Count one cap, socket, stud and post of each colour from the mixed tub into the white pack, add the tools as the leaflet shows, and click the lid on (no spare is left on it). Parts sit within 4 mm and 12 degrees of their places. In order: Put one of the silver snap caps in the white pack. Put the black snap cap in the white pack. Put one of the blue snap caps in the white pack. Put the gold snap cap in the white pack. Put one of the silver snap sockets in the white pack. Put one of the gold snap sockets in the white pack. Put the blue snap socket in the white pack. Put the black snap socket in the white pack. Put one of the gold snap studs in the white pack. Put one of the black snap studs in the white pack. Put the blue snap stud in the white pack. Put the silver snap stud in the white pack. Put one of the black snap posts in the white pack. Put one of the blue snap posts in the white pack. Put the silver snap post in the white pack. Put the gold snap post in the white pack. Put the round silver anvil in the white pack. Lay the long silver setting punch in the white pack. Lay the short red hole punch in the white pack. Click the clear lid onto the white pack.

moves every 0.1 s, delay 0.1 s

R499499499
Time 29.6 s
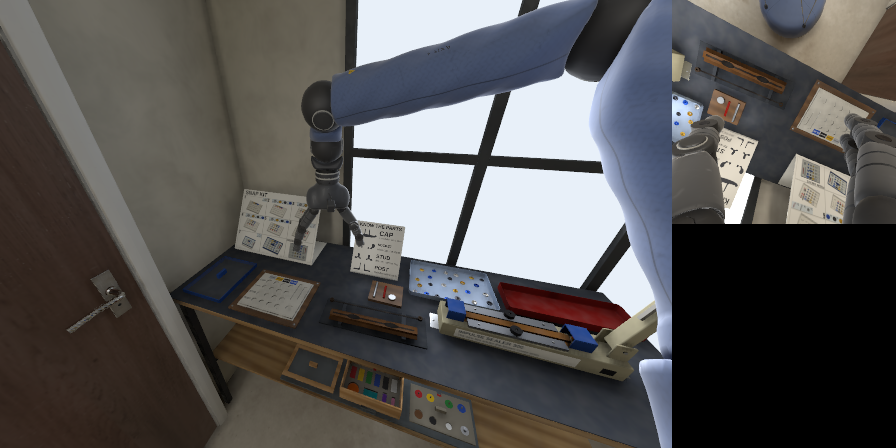C529 R494588385500600500400500493152t500408677i515590678m485590678e592477341 E496528

R499497499
R499492498e500495501
R499485498e500488502
R499479499e500482502
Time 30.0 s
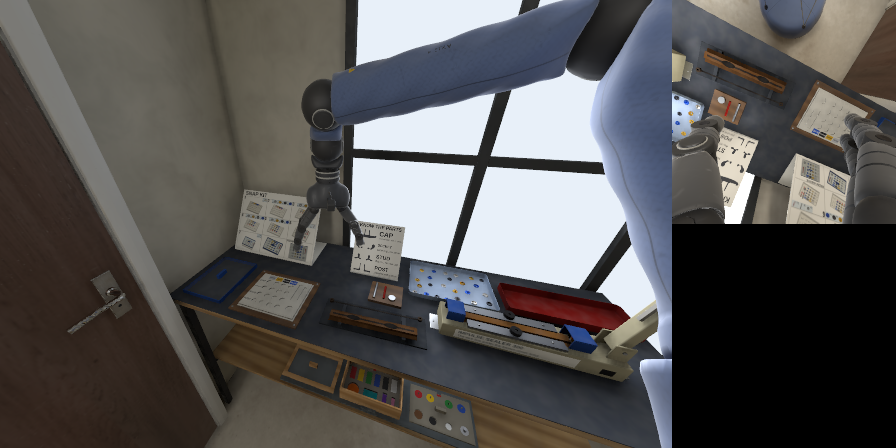C529 R494587385500600500400500493152t500408677i515590678m485590678e592476341 E496528

R499475499e500480501
R499473499e500479500
R499474498e500480500
R498478499e500482501
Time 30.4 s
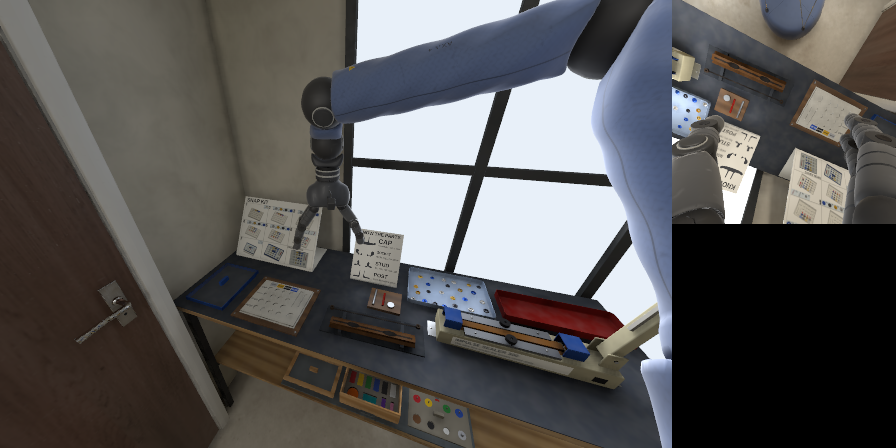C529 R494586385500600500400500493152t500408677i515590678m485590678e592476340 E496528

R498481499e500483502
R499481499e500482502
R499477499e501481501
R499478498e501482502
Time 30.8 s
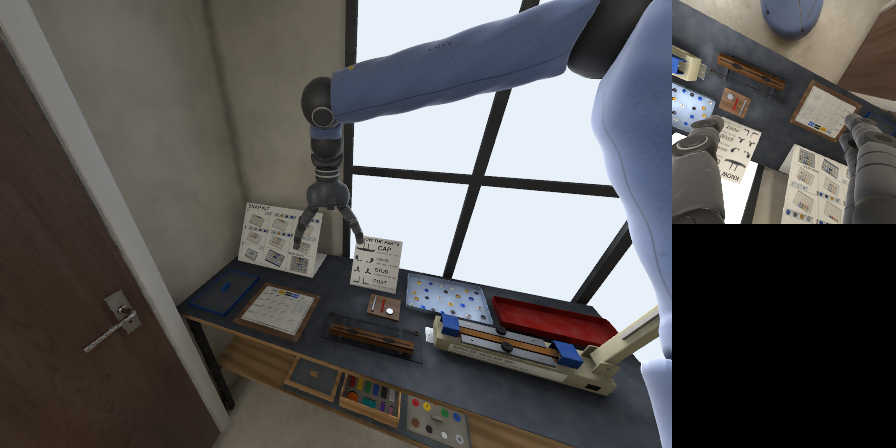C529 R494586385500600500400500493152t500408677i515590678m485590678e592476340 E496528

R499478498e500481502
R499478499e500480502
R498476499e500480501
R499479498e500482502
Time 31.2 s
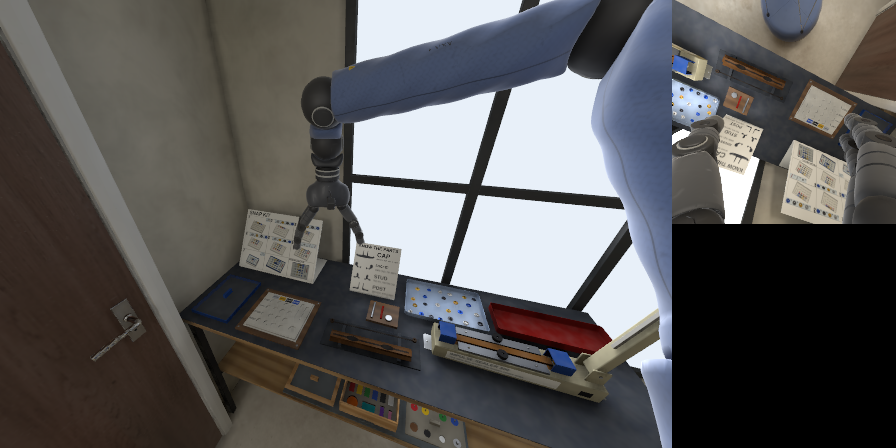C529 R494586385500600500400500493152t500408677i515590678m485590678e592476341 E496528

R499482498e500483503
R499486499e500486504
hold
hold
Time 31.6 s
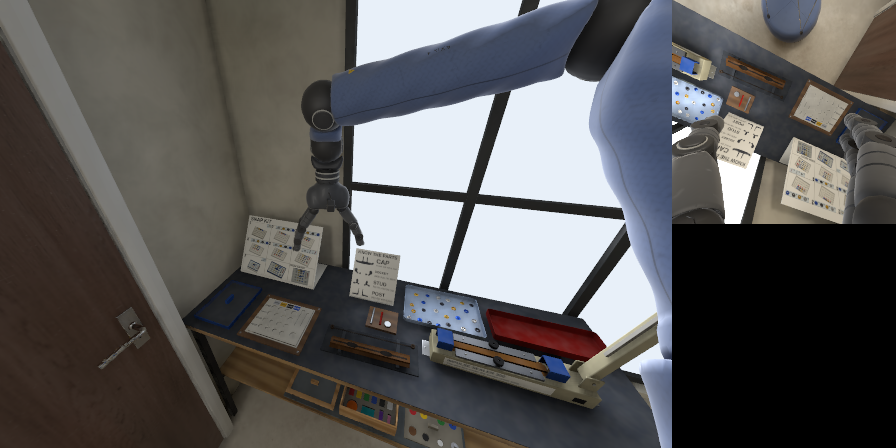C528 R494588385500600500400500493152t500408677i515590678m485590678e592477341 E496528

hold
hold
hold
E500501
E499514
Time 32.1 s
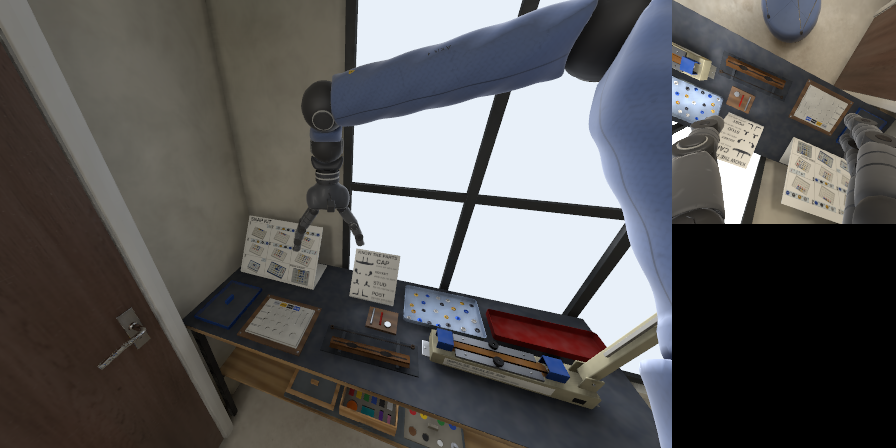C529 R494588385500600500400500493152t500408677i515590678m485590678e592477341 E496528

E497541
E495570
E494586
E494578
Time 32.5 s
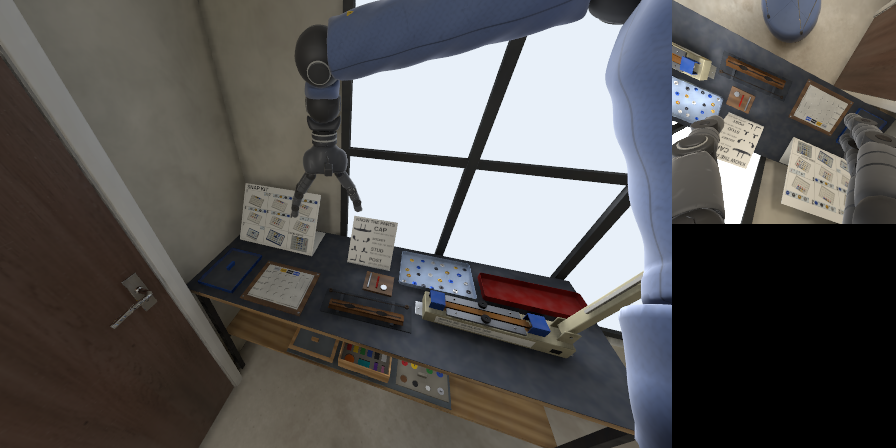C542 R491582387500600500400500491152t500408677i515590678m485590678e590471345 E495541

E496551
hold
hold
hold
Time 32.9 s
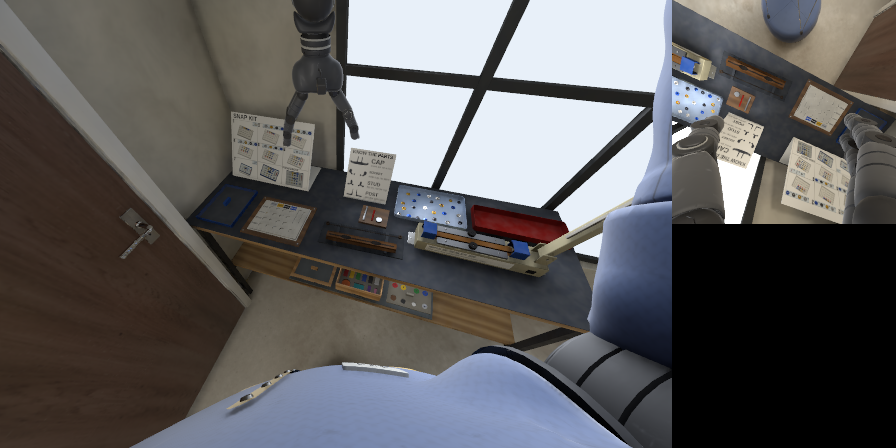C552 R489579389500600500401500490152t500408677i515590678m485590678e588468348 E494551

hold
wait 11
R495511495500491499500t500505500i500495500m500495500
R490525493499481498500t500512500i500488500m500488500
R487540495499472498500i500489500m500489500e481513515
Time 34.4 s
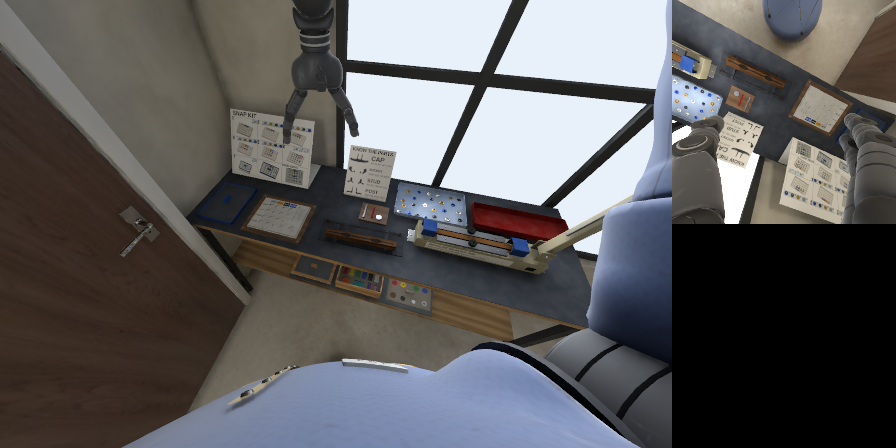C552 R488582388501600500402501481152t500411677i515587679m485587679e585469351 E494552

R487549498499467499500t500510499i500490499m500490499e480517517
R488555497499465500500t500507499i500490499m500490499e481522519
R488554497499466501500t500506500i500489500m500489500e482524518
R489554497500466501500t500506500i500488500m500488500e483525518
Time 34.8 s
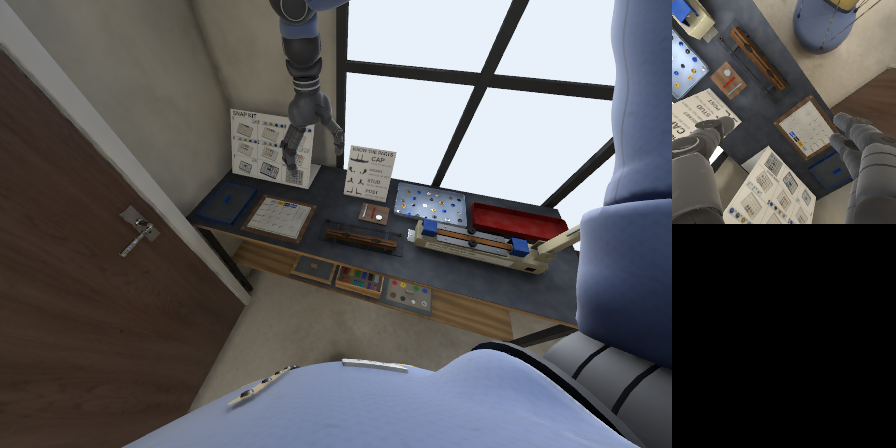C552 R483604387503600498422501437125t500425676i515572678m485572678e576477357 E494552

R489553497500467502500t500507500i500488500m500488500e484526517
R489547497501472503500t500508500i500488500m500488500e487525515
R491541498501477503500t500508500i500488500m500488500e490523513
R493529498501483502500t500508500i500488500m500488500
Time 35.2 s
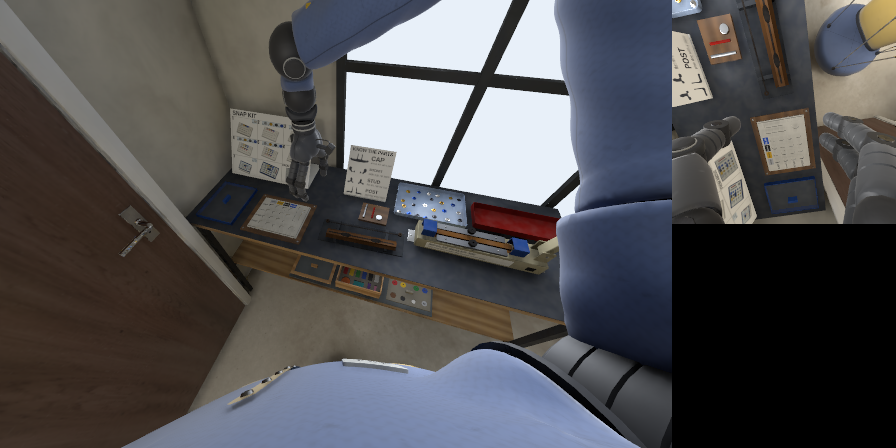C552 R479626386502600498458499409102t500433677i515557678m485557678e569486363 E494552

R495519498501489502500t500509500i500488496m500488496
R497509498501494501500t500509500i500488490m500488490
Rt500510500i500487484m500487484
Rt500509500i500488486m500488486
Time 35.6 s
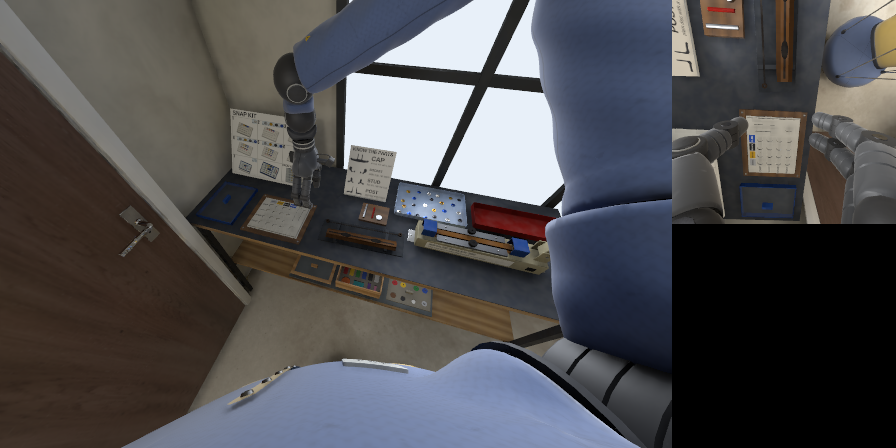C552 R477634386500600499472499404075t500444677i515541671m485541671e568489365 E494552

Rt500512493i500489492m500489492
Rt500512488i500490497m500490497
Rt500512484i500494499m500494499
R498498499t500512488i500495500m500495500
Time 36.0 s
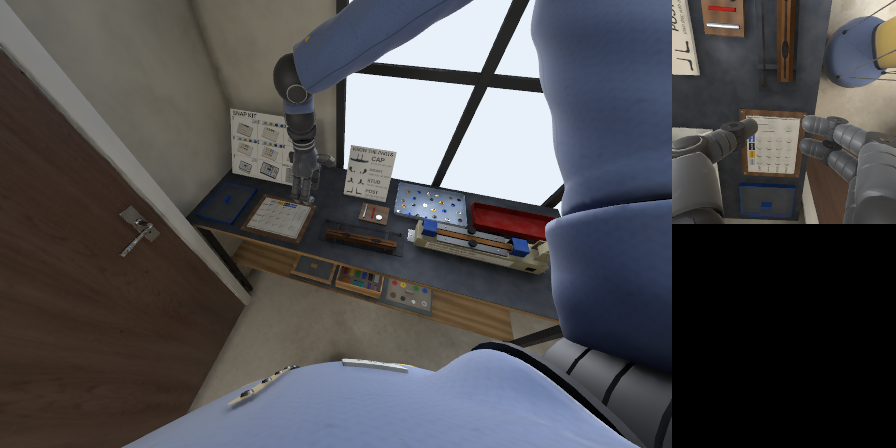C552 R477633386500600499472500404046t500459668i515527660m485527660e568489365 E494552

Rt500509493i500496500m500496500
Rt500507498
R499498498t500505500
Rt500505500
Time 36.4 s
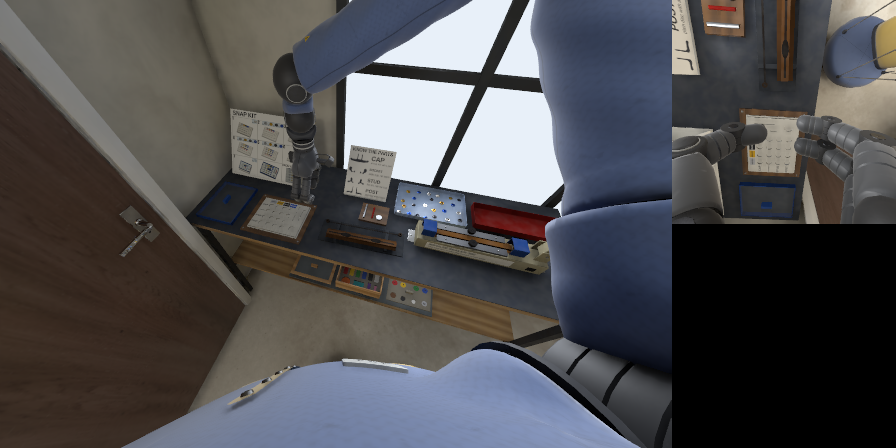C552 R477633386500600499472500404030t500470658i515523660m485523660e568489365 E494552

hold
R499499499t500503500 B502503500
Rt500502499i500498499m500498499 B508511500
Rt500504498i500495498m500495498 B516521500
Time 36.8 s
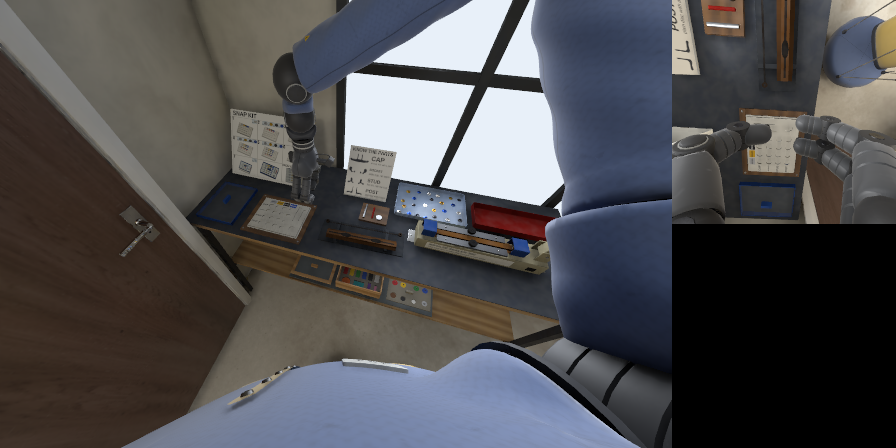C552 R477633386500600500472500404026t500474658i515523660m485523660e567489365 E494552

Rt500501500i500499500m500499500 B524532500
Ri500501501m500501501 B530541500
B534546500
B536549500
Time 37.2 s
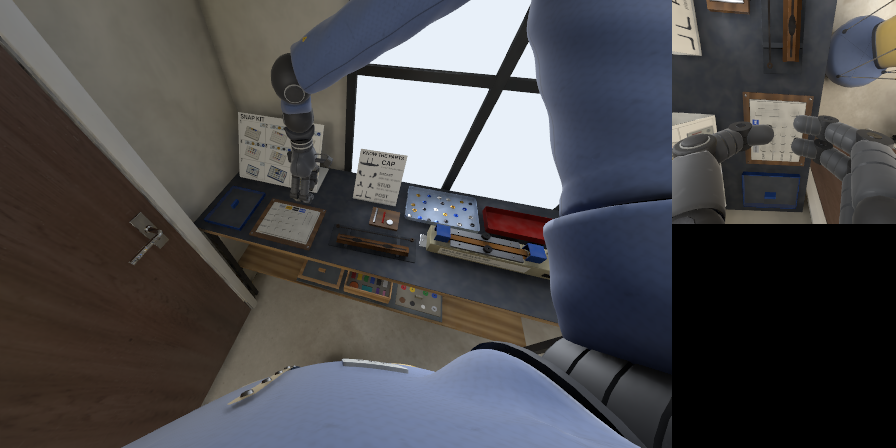C552 R476633387500600499472499404022t500476658i515521660m485521660e563489367 E494552

Ri500501500m500501500 B536549500
B534544500
B529538500
B522530500
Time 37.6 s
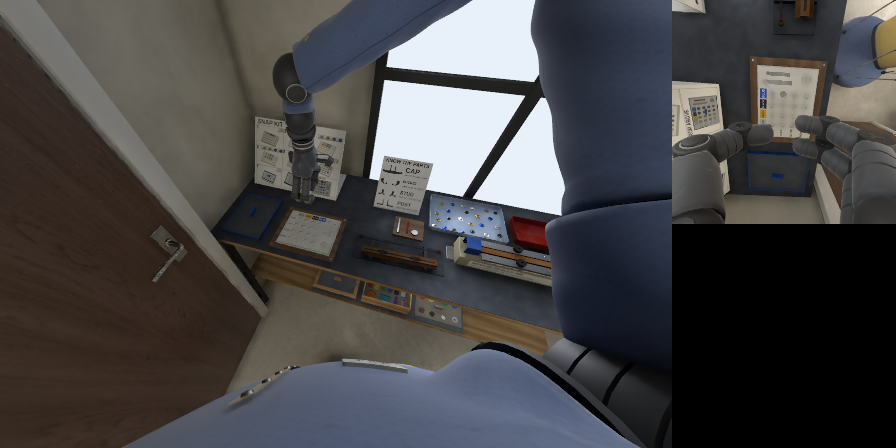C552 R477633386500600499472500404024t500476658i515522660m485522660e567489366 E494552

B513518500
B505507500
hold
hold
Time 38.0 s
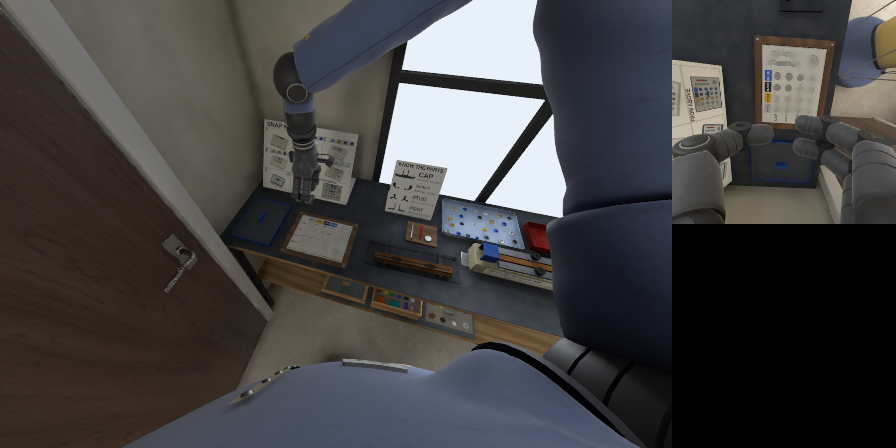C552 R478633385500600499472500404024t500476658i515522660m485522660e570489364 E494552

hold
hold
hold
hold
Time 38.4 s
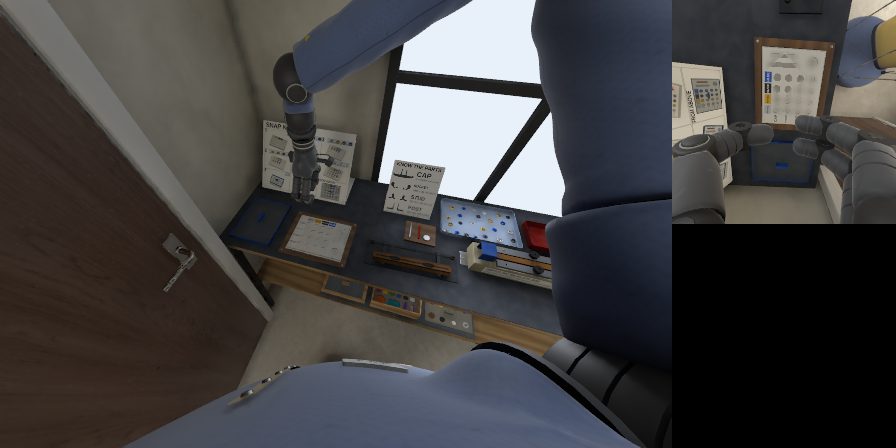C552 R477633386500600499472499404024t500476658i515522660m485522660e568489365 E494552

hold
R517498498500495500500
R535499498500490500500
R553499498500487500500e544494490
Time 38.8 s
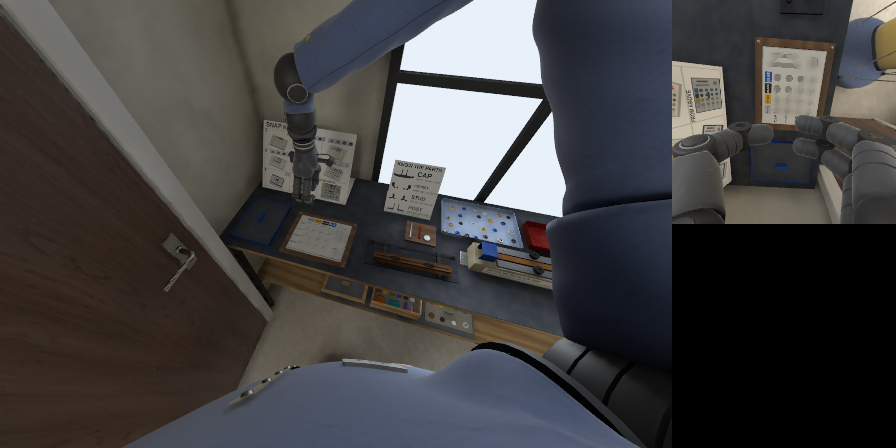C552 R482633386500600499476500403024t500476658i515522660m485522660e575488364 E494552

R563499498500484500500e551493486
R568498498500482500500e555492482
R567499497500482500500e555494480
R566499498500482499500e554496478
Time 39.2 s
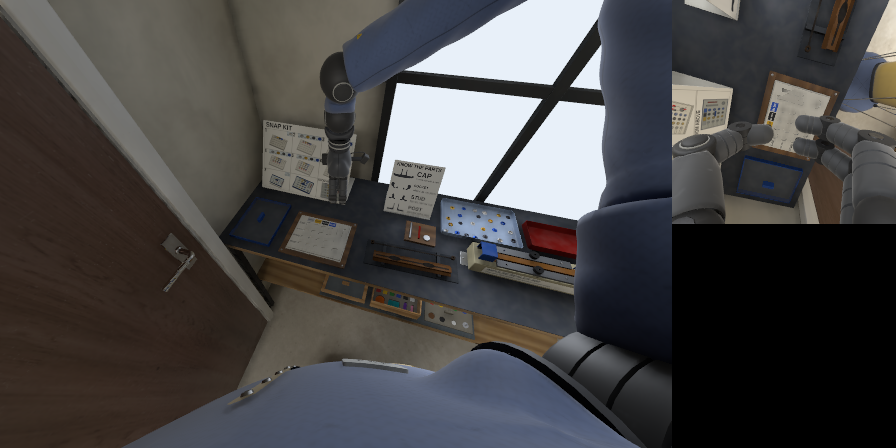C552 R508633385500600500501500400024t500476658i515522660m485522660e598484356 E494552

R566499498500482499500e552498476
R567498498500482499500e552498473
R568498497500482499500e552500472
R568499497500482499500e550502470
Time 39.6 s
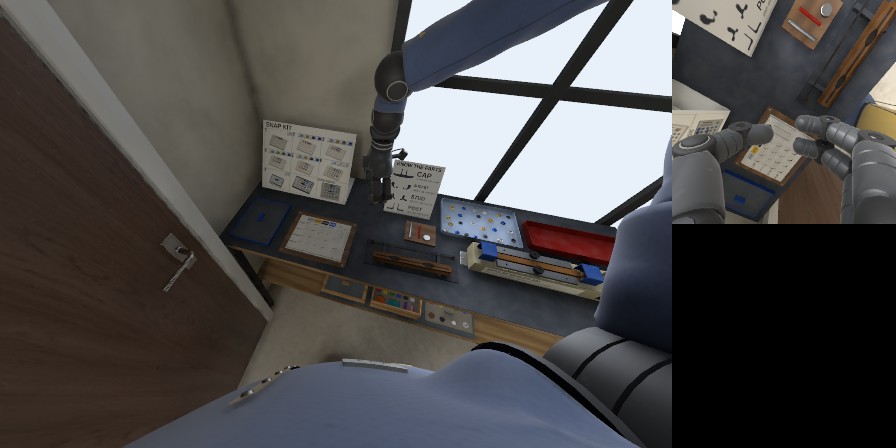C552 R537633385499600500528500404024t500476658i515522660m485522660e621483344 E494552

R567499498500482499500e548503468
R567498498500482499500e551510466
R567498498500482499500e556522465
R567499498500482499500e558531463
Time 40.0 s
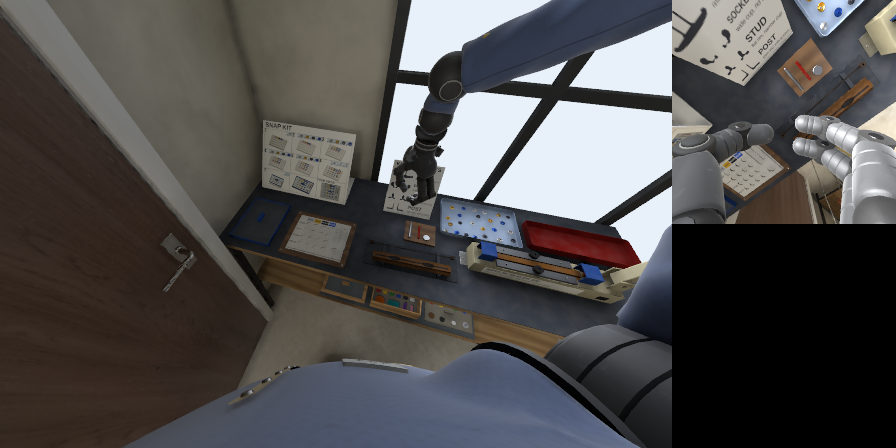C552 R566633385499600500553500415024t500476658i515522660m485522660e644487328 E494552

R568499498500482499500e555535461
R567498498500483499500e550535460
R567498498500483498500e545535461
R567498498501482498500e539534461
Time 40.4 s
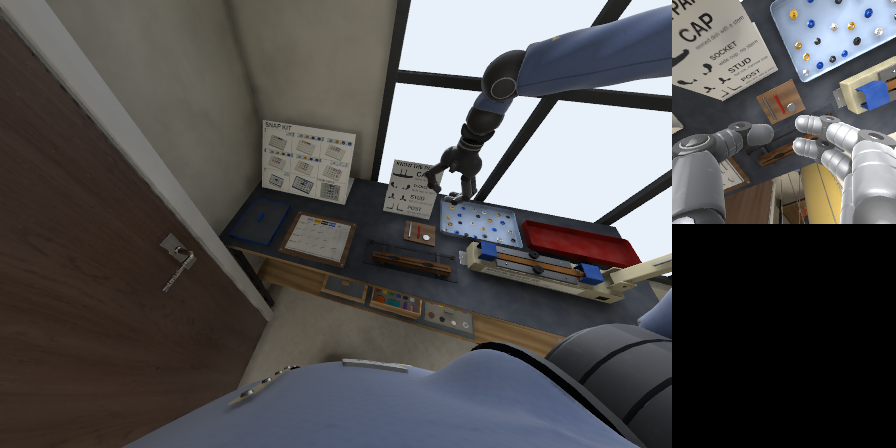C552 R596633384498600500573501432024t500476658i515522660m485522660e666502310 E494552

R567498499501482498500e535535461
R568498498500482499500e531535462
R566498498500482499500e528541465
R559498498500484498500e523545472
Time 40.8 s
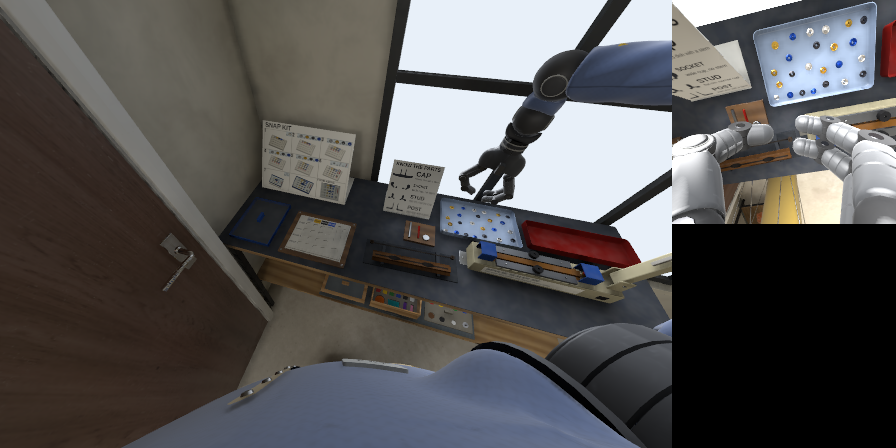C552 R625633384498600500589502454024t500476658i515522660m485522660e681518292 E494552

R551499498500487498500
R538498499500491498500
R525496500500493498500
R511496500
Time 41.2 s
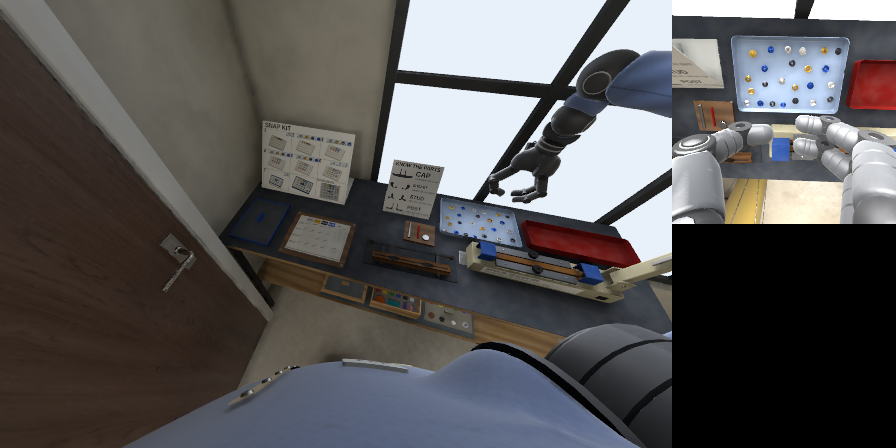C552 R644634383499600500596501471024t500476658i515522660m485522660e685528285 E494552

R503497500
hold
hold
hold
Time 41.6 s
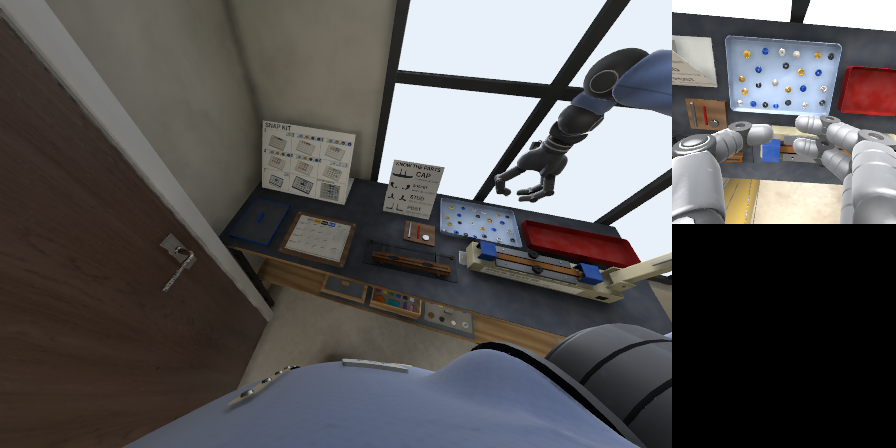C552 R647633384500600500596500473024t500476658i515522660m485522660e686528285 E494552

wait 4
R498497499
hold
R498498499
hold
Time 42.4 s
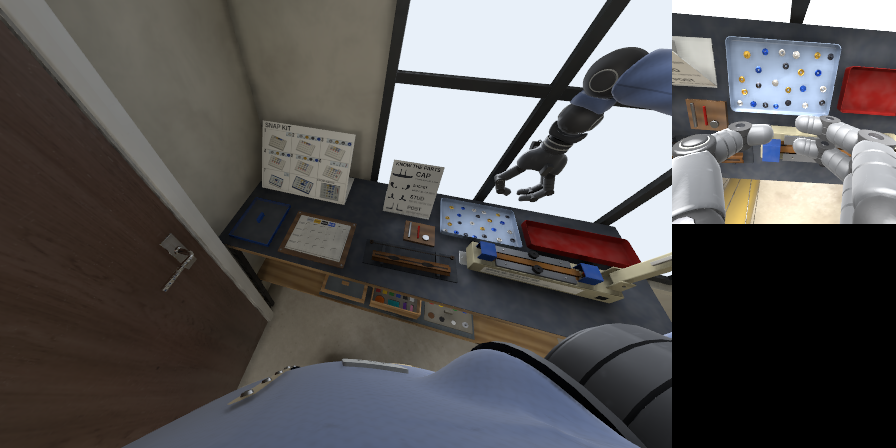C552 R646633384500600500596500473024t500476658i515522660m485522660e686528285 E494552

hold
R496511505500509500500t500501500
R493525511500520500500t500502499i500498499m500498499
R491539516500529500500t500501500i500499500m500499500e489498527
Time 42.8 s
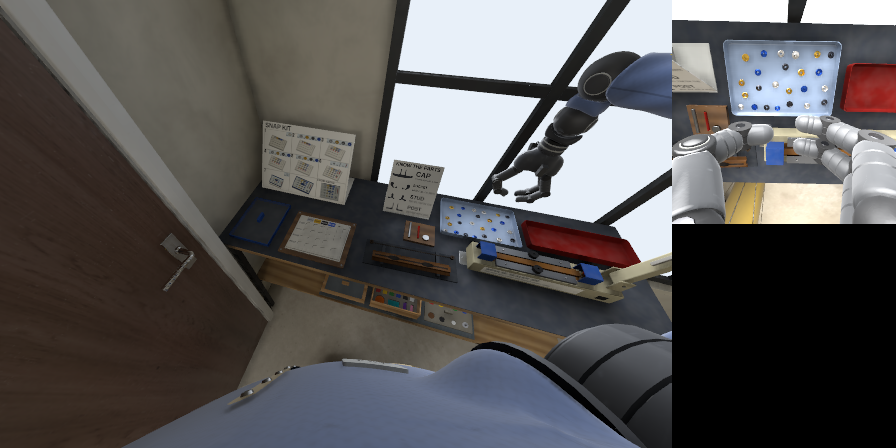C552 R645639387500600500591500459023t500477658i515522660m485522660e684528289 E494552

R490547519500535500500t500502500i500498500m500498500
R490552518500538500500t500503499i500497499m500497499
R491552514501538500500t500504499i500497499m500497499
R493547510502534500500t500499500i500501500m500501500e491515522
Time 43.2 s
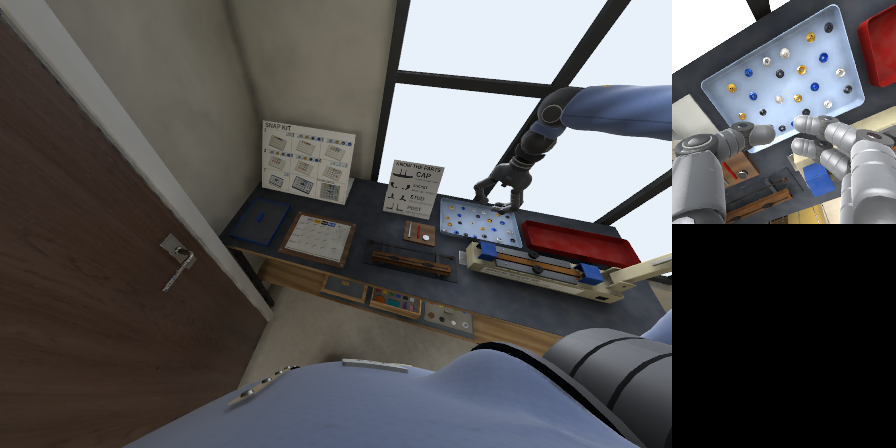C552 R642658393500600498563498423018t500479658i515520659m485520659e680528300 E494552

R495540506502529500500t500498501
R497529503502522501500i500502501m500502501e497520510
R498521501501515501500e501521503
R499512500501507500500e502517500
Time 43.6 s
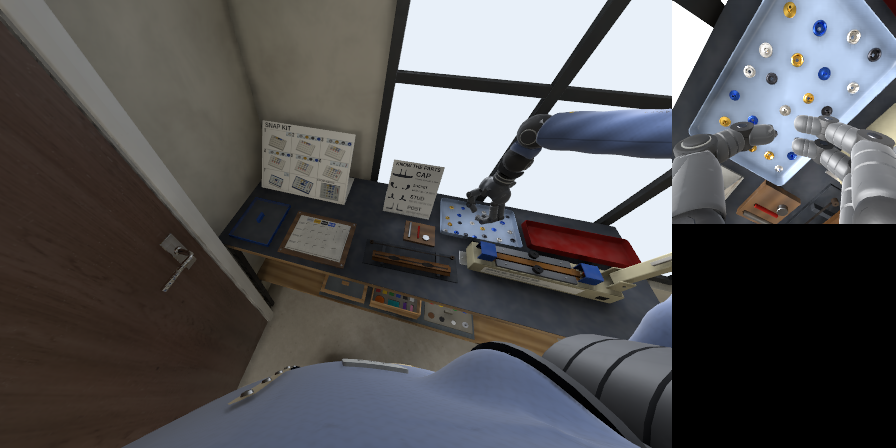C552 R640675396499600499527499404021t500478658i515521660m485521660e677536308 E494552

R499506500e502513499
R499501499501500500500e502510498
R499500498e502508498
R499499499
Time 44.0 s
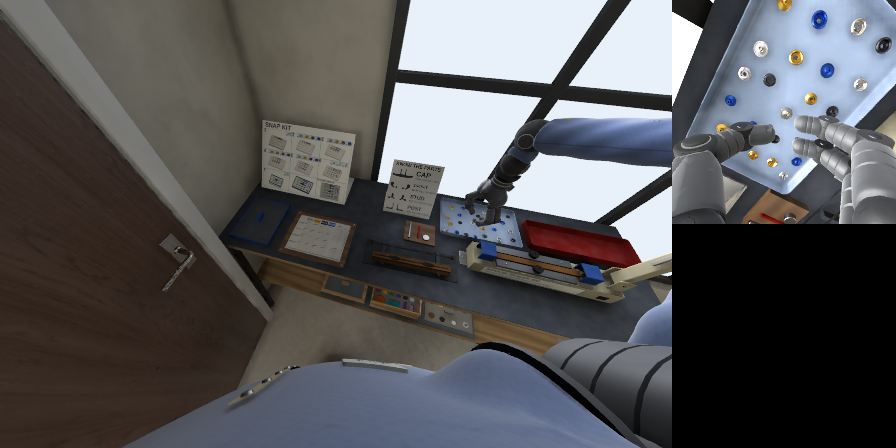C552 R640677396499600500526500403021t500478658i515521660m485521660e678540307 E494552

hold
hold
hold
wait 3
R499484497500491500500t500498500i500502500m500502500e503505495
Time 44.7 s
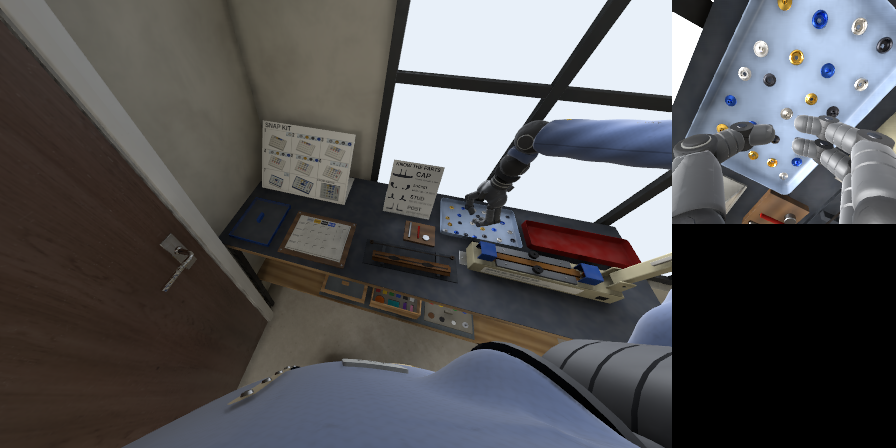C552 R640677396499600500526500403021t500478658i515521660m485521660e677541307 E494552

R500467495500480500500e508502486
R502452490500471500500e508494483
R503445487500465499500e509488480
R503442484500463499500e510489477
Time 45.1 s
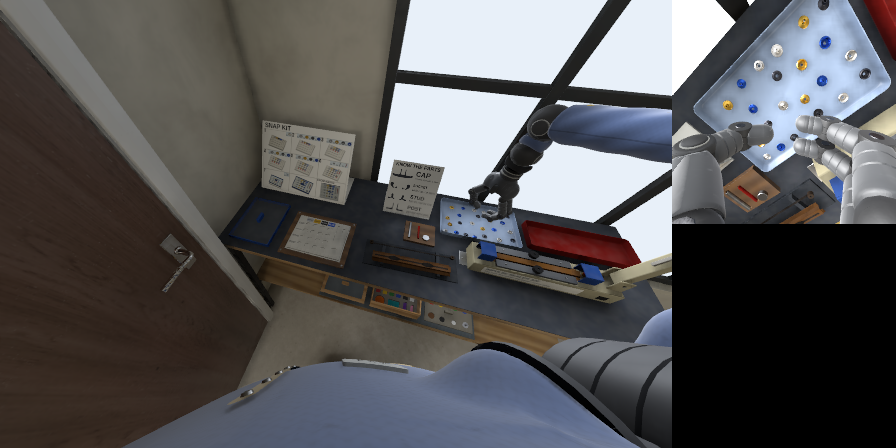C552 R641659393499600500561501421024t500476658i515523660m485523660e682538298 E494552

R504443481500463499500e508491479
R504450481499466500500e507494481
R504457482499471500500e506495483
R503469486499478499500e503491489
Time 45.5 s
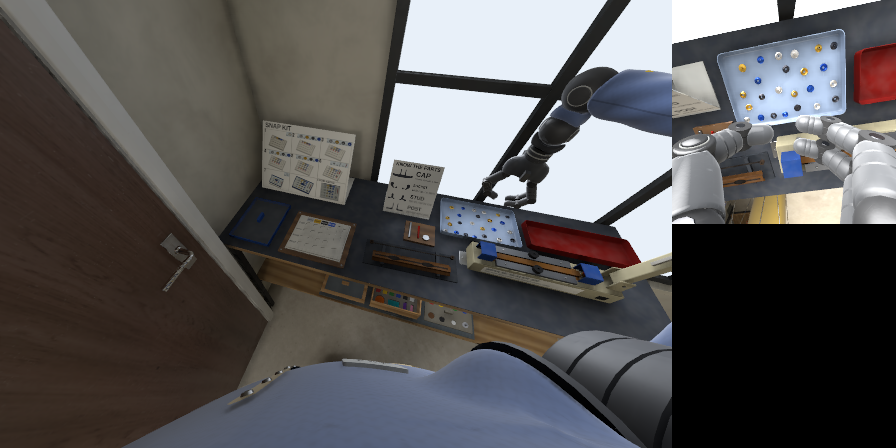C552 R643638386499600501591501459024t500476658i515523660m485523660e686536287 E494552

R502478490499485499500e501489494
R501488495499493500500e499491499
R499495497499498500500
hold
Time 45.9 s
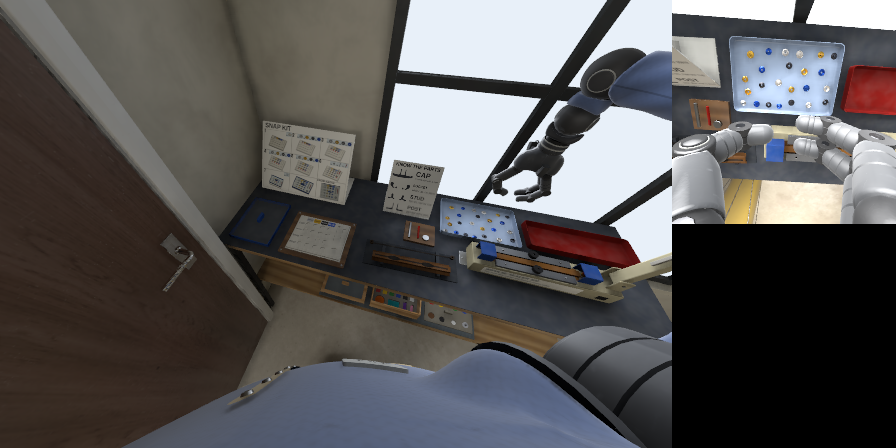C552 R644633384500600501596500472024t500476658i515523660m485523660e686533285 E494552

R499498499
hold
hold
hold
R497511505500509500500t500502500i500499500m500499500
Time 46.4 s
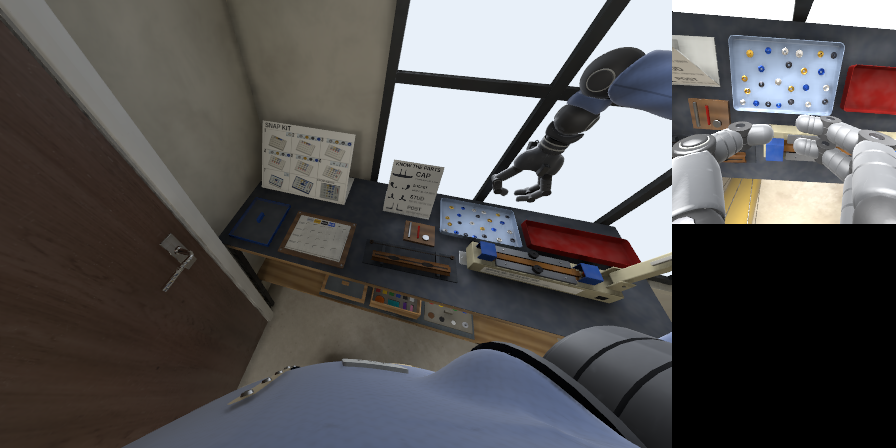C552 R644633384500600500596500472024t500476658i515523660m485523660e686532285 E494552

R495526512500520500500t500504499i500498499m500498499
R494539517499529500500t500501500i500499500m500499500
R493547519500535500500t500502499i500498499m500498499
R493552518501538500500t500503499i500497499m500497499e489507527
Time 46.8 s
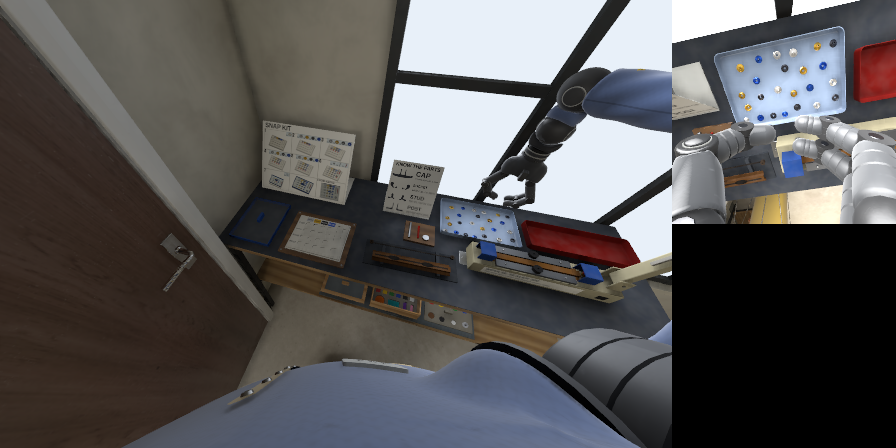C552 R642649390500600499578499438021t500478658i515522660m485522660e682533296 E494552

R494552515501538500500t500504499i500497499e489510526
R496547510501534500500t500498501i500500501m500500501e491512521
R497541506501529500500e494515515
R498529503502522500500e498517507
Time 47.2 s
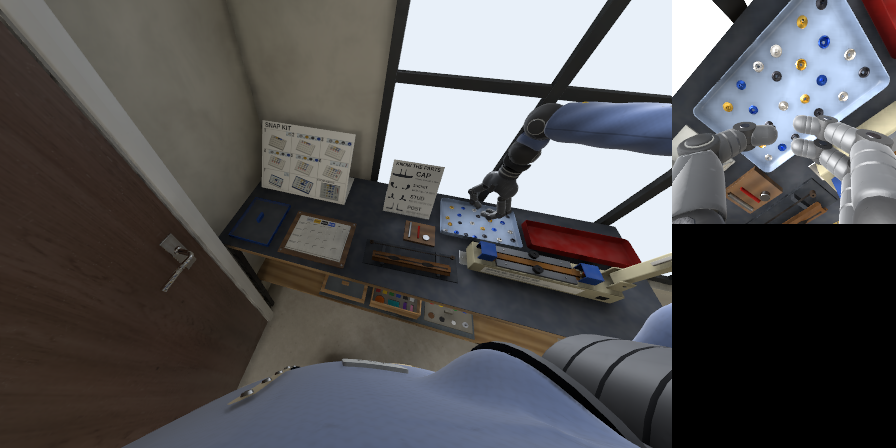C552 R640670396499600498538499408019t500479658i515520660m485520660e678537305 E494552

R498520501502515500500e500519503
R499512500e502517499
R499506499501502500500e500513501
R499502499e501510499
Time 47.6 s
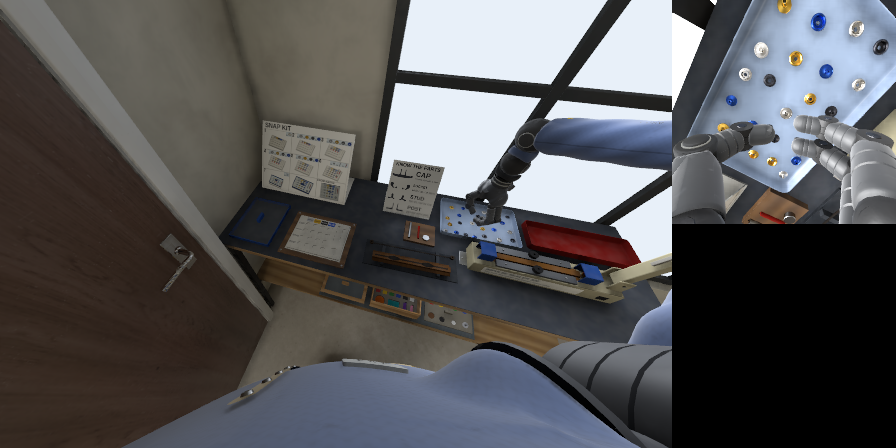C552 R640677396499600499526500403020t500478658i515520660m485520660e678543306 E494552

R499500499e501508499
hold
hold
hold
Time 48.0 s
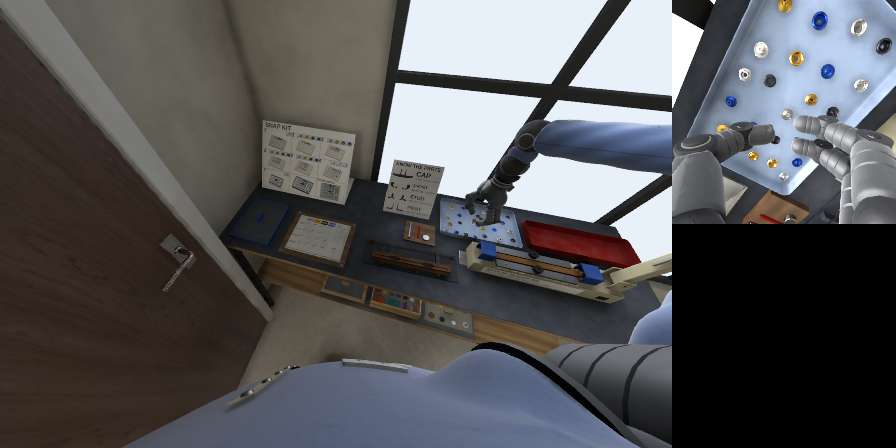C552 R640677396499600500526500403020t500478658i515520660m485520660e679545305 E494552

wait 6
R500500499
R502502499
R502503498
R501503498
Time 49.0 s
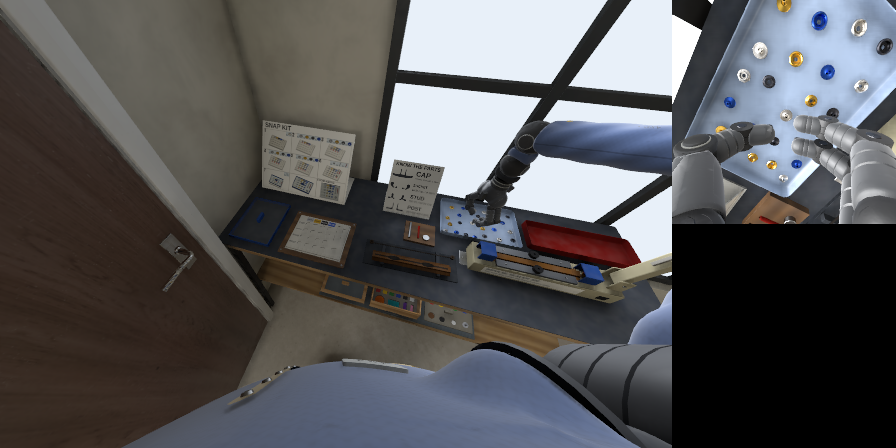C552 R641678396499600500526500403020t500478658i515520660m485520660e679545305 E494552

R500504499
R499504500
R499504499
R499504499
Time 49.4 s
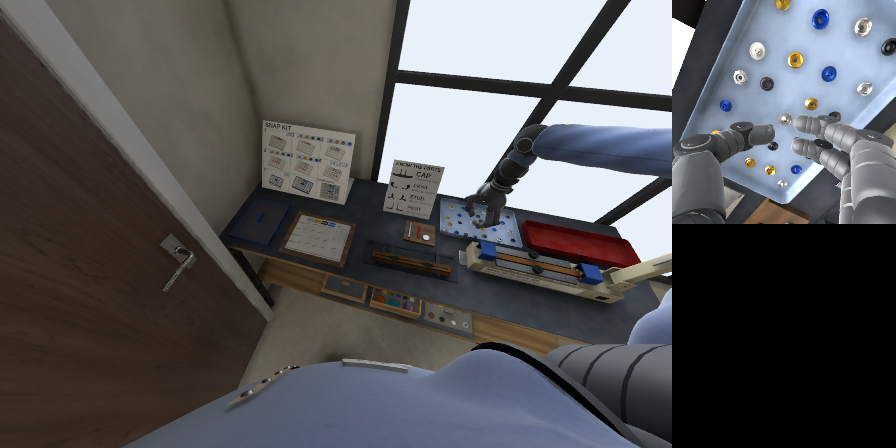C552 R641681396499600500526500403020t500478658i515520660m485520660e678546306 E494552

R499504499
R499504499
R499504499
R499504499
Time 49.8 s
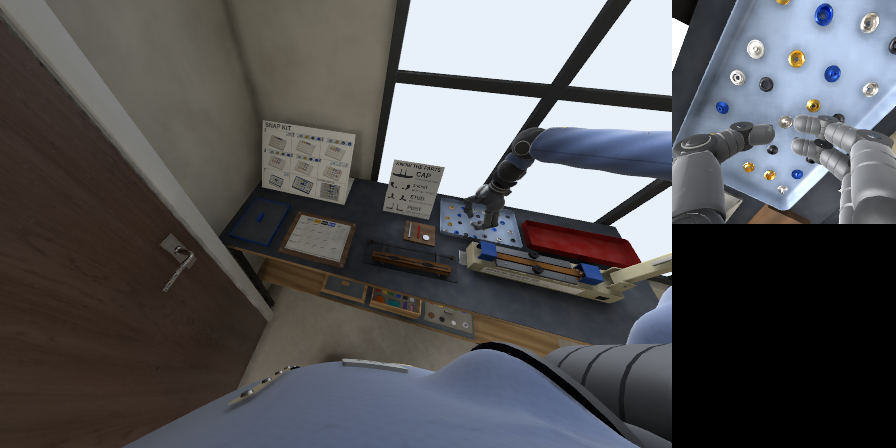C552 R641683396499600500526500403020t500478658i515520660m485520660e678547307 E494552

R499503499
R499503499
R499504499
R499504499
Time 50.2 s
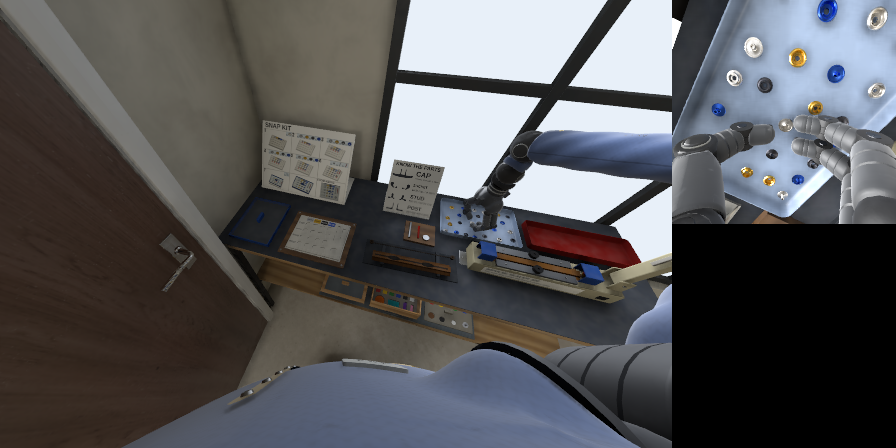C552 R641686396499600500526500403020t500478658i515520660m485520660e678548307 E494552

R499504499
R499504499
R499498499
Rt500500501
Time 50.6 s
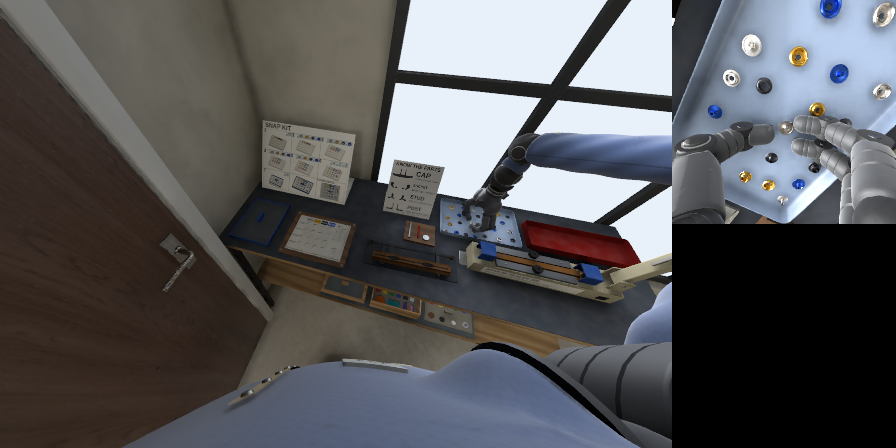C552 R641687397499600500526500403020t500478658i515520659m485520660e677548308 E494552

R499498499
hold
hold
hold
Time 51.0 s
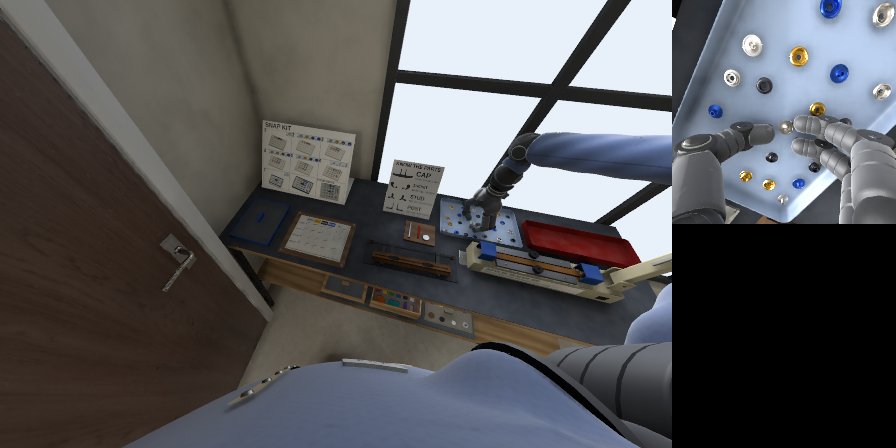C552 R641687396499600500526500403021t500478659i515521660m485521660e677548307 E494552

R498498499t500505500i500495500m500495500
R498497499
Rt500505500i500495500m500495500
Rt500504500i500495500m500495500
Rt500499500i500499500m500495500
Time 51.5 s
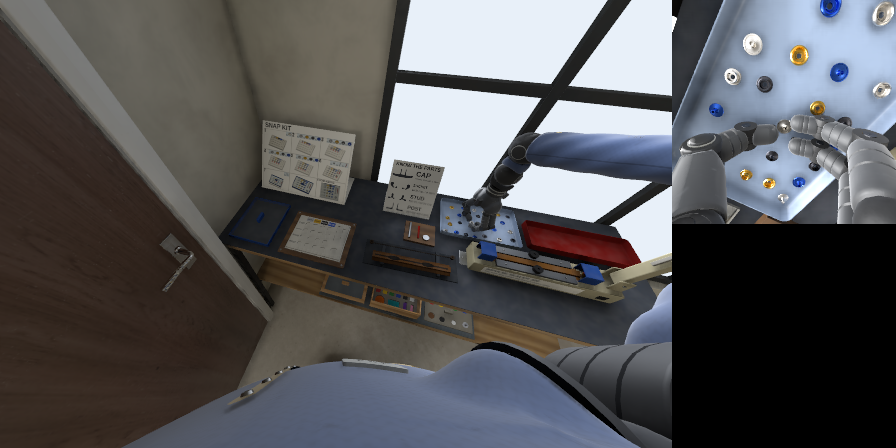C552 R641686396499600500526500403011t500482659i515516660m485516660e677548307 E494552

Ri500500499m500495500
Rt500498499m500495500
Rm500495500
Rt500502499i500498500m500500499
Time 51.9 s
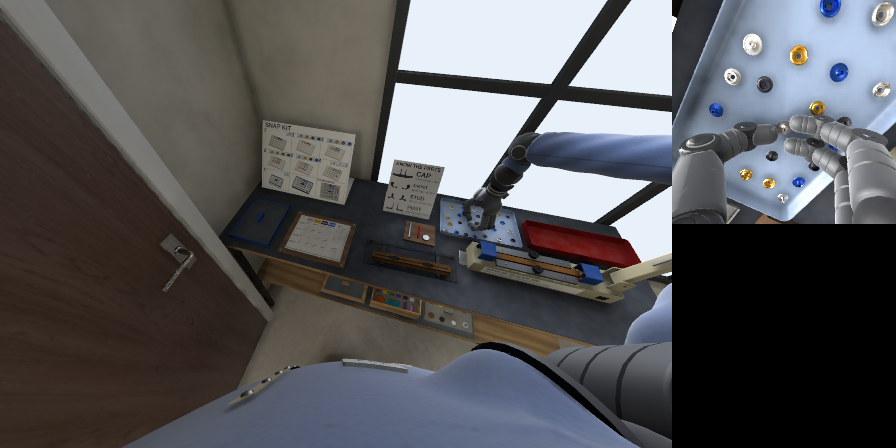C552 R641686396499600500526500403010t500481659i515516660m485511660e677548307 E494552

Rt500504500i500497500m500498500
Rt500506500i500495500m500498500
Rt500505500i500495500
R500498498t500500499i500495500
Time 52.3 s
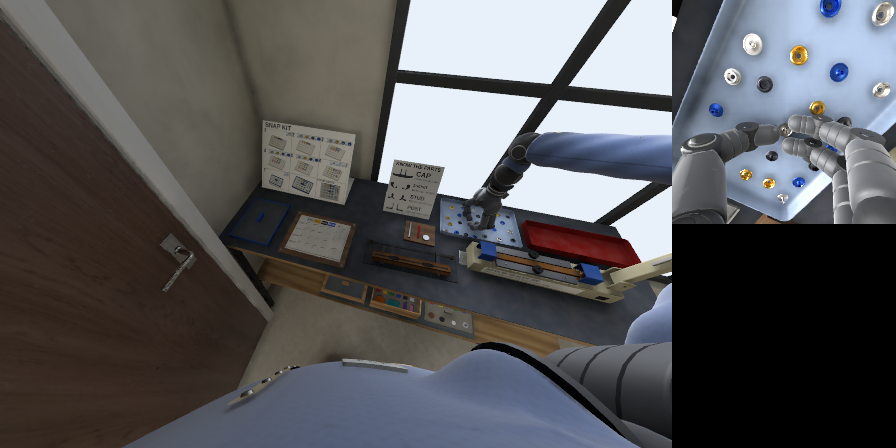C552 R641686396499600500526500403004t500484659i515514660m485508660e677548307 E494552

Rt500502499i500498499m500498499
R500499498t500502498i500499498
hold
hold
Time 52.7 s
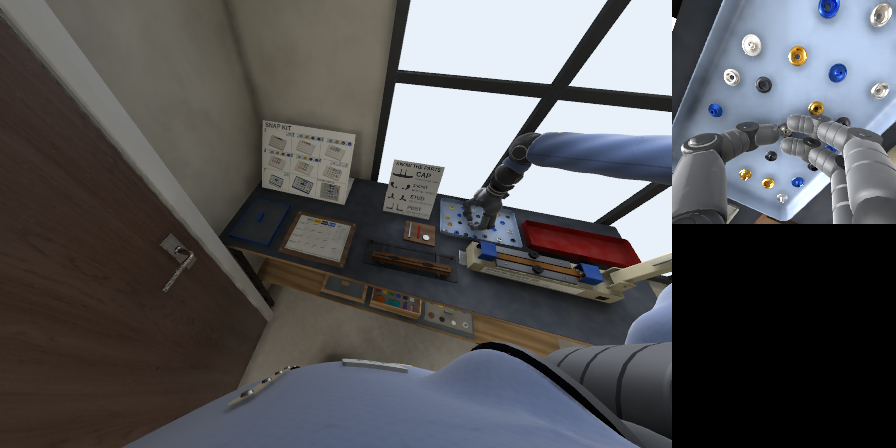C552 R641686396499600500526500403004t500484659i515513660m485507660e678548307 E494552

hold
Rt500501500i500499500
Rt500500501i500500501m500499500
Rt500498500i500502500m500502500
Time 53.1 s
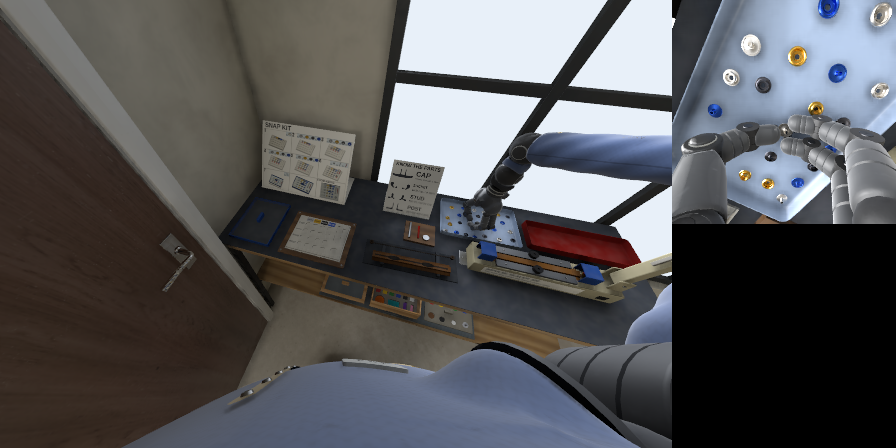C552 R641686396499600500526500403004t500484659i515514660m485507660e678548307 E494552

Rt500497500i500503500m500503500
Rt500495499i500505499m500506500
Rt500491500i500509500m500515500
Rt500494500i500507500m500514500
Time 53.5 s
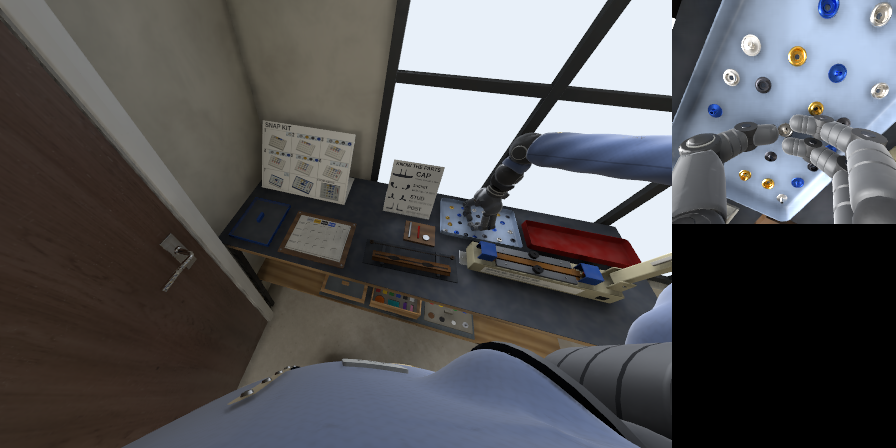C552 R641686396499600500526500403011t500480659i515518660m485511660e678548307 E494552

hold
hold
hold
hold
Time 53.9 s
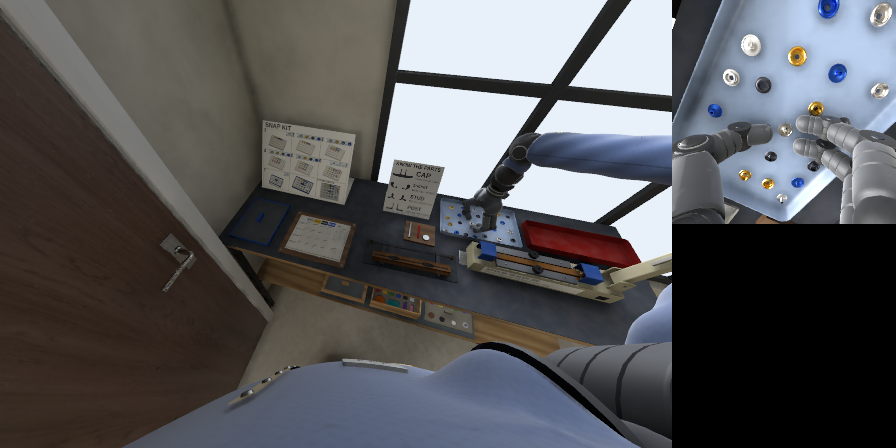C552 R641686396499600500526500403026t500475659i515523660m485523660e678548307 E494552

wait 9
R499493499t500498500i500502500m500502500
R499489499
R497487499
R496487499499500501500
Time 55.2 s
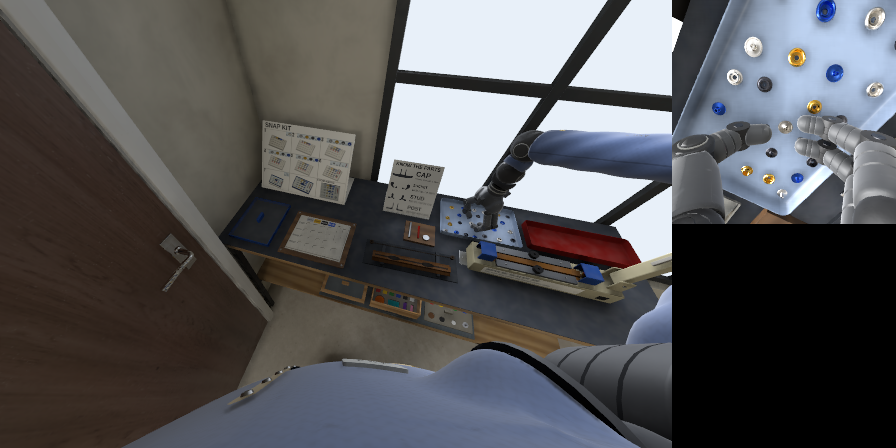C552 R641683396499600500526500403029t500474659i515525660m485525660e678547306 E494552

R496491500
hold
hold
hold
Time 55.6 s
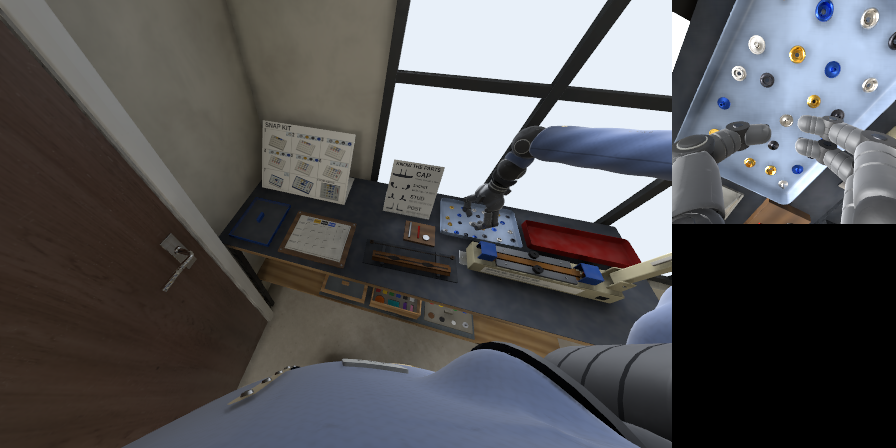C552 R640682396498600499526500403029t500473659i515525660m485525660e678547306 E494552

hold
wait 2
R498504497t500506500i500495500m500495500
R497511496
R498511496i500495500m500495500
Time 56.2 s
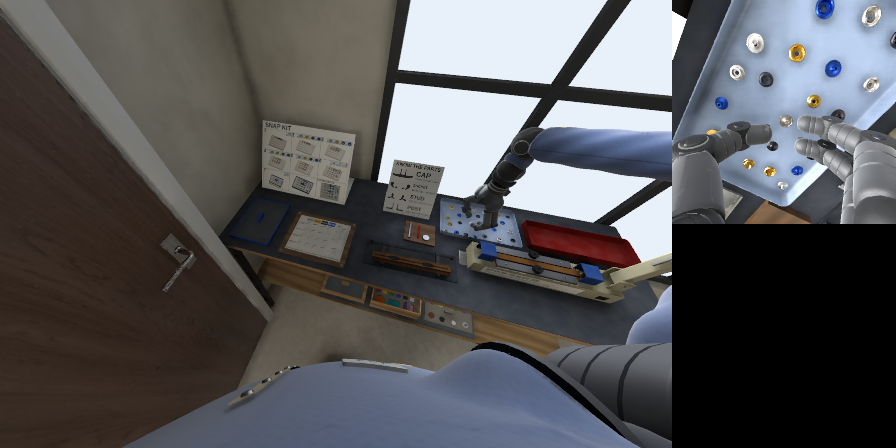C552 R640684396498600499526499403022t500478659i515522660m485522660e678548307 E494552

R499506498t500503500i500494500m500495500
R499501499t500502500i500494500m500495500
R499499499t500503500i500494500m500495500
Rt500503500i500494500m500495500
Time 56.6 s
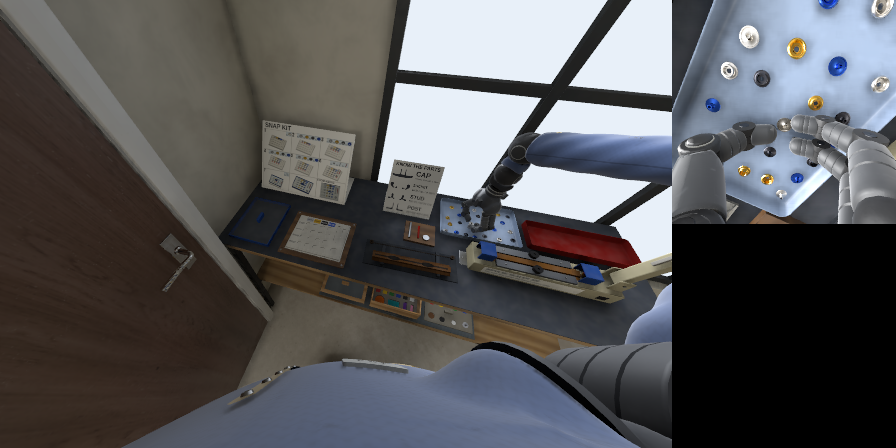C552 R639686395498600499526500403013t500481659i515516661m485516660e678548307 E494552

Rt500504500i500494500m500495500
Rt500499499i500499499m500495500
Rm500495500
Rm500495500
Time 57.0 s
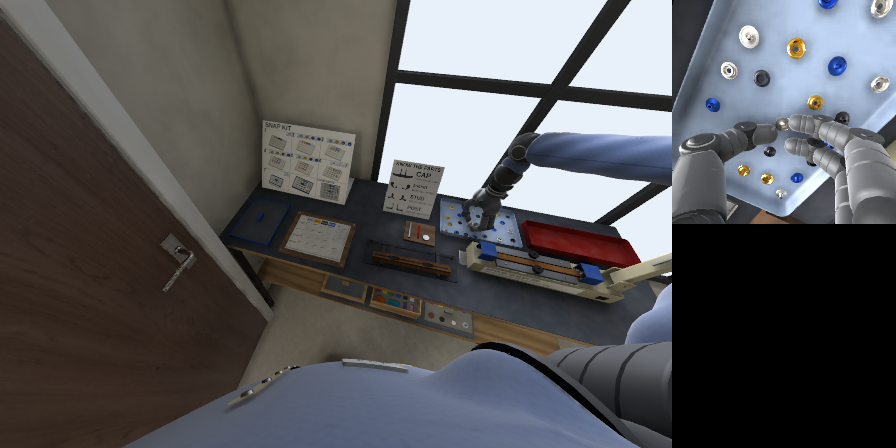C552 R640686395498600499526500403010t500480659i515514661m485511660e678549307 E494552

Rt500504499i500497499m500500499
Ri500496499m500501499
hold
hold
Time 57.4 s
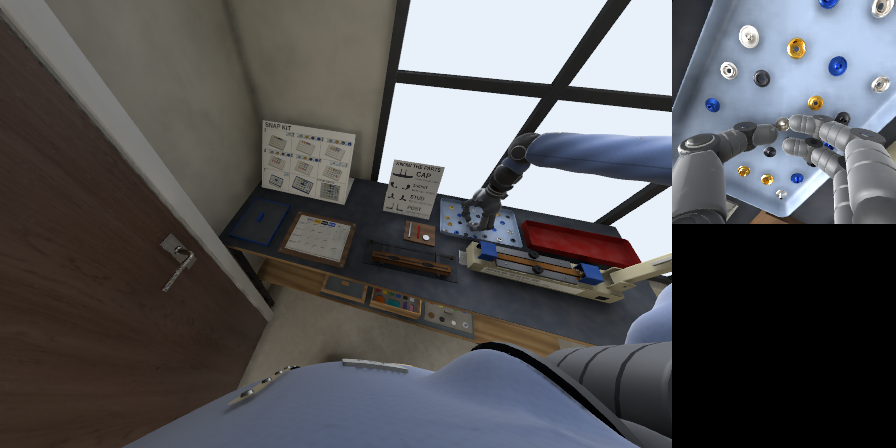C552 R640686395498600499526500403009t500481659i515515661m485510659e678548307 E494552

R499495499
R499491499
R499484499
R496480498
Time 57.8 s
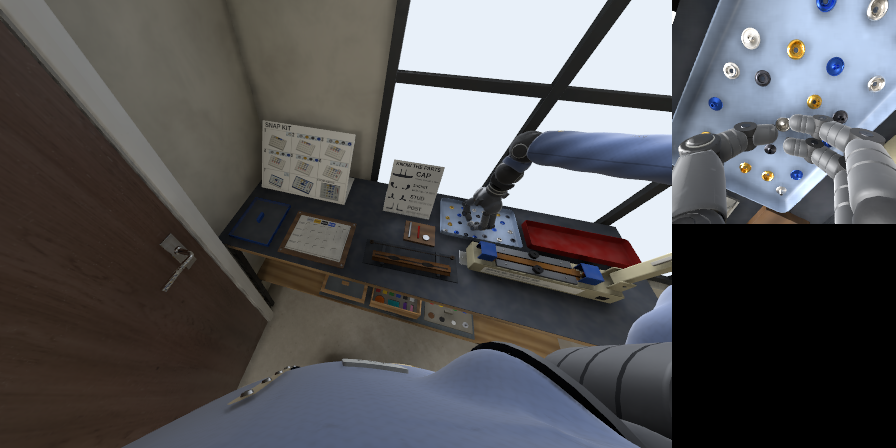C552 R639683395498600499526500403009t500481659i515515662m485510659e678548306 E494552

R482482496e498494503
R465487494e495493510
R448489495
R436490495
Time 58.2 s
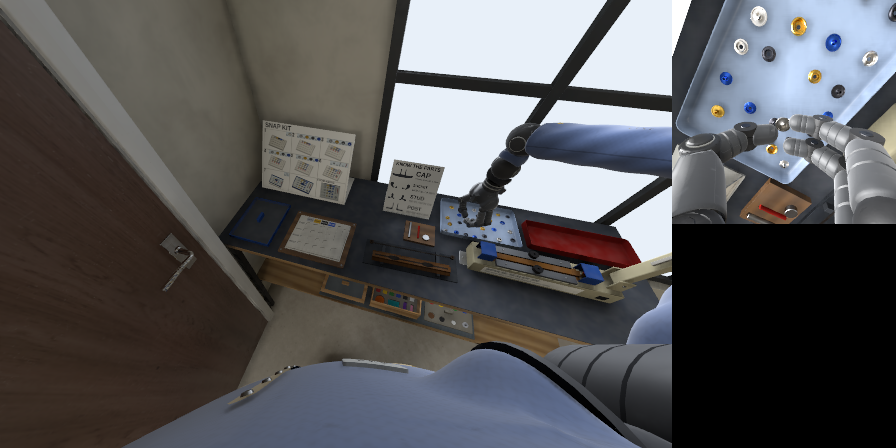C552 R626678394498600500526500403009t500481659i515515662m485510659e676546309 E494552

R431492494e481499530
R429491496500500500500e477495534
R430492496
R430493496
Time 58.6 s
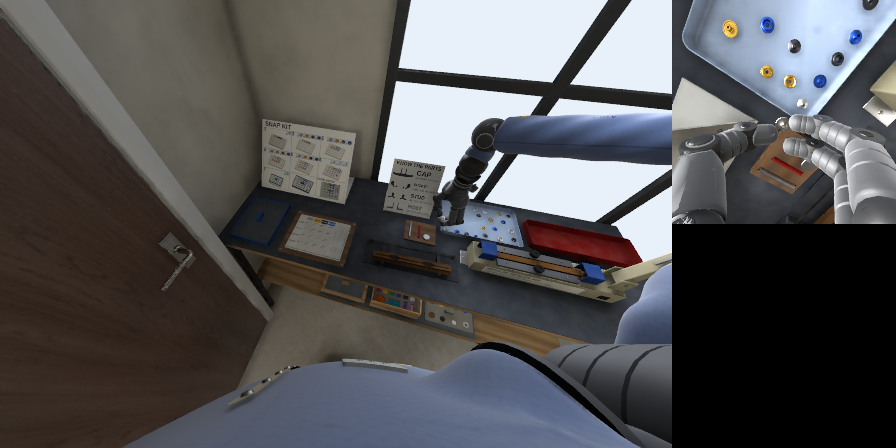C552 R600673392499600500525500403009t500481659i515515662m485510659e670542319 E494552

R431495496
R430496498e464498541
R429496498
R429496498
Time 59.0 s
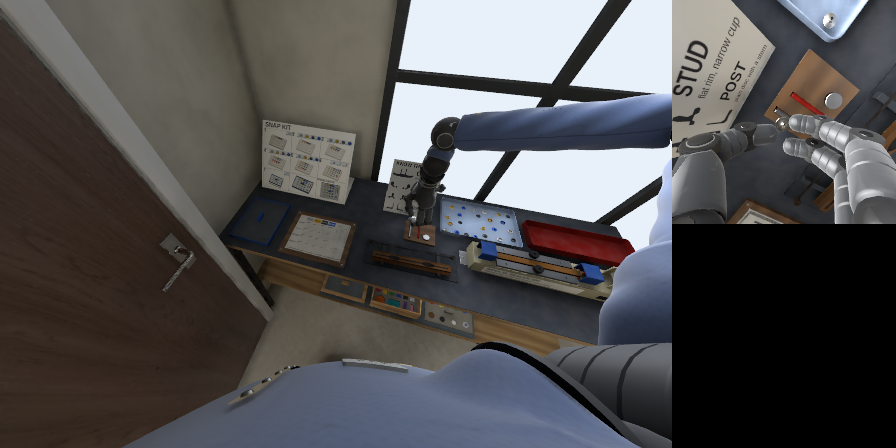C552 R567673391499600500525500403009t500481659i515515662m485510659e652543341 E494552

R430498497500500500500e454505539
R430497499e451501538
R430498498e451504535
R429498498e449504533
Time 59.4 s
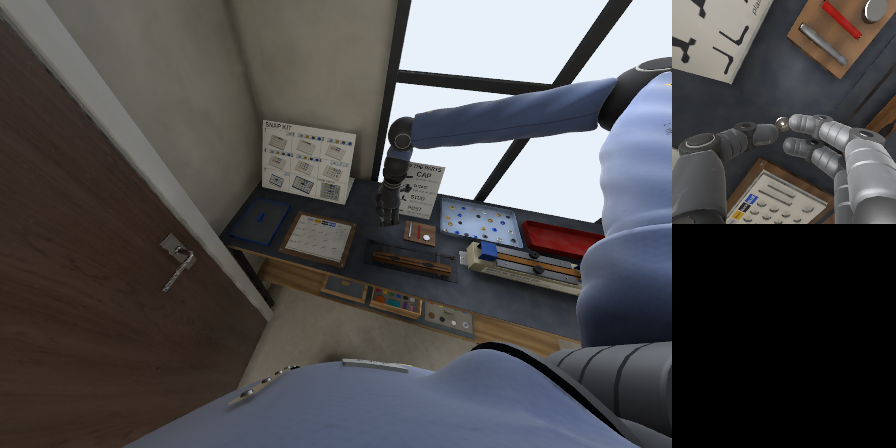C552 R538672391499600499525500403009t500481659i515515662m485510659e631543357 E494552

R430500499e446505531
R431501500
R430502500
R430502500
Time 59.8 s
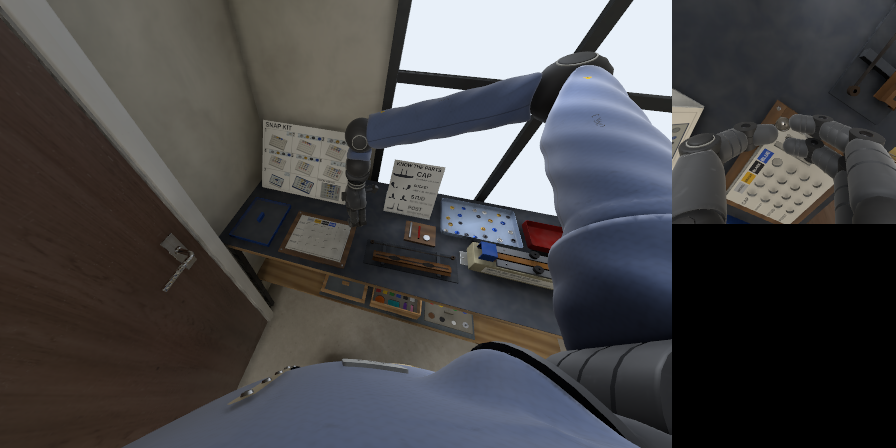C552 R508673391499600499525499403009t500481659i515515662m485510659e605546370 E494552

R431505500e440508520
R432506501
R439508502
R449510502
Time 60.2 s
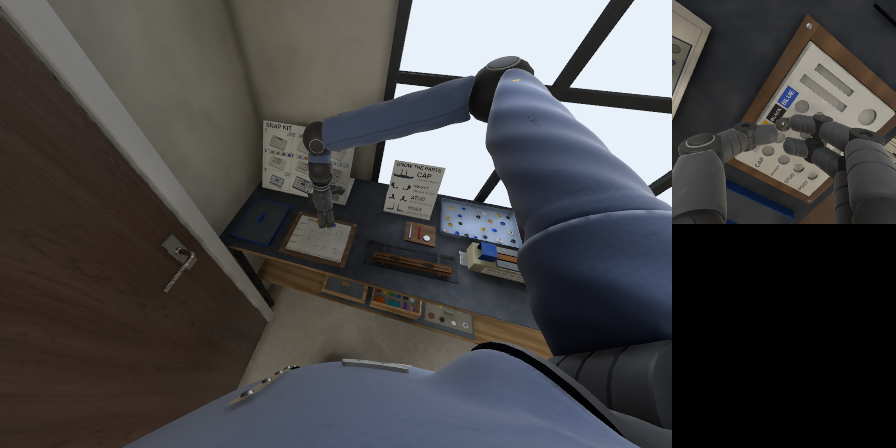C552 R480677391499600499525499403009t500481659i515515662m485510659e579550377 E494552

R464509502
R476507501
R488506500
R496506500
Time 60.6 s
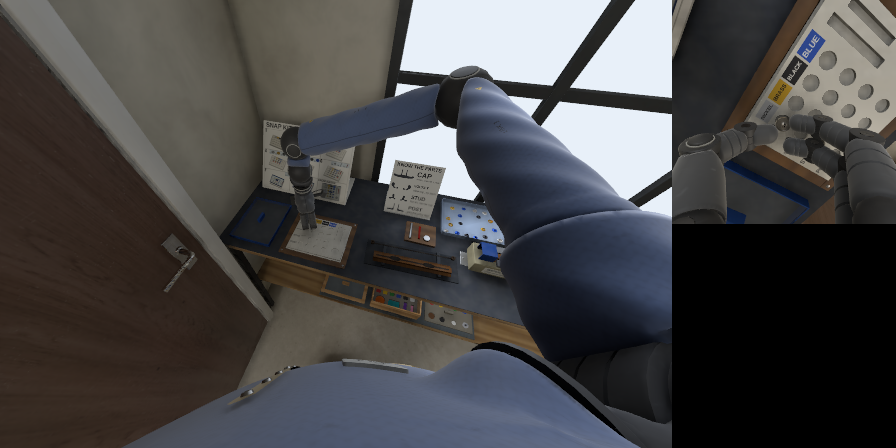C552 R469681392499600499525499403009t500481659i515515662m485510659e568554379 E494552

R499504499
R500502499
hold
hold
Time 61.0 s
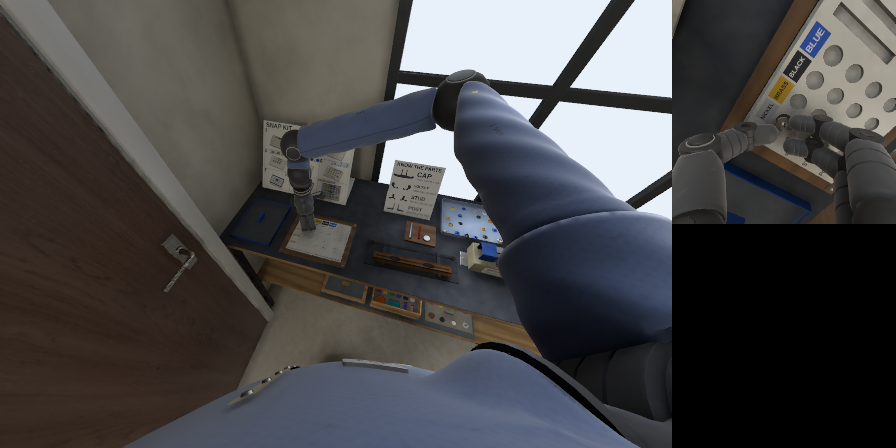C552 R469683393499600499525500403009t500481659i515515662m485510659e568555379 E494552

R499499499
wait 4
R500499499
hold
hold
R499499499
hold
hold
R499501499
R499503499
hold
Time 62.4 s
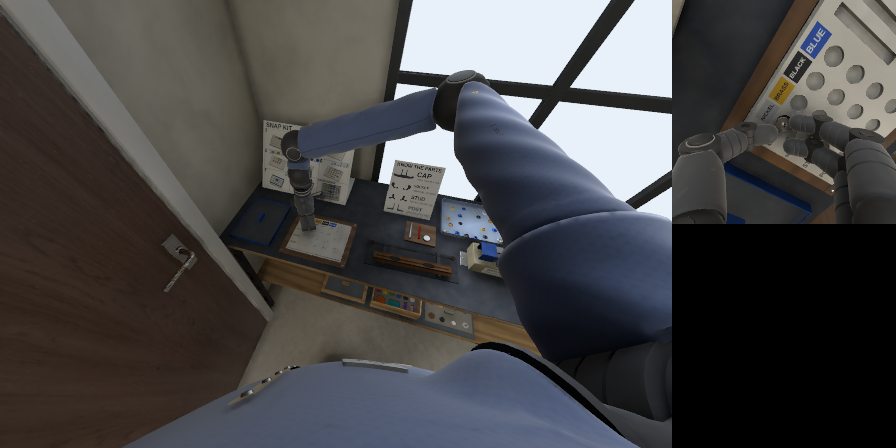C552 R469683393499600499525500403009t500481659i515515662m485510659e568556379 E494552

hold
hold
Rt500501500i500497499
R500500499t500499500i500499500
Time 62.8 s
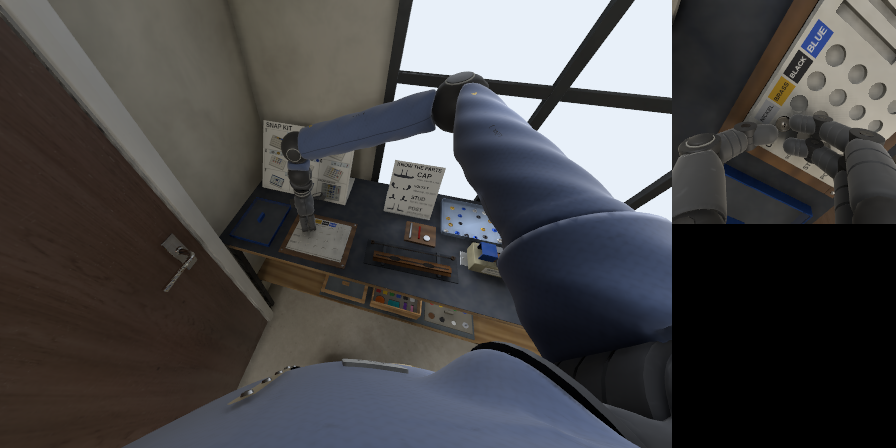C552 R469684393499600499525500403009t500481659i515515662m485510659e568556379 E494552

Rt500498500i500502500m500502500
Rt500497500i500504500m500503500
R500495498497500499500m500504500
R501492496493500497500t500499500i500503500e490494501
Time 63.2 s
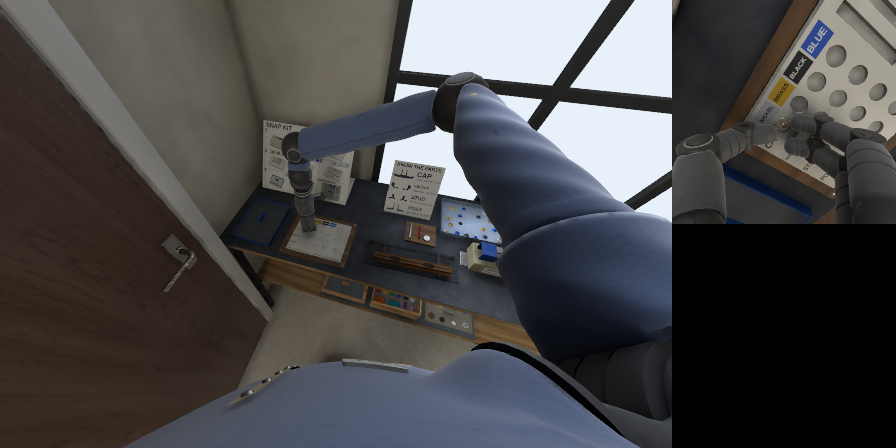C552 R469684393499600498525498403014t500479660i515518662m485513659e568556379 E494552

R504492492491500497500t500501499i500501499m500505500
R506495489492500497500t500502499e490484502
R506500492495500498500e492486502
R501503497e494497501
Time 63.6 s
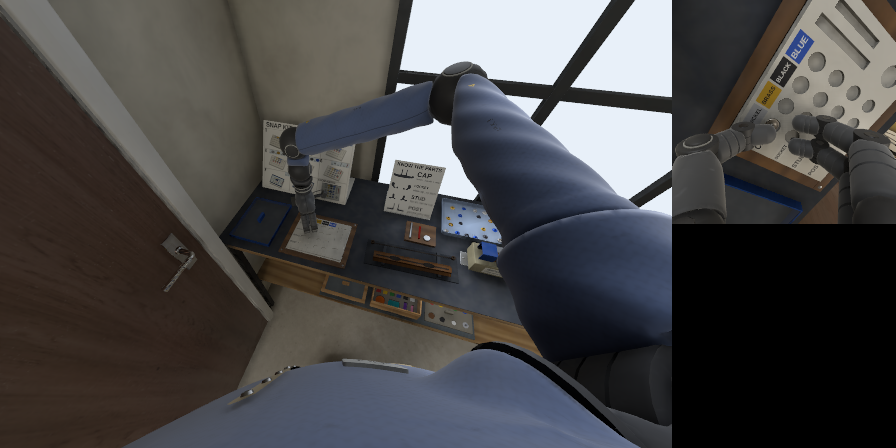C552 R471682389503599487525487404016t500480659i515519661m485517659e565549379 E494552

Ri500499500m500501501
hold
hold
hold
R499495499t500492501i500507499m500507500
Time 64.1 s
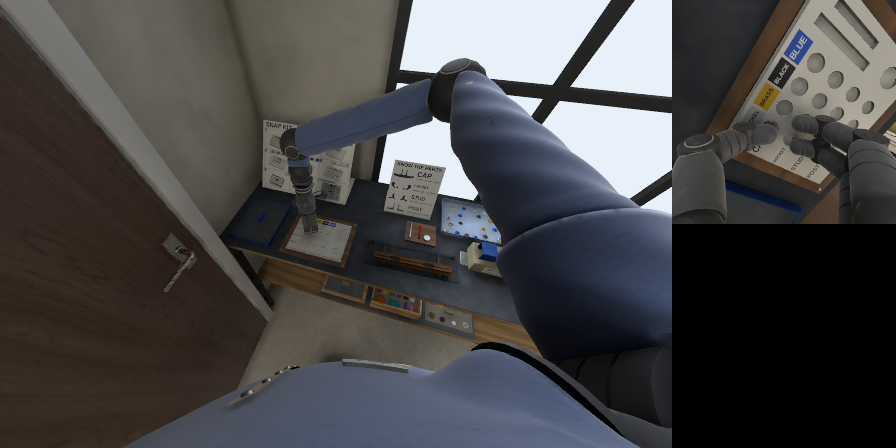C552 R471683389503599487525486404015t500480658i515518661m485518660e564550379 E494552

R502491499t500490501
R516489501500498500500t500493500
R533491503500495500500t500498499i500503500
R550492503501493500500
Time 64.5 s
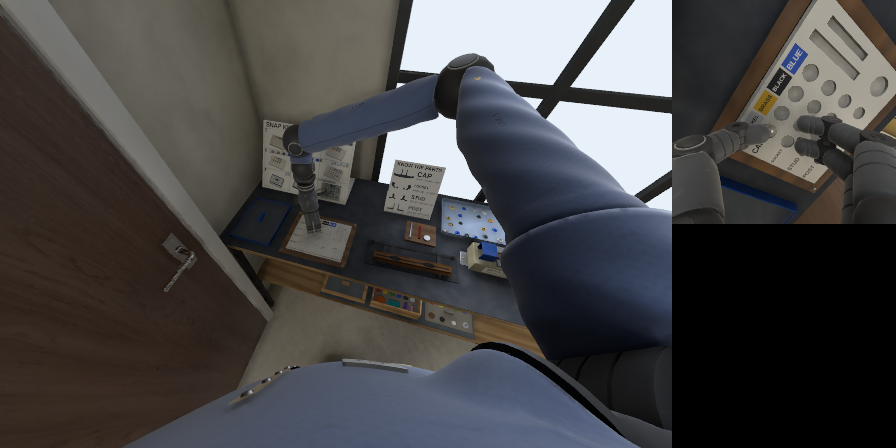C552 R479679390504599487528487405030t500472659i515524660m485525660e571547378 E494552

R561492502501492500500t500501500e552485492
R565492501501491500500e554485489
R565494500501491500500e556489486
R564495499501491500500e554490484
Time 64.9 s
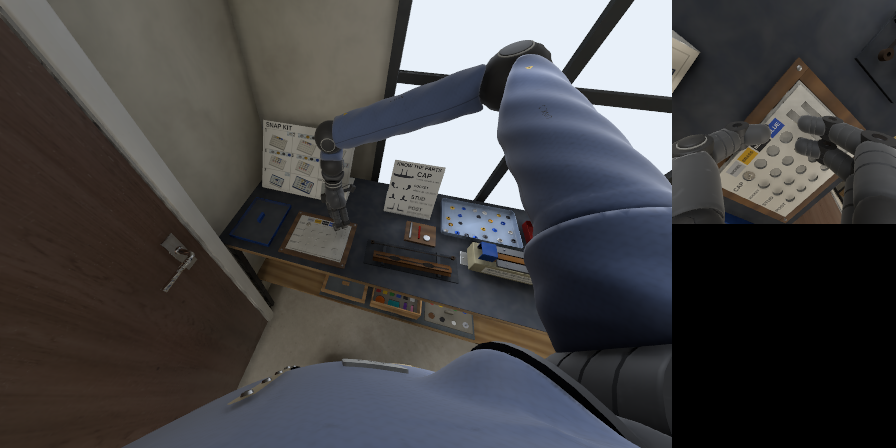C552 R502677391504599490539489409030t500473659i515525660m485525660e588542375 E494552

R565497498501491500500e553490481
R566496498502491500500
R566498496501491500500
R566496497501490500500
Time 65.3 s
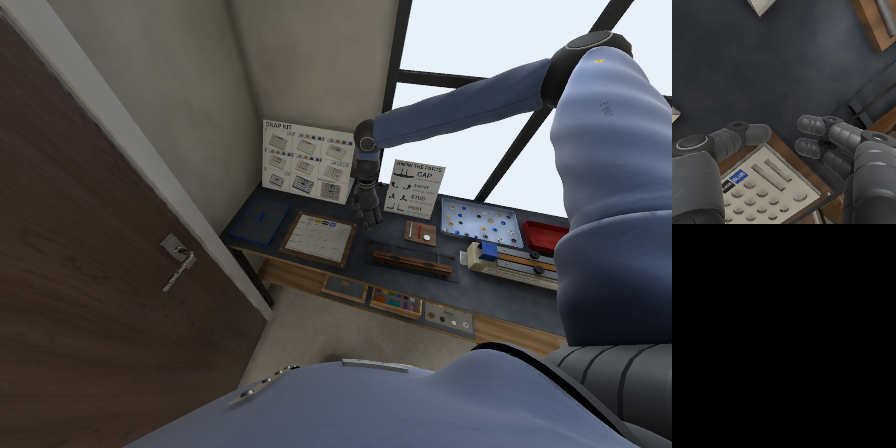C552 R534676391504600493553492415029t500473659i515525660m485525660e619536364 E494552

R565498497501491500500e550494471
R565498496501491500500e549493468
R565498496501491500500e549496465
R566499495501491500500e549500462
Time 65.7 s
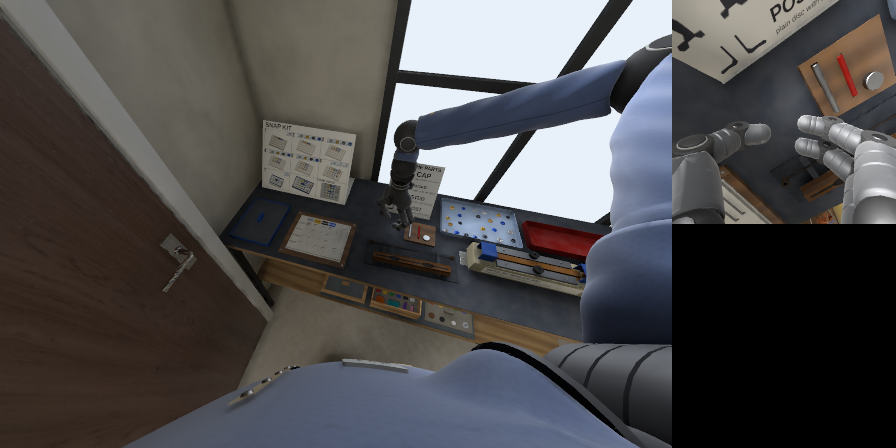C552 R562675390504600495564494424029t500473659i515525660m485525660e640534350 E494552

R566498496501491500500e546501461
R566499495501491500500e544501459
R565500494501491500500e541502458
R565500494501491501500e539504456
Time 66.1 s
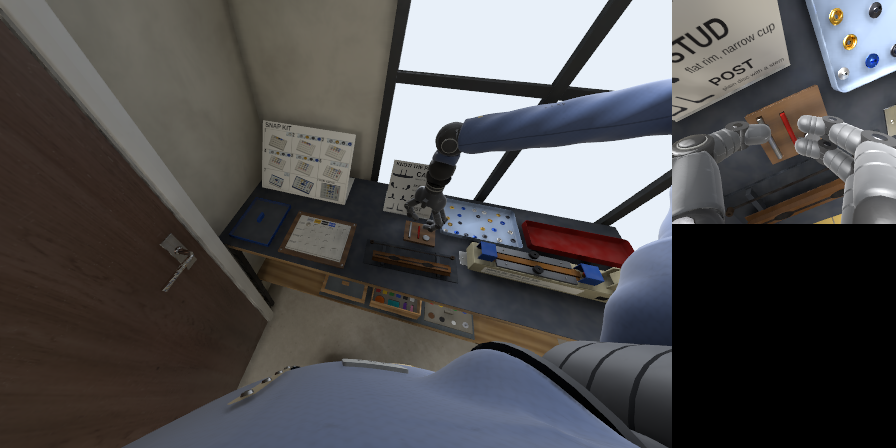C552 R591676388503600497574496433029t500473659i515525660m485525660e660534332 E494552

R565500493501491501500e536505455
R564500494502491500500e533511456
R562501493502491500500e533525453
R563502492501492500500e533536449
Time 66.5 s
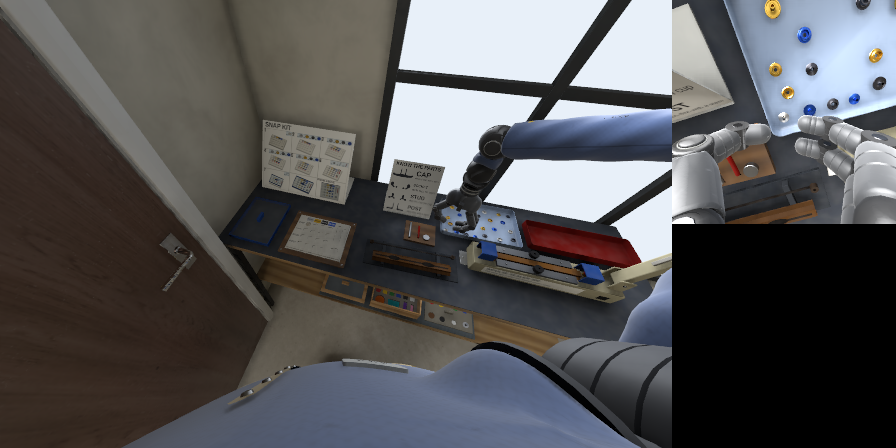C552 R618677386502600499583498444029t500473659i515525660m485525660e675539311 E494552

R564504490501492501500e526530453
R558503491501492500500
R548502492501493500500
R535503492501495500500
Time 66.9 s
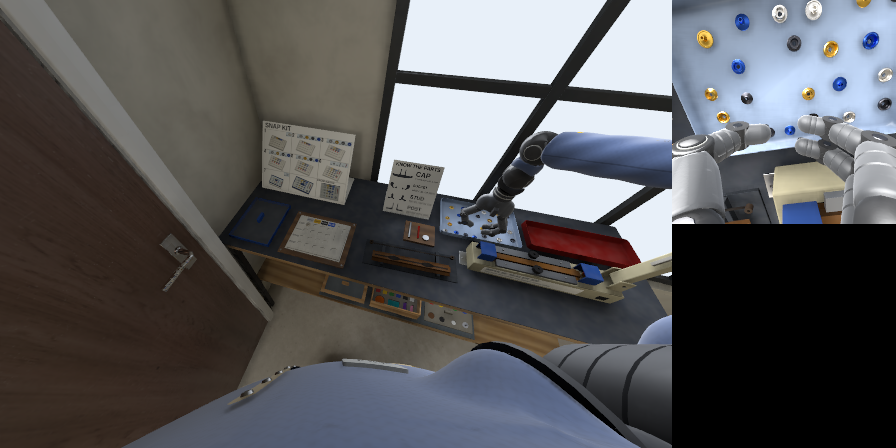C552 R643679383500600500589500454029t500473659i515525660m485525660e684547293 E494552

R524503493501497500500
R512503496
R503503498500499499500
R499502499
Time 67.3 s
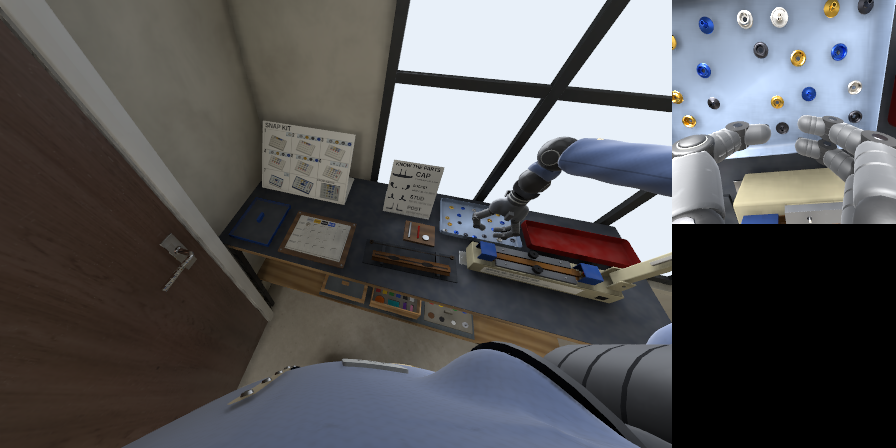C552 R650681381500600501590500457029t500473659i515525660m485525660e686549289 E494552

hold
R499499499
hold
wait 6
R498504499t500505500i500495500m500495500
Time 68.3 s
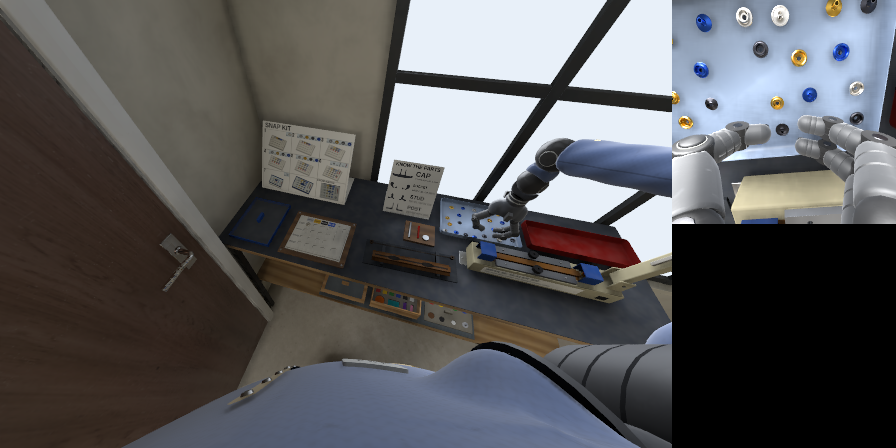C552 R650682381501600501590500457029t500473659i515525660m485525660e686549289 E494552

R498511499
R498511499t500505500m500495500
R499506499t500503500i500495500m500495500
R499501499t500503500i500495500m500495500
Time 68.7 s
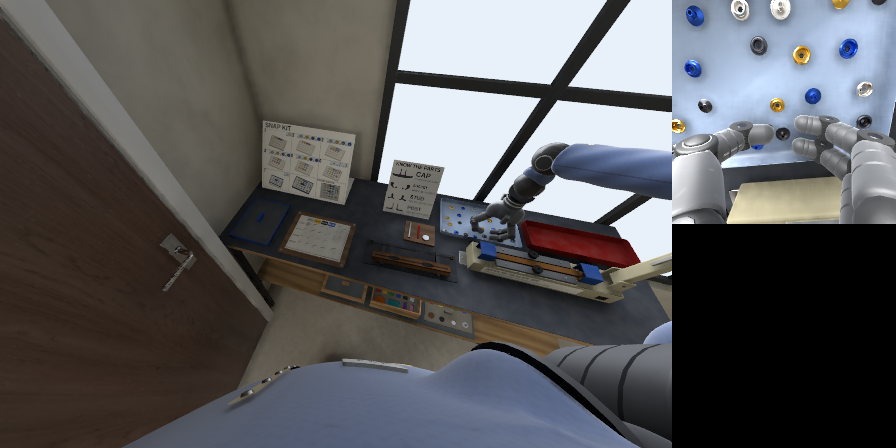C552 R650686381501600500590500457020t500478659i515520660m485520660e685550291 E494552

Rt500503500i500495500m500495500
Rt500504500i500495500m500495500
Rt500504500i500495500m500495500
Rt500499499i500495500m500499499
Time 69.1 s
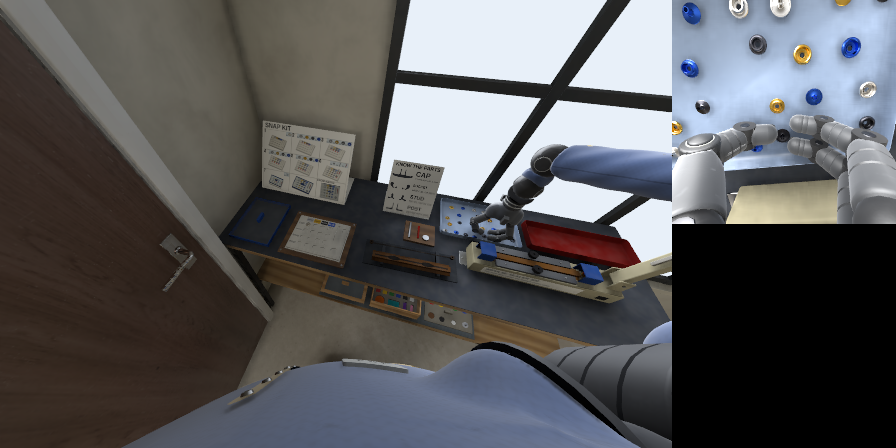C552 R650686381501600501590500457011t500481659i515514660m485515661e685550291 E494552

Ri500495500
Rt500499499i500495500
Rt500502500i500501500m500499500
Rt500504499i500501499m500498499
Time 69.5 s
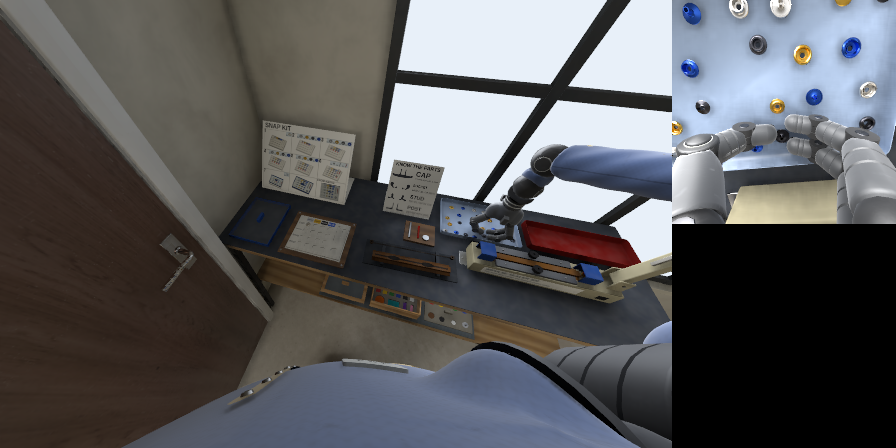C552 R650686381500600501590500457009t500480658i515509660m485515660e685550291 E494552

Rm500497499
Ri500499500
hold
hold
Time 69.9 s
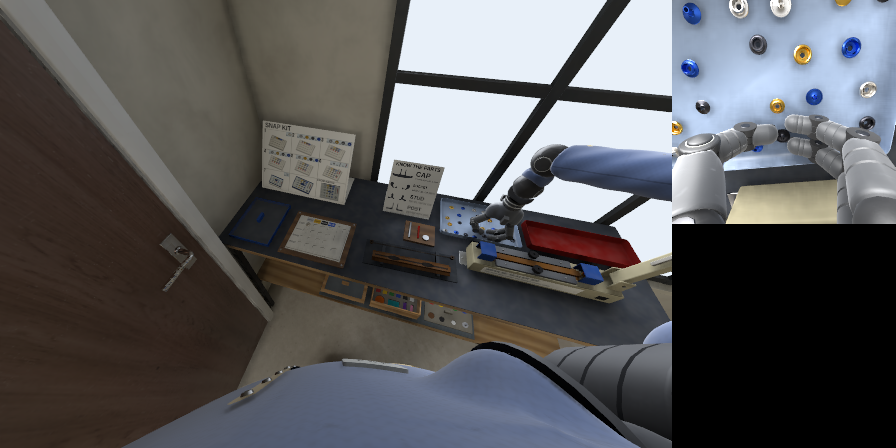C552 R650686381501600501590500457009t500481659i515510659m485515661e685550291 E494552

hold
R499496499
R499492499
R499484499
R496479499
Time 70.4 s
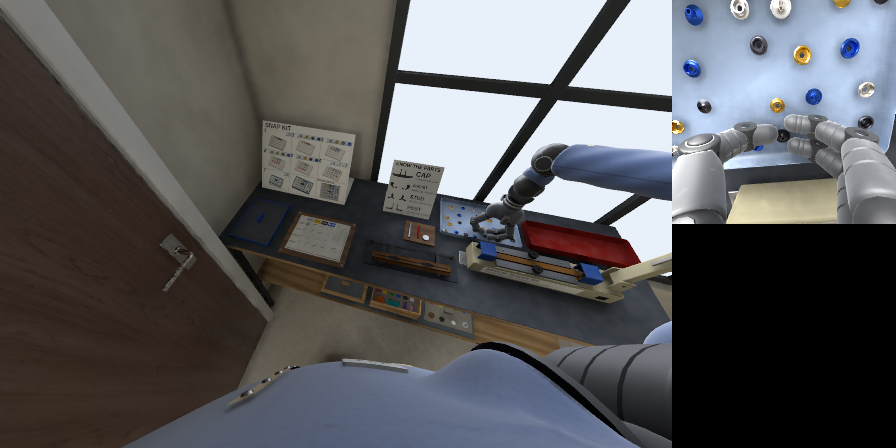C552 R650685381500600501590500457009t500481659i515509660m485515661e686549290 E494552

R482481503500502500500
R464487507500505500500e491493521
R446492510500507500500
R434493511500508500500
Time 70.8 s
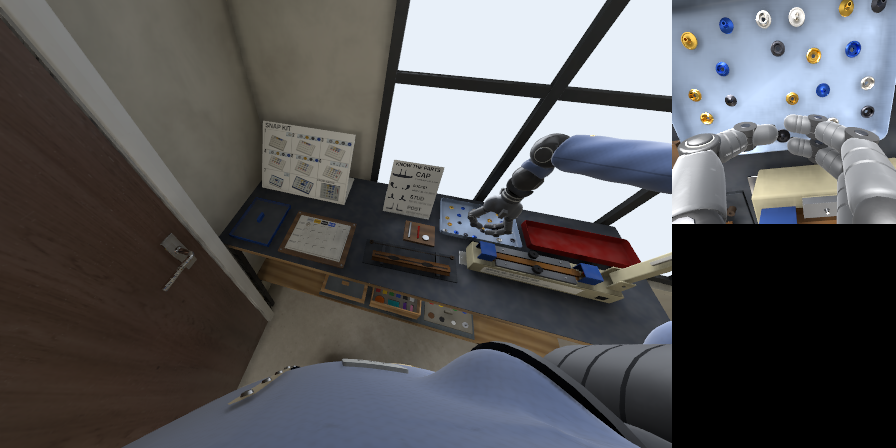C552 R639679384500600501588500453009t500481659i515509660m485515661e683547297 E494552

R428494508499508500500
R427494507499509500500e476494545
R427495506500509500500e473493546
R428496506500508500500e471497545
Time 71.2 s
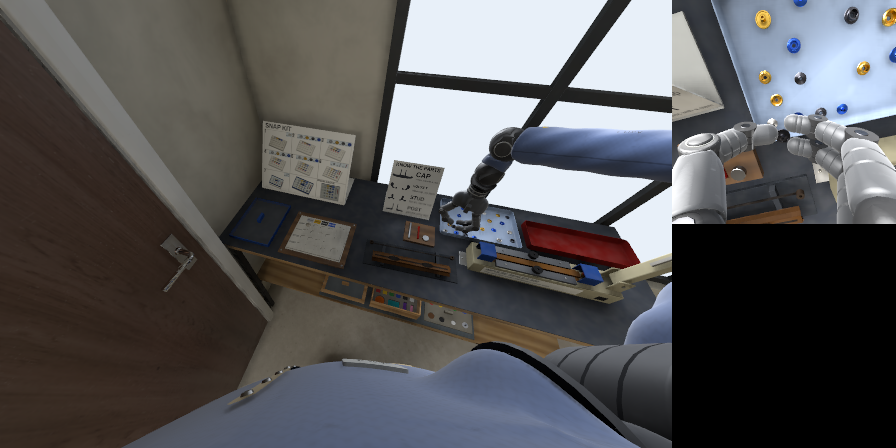C552 R609677387501600501581500442008t500481659i515509660m485515661e672545316 E494552

R428497505500508501500e467501545
R428498504500509501500e465502544
R427497504500509500500e461503545
R427498503500509500500e457502545
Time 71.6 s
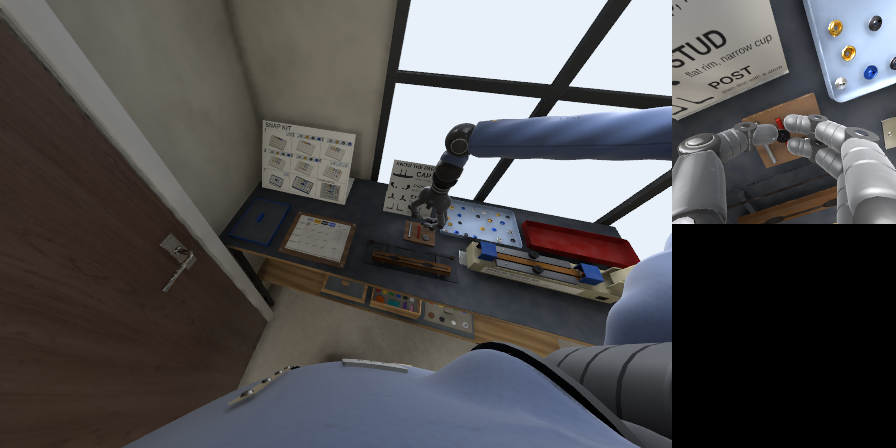C552 R579676390501600501573500432008t500481659i515509660m485515661e656545336 E494552

R427499502500508501500e453506543
R428499502500508501500e452506540
R428501501500509501500e450508538
R428500502500509500500e446507537
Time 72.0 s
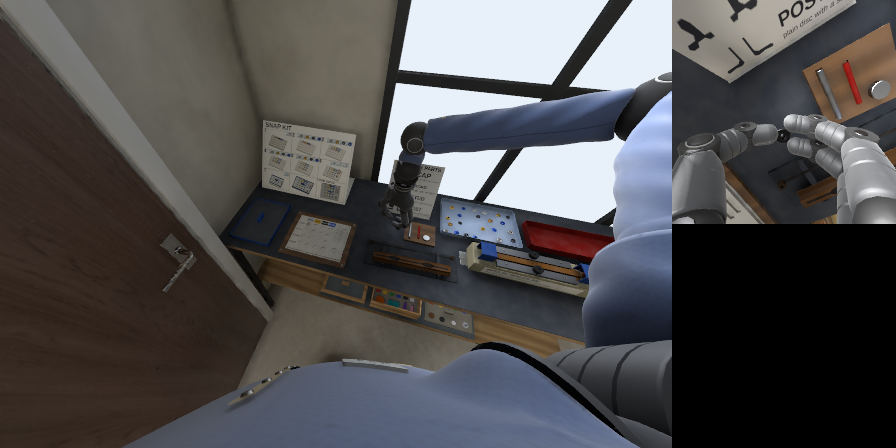C552 R548676391501600500564500423008t500481659i515509660m485515661e635546355 E494552

R428501501500508500500e445510534
R427502500501508501500e442511531
R427503499501509501500e440511529
R429504498501509501500
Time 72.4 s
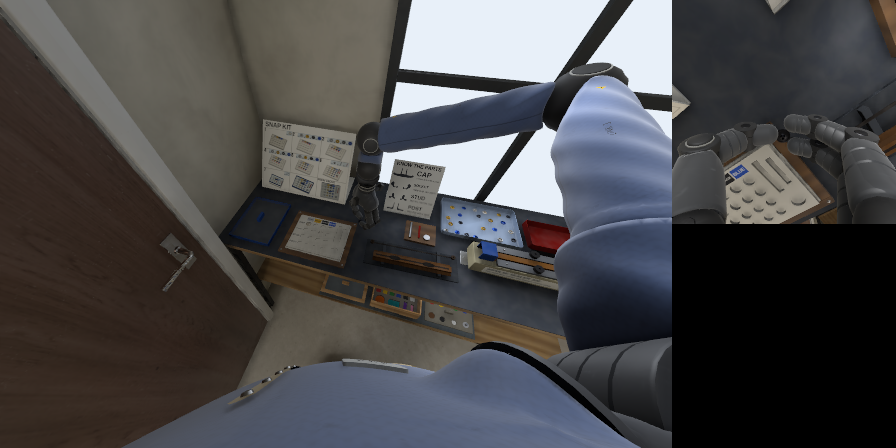C552 R517678392501600500553500415008t500481659i515509660m485515661e609550369 E494552

R437507496500507500500
R446503497501506500500
R460506495500505500500
R474505495500503501500
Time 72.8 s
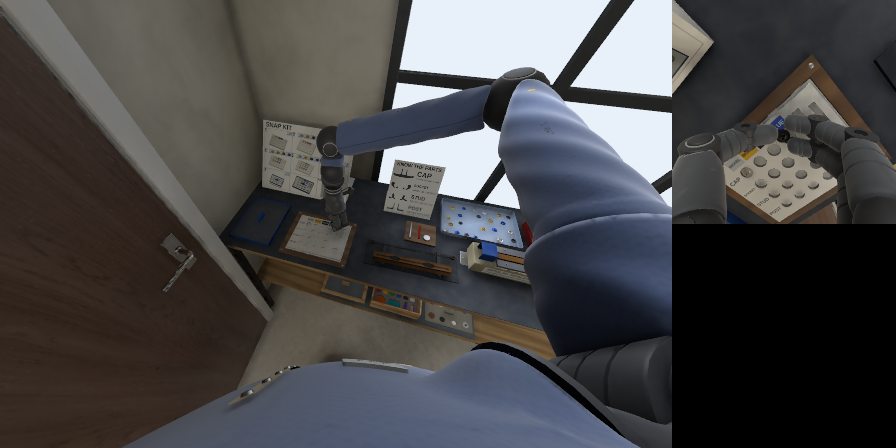C552 R492680390501600500544500410008t500481659i515509660m485515661e589555375 E494552

R487504497
R496505499501501501500
R499504499
R499502499
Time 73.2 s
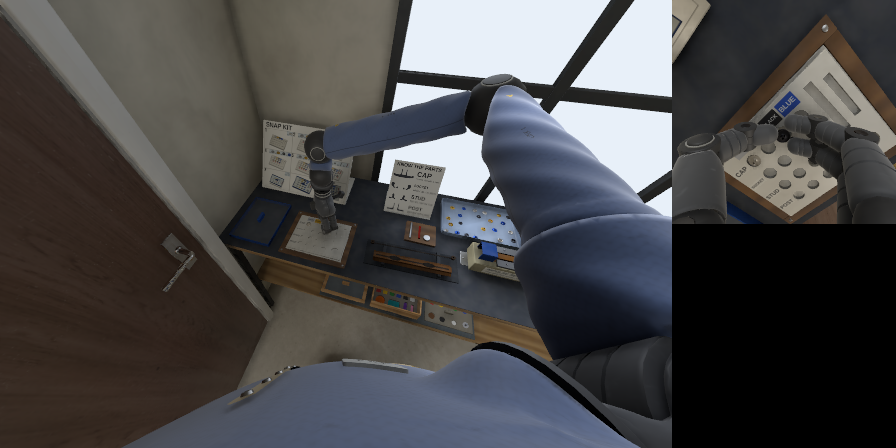C552 R488683390500600500541500409008t500481659i515509660m485515661e586557376 E494552

R499501499
hold
hold
hold
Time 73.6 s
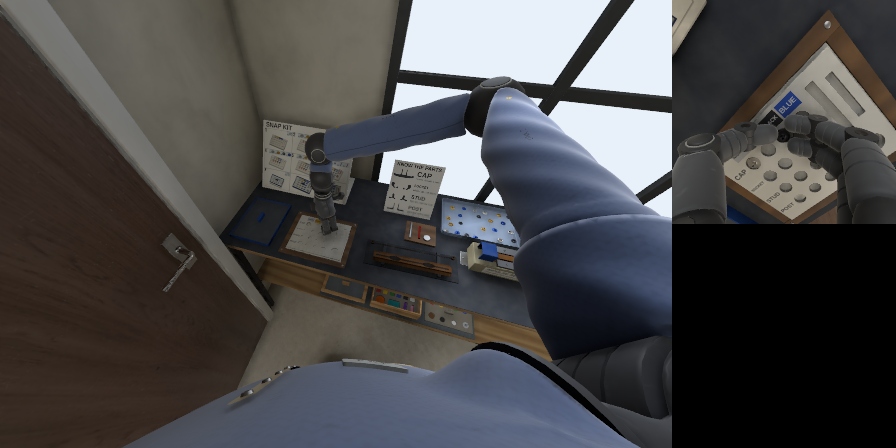C552 R487683390500600500541500409008t500481659i515509660m485515661e586557376 E494552

R499498499
hold
R499499499500500499500
hold
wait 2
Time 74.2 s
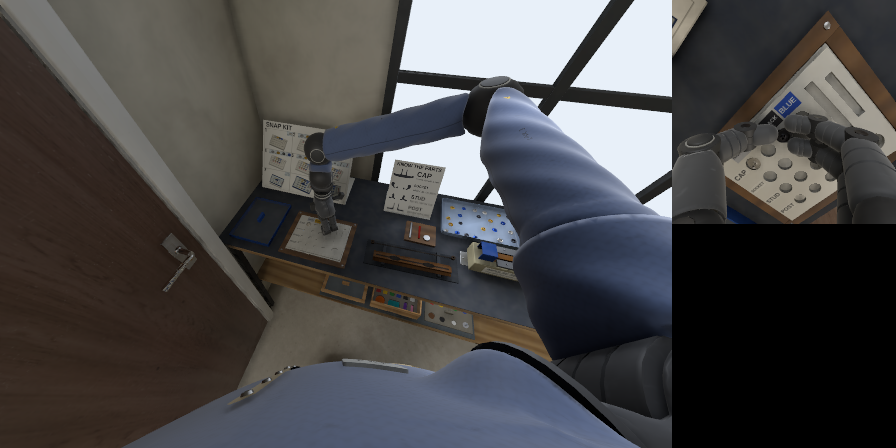C552 R487683390501600500541500409008t500481659i515509660m485515661e585557376 E494552

hold
hold
R499499498
Rt500502500m500495498
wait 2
R500498498
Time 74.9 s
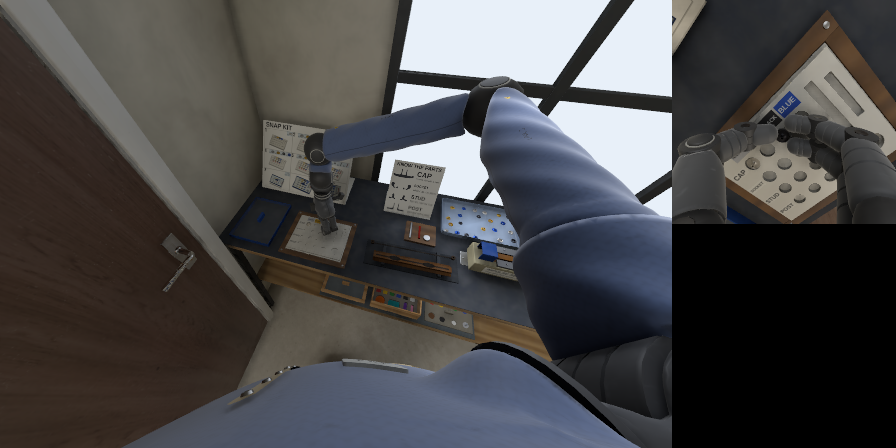C552 R487683390501600500541500409009t500481660i515509660m485515661e585557376 E494552

hold
R499499498
hold
hold
hold
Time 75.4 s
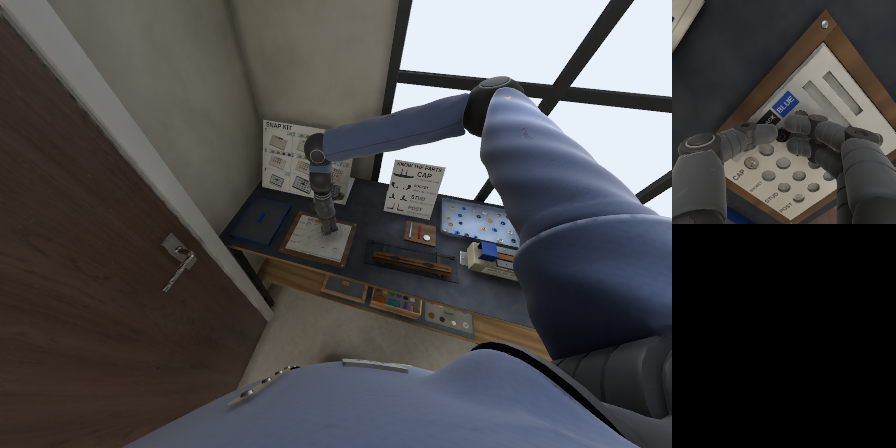C552 R487683389501600500541500409009t500481660i515509660m485514661e586557376 E494552

R500499499t500501499m500498499
R500500499t500500499m500499500
R499500499500501500500t500498500i500502500m500502500
R499499499t500497500i500503500m500503500
R499494498497500499500t500497500i500506500m500504500e496494501
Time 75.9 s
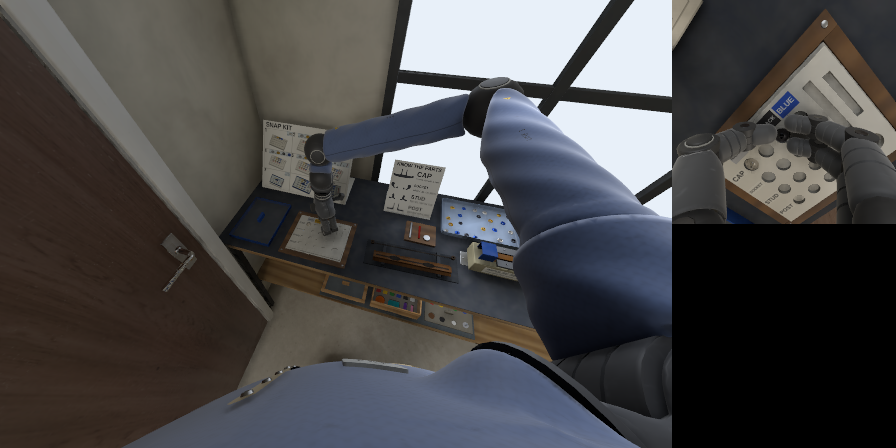C552 R488684389501600500541500409011t500479660i515510660m485516661e586558376 E494552

R499491495493500497500t500500499i500507500e487483503
R498492489491500497500t500502499e482479505
R498496485492500497500
R499499490495500498500m500500499
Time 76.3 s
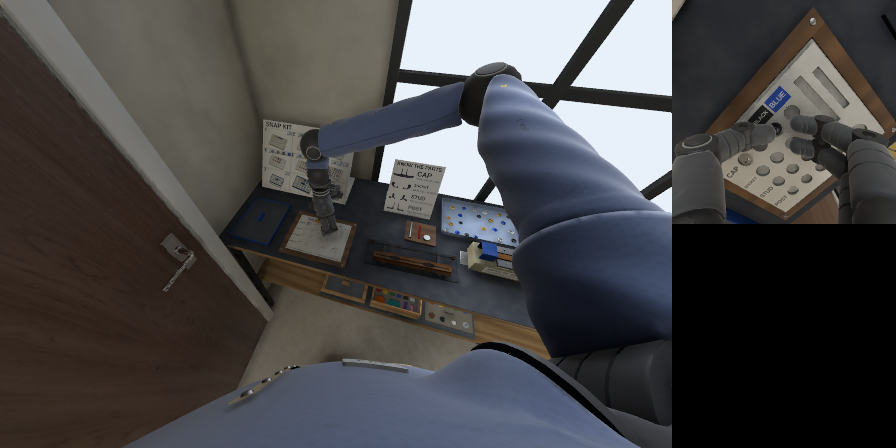C552 R487681385505599489541489409016t500480659i515517660m485518661e580551377 E494552

R500504495t500501500
R500503499
hold
hold
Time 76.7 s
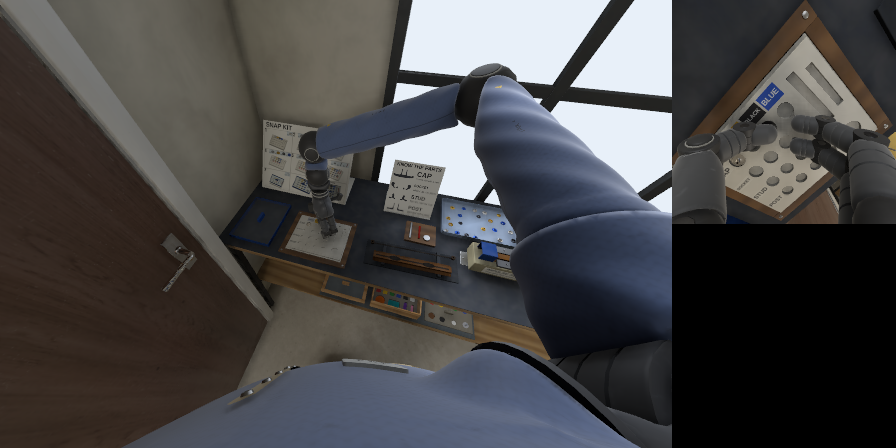C552 R487683384505599487540486410015t500481659i515517660m485518660e579552377 E494552

hold
R499495498t500491501i500508500m500507500
R502491499t500490501
R516489500t500493499
R534490500501501500500t500499499e526472495
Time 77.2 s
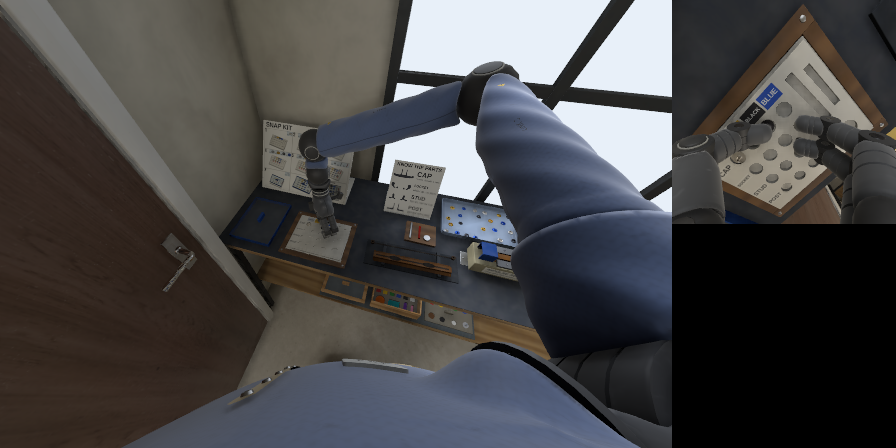C552 R489681384505599488540486410028t500473659i515524660m485524660e580551377 E494552

R553491501501503501500e542470489
R564490501501503501500
R569494499501503501500
R569492502501503500500
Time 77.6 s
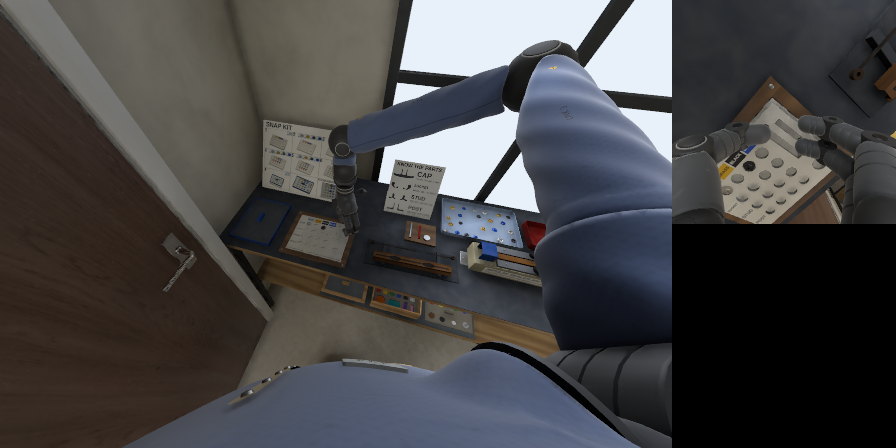C552 R516677385503599490537489408029t500473658i515525660m485525660e606541370 E494552

R569495501501503500500e559493473
R567494501501503500500
R569494500501503500500
R569496499501503500500
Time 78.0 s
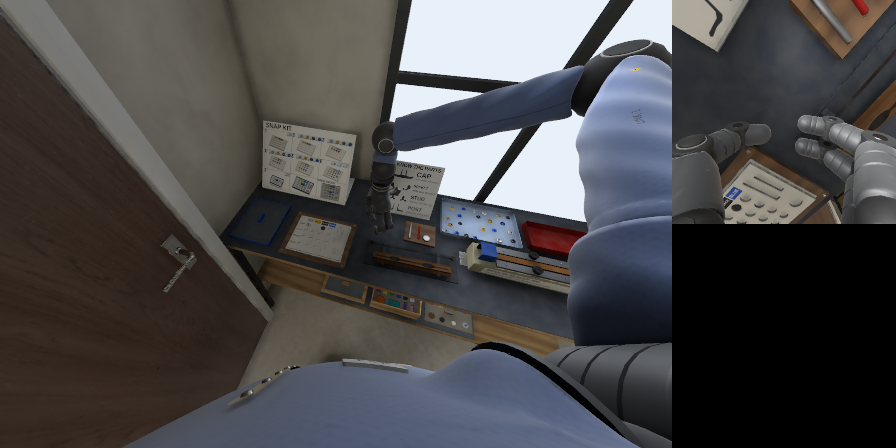C552 R545676386502600491533491406029t500473658i515525660m485525660e631539357 E494552

R570496500502503500500e554498460
R569496501502503500500e548497460
R568496500501503500500e545500459
R568497500501503500500e544502457
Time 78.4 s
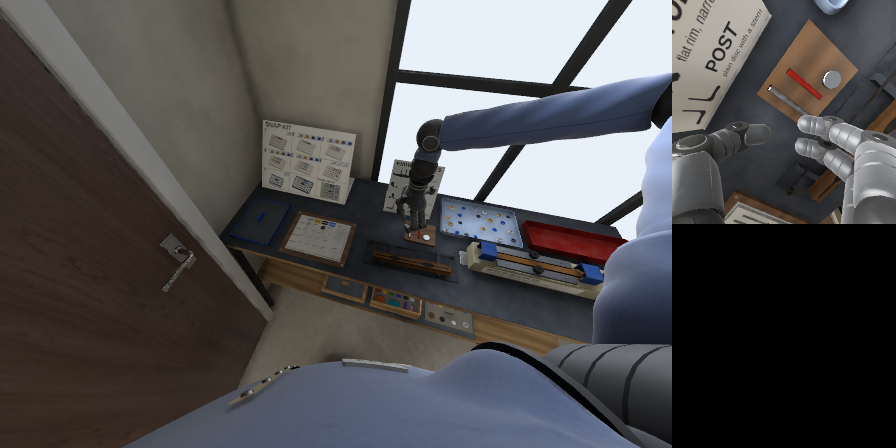C552 R575674387501600493529493404029t500473658i515525660m485525660e653537339 E494552

R568498500502503500500e542504455
R569498500502503500500e537504456
R569499499502503499500e533505457
R569500500502503499500e530509458
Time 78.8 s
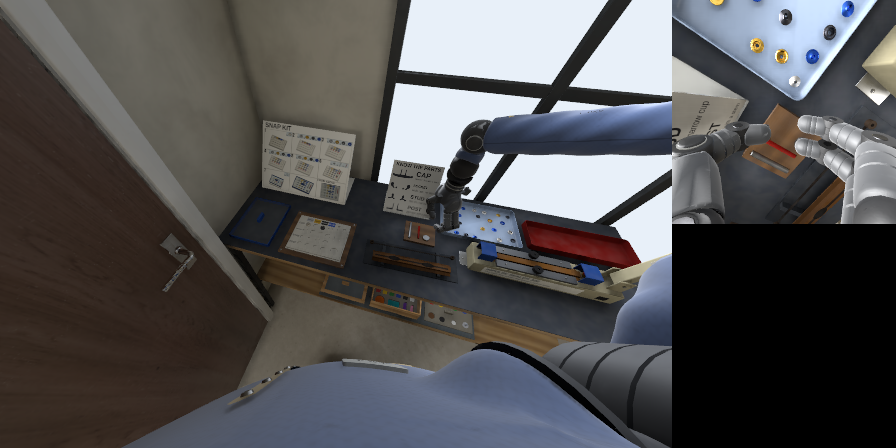C552 R605674387500600496525496403029t500473658i515525660m485525660e670538319 E494552

R568500499502503500500e529518456
R569501499502503500500
R569503498502503499500
R567504498502503499500
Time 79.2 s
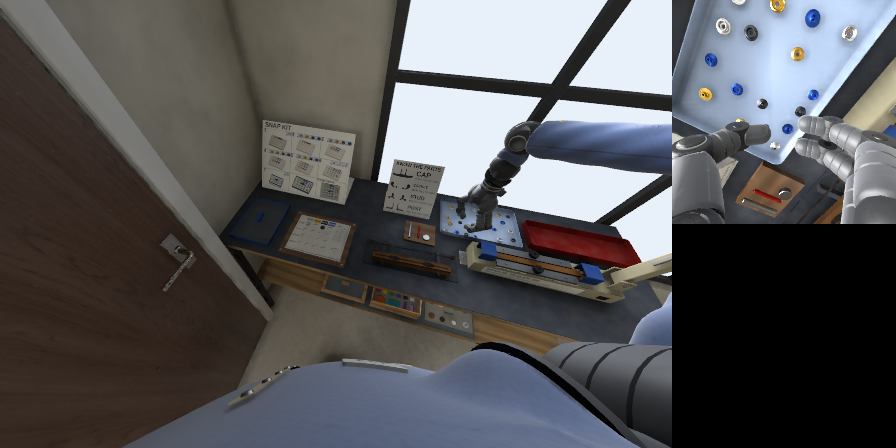C552 R634675388499600498520498402029t500473658i515525660m485525660e681544301 E494552

R559506498501503500500e511506477
R549507498501503500500e508504483
R536507498e505504490
R524506497
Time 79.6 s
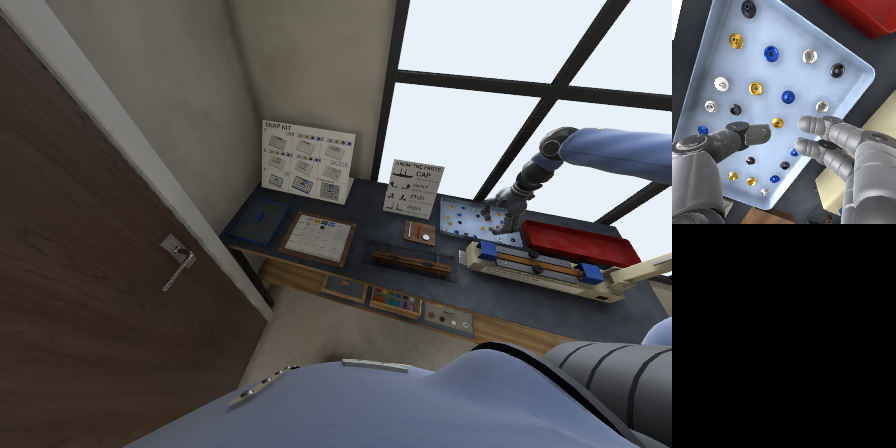C552 R656679387498600499517500401029t500473658i515525660m485525660e684546292 E494552

R511505498
R502505498501500499500
Re499506502
R499500499e500507501
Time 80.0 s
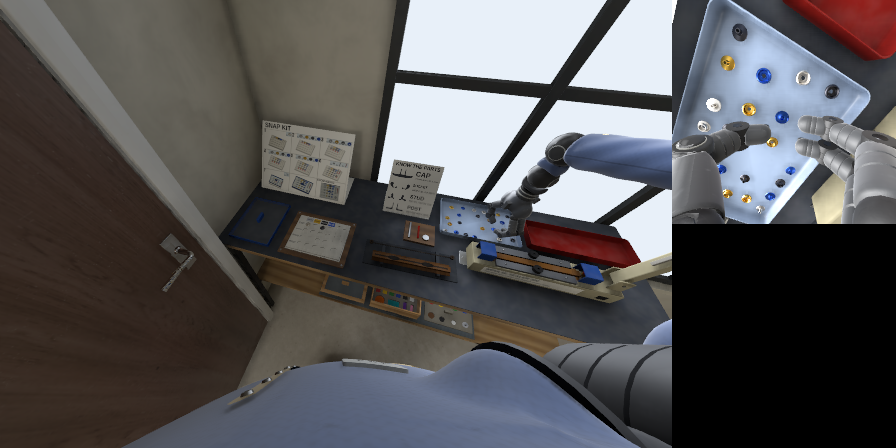C552 R660681387498600500517500401029t500473658i515525660m485525660e685548291 E494552

Re498505502
hold
hold
hold
hold
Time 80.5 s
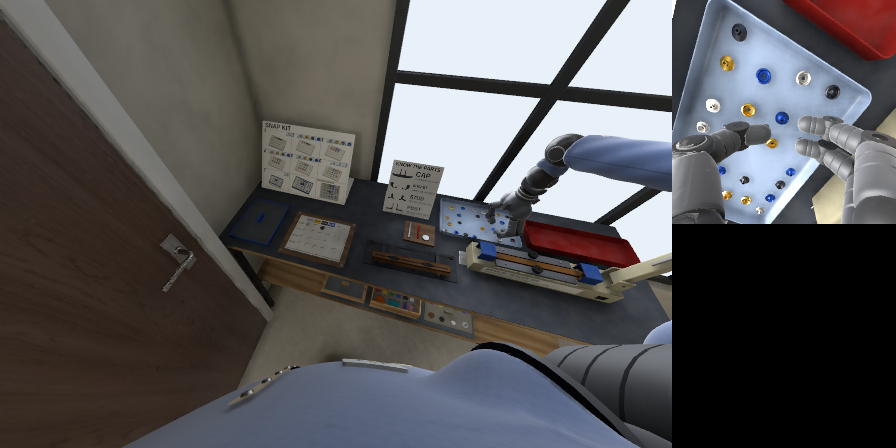C552 R660682387499600500517500401029t500473658i515525660m485525660e685549291 E494552

hold
R499497499
hold
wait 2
R499505500t500506500i500495500m500495500
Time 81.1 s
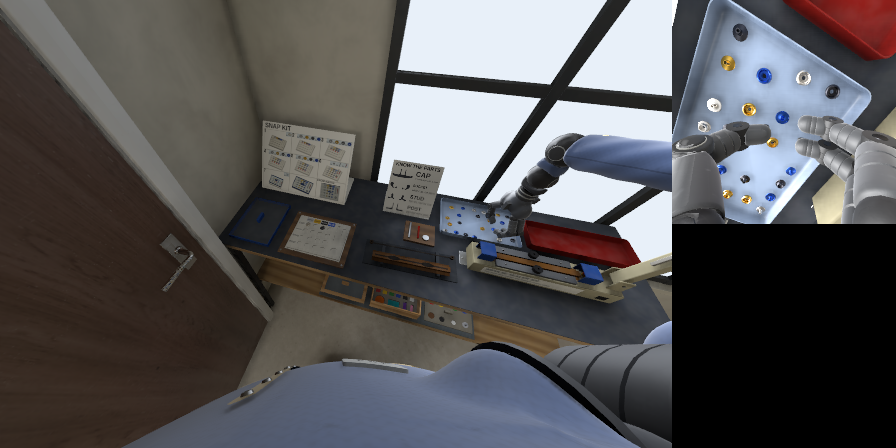C552 R660681387499600500517500401029t500473658i515525660m485525660e685549291 E494552

R499511501
R499511501m500495500
R499506499t500503500i500495500m500495500
R499502498i500495500m500495500
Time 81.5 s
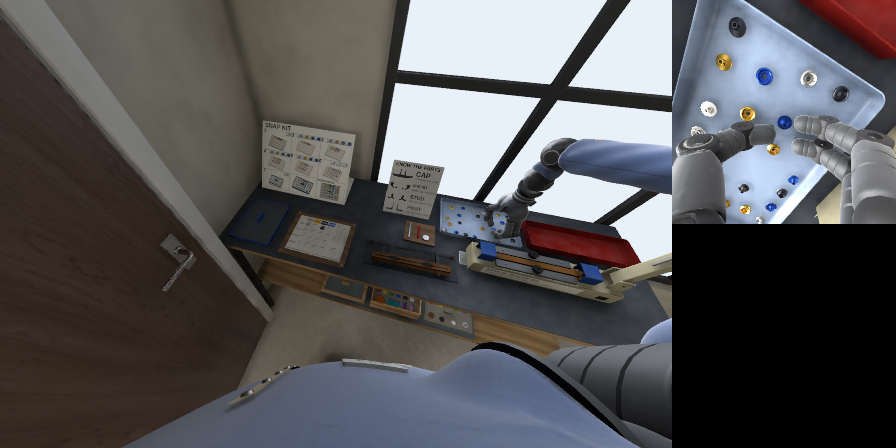C552 R660686387499600500517500401018t500479658i515520660m485519660e684550293 E494552

Rt500502500m500495500
Rt500503500i500495500m500495500
Rt500504500i500495500m500495500
Rt500504500i500495500m500495500
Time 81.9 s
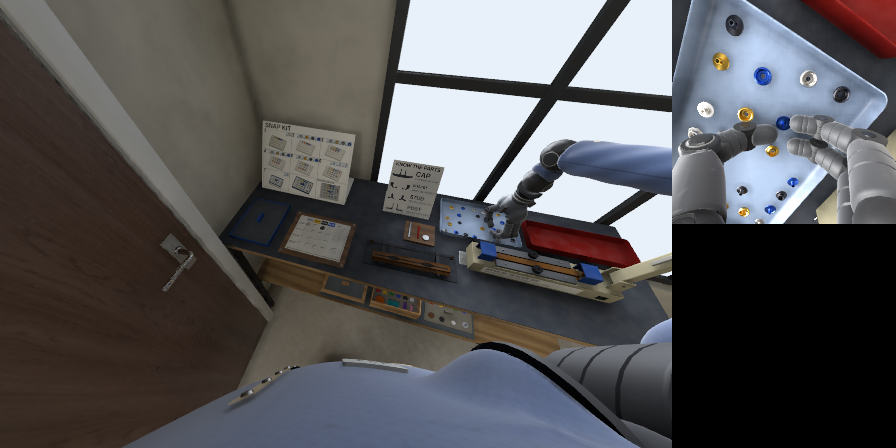C552 R660686387499600500517500401011t500481659i515516661m485513660e684550293 E494552

Rt500499499i500500499m500495500
Rt500499499i500500499m500495500
Rt500502499i500497499m500500499
Rt500504499i500497499
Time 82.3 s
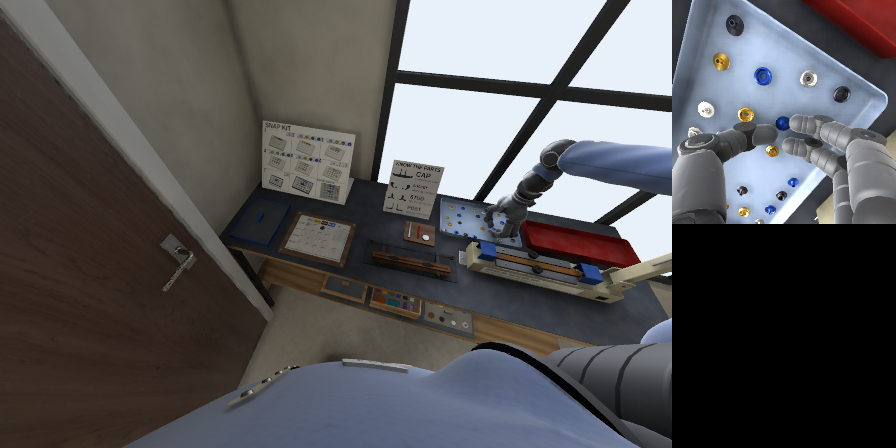C552 R660687387499600500517500401008t500481659i515515660m485508660e684550293 E494552

hold
R499497499i500496498
R499495499
R499491499
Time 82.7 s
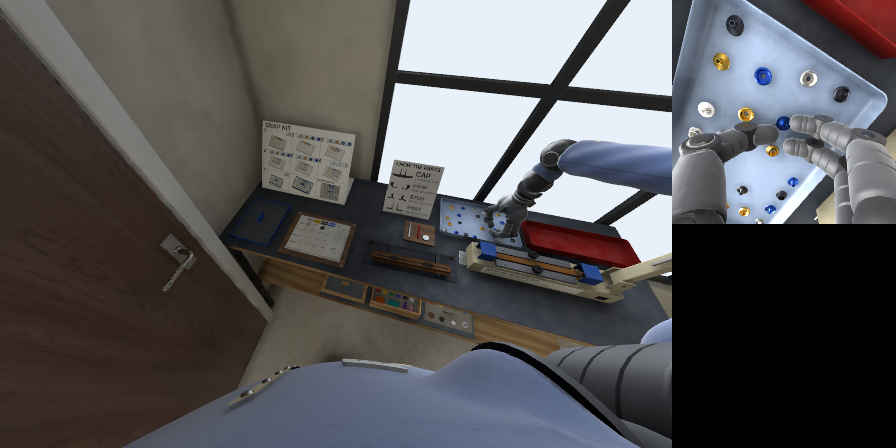C552 R660686387499600500517500401009t500482659i515516661m485510659e684550293 E494552

R499485499
R497480499
R483482499
R465488500
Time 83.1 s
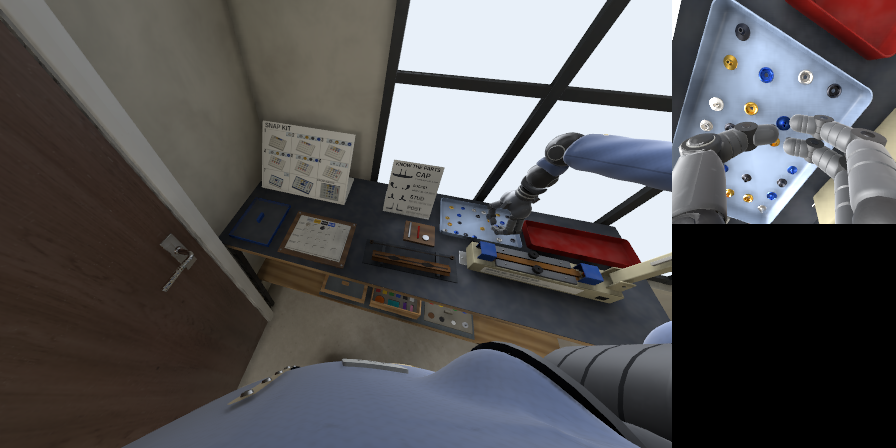C552 R657680387498600500517501401009t500482659i515516661m485510659e685549291 E494552

R447492500
R435492501e488495526
R431493500
R431493500
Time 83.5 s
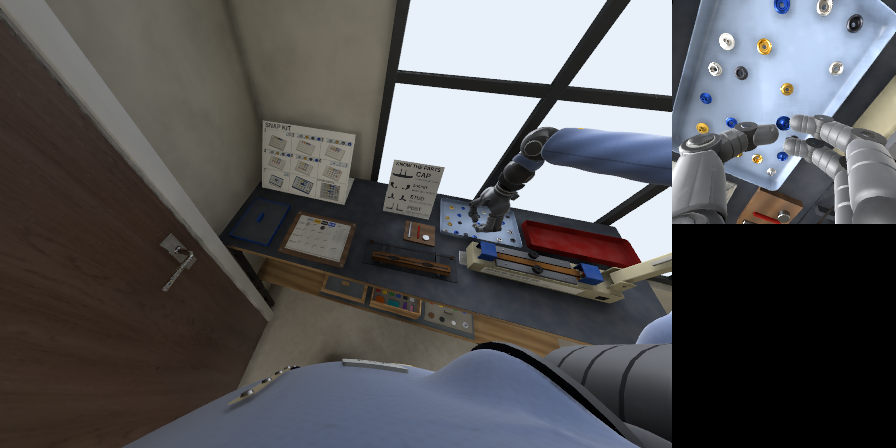C552 R632676388499600500517501401009t500482659i515516661m485510659e681547301 E494552

R431494499
R431494500e479496537
R431495500e475496540
R431496500e471497542
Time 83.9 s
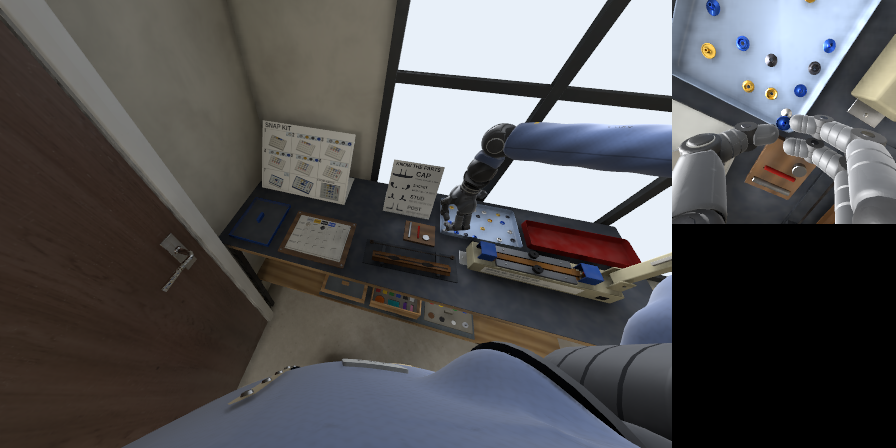C552 R603675388499600500517500401009t500482659i515516661m485510659e672545317 E494552

R431496499
R431496499500500500500
R431497499
R431498500e459500543
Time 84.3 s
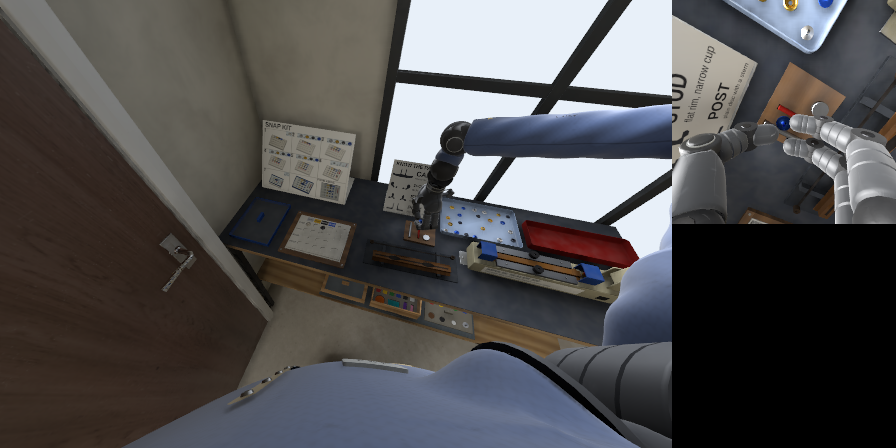C552 R573674388500600500517500401009t500482659i515516661m485510659e657545335 E494552

R431498500
R431499499
R432500498e453505537
R431500498e449505536
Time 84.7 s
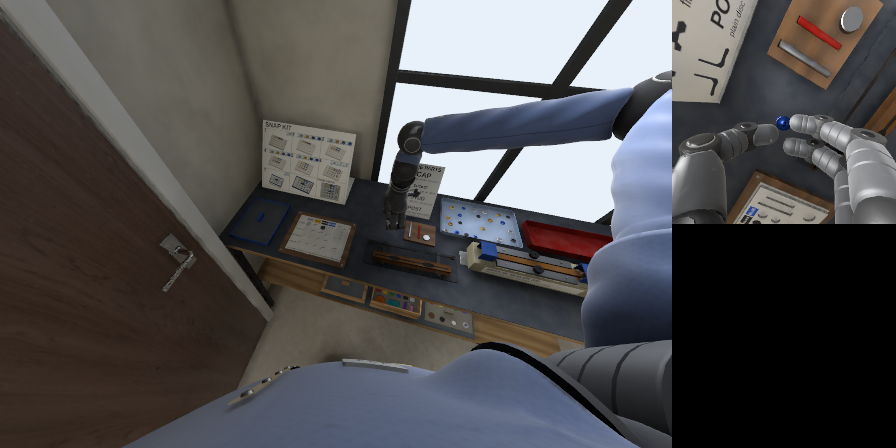C552 R544674388500600500517500401009t500482659i515516661m485510659e637545353 E494552

R431501498e446505534
R431503498
R432504498
R433506497
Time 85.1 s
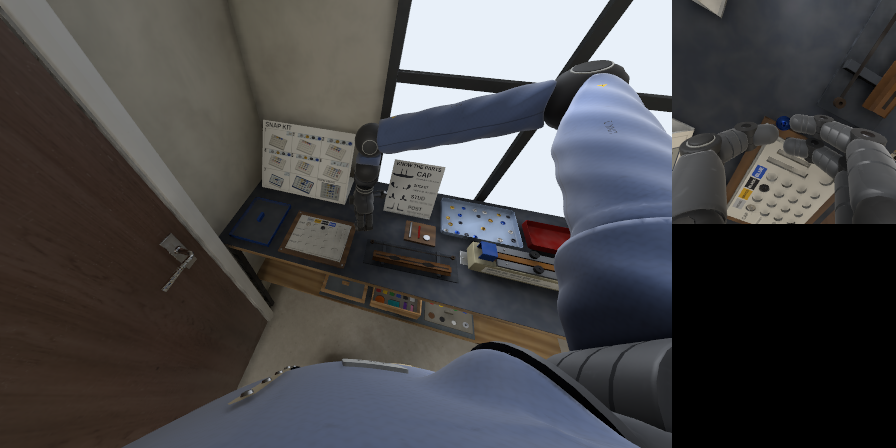C552 R515676387500600500517500401009t500482659i515516661m485510659e613548367 E494552

R439508496e448511520
R449509496
R464507497
R476507497
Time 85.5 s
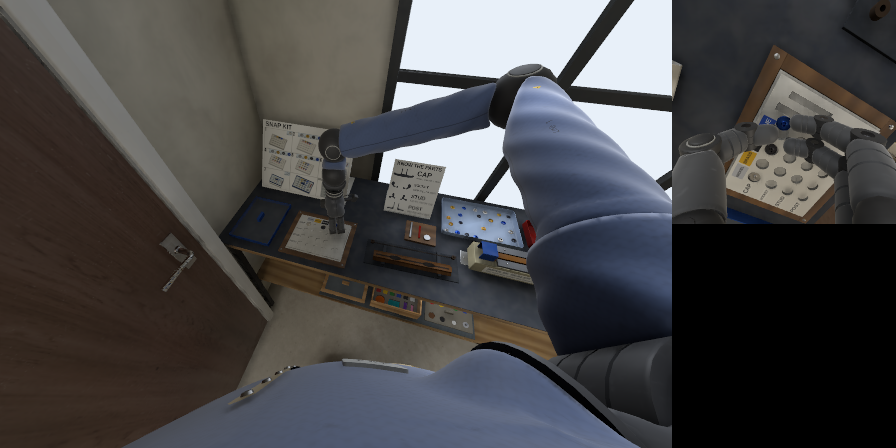C552 R494679386500600500517500401009t500482659i515516661m485510659e593552374 E494552

R488507498
R496506499
R499504499
R499502498
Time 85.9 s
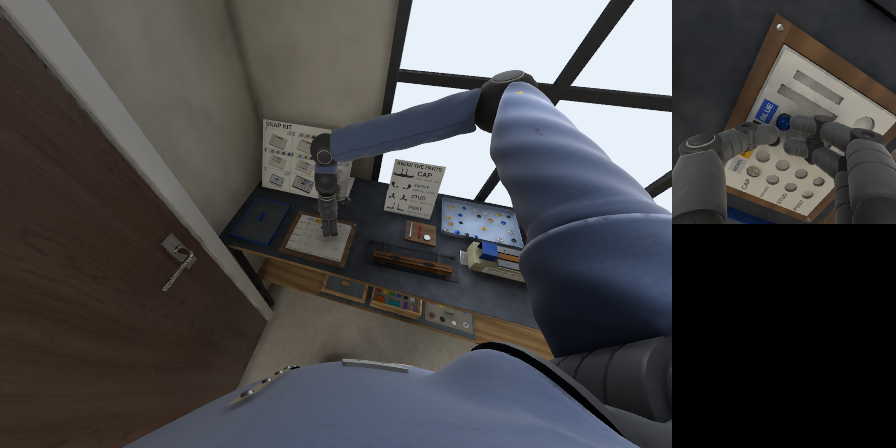C552 R491682386499600500517500401009t500482659i515516661m485510659e590554375 E494552

hold
hold
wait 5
R500499499
hold
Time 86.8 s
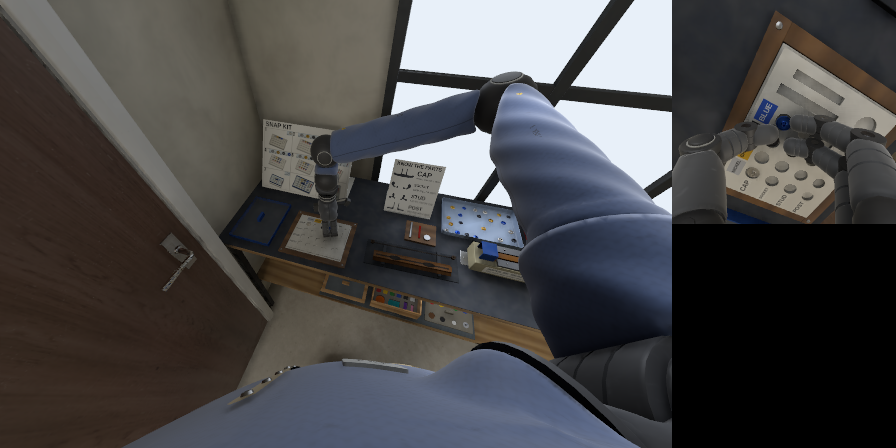C552 R491683386499600500517500401009t500482659i515516661m485510659e590555375 E494552

hold
R499499499
hold
Rt500502499i500497498
R499500499t500501500i500499500
Rt500499500i500501500m500501500
Rt500498500i500502500m500503500
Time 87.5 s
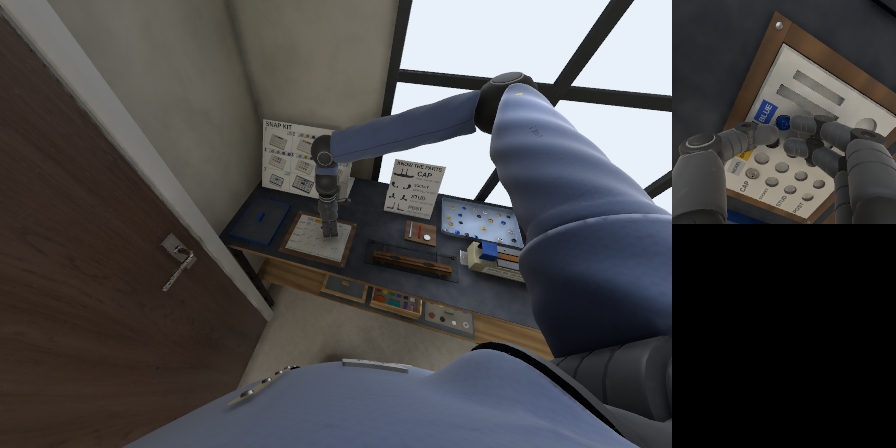C552 R491683386499600500517500401009t500482659i515516661m485510659e590555375 E494552

Rt500496500i500504500m500504500
R500495498496500499500t500498500i500502500m500506501
R502492496492500498500t500500499e496495501
R505493491491500498500i500499499e494486502
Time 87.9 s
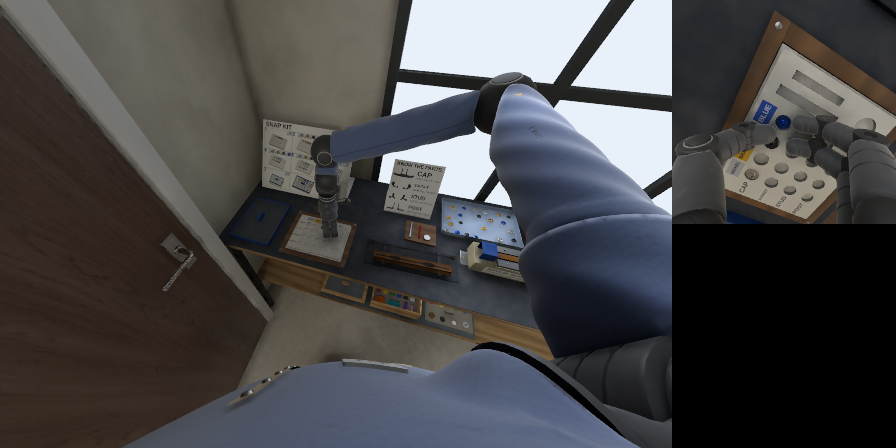C552 R491682385500600496517496401016t500479659i515519661m485515660e589554375 E494552

R508496487492500498500m500502500e495482502
R506500490495500498500t500501500m500501500e496492501
R503503496e498502501
R500503499e498503501
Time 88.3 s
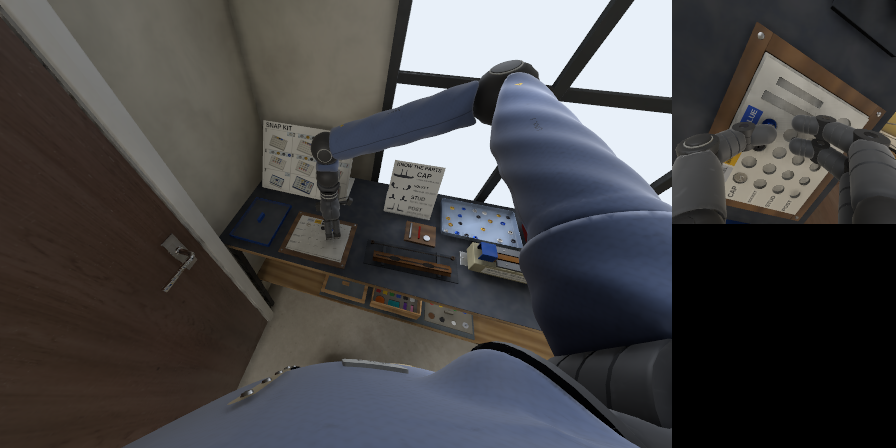C552 R494682382502599487516487402015t500480658i515518660m485517660e588550376 E494552

hold
hold
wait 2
Rt500499501
R499497499t500489502i500508500m500509500
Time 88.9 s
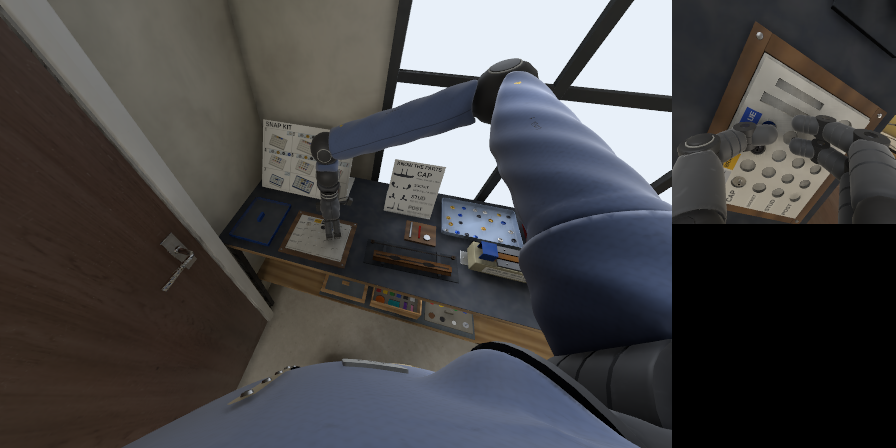C552 R494682382503599487516487402014t500481658i515518660m485517660e587549376 E494552

R499493499t500479503i500517501m500517501
R508488496t500473509i500524513m500524513
R523484491t500474516i500525517m500525517
R541481489t500477514i500527514m500527514
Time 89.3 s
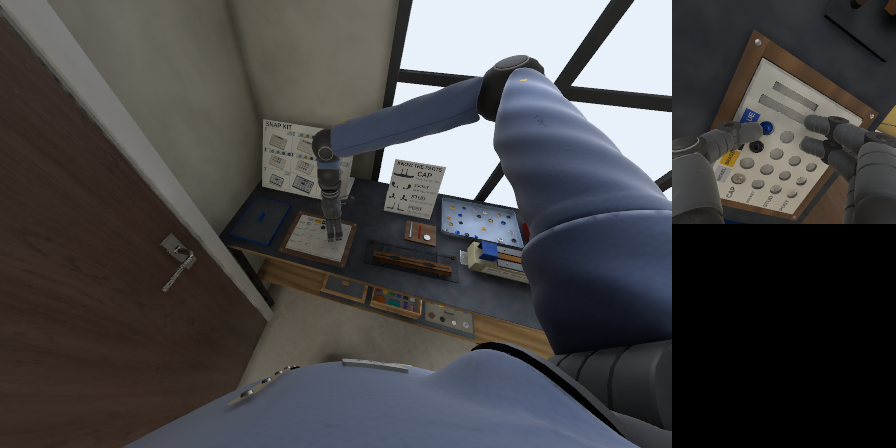C552 R497679381503599487516487402057t500458665i515538668m485537668e589548375 E494552

R556480490m500518506e554484482
R566482493e561484476
R568485496499499499500e557487474
R569489498498499497500t500499499e551490474
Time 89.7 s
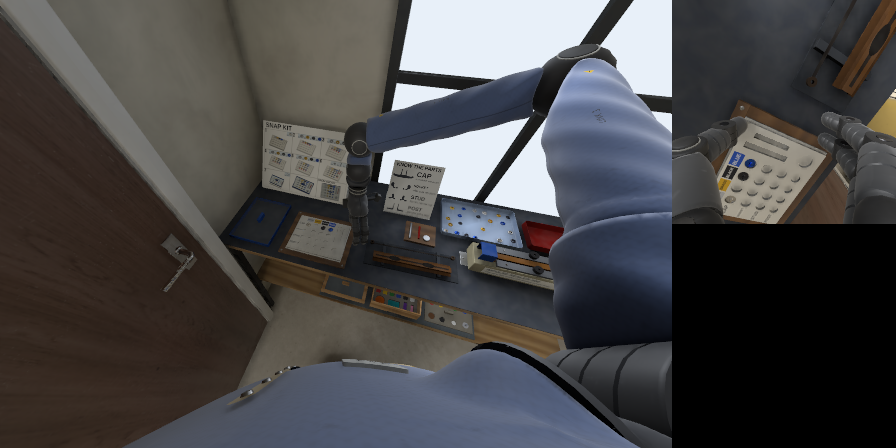C552 R525671377503599487517487402097t500439677i515559678m485559678e617540365 E494552

R569489501498499496500t500499500i500501500e548489473
R569491503498499496500e547492471
R569492504499499496500e544493470
R569493506499499496500e539495471
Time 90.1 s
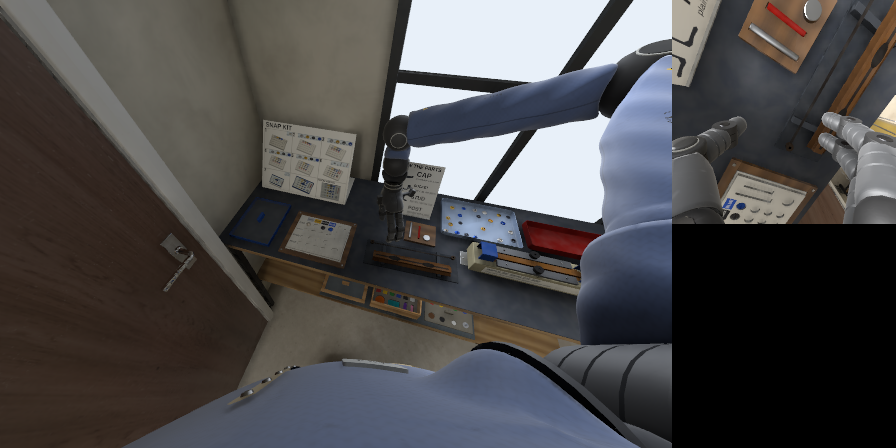C552 R555668379507599485518484403099t500438677i515560678m485560678e638536352 E494552

R569495508499499496500e536495471
R569496510499499496500e532496472
R569497511499500496500e528499474
R569497514499500496500e525500476
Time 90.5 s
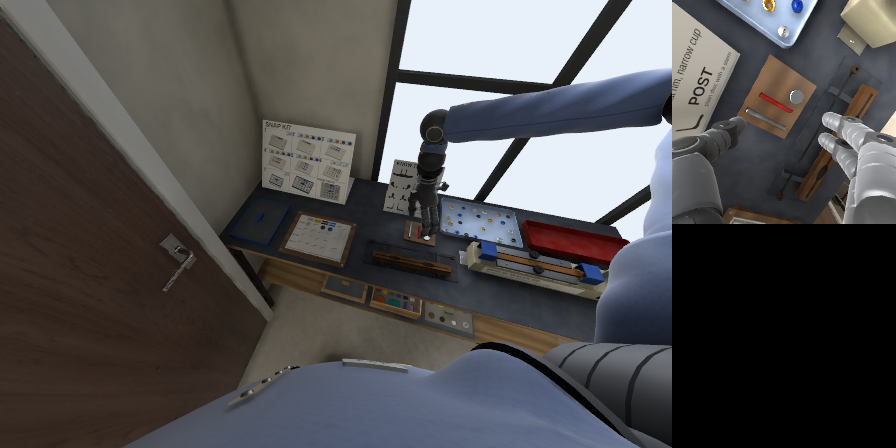C552 R585667383511598484518482403099t500438677i515560678m485560678e653534339 E494552

R568499516499499496500e521501479
R567502519500499496500e516501483
R565503523500499496500e509502490
R559505527500499496500e503503497
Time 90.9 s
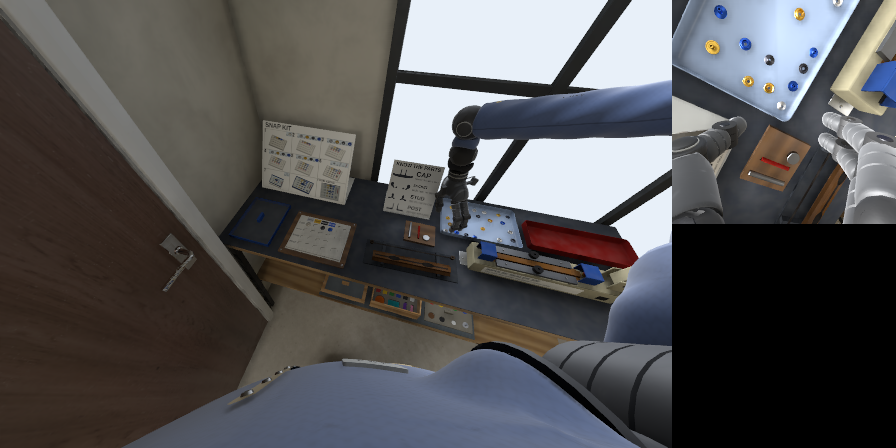C552 R614668392515597482519480404099t500438677i515560678m485560678e660534331 E494552

R549507529
R534507528
R519506523
R508505516
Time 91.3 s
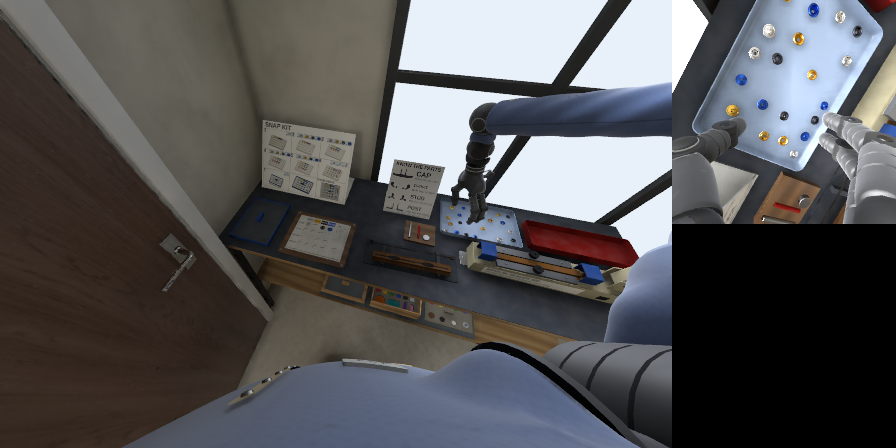C552 R630672403516597482518479404099t500438677i515560678m485560678e658536333 E494552

R502504507
R500503501
R499501499
R499500499
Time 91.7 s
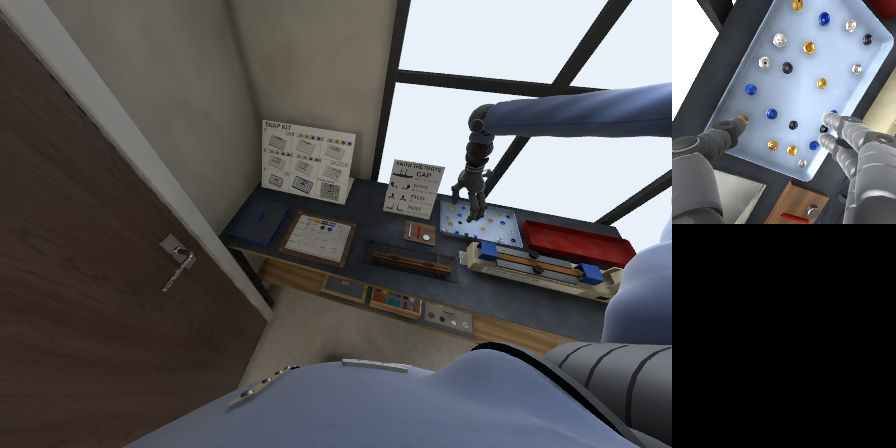C552 R631674405517597482519479404099t500438677i515560678m485560678e658537334 E494552

hold
hold
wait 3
R499499499
R499500499
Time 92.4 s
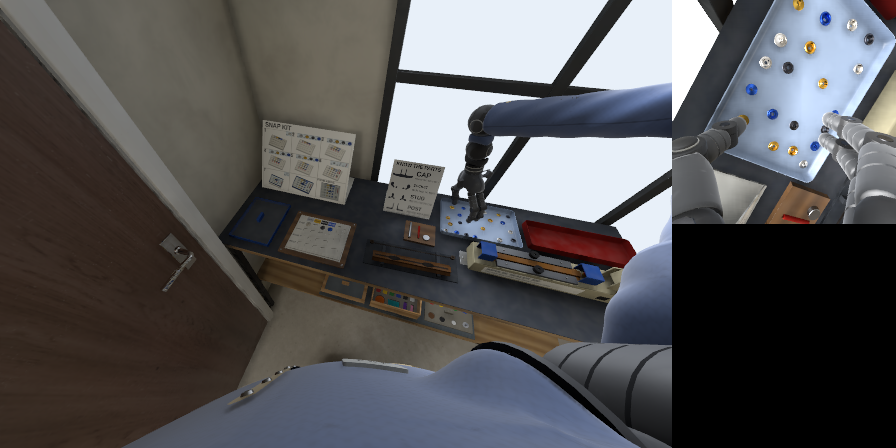C552 R631674405517597483519479404099t500438677i515560678m485560678e657537334 E494552

R499502499
R499502499
R499502499
R499501499
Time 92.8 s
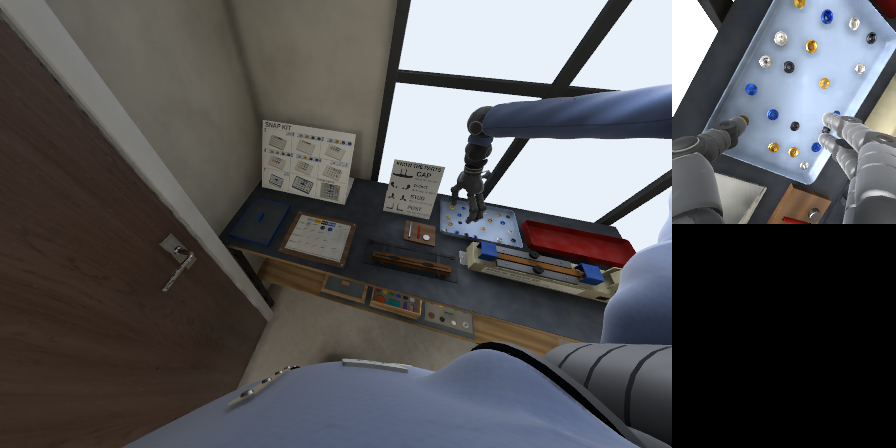C552 R631675405517597482519479404099t500438677i515560678m485560678e657538334 E494552

R499502499
R499502499
R499502499
R499502499
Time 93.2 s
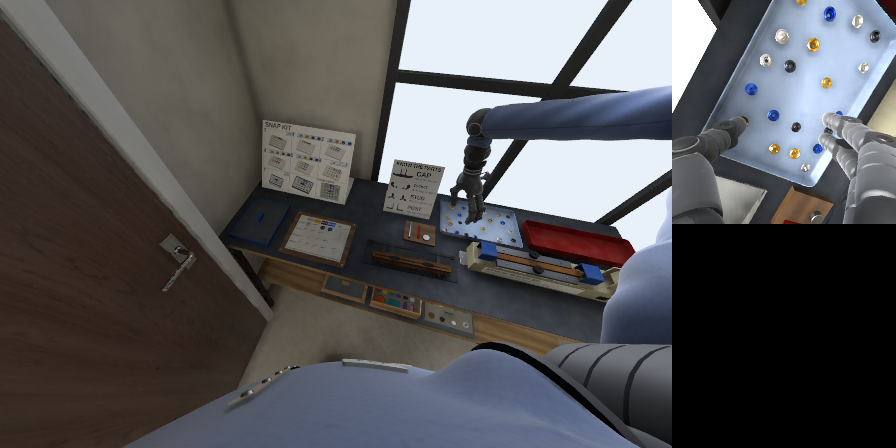C552 R631677405517597483519479404099t500438677i515560678m485560678e657539335 E494552

R499501499
R499498499
hold
R499498498t500499500
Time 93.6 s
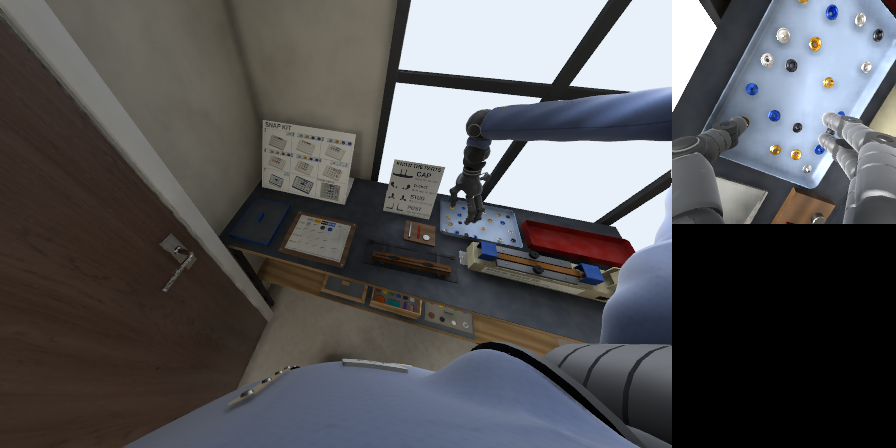C552 R631677405517597483519480404099t500439677i515560678m485560678e657539335 E494552

hold
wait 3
R499499499
R499500498499499499500
R498499494
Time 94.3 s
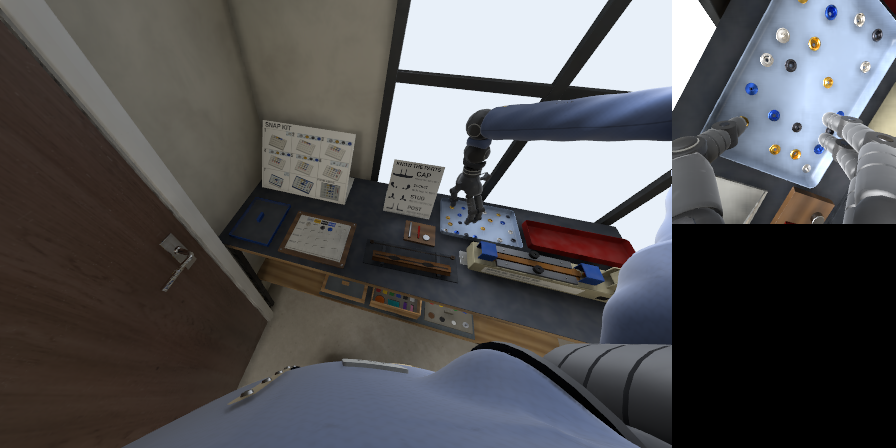C552 R631677405518597482519479404099t500438677i515560678m485560678e657539335 E494552

R497499490
R497499487500500500500
R496499488
hold
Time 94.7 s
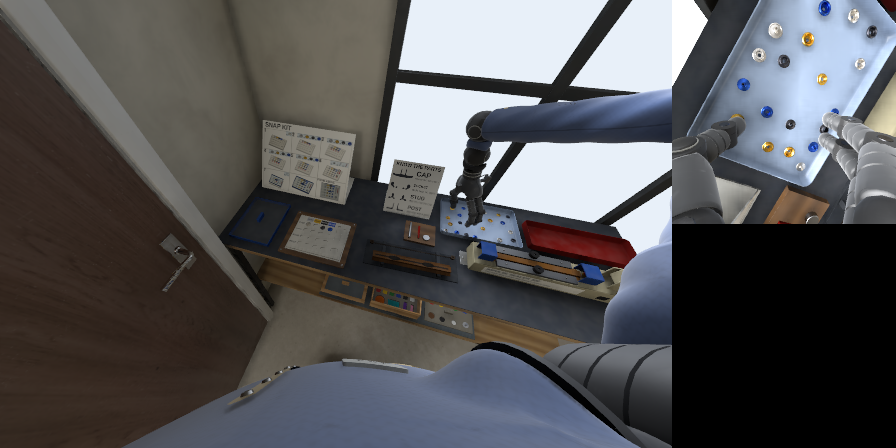C552 R630677401518597483519480404100t500438677i515560678m485560678e659539333 E494552

Rt500501500
hold
hold
R499494498t500505500i500495500m500494500
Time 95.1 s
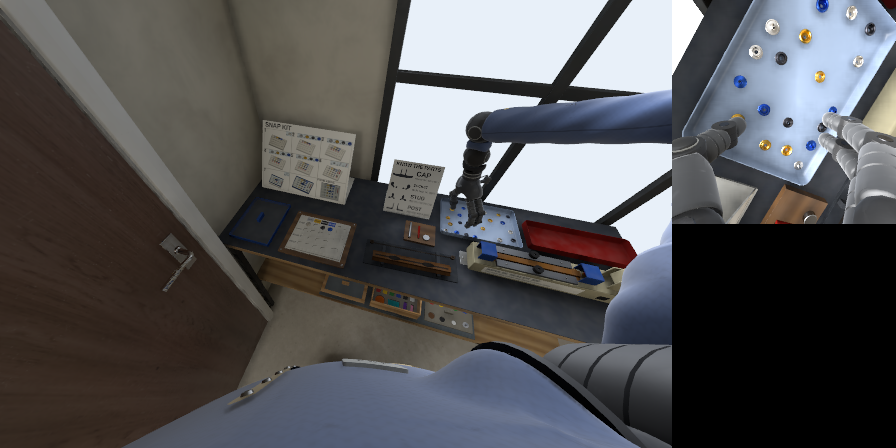C552 R629677401518597483519479404099t500438676i515560678m485560678e659539333 E494552

R499489498t500512500i500488500m500487500
R499478499501498501500i500488500m500487499
R497467501502495503500t500508500i500488495m500488493
R495454505504493504500t500509494i500488488m500487486
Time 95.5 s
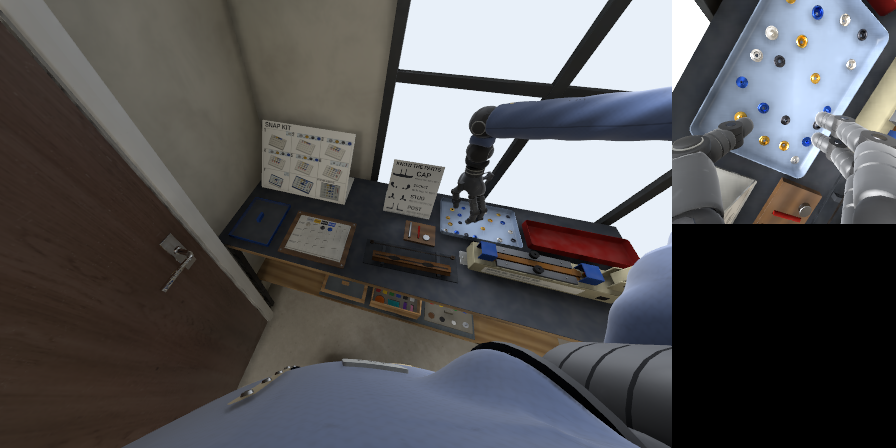C552 R629669401517597485523481405074t500450676i515547677m485545676e662536329 E494552

R494450511505491505500t500511488i500487483m500487484e509483486
R494464520504490505500t500512484i500489487m500489489e502487495
R495488529504490506500t500511487i500489493m500490495e495498506
R499520526504490506500i500491498m500494499e496511507
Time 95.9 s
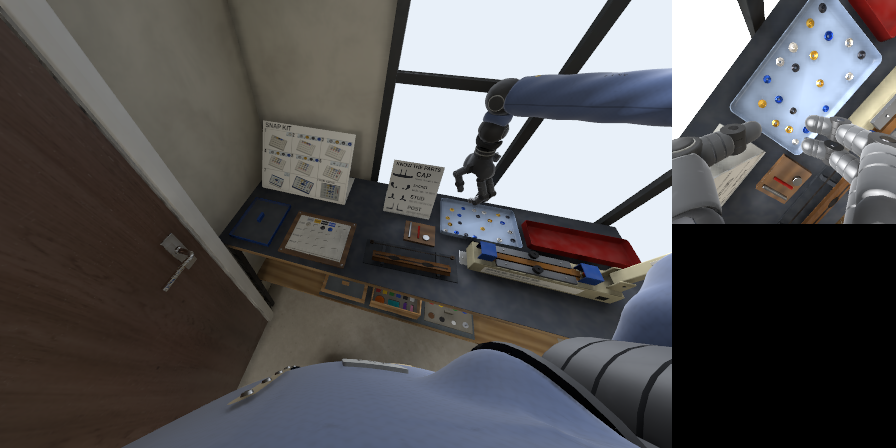C552 R627656410510599493537490408044t500464661i515532660m485530660e664531326 E494552

R503543517504490506500t500504498i500495500m500495500
R506549507504491505500t500503500i500497500
R505542502504492505500t500498503m500499500e508528494
R503531499503495504500t500500499i500497499m500498499e508527494
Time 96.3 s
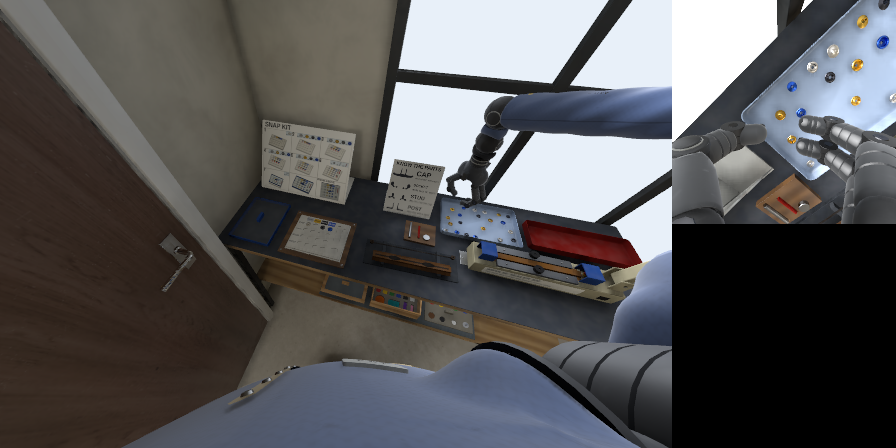C552 R628674415503600498550497413035t500469659i515526660m485526660e664539326 E494552

R502521498502498502500t500504500i500499500m500499500e503521498
R500512499502499501500t500504499i500499500m500499500
R499507499t500503499i500499500m500499500
R500501499t500501500i500500499m500499500
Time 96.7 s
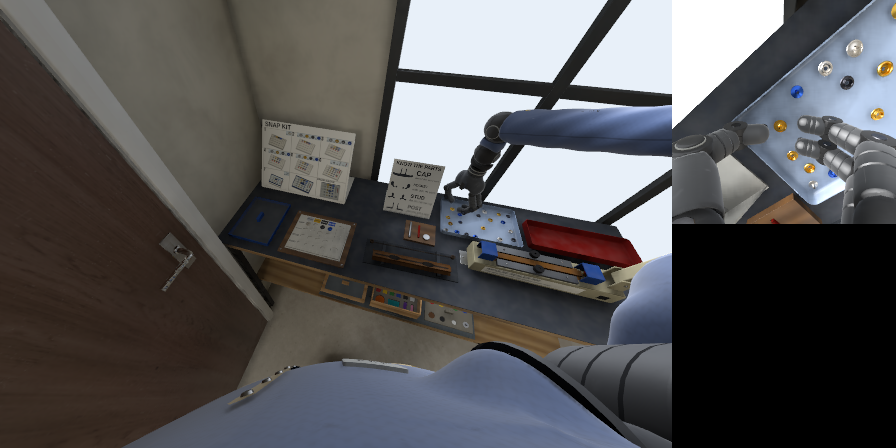C552 R629680415501600500552499415031t500472658i515524660m485525660e666544325 E494552

R500501498t500502500i500501500m500501500
hold
hold
hold
R499505502t500505500i500495500m500495500
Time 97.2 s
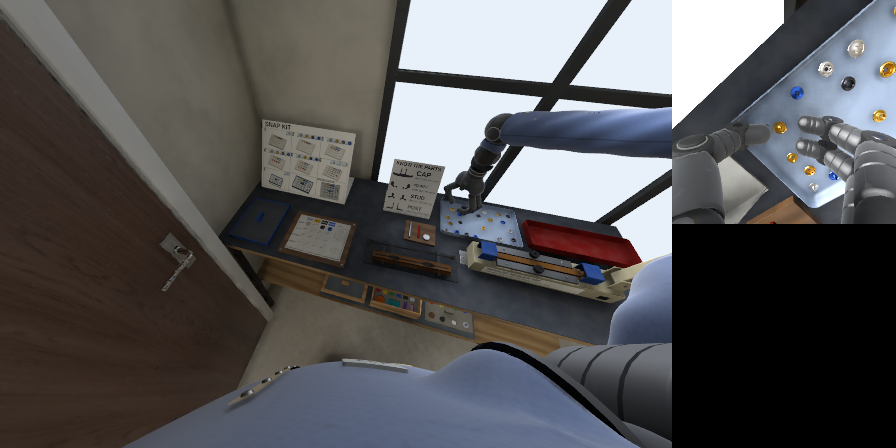C552 R629681415501600500552500415030t500473659i515525660m485525660e666544325 E494552

R500511504
R500511502
R499506499t500503500i500495500m500495500
R499501499i500495500m500495500
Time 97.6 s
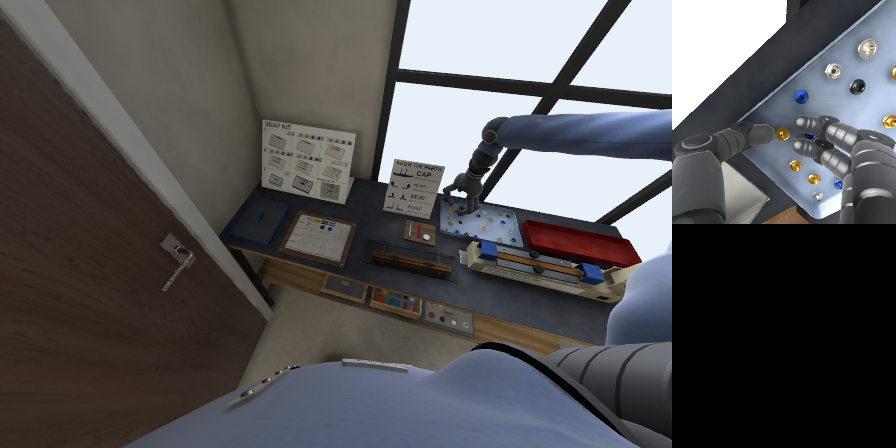C552 R629685416501600500552499415020t500478658i515520660m485521660e664546327 E494552

Rt500503500m500495500
Rt500503500i500495500m500495500
Rt500504500i500495500m500495500
Rt500499500i500495500m500500501
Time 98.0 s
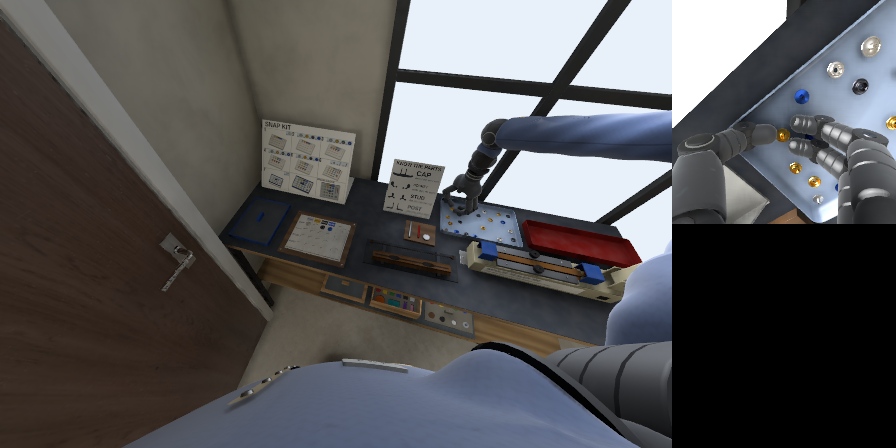C552 R629686416501600500552500415012t500481659i515515660m485516660e664547327 E494552

Ri500495500m500500499
Ri500495500
Rt500501499i500499500m500499499
Rt500503499m500498500
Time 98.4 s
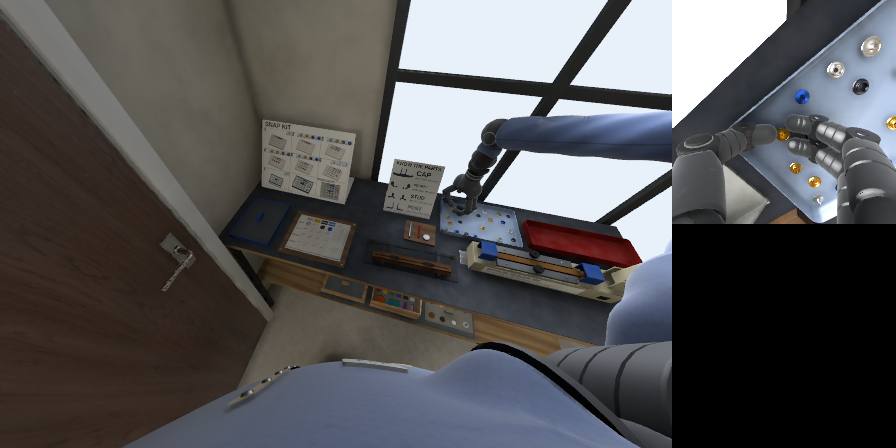C552 R629686416501600500552500415010t500480659i515509660m485515660e664547327 E494552

Rt500505500i500498500m500497500
Rt500502500i500499500m500499500
Rt500502499m500498498
hold
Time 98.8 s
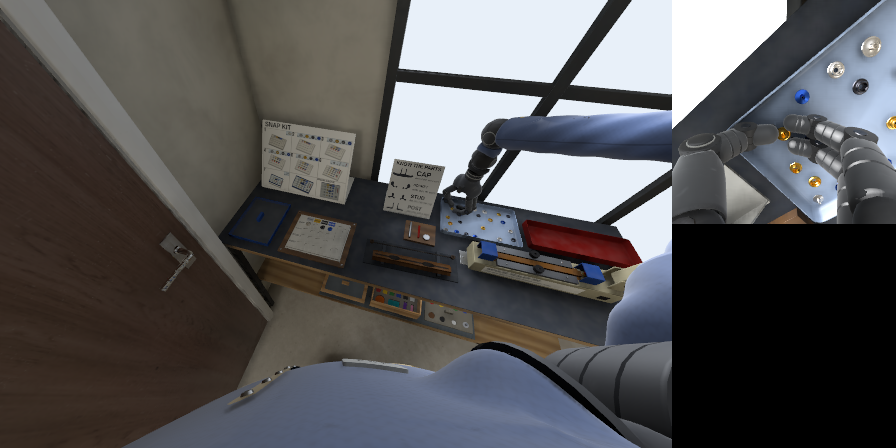C552 R629685416501600500552500415008t500482659i515508660m485516661e664547327 E494552

Rt500503498i500498499m500496498
Rt500503499
hold
hold
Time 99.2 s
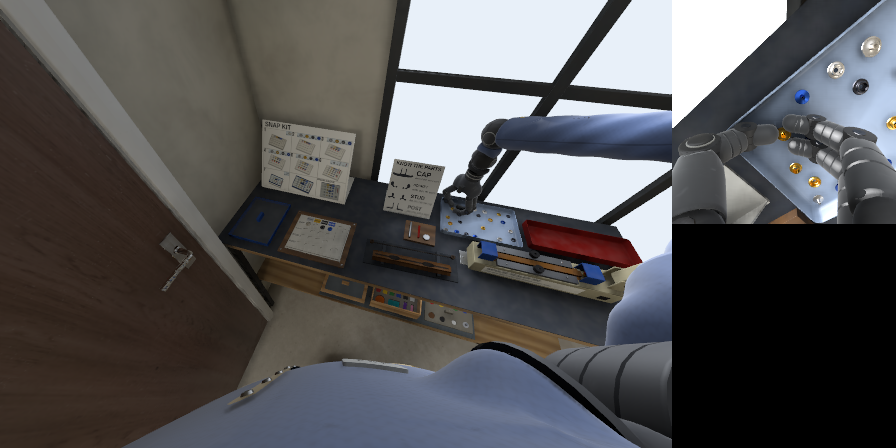C552 R629686416501600500552500415007t500482659i515507659m485516660e664546327 E494552

R499496499
R499492499
R499484499
R498477497
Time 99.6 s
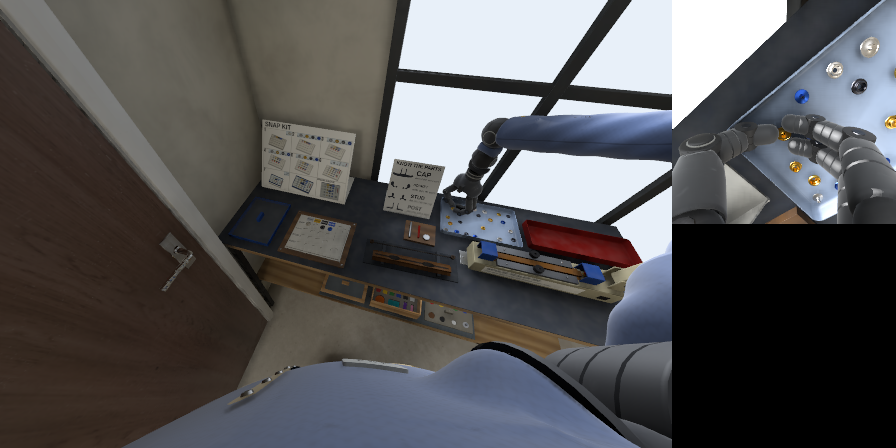C552 R629684416501600500552500415007t500482659i515506659m485516661e665545326 E494552

R493472488
R486468478
R477462467e513486481
R469457459
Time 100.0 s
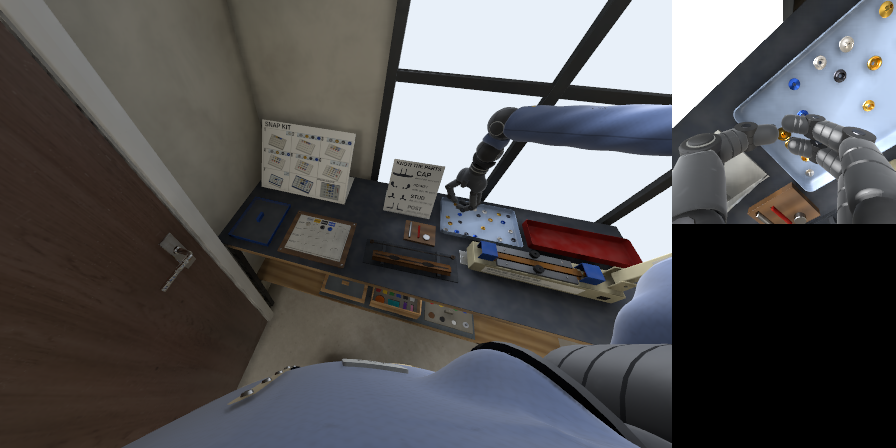C552 R625672410501600501552500415007t500482659i515506659m485516661e670540318 E494552

R461457457
R456462457
R450468460e500490498
R446474461498500500500e494488507
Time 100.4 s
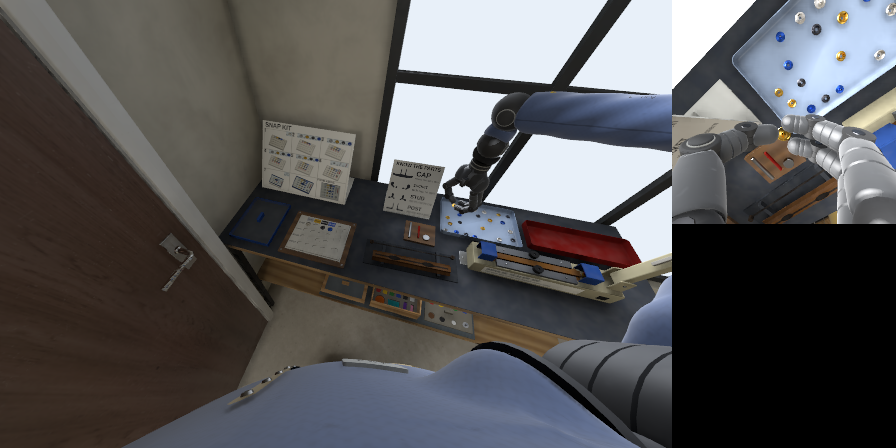C552 R609655393501600502552501415007t500482659i515506659m485516661e674536313 E494552

R441481463
R437486466
R435493470e476483531
R432498473e465477540
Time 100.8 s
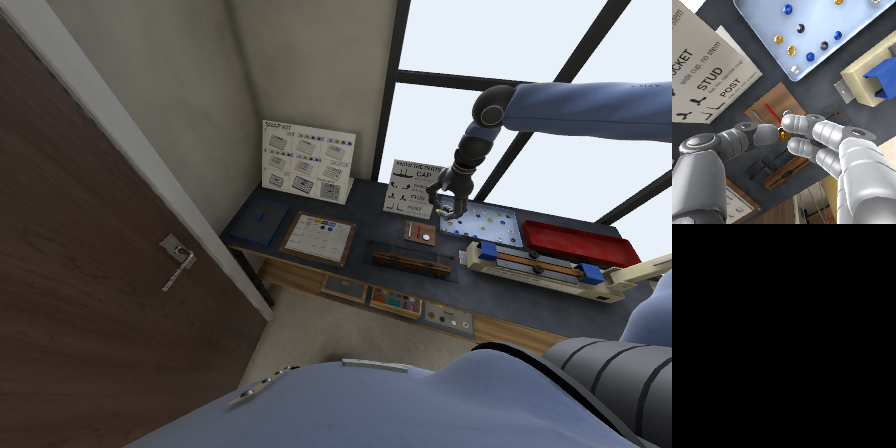C552 R584648378502600502552501414007t500482659i515506659m485516661e667530322 E494552

R431502478e459486545
R430507481e457496546
R430512486e452502547
R431516490e445506548
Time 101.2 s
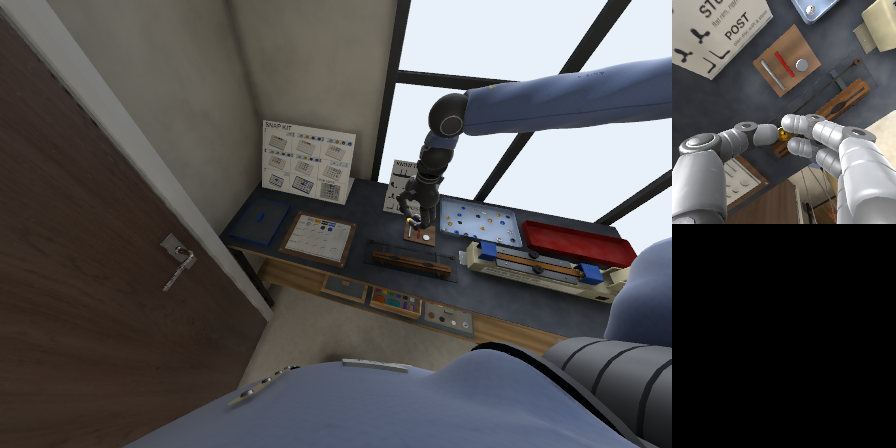C552 R556650369502600501552500414007t500482659i515506659m485516661e647526343 E494552

R430519495e441509547
R431520499
R433522503
R434525508
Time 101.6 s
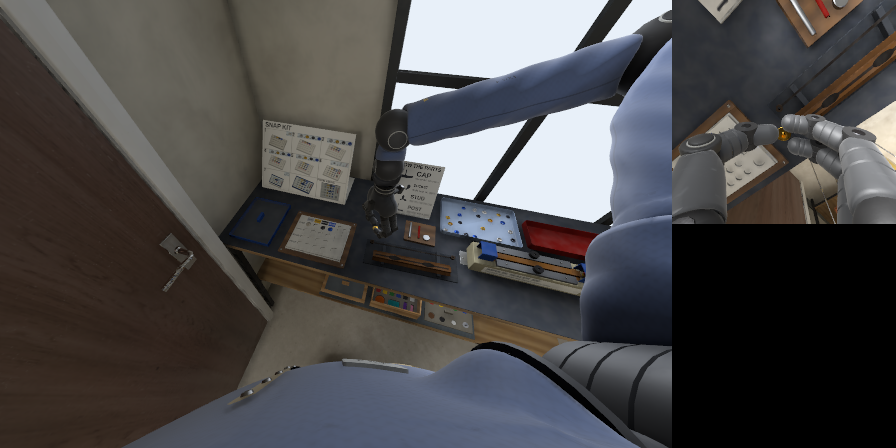C552 R527659368502600500552499415007t500482659i515506659m485516661e620530362 E494552

R436526514e437521530
R437527519e437520526
R440527525
R444526529
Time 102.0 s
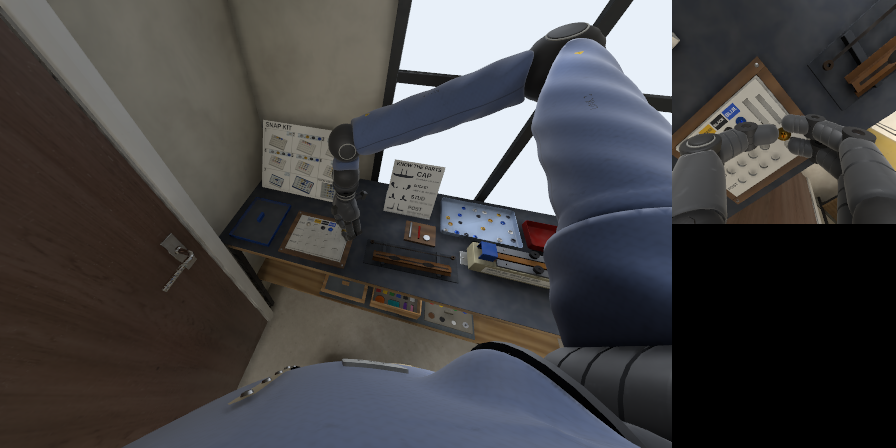C552 R501671375502600499552498414007t500482659i515506659m485516661e593539374 E494552

R453523531
R463519531e465524507
R474513526e477521504
R483508517
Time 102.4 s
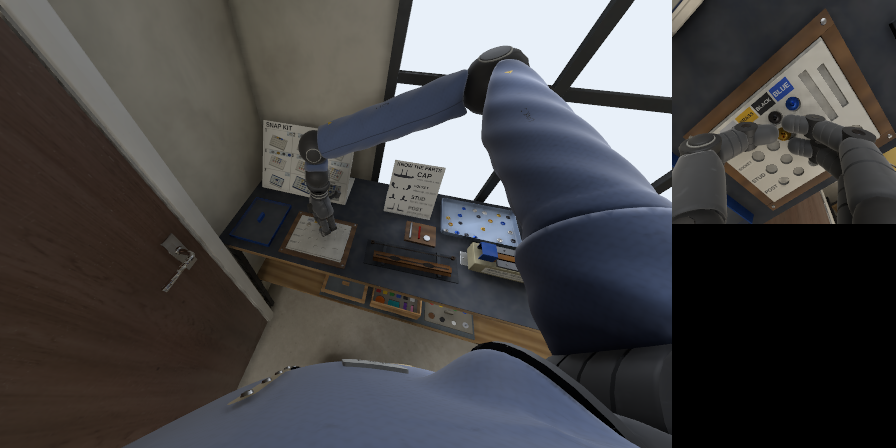C552 R482679388502600499552498415007t500482659i515506659m485516661e577546378 E494552

R491504510
R498507502
R500504500
R500502499501500500500
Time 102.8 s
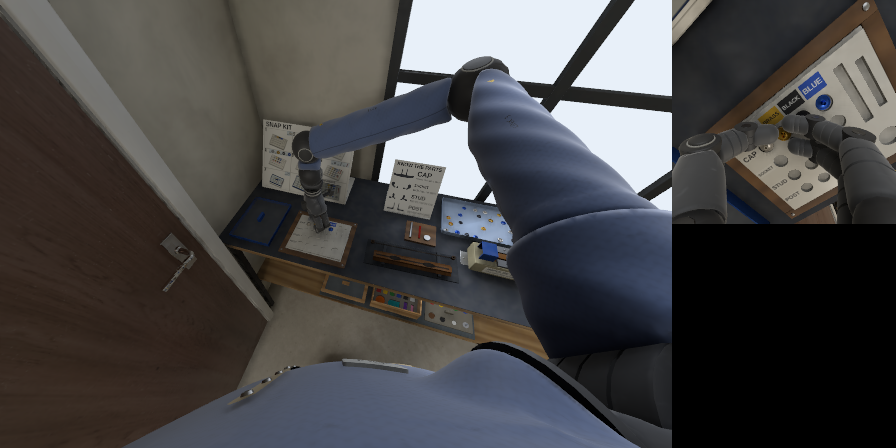C552 R479683392501600500552499415007t500482659i515506659m485516661e575549378 E494552

R499501499
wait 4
R499500499t500501499m500498499
R499501498t500499500m500499500
Rt500498500i500502500m500502500
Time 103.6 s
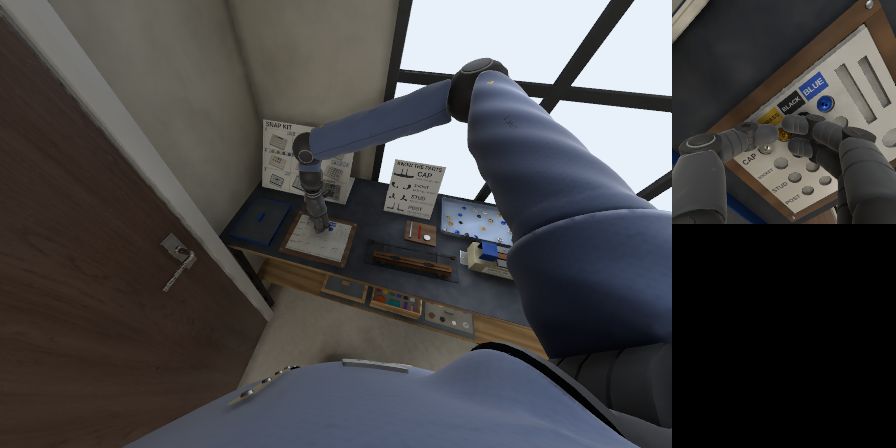C552 R479684392501600500552500415007t500482659i515506659m485516660e574550378 E494552

R500500498t500497500i500503500m500503500
R500496498497500498500t500496500i500504500m500505500
R500493496493500496500m500504501
R500493490492500495500t500499500i500506500m500501500
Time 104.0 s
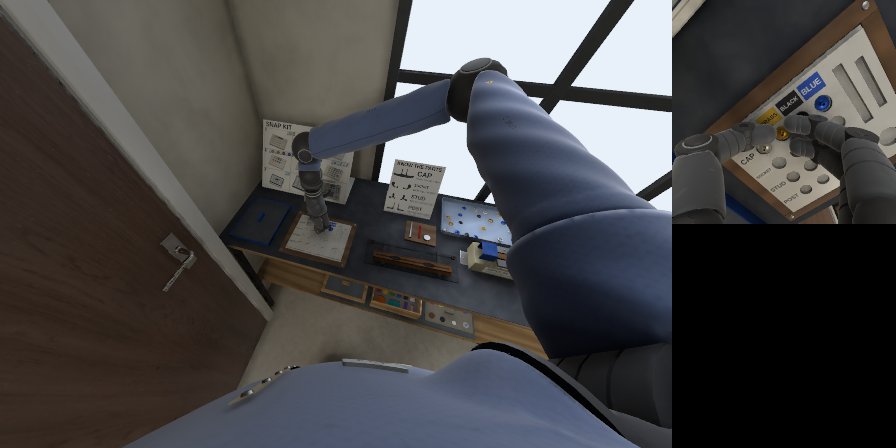C552 R480683391504600496552494415014t500478659i515510659m485519660e572549378 E494552

R502496485492500496500t500502500i500507501m500499500
R502500489495500497500i500507501
R501503495t500502500
R500503498m500499500
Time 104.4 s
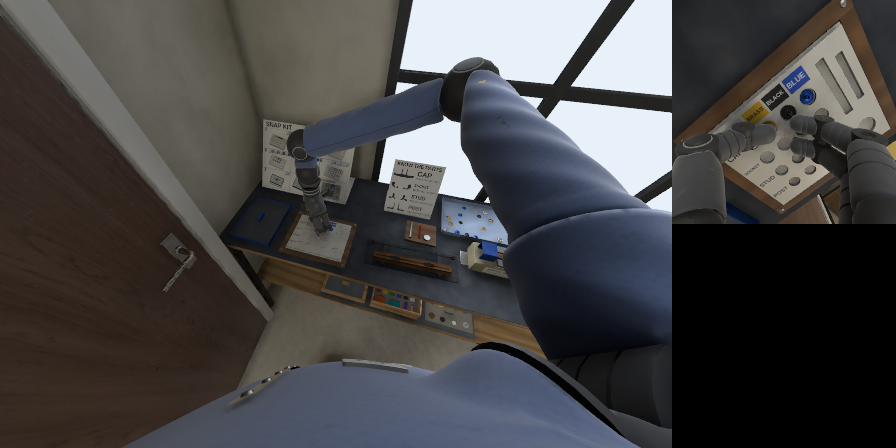C552 R481682387507599488551486415015t500480658i515517660m485519660e570550379 E494552

hold
hold
Rt500499502
hold
hold
hold
Rt500498503
hold
hold
hold
Rt500497502
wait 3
R499497499t500488503i500507500m500507500e497495501
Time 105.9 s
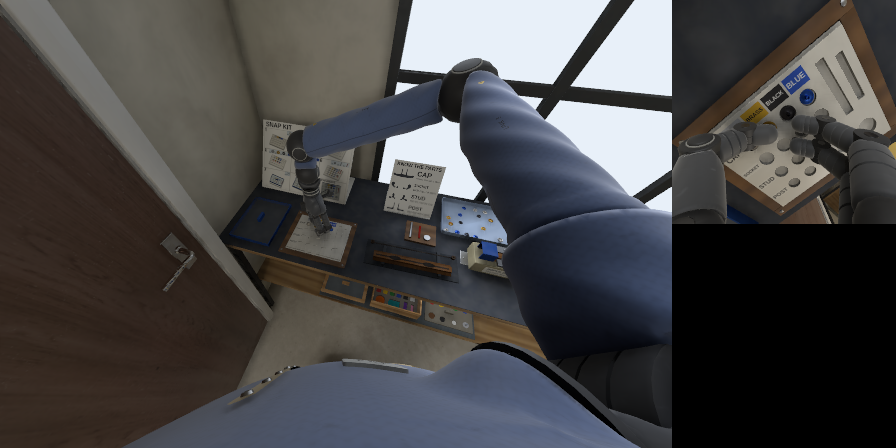C552 R481683387508599488552486415014t500481658i515518660m485518660e570550379 E494552

R502492499t500487503e498486500
R515490501t500487502i500506500e510479499
R532491502t500497499e525483496
R551491502t500503498e544486493
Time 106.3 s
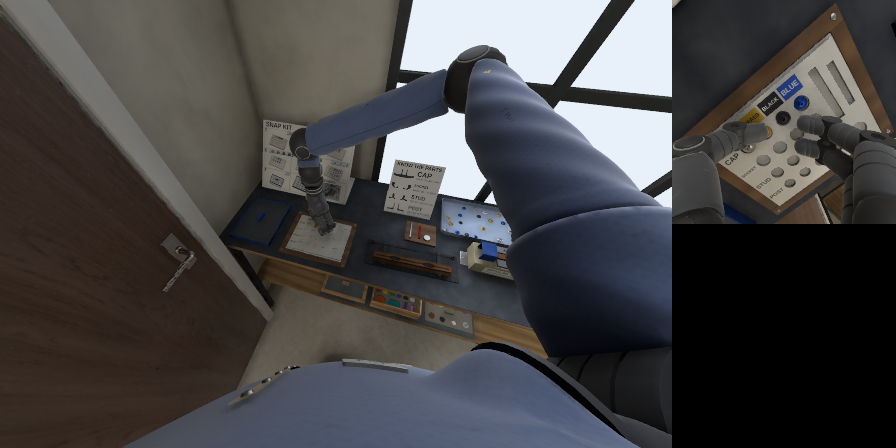C552 R488679388508599489552486415034t500468661i515525660m485525660e575542378 E494552

R563492501t500505498
R566492501
R566496499
R562495499e553493482
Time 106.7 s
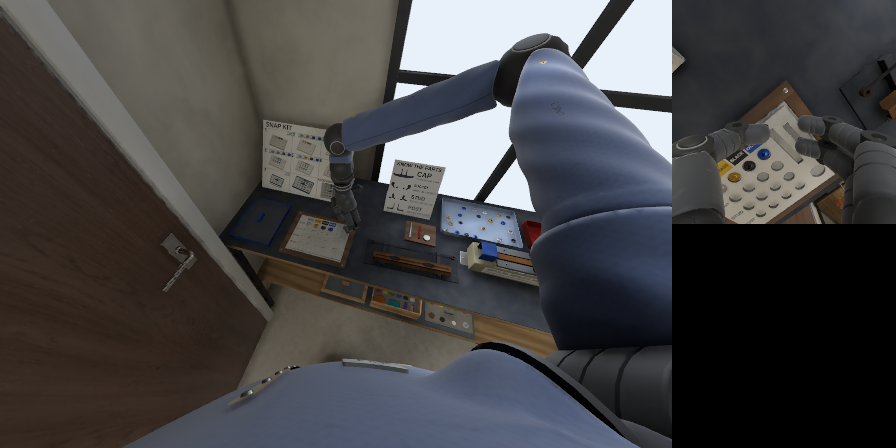C552 R515678388507599489552486415030t500473659i515525660m485525660e599539372 E494552

R559496497e552500480
R560496497500507500500
R565497497500518500500
R567497497501528500500
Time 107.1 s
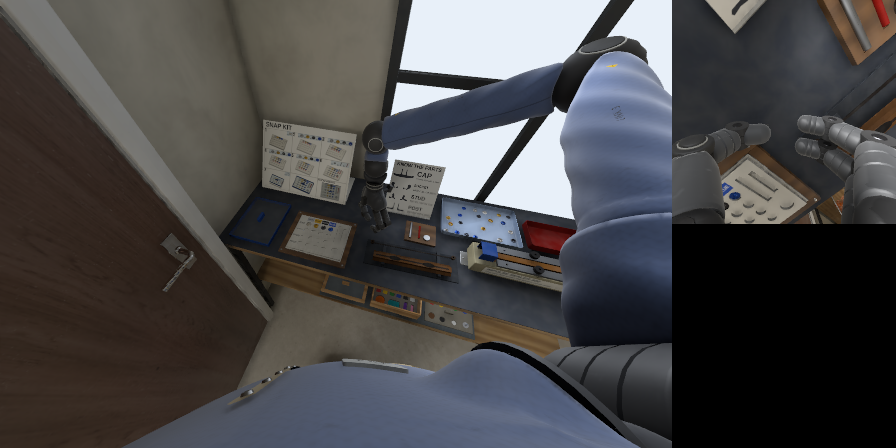C552 R542676388505599488541487410030t500473659i515525660m485525660e625539361 E494552

R567498495502536500500e566507457
R567498495502540500500e563507453
R567498495502540499500e558509451
R567498495502540499500e553510449
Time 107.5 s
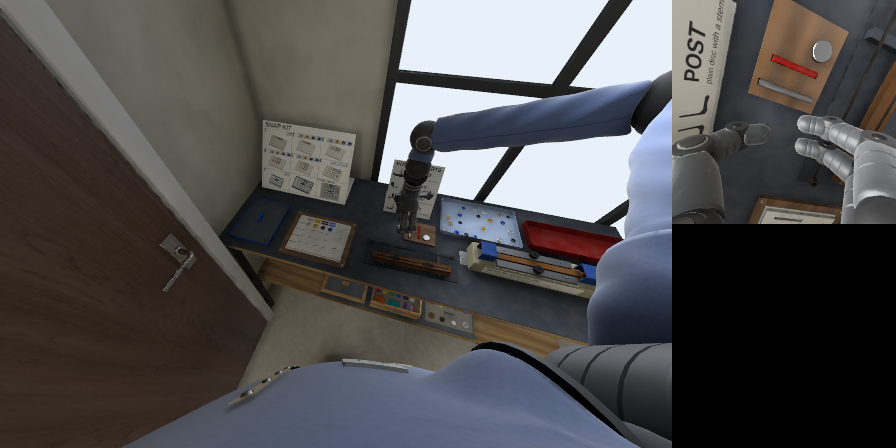C552 R570676386498599490486490402030t500473659i515525660m485525660e652542341 E494552

R566498495502540499500e550509447
R567499494502540499500e544508447
R567500493502540498500e539508448
R566499493502540498500e534509449
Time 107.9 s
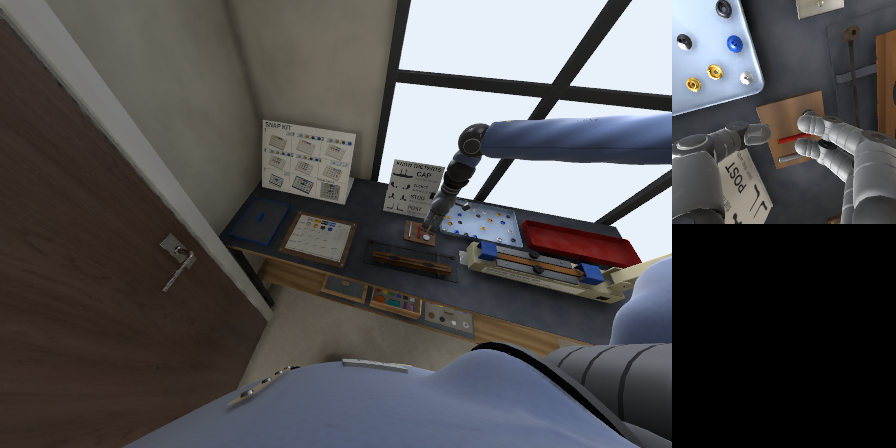C552 R599676384495600495432492427030t500473659i515525660m485525660e671545318 E494552

R566499493502541498500e529507451
R566501492502541497500
R566501492501540497500
R566501492500540497500
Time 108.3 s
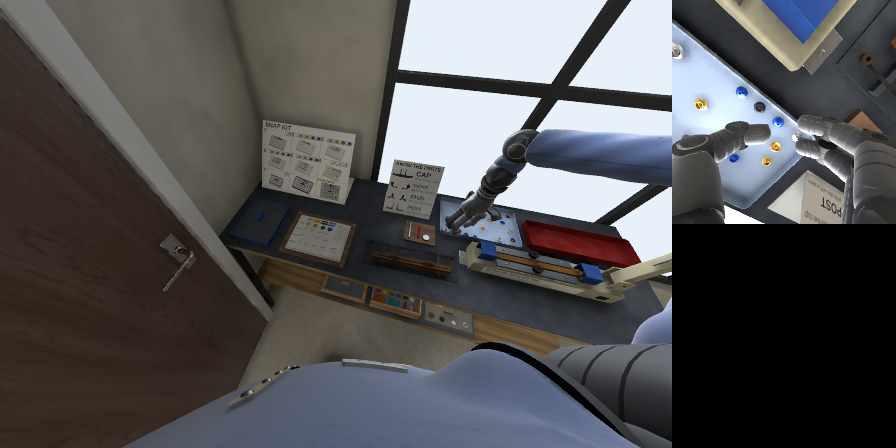C552 R628677382496600500402496479030t500473659i515525660m485525660e683548297 E494552

R565502491500540497500
R559502490501537497500e512503470
R552503490500532497500
R539502492500524498500
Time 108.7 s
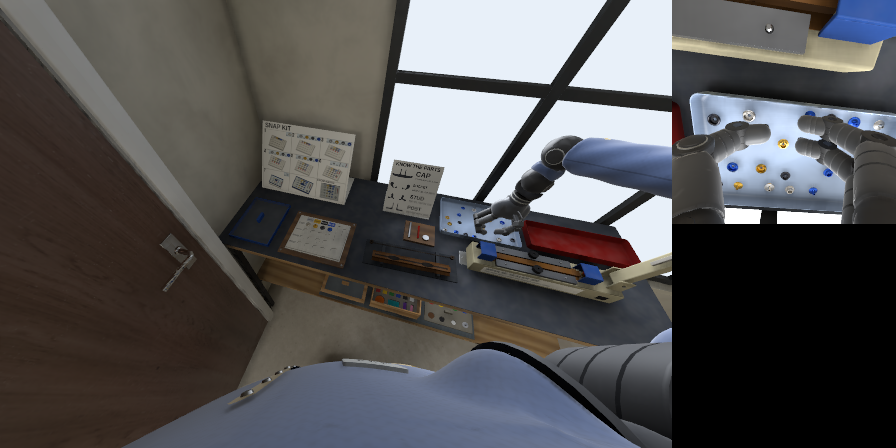C552 R654679379499600501406499533030t500473659i515525660m485525660e688551284 E494552

R526502493500517498500
R514502495500510498500
R505503497
R499503499
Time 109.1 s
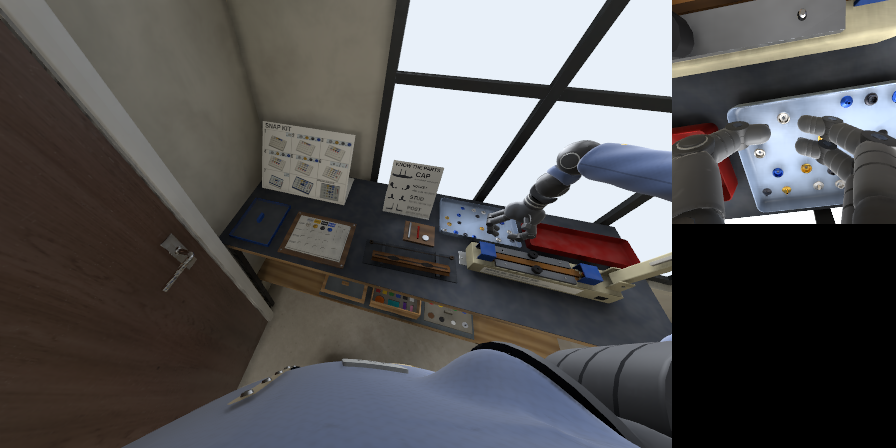C552 R662681377501600501413500549030t500473659i515525660m485525660e689551281 E494552

hold
R499499499
hold
hold
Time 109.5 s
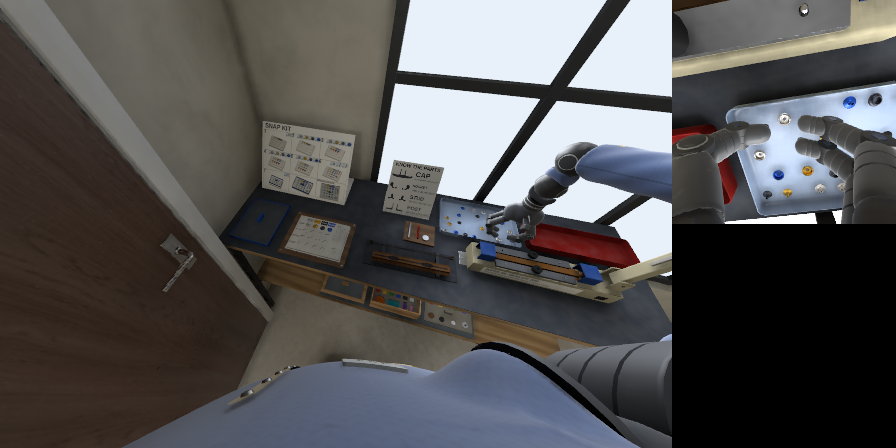C552 R662682377501600501413501549030t500473659i515525660m485525660e689552281 E494552

hold
hold
hold
R498498500
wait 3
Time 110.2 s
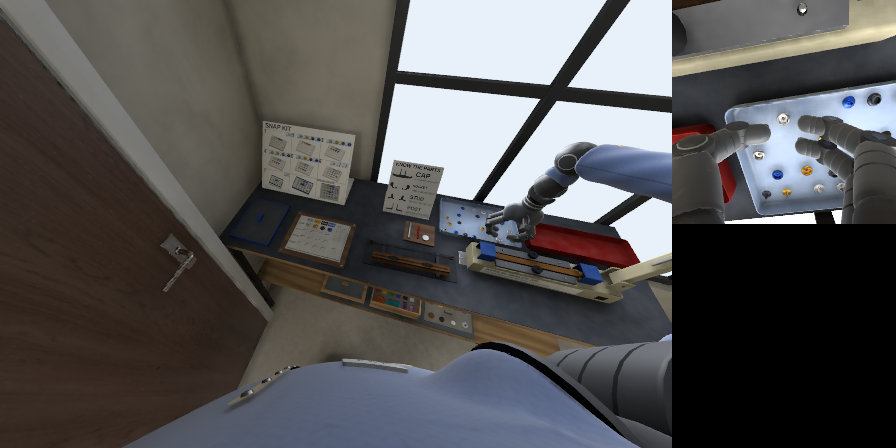C552 R662682377501600501413501548030t500473659i515525660m485525660e689552281 E494552

R499504499t500505500i500495500m500495500
R499510500
R499510500i500495500m500495500
R499506499t500503500i500495500m500495500
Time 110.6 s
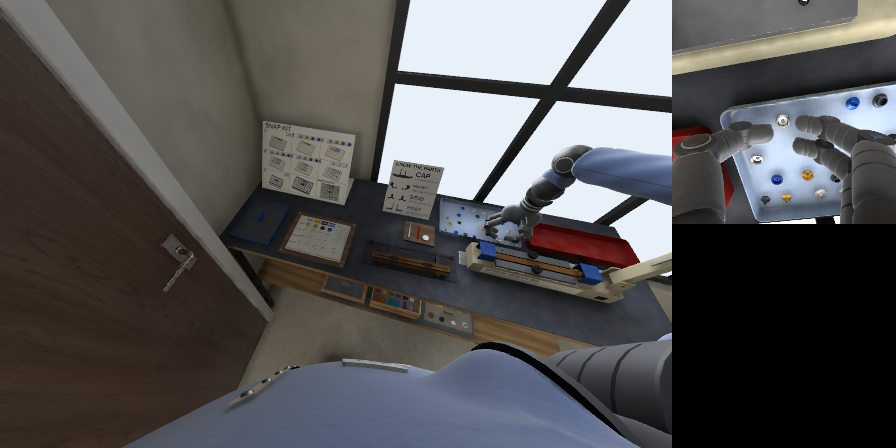C552 R662685377501600500413501549022t500477659i515521660m485521660e688552282 E494552

Rt500503500i500495500m500495500
Rt500503500i500495500m500495500
Rt500504500i500495500m500495500
Rt500504500i500495500m500495500
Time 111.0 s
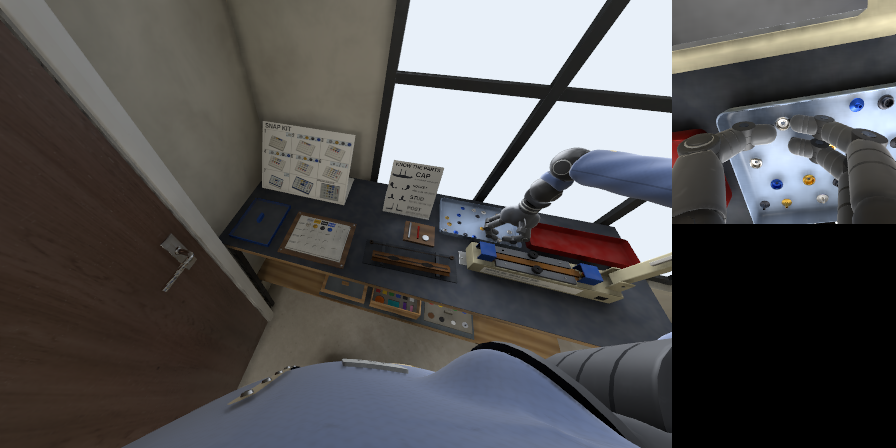C552 R662686377501600501413501548012t500481659i515515660m485515660e688552283 E494552

Rt500504500i500495500m500495500
Rt500500499i500499499m500495500
R499499499m500495500
Rt500503498i500497498m500500499
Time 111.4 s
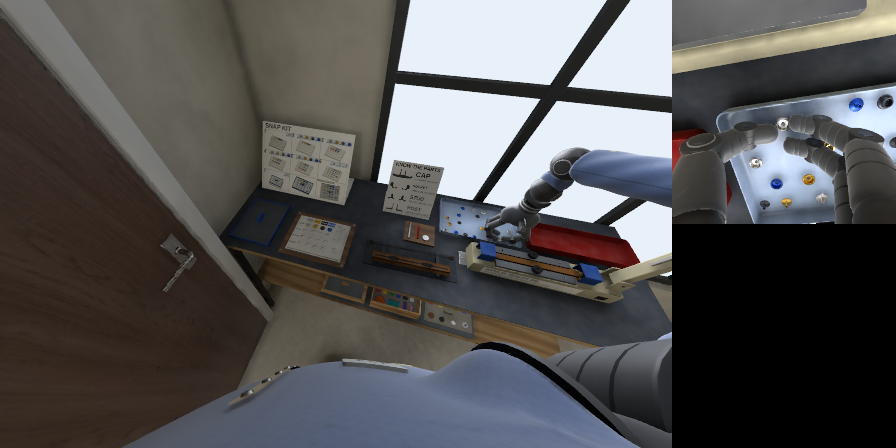C552 R662686377501600501413501548008t500481659i515514661m485509660e688552283 E494552

Rm500501499
Rt500504499
Ri500496499
R499495499
R499491499i500496498
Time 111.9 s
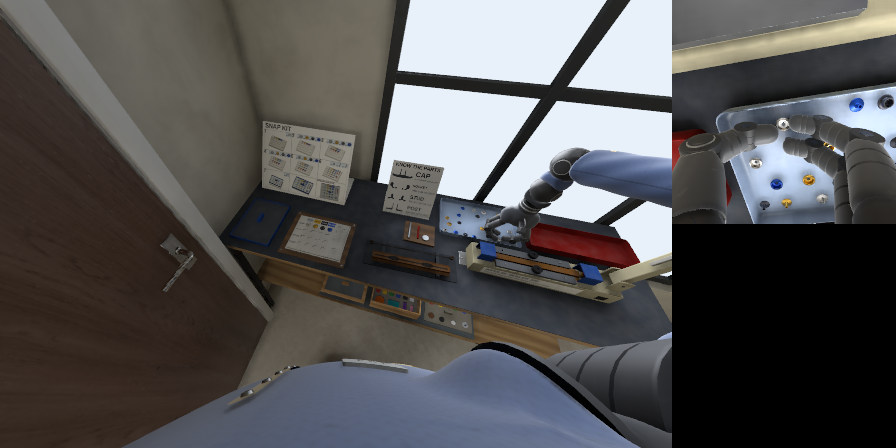C552 R662686377501600501413501548008t500482659i515515661m485510659e688552283 E494552

R499484499
R496480499
R481483503
R464489507
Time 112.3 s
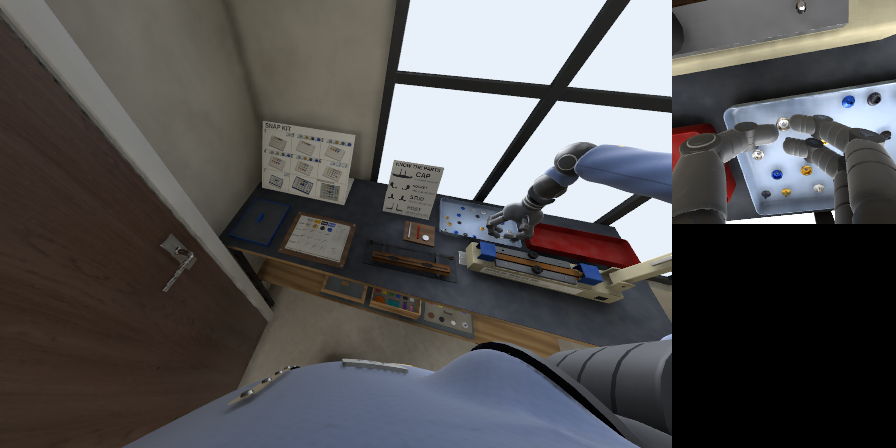C552 R660680378501600501413500549008t500482660i515515662m485510659e688552282 E494552

R445492510500499500500
R433493510
R428494508499499500500
R428495507
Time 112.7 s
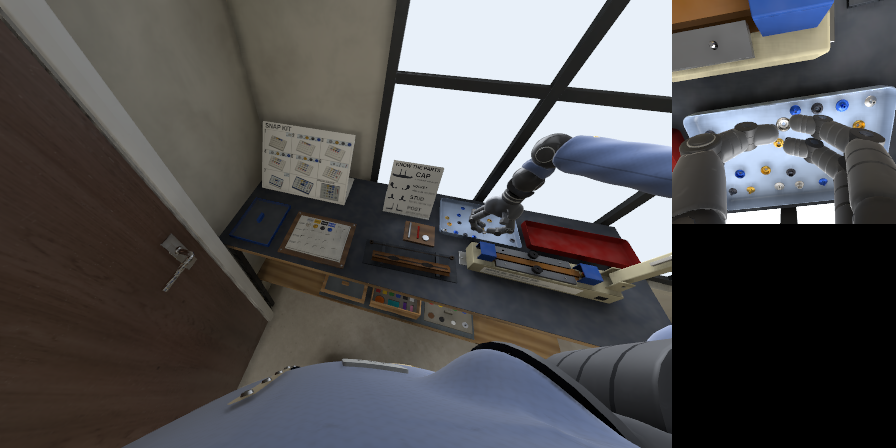C552 R636678382501600501412501548008t500482660i515515661m485510659e683551295 E494552

R428496506500499501500
R427497506
R427497505500499500500
R427497505500498500500
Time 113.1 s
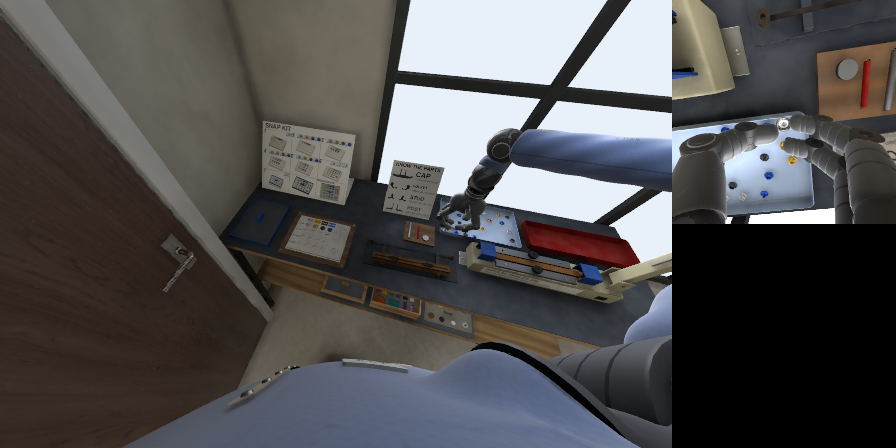C552 R606677385501600501412500547008t500482660i515515661m485510659e673553314 E494552

R428498504
R428498504
R428498503500499501500
R428499503
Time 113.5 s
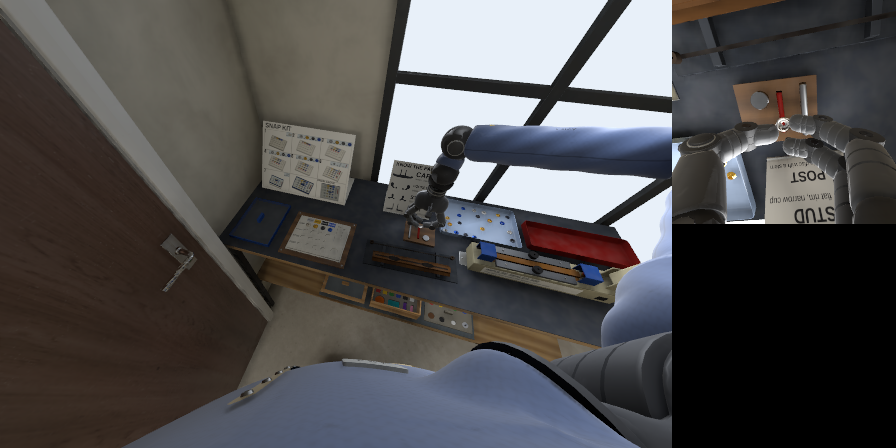C552 R575676387501600501411501545008t500482660i515515661m485510659e658556334 E494552

R427499503500499500500
R427500503500499500500
R427500503500499501500
R428500502500499501500
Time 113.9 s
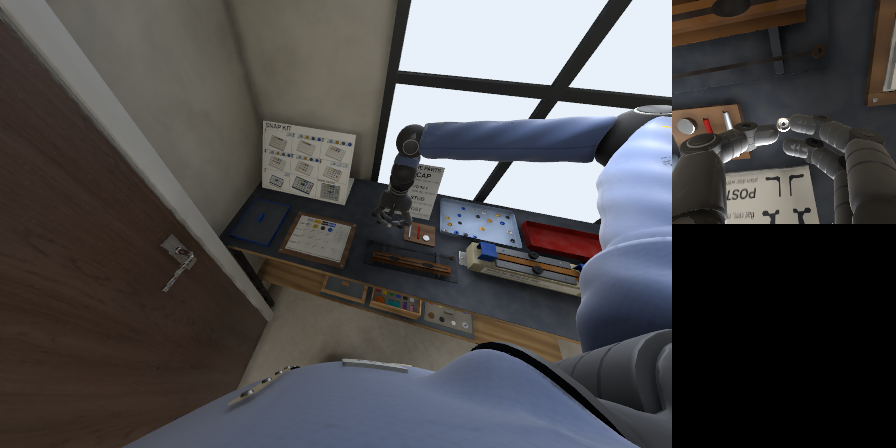C552 R544677388501600501410501544008t500482660i515515661m485510659e636561353 E494552

R428500501
R427501501501499500500e426457542
R427502500501498500500e423456539
R422500502e423474532
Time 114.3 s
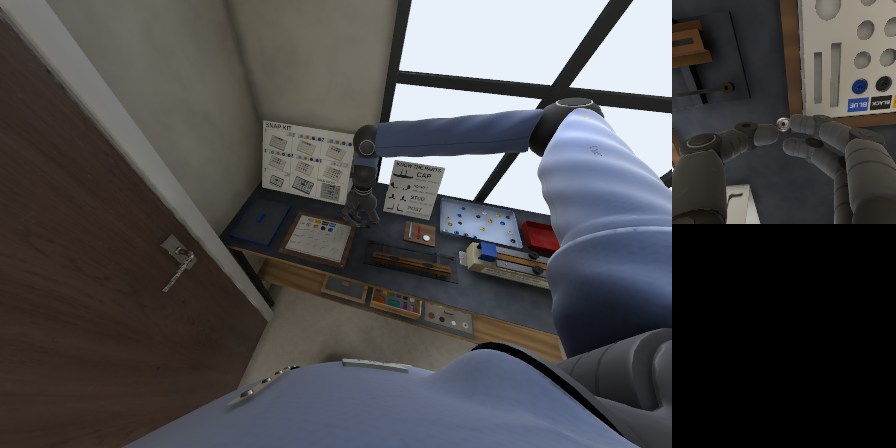C552 R516678389501600501410501543008t500482660i515515661m485510659e608553369 E494552

R422502499e428501524
R429504499500499501500e436510517
R438505498e443512512
R447505496e451512508
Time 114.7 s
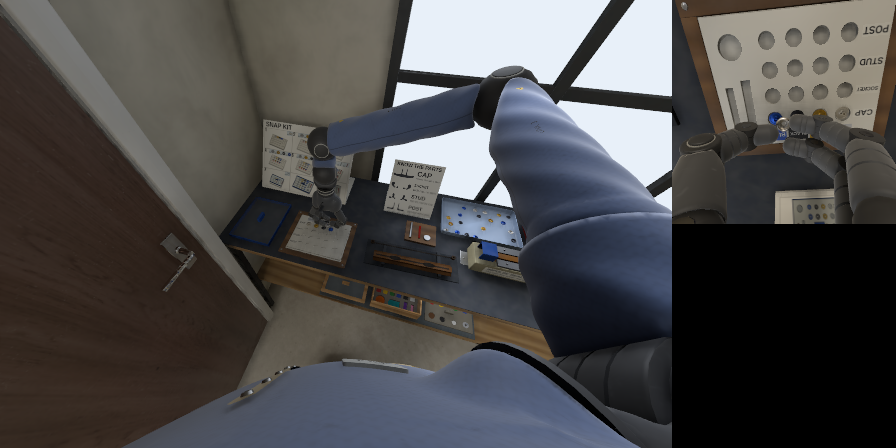C552 R484679389501600501409501541008t500482660i515515661m485510659e580554377 E494552

R460504495e463508505
R473504496501499501500e475507503
R487504498e488508501
R496505499
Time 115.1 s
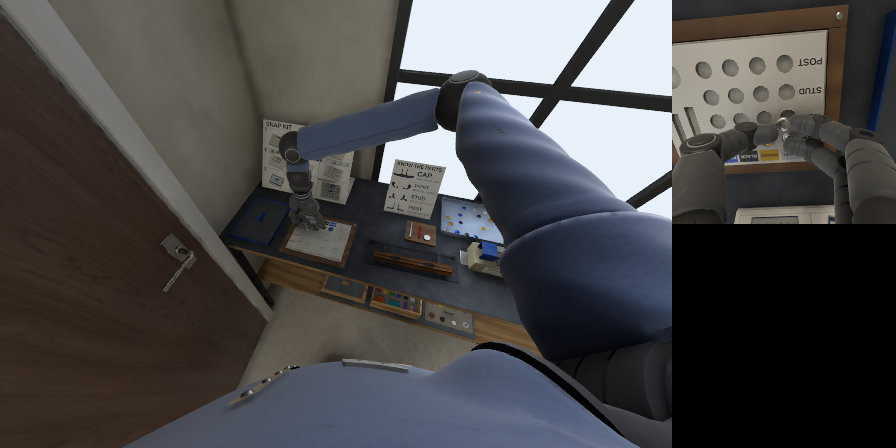C552 R469681388501600501409500540008t500482660i515515661m485510659e568556379 E494552

R500504499
R500504498500500500500
hold
hold
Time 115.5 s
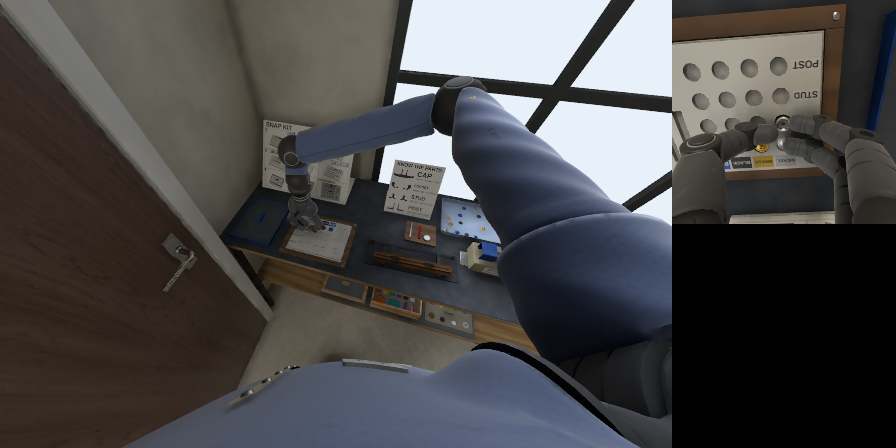C552 R468684388500600501409500540008t500482660i515515661m485510659e568558379 E494552

hold
hold
hold
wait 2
R500500499
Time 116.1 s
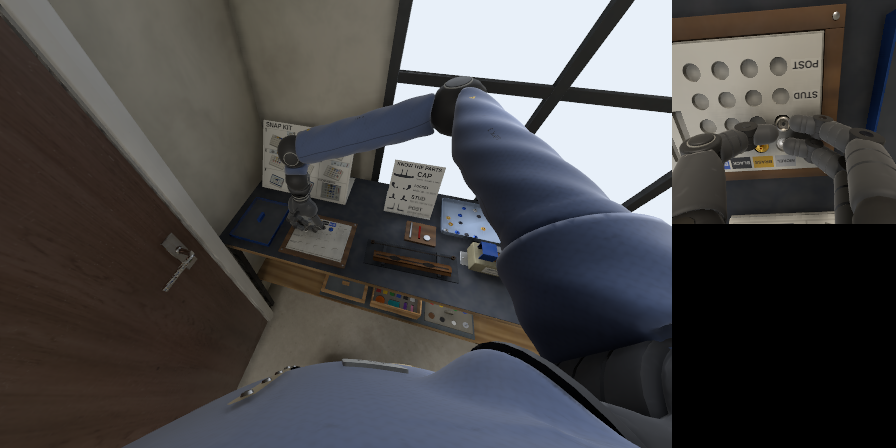C552 R469684388500600501409500540008t500482660i515515661m485510659e568558379 E494552

hold
hold
hold
R498500494
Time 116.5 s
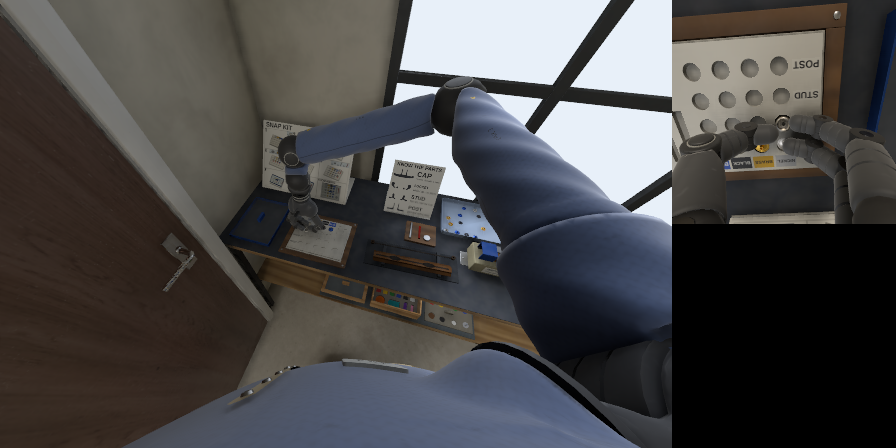C552 R469684388500600501409500540008t500482660i515515661m485510659e568558379 E494552

R497500490
R497500492
hold
Rt500502499m500499500
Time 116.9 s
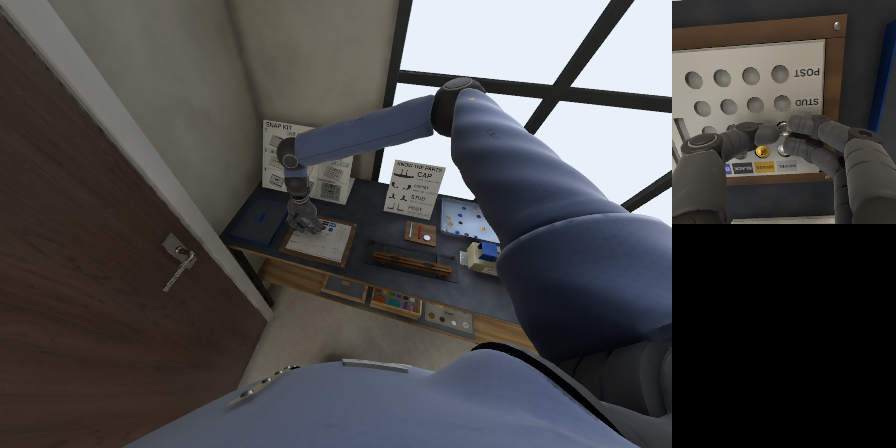C552 R468684385500600501409500540005t500484659i515512660m485510659e568559379 E494552

hold
Ri500498500
R499498499
hold
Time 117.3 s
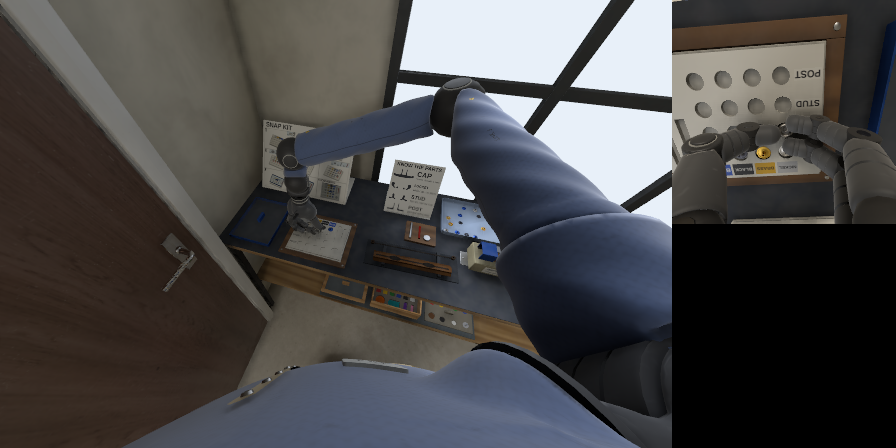C552 R468684385500600501409500540003t500485658i515511660m485509659e568559379 E494552

Rt500502499
Rm500499500
R498499499
hold
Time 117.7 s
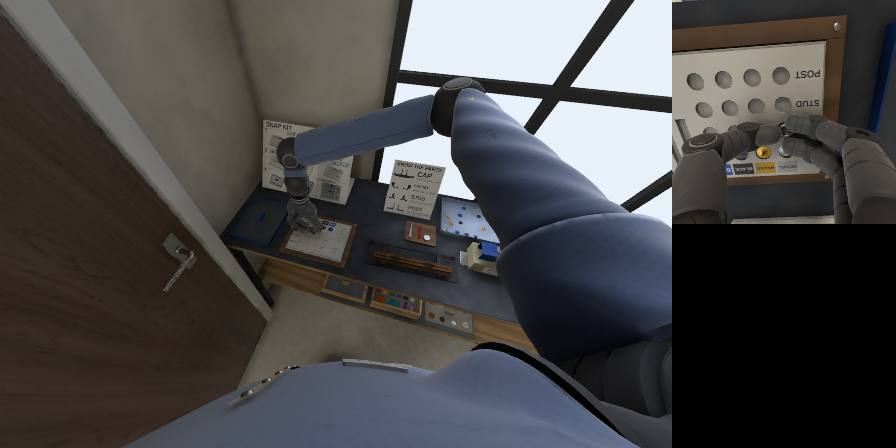C552 R468684385500600501409500540002t500485658i515510660m485508659e567559379 E494552

Ri500499499
R498499500
Ri500499500
hold
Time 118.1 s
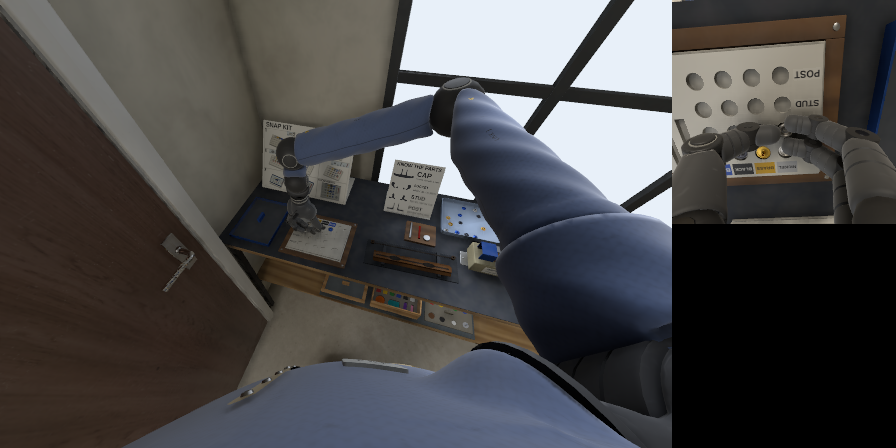C552 R468684386500600501409500540002t500484659i515509659m485508659e567559379 E494552

R498499499
Rt500501499i500502500m500502500
R498500499t500499500i500506501m500507501
Rt500497500i500508501m500509501
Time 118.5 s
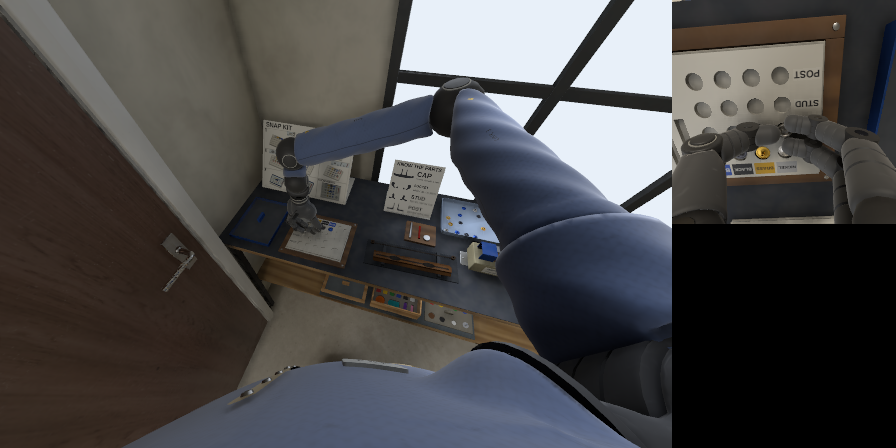C552 R468684386500600501409500540004t500484659i515511659m485510659e567559379 E494552

R498499499t500497500i500508501m500508501
R498496499501500503500t500497500
R496493500503500507500i500504500
R493494503504500509500i500501500
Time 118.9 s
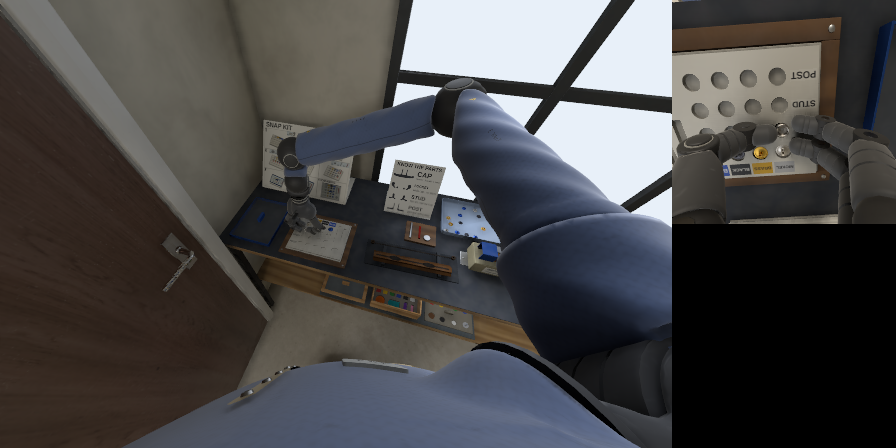C552 R467683386496600503409495540015t500480658i515518660m485518660e571559378 E494552

R488498504503500509500
R490502503t500501500i500499500
R495505500t500501500
hold
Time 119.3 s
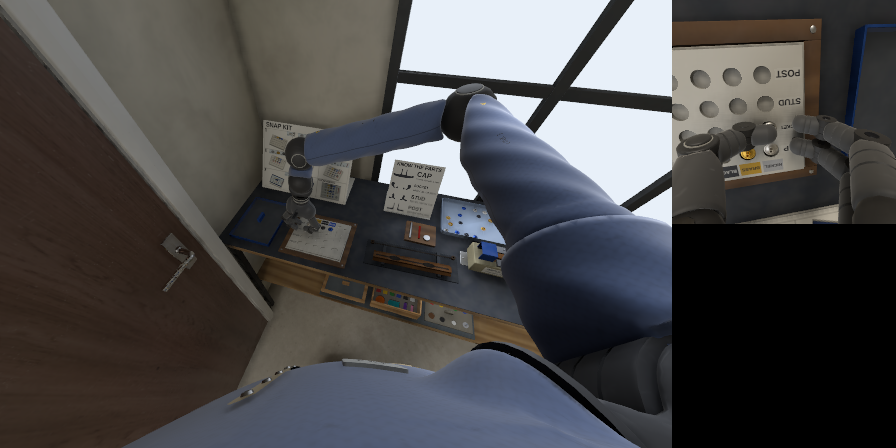C552 R463684387488599505409487540015t500481658i515518660m485518660e574562378 E494552

R500501499
hold
Rt500499502
R500500499t500498502
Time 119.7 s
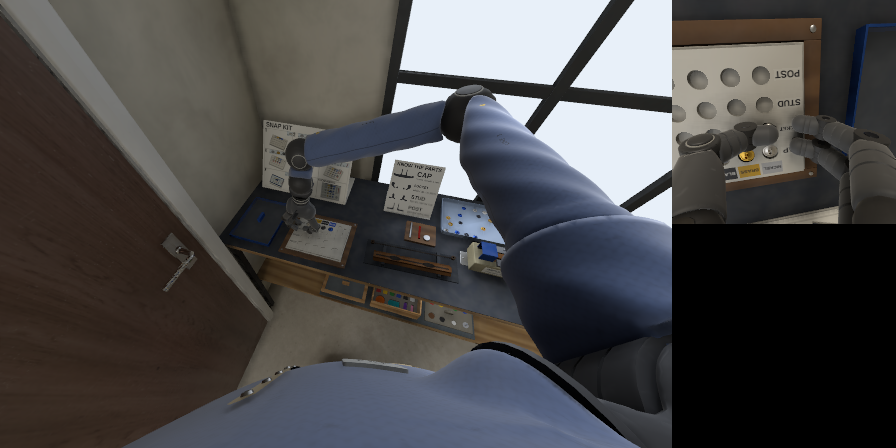C552 R463684387488599505409487540013t500482657i515518660m485518660e575562378 E494552

R500496499
R502492500t500497502
R512492502e513493499
R524494503t500500499e524492497
R532497504t500501499
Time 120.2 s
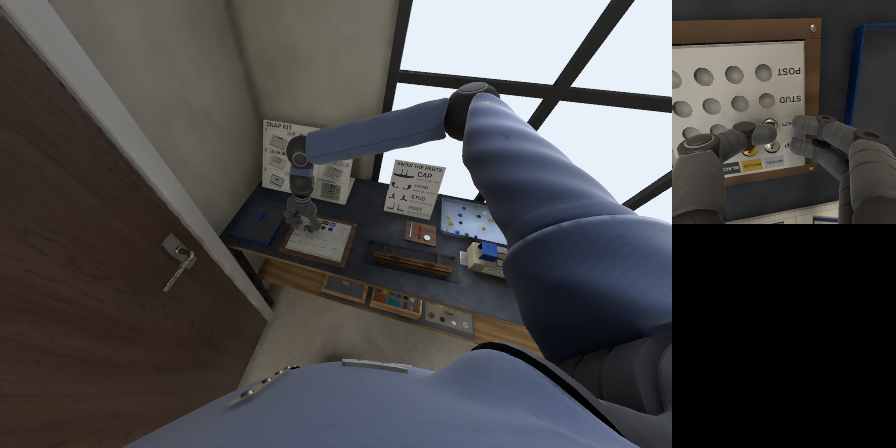C552 R467681388488599505409487540016t500480659i515518660m485518660e580558377 E494552

R534497506
R527501504500500500500
R517501503
R508500501
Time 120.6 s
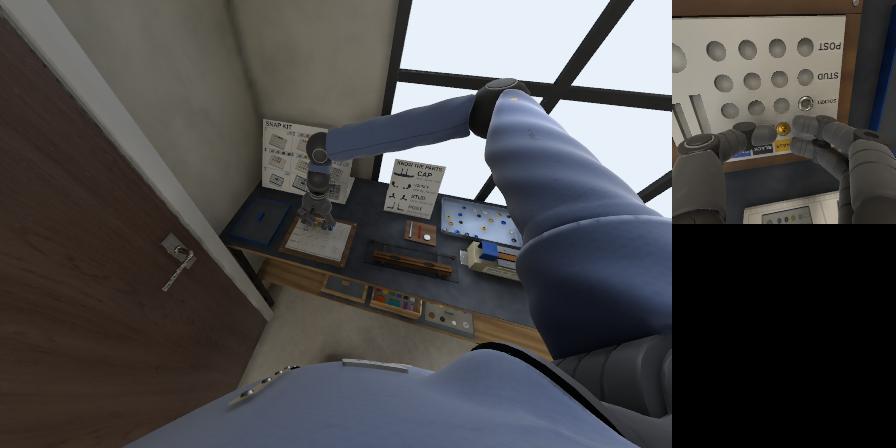C552 R479681390487599506409486540015t500481658i515518660m485518660e591558375 E494552

hold
hold
hold
R500502499
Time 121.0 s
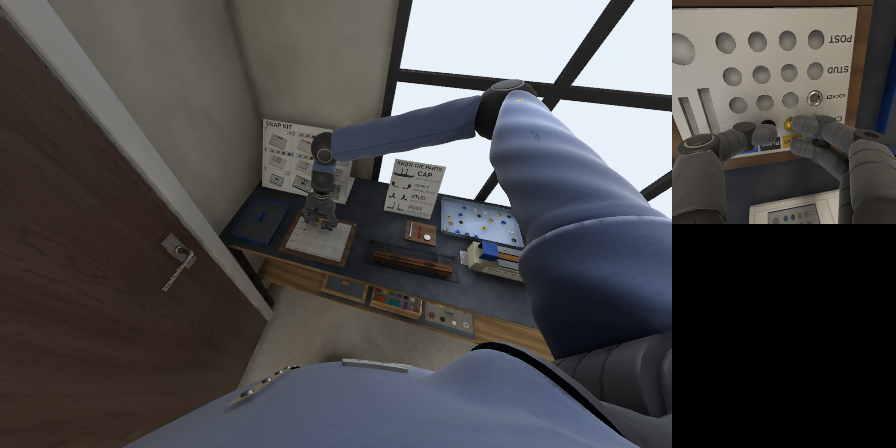C552 R481681391488599505409486540015t500481658i515518660m485518660e592558374 E494552

R500504499
hold
R499500499
hold
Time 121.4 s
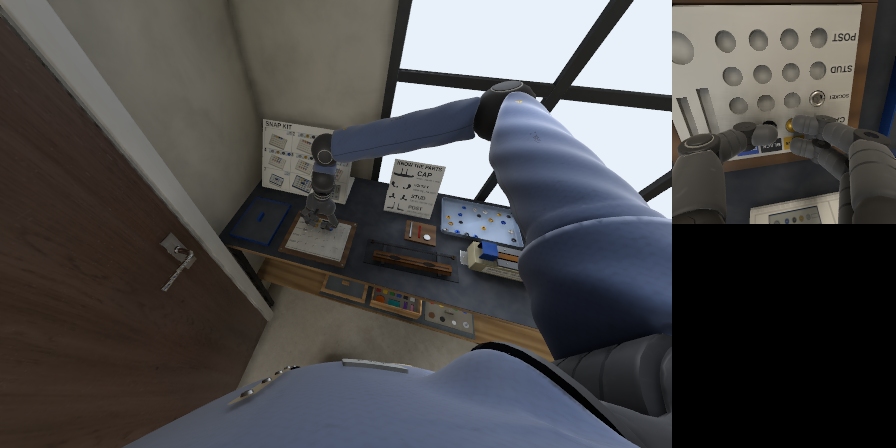C552 R481682391488599505409487540014t500481658i515518660m485518660e592559374 E494552

Rt500499501
hold
R499500500
R500500501t500499502
R500500500
R501500498
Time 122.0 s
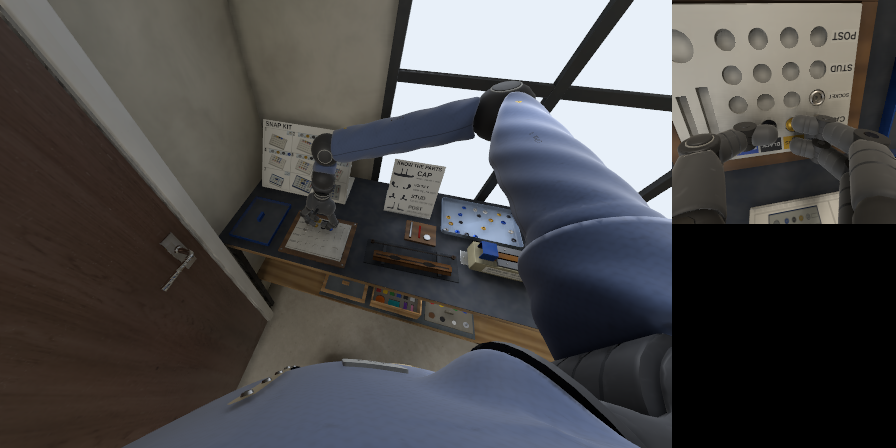C552 R481682391488599505409487540014t500482658i515518660m485518660e592559375 E494552

R500500496t500498502
R499500496
R498500497
R497500498t500497502
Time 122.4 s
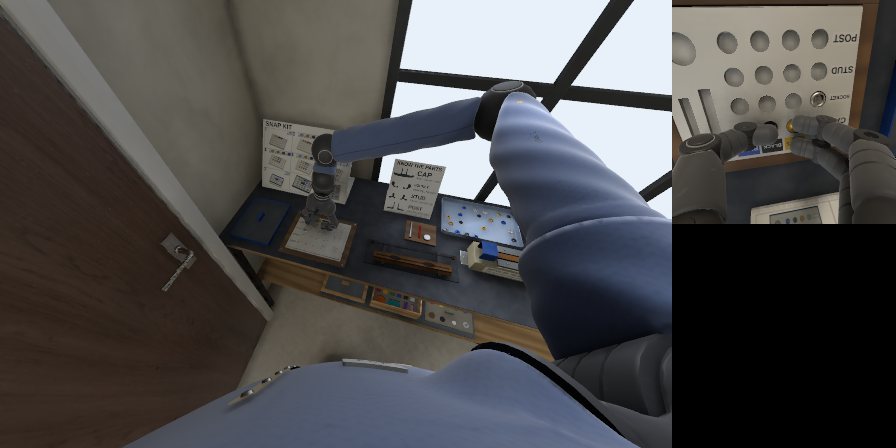C552 R481682390488599505409487540014t500482658i515518660m485518660e592559374 E494552

R496500499
R497501500e500500500
R498501501
R499501502
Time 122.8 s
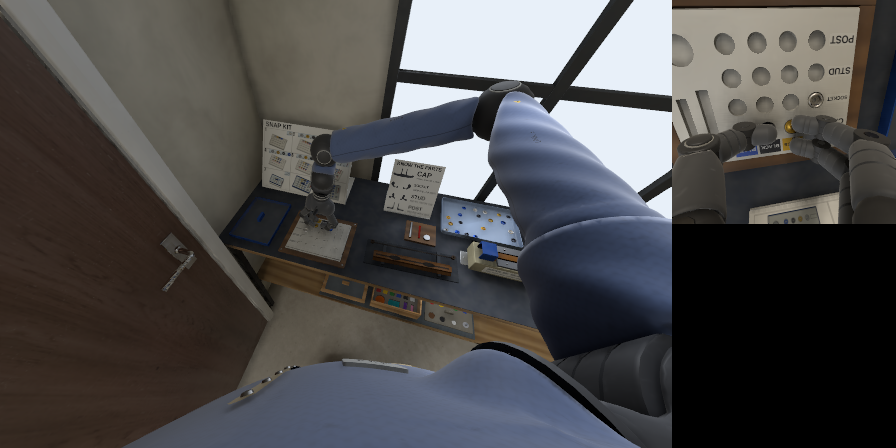C552 R480683391488599505409487540015t500480659i515518660m485518660e591559375 E494552

R501501501
R502500500
R501499498
R499498497
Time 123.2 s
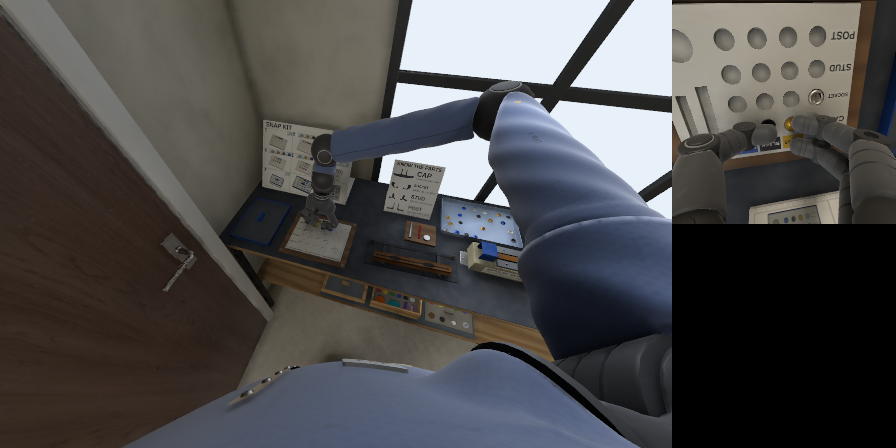C552 R481682391488599505409487540015t500480659i515518660m485518660e591559375 E494552

hold
R499500498t500499501
R499501498
R499502498
R499502499
R499502499t500500501
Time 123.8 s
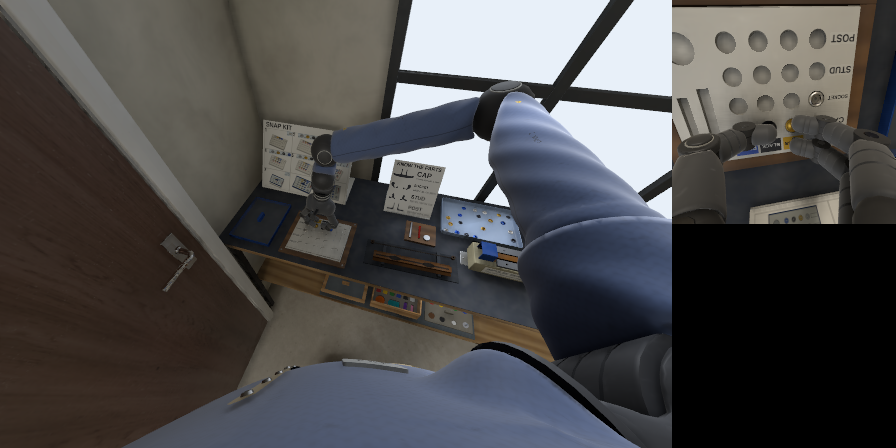C552 R481683391488599505409487540015t500481659i515518660m485518660e591559375 E494552

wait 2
R499497499t500499501
R500493500
R505493502498500496500
R510495504497500492500t500500499
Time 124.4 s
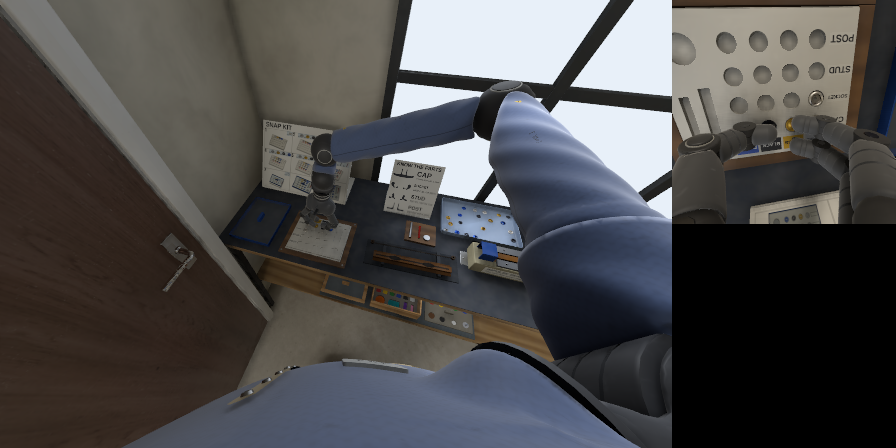C552 R481681391488599505409487540015t500480659i515518660m485518660e591558375 E494552

R510498505497500491500
R508499503497500493500
R505499502498500495500
hold
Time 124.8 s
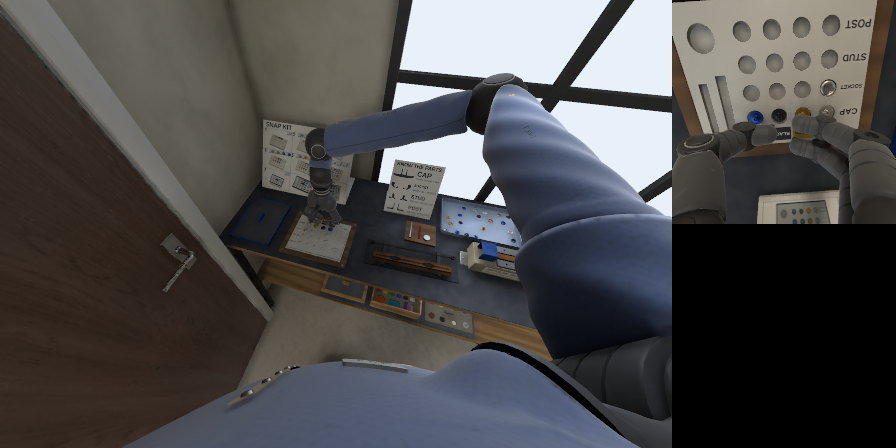C552 R486681393499600500409499541015t500480659i515518660m485518660e585555376 E494552

hold
hold
hold
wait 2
R499499498500487500500e499494500
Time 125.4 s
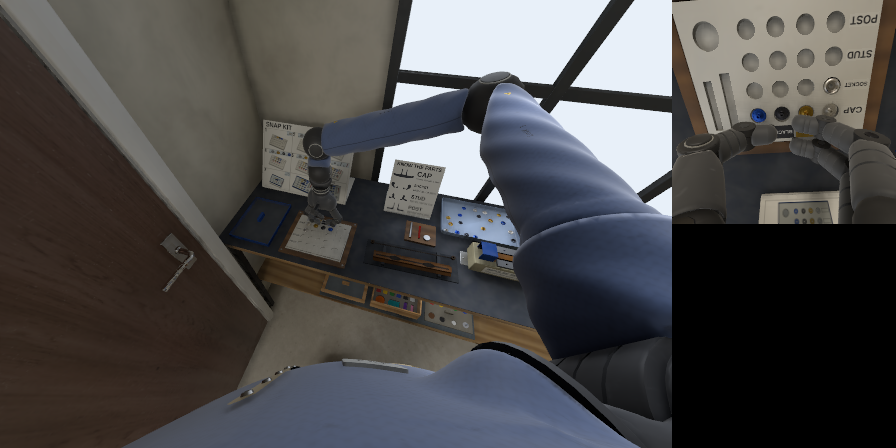C552 R486681393500600500409500540015t500480659i515518660m485518660e584555376 E494552

R499499498500472500500
R499498498500460500500
R499500496500453500500e496488502
R499498497500450500500e495483502
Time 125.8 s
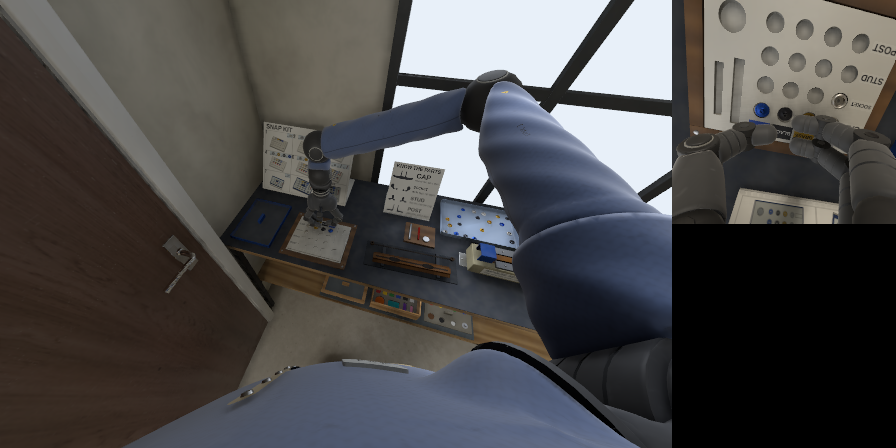C552 R486683393500600500400500497015t500480658i515518660m485518660e583552377 E494552

R499499497500449500500
R498498497500449500500e492483501
R498499496500449500500
R498498497500449500500
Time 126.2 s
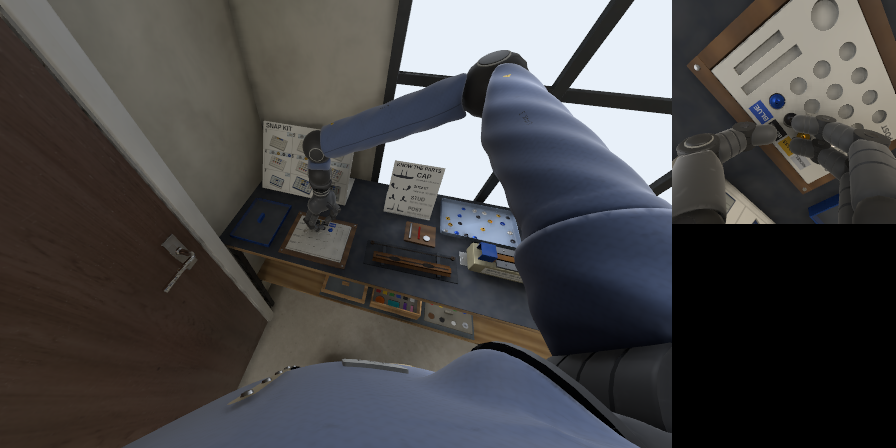C552 R486682392500600500423500436015t500480658i515518660m485518660e580545377 E494552

R499498498500449500500e491482500
R499500497499449500500
R498499497500449500500
R498500497500450500500e489483500
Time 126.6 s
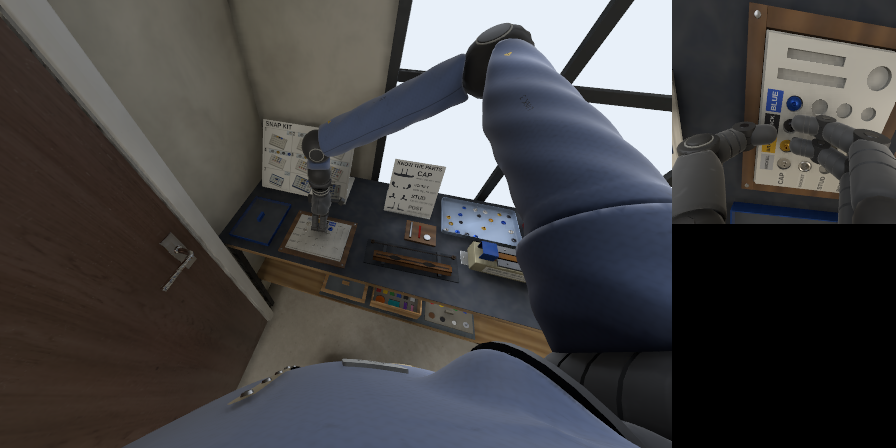C552 R485680391500600500499500400015t500480659i515518660m485518660e575534377 E494552

R499500497500450500500
R499500497500452500500
R499500498500456500500e497499500
R499500498500464500500e502507501
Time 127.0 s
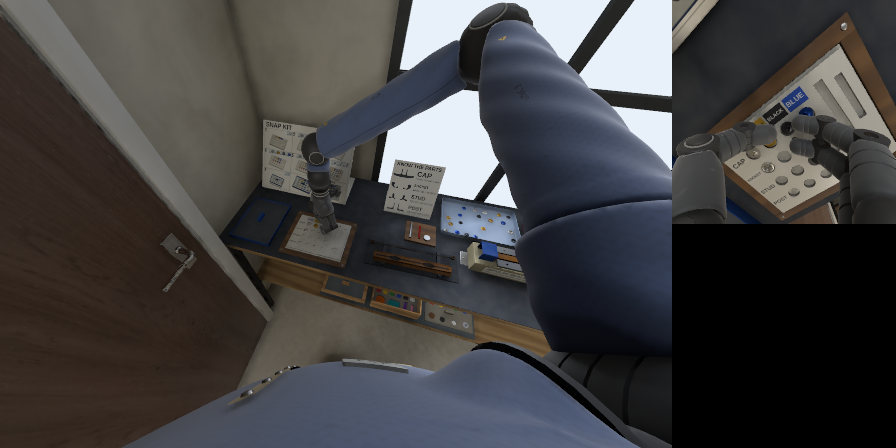C552 R485682390500600500565500424015t500480658i515518660m485518660e571529377 E494552

R500500498500474500500
R499501499500484500500
R499503499500492500500
R499504499
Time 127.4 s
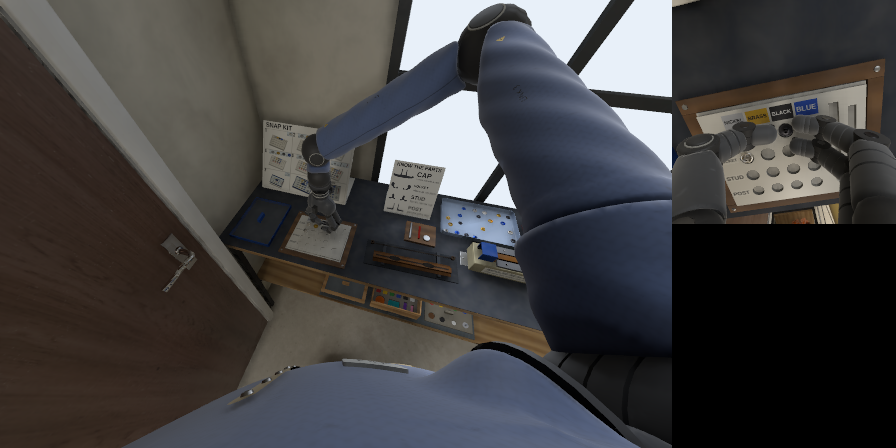C552 R485683390500600500587500451015t500480659i515518660m485518660e570530377 E494552

R499503499
R500501498
R501499498
R502499498
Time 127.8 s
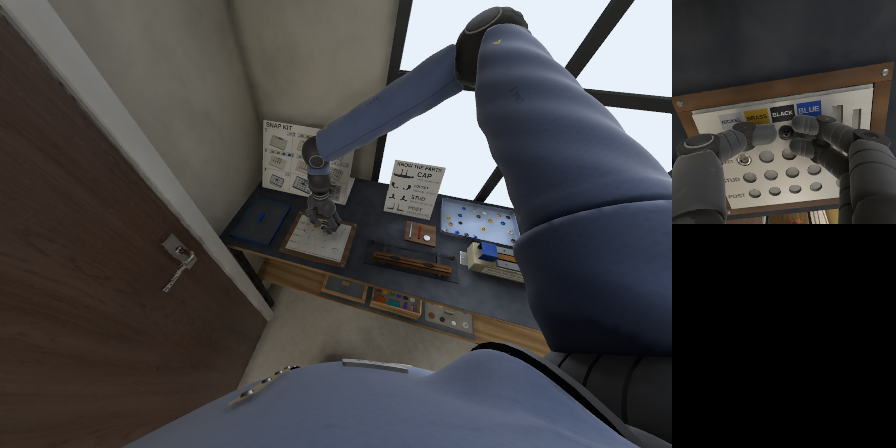C552 R486684390500600500588500452015t500480658i515518660m485518660e571531377 E494552

R502499497
hold
hold
R499498499500500498500
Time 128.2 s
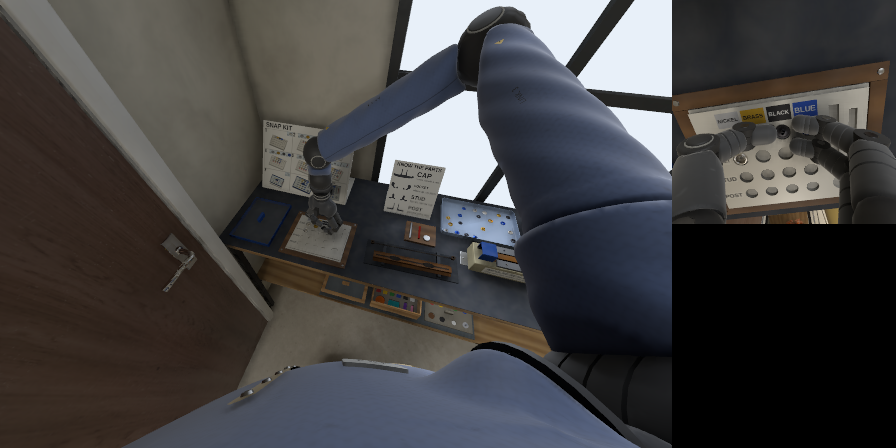C552 R486684389500600500588500452015t500480658i515518660m485518660e571531377 E494552

R499495499498500495500
R501492497496500493500
R507493491495501491500
R509497489496501493500
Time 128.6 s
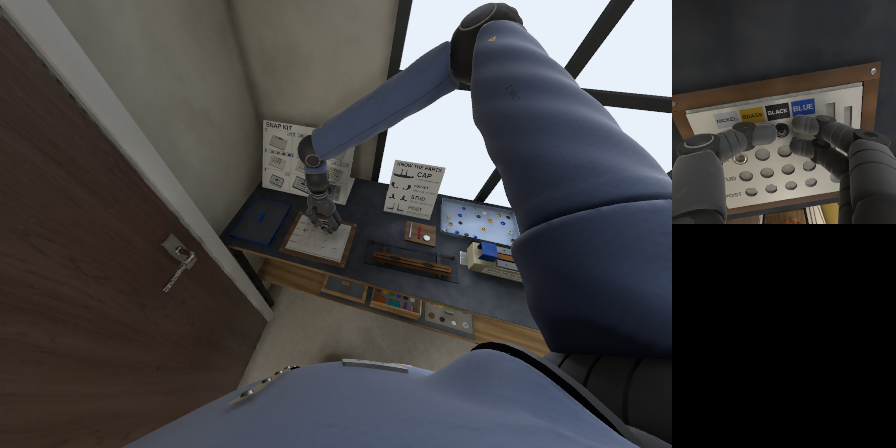C552 R487683388507600496587492452015t500480658i515518660m485518660e565529377 E494552

R505501493498500496500
R502503497
hold
Rt500500501
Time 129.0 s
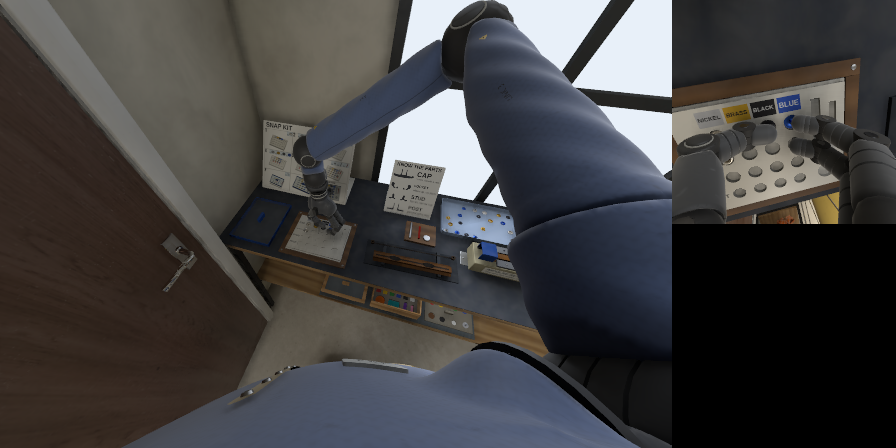C552 R490683386512599493586486452015t500481658i515518660m485518660e563529378 E494552

hold
hold
R499496499t500491502i500507500m500507500
R502491499t500489501
R515489501500502500500t500492500m500506500
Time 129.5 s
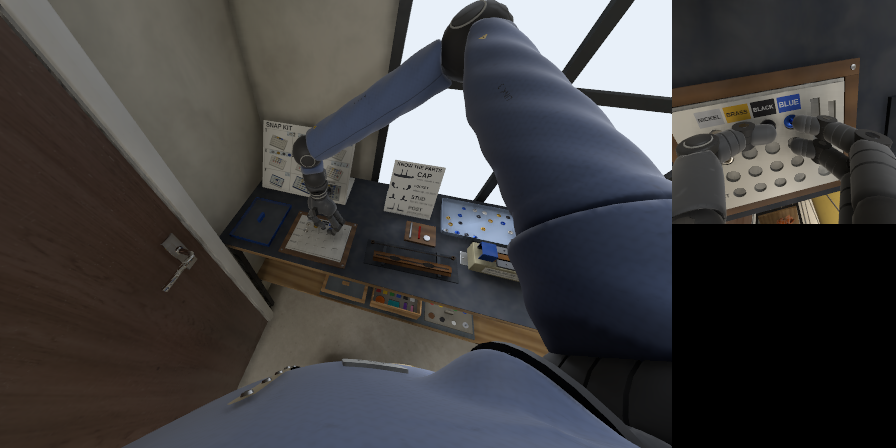C552 R490682386512599493587486452025t500474659i515522660m485522660e564528377 E494552

R531488502501504501500t500498499e533489495
R548488501501507502500t500501500
R559487499501508502500
R565489498501509501500t500501500
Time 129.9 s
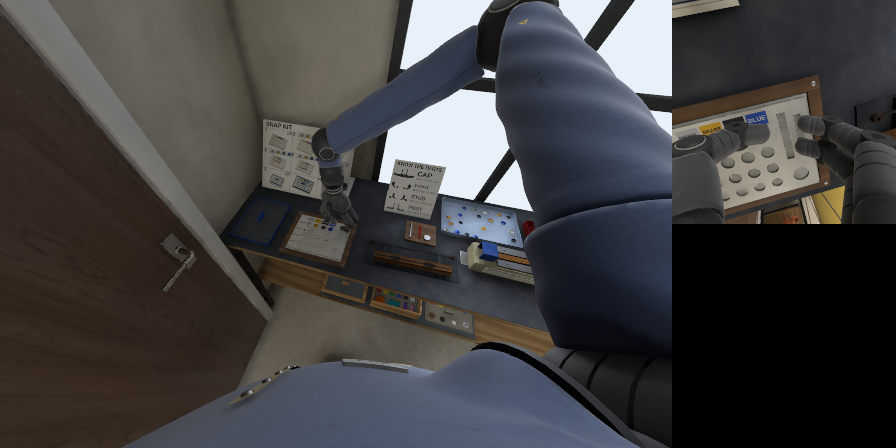C552 R509676387509599494582489444030t500473659i515525660m485525660e584522374 E494552

R565491497501509501500e564493481
R564493496501508501500e562494478
R563493495501508501500e561496475
R564495495501509501500e560499472
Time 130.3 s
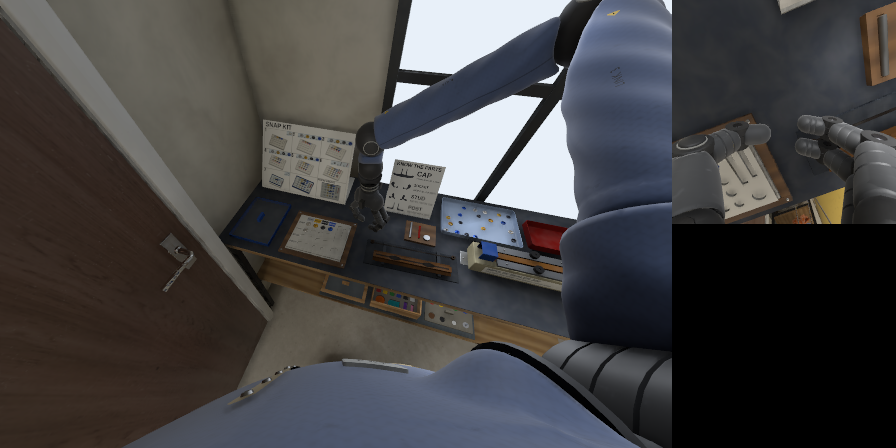C552 R537674386506600495575492434030t500473659i515525660m485525660e612519364 E494552

R565496496501509500500e560501469
R565497497501509500500e557503467
R565498497501509501500e554503464
R564498498502508501500e551503462
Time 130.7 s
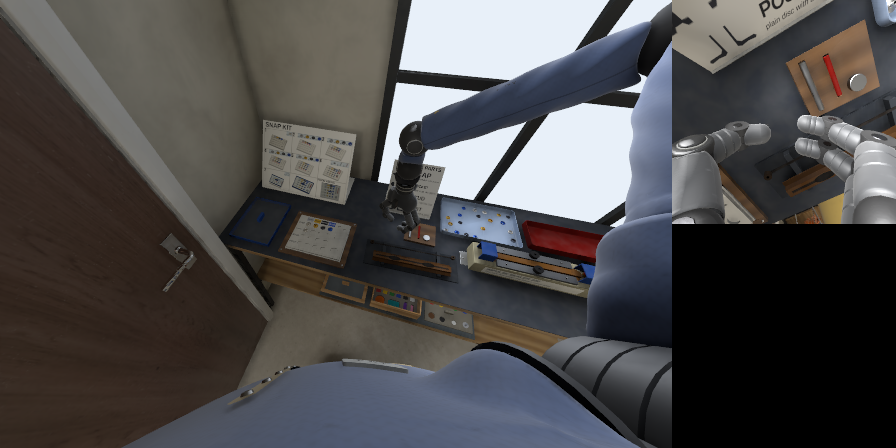C552 R565673385504600496565494424030t500473659i515525660m485525660e637519349 E494552

R564499498502508500500e550507460
R564500501502509500500e546509460
R564503503501509500500e539510463
R563504506501508500500e534509465
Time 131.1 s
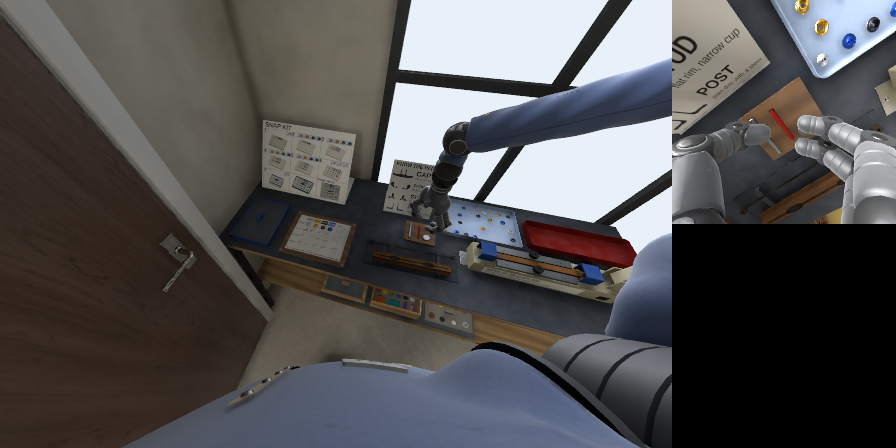C552 R592674386502600498555497416030t500473659i515525660m485525660e657522332 E494552

R560506509502508500500e532519467
R551507514502508500500e530531470
R543509516502507500500e524538476
R531509516501505499500e515534486
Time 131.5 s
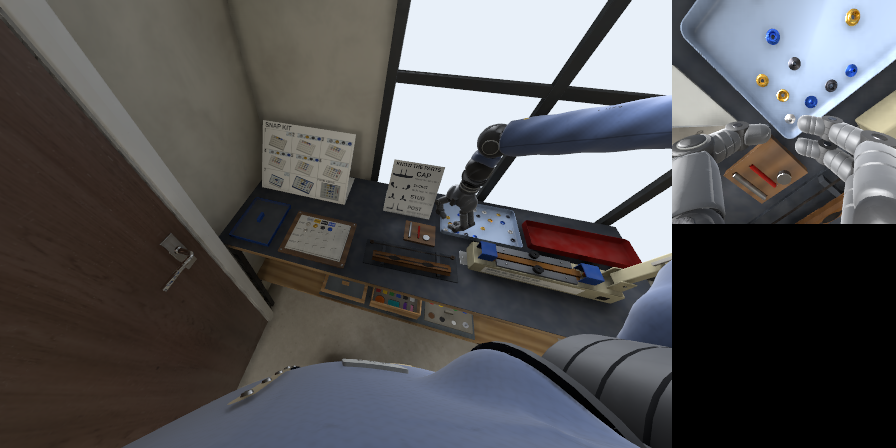C552 R615677392500600499545499411030t500473659i515525660m485525660e670533318 E494552

R518506514501503499500e506525496
R507505508e502517500
R501504502501501499500e501513500
R498503499e503511497
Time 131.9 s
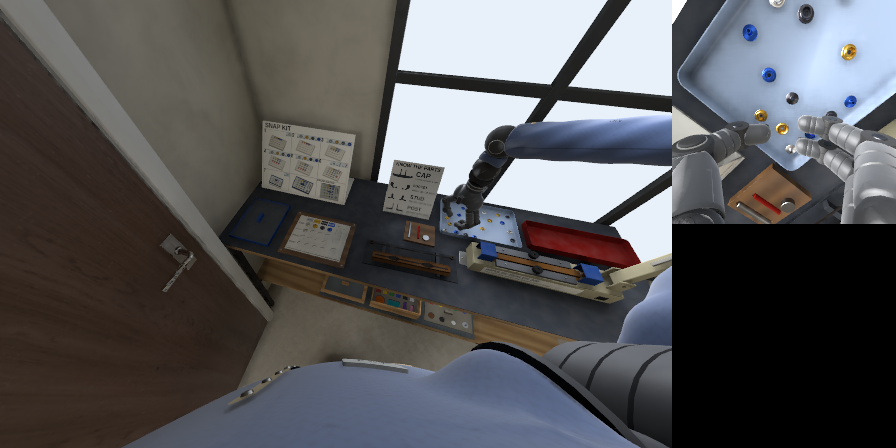C552 R621681396501600500542499409030t500473659i515525660m485525660e672541317 E494552

Re503510497
hold
hold
hold
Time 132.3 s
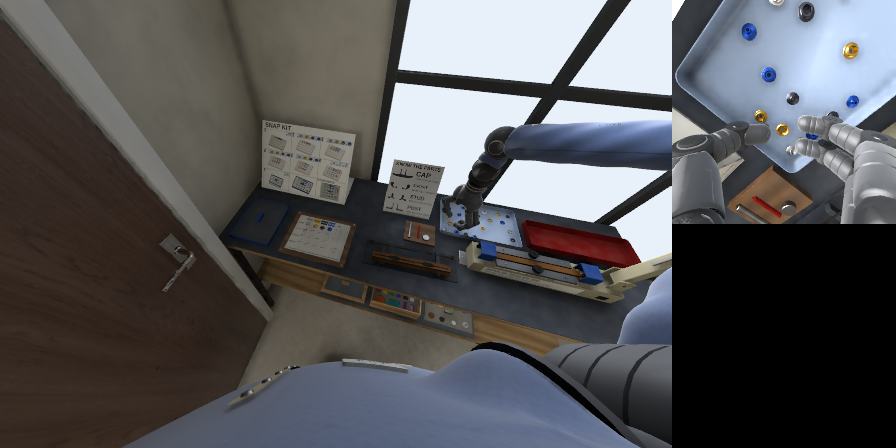C552 R620681396501600500542500409030t500473659i515525660m485525660e672543316 E494552

hold
hold
hold
R500505499t500505500i500495500m500495500e500509501
R500511499e500517501
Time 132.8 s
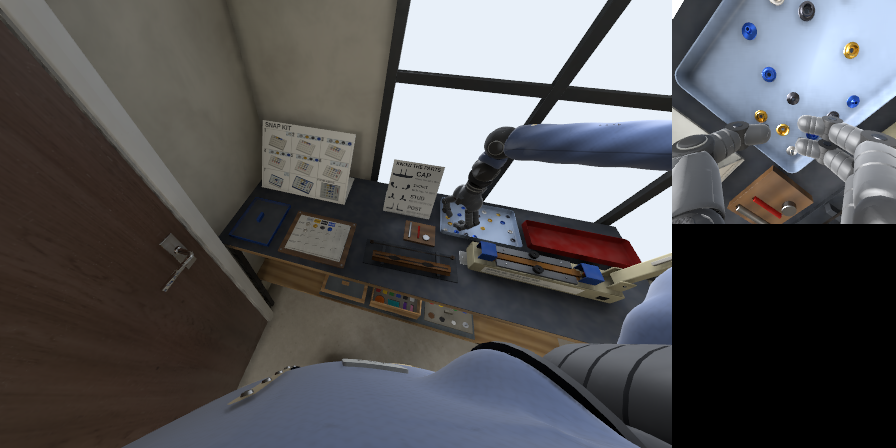C552 R621682396501600500542500409028t500474659i515524660m485524660e672544316 E494552

R500510499i500495500m500495500
R500505500t500503500i500495500m500495500
R499501499t500503500i500495500m500495500
Rt500503500i500495500m500495500
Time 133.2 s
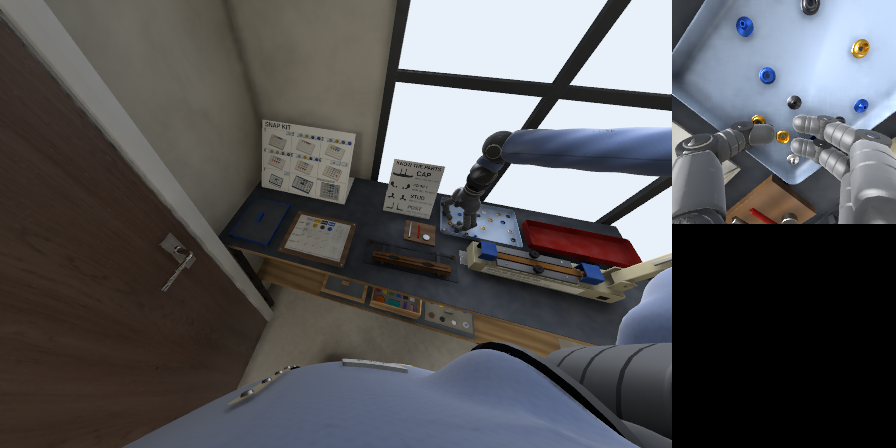C552 R621685396501600500542500409016t500479658i515518660m485518660e672547316 E494552

Rt500503500i500495500m500495500
Rt500504500i500495500m500495500
Rt500501500i500495500m500498500
Rt500499499i500495500m500500499
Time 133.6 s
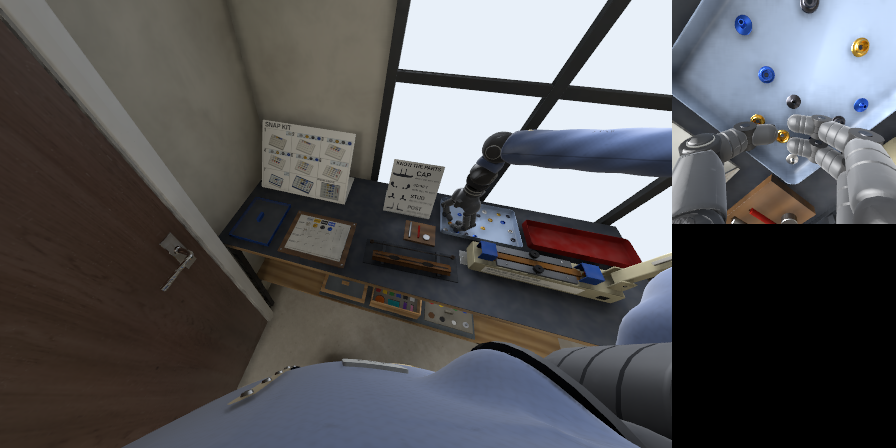C552 R621685396501600500542500409010t500481659i515512660m485515661e672547316 E494552

Rt500499499i500495500
Rt500503499i500500499m500497499
Ri500501499m500497499
hold
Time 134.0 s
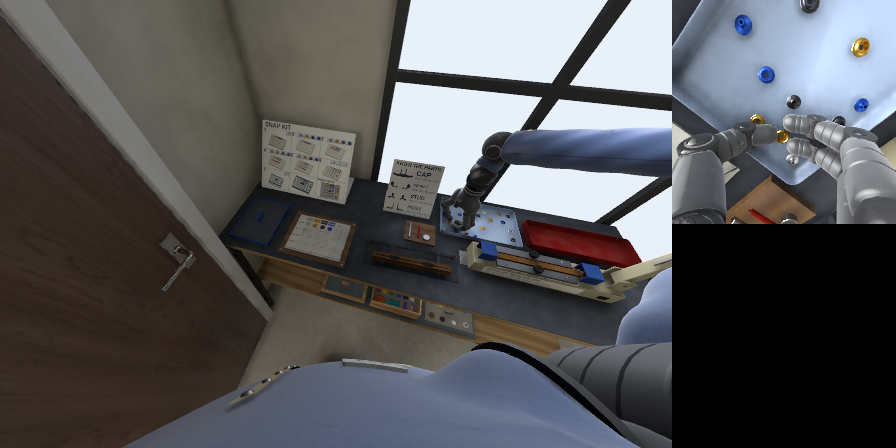C552 R621685396501600500542500409008t500481659i515509659m485515661e672547316 E494552

hold
R499496499
R499492499
R499484499
R496479498
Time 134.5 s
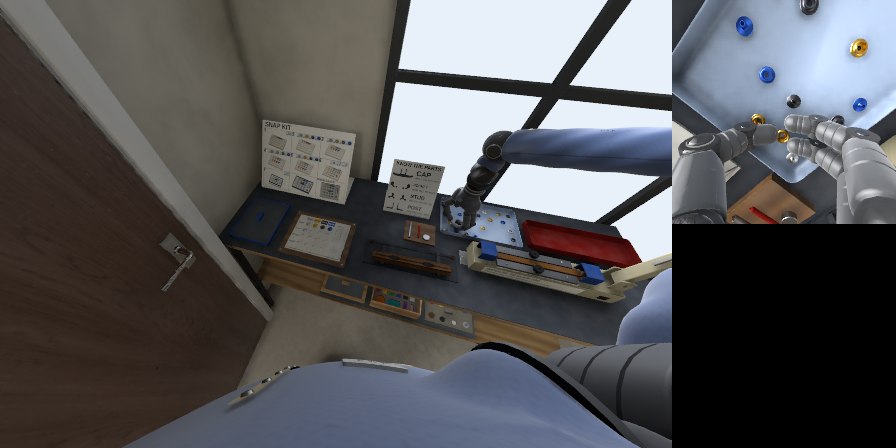C552 R621684396501600500542500409008t500481659i515510659m485515661e672546316 E494552

R483480493
R466484486
R449486483e490496515
R437487482e485495523
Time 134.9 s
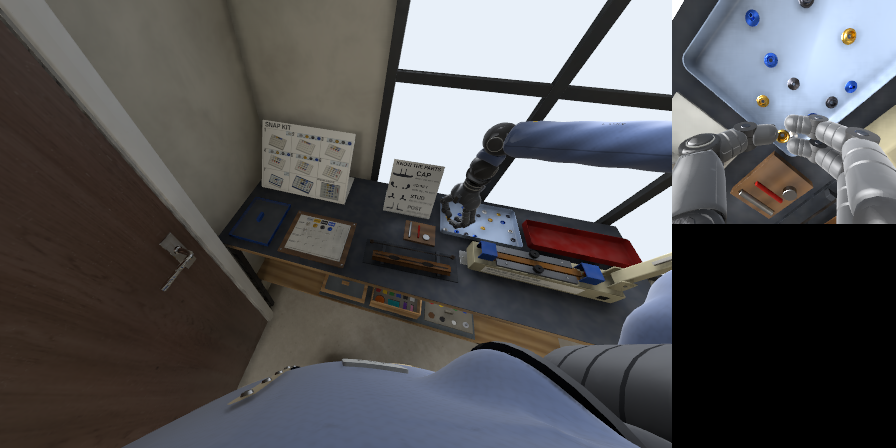C552 R611676392501600501542500409008t500481659i515510659m485515661e671544317 E494552

R430489483e479495530
R429492485e472497536
R429493487e470499537
R428493488e464499540
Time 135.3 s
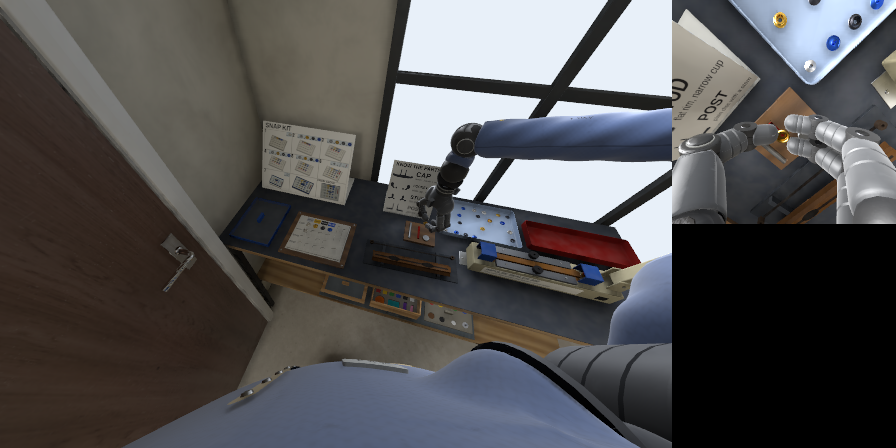C552 R582673386502600501542500409008t500482659i515510659m485515661e660542332 E494552

R428495489e459500542
R428496491e455501542
R428498492e453503540
R427500492e446506540
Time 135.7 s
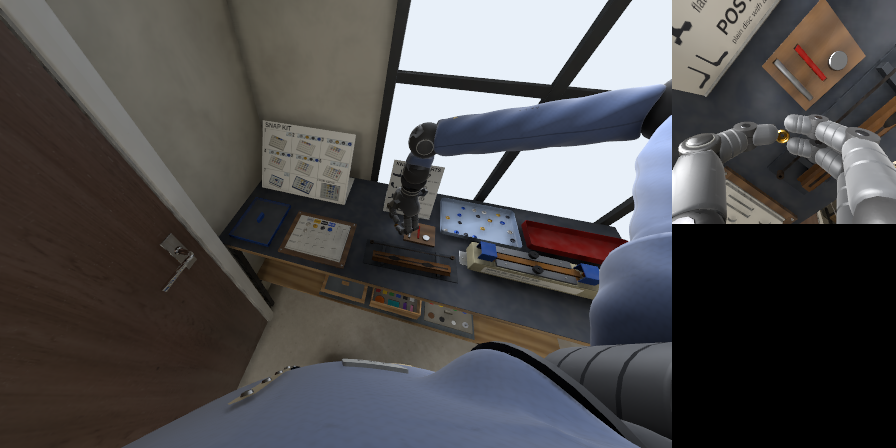C552 R552672381502600500542500409008t500482659i515510659m485515661e640542351 E494552

R428500494e445507537
R427501496e442505535
R428503497e438507532
R428504498e438510528
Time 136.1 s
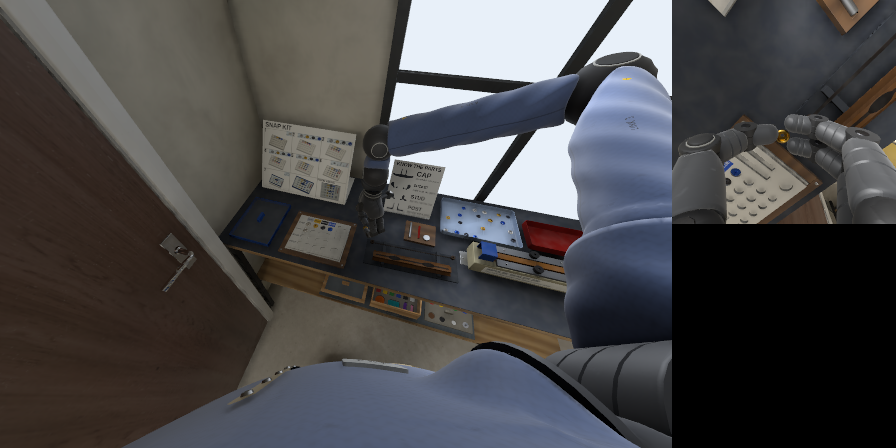C552 R521673379501600500542499409008t500482659i515510659m485515661e613544367 E494552

R429507500e437512525
R431509503
R438510506
R448515506
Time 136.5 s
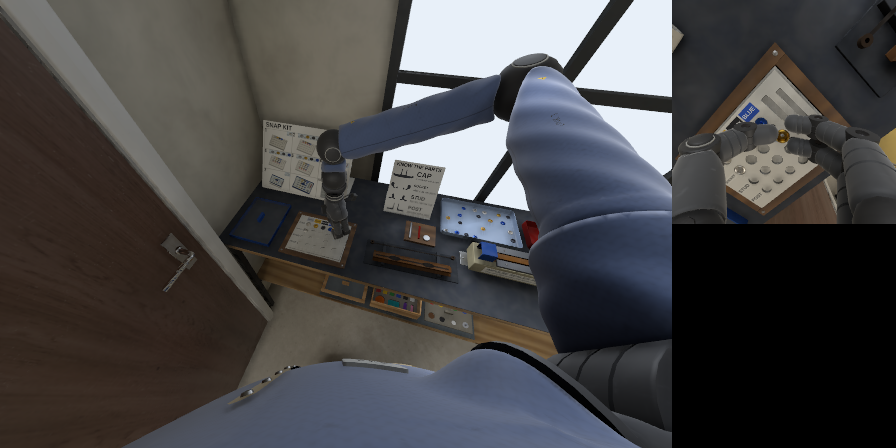C552 R491677380501600500542499409008t500482659i515510659m485515661e586550376 E494552

R463511508
R477508507
R490508504
R497507501
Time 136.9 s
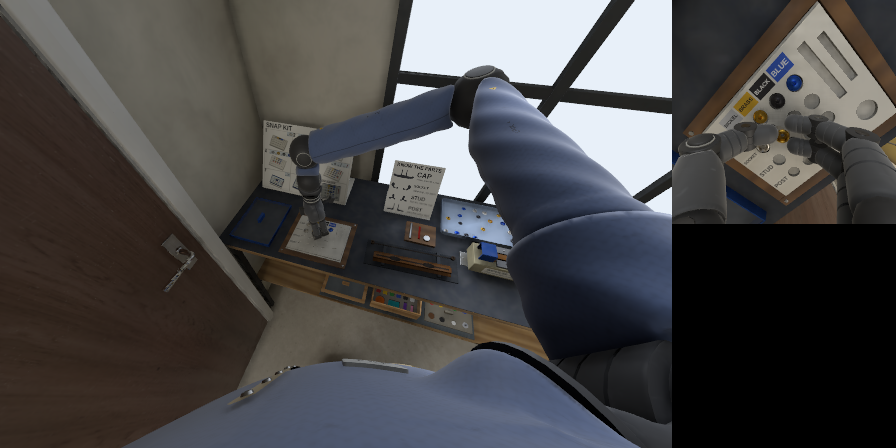C552 R477682383501600500542499409008t500482659i515510659m485515661e575554378 E494552

R500504500
hold
R499500499
hold
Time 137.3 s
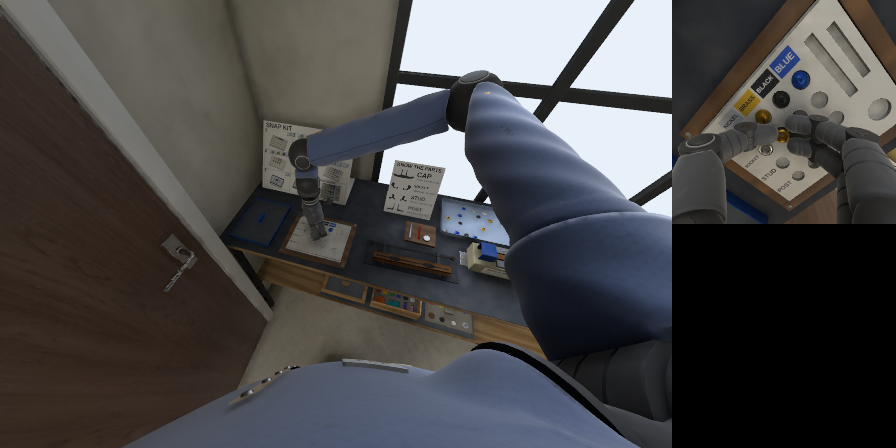C552 R477684383501600500542500409008t500482659i515510659m485515661e575555378 E494552

hold
hold
hold
hold
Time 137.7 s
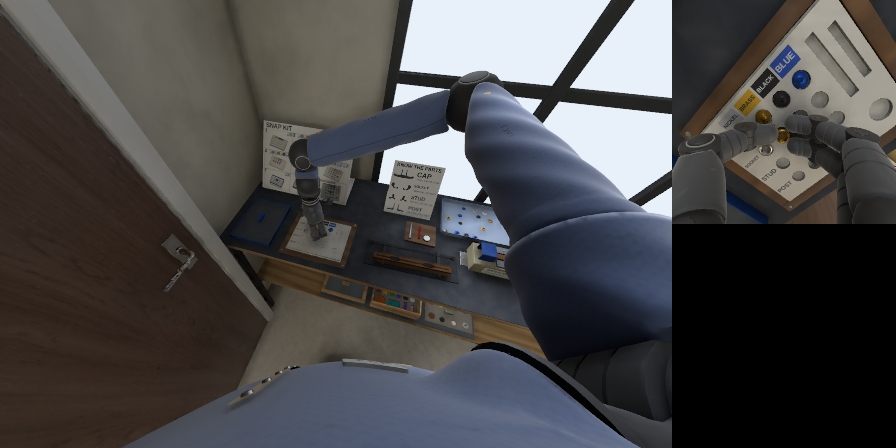C552 R477684383501600500542500409008t500482659i515510659m485515661e575555378 E494552

R500499500
hold
hold
hold
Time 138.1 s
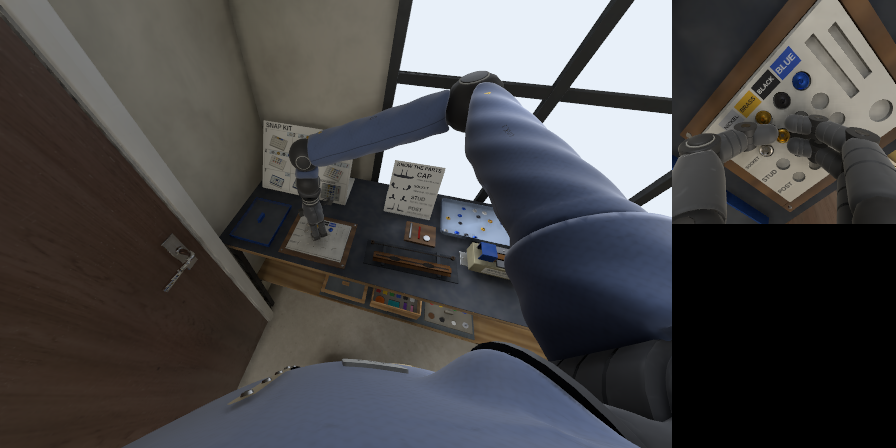C552 R477684384501600500542500409008t500481659i515510659m485515661e575555378 E494552

R499499499t500501499m500498499
R499500499t500499500m500499500
Rt500498500i500502500m500502500
R499499498t500497500i500503500m500503500
R499495497497500498500t500497500i500504500m500504500e493493501
R499492495493500497500e486485503
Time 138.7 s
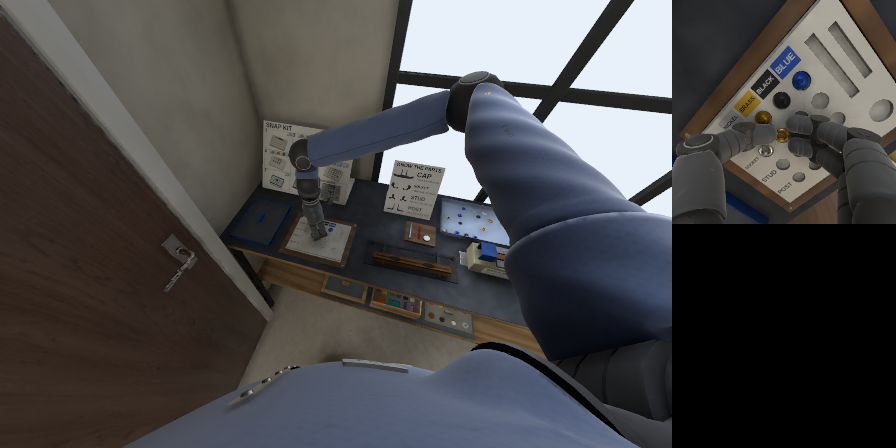C552 R477684383502600498542498409014t500479659i515512659m485517661e574555378 E494552

R498493490491500497500t500501500i500505500
R499499485492500497500
R499501490495500498500t500502500i500503501e490495502
R500504495m500499500e492495502
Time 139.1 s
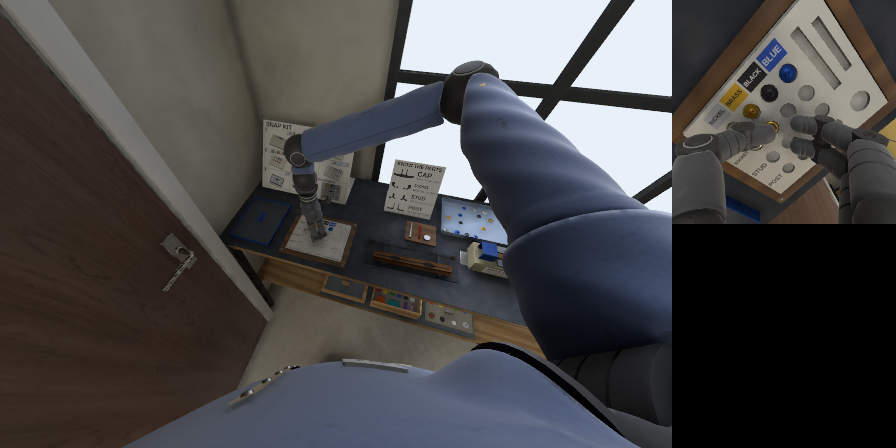C552 R477682379506599488542487410016t500480659i515517659m485519661e569550379 E494552

R499502498
Ri500501500
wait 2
R499496499t500492501i500508500m500508500
R502491499t500490501
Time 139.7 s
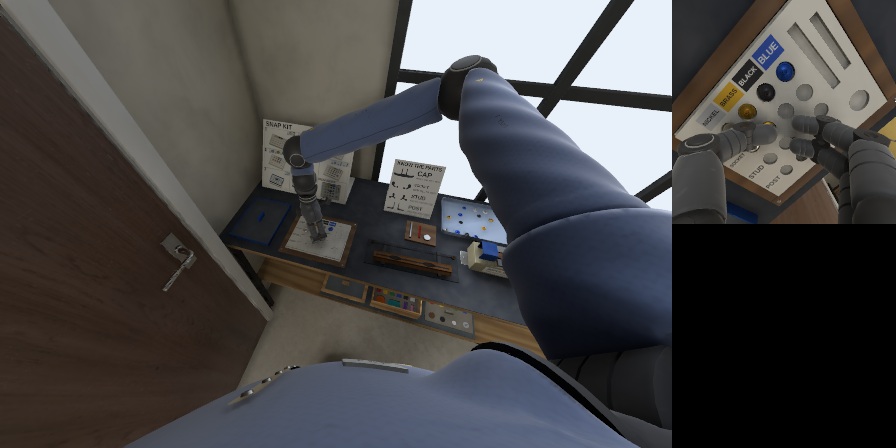C552 R477683379506599488542486410015t500480659i515518660m485518661e569549379 E494552

R515487499t500493500i500506500
R532486498501501500500t500498499
R550486499501502500500t500501499
R561487501501502501500e560489487
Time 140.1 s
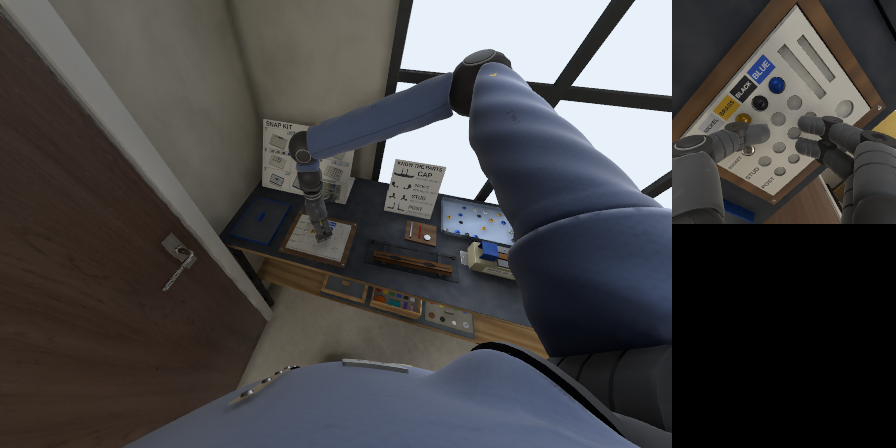C552 R487678378505599489541487410030t500472659i515525660m485525661e583544377 E494552

R566490502501502501500e565489483
R566492502501502500500e563491480
R566494503500502500500e562494477
R566494504500502500500e561493474
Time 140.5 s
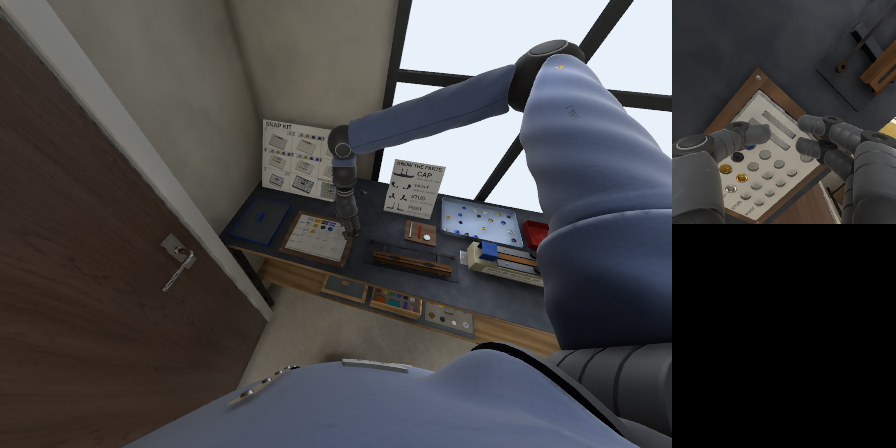C552 R515674380504599490539490408030t500473658i515525660m485526661e610540368 E494552

R566495504501502500500e559494471
R566498503501502500500e555496469
R566498504501502500500
R566498505501503500500
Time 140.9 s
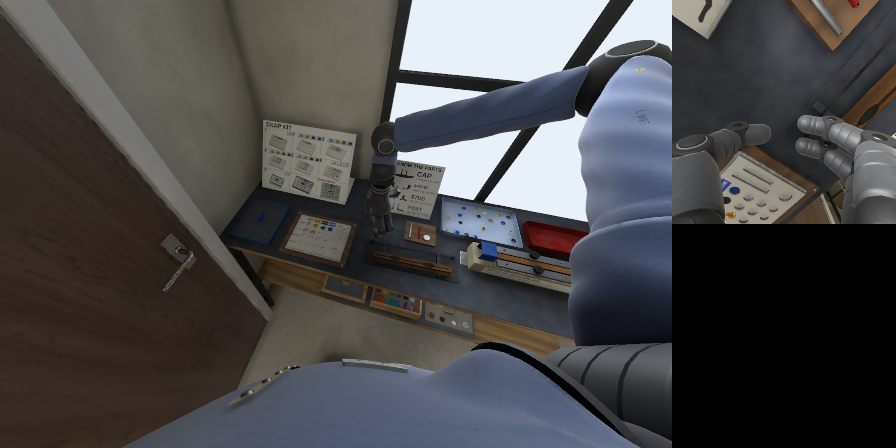C552 R543674382502600491536491407030t500473658i515525660m485526661e634538354 E494552

R567498505
R567498504502502499500e546500461
R566499504502502499500e542499461
R565499505502502500500e538501461
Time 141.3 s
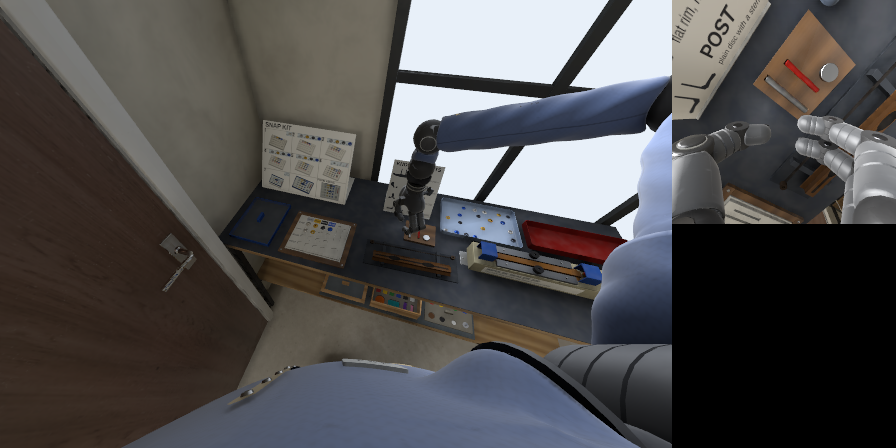C552 R572674384501600493533493406030t500473658i515525660m485526661e655538337 E494552

R566500505501502500500e535504461
R566501505501502500500e532505462
R566501505502502500500e528506463
R566500506502502500500e527505463
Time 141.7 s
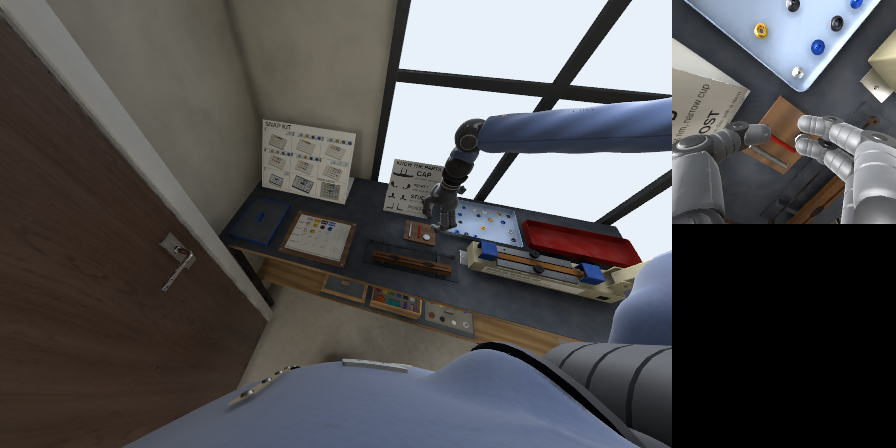C552 R601674387500600494530495405030t500473658i515525660m485526661e669539320 E494552

R566501505502502499500e522506467
R566501505502503499500e519508470
R565503505e518517471
R565503506501502500500e514515476
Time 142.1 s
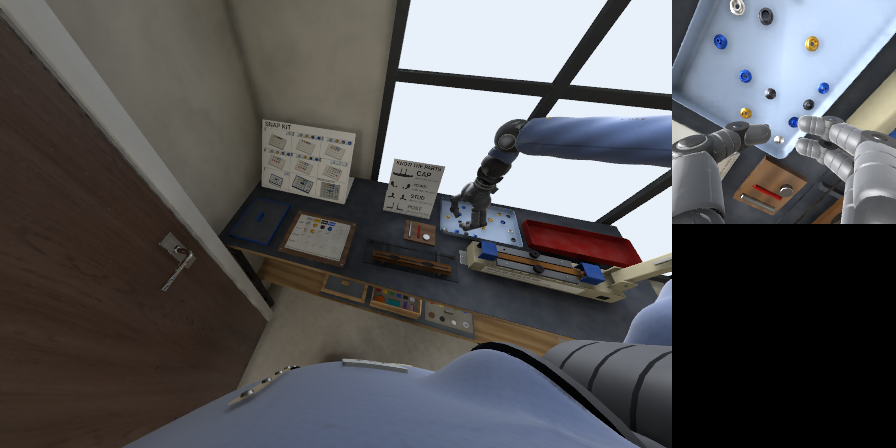C552 R630675391499600497527497404030t500473658i515525660m485526661e678543306 E494552

R566504506502502500500e511510479
R564503507502502499500e508505485
R557503506502502499500e505506490
R548503506502502499500e502503496
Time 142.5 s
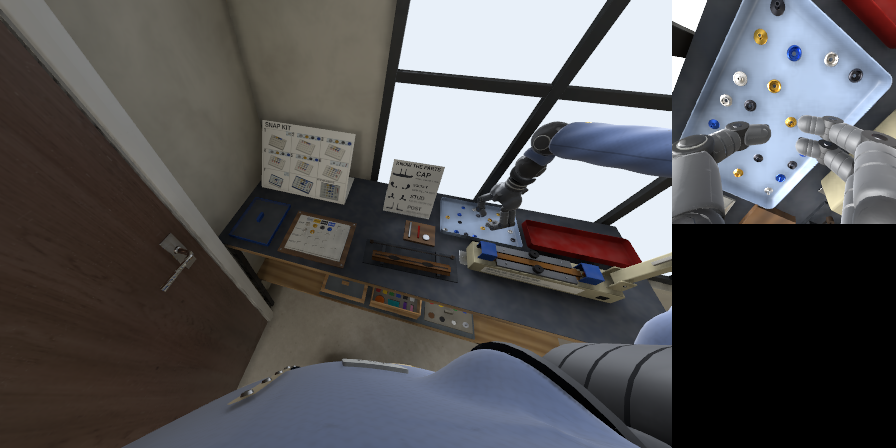C552 R658678394499600498524498403030t500473658i515525660m485526661e682546298 E494552

R535503504
R524502502501501499500
R511503501
R502503500
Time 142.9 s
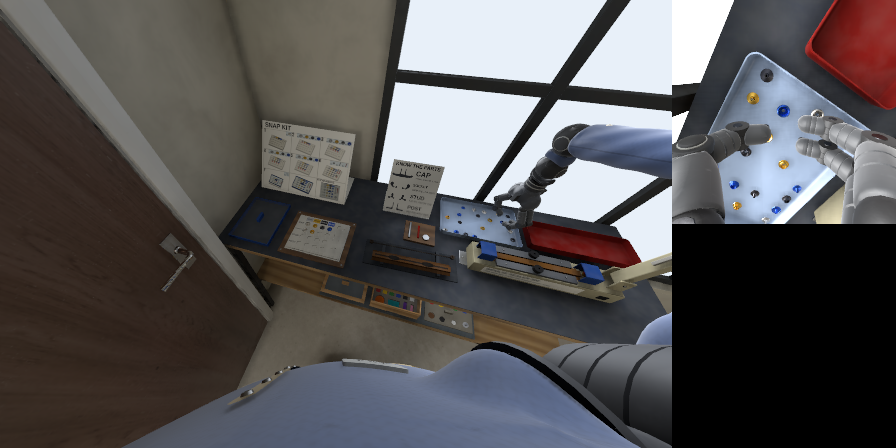C552 R672680395499600499523500403030t500473658i515525660m485526661e682547297 E494552

R499502499
hold
hold
R499498499
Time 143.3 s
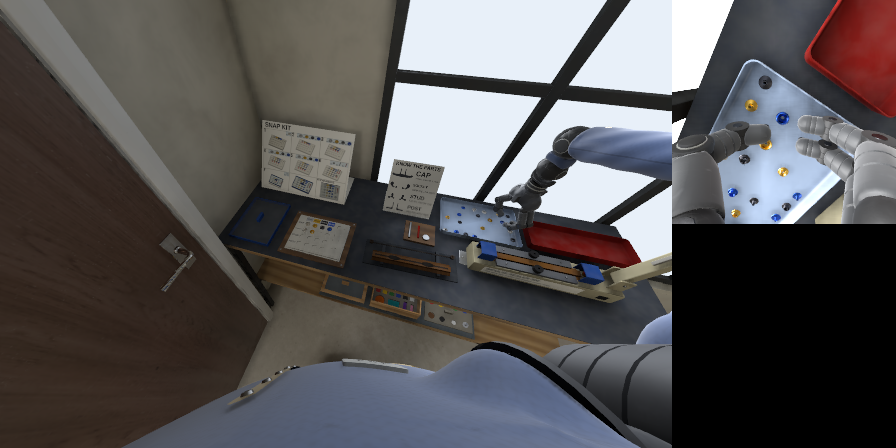C552 R672681396499600500523500403030t500473658i515525660m485526661e682547297 E494552

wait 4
R498497499
hold
hold
hold
R499505499t500505500i500495500m500494499
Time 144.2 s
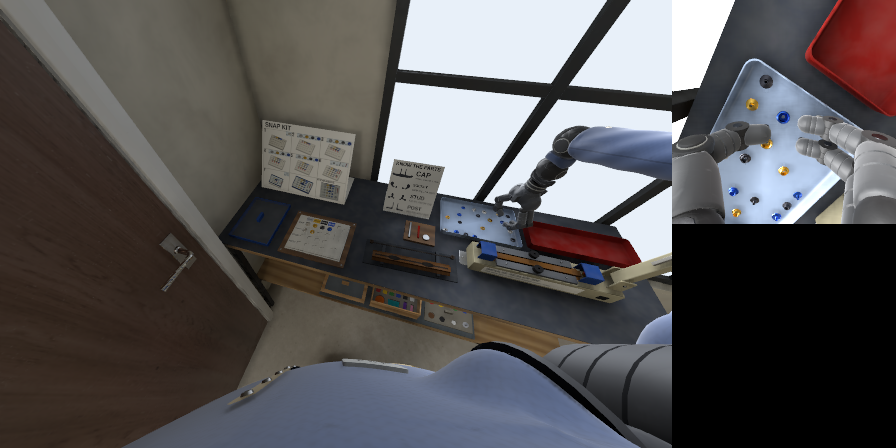C552 R672681396499600500523500403030t500473658i515525660m485526661e682547298 E494552

R499511499
R499510499i500495500e498510506
R499505500t500503500i500495500m500495500e499511504
R499502499i500495500m500495500
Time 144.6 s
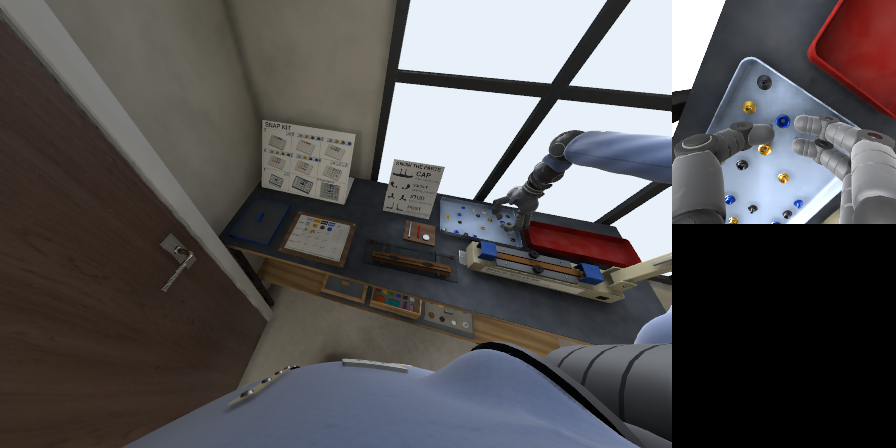C552 R672685396499600499522499403020t500478658i515520660m485520660e682550298 E494552

Rt500503500i500495500m500495500
Rt500503500i500495500m500495500
Rt500504500i500495500m500495500
Rt500504500i500495500m500495500
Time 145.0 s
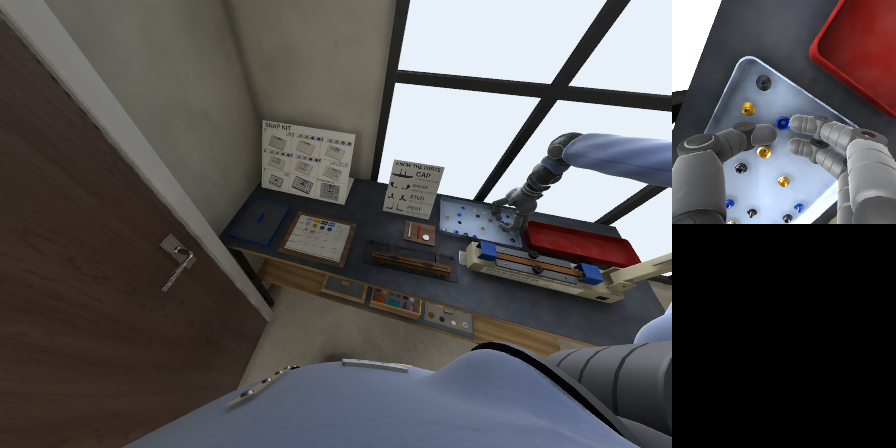C552 R672686396499600500523500403011t500481659i515515660m485514660e682550299 E494552

Rt500499499i500500499m500495500
Rt500499499i500500499m500495500
Rt500502499i500497499m500500499
Rt500504499i500497499m500501499
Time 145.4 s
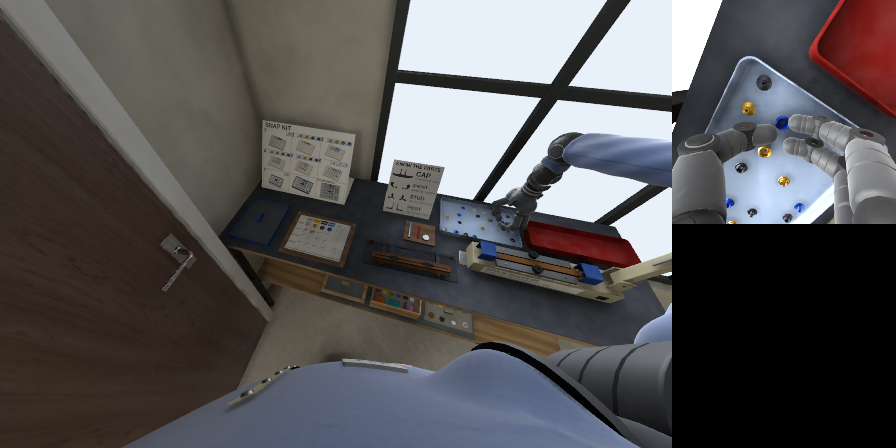C552 R672686396499600500523500403009t500480659i515515660m485508660e682550298 E494552

hold
Ri500496498
R499495499
R499491499
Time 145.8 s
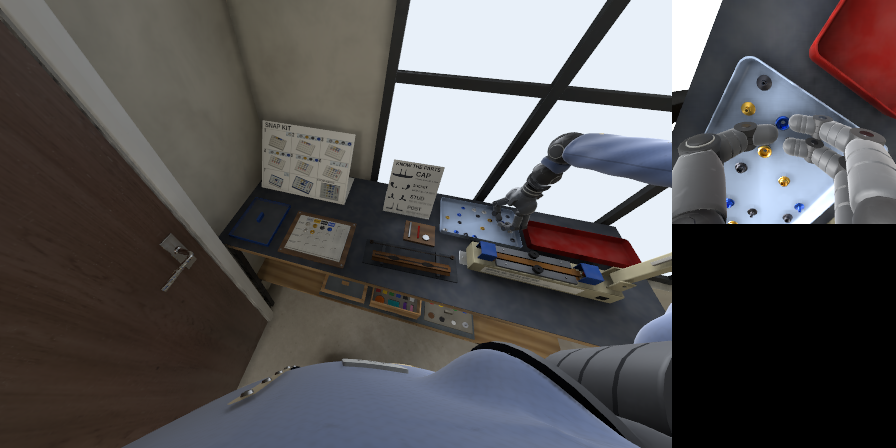C552 R672686396499600500523500403009t500481659i515515661m485510659e682550298 E494552

R499484499
R496479498
R482482498
R465489497
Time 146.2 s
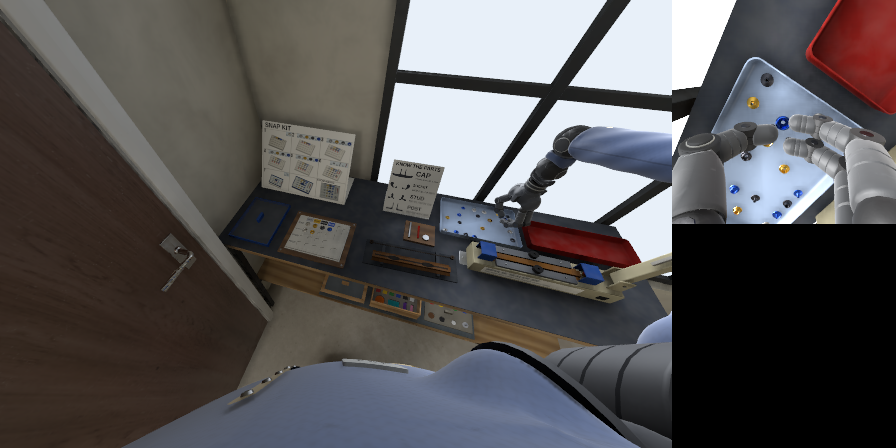C552 R669679396499600500522500403009t500481659i515515661m485510659e683549296 E494552

R447493496e495497511
R435493495e493496515
R431492495e493498517
R430493494e491498520
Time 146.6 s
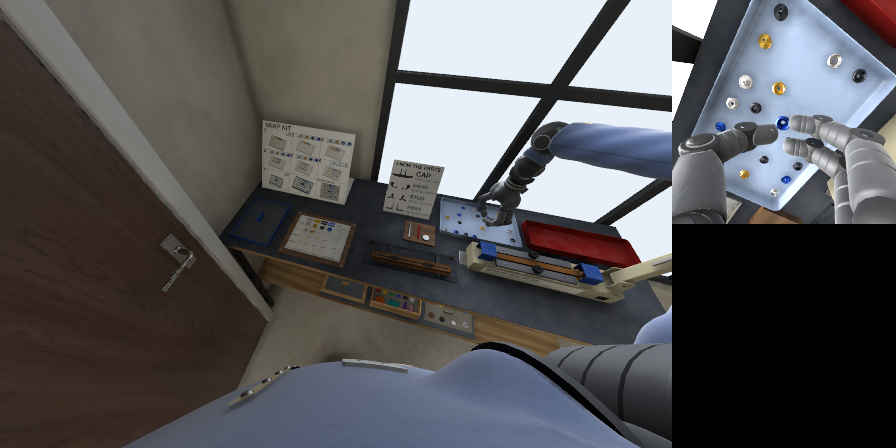C552 R644677394500600500522500403009t500481659i515515661m485510659e681547301 E494552

R431494493e489499523
R431495493e485500527
R431496494e483499530
R431496494e481498532
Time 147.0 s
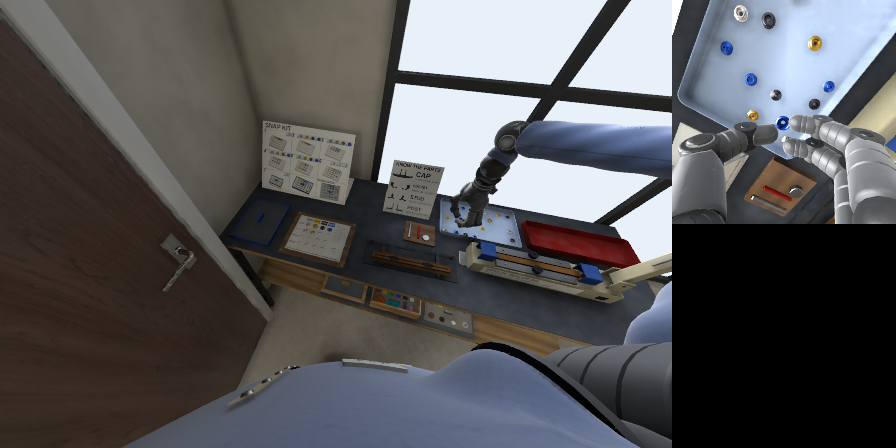C552 R614675392500600500522500403009t500481659i515515661m485510659e675546312 E494552

R431495493e477500534
R431496493e474501536
R430496493e472501537
R430496493e469500538
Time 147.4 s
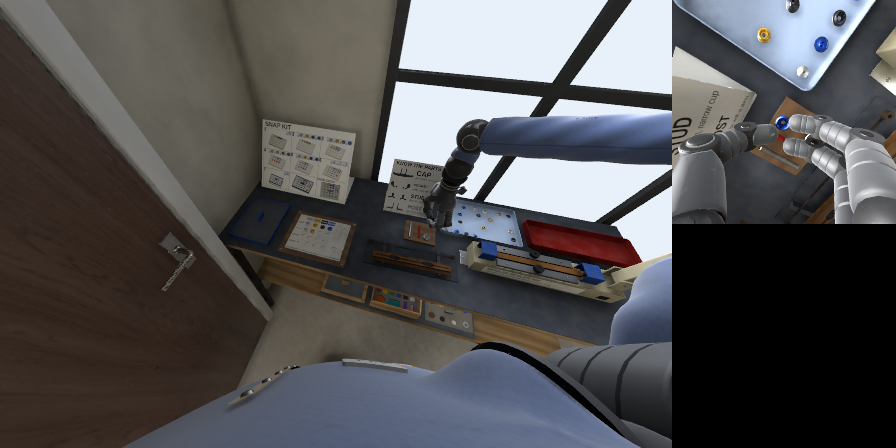C552 R585673389500600500522500403009t500481659i515515661m485510659e664545328 E494552

R431498493e465503539
R431498493e462504539
R431498493e458503539
R431500492e455504538
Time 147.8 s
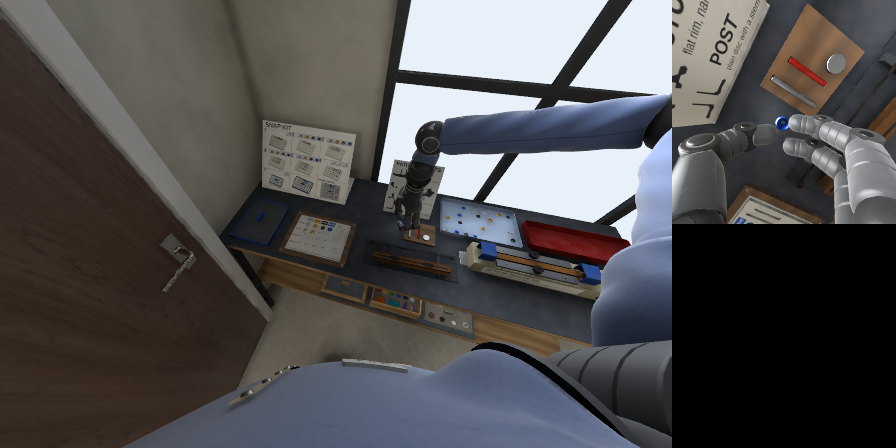C552 R560673386500600500522500403008t500481659i515515661m485510659e652546341 E494552

R430500492
R431501492
R432502492
R432503492e446506531
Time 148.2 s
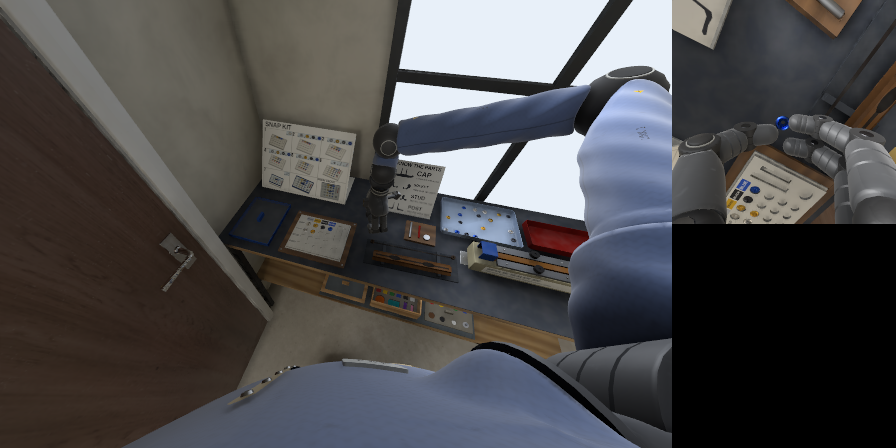C552 R527674383499600500522500403008t500481659i515515661m485510659e625548361 E494552

R432504491
R433506491
R440509491
R450509492
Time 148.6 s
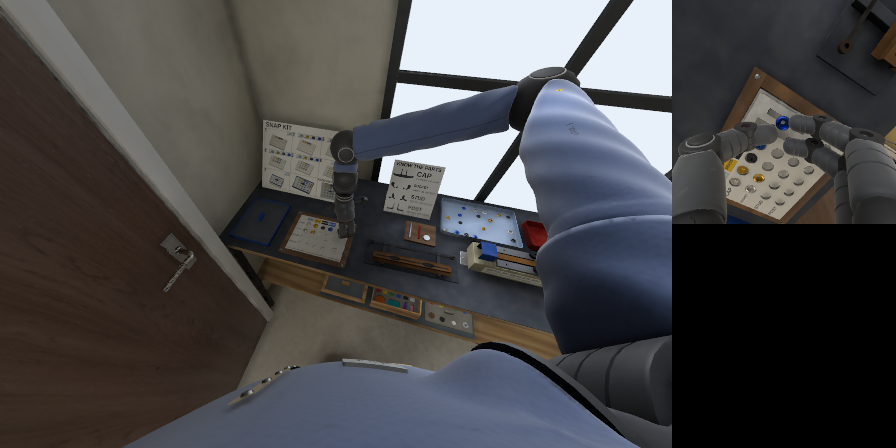C552 R499678379499600499522499403008t500481659i515515661m485510659e600553372 E494552

R463509493e465508510
R475508494e476507506
R488506497
R496505498
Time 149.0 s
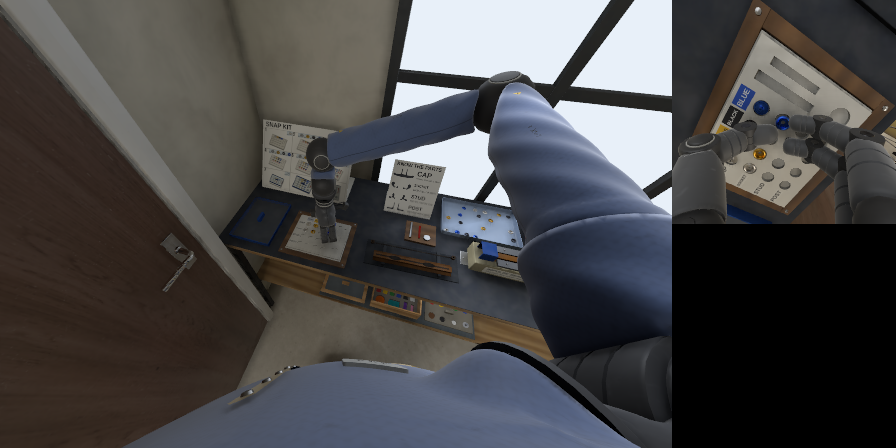C552 R488682377499600499522500403009t500481659i515515661m485510659e589556375 E494552

R500504499
R500503499
hold
hold
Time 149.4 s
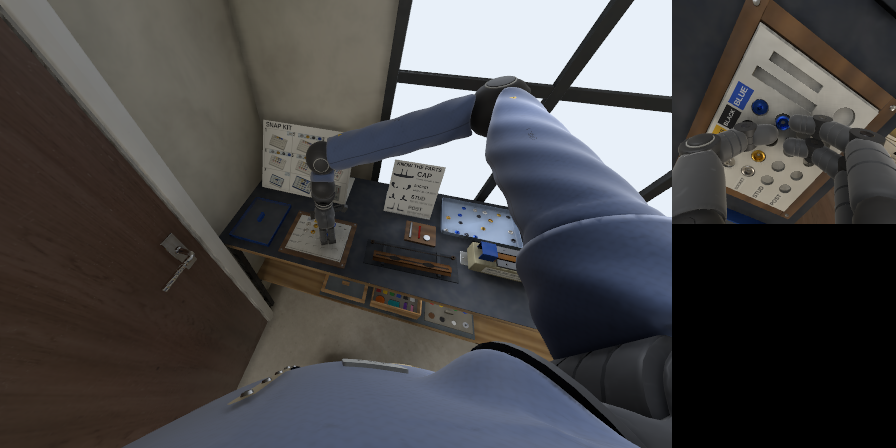C552 R488683378499600500522500403009t500481659i515515661m485510659e588557375 E494552

hold
hold
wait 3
R500499499
hold
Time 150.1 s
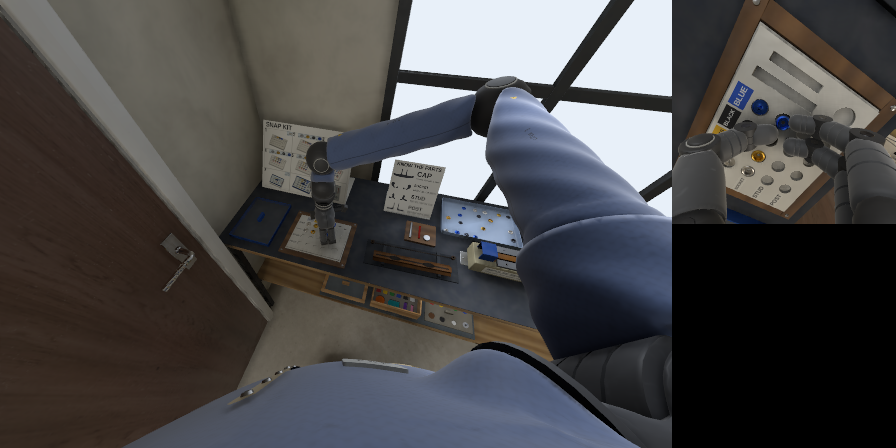C552 R488683378499600500522500403009t500481659i515515661m485510659e589557375 E494552

hold
hold
hold
R500499499
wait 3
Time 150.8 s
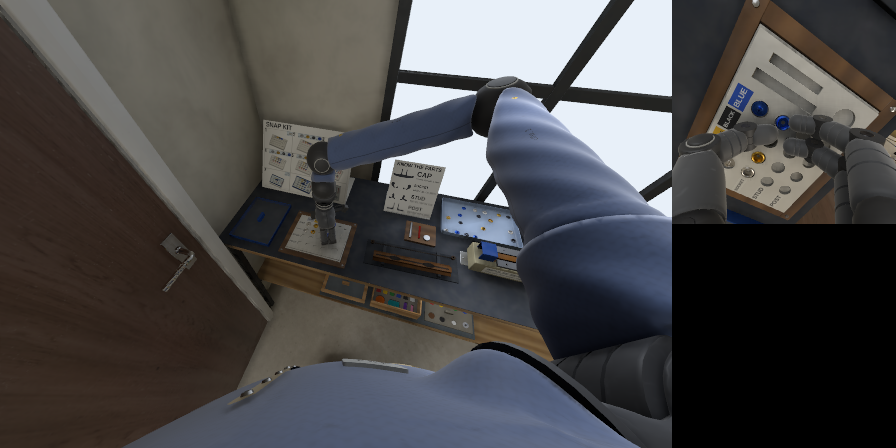C552 R488683378499600500522500403009t500481659i515515661m485510659e589557375 E494552

R499500499t500501499i500498499
Rt500499500i500499500
Rt500498500i500502500m500502500
Rt500497500i500503500m500503500
R500496498497500498500i500504500m500504500
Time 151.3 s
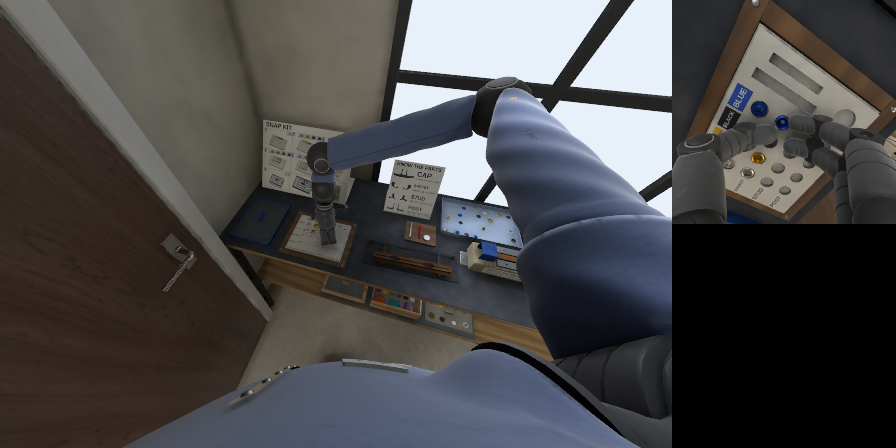C552 R488684378499600500522500403012t500480659i515516661m485511659e589557375 E494552

R502492496493500497500t500499500
R506493492491500497500t500501500m500504501e497490501
R510498489491500498500m500504501e497484502
R507502492t500502500e497489502
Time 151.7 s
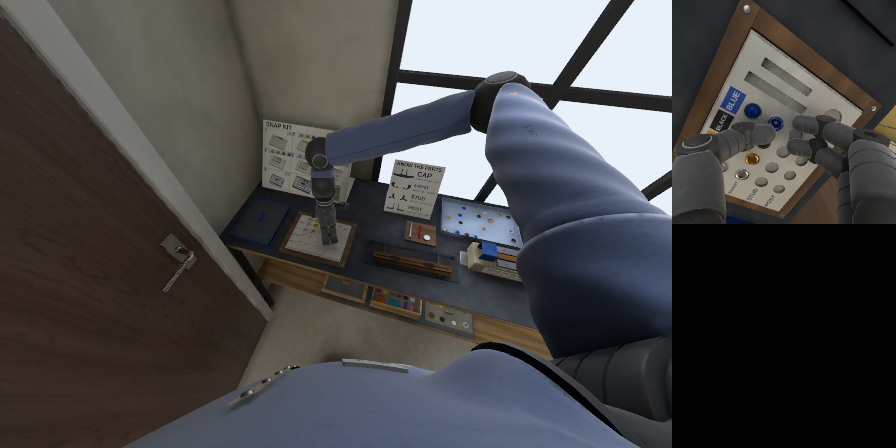C552 R491682374502599488522488403015t500479659i515518661m485516660e587552376 E494552

R502503497498500499500i500499499
R499502499
R499501499
hold
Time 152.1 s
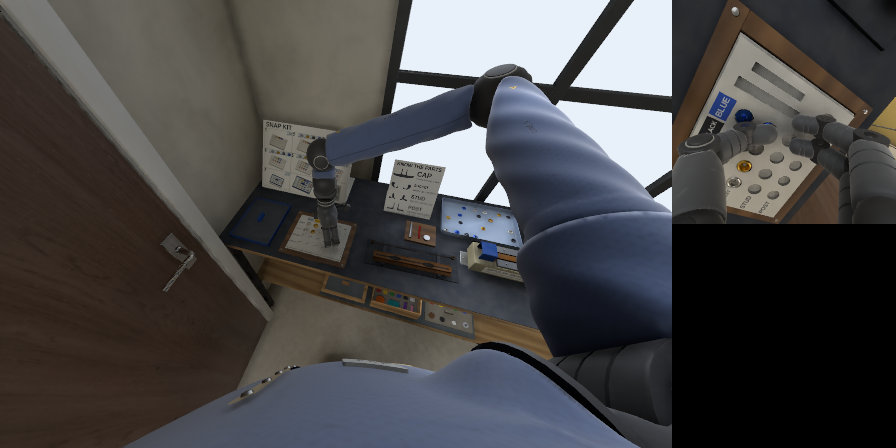C552 R492683374503599486522486403014t500481658i515518660m485517660e586552376 E494552

Rt500499500
R500499499t500495500i500504500m500505500
R500495499t500485502i500513500m500513500
R502490500500501500500t500476503i500520506m500521506
R513484502500505500500t500479512i500521516m500521516
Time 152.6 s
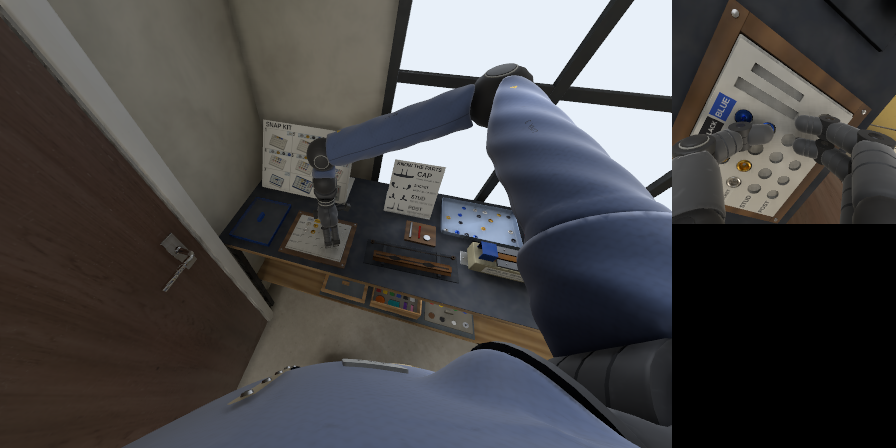C552 R493682374503599486522486403038t500468660i515529662m485529662e587551376 E494552

R529480505500511500500t500477516i500526516m500526516
R548479507499516500500t500479513i500519509m500519509
R561479508499520500500i500516504m500516504e565490476
R567481507499522500500e569490471
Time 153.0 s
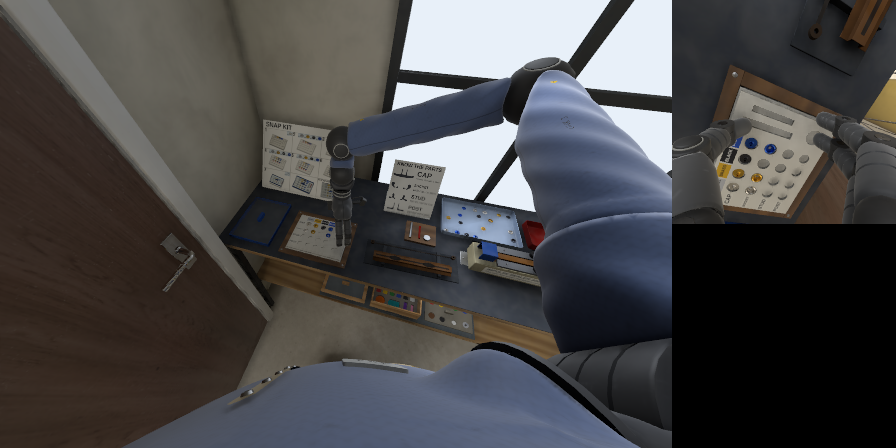C552 R511673377500599486500486401092t500441677i515555677m485555677e609545369 E494552

R567484505499522500500t500499500e569493466
R567487505499521500500t500499500e564496463
R567491503498521499500e562499461
R568488504499522499500e560497457
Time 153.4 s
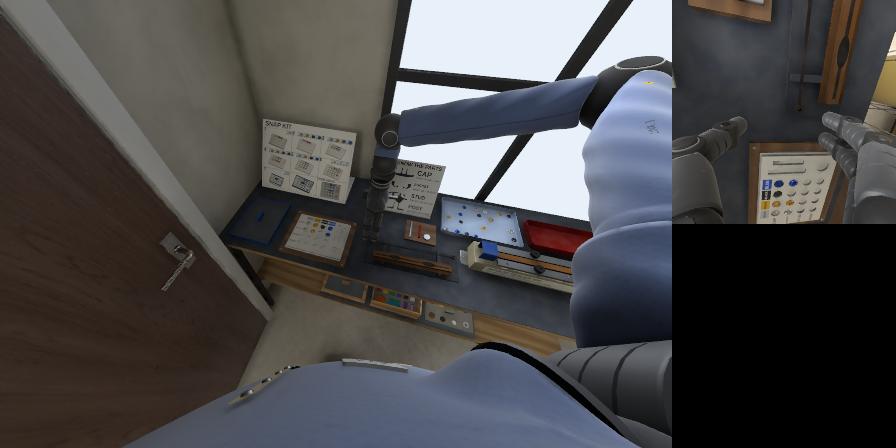C552 R540668380494599485469484406099t500438677i515560678m485560678e637544353 E494552

R569493502499522500500e556503453
R569493502499521500500e554503451
R569494501499521500500e549502450
R568494501499521500500e544503450
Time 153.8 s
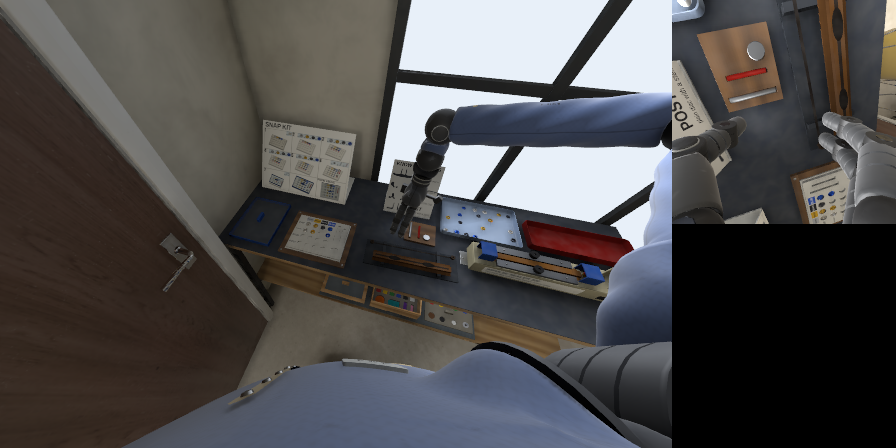C552 R569665381489598486441482421100t500438677i515560678m485560678e660544332 E494552

R569495500499522500500e540503449
R568496499499522500500e537504449
R569498499500521500500e532505450
R569499498500521500500
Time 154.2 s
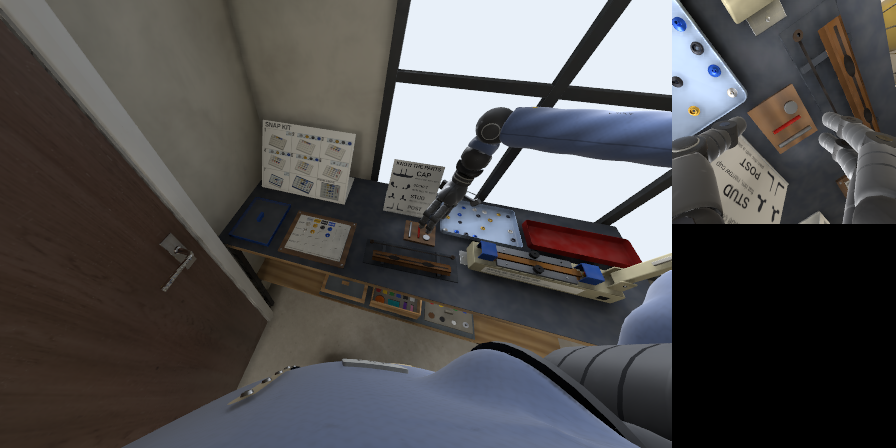C552 R599664382484598490419481445100t500438677i515560678m485560678e676545309 E494552

R568500497500521500500
R568502495499522500500
R568503494500522500500
R568505492500522499500
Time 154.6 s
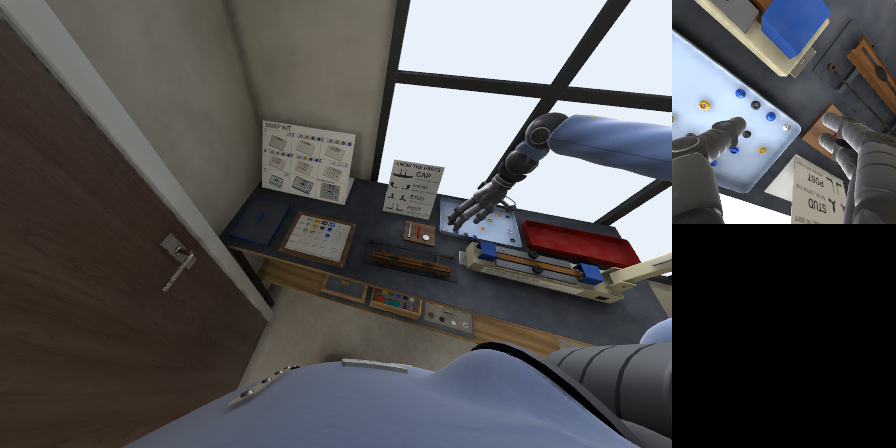C552 R629666381480598494406479474100t500438677i515560678m485560678e686549289 E494552

R566506489500520499500
R558509487500515500500
R547511487501510500500
R533510488501505499500
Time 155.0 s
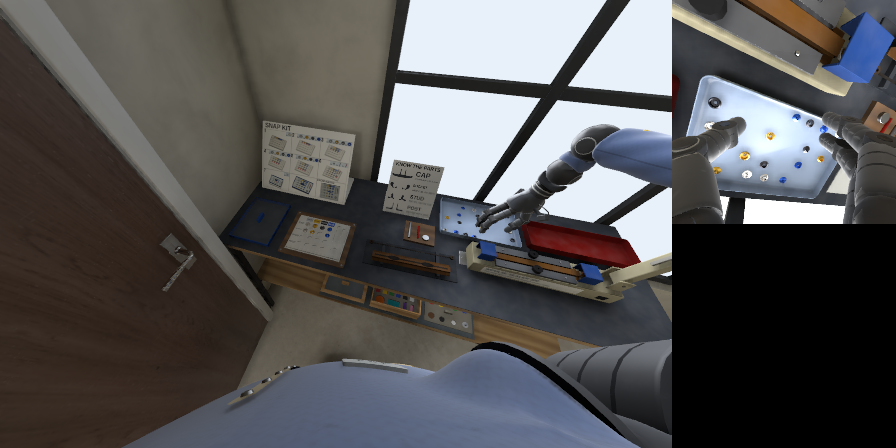C552 R654670376478598499402478497100t500438677i515560678m485560678e690552275 E494552

R520508489
R509506494
R502505497
hold
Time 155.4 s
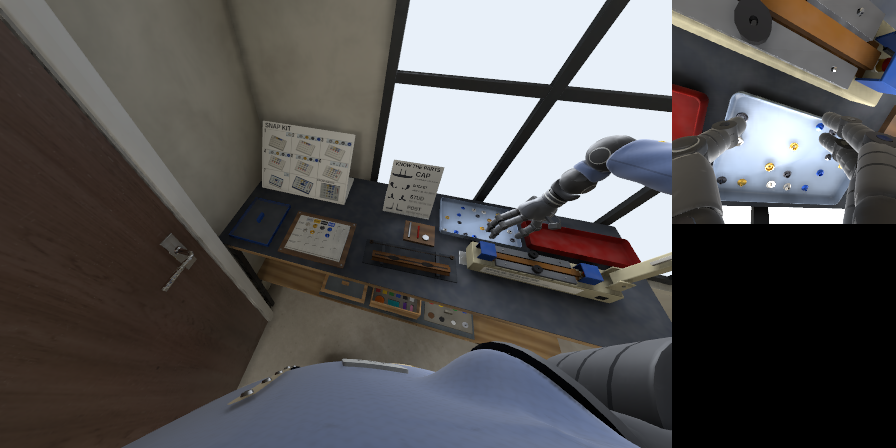C552 R660674374479598500402479498100t500438677i515560678m485560678e691552272 E494552

R499500499
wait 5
R498498499
hold
hold
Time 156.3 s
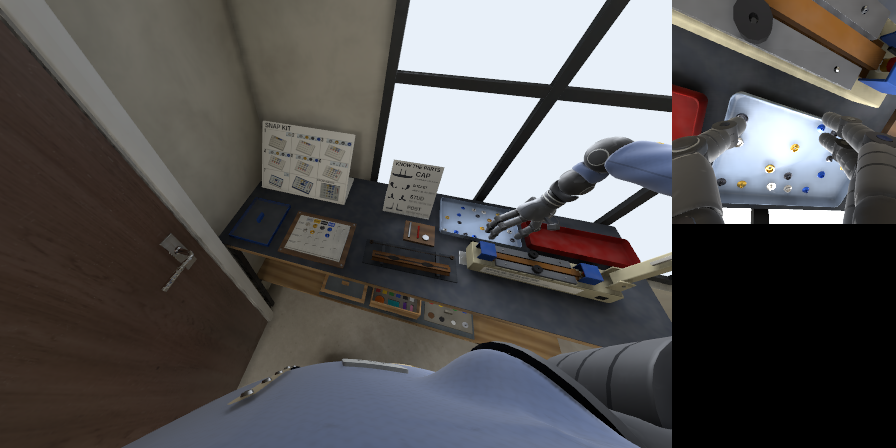C552 R660674374479598500402479498100t500438677i515560678m485560678e691552272 E494552

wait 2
R499500499
R499502499
R499502499
R499502499
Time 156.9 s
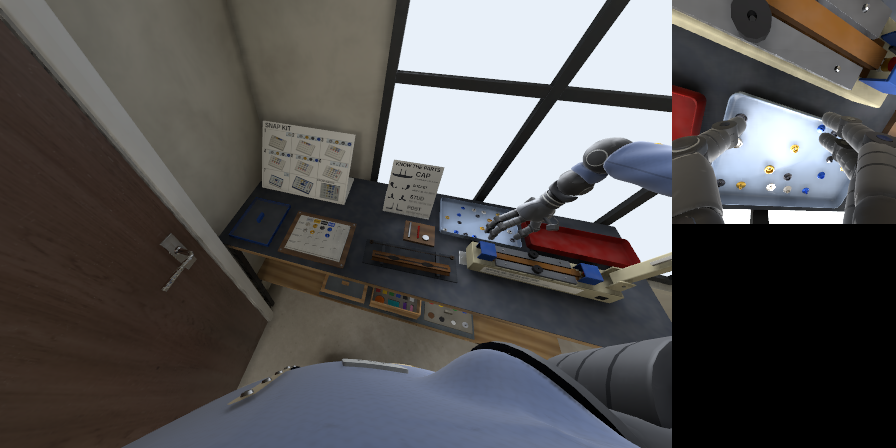C552 R660675374479598500402479498100t500438677i515560678m485560678e691553272 E494552

R499502499
R499501499
R499501499
R499502499
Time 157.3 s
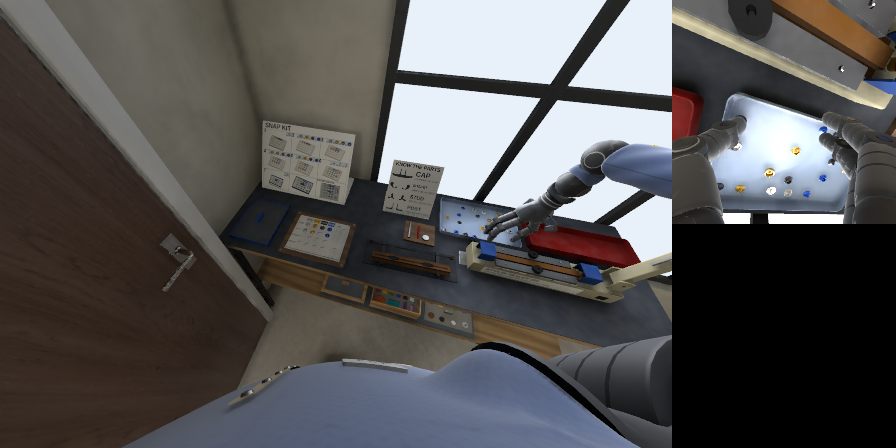C552 R660677374479598500402479498100t500438677i515560678m485560678e691553273 E494552

R499502499
R499498499
hold
hold
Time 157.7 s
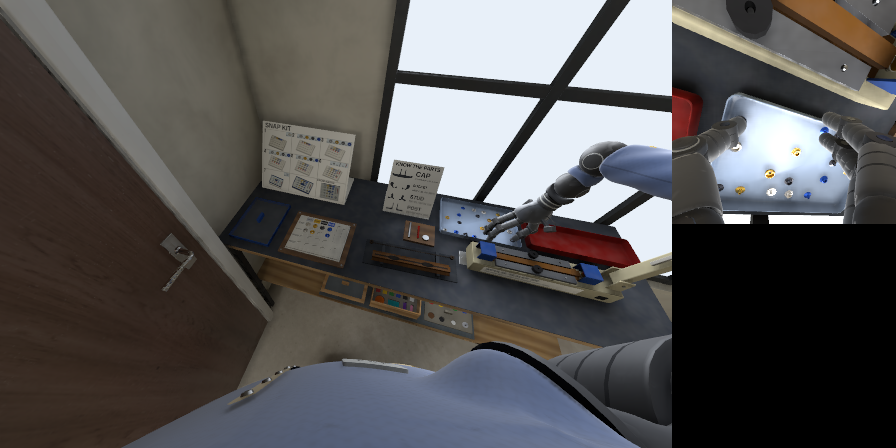C552 R660677374480598500402480498100t500438677i515560678m485560678e691553273 E494552

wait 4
R499499499
R499500499499501500500
R498500502
R495500507
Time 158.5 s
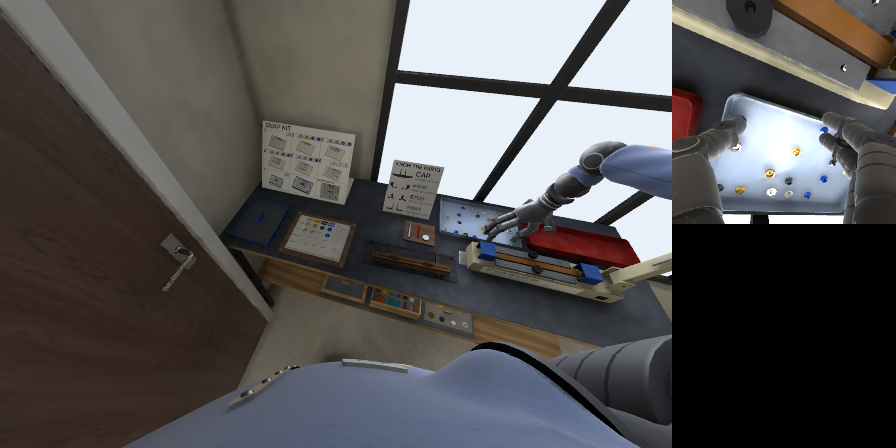C552 R660677374480598499402480499100t500438677i515560678m485560678e691553274 E494552

R493500510
R493499510
R493499510t500501500
R493499510
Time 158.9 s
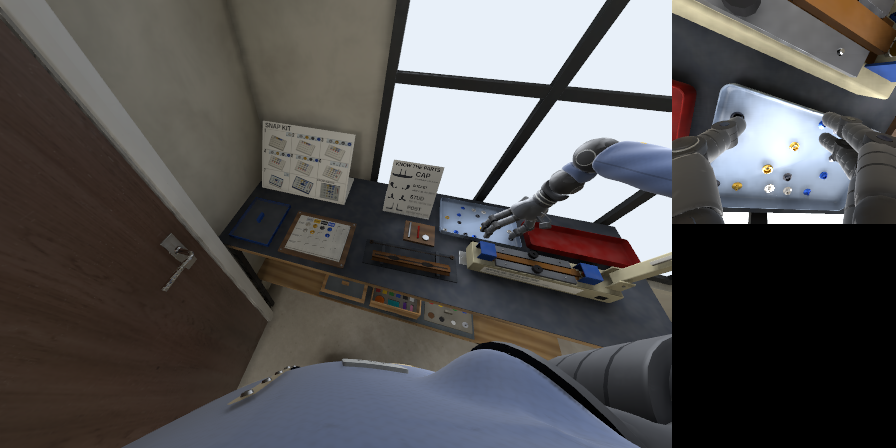C552 R658677378480598499402480499100t500438677i515560678m485560678e689553279 E494552

R493499510
R493499509
R494499506
hold
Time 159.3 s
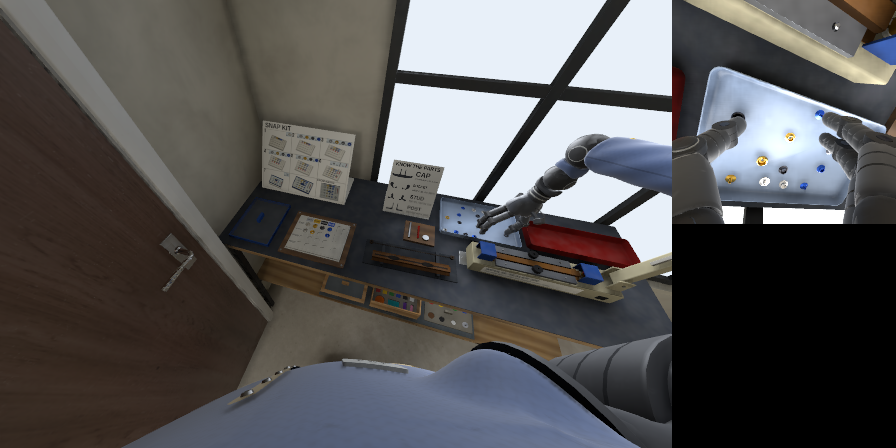C552 R655678382480598499402480499099t500438677i515560678m485560678e688553283 E494552

hold
hold
R499494499t500507500i500494500m500494500
R500490499500498500500t500512500i500489500m500489500
R505485498501490498500i500489500m500489500
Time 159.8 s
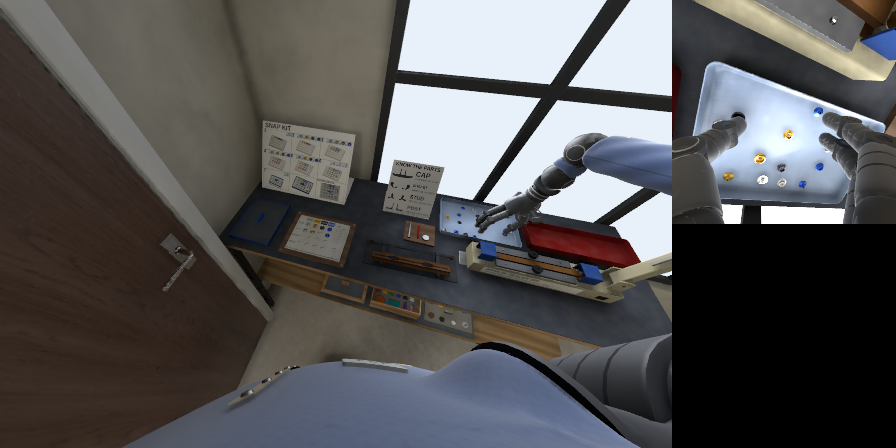C552 R655677383480598499402480499097t500440677i515559678m485559678e688553283 E494552

R512482496501481495500t500507500i500488495m500488495
R521478495502472493500t500508494i500488489m500488489
R528478496504465491500t500511488i500487484m500487484
R530490499505463490500t500512484i500489487m500489487
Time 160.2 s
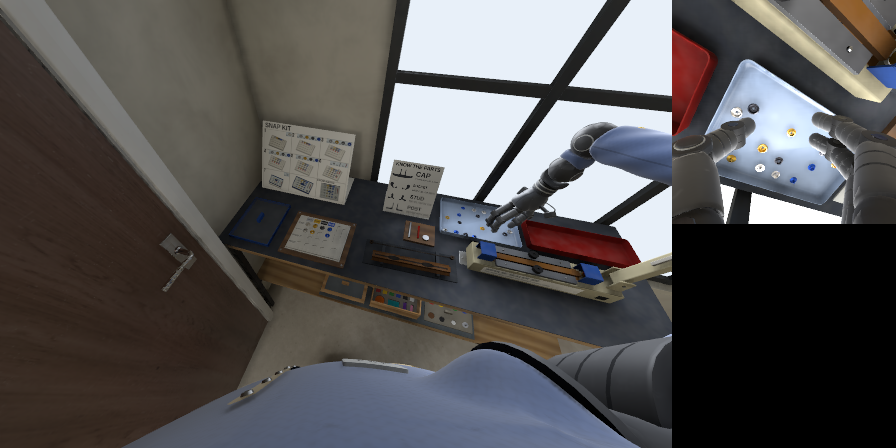C552 R662669382488599497407488467064t500454674i515540671m485541671e689551281 E494552

R526504502505465491500t500511487i500490492m500489492
R511520504503478494500t500507493i500491497m500491497
R496528505502492497500t500504497i500494499
R489526504t500503500i500496500e496502514
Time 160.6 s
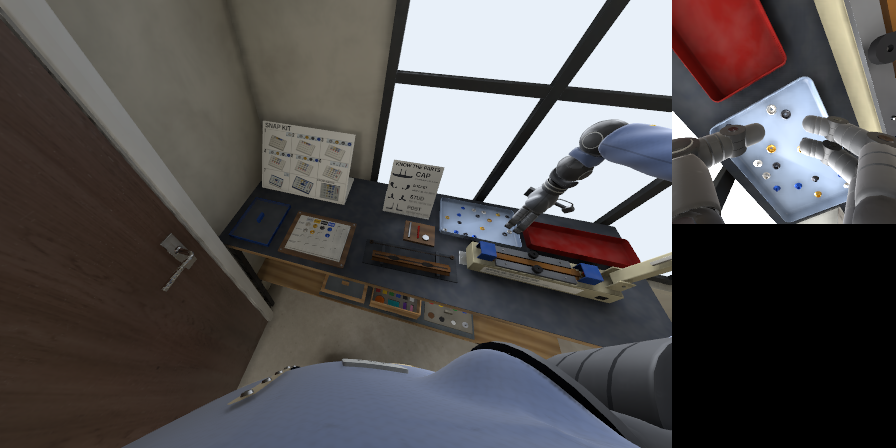C552 R671673383498600500427499432038t500468659i515528660m485528660e688553283 E494552

R491517502t500505500m500498500
R494509500t500497502i500498500m500498500
R497505498t500503500i500499500m500499500
R499502498t500502499i500499499
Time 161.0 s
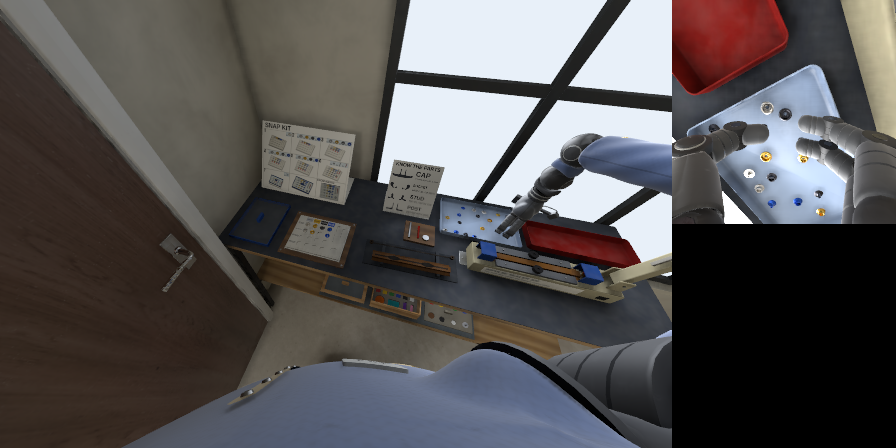C552 R668681384499600500427500432033t500469659i515525660m485525660e687553285 E494552

R499500499m500499500
Rt500502500i500501500m500501500
hold
Ri500501501m500501500
hold
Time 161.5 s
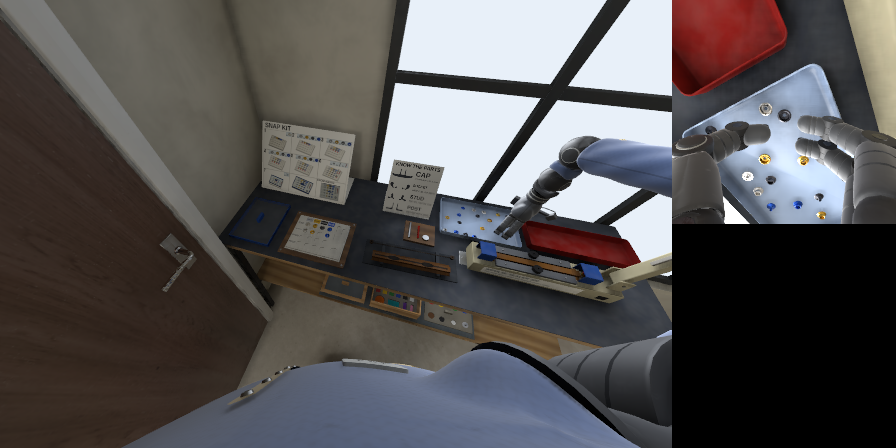C552 R668682384499600501427500432030t500473659i515526660m485526660e687553285 E494552

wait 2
R500505497t500504500i500496500m500496500
R501510495t500505500i500495500m500495500
R501510496t500505500i500495500m500495500
R500506498t500503500i500495500m500495500
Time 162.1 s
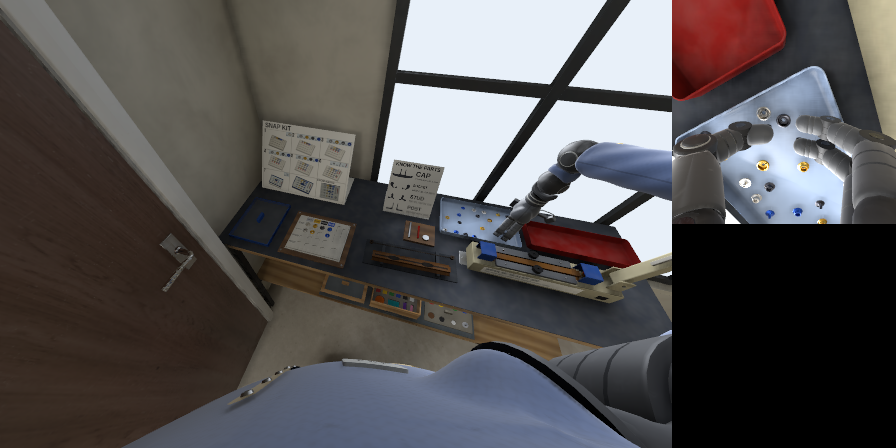C552 R668685383499600501427500432022t500477659i515521660m485521660e687554285 E494552

Rt500503500i500495500m500495500
R499499499i500495500m500495500
Rt500503500i500495500m500495500
Rt500504500i500495500m500495500
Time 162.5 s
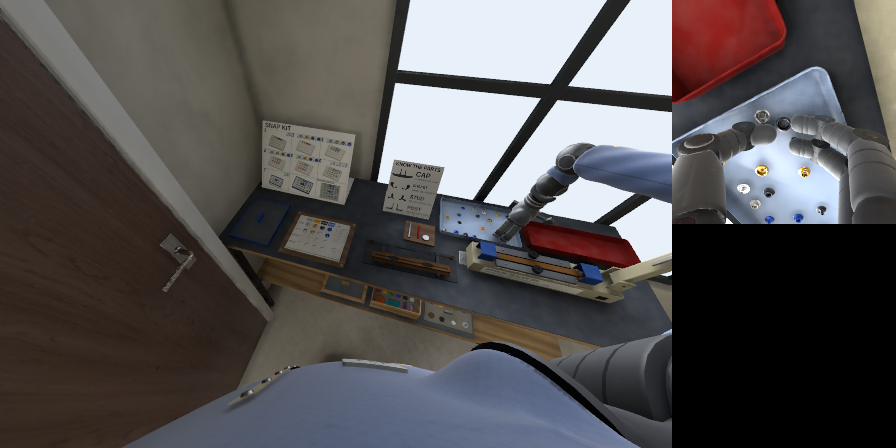C552 R668686383499600501427500432014t500480659i515516660m485516660e687554285 E494552

Rt500504500i500495500m500495500
Rt500499499i500499499m500495500
Rt500499499m500495500
Rt500501499i500498499m500500499
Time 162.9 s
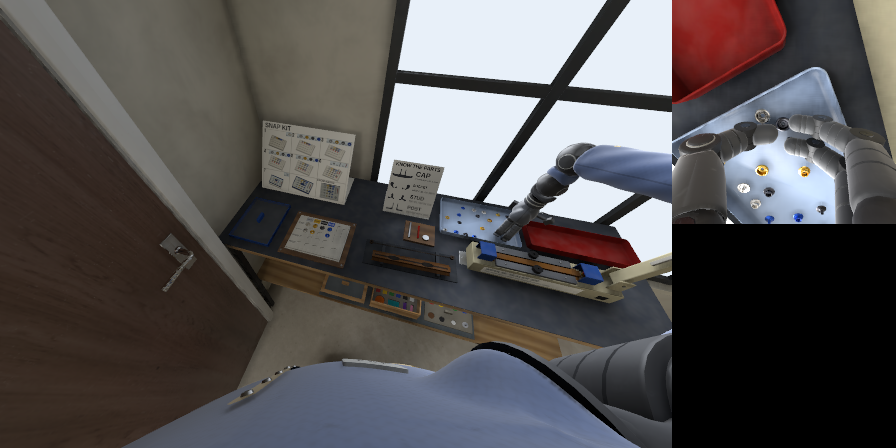C552 R668686383499600501427500432009t500480659i515514660m485510660e687554285 E494552

Rt500504499i500498499m500500499
hold
Ri500497499
R499495499
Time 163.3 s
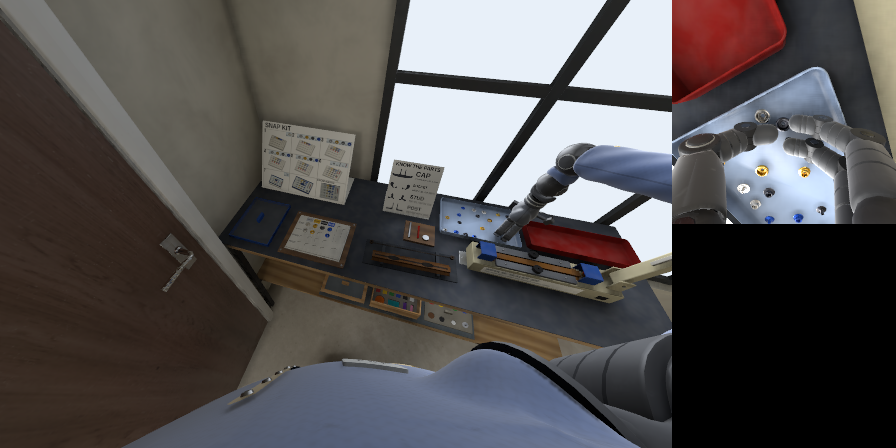C552 R668686383499600501427500432008t500482659i515515661m485510659e687554285 E494552

R499491499
R499484499
R496479499
R482483502500501500500
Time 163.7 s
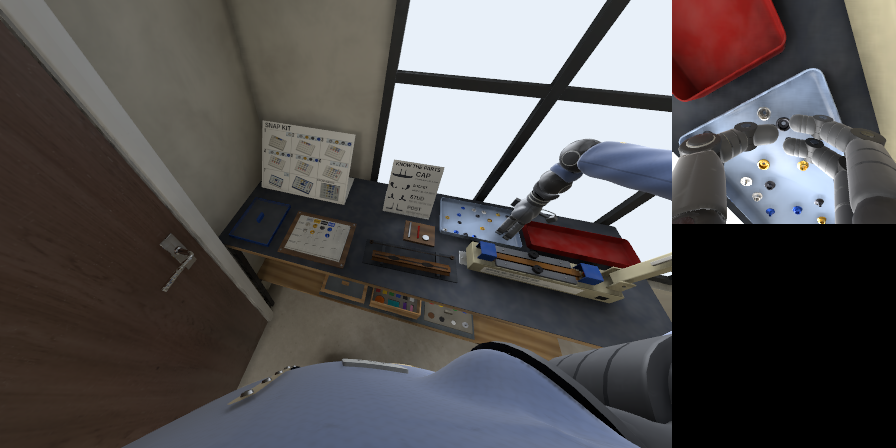C552 R668681383499600501427500432008t500482659i515515661m485510659e688553283 E494552

R464490505499502500500
R446493508499503500500
R435493508500503500500e490498528
R431493505500503500500e488497531
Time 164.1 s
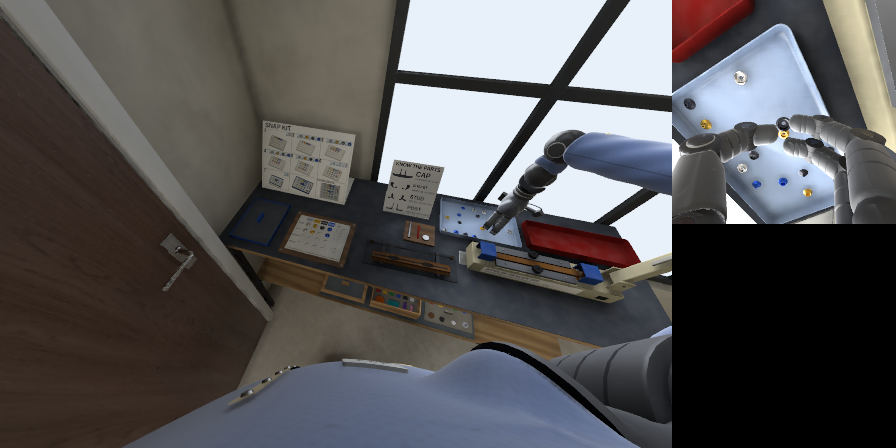C552 R647678386499600501424500435008t500482659i515515661m485510659e685552291 E494552

R430492504500504500500
R431494503499504500500
R430495502499503501500
R430495503500503501500e479500539
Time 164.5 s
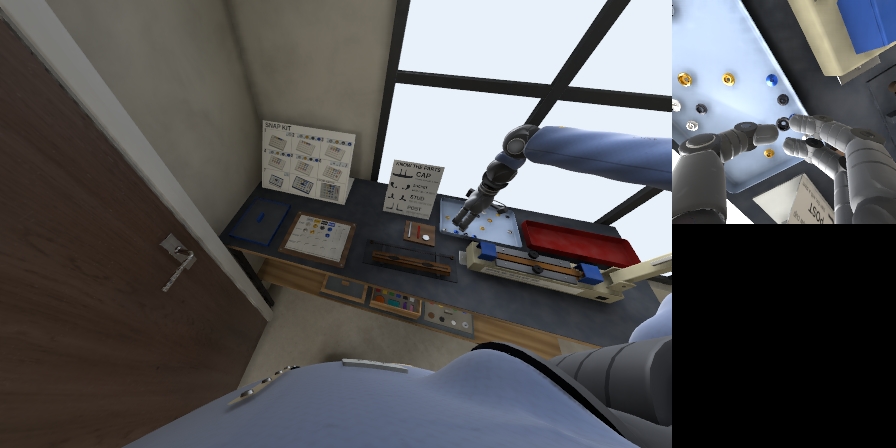C552 R618675388500600500421500439008t500482659i515515661m485510659e678552306 E494552

R430496502500504500500e476501540
R429496502500504500500e473501542
R429497500500503501500e471503541
R430497500500503501500e467504543
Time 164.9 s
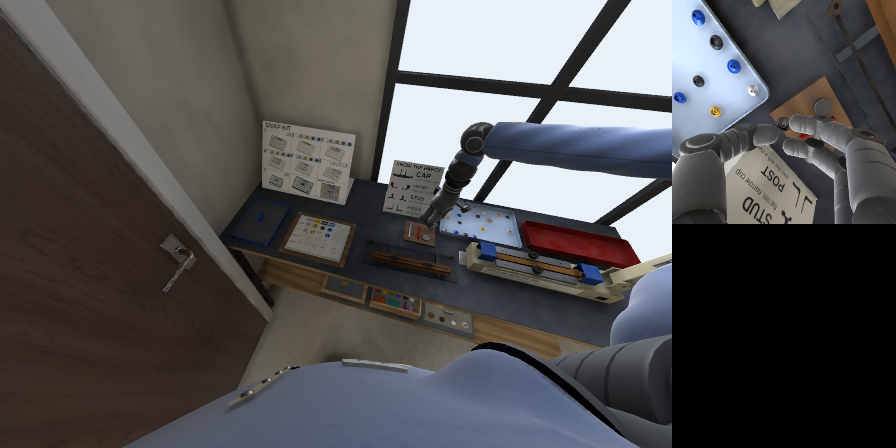C552 R592675389500600501418500443008t500482659i515515661m485510659e670552320 E494552

R430496500500504500500e464504542
R429497500500504500500e459505544
R429498499500503501500
R429501498500503501500e451492544
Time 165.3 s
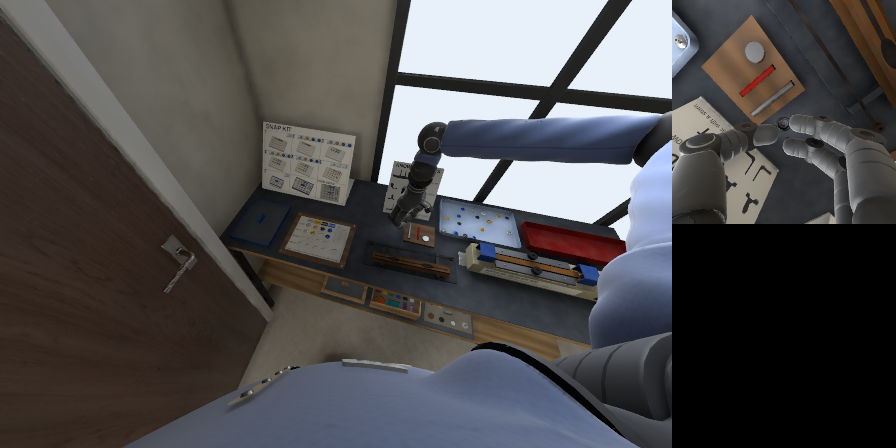C552 R558675389500600501414500448008t500482659i515515661m485510659e649555343 E494552

R430498498500504501500e448488543
R430498498500504500500
R430500497500503500500
R430501497500503501500e446508531
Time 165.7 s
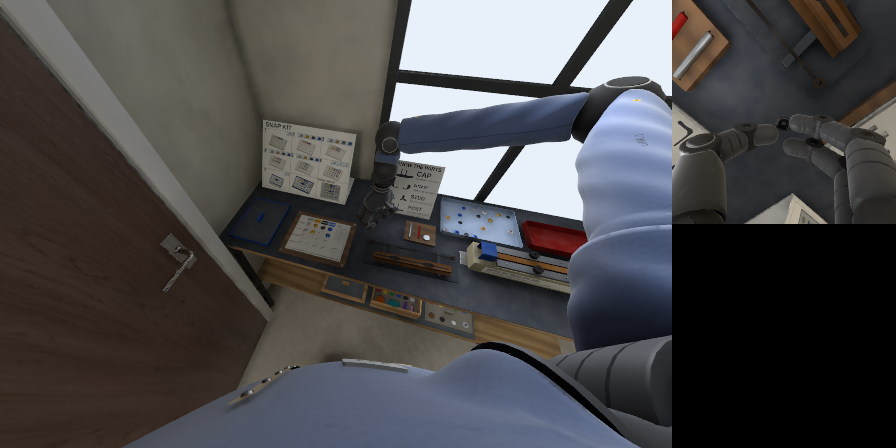C552 R529674388500600501412500453008t500482659i515515661m485510659e626552361 E494552

R431503495500504501500
R431505494500504500500
R431506493500503500500e439510523
R438507492501503501500e442496519
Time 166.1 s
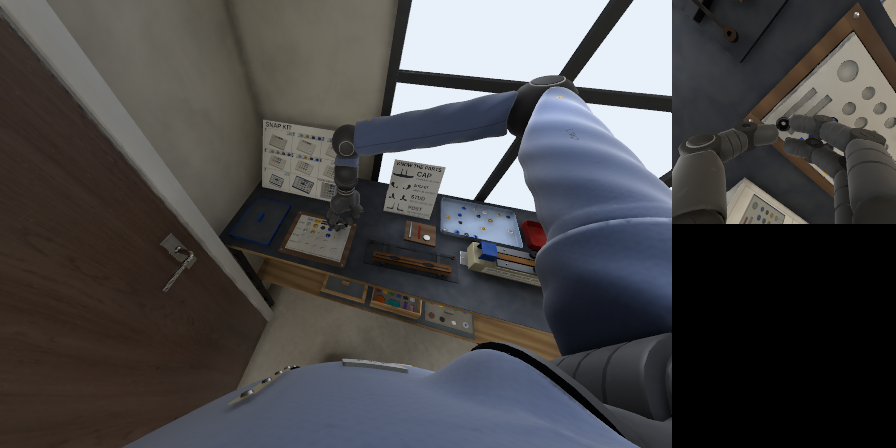C552 R499677386500600500409500458008t500482659i515515661m485510659e599555372 E494552

R449508491501503501500e450495514
R463508492e464500509
R476507494500501501500e478507504
R489505496e492510501
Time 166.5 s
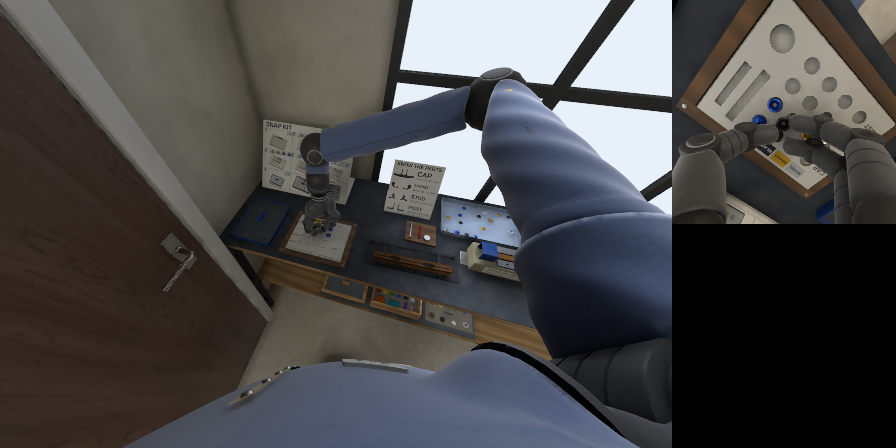C552 R483681383500600500408500461008t500482659i515515661m485510659e583554377 E494552

R496505498e498507500
R499507498
R499502499501500500500
hold
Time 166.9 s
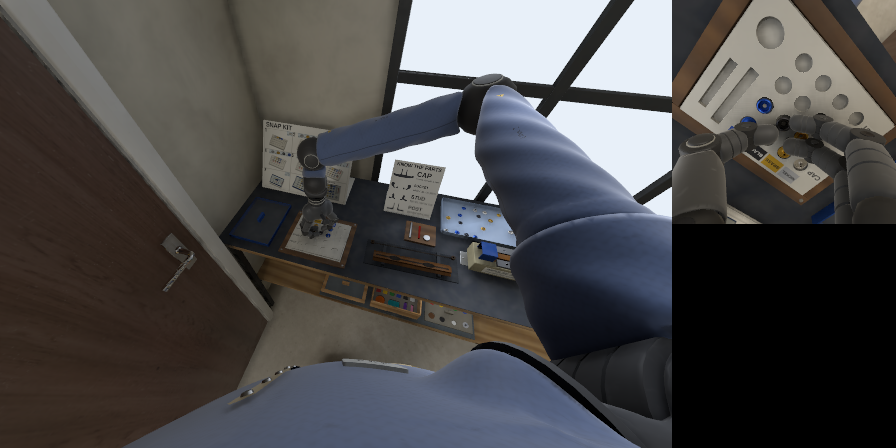C552 R482683383499600500408500461008t500482659i515515661m485510659e582556377 E494552

hold
hold
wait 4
R500499499
hold
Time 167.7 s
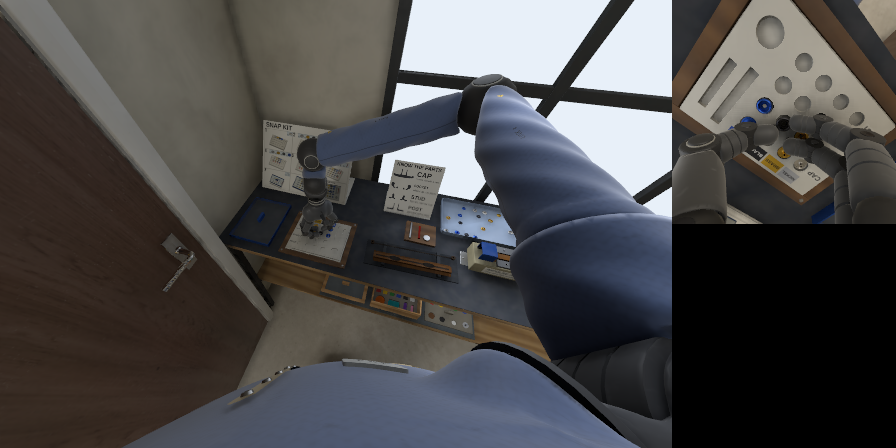C552 R482684383499600501408500461008t500482659i515515661m485510659e582556377 E494552

hold
hold
R499500499t500501500i500498499
Rt500499500i500499500
R499500499t500498500i500502500m500502500
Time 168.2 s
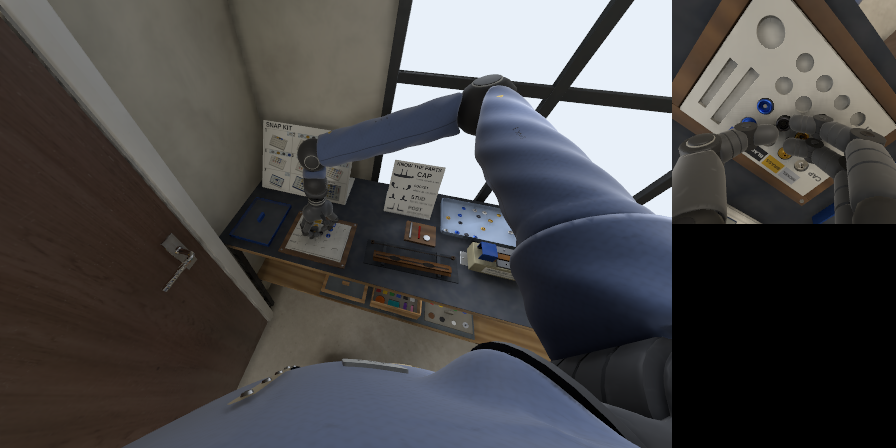C552 R482684383499600501408500461009t500482659i515515661m485510659e582557377 E494552

R499499499t500497500i500503500m500503500
R498495498498500503500i500504500m500505500
R497492496496500507500t500499500
R494494491496500508500t500501499i500501499m500505500
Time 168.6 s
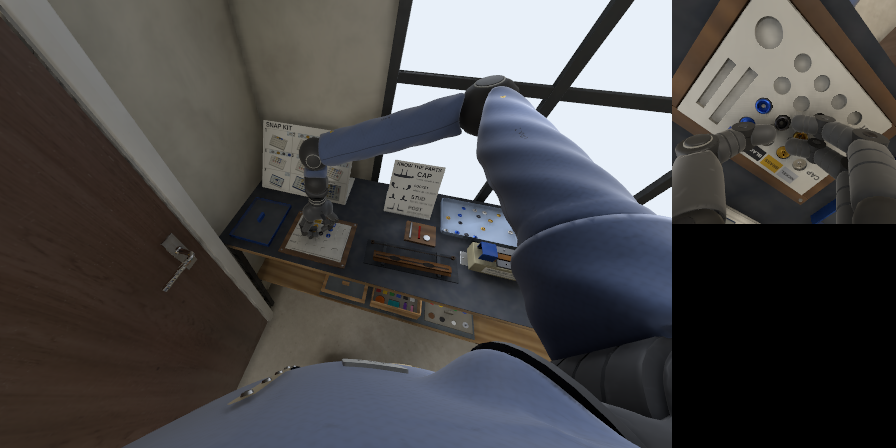C552 R482683382495600498408494461015t500479659i515519661m485514659e586557376 E494552

R491498487496500508500
R493502491m500503501
R496504497499500502500t500501500i500499500
hold
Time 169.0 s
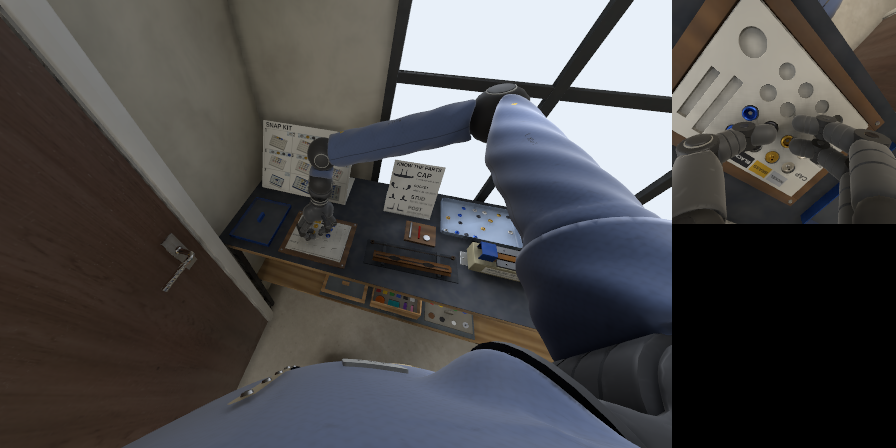C552 R479683379488599494409486461015t500480658i515518660m485518660e590561375 E494552

hold
hold
hold
hold
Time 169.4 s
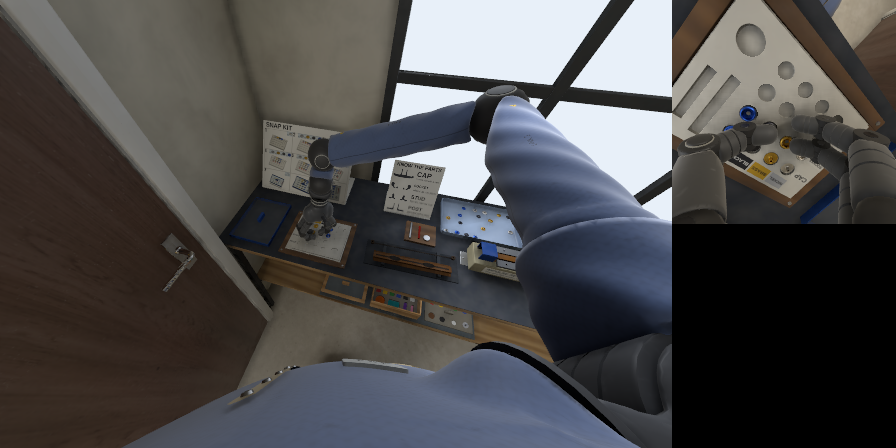C552 R479683379487599494409486461014t500481658i515518660m485518660e590561375 E494552

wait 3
R499495499t500498501i500502500m500502500
R502491499t500491502i500507500m500507500
R516487502500497500500t500492500
R533486505501494499500t500495500e531485492
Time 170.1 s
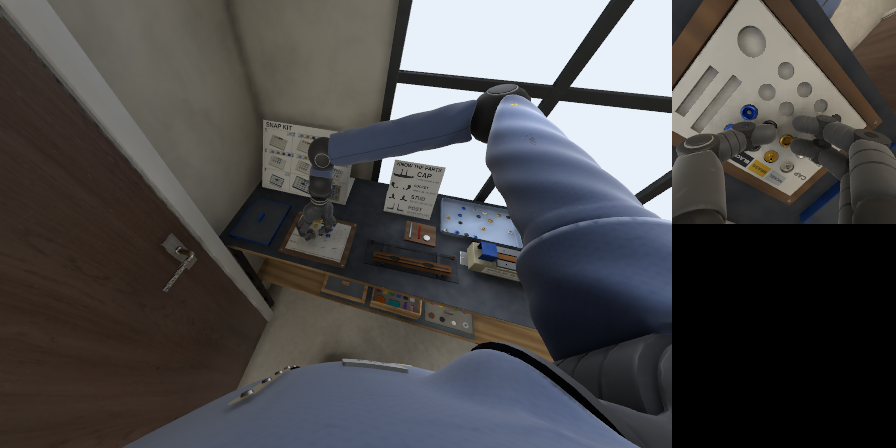C552 R480681379487599494409486461023t500476660i515521660m485522660e593559374 E494552

R552486507501492499500t500499499e544483487
R564487506500490498500e550483483
R570489505500489498500e554485479
R570490505501489498500e554485475
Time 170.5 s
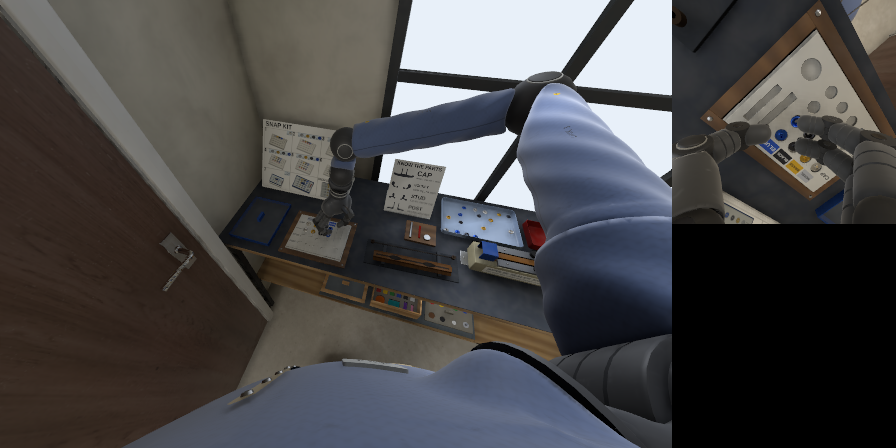C552 R503675382490599494415488449029t500473659i515525660m485525660e614550367 E494552

R569493504501490498500e552487473
R569494503501489497500e549488472
R570494504501489497500e548491469
R571495505501489497500e547493467
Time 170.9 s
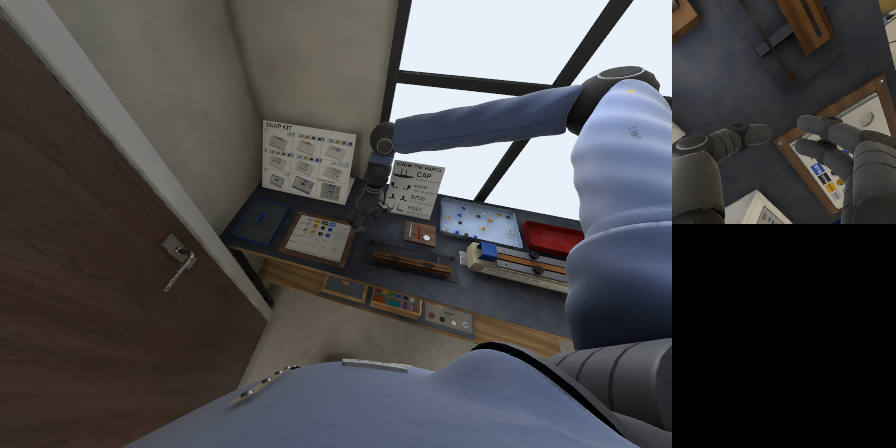C552 R533674384493600494424491435029t500473659i515525660m485525660e636546354 E494552

R571497505501489498500e545494465
R570497506501489498500e542491465
R569500505501490498500e537498465
R569499507501490497500e536497465
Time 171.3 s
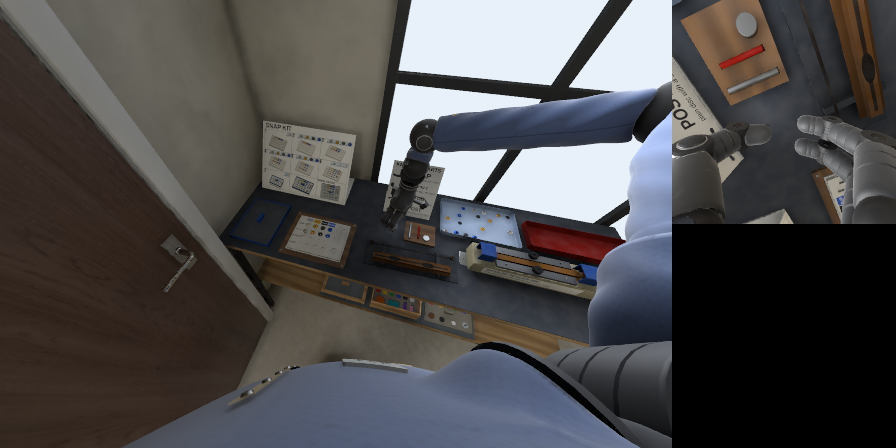C552 R564673387496600495436493424029t500473659i515525660m485525660e654544338 E494552

R570500509502489498500e532499465
R569502511502489498500e529500467
R568505512502489498500e522504472
R566506516502490498500e518503476
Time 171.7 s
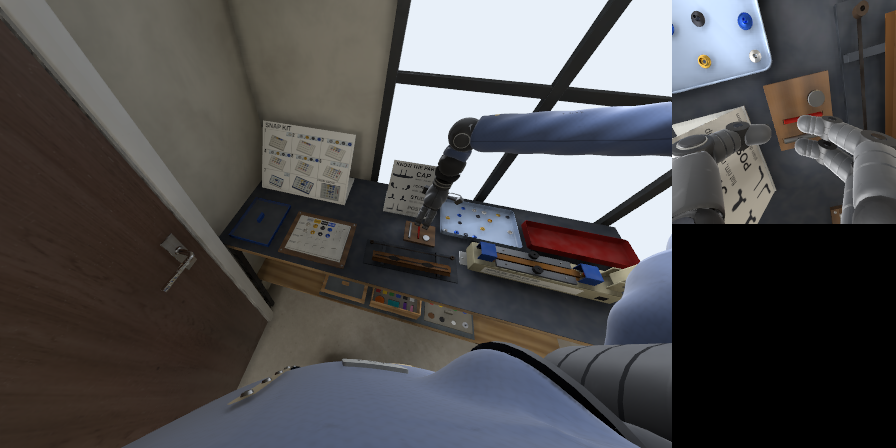C552 R594675392498600497449496414029t500473659i515525660m485525660e667543324 E494552

R557509519502491498500e511504485
R547509520502492498500e505504494
R532508518502495498500e499504501
R519508514
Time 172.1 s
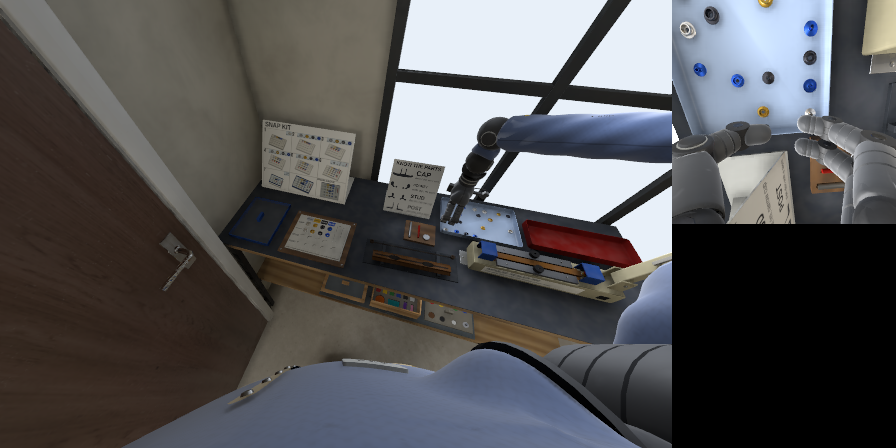C552 R618680400500600498460498408029t500473659i515525660m485525660e669545320 E494552

R507506507
R501502502
R499502499
R499501499
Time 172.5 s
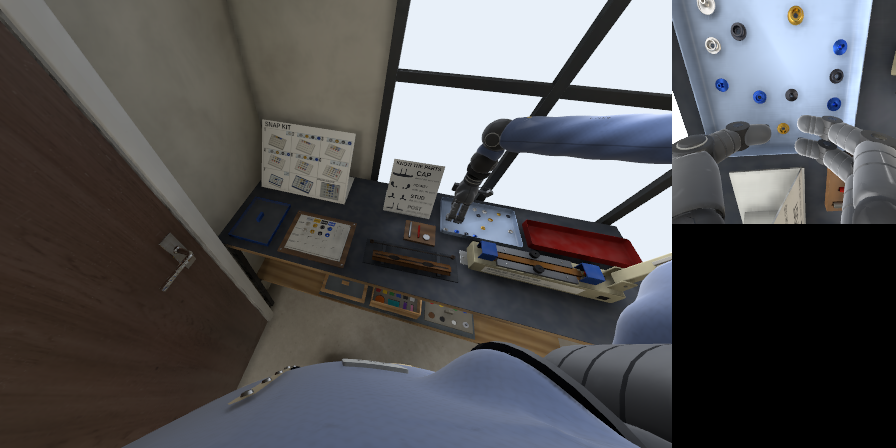C552 R621681403501600499461499408029t500473659i515525660m485525660e669544320 E494552

hold
hold
hold
R499498499500499500500
R499499499t500505500i500495500m500496500
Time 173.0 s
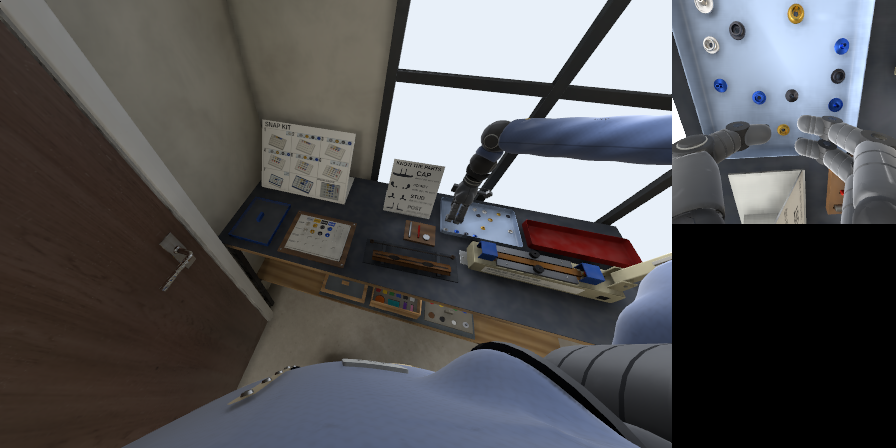C552 R621681403501600499461500408029t500473659i515525660m485525660e669544321 E494552

R499505499500500500500t500506500m500495500
R498512498i500495500m500495500
R498511499t500503500i500495500m500495500
R499507499t500502500i500495500m500495500
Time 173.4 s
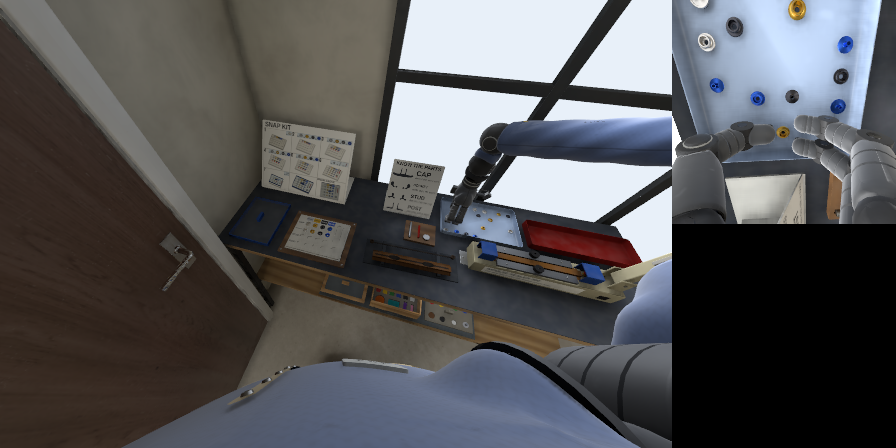C552 R621684403501600499461499408019t500479659i515520660m485520660e669545321 E494552

Rt500503500i500495500m500495500
Rt500503500i500495500m500495500
Rt500504500i500495500m500495500
R499500499t500499500i500495500m500499500
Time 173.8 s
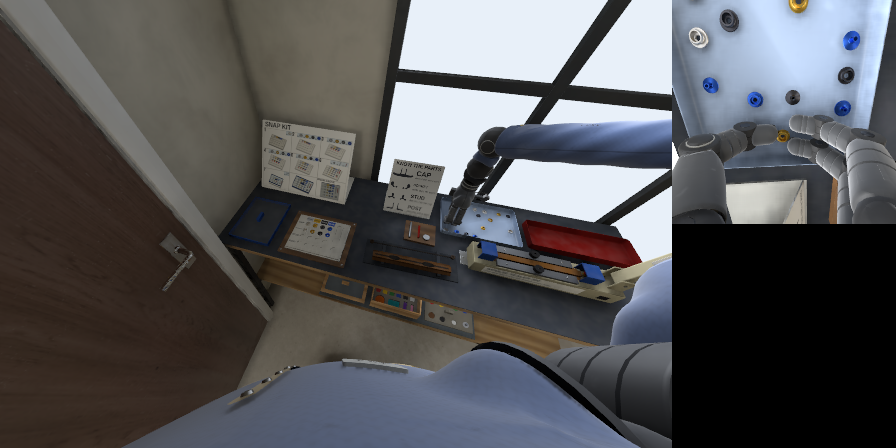C552 R621686403501600499461500408010t500482659i515514660m485515660e668546322 E494552

R499500499i500495500
Rt500501499i500500499
Rt500503499i500500499m500498499
hold
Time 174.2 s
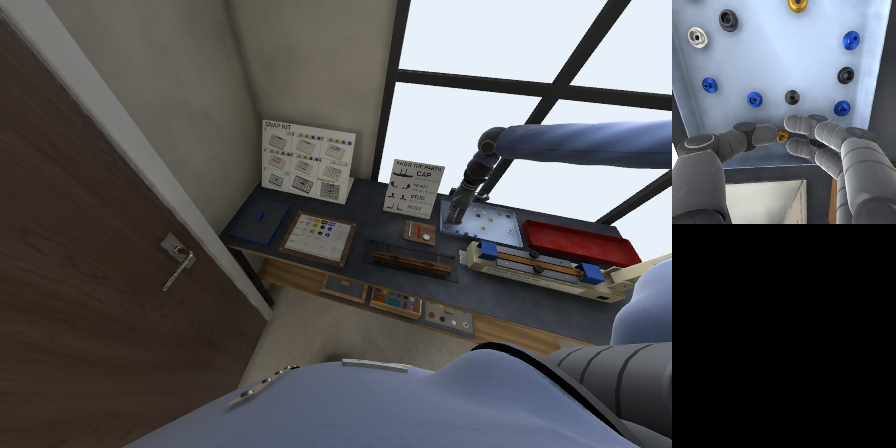C552 R621686403501600499461500408008t500482658i515510659m485515660e668546322 E494552

hold
R499496499
R499492499
R499485499
R497479497
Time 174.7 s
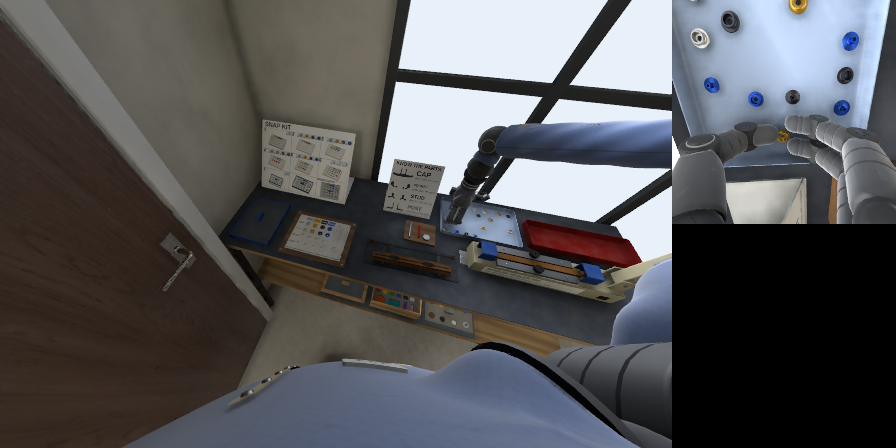C552 R621684403501600499461500408008t500482658i515510659m485515660e669545321 E494552

R486481489e501494498
R472485481e499494501
R455488476e496496506
R443489475e491497513
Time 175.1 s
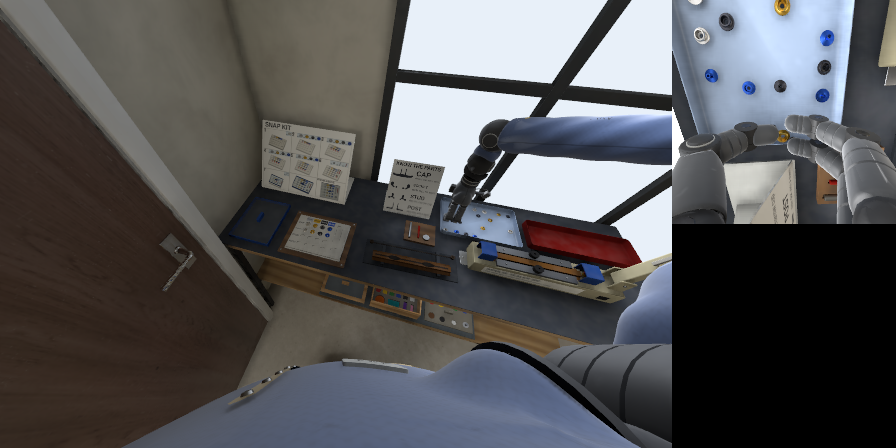C552 R613678398501600500461500408008t500482658i515510659m485515660e669543321 E494552

R437491476e486499519
R435492477e480499525
R435493479e477499528
R434492481e473499531
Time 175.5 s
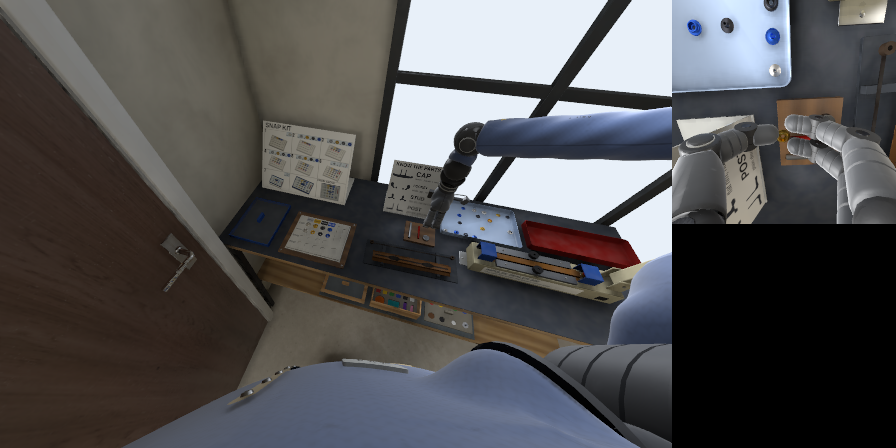C552 R587675388501600500461500408008t500482658i515510659m485515660e661542331 E494552

R434495482e468500534
R433495484
R433496485
R433498485e457503536
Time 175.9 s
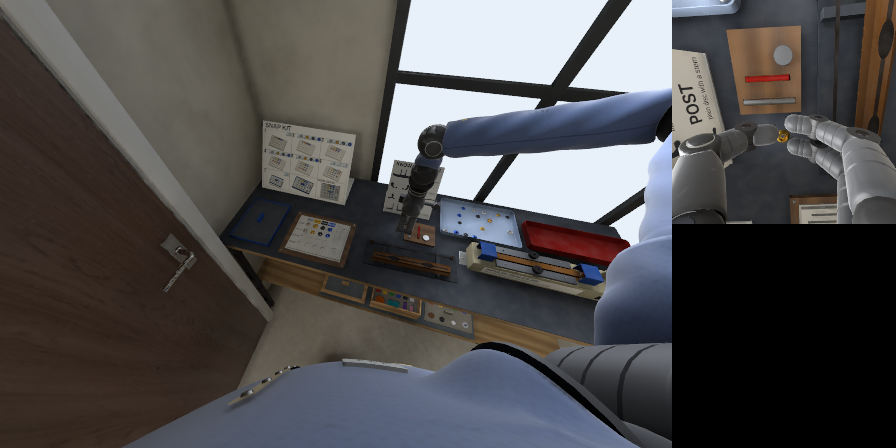C552 R559673381501600500461500408008t500482658i515510659m485515660e645542346 E494552

R434498486
R434498488500500500500
R434500489e446505533
R433501489e442506531
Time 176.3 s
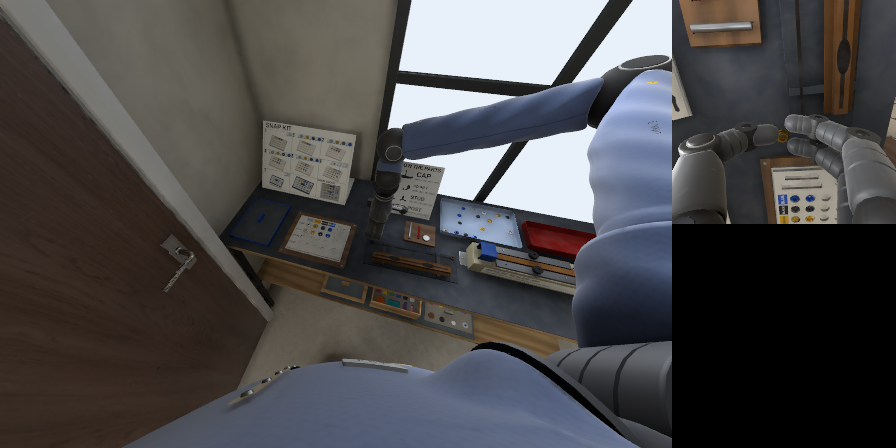C552 R531673376501600499461500408008t500482658i515510659m485515660e623543362 E494552

R432502491e441507528
R432503492
R432505494
R434508496e440513518
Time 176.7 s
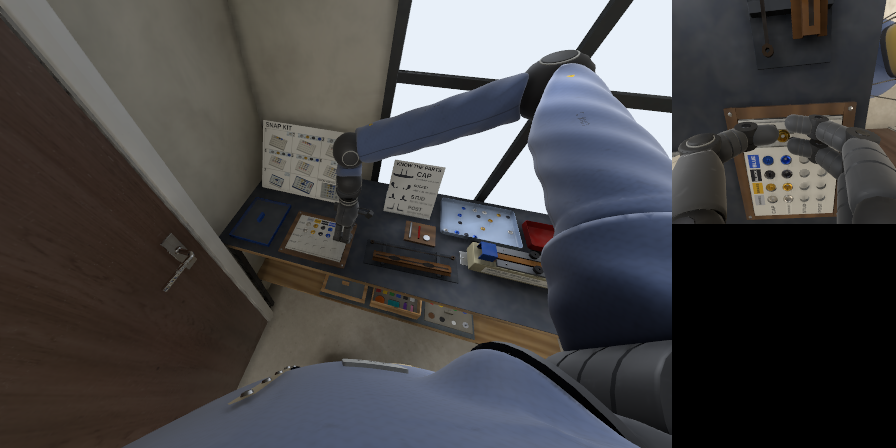C552 R502675372501600499461500408008t500482658i515510659m485515660e596547374 E494552

R442510500e446513513
R451511502e455514509
R465510503e469512505
R477508504e480509504
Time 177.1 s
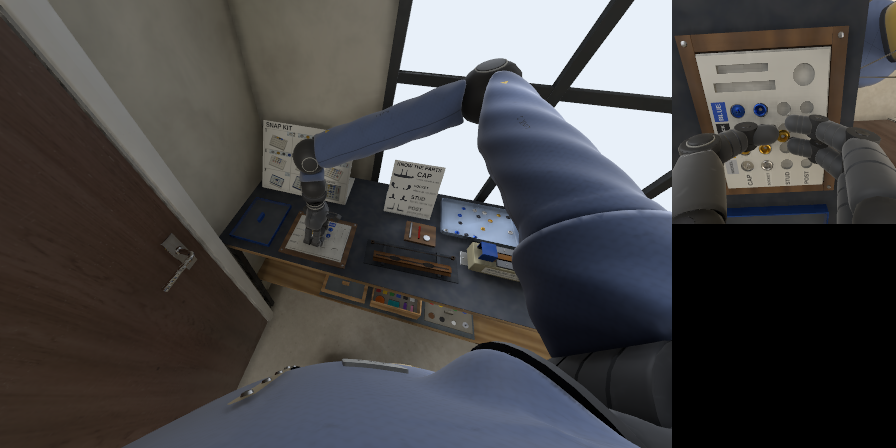C552 R479680373502600499461499408008t500482658i515510659m485515660e575552378 E494552

R489507503
R497506500
R500503499
R500503499
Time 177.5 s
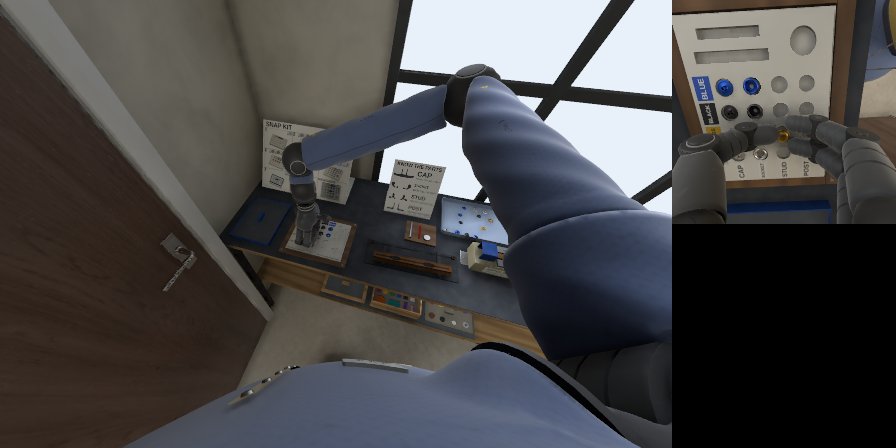C552 R475682374501600499461500408008t500482658i515510659m485515660e572553378 E494552

R499501499
hold
hold
hold
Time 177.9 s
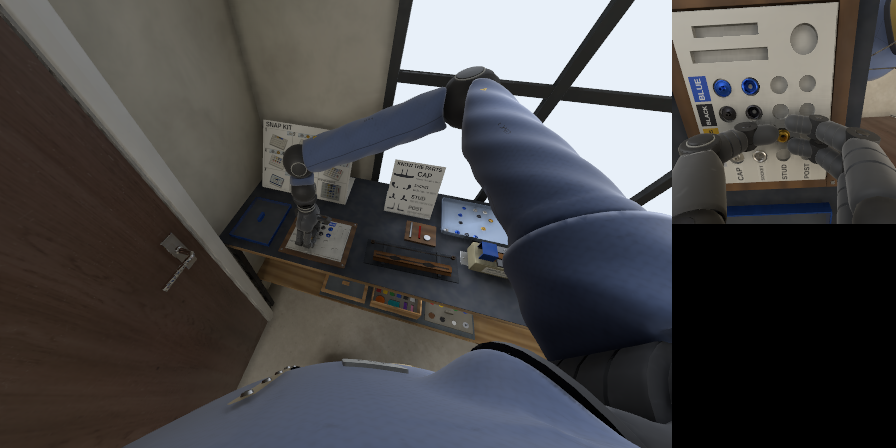C552 R475683374501600499461500408008t500482658i515510659m485515660e572553378 E494552

hold
hold
R499499500
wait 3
Rt500501500m500498499
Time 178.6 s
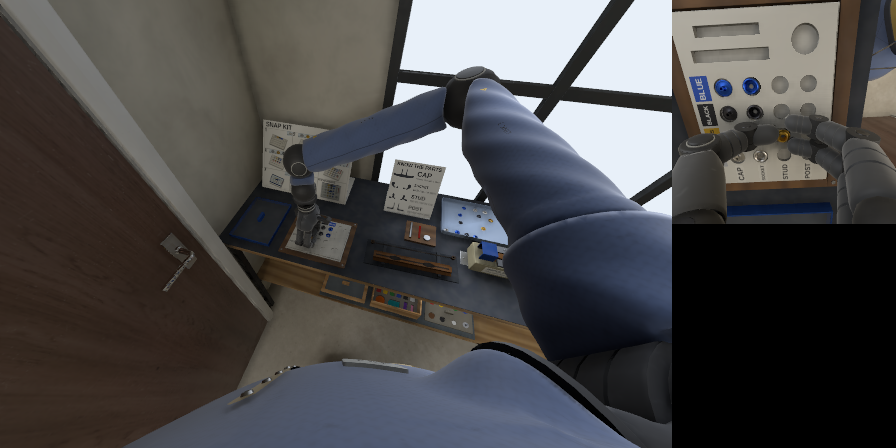C552 R475683374501600499461500408008t500482658i515510659m485515660e572553378 E494552

R499500499t500501500m500499500
Rt500498500i500502500m500502500
Rt500497500i500503500m500503500
R499495498497500502500i500504500m500503500
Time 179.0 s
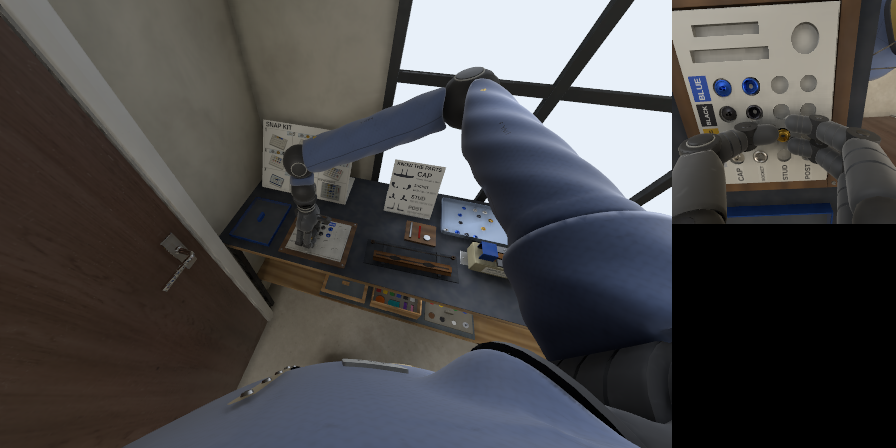C552 R475683374501600499461500408011t500481659i515511659m485516660e572554378 E494552

R497492496493500504500t500499500i500506501
R493494493492500504500t500501500
R489498490492500504500
R490502492
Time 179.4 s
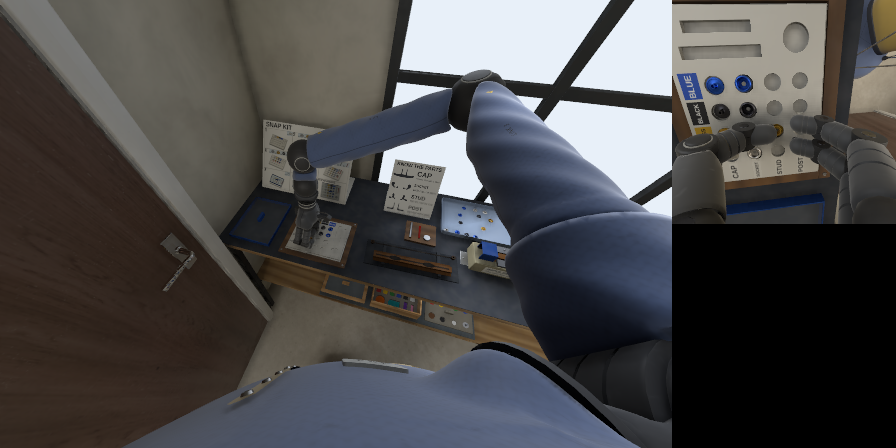C552 R472682371495599489462488409015t500480659i515517660m485518661e576556378 E494552

R496504496498500501500i500501500
R499503498
hold
hold
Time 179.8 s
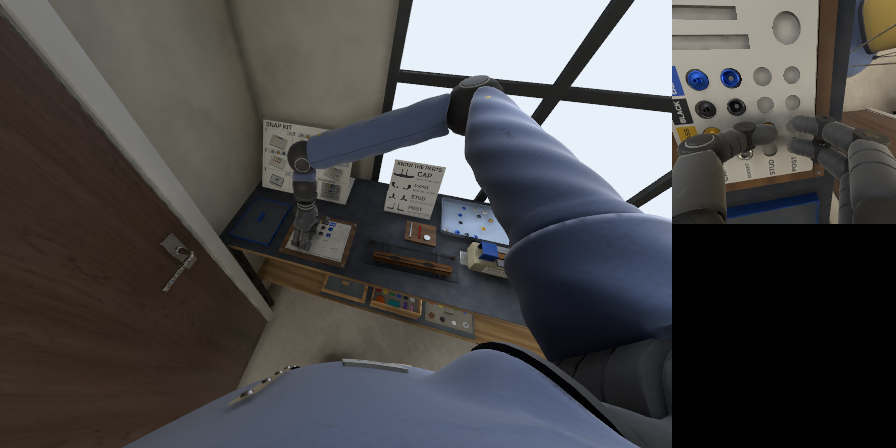C552 R471683371494599487462486409014t500481658i515518660m485518661e576557378 E494552

hold
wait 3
R499495499t500491501i500507500m500507500
R502491499t500490501
R515487501t500493500
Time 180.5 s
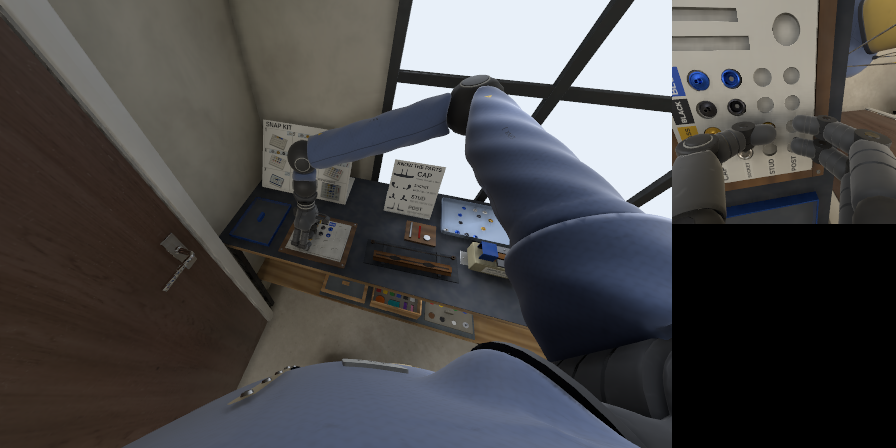C552 R471682371494599487462486409022t500477659i515521660m485521661e576557378 E494552

R531486502t500499500e531487495
R549486504500498500500
R561487506501496500500t500501500
R567490507501494499500e559486484
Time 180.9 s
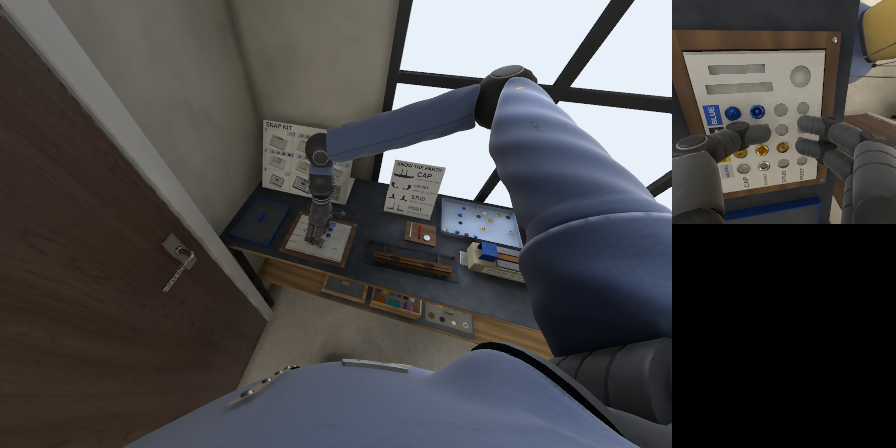C552 R491676373495599488464487408029t500473659i515525660m485525661e596551374 E494552

R566492508501492499500e554485481
R565493508501492499500e554488478
R566495508501492499500e555490475
R566495509501492499500e553490473
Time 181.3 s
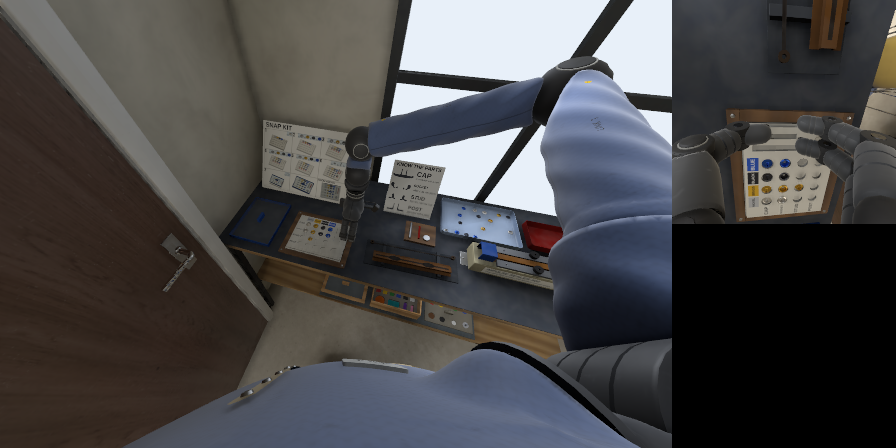C552 R520674377496599489475489404029t500473659i515525660m485525661e619545364 E494552

R566497509501491499500e548492472
R566498509502491499500e548494469
R567498510502492499500e547494467
R566498510502492499500e544497466
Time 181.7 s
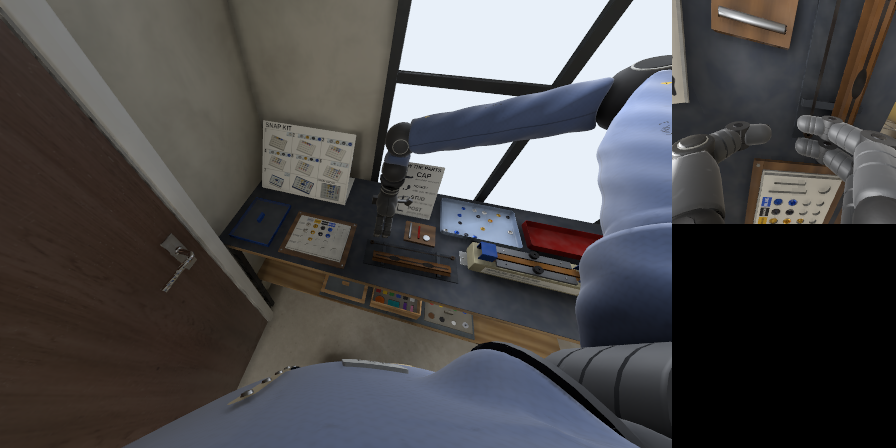C552 R549674381497600491488491401029t500473659i515525660m485525661e640542350 E494552

R566498510502492499500e540496466
R566500509502492499500e536500466
R565499511502492499500e534500466
R566500511502491499500e532501466
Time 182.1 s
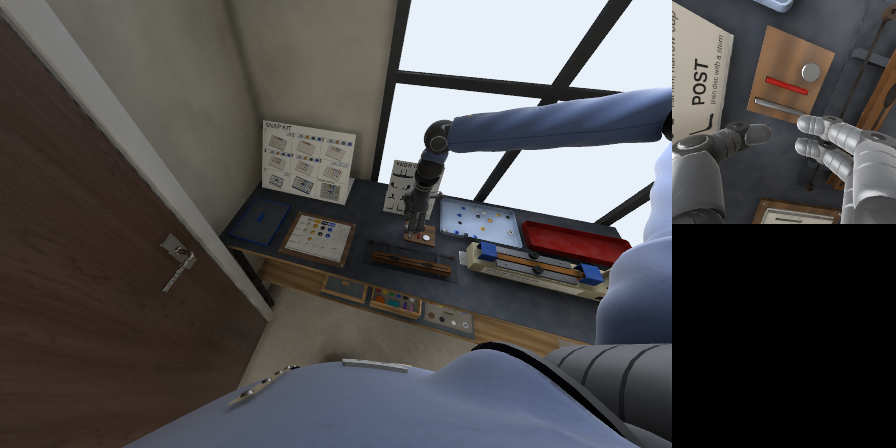C552 R577674386499600493500493400029t500473659i515525660m485525661e657540335 E494552

R566501511502492500500e528502467
R566501512502492500500e526502468
R566502512502492499500e522503471
R565502513502492499500e520503473
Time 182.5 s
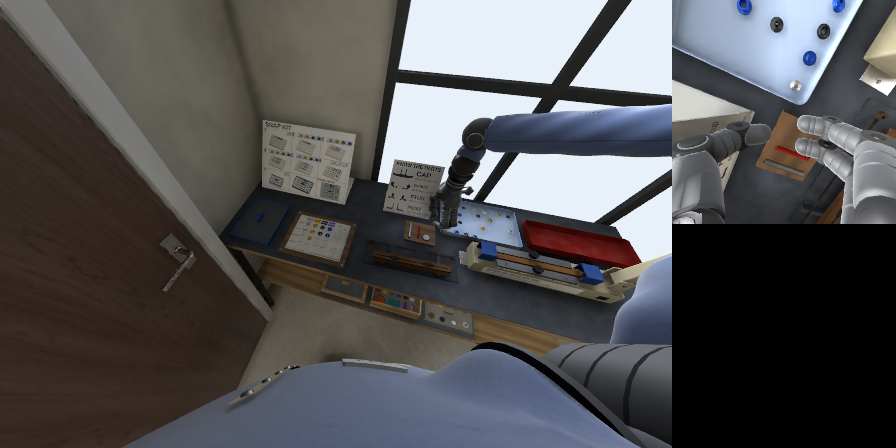C552 R606675392499600495513496401029t500473659i515525660m485525661e669540321 E494552

R565503513502492500500e515505478
R565503515502491500500
R563504516502492499500e512512483
R557505515502493499500e509515487
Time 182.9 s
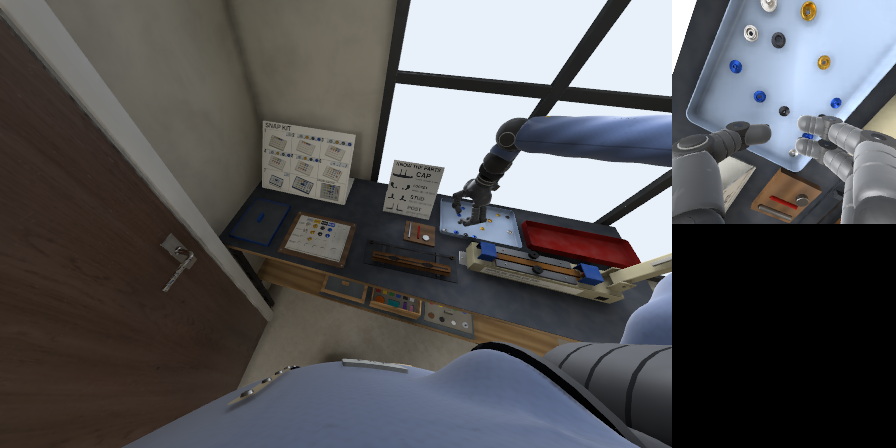C552 R634677399499600497525498403029t500473659i515525660m485525661e675543312 E494552

R548505514502494500500e504510494
R533504513502495499500e500504501
R520503511502497499500
R508503506
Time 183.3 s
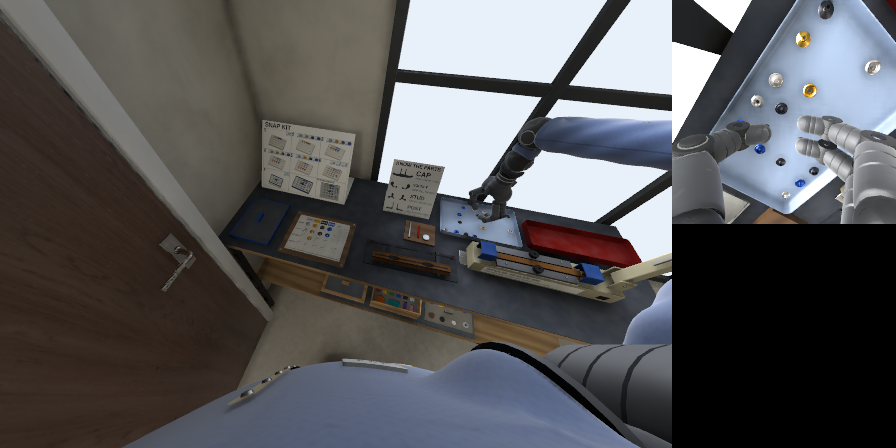C552 R649679404498600499532499405029t500473659i515525660m485525661e676545310 E494552

R501503502
R499502499
R499501499
hold
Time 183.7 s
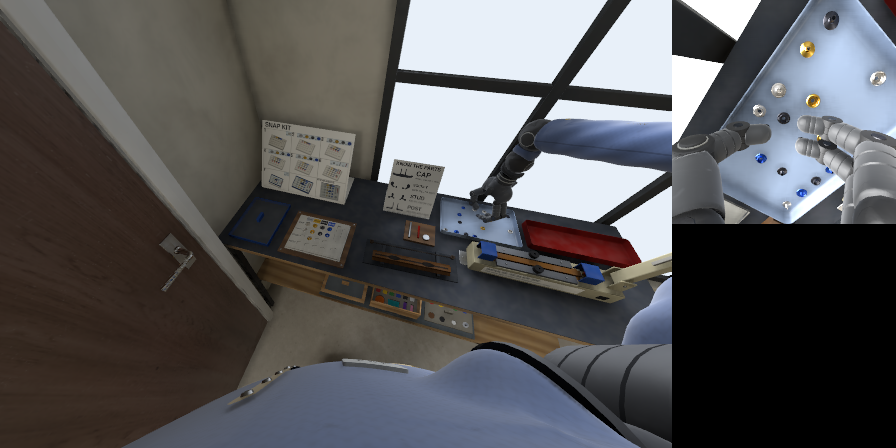C552 R651681405499600499533500405029t500473659i515525660m485525661e675546311 E494552

R498498499
hold
hold
hold
hold
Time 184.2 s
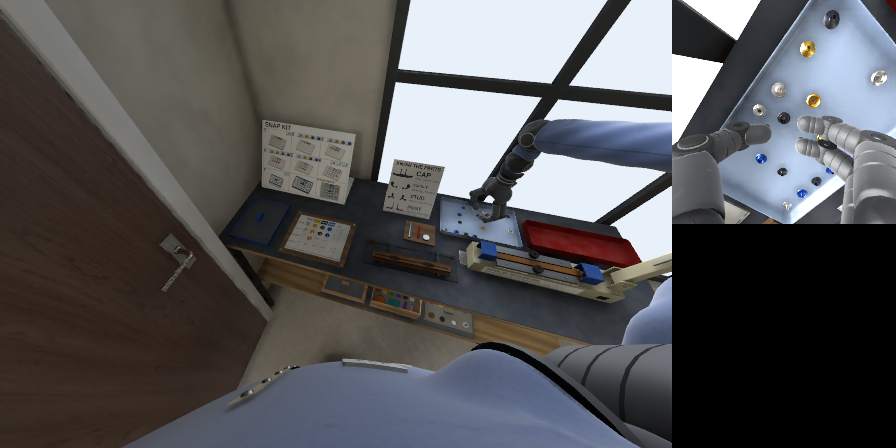C552 R651681405499600500532500405029t500473659i515525660m485525661e675546311 E494552

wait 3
R499505498t500505500i500495500m500494500
R499512498
R499512499t500505500i500495500
R500507499t500503500i500495500m500494500
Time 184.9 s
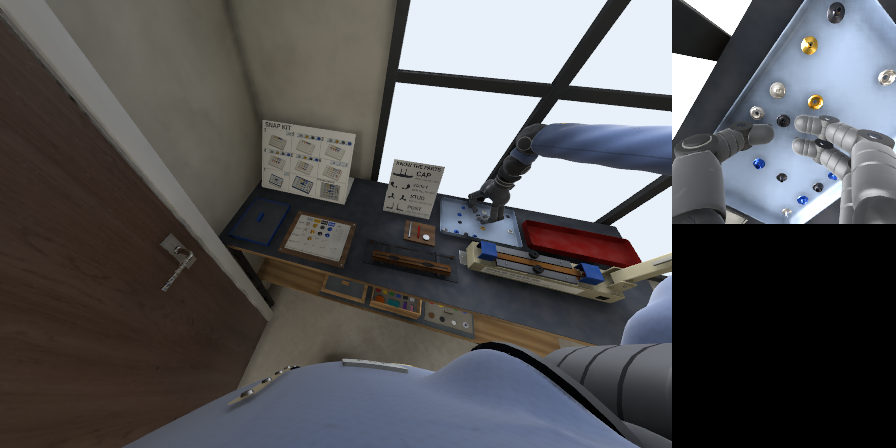C552 R651685405499600499533500405019t500478659i515520660m485520661e675547312 E494552

Rt500503500i500495500m500494500
Rt500503500i500495500m500494500
R499499499t500504500i500495500m500494500
Rt500504500i500495500m500494500
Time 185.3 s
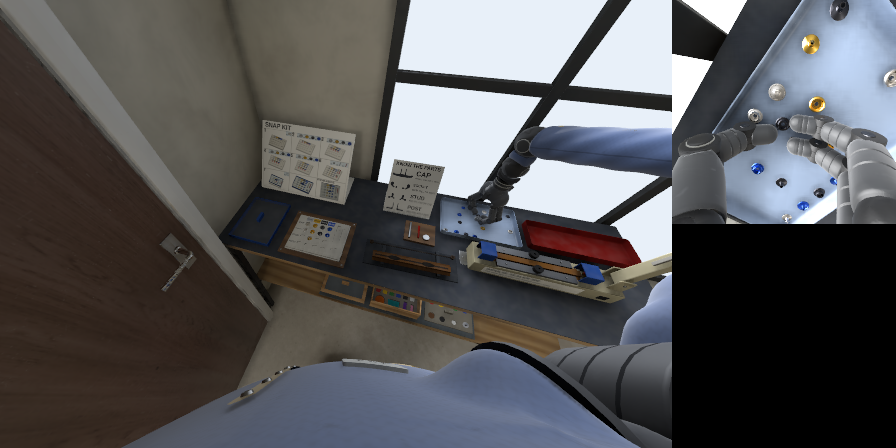C552 R651686405499600500533500405010t500482659i515515660m485513661e675548312 E494552

Rt500499500i500499500m500494500
Rt500500499m500499499
R499500499t500501498i500498498
Rt500502499i500498499
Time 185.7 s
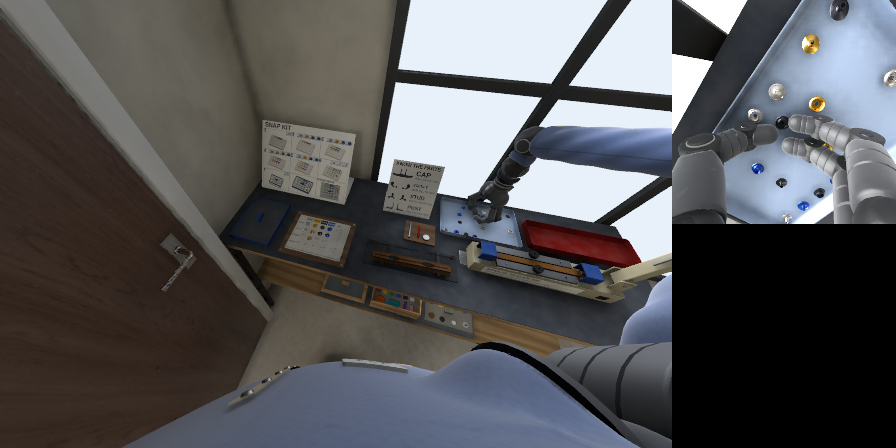C552 R651686405499600500532500405008t500482658i515515660m485510660e675548312 E494552

Rt500503499i500497499m500499499
hold
Rm500499500
R499496499
R499492499
R499484499
R497479497
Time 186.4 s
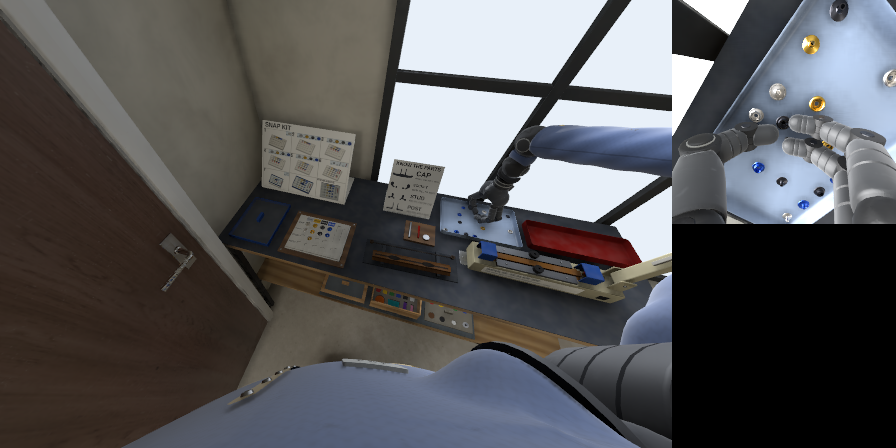C552 R651685405499600500532500405007t500482659i515515661m485509660e675547311 E494552

R483479492
R466483487e499493501
R450486482
R437488481
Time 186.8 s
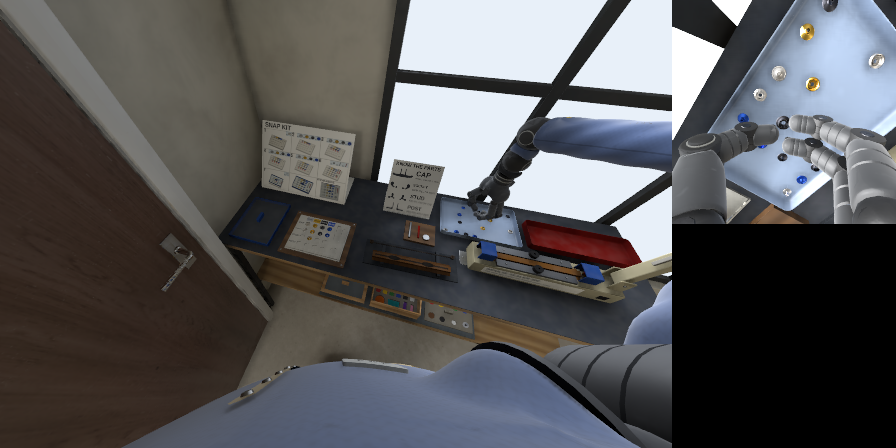C552 R641678402499600500532500405007t500482659i515515661m485509660e676544309 E494552

R431490481
R430491482e487498520
R430493483e484495525
R429493484e479497530
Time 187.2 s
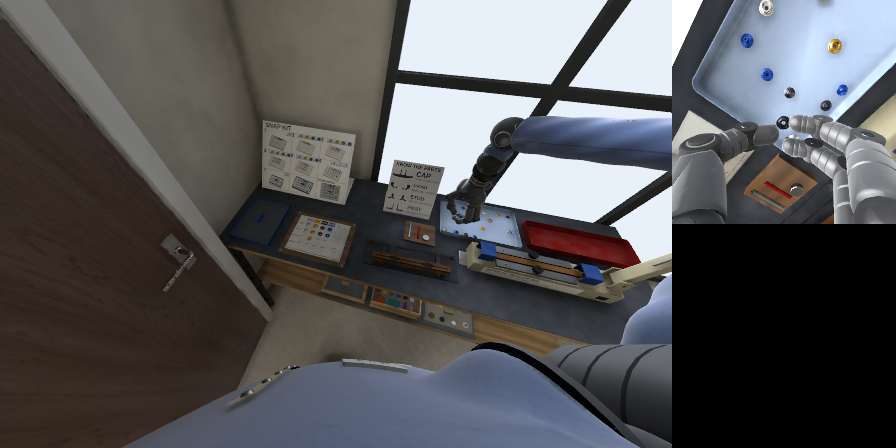C552 R612673394499600500532500405007t500482659i515515661m485509660e672542317 E494552

R429494485e477498532
R429496485e475501533
R429495486e470500536
R429498485e466501538
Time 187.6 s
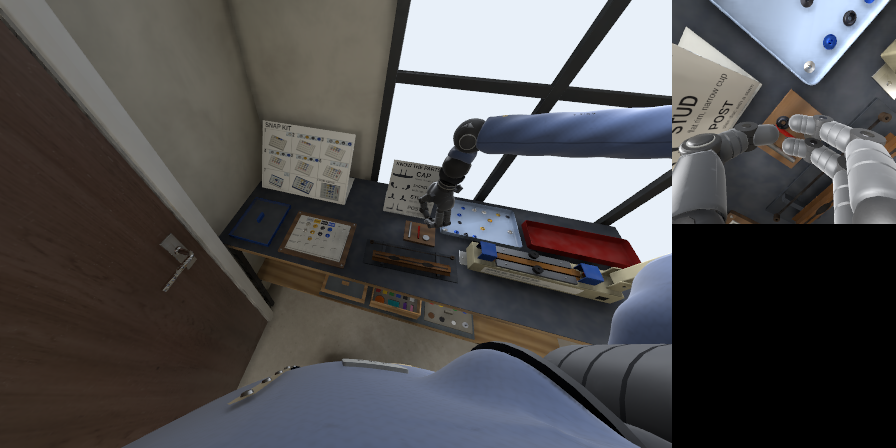C552 R582672388499600500532500405007t500482659i515515661m485509660e660542332 E494552

R429498485e463503538
R429498486e458504539
R430499487e454505539
R429500487e452505538
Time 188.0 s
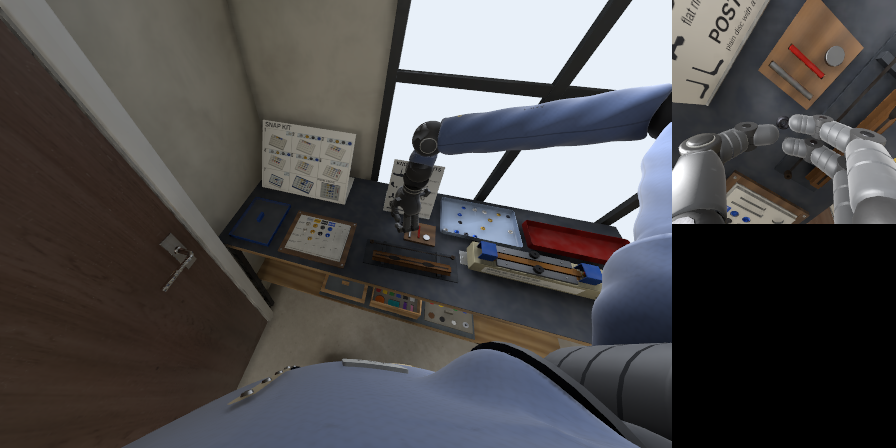C552 R552671382499600500532500405007t500482659i515515661m485509660e642542349 E494552

R429501487e446507537
R429502487500499500500e445509535
R429503488e440509533
R429504488e438508530
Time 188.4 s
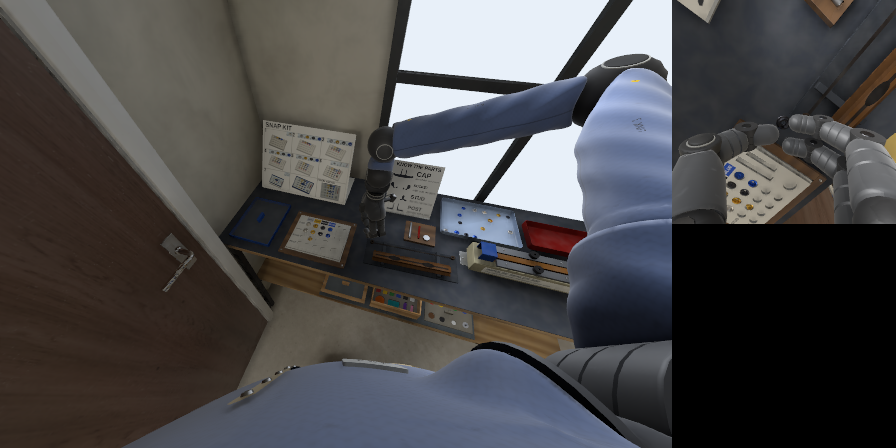C552 R522673377499600500533500406007t500482659i515515661m485509660e617544365 E494552

R429506489e439512526
R431508490e439514522
R438510492e443514517
R447509494
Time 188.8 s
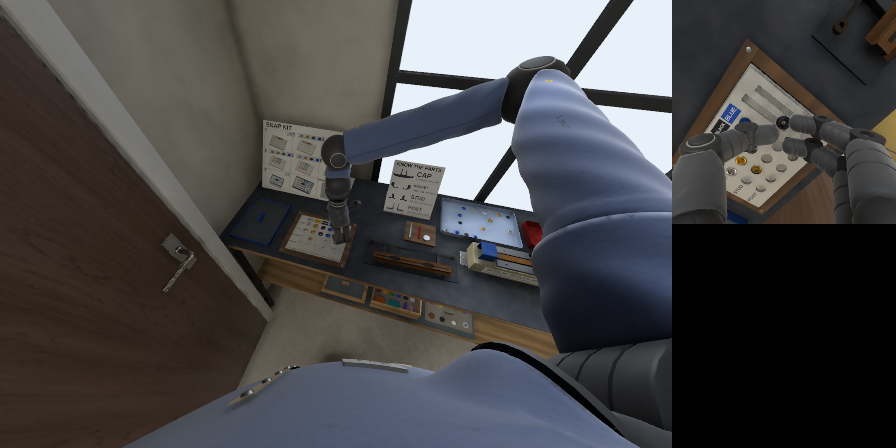C552 R493677372500600499533499406007t500482659i515515661m485509660e589549375 E494552

R462512495
R476509498
R488507499
R496506499
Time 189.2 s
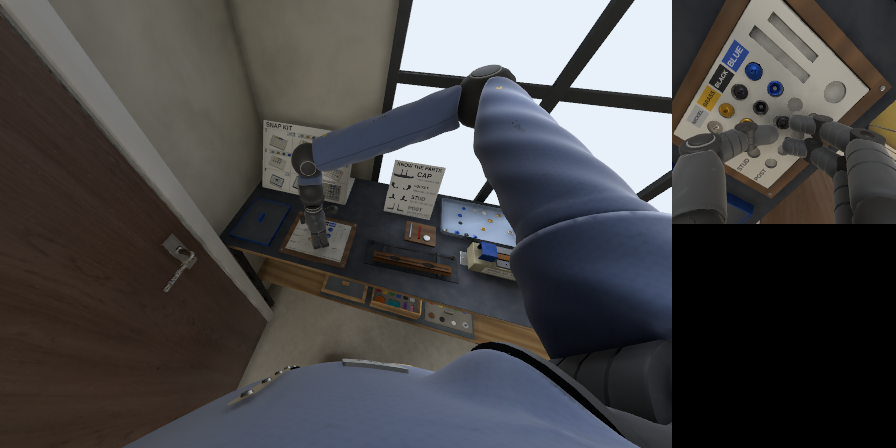C552 R479681371500600499533499406007t500482659i515515661m485509660e578554378 E494552

R499504499
R499502499
hold
hold
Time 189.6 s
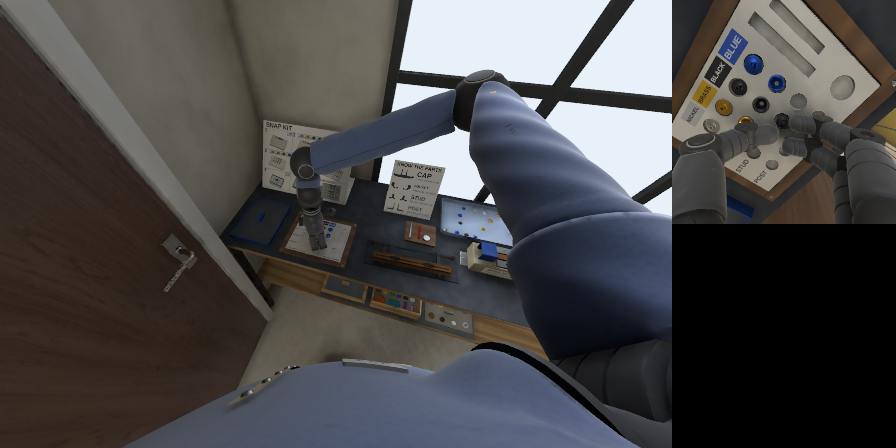C552 R478683371499600499533500406007t500482659i515515661m485509660e577555378 E494552

Rt500502500i500495498
hold
hold
hold
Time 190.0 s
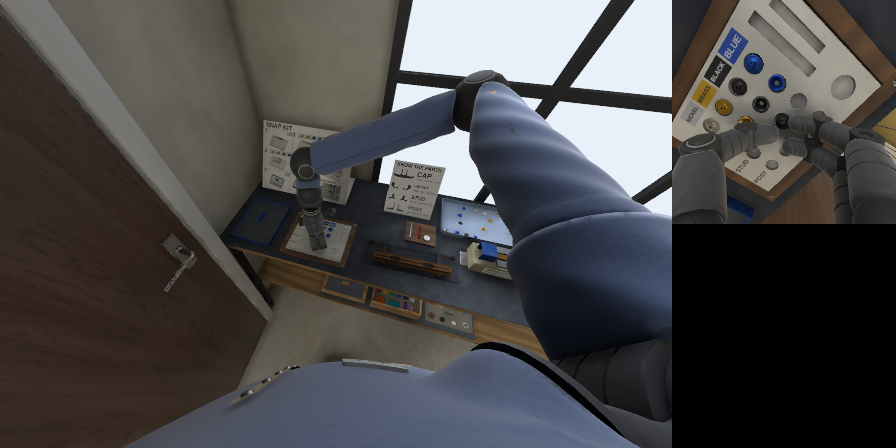C552 R478683371499600500533500406007t500482660i515514660m485509660e578555378 E494552

hold
R500499500
hold
hold
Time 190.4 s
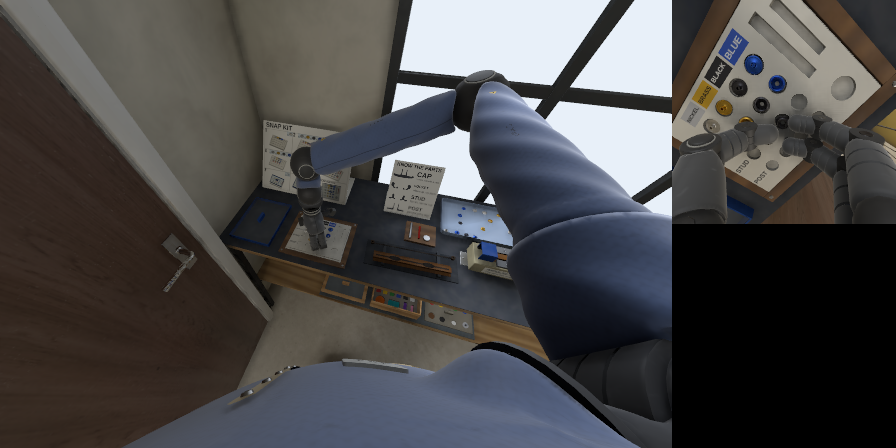C552 R478684372499600500533500406007t500482660i515514660m485509660e578555378 E494552

R499499499
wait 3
R499499499t500501499i500498499
R499500499t500500501i500499500
Rt500498500i500502500m500502500
R499499499499500500500t500497500i500503500m500503500
R500495498496500499500t500497499i500504500m500507500
R502492497493500497500t500500499m500507500
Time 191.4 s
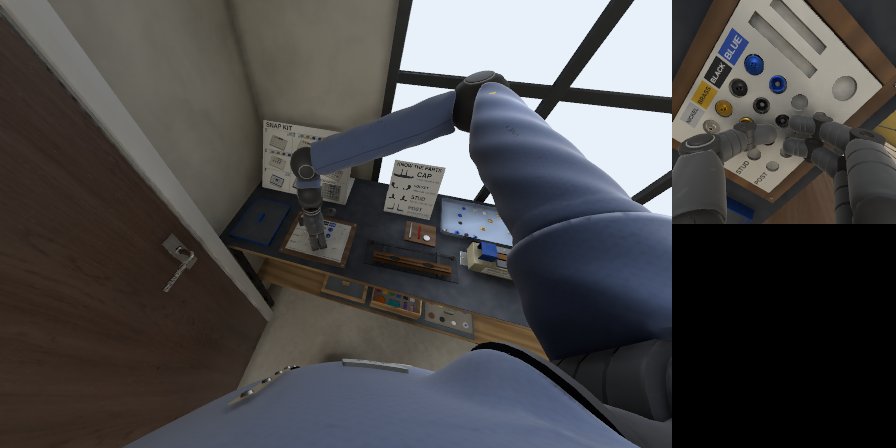C552 R478684371499600498533498406011t500480660i515516660m485511660e578555378 E494552

R507494493492500496500e496496501
R510498490492500496500
R508502492e496489501
R503504496498500499500e493486502
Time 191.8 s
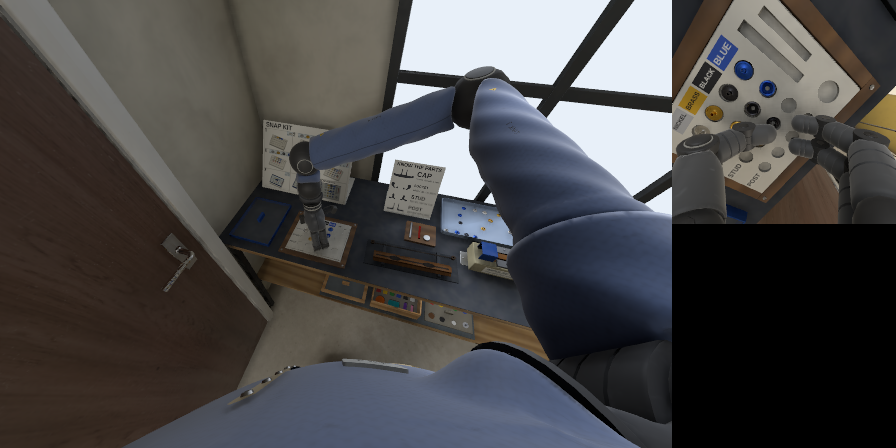C552 R482682369504599487533487406015t500480659i515518660m485517660e577552378 E494552

Re494493502
R499500499
hold
hold
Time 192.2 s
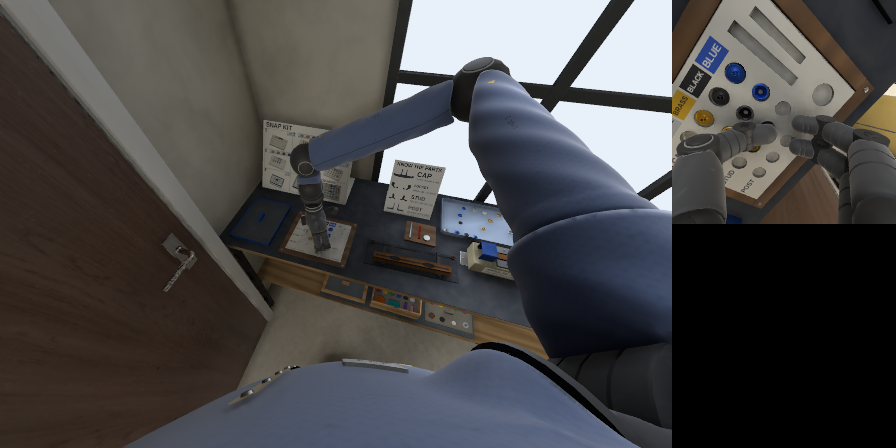C552 R482683368504599486533486407015t500480659i515518660m485517660e575550378 E494552

R500499501
R500498502t500501500
R500498500
R500499498
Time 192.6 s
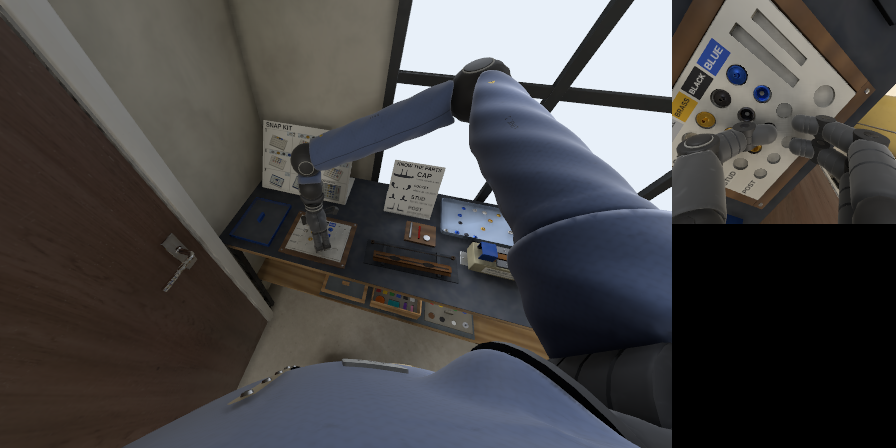C552 R483683369504599486533486407014t500481659i515518660m485517660e575549378 E494552

R500499496
R499499496
R498499497
R497499498
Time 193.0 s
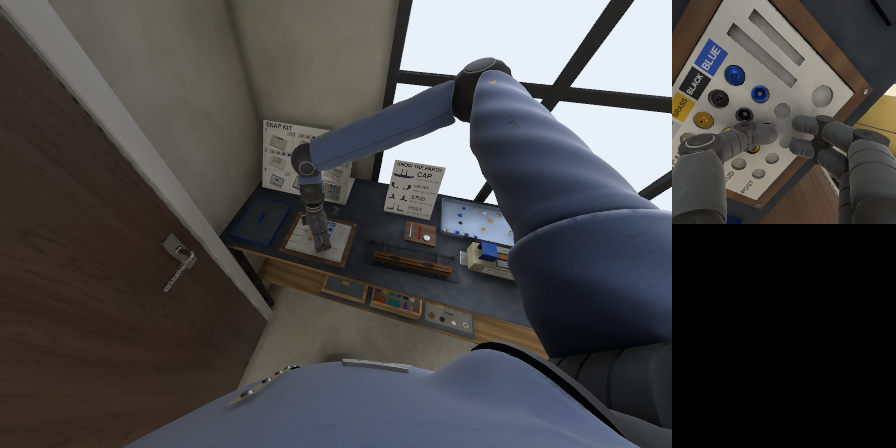C552 R483683368504599486533486407014t500481659i515518660m485517660e575550378 E494552

R496498499
R497499501
R498499502
R500499501
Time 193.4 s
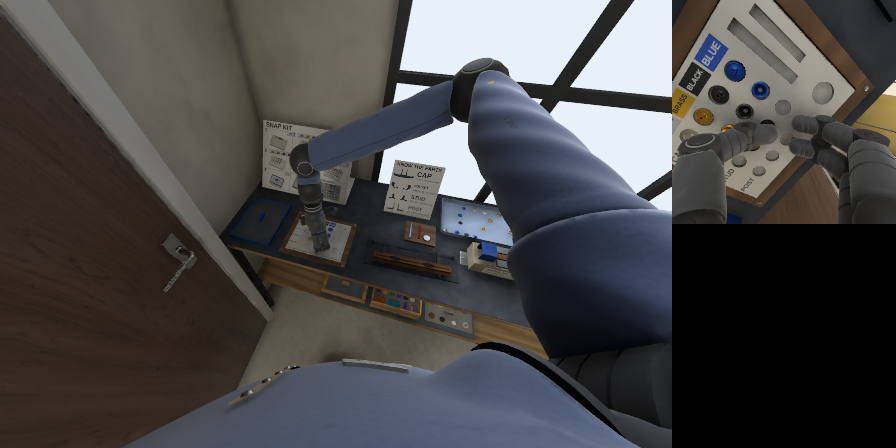C552 R482683368504599486533486407014t500481659i515518660m485517660e575550378 E494552

R501498501
R502498500
R500498498
R499497497
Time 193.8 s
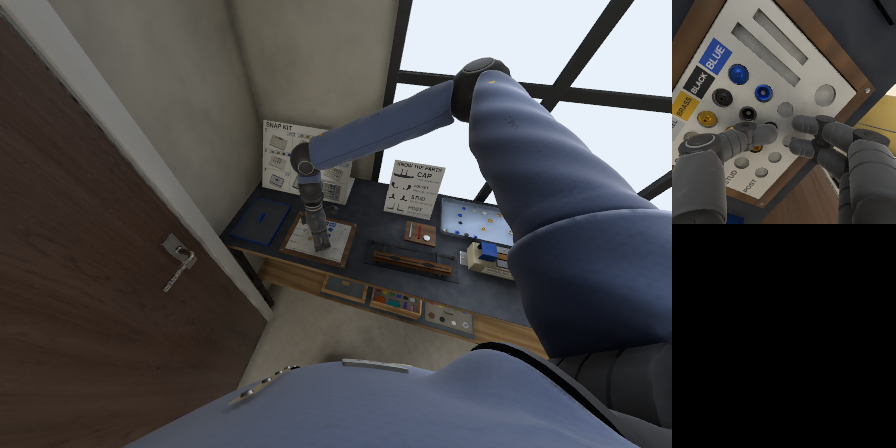C552 R483683369504599486533486407014t500481659i515518660m485517660e575550378 E494552

hold
R499499498
R499501498
R499502499
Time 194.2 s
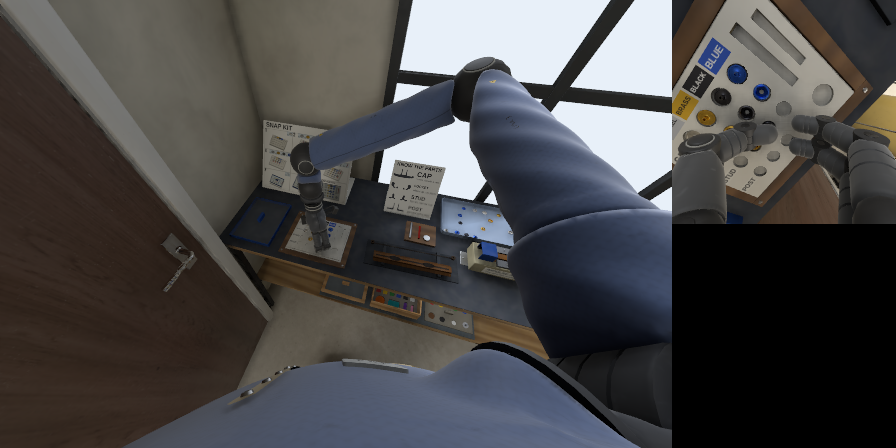C552 R482683368504599486533486407014t500481659i515518660m485517660e575550378 E494552

hold
hold
Rt500499500
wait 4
R500500499
hold
hold
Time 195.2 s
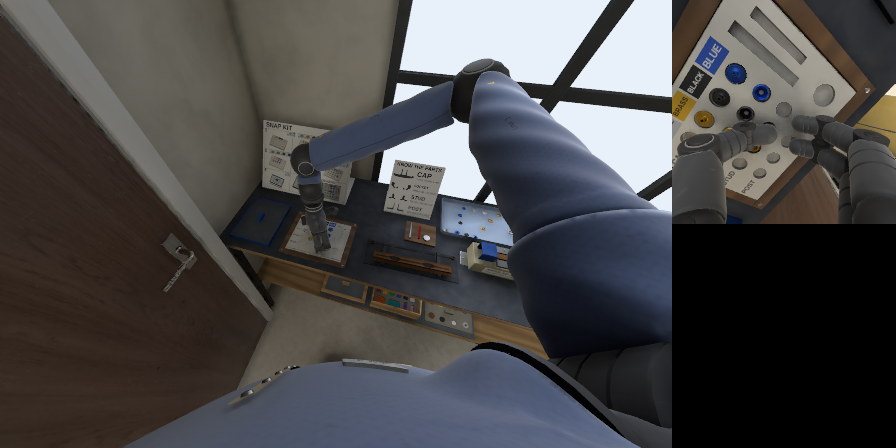C552 R482684368504599487533486407014t500481658i515518660m485517660e575550378 E494552

hold
R499495499t500491501i500507499m500508500
R502490499t500490502i500507500
R515487499501502500500t500493500
R533486499501504500500t500499499e537489494
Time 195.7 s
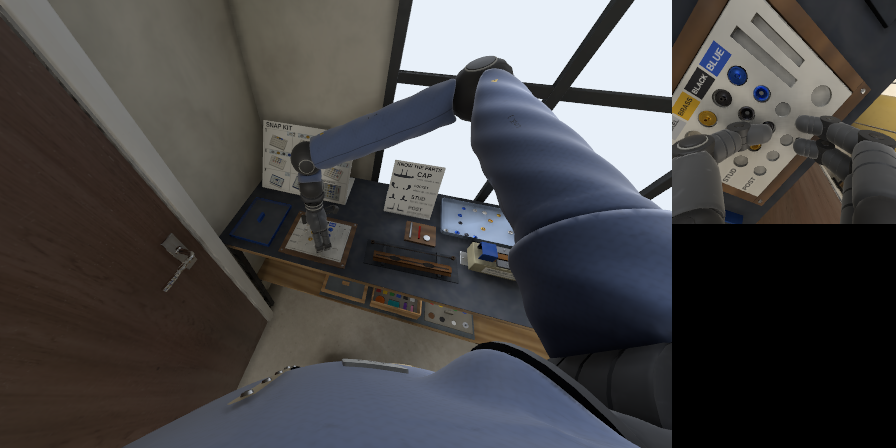C552 R485680368504599487532486406029t500472659i515524660m485524660e579548377 E494552

R551486501501506501500t500501499i500501500e554487487
R562486504502506501500e567488482
R567489505502507500500e570490478
R567488508502507500500e567489474
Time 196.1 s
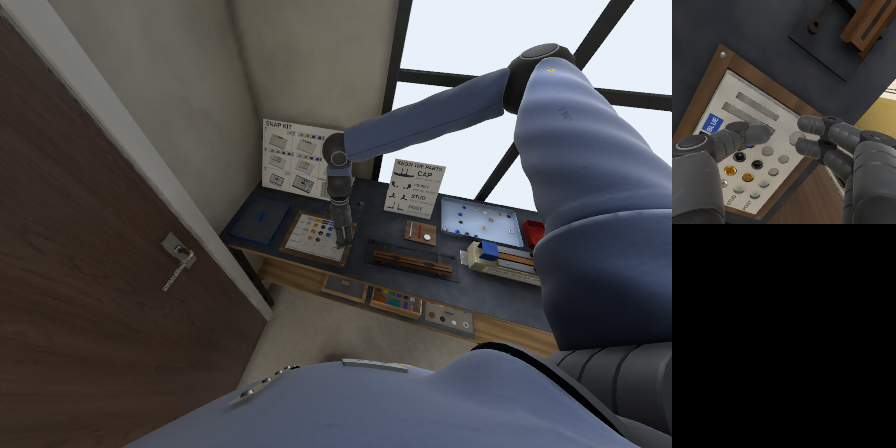C552 R510675370501599490523490403029t500473658i515525660m485525660e605542370 E494552

R568493508502507500500e568494469
R567494509502507500500e565496466
R567494511502507500500e560495464
R567495511502507500500e558497461
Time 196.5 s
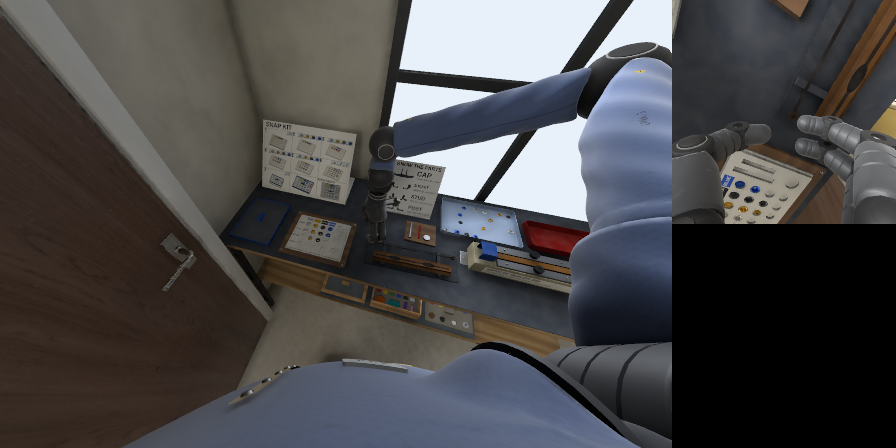C552 R539673375499600493513493401029t500473658i515525660m485525660e632539356 E494552

R568497512502507499500e554499460
R567497513502507499500e548501460
R566498514502507499500e545503459
R567499515503507499500e542504458
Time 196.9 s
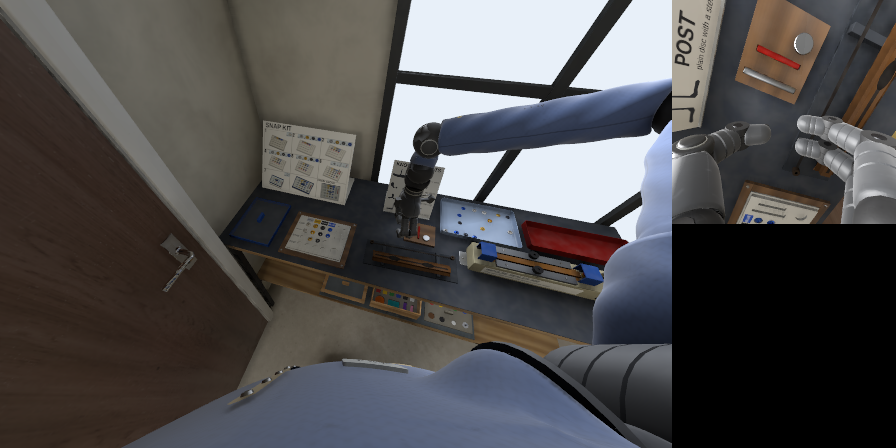C552 R568672381499600496503496400029t500473658i515525660m485525660e654539338 E494552

R566500516503507500500e538503459
R565500517503507500500e531504463
R564503519502505499500e524504470
R564504521501503499500e519507475
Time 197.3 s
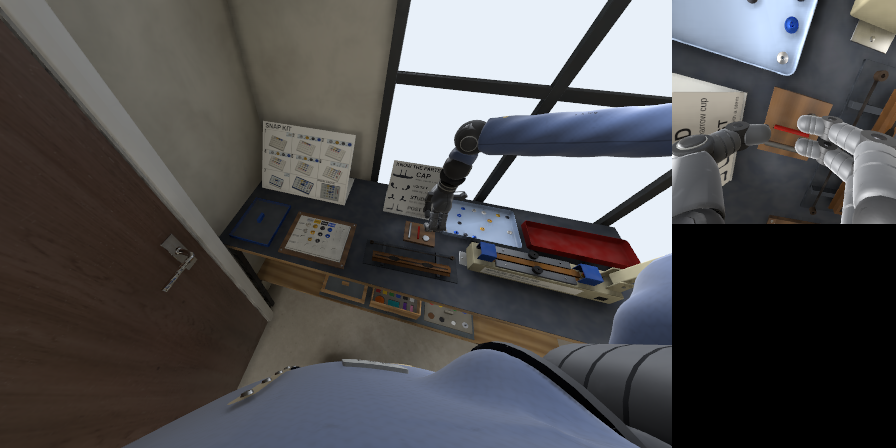C552 R596674389498600499493499400029t500473658i515525660m485525660e668541322 E494552

R562505525501502499500e513506482
R560508527e508505489
R551509527e501504499
R542508526e497504505
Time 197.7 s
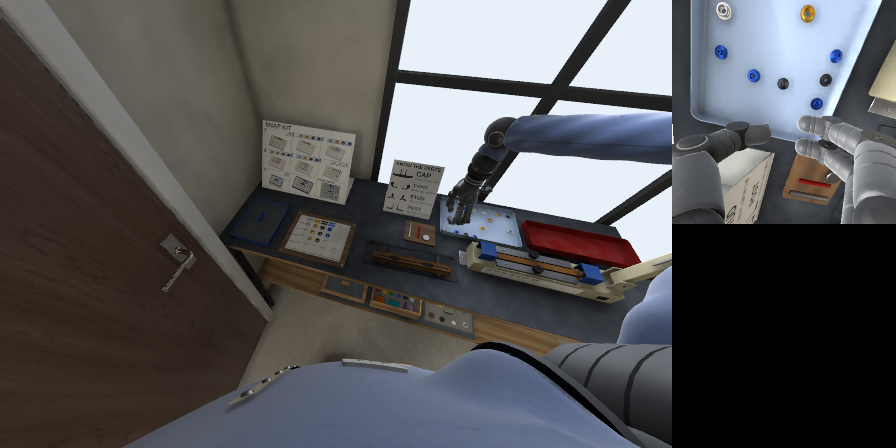C552 R622677401498600499492499400029t500473658i515525660m485525660e671542317 E494552

R528508522e495505508
R516507516e495505508
R506505509e495503508
R501503502
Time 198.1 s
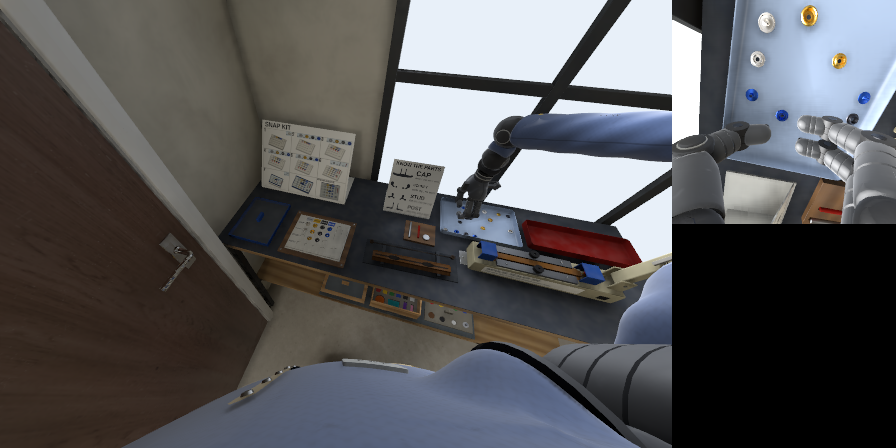C552 R631681408498600499492499400029t500473658i515525660m485525660e670543319 E494552

R499501499
hold
R499499499
hold
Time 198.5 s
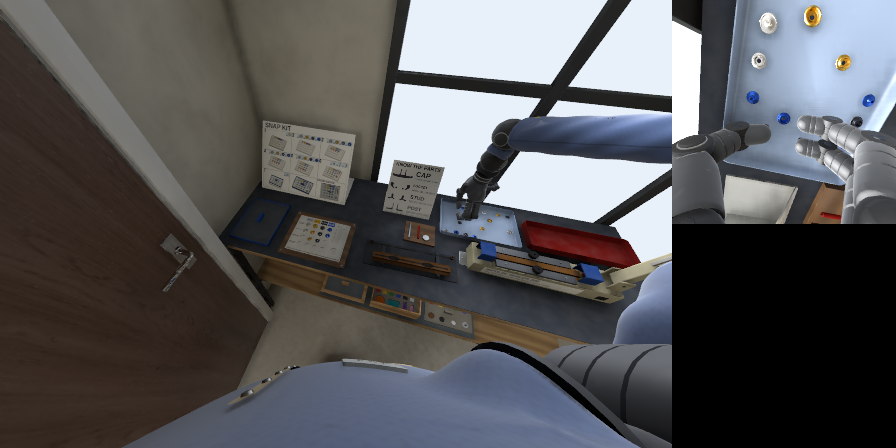C552 R631682408499600499492499400029t500473658i515525660m485525660e670544320 E494552

hold
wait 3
R499497499
hold
hold
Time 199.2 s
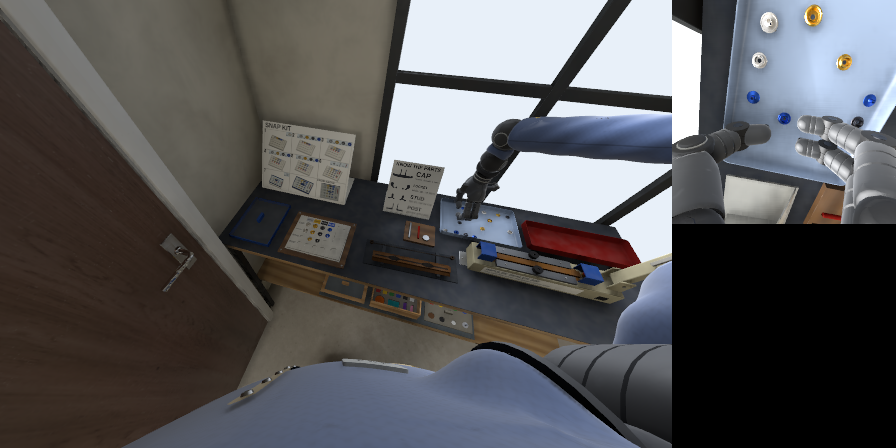C552 R631682408499600500492499400029t500473658i515525660m485525660e670543320 E494552

hold
R499506498t500505500i500495500m500495500
R499513498
R499513498t500505500i500495500
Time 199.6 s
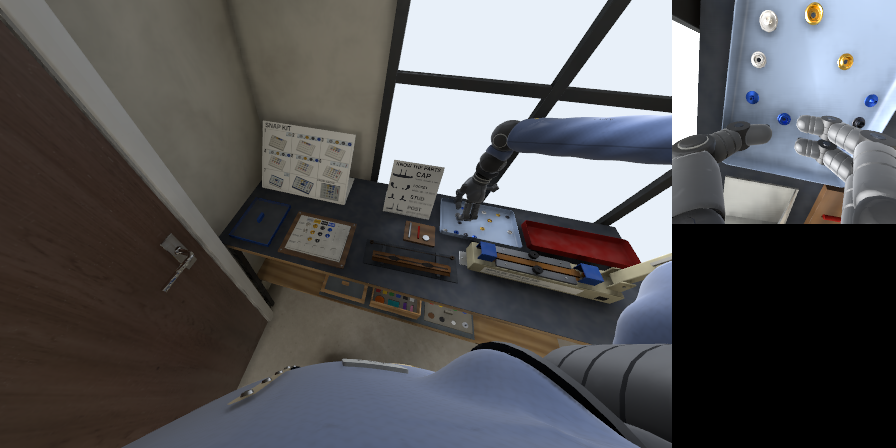C552 R631685408499600499492499400023t500477658i515522660m485522660e669545321 E494552

R499507499t500503500i500495500m500495500
R498502499t500502500i500495500
Rt500503500i500495500m500496500
Rt500503500i500495500m500495500
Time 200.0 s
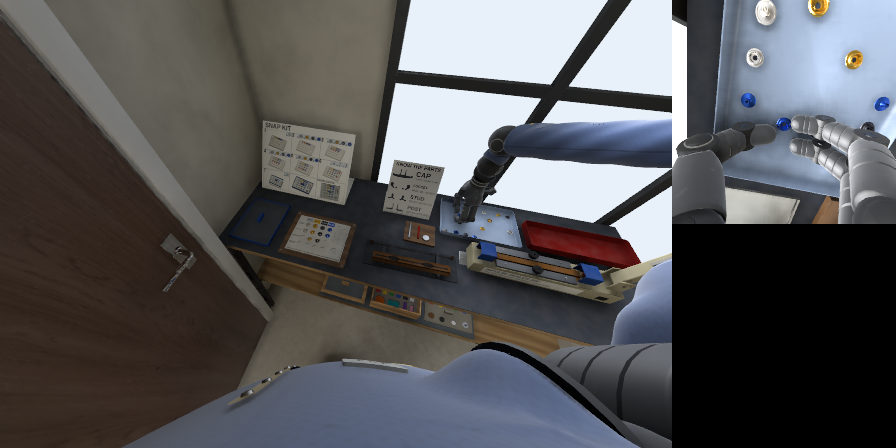C552 R631687408499600500492499400014t500480658i515516660m485517660e669546321 E494552

Rt500504500i500495500
Rt500501500i500499500m500495500
Rt500499500m500495500
hold
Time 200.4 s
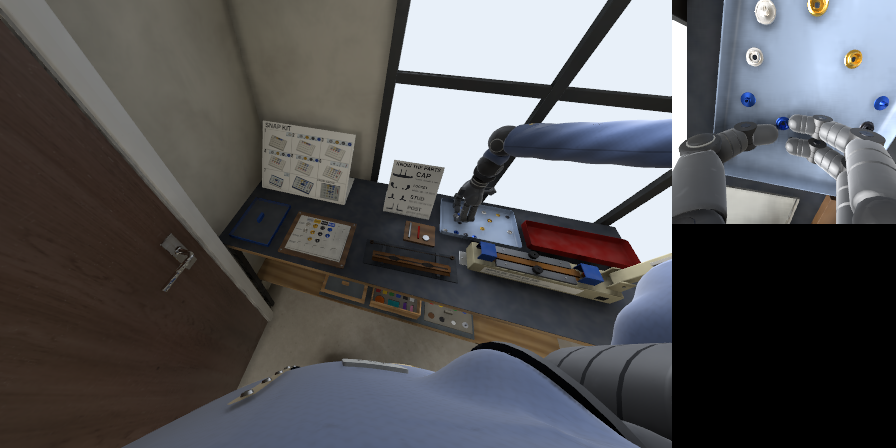C552 R631687408499600500492500400009t500481659i515515660m485512660e669546321 E494552

Rm500495500
Rt500502500m500500499
Rt500503499i500498499
Rm500501499
R499496499
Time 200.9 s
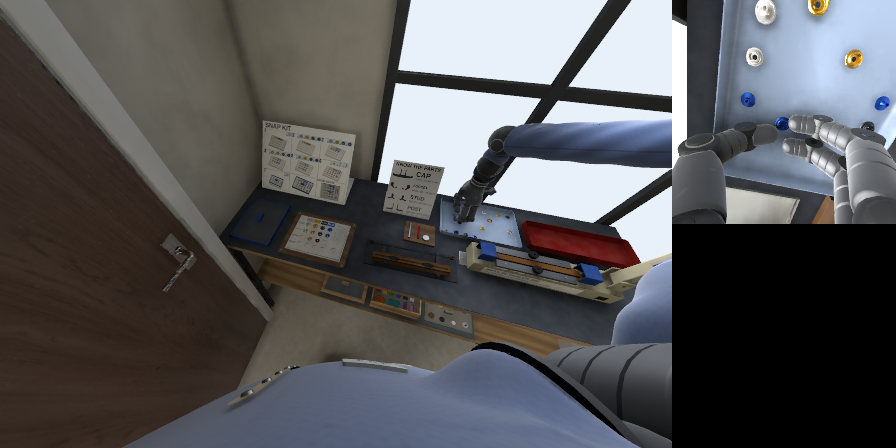C552 R631687408499600500492500400008t500482658i515515660m485510659e669546321 E494552

R499492499
R499485499
R498479497
R488479488
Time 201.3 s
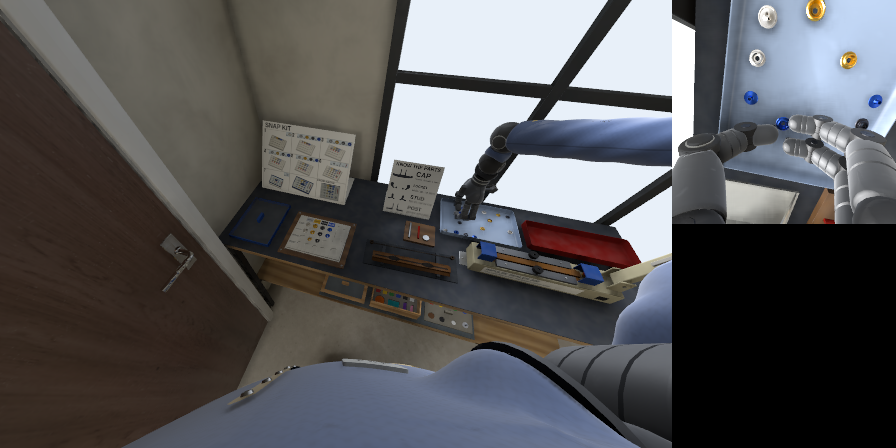C552 R630682408499600500492500400008t500482658i515515660m485510659e670544319 E494552

R475484477
R458486471e501495498
R445486470e497494504
R438488471e492496511
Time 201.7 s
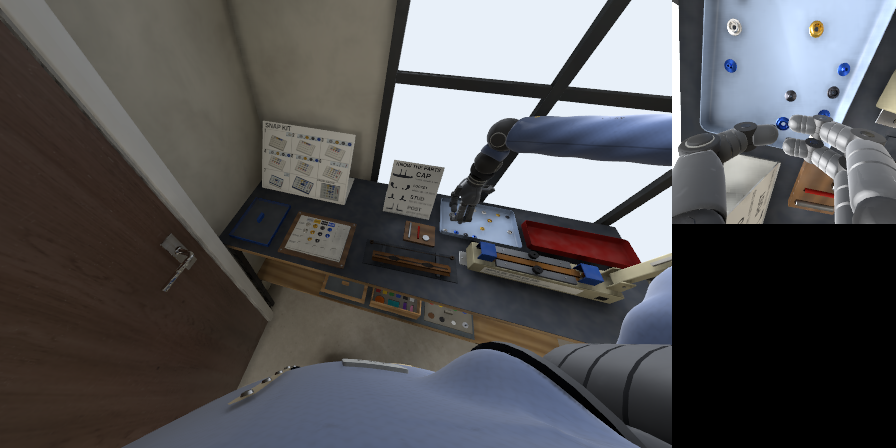C552 R614676397499600501491500400008t500482658i515515660m485510659e671542317 E494552

R437492473e489499516
R436493476e483499523
R435494477e481498526
R434495478e476499530
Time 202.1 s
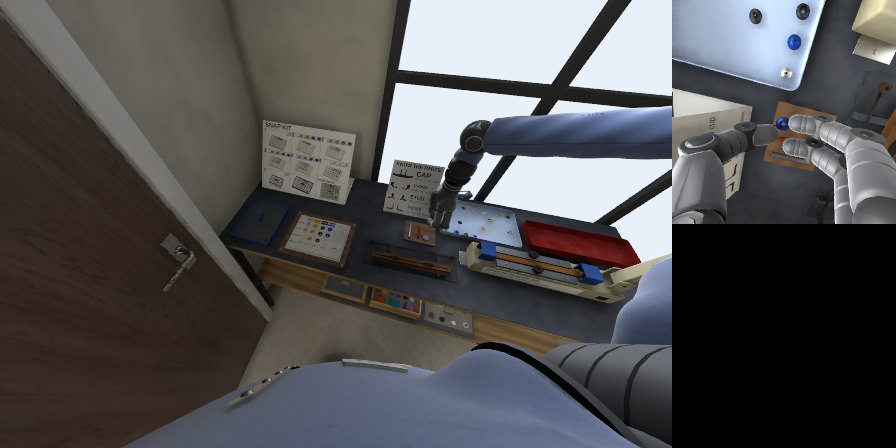C552 R588673387499600500491500400008t500482658i515515660m485510659e665540326 E494552

R434496479e470500534
R433497481e468501535
R433497483e464501536
R433499483e458503538
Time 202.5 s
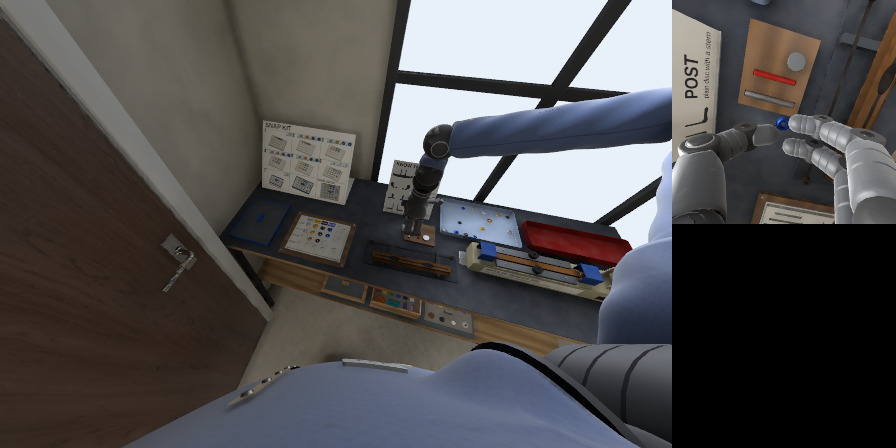C552 R560672378499600500491500400008t500482658i515515660m485510659e650539342 E494552

R433499484e454504538
R432500486e452505537
R433502487e449507535
R432503488e443508534
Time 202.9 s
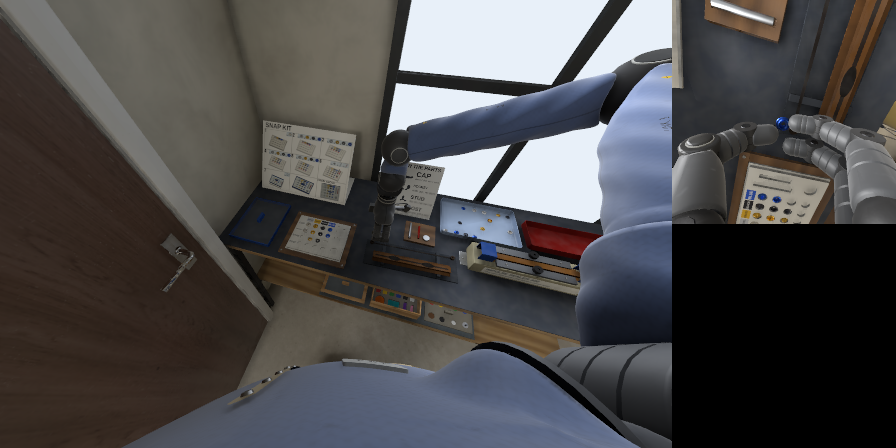C552 R531673373499600500491500400008t500482658i515515660m485510659e628541359 E494552

R432505489e442510531
R432506492e440511528
R434508494
R441510497
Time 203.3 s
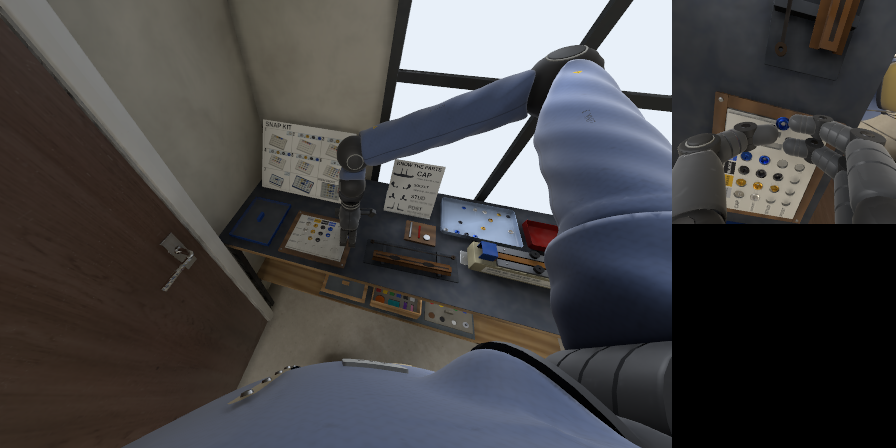C552 R503676369499600499491499400008t500482658i515515660m485510659e601544372 E494552

R450513500501500500500
R464510503
R477508503e479507505
R489507501
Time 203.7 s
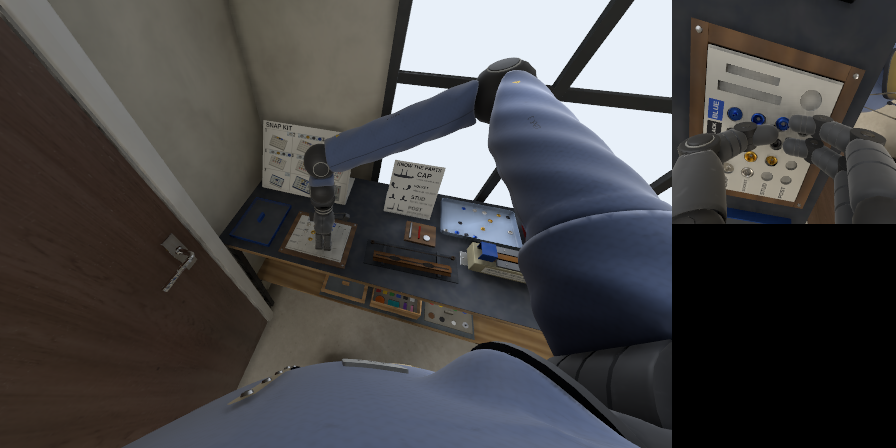C552 R487681370500600500491500400008t500482658i515515660m485510659e585549376 E494552

R497506500
R500504499
R500502499
R499500499
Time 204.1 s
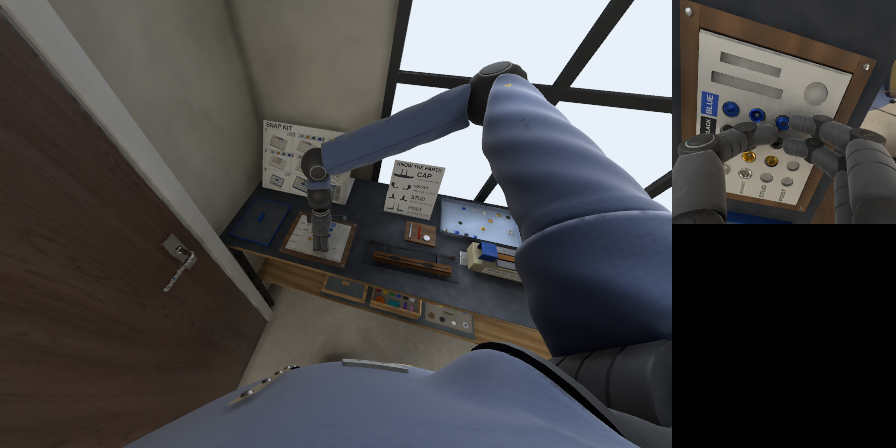C552 R486684370499600500491500400008t500482658i515515660m485510659e583551377 E494552

hold
hold
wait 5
R499500499
hold
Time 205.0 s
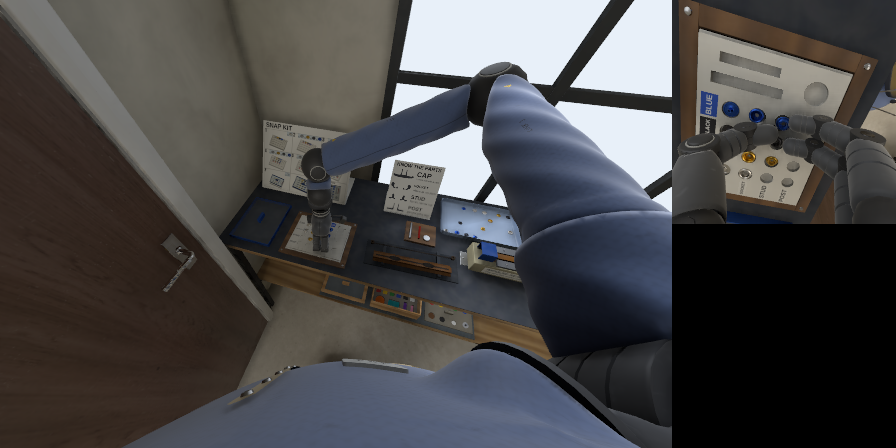C552 R486684370499600500491500400008t500482658i515515660m485510659e584551377 E494552

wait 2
Rt500501499i500498499
R500500500t500499500i500499500
Rt500498500i500502500m500502500
R499499499499500500500t500497500i500503500m500503500
R499495498496500500500t500499500m500507500
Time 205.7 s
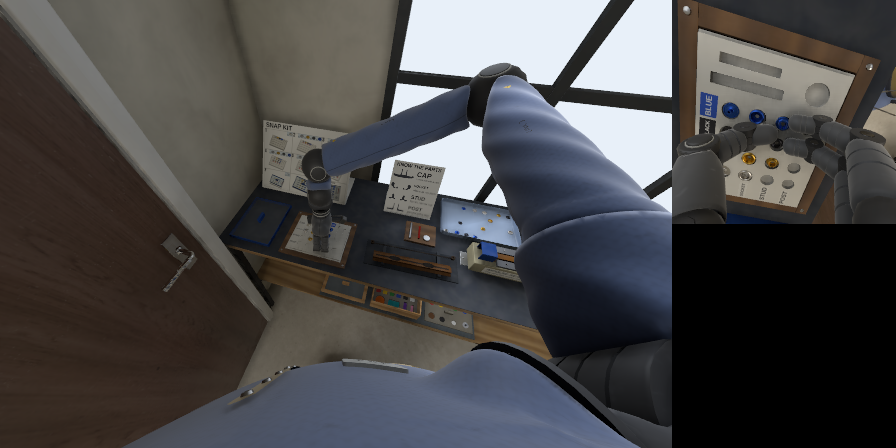C552 R486684370499600500491500400010t500480658i515515660m485510659e584551377 E494552

R500492496493500500500m500506501
R503494490491500500500t500501500m500505501
R506498485491500500500t500501500
R504502489
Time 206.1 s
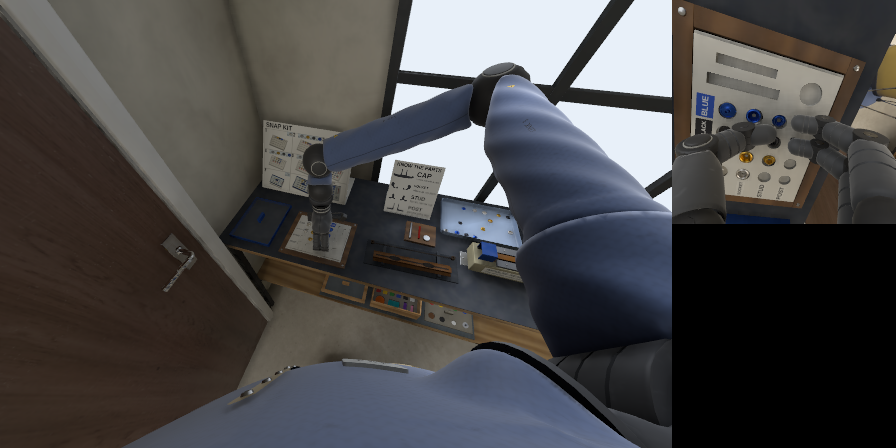C552 R487682368499599489491489401015t500480658i515517660m485517659e587552376 E494552

R501504495498500500500
R499503498
hold
hold
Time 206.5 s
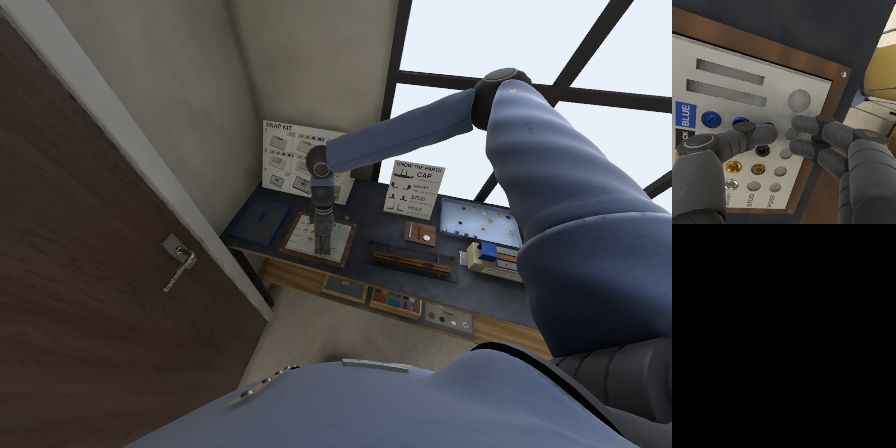C552 R488684366499599486491486401014t500481658i515517660m485517660e587553376 E494552

hold
R499495499t500494501i500505500m500505501
R502490499t500484502i500514500m500514500
R514484500500499500500t500481504i500521507m500521508
R530480501499498499500t500482513i500525518m500525518e528483493
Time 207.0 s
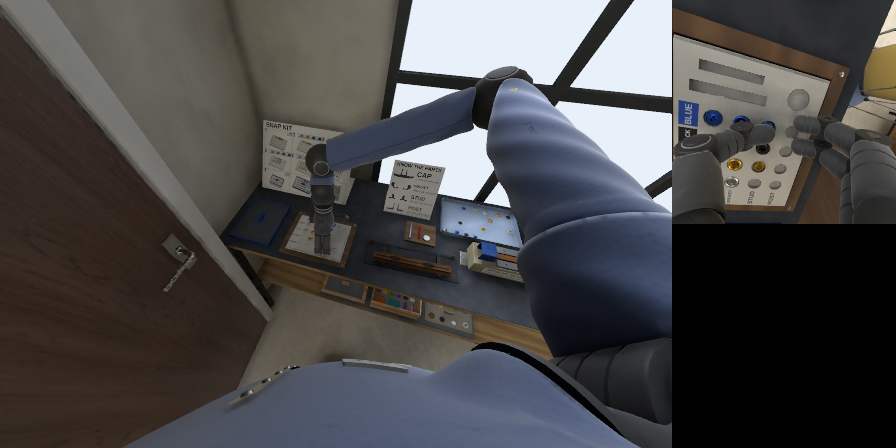C552 R489681366499599486492486401032t500471660i515526660m485525660e590551375 E494552

R548479504499497499500t500474516i500521514m500521514e541479487
R559481506499496498500t500478512i500521509m500521509e551481483
R566485509499496498500i500514503m500514503e554485479
R567487511499497498500e552484477
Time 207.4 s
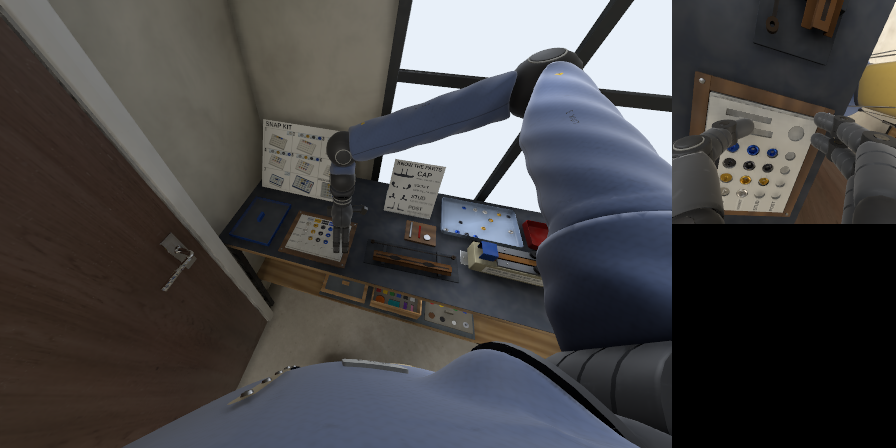C552 R511672368501599485496486401089t500443676i515554677m485554677e610541368 E494552

R567491510498497498500
R566494510499496497500t500498500
R567494512499496497500m500501500
R567496512499497497500e540492473
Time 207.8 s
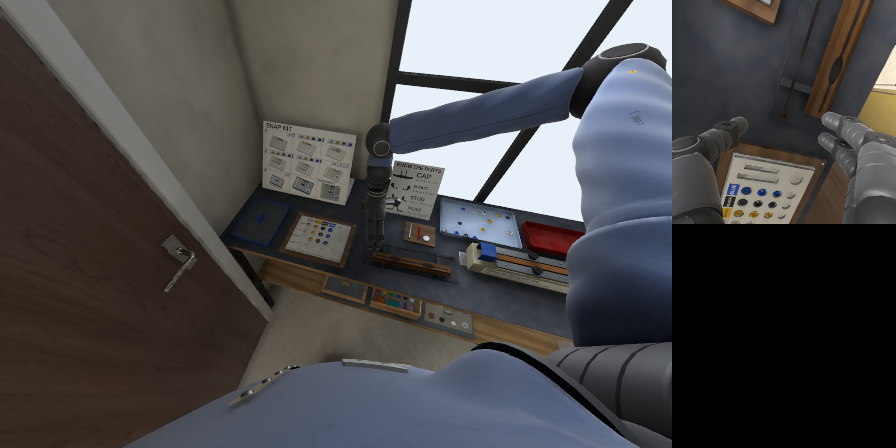C552 R539671373504599484501484401098t500439677i515560678m485560678e631539357 E494552

R567497513499497498500e537492472
R566497513500496498500e535495472
R567498513500496497500e534498472
R567499514500497497500e529499474
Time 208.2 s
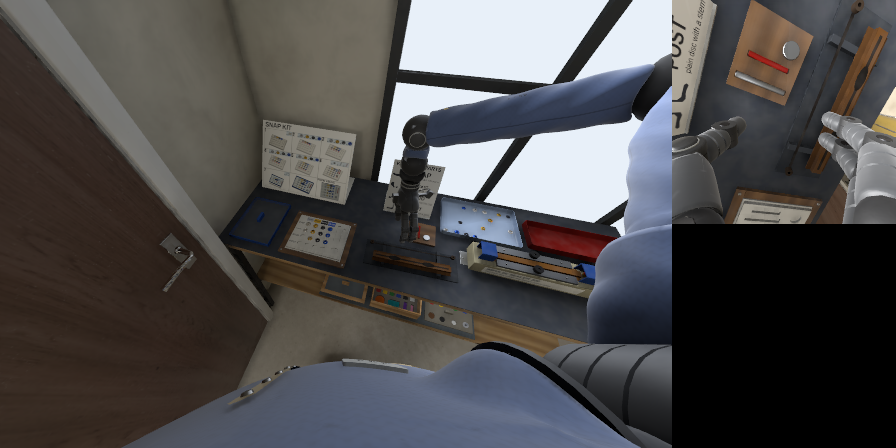C552 R569669379507598483506483402100t500438677i515560678m485560678e648535344 E494552

R566501514499497497500e526500476
R566500515500496497500e522499478
R566501514500496497500e519501480
R566501515500497497500e518503481
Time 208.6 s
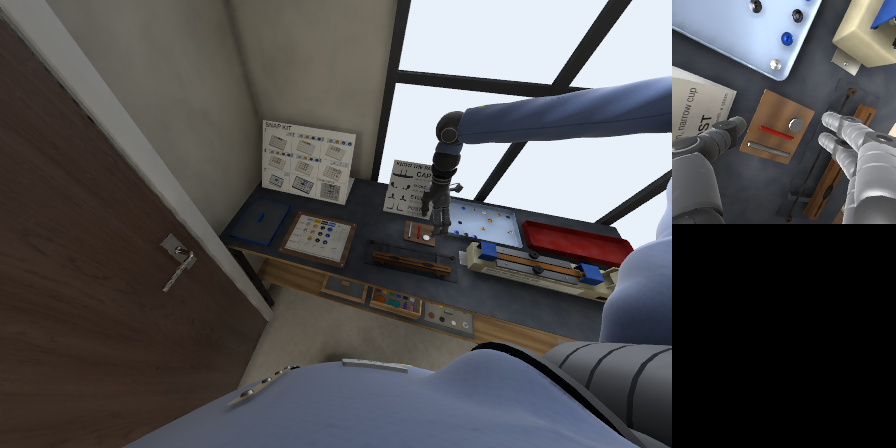C552 R598670386510598482511481402100t500438677i515560678m485560678e658535333 E494552

R566501516500497497500e515503484
R566502516500496497500e511501487
R566503516500496497500e508502490
R564503517500496497500e507505492
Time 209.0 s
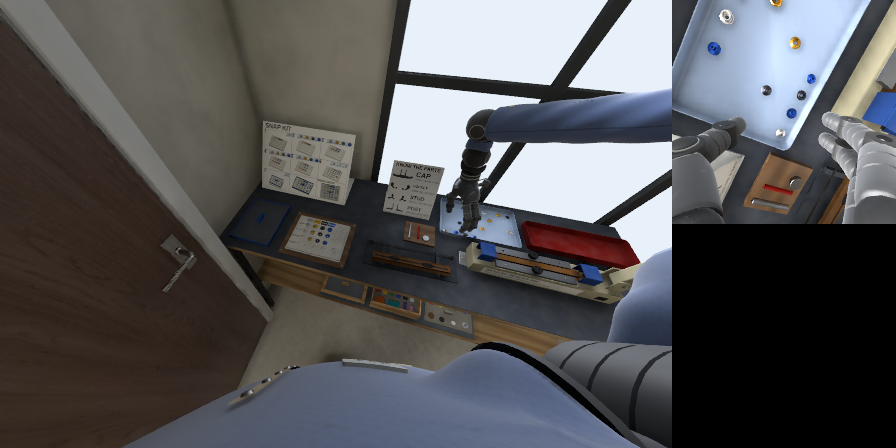C552 R626672393513597481515479403100t500438677i515560678m485560678e664535326 E494552

R557501518501497497500e504504496
R549501516501497497500e500504501
R535500513e498503503
R523500510e497503504
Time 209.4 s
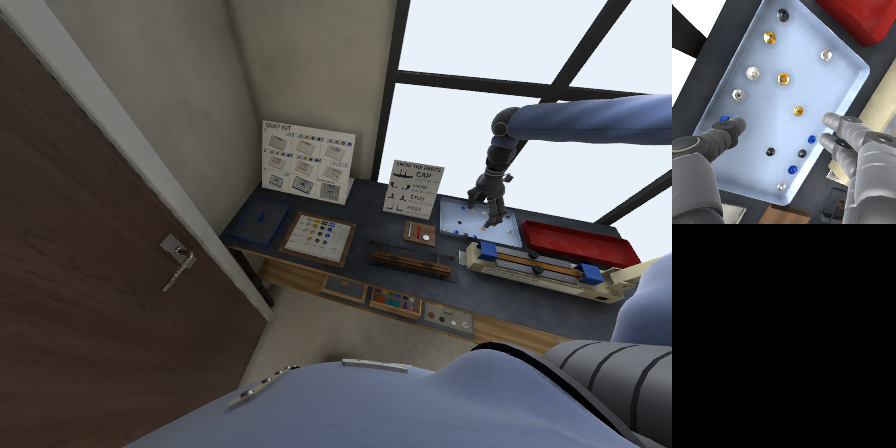C552 R650674400516597482519479404100t500438677i515560678m485560678e665536325 E494552

R510501506
R502502501
R499501499
R499500499
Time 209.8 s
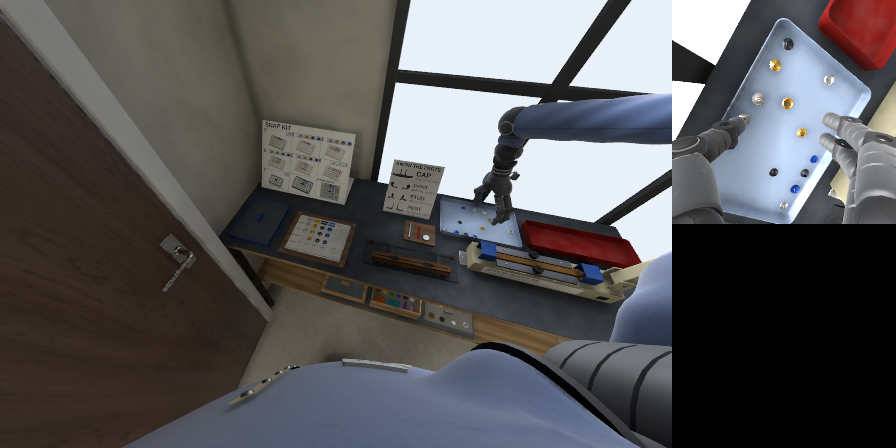C552 R654675402517597482519479404100t500438677i515560678m485560678e665537325 E494552

hold
hold
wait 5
R499499498
R499500498
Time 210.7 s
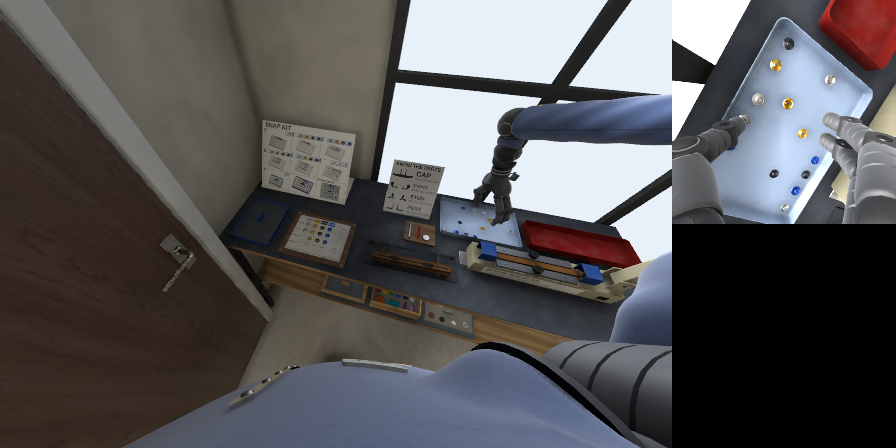C552 R654675402518597482519479404100t500438677i515560678m485560678e665537325 E494552

R499501498
R499502499
R499502499
R499502499
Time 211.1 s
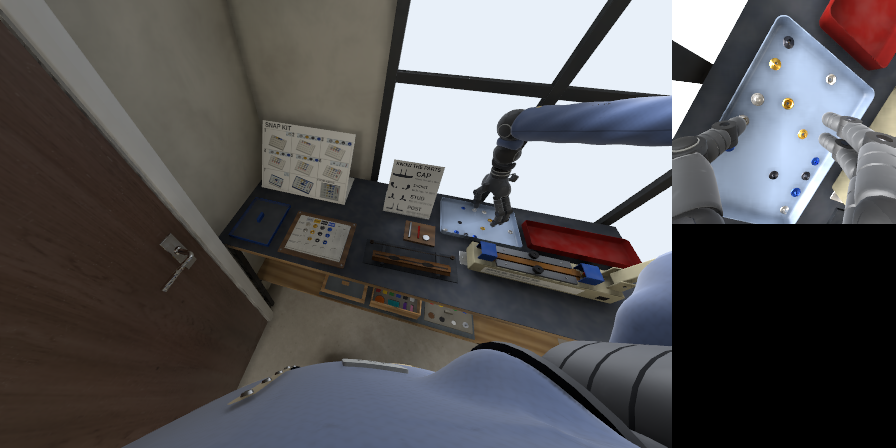C552 R654676402518597482519479404100t500438677i515560678m485560678e664538326 E494552

R499501499
R499501499
R499501499
R499502499
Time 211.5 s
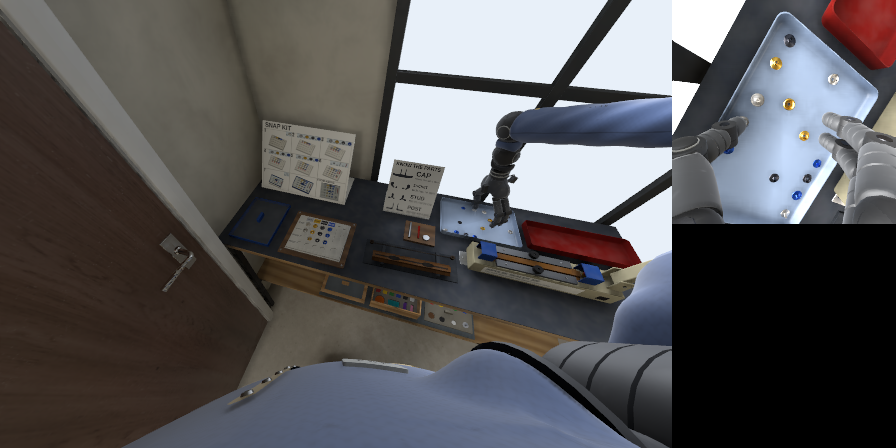C552 R655678402518597482519479404100t500438677i515560678m485560678e664538326 E494552

R499498499
hold
hold
hold
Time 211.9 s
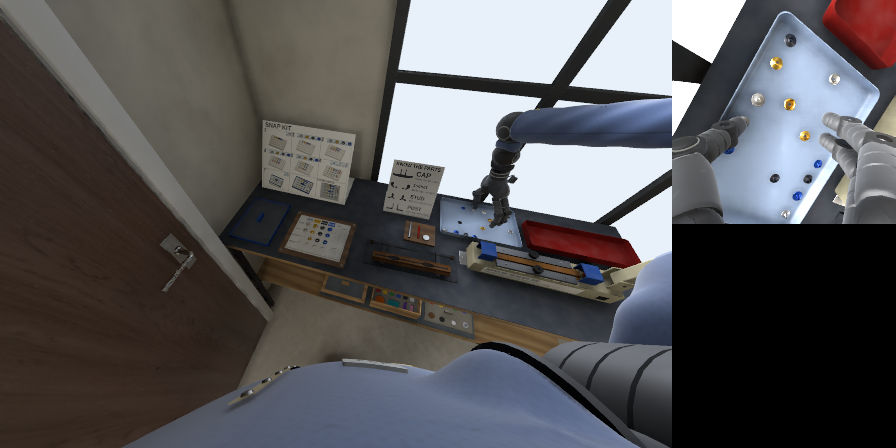C552 R655678402517597483519479404099t500438677i515560678m485560678e664538326 E494552

hold
R499498498
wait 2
R499499498
R498500494
R497500490
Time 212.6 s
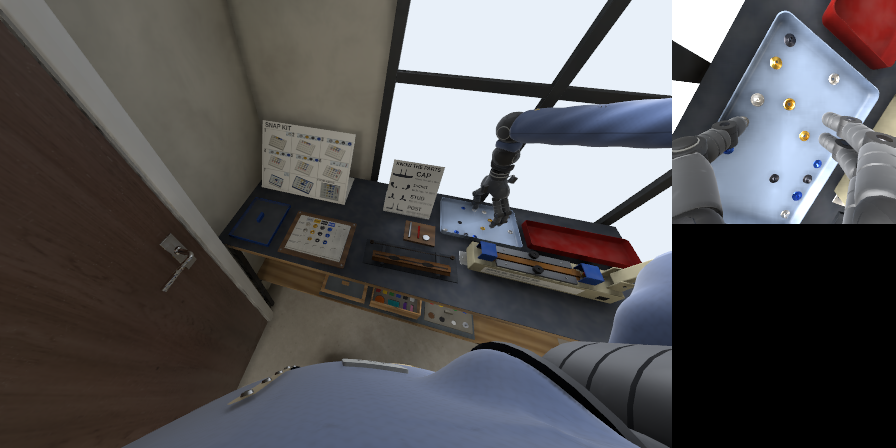C552 R654678401518597483519479404100t500438677i515560678m485560678e665538325 E494552

R496499487t500501500
R496499487
R496499488
R496499490
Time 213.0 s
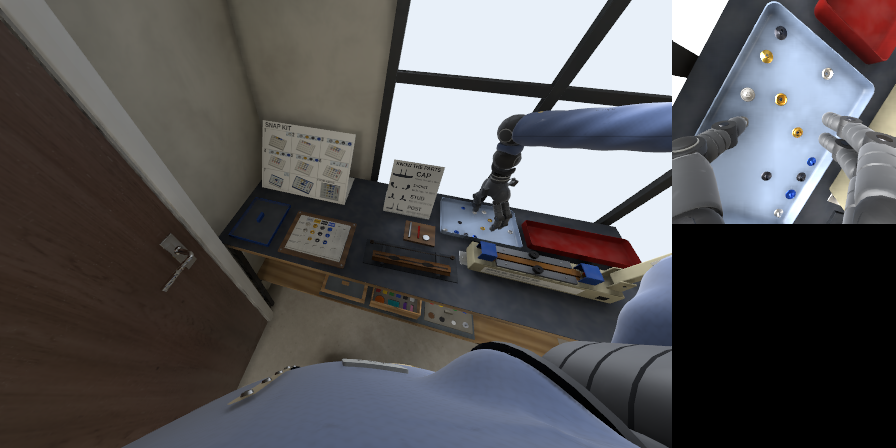C552 R653678397518597483519480404099t500438677i515560678m485560678e668538322 E494552

R497499494
hold
R499499498
hold
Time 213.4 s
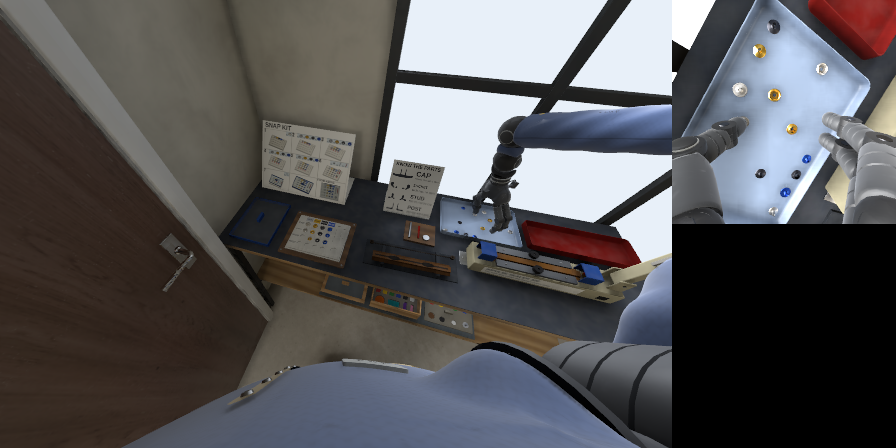C552 R653678395518597483519480404099t500438677i515560678m485560678e668539321 E494552

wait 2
R499494499t500506500i500495500m500495500
R498489498t500512500i500488500m500488500
R490481496500500501500
R481472493502500502500t500508500i500488495m500488496
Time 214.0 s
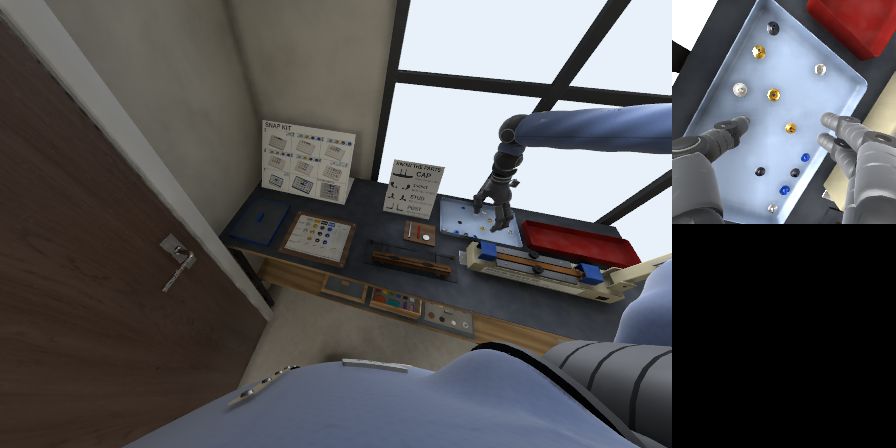C552 R652675395517597483519480404084t500446677i515553678m485553678e669537319 E494552

R471462492503500503500t500508493i500488488m500488488
R465456491503500504500t500511488i500487483m500487483
R460454497504500505500t500512484i500489487m500489486e503486492
R462460504504500505500t500511488i500490493m500490493
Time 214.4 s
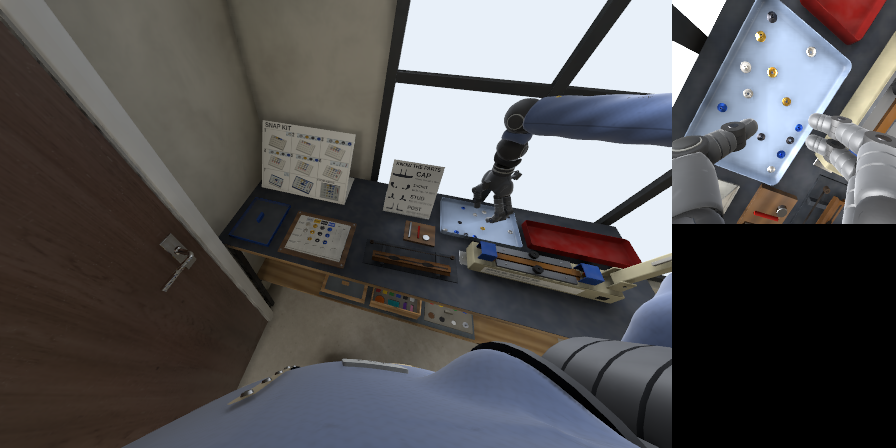C552 R639659392513598488520486403055t500459668i515536664m485536664e673532313 E494552

R481490516503500505500t500507493i500491498m500490498
R504522526503500505500t500504498i500494500m500494500
R522541526504499505500t500503500i500496500m500496500
R530545521505499505500t500506500
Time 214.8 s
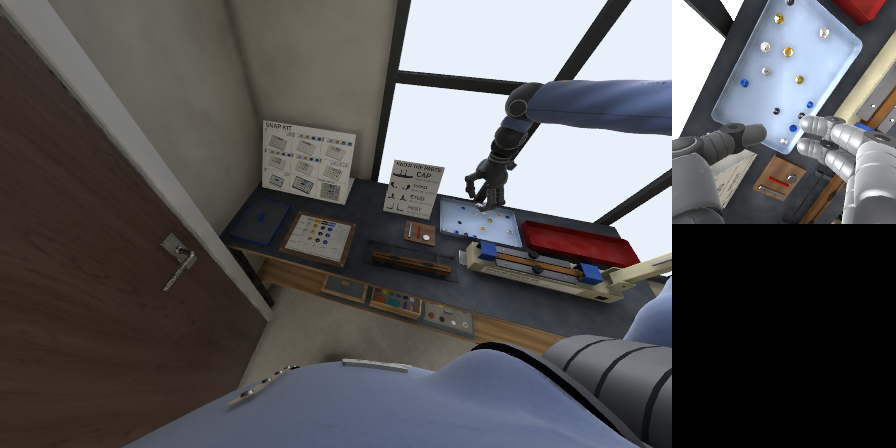C552 R635660400506600493521492403036t500468658i515526660m485526660e673535315 E494552

R530540514505500505500t500500499i500498499m500498499
R526533509505500504500t500503500i500499500m500499500e505525495
R520525506t500501500i500499500m500499500e505521495
R514517504t500502500i500499500m500499500e502513499
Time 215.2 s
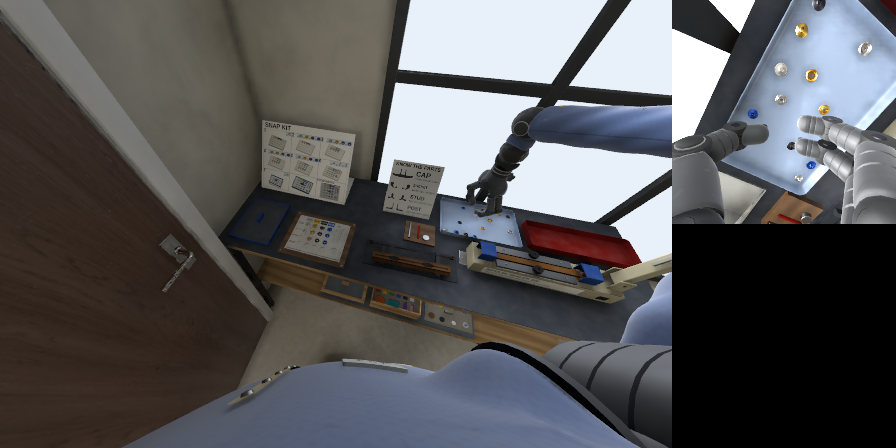C552 R646676406500600498522498403031t500471658i515524660m485524660e673543313 E494552

R507510503502500500500t500502500i500501500m500501500e499508502
R501506500i500501500m500501500e499505502
R499503499e499503502
hold
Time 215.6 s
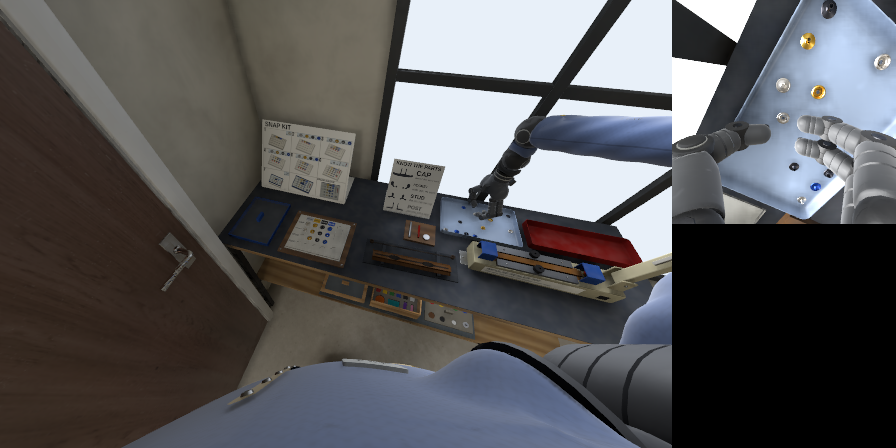C552 R648680407499600499522500403029t500473659i515525660m485525660e674544313 E494552

R500499498
hold
hold
hold
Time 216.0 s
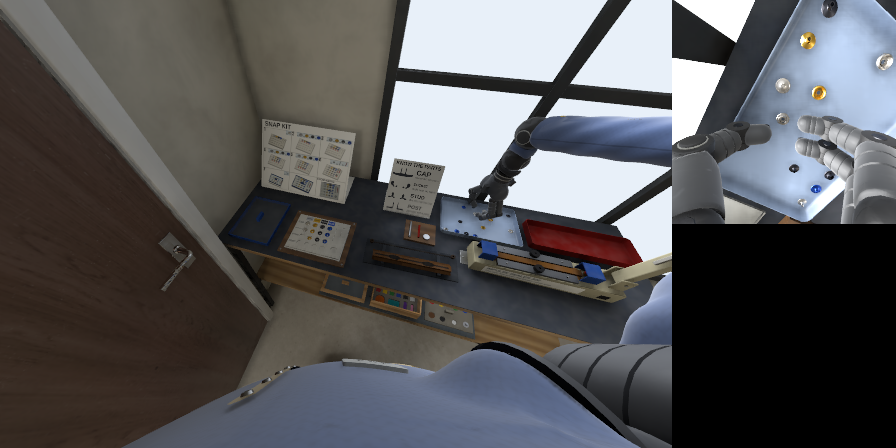C552 R648680407499600500522500403029t500474659i515525660m485525660e674543313 E494552

R499506499t500505500i500495500m500495500e498509504
R498513498e498516504
R499513498i500495500m500495500e497515504
R499507499t500503500i500495500m500495500
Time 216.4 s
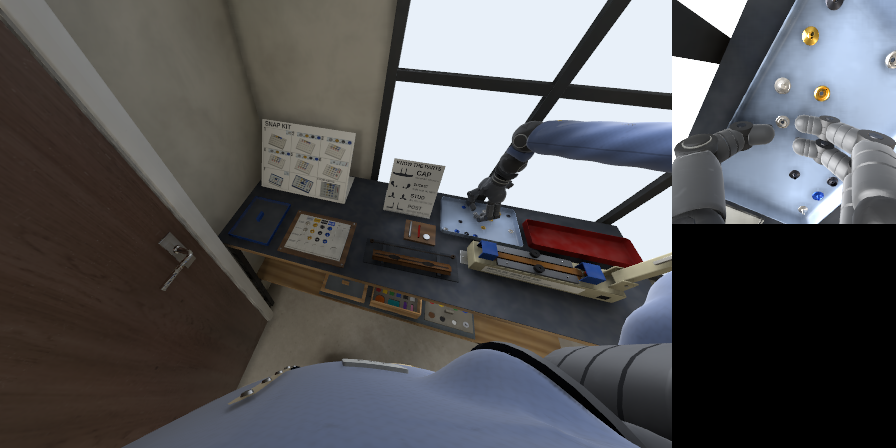C552 R648684407499600499522499403021t500478659i515521660m485521660e674546314 E494552

R499502499i500495500m500495500
Rt500503500i500495500m500495500
Rt500503500i500495500m500495500
Rt500504500i500495500m500495500
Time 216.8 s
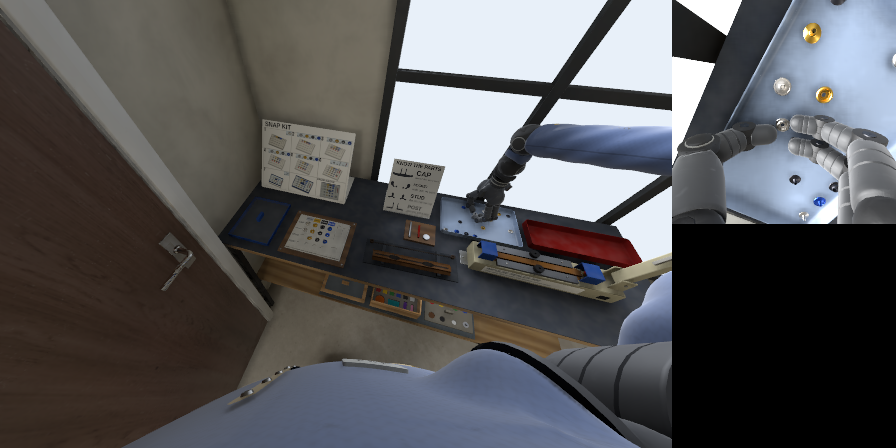C552 R648686407499600500522500403011t500481658i515515660m485515660e674548314 E494552

Rt500500501i500499500m500495500
Rt500499500i500501500m500495500
Rm500495500
Rt500502499i500499499m500500499
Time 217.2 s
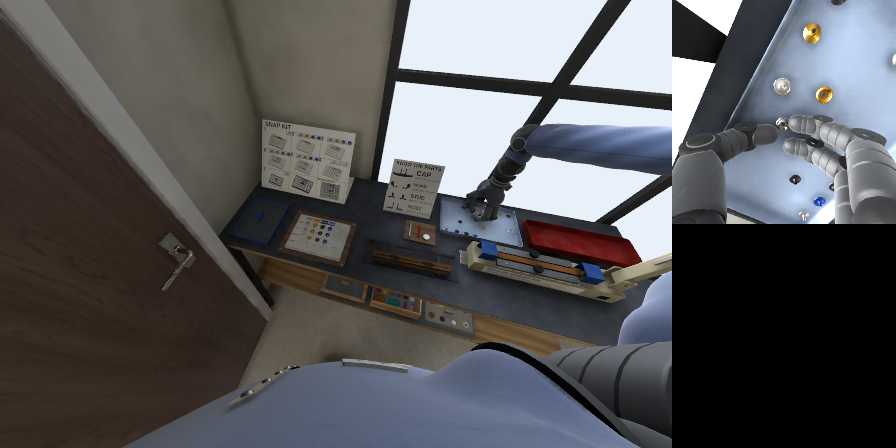C552 R648686407499600500522500403008t500481658i515515660m485509660e674548314 E494552

Ri500498500
Rm500501500
hold
R499496499
R499492499
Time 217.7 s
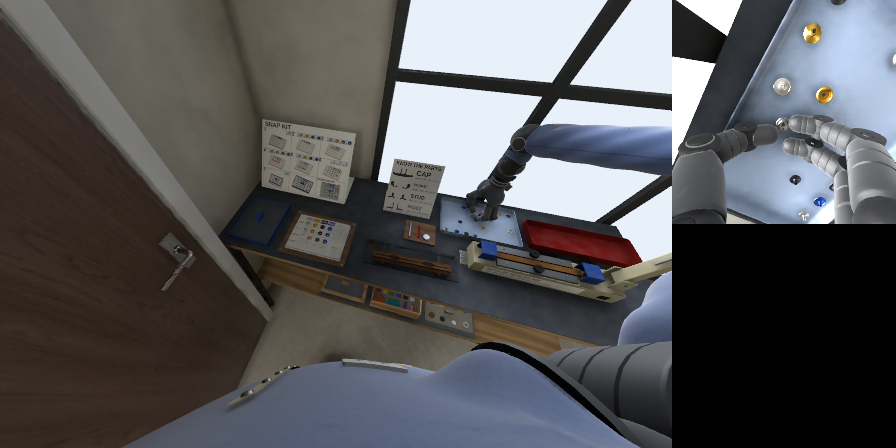C552 R648686407499600500522500403008t500482658i515515660m485510660e674548314 E494552

R499485499
R497479498t500502500i500496499
R484480491
R468485483
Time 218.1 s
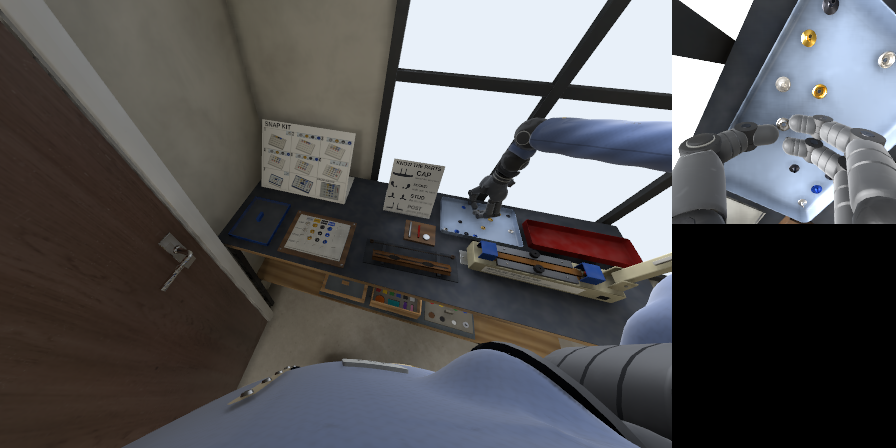C552 R646679406499600500522500402008t500482659i515515661m485509660e675546311 E494552

R451488479
R439489478e496498506
R433490479e491497514
R431492481e488498519
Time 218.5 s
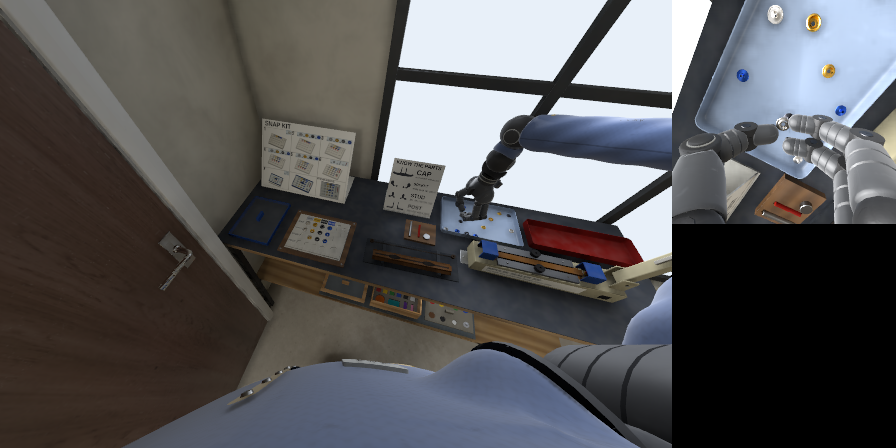C552 R622673397500600501522501403008t500482659i515515661m485509660e674543312 E494552

R430493482e484495525
R430494483
R430494485
R431497484e473501534
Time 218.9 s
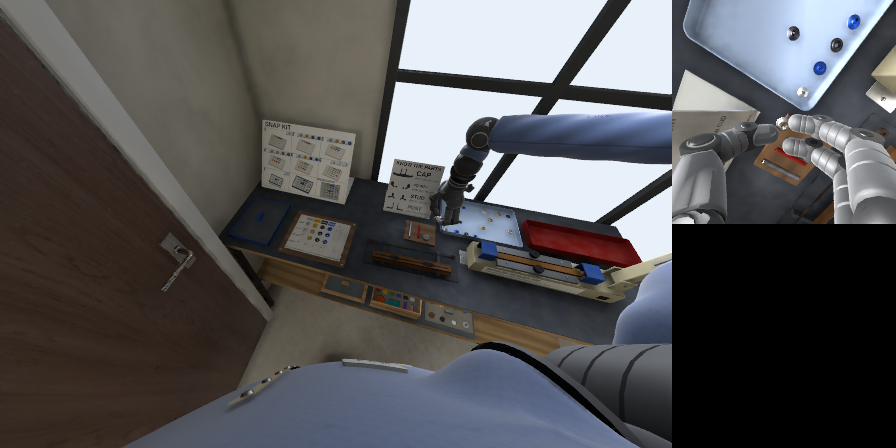C552 R593673390500600500522500403008t500482659i515515661m485509660e667544324 E494552

R430495486e471499535
R429496487e466499538
R429497487
R430497488
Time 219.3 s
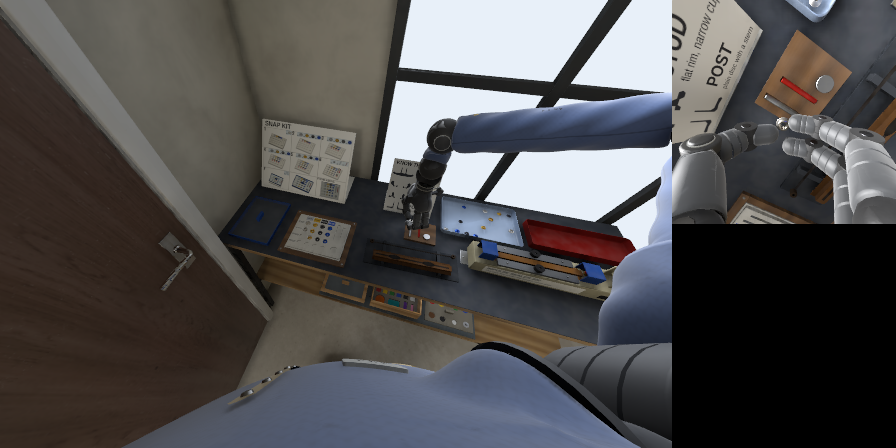C552 R563671385500600500522500402008t500482659i515515661m485509660e652543341 E494552

R430498488e455505538
R430498489e450503538
R429499489e449505536
R429500490e446507534
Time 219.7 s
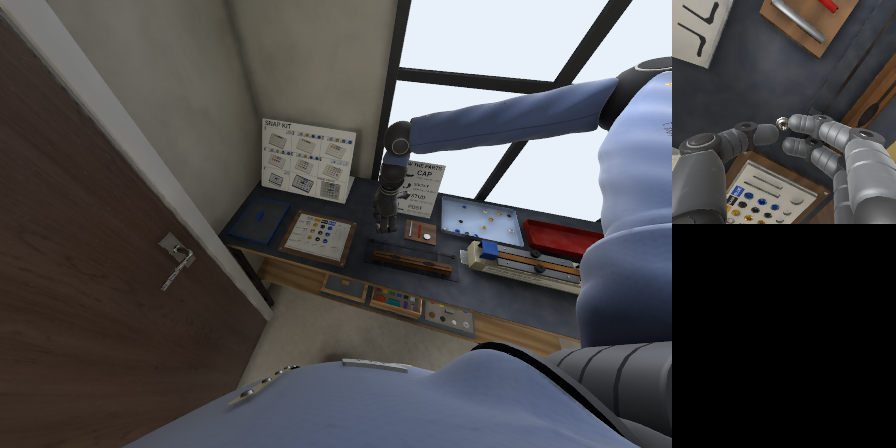C552 R533671380499600500522500402008t500482659i515515661m485509660e630543358 E494552

R430502490e442506532
R429501492
R429502493
R430504492
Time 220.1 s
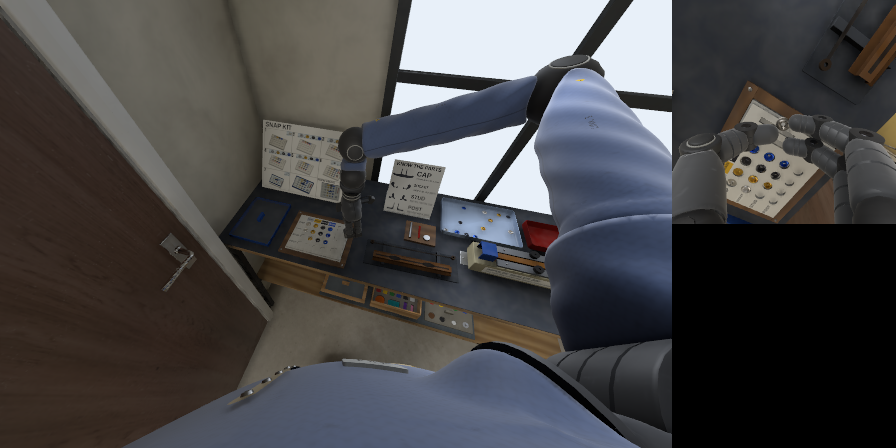C552 R503673377499600499522499402008t500482659i515515661m485509660e603547371 E494552

R430505494e437511519
R431508496e435509516
R438510498
R448510500
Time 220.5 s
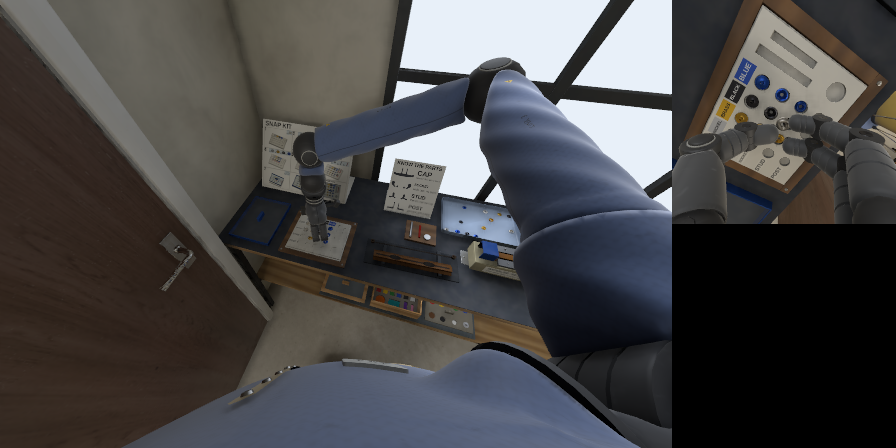C552 R475676375500600499522499403008t500482659i515515661m485509660e576550378 E494552

R463509501
R476508502
R488507501
R496506500
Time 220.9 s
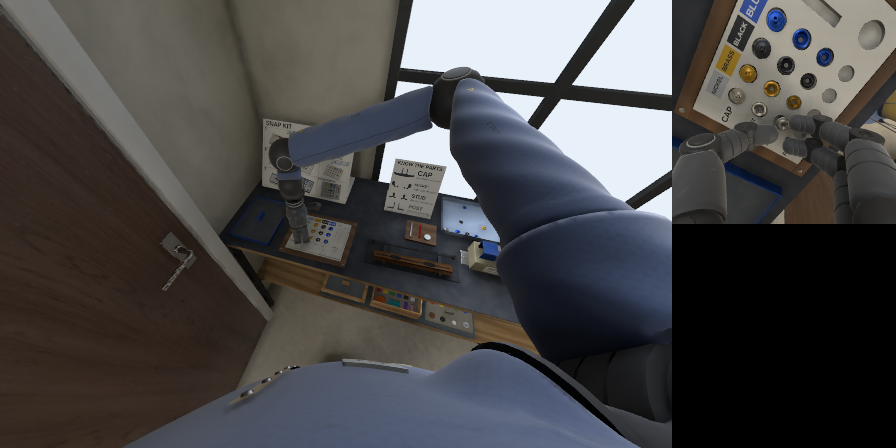C552 R464680376499600499522499403008t500482659i515515661m485509660e565555379 E494552

R499504499
R500502499
hold
R499500499
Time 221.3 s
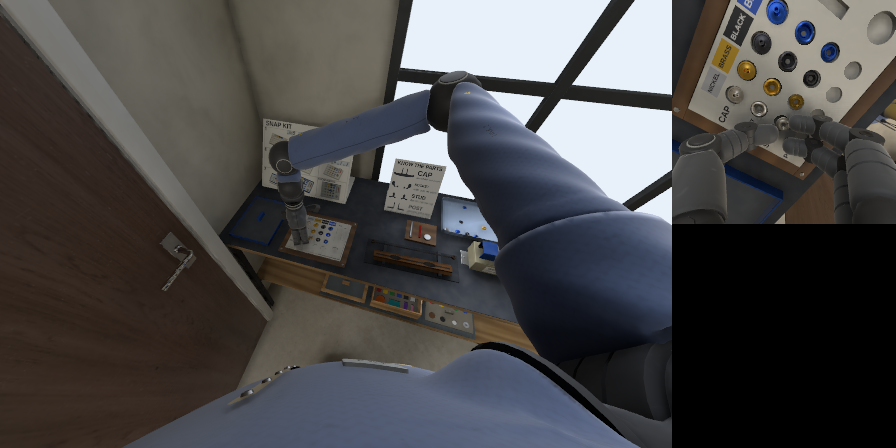C552 R464682376499600500522500403008t500482659i515515661m485509660e564556379 E494552

hold
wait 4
R500499499
hold
hold
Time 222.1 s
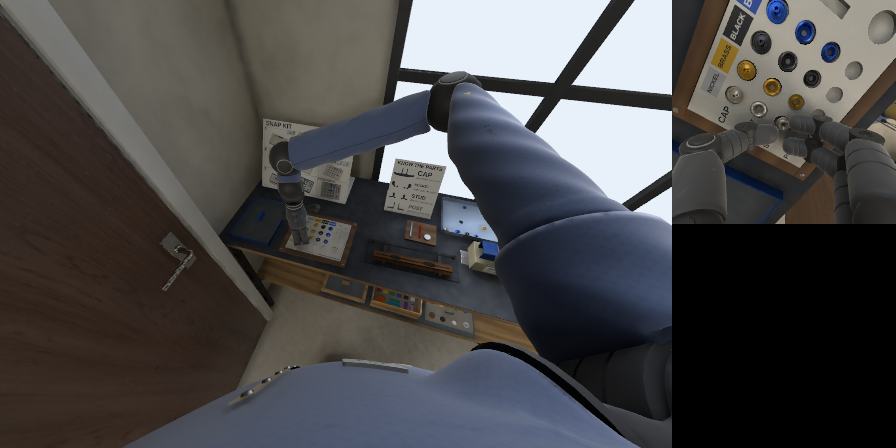C552 R464682376499600500522500403008t500482659i515515661m485509660e565556379 E494552

hold
R499499500
hold
R499499500
hold
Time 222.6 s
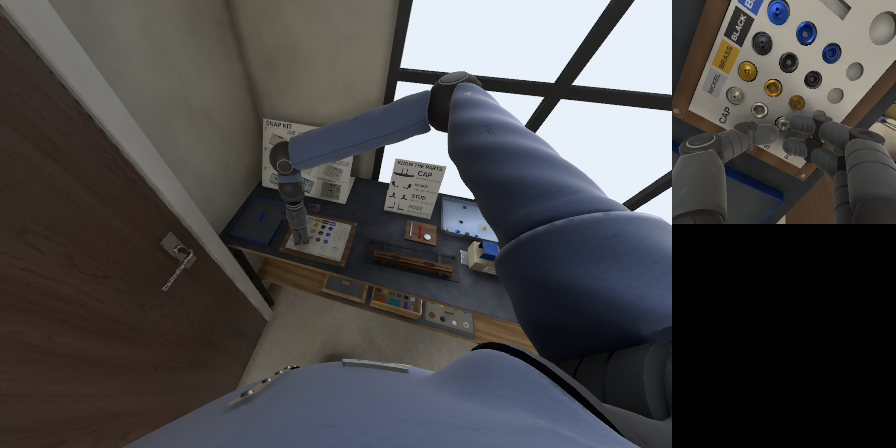C552 R464682377499600500522500403008t500482659i515515661m485509660e565556379 E494552

R499499499
hold
Ri500497498
R499500499t500501500i500499500
Rt500499500i500501500m500501500
Rt500498500i500503500m500503500
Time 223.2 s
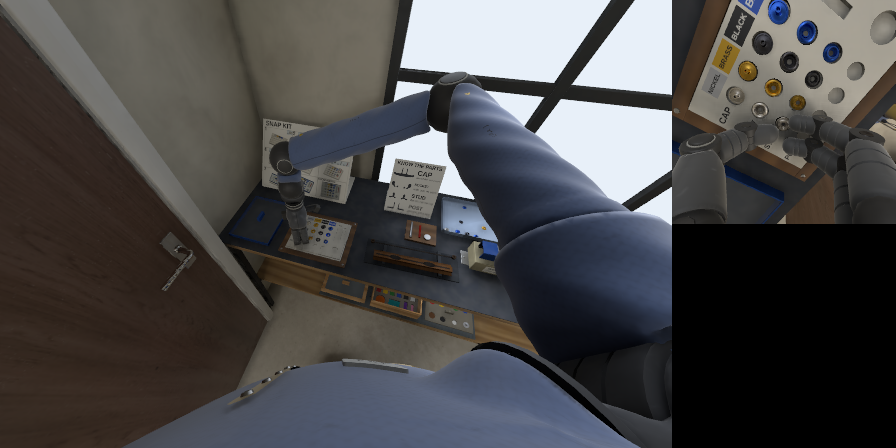C552 R464682377499600500522500403008t500482660i515515661m485509660e564556379 E494552

Rt500496500i500504500m500504500
R500495498496500499500t500498500m500507500e496496501
R501492496493500498500t500500499e493486501
R505494492491500497500i500500499e492483501
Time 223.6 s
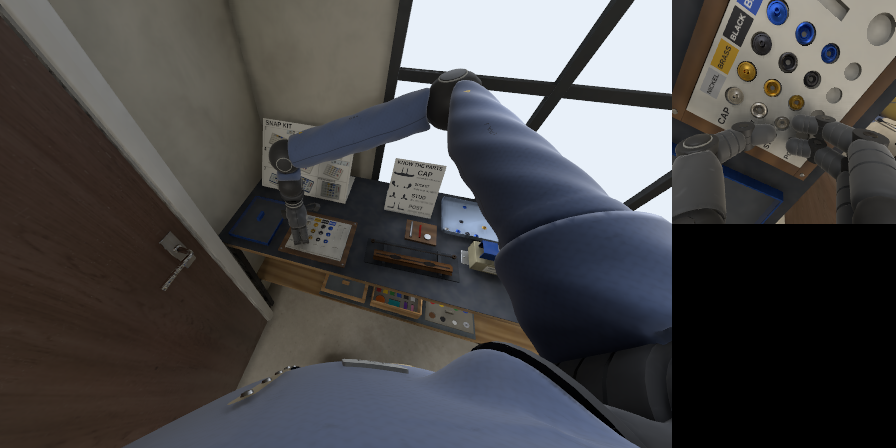C552 R464681376500600496522496403015t500479659i515518661m485515660e564554379 E494552

R508497488492500497500e496490501
R507503490495500498500t500501500m500501500e500501500
R503504497
R500503500499500500500
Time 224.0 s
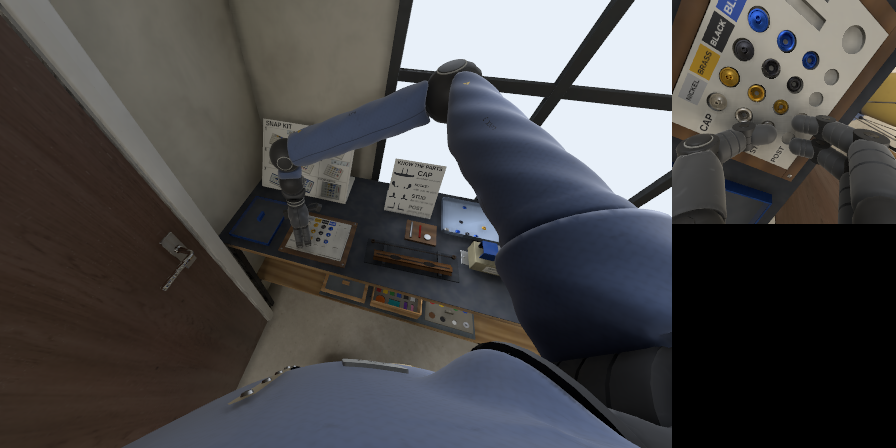C552 R467682373503599487522487403015t500481659i515518660m485517660e562551379 E494552

hold
hold
R499495498t500495501i500504500m500505500
R502491498t500491501i500507500m500507500
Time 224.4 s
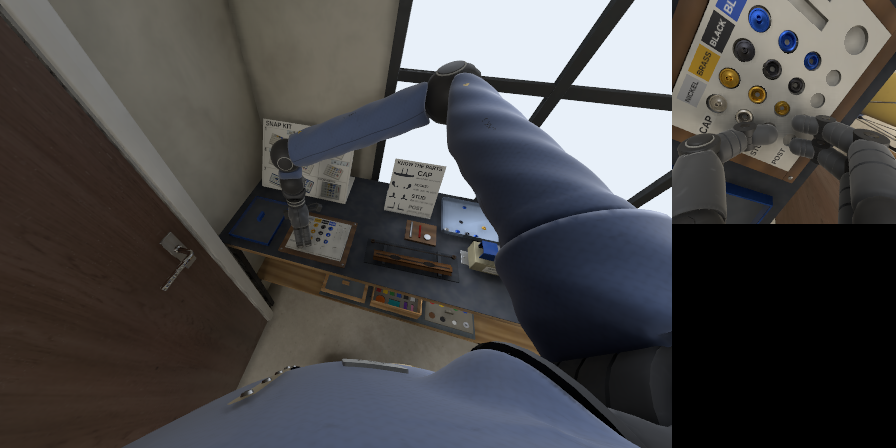C552 R467682373503599486522486403016t500480658i515518660m485518660e562551379 E494552

R515488499i500506500
R531487500501500500500t500497500
R549488501
R560489503501500500500e556487491
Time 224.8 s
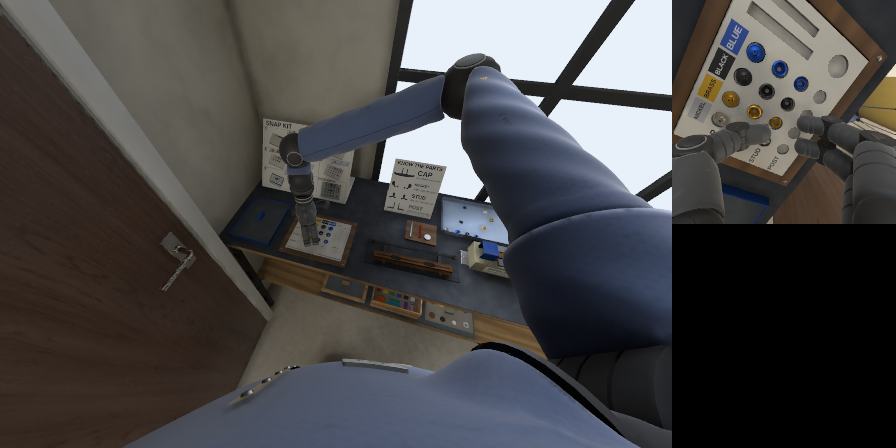C552 R480677373503599488522487403028t500474659i515524660m485524660e576547378 E494552

R565490505501500500500e562486488
R564491505501500500500e562489484
R564493506501500500500e561491481
R564495507502500500500e560493478
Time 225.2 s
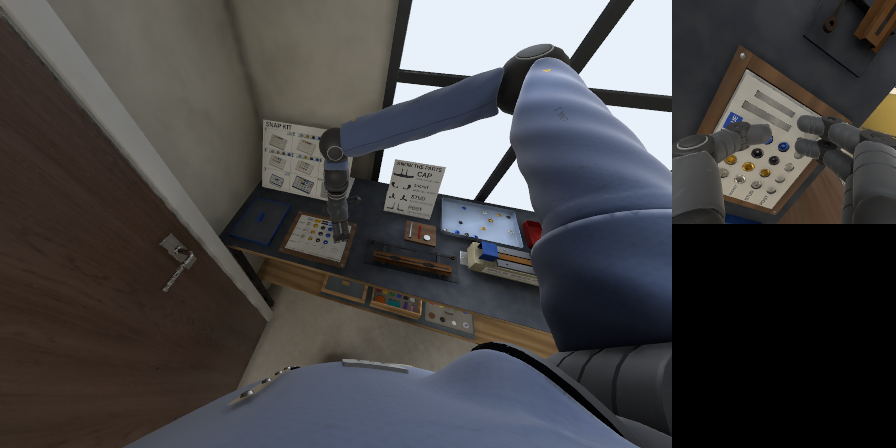C552 R507673376502599490522489403028t500474659i515524660m485524660e602541371 E494552

R564492508
R565496506501500500500
R565496508
R565496508502500500500e552496467
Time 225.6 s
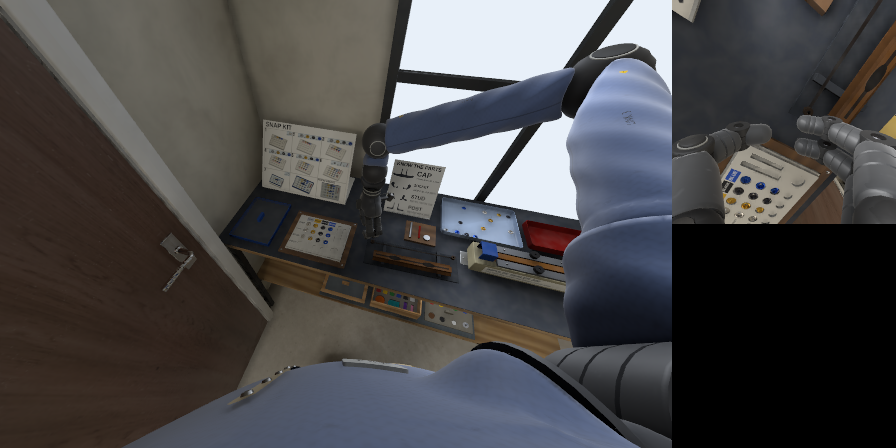C552 R535673380500600492522492403028t500474659i515524660m485524660e628540359 E494552

R564497508e549495466
R564497509502500500500e547497464
R564498509e545499463
R565499509502500499500e543502462
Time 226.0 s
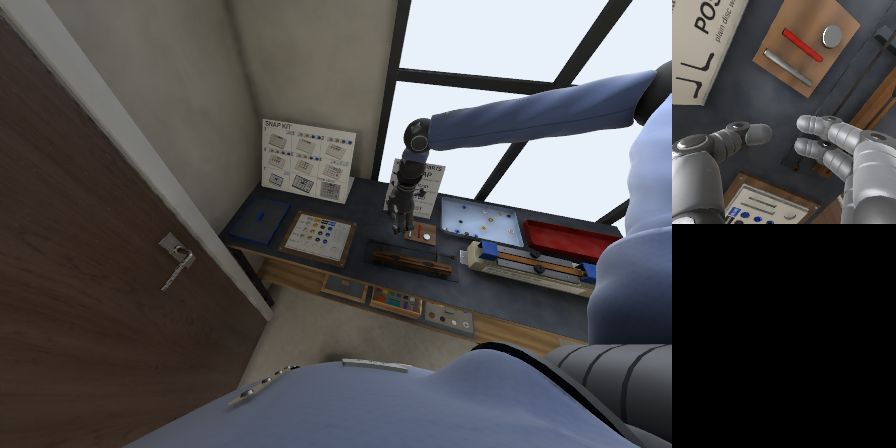C552 R563671384500600494523495403028t500474659i515524660m485524660e648537343 E494552

R565500509e540503462
R564500509502500500500e536503462
R564502510e533504463
R565502510502500500500e527504466
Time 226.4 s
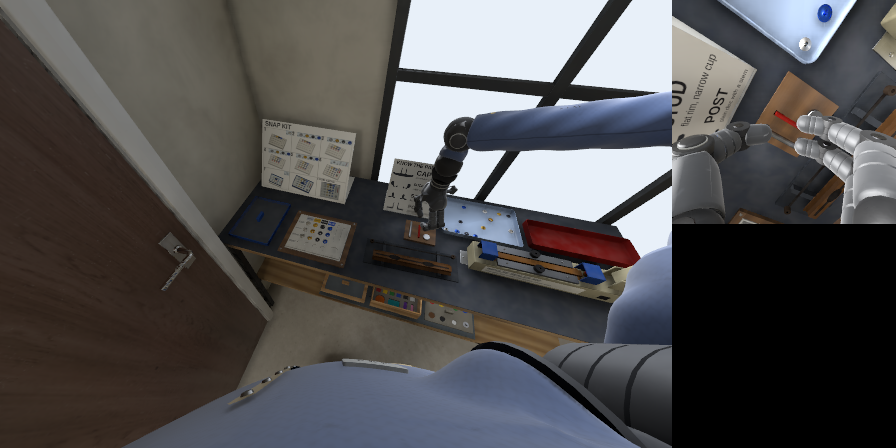C552 R591673389499600496523497403028t500474659i515524660m485524660e664539327 E494552

R563504511
R562505511502500499500
R555506511502500499500
R546508510502500500500e513515481
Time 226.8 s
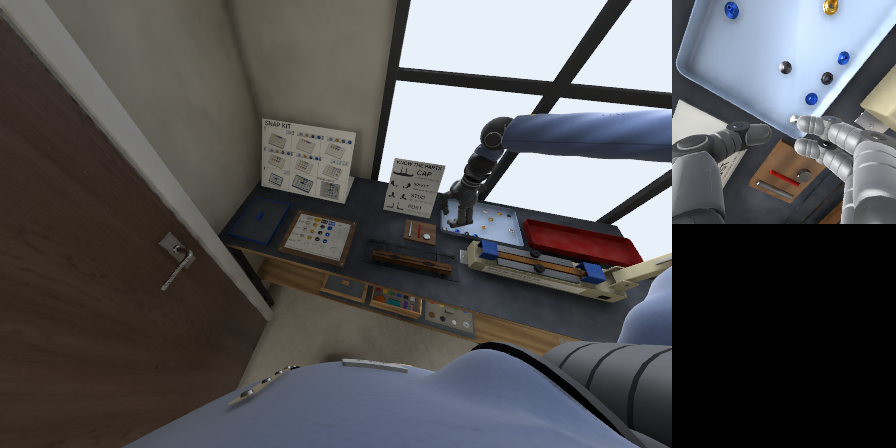C552 R617675394499600498523499403028t500474659i515524660m485524660e673541315 E494552

R533508508e508515489
R521508505501500499500
R509505503
R502506500
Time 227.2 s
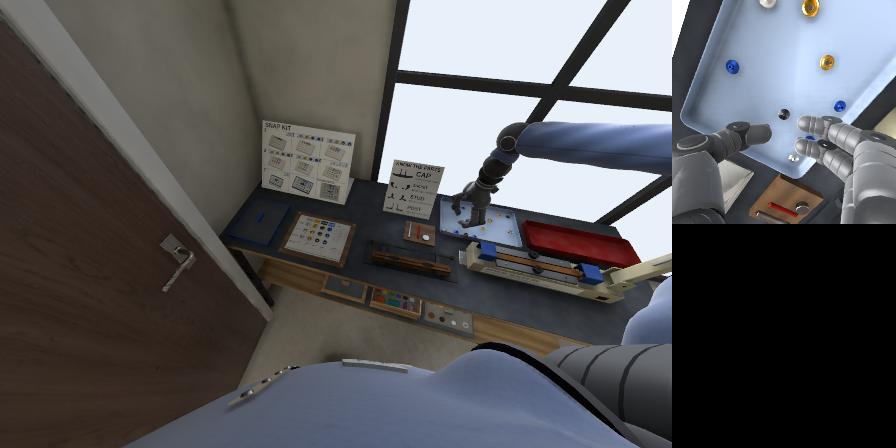C552 R628681397498600499523499403028t500474659i515524660m485524660e675546312 E494552

hold
R499500499
hold
hold
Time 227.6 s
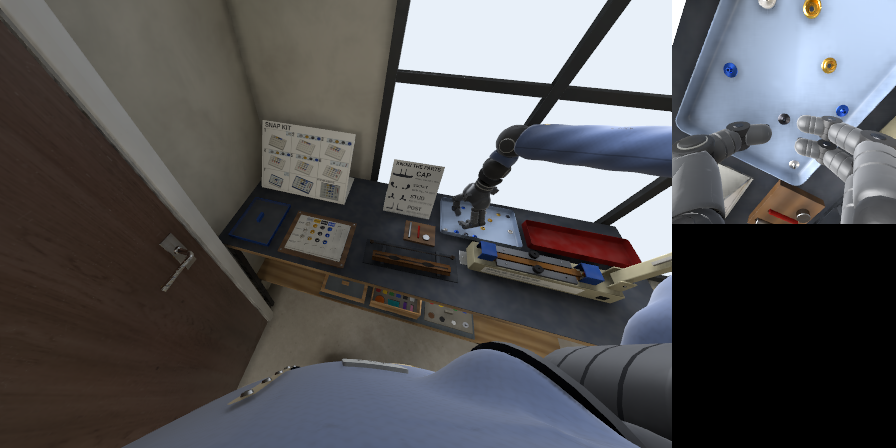C552 R628681397499600500523500403028t500474659i515524660m485524660e675546312 E494552

hold
hold
hold
R498498499
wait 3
R499505498t500507500i500495500m500495500
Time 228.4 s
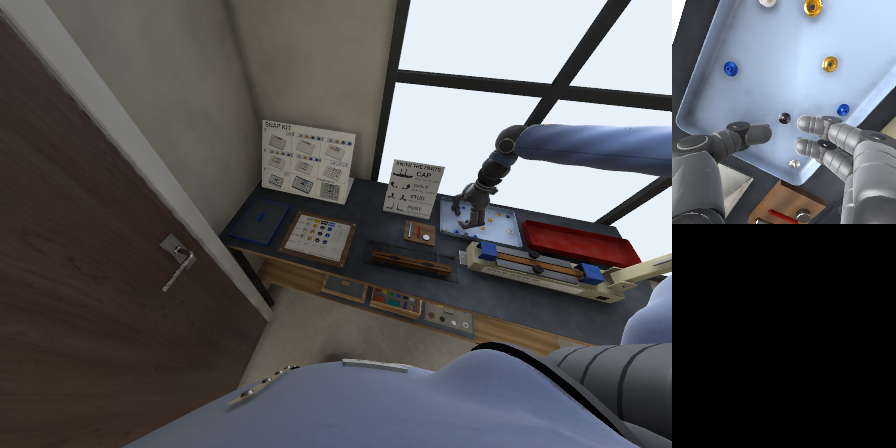C552 R628681397499600500523500403028t500474659i515524660m485524660e675546312 E494552

R498512498
R499512498i500495500
R499507499t500503500i500495500m500495500
R499502499t500502500i500495500m500495500
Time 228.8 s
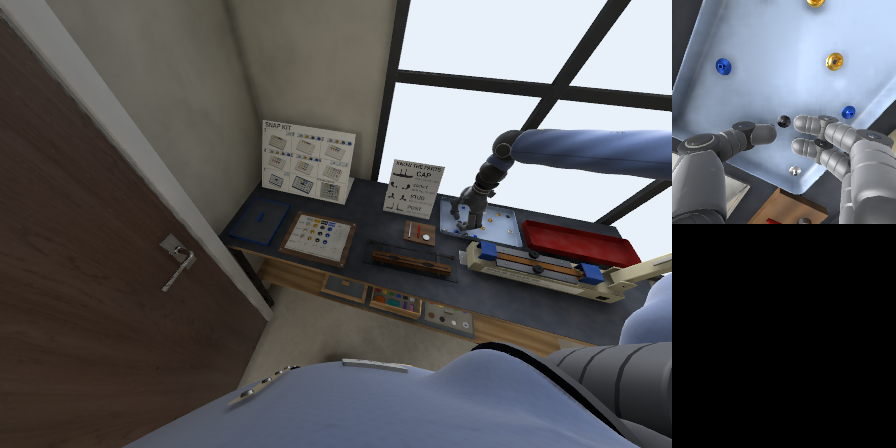C552 R628686397499600499523500403017t500481659i515519660m485520660e674548313 E494552

Rt500503500i500495500m500495500
Rt500503500i500495500m500495500
Rt500504500i500495500m500495500
Rt500499500i500500499m500495501
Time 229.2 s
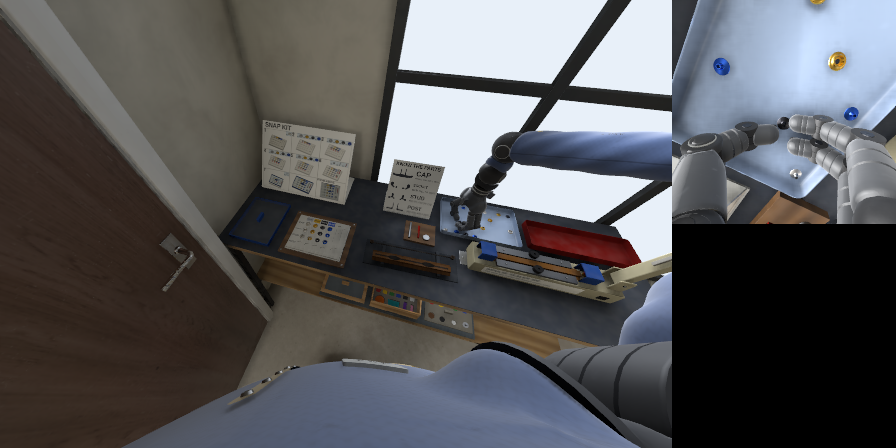C552 R628686397499600500523500403009t500483659i515515661m485514660e674548313 E494552

Ri500500499m500495500
Rm500495500
Rt500503499i500497500m500500499
hold
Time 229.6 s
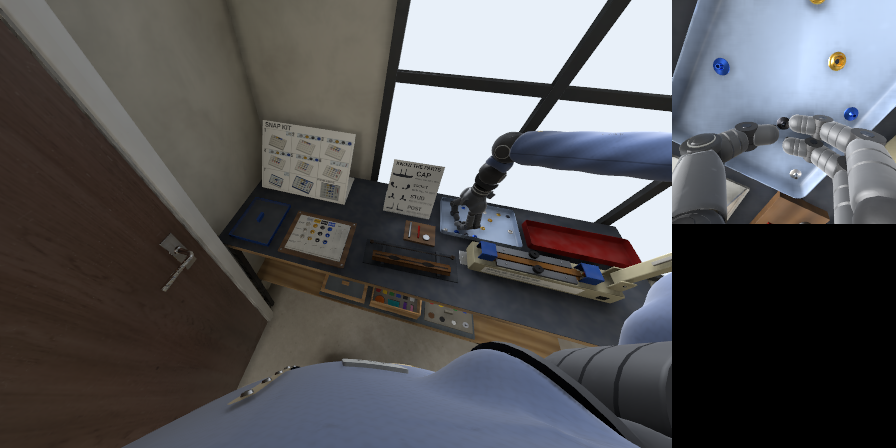C552 R628686397499600500523500403006t500483659i515515660m485508660e674548313 E494552

Ri500497499
hold
R499497499
R499493499
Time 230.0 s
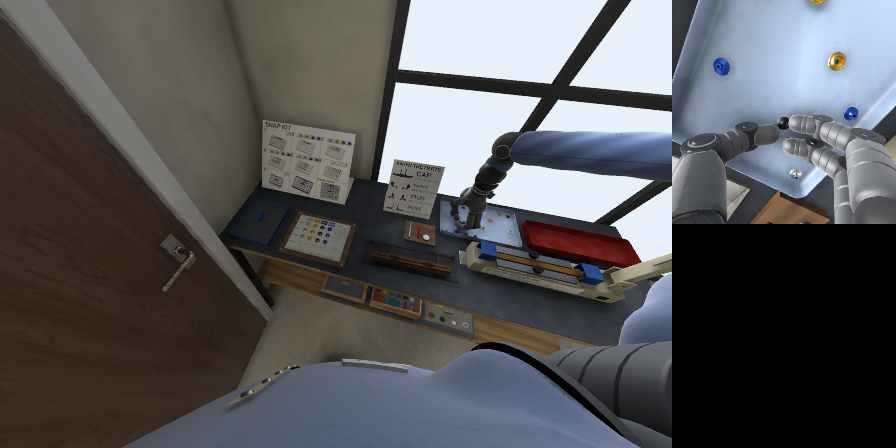C552 R628686397499600500523500403007t500483659i515515660m485510659e674548313 E494552

R499485499
R497478498
R483477496
R467481492e495493508
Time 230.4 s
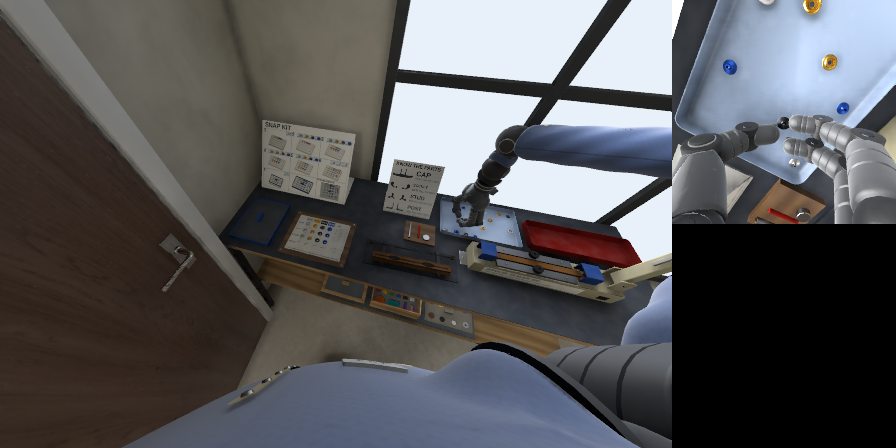C552 R627680396499600500523500403007t500483659i515515660m485510660e675547311 E494552

R449484490e490494516
R438485487e486496521
R433488485e483495526
R432489485
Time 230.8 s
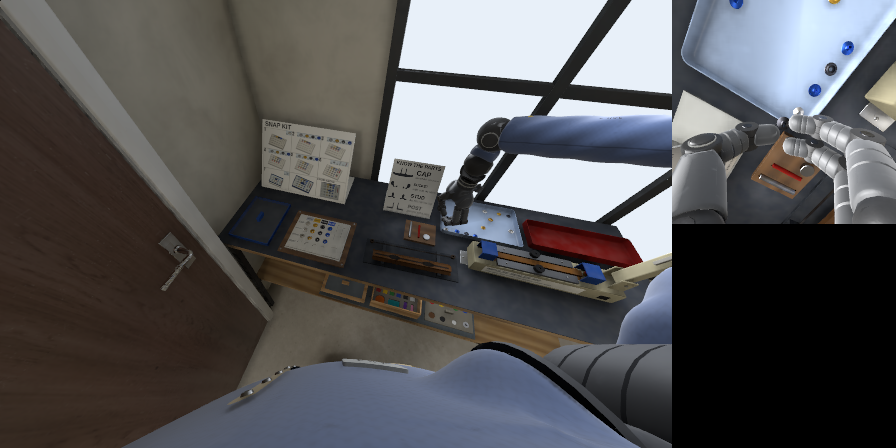C552 R601673391499600500523500403007t500483659i515515660m485510660e670543319 E494552

R432491485
R432495484e472501534
R431495485e467499537
R432496485e465499537
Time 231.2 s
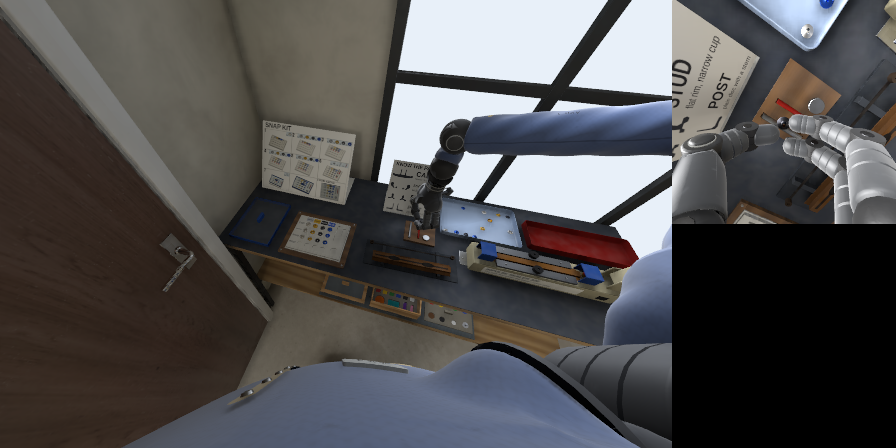C552 R572671385499600500523500403007t500483659i515515660m485510660e658542335 E494552

R432497485e462502537
R432498485e459504537
R432499485e454505537
R431500485e449504537
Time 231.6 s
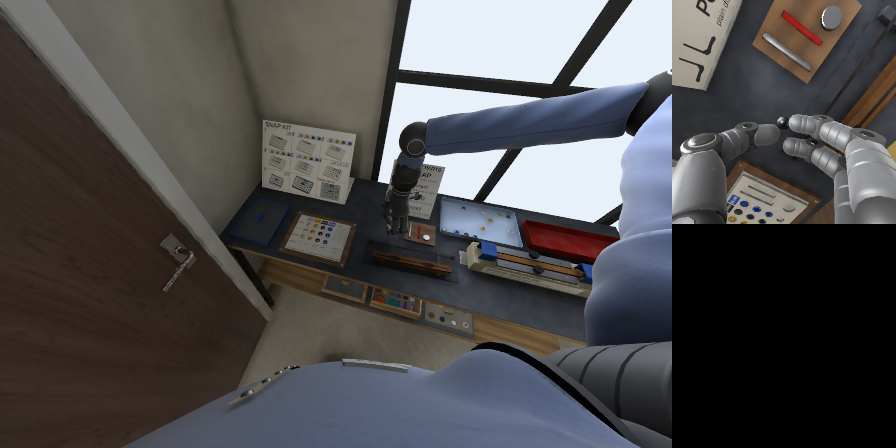C552 R543671379499600500523500403007t500483659i515515660m485510659e639543352 E494552

R431502484
R431502484
R433504485e444509529
R432505485e439510527
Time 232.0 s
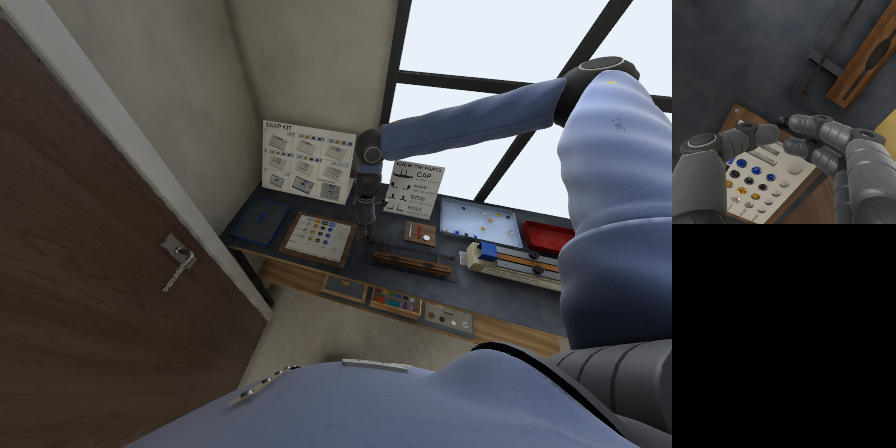C552 R514672372499600499523500403007t500483659i515515660m485510660e614545367 E494552

R432507485e437513524
R434509485e438514520
R441511486
R450512488
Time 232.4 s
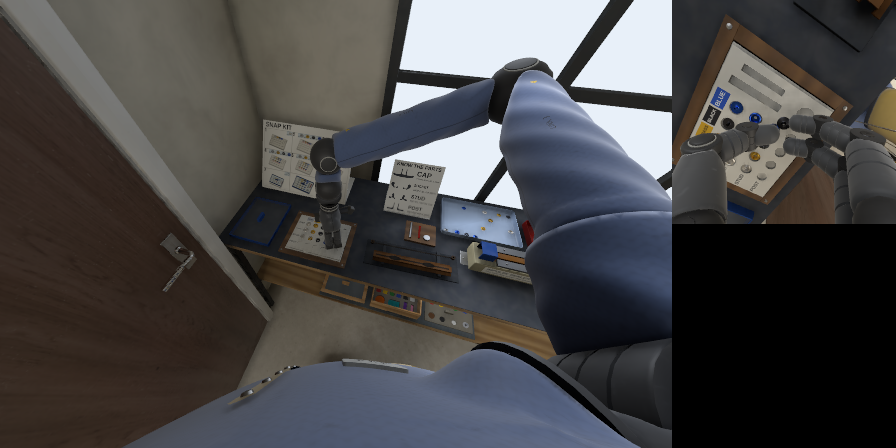C552 R487677366499600499523499403007t500483659i515515660m485510660e587551376 E494552

R465511492
R477509494
R489508496
R496506498
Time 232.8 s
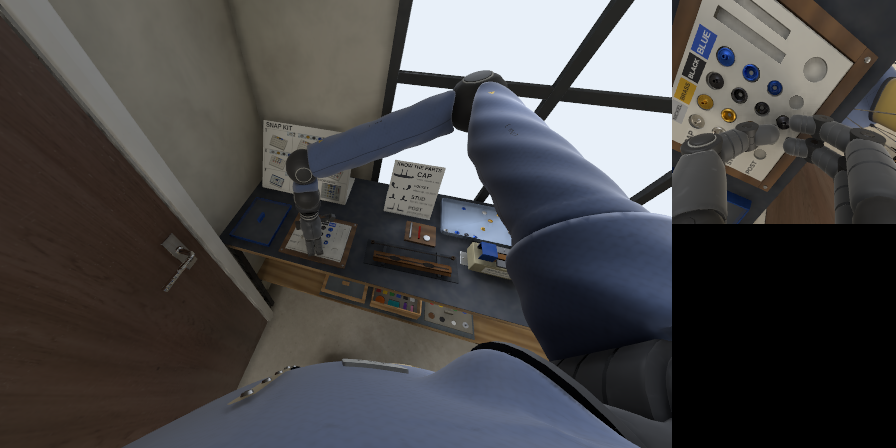C552 R476682364499600499523499403007t500483659i515515660m485510660e576556378 E494552

R499504499
R500502499
R499501499
hold
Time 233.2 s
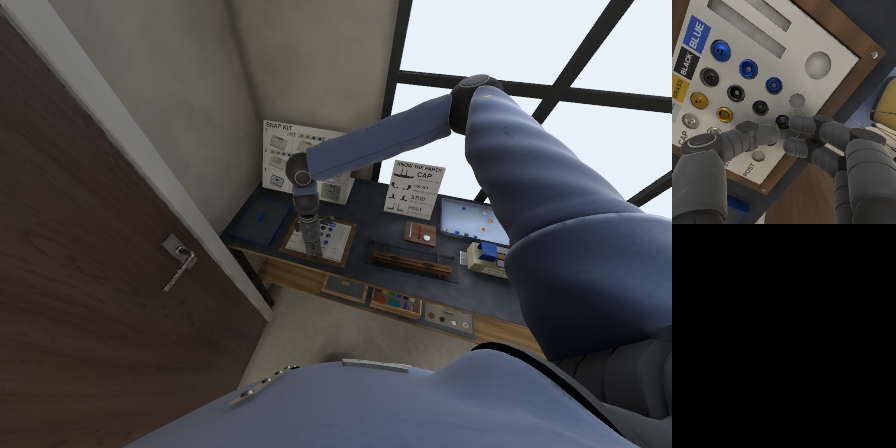C552 R476683364499600499523500403007t500483659i515515660m485510660e576557378 E494552

R499499499
hold
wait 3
R500500499
hold
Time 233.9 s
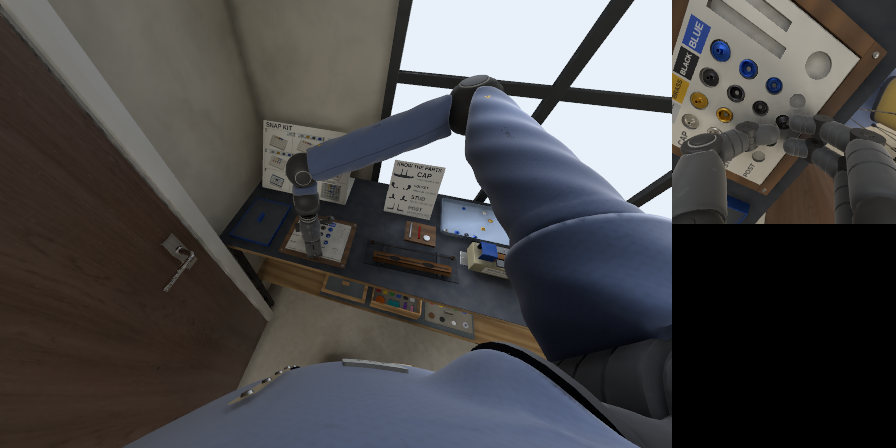C552 R476684364498600499523500403007t500483659i515515660m485510660e576557378 E494552

hold
hold
hold
R498499499
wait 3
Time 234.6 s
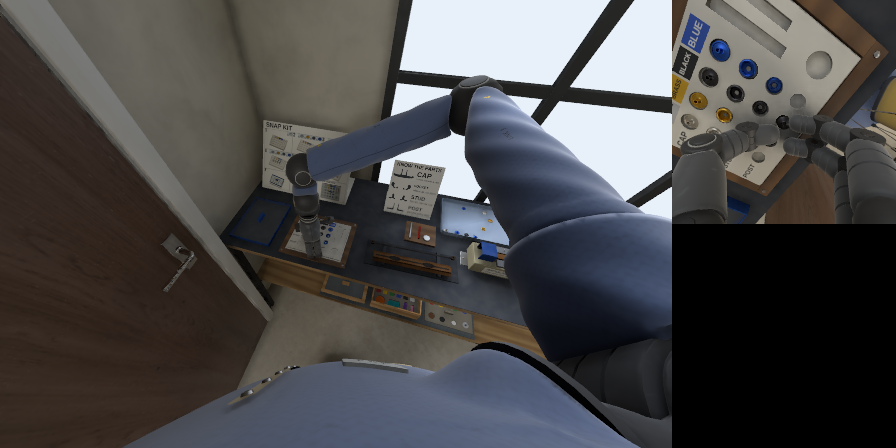C552 R476684364498600499523500403007t500483659i515515660m485510660e576557378 E494552

Rt500501499i500498499
R500500499t500501500i500499500
Rt500498500i500502500m500502500
R499499499500500499500t500497500i500503500m500503500
R500495498497500498500t500496500i500504500m500504500
R502492497493500498500t500498500i500502500m500506500
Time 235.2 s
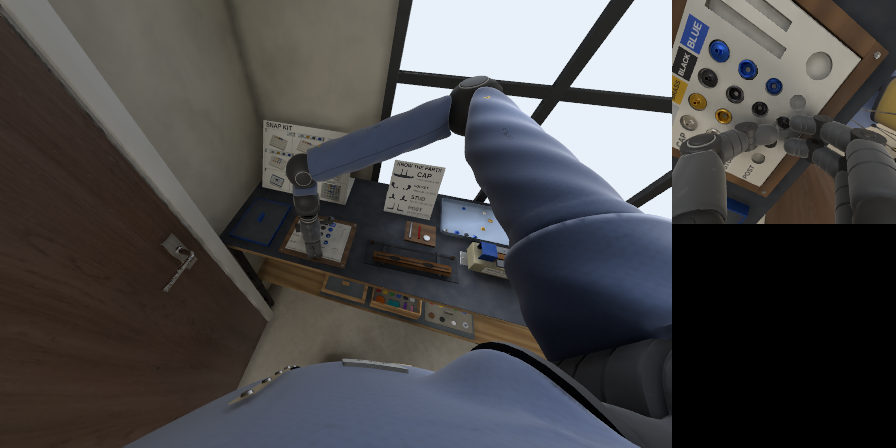C552 R476684364499600499523499403011t500481659i515517660m485512659e575557378 E494552

R506493492491500497500e502495500
R510496488491500497500t500501500e500490502
R507500491e498488501
R502503497e496488501
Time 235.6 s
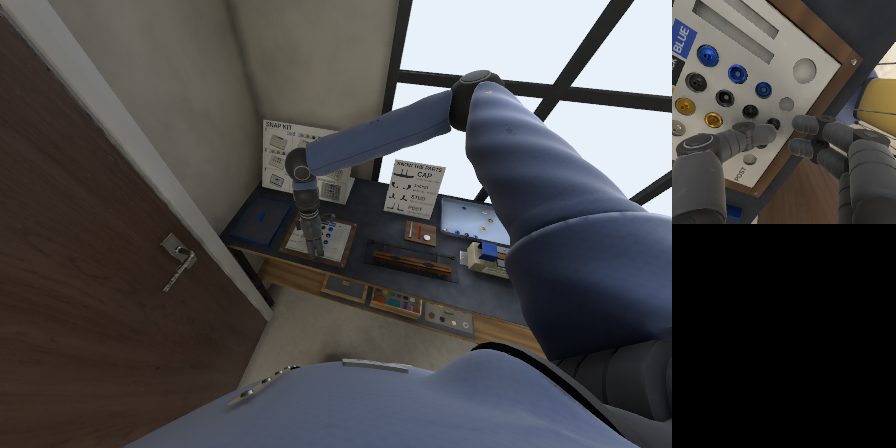C552 R480681360503599487523487404015t500480659i515518661m485517660e575552378 E494552

hold
hold
Rt500499501
hold
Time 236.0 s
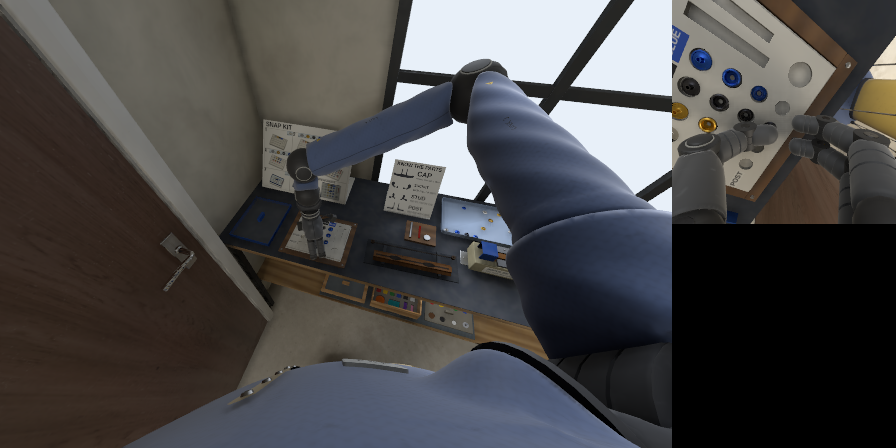C552 R480682361503599487523487404014t500482658i515518661m485517660e574550378 E494552

hold
R499500499
R500499500t500498502
hold
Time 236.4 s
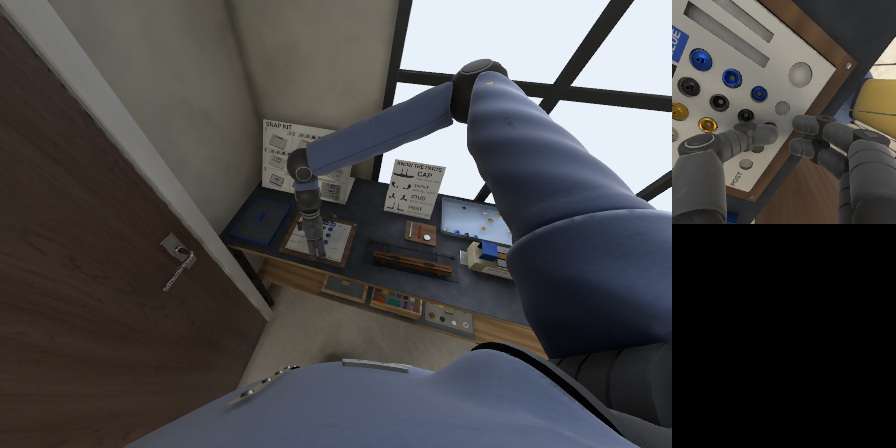C552 R480682361503599487523487404014t500481658i515518661m485517660e574550378 E494552

R501499498
R500500497
R499500496
R498500496
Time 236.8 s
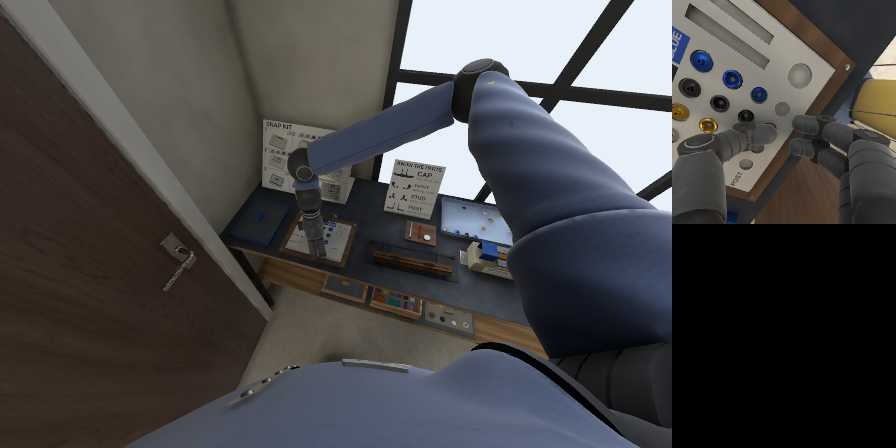C552 R480682360503599487523487404015t500480659i515518661m485517660e575550378 E494552

R497500497
R497501499
R497501500t500500501
R498500501
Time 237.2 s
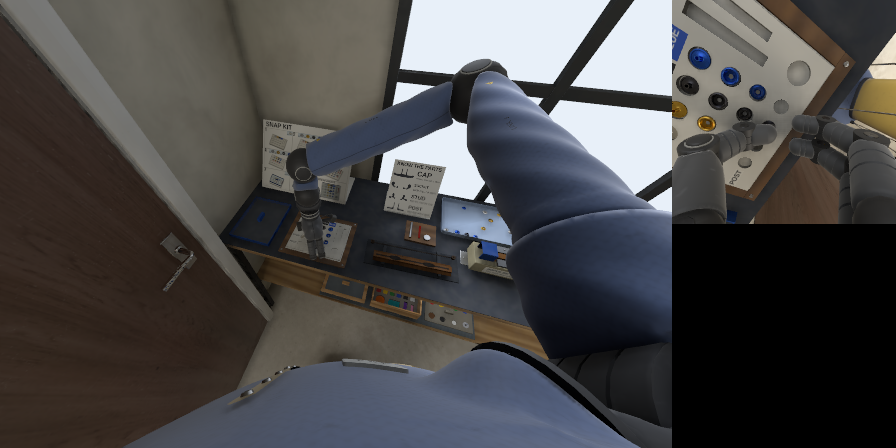C552 R479682360503599487523487404015t500481658i515518661m485517660e574550378 E494552

R499500501
R501500501
hold
R501499498
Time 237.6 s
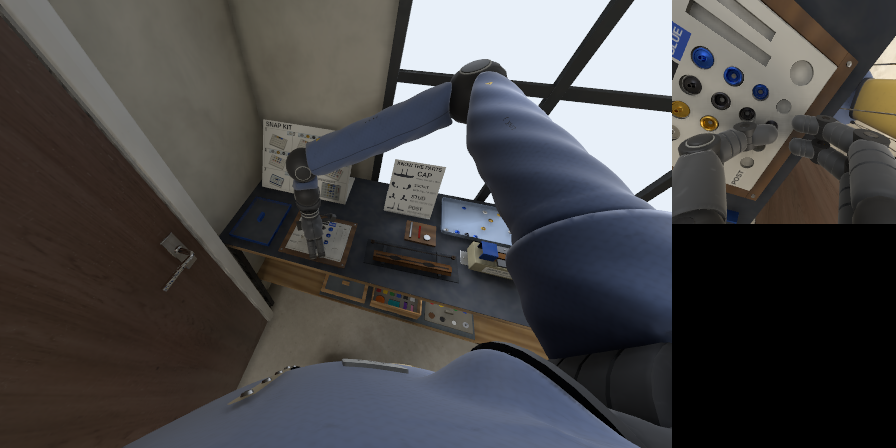C552 R480682361503599487523486404014t500481659i515518661m485517660e574550378 E494552

R500498497
R499499497
hold
R499501498
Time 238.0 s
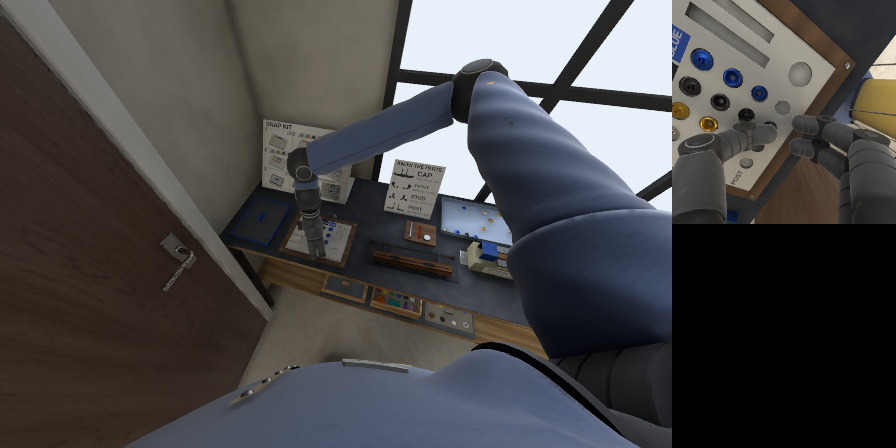C552 R480682360503599487523487404015t500480659i515518661m485517660e574550378 E494552

R499502499
R499502499
Rt500499500
hold
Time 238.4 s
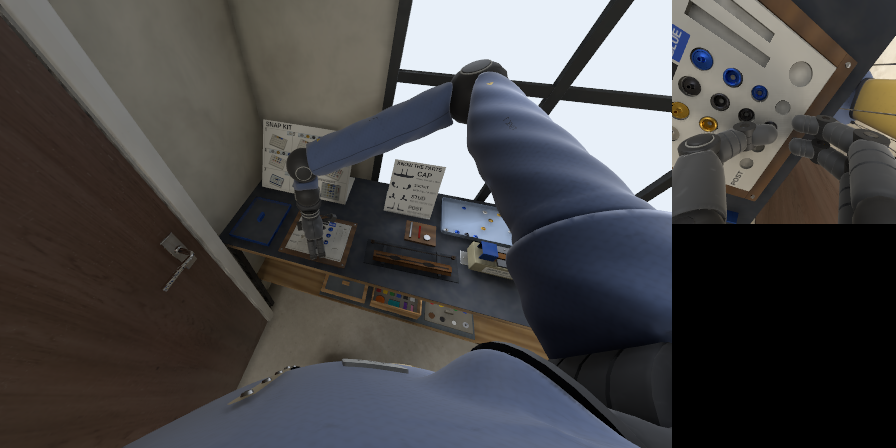C552 R480682361503599487523487404015t500481658i515518661m485517660e574550378 E494552

hold
R499497498
R499493499t500499502
R494493502504500501500t500500501
R489495504509500502500t500501500
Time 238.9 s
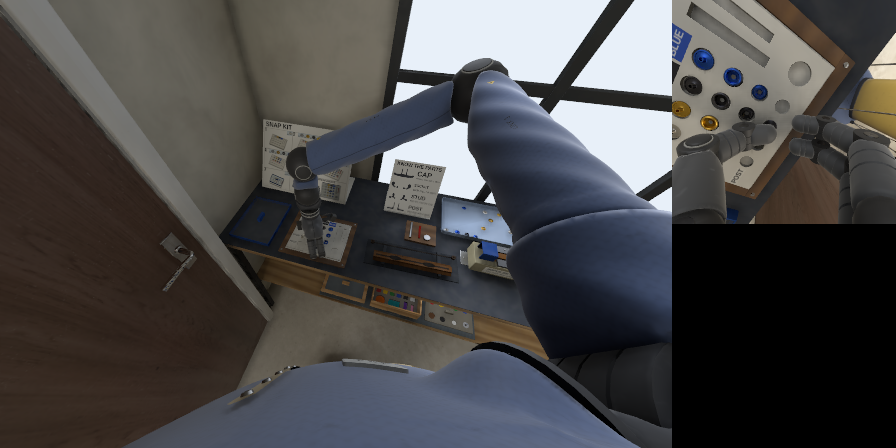C552 R479680361502599489523489403016t500480659i515518661m485517660e574549378 E494552

R487497504509500502500
R489498504507500501500
R494499502505500501500
hold
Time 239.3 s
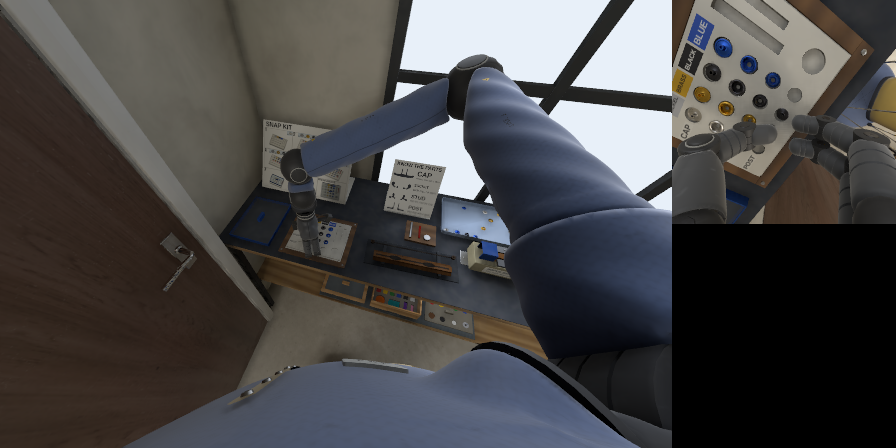C552 R475680363500600499523499403015t500481659i515518661m485517660e571548379 E494552

hold
hold
hold
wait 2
R499499499500512500500
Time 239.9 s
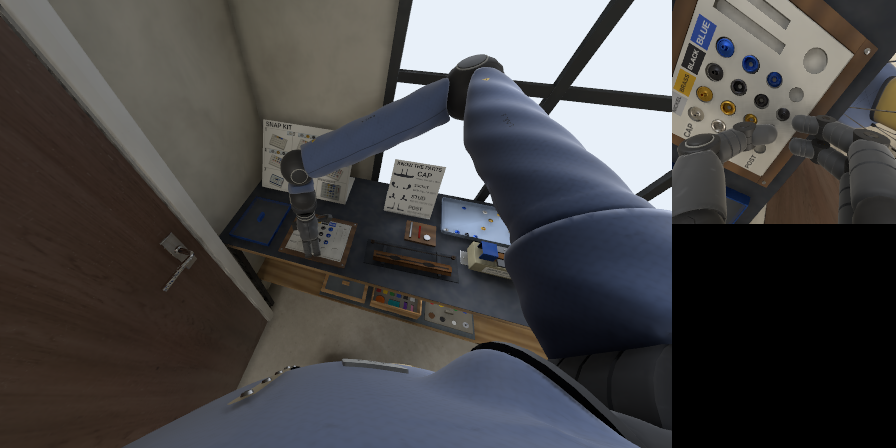C552 R475680363500600500523500403015t500481659i515518661m485517660e571548379 E494552

R500500499500526500500
R500500499500538500500e503511500
R499500499500545499500
R499499499500548499500
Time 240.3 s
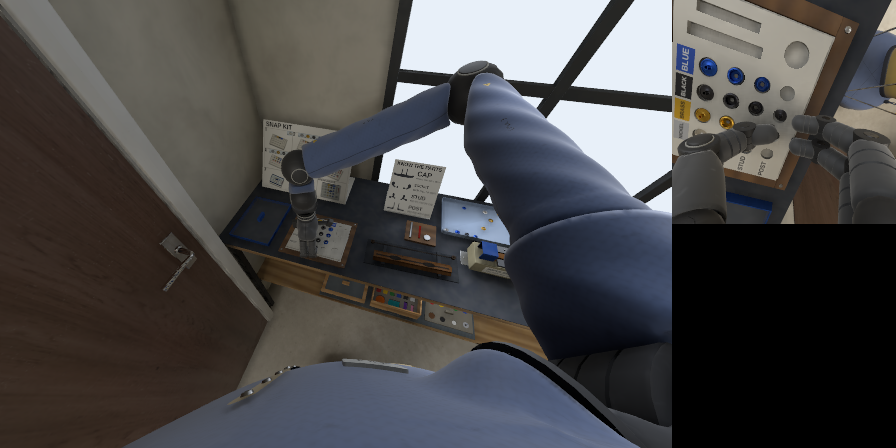C552 R475679363500600500480500402015t500481659i515518661m485517660e573552378 E494552

R499499499500550500500e506515498
R500500499500550500500
R499501499501549500500
R500502498501549499500e504515499
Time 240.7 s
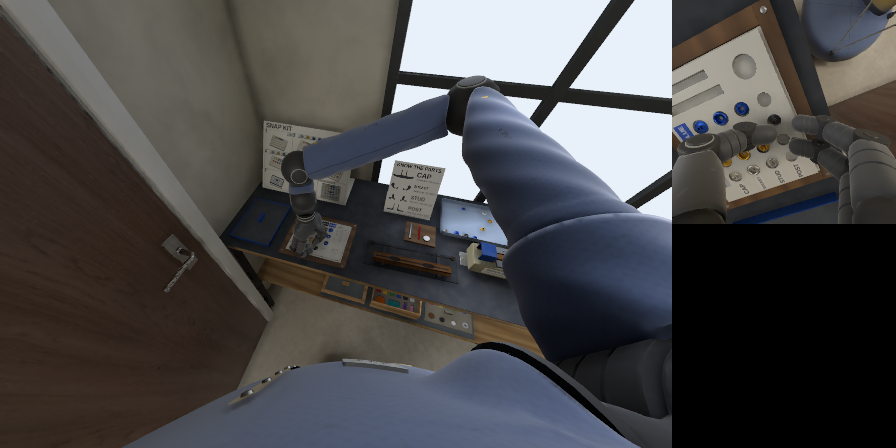C552 R475682363500600499419500441015t500481659i515518661m485517660e575561378 E494552

R499499499500549500500
R499499500500550500500
R500500500500550499500e504513498
R499500499501549499500
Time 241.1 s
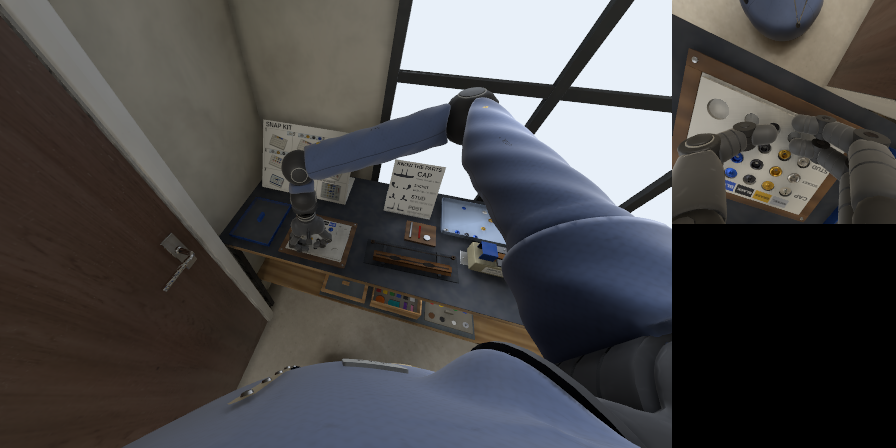C552 R475681363500600500401500511015t500481659i515518661m485517660e577565377 E494552

R499500498501548500500e503507499
R498500498500544500500e498488502
R498499499500537500500e493471504
R499499500500528500500e495480502
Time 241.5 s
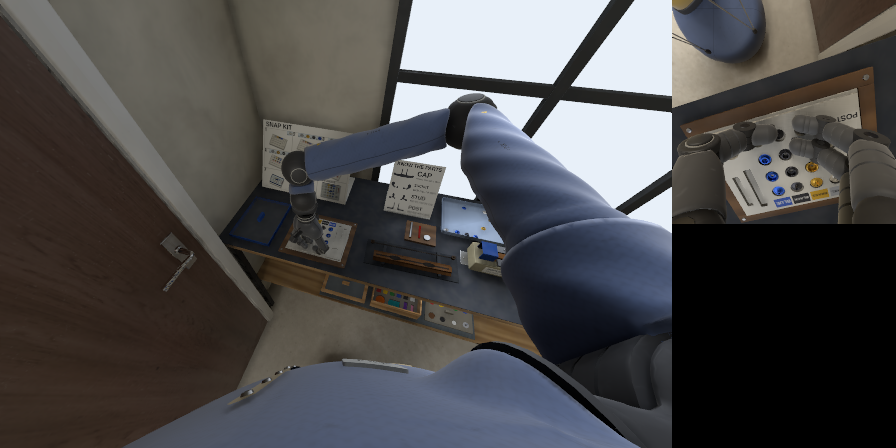C552 R475681363500600500429500571015t500481659i515518661m485517660e574560378 E494552

R500500499500519500500
R501502499500509500500
R500504499500503500500
R499504499
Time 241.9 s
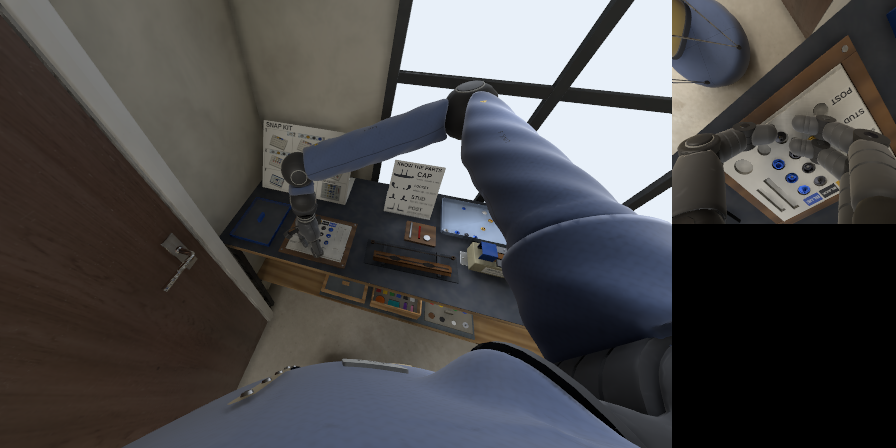C552 R475683363500600500448500585015t500481659i515518661m485517660e575561378 E494552

R499502499
R500500500
R500500502
R500499502
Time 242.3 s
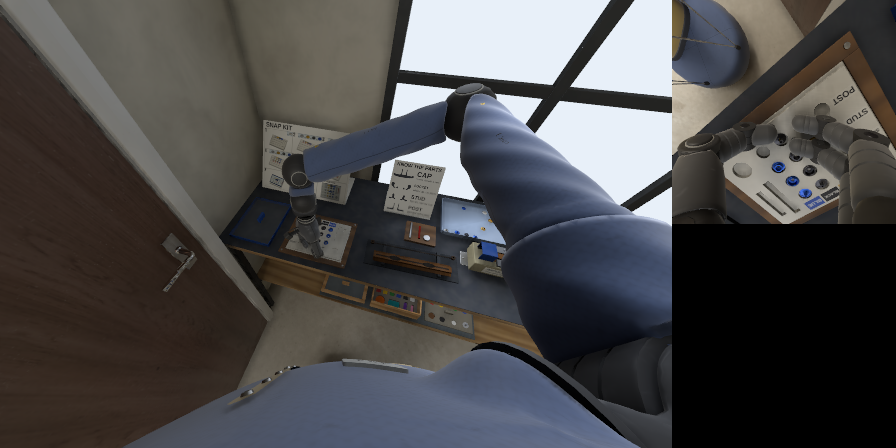C552 R475684364500600500448500586015t500481659i515518661m485517660e575561378 E494552

R500499501
hold
R499499500501500500500
R499496499504500502500
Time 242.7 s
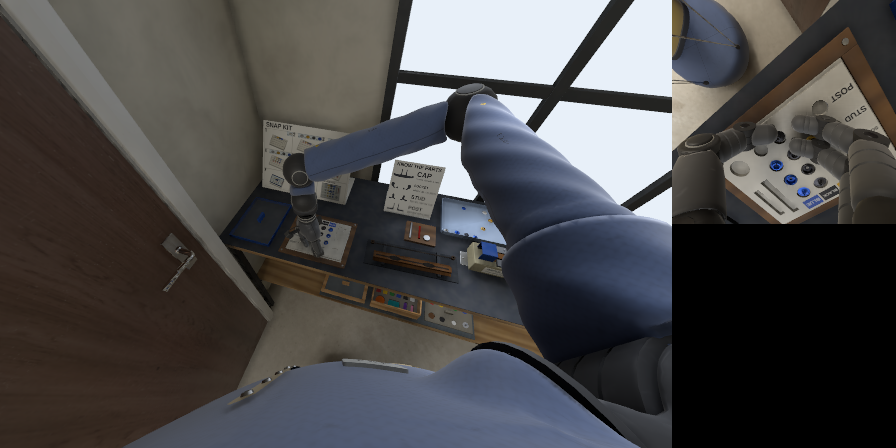C552 R475684365500600500448500586015t500481659i515518660m485517660e575561378 E494552

R500493500507500504500
R502493506508500505500
R503495513507500504500e518496498
R502500511505500503500
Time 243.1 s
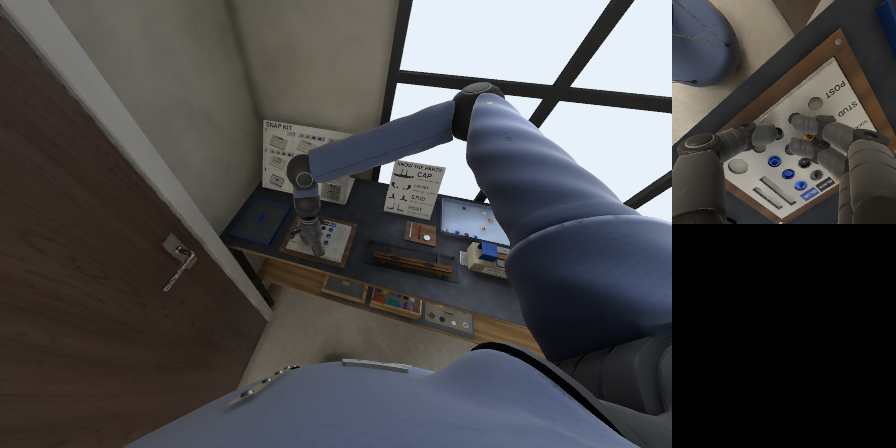C552 R476682367494599509449489585015t500481659i515518660m485517660e581560377 E494552

R500503504502500501500
R498502499
hold
R499500498
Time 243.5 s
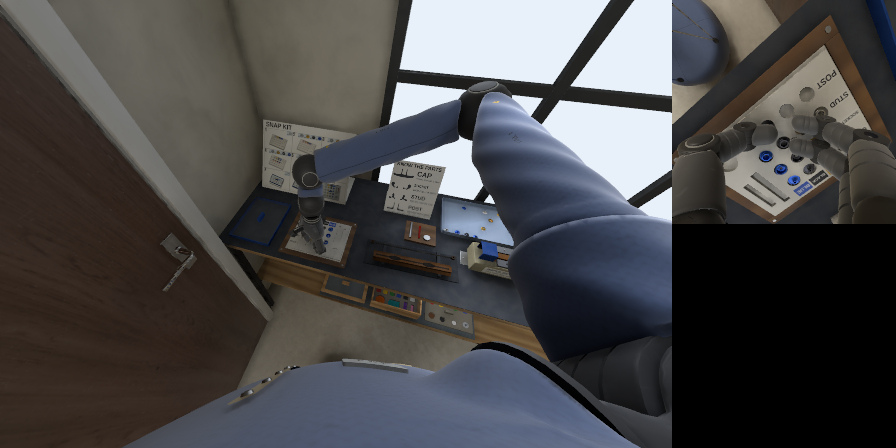C552 R476682369493599512449486585014t500481658i515518660m485517660e581560377 E494552

hold
R499499499t500494501i500504500m500505501
R499495499t500490502i500506500m500507501
R502491499500499500500t500490501
R516487498500498500500t500495500
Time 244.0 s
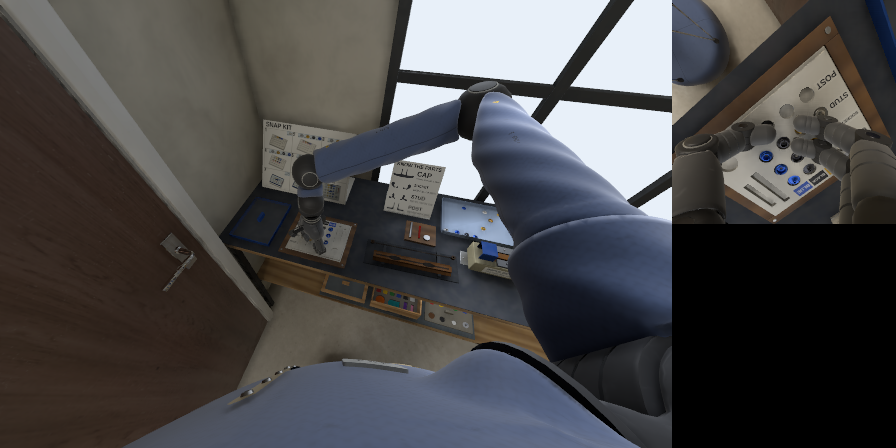C552 R476681369493599512449486585025t500475659i515522660m485522660e582559377 E494552

R533485498500496500500t500500499e539488492
R552484499499494499500t500502500e556486486
R565485500498492499500t500502500e570485479
R570487502498492499500e575487473
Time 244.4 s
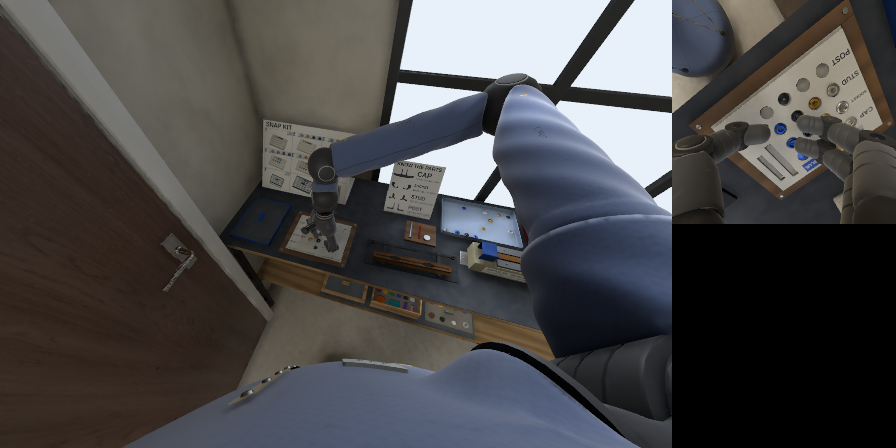C552 R493676369493599511443487581028t500473659i515524660m485524661e604553371 E494552

R570490503498492499500e573489468
R570491506498492498500e569491465
R570494506498491498500e566493461
R569495507498491498500e563494457
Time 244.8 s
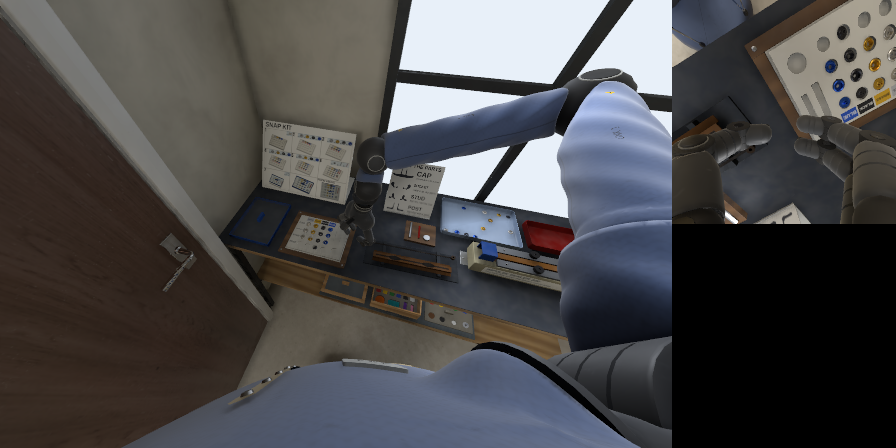C552 R523672371493599507433490573028t500474659i515524660m485524661e633549356 E494552

R570495509499492499500e558493455
R570497510499492498500
R570496512499492498500
R570500512498492498500e542500456
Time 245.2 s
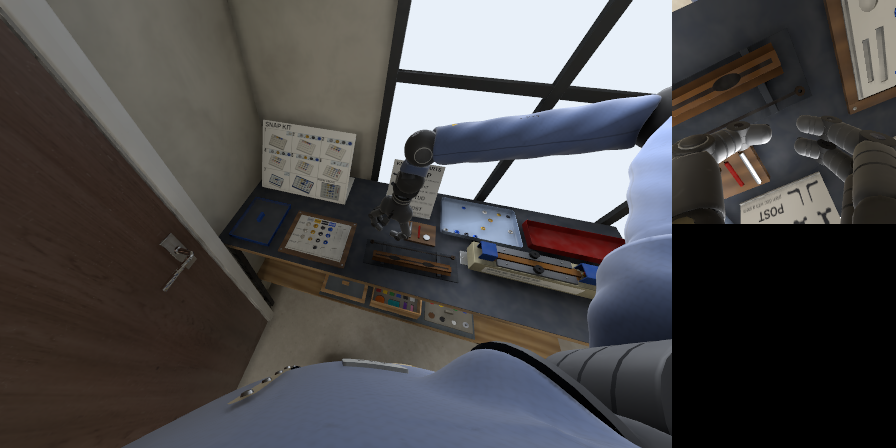C552 R553671376493600505424492564028t500474659i515524660m485524661e657547336 E494552

R569499514499492498500e535498459
R567500516499492498500e531498462
R567501517499492498500e526499466
R567501520499492498500e521500471
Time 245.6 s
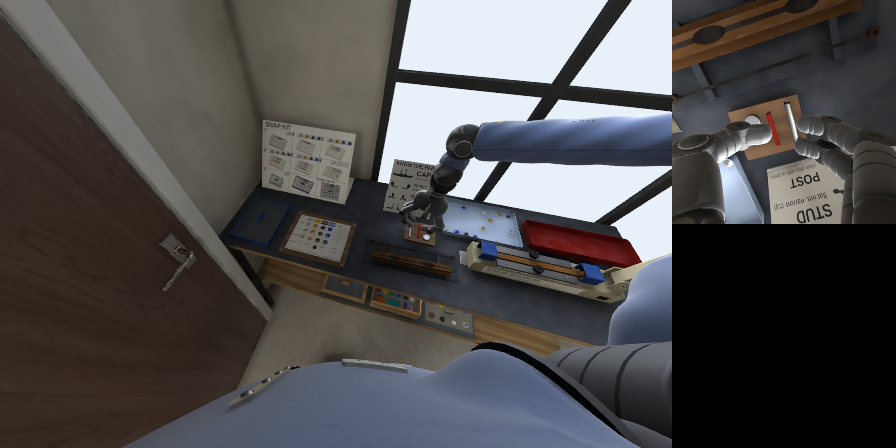C552 R580671381494600502417494555028t500474659i515524660m485524661e668545323 E494552

R567503522500492498500e516501476
R565504525500492498500e510501484
R563504529500492497500
R560507534500492497500
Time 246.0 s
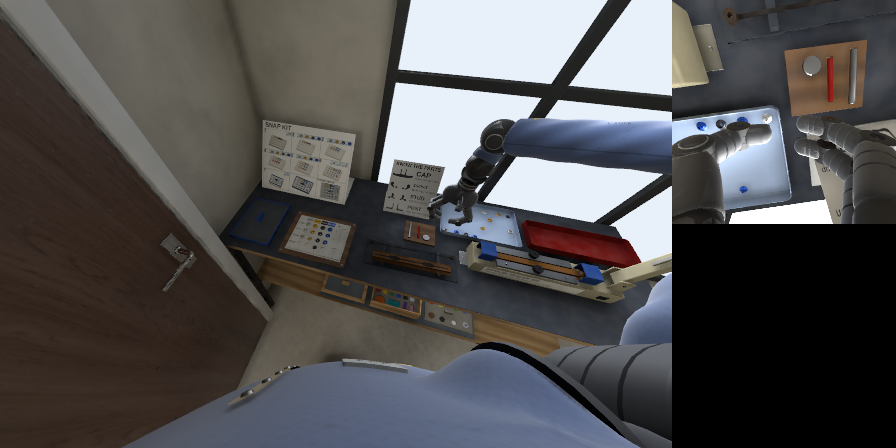C552 R612673393496600500410496543028t500474659i515524660m485524661e675545312 E494552

R555508537500492497500
R546508539500492498500e487502520
R535508537500494498500e485501524
R521506531501495498500e485502523
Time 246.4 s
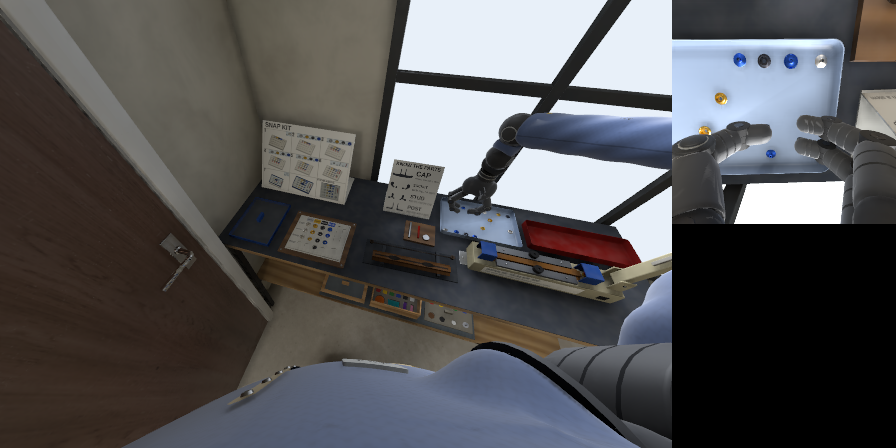C552 R635677409497600498405498532028t500474659i515524660m485524661e671546318 E494552

R511504521501497498500
R504503511
R499503503
R498502500501500499500
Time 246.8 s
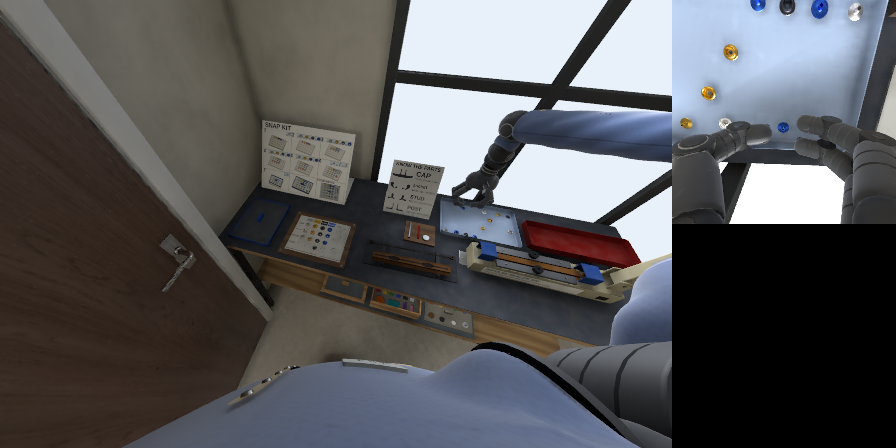C552 R640681416499600498404499529028t500474659i515524660m485524661e668547322 E494552

hold
hold
R499499499
hold
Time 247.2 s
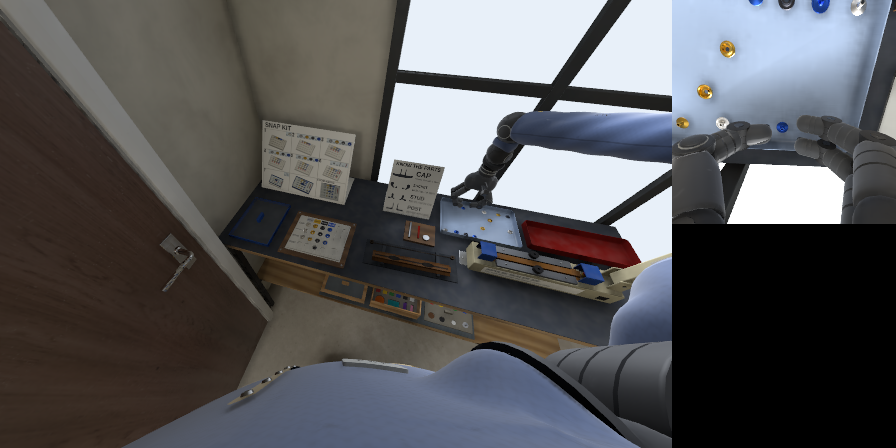C552 R640681417499600499404500529028t500474659i515524660m485524661e667547323 E494552

hold
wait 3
R499497498
hold
hold
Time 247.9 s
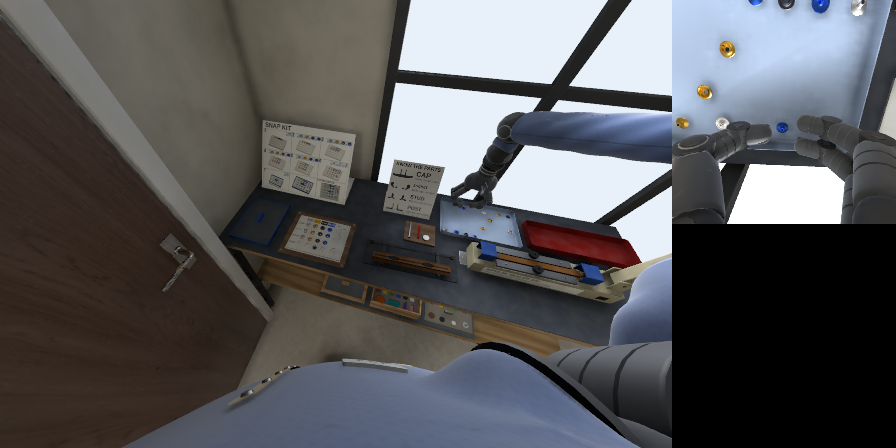C552 R640681417500600499404500529028t500474659i515524660m485524661e668547323 E494552

hold
R499506499t500505500i500495500m500494500
R499513498
R499513497i500495500
R500507498t500503500i500494500m500494500
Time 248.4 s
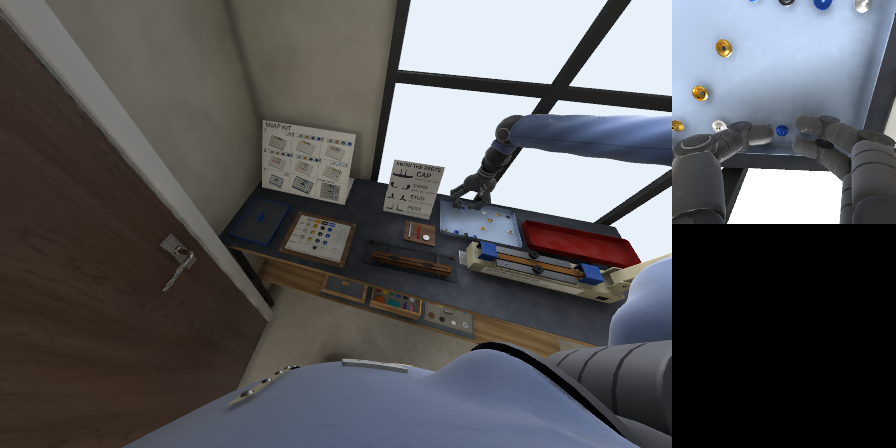C552 R640685416500600498404500529019t500478659i515520660m485519661e667549324 E494552

R499502499t500503500i500495500m500494500
R499499499t500503500i500495500m500494500
Rt500504500i500494500m500495500
Rt500504500i500494500m500495500
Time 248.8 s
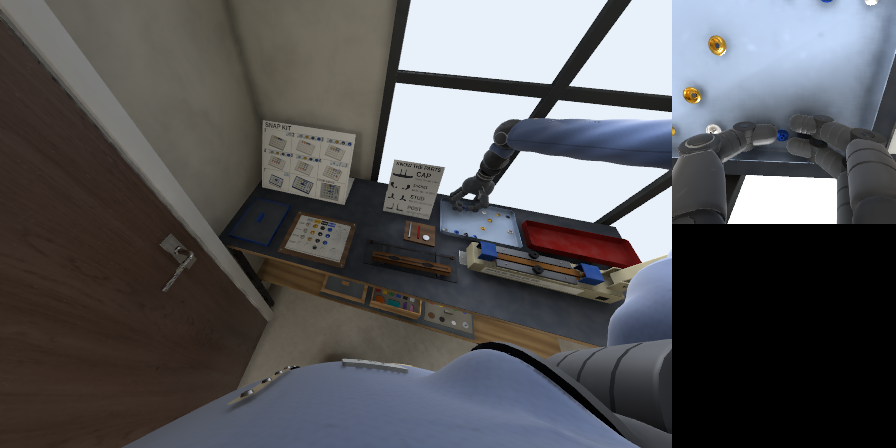C552 R640687416499600499404500529010t500481659i515514660m485513661e667550324 E494552

Rt500499499i500494499m500499499
Rt500501498i500499499m500498498
Rt500503498i500500499m500497498
Rt500503499
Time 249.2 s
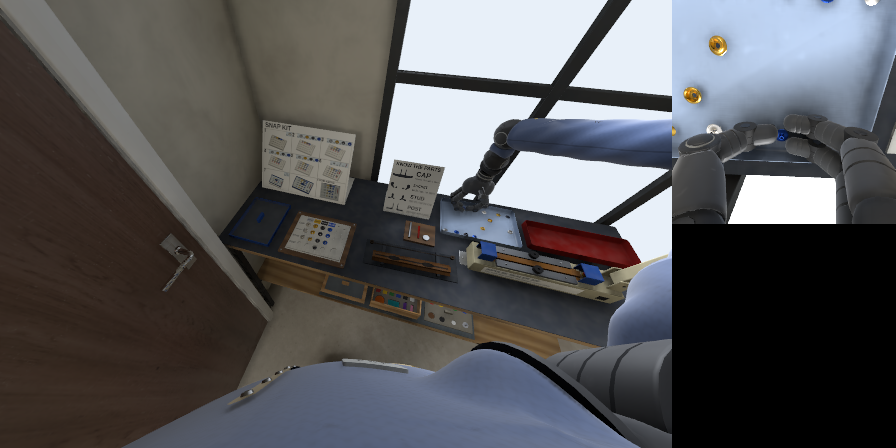C552 R640687416499600499404500529008t500481659i515509660m485513660e667550324 E494552

hold
hold
R499496499
R499492499
R499484499
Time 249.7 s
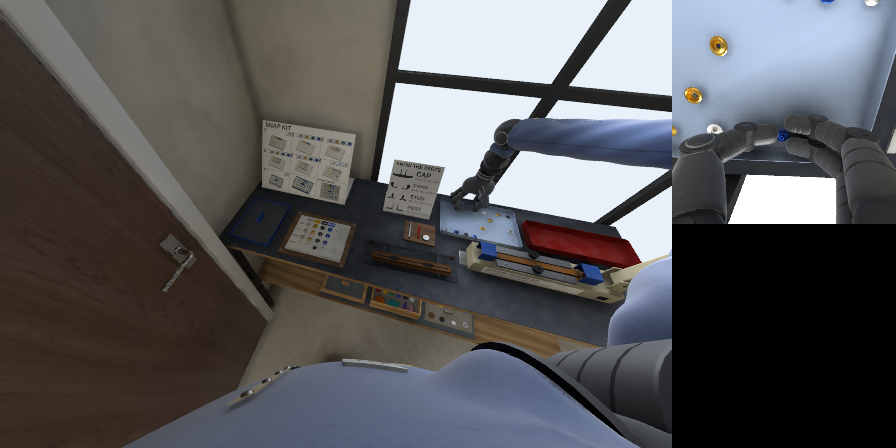C552 R640686416499600499404500529007t500482659i515509659m485514661e667549323 E494552

R497478496
R488478487e505492493
R476482476e507492490
R462484467e507496489
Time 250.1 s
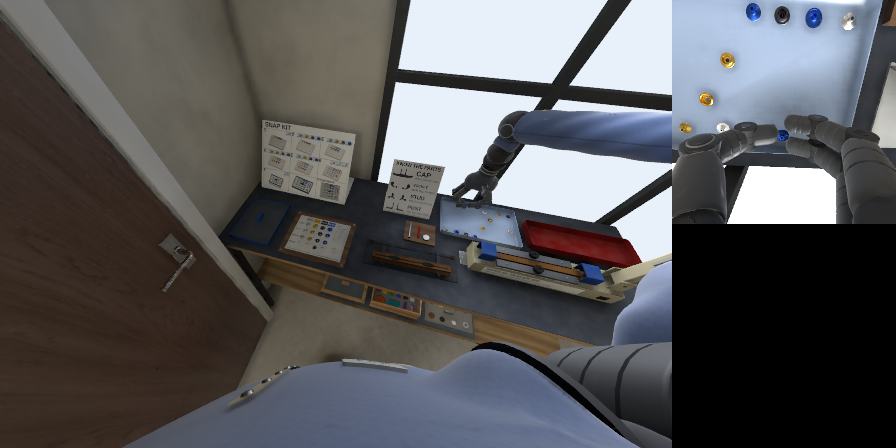C552 R635677411500600499404500529007t500482659i515509659m485514661e670545319 E494552

R450484463e505498492
R442486464e501499498
R440488467e497497505
R438493468499501500500e492499512
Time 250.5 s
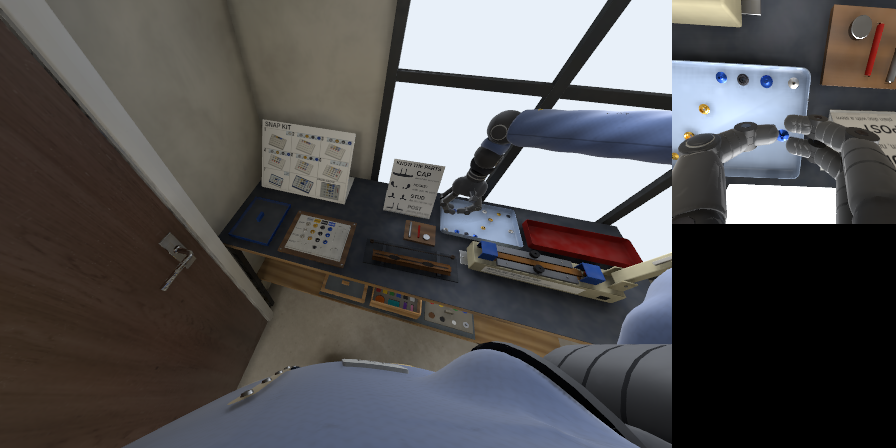C552 R613672397500600500404500529007t500482659i515509659m485514661e672543317 E494552

R436493471499502500500e489499517
R435496472499505501500e485502521
R435495473499508501500e481501525
R435497474499510500500e478502529
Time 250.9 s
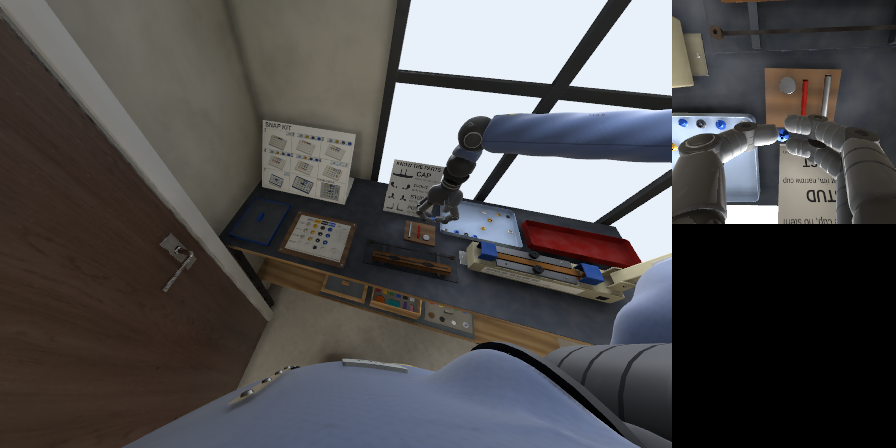C552 R586670385500600500407500536007t500482659i515509659m485514661e665543326 E494552

R434498476499511500500e473503533
R433498478499510501500e469502535
R433500478499510501500e463506537
R433502478500510501500e460507537
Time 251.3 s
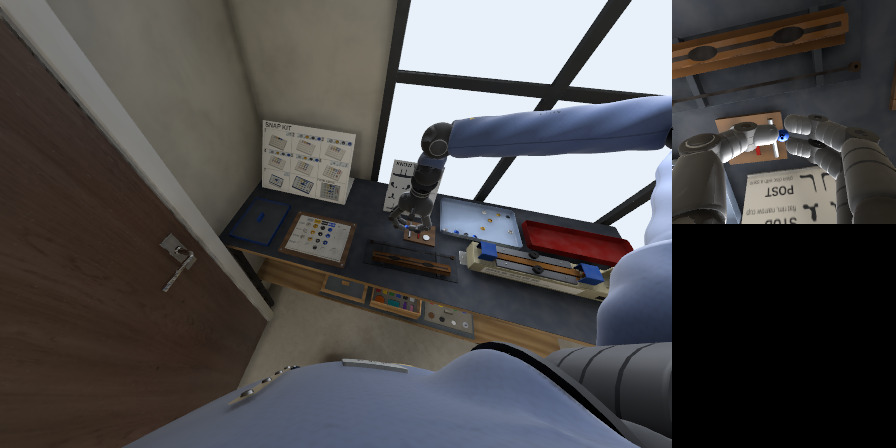C552 R558670375500600499414501550007t500482659i515509659m485514661e651544342 E494552

R434502480500510501500e455508537
R434502481500510501500e453508536
R433504482500510500500e447510537
R433505484500510500500e444512535
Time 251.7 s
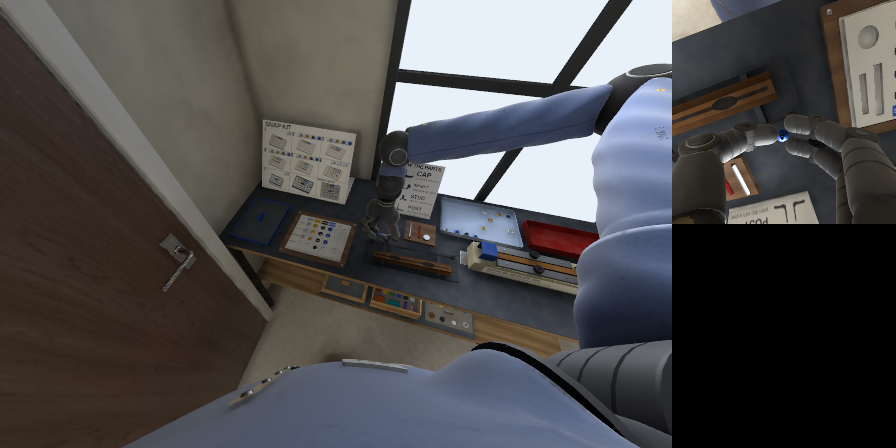C552 R530672367500600499422501563007t500482659i515509659m485514661e629547359 E494552

R432506486500510501500e441513532
R433510486500510501500e439515528
R434510490500510501500
R441511494500509501500
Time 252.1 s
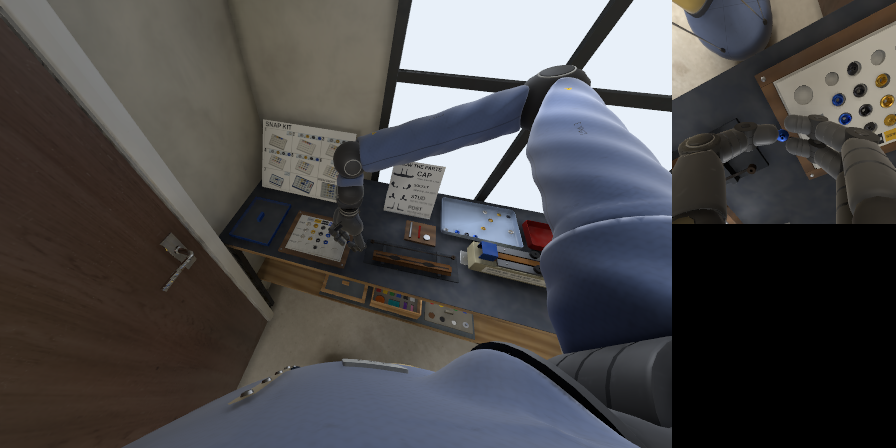C552 R502675362500600499433501574007t500482659i515509659m485514661e601552372 E494552

R450512496500507501500
R464510498500504500500e468512508
R476507500e478507505
R488506501501500501500e490504502
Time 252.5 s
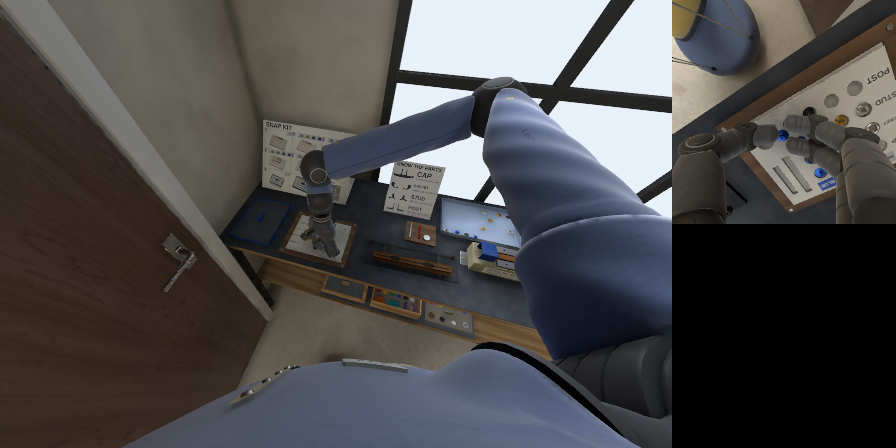C552 R485681361500600498438501578007t500482659i515509659m485514661e585558376 E494552

R496507499501500501500e499506500
R499503500e502504499
Re503504499
R499501499
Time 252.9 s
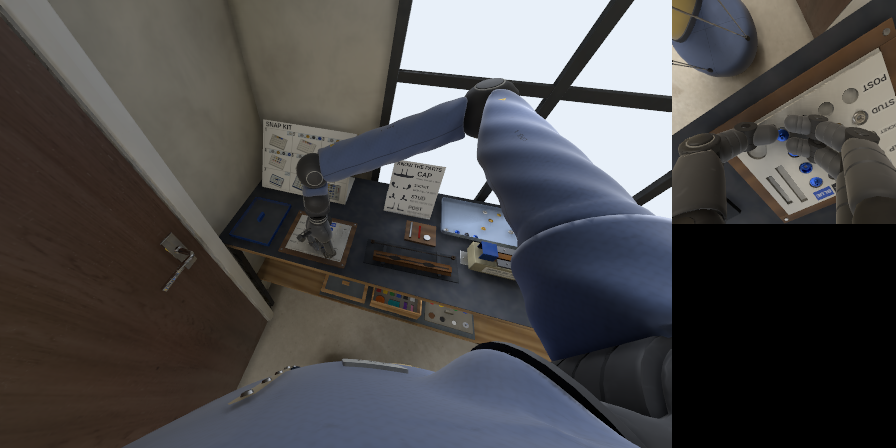C552 R484683362499600499438500579007t500482659i515509659m485514661e584559376 E494552

hold
hold
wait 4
R500500499
hold
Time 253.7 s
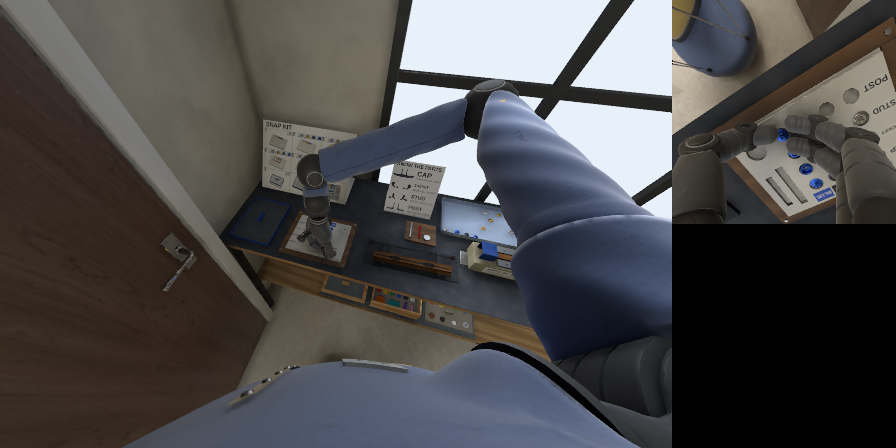C552 R484683362499600499438500579007t500482659i515509659m485514661e584559376 E494552

hold
hold
R499499499t500501500m500498499
R499500499t500501500m500499500
Rt500498500i500502500m500502500
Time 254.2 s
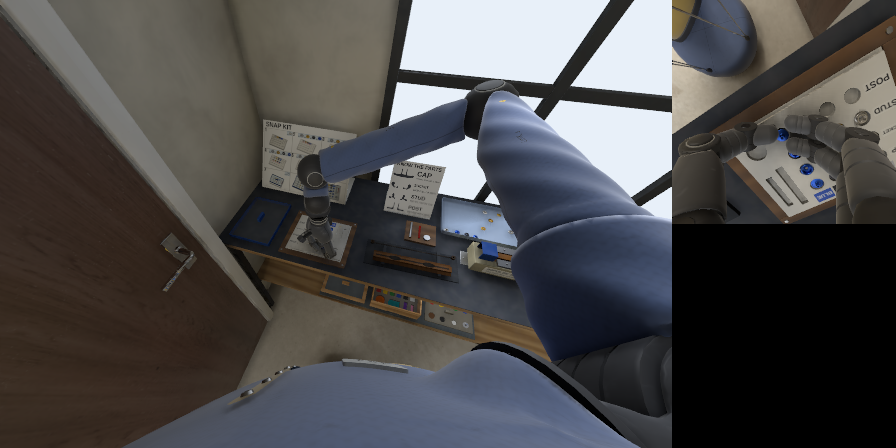C552 R484683362499600499438500579007t500482659i515509659m485514661e584559376 E494552

R499499499t500497500i500503500m500503500
R499496500503500502500t500496500i500504500m500505500
R499492502506500504500t500499500
R498493508508500505500i500505500
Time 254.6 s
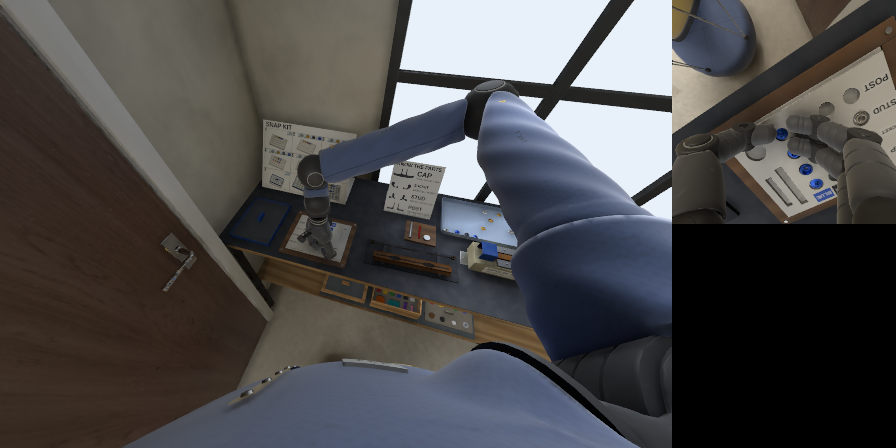C552 R484683362497600502438497579014t500479659i515513659m485517661e587559376 E494552

R496496512508500505500t500502500
R497501509505500503500i500504501
R498504503
Rm500499499
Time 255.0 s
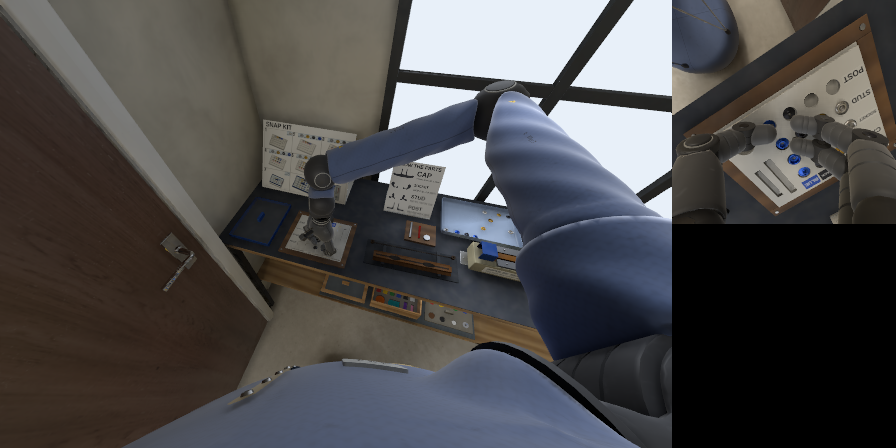C552 R483682367492599511439487578015t500480659i515517660m485518661e589560375 E494552

R499501498
hold
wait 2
R499496499t500489502i500509500m500509500
R501491499t500478502i500517500m500517500
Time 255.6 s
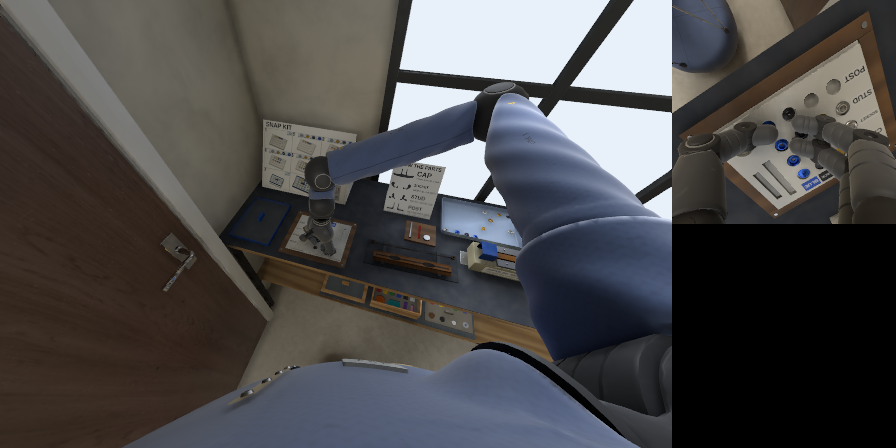C552 R483682366492599511439487578014t500481658i515518660m485518660e589559375 E494552

R511482502500497501500t500477508i500524513m500524513
R523475505501494501500t500476516i500525517m500525518e534482491
R540472509501491501500t500477515i500527515m500527515e550477485
R552474511500489500500t500483509i500518506e563480477
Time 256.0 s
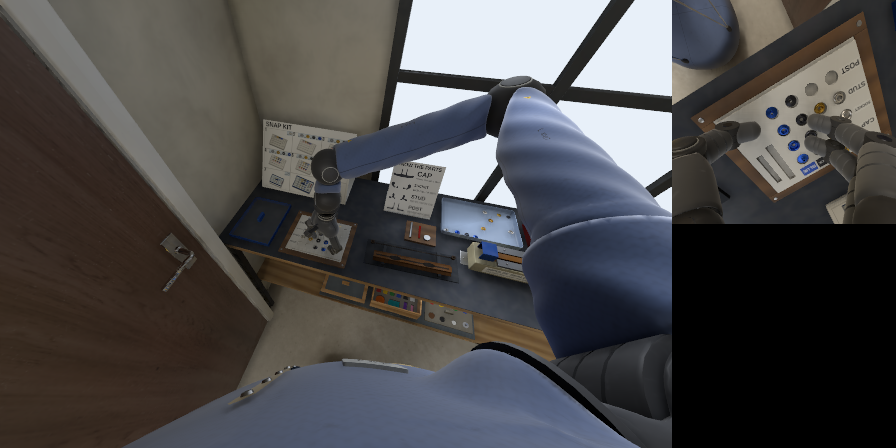C552 R490675368490599511434485574072t500452671i515546675m485546675e603552371 E494552

R559479512500488500500e570486470
R561483514501488501500m500504500e570486465
R563491512500488501500t500499499e569492460
R563492512500489501500e565496457
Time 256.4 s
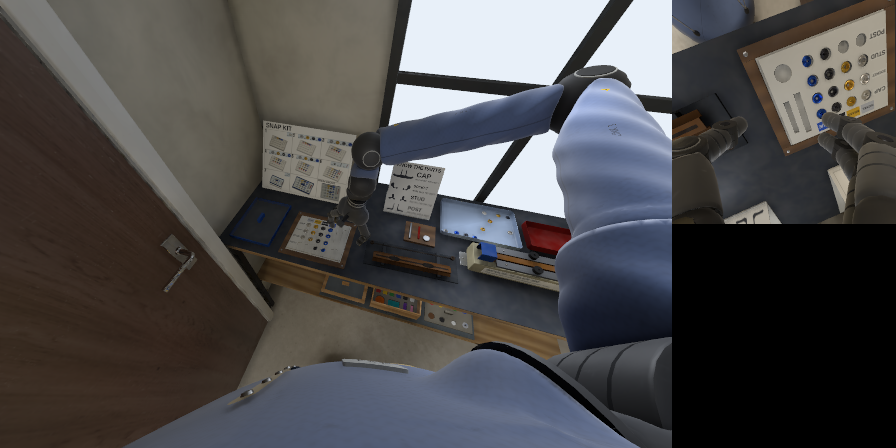C552 R515667374487599510422483561098t500439677i515560678m485560678e631546357 E494552

R564493512500489500500t500499500e561496455
R563497511501488500500e555500454
R562499511501488501500e551503452
R563500511500488501500e547502452
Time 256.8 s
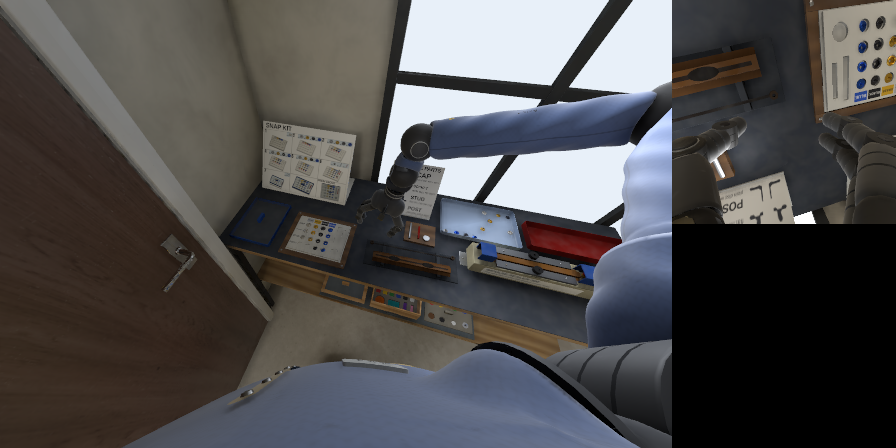C552 R543666380484598508413482546099t500438677i515560678m485560678e656546337 E494552

R563501512500488501500e540500455
R563504511500489500500e535501458
R563506511501489500500e529503461
R562507511501489500500
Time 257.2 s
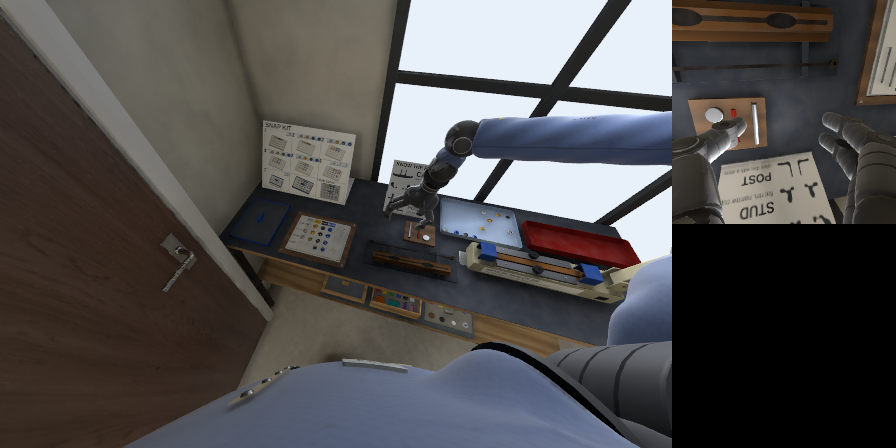C552 R570667385481598505407480530100t500438677i515560678m485560678e670546319 E494552

R555508509500490500500
R546509507500491500500
R533507506
R521505503501498500500
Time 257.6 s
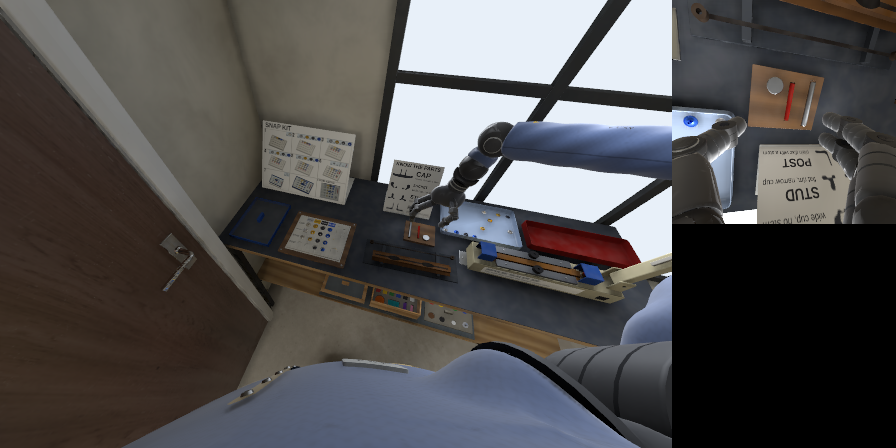C552 R592671389479598503404479516100t500438677i515560678m485560678e676548309 E494552

R510505501
R503504500500500499500
R499502499
R498500499
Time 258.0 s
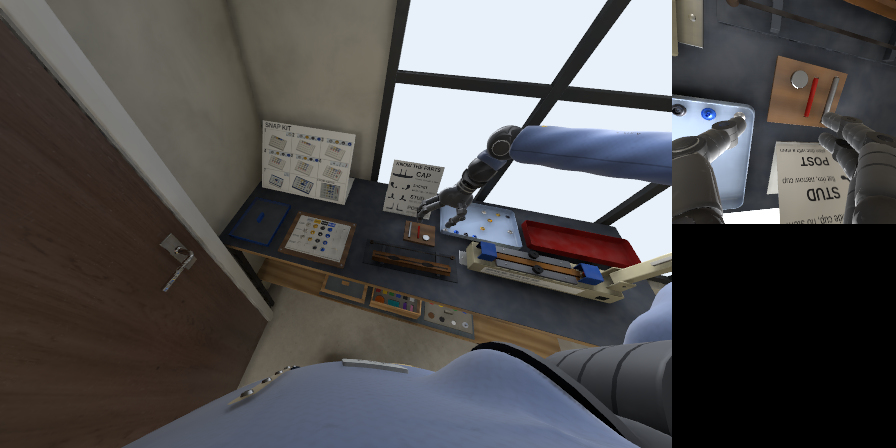C552 R597674390479598503403479515100t500438677i515560678m485560678e677549309 E494552

hold
hold
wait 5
R499499499
R499500499
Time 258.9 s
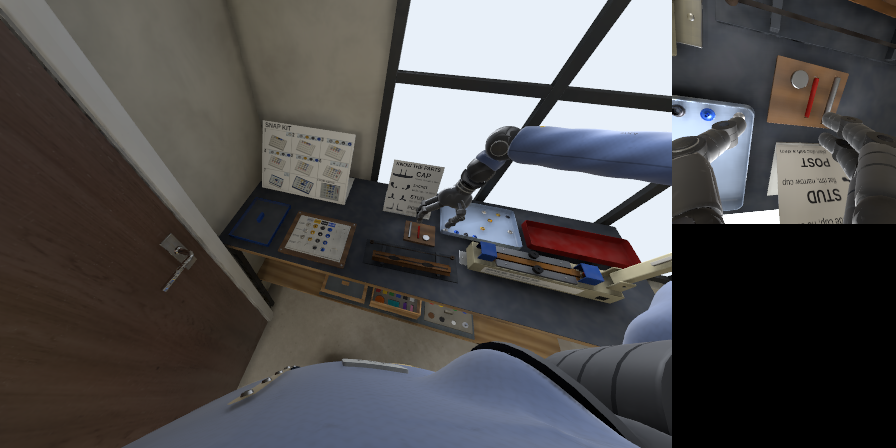C552 R597674390480598503403479515100t500438677i515560678m485560678e677549309 E494552

R499501498
R499502498e500499501
R499503499
R499502499
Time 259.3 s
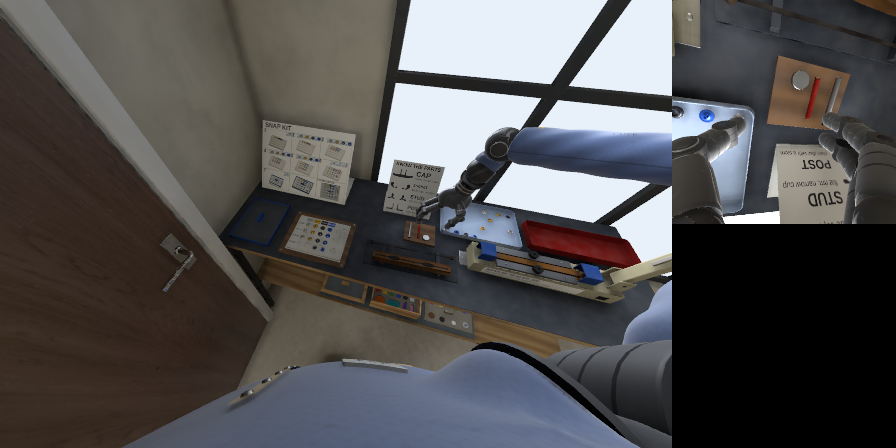C552 R597675390480598503403479515100t500438677i515560678m485560678e677548309 E494552

R500501499
R500502499
R499502499
R499502499
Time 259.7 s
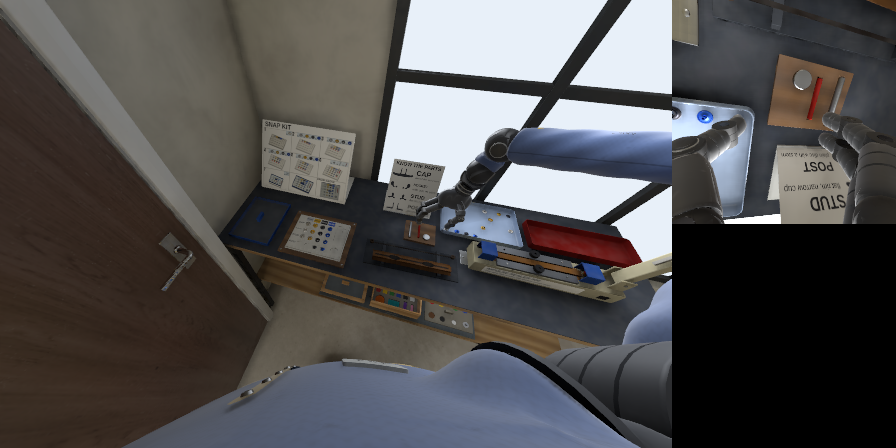C552 R597676390480598503403479515100t500438677i515560678m485560678e676548310 E494552

R499498499
hold
hold
hold
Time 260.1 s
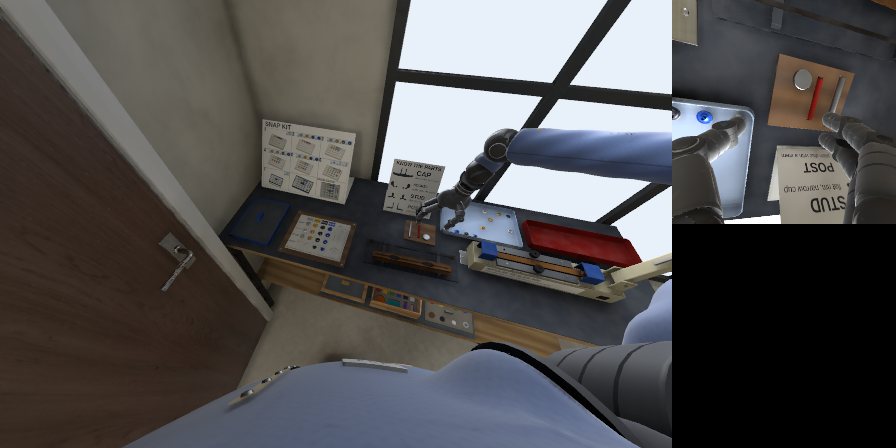C552 R597676390480598503403480515099t500438677i515560678m485560678e676548310 E494552

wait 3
R499499499
R499500499
R502501499501500500500
R507500500
R511500501
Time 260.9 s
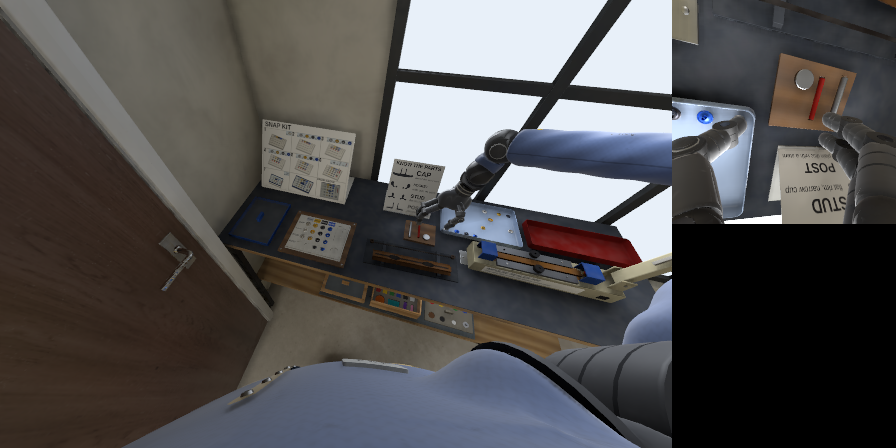C552 R598677390480598504403480515098t500440677i515560678m485560678e677549309 E494552

R511500502
R511499502500500501500t500498500
R511499502
R511499502t500498500
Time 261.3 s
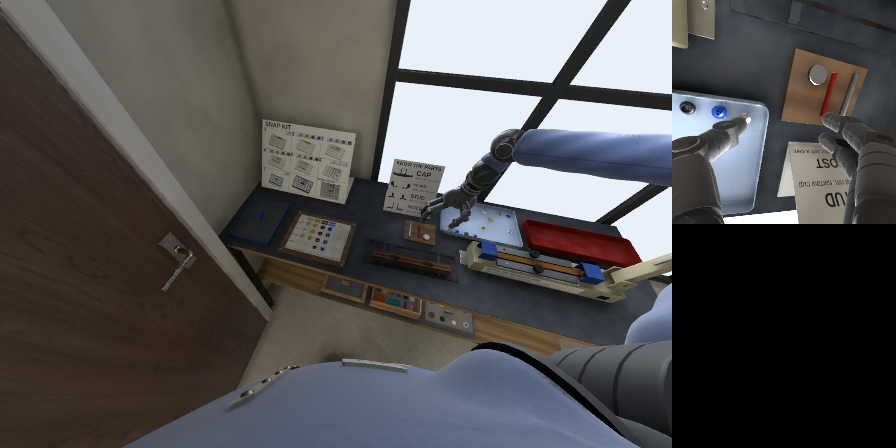C552 R603677391479598503403479515099t500438677i515560678m485560678e678549306 E494552

R510498502
R511499501t500501500
R511499501
R508499501
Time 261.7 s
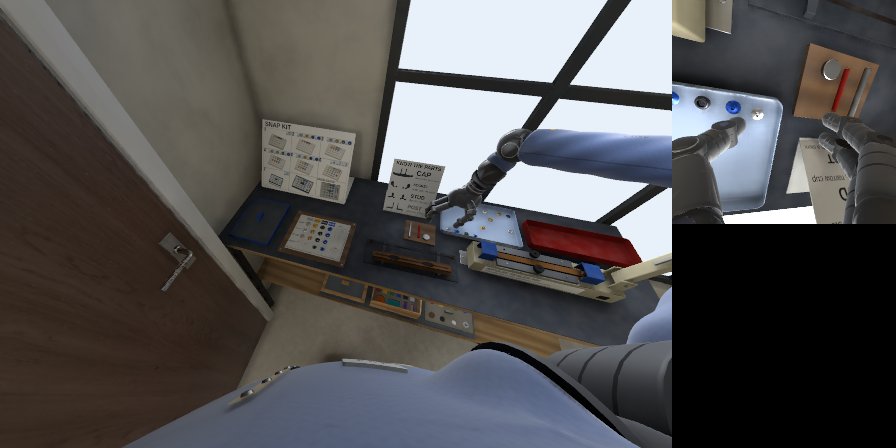C552 R608677392479598503403479515099t500438677i515560678m485560678e679549305 E494552

hold
hold
R499497499i500499500m500499500
R499494499t500509500i500490500m500491500
R499488498t500512500i500488500m500488500
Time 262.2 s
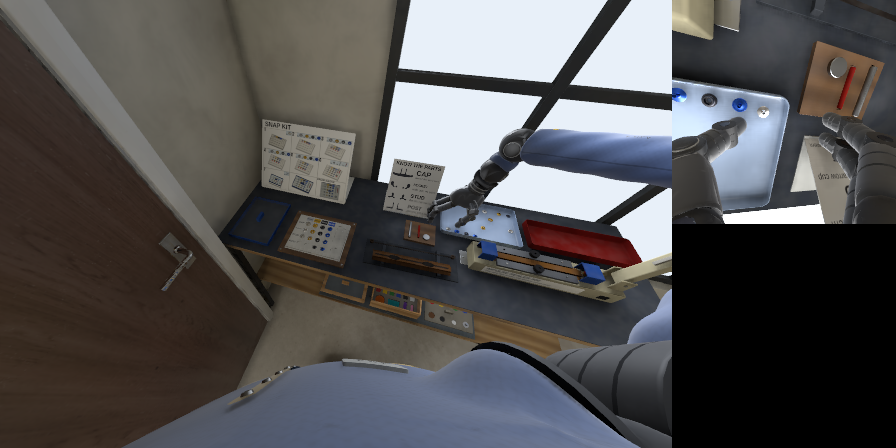C552 R609677393479598503403479515098t500439677i515559678m485560678e679549304 E494552

R497478495i500488499m500488500
R495467491t500506500i500488491m500488492
R494454487500501499500t500508492i500488486m500488487
R495446483499504499500t500511487i500488485m500488484
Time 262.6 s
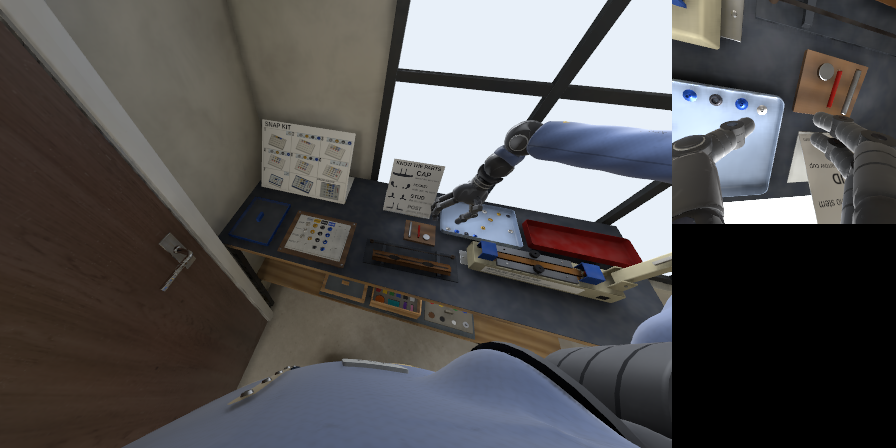C552 R608666390479598504403479515069t500451676i515542673m485543674e682547299 E494552

R501449475499510497500t500512483i500489490m500489489e508488478
R509462471498516494500t500511488i500489495m500490494e511493476
R517496478497519494500t500507494i500491498m500491498e505501486
R524532491496520494500t500504499
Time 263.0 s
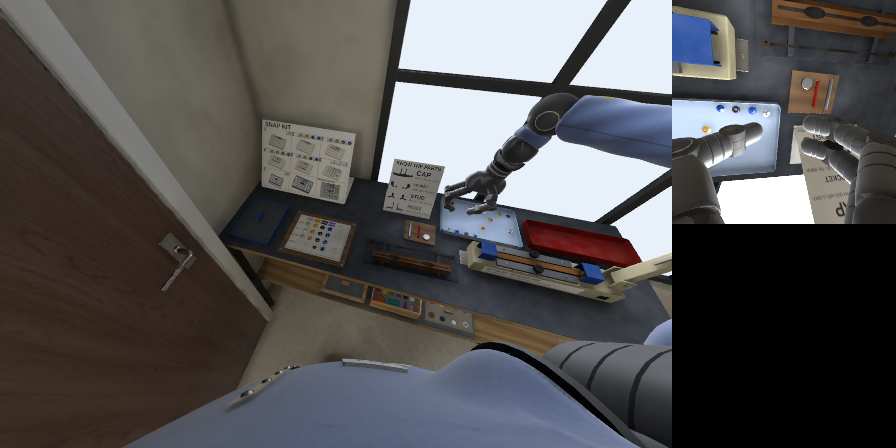C552 R611649381486599507407484532040t500466659i515528660m485529660e686544290 E494552

R524550505496520493500t500503500i500497500
R520551514496519493500t500506500
R514544520497517494500t500500499i500498500m500498500
R510534522498514495500t500503500i500500501m500499500
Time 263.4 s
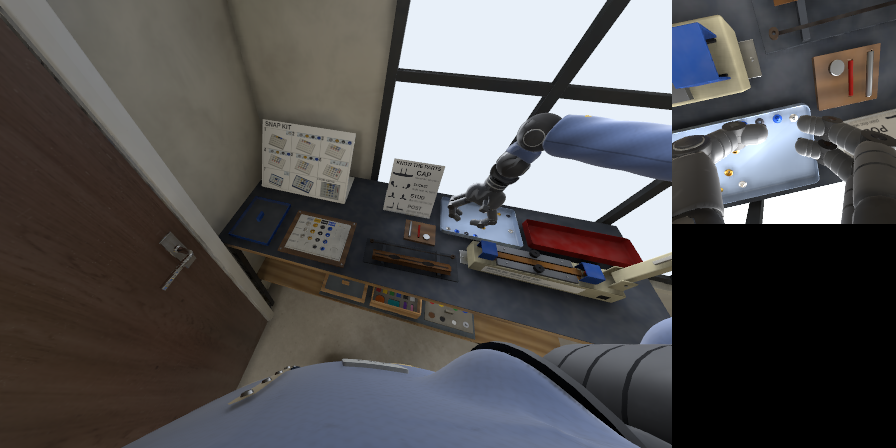C552 R620669384496600503419495558030t500472658i515524660m485525660e681547300 E494552

R507523519499511496500t500501500i500499500m500499500e488503526
R504514514500508498500m500499500
R501507507t500502500i500501499m500501500
R499505502501501499500i500501500
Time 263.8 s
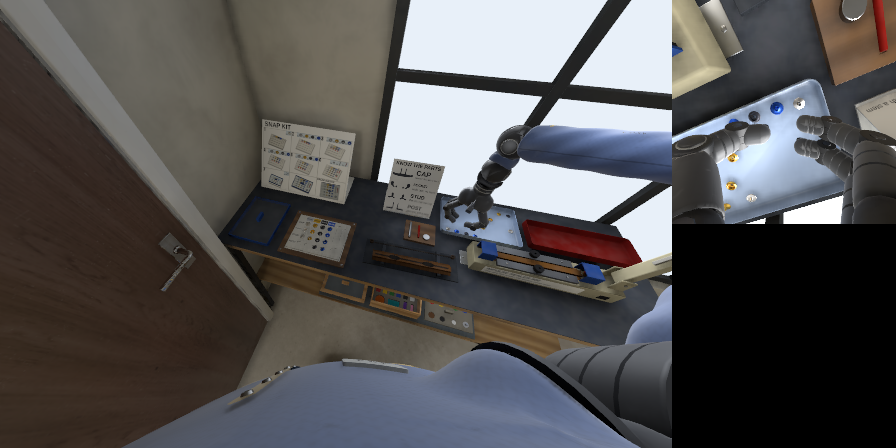C552 R624679391500600501428499569028t500473658i515523660m485523660e678549307 E494552

R499502500
R499500499
R499499499500500500500
hold
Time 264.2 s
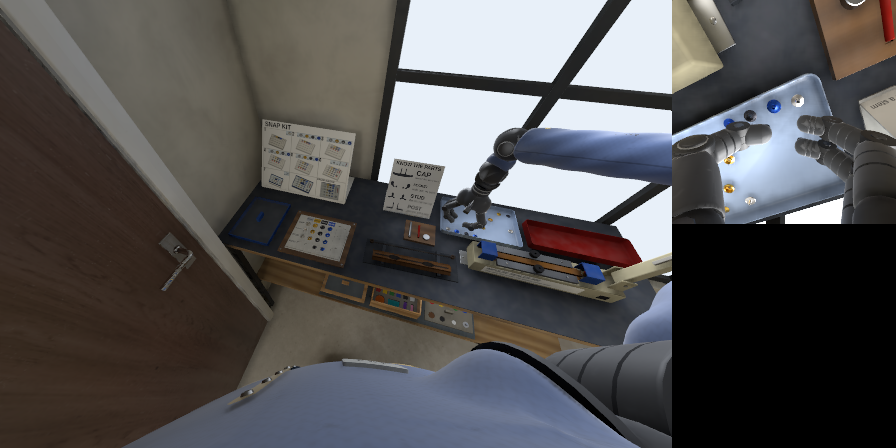C552 R624680392501600501428500569028t500474658i515524660m485525660e677549308 E494552

hold
hold
R494491496501488501500t500491500i500509500m500508500
R489484493502475503500t500487506i500517511m500517511
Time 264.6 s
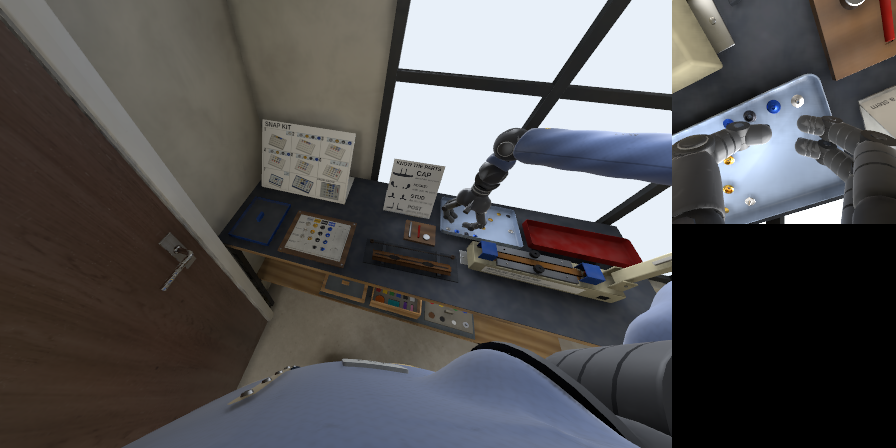C552 R623679391500600501424499565031t500472658i515526660m485526660e678549307 E494552

R481481489503463506500t500482515i500523518m500523518
R475484486502456507500t500473517i500520514m500521514e505495490
R471488485501453507500i500519507m500519507e502493498
R469491486500453508500m500512502
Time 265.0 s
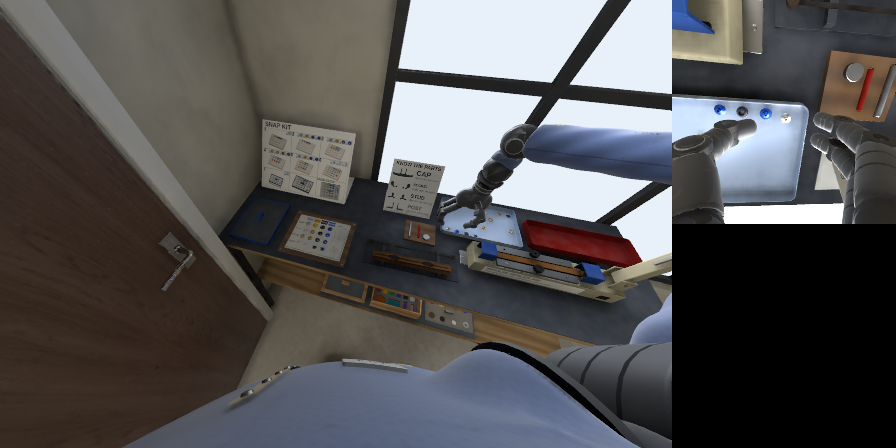C552 R613673387490599501401490509086t500444676i515552677m485552677e680547304 E494552

R472494487499457507500t500496500i500508501
R476496489498463506500t500498499
R481497491498473505500
R487499493498482503500e493498512
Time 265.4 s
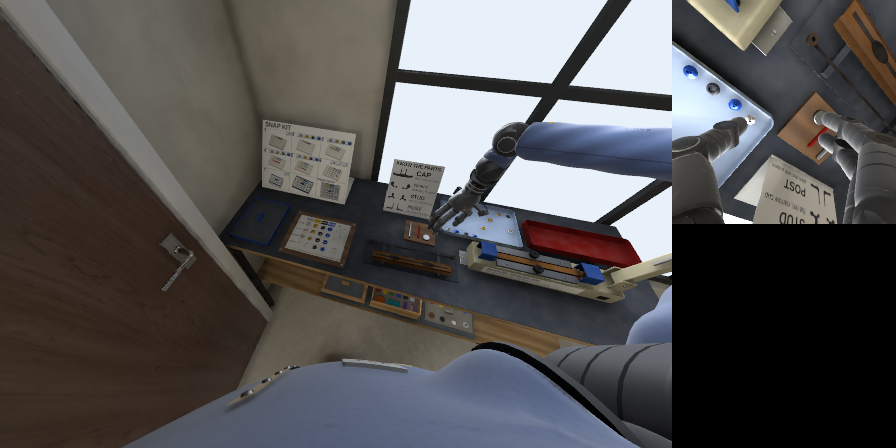C552 R603672382483598492412481456098t500439676i515560678m485560678e677547308 E494552

R493501496499491501500t500499500e495497509
R497502498
R499502498
R500501499500500500500
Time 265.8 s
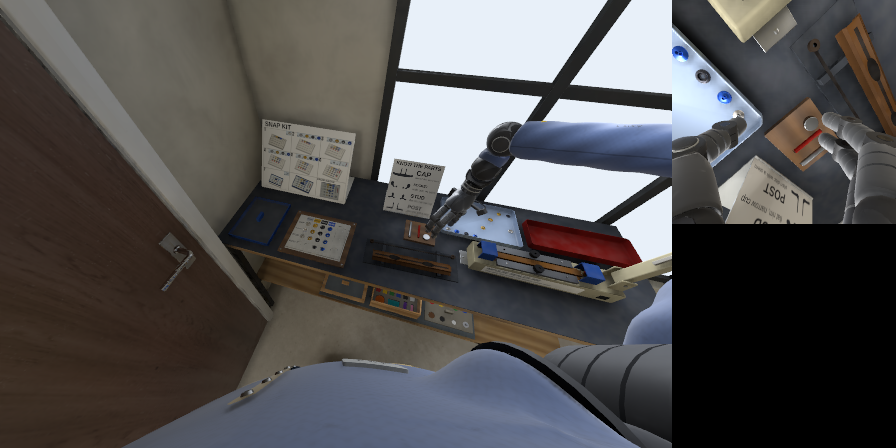C552 R601673381483598489416480450099t500439676i515560678m485560678e676545310 E494552

hold
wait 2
R499499499
R500501499
R500502499
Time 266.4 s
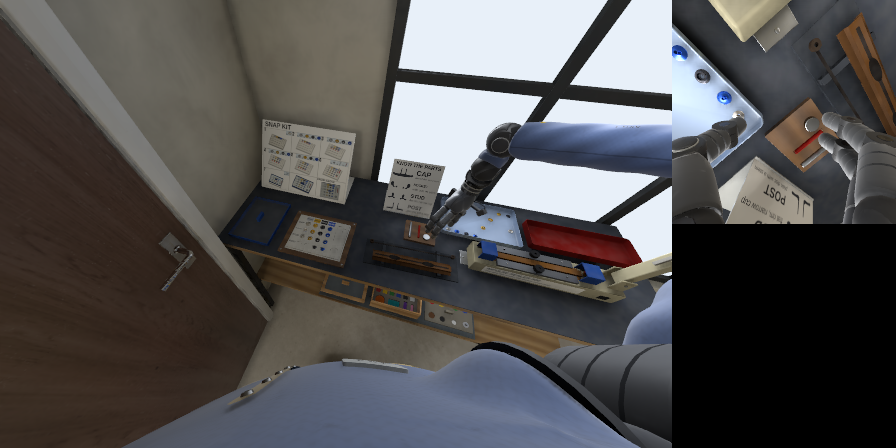C552 R601673381482598489416480449099t500438676i515560678m485560678e676546310 E494552

R500502499
R499502500
R499502499
R499502499500500500500
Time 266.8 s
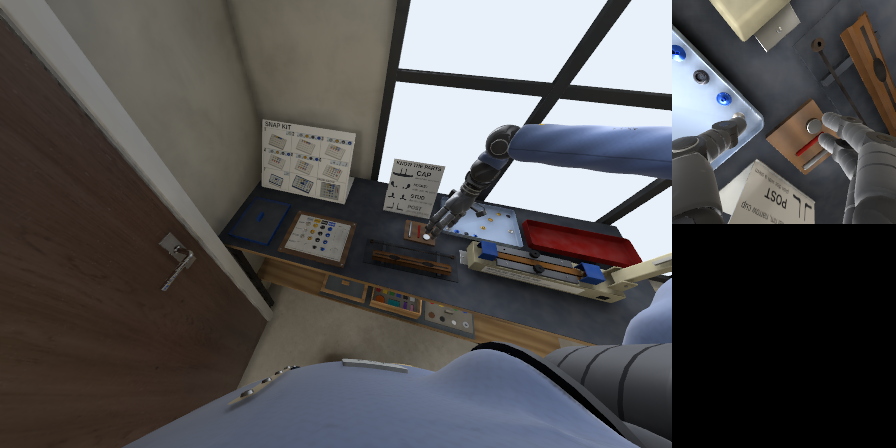C552 R601675381482598489416479449099t500438676i515560678m485560678e676546310 E494552

R499502499
R499502499
R500503499
hold
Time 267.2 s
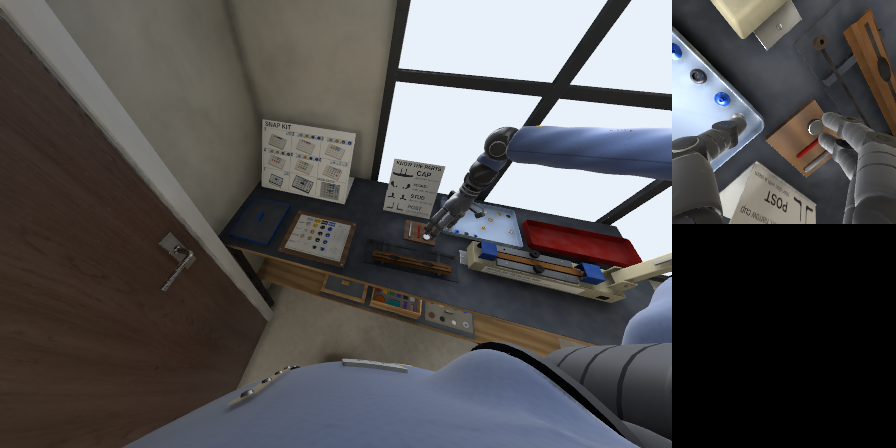C552 R601676381482598489416479449099t500438676i515560678m485560678e676547311 E494552

R499498498
hold
Rt500499500
R499498499t500499500
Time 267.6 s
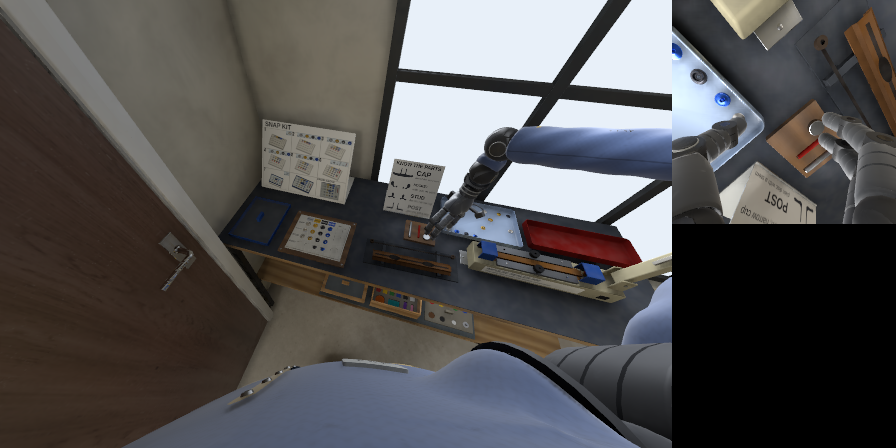C552 R601676381483598489416480449099t500439676i515560678m485560678e676547311 E494552

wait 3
R499499499
R499500499
R503501500
R507500501
R510499501t500498501
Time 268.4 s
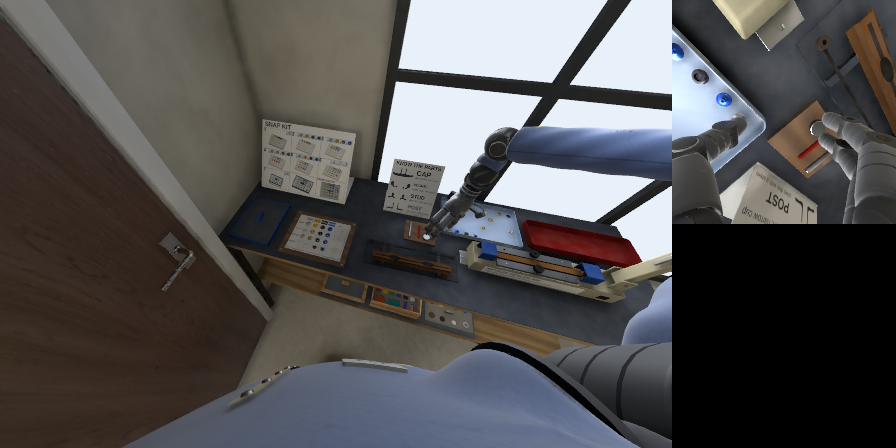C552 R603677382483598490416480449098t500439676i515560678m485560678e676547310 E494552

R511499501
R511499501
R510500501t500498500
R510500501
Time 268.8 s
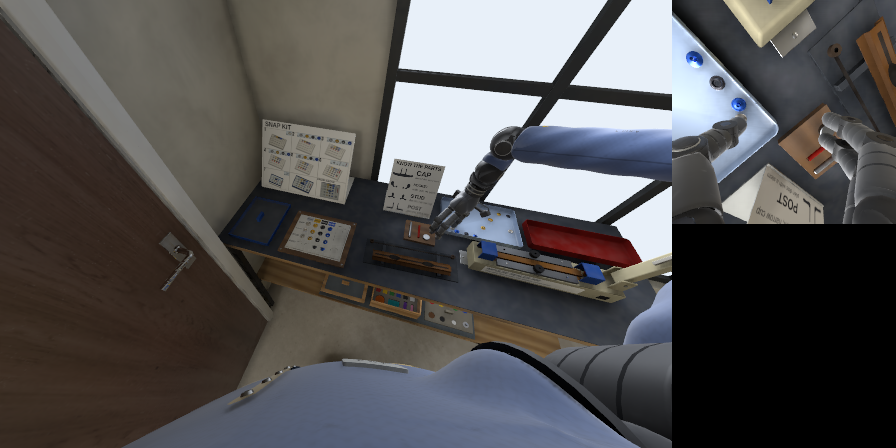C552 R608676383483598490416480449098t500439677i515560678m485560678e677547309 E494552

R510499501
R507498501
Rt500501499
hold
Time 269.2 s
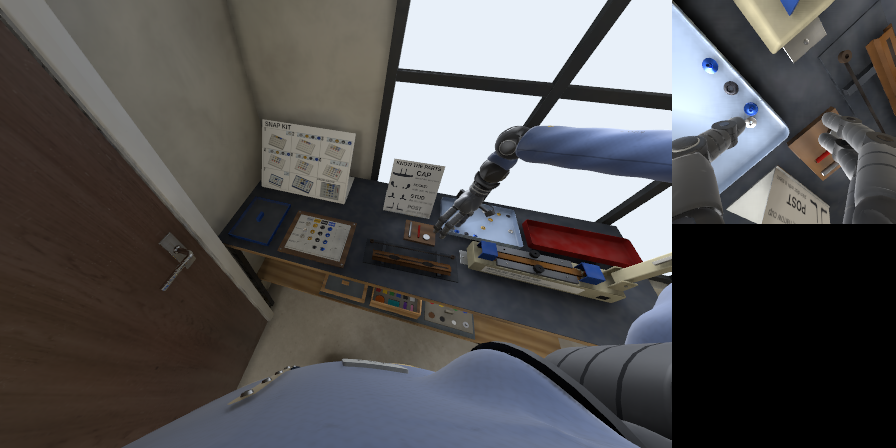C552 R611677383482598489416479449100t500438677i515560678m485560678e677547307 E494552

R499498499500500500500t500501500
Rt500502500i500498500m500498500
R499495499t500510500i500490500m500489500
R499491499t500512500i500488500m500487500
R500484499501508499500t500510500i500488498m500488497
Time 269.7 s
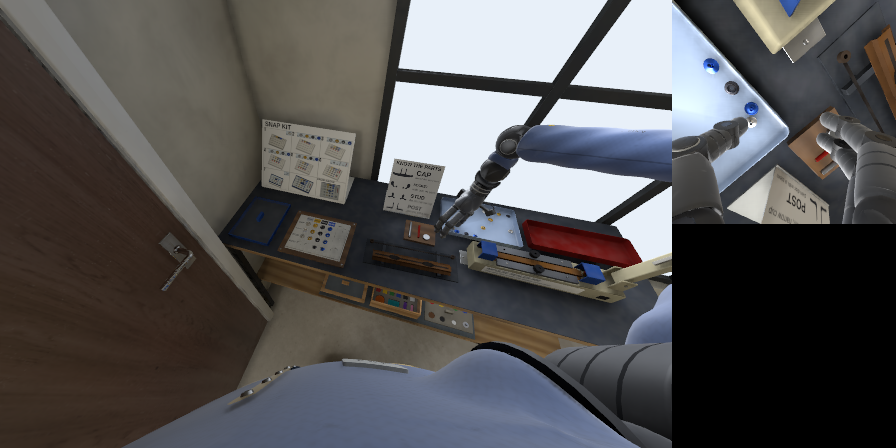C552 R611675383482598489416479449083t500446676i515552678m485551678e678547307 E494552

R500477499501519498500t500507498i500488490m500488489
R501469499501530496500t500510491i500488486m500486483
R503462501501539494500t500511485i500488485m500488486
R506459503501543493500t500512485i500489491m500490493e505492487
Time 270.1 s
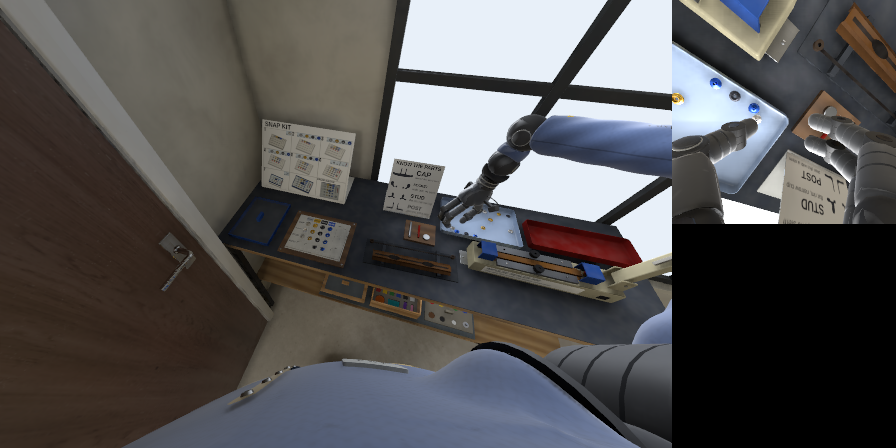C552 R612663384485599498402485487054t500459668i515536664m485534662e682546299 E494552

R509459506500544493500t500509491i500490496m500490498e502489494
R514475510498544493500t500506496m500494500e498492504
R519497514497544493500t500504499i500495500m500495500e493497514
R518522514496538494500t500504500i500497500
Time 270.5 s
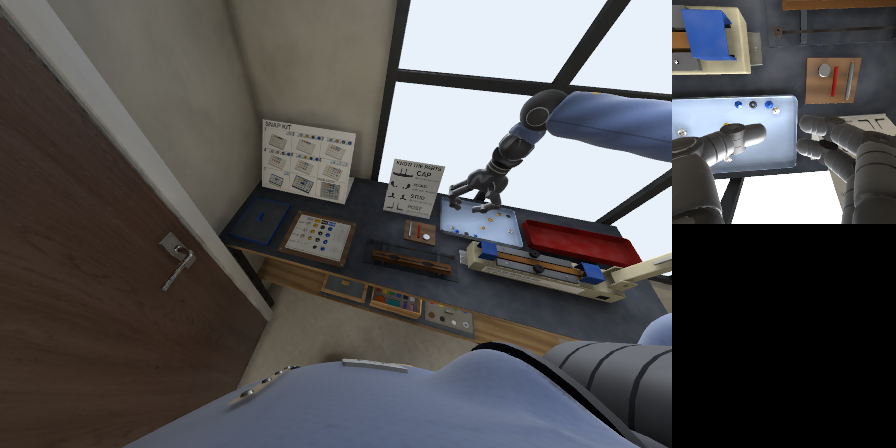C552 R619653389496600503414495551035t500469659i515526660m485526661e682542300 E494552

R514539510497529496500t500506500
R509546506499517497500t500500499i500497499m500498499
R505544502500506498500t500499500i500499500m500500499
R502534500t500500499i500499499m500500499e496510509
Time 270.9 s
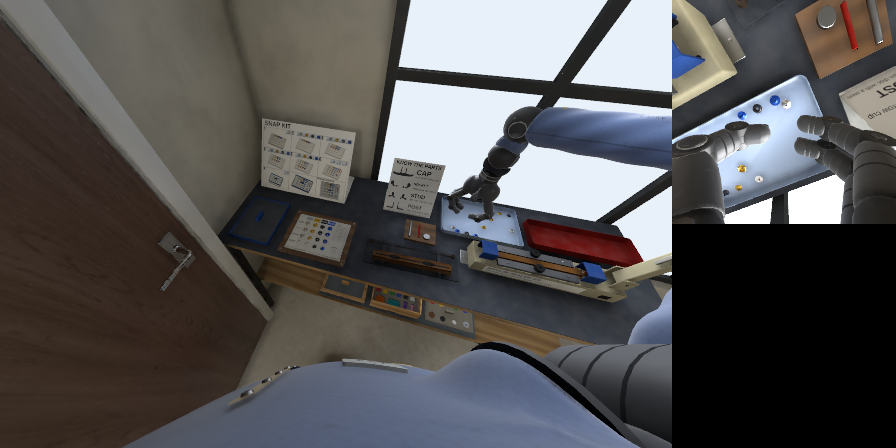C552 R623671392501600500432501573030t500471658i515524660m485523660e678546307 E494552

R501524499501500500500t500503500m500499500e498506505
R499515499i500501500m500501500
R499509499
R499503500
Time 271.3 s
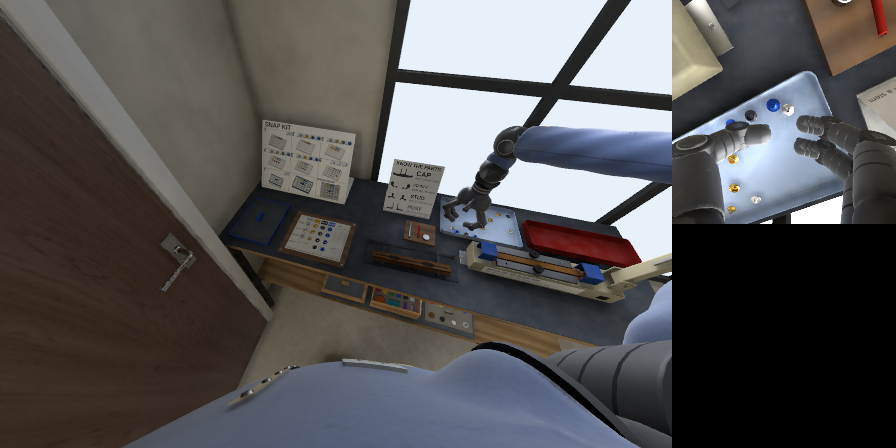C552 R624680392501600500432500573028t500474658i515524660m485524660e677549309 E494552

hold
R499499499
hold
hold
R505496501501486501500t500498500i500502500m500502500
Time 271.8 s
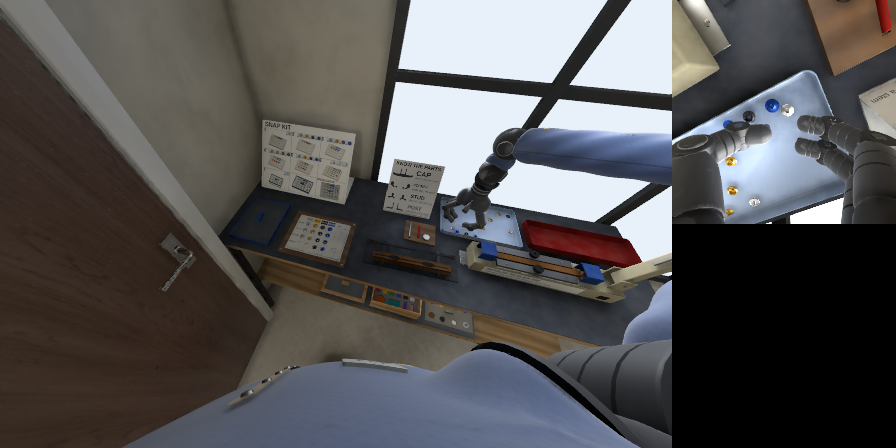C552 R624681392501600501432500573028t500474658i515524660m485524660e677550309 E494552

R512494503501472501500t500490501i500511501m500510501
R516493505501464502500t500487508i500519514m500519514
R517493506501460502500t500479517i500523517m500523517e503495495
R518492506501458502500t500475516i500526514m500527514e503494496
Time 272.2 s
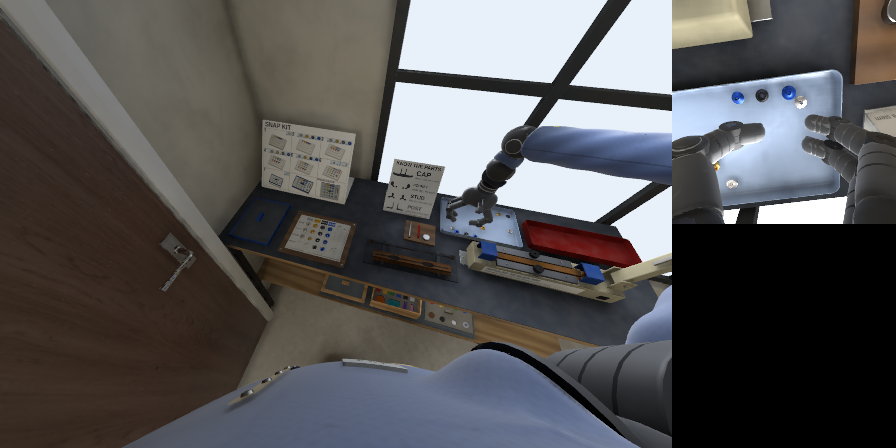C552 R630679395497600501405497532061t500460667i515543672m485543672e678548306 E494552

R518492507501457502500t500480509e501494499
R518492507500457503500
R518492506499457503500t500496500
R518492506499457502500t500498500
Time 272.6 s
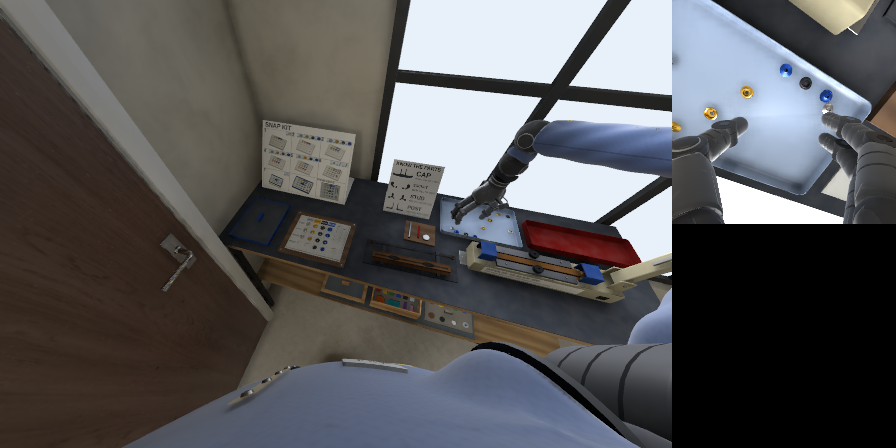C552 R638676398493600498405492469098t500440677i515559678m485560678e678546306 E494552

R518491504499457502500i500501500e494493511
R517491501499456501500t500499500e492491513
R513490497499455501500e493491511
R501492488498452501500e493490511
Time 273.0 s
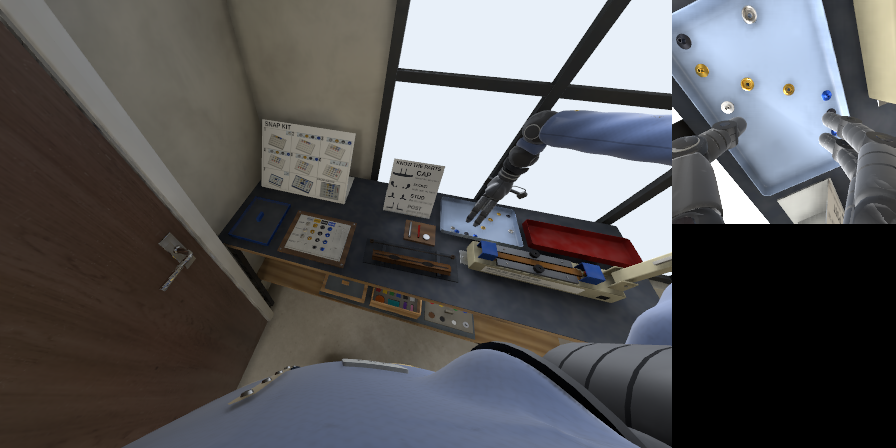C552 R646672399493599492445489417099t500438677i515560678m485560678e676541309 E494552

R490494481497448500500
R483496479497446499500
R480498480496447499500
R480499480496447499500e491490513
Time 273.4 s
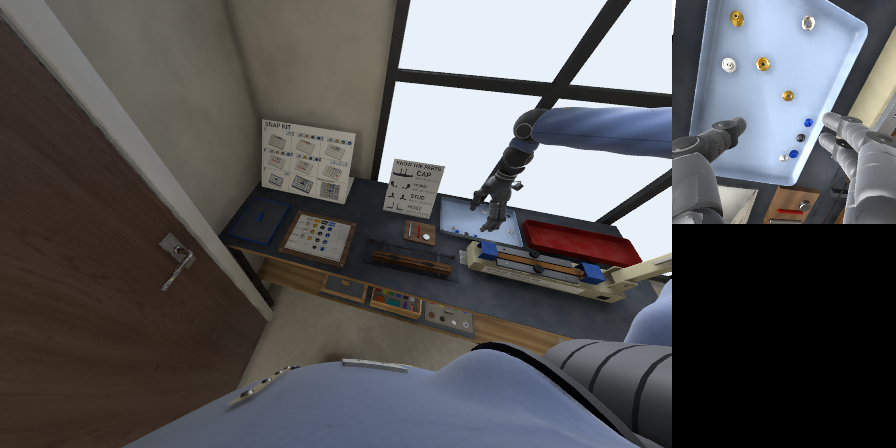C552 R640672391503599485519485403099t500438677i515560678m485560678e674538312 E494552

R480499481497448498500e492490511
R481498483498453498500e493492509
R484498485498461498500
R489498488498472499500
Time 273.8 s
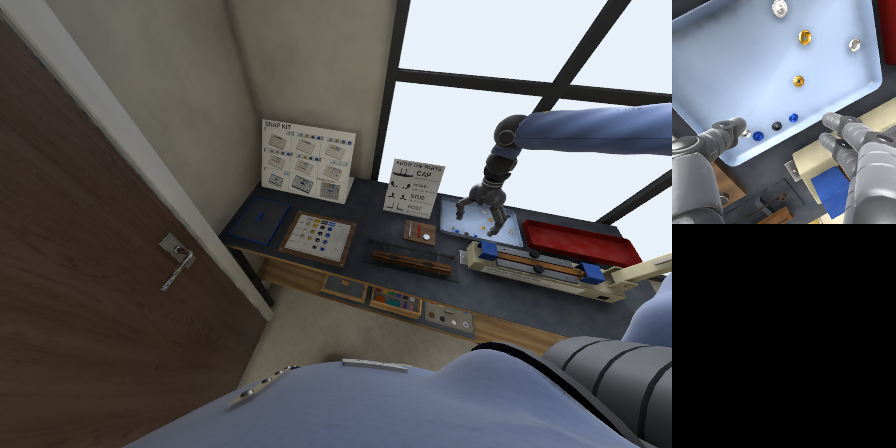C552 R634671384515598488576481438099t500438677i515560678m485560678e672534315 E494552

R492499492499481499500
R496502496500491499500
R498503498500497500500
R499502499
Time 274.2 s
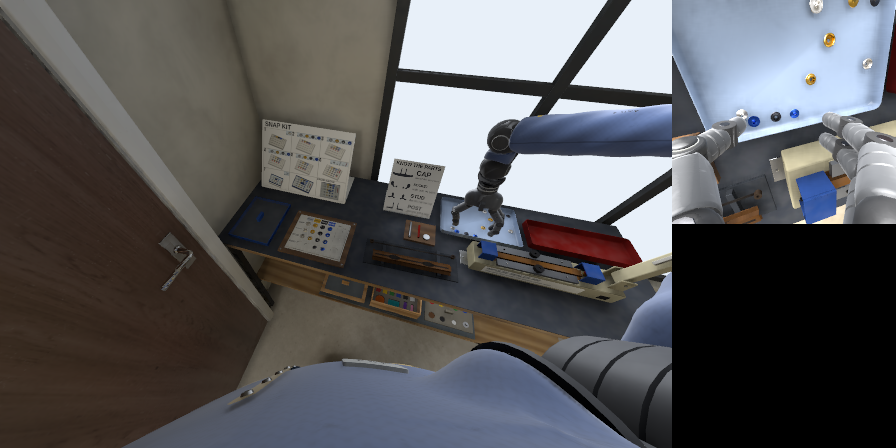C552 R632673382518598490586479453099t500438677i515560678m485560678e672534315 E494552

R499500499
hold
hold
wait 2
R499500500
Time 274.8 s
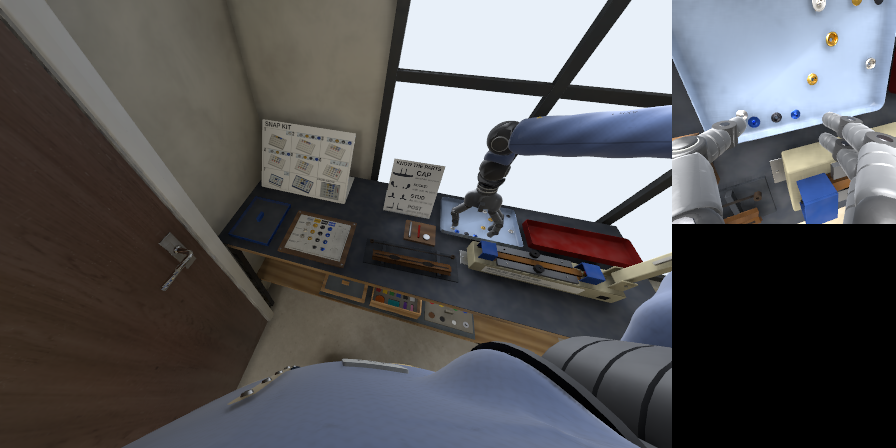C552 R632673382518598490586480453099t500438677i515560678m485560678e672534315 E494552

R499501500e501508500
R499502499e502511499
R500502499e501510500
R499502499e501507500
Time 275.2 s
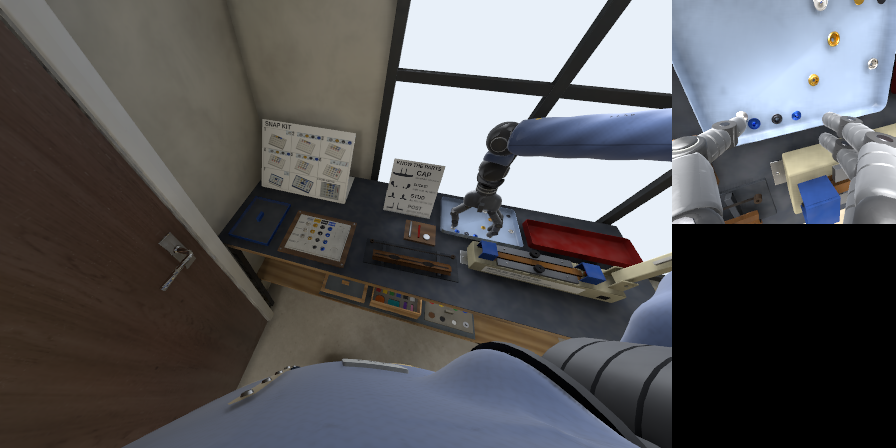C552 R632674382518598490586480453099t500438677i515560678m485560678e672537315 E494552

R499502499
R499502498
R499502499
R499502499
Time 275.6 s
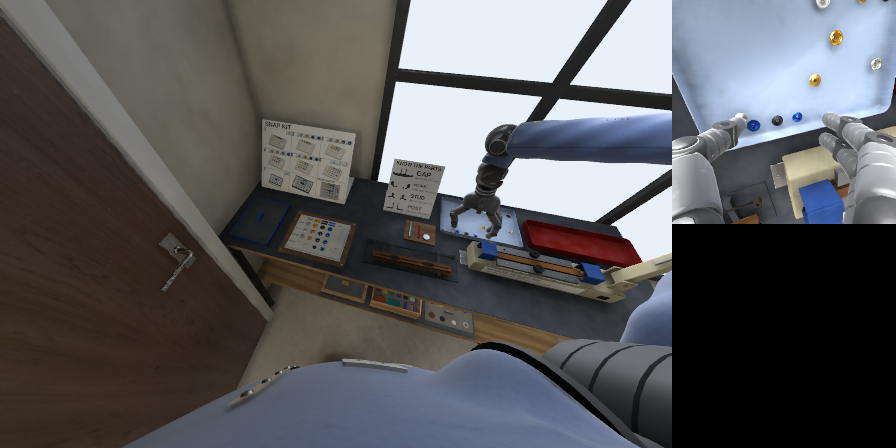C552 R632676382518598490586480453099t500438677i515560678m485560678e672538315 E494552

R499502499
R499498499
hold
Rt500499500
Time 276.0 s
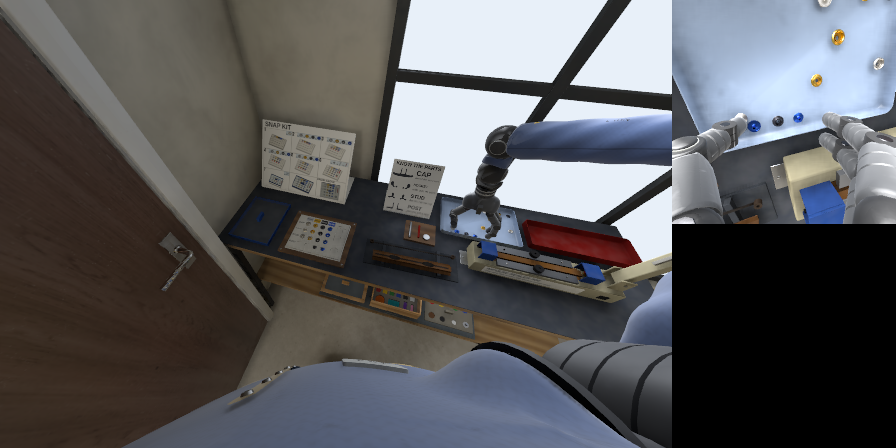C552 R632676382518598490586480453099t500439677i515560678m485560678e673538315 E494552

hold
hold
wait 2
R499499499500501499500
R500499499
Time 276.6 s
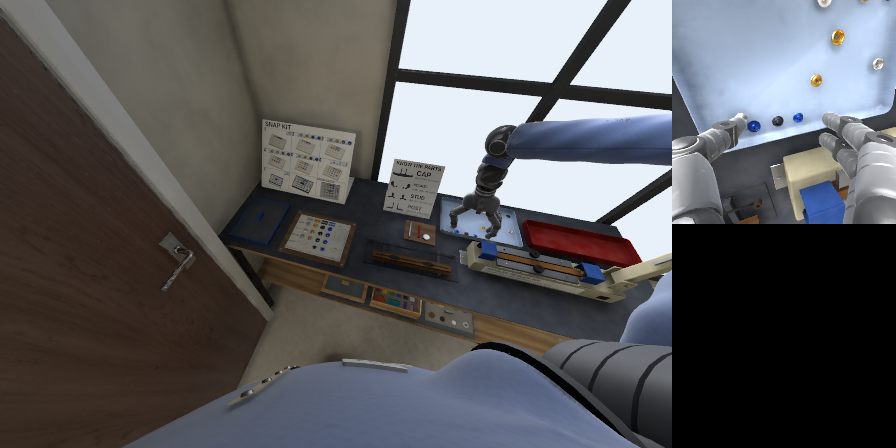C552 R632676382518598490586480453099t500439677i515560678m485560678e672538315 E494552

R504499501t500499500
R508499503
R509499504
R509499504
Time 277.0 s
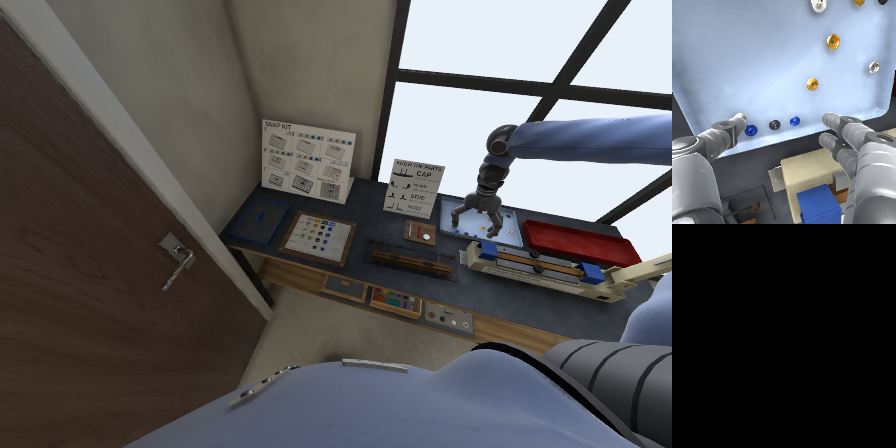C552 R635676384518598490586480452100t500438676i515560678m485560678e673539315 E494552

R509499504
R508499503
R504499502
hold
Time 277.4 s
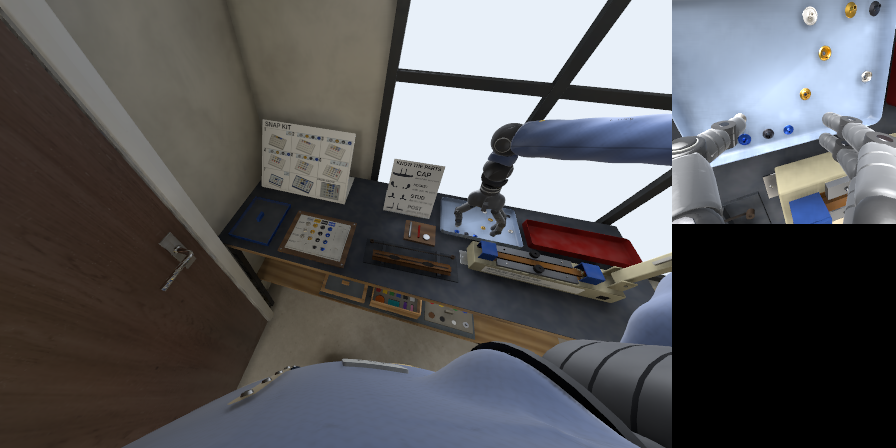C552 R638677385518598490586480452100t500438676i515560678m485560678e673539314 E494552

hold
hold
R499494499t500506500i500494500m500494500
R500489498t500512500i500488500m500488500
R503479497500497501500t500512500i500488500m500488500
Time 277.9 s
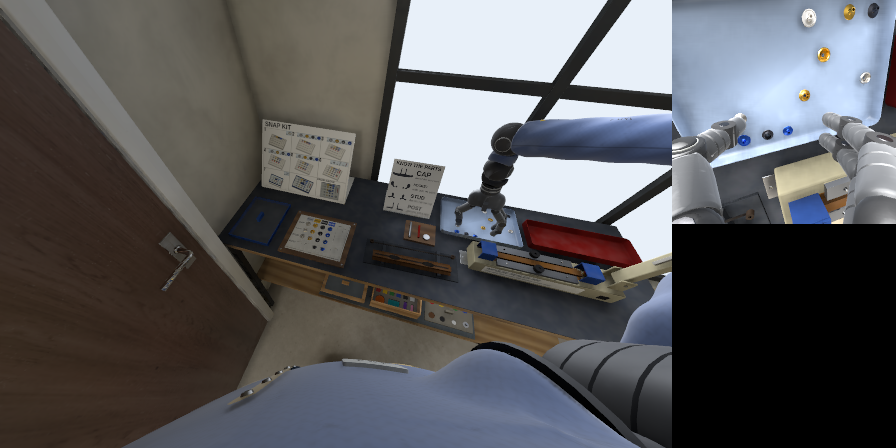C552 R638675386518598490586479452094t500441676i515557678m485558678e673538314 E494552

R507468497501494502500t500508500i500488495m500488495
R510455497502491504500t500507496i500488488m500488488
R508451497501489505500t500510489i500487483m500486483e514492472
R494469503501488505500t500512484i500489487m500489487e506493487
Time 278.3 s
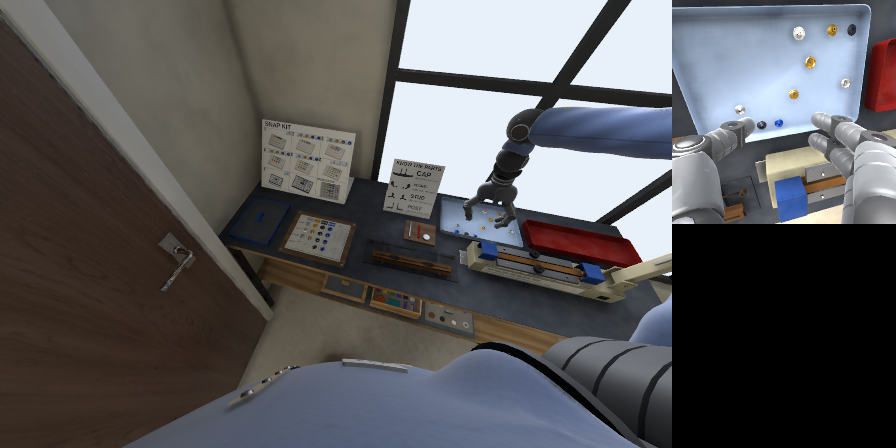C552 R641661385514599494591485461064t500453674i515540670m485540670e680535301 E494552

R478494508501488505500t500512486i500490493m500489493e498499504
R471522510501488506500t500508492i500490498m500491498e492505516
R473540508501488506500t500505497i500494500m500495500
R479544505501489506500t500504500i500496500m500496500
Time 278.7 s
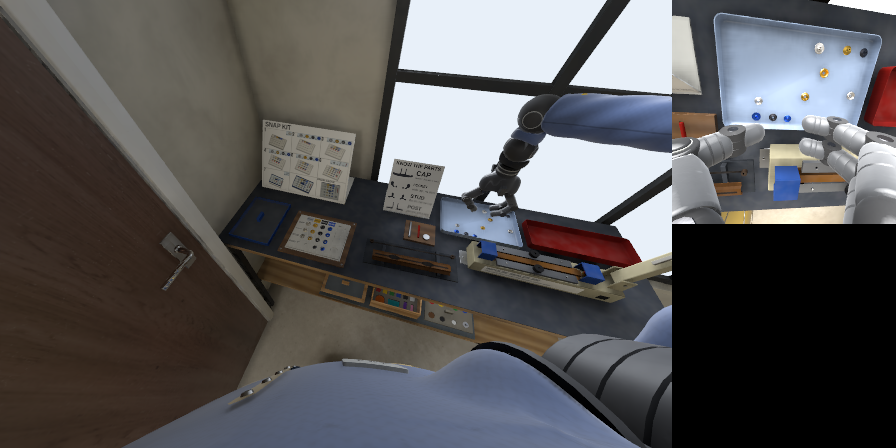C552 R633662389507600497597492478037t500468659i515527660m485527660e678536306 E494552

R483538503501491505500t500506500
R487528501501494504500t500499500i500498500m500497500
R491518500501496503500t500499499i500498499e501517501
R495510500t500499500i500499500m500499500e504518496
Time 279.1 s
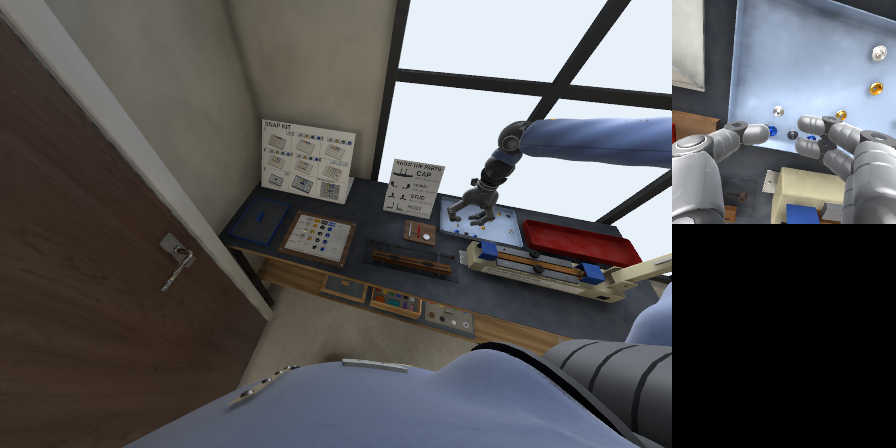C552 R626677390502600498599498490031t500470658i515524660m485524660e676542310 E494552

R498507499501499501500t500503500i500499500e502513498
R499503500t500505500i500501500m500501500e502508498
Rt500504500e502507498
hold
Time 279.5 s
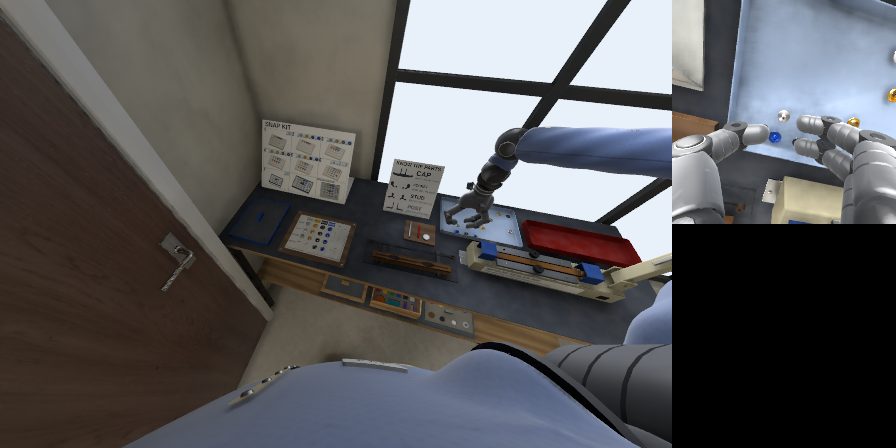C552 R626681390500600499600500492028t500473658i515524660m485524660e677546309 E494552

hold
hold
hold
R500506499t500504500i500495500m500495500
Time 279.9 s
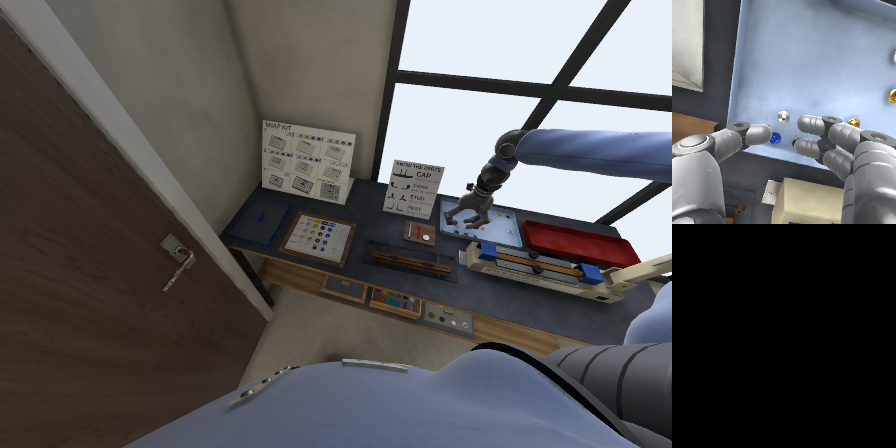C552 R626681390500600499600500491027t500474658i515524660m485524660e677547309 E494552

R500513500
R499513500t500504500i500495500m500495500
R499507500t500503500i500495500m500495500
R499502499t500503500i500495500m500495500
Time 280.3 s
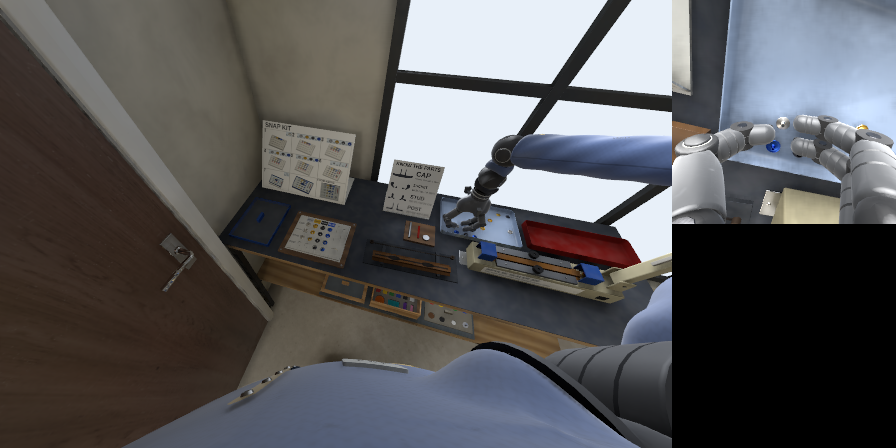C552 R626687391500600498600500491017t500479658i515519660m485519660e676549310 E494552

Rt500503500i500495500m500495500
Rt500503500i500496500m500495500
Rt500504500i500496500m500495500
Rt500504500i500496500m500495500
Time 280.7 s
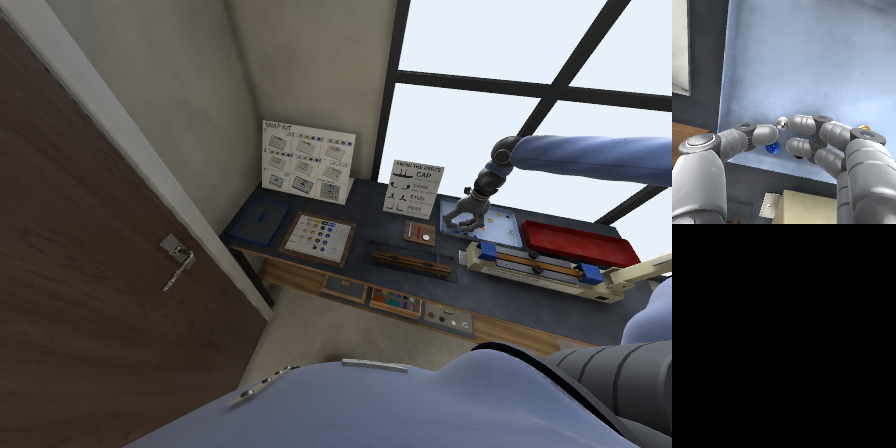C552 R626687391500600499600500491009t500482658i515514660m485512660e676549310 E494552

Rt500499500i500501500m500495500
R500500499t500500499i500499500m500500499
Rt500502499i500498499m500500499
hold
hold
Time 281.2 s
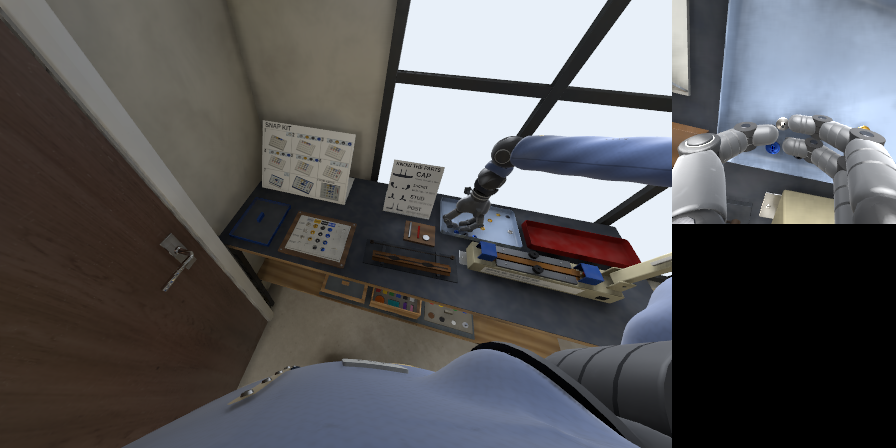C552 R626687391500600499600500491007t500482658i515514660m485510659e676549310 E494552

R499497499
R499493499
R499485499
R496478499500501500500i500497499
R483480497500504500500t500502499
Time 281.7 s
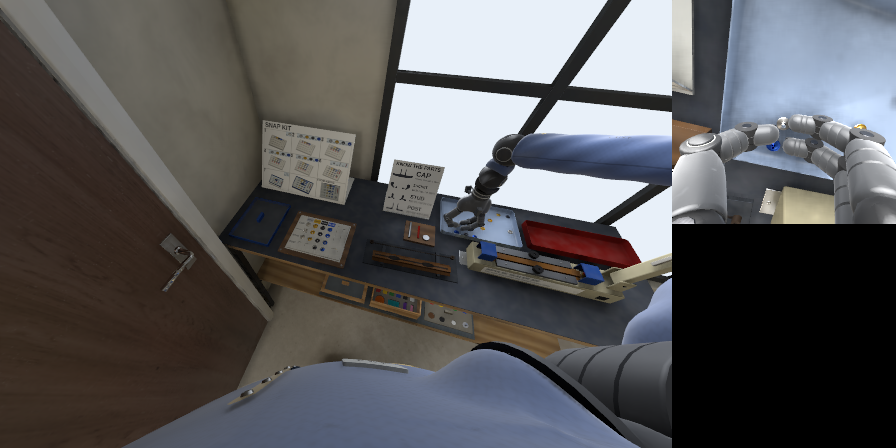C552 R626683390500600499600500491007t500483659i515514660m485510659e677548309 E494552

R466485496500507500500
R449489495500511499500
R437490494500513499500e482496529
R433491493499514500500e477496534
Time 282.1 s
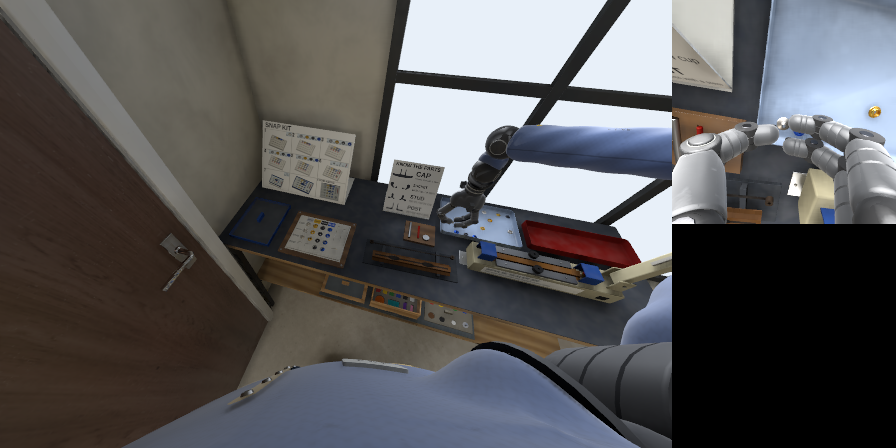C552 R609677389501600499598499478007t500483659i515514661m485510659e672546317 E494552

R433492492499514501500e475499534
R433493491500514501500e472501535
R433494490500514500500e470502536
R432495490500514500500e468501537
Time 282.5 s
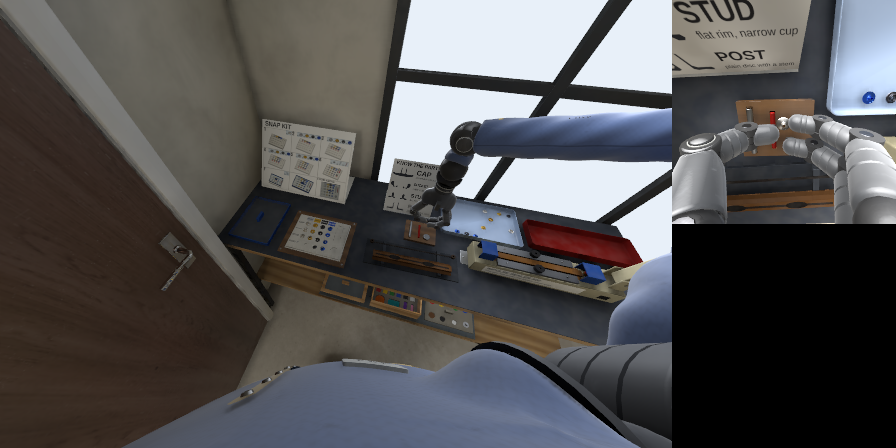C552 R581673386500600499591499459007t500483659i515514661m485510659e660544332 E494552

R432496491500514501500e465504536
R432496492500515501500e461503537
R433497490500515500500
R433497491500514500500
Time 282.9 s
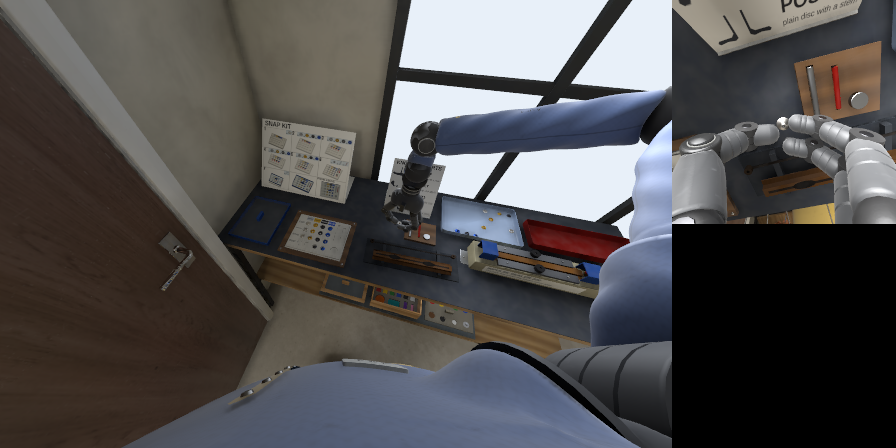C552 R552673382500600499580499440007t500483659i515514661m485510659e642545349 E494552

R433499490500514501500
R432499490500514501500
R433500490500514500500e446506531
R432501490500514500500e442506530
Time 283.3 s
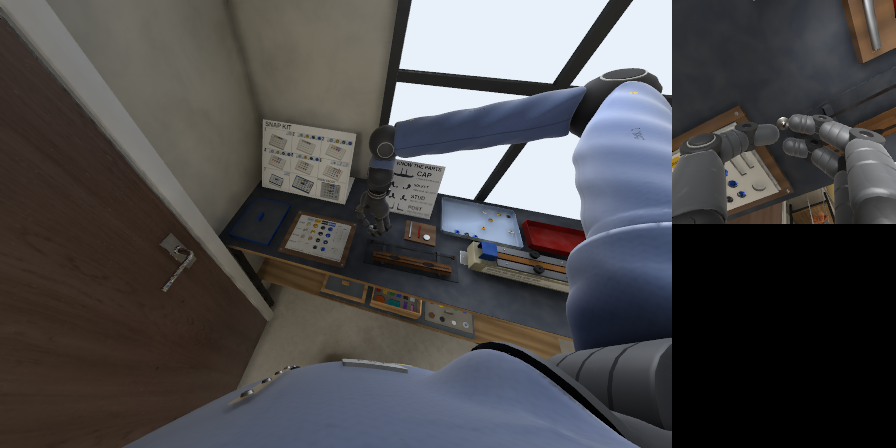C552 R524673378500600499565500424007t500483659i515514661m485510659e619549364 E494552

R432501490500514501500e443508526
R433502489500514501500
R434503490501514501500
R434506489501514500500
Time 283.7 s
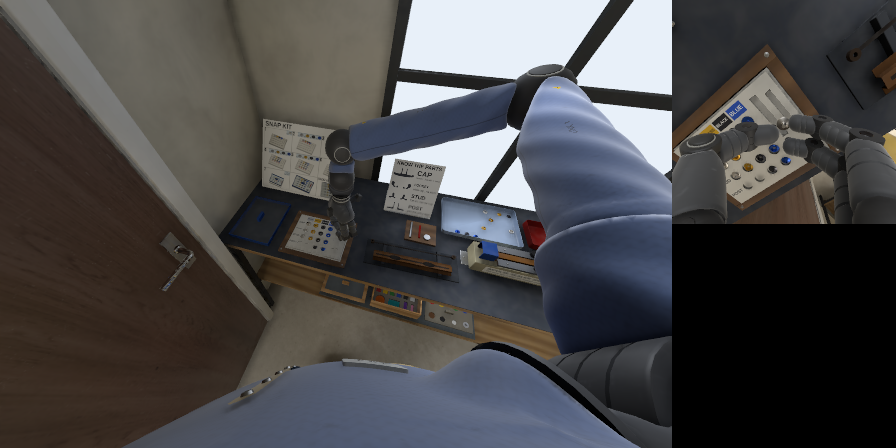C552 R496674374499600499548499412007t500483659i515514661m485510659e594553374 E494552

R434508489500514500500e438512513
R440508490500513500500e439496511
R451510492501510501500e448494507
R465510493501506501500
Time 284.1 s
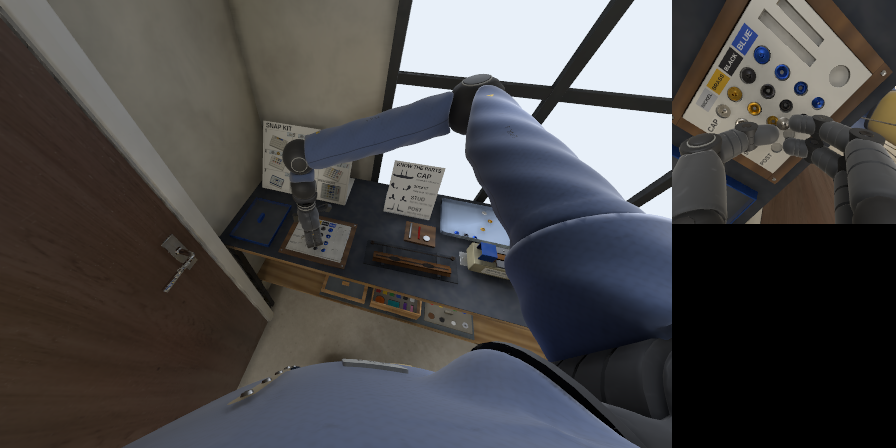C552 R470678370500600499529499404007t500483659i515514661m485510659e567554379 E494552

R477505496
R489507497
R496506498
R499504499
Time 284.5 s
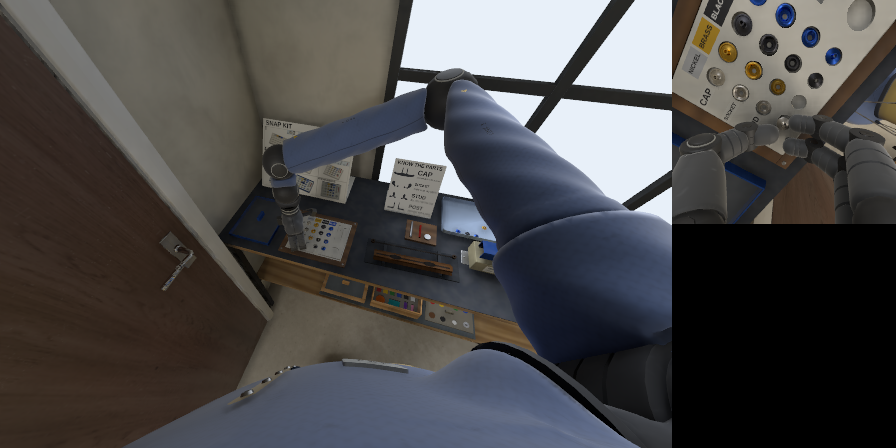C552 R461681369499600499526500403007t500483659i515514661m485510659e562555379 E494552

R499502499
R499501499
hold
hold
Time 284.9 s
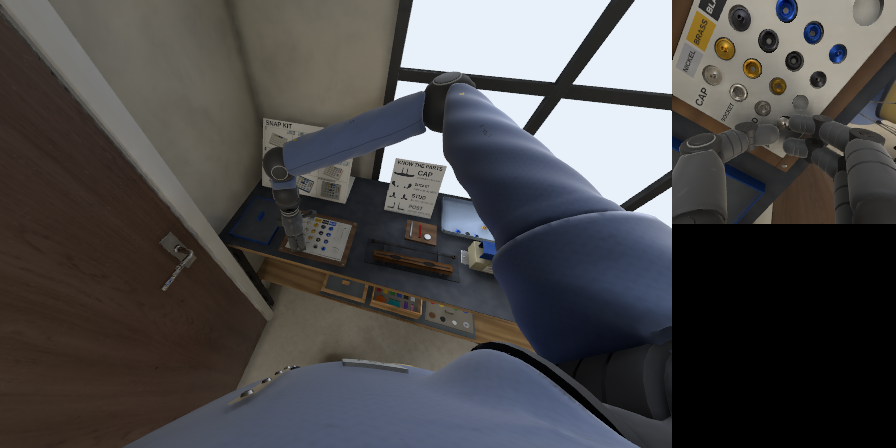C552 R461682369499600500526500403007t500483659i515514661m485510659e562556379 E494552

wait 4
R500499499
hold
hold
hold
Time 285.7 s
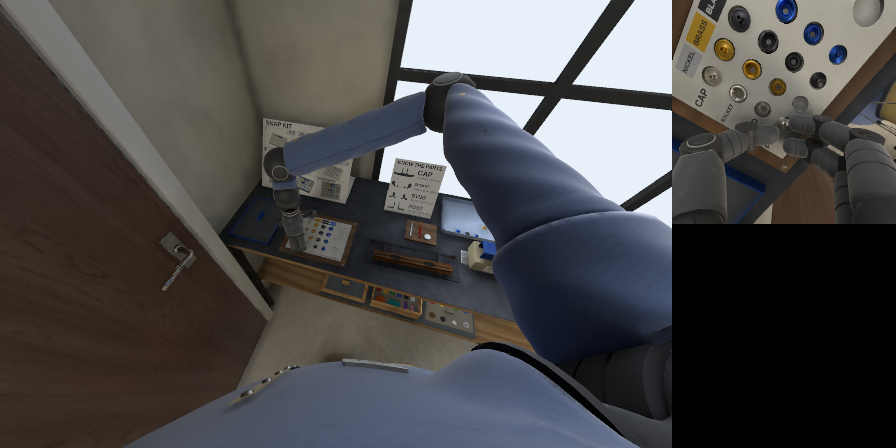C552 R461682369499600500526500403007t500483659i515514661m485510659e562556379 E494552

R499499498
R499500497
hold
hold
hold
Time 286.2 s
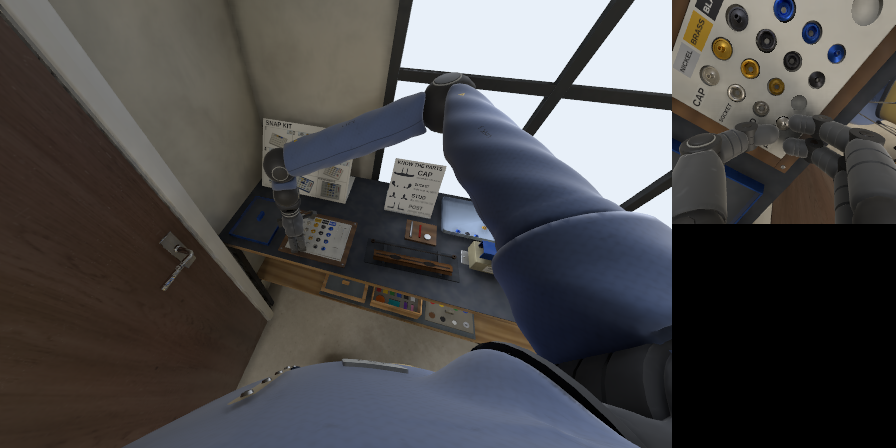C552 R461682368499600500526500403007t500483659i515514661m485510659e562556379 E494552

Rt500501500i500498499
R499500499t500499500i500499500
Rt500498500i500502500m500502500
R500499499500501499500t500497500i500503500m500503500
R500496498497501498500t500496500i500504500m500504500
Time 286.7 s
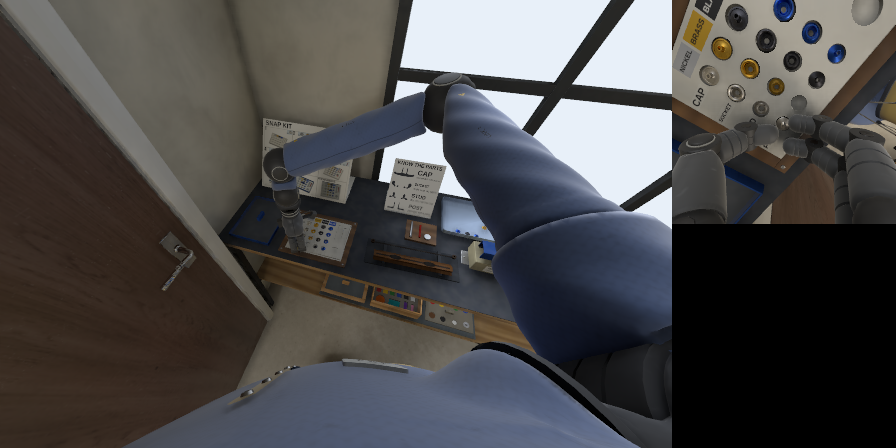C552 R461682368499600500526500403009t500481659i515515660m485510659e561556379 E494552

R501493496493500498500t500497500e494488501
R506493492491500497500t500501500m500505500e494480501
R509495489492500497500m500504501e497487501
R506501491494500498500
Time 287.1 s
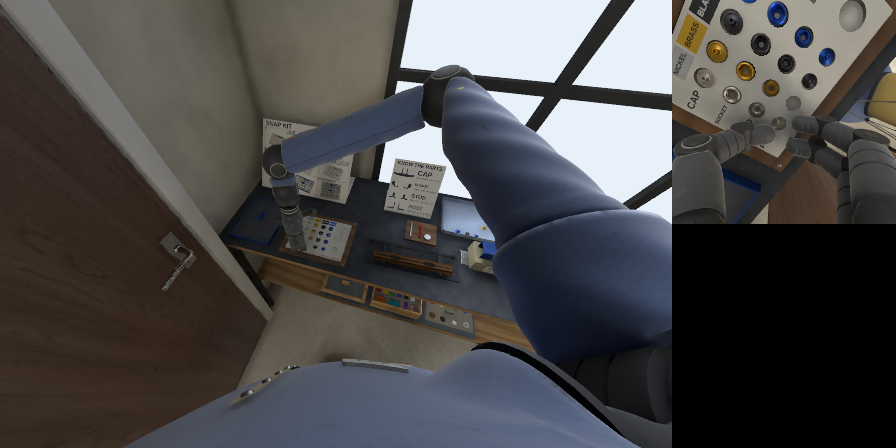C552 R463681366503599490525490404015t500479659i515518660m485515659e560551379 E494552

R503504496m500502501
hold
R499501499
hold
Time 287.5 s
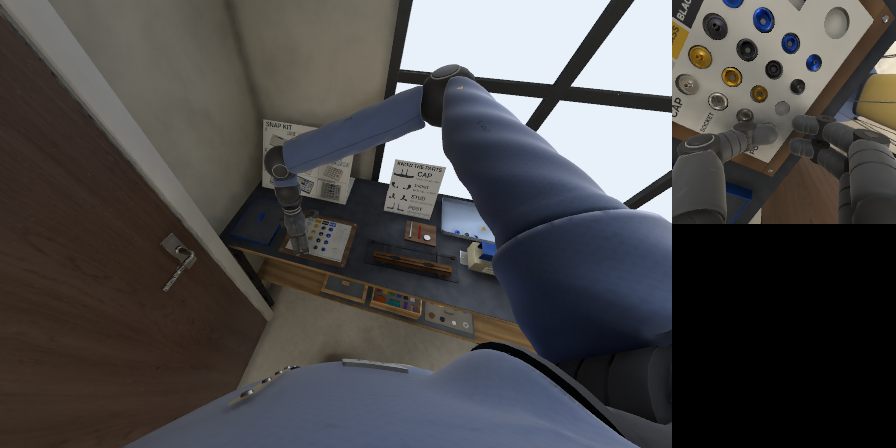C552 R465683365504599486525486404014t500482658i515518660m485518660e560553379 E494552

R499501498
R499500498t500494501i500504500m500504500
R499496498t500484503i500512500m500513500
R502492499t500475504i500520506m500520506
R515488502t500472513i500521516m500521516
R531486506500501499500t500475516i500526516m500526516
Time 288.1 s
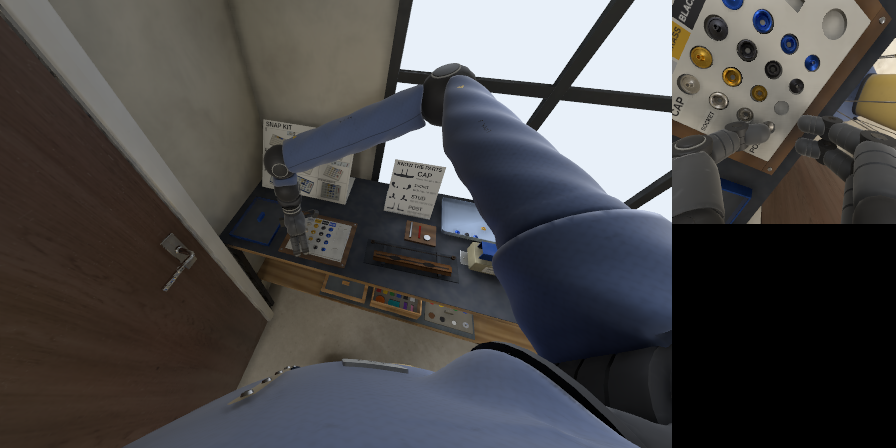C552 R466681365504599486525486404047t500463662i515533664m485532664e563551379 E494552

R549485510500502499500t500480512i500519509m500519509
R561485511499503498500t500487506i500516503m500516503e555484493
R566487511499503498500i500509501m500509501e558483490
R566489512499503497500t500499500
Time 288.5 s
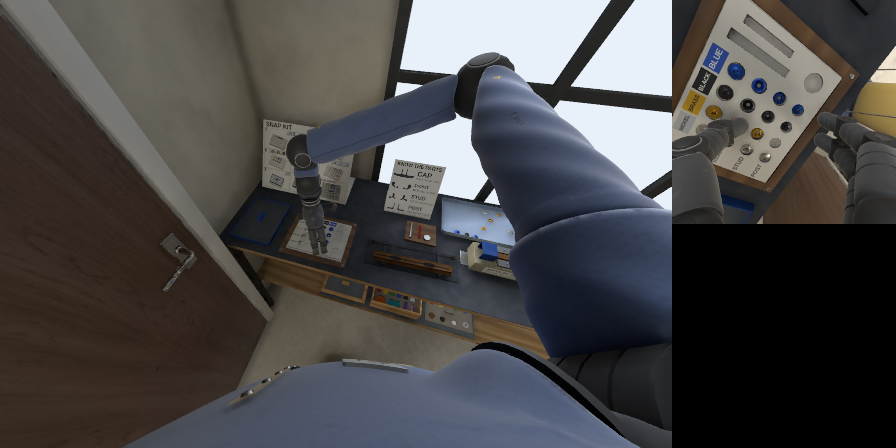C552 R488675369505599486522485404096t500439677i515557677m485557677e585544376 E494552

R566491512499503497500
R566493510499503497500
R565492510500502498500e554490479
R566493511500502498500e552489477
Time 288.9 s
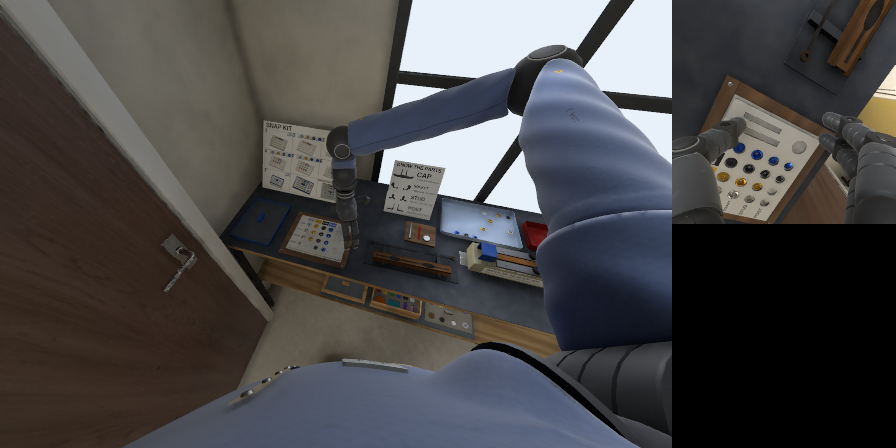C552 R516672374507599485517484403099t500438677i515560678m485560678e609541368 E494552

R567494510499503497500e549492476
R566494510499503497500e547493475
R566496509499503497500e544495474
R566495510499503497500e542496473
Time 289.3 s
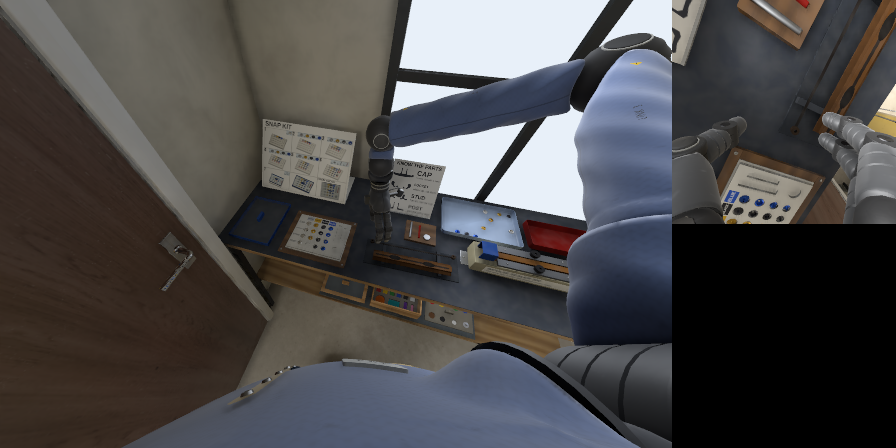C552 R545669379509598484513483402099t500438677i515560678m485560678e630536357 E494552

R566496509499502497500e538497473
R566497509500502497500e537498472
R567497509500503497500e536499471
R567497509500503497500e531499473
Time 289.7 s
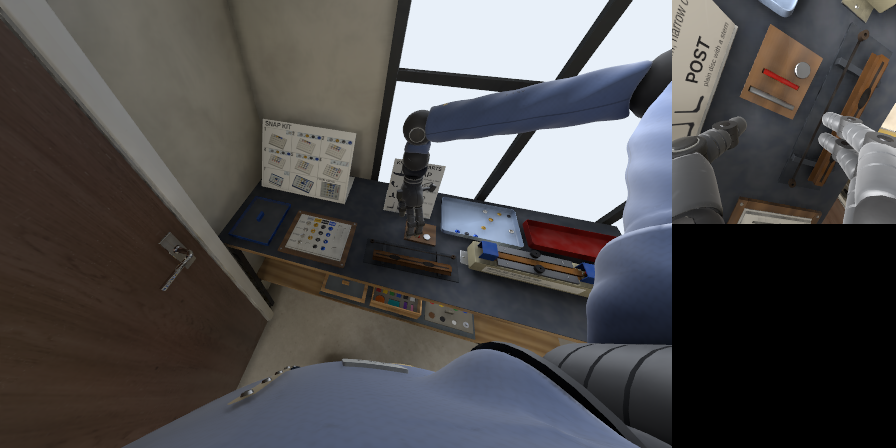C552 R574668383511598482509481402099t500438677i515560678m485560678e647534344 E494552

R566498509499503497500e527500475
R566498509e525500475
R566498508500502497500
R567498508500503497500
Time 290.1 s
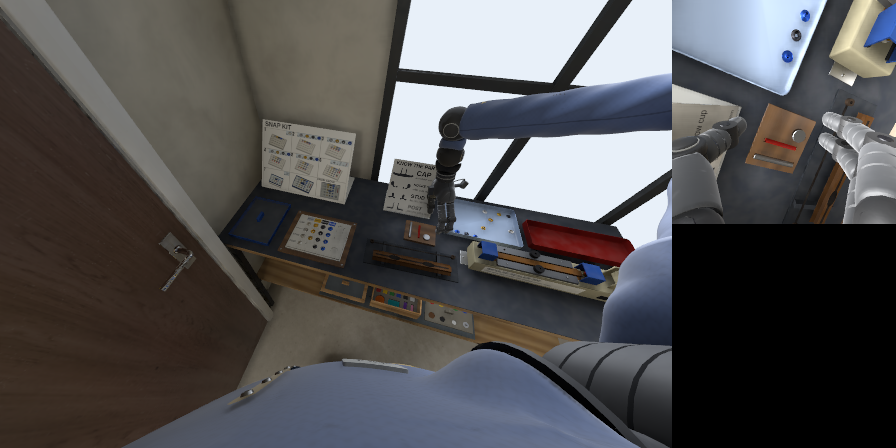C552 R603668388512597480505480402099t500438677i515560678m485560678e659534332 E494552

R567499506
R567500506e516503481
R566500506e515501481
R566500506e513504483
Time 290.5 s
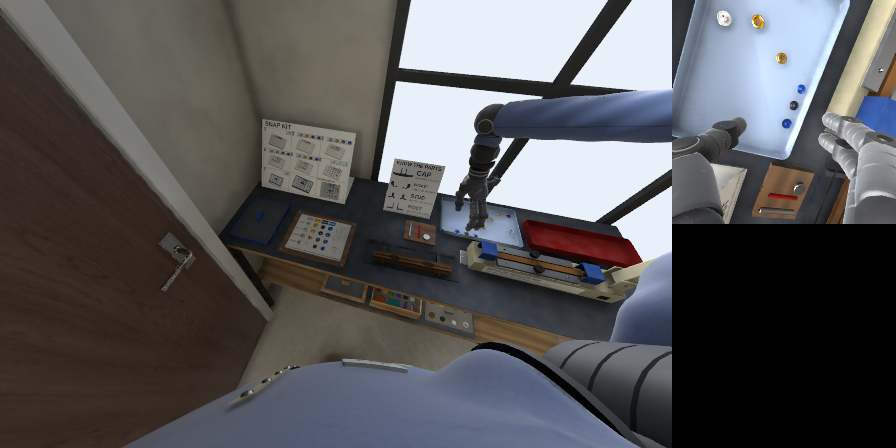C552 R632669391513597479502479402099t500438677i515560678m485560678e667535322 E494552

R567501505e510506487
R566502504e508507490
R559503502e507506491
R549504499
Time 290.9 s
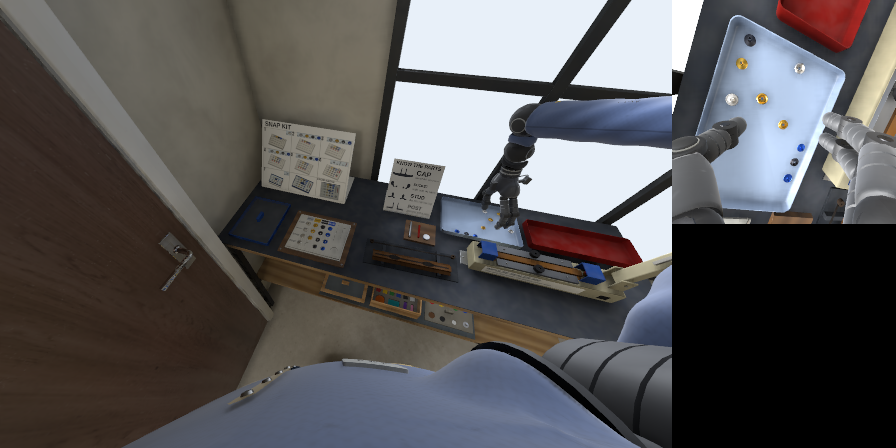C552 R661670393513597479502479402099t500438677i515560678m485560678e672537316 E494552

R536503498
R523502498
R511502498
R502503499
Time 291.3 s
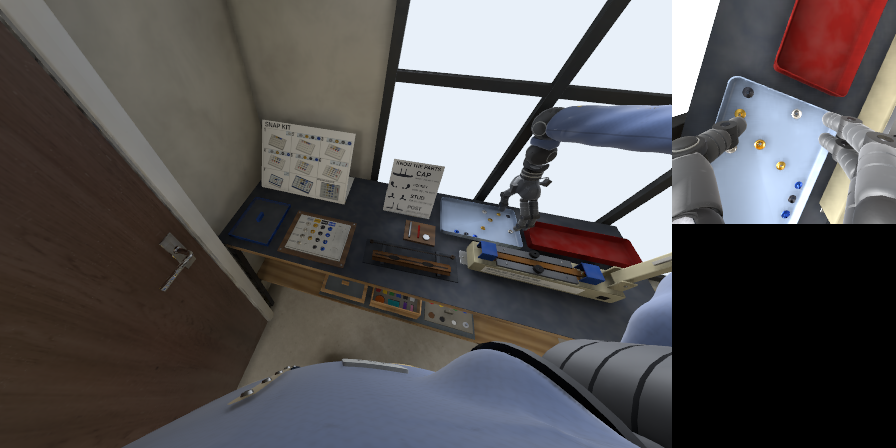C552 R675672393514597479502479402099t500438677i515560678m485560678e673539314 E494552

R498502500
R498500500
hold
hold
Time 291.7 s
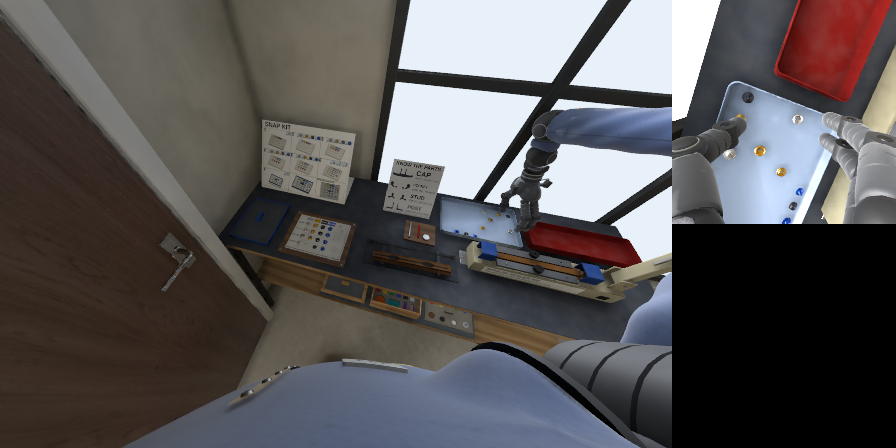C552 R676674393514597480502479402099t500438677i515560678m485560678e673539314 E494552

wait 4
R498497499
hold
hold
hold
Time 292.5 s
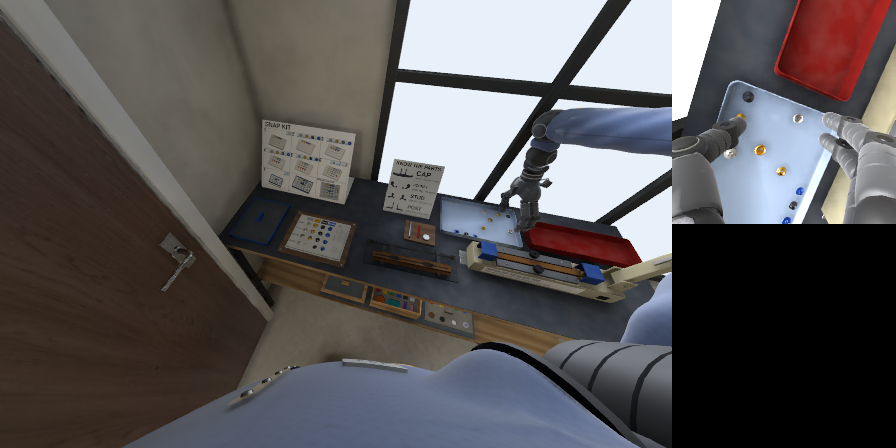C552 R675673393514597480502479402099t500438677i515560678m485560678e673539314 E494552

R500499499
R500501501
R499502501
R499502500
R500501499
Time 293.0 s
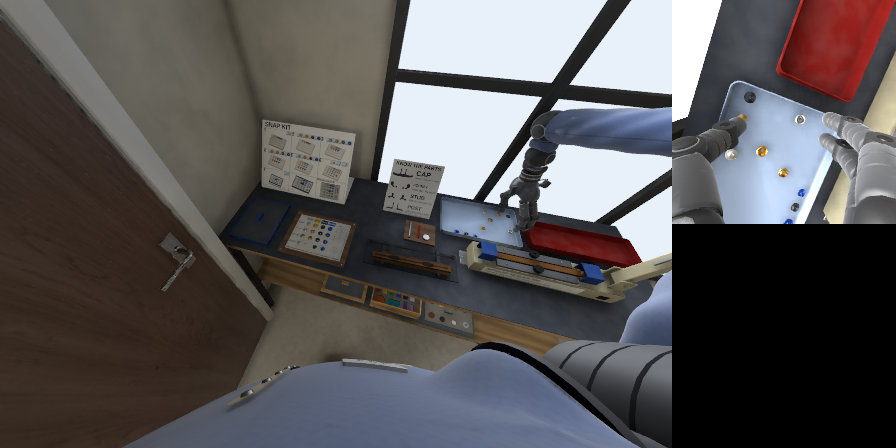C552 R675675394514597480502479402099t500438677i515560678m485560678e672540315 E494552

R500501498
R499502498
R499502499
R499502500
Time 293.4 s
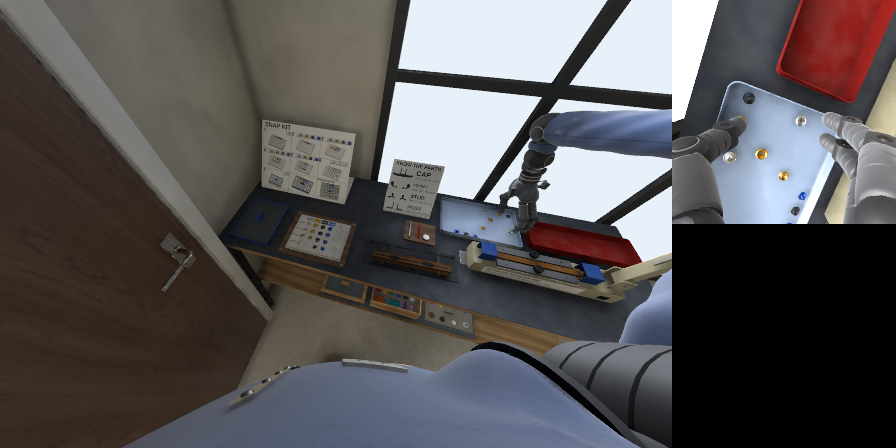C552 R676676394514597480502479402099t500438677i515560678m485560678e672541315 E494552

R499501499
R499498499
Rt500499500
hold
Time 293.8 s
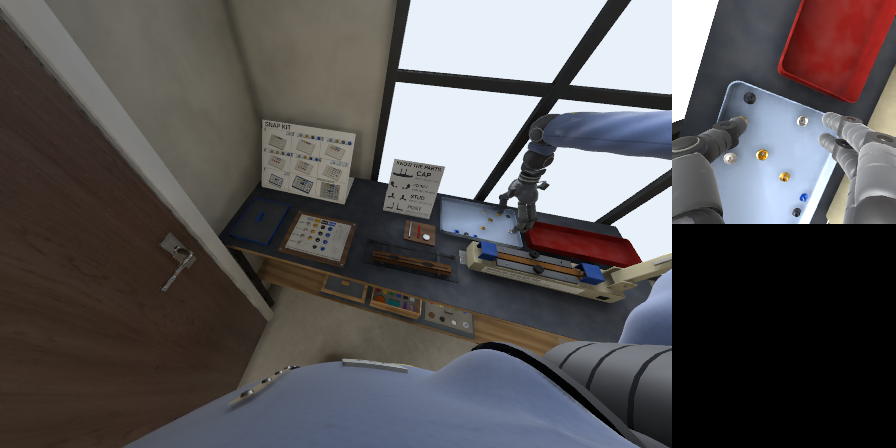C552 R676677394514597480502479402099t500439677i515560678m485560678e672541315 E494552

hold
Rt500499500
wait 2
R499498498500501500500t500499500
R499499498
R497499496t500499500
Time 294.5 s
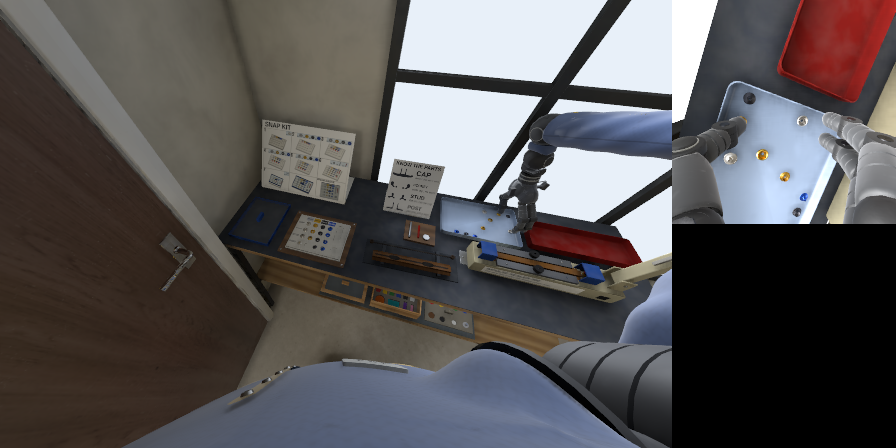C552 R676677394514597480501480402099t500438677i515560678m485560678e672541315 E494552

R495499493
R494499490
R493499489
R493499489
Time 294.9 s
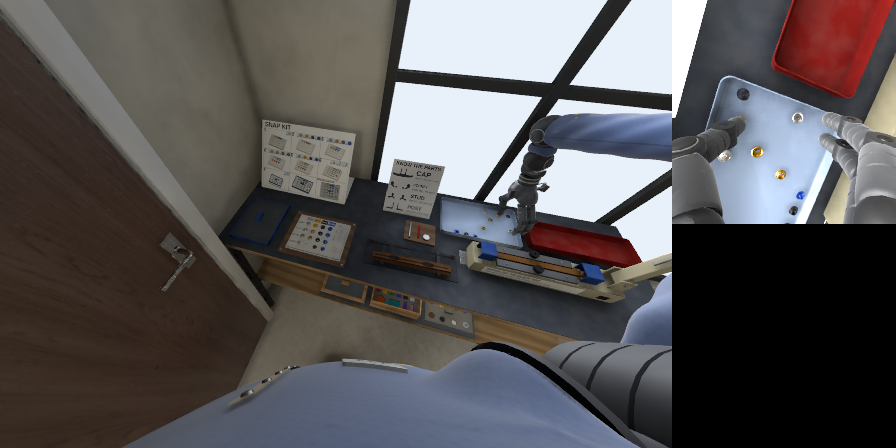C552 R674677391514597480501480402100t500437676i515560678m485560678e674541312 E494552

R493499489499500500500
R495499492
Rt500501500
hold
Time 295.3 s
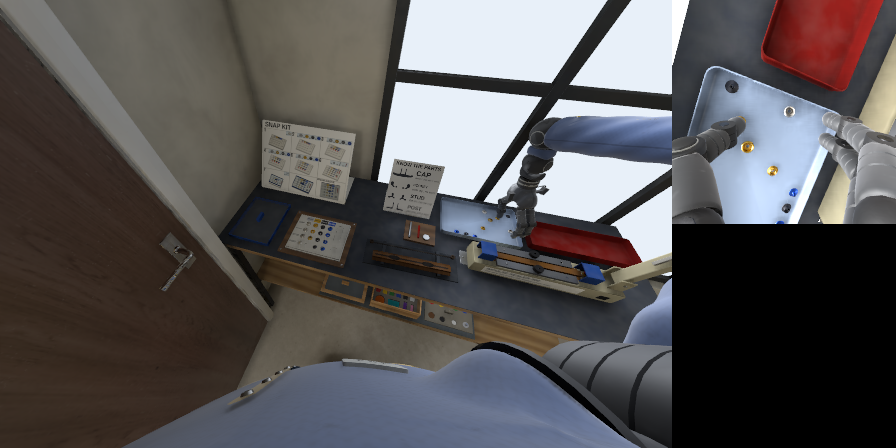C552 R672677388514597480501480402100t500437676i515560678m485560678e675541311 E494552

hold
R499494498t500506500i500494500m500494500
R498489498t500512500i500488500m500487500
R490480498501499501500i500488500
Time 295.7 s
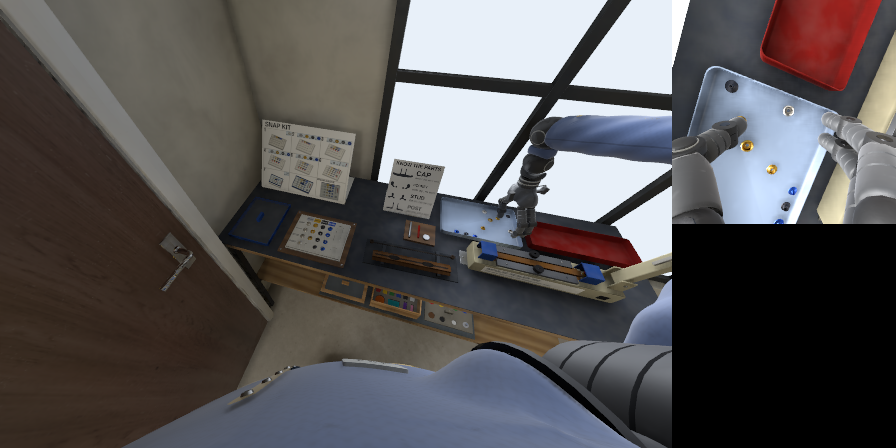C552 R672675388514597480501479402089t500443676i515555678m485555678e676541310 E494552

R480472498502497502500t500508500i500488495m500488494
R470462498503495502500t500508494i500488488m500488487
R464457499504495503500t500510489i500487483m500487484
R460455505505494504500t500512484i500489487m500489488e503488492
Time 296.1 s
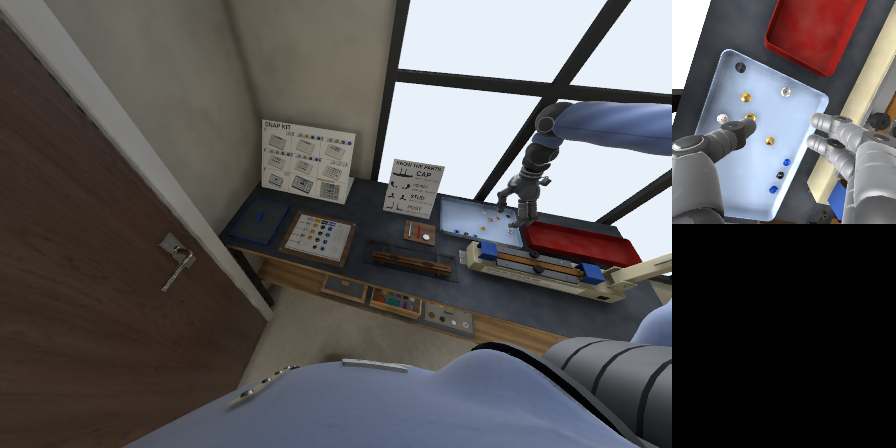C552 R660661388512598486508485401059t500456671i515537667m485537666e679537303 E494552

R464462511504494505500t500512487i500490493m500490494e498488501
R484490519504494505500t500508493i500490498m500491498e496497507
R509522524504494505500t500505498i500495500m500494500e496507509
R527541521504494506500t500503500i500496500m500496500
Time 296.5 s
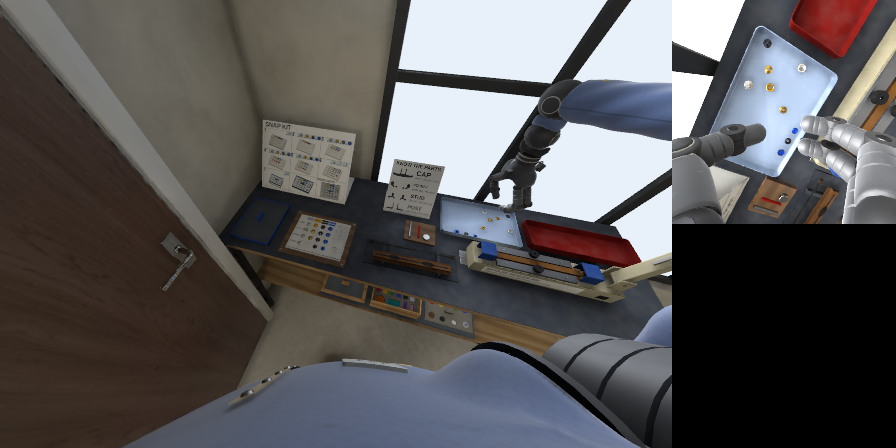C552 R654656396507600493518492402035t500468659i515526660m485526660e679535304 E494552

R533545514505494506500t500505500
R532541508505494504500t500500499i500497499m500498499e505525495
R528533504505495503500t500499499m500498499e504524495
R521525502t500501500i500499500m500499500
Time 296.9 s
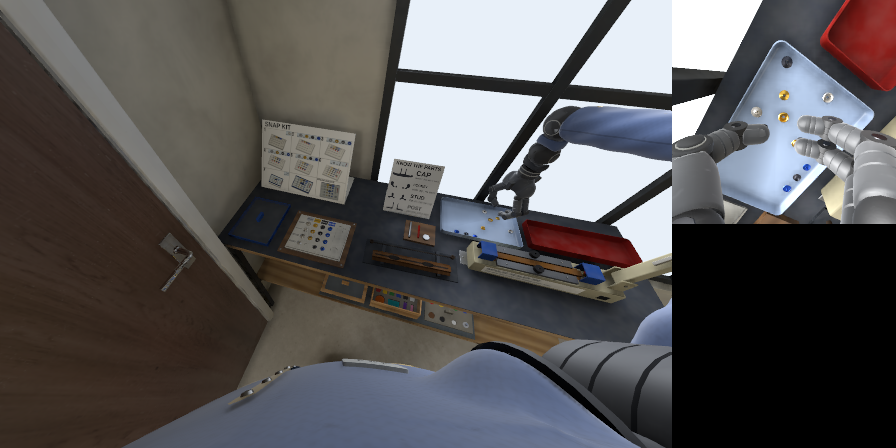C552 R666674401500600498526498404031t500470658i515524659m485524660e679543303 E494552

R514517501502499501500t500503500m500499500
R507510500t500504501i500501501m500501501
R503506499
R500502499m500501500
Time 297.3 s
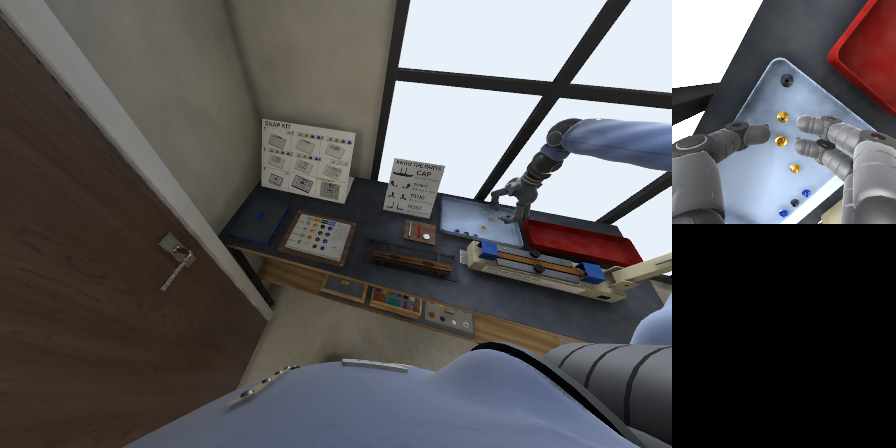C552 R670679401499600499527499404028t500473659i515524660m485524660e679545304 E494552

Rt500501500
R499499498
hold
hold
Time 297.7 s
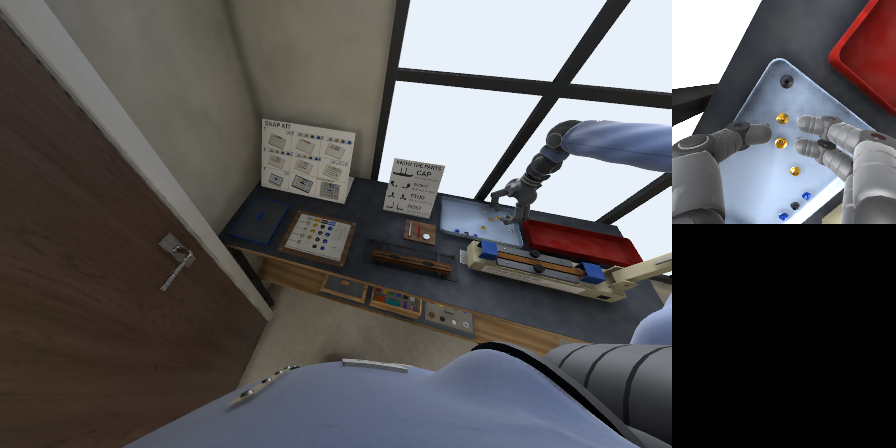C552 R670680401499600499527500404027t500474659i515524660m485524660e679545303 E494552

hold
R499506499t500505500i500495500m500495500
R499513499
R498513499i500495500m500495500
R499507499t500503500i500495500m500495500
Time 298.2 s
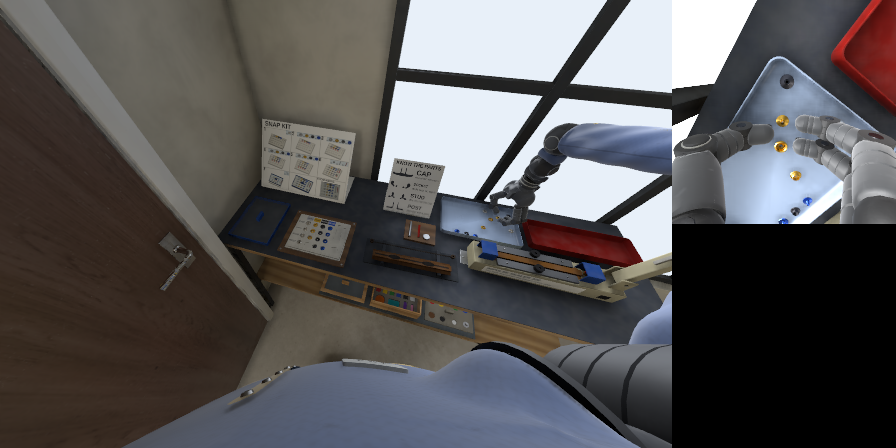C552 R670684401499600499527499404019t500478659i515520660m485520660e679547305 E494552

R499502499t500503500i500495500m500495500
Rt500503500i500495500m500495500
Rt500503500i500495500m500495500
Rt500504500i500495500m500495500
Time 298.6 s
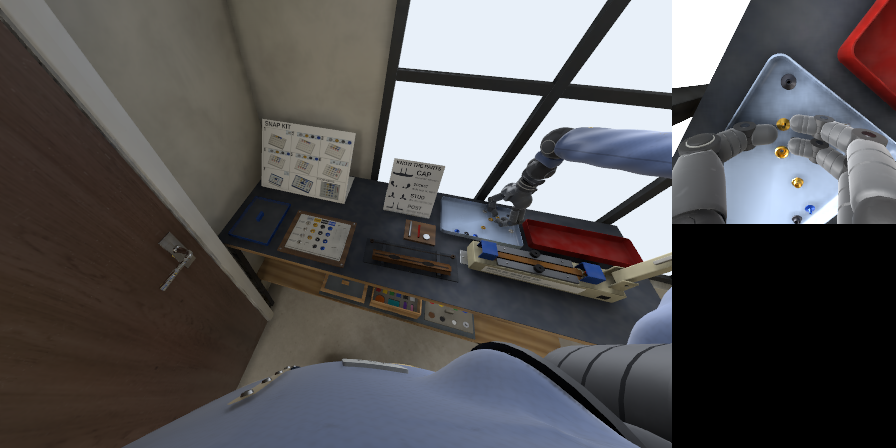C552 R670685402499600499527499404011t500482659i515515660m485515660e679547305 E494552

Rt500499500i500499500m500495500
Rm500495500
Rt500501499m500500499
Rt500503499i500498499m500500499
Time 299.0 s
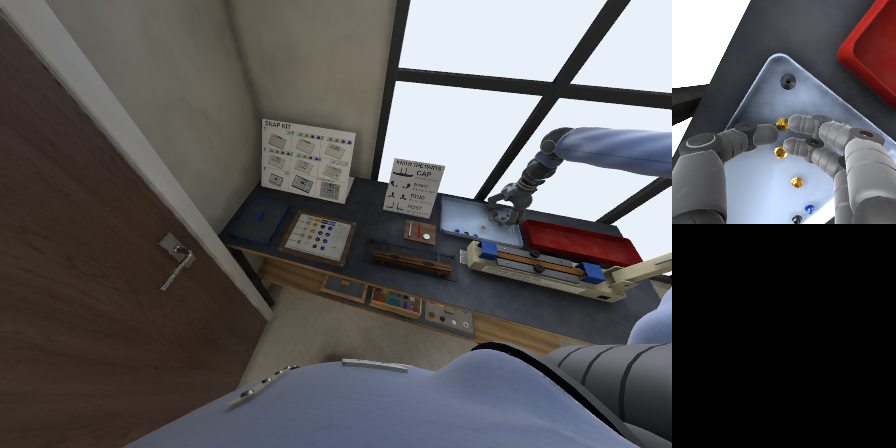C552 R670685402499600499527499404007t500482659i515514660m485510659e679547305 E494552

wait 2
R500497498
R499493498e500505500
R499484499e502505497
R496478498e502502496
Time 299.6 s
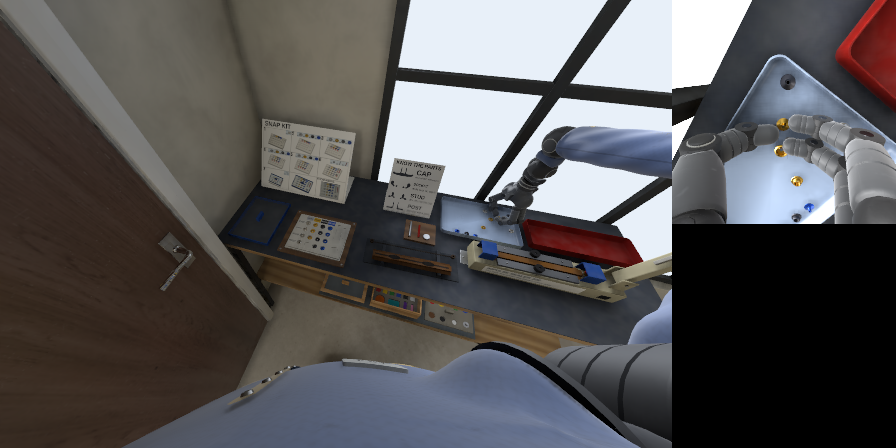C552 R670683401499600499527500404007t500483659i515514660m485510659e679548303 E494552

R482479496e501498498
R465484493
R447487490
R436489488
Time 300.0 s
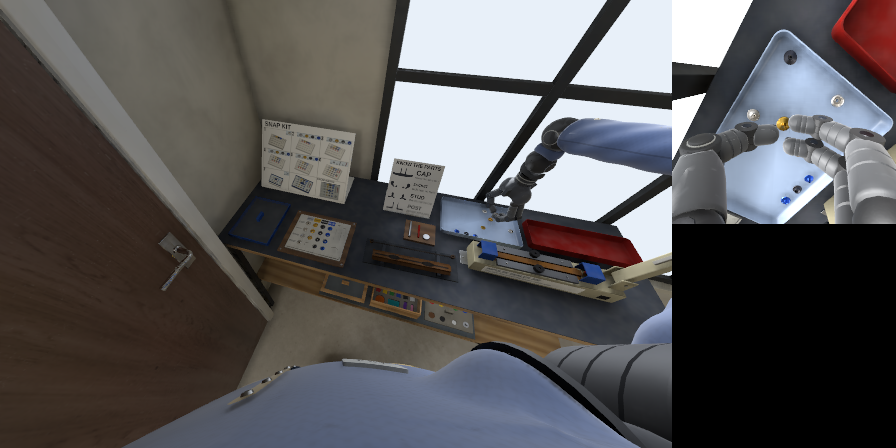C552 R657676399499600500527500404007t500483659i515514660m485510659e680547301 E494552

R431490487
R430491487
R429493488e489494521
R429494488e486494525
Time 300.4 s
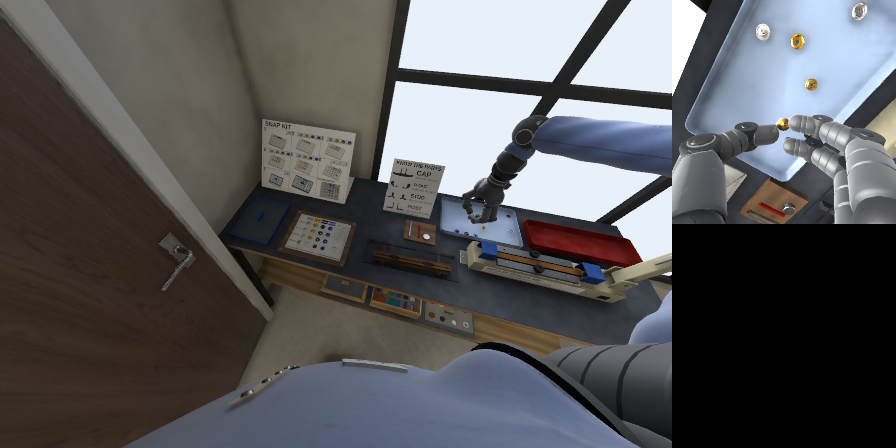C552 R627673394500600500527500404007t500483659i515514660m485510659e678546307 E494552

R430495488e484497527
R430496487e481499530
R429496488e476495535
R429497487e472493538
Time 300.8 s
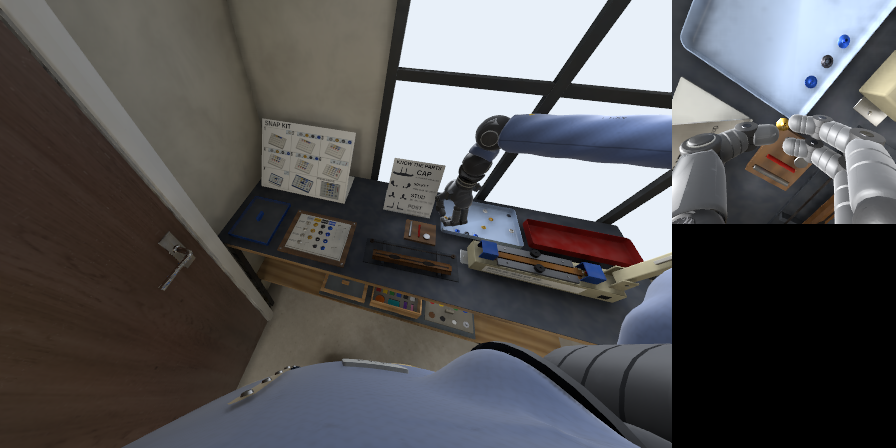C552 R597671389500600500527500404007t500483659i515514660m485510659e669543320 E494552

R430497487500500500500e472496537
R429497488e468498539
R430499487e465501539
R429498488e462504539
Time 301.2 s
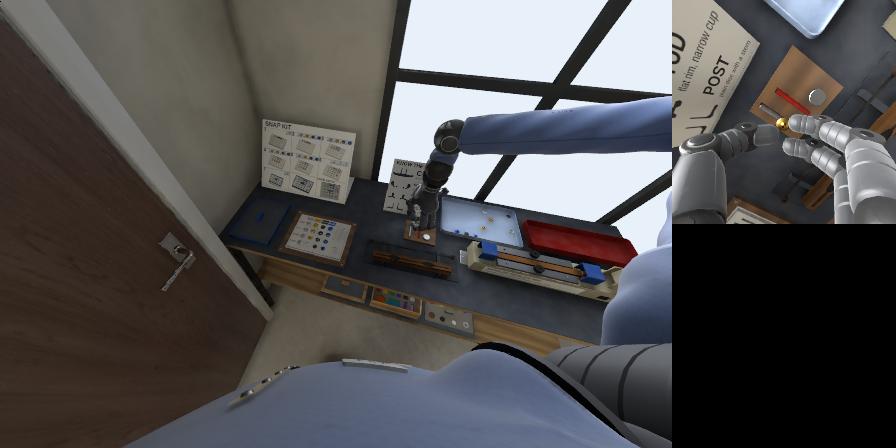C552 R568671384500600500527500404007t500483659i515514660m485510659e655542338 E494552

R430499487e458504539
R429500487e454505539
R429501487e450505538
R430501487e447506536
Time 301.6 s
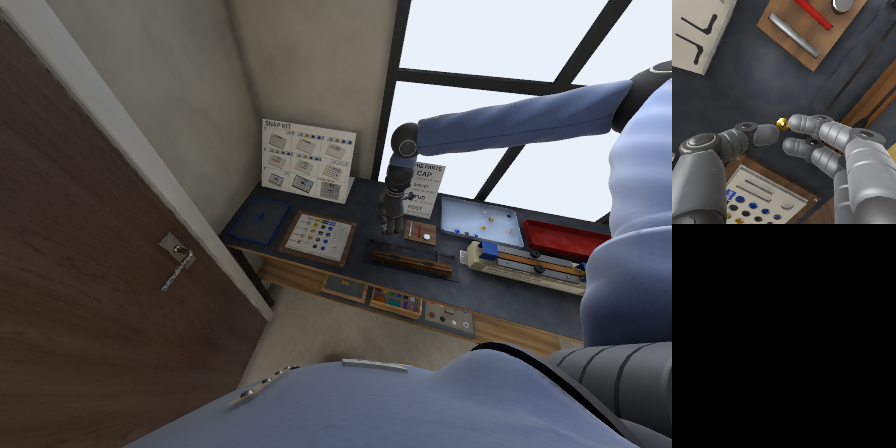C552 R538671378500600500527500404007t500483659i515514660m485510659e634543355 E494552

R430501488e446507533
R430503487e441508531
R430504487e440511528
R430504487e439510525
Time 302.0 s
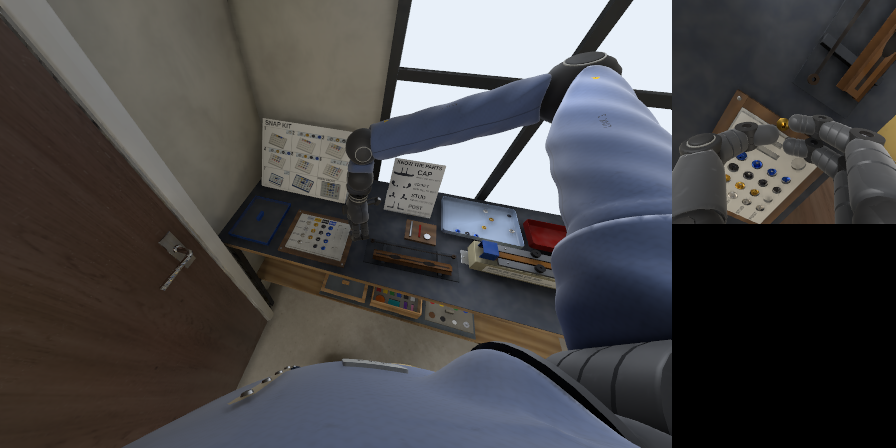C552 R509673373500600500527500404007t500483659i515514660m485510659e608545369 E494552

R430507486e436512521
R432508487e437513518
R439511487
R449508490
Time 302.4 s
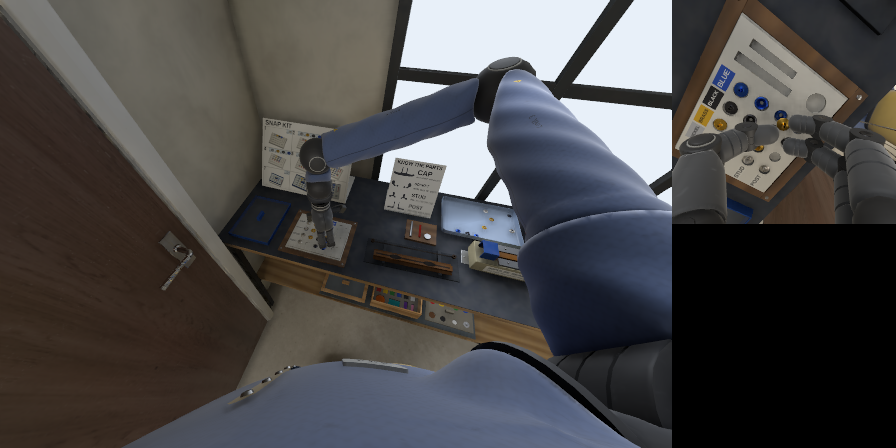C552 R481676368500600499527499404007t500483659i515514660m485510659e580550377 E494552

R464510492
R476508495
R488506496
R496505498
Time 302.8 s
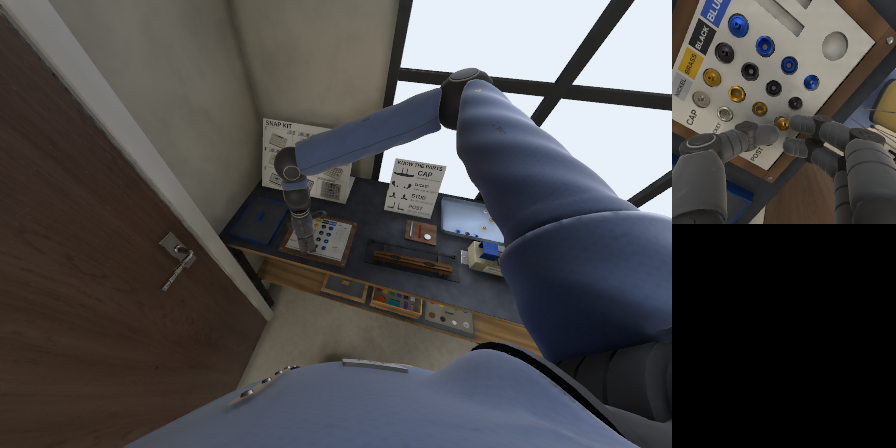C552 R469681366500600499527499404007t500483659i515514660m485510659e569555379 E494552

R499504499
R500503499
hold
hold
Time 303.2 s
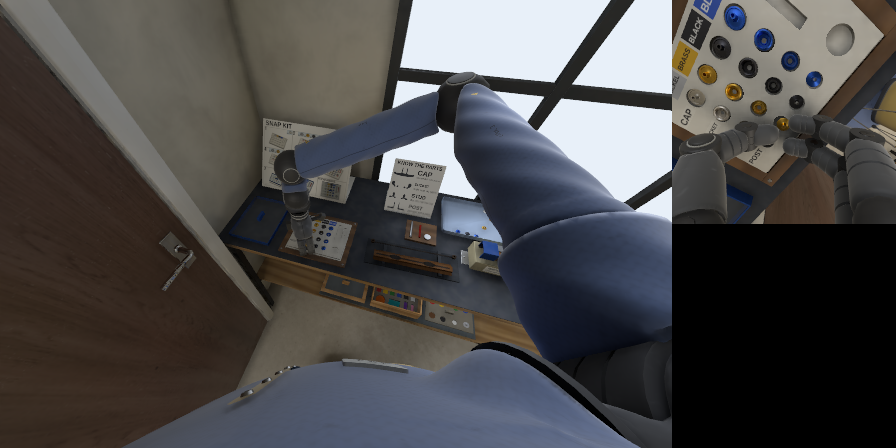C552 R469682366499600500527500404007t500483659i515514660m485510659e569556379 E494552

R499499499
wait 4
R500500499
hold
hold
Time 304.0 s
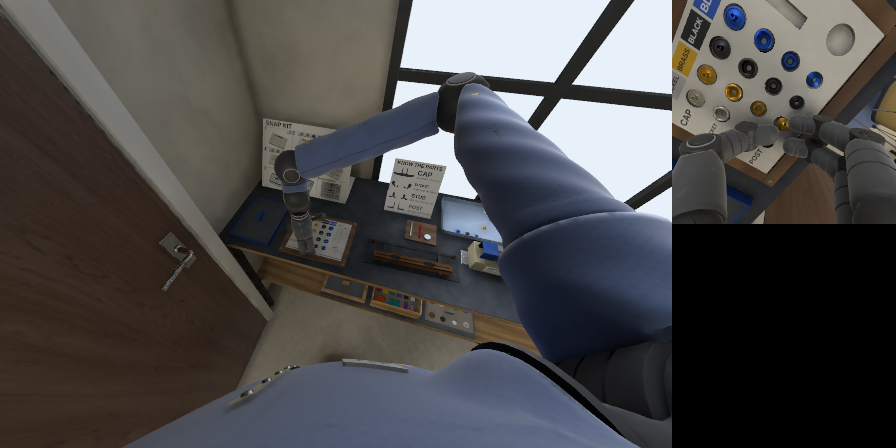C552 R469682366499600500527500404007t500483659i515514660m485510659e569556379 E494552

R499500499
R499500500
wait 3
R499501499t500501500i500498499
Rt500499500i500499500
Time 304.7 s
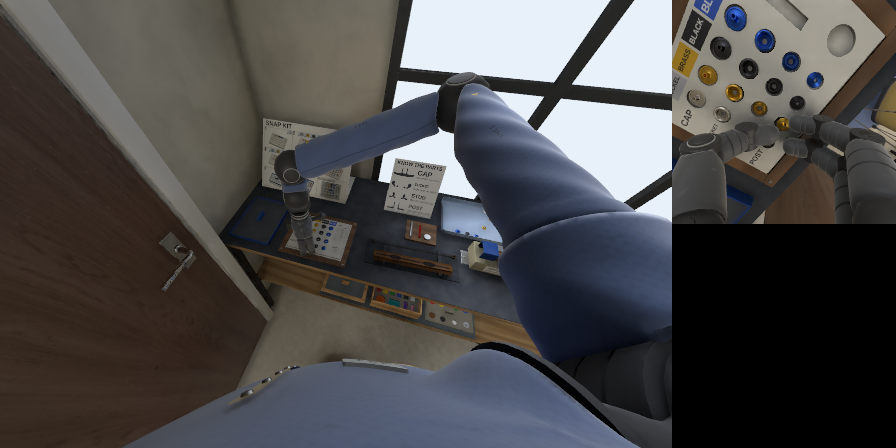C552 R469682366499600500527500404007t500483659i515515660m485510659e569556379 E494552

R499501500t500498500i500502500m500502500
Rt500497500i500503500m500503500
R500497498497500499500t500496500i500504500m500504500
R501493496493500497500i500503501e498494500
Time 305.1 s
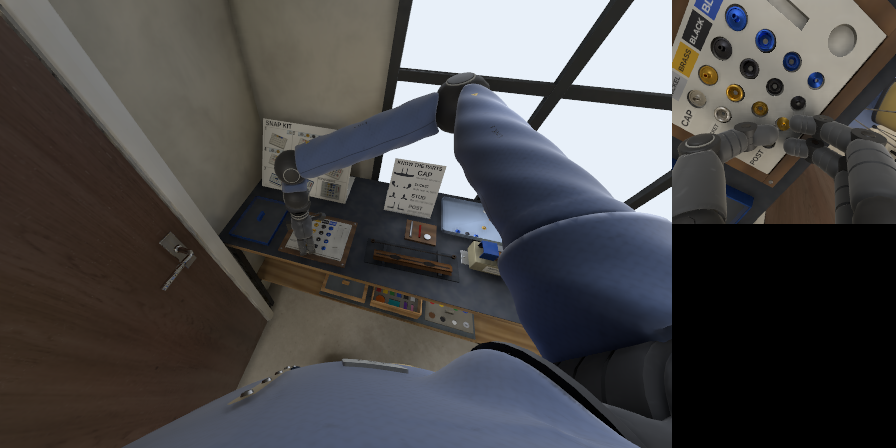C552 R469683366499600499527499404010t500481658i515516659m485512659e569556379 E494552

R505493492491500497500t500499500m500504500e496487501
R508497489492500497500t500501500m500504500e495482502
R506502490495500498500m500504501e496490501
R502501497t500501501
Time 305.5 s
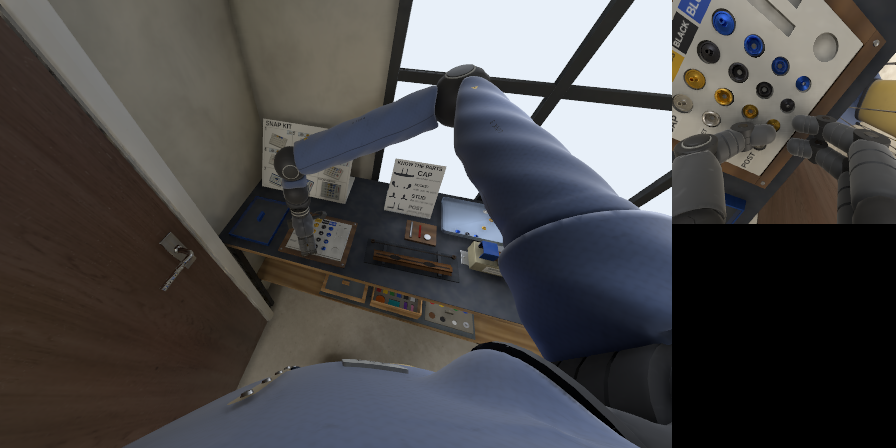C552 R472681363504599488527487404015t500480658i515518660m485516659e566550379 E494552

R500503499
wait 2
Rt500499502
Rt500496503i500503500m500503500
R500498498t500486504i500511500m500511500
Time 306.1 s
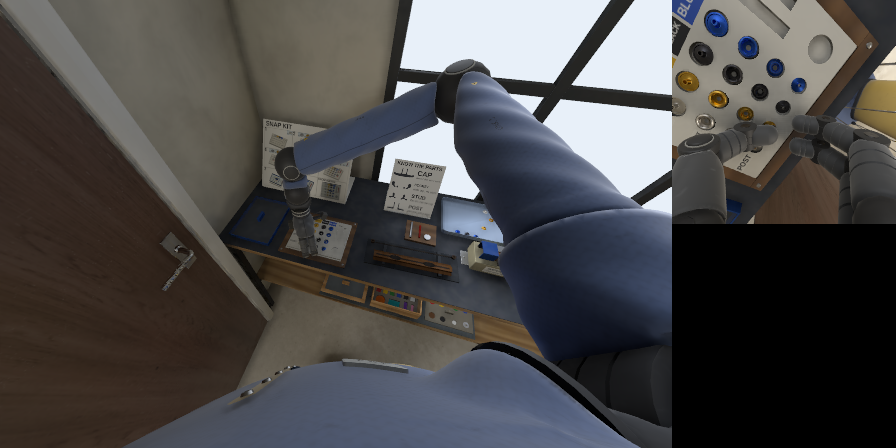C552 R472682363504599487527487405014t500482657i515518660m485518660e566551379 E494552

R501494498t500477504i500516500m500516500
R511489501500498500500t500475503
R526485503501496500500
R543483504501495500500t500498500
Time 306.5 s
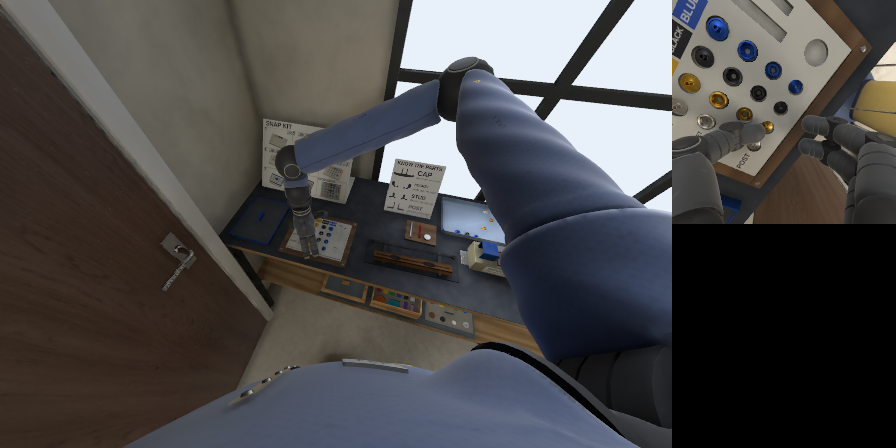C552 R476679363504599488529487405052t500459661i515533660m485532660e573547378 E494552

R556484505502494500500t500506499
R562486506502493500500t500508498e559483487
R563489505501493500500e559484484
R563491506501492500500e562488480
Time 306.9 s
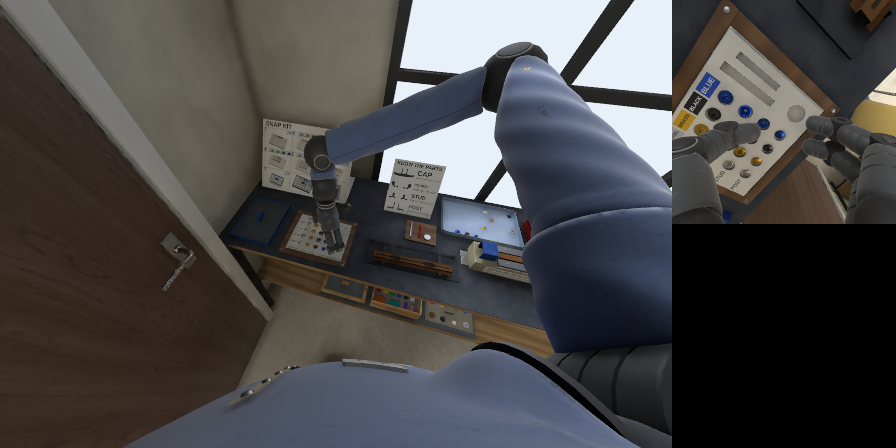C552 R500673366504600491538490408049t500463660i515535660m485534660e596540373 E494552

R564493506502492500500e563491476
R563494506502493501500e563491472
R563494507502493501500e561490469
R563495507502493500500
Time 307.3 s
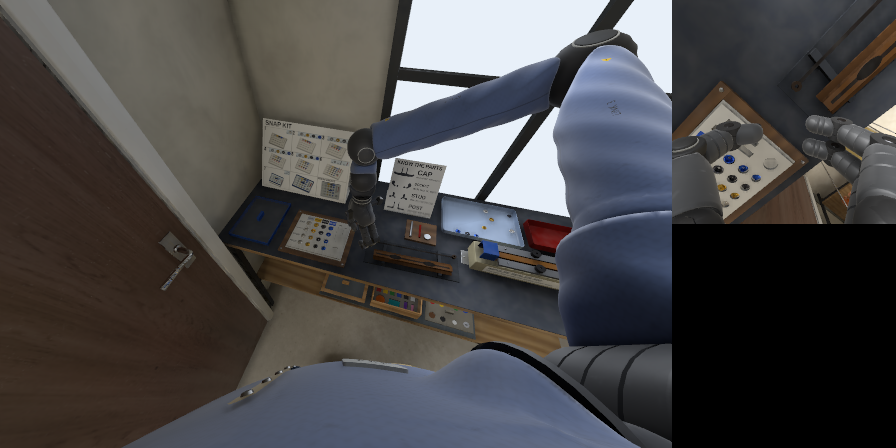C552 R527670369503600494548494412048t500464659i515535660m485534660e623535361 E494552

R565496506501493500500
R564496506502493500500e558498459
R564497506502493500500e554498457
R563497506502493500500e551500455
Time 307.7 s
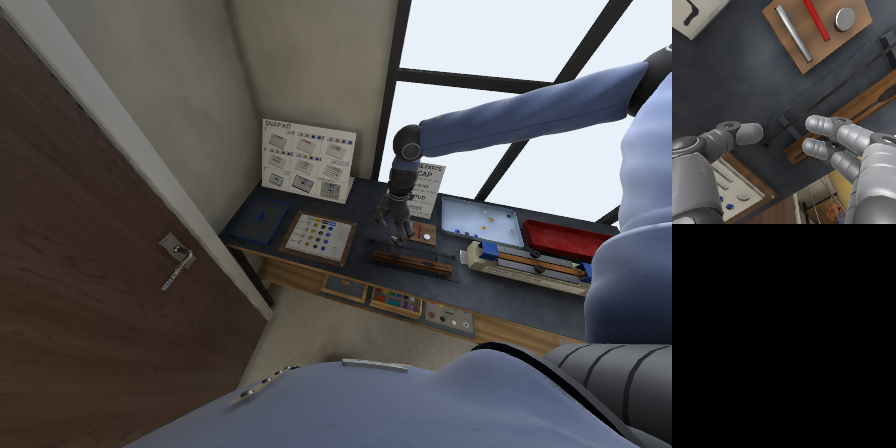C552 R554669372502600497557497418048t500464659i515535660m485534660e647534344 E494552

R564497506502493501500e548503452
R558497505502493501500
R549498504501494500500
R536498504501496500500
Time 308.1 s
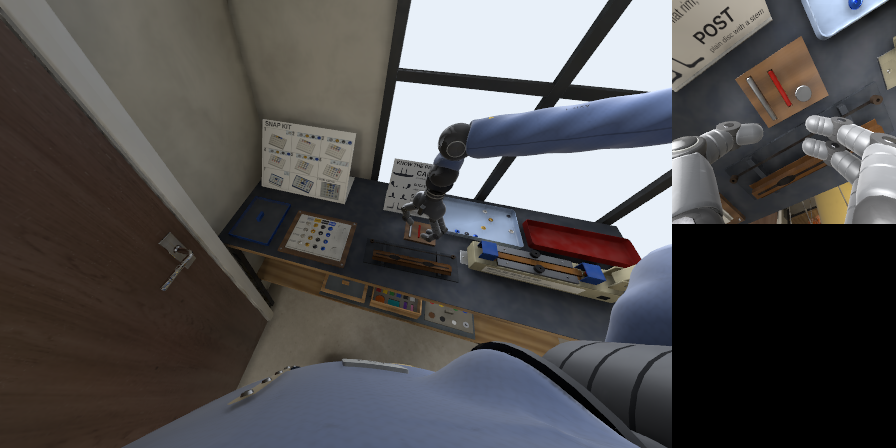C552 R581669375500600500566500424048t500464659i515535660m485534660e665535325 E494552

R525498503501497500500
R513500501
R504503500
hold
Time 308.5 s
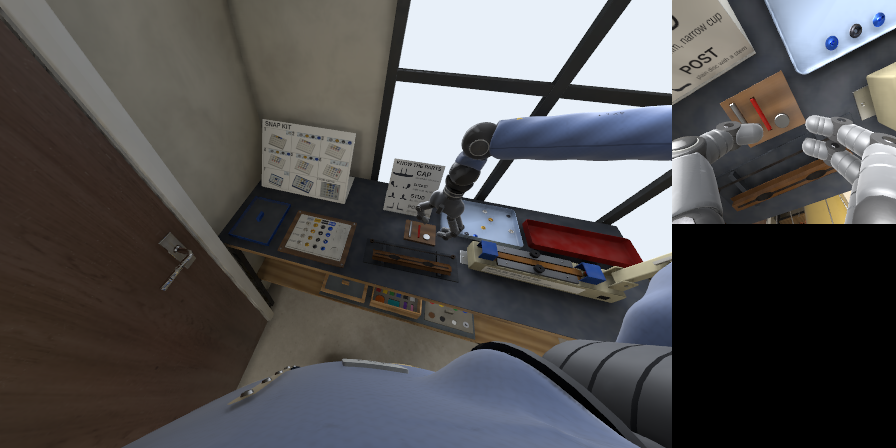C552 R590669377499600500568501427048t500464659i515535660m485534660e669537320 E494552

R499500499e501506499
hold
hold
hold
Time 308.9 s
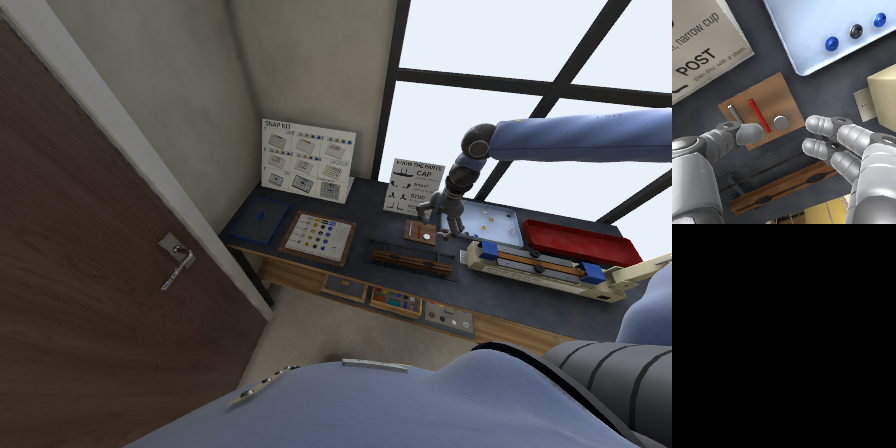C552 R590669377500600500568500427048t500464659i515535660m485534660e670538319 E494552

hold
R496506498500494499500t500504500i500495500m500495500e498499505
R493514497500489499500
R492519497500488500500i500495500m500495500e495513508
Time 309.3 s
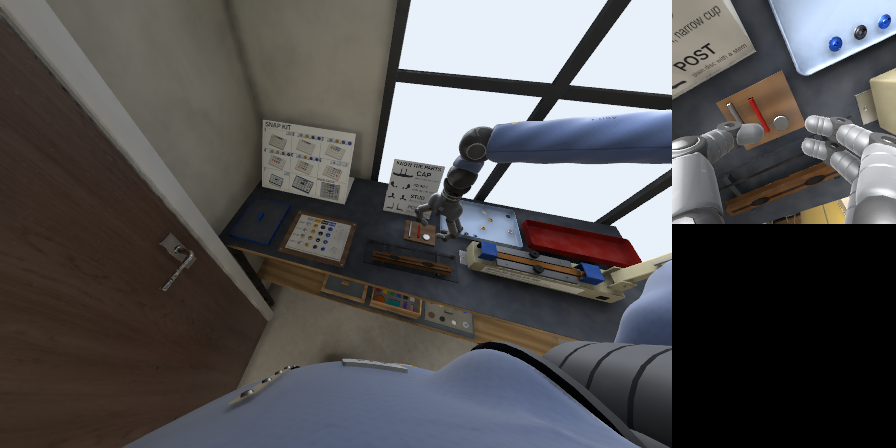C552 R589675376501600500574500433042t500467659i515531660m485531660e668540322 E494552

R494521497500490500500t500505500i500495500m500495500e499522503
R497517497t500506500i500495500m500495500e501519500
R499513498501498500500i500495500m500495500e501511500
R499508499t500503500i500495500m500495500
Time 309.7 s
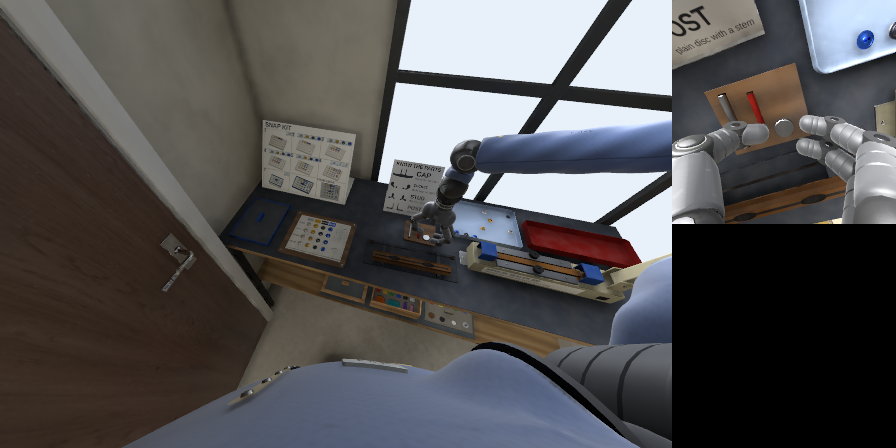C552 R588683375501600500580499440031t500472659i515526660m485525660e667547323 E494552

R499504499t500502500i500495500m500495500
Rt500503500i500495500m500495500
R499500499t500503501i500495500m500495500
Rt500503501i500495500m500495500
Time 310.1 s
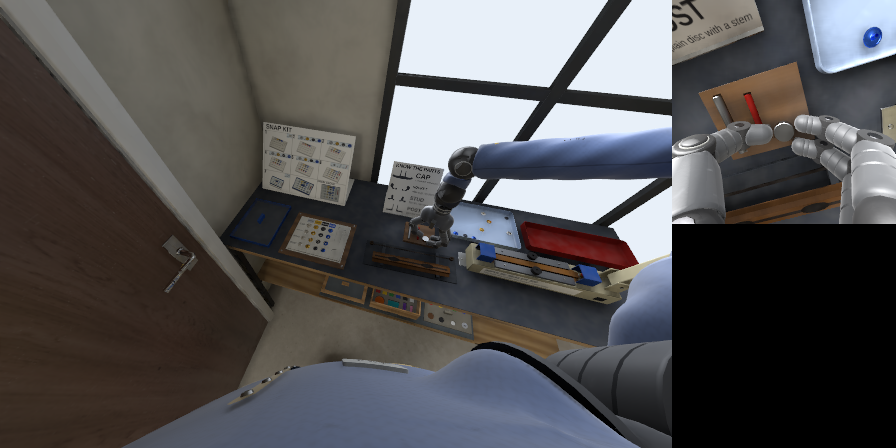C552 R588686376501600500580500440021t500476658i515520660m485519660e667549324 E494552

Rt500503501i500495500m500495500
Rt500503501i500495500m500495500
Rt500498500i500495500m500500499
Rt500500499i500499499m500499499
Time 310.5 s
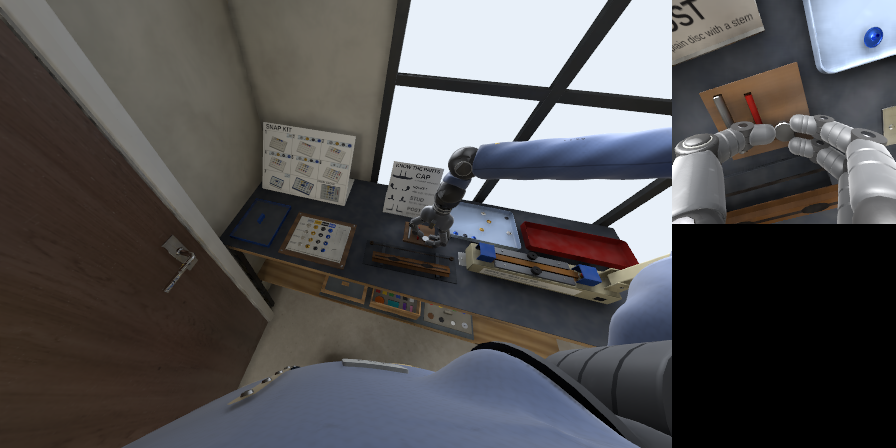C552 R588686376500600501580500440015t500478659i515516661m485517661e667549324 E494552

Rt500502498i500498498m500497498
R499499499t500504499i500498498
hold
hold
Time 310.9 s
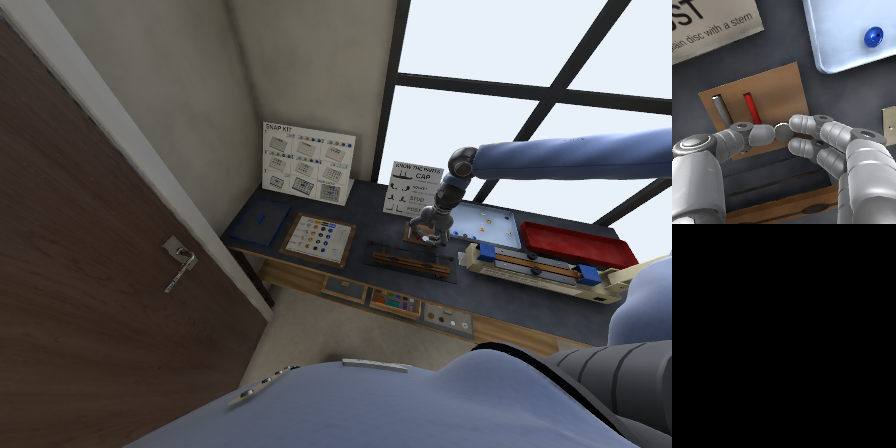C552 R588686376501600500580500440015t500478658i515515660m485517660e667549324 E494552

hold
hold
R499496499e503505496
R499492499e503503496
R499486499
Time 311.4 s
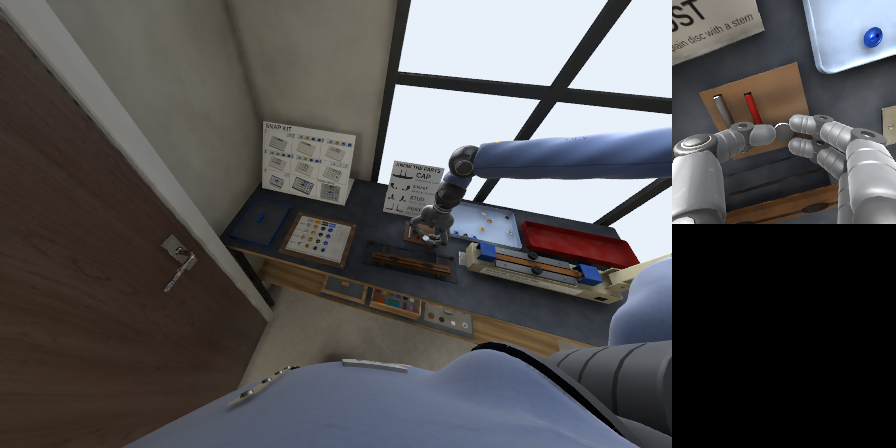C552 R588683375501600500580500440015t500479658i515515660m485517660e668548323 E494552

R497481499
R485483497
R471485496
R457486495e478494527
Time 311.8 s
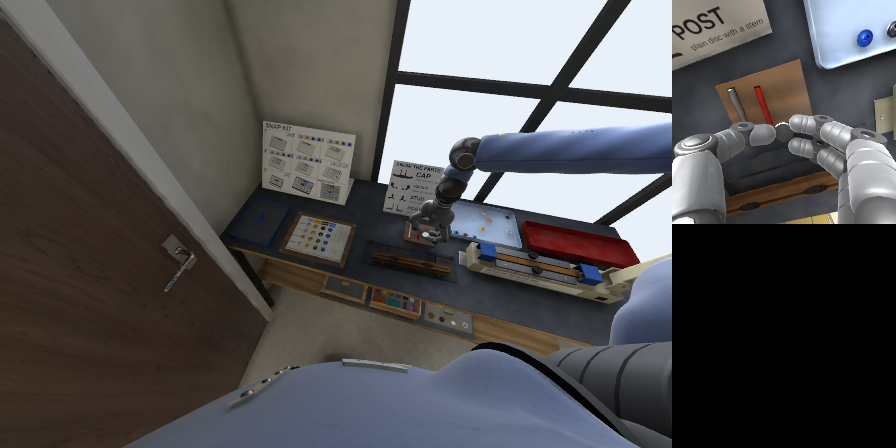C552 R582677375500600501580500440015t500479658i515515660m485517660e666546326 E494552

R447488493e472495533
R443490491e467496536
R442492490e465499536
R442493490e462499536
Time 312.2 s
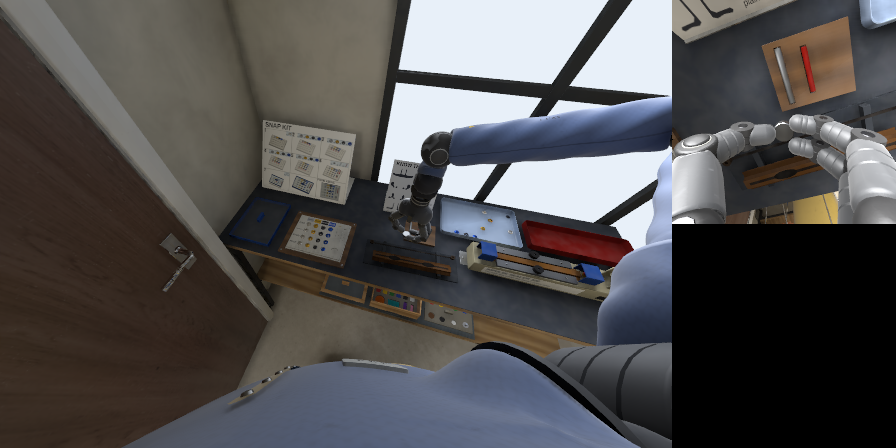C552 R559672372501600501580500440015t500479658i515515660m485517660e651543341 E494552

R442496489e460501535
R442498490e457503534
R442500490e456506532
R442501489e452505531
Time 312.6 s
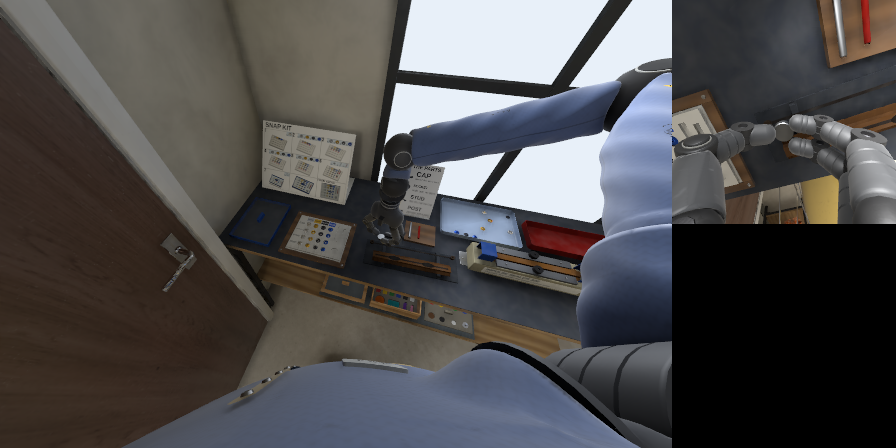C552 R534672368501600501580500440015t500479658i515515660m485517660e631543357 E494552

R443503488e450506529
R442506489e448510527
R445510489e450515523
R451513489e456517519
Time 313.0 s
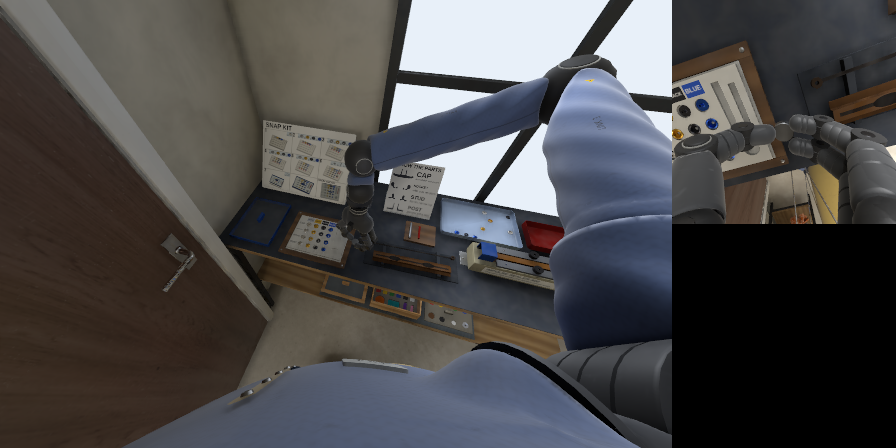C552 R511676363501600500580499440015t500479658i515515660m485517660e608547369 E494552

R461514490e464516513
R473513492e477514508
R482511495e486510505
R491509498
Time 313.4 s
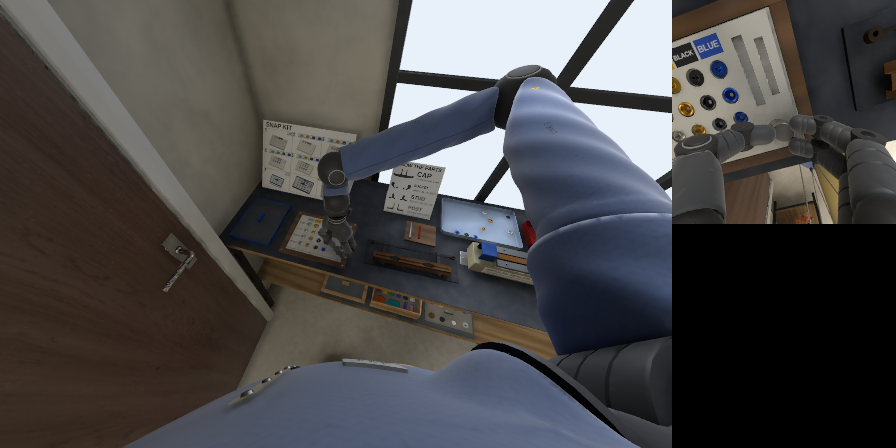C552 R498681360501600500580500440015t500479658i515515660m485517660e595552374 E494552

R497508498
R500505499
R500503499
R499501499
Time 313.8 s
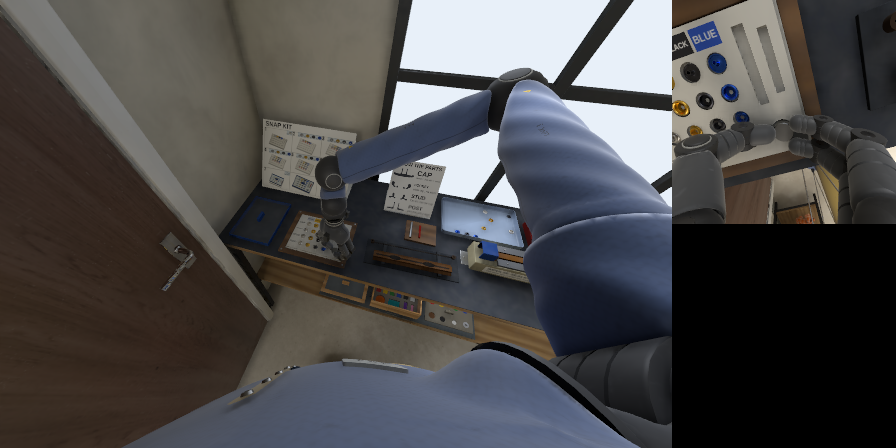C552 R497683360500600500580500440015t500479658i515515660m485517660e594553374 E494552

hold
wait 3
R499501499t500501499i500499499m500498499
Rt500500501i500499500m500499500
Rt500498500i500502500m500502500
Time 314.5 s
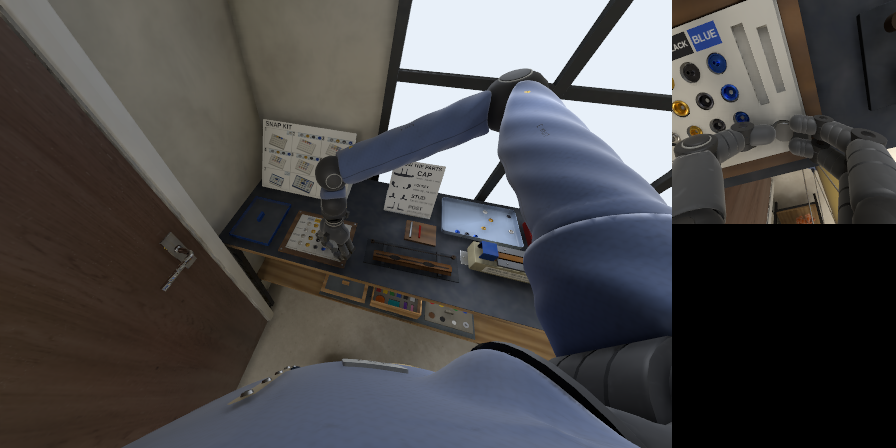C552 R497683360500600500580500440015t500479658i515515660m485517660e594553374 E494552

Rt500497500i500503500m500503500
R501497498497500496500t500495500i500505500m500505500
R503492496494500492500m500505501
R507491492493500491500i500506500m500505500
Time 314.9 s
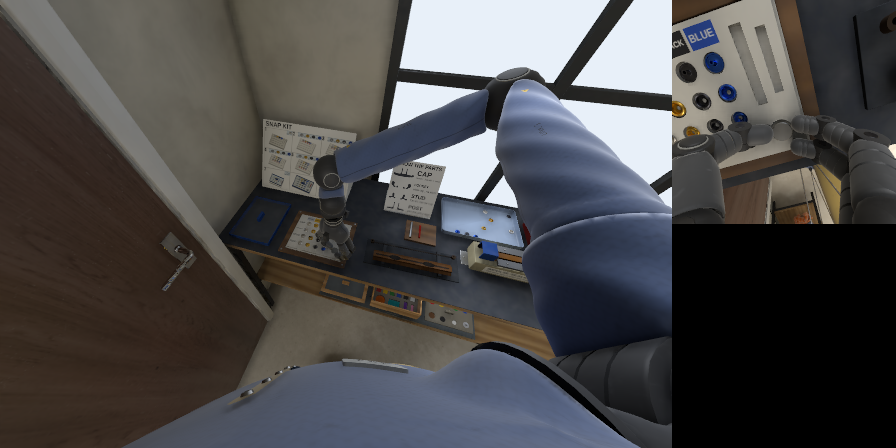C552 R498682360506600496580493440023t500474658i515519660m485521660e590552375 E494552

R512493488494500491500t500501500i500504500m500502500
R511499491496500494500m500501500
R507504494t500510497
R505505495499500498500t500514496
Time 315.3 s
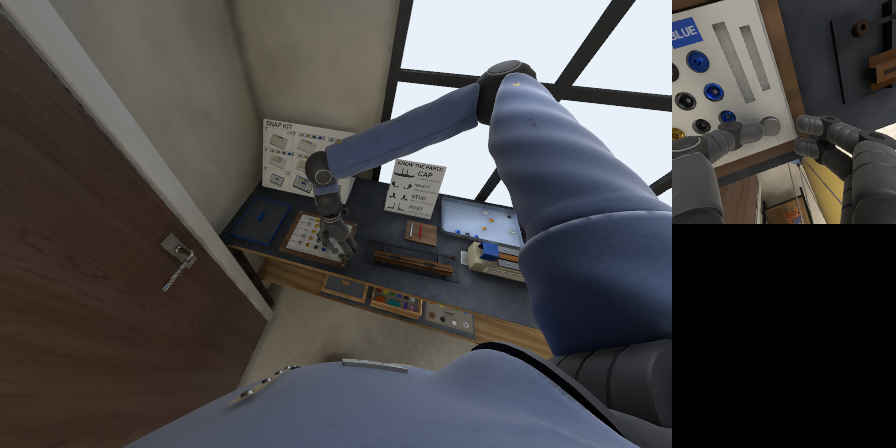C552 R502681357513599490579484441037t500464661i515523660m485523660e588550376 E494552

Rt500516495
Rt500519495
Rt500521494e490481502
Rt500522493
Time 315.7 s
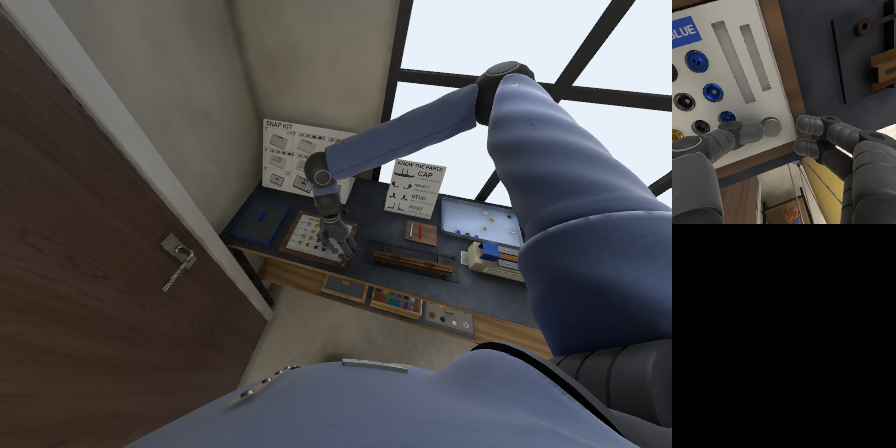C552 R501681357513599491579484441035t500465661i515523660m485523660e585547376 E494552

Rt500523492
Rt500524490
Rt500525489
Rt500526488
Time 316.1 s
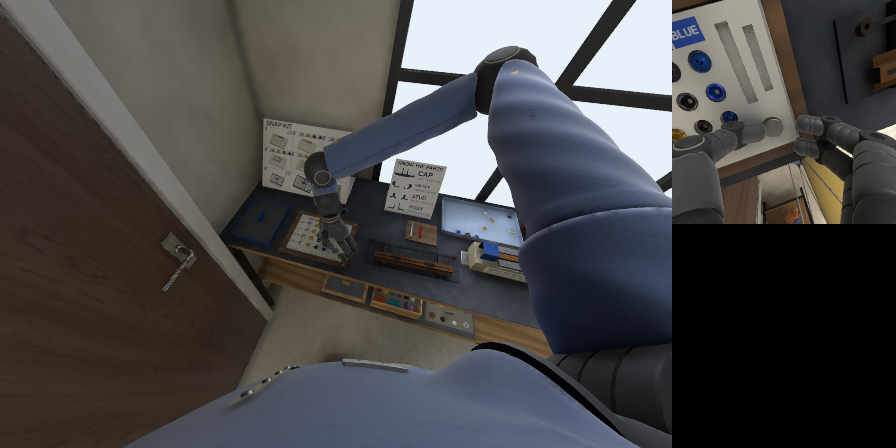C552 R501681357513599491579484441033t500467662i515523660m485523660e584544376 E494552

R508500493t500527487
R508495493t500527486
R503495491502500502500t500528485
R497500489505500506500t500528484
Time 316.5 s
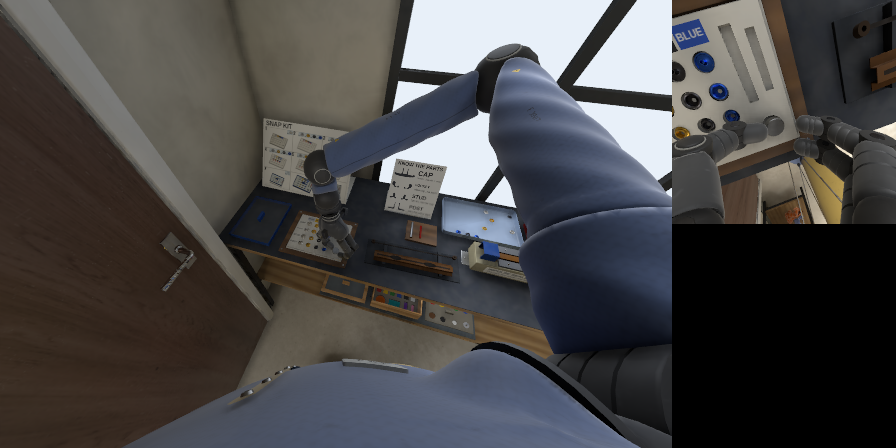C552 R501678357511599492579486440017t500483653i515523660m485523660e586543376 E494552

R492505490506500508500
R488501495506500508500t500492506
R490500498504500505500t500482511
Rt500481510
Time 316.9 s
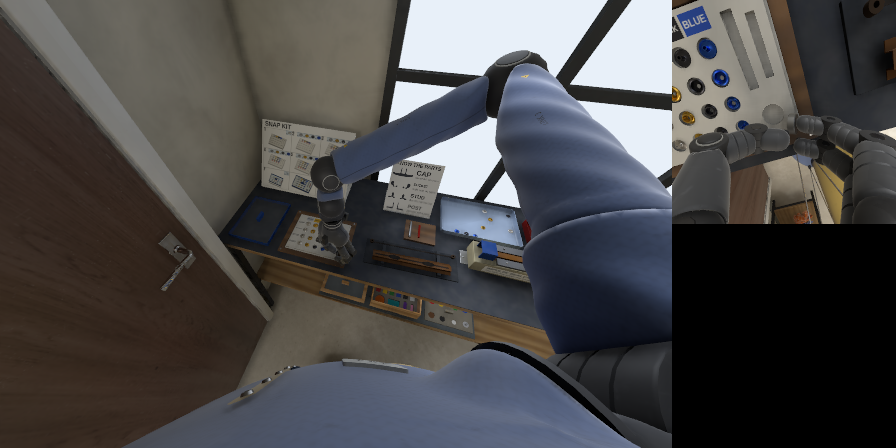C552 R497680355501600500580499440010t500491650i515523660m485523660e589546376 E494552

Rt500488506
hold
Rt500498501
hold
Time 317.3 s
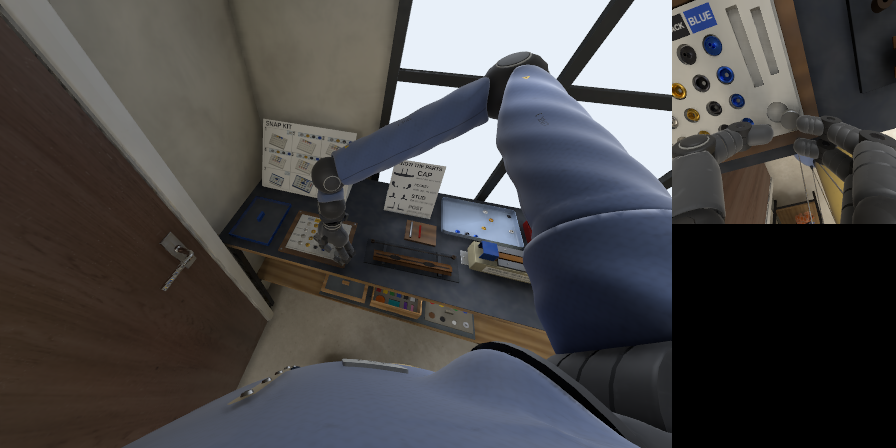C552 R496680355501600500580499440025t500476659i515523660m485523660e590546375 E494552

hold
hold
R502496500500500501500t500494500i500505500m500506500
R505494501
R507495501
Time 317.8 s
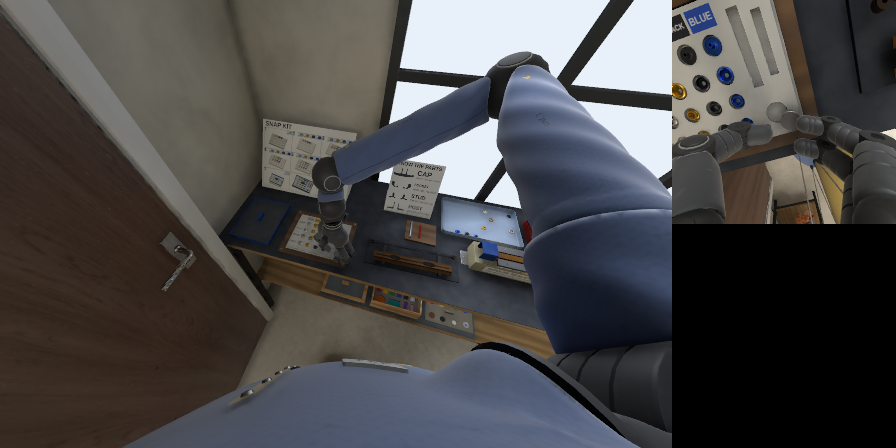C552 R497679355500600500580500440031t500473658i515525660m485526660e592546375 E494552

R506497501i500502500
R504498501
hold
hold
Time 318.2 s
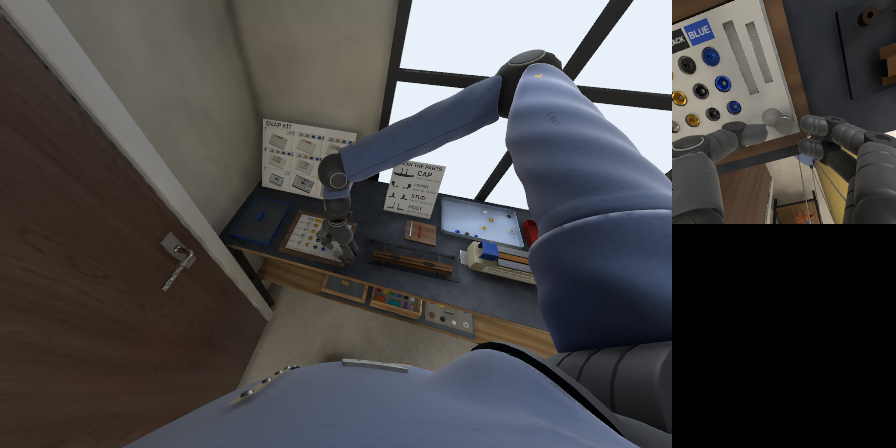C552 R500678356500600500580500440037t500469658i515528660m485529660e595545374 E494552

hold
hold
R499504499501500500500t500507500i500495500m500495500
R499508499
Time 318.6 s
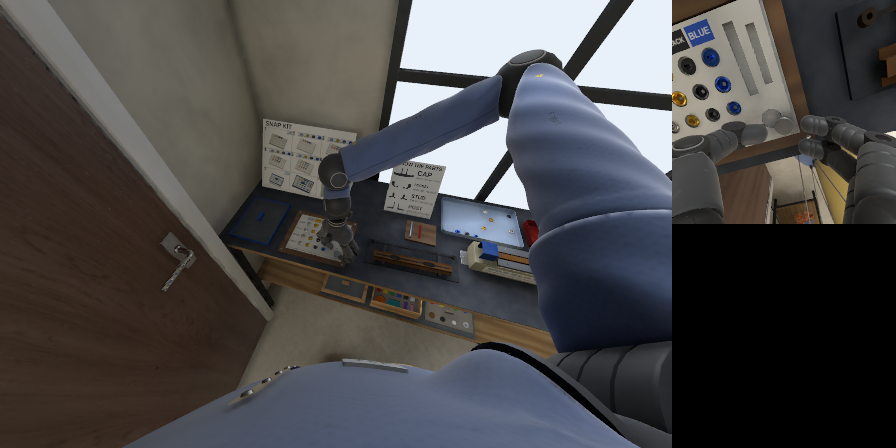C552 R500678356500600500580500440037t500469658i515528660m485529660e594546374 E494552

R499508499i500495500m500495500
R499505499i500495500m500495500
Rt500501500i500495500m500495500
Rt500502500i500495500m500495500
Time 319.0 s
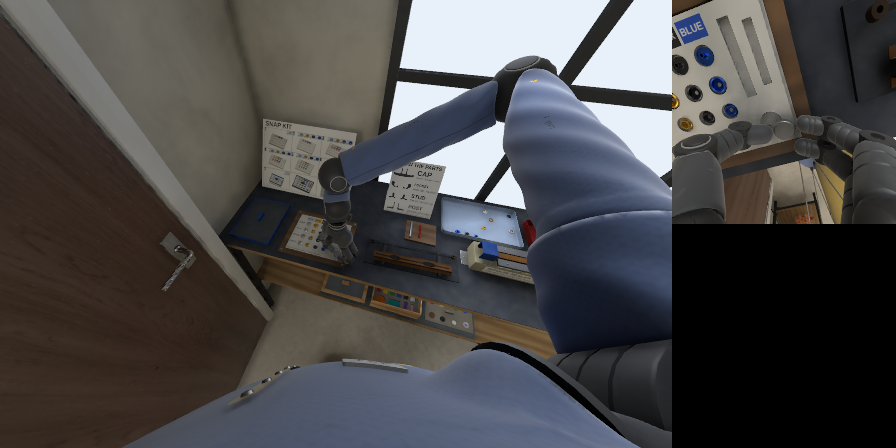C552 R499682356500600500580501440024t500476659i515522660m485522660e594548374 E494552

Rt500503500i500495500m500495500
Rt500504500i500495500m500495500
Rt500504500i500495500m500495500
Rt500499500i500500499m500495500
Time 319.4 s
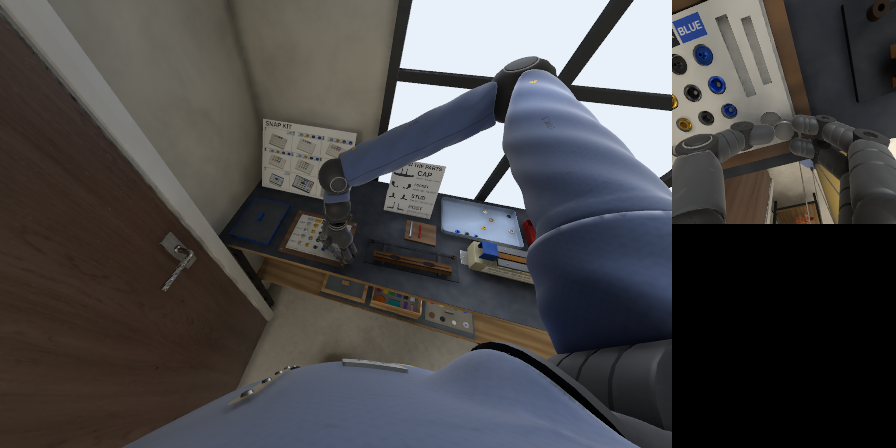C552 R499682356500600501580501440016t500479659i515517661m485517660e594548374 E494552

Rt500500499i500499499m500499500
Rt500502498i500497498m500499499
Rt500504498
R499498499t500503499m500499499
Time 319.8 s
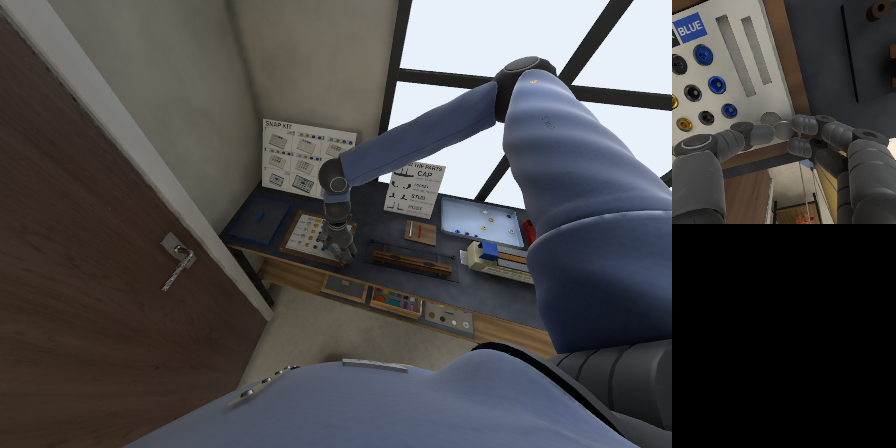C552 R499682356500600501580501440015t500478658i515517660m485515660e594548374 E494552

R499496500
R496497505m500498499e497496501
R492498509
R492499508
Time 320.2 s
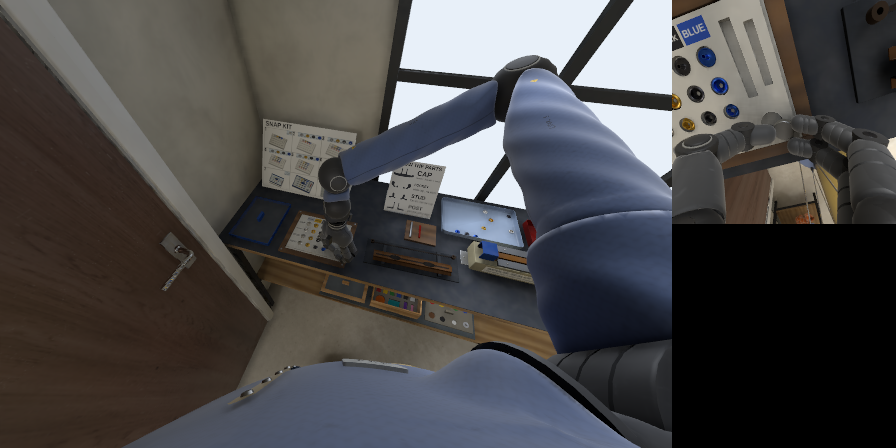C552 R498683358500600501580501440015t500479658i515517660m485515660e592548375 E494552

R496501505t500503499
R498499502
hold
hold
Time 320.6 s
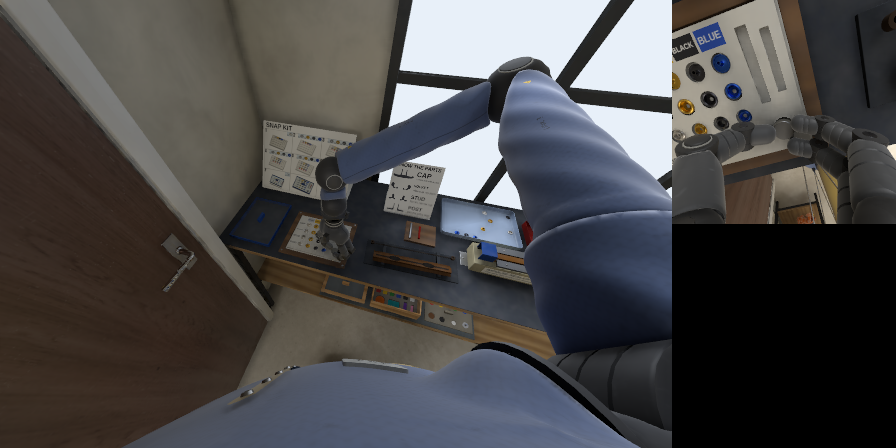C552 R497683360500600501580501440015t500479659i515517660m485515660e592548375 E494552

hold
R499499499
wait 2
R500499499
hold
R500500499
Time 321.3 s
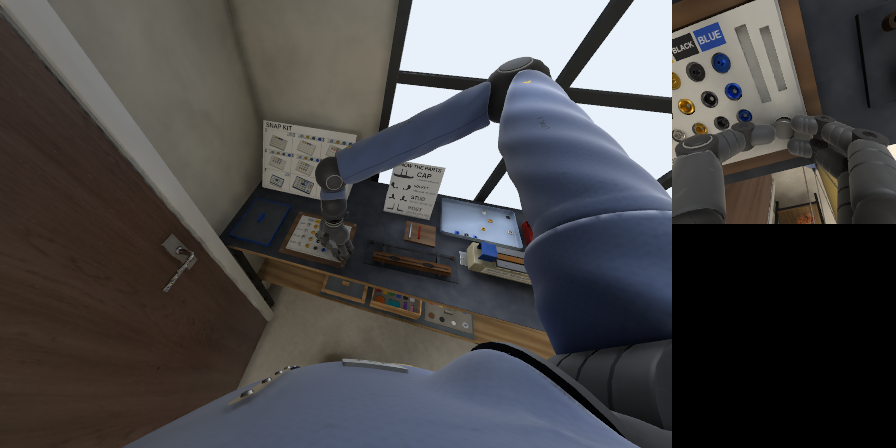C552 R497683360500600501580501440015t500479659i515517660m485515660e592548375 E494552

R500501499
R500501499
R499501499
hold
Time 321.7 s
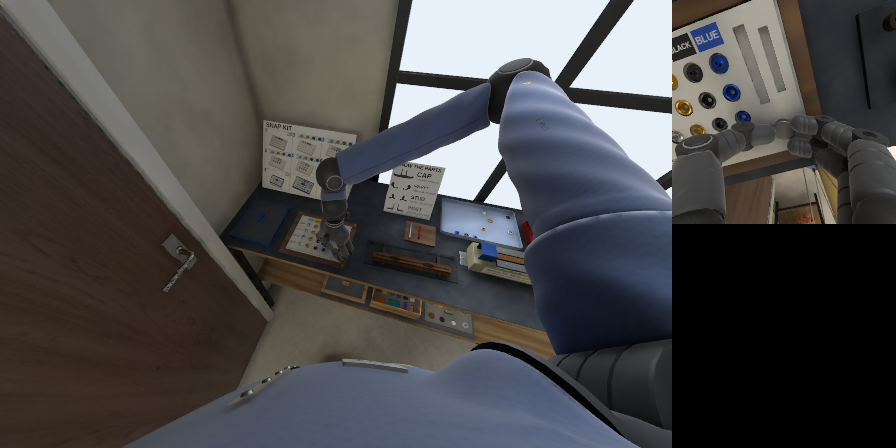C552 R497684360500600501580501440015t500479659i515517660m485515660e592549375 E494552

hold
hold
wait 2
Rt500501499i500499499m500499499
R499500499t500501500i500499500m500499500
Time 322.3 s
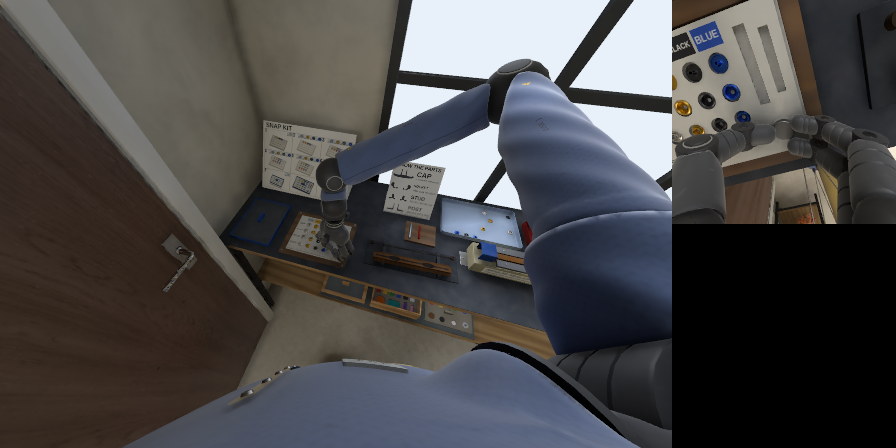C552 R497684360500600501580501440015t500479659i515517660m485515660e592549375 E494552

Rt500498500i500502500m500502500
Rt500497500i500503500m500503500
Rt500495500i500505500m500505500
Rt500496500i500506500m500507500
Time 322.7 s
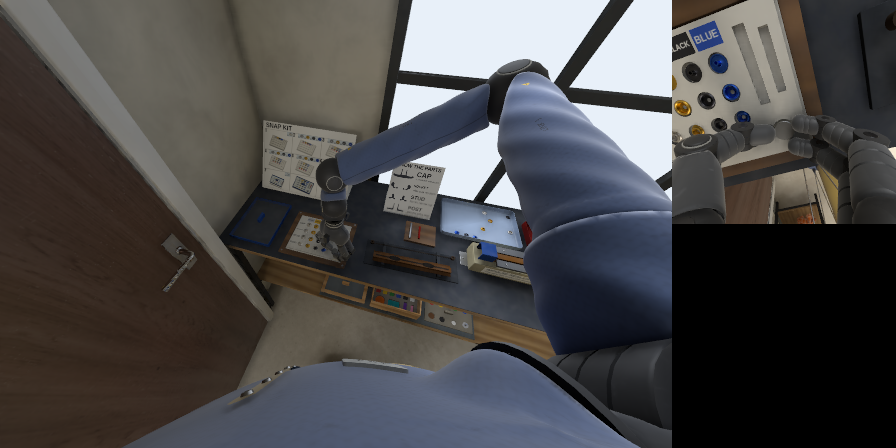C552 R497684360500600501580501440018t500477659i515519660m485517660e592549375 E494552

Rt500498500i500506500m500506500
Ri500505500m500506500
Rm500502500
hold
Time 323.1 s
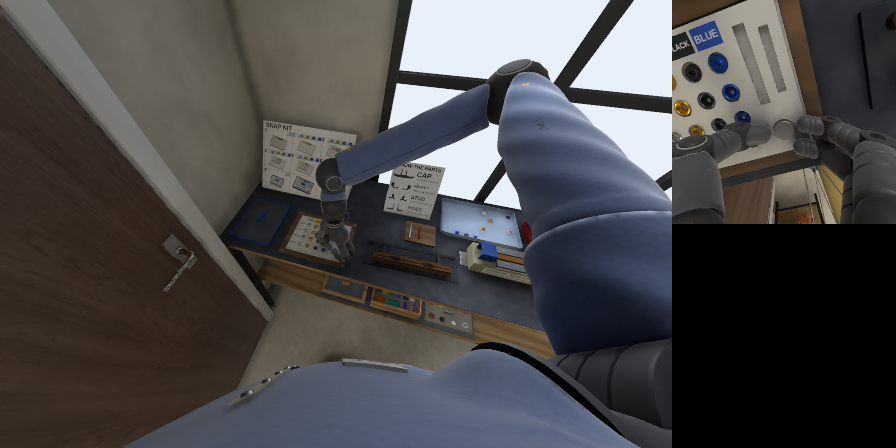C552 R497684360500600501580501440028t500474658i515525660m485524660e592549375 E494552

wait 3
Ri500499500
hold
hold
R500495499t500502500i500498500m500499500
R502490499i500499500
R513484504500498500500t500504499i500498499m500497499
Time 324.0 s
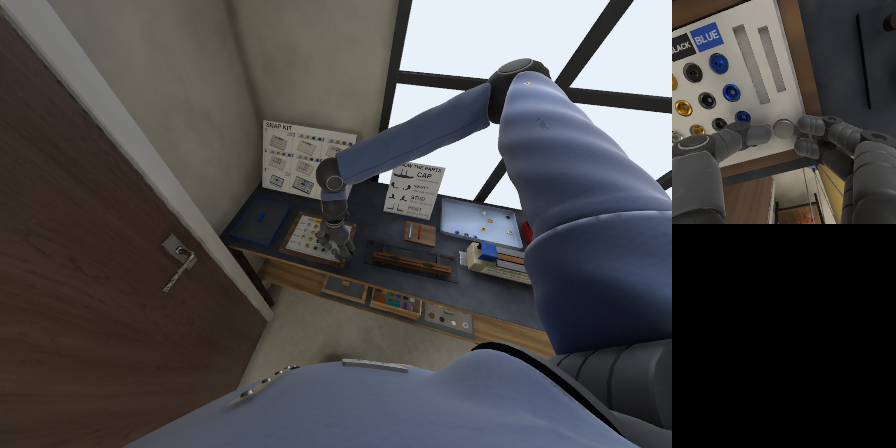C552 R498683360500600501580501440026t500476658i515524660m485523660e593548374 E494552

R528480509500496500500i500498499
R545479515500494500500t500499500i500499500m500499500e550481482
R558482519500493500500t500498501m500501501e561481475
R564486521499493500500i500500501e564485470
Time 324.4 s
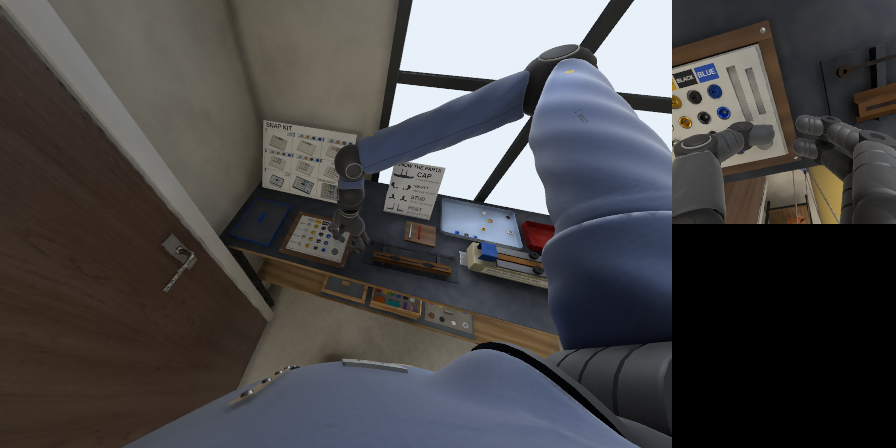C552 R516675366499600501585501447024t500476658i515523659m485522660e612540367 E494552

R565490521499492499500e561490468
R565494521500492499500e557494466
R564497521500493499500e554495465
R565500521500493499500e550498464
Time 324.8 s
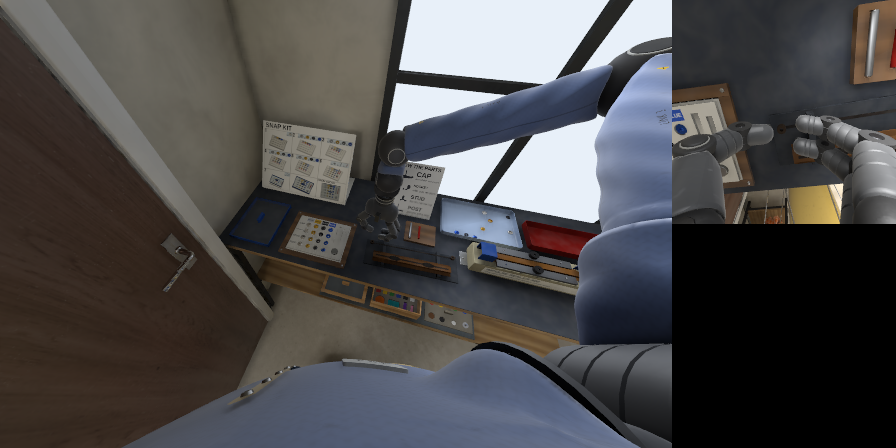C552 R544673376499600500590501457024t500476659i515523660m485522660e637537353 E494552

R564503520500493499500e543501466
R557507517500493499500e536504470
R548508515501494499500e530512474
R533510510501496499500e523521480
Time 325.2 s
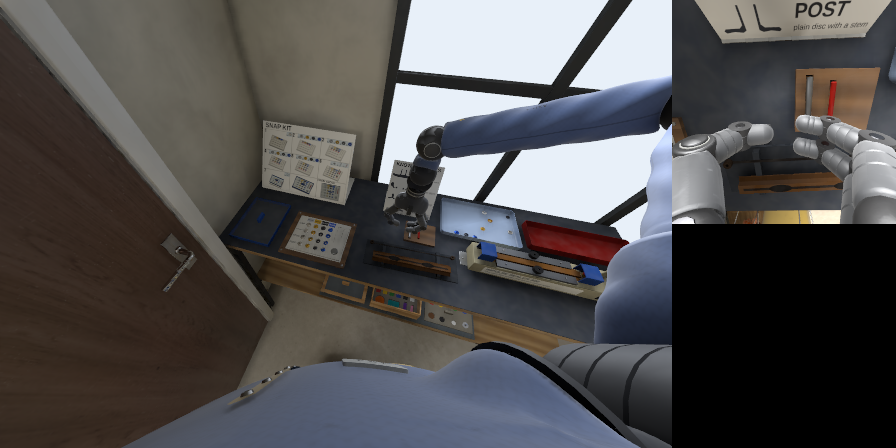C552 R568676384499600500594500466024t500476659i515523660m485522660e652538340 E494552

R521510506
R510508503500499499500
R502504501
hold
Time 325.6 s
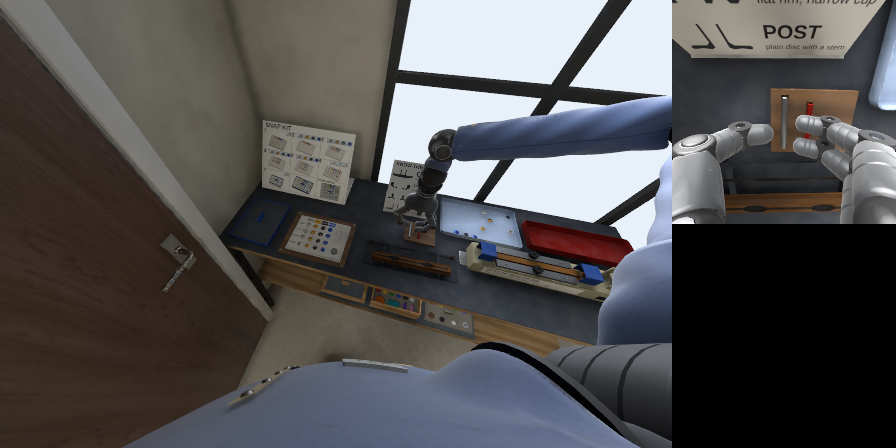C552 R574679386500600500595500468024t500476659i515523660m485522660e656543337 E494552

R499499499501500500500
hold
hold
hold
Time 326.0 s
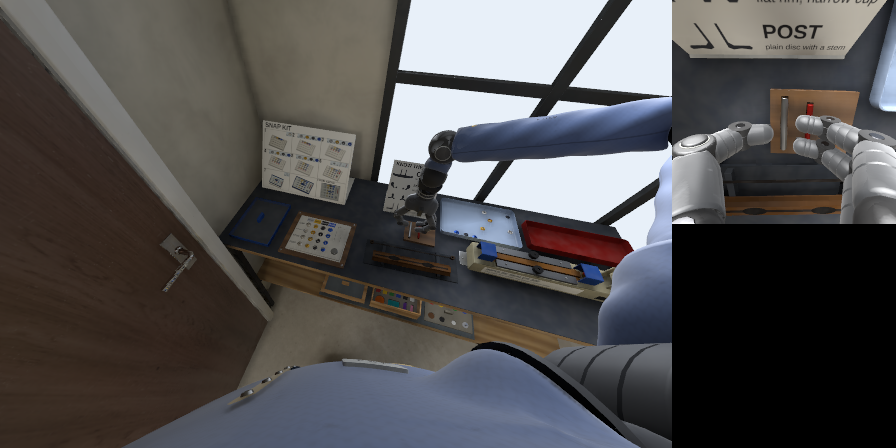C552 R574680386500600500595500468024t500476659i515523660m485522660e656543337 E494552

hold
hold
R498498499
hold
hold
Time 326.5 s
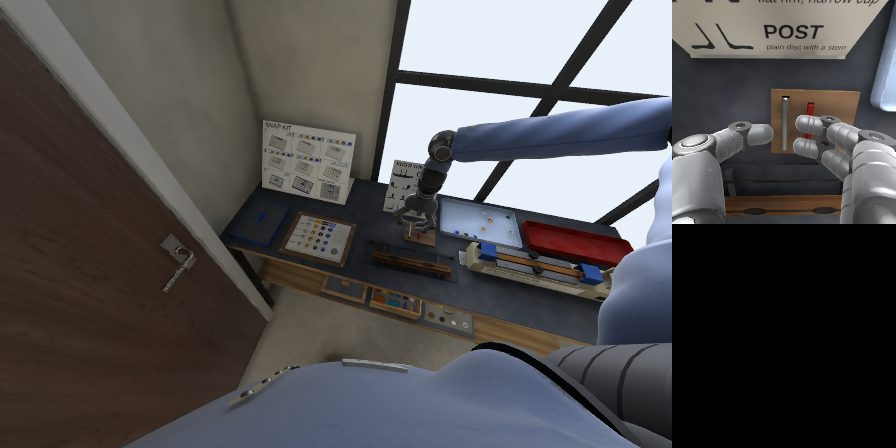C552 R574679386500600500595500468024t500476659i515523660m485522660e656543337 E494552

hold
R499506498500499500500t500505500i500495500m500495500
R499512497500497500500
R499511498t500505500i500495500m500495500
R499506499t500503500i500495500m500495500
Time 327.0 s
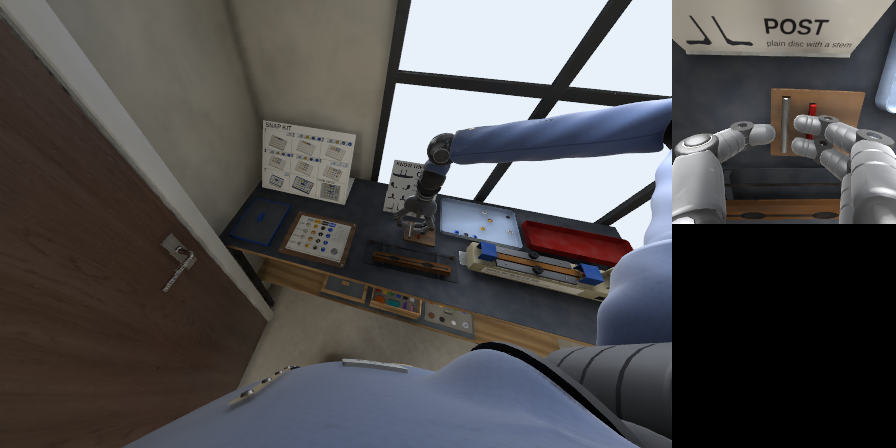C552 R574683386500600500596500471016t500480659i515519660m485519660e655545337 E494552

R499502499t500503500i500495500m500495500
Rt500503500i500495500m500495500
Rt500504500i500495500m500495500
Rt500504500i500495500m500495500
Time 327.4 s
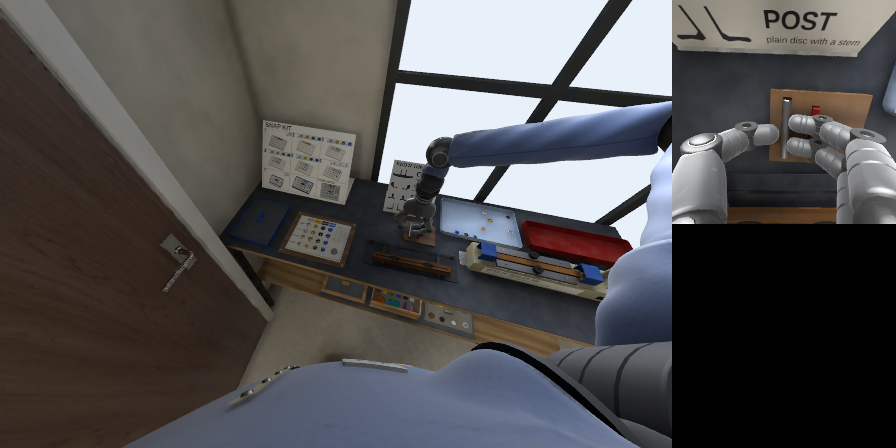C552 R574684386500600500596500471007t500483659i515513660m485513660e655545337 E494552

Rt500504500i500495500m500500499
Rt500504500i500495500m500501500
Rt500501499i500498499m500498499
Rt500502497i500497497m500496499
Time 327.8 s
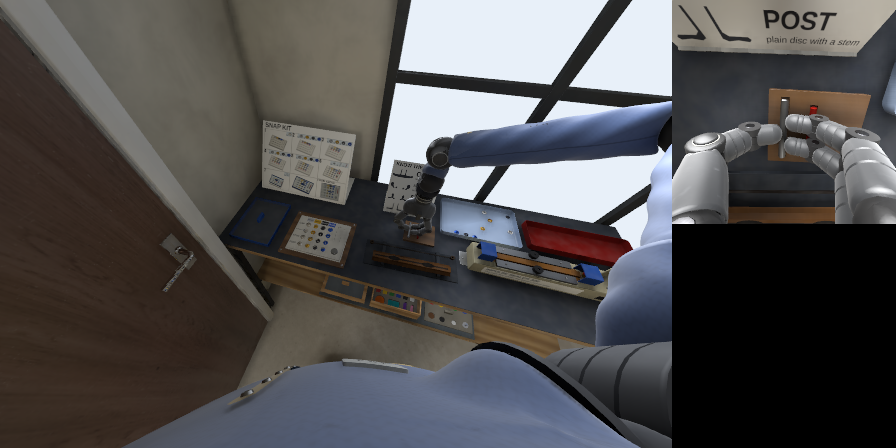C552 R574684386500600500596500471003t500486660i515511662m485512660e655545338 E494552

Rt500503497i500496497
Rt500504497m500496498
Rm500496499
hold
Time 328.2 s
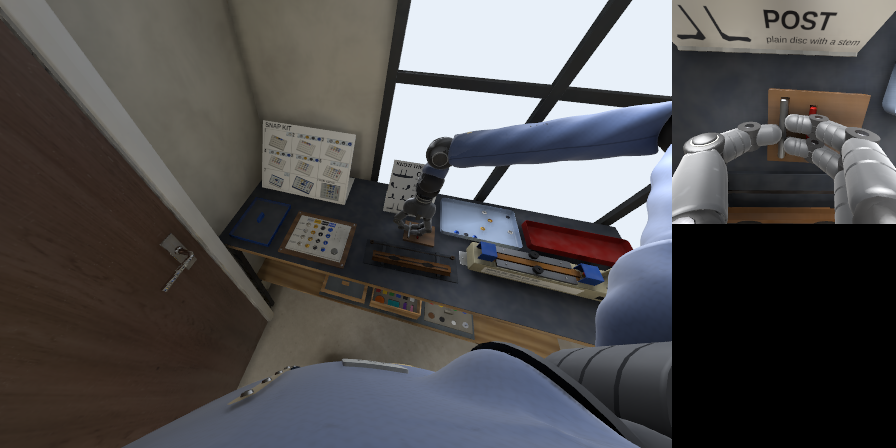C552 R574684386500600500596500471003t500486659i515510661m485511660e655545337 E494552

hold
hold
hold
hold
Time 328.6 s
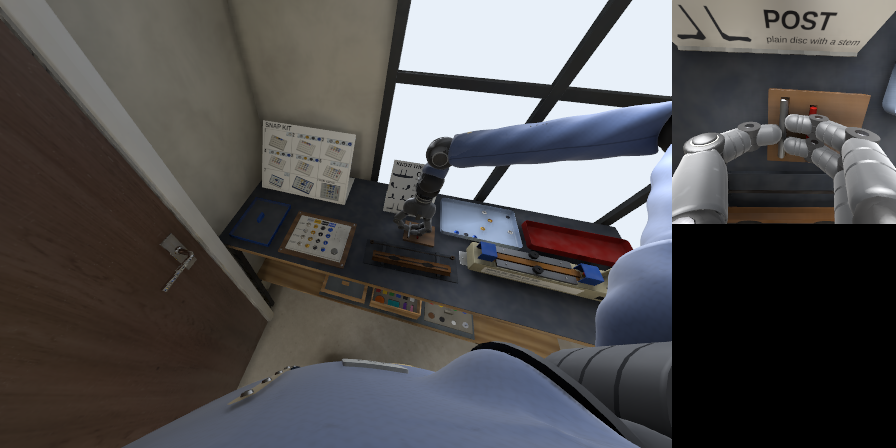C552 R574684386500600500596500471003t500485659i515510661m485511661e655545338 E494552

hold
R499496499
R499492499
R499486499
R497481498
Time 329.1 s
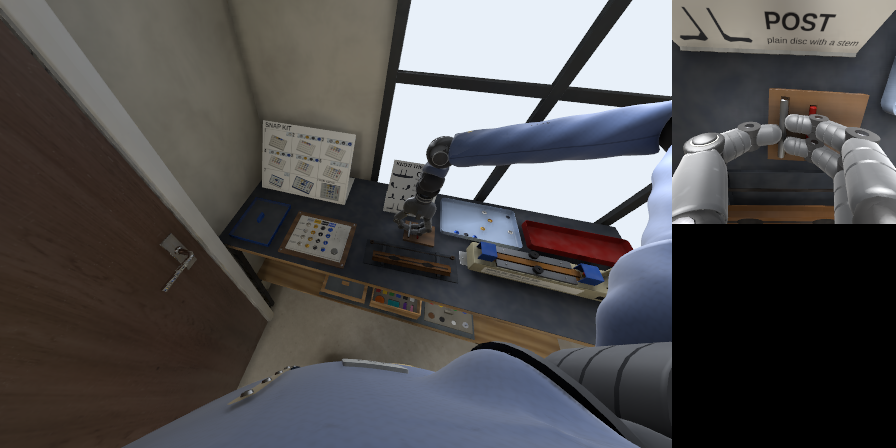C552 R574683386500600500596500471003t500485659i515510661m485510661e656544337 E494552

R487478495
R473479492e487490512
R456482491e477491522
R443485491e465494531
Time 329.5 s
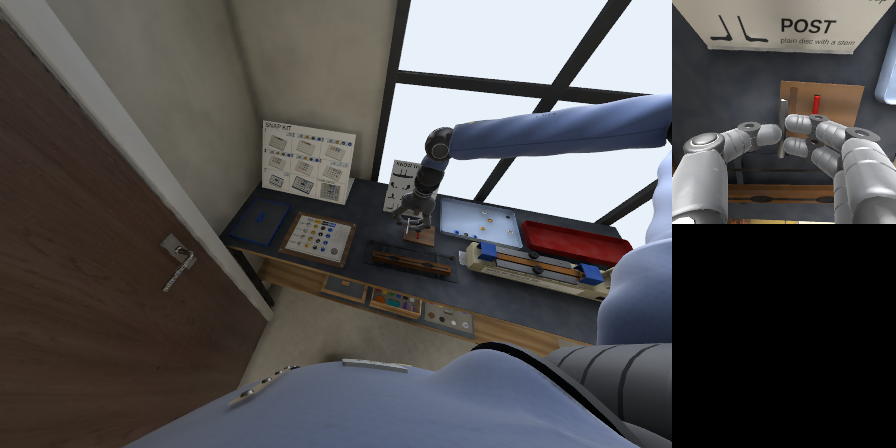C552 R566675384500600501596500471003t500485659i515510661m485510661e650540342 E494552

R437492492e459499535
R435496494500501500500e454501536
R435501494e451506535
R436503496e447509533
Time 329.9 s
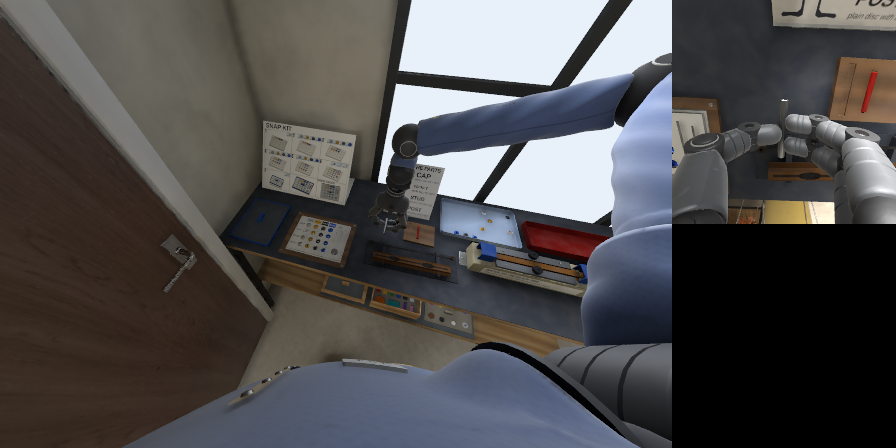C552 R540672381500600500595500470003t500485659i515510661m485510661e631540357 E494552

R436507497e445510531
R438510497
R444510498
R453511498
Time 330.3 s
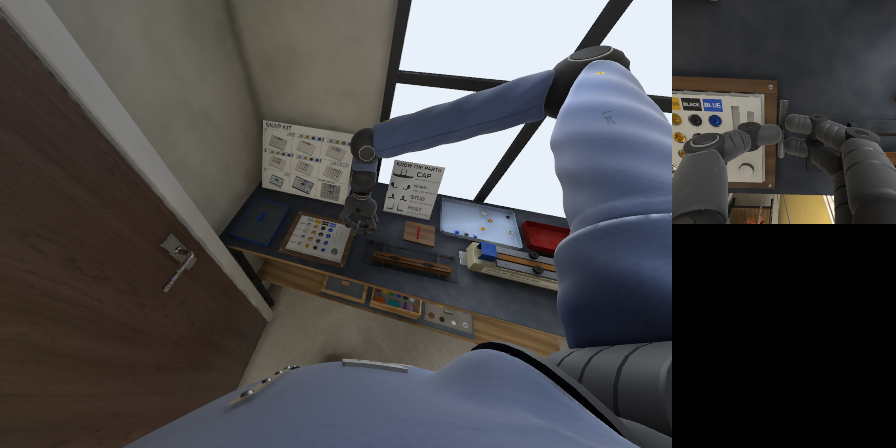C552 R513676380500600500595500470003t500485659i515510661m485510661e607544369 E494552

R466509499
R478507499
R489506499
R496507499
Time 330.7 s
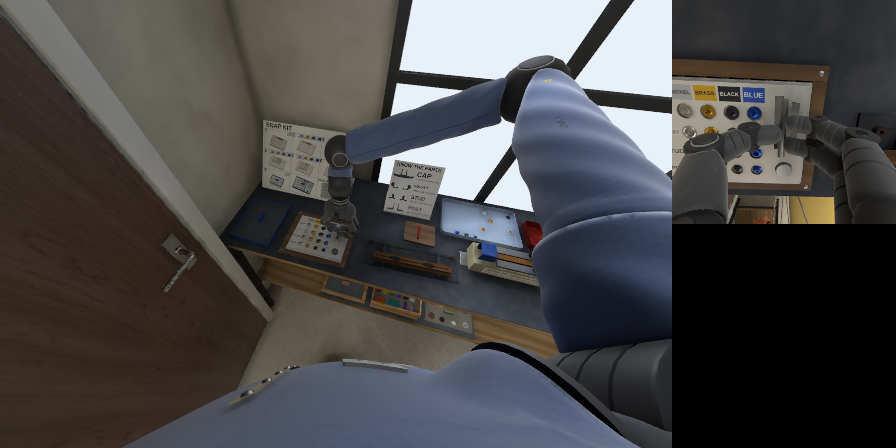C552 R501680380500600500595500470003t500485659i515510661m485510661e598548373 E494552

R499506500e500503501
R499503500
R499500499
hold
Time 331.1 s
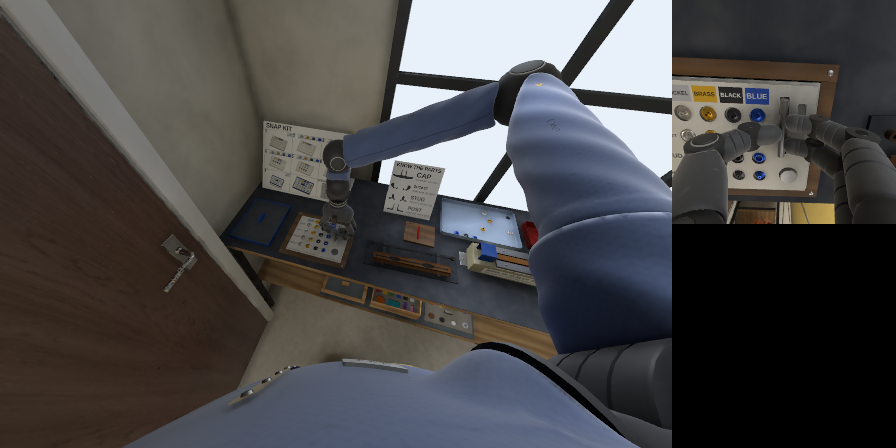C552 R500684380500600500595500470003t500485659i515510661m485510661e597550373 E494552

hold
Rt500504498m500496497
R499499499
hold
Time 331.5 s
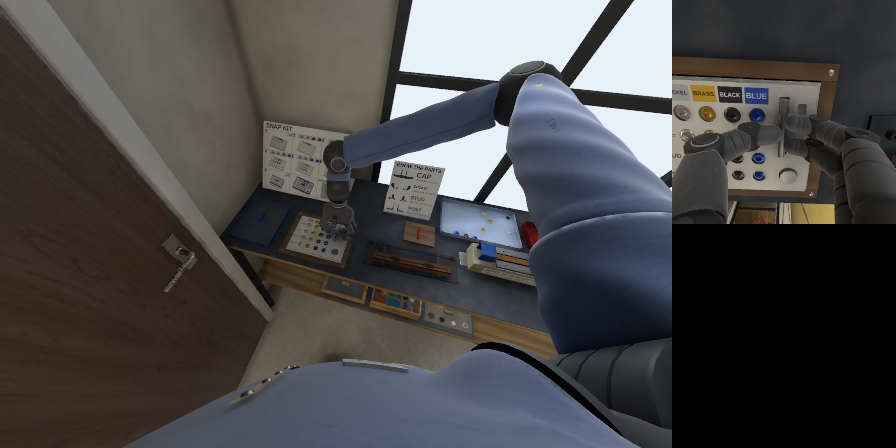C552 R500684380500600500595500470003t500485659i515510660m485510661e597550373 E494552

hold
hold
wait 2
R500499498
hold
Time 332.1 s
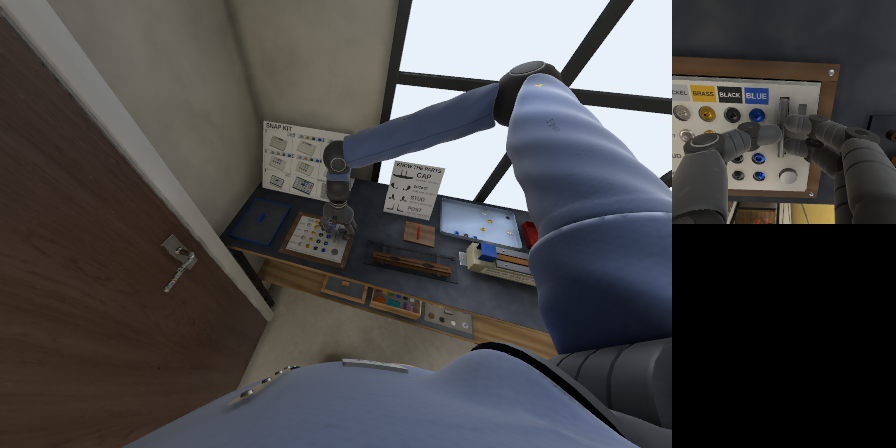C552 R501684380500600500595500470002t500485659i515510660m485510660e597550373 E494552

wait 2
R500499499
R500500499500499500500
R500501499
R500502499
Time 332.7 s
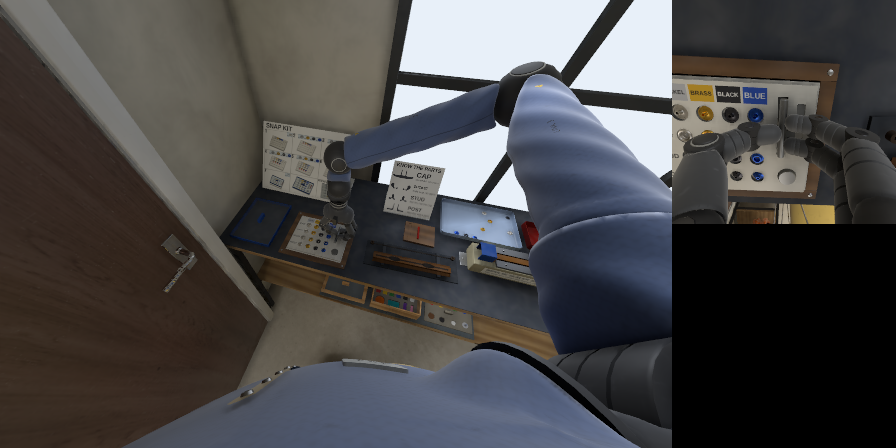C552 R501684380500600500596500471002t500485659i515510660m485510660e597550373 E494552

hold
hold
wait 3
R498499499t500502499i500499500m500498499
Rt500500499i500499500m500499500
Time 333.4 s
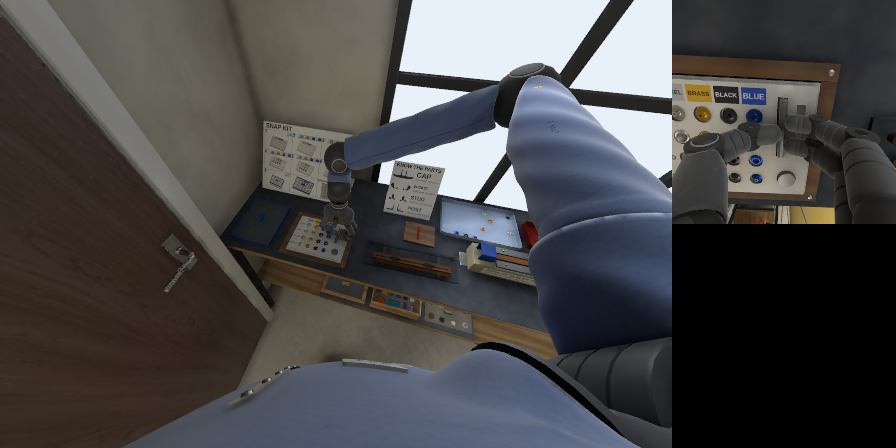C552 R501685380500600500596500471002t500485659i515510660m485510660e597550373 E494552

Rt500498500i500502500m500502500
R499499499t500497500i500503500m500503500
Rt500495500i500506500m500506500
Ri500507500m500507500
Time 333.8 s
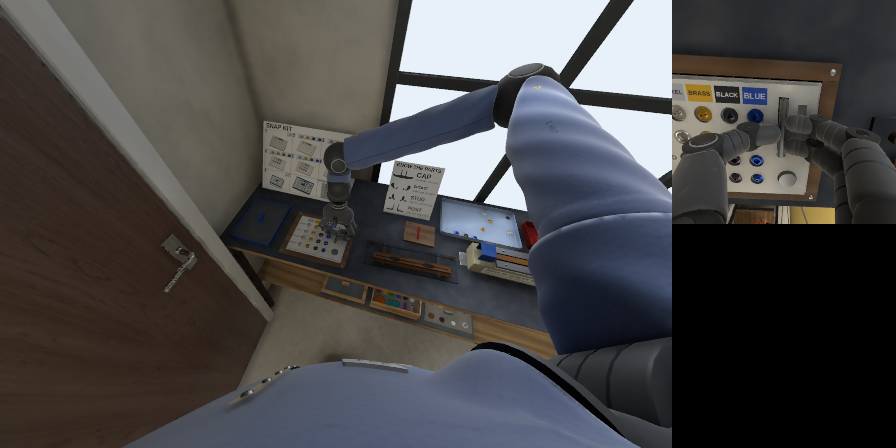C552 R501685380500600500596500471006t500483659i515512660m485512660e597551373 E494552

hold
hold
R499495499t500498500i500503500m500503500
R502489499t500496500i500504500m500504500
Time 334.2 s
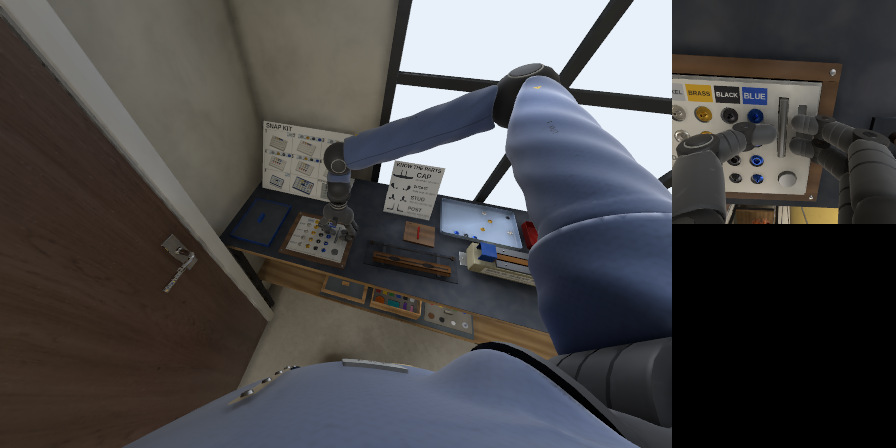C552 R501685380500600500596500471016t500480659i515518660m485518660e597550373 E494552

R514483500m500504500
R530480501
R549480502
R562482502e557486474
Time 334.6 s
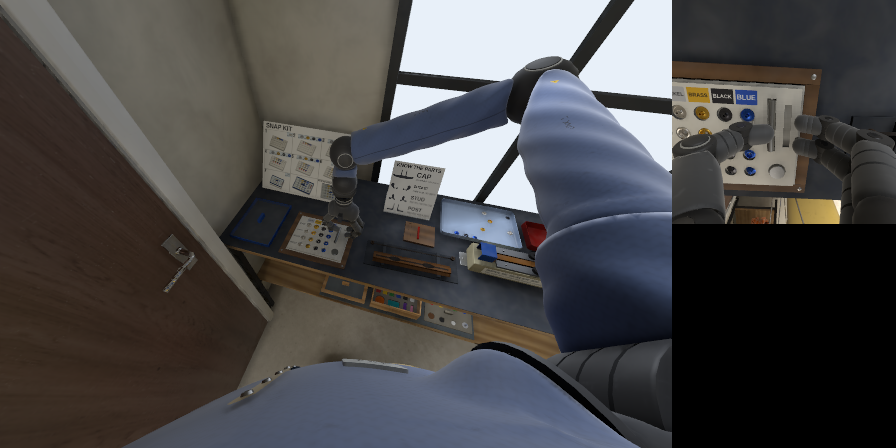C552 R510678380499600501596501471023t500476659i515522660m485522660e611545368 E494552

R568487502e561487469
R569491502e558492466
R568494502e557496463
R569497502e554498461
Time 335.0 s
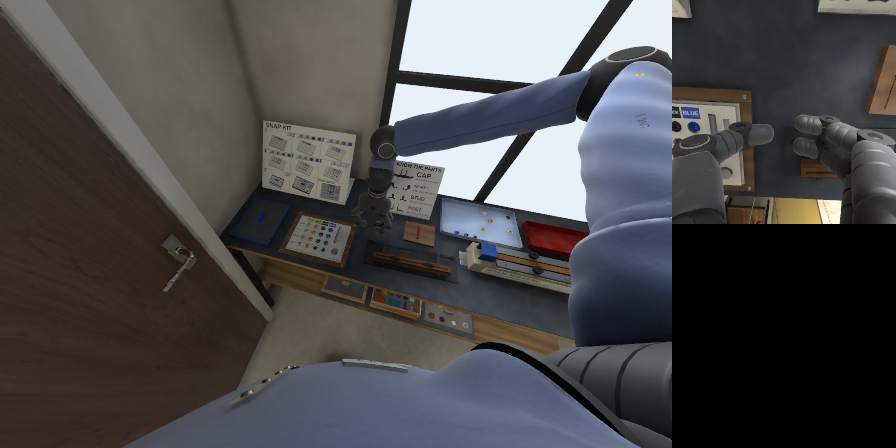C552 R539673382499600501596501471023t500476659i515522661m485522660e636540353 E494552

R569500502
R568503501
R561507500
R550508501500500499500e528504471
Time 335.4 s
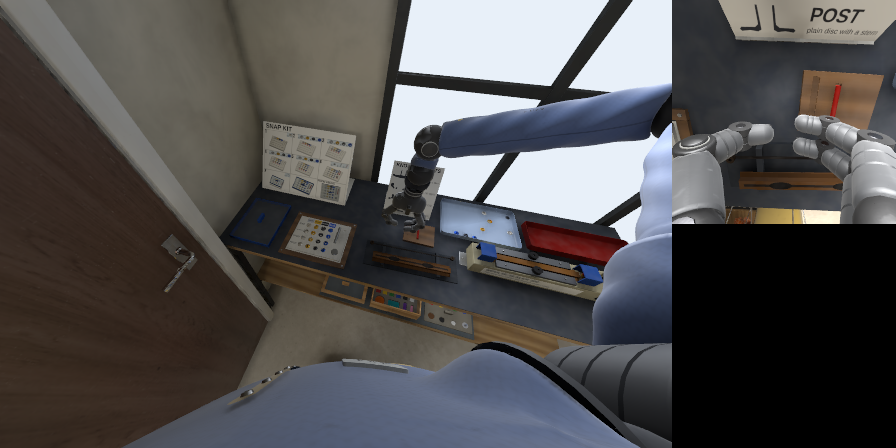C552 R568675383499600500596501471023t500476659i515522661m485522660e657542336 E494552

R536510500
R522509500
R510508499
R503505499
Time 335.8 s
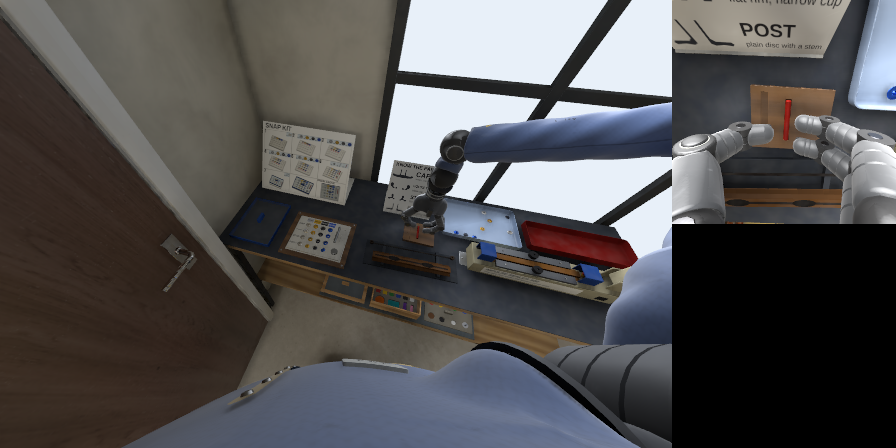C552 R582679384500600500596500471023t500476659i515522661m485522660e662543330 E494552

R500502499
hold
hold
hold
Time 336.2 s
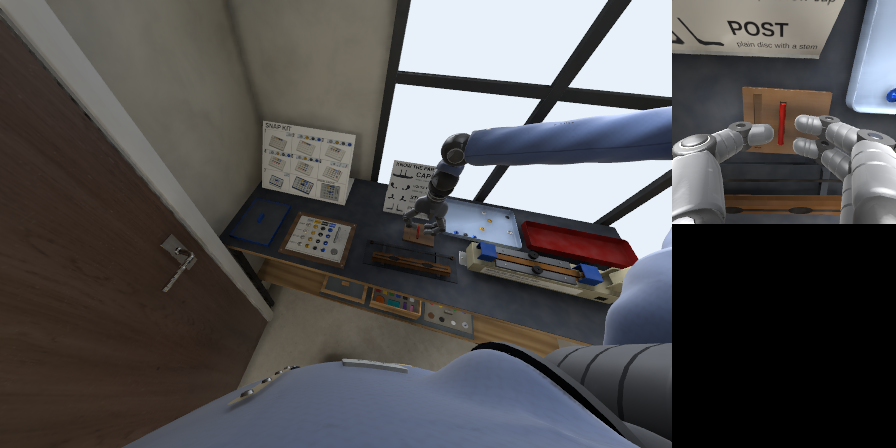C552 R583680384500600500596500471023t500476659i515522661m485522660e662543330 E494552

hold
hold
hold
R498498499
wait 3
R497505499t500507500i500494500m500495500
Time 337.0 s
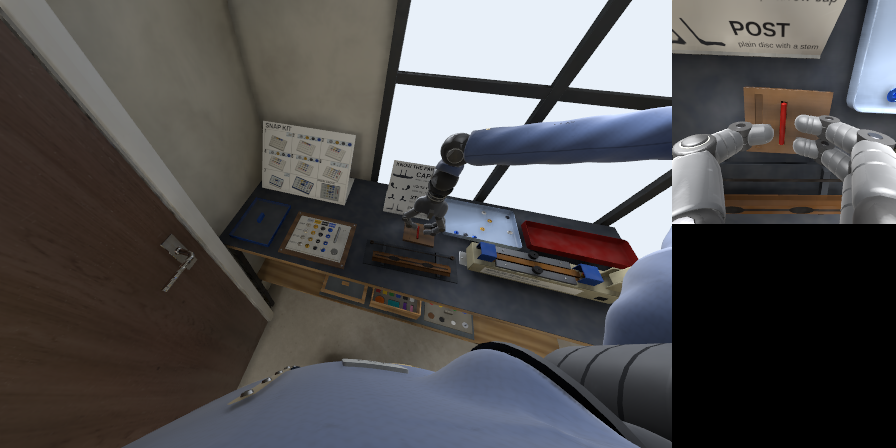C552 R582680384500600500596500471023t500476659i515522661m485522660e662543330 E494552

R496512499500501500500
R497512499m500495500
R498507499t500504500i500494500m500495500
R499502499i500494500m500495500
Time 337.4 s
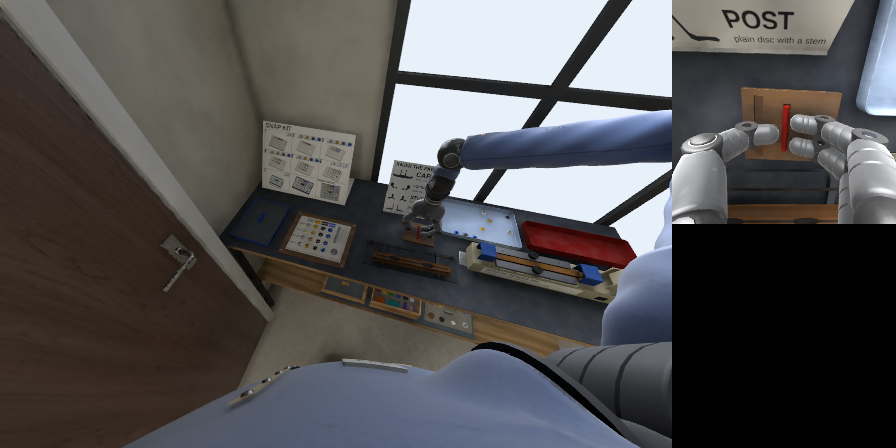C552 R582685383500600500595500470010t500483659i515515661m485517660e660546332 E494552

Rt500503500i500494500m500495500
Rt500504500i500494500m500495500
Rt500504499i500500499m500495499
Rt500504499m500495499
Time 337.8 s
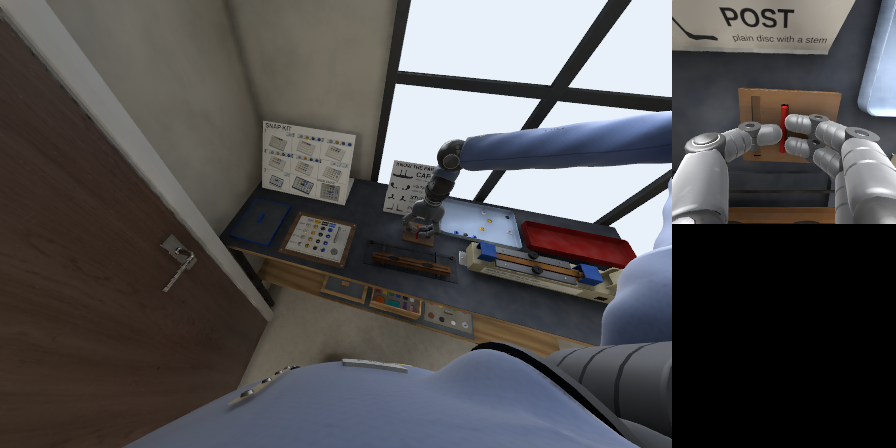C552 R582685384500600500595500470001t500487659i515510661m485511660e660546332 E494552

Rt500500499i500498499m500500499
Rt500502498i500495499m500498499
Rm500497498
R499498499i500496498
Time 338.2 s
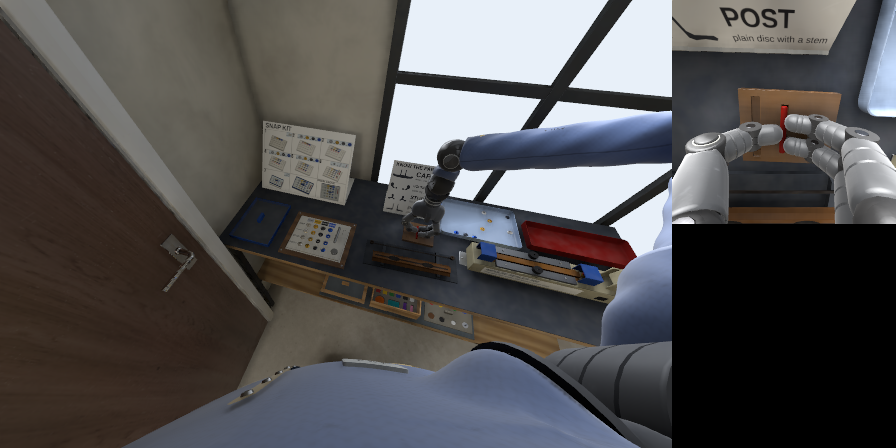C552 R582685384500600500595500470001t500487659i515510661m485510660e661546332 E494552

R499495499t500504498i500496498
R499492499
R499487499
R497483499
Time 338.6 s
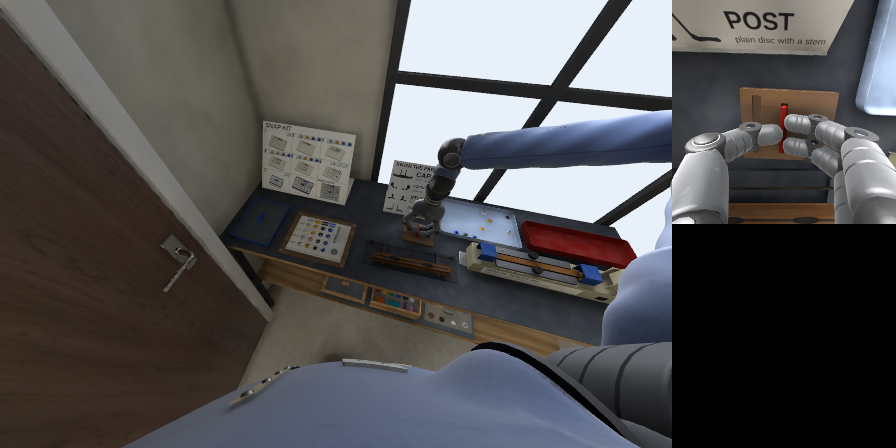C552 R582682383500600500595500470001t500487659i515510661m485510660e661545331 E494552

R486482499e495492505
R473485498500500501500e489493512
R459487498e482495520
R450488498500500502500e477497524
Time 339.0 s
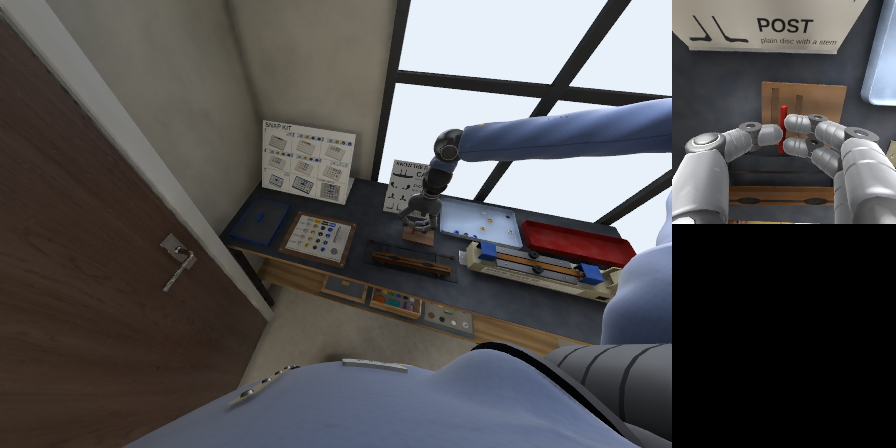C552 R571676383499600501595501470001t500487659i515510661m485510660e656542336 E494552

R445490497501499502500e475501525
R445491497501499503500e473499525
R445493497501500503500
R445495496501500503500
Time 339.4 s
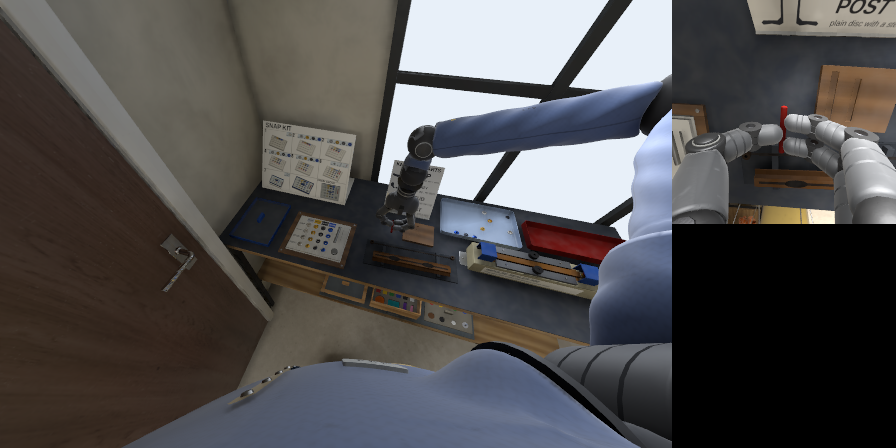C552 R548673383495600502595505471001t500487659i515510661m485510660e644541348 E494552

R445498495
R444500495501500503500e464506525
R444503495501500503500e466508523
R447506494501499503500e466511521
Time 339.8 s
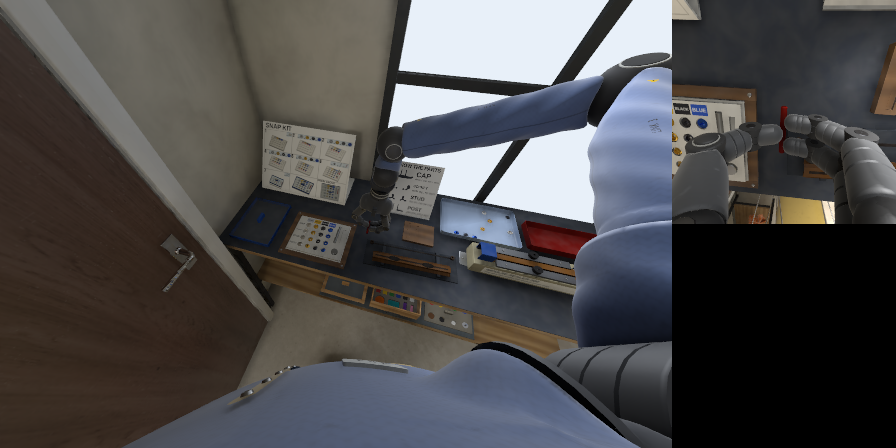C552 R525673381492600503595508471001t500487659i515510661m485510660e628543359 E494552

R454510494501499503500i500495497m500498499e468513518
R462513493
R473512494500500502500
R483511495
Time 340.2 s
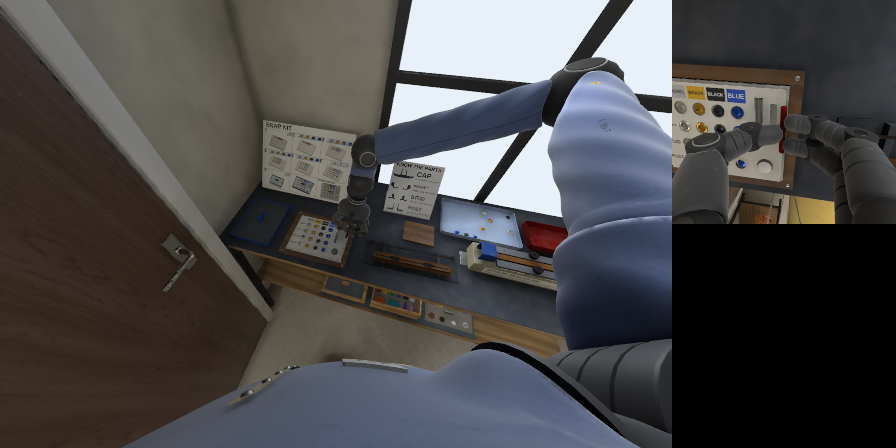C552 R509679378490599503595511472001t500487659i515510660m485510660e615548366 E494552

R492509497501500501500
R497508498
R500506499
R500503499
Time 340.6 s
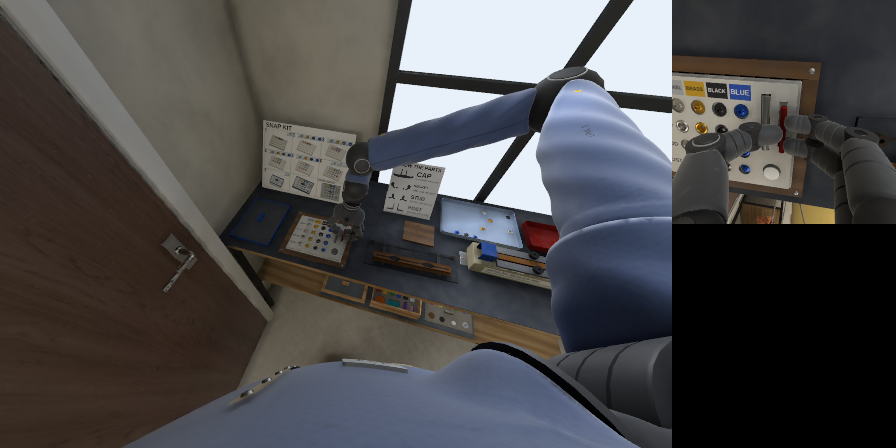C552 R506683378489599503595512472001t500487659i515510660m485510660e613551367 E494552

hold
R499499499
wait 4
R499499501
R498499502
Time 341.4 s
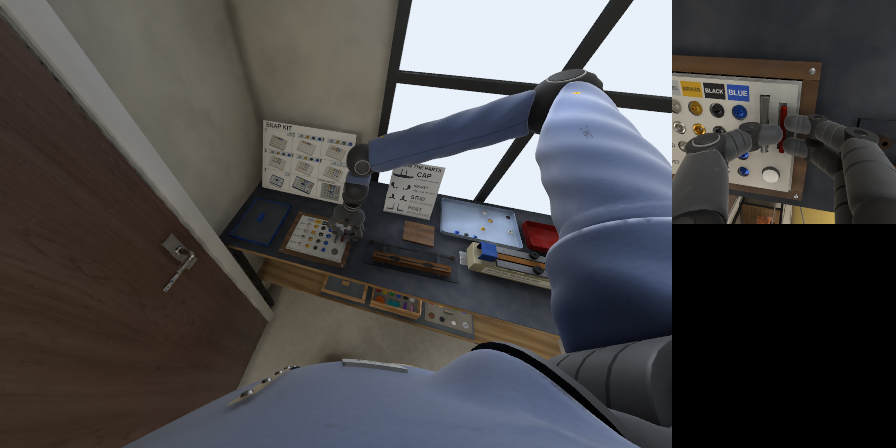C552 R507683378489599504595512472001t500487659i515510660m485510660e613551367 E494552

R498500501
R499501500m500499500
R499501499
hold
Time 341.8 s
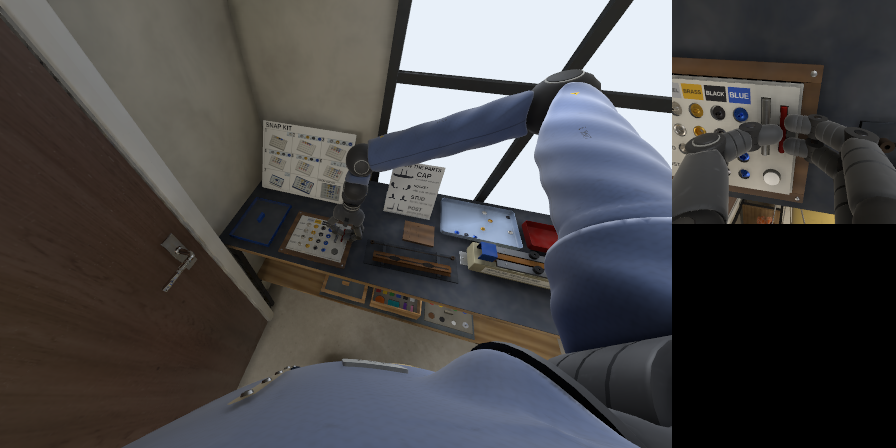C552 R506684379489599503595512472001t500487659i515510660m485510660e613552367 E494552

hold
hold
hold
Rt500502499i500497498
Rt500499500i500499500m500499500
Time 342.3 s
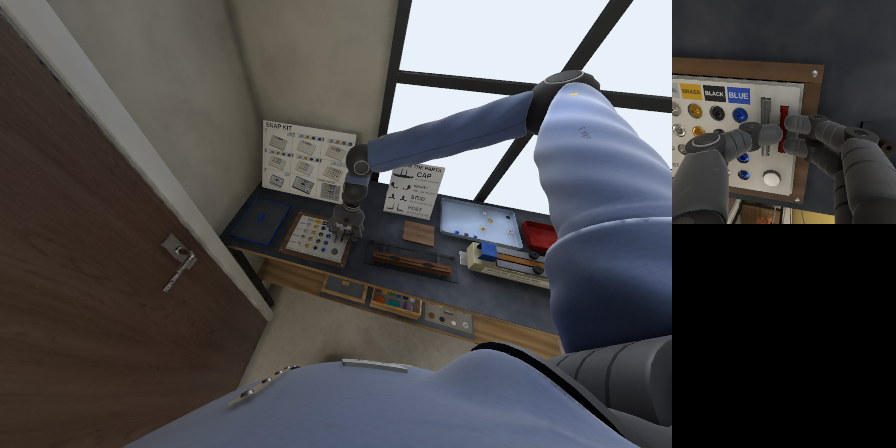C552 R506684379489599504595512472001t500487659i515510660m485510660e613552367 E494552

Rt500498500i500502500m500502500
R499499498t500497500i500503500m500504500
Rt500495500i500508500m500507500
Ri500508500m500507500
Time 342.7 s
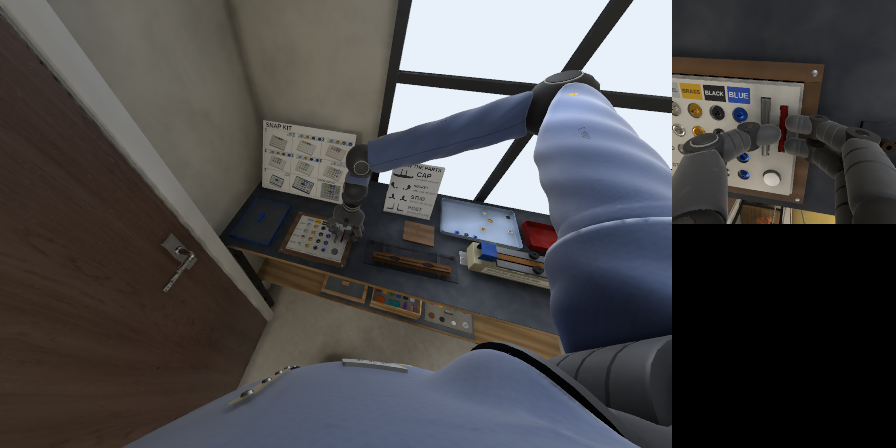C552 R506684379489599504595512472005t500484659i515511660m485512660e613552367 E494552

Rt500497499i500507500m500506500
Ri500505500m500504500
Ri500502500m500501500
Ri500499500
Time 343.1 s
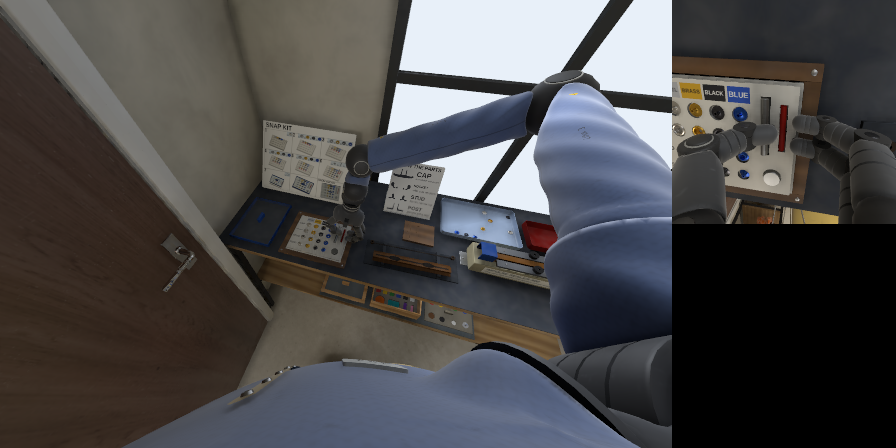C552 R506684378489599504595512472015t500481658i515519660m485518660e613552367 E494552

hold
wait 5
R500495499t500491500i500509500m500508500
R497490500m500509500
R485487503i500508500
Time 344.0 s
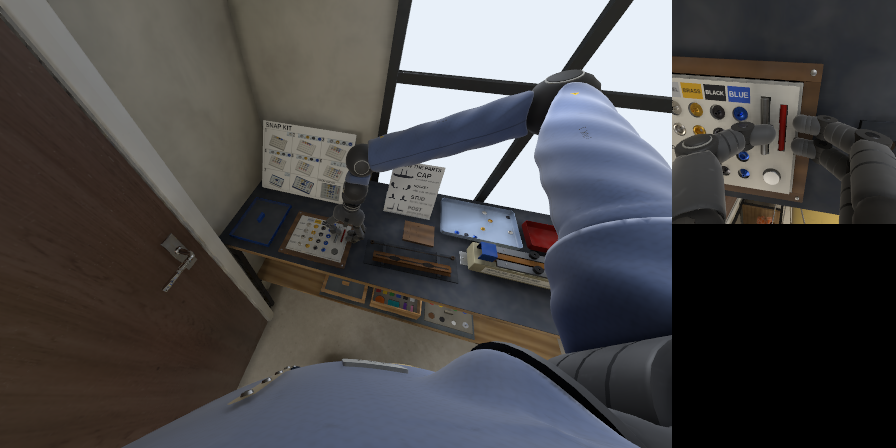C552 R506682379489599504595512472027t500474658i515524660m485524660e613551367 E494552

R469486507500500499500e470493513
R453487511499500498500e452492518
R443489513499500497500e442496520
R439492514499501497500
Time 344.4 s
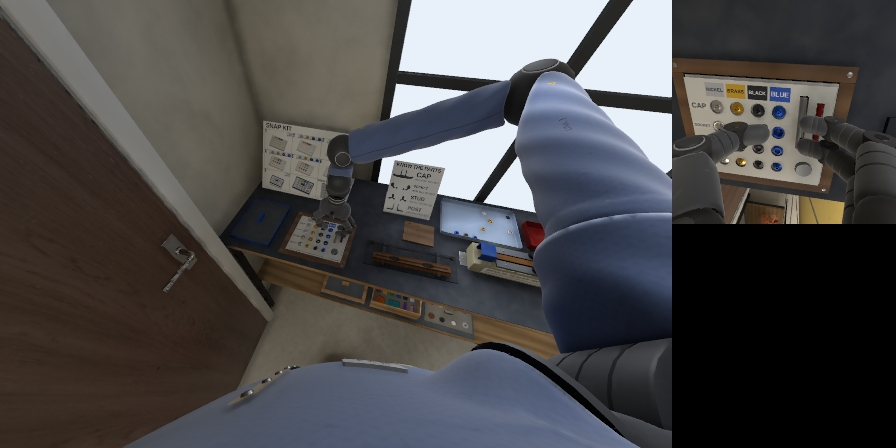C552 R488678383491600502595509471033t500471658i515527660m485527660e594549374 E494552

R437492515500501498500
R438494514500500498500e435499511
R438494515500500498500e434499508
R438495515500500497500e432501505
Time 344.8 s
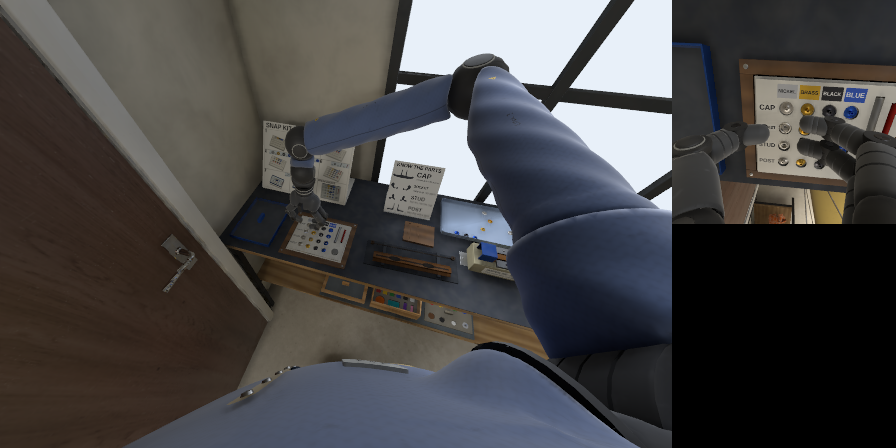C552 R462675390494600501595506471033t500471658i515527660m485527660e566547379 E494552

R438495515
R438498514500500498500
R440497514500501498500
R445498512501501498500
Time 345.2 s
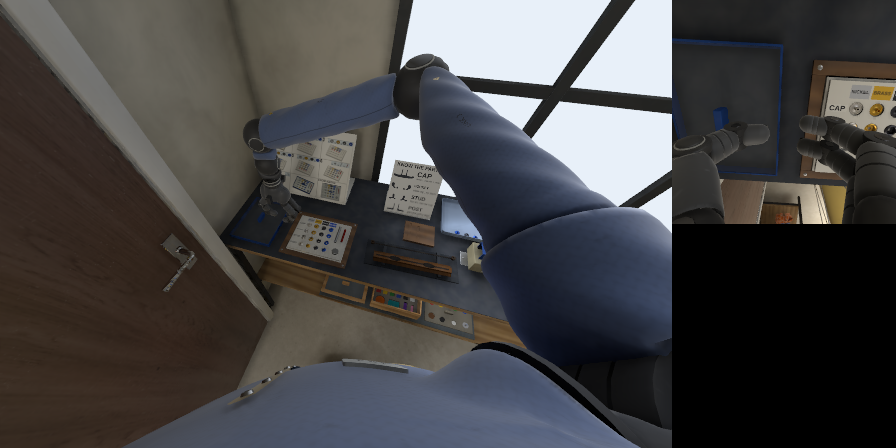C552 R436674397498600499595502470033t500471658i515527660m485527660e537549378 E494552

R454499510501500498500
R465499508
R477499506
R490501502
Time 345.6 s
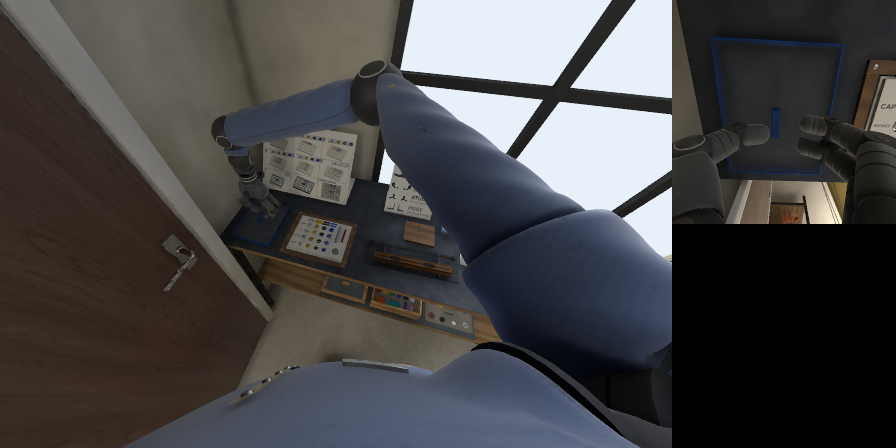C552 R421674401500600499595500470033t500471658i515527660m485527660e520550374 E494552

R497503500
hold
hold
hold
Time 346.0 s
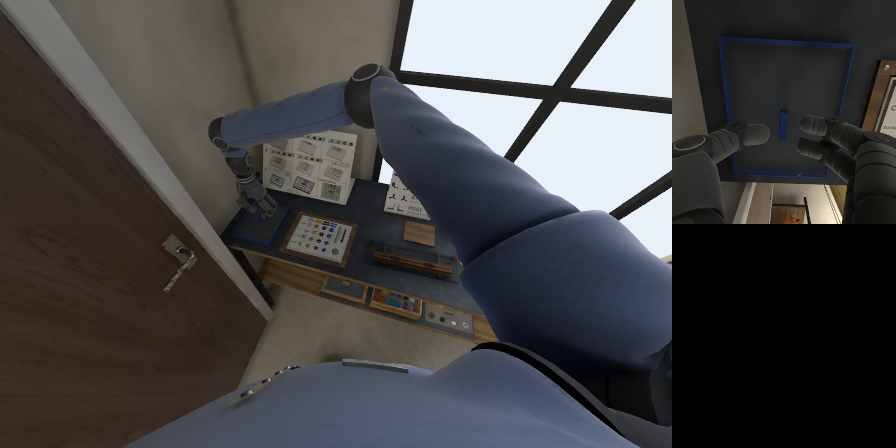C552 R420676401500600500595500470033t500471658i515527660m485527660e518551374 E494552

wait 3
R500499499
R501500499
hold
hold
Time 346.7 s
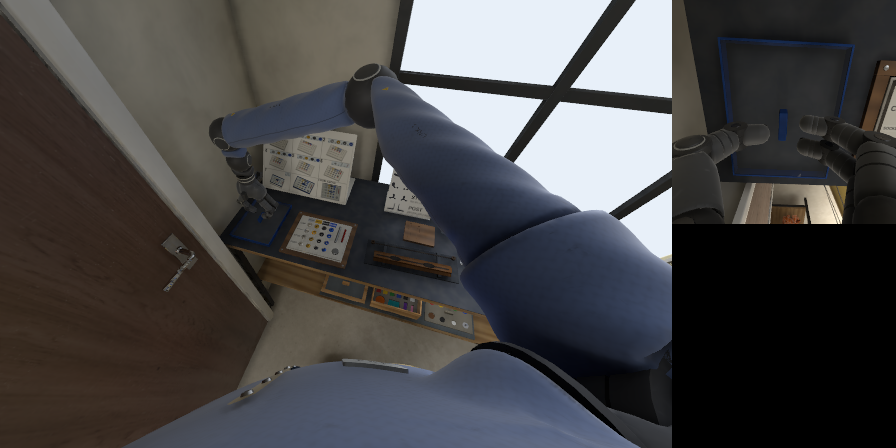C552 R421676401500600500595500470033t500471658i515527660m485527660e519551374 E494552

hold
R500505497t500507500i500495500m500495500
R500512497
R500516497i500495500m500495500
R499516498i500495500m500495500
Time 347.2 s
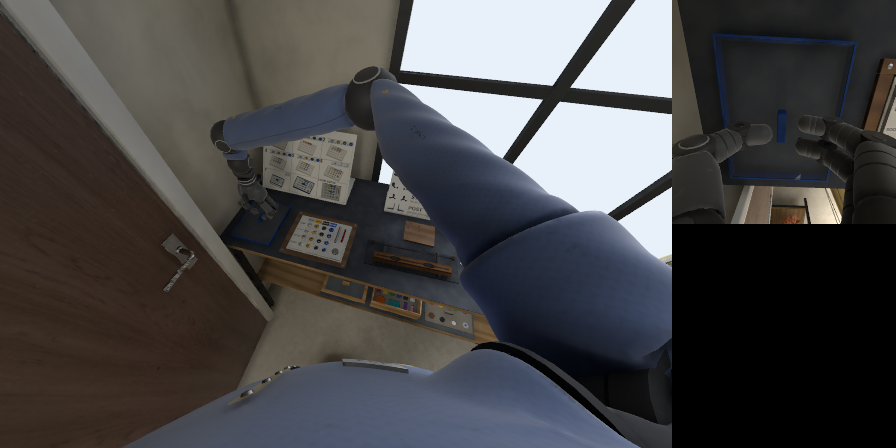C552 R421679401500600500595500470024t500477658i515523660m485523660e518554374 E494552

R500512499t500501500i500495500m500495500
R500507499t500502500i500495500m500495500
Rt500503500i500495500m500495500
Rt500503500i500495500m500495500
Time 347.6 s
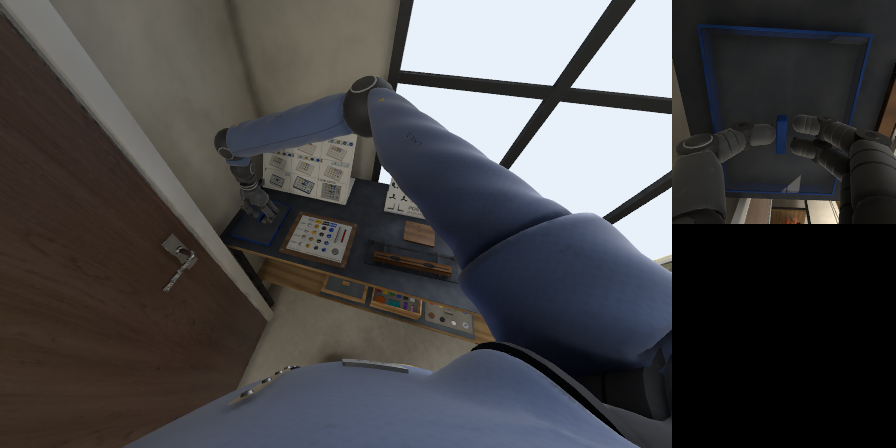C552 R421684400500600500595500470016t500479658i515518660m485518660e518556374 E494552

Rt500499500i500495500m500495500
Ri500495500m500495500
Ri500495500m500495500
Ri500495500m500501500
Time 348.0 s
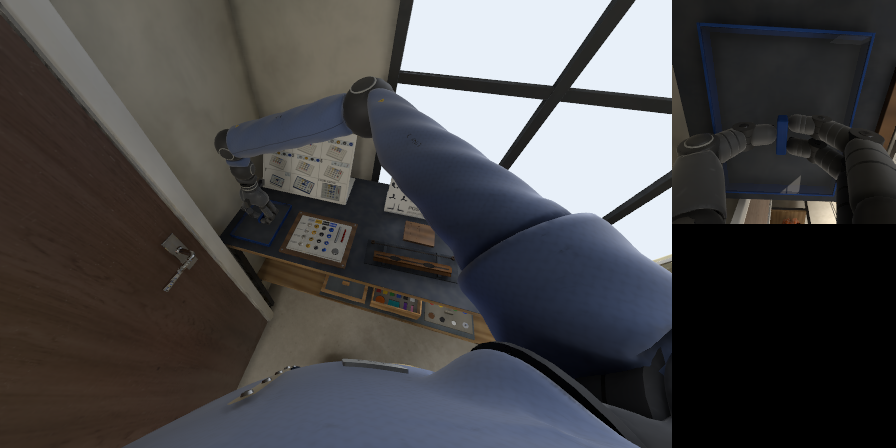C552 R421684400500600500595500470011t500479659i515512660m485512660e518556374 E494552

Rt500502500i500499500m500499500
Rt500506498i500498498m500497498
Rt500511495i500494496m500493496
Rt500513493i500491495m500491495
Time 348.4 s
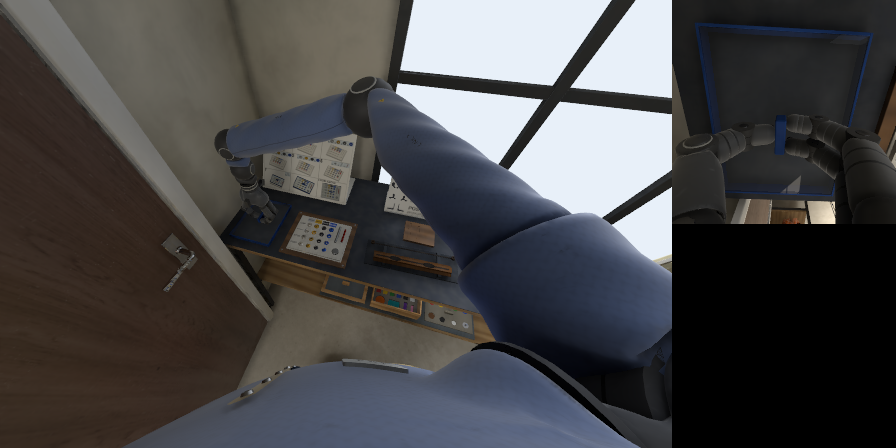C552 R421684400500600500595500470008t500481658i515511660m485511660e518556374 E494552

Ri500491495
R500496499t500512494i500490495m500490495
R500491499
R500485499
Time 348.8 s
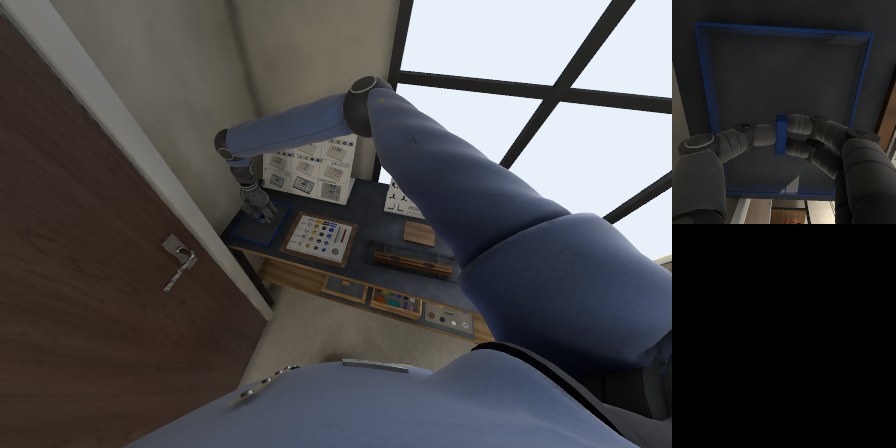C552 R421683400500600500595500470006t500482658i515510660m485511659e518556374 E494552

R502481498500501500500
R511481495500509499500
R523484490500519499500e521486506
R537487485499528500500
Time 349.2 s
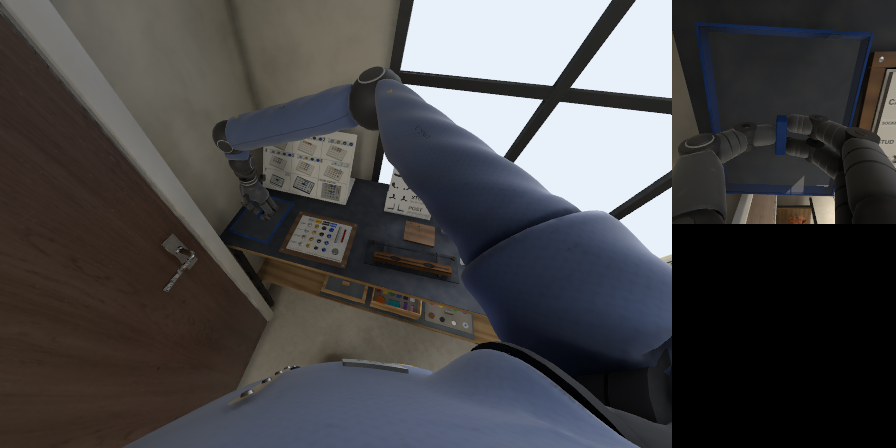C552 R426676398500600500590500457006t500482658i515510660m485511659e524550375 E494552

R547488482499534500500
R552492480499537499500e547483507
R553495479499537499500e547481505
R552496479499537499500e552495504
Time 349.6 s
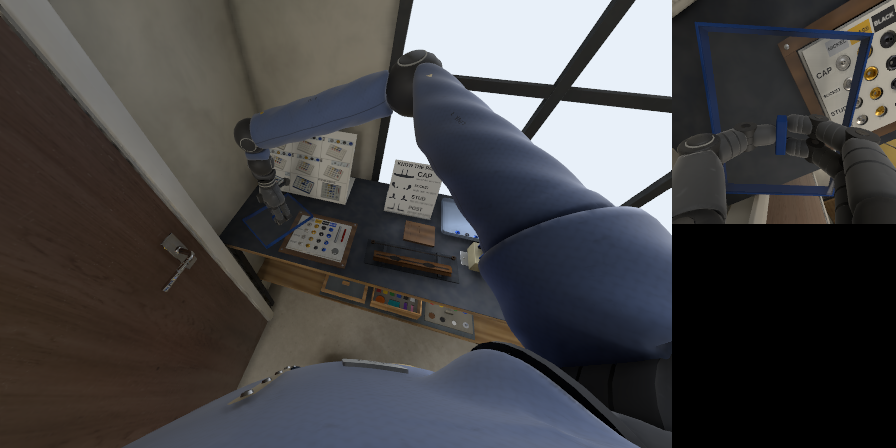C552 R447672391500600500557500418006t500482658i515510660m485511659e546544379 E494552

R552499478498537499500e551497502
R551501479498537499500e547498499
R550502480498537499500e552505498
R546505481498533499500
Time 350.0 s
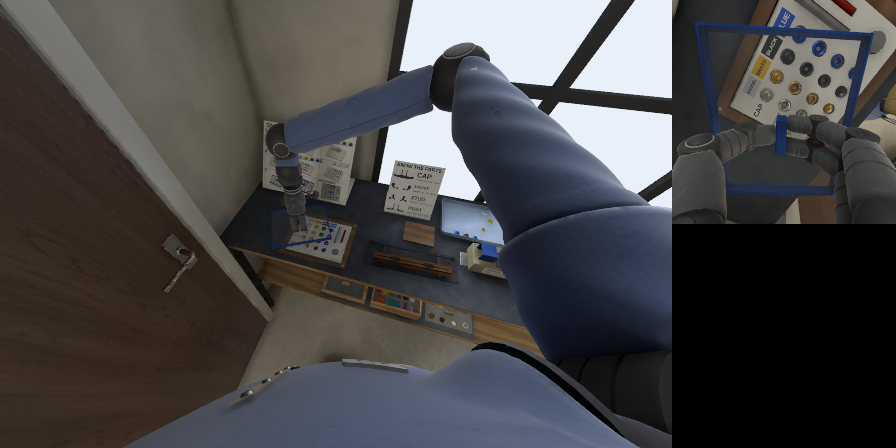C552 R469673382500600499504499400006t500482658i515510660m485511659e568545379 E494552

R538504485499528500500
R527508488499521499500
R518506492499514499500
R508507496
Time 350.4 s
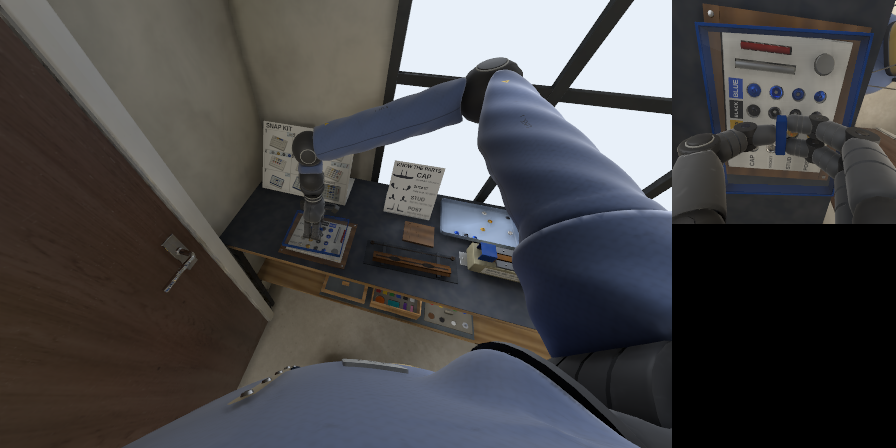C552 R482677377499600498472497404006t500482658i515510660m485511659e582550377 E494552

R502508498
R499507499
R499504499500500500500
R499501499
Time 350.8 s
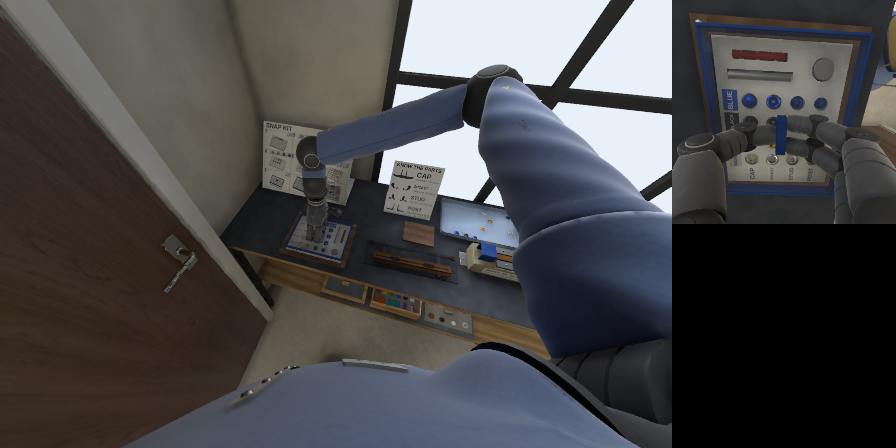C552 R483680377499600497471497404006t500482658i515510660m485511659e582553377 E494552

hold
hold
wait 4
R498499499
hold
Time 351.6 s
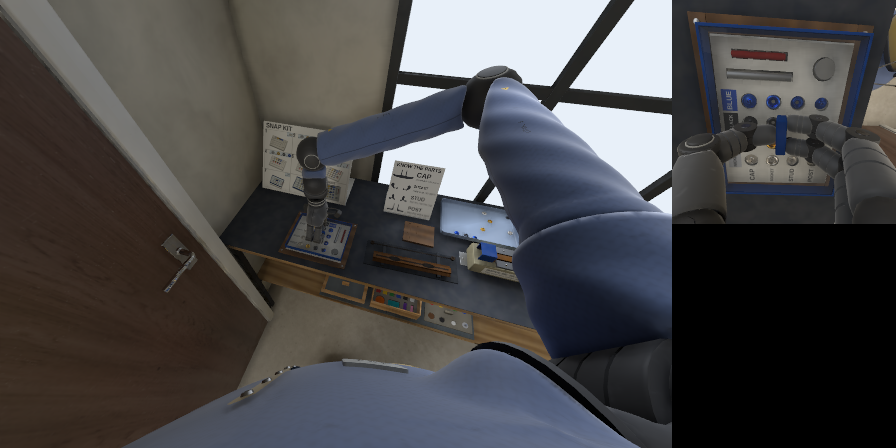C552 R482680377499600497471497404006t500482658i515510660m485511659e582553377 E494552

hold
hold
R499499499502501499500
R499500499503500499500
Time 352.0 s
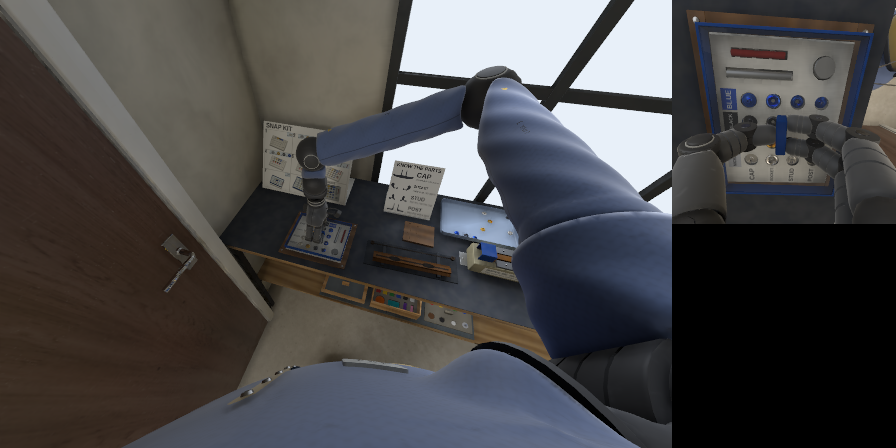C552 R482680377500600498470498405006t500482658i515510660m485511659e581553377 E494552

R498502498
R499504498
R499505499
R500505500e500502500
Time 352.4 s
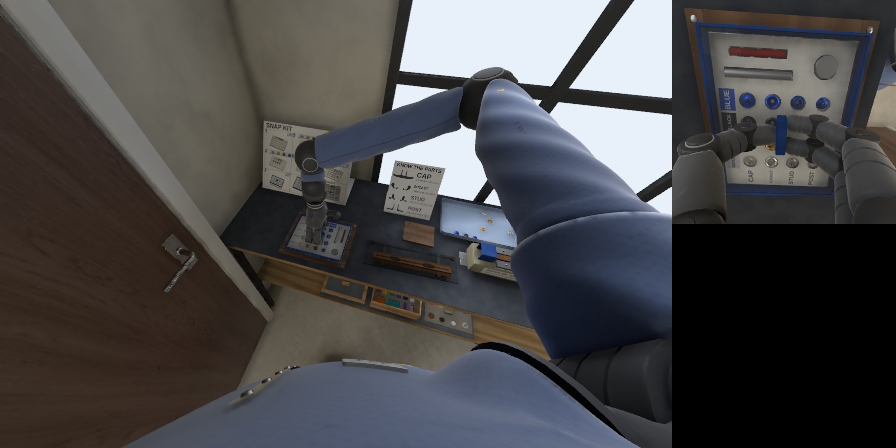C552 R482682377500600500471500404006t500482658i515511660m485511659e581554377 E494552

R500507499
R499509499
R500509499
hold
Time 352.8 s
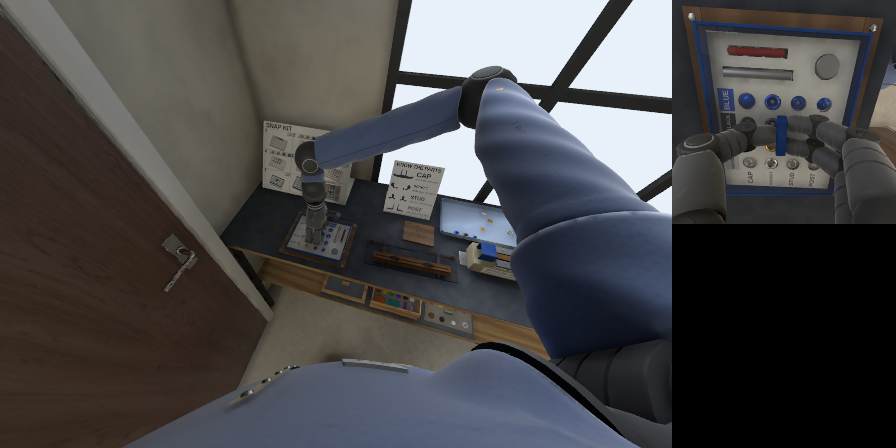C552 R482682377500600500471500404006t500482657i515510659m485511659e580553378 E494552

hold
R500511500
R500512500
R500512499
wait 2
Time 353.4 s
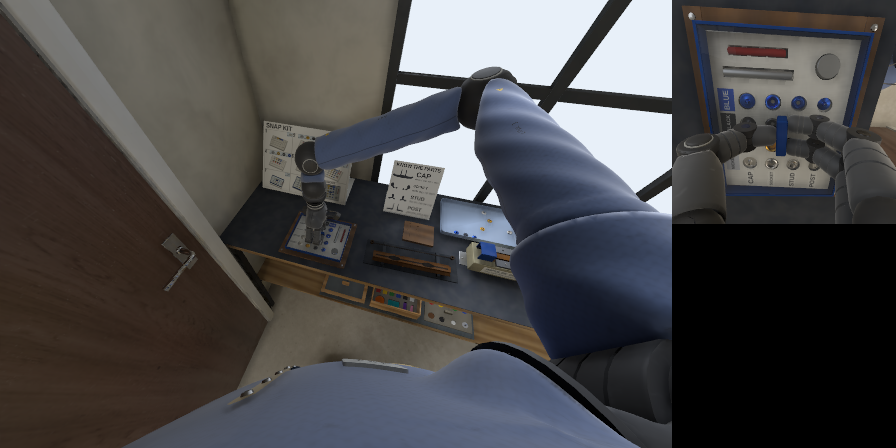C552 R482682378500600501471501404006t500482656i515511658m485511658e580553378 E494552

R500514499
R500516499
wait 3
R500506500
R500497500
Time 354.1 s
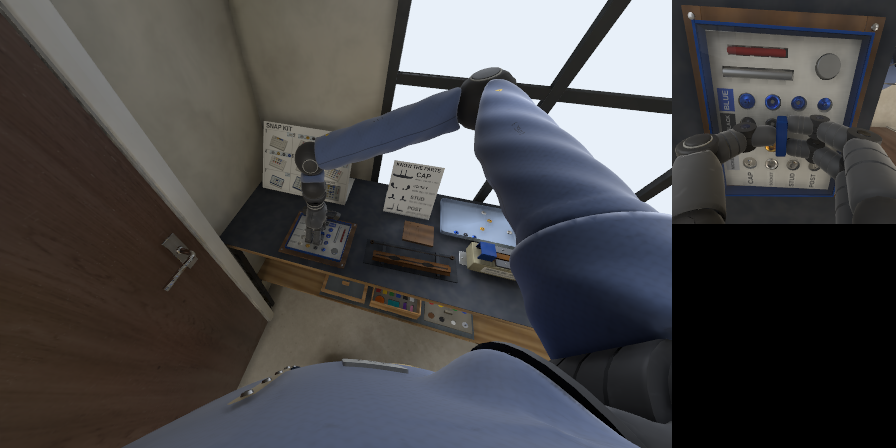C552 R482682378500600501471501404006t500482656i515511658m485511658e580553378 E494552

R500493499
R500489497
R500491497
hold
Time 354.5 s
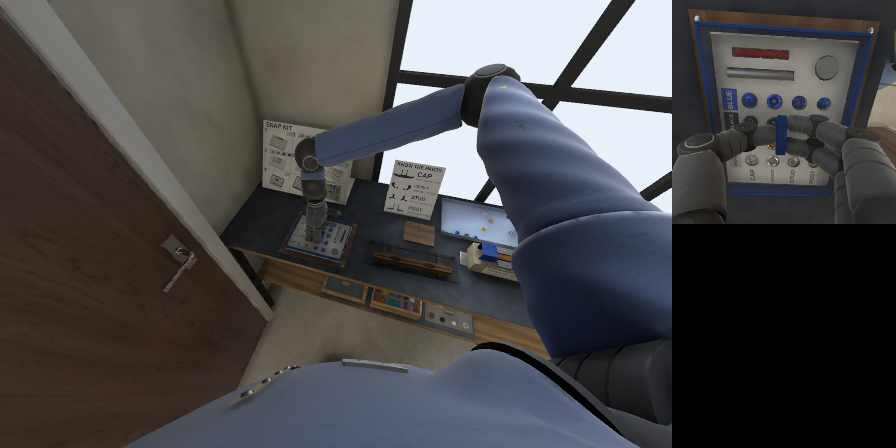C552 R482679377500600500471500404006t500482658i515510660m485511659e581552377 E494552

hold
hold
hold
hold
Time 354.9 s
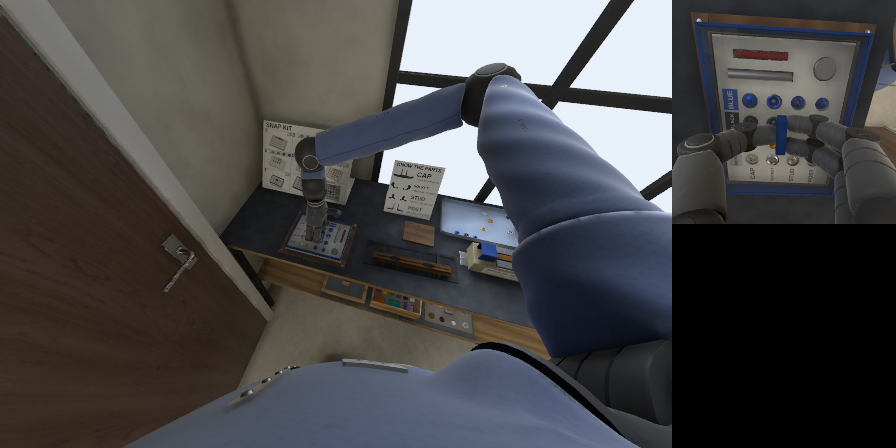C552 R482680377500600500471500404006t500482658i515510660m485511659e581552377 E494552

hold
R499499499
R500501500
R500503501499500500500
R499504500
R499505499
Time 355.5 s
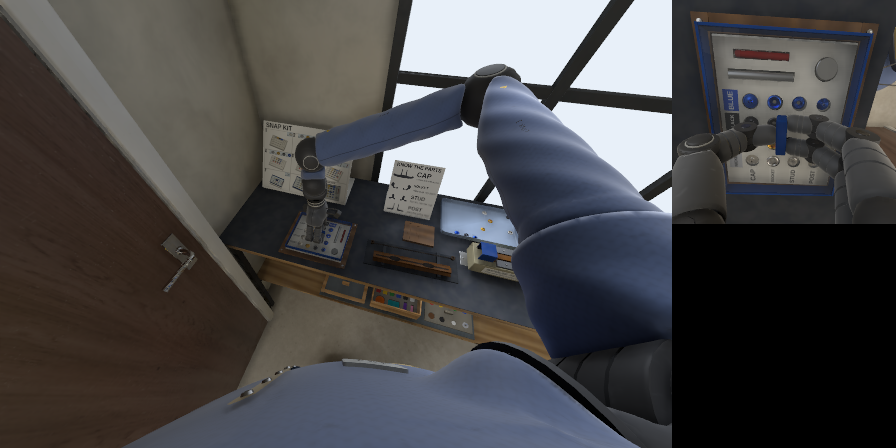C552 R482681378500600499471499404006t500482658i515510660m485511659e581553377 E494552

R499506498
R499507499
R500507499
R500507499
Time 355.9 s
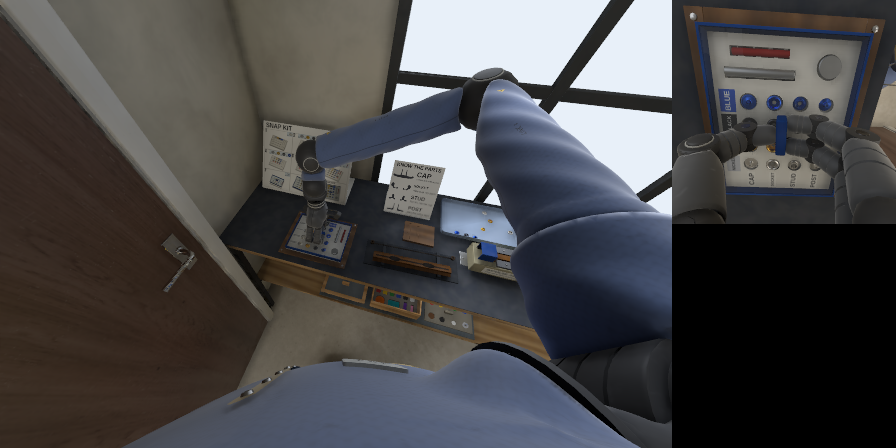C552 R482683378500600499471499404006t500482657i515510659m485511659e581554377 E494552

R500507499
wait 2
R500502499t500506498i500495498m500495498
R500498499t500499500i500499500m500499500e500498500
R500497498t500498500i500501500m500501500e501498500
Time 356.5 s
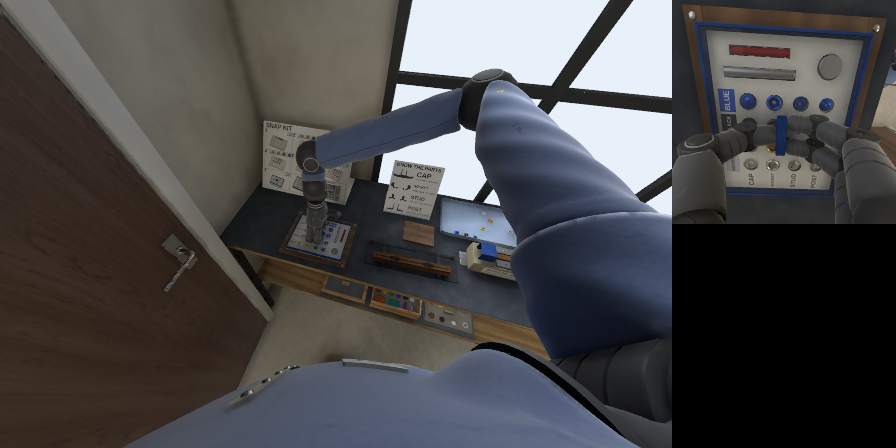C552 R482683378500600499471499404007t500481658i515511660m485511659e581554377 E494552

R500497498t500497500i500502500m500502500e501498500
R500495498t500497499i500504499m500504499
R500491499t500493502i500511500m500511500
R499483499t500487500i500517500m500517500
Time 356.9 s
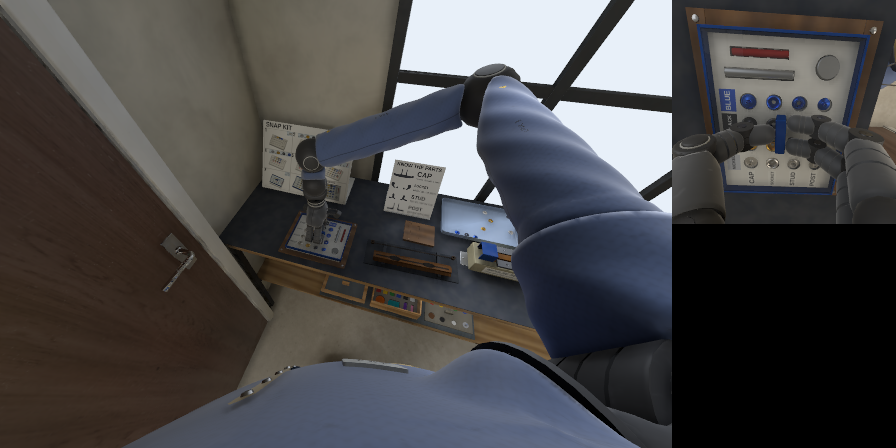C552 R482680377500600499471499404017t500476658i515515659m485516659e581551377 E494552

R499473498t500491501i500515501m500514501
R497462495t500496500m500509501
R496455491t500500501e504473499
R495453487t500501500e501470498
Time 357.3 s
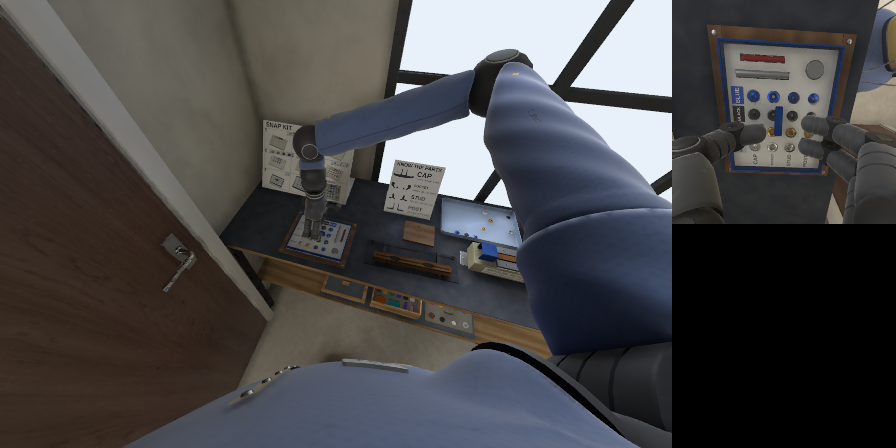C552 R482666376500600499471499404039t500468659i515530660m485530660e583543376 E494552

R494456483e500472498
R495467483e495470497
R495476488500501500500e493466497
R496490492e494480498
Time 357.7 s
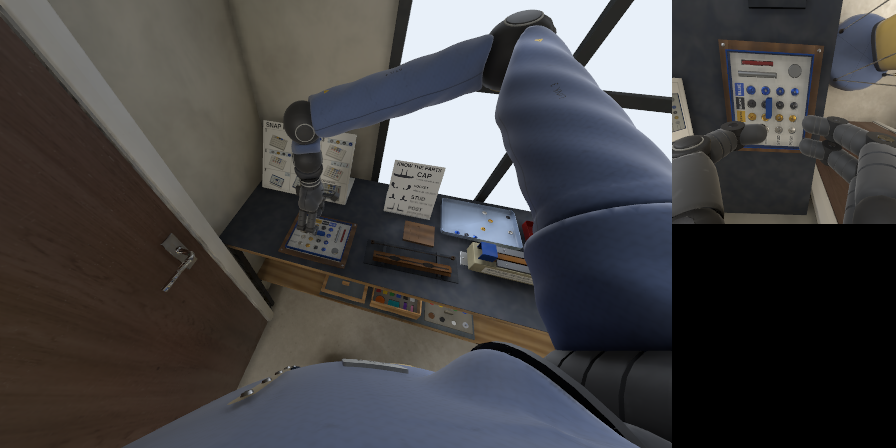C552 R480651370500600500470500405039t500468658i515530660m485530660e581528376 E494552

R498495497e499493499
Re502503500
hold
hold
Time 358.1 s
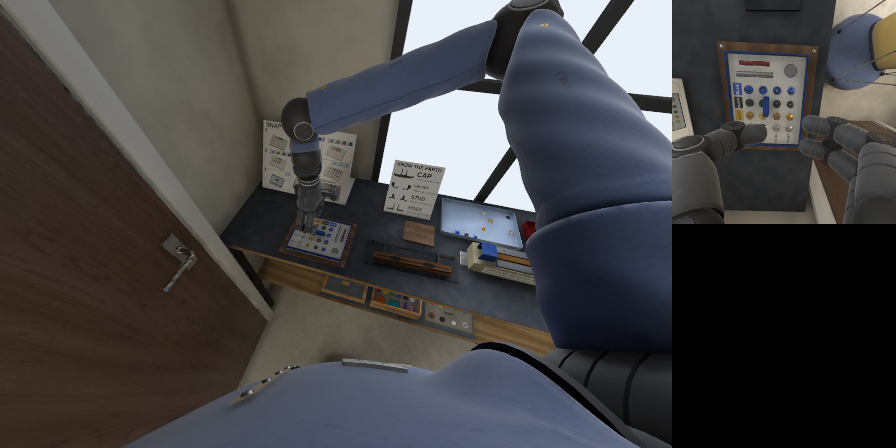C552 R480651369500600499470499405039t500468658i515530660m485530660e581527375 E494552

hold
hold
hold
hold
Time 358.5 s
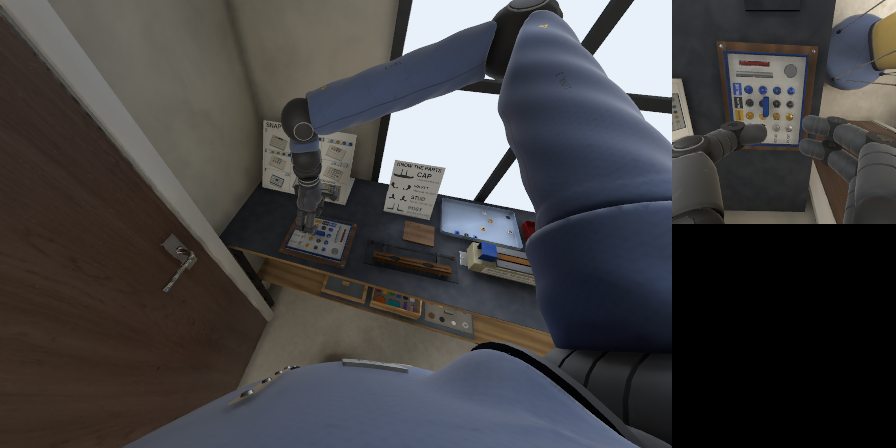C552 R480651369500600499470499405039t500468658i515530660m485530660e581527375 E494552

hold
hold
hold
hold
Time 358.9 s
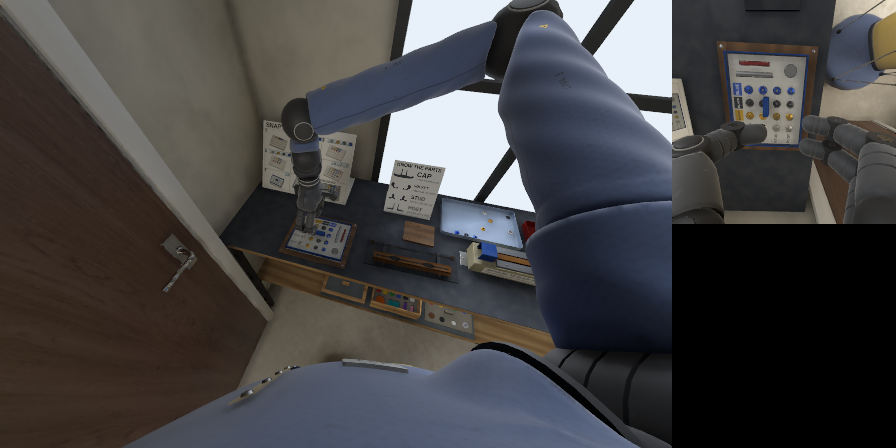C552 R480651369500600499470499405039t500468658i515530660m485530660e581527375 E494552

hold
hold
hold
hold
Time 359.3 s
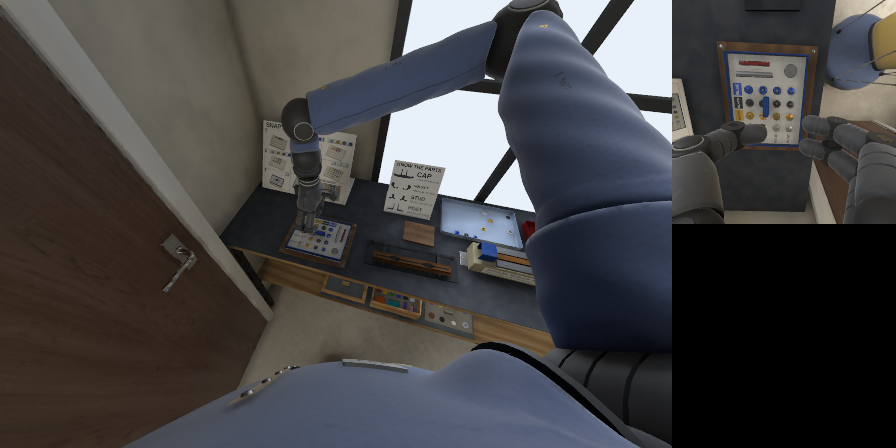C552 R480651369500600499470499405039t500468658i515530660m485530660e581527375 E494552

done
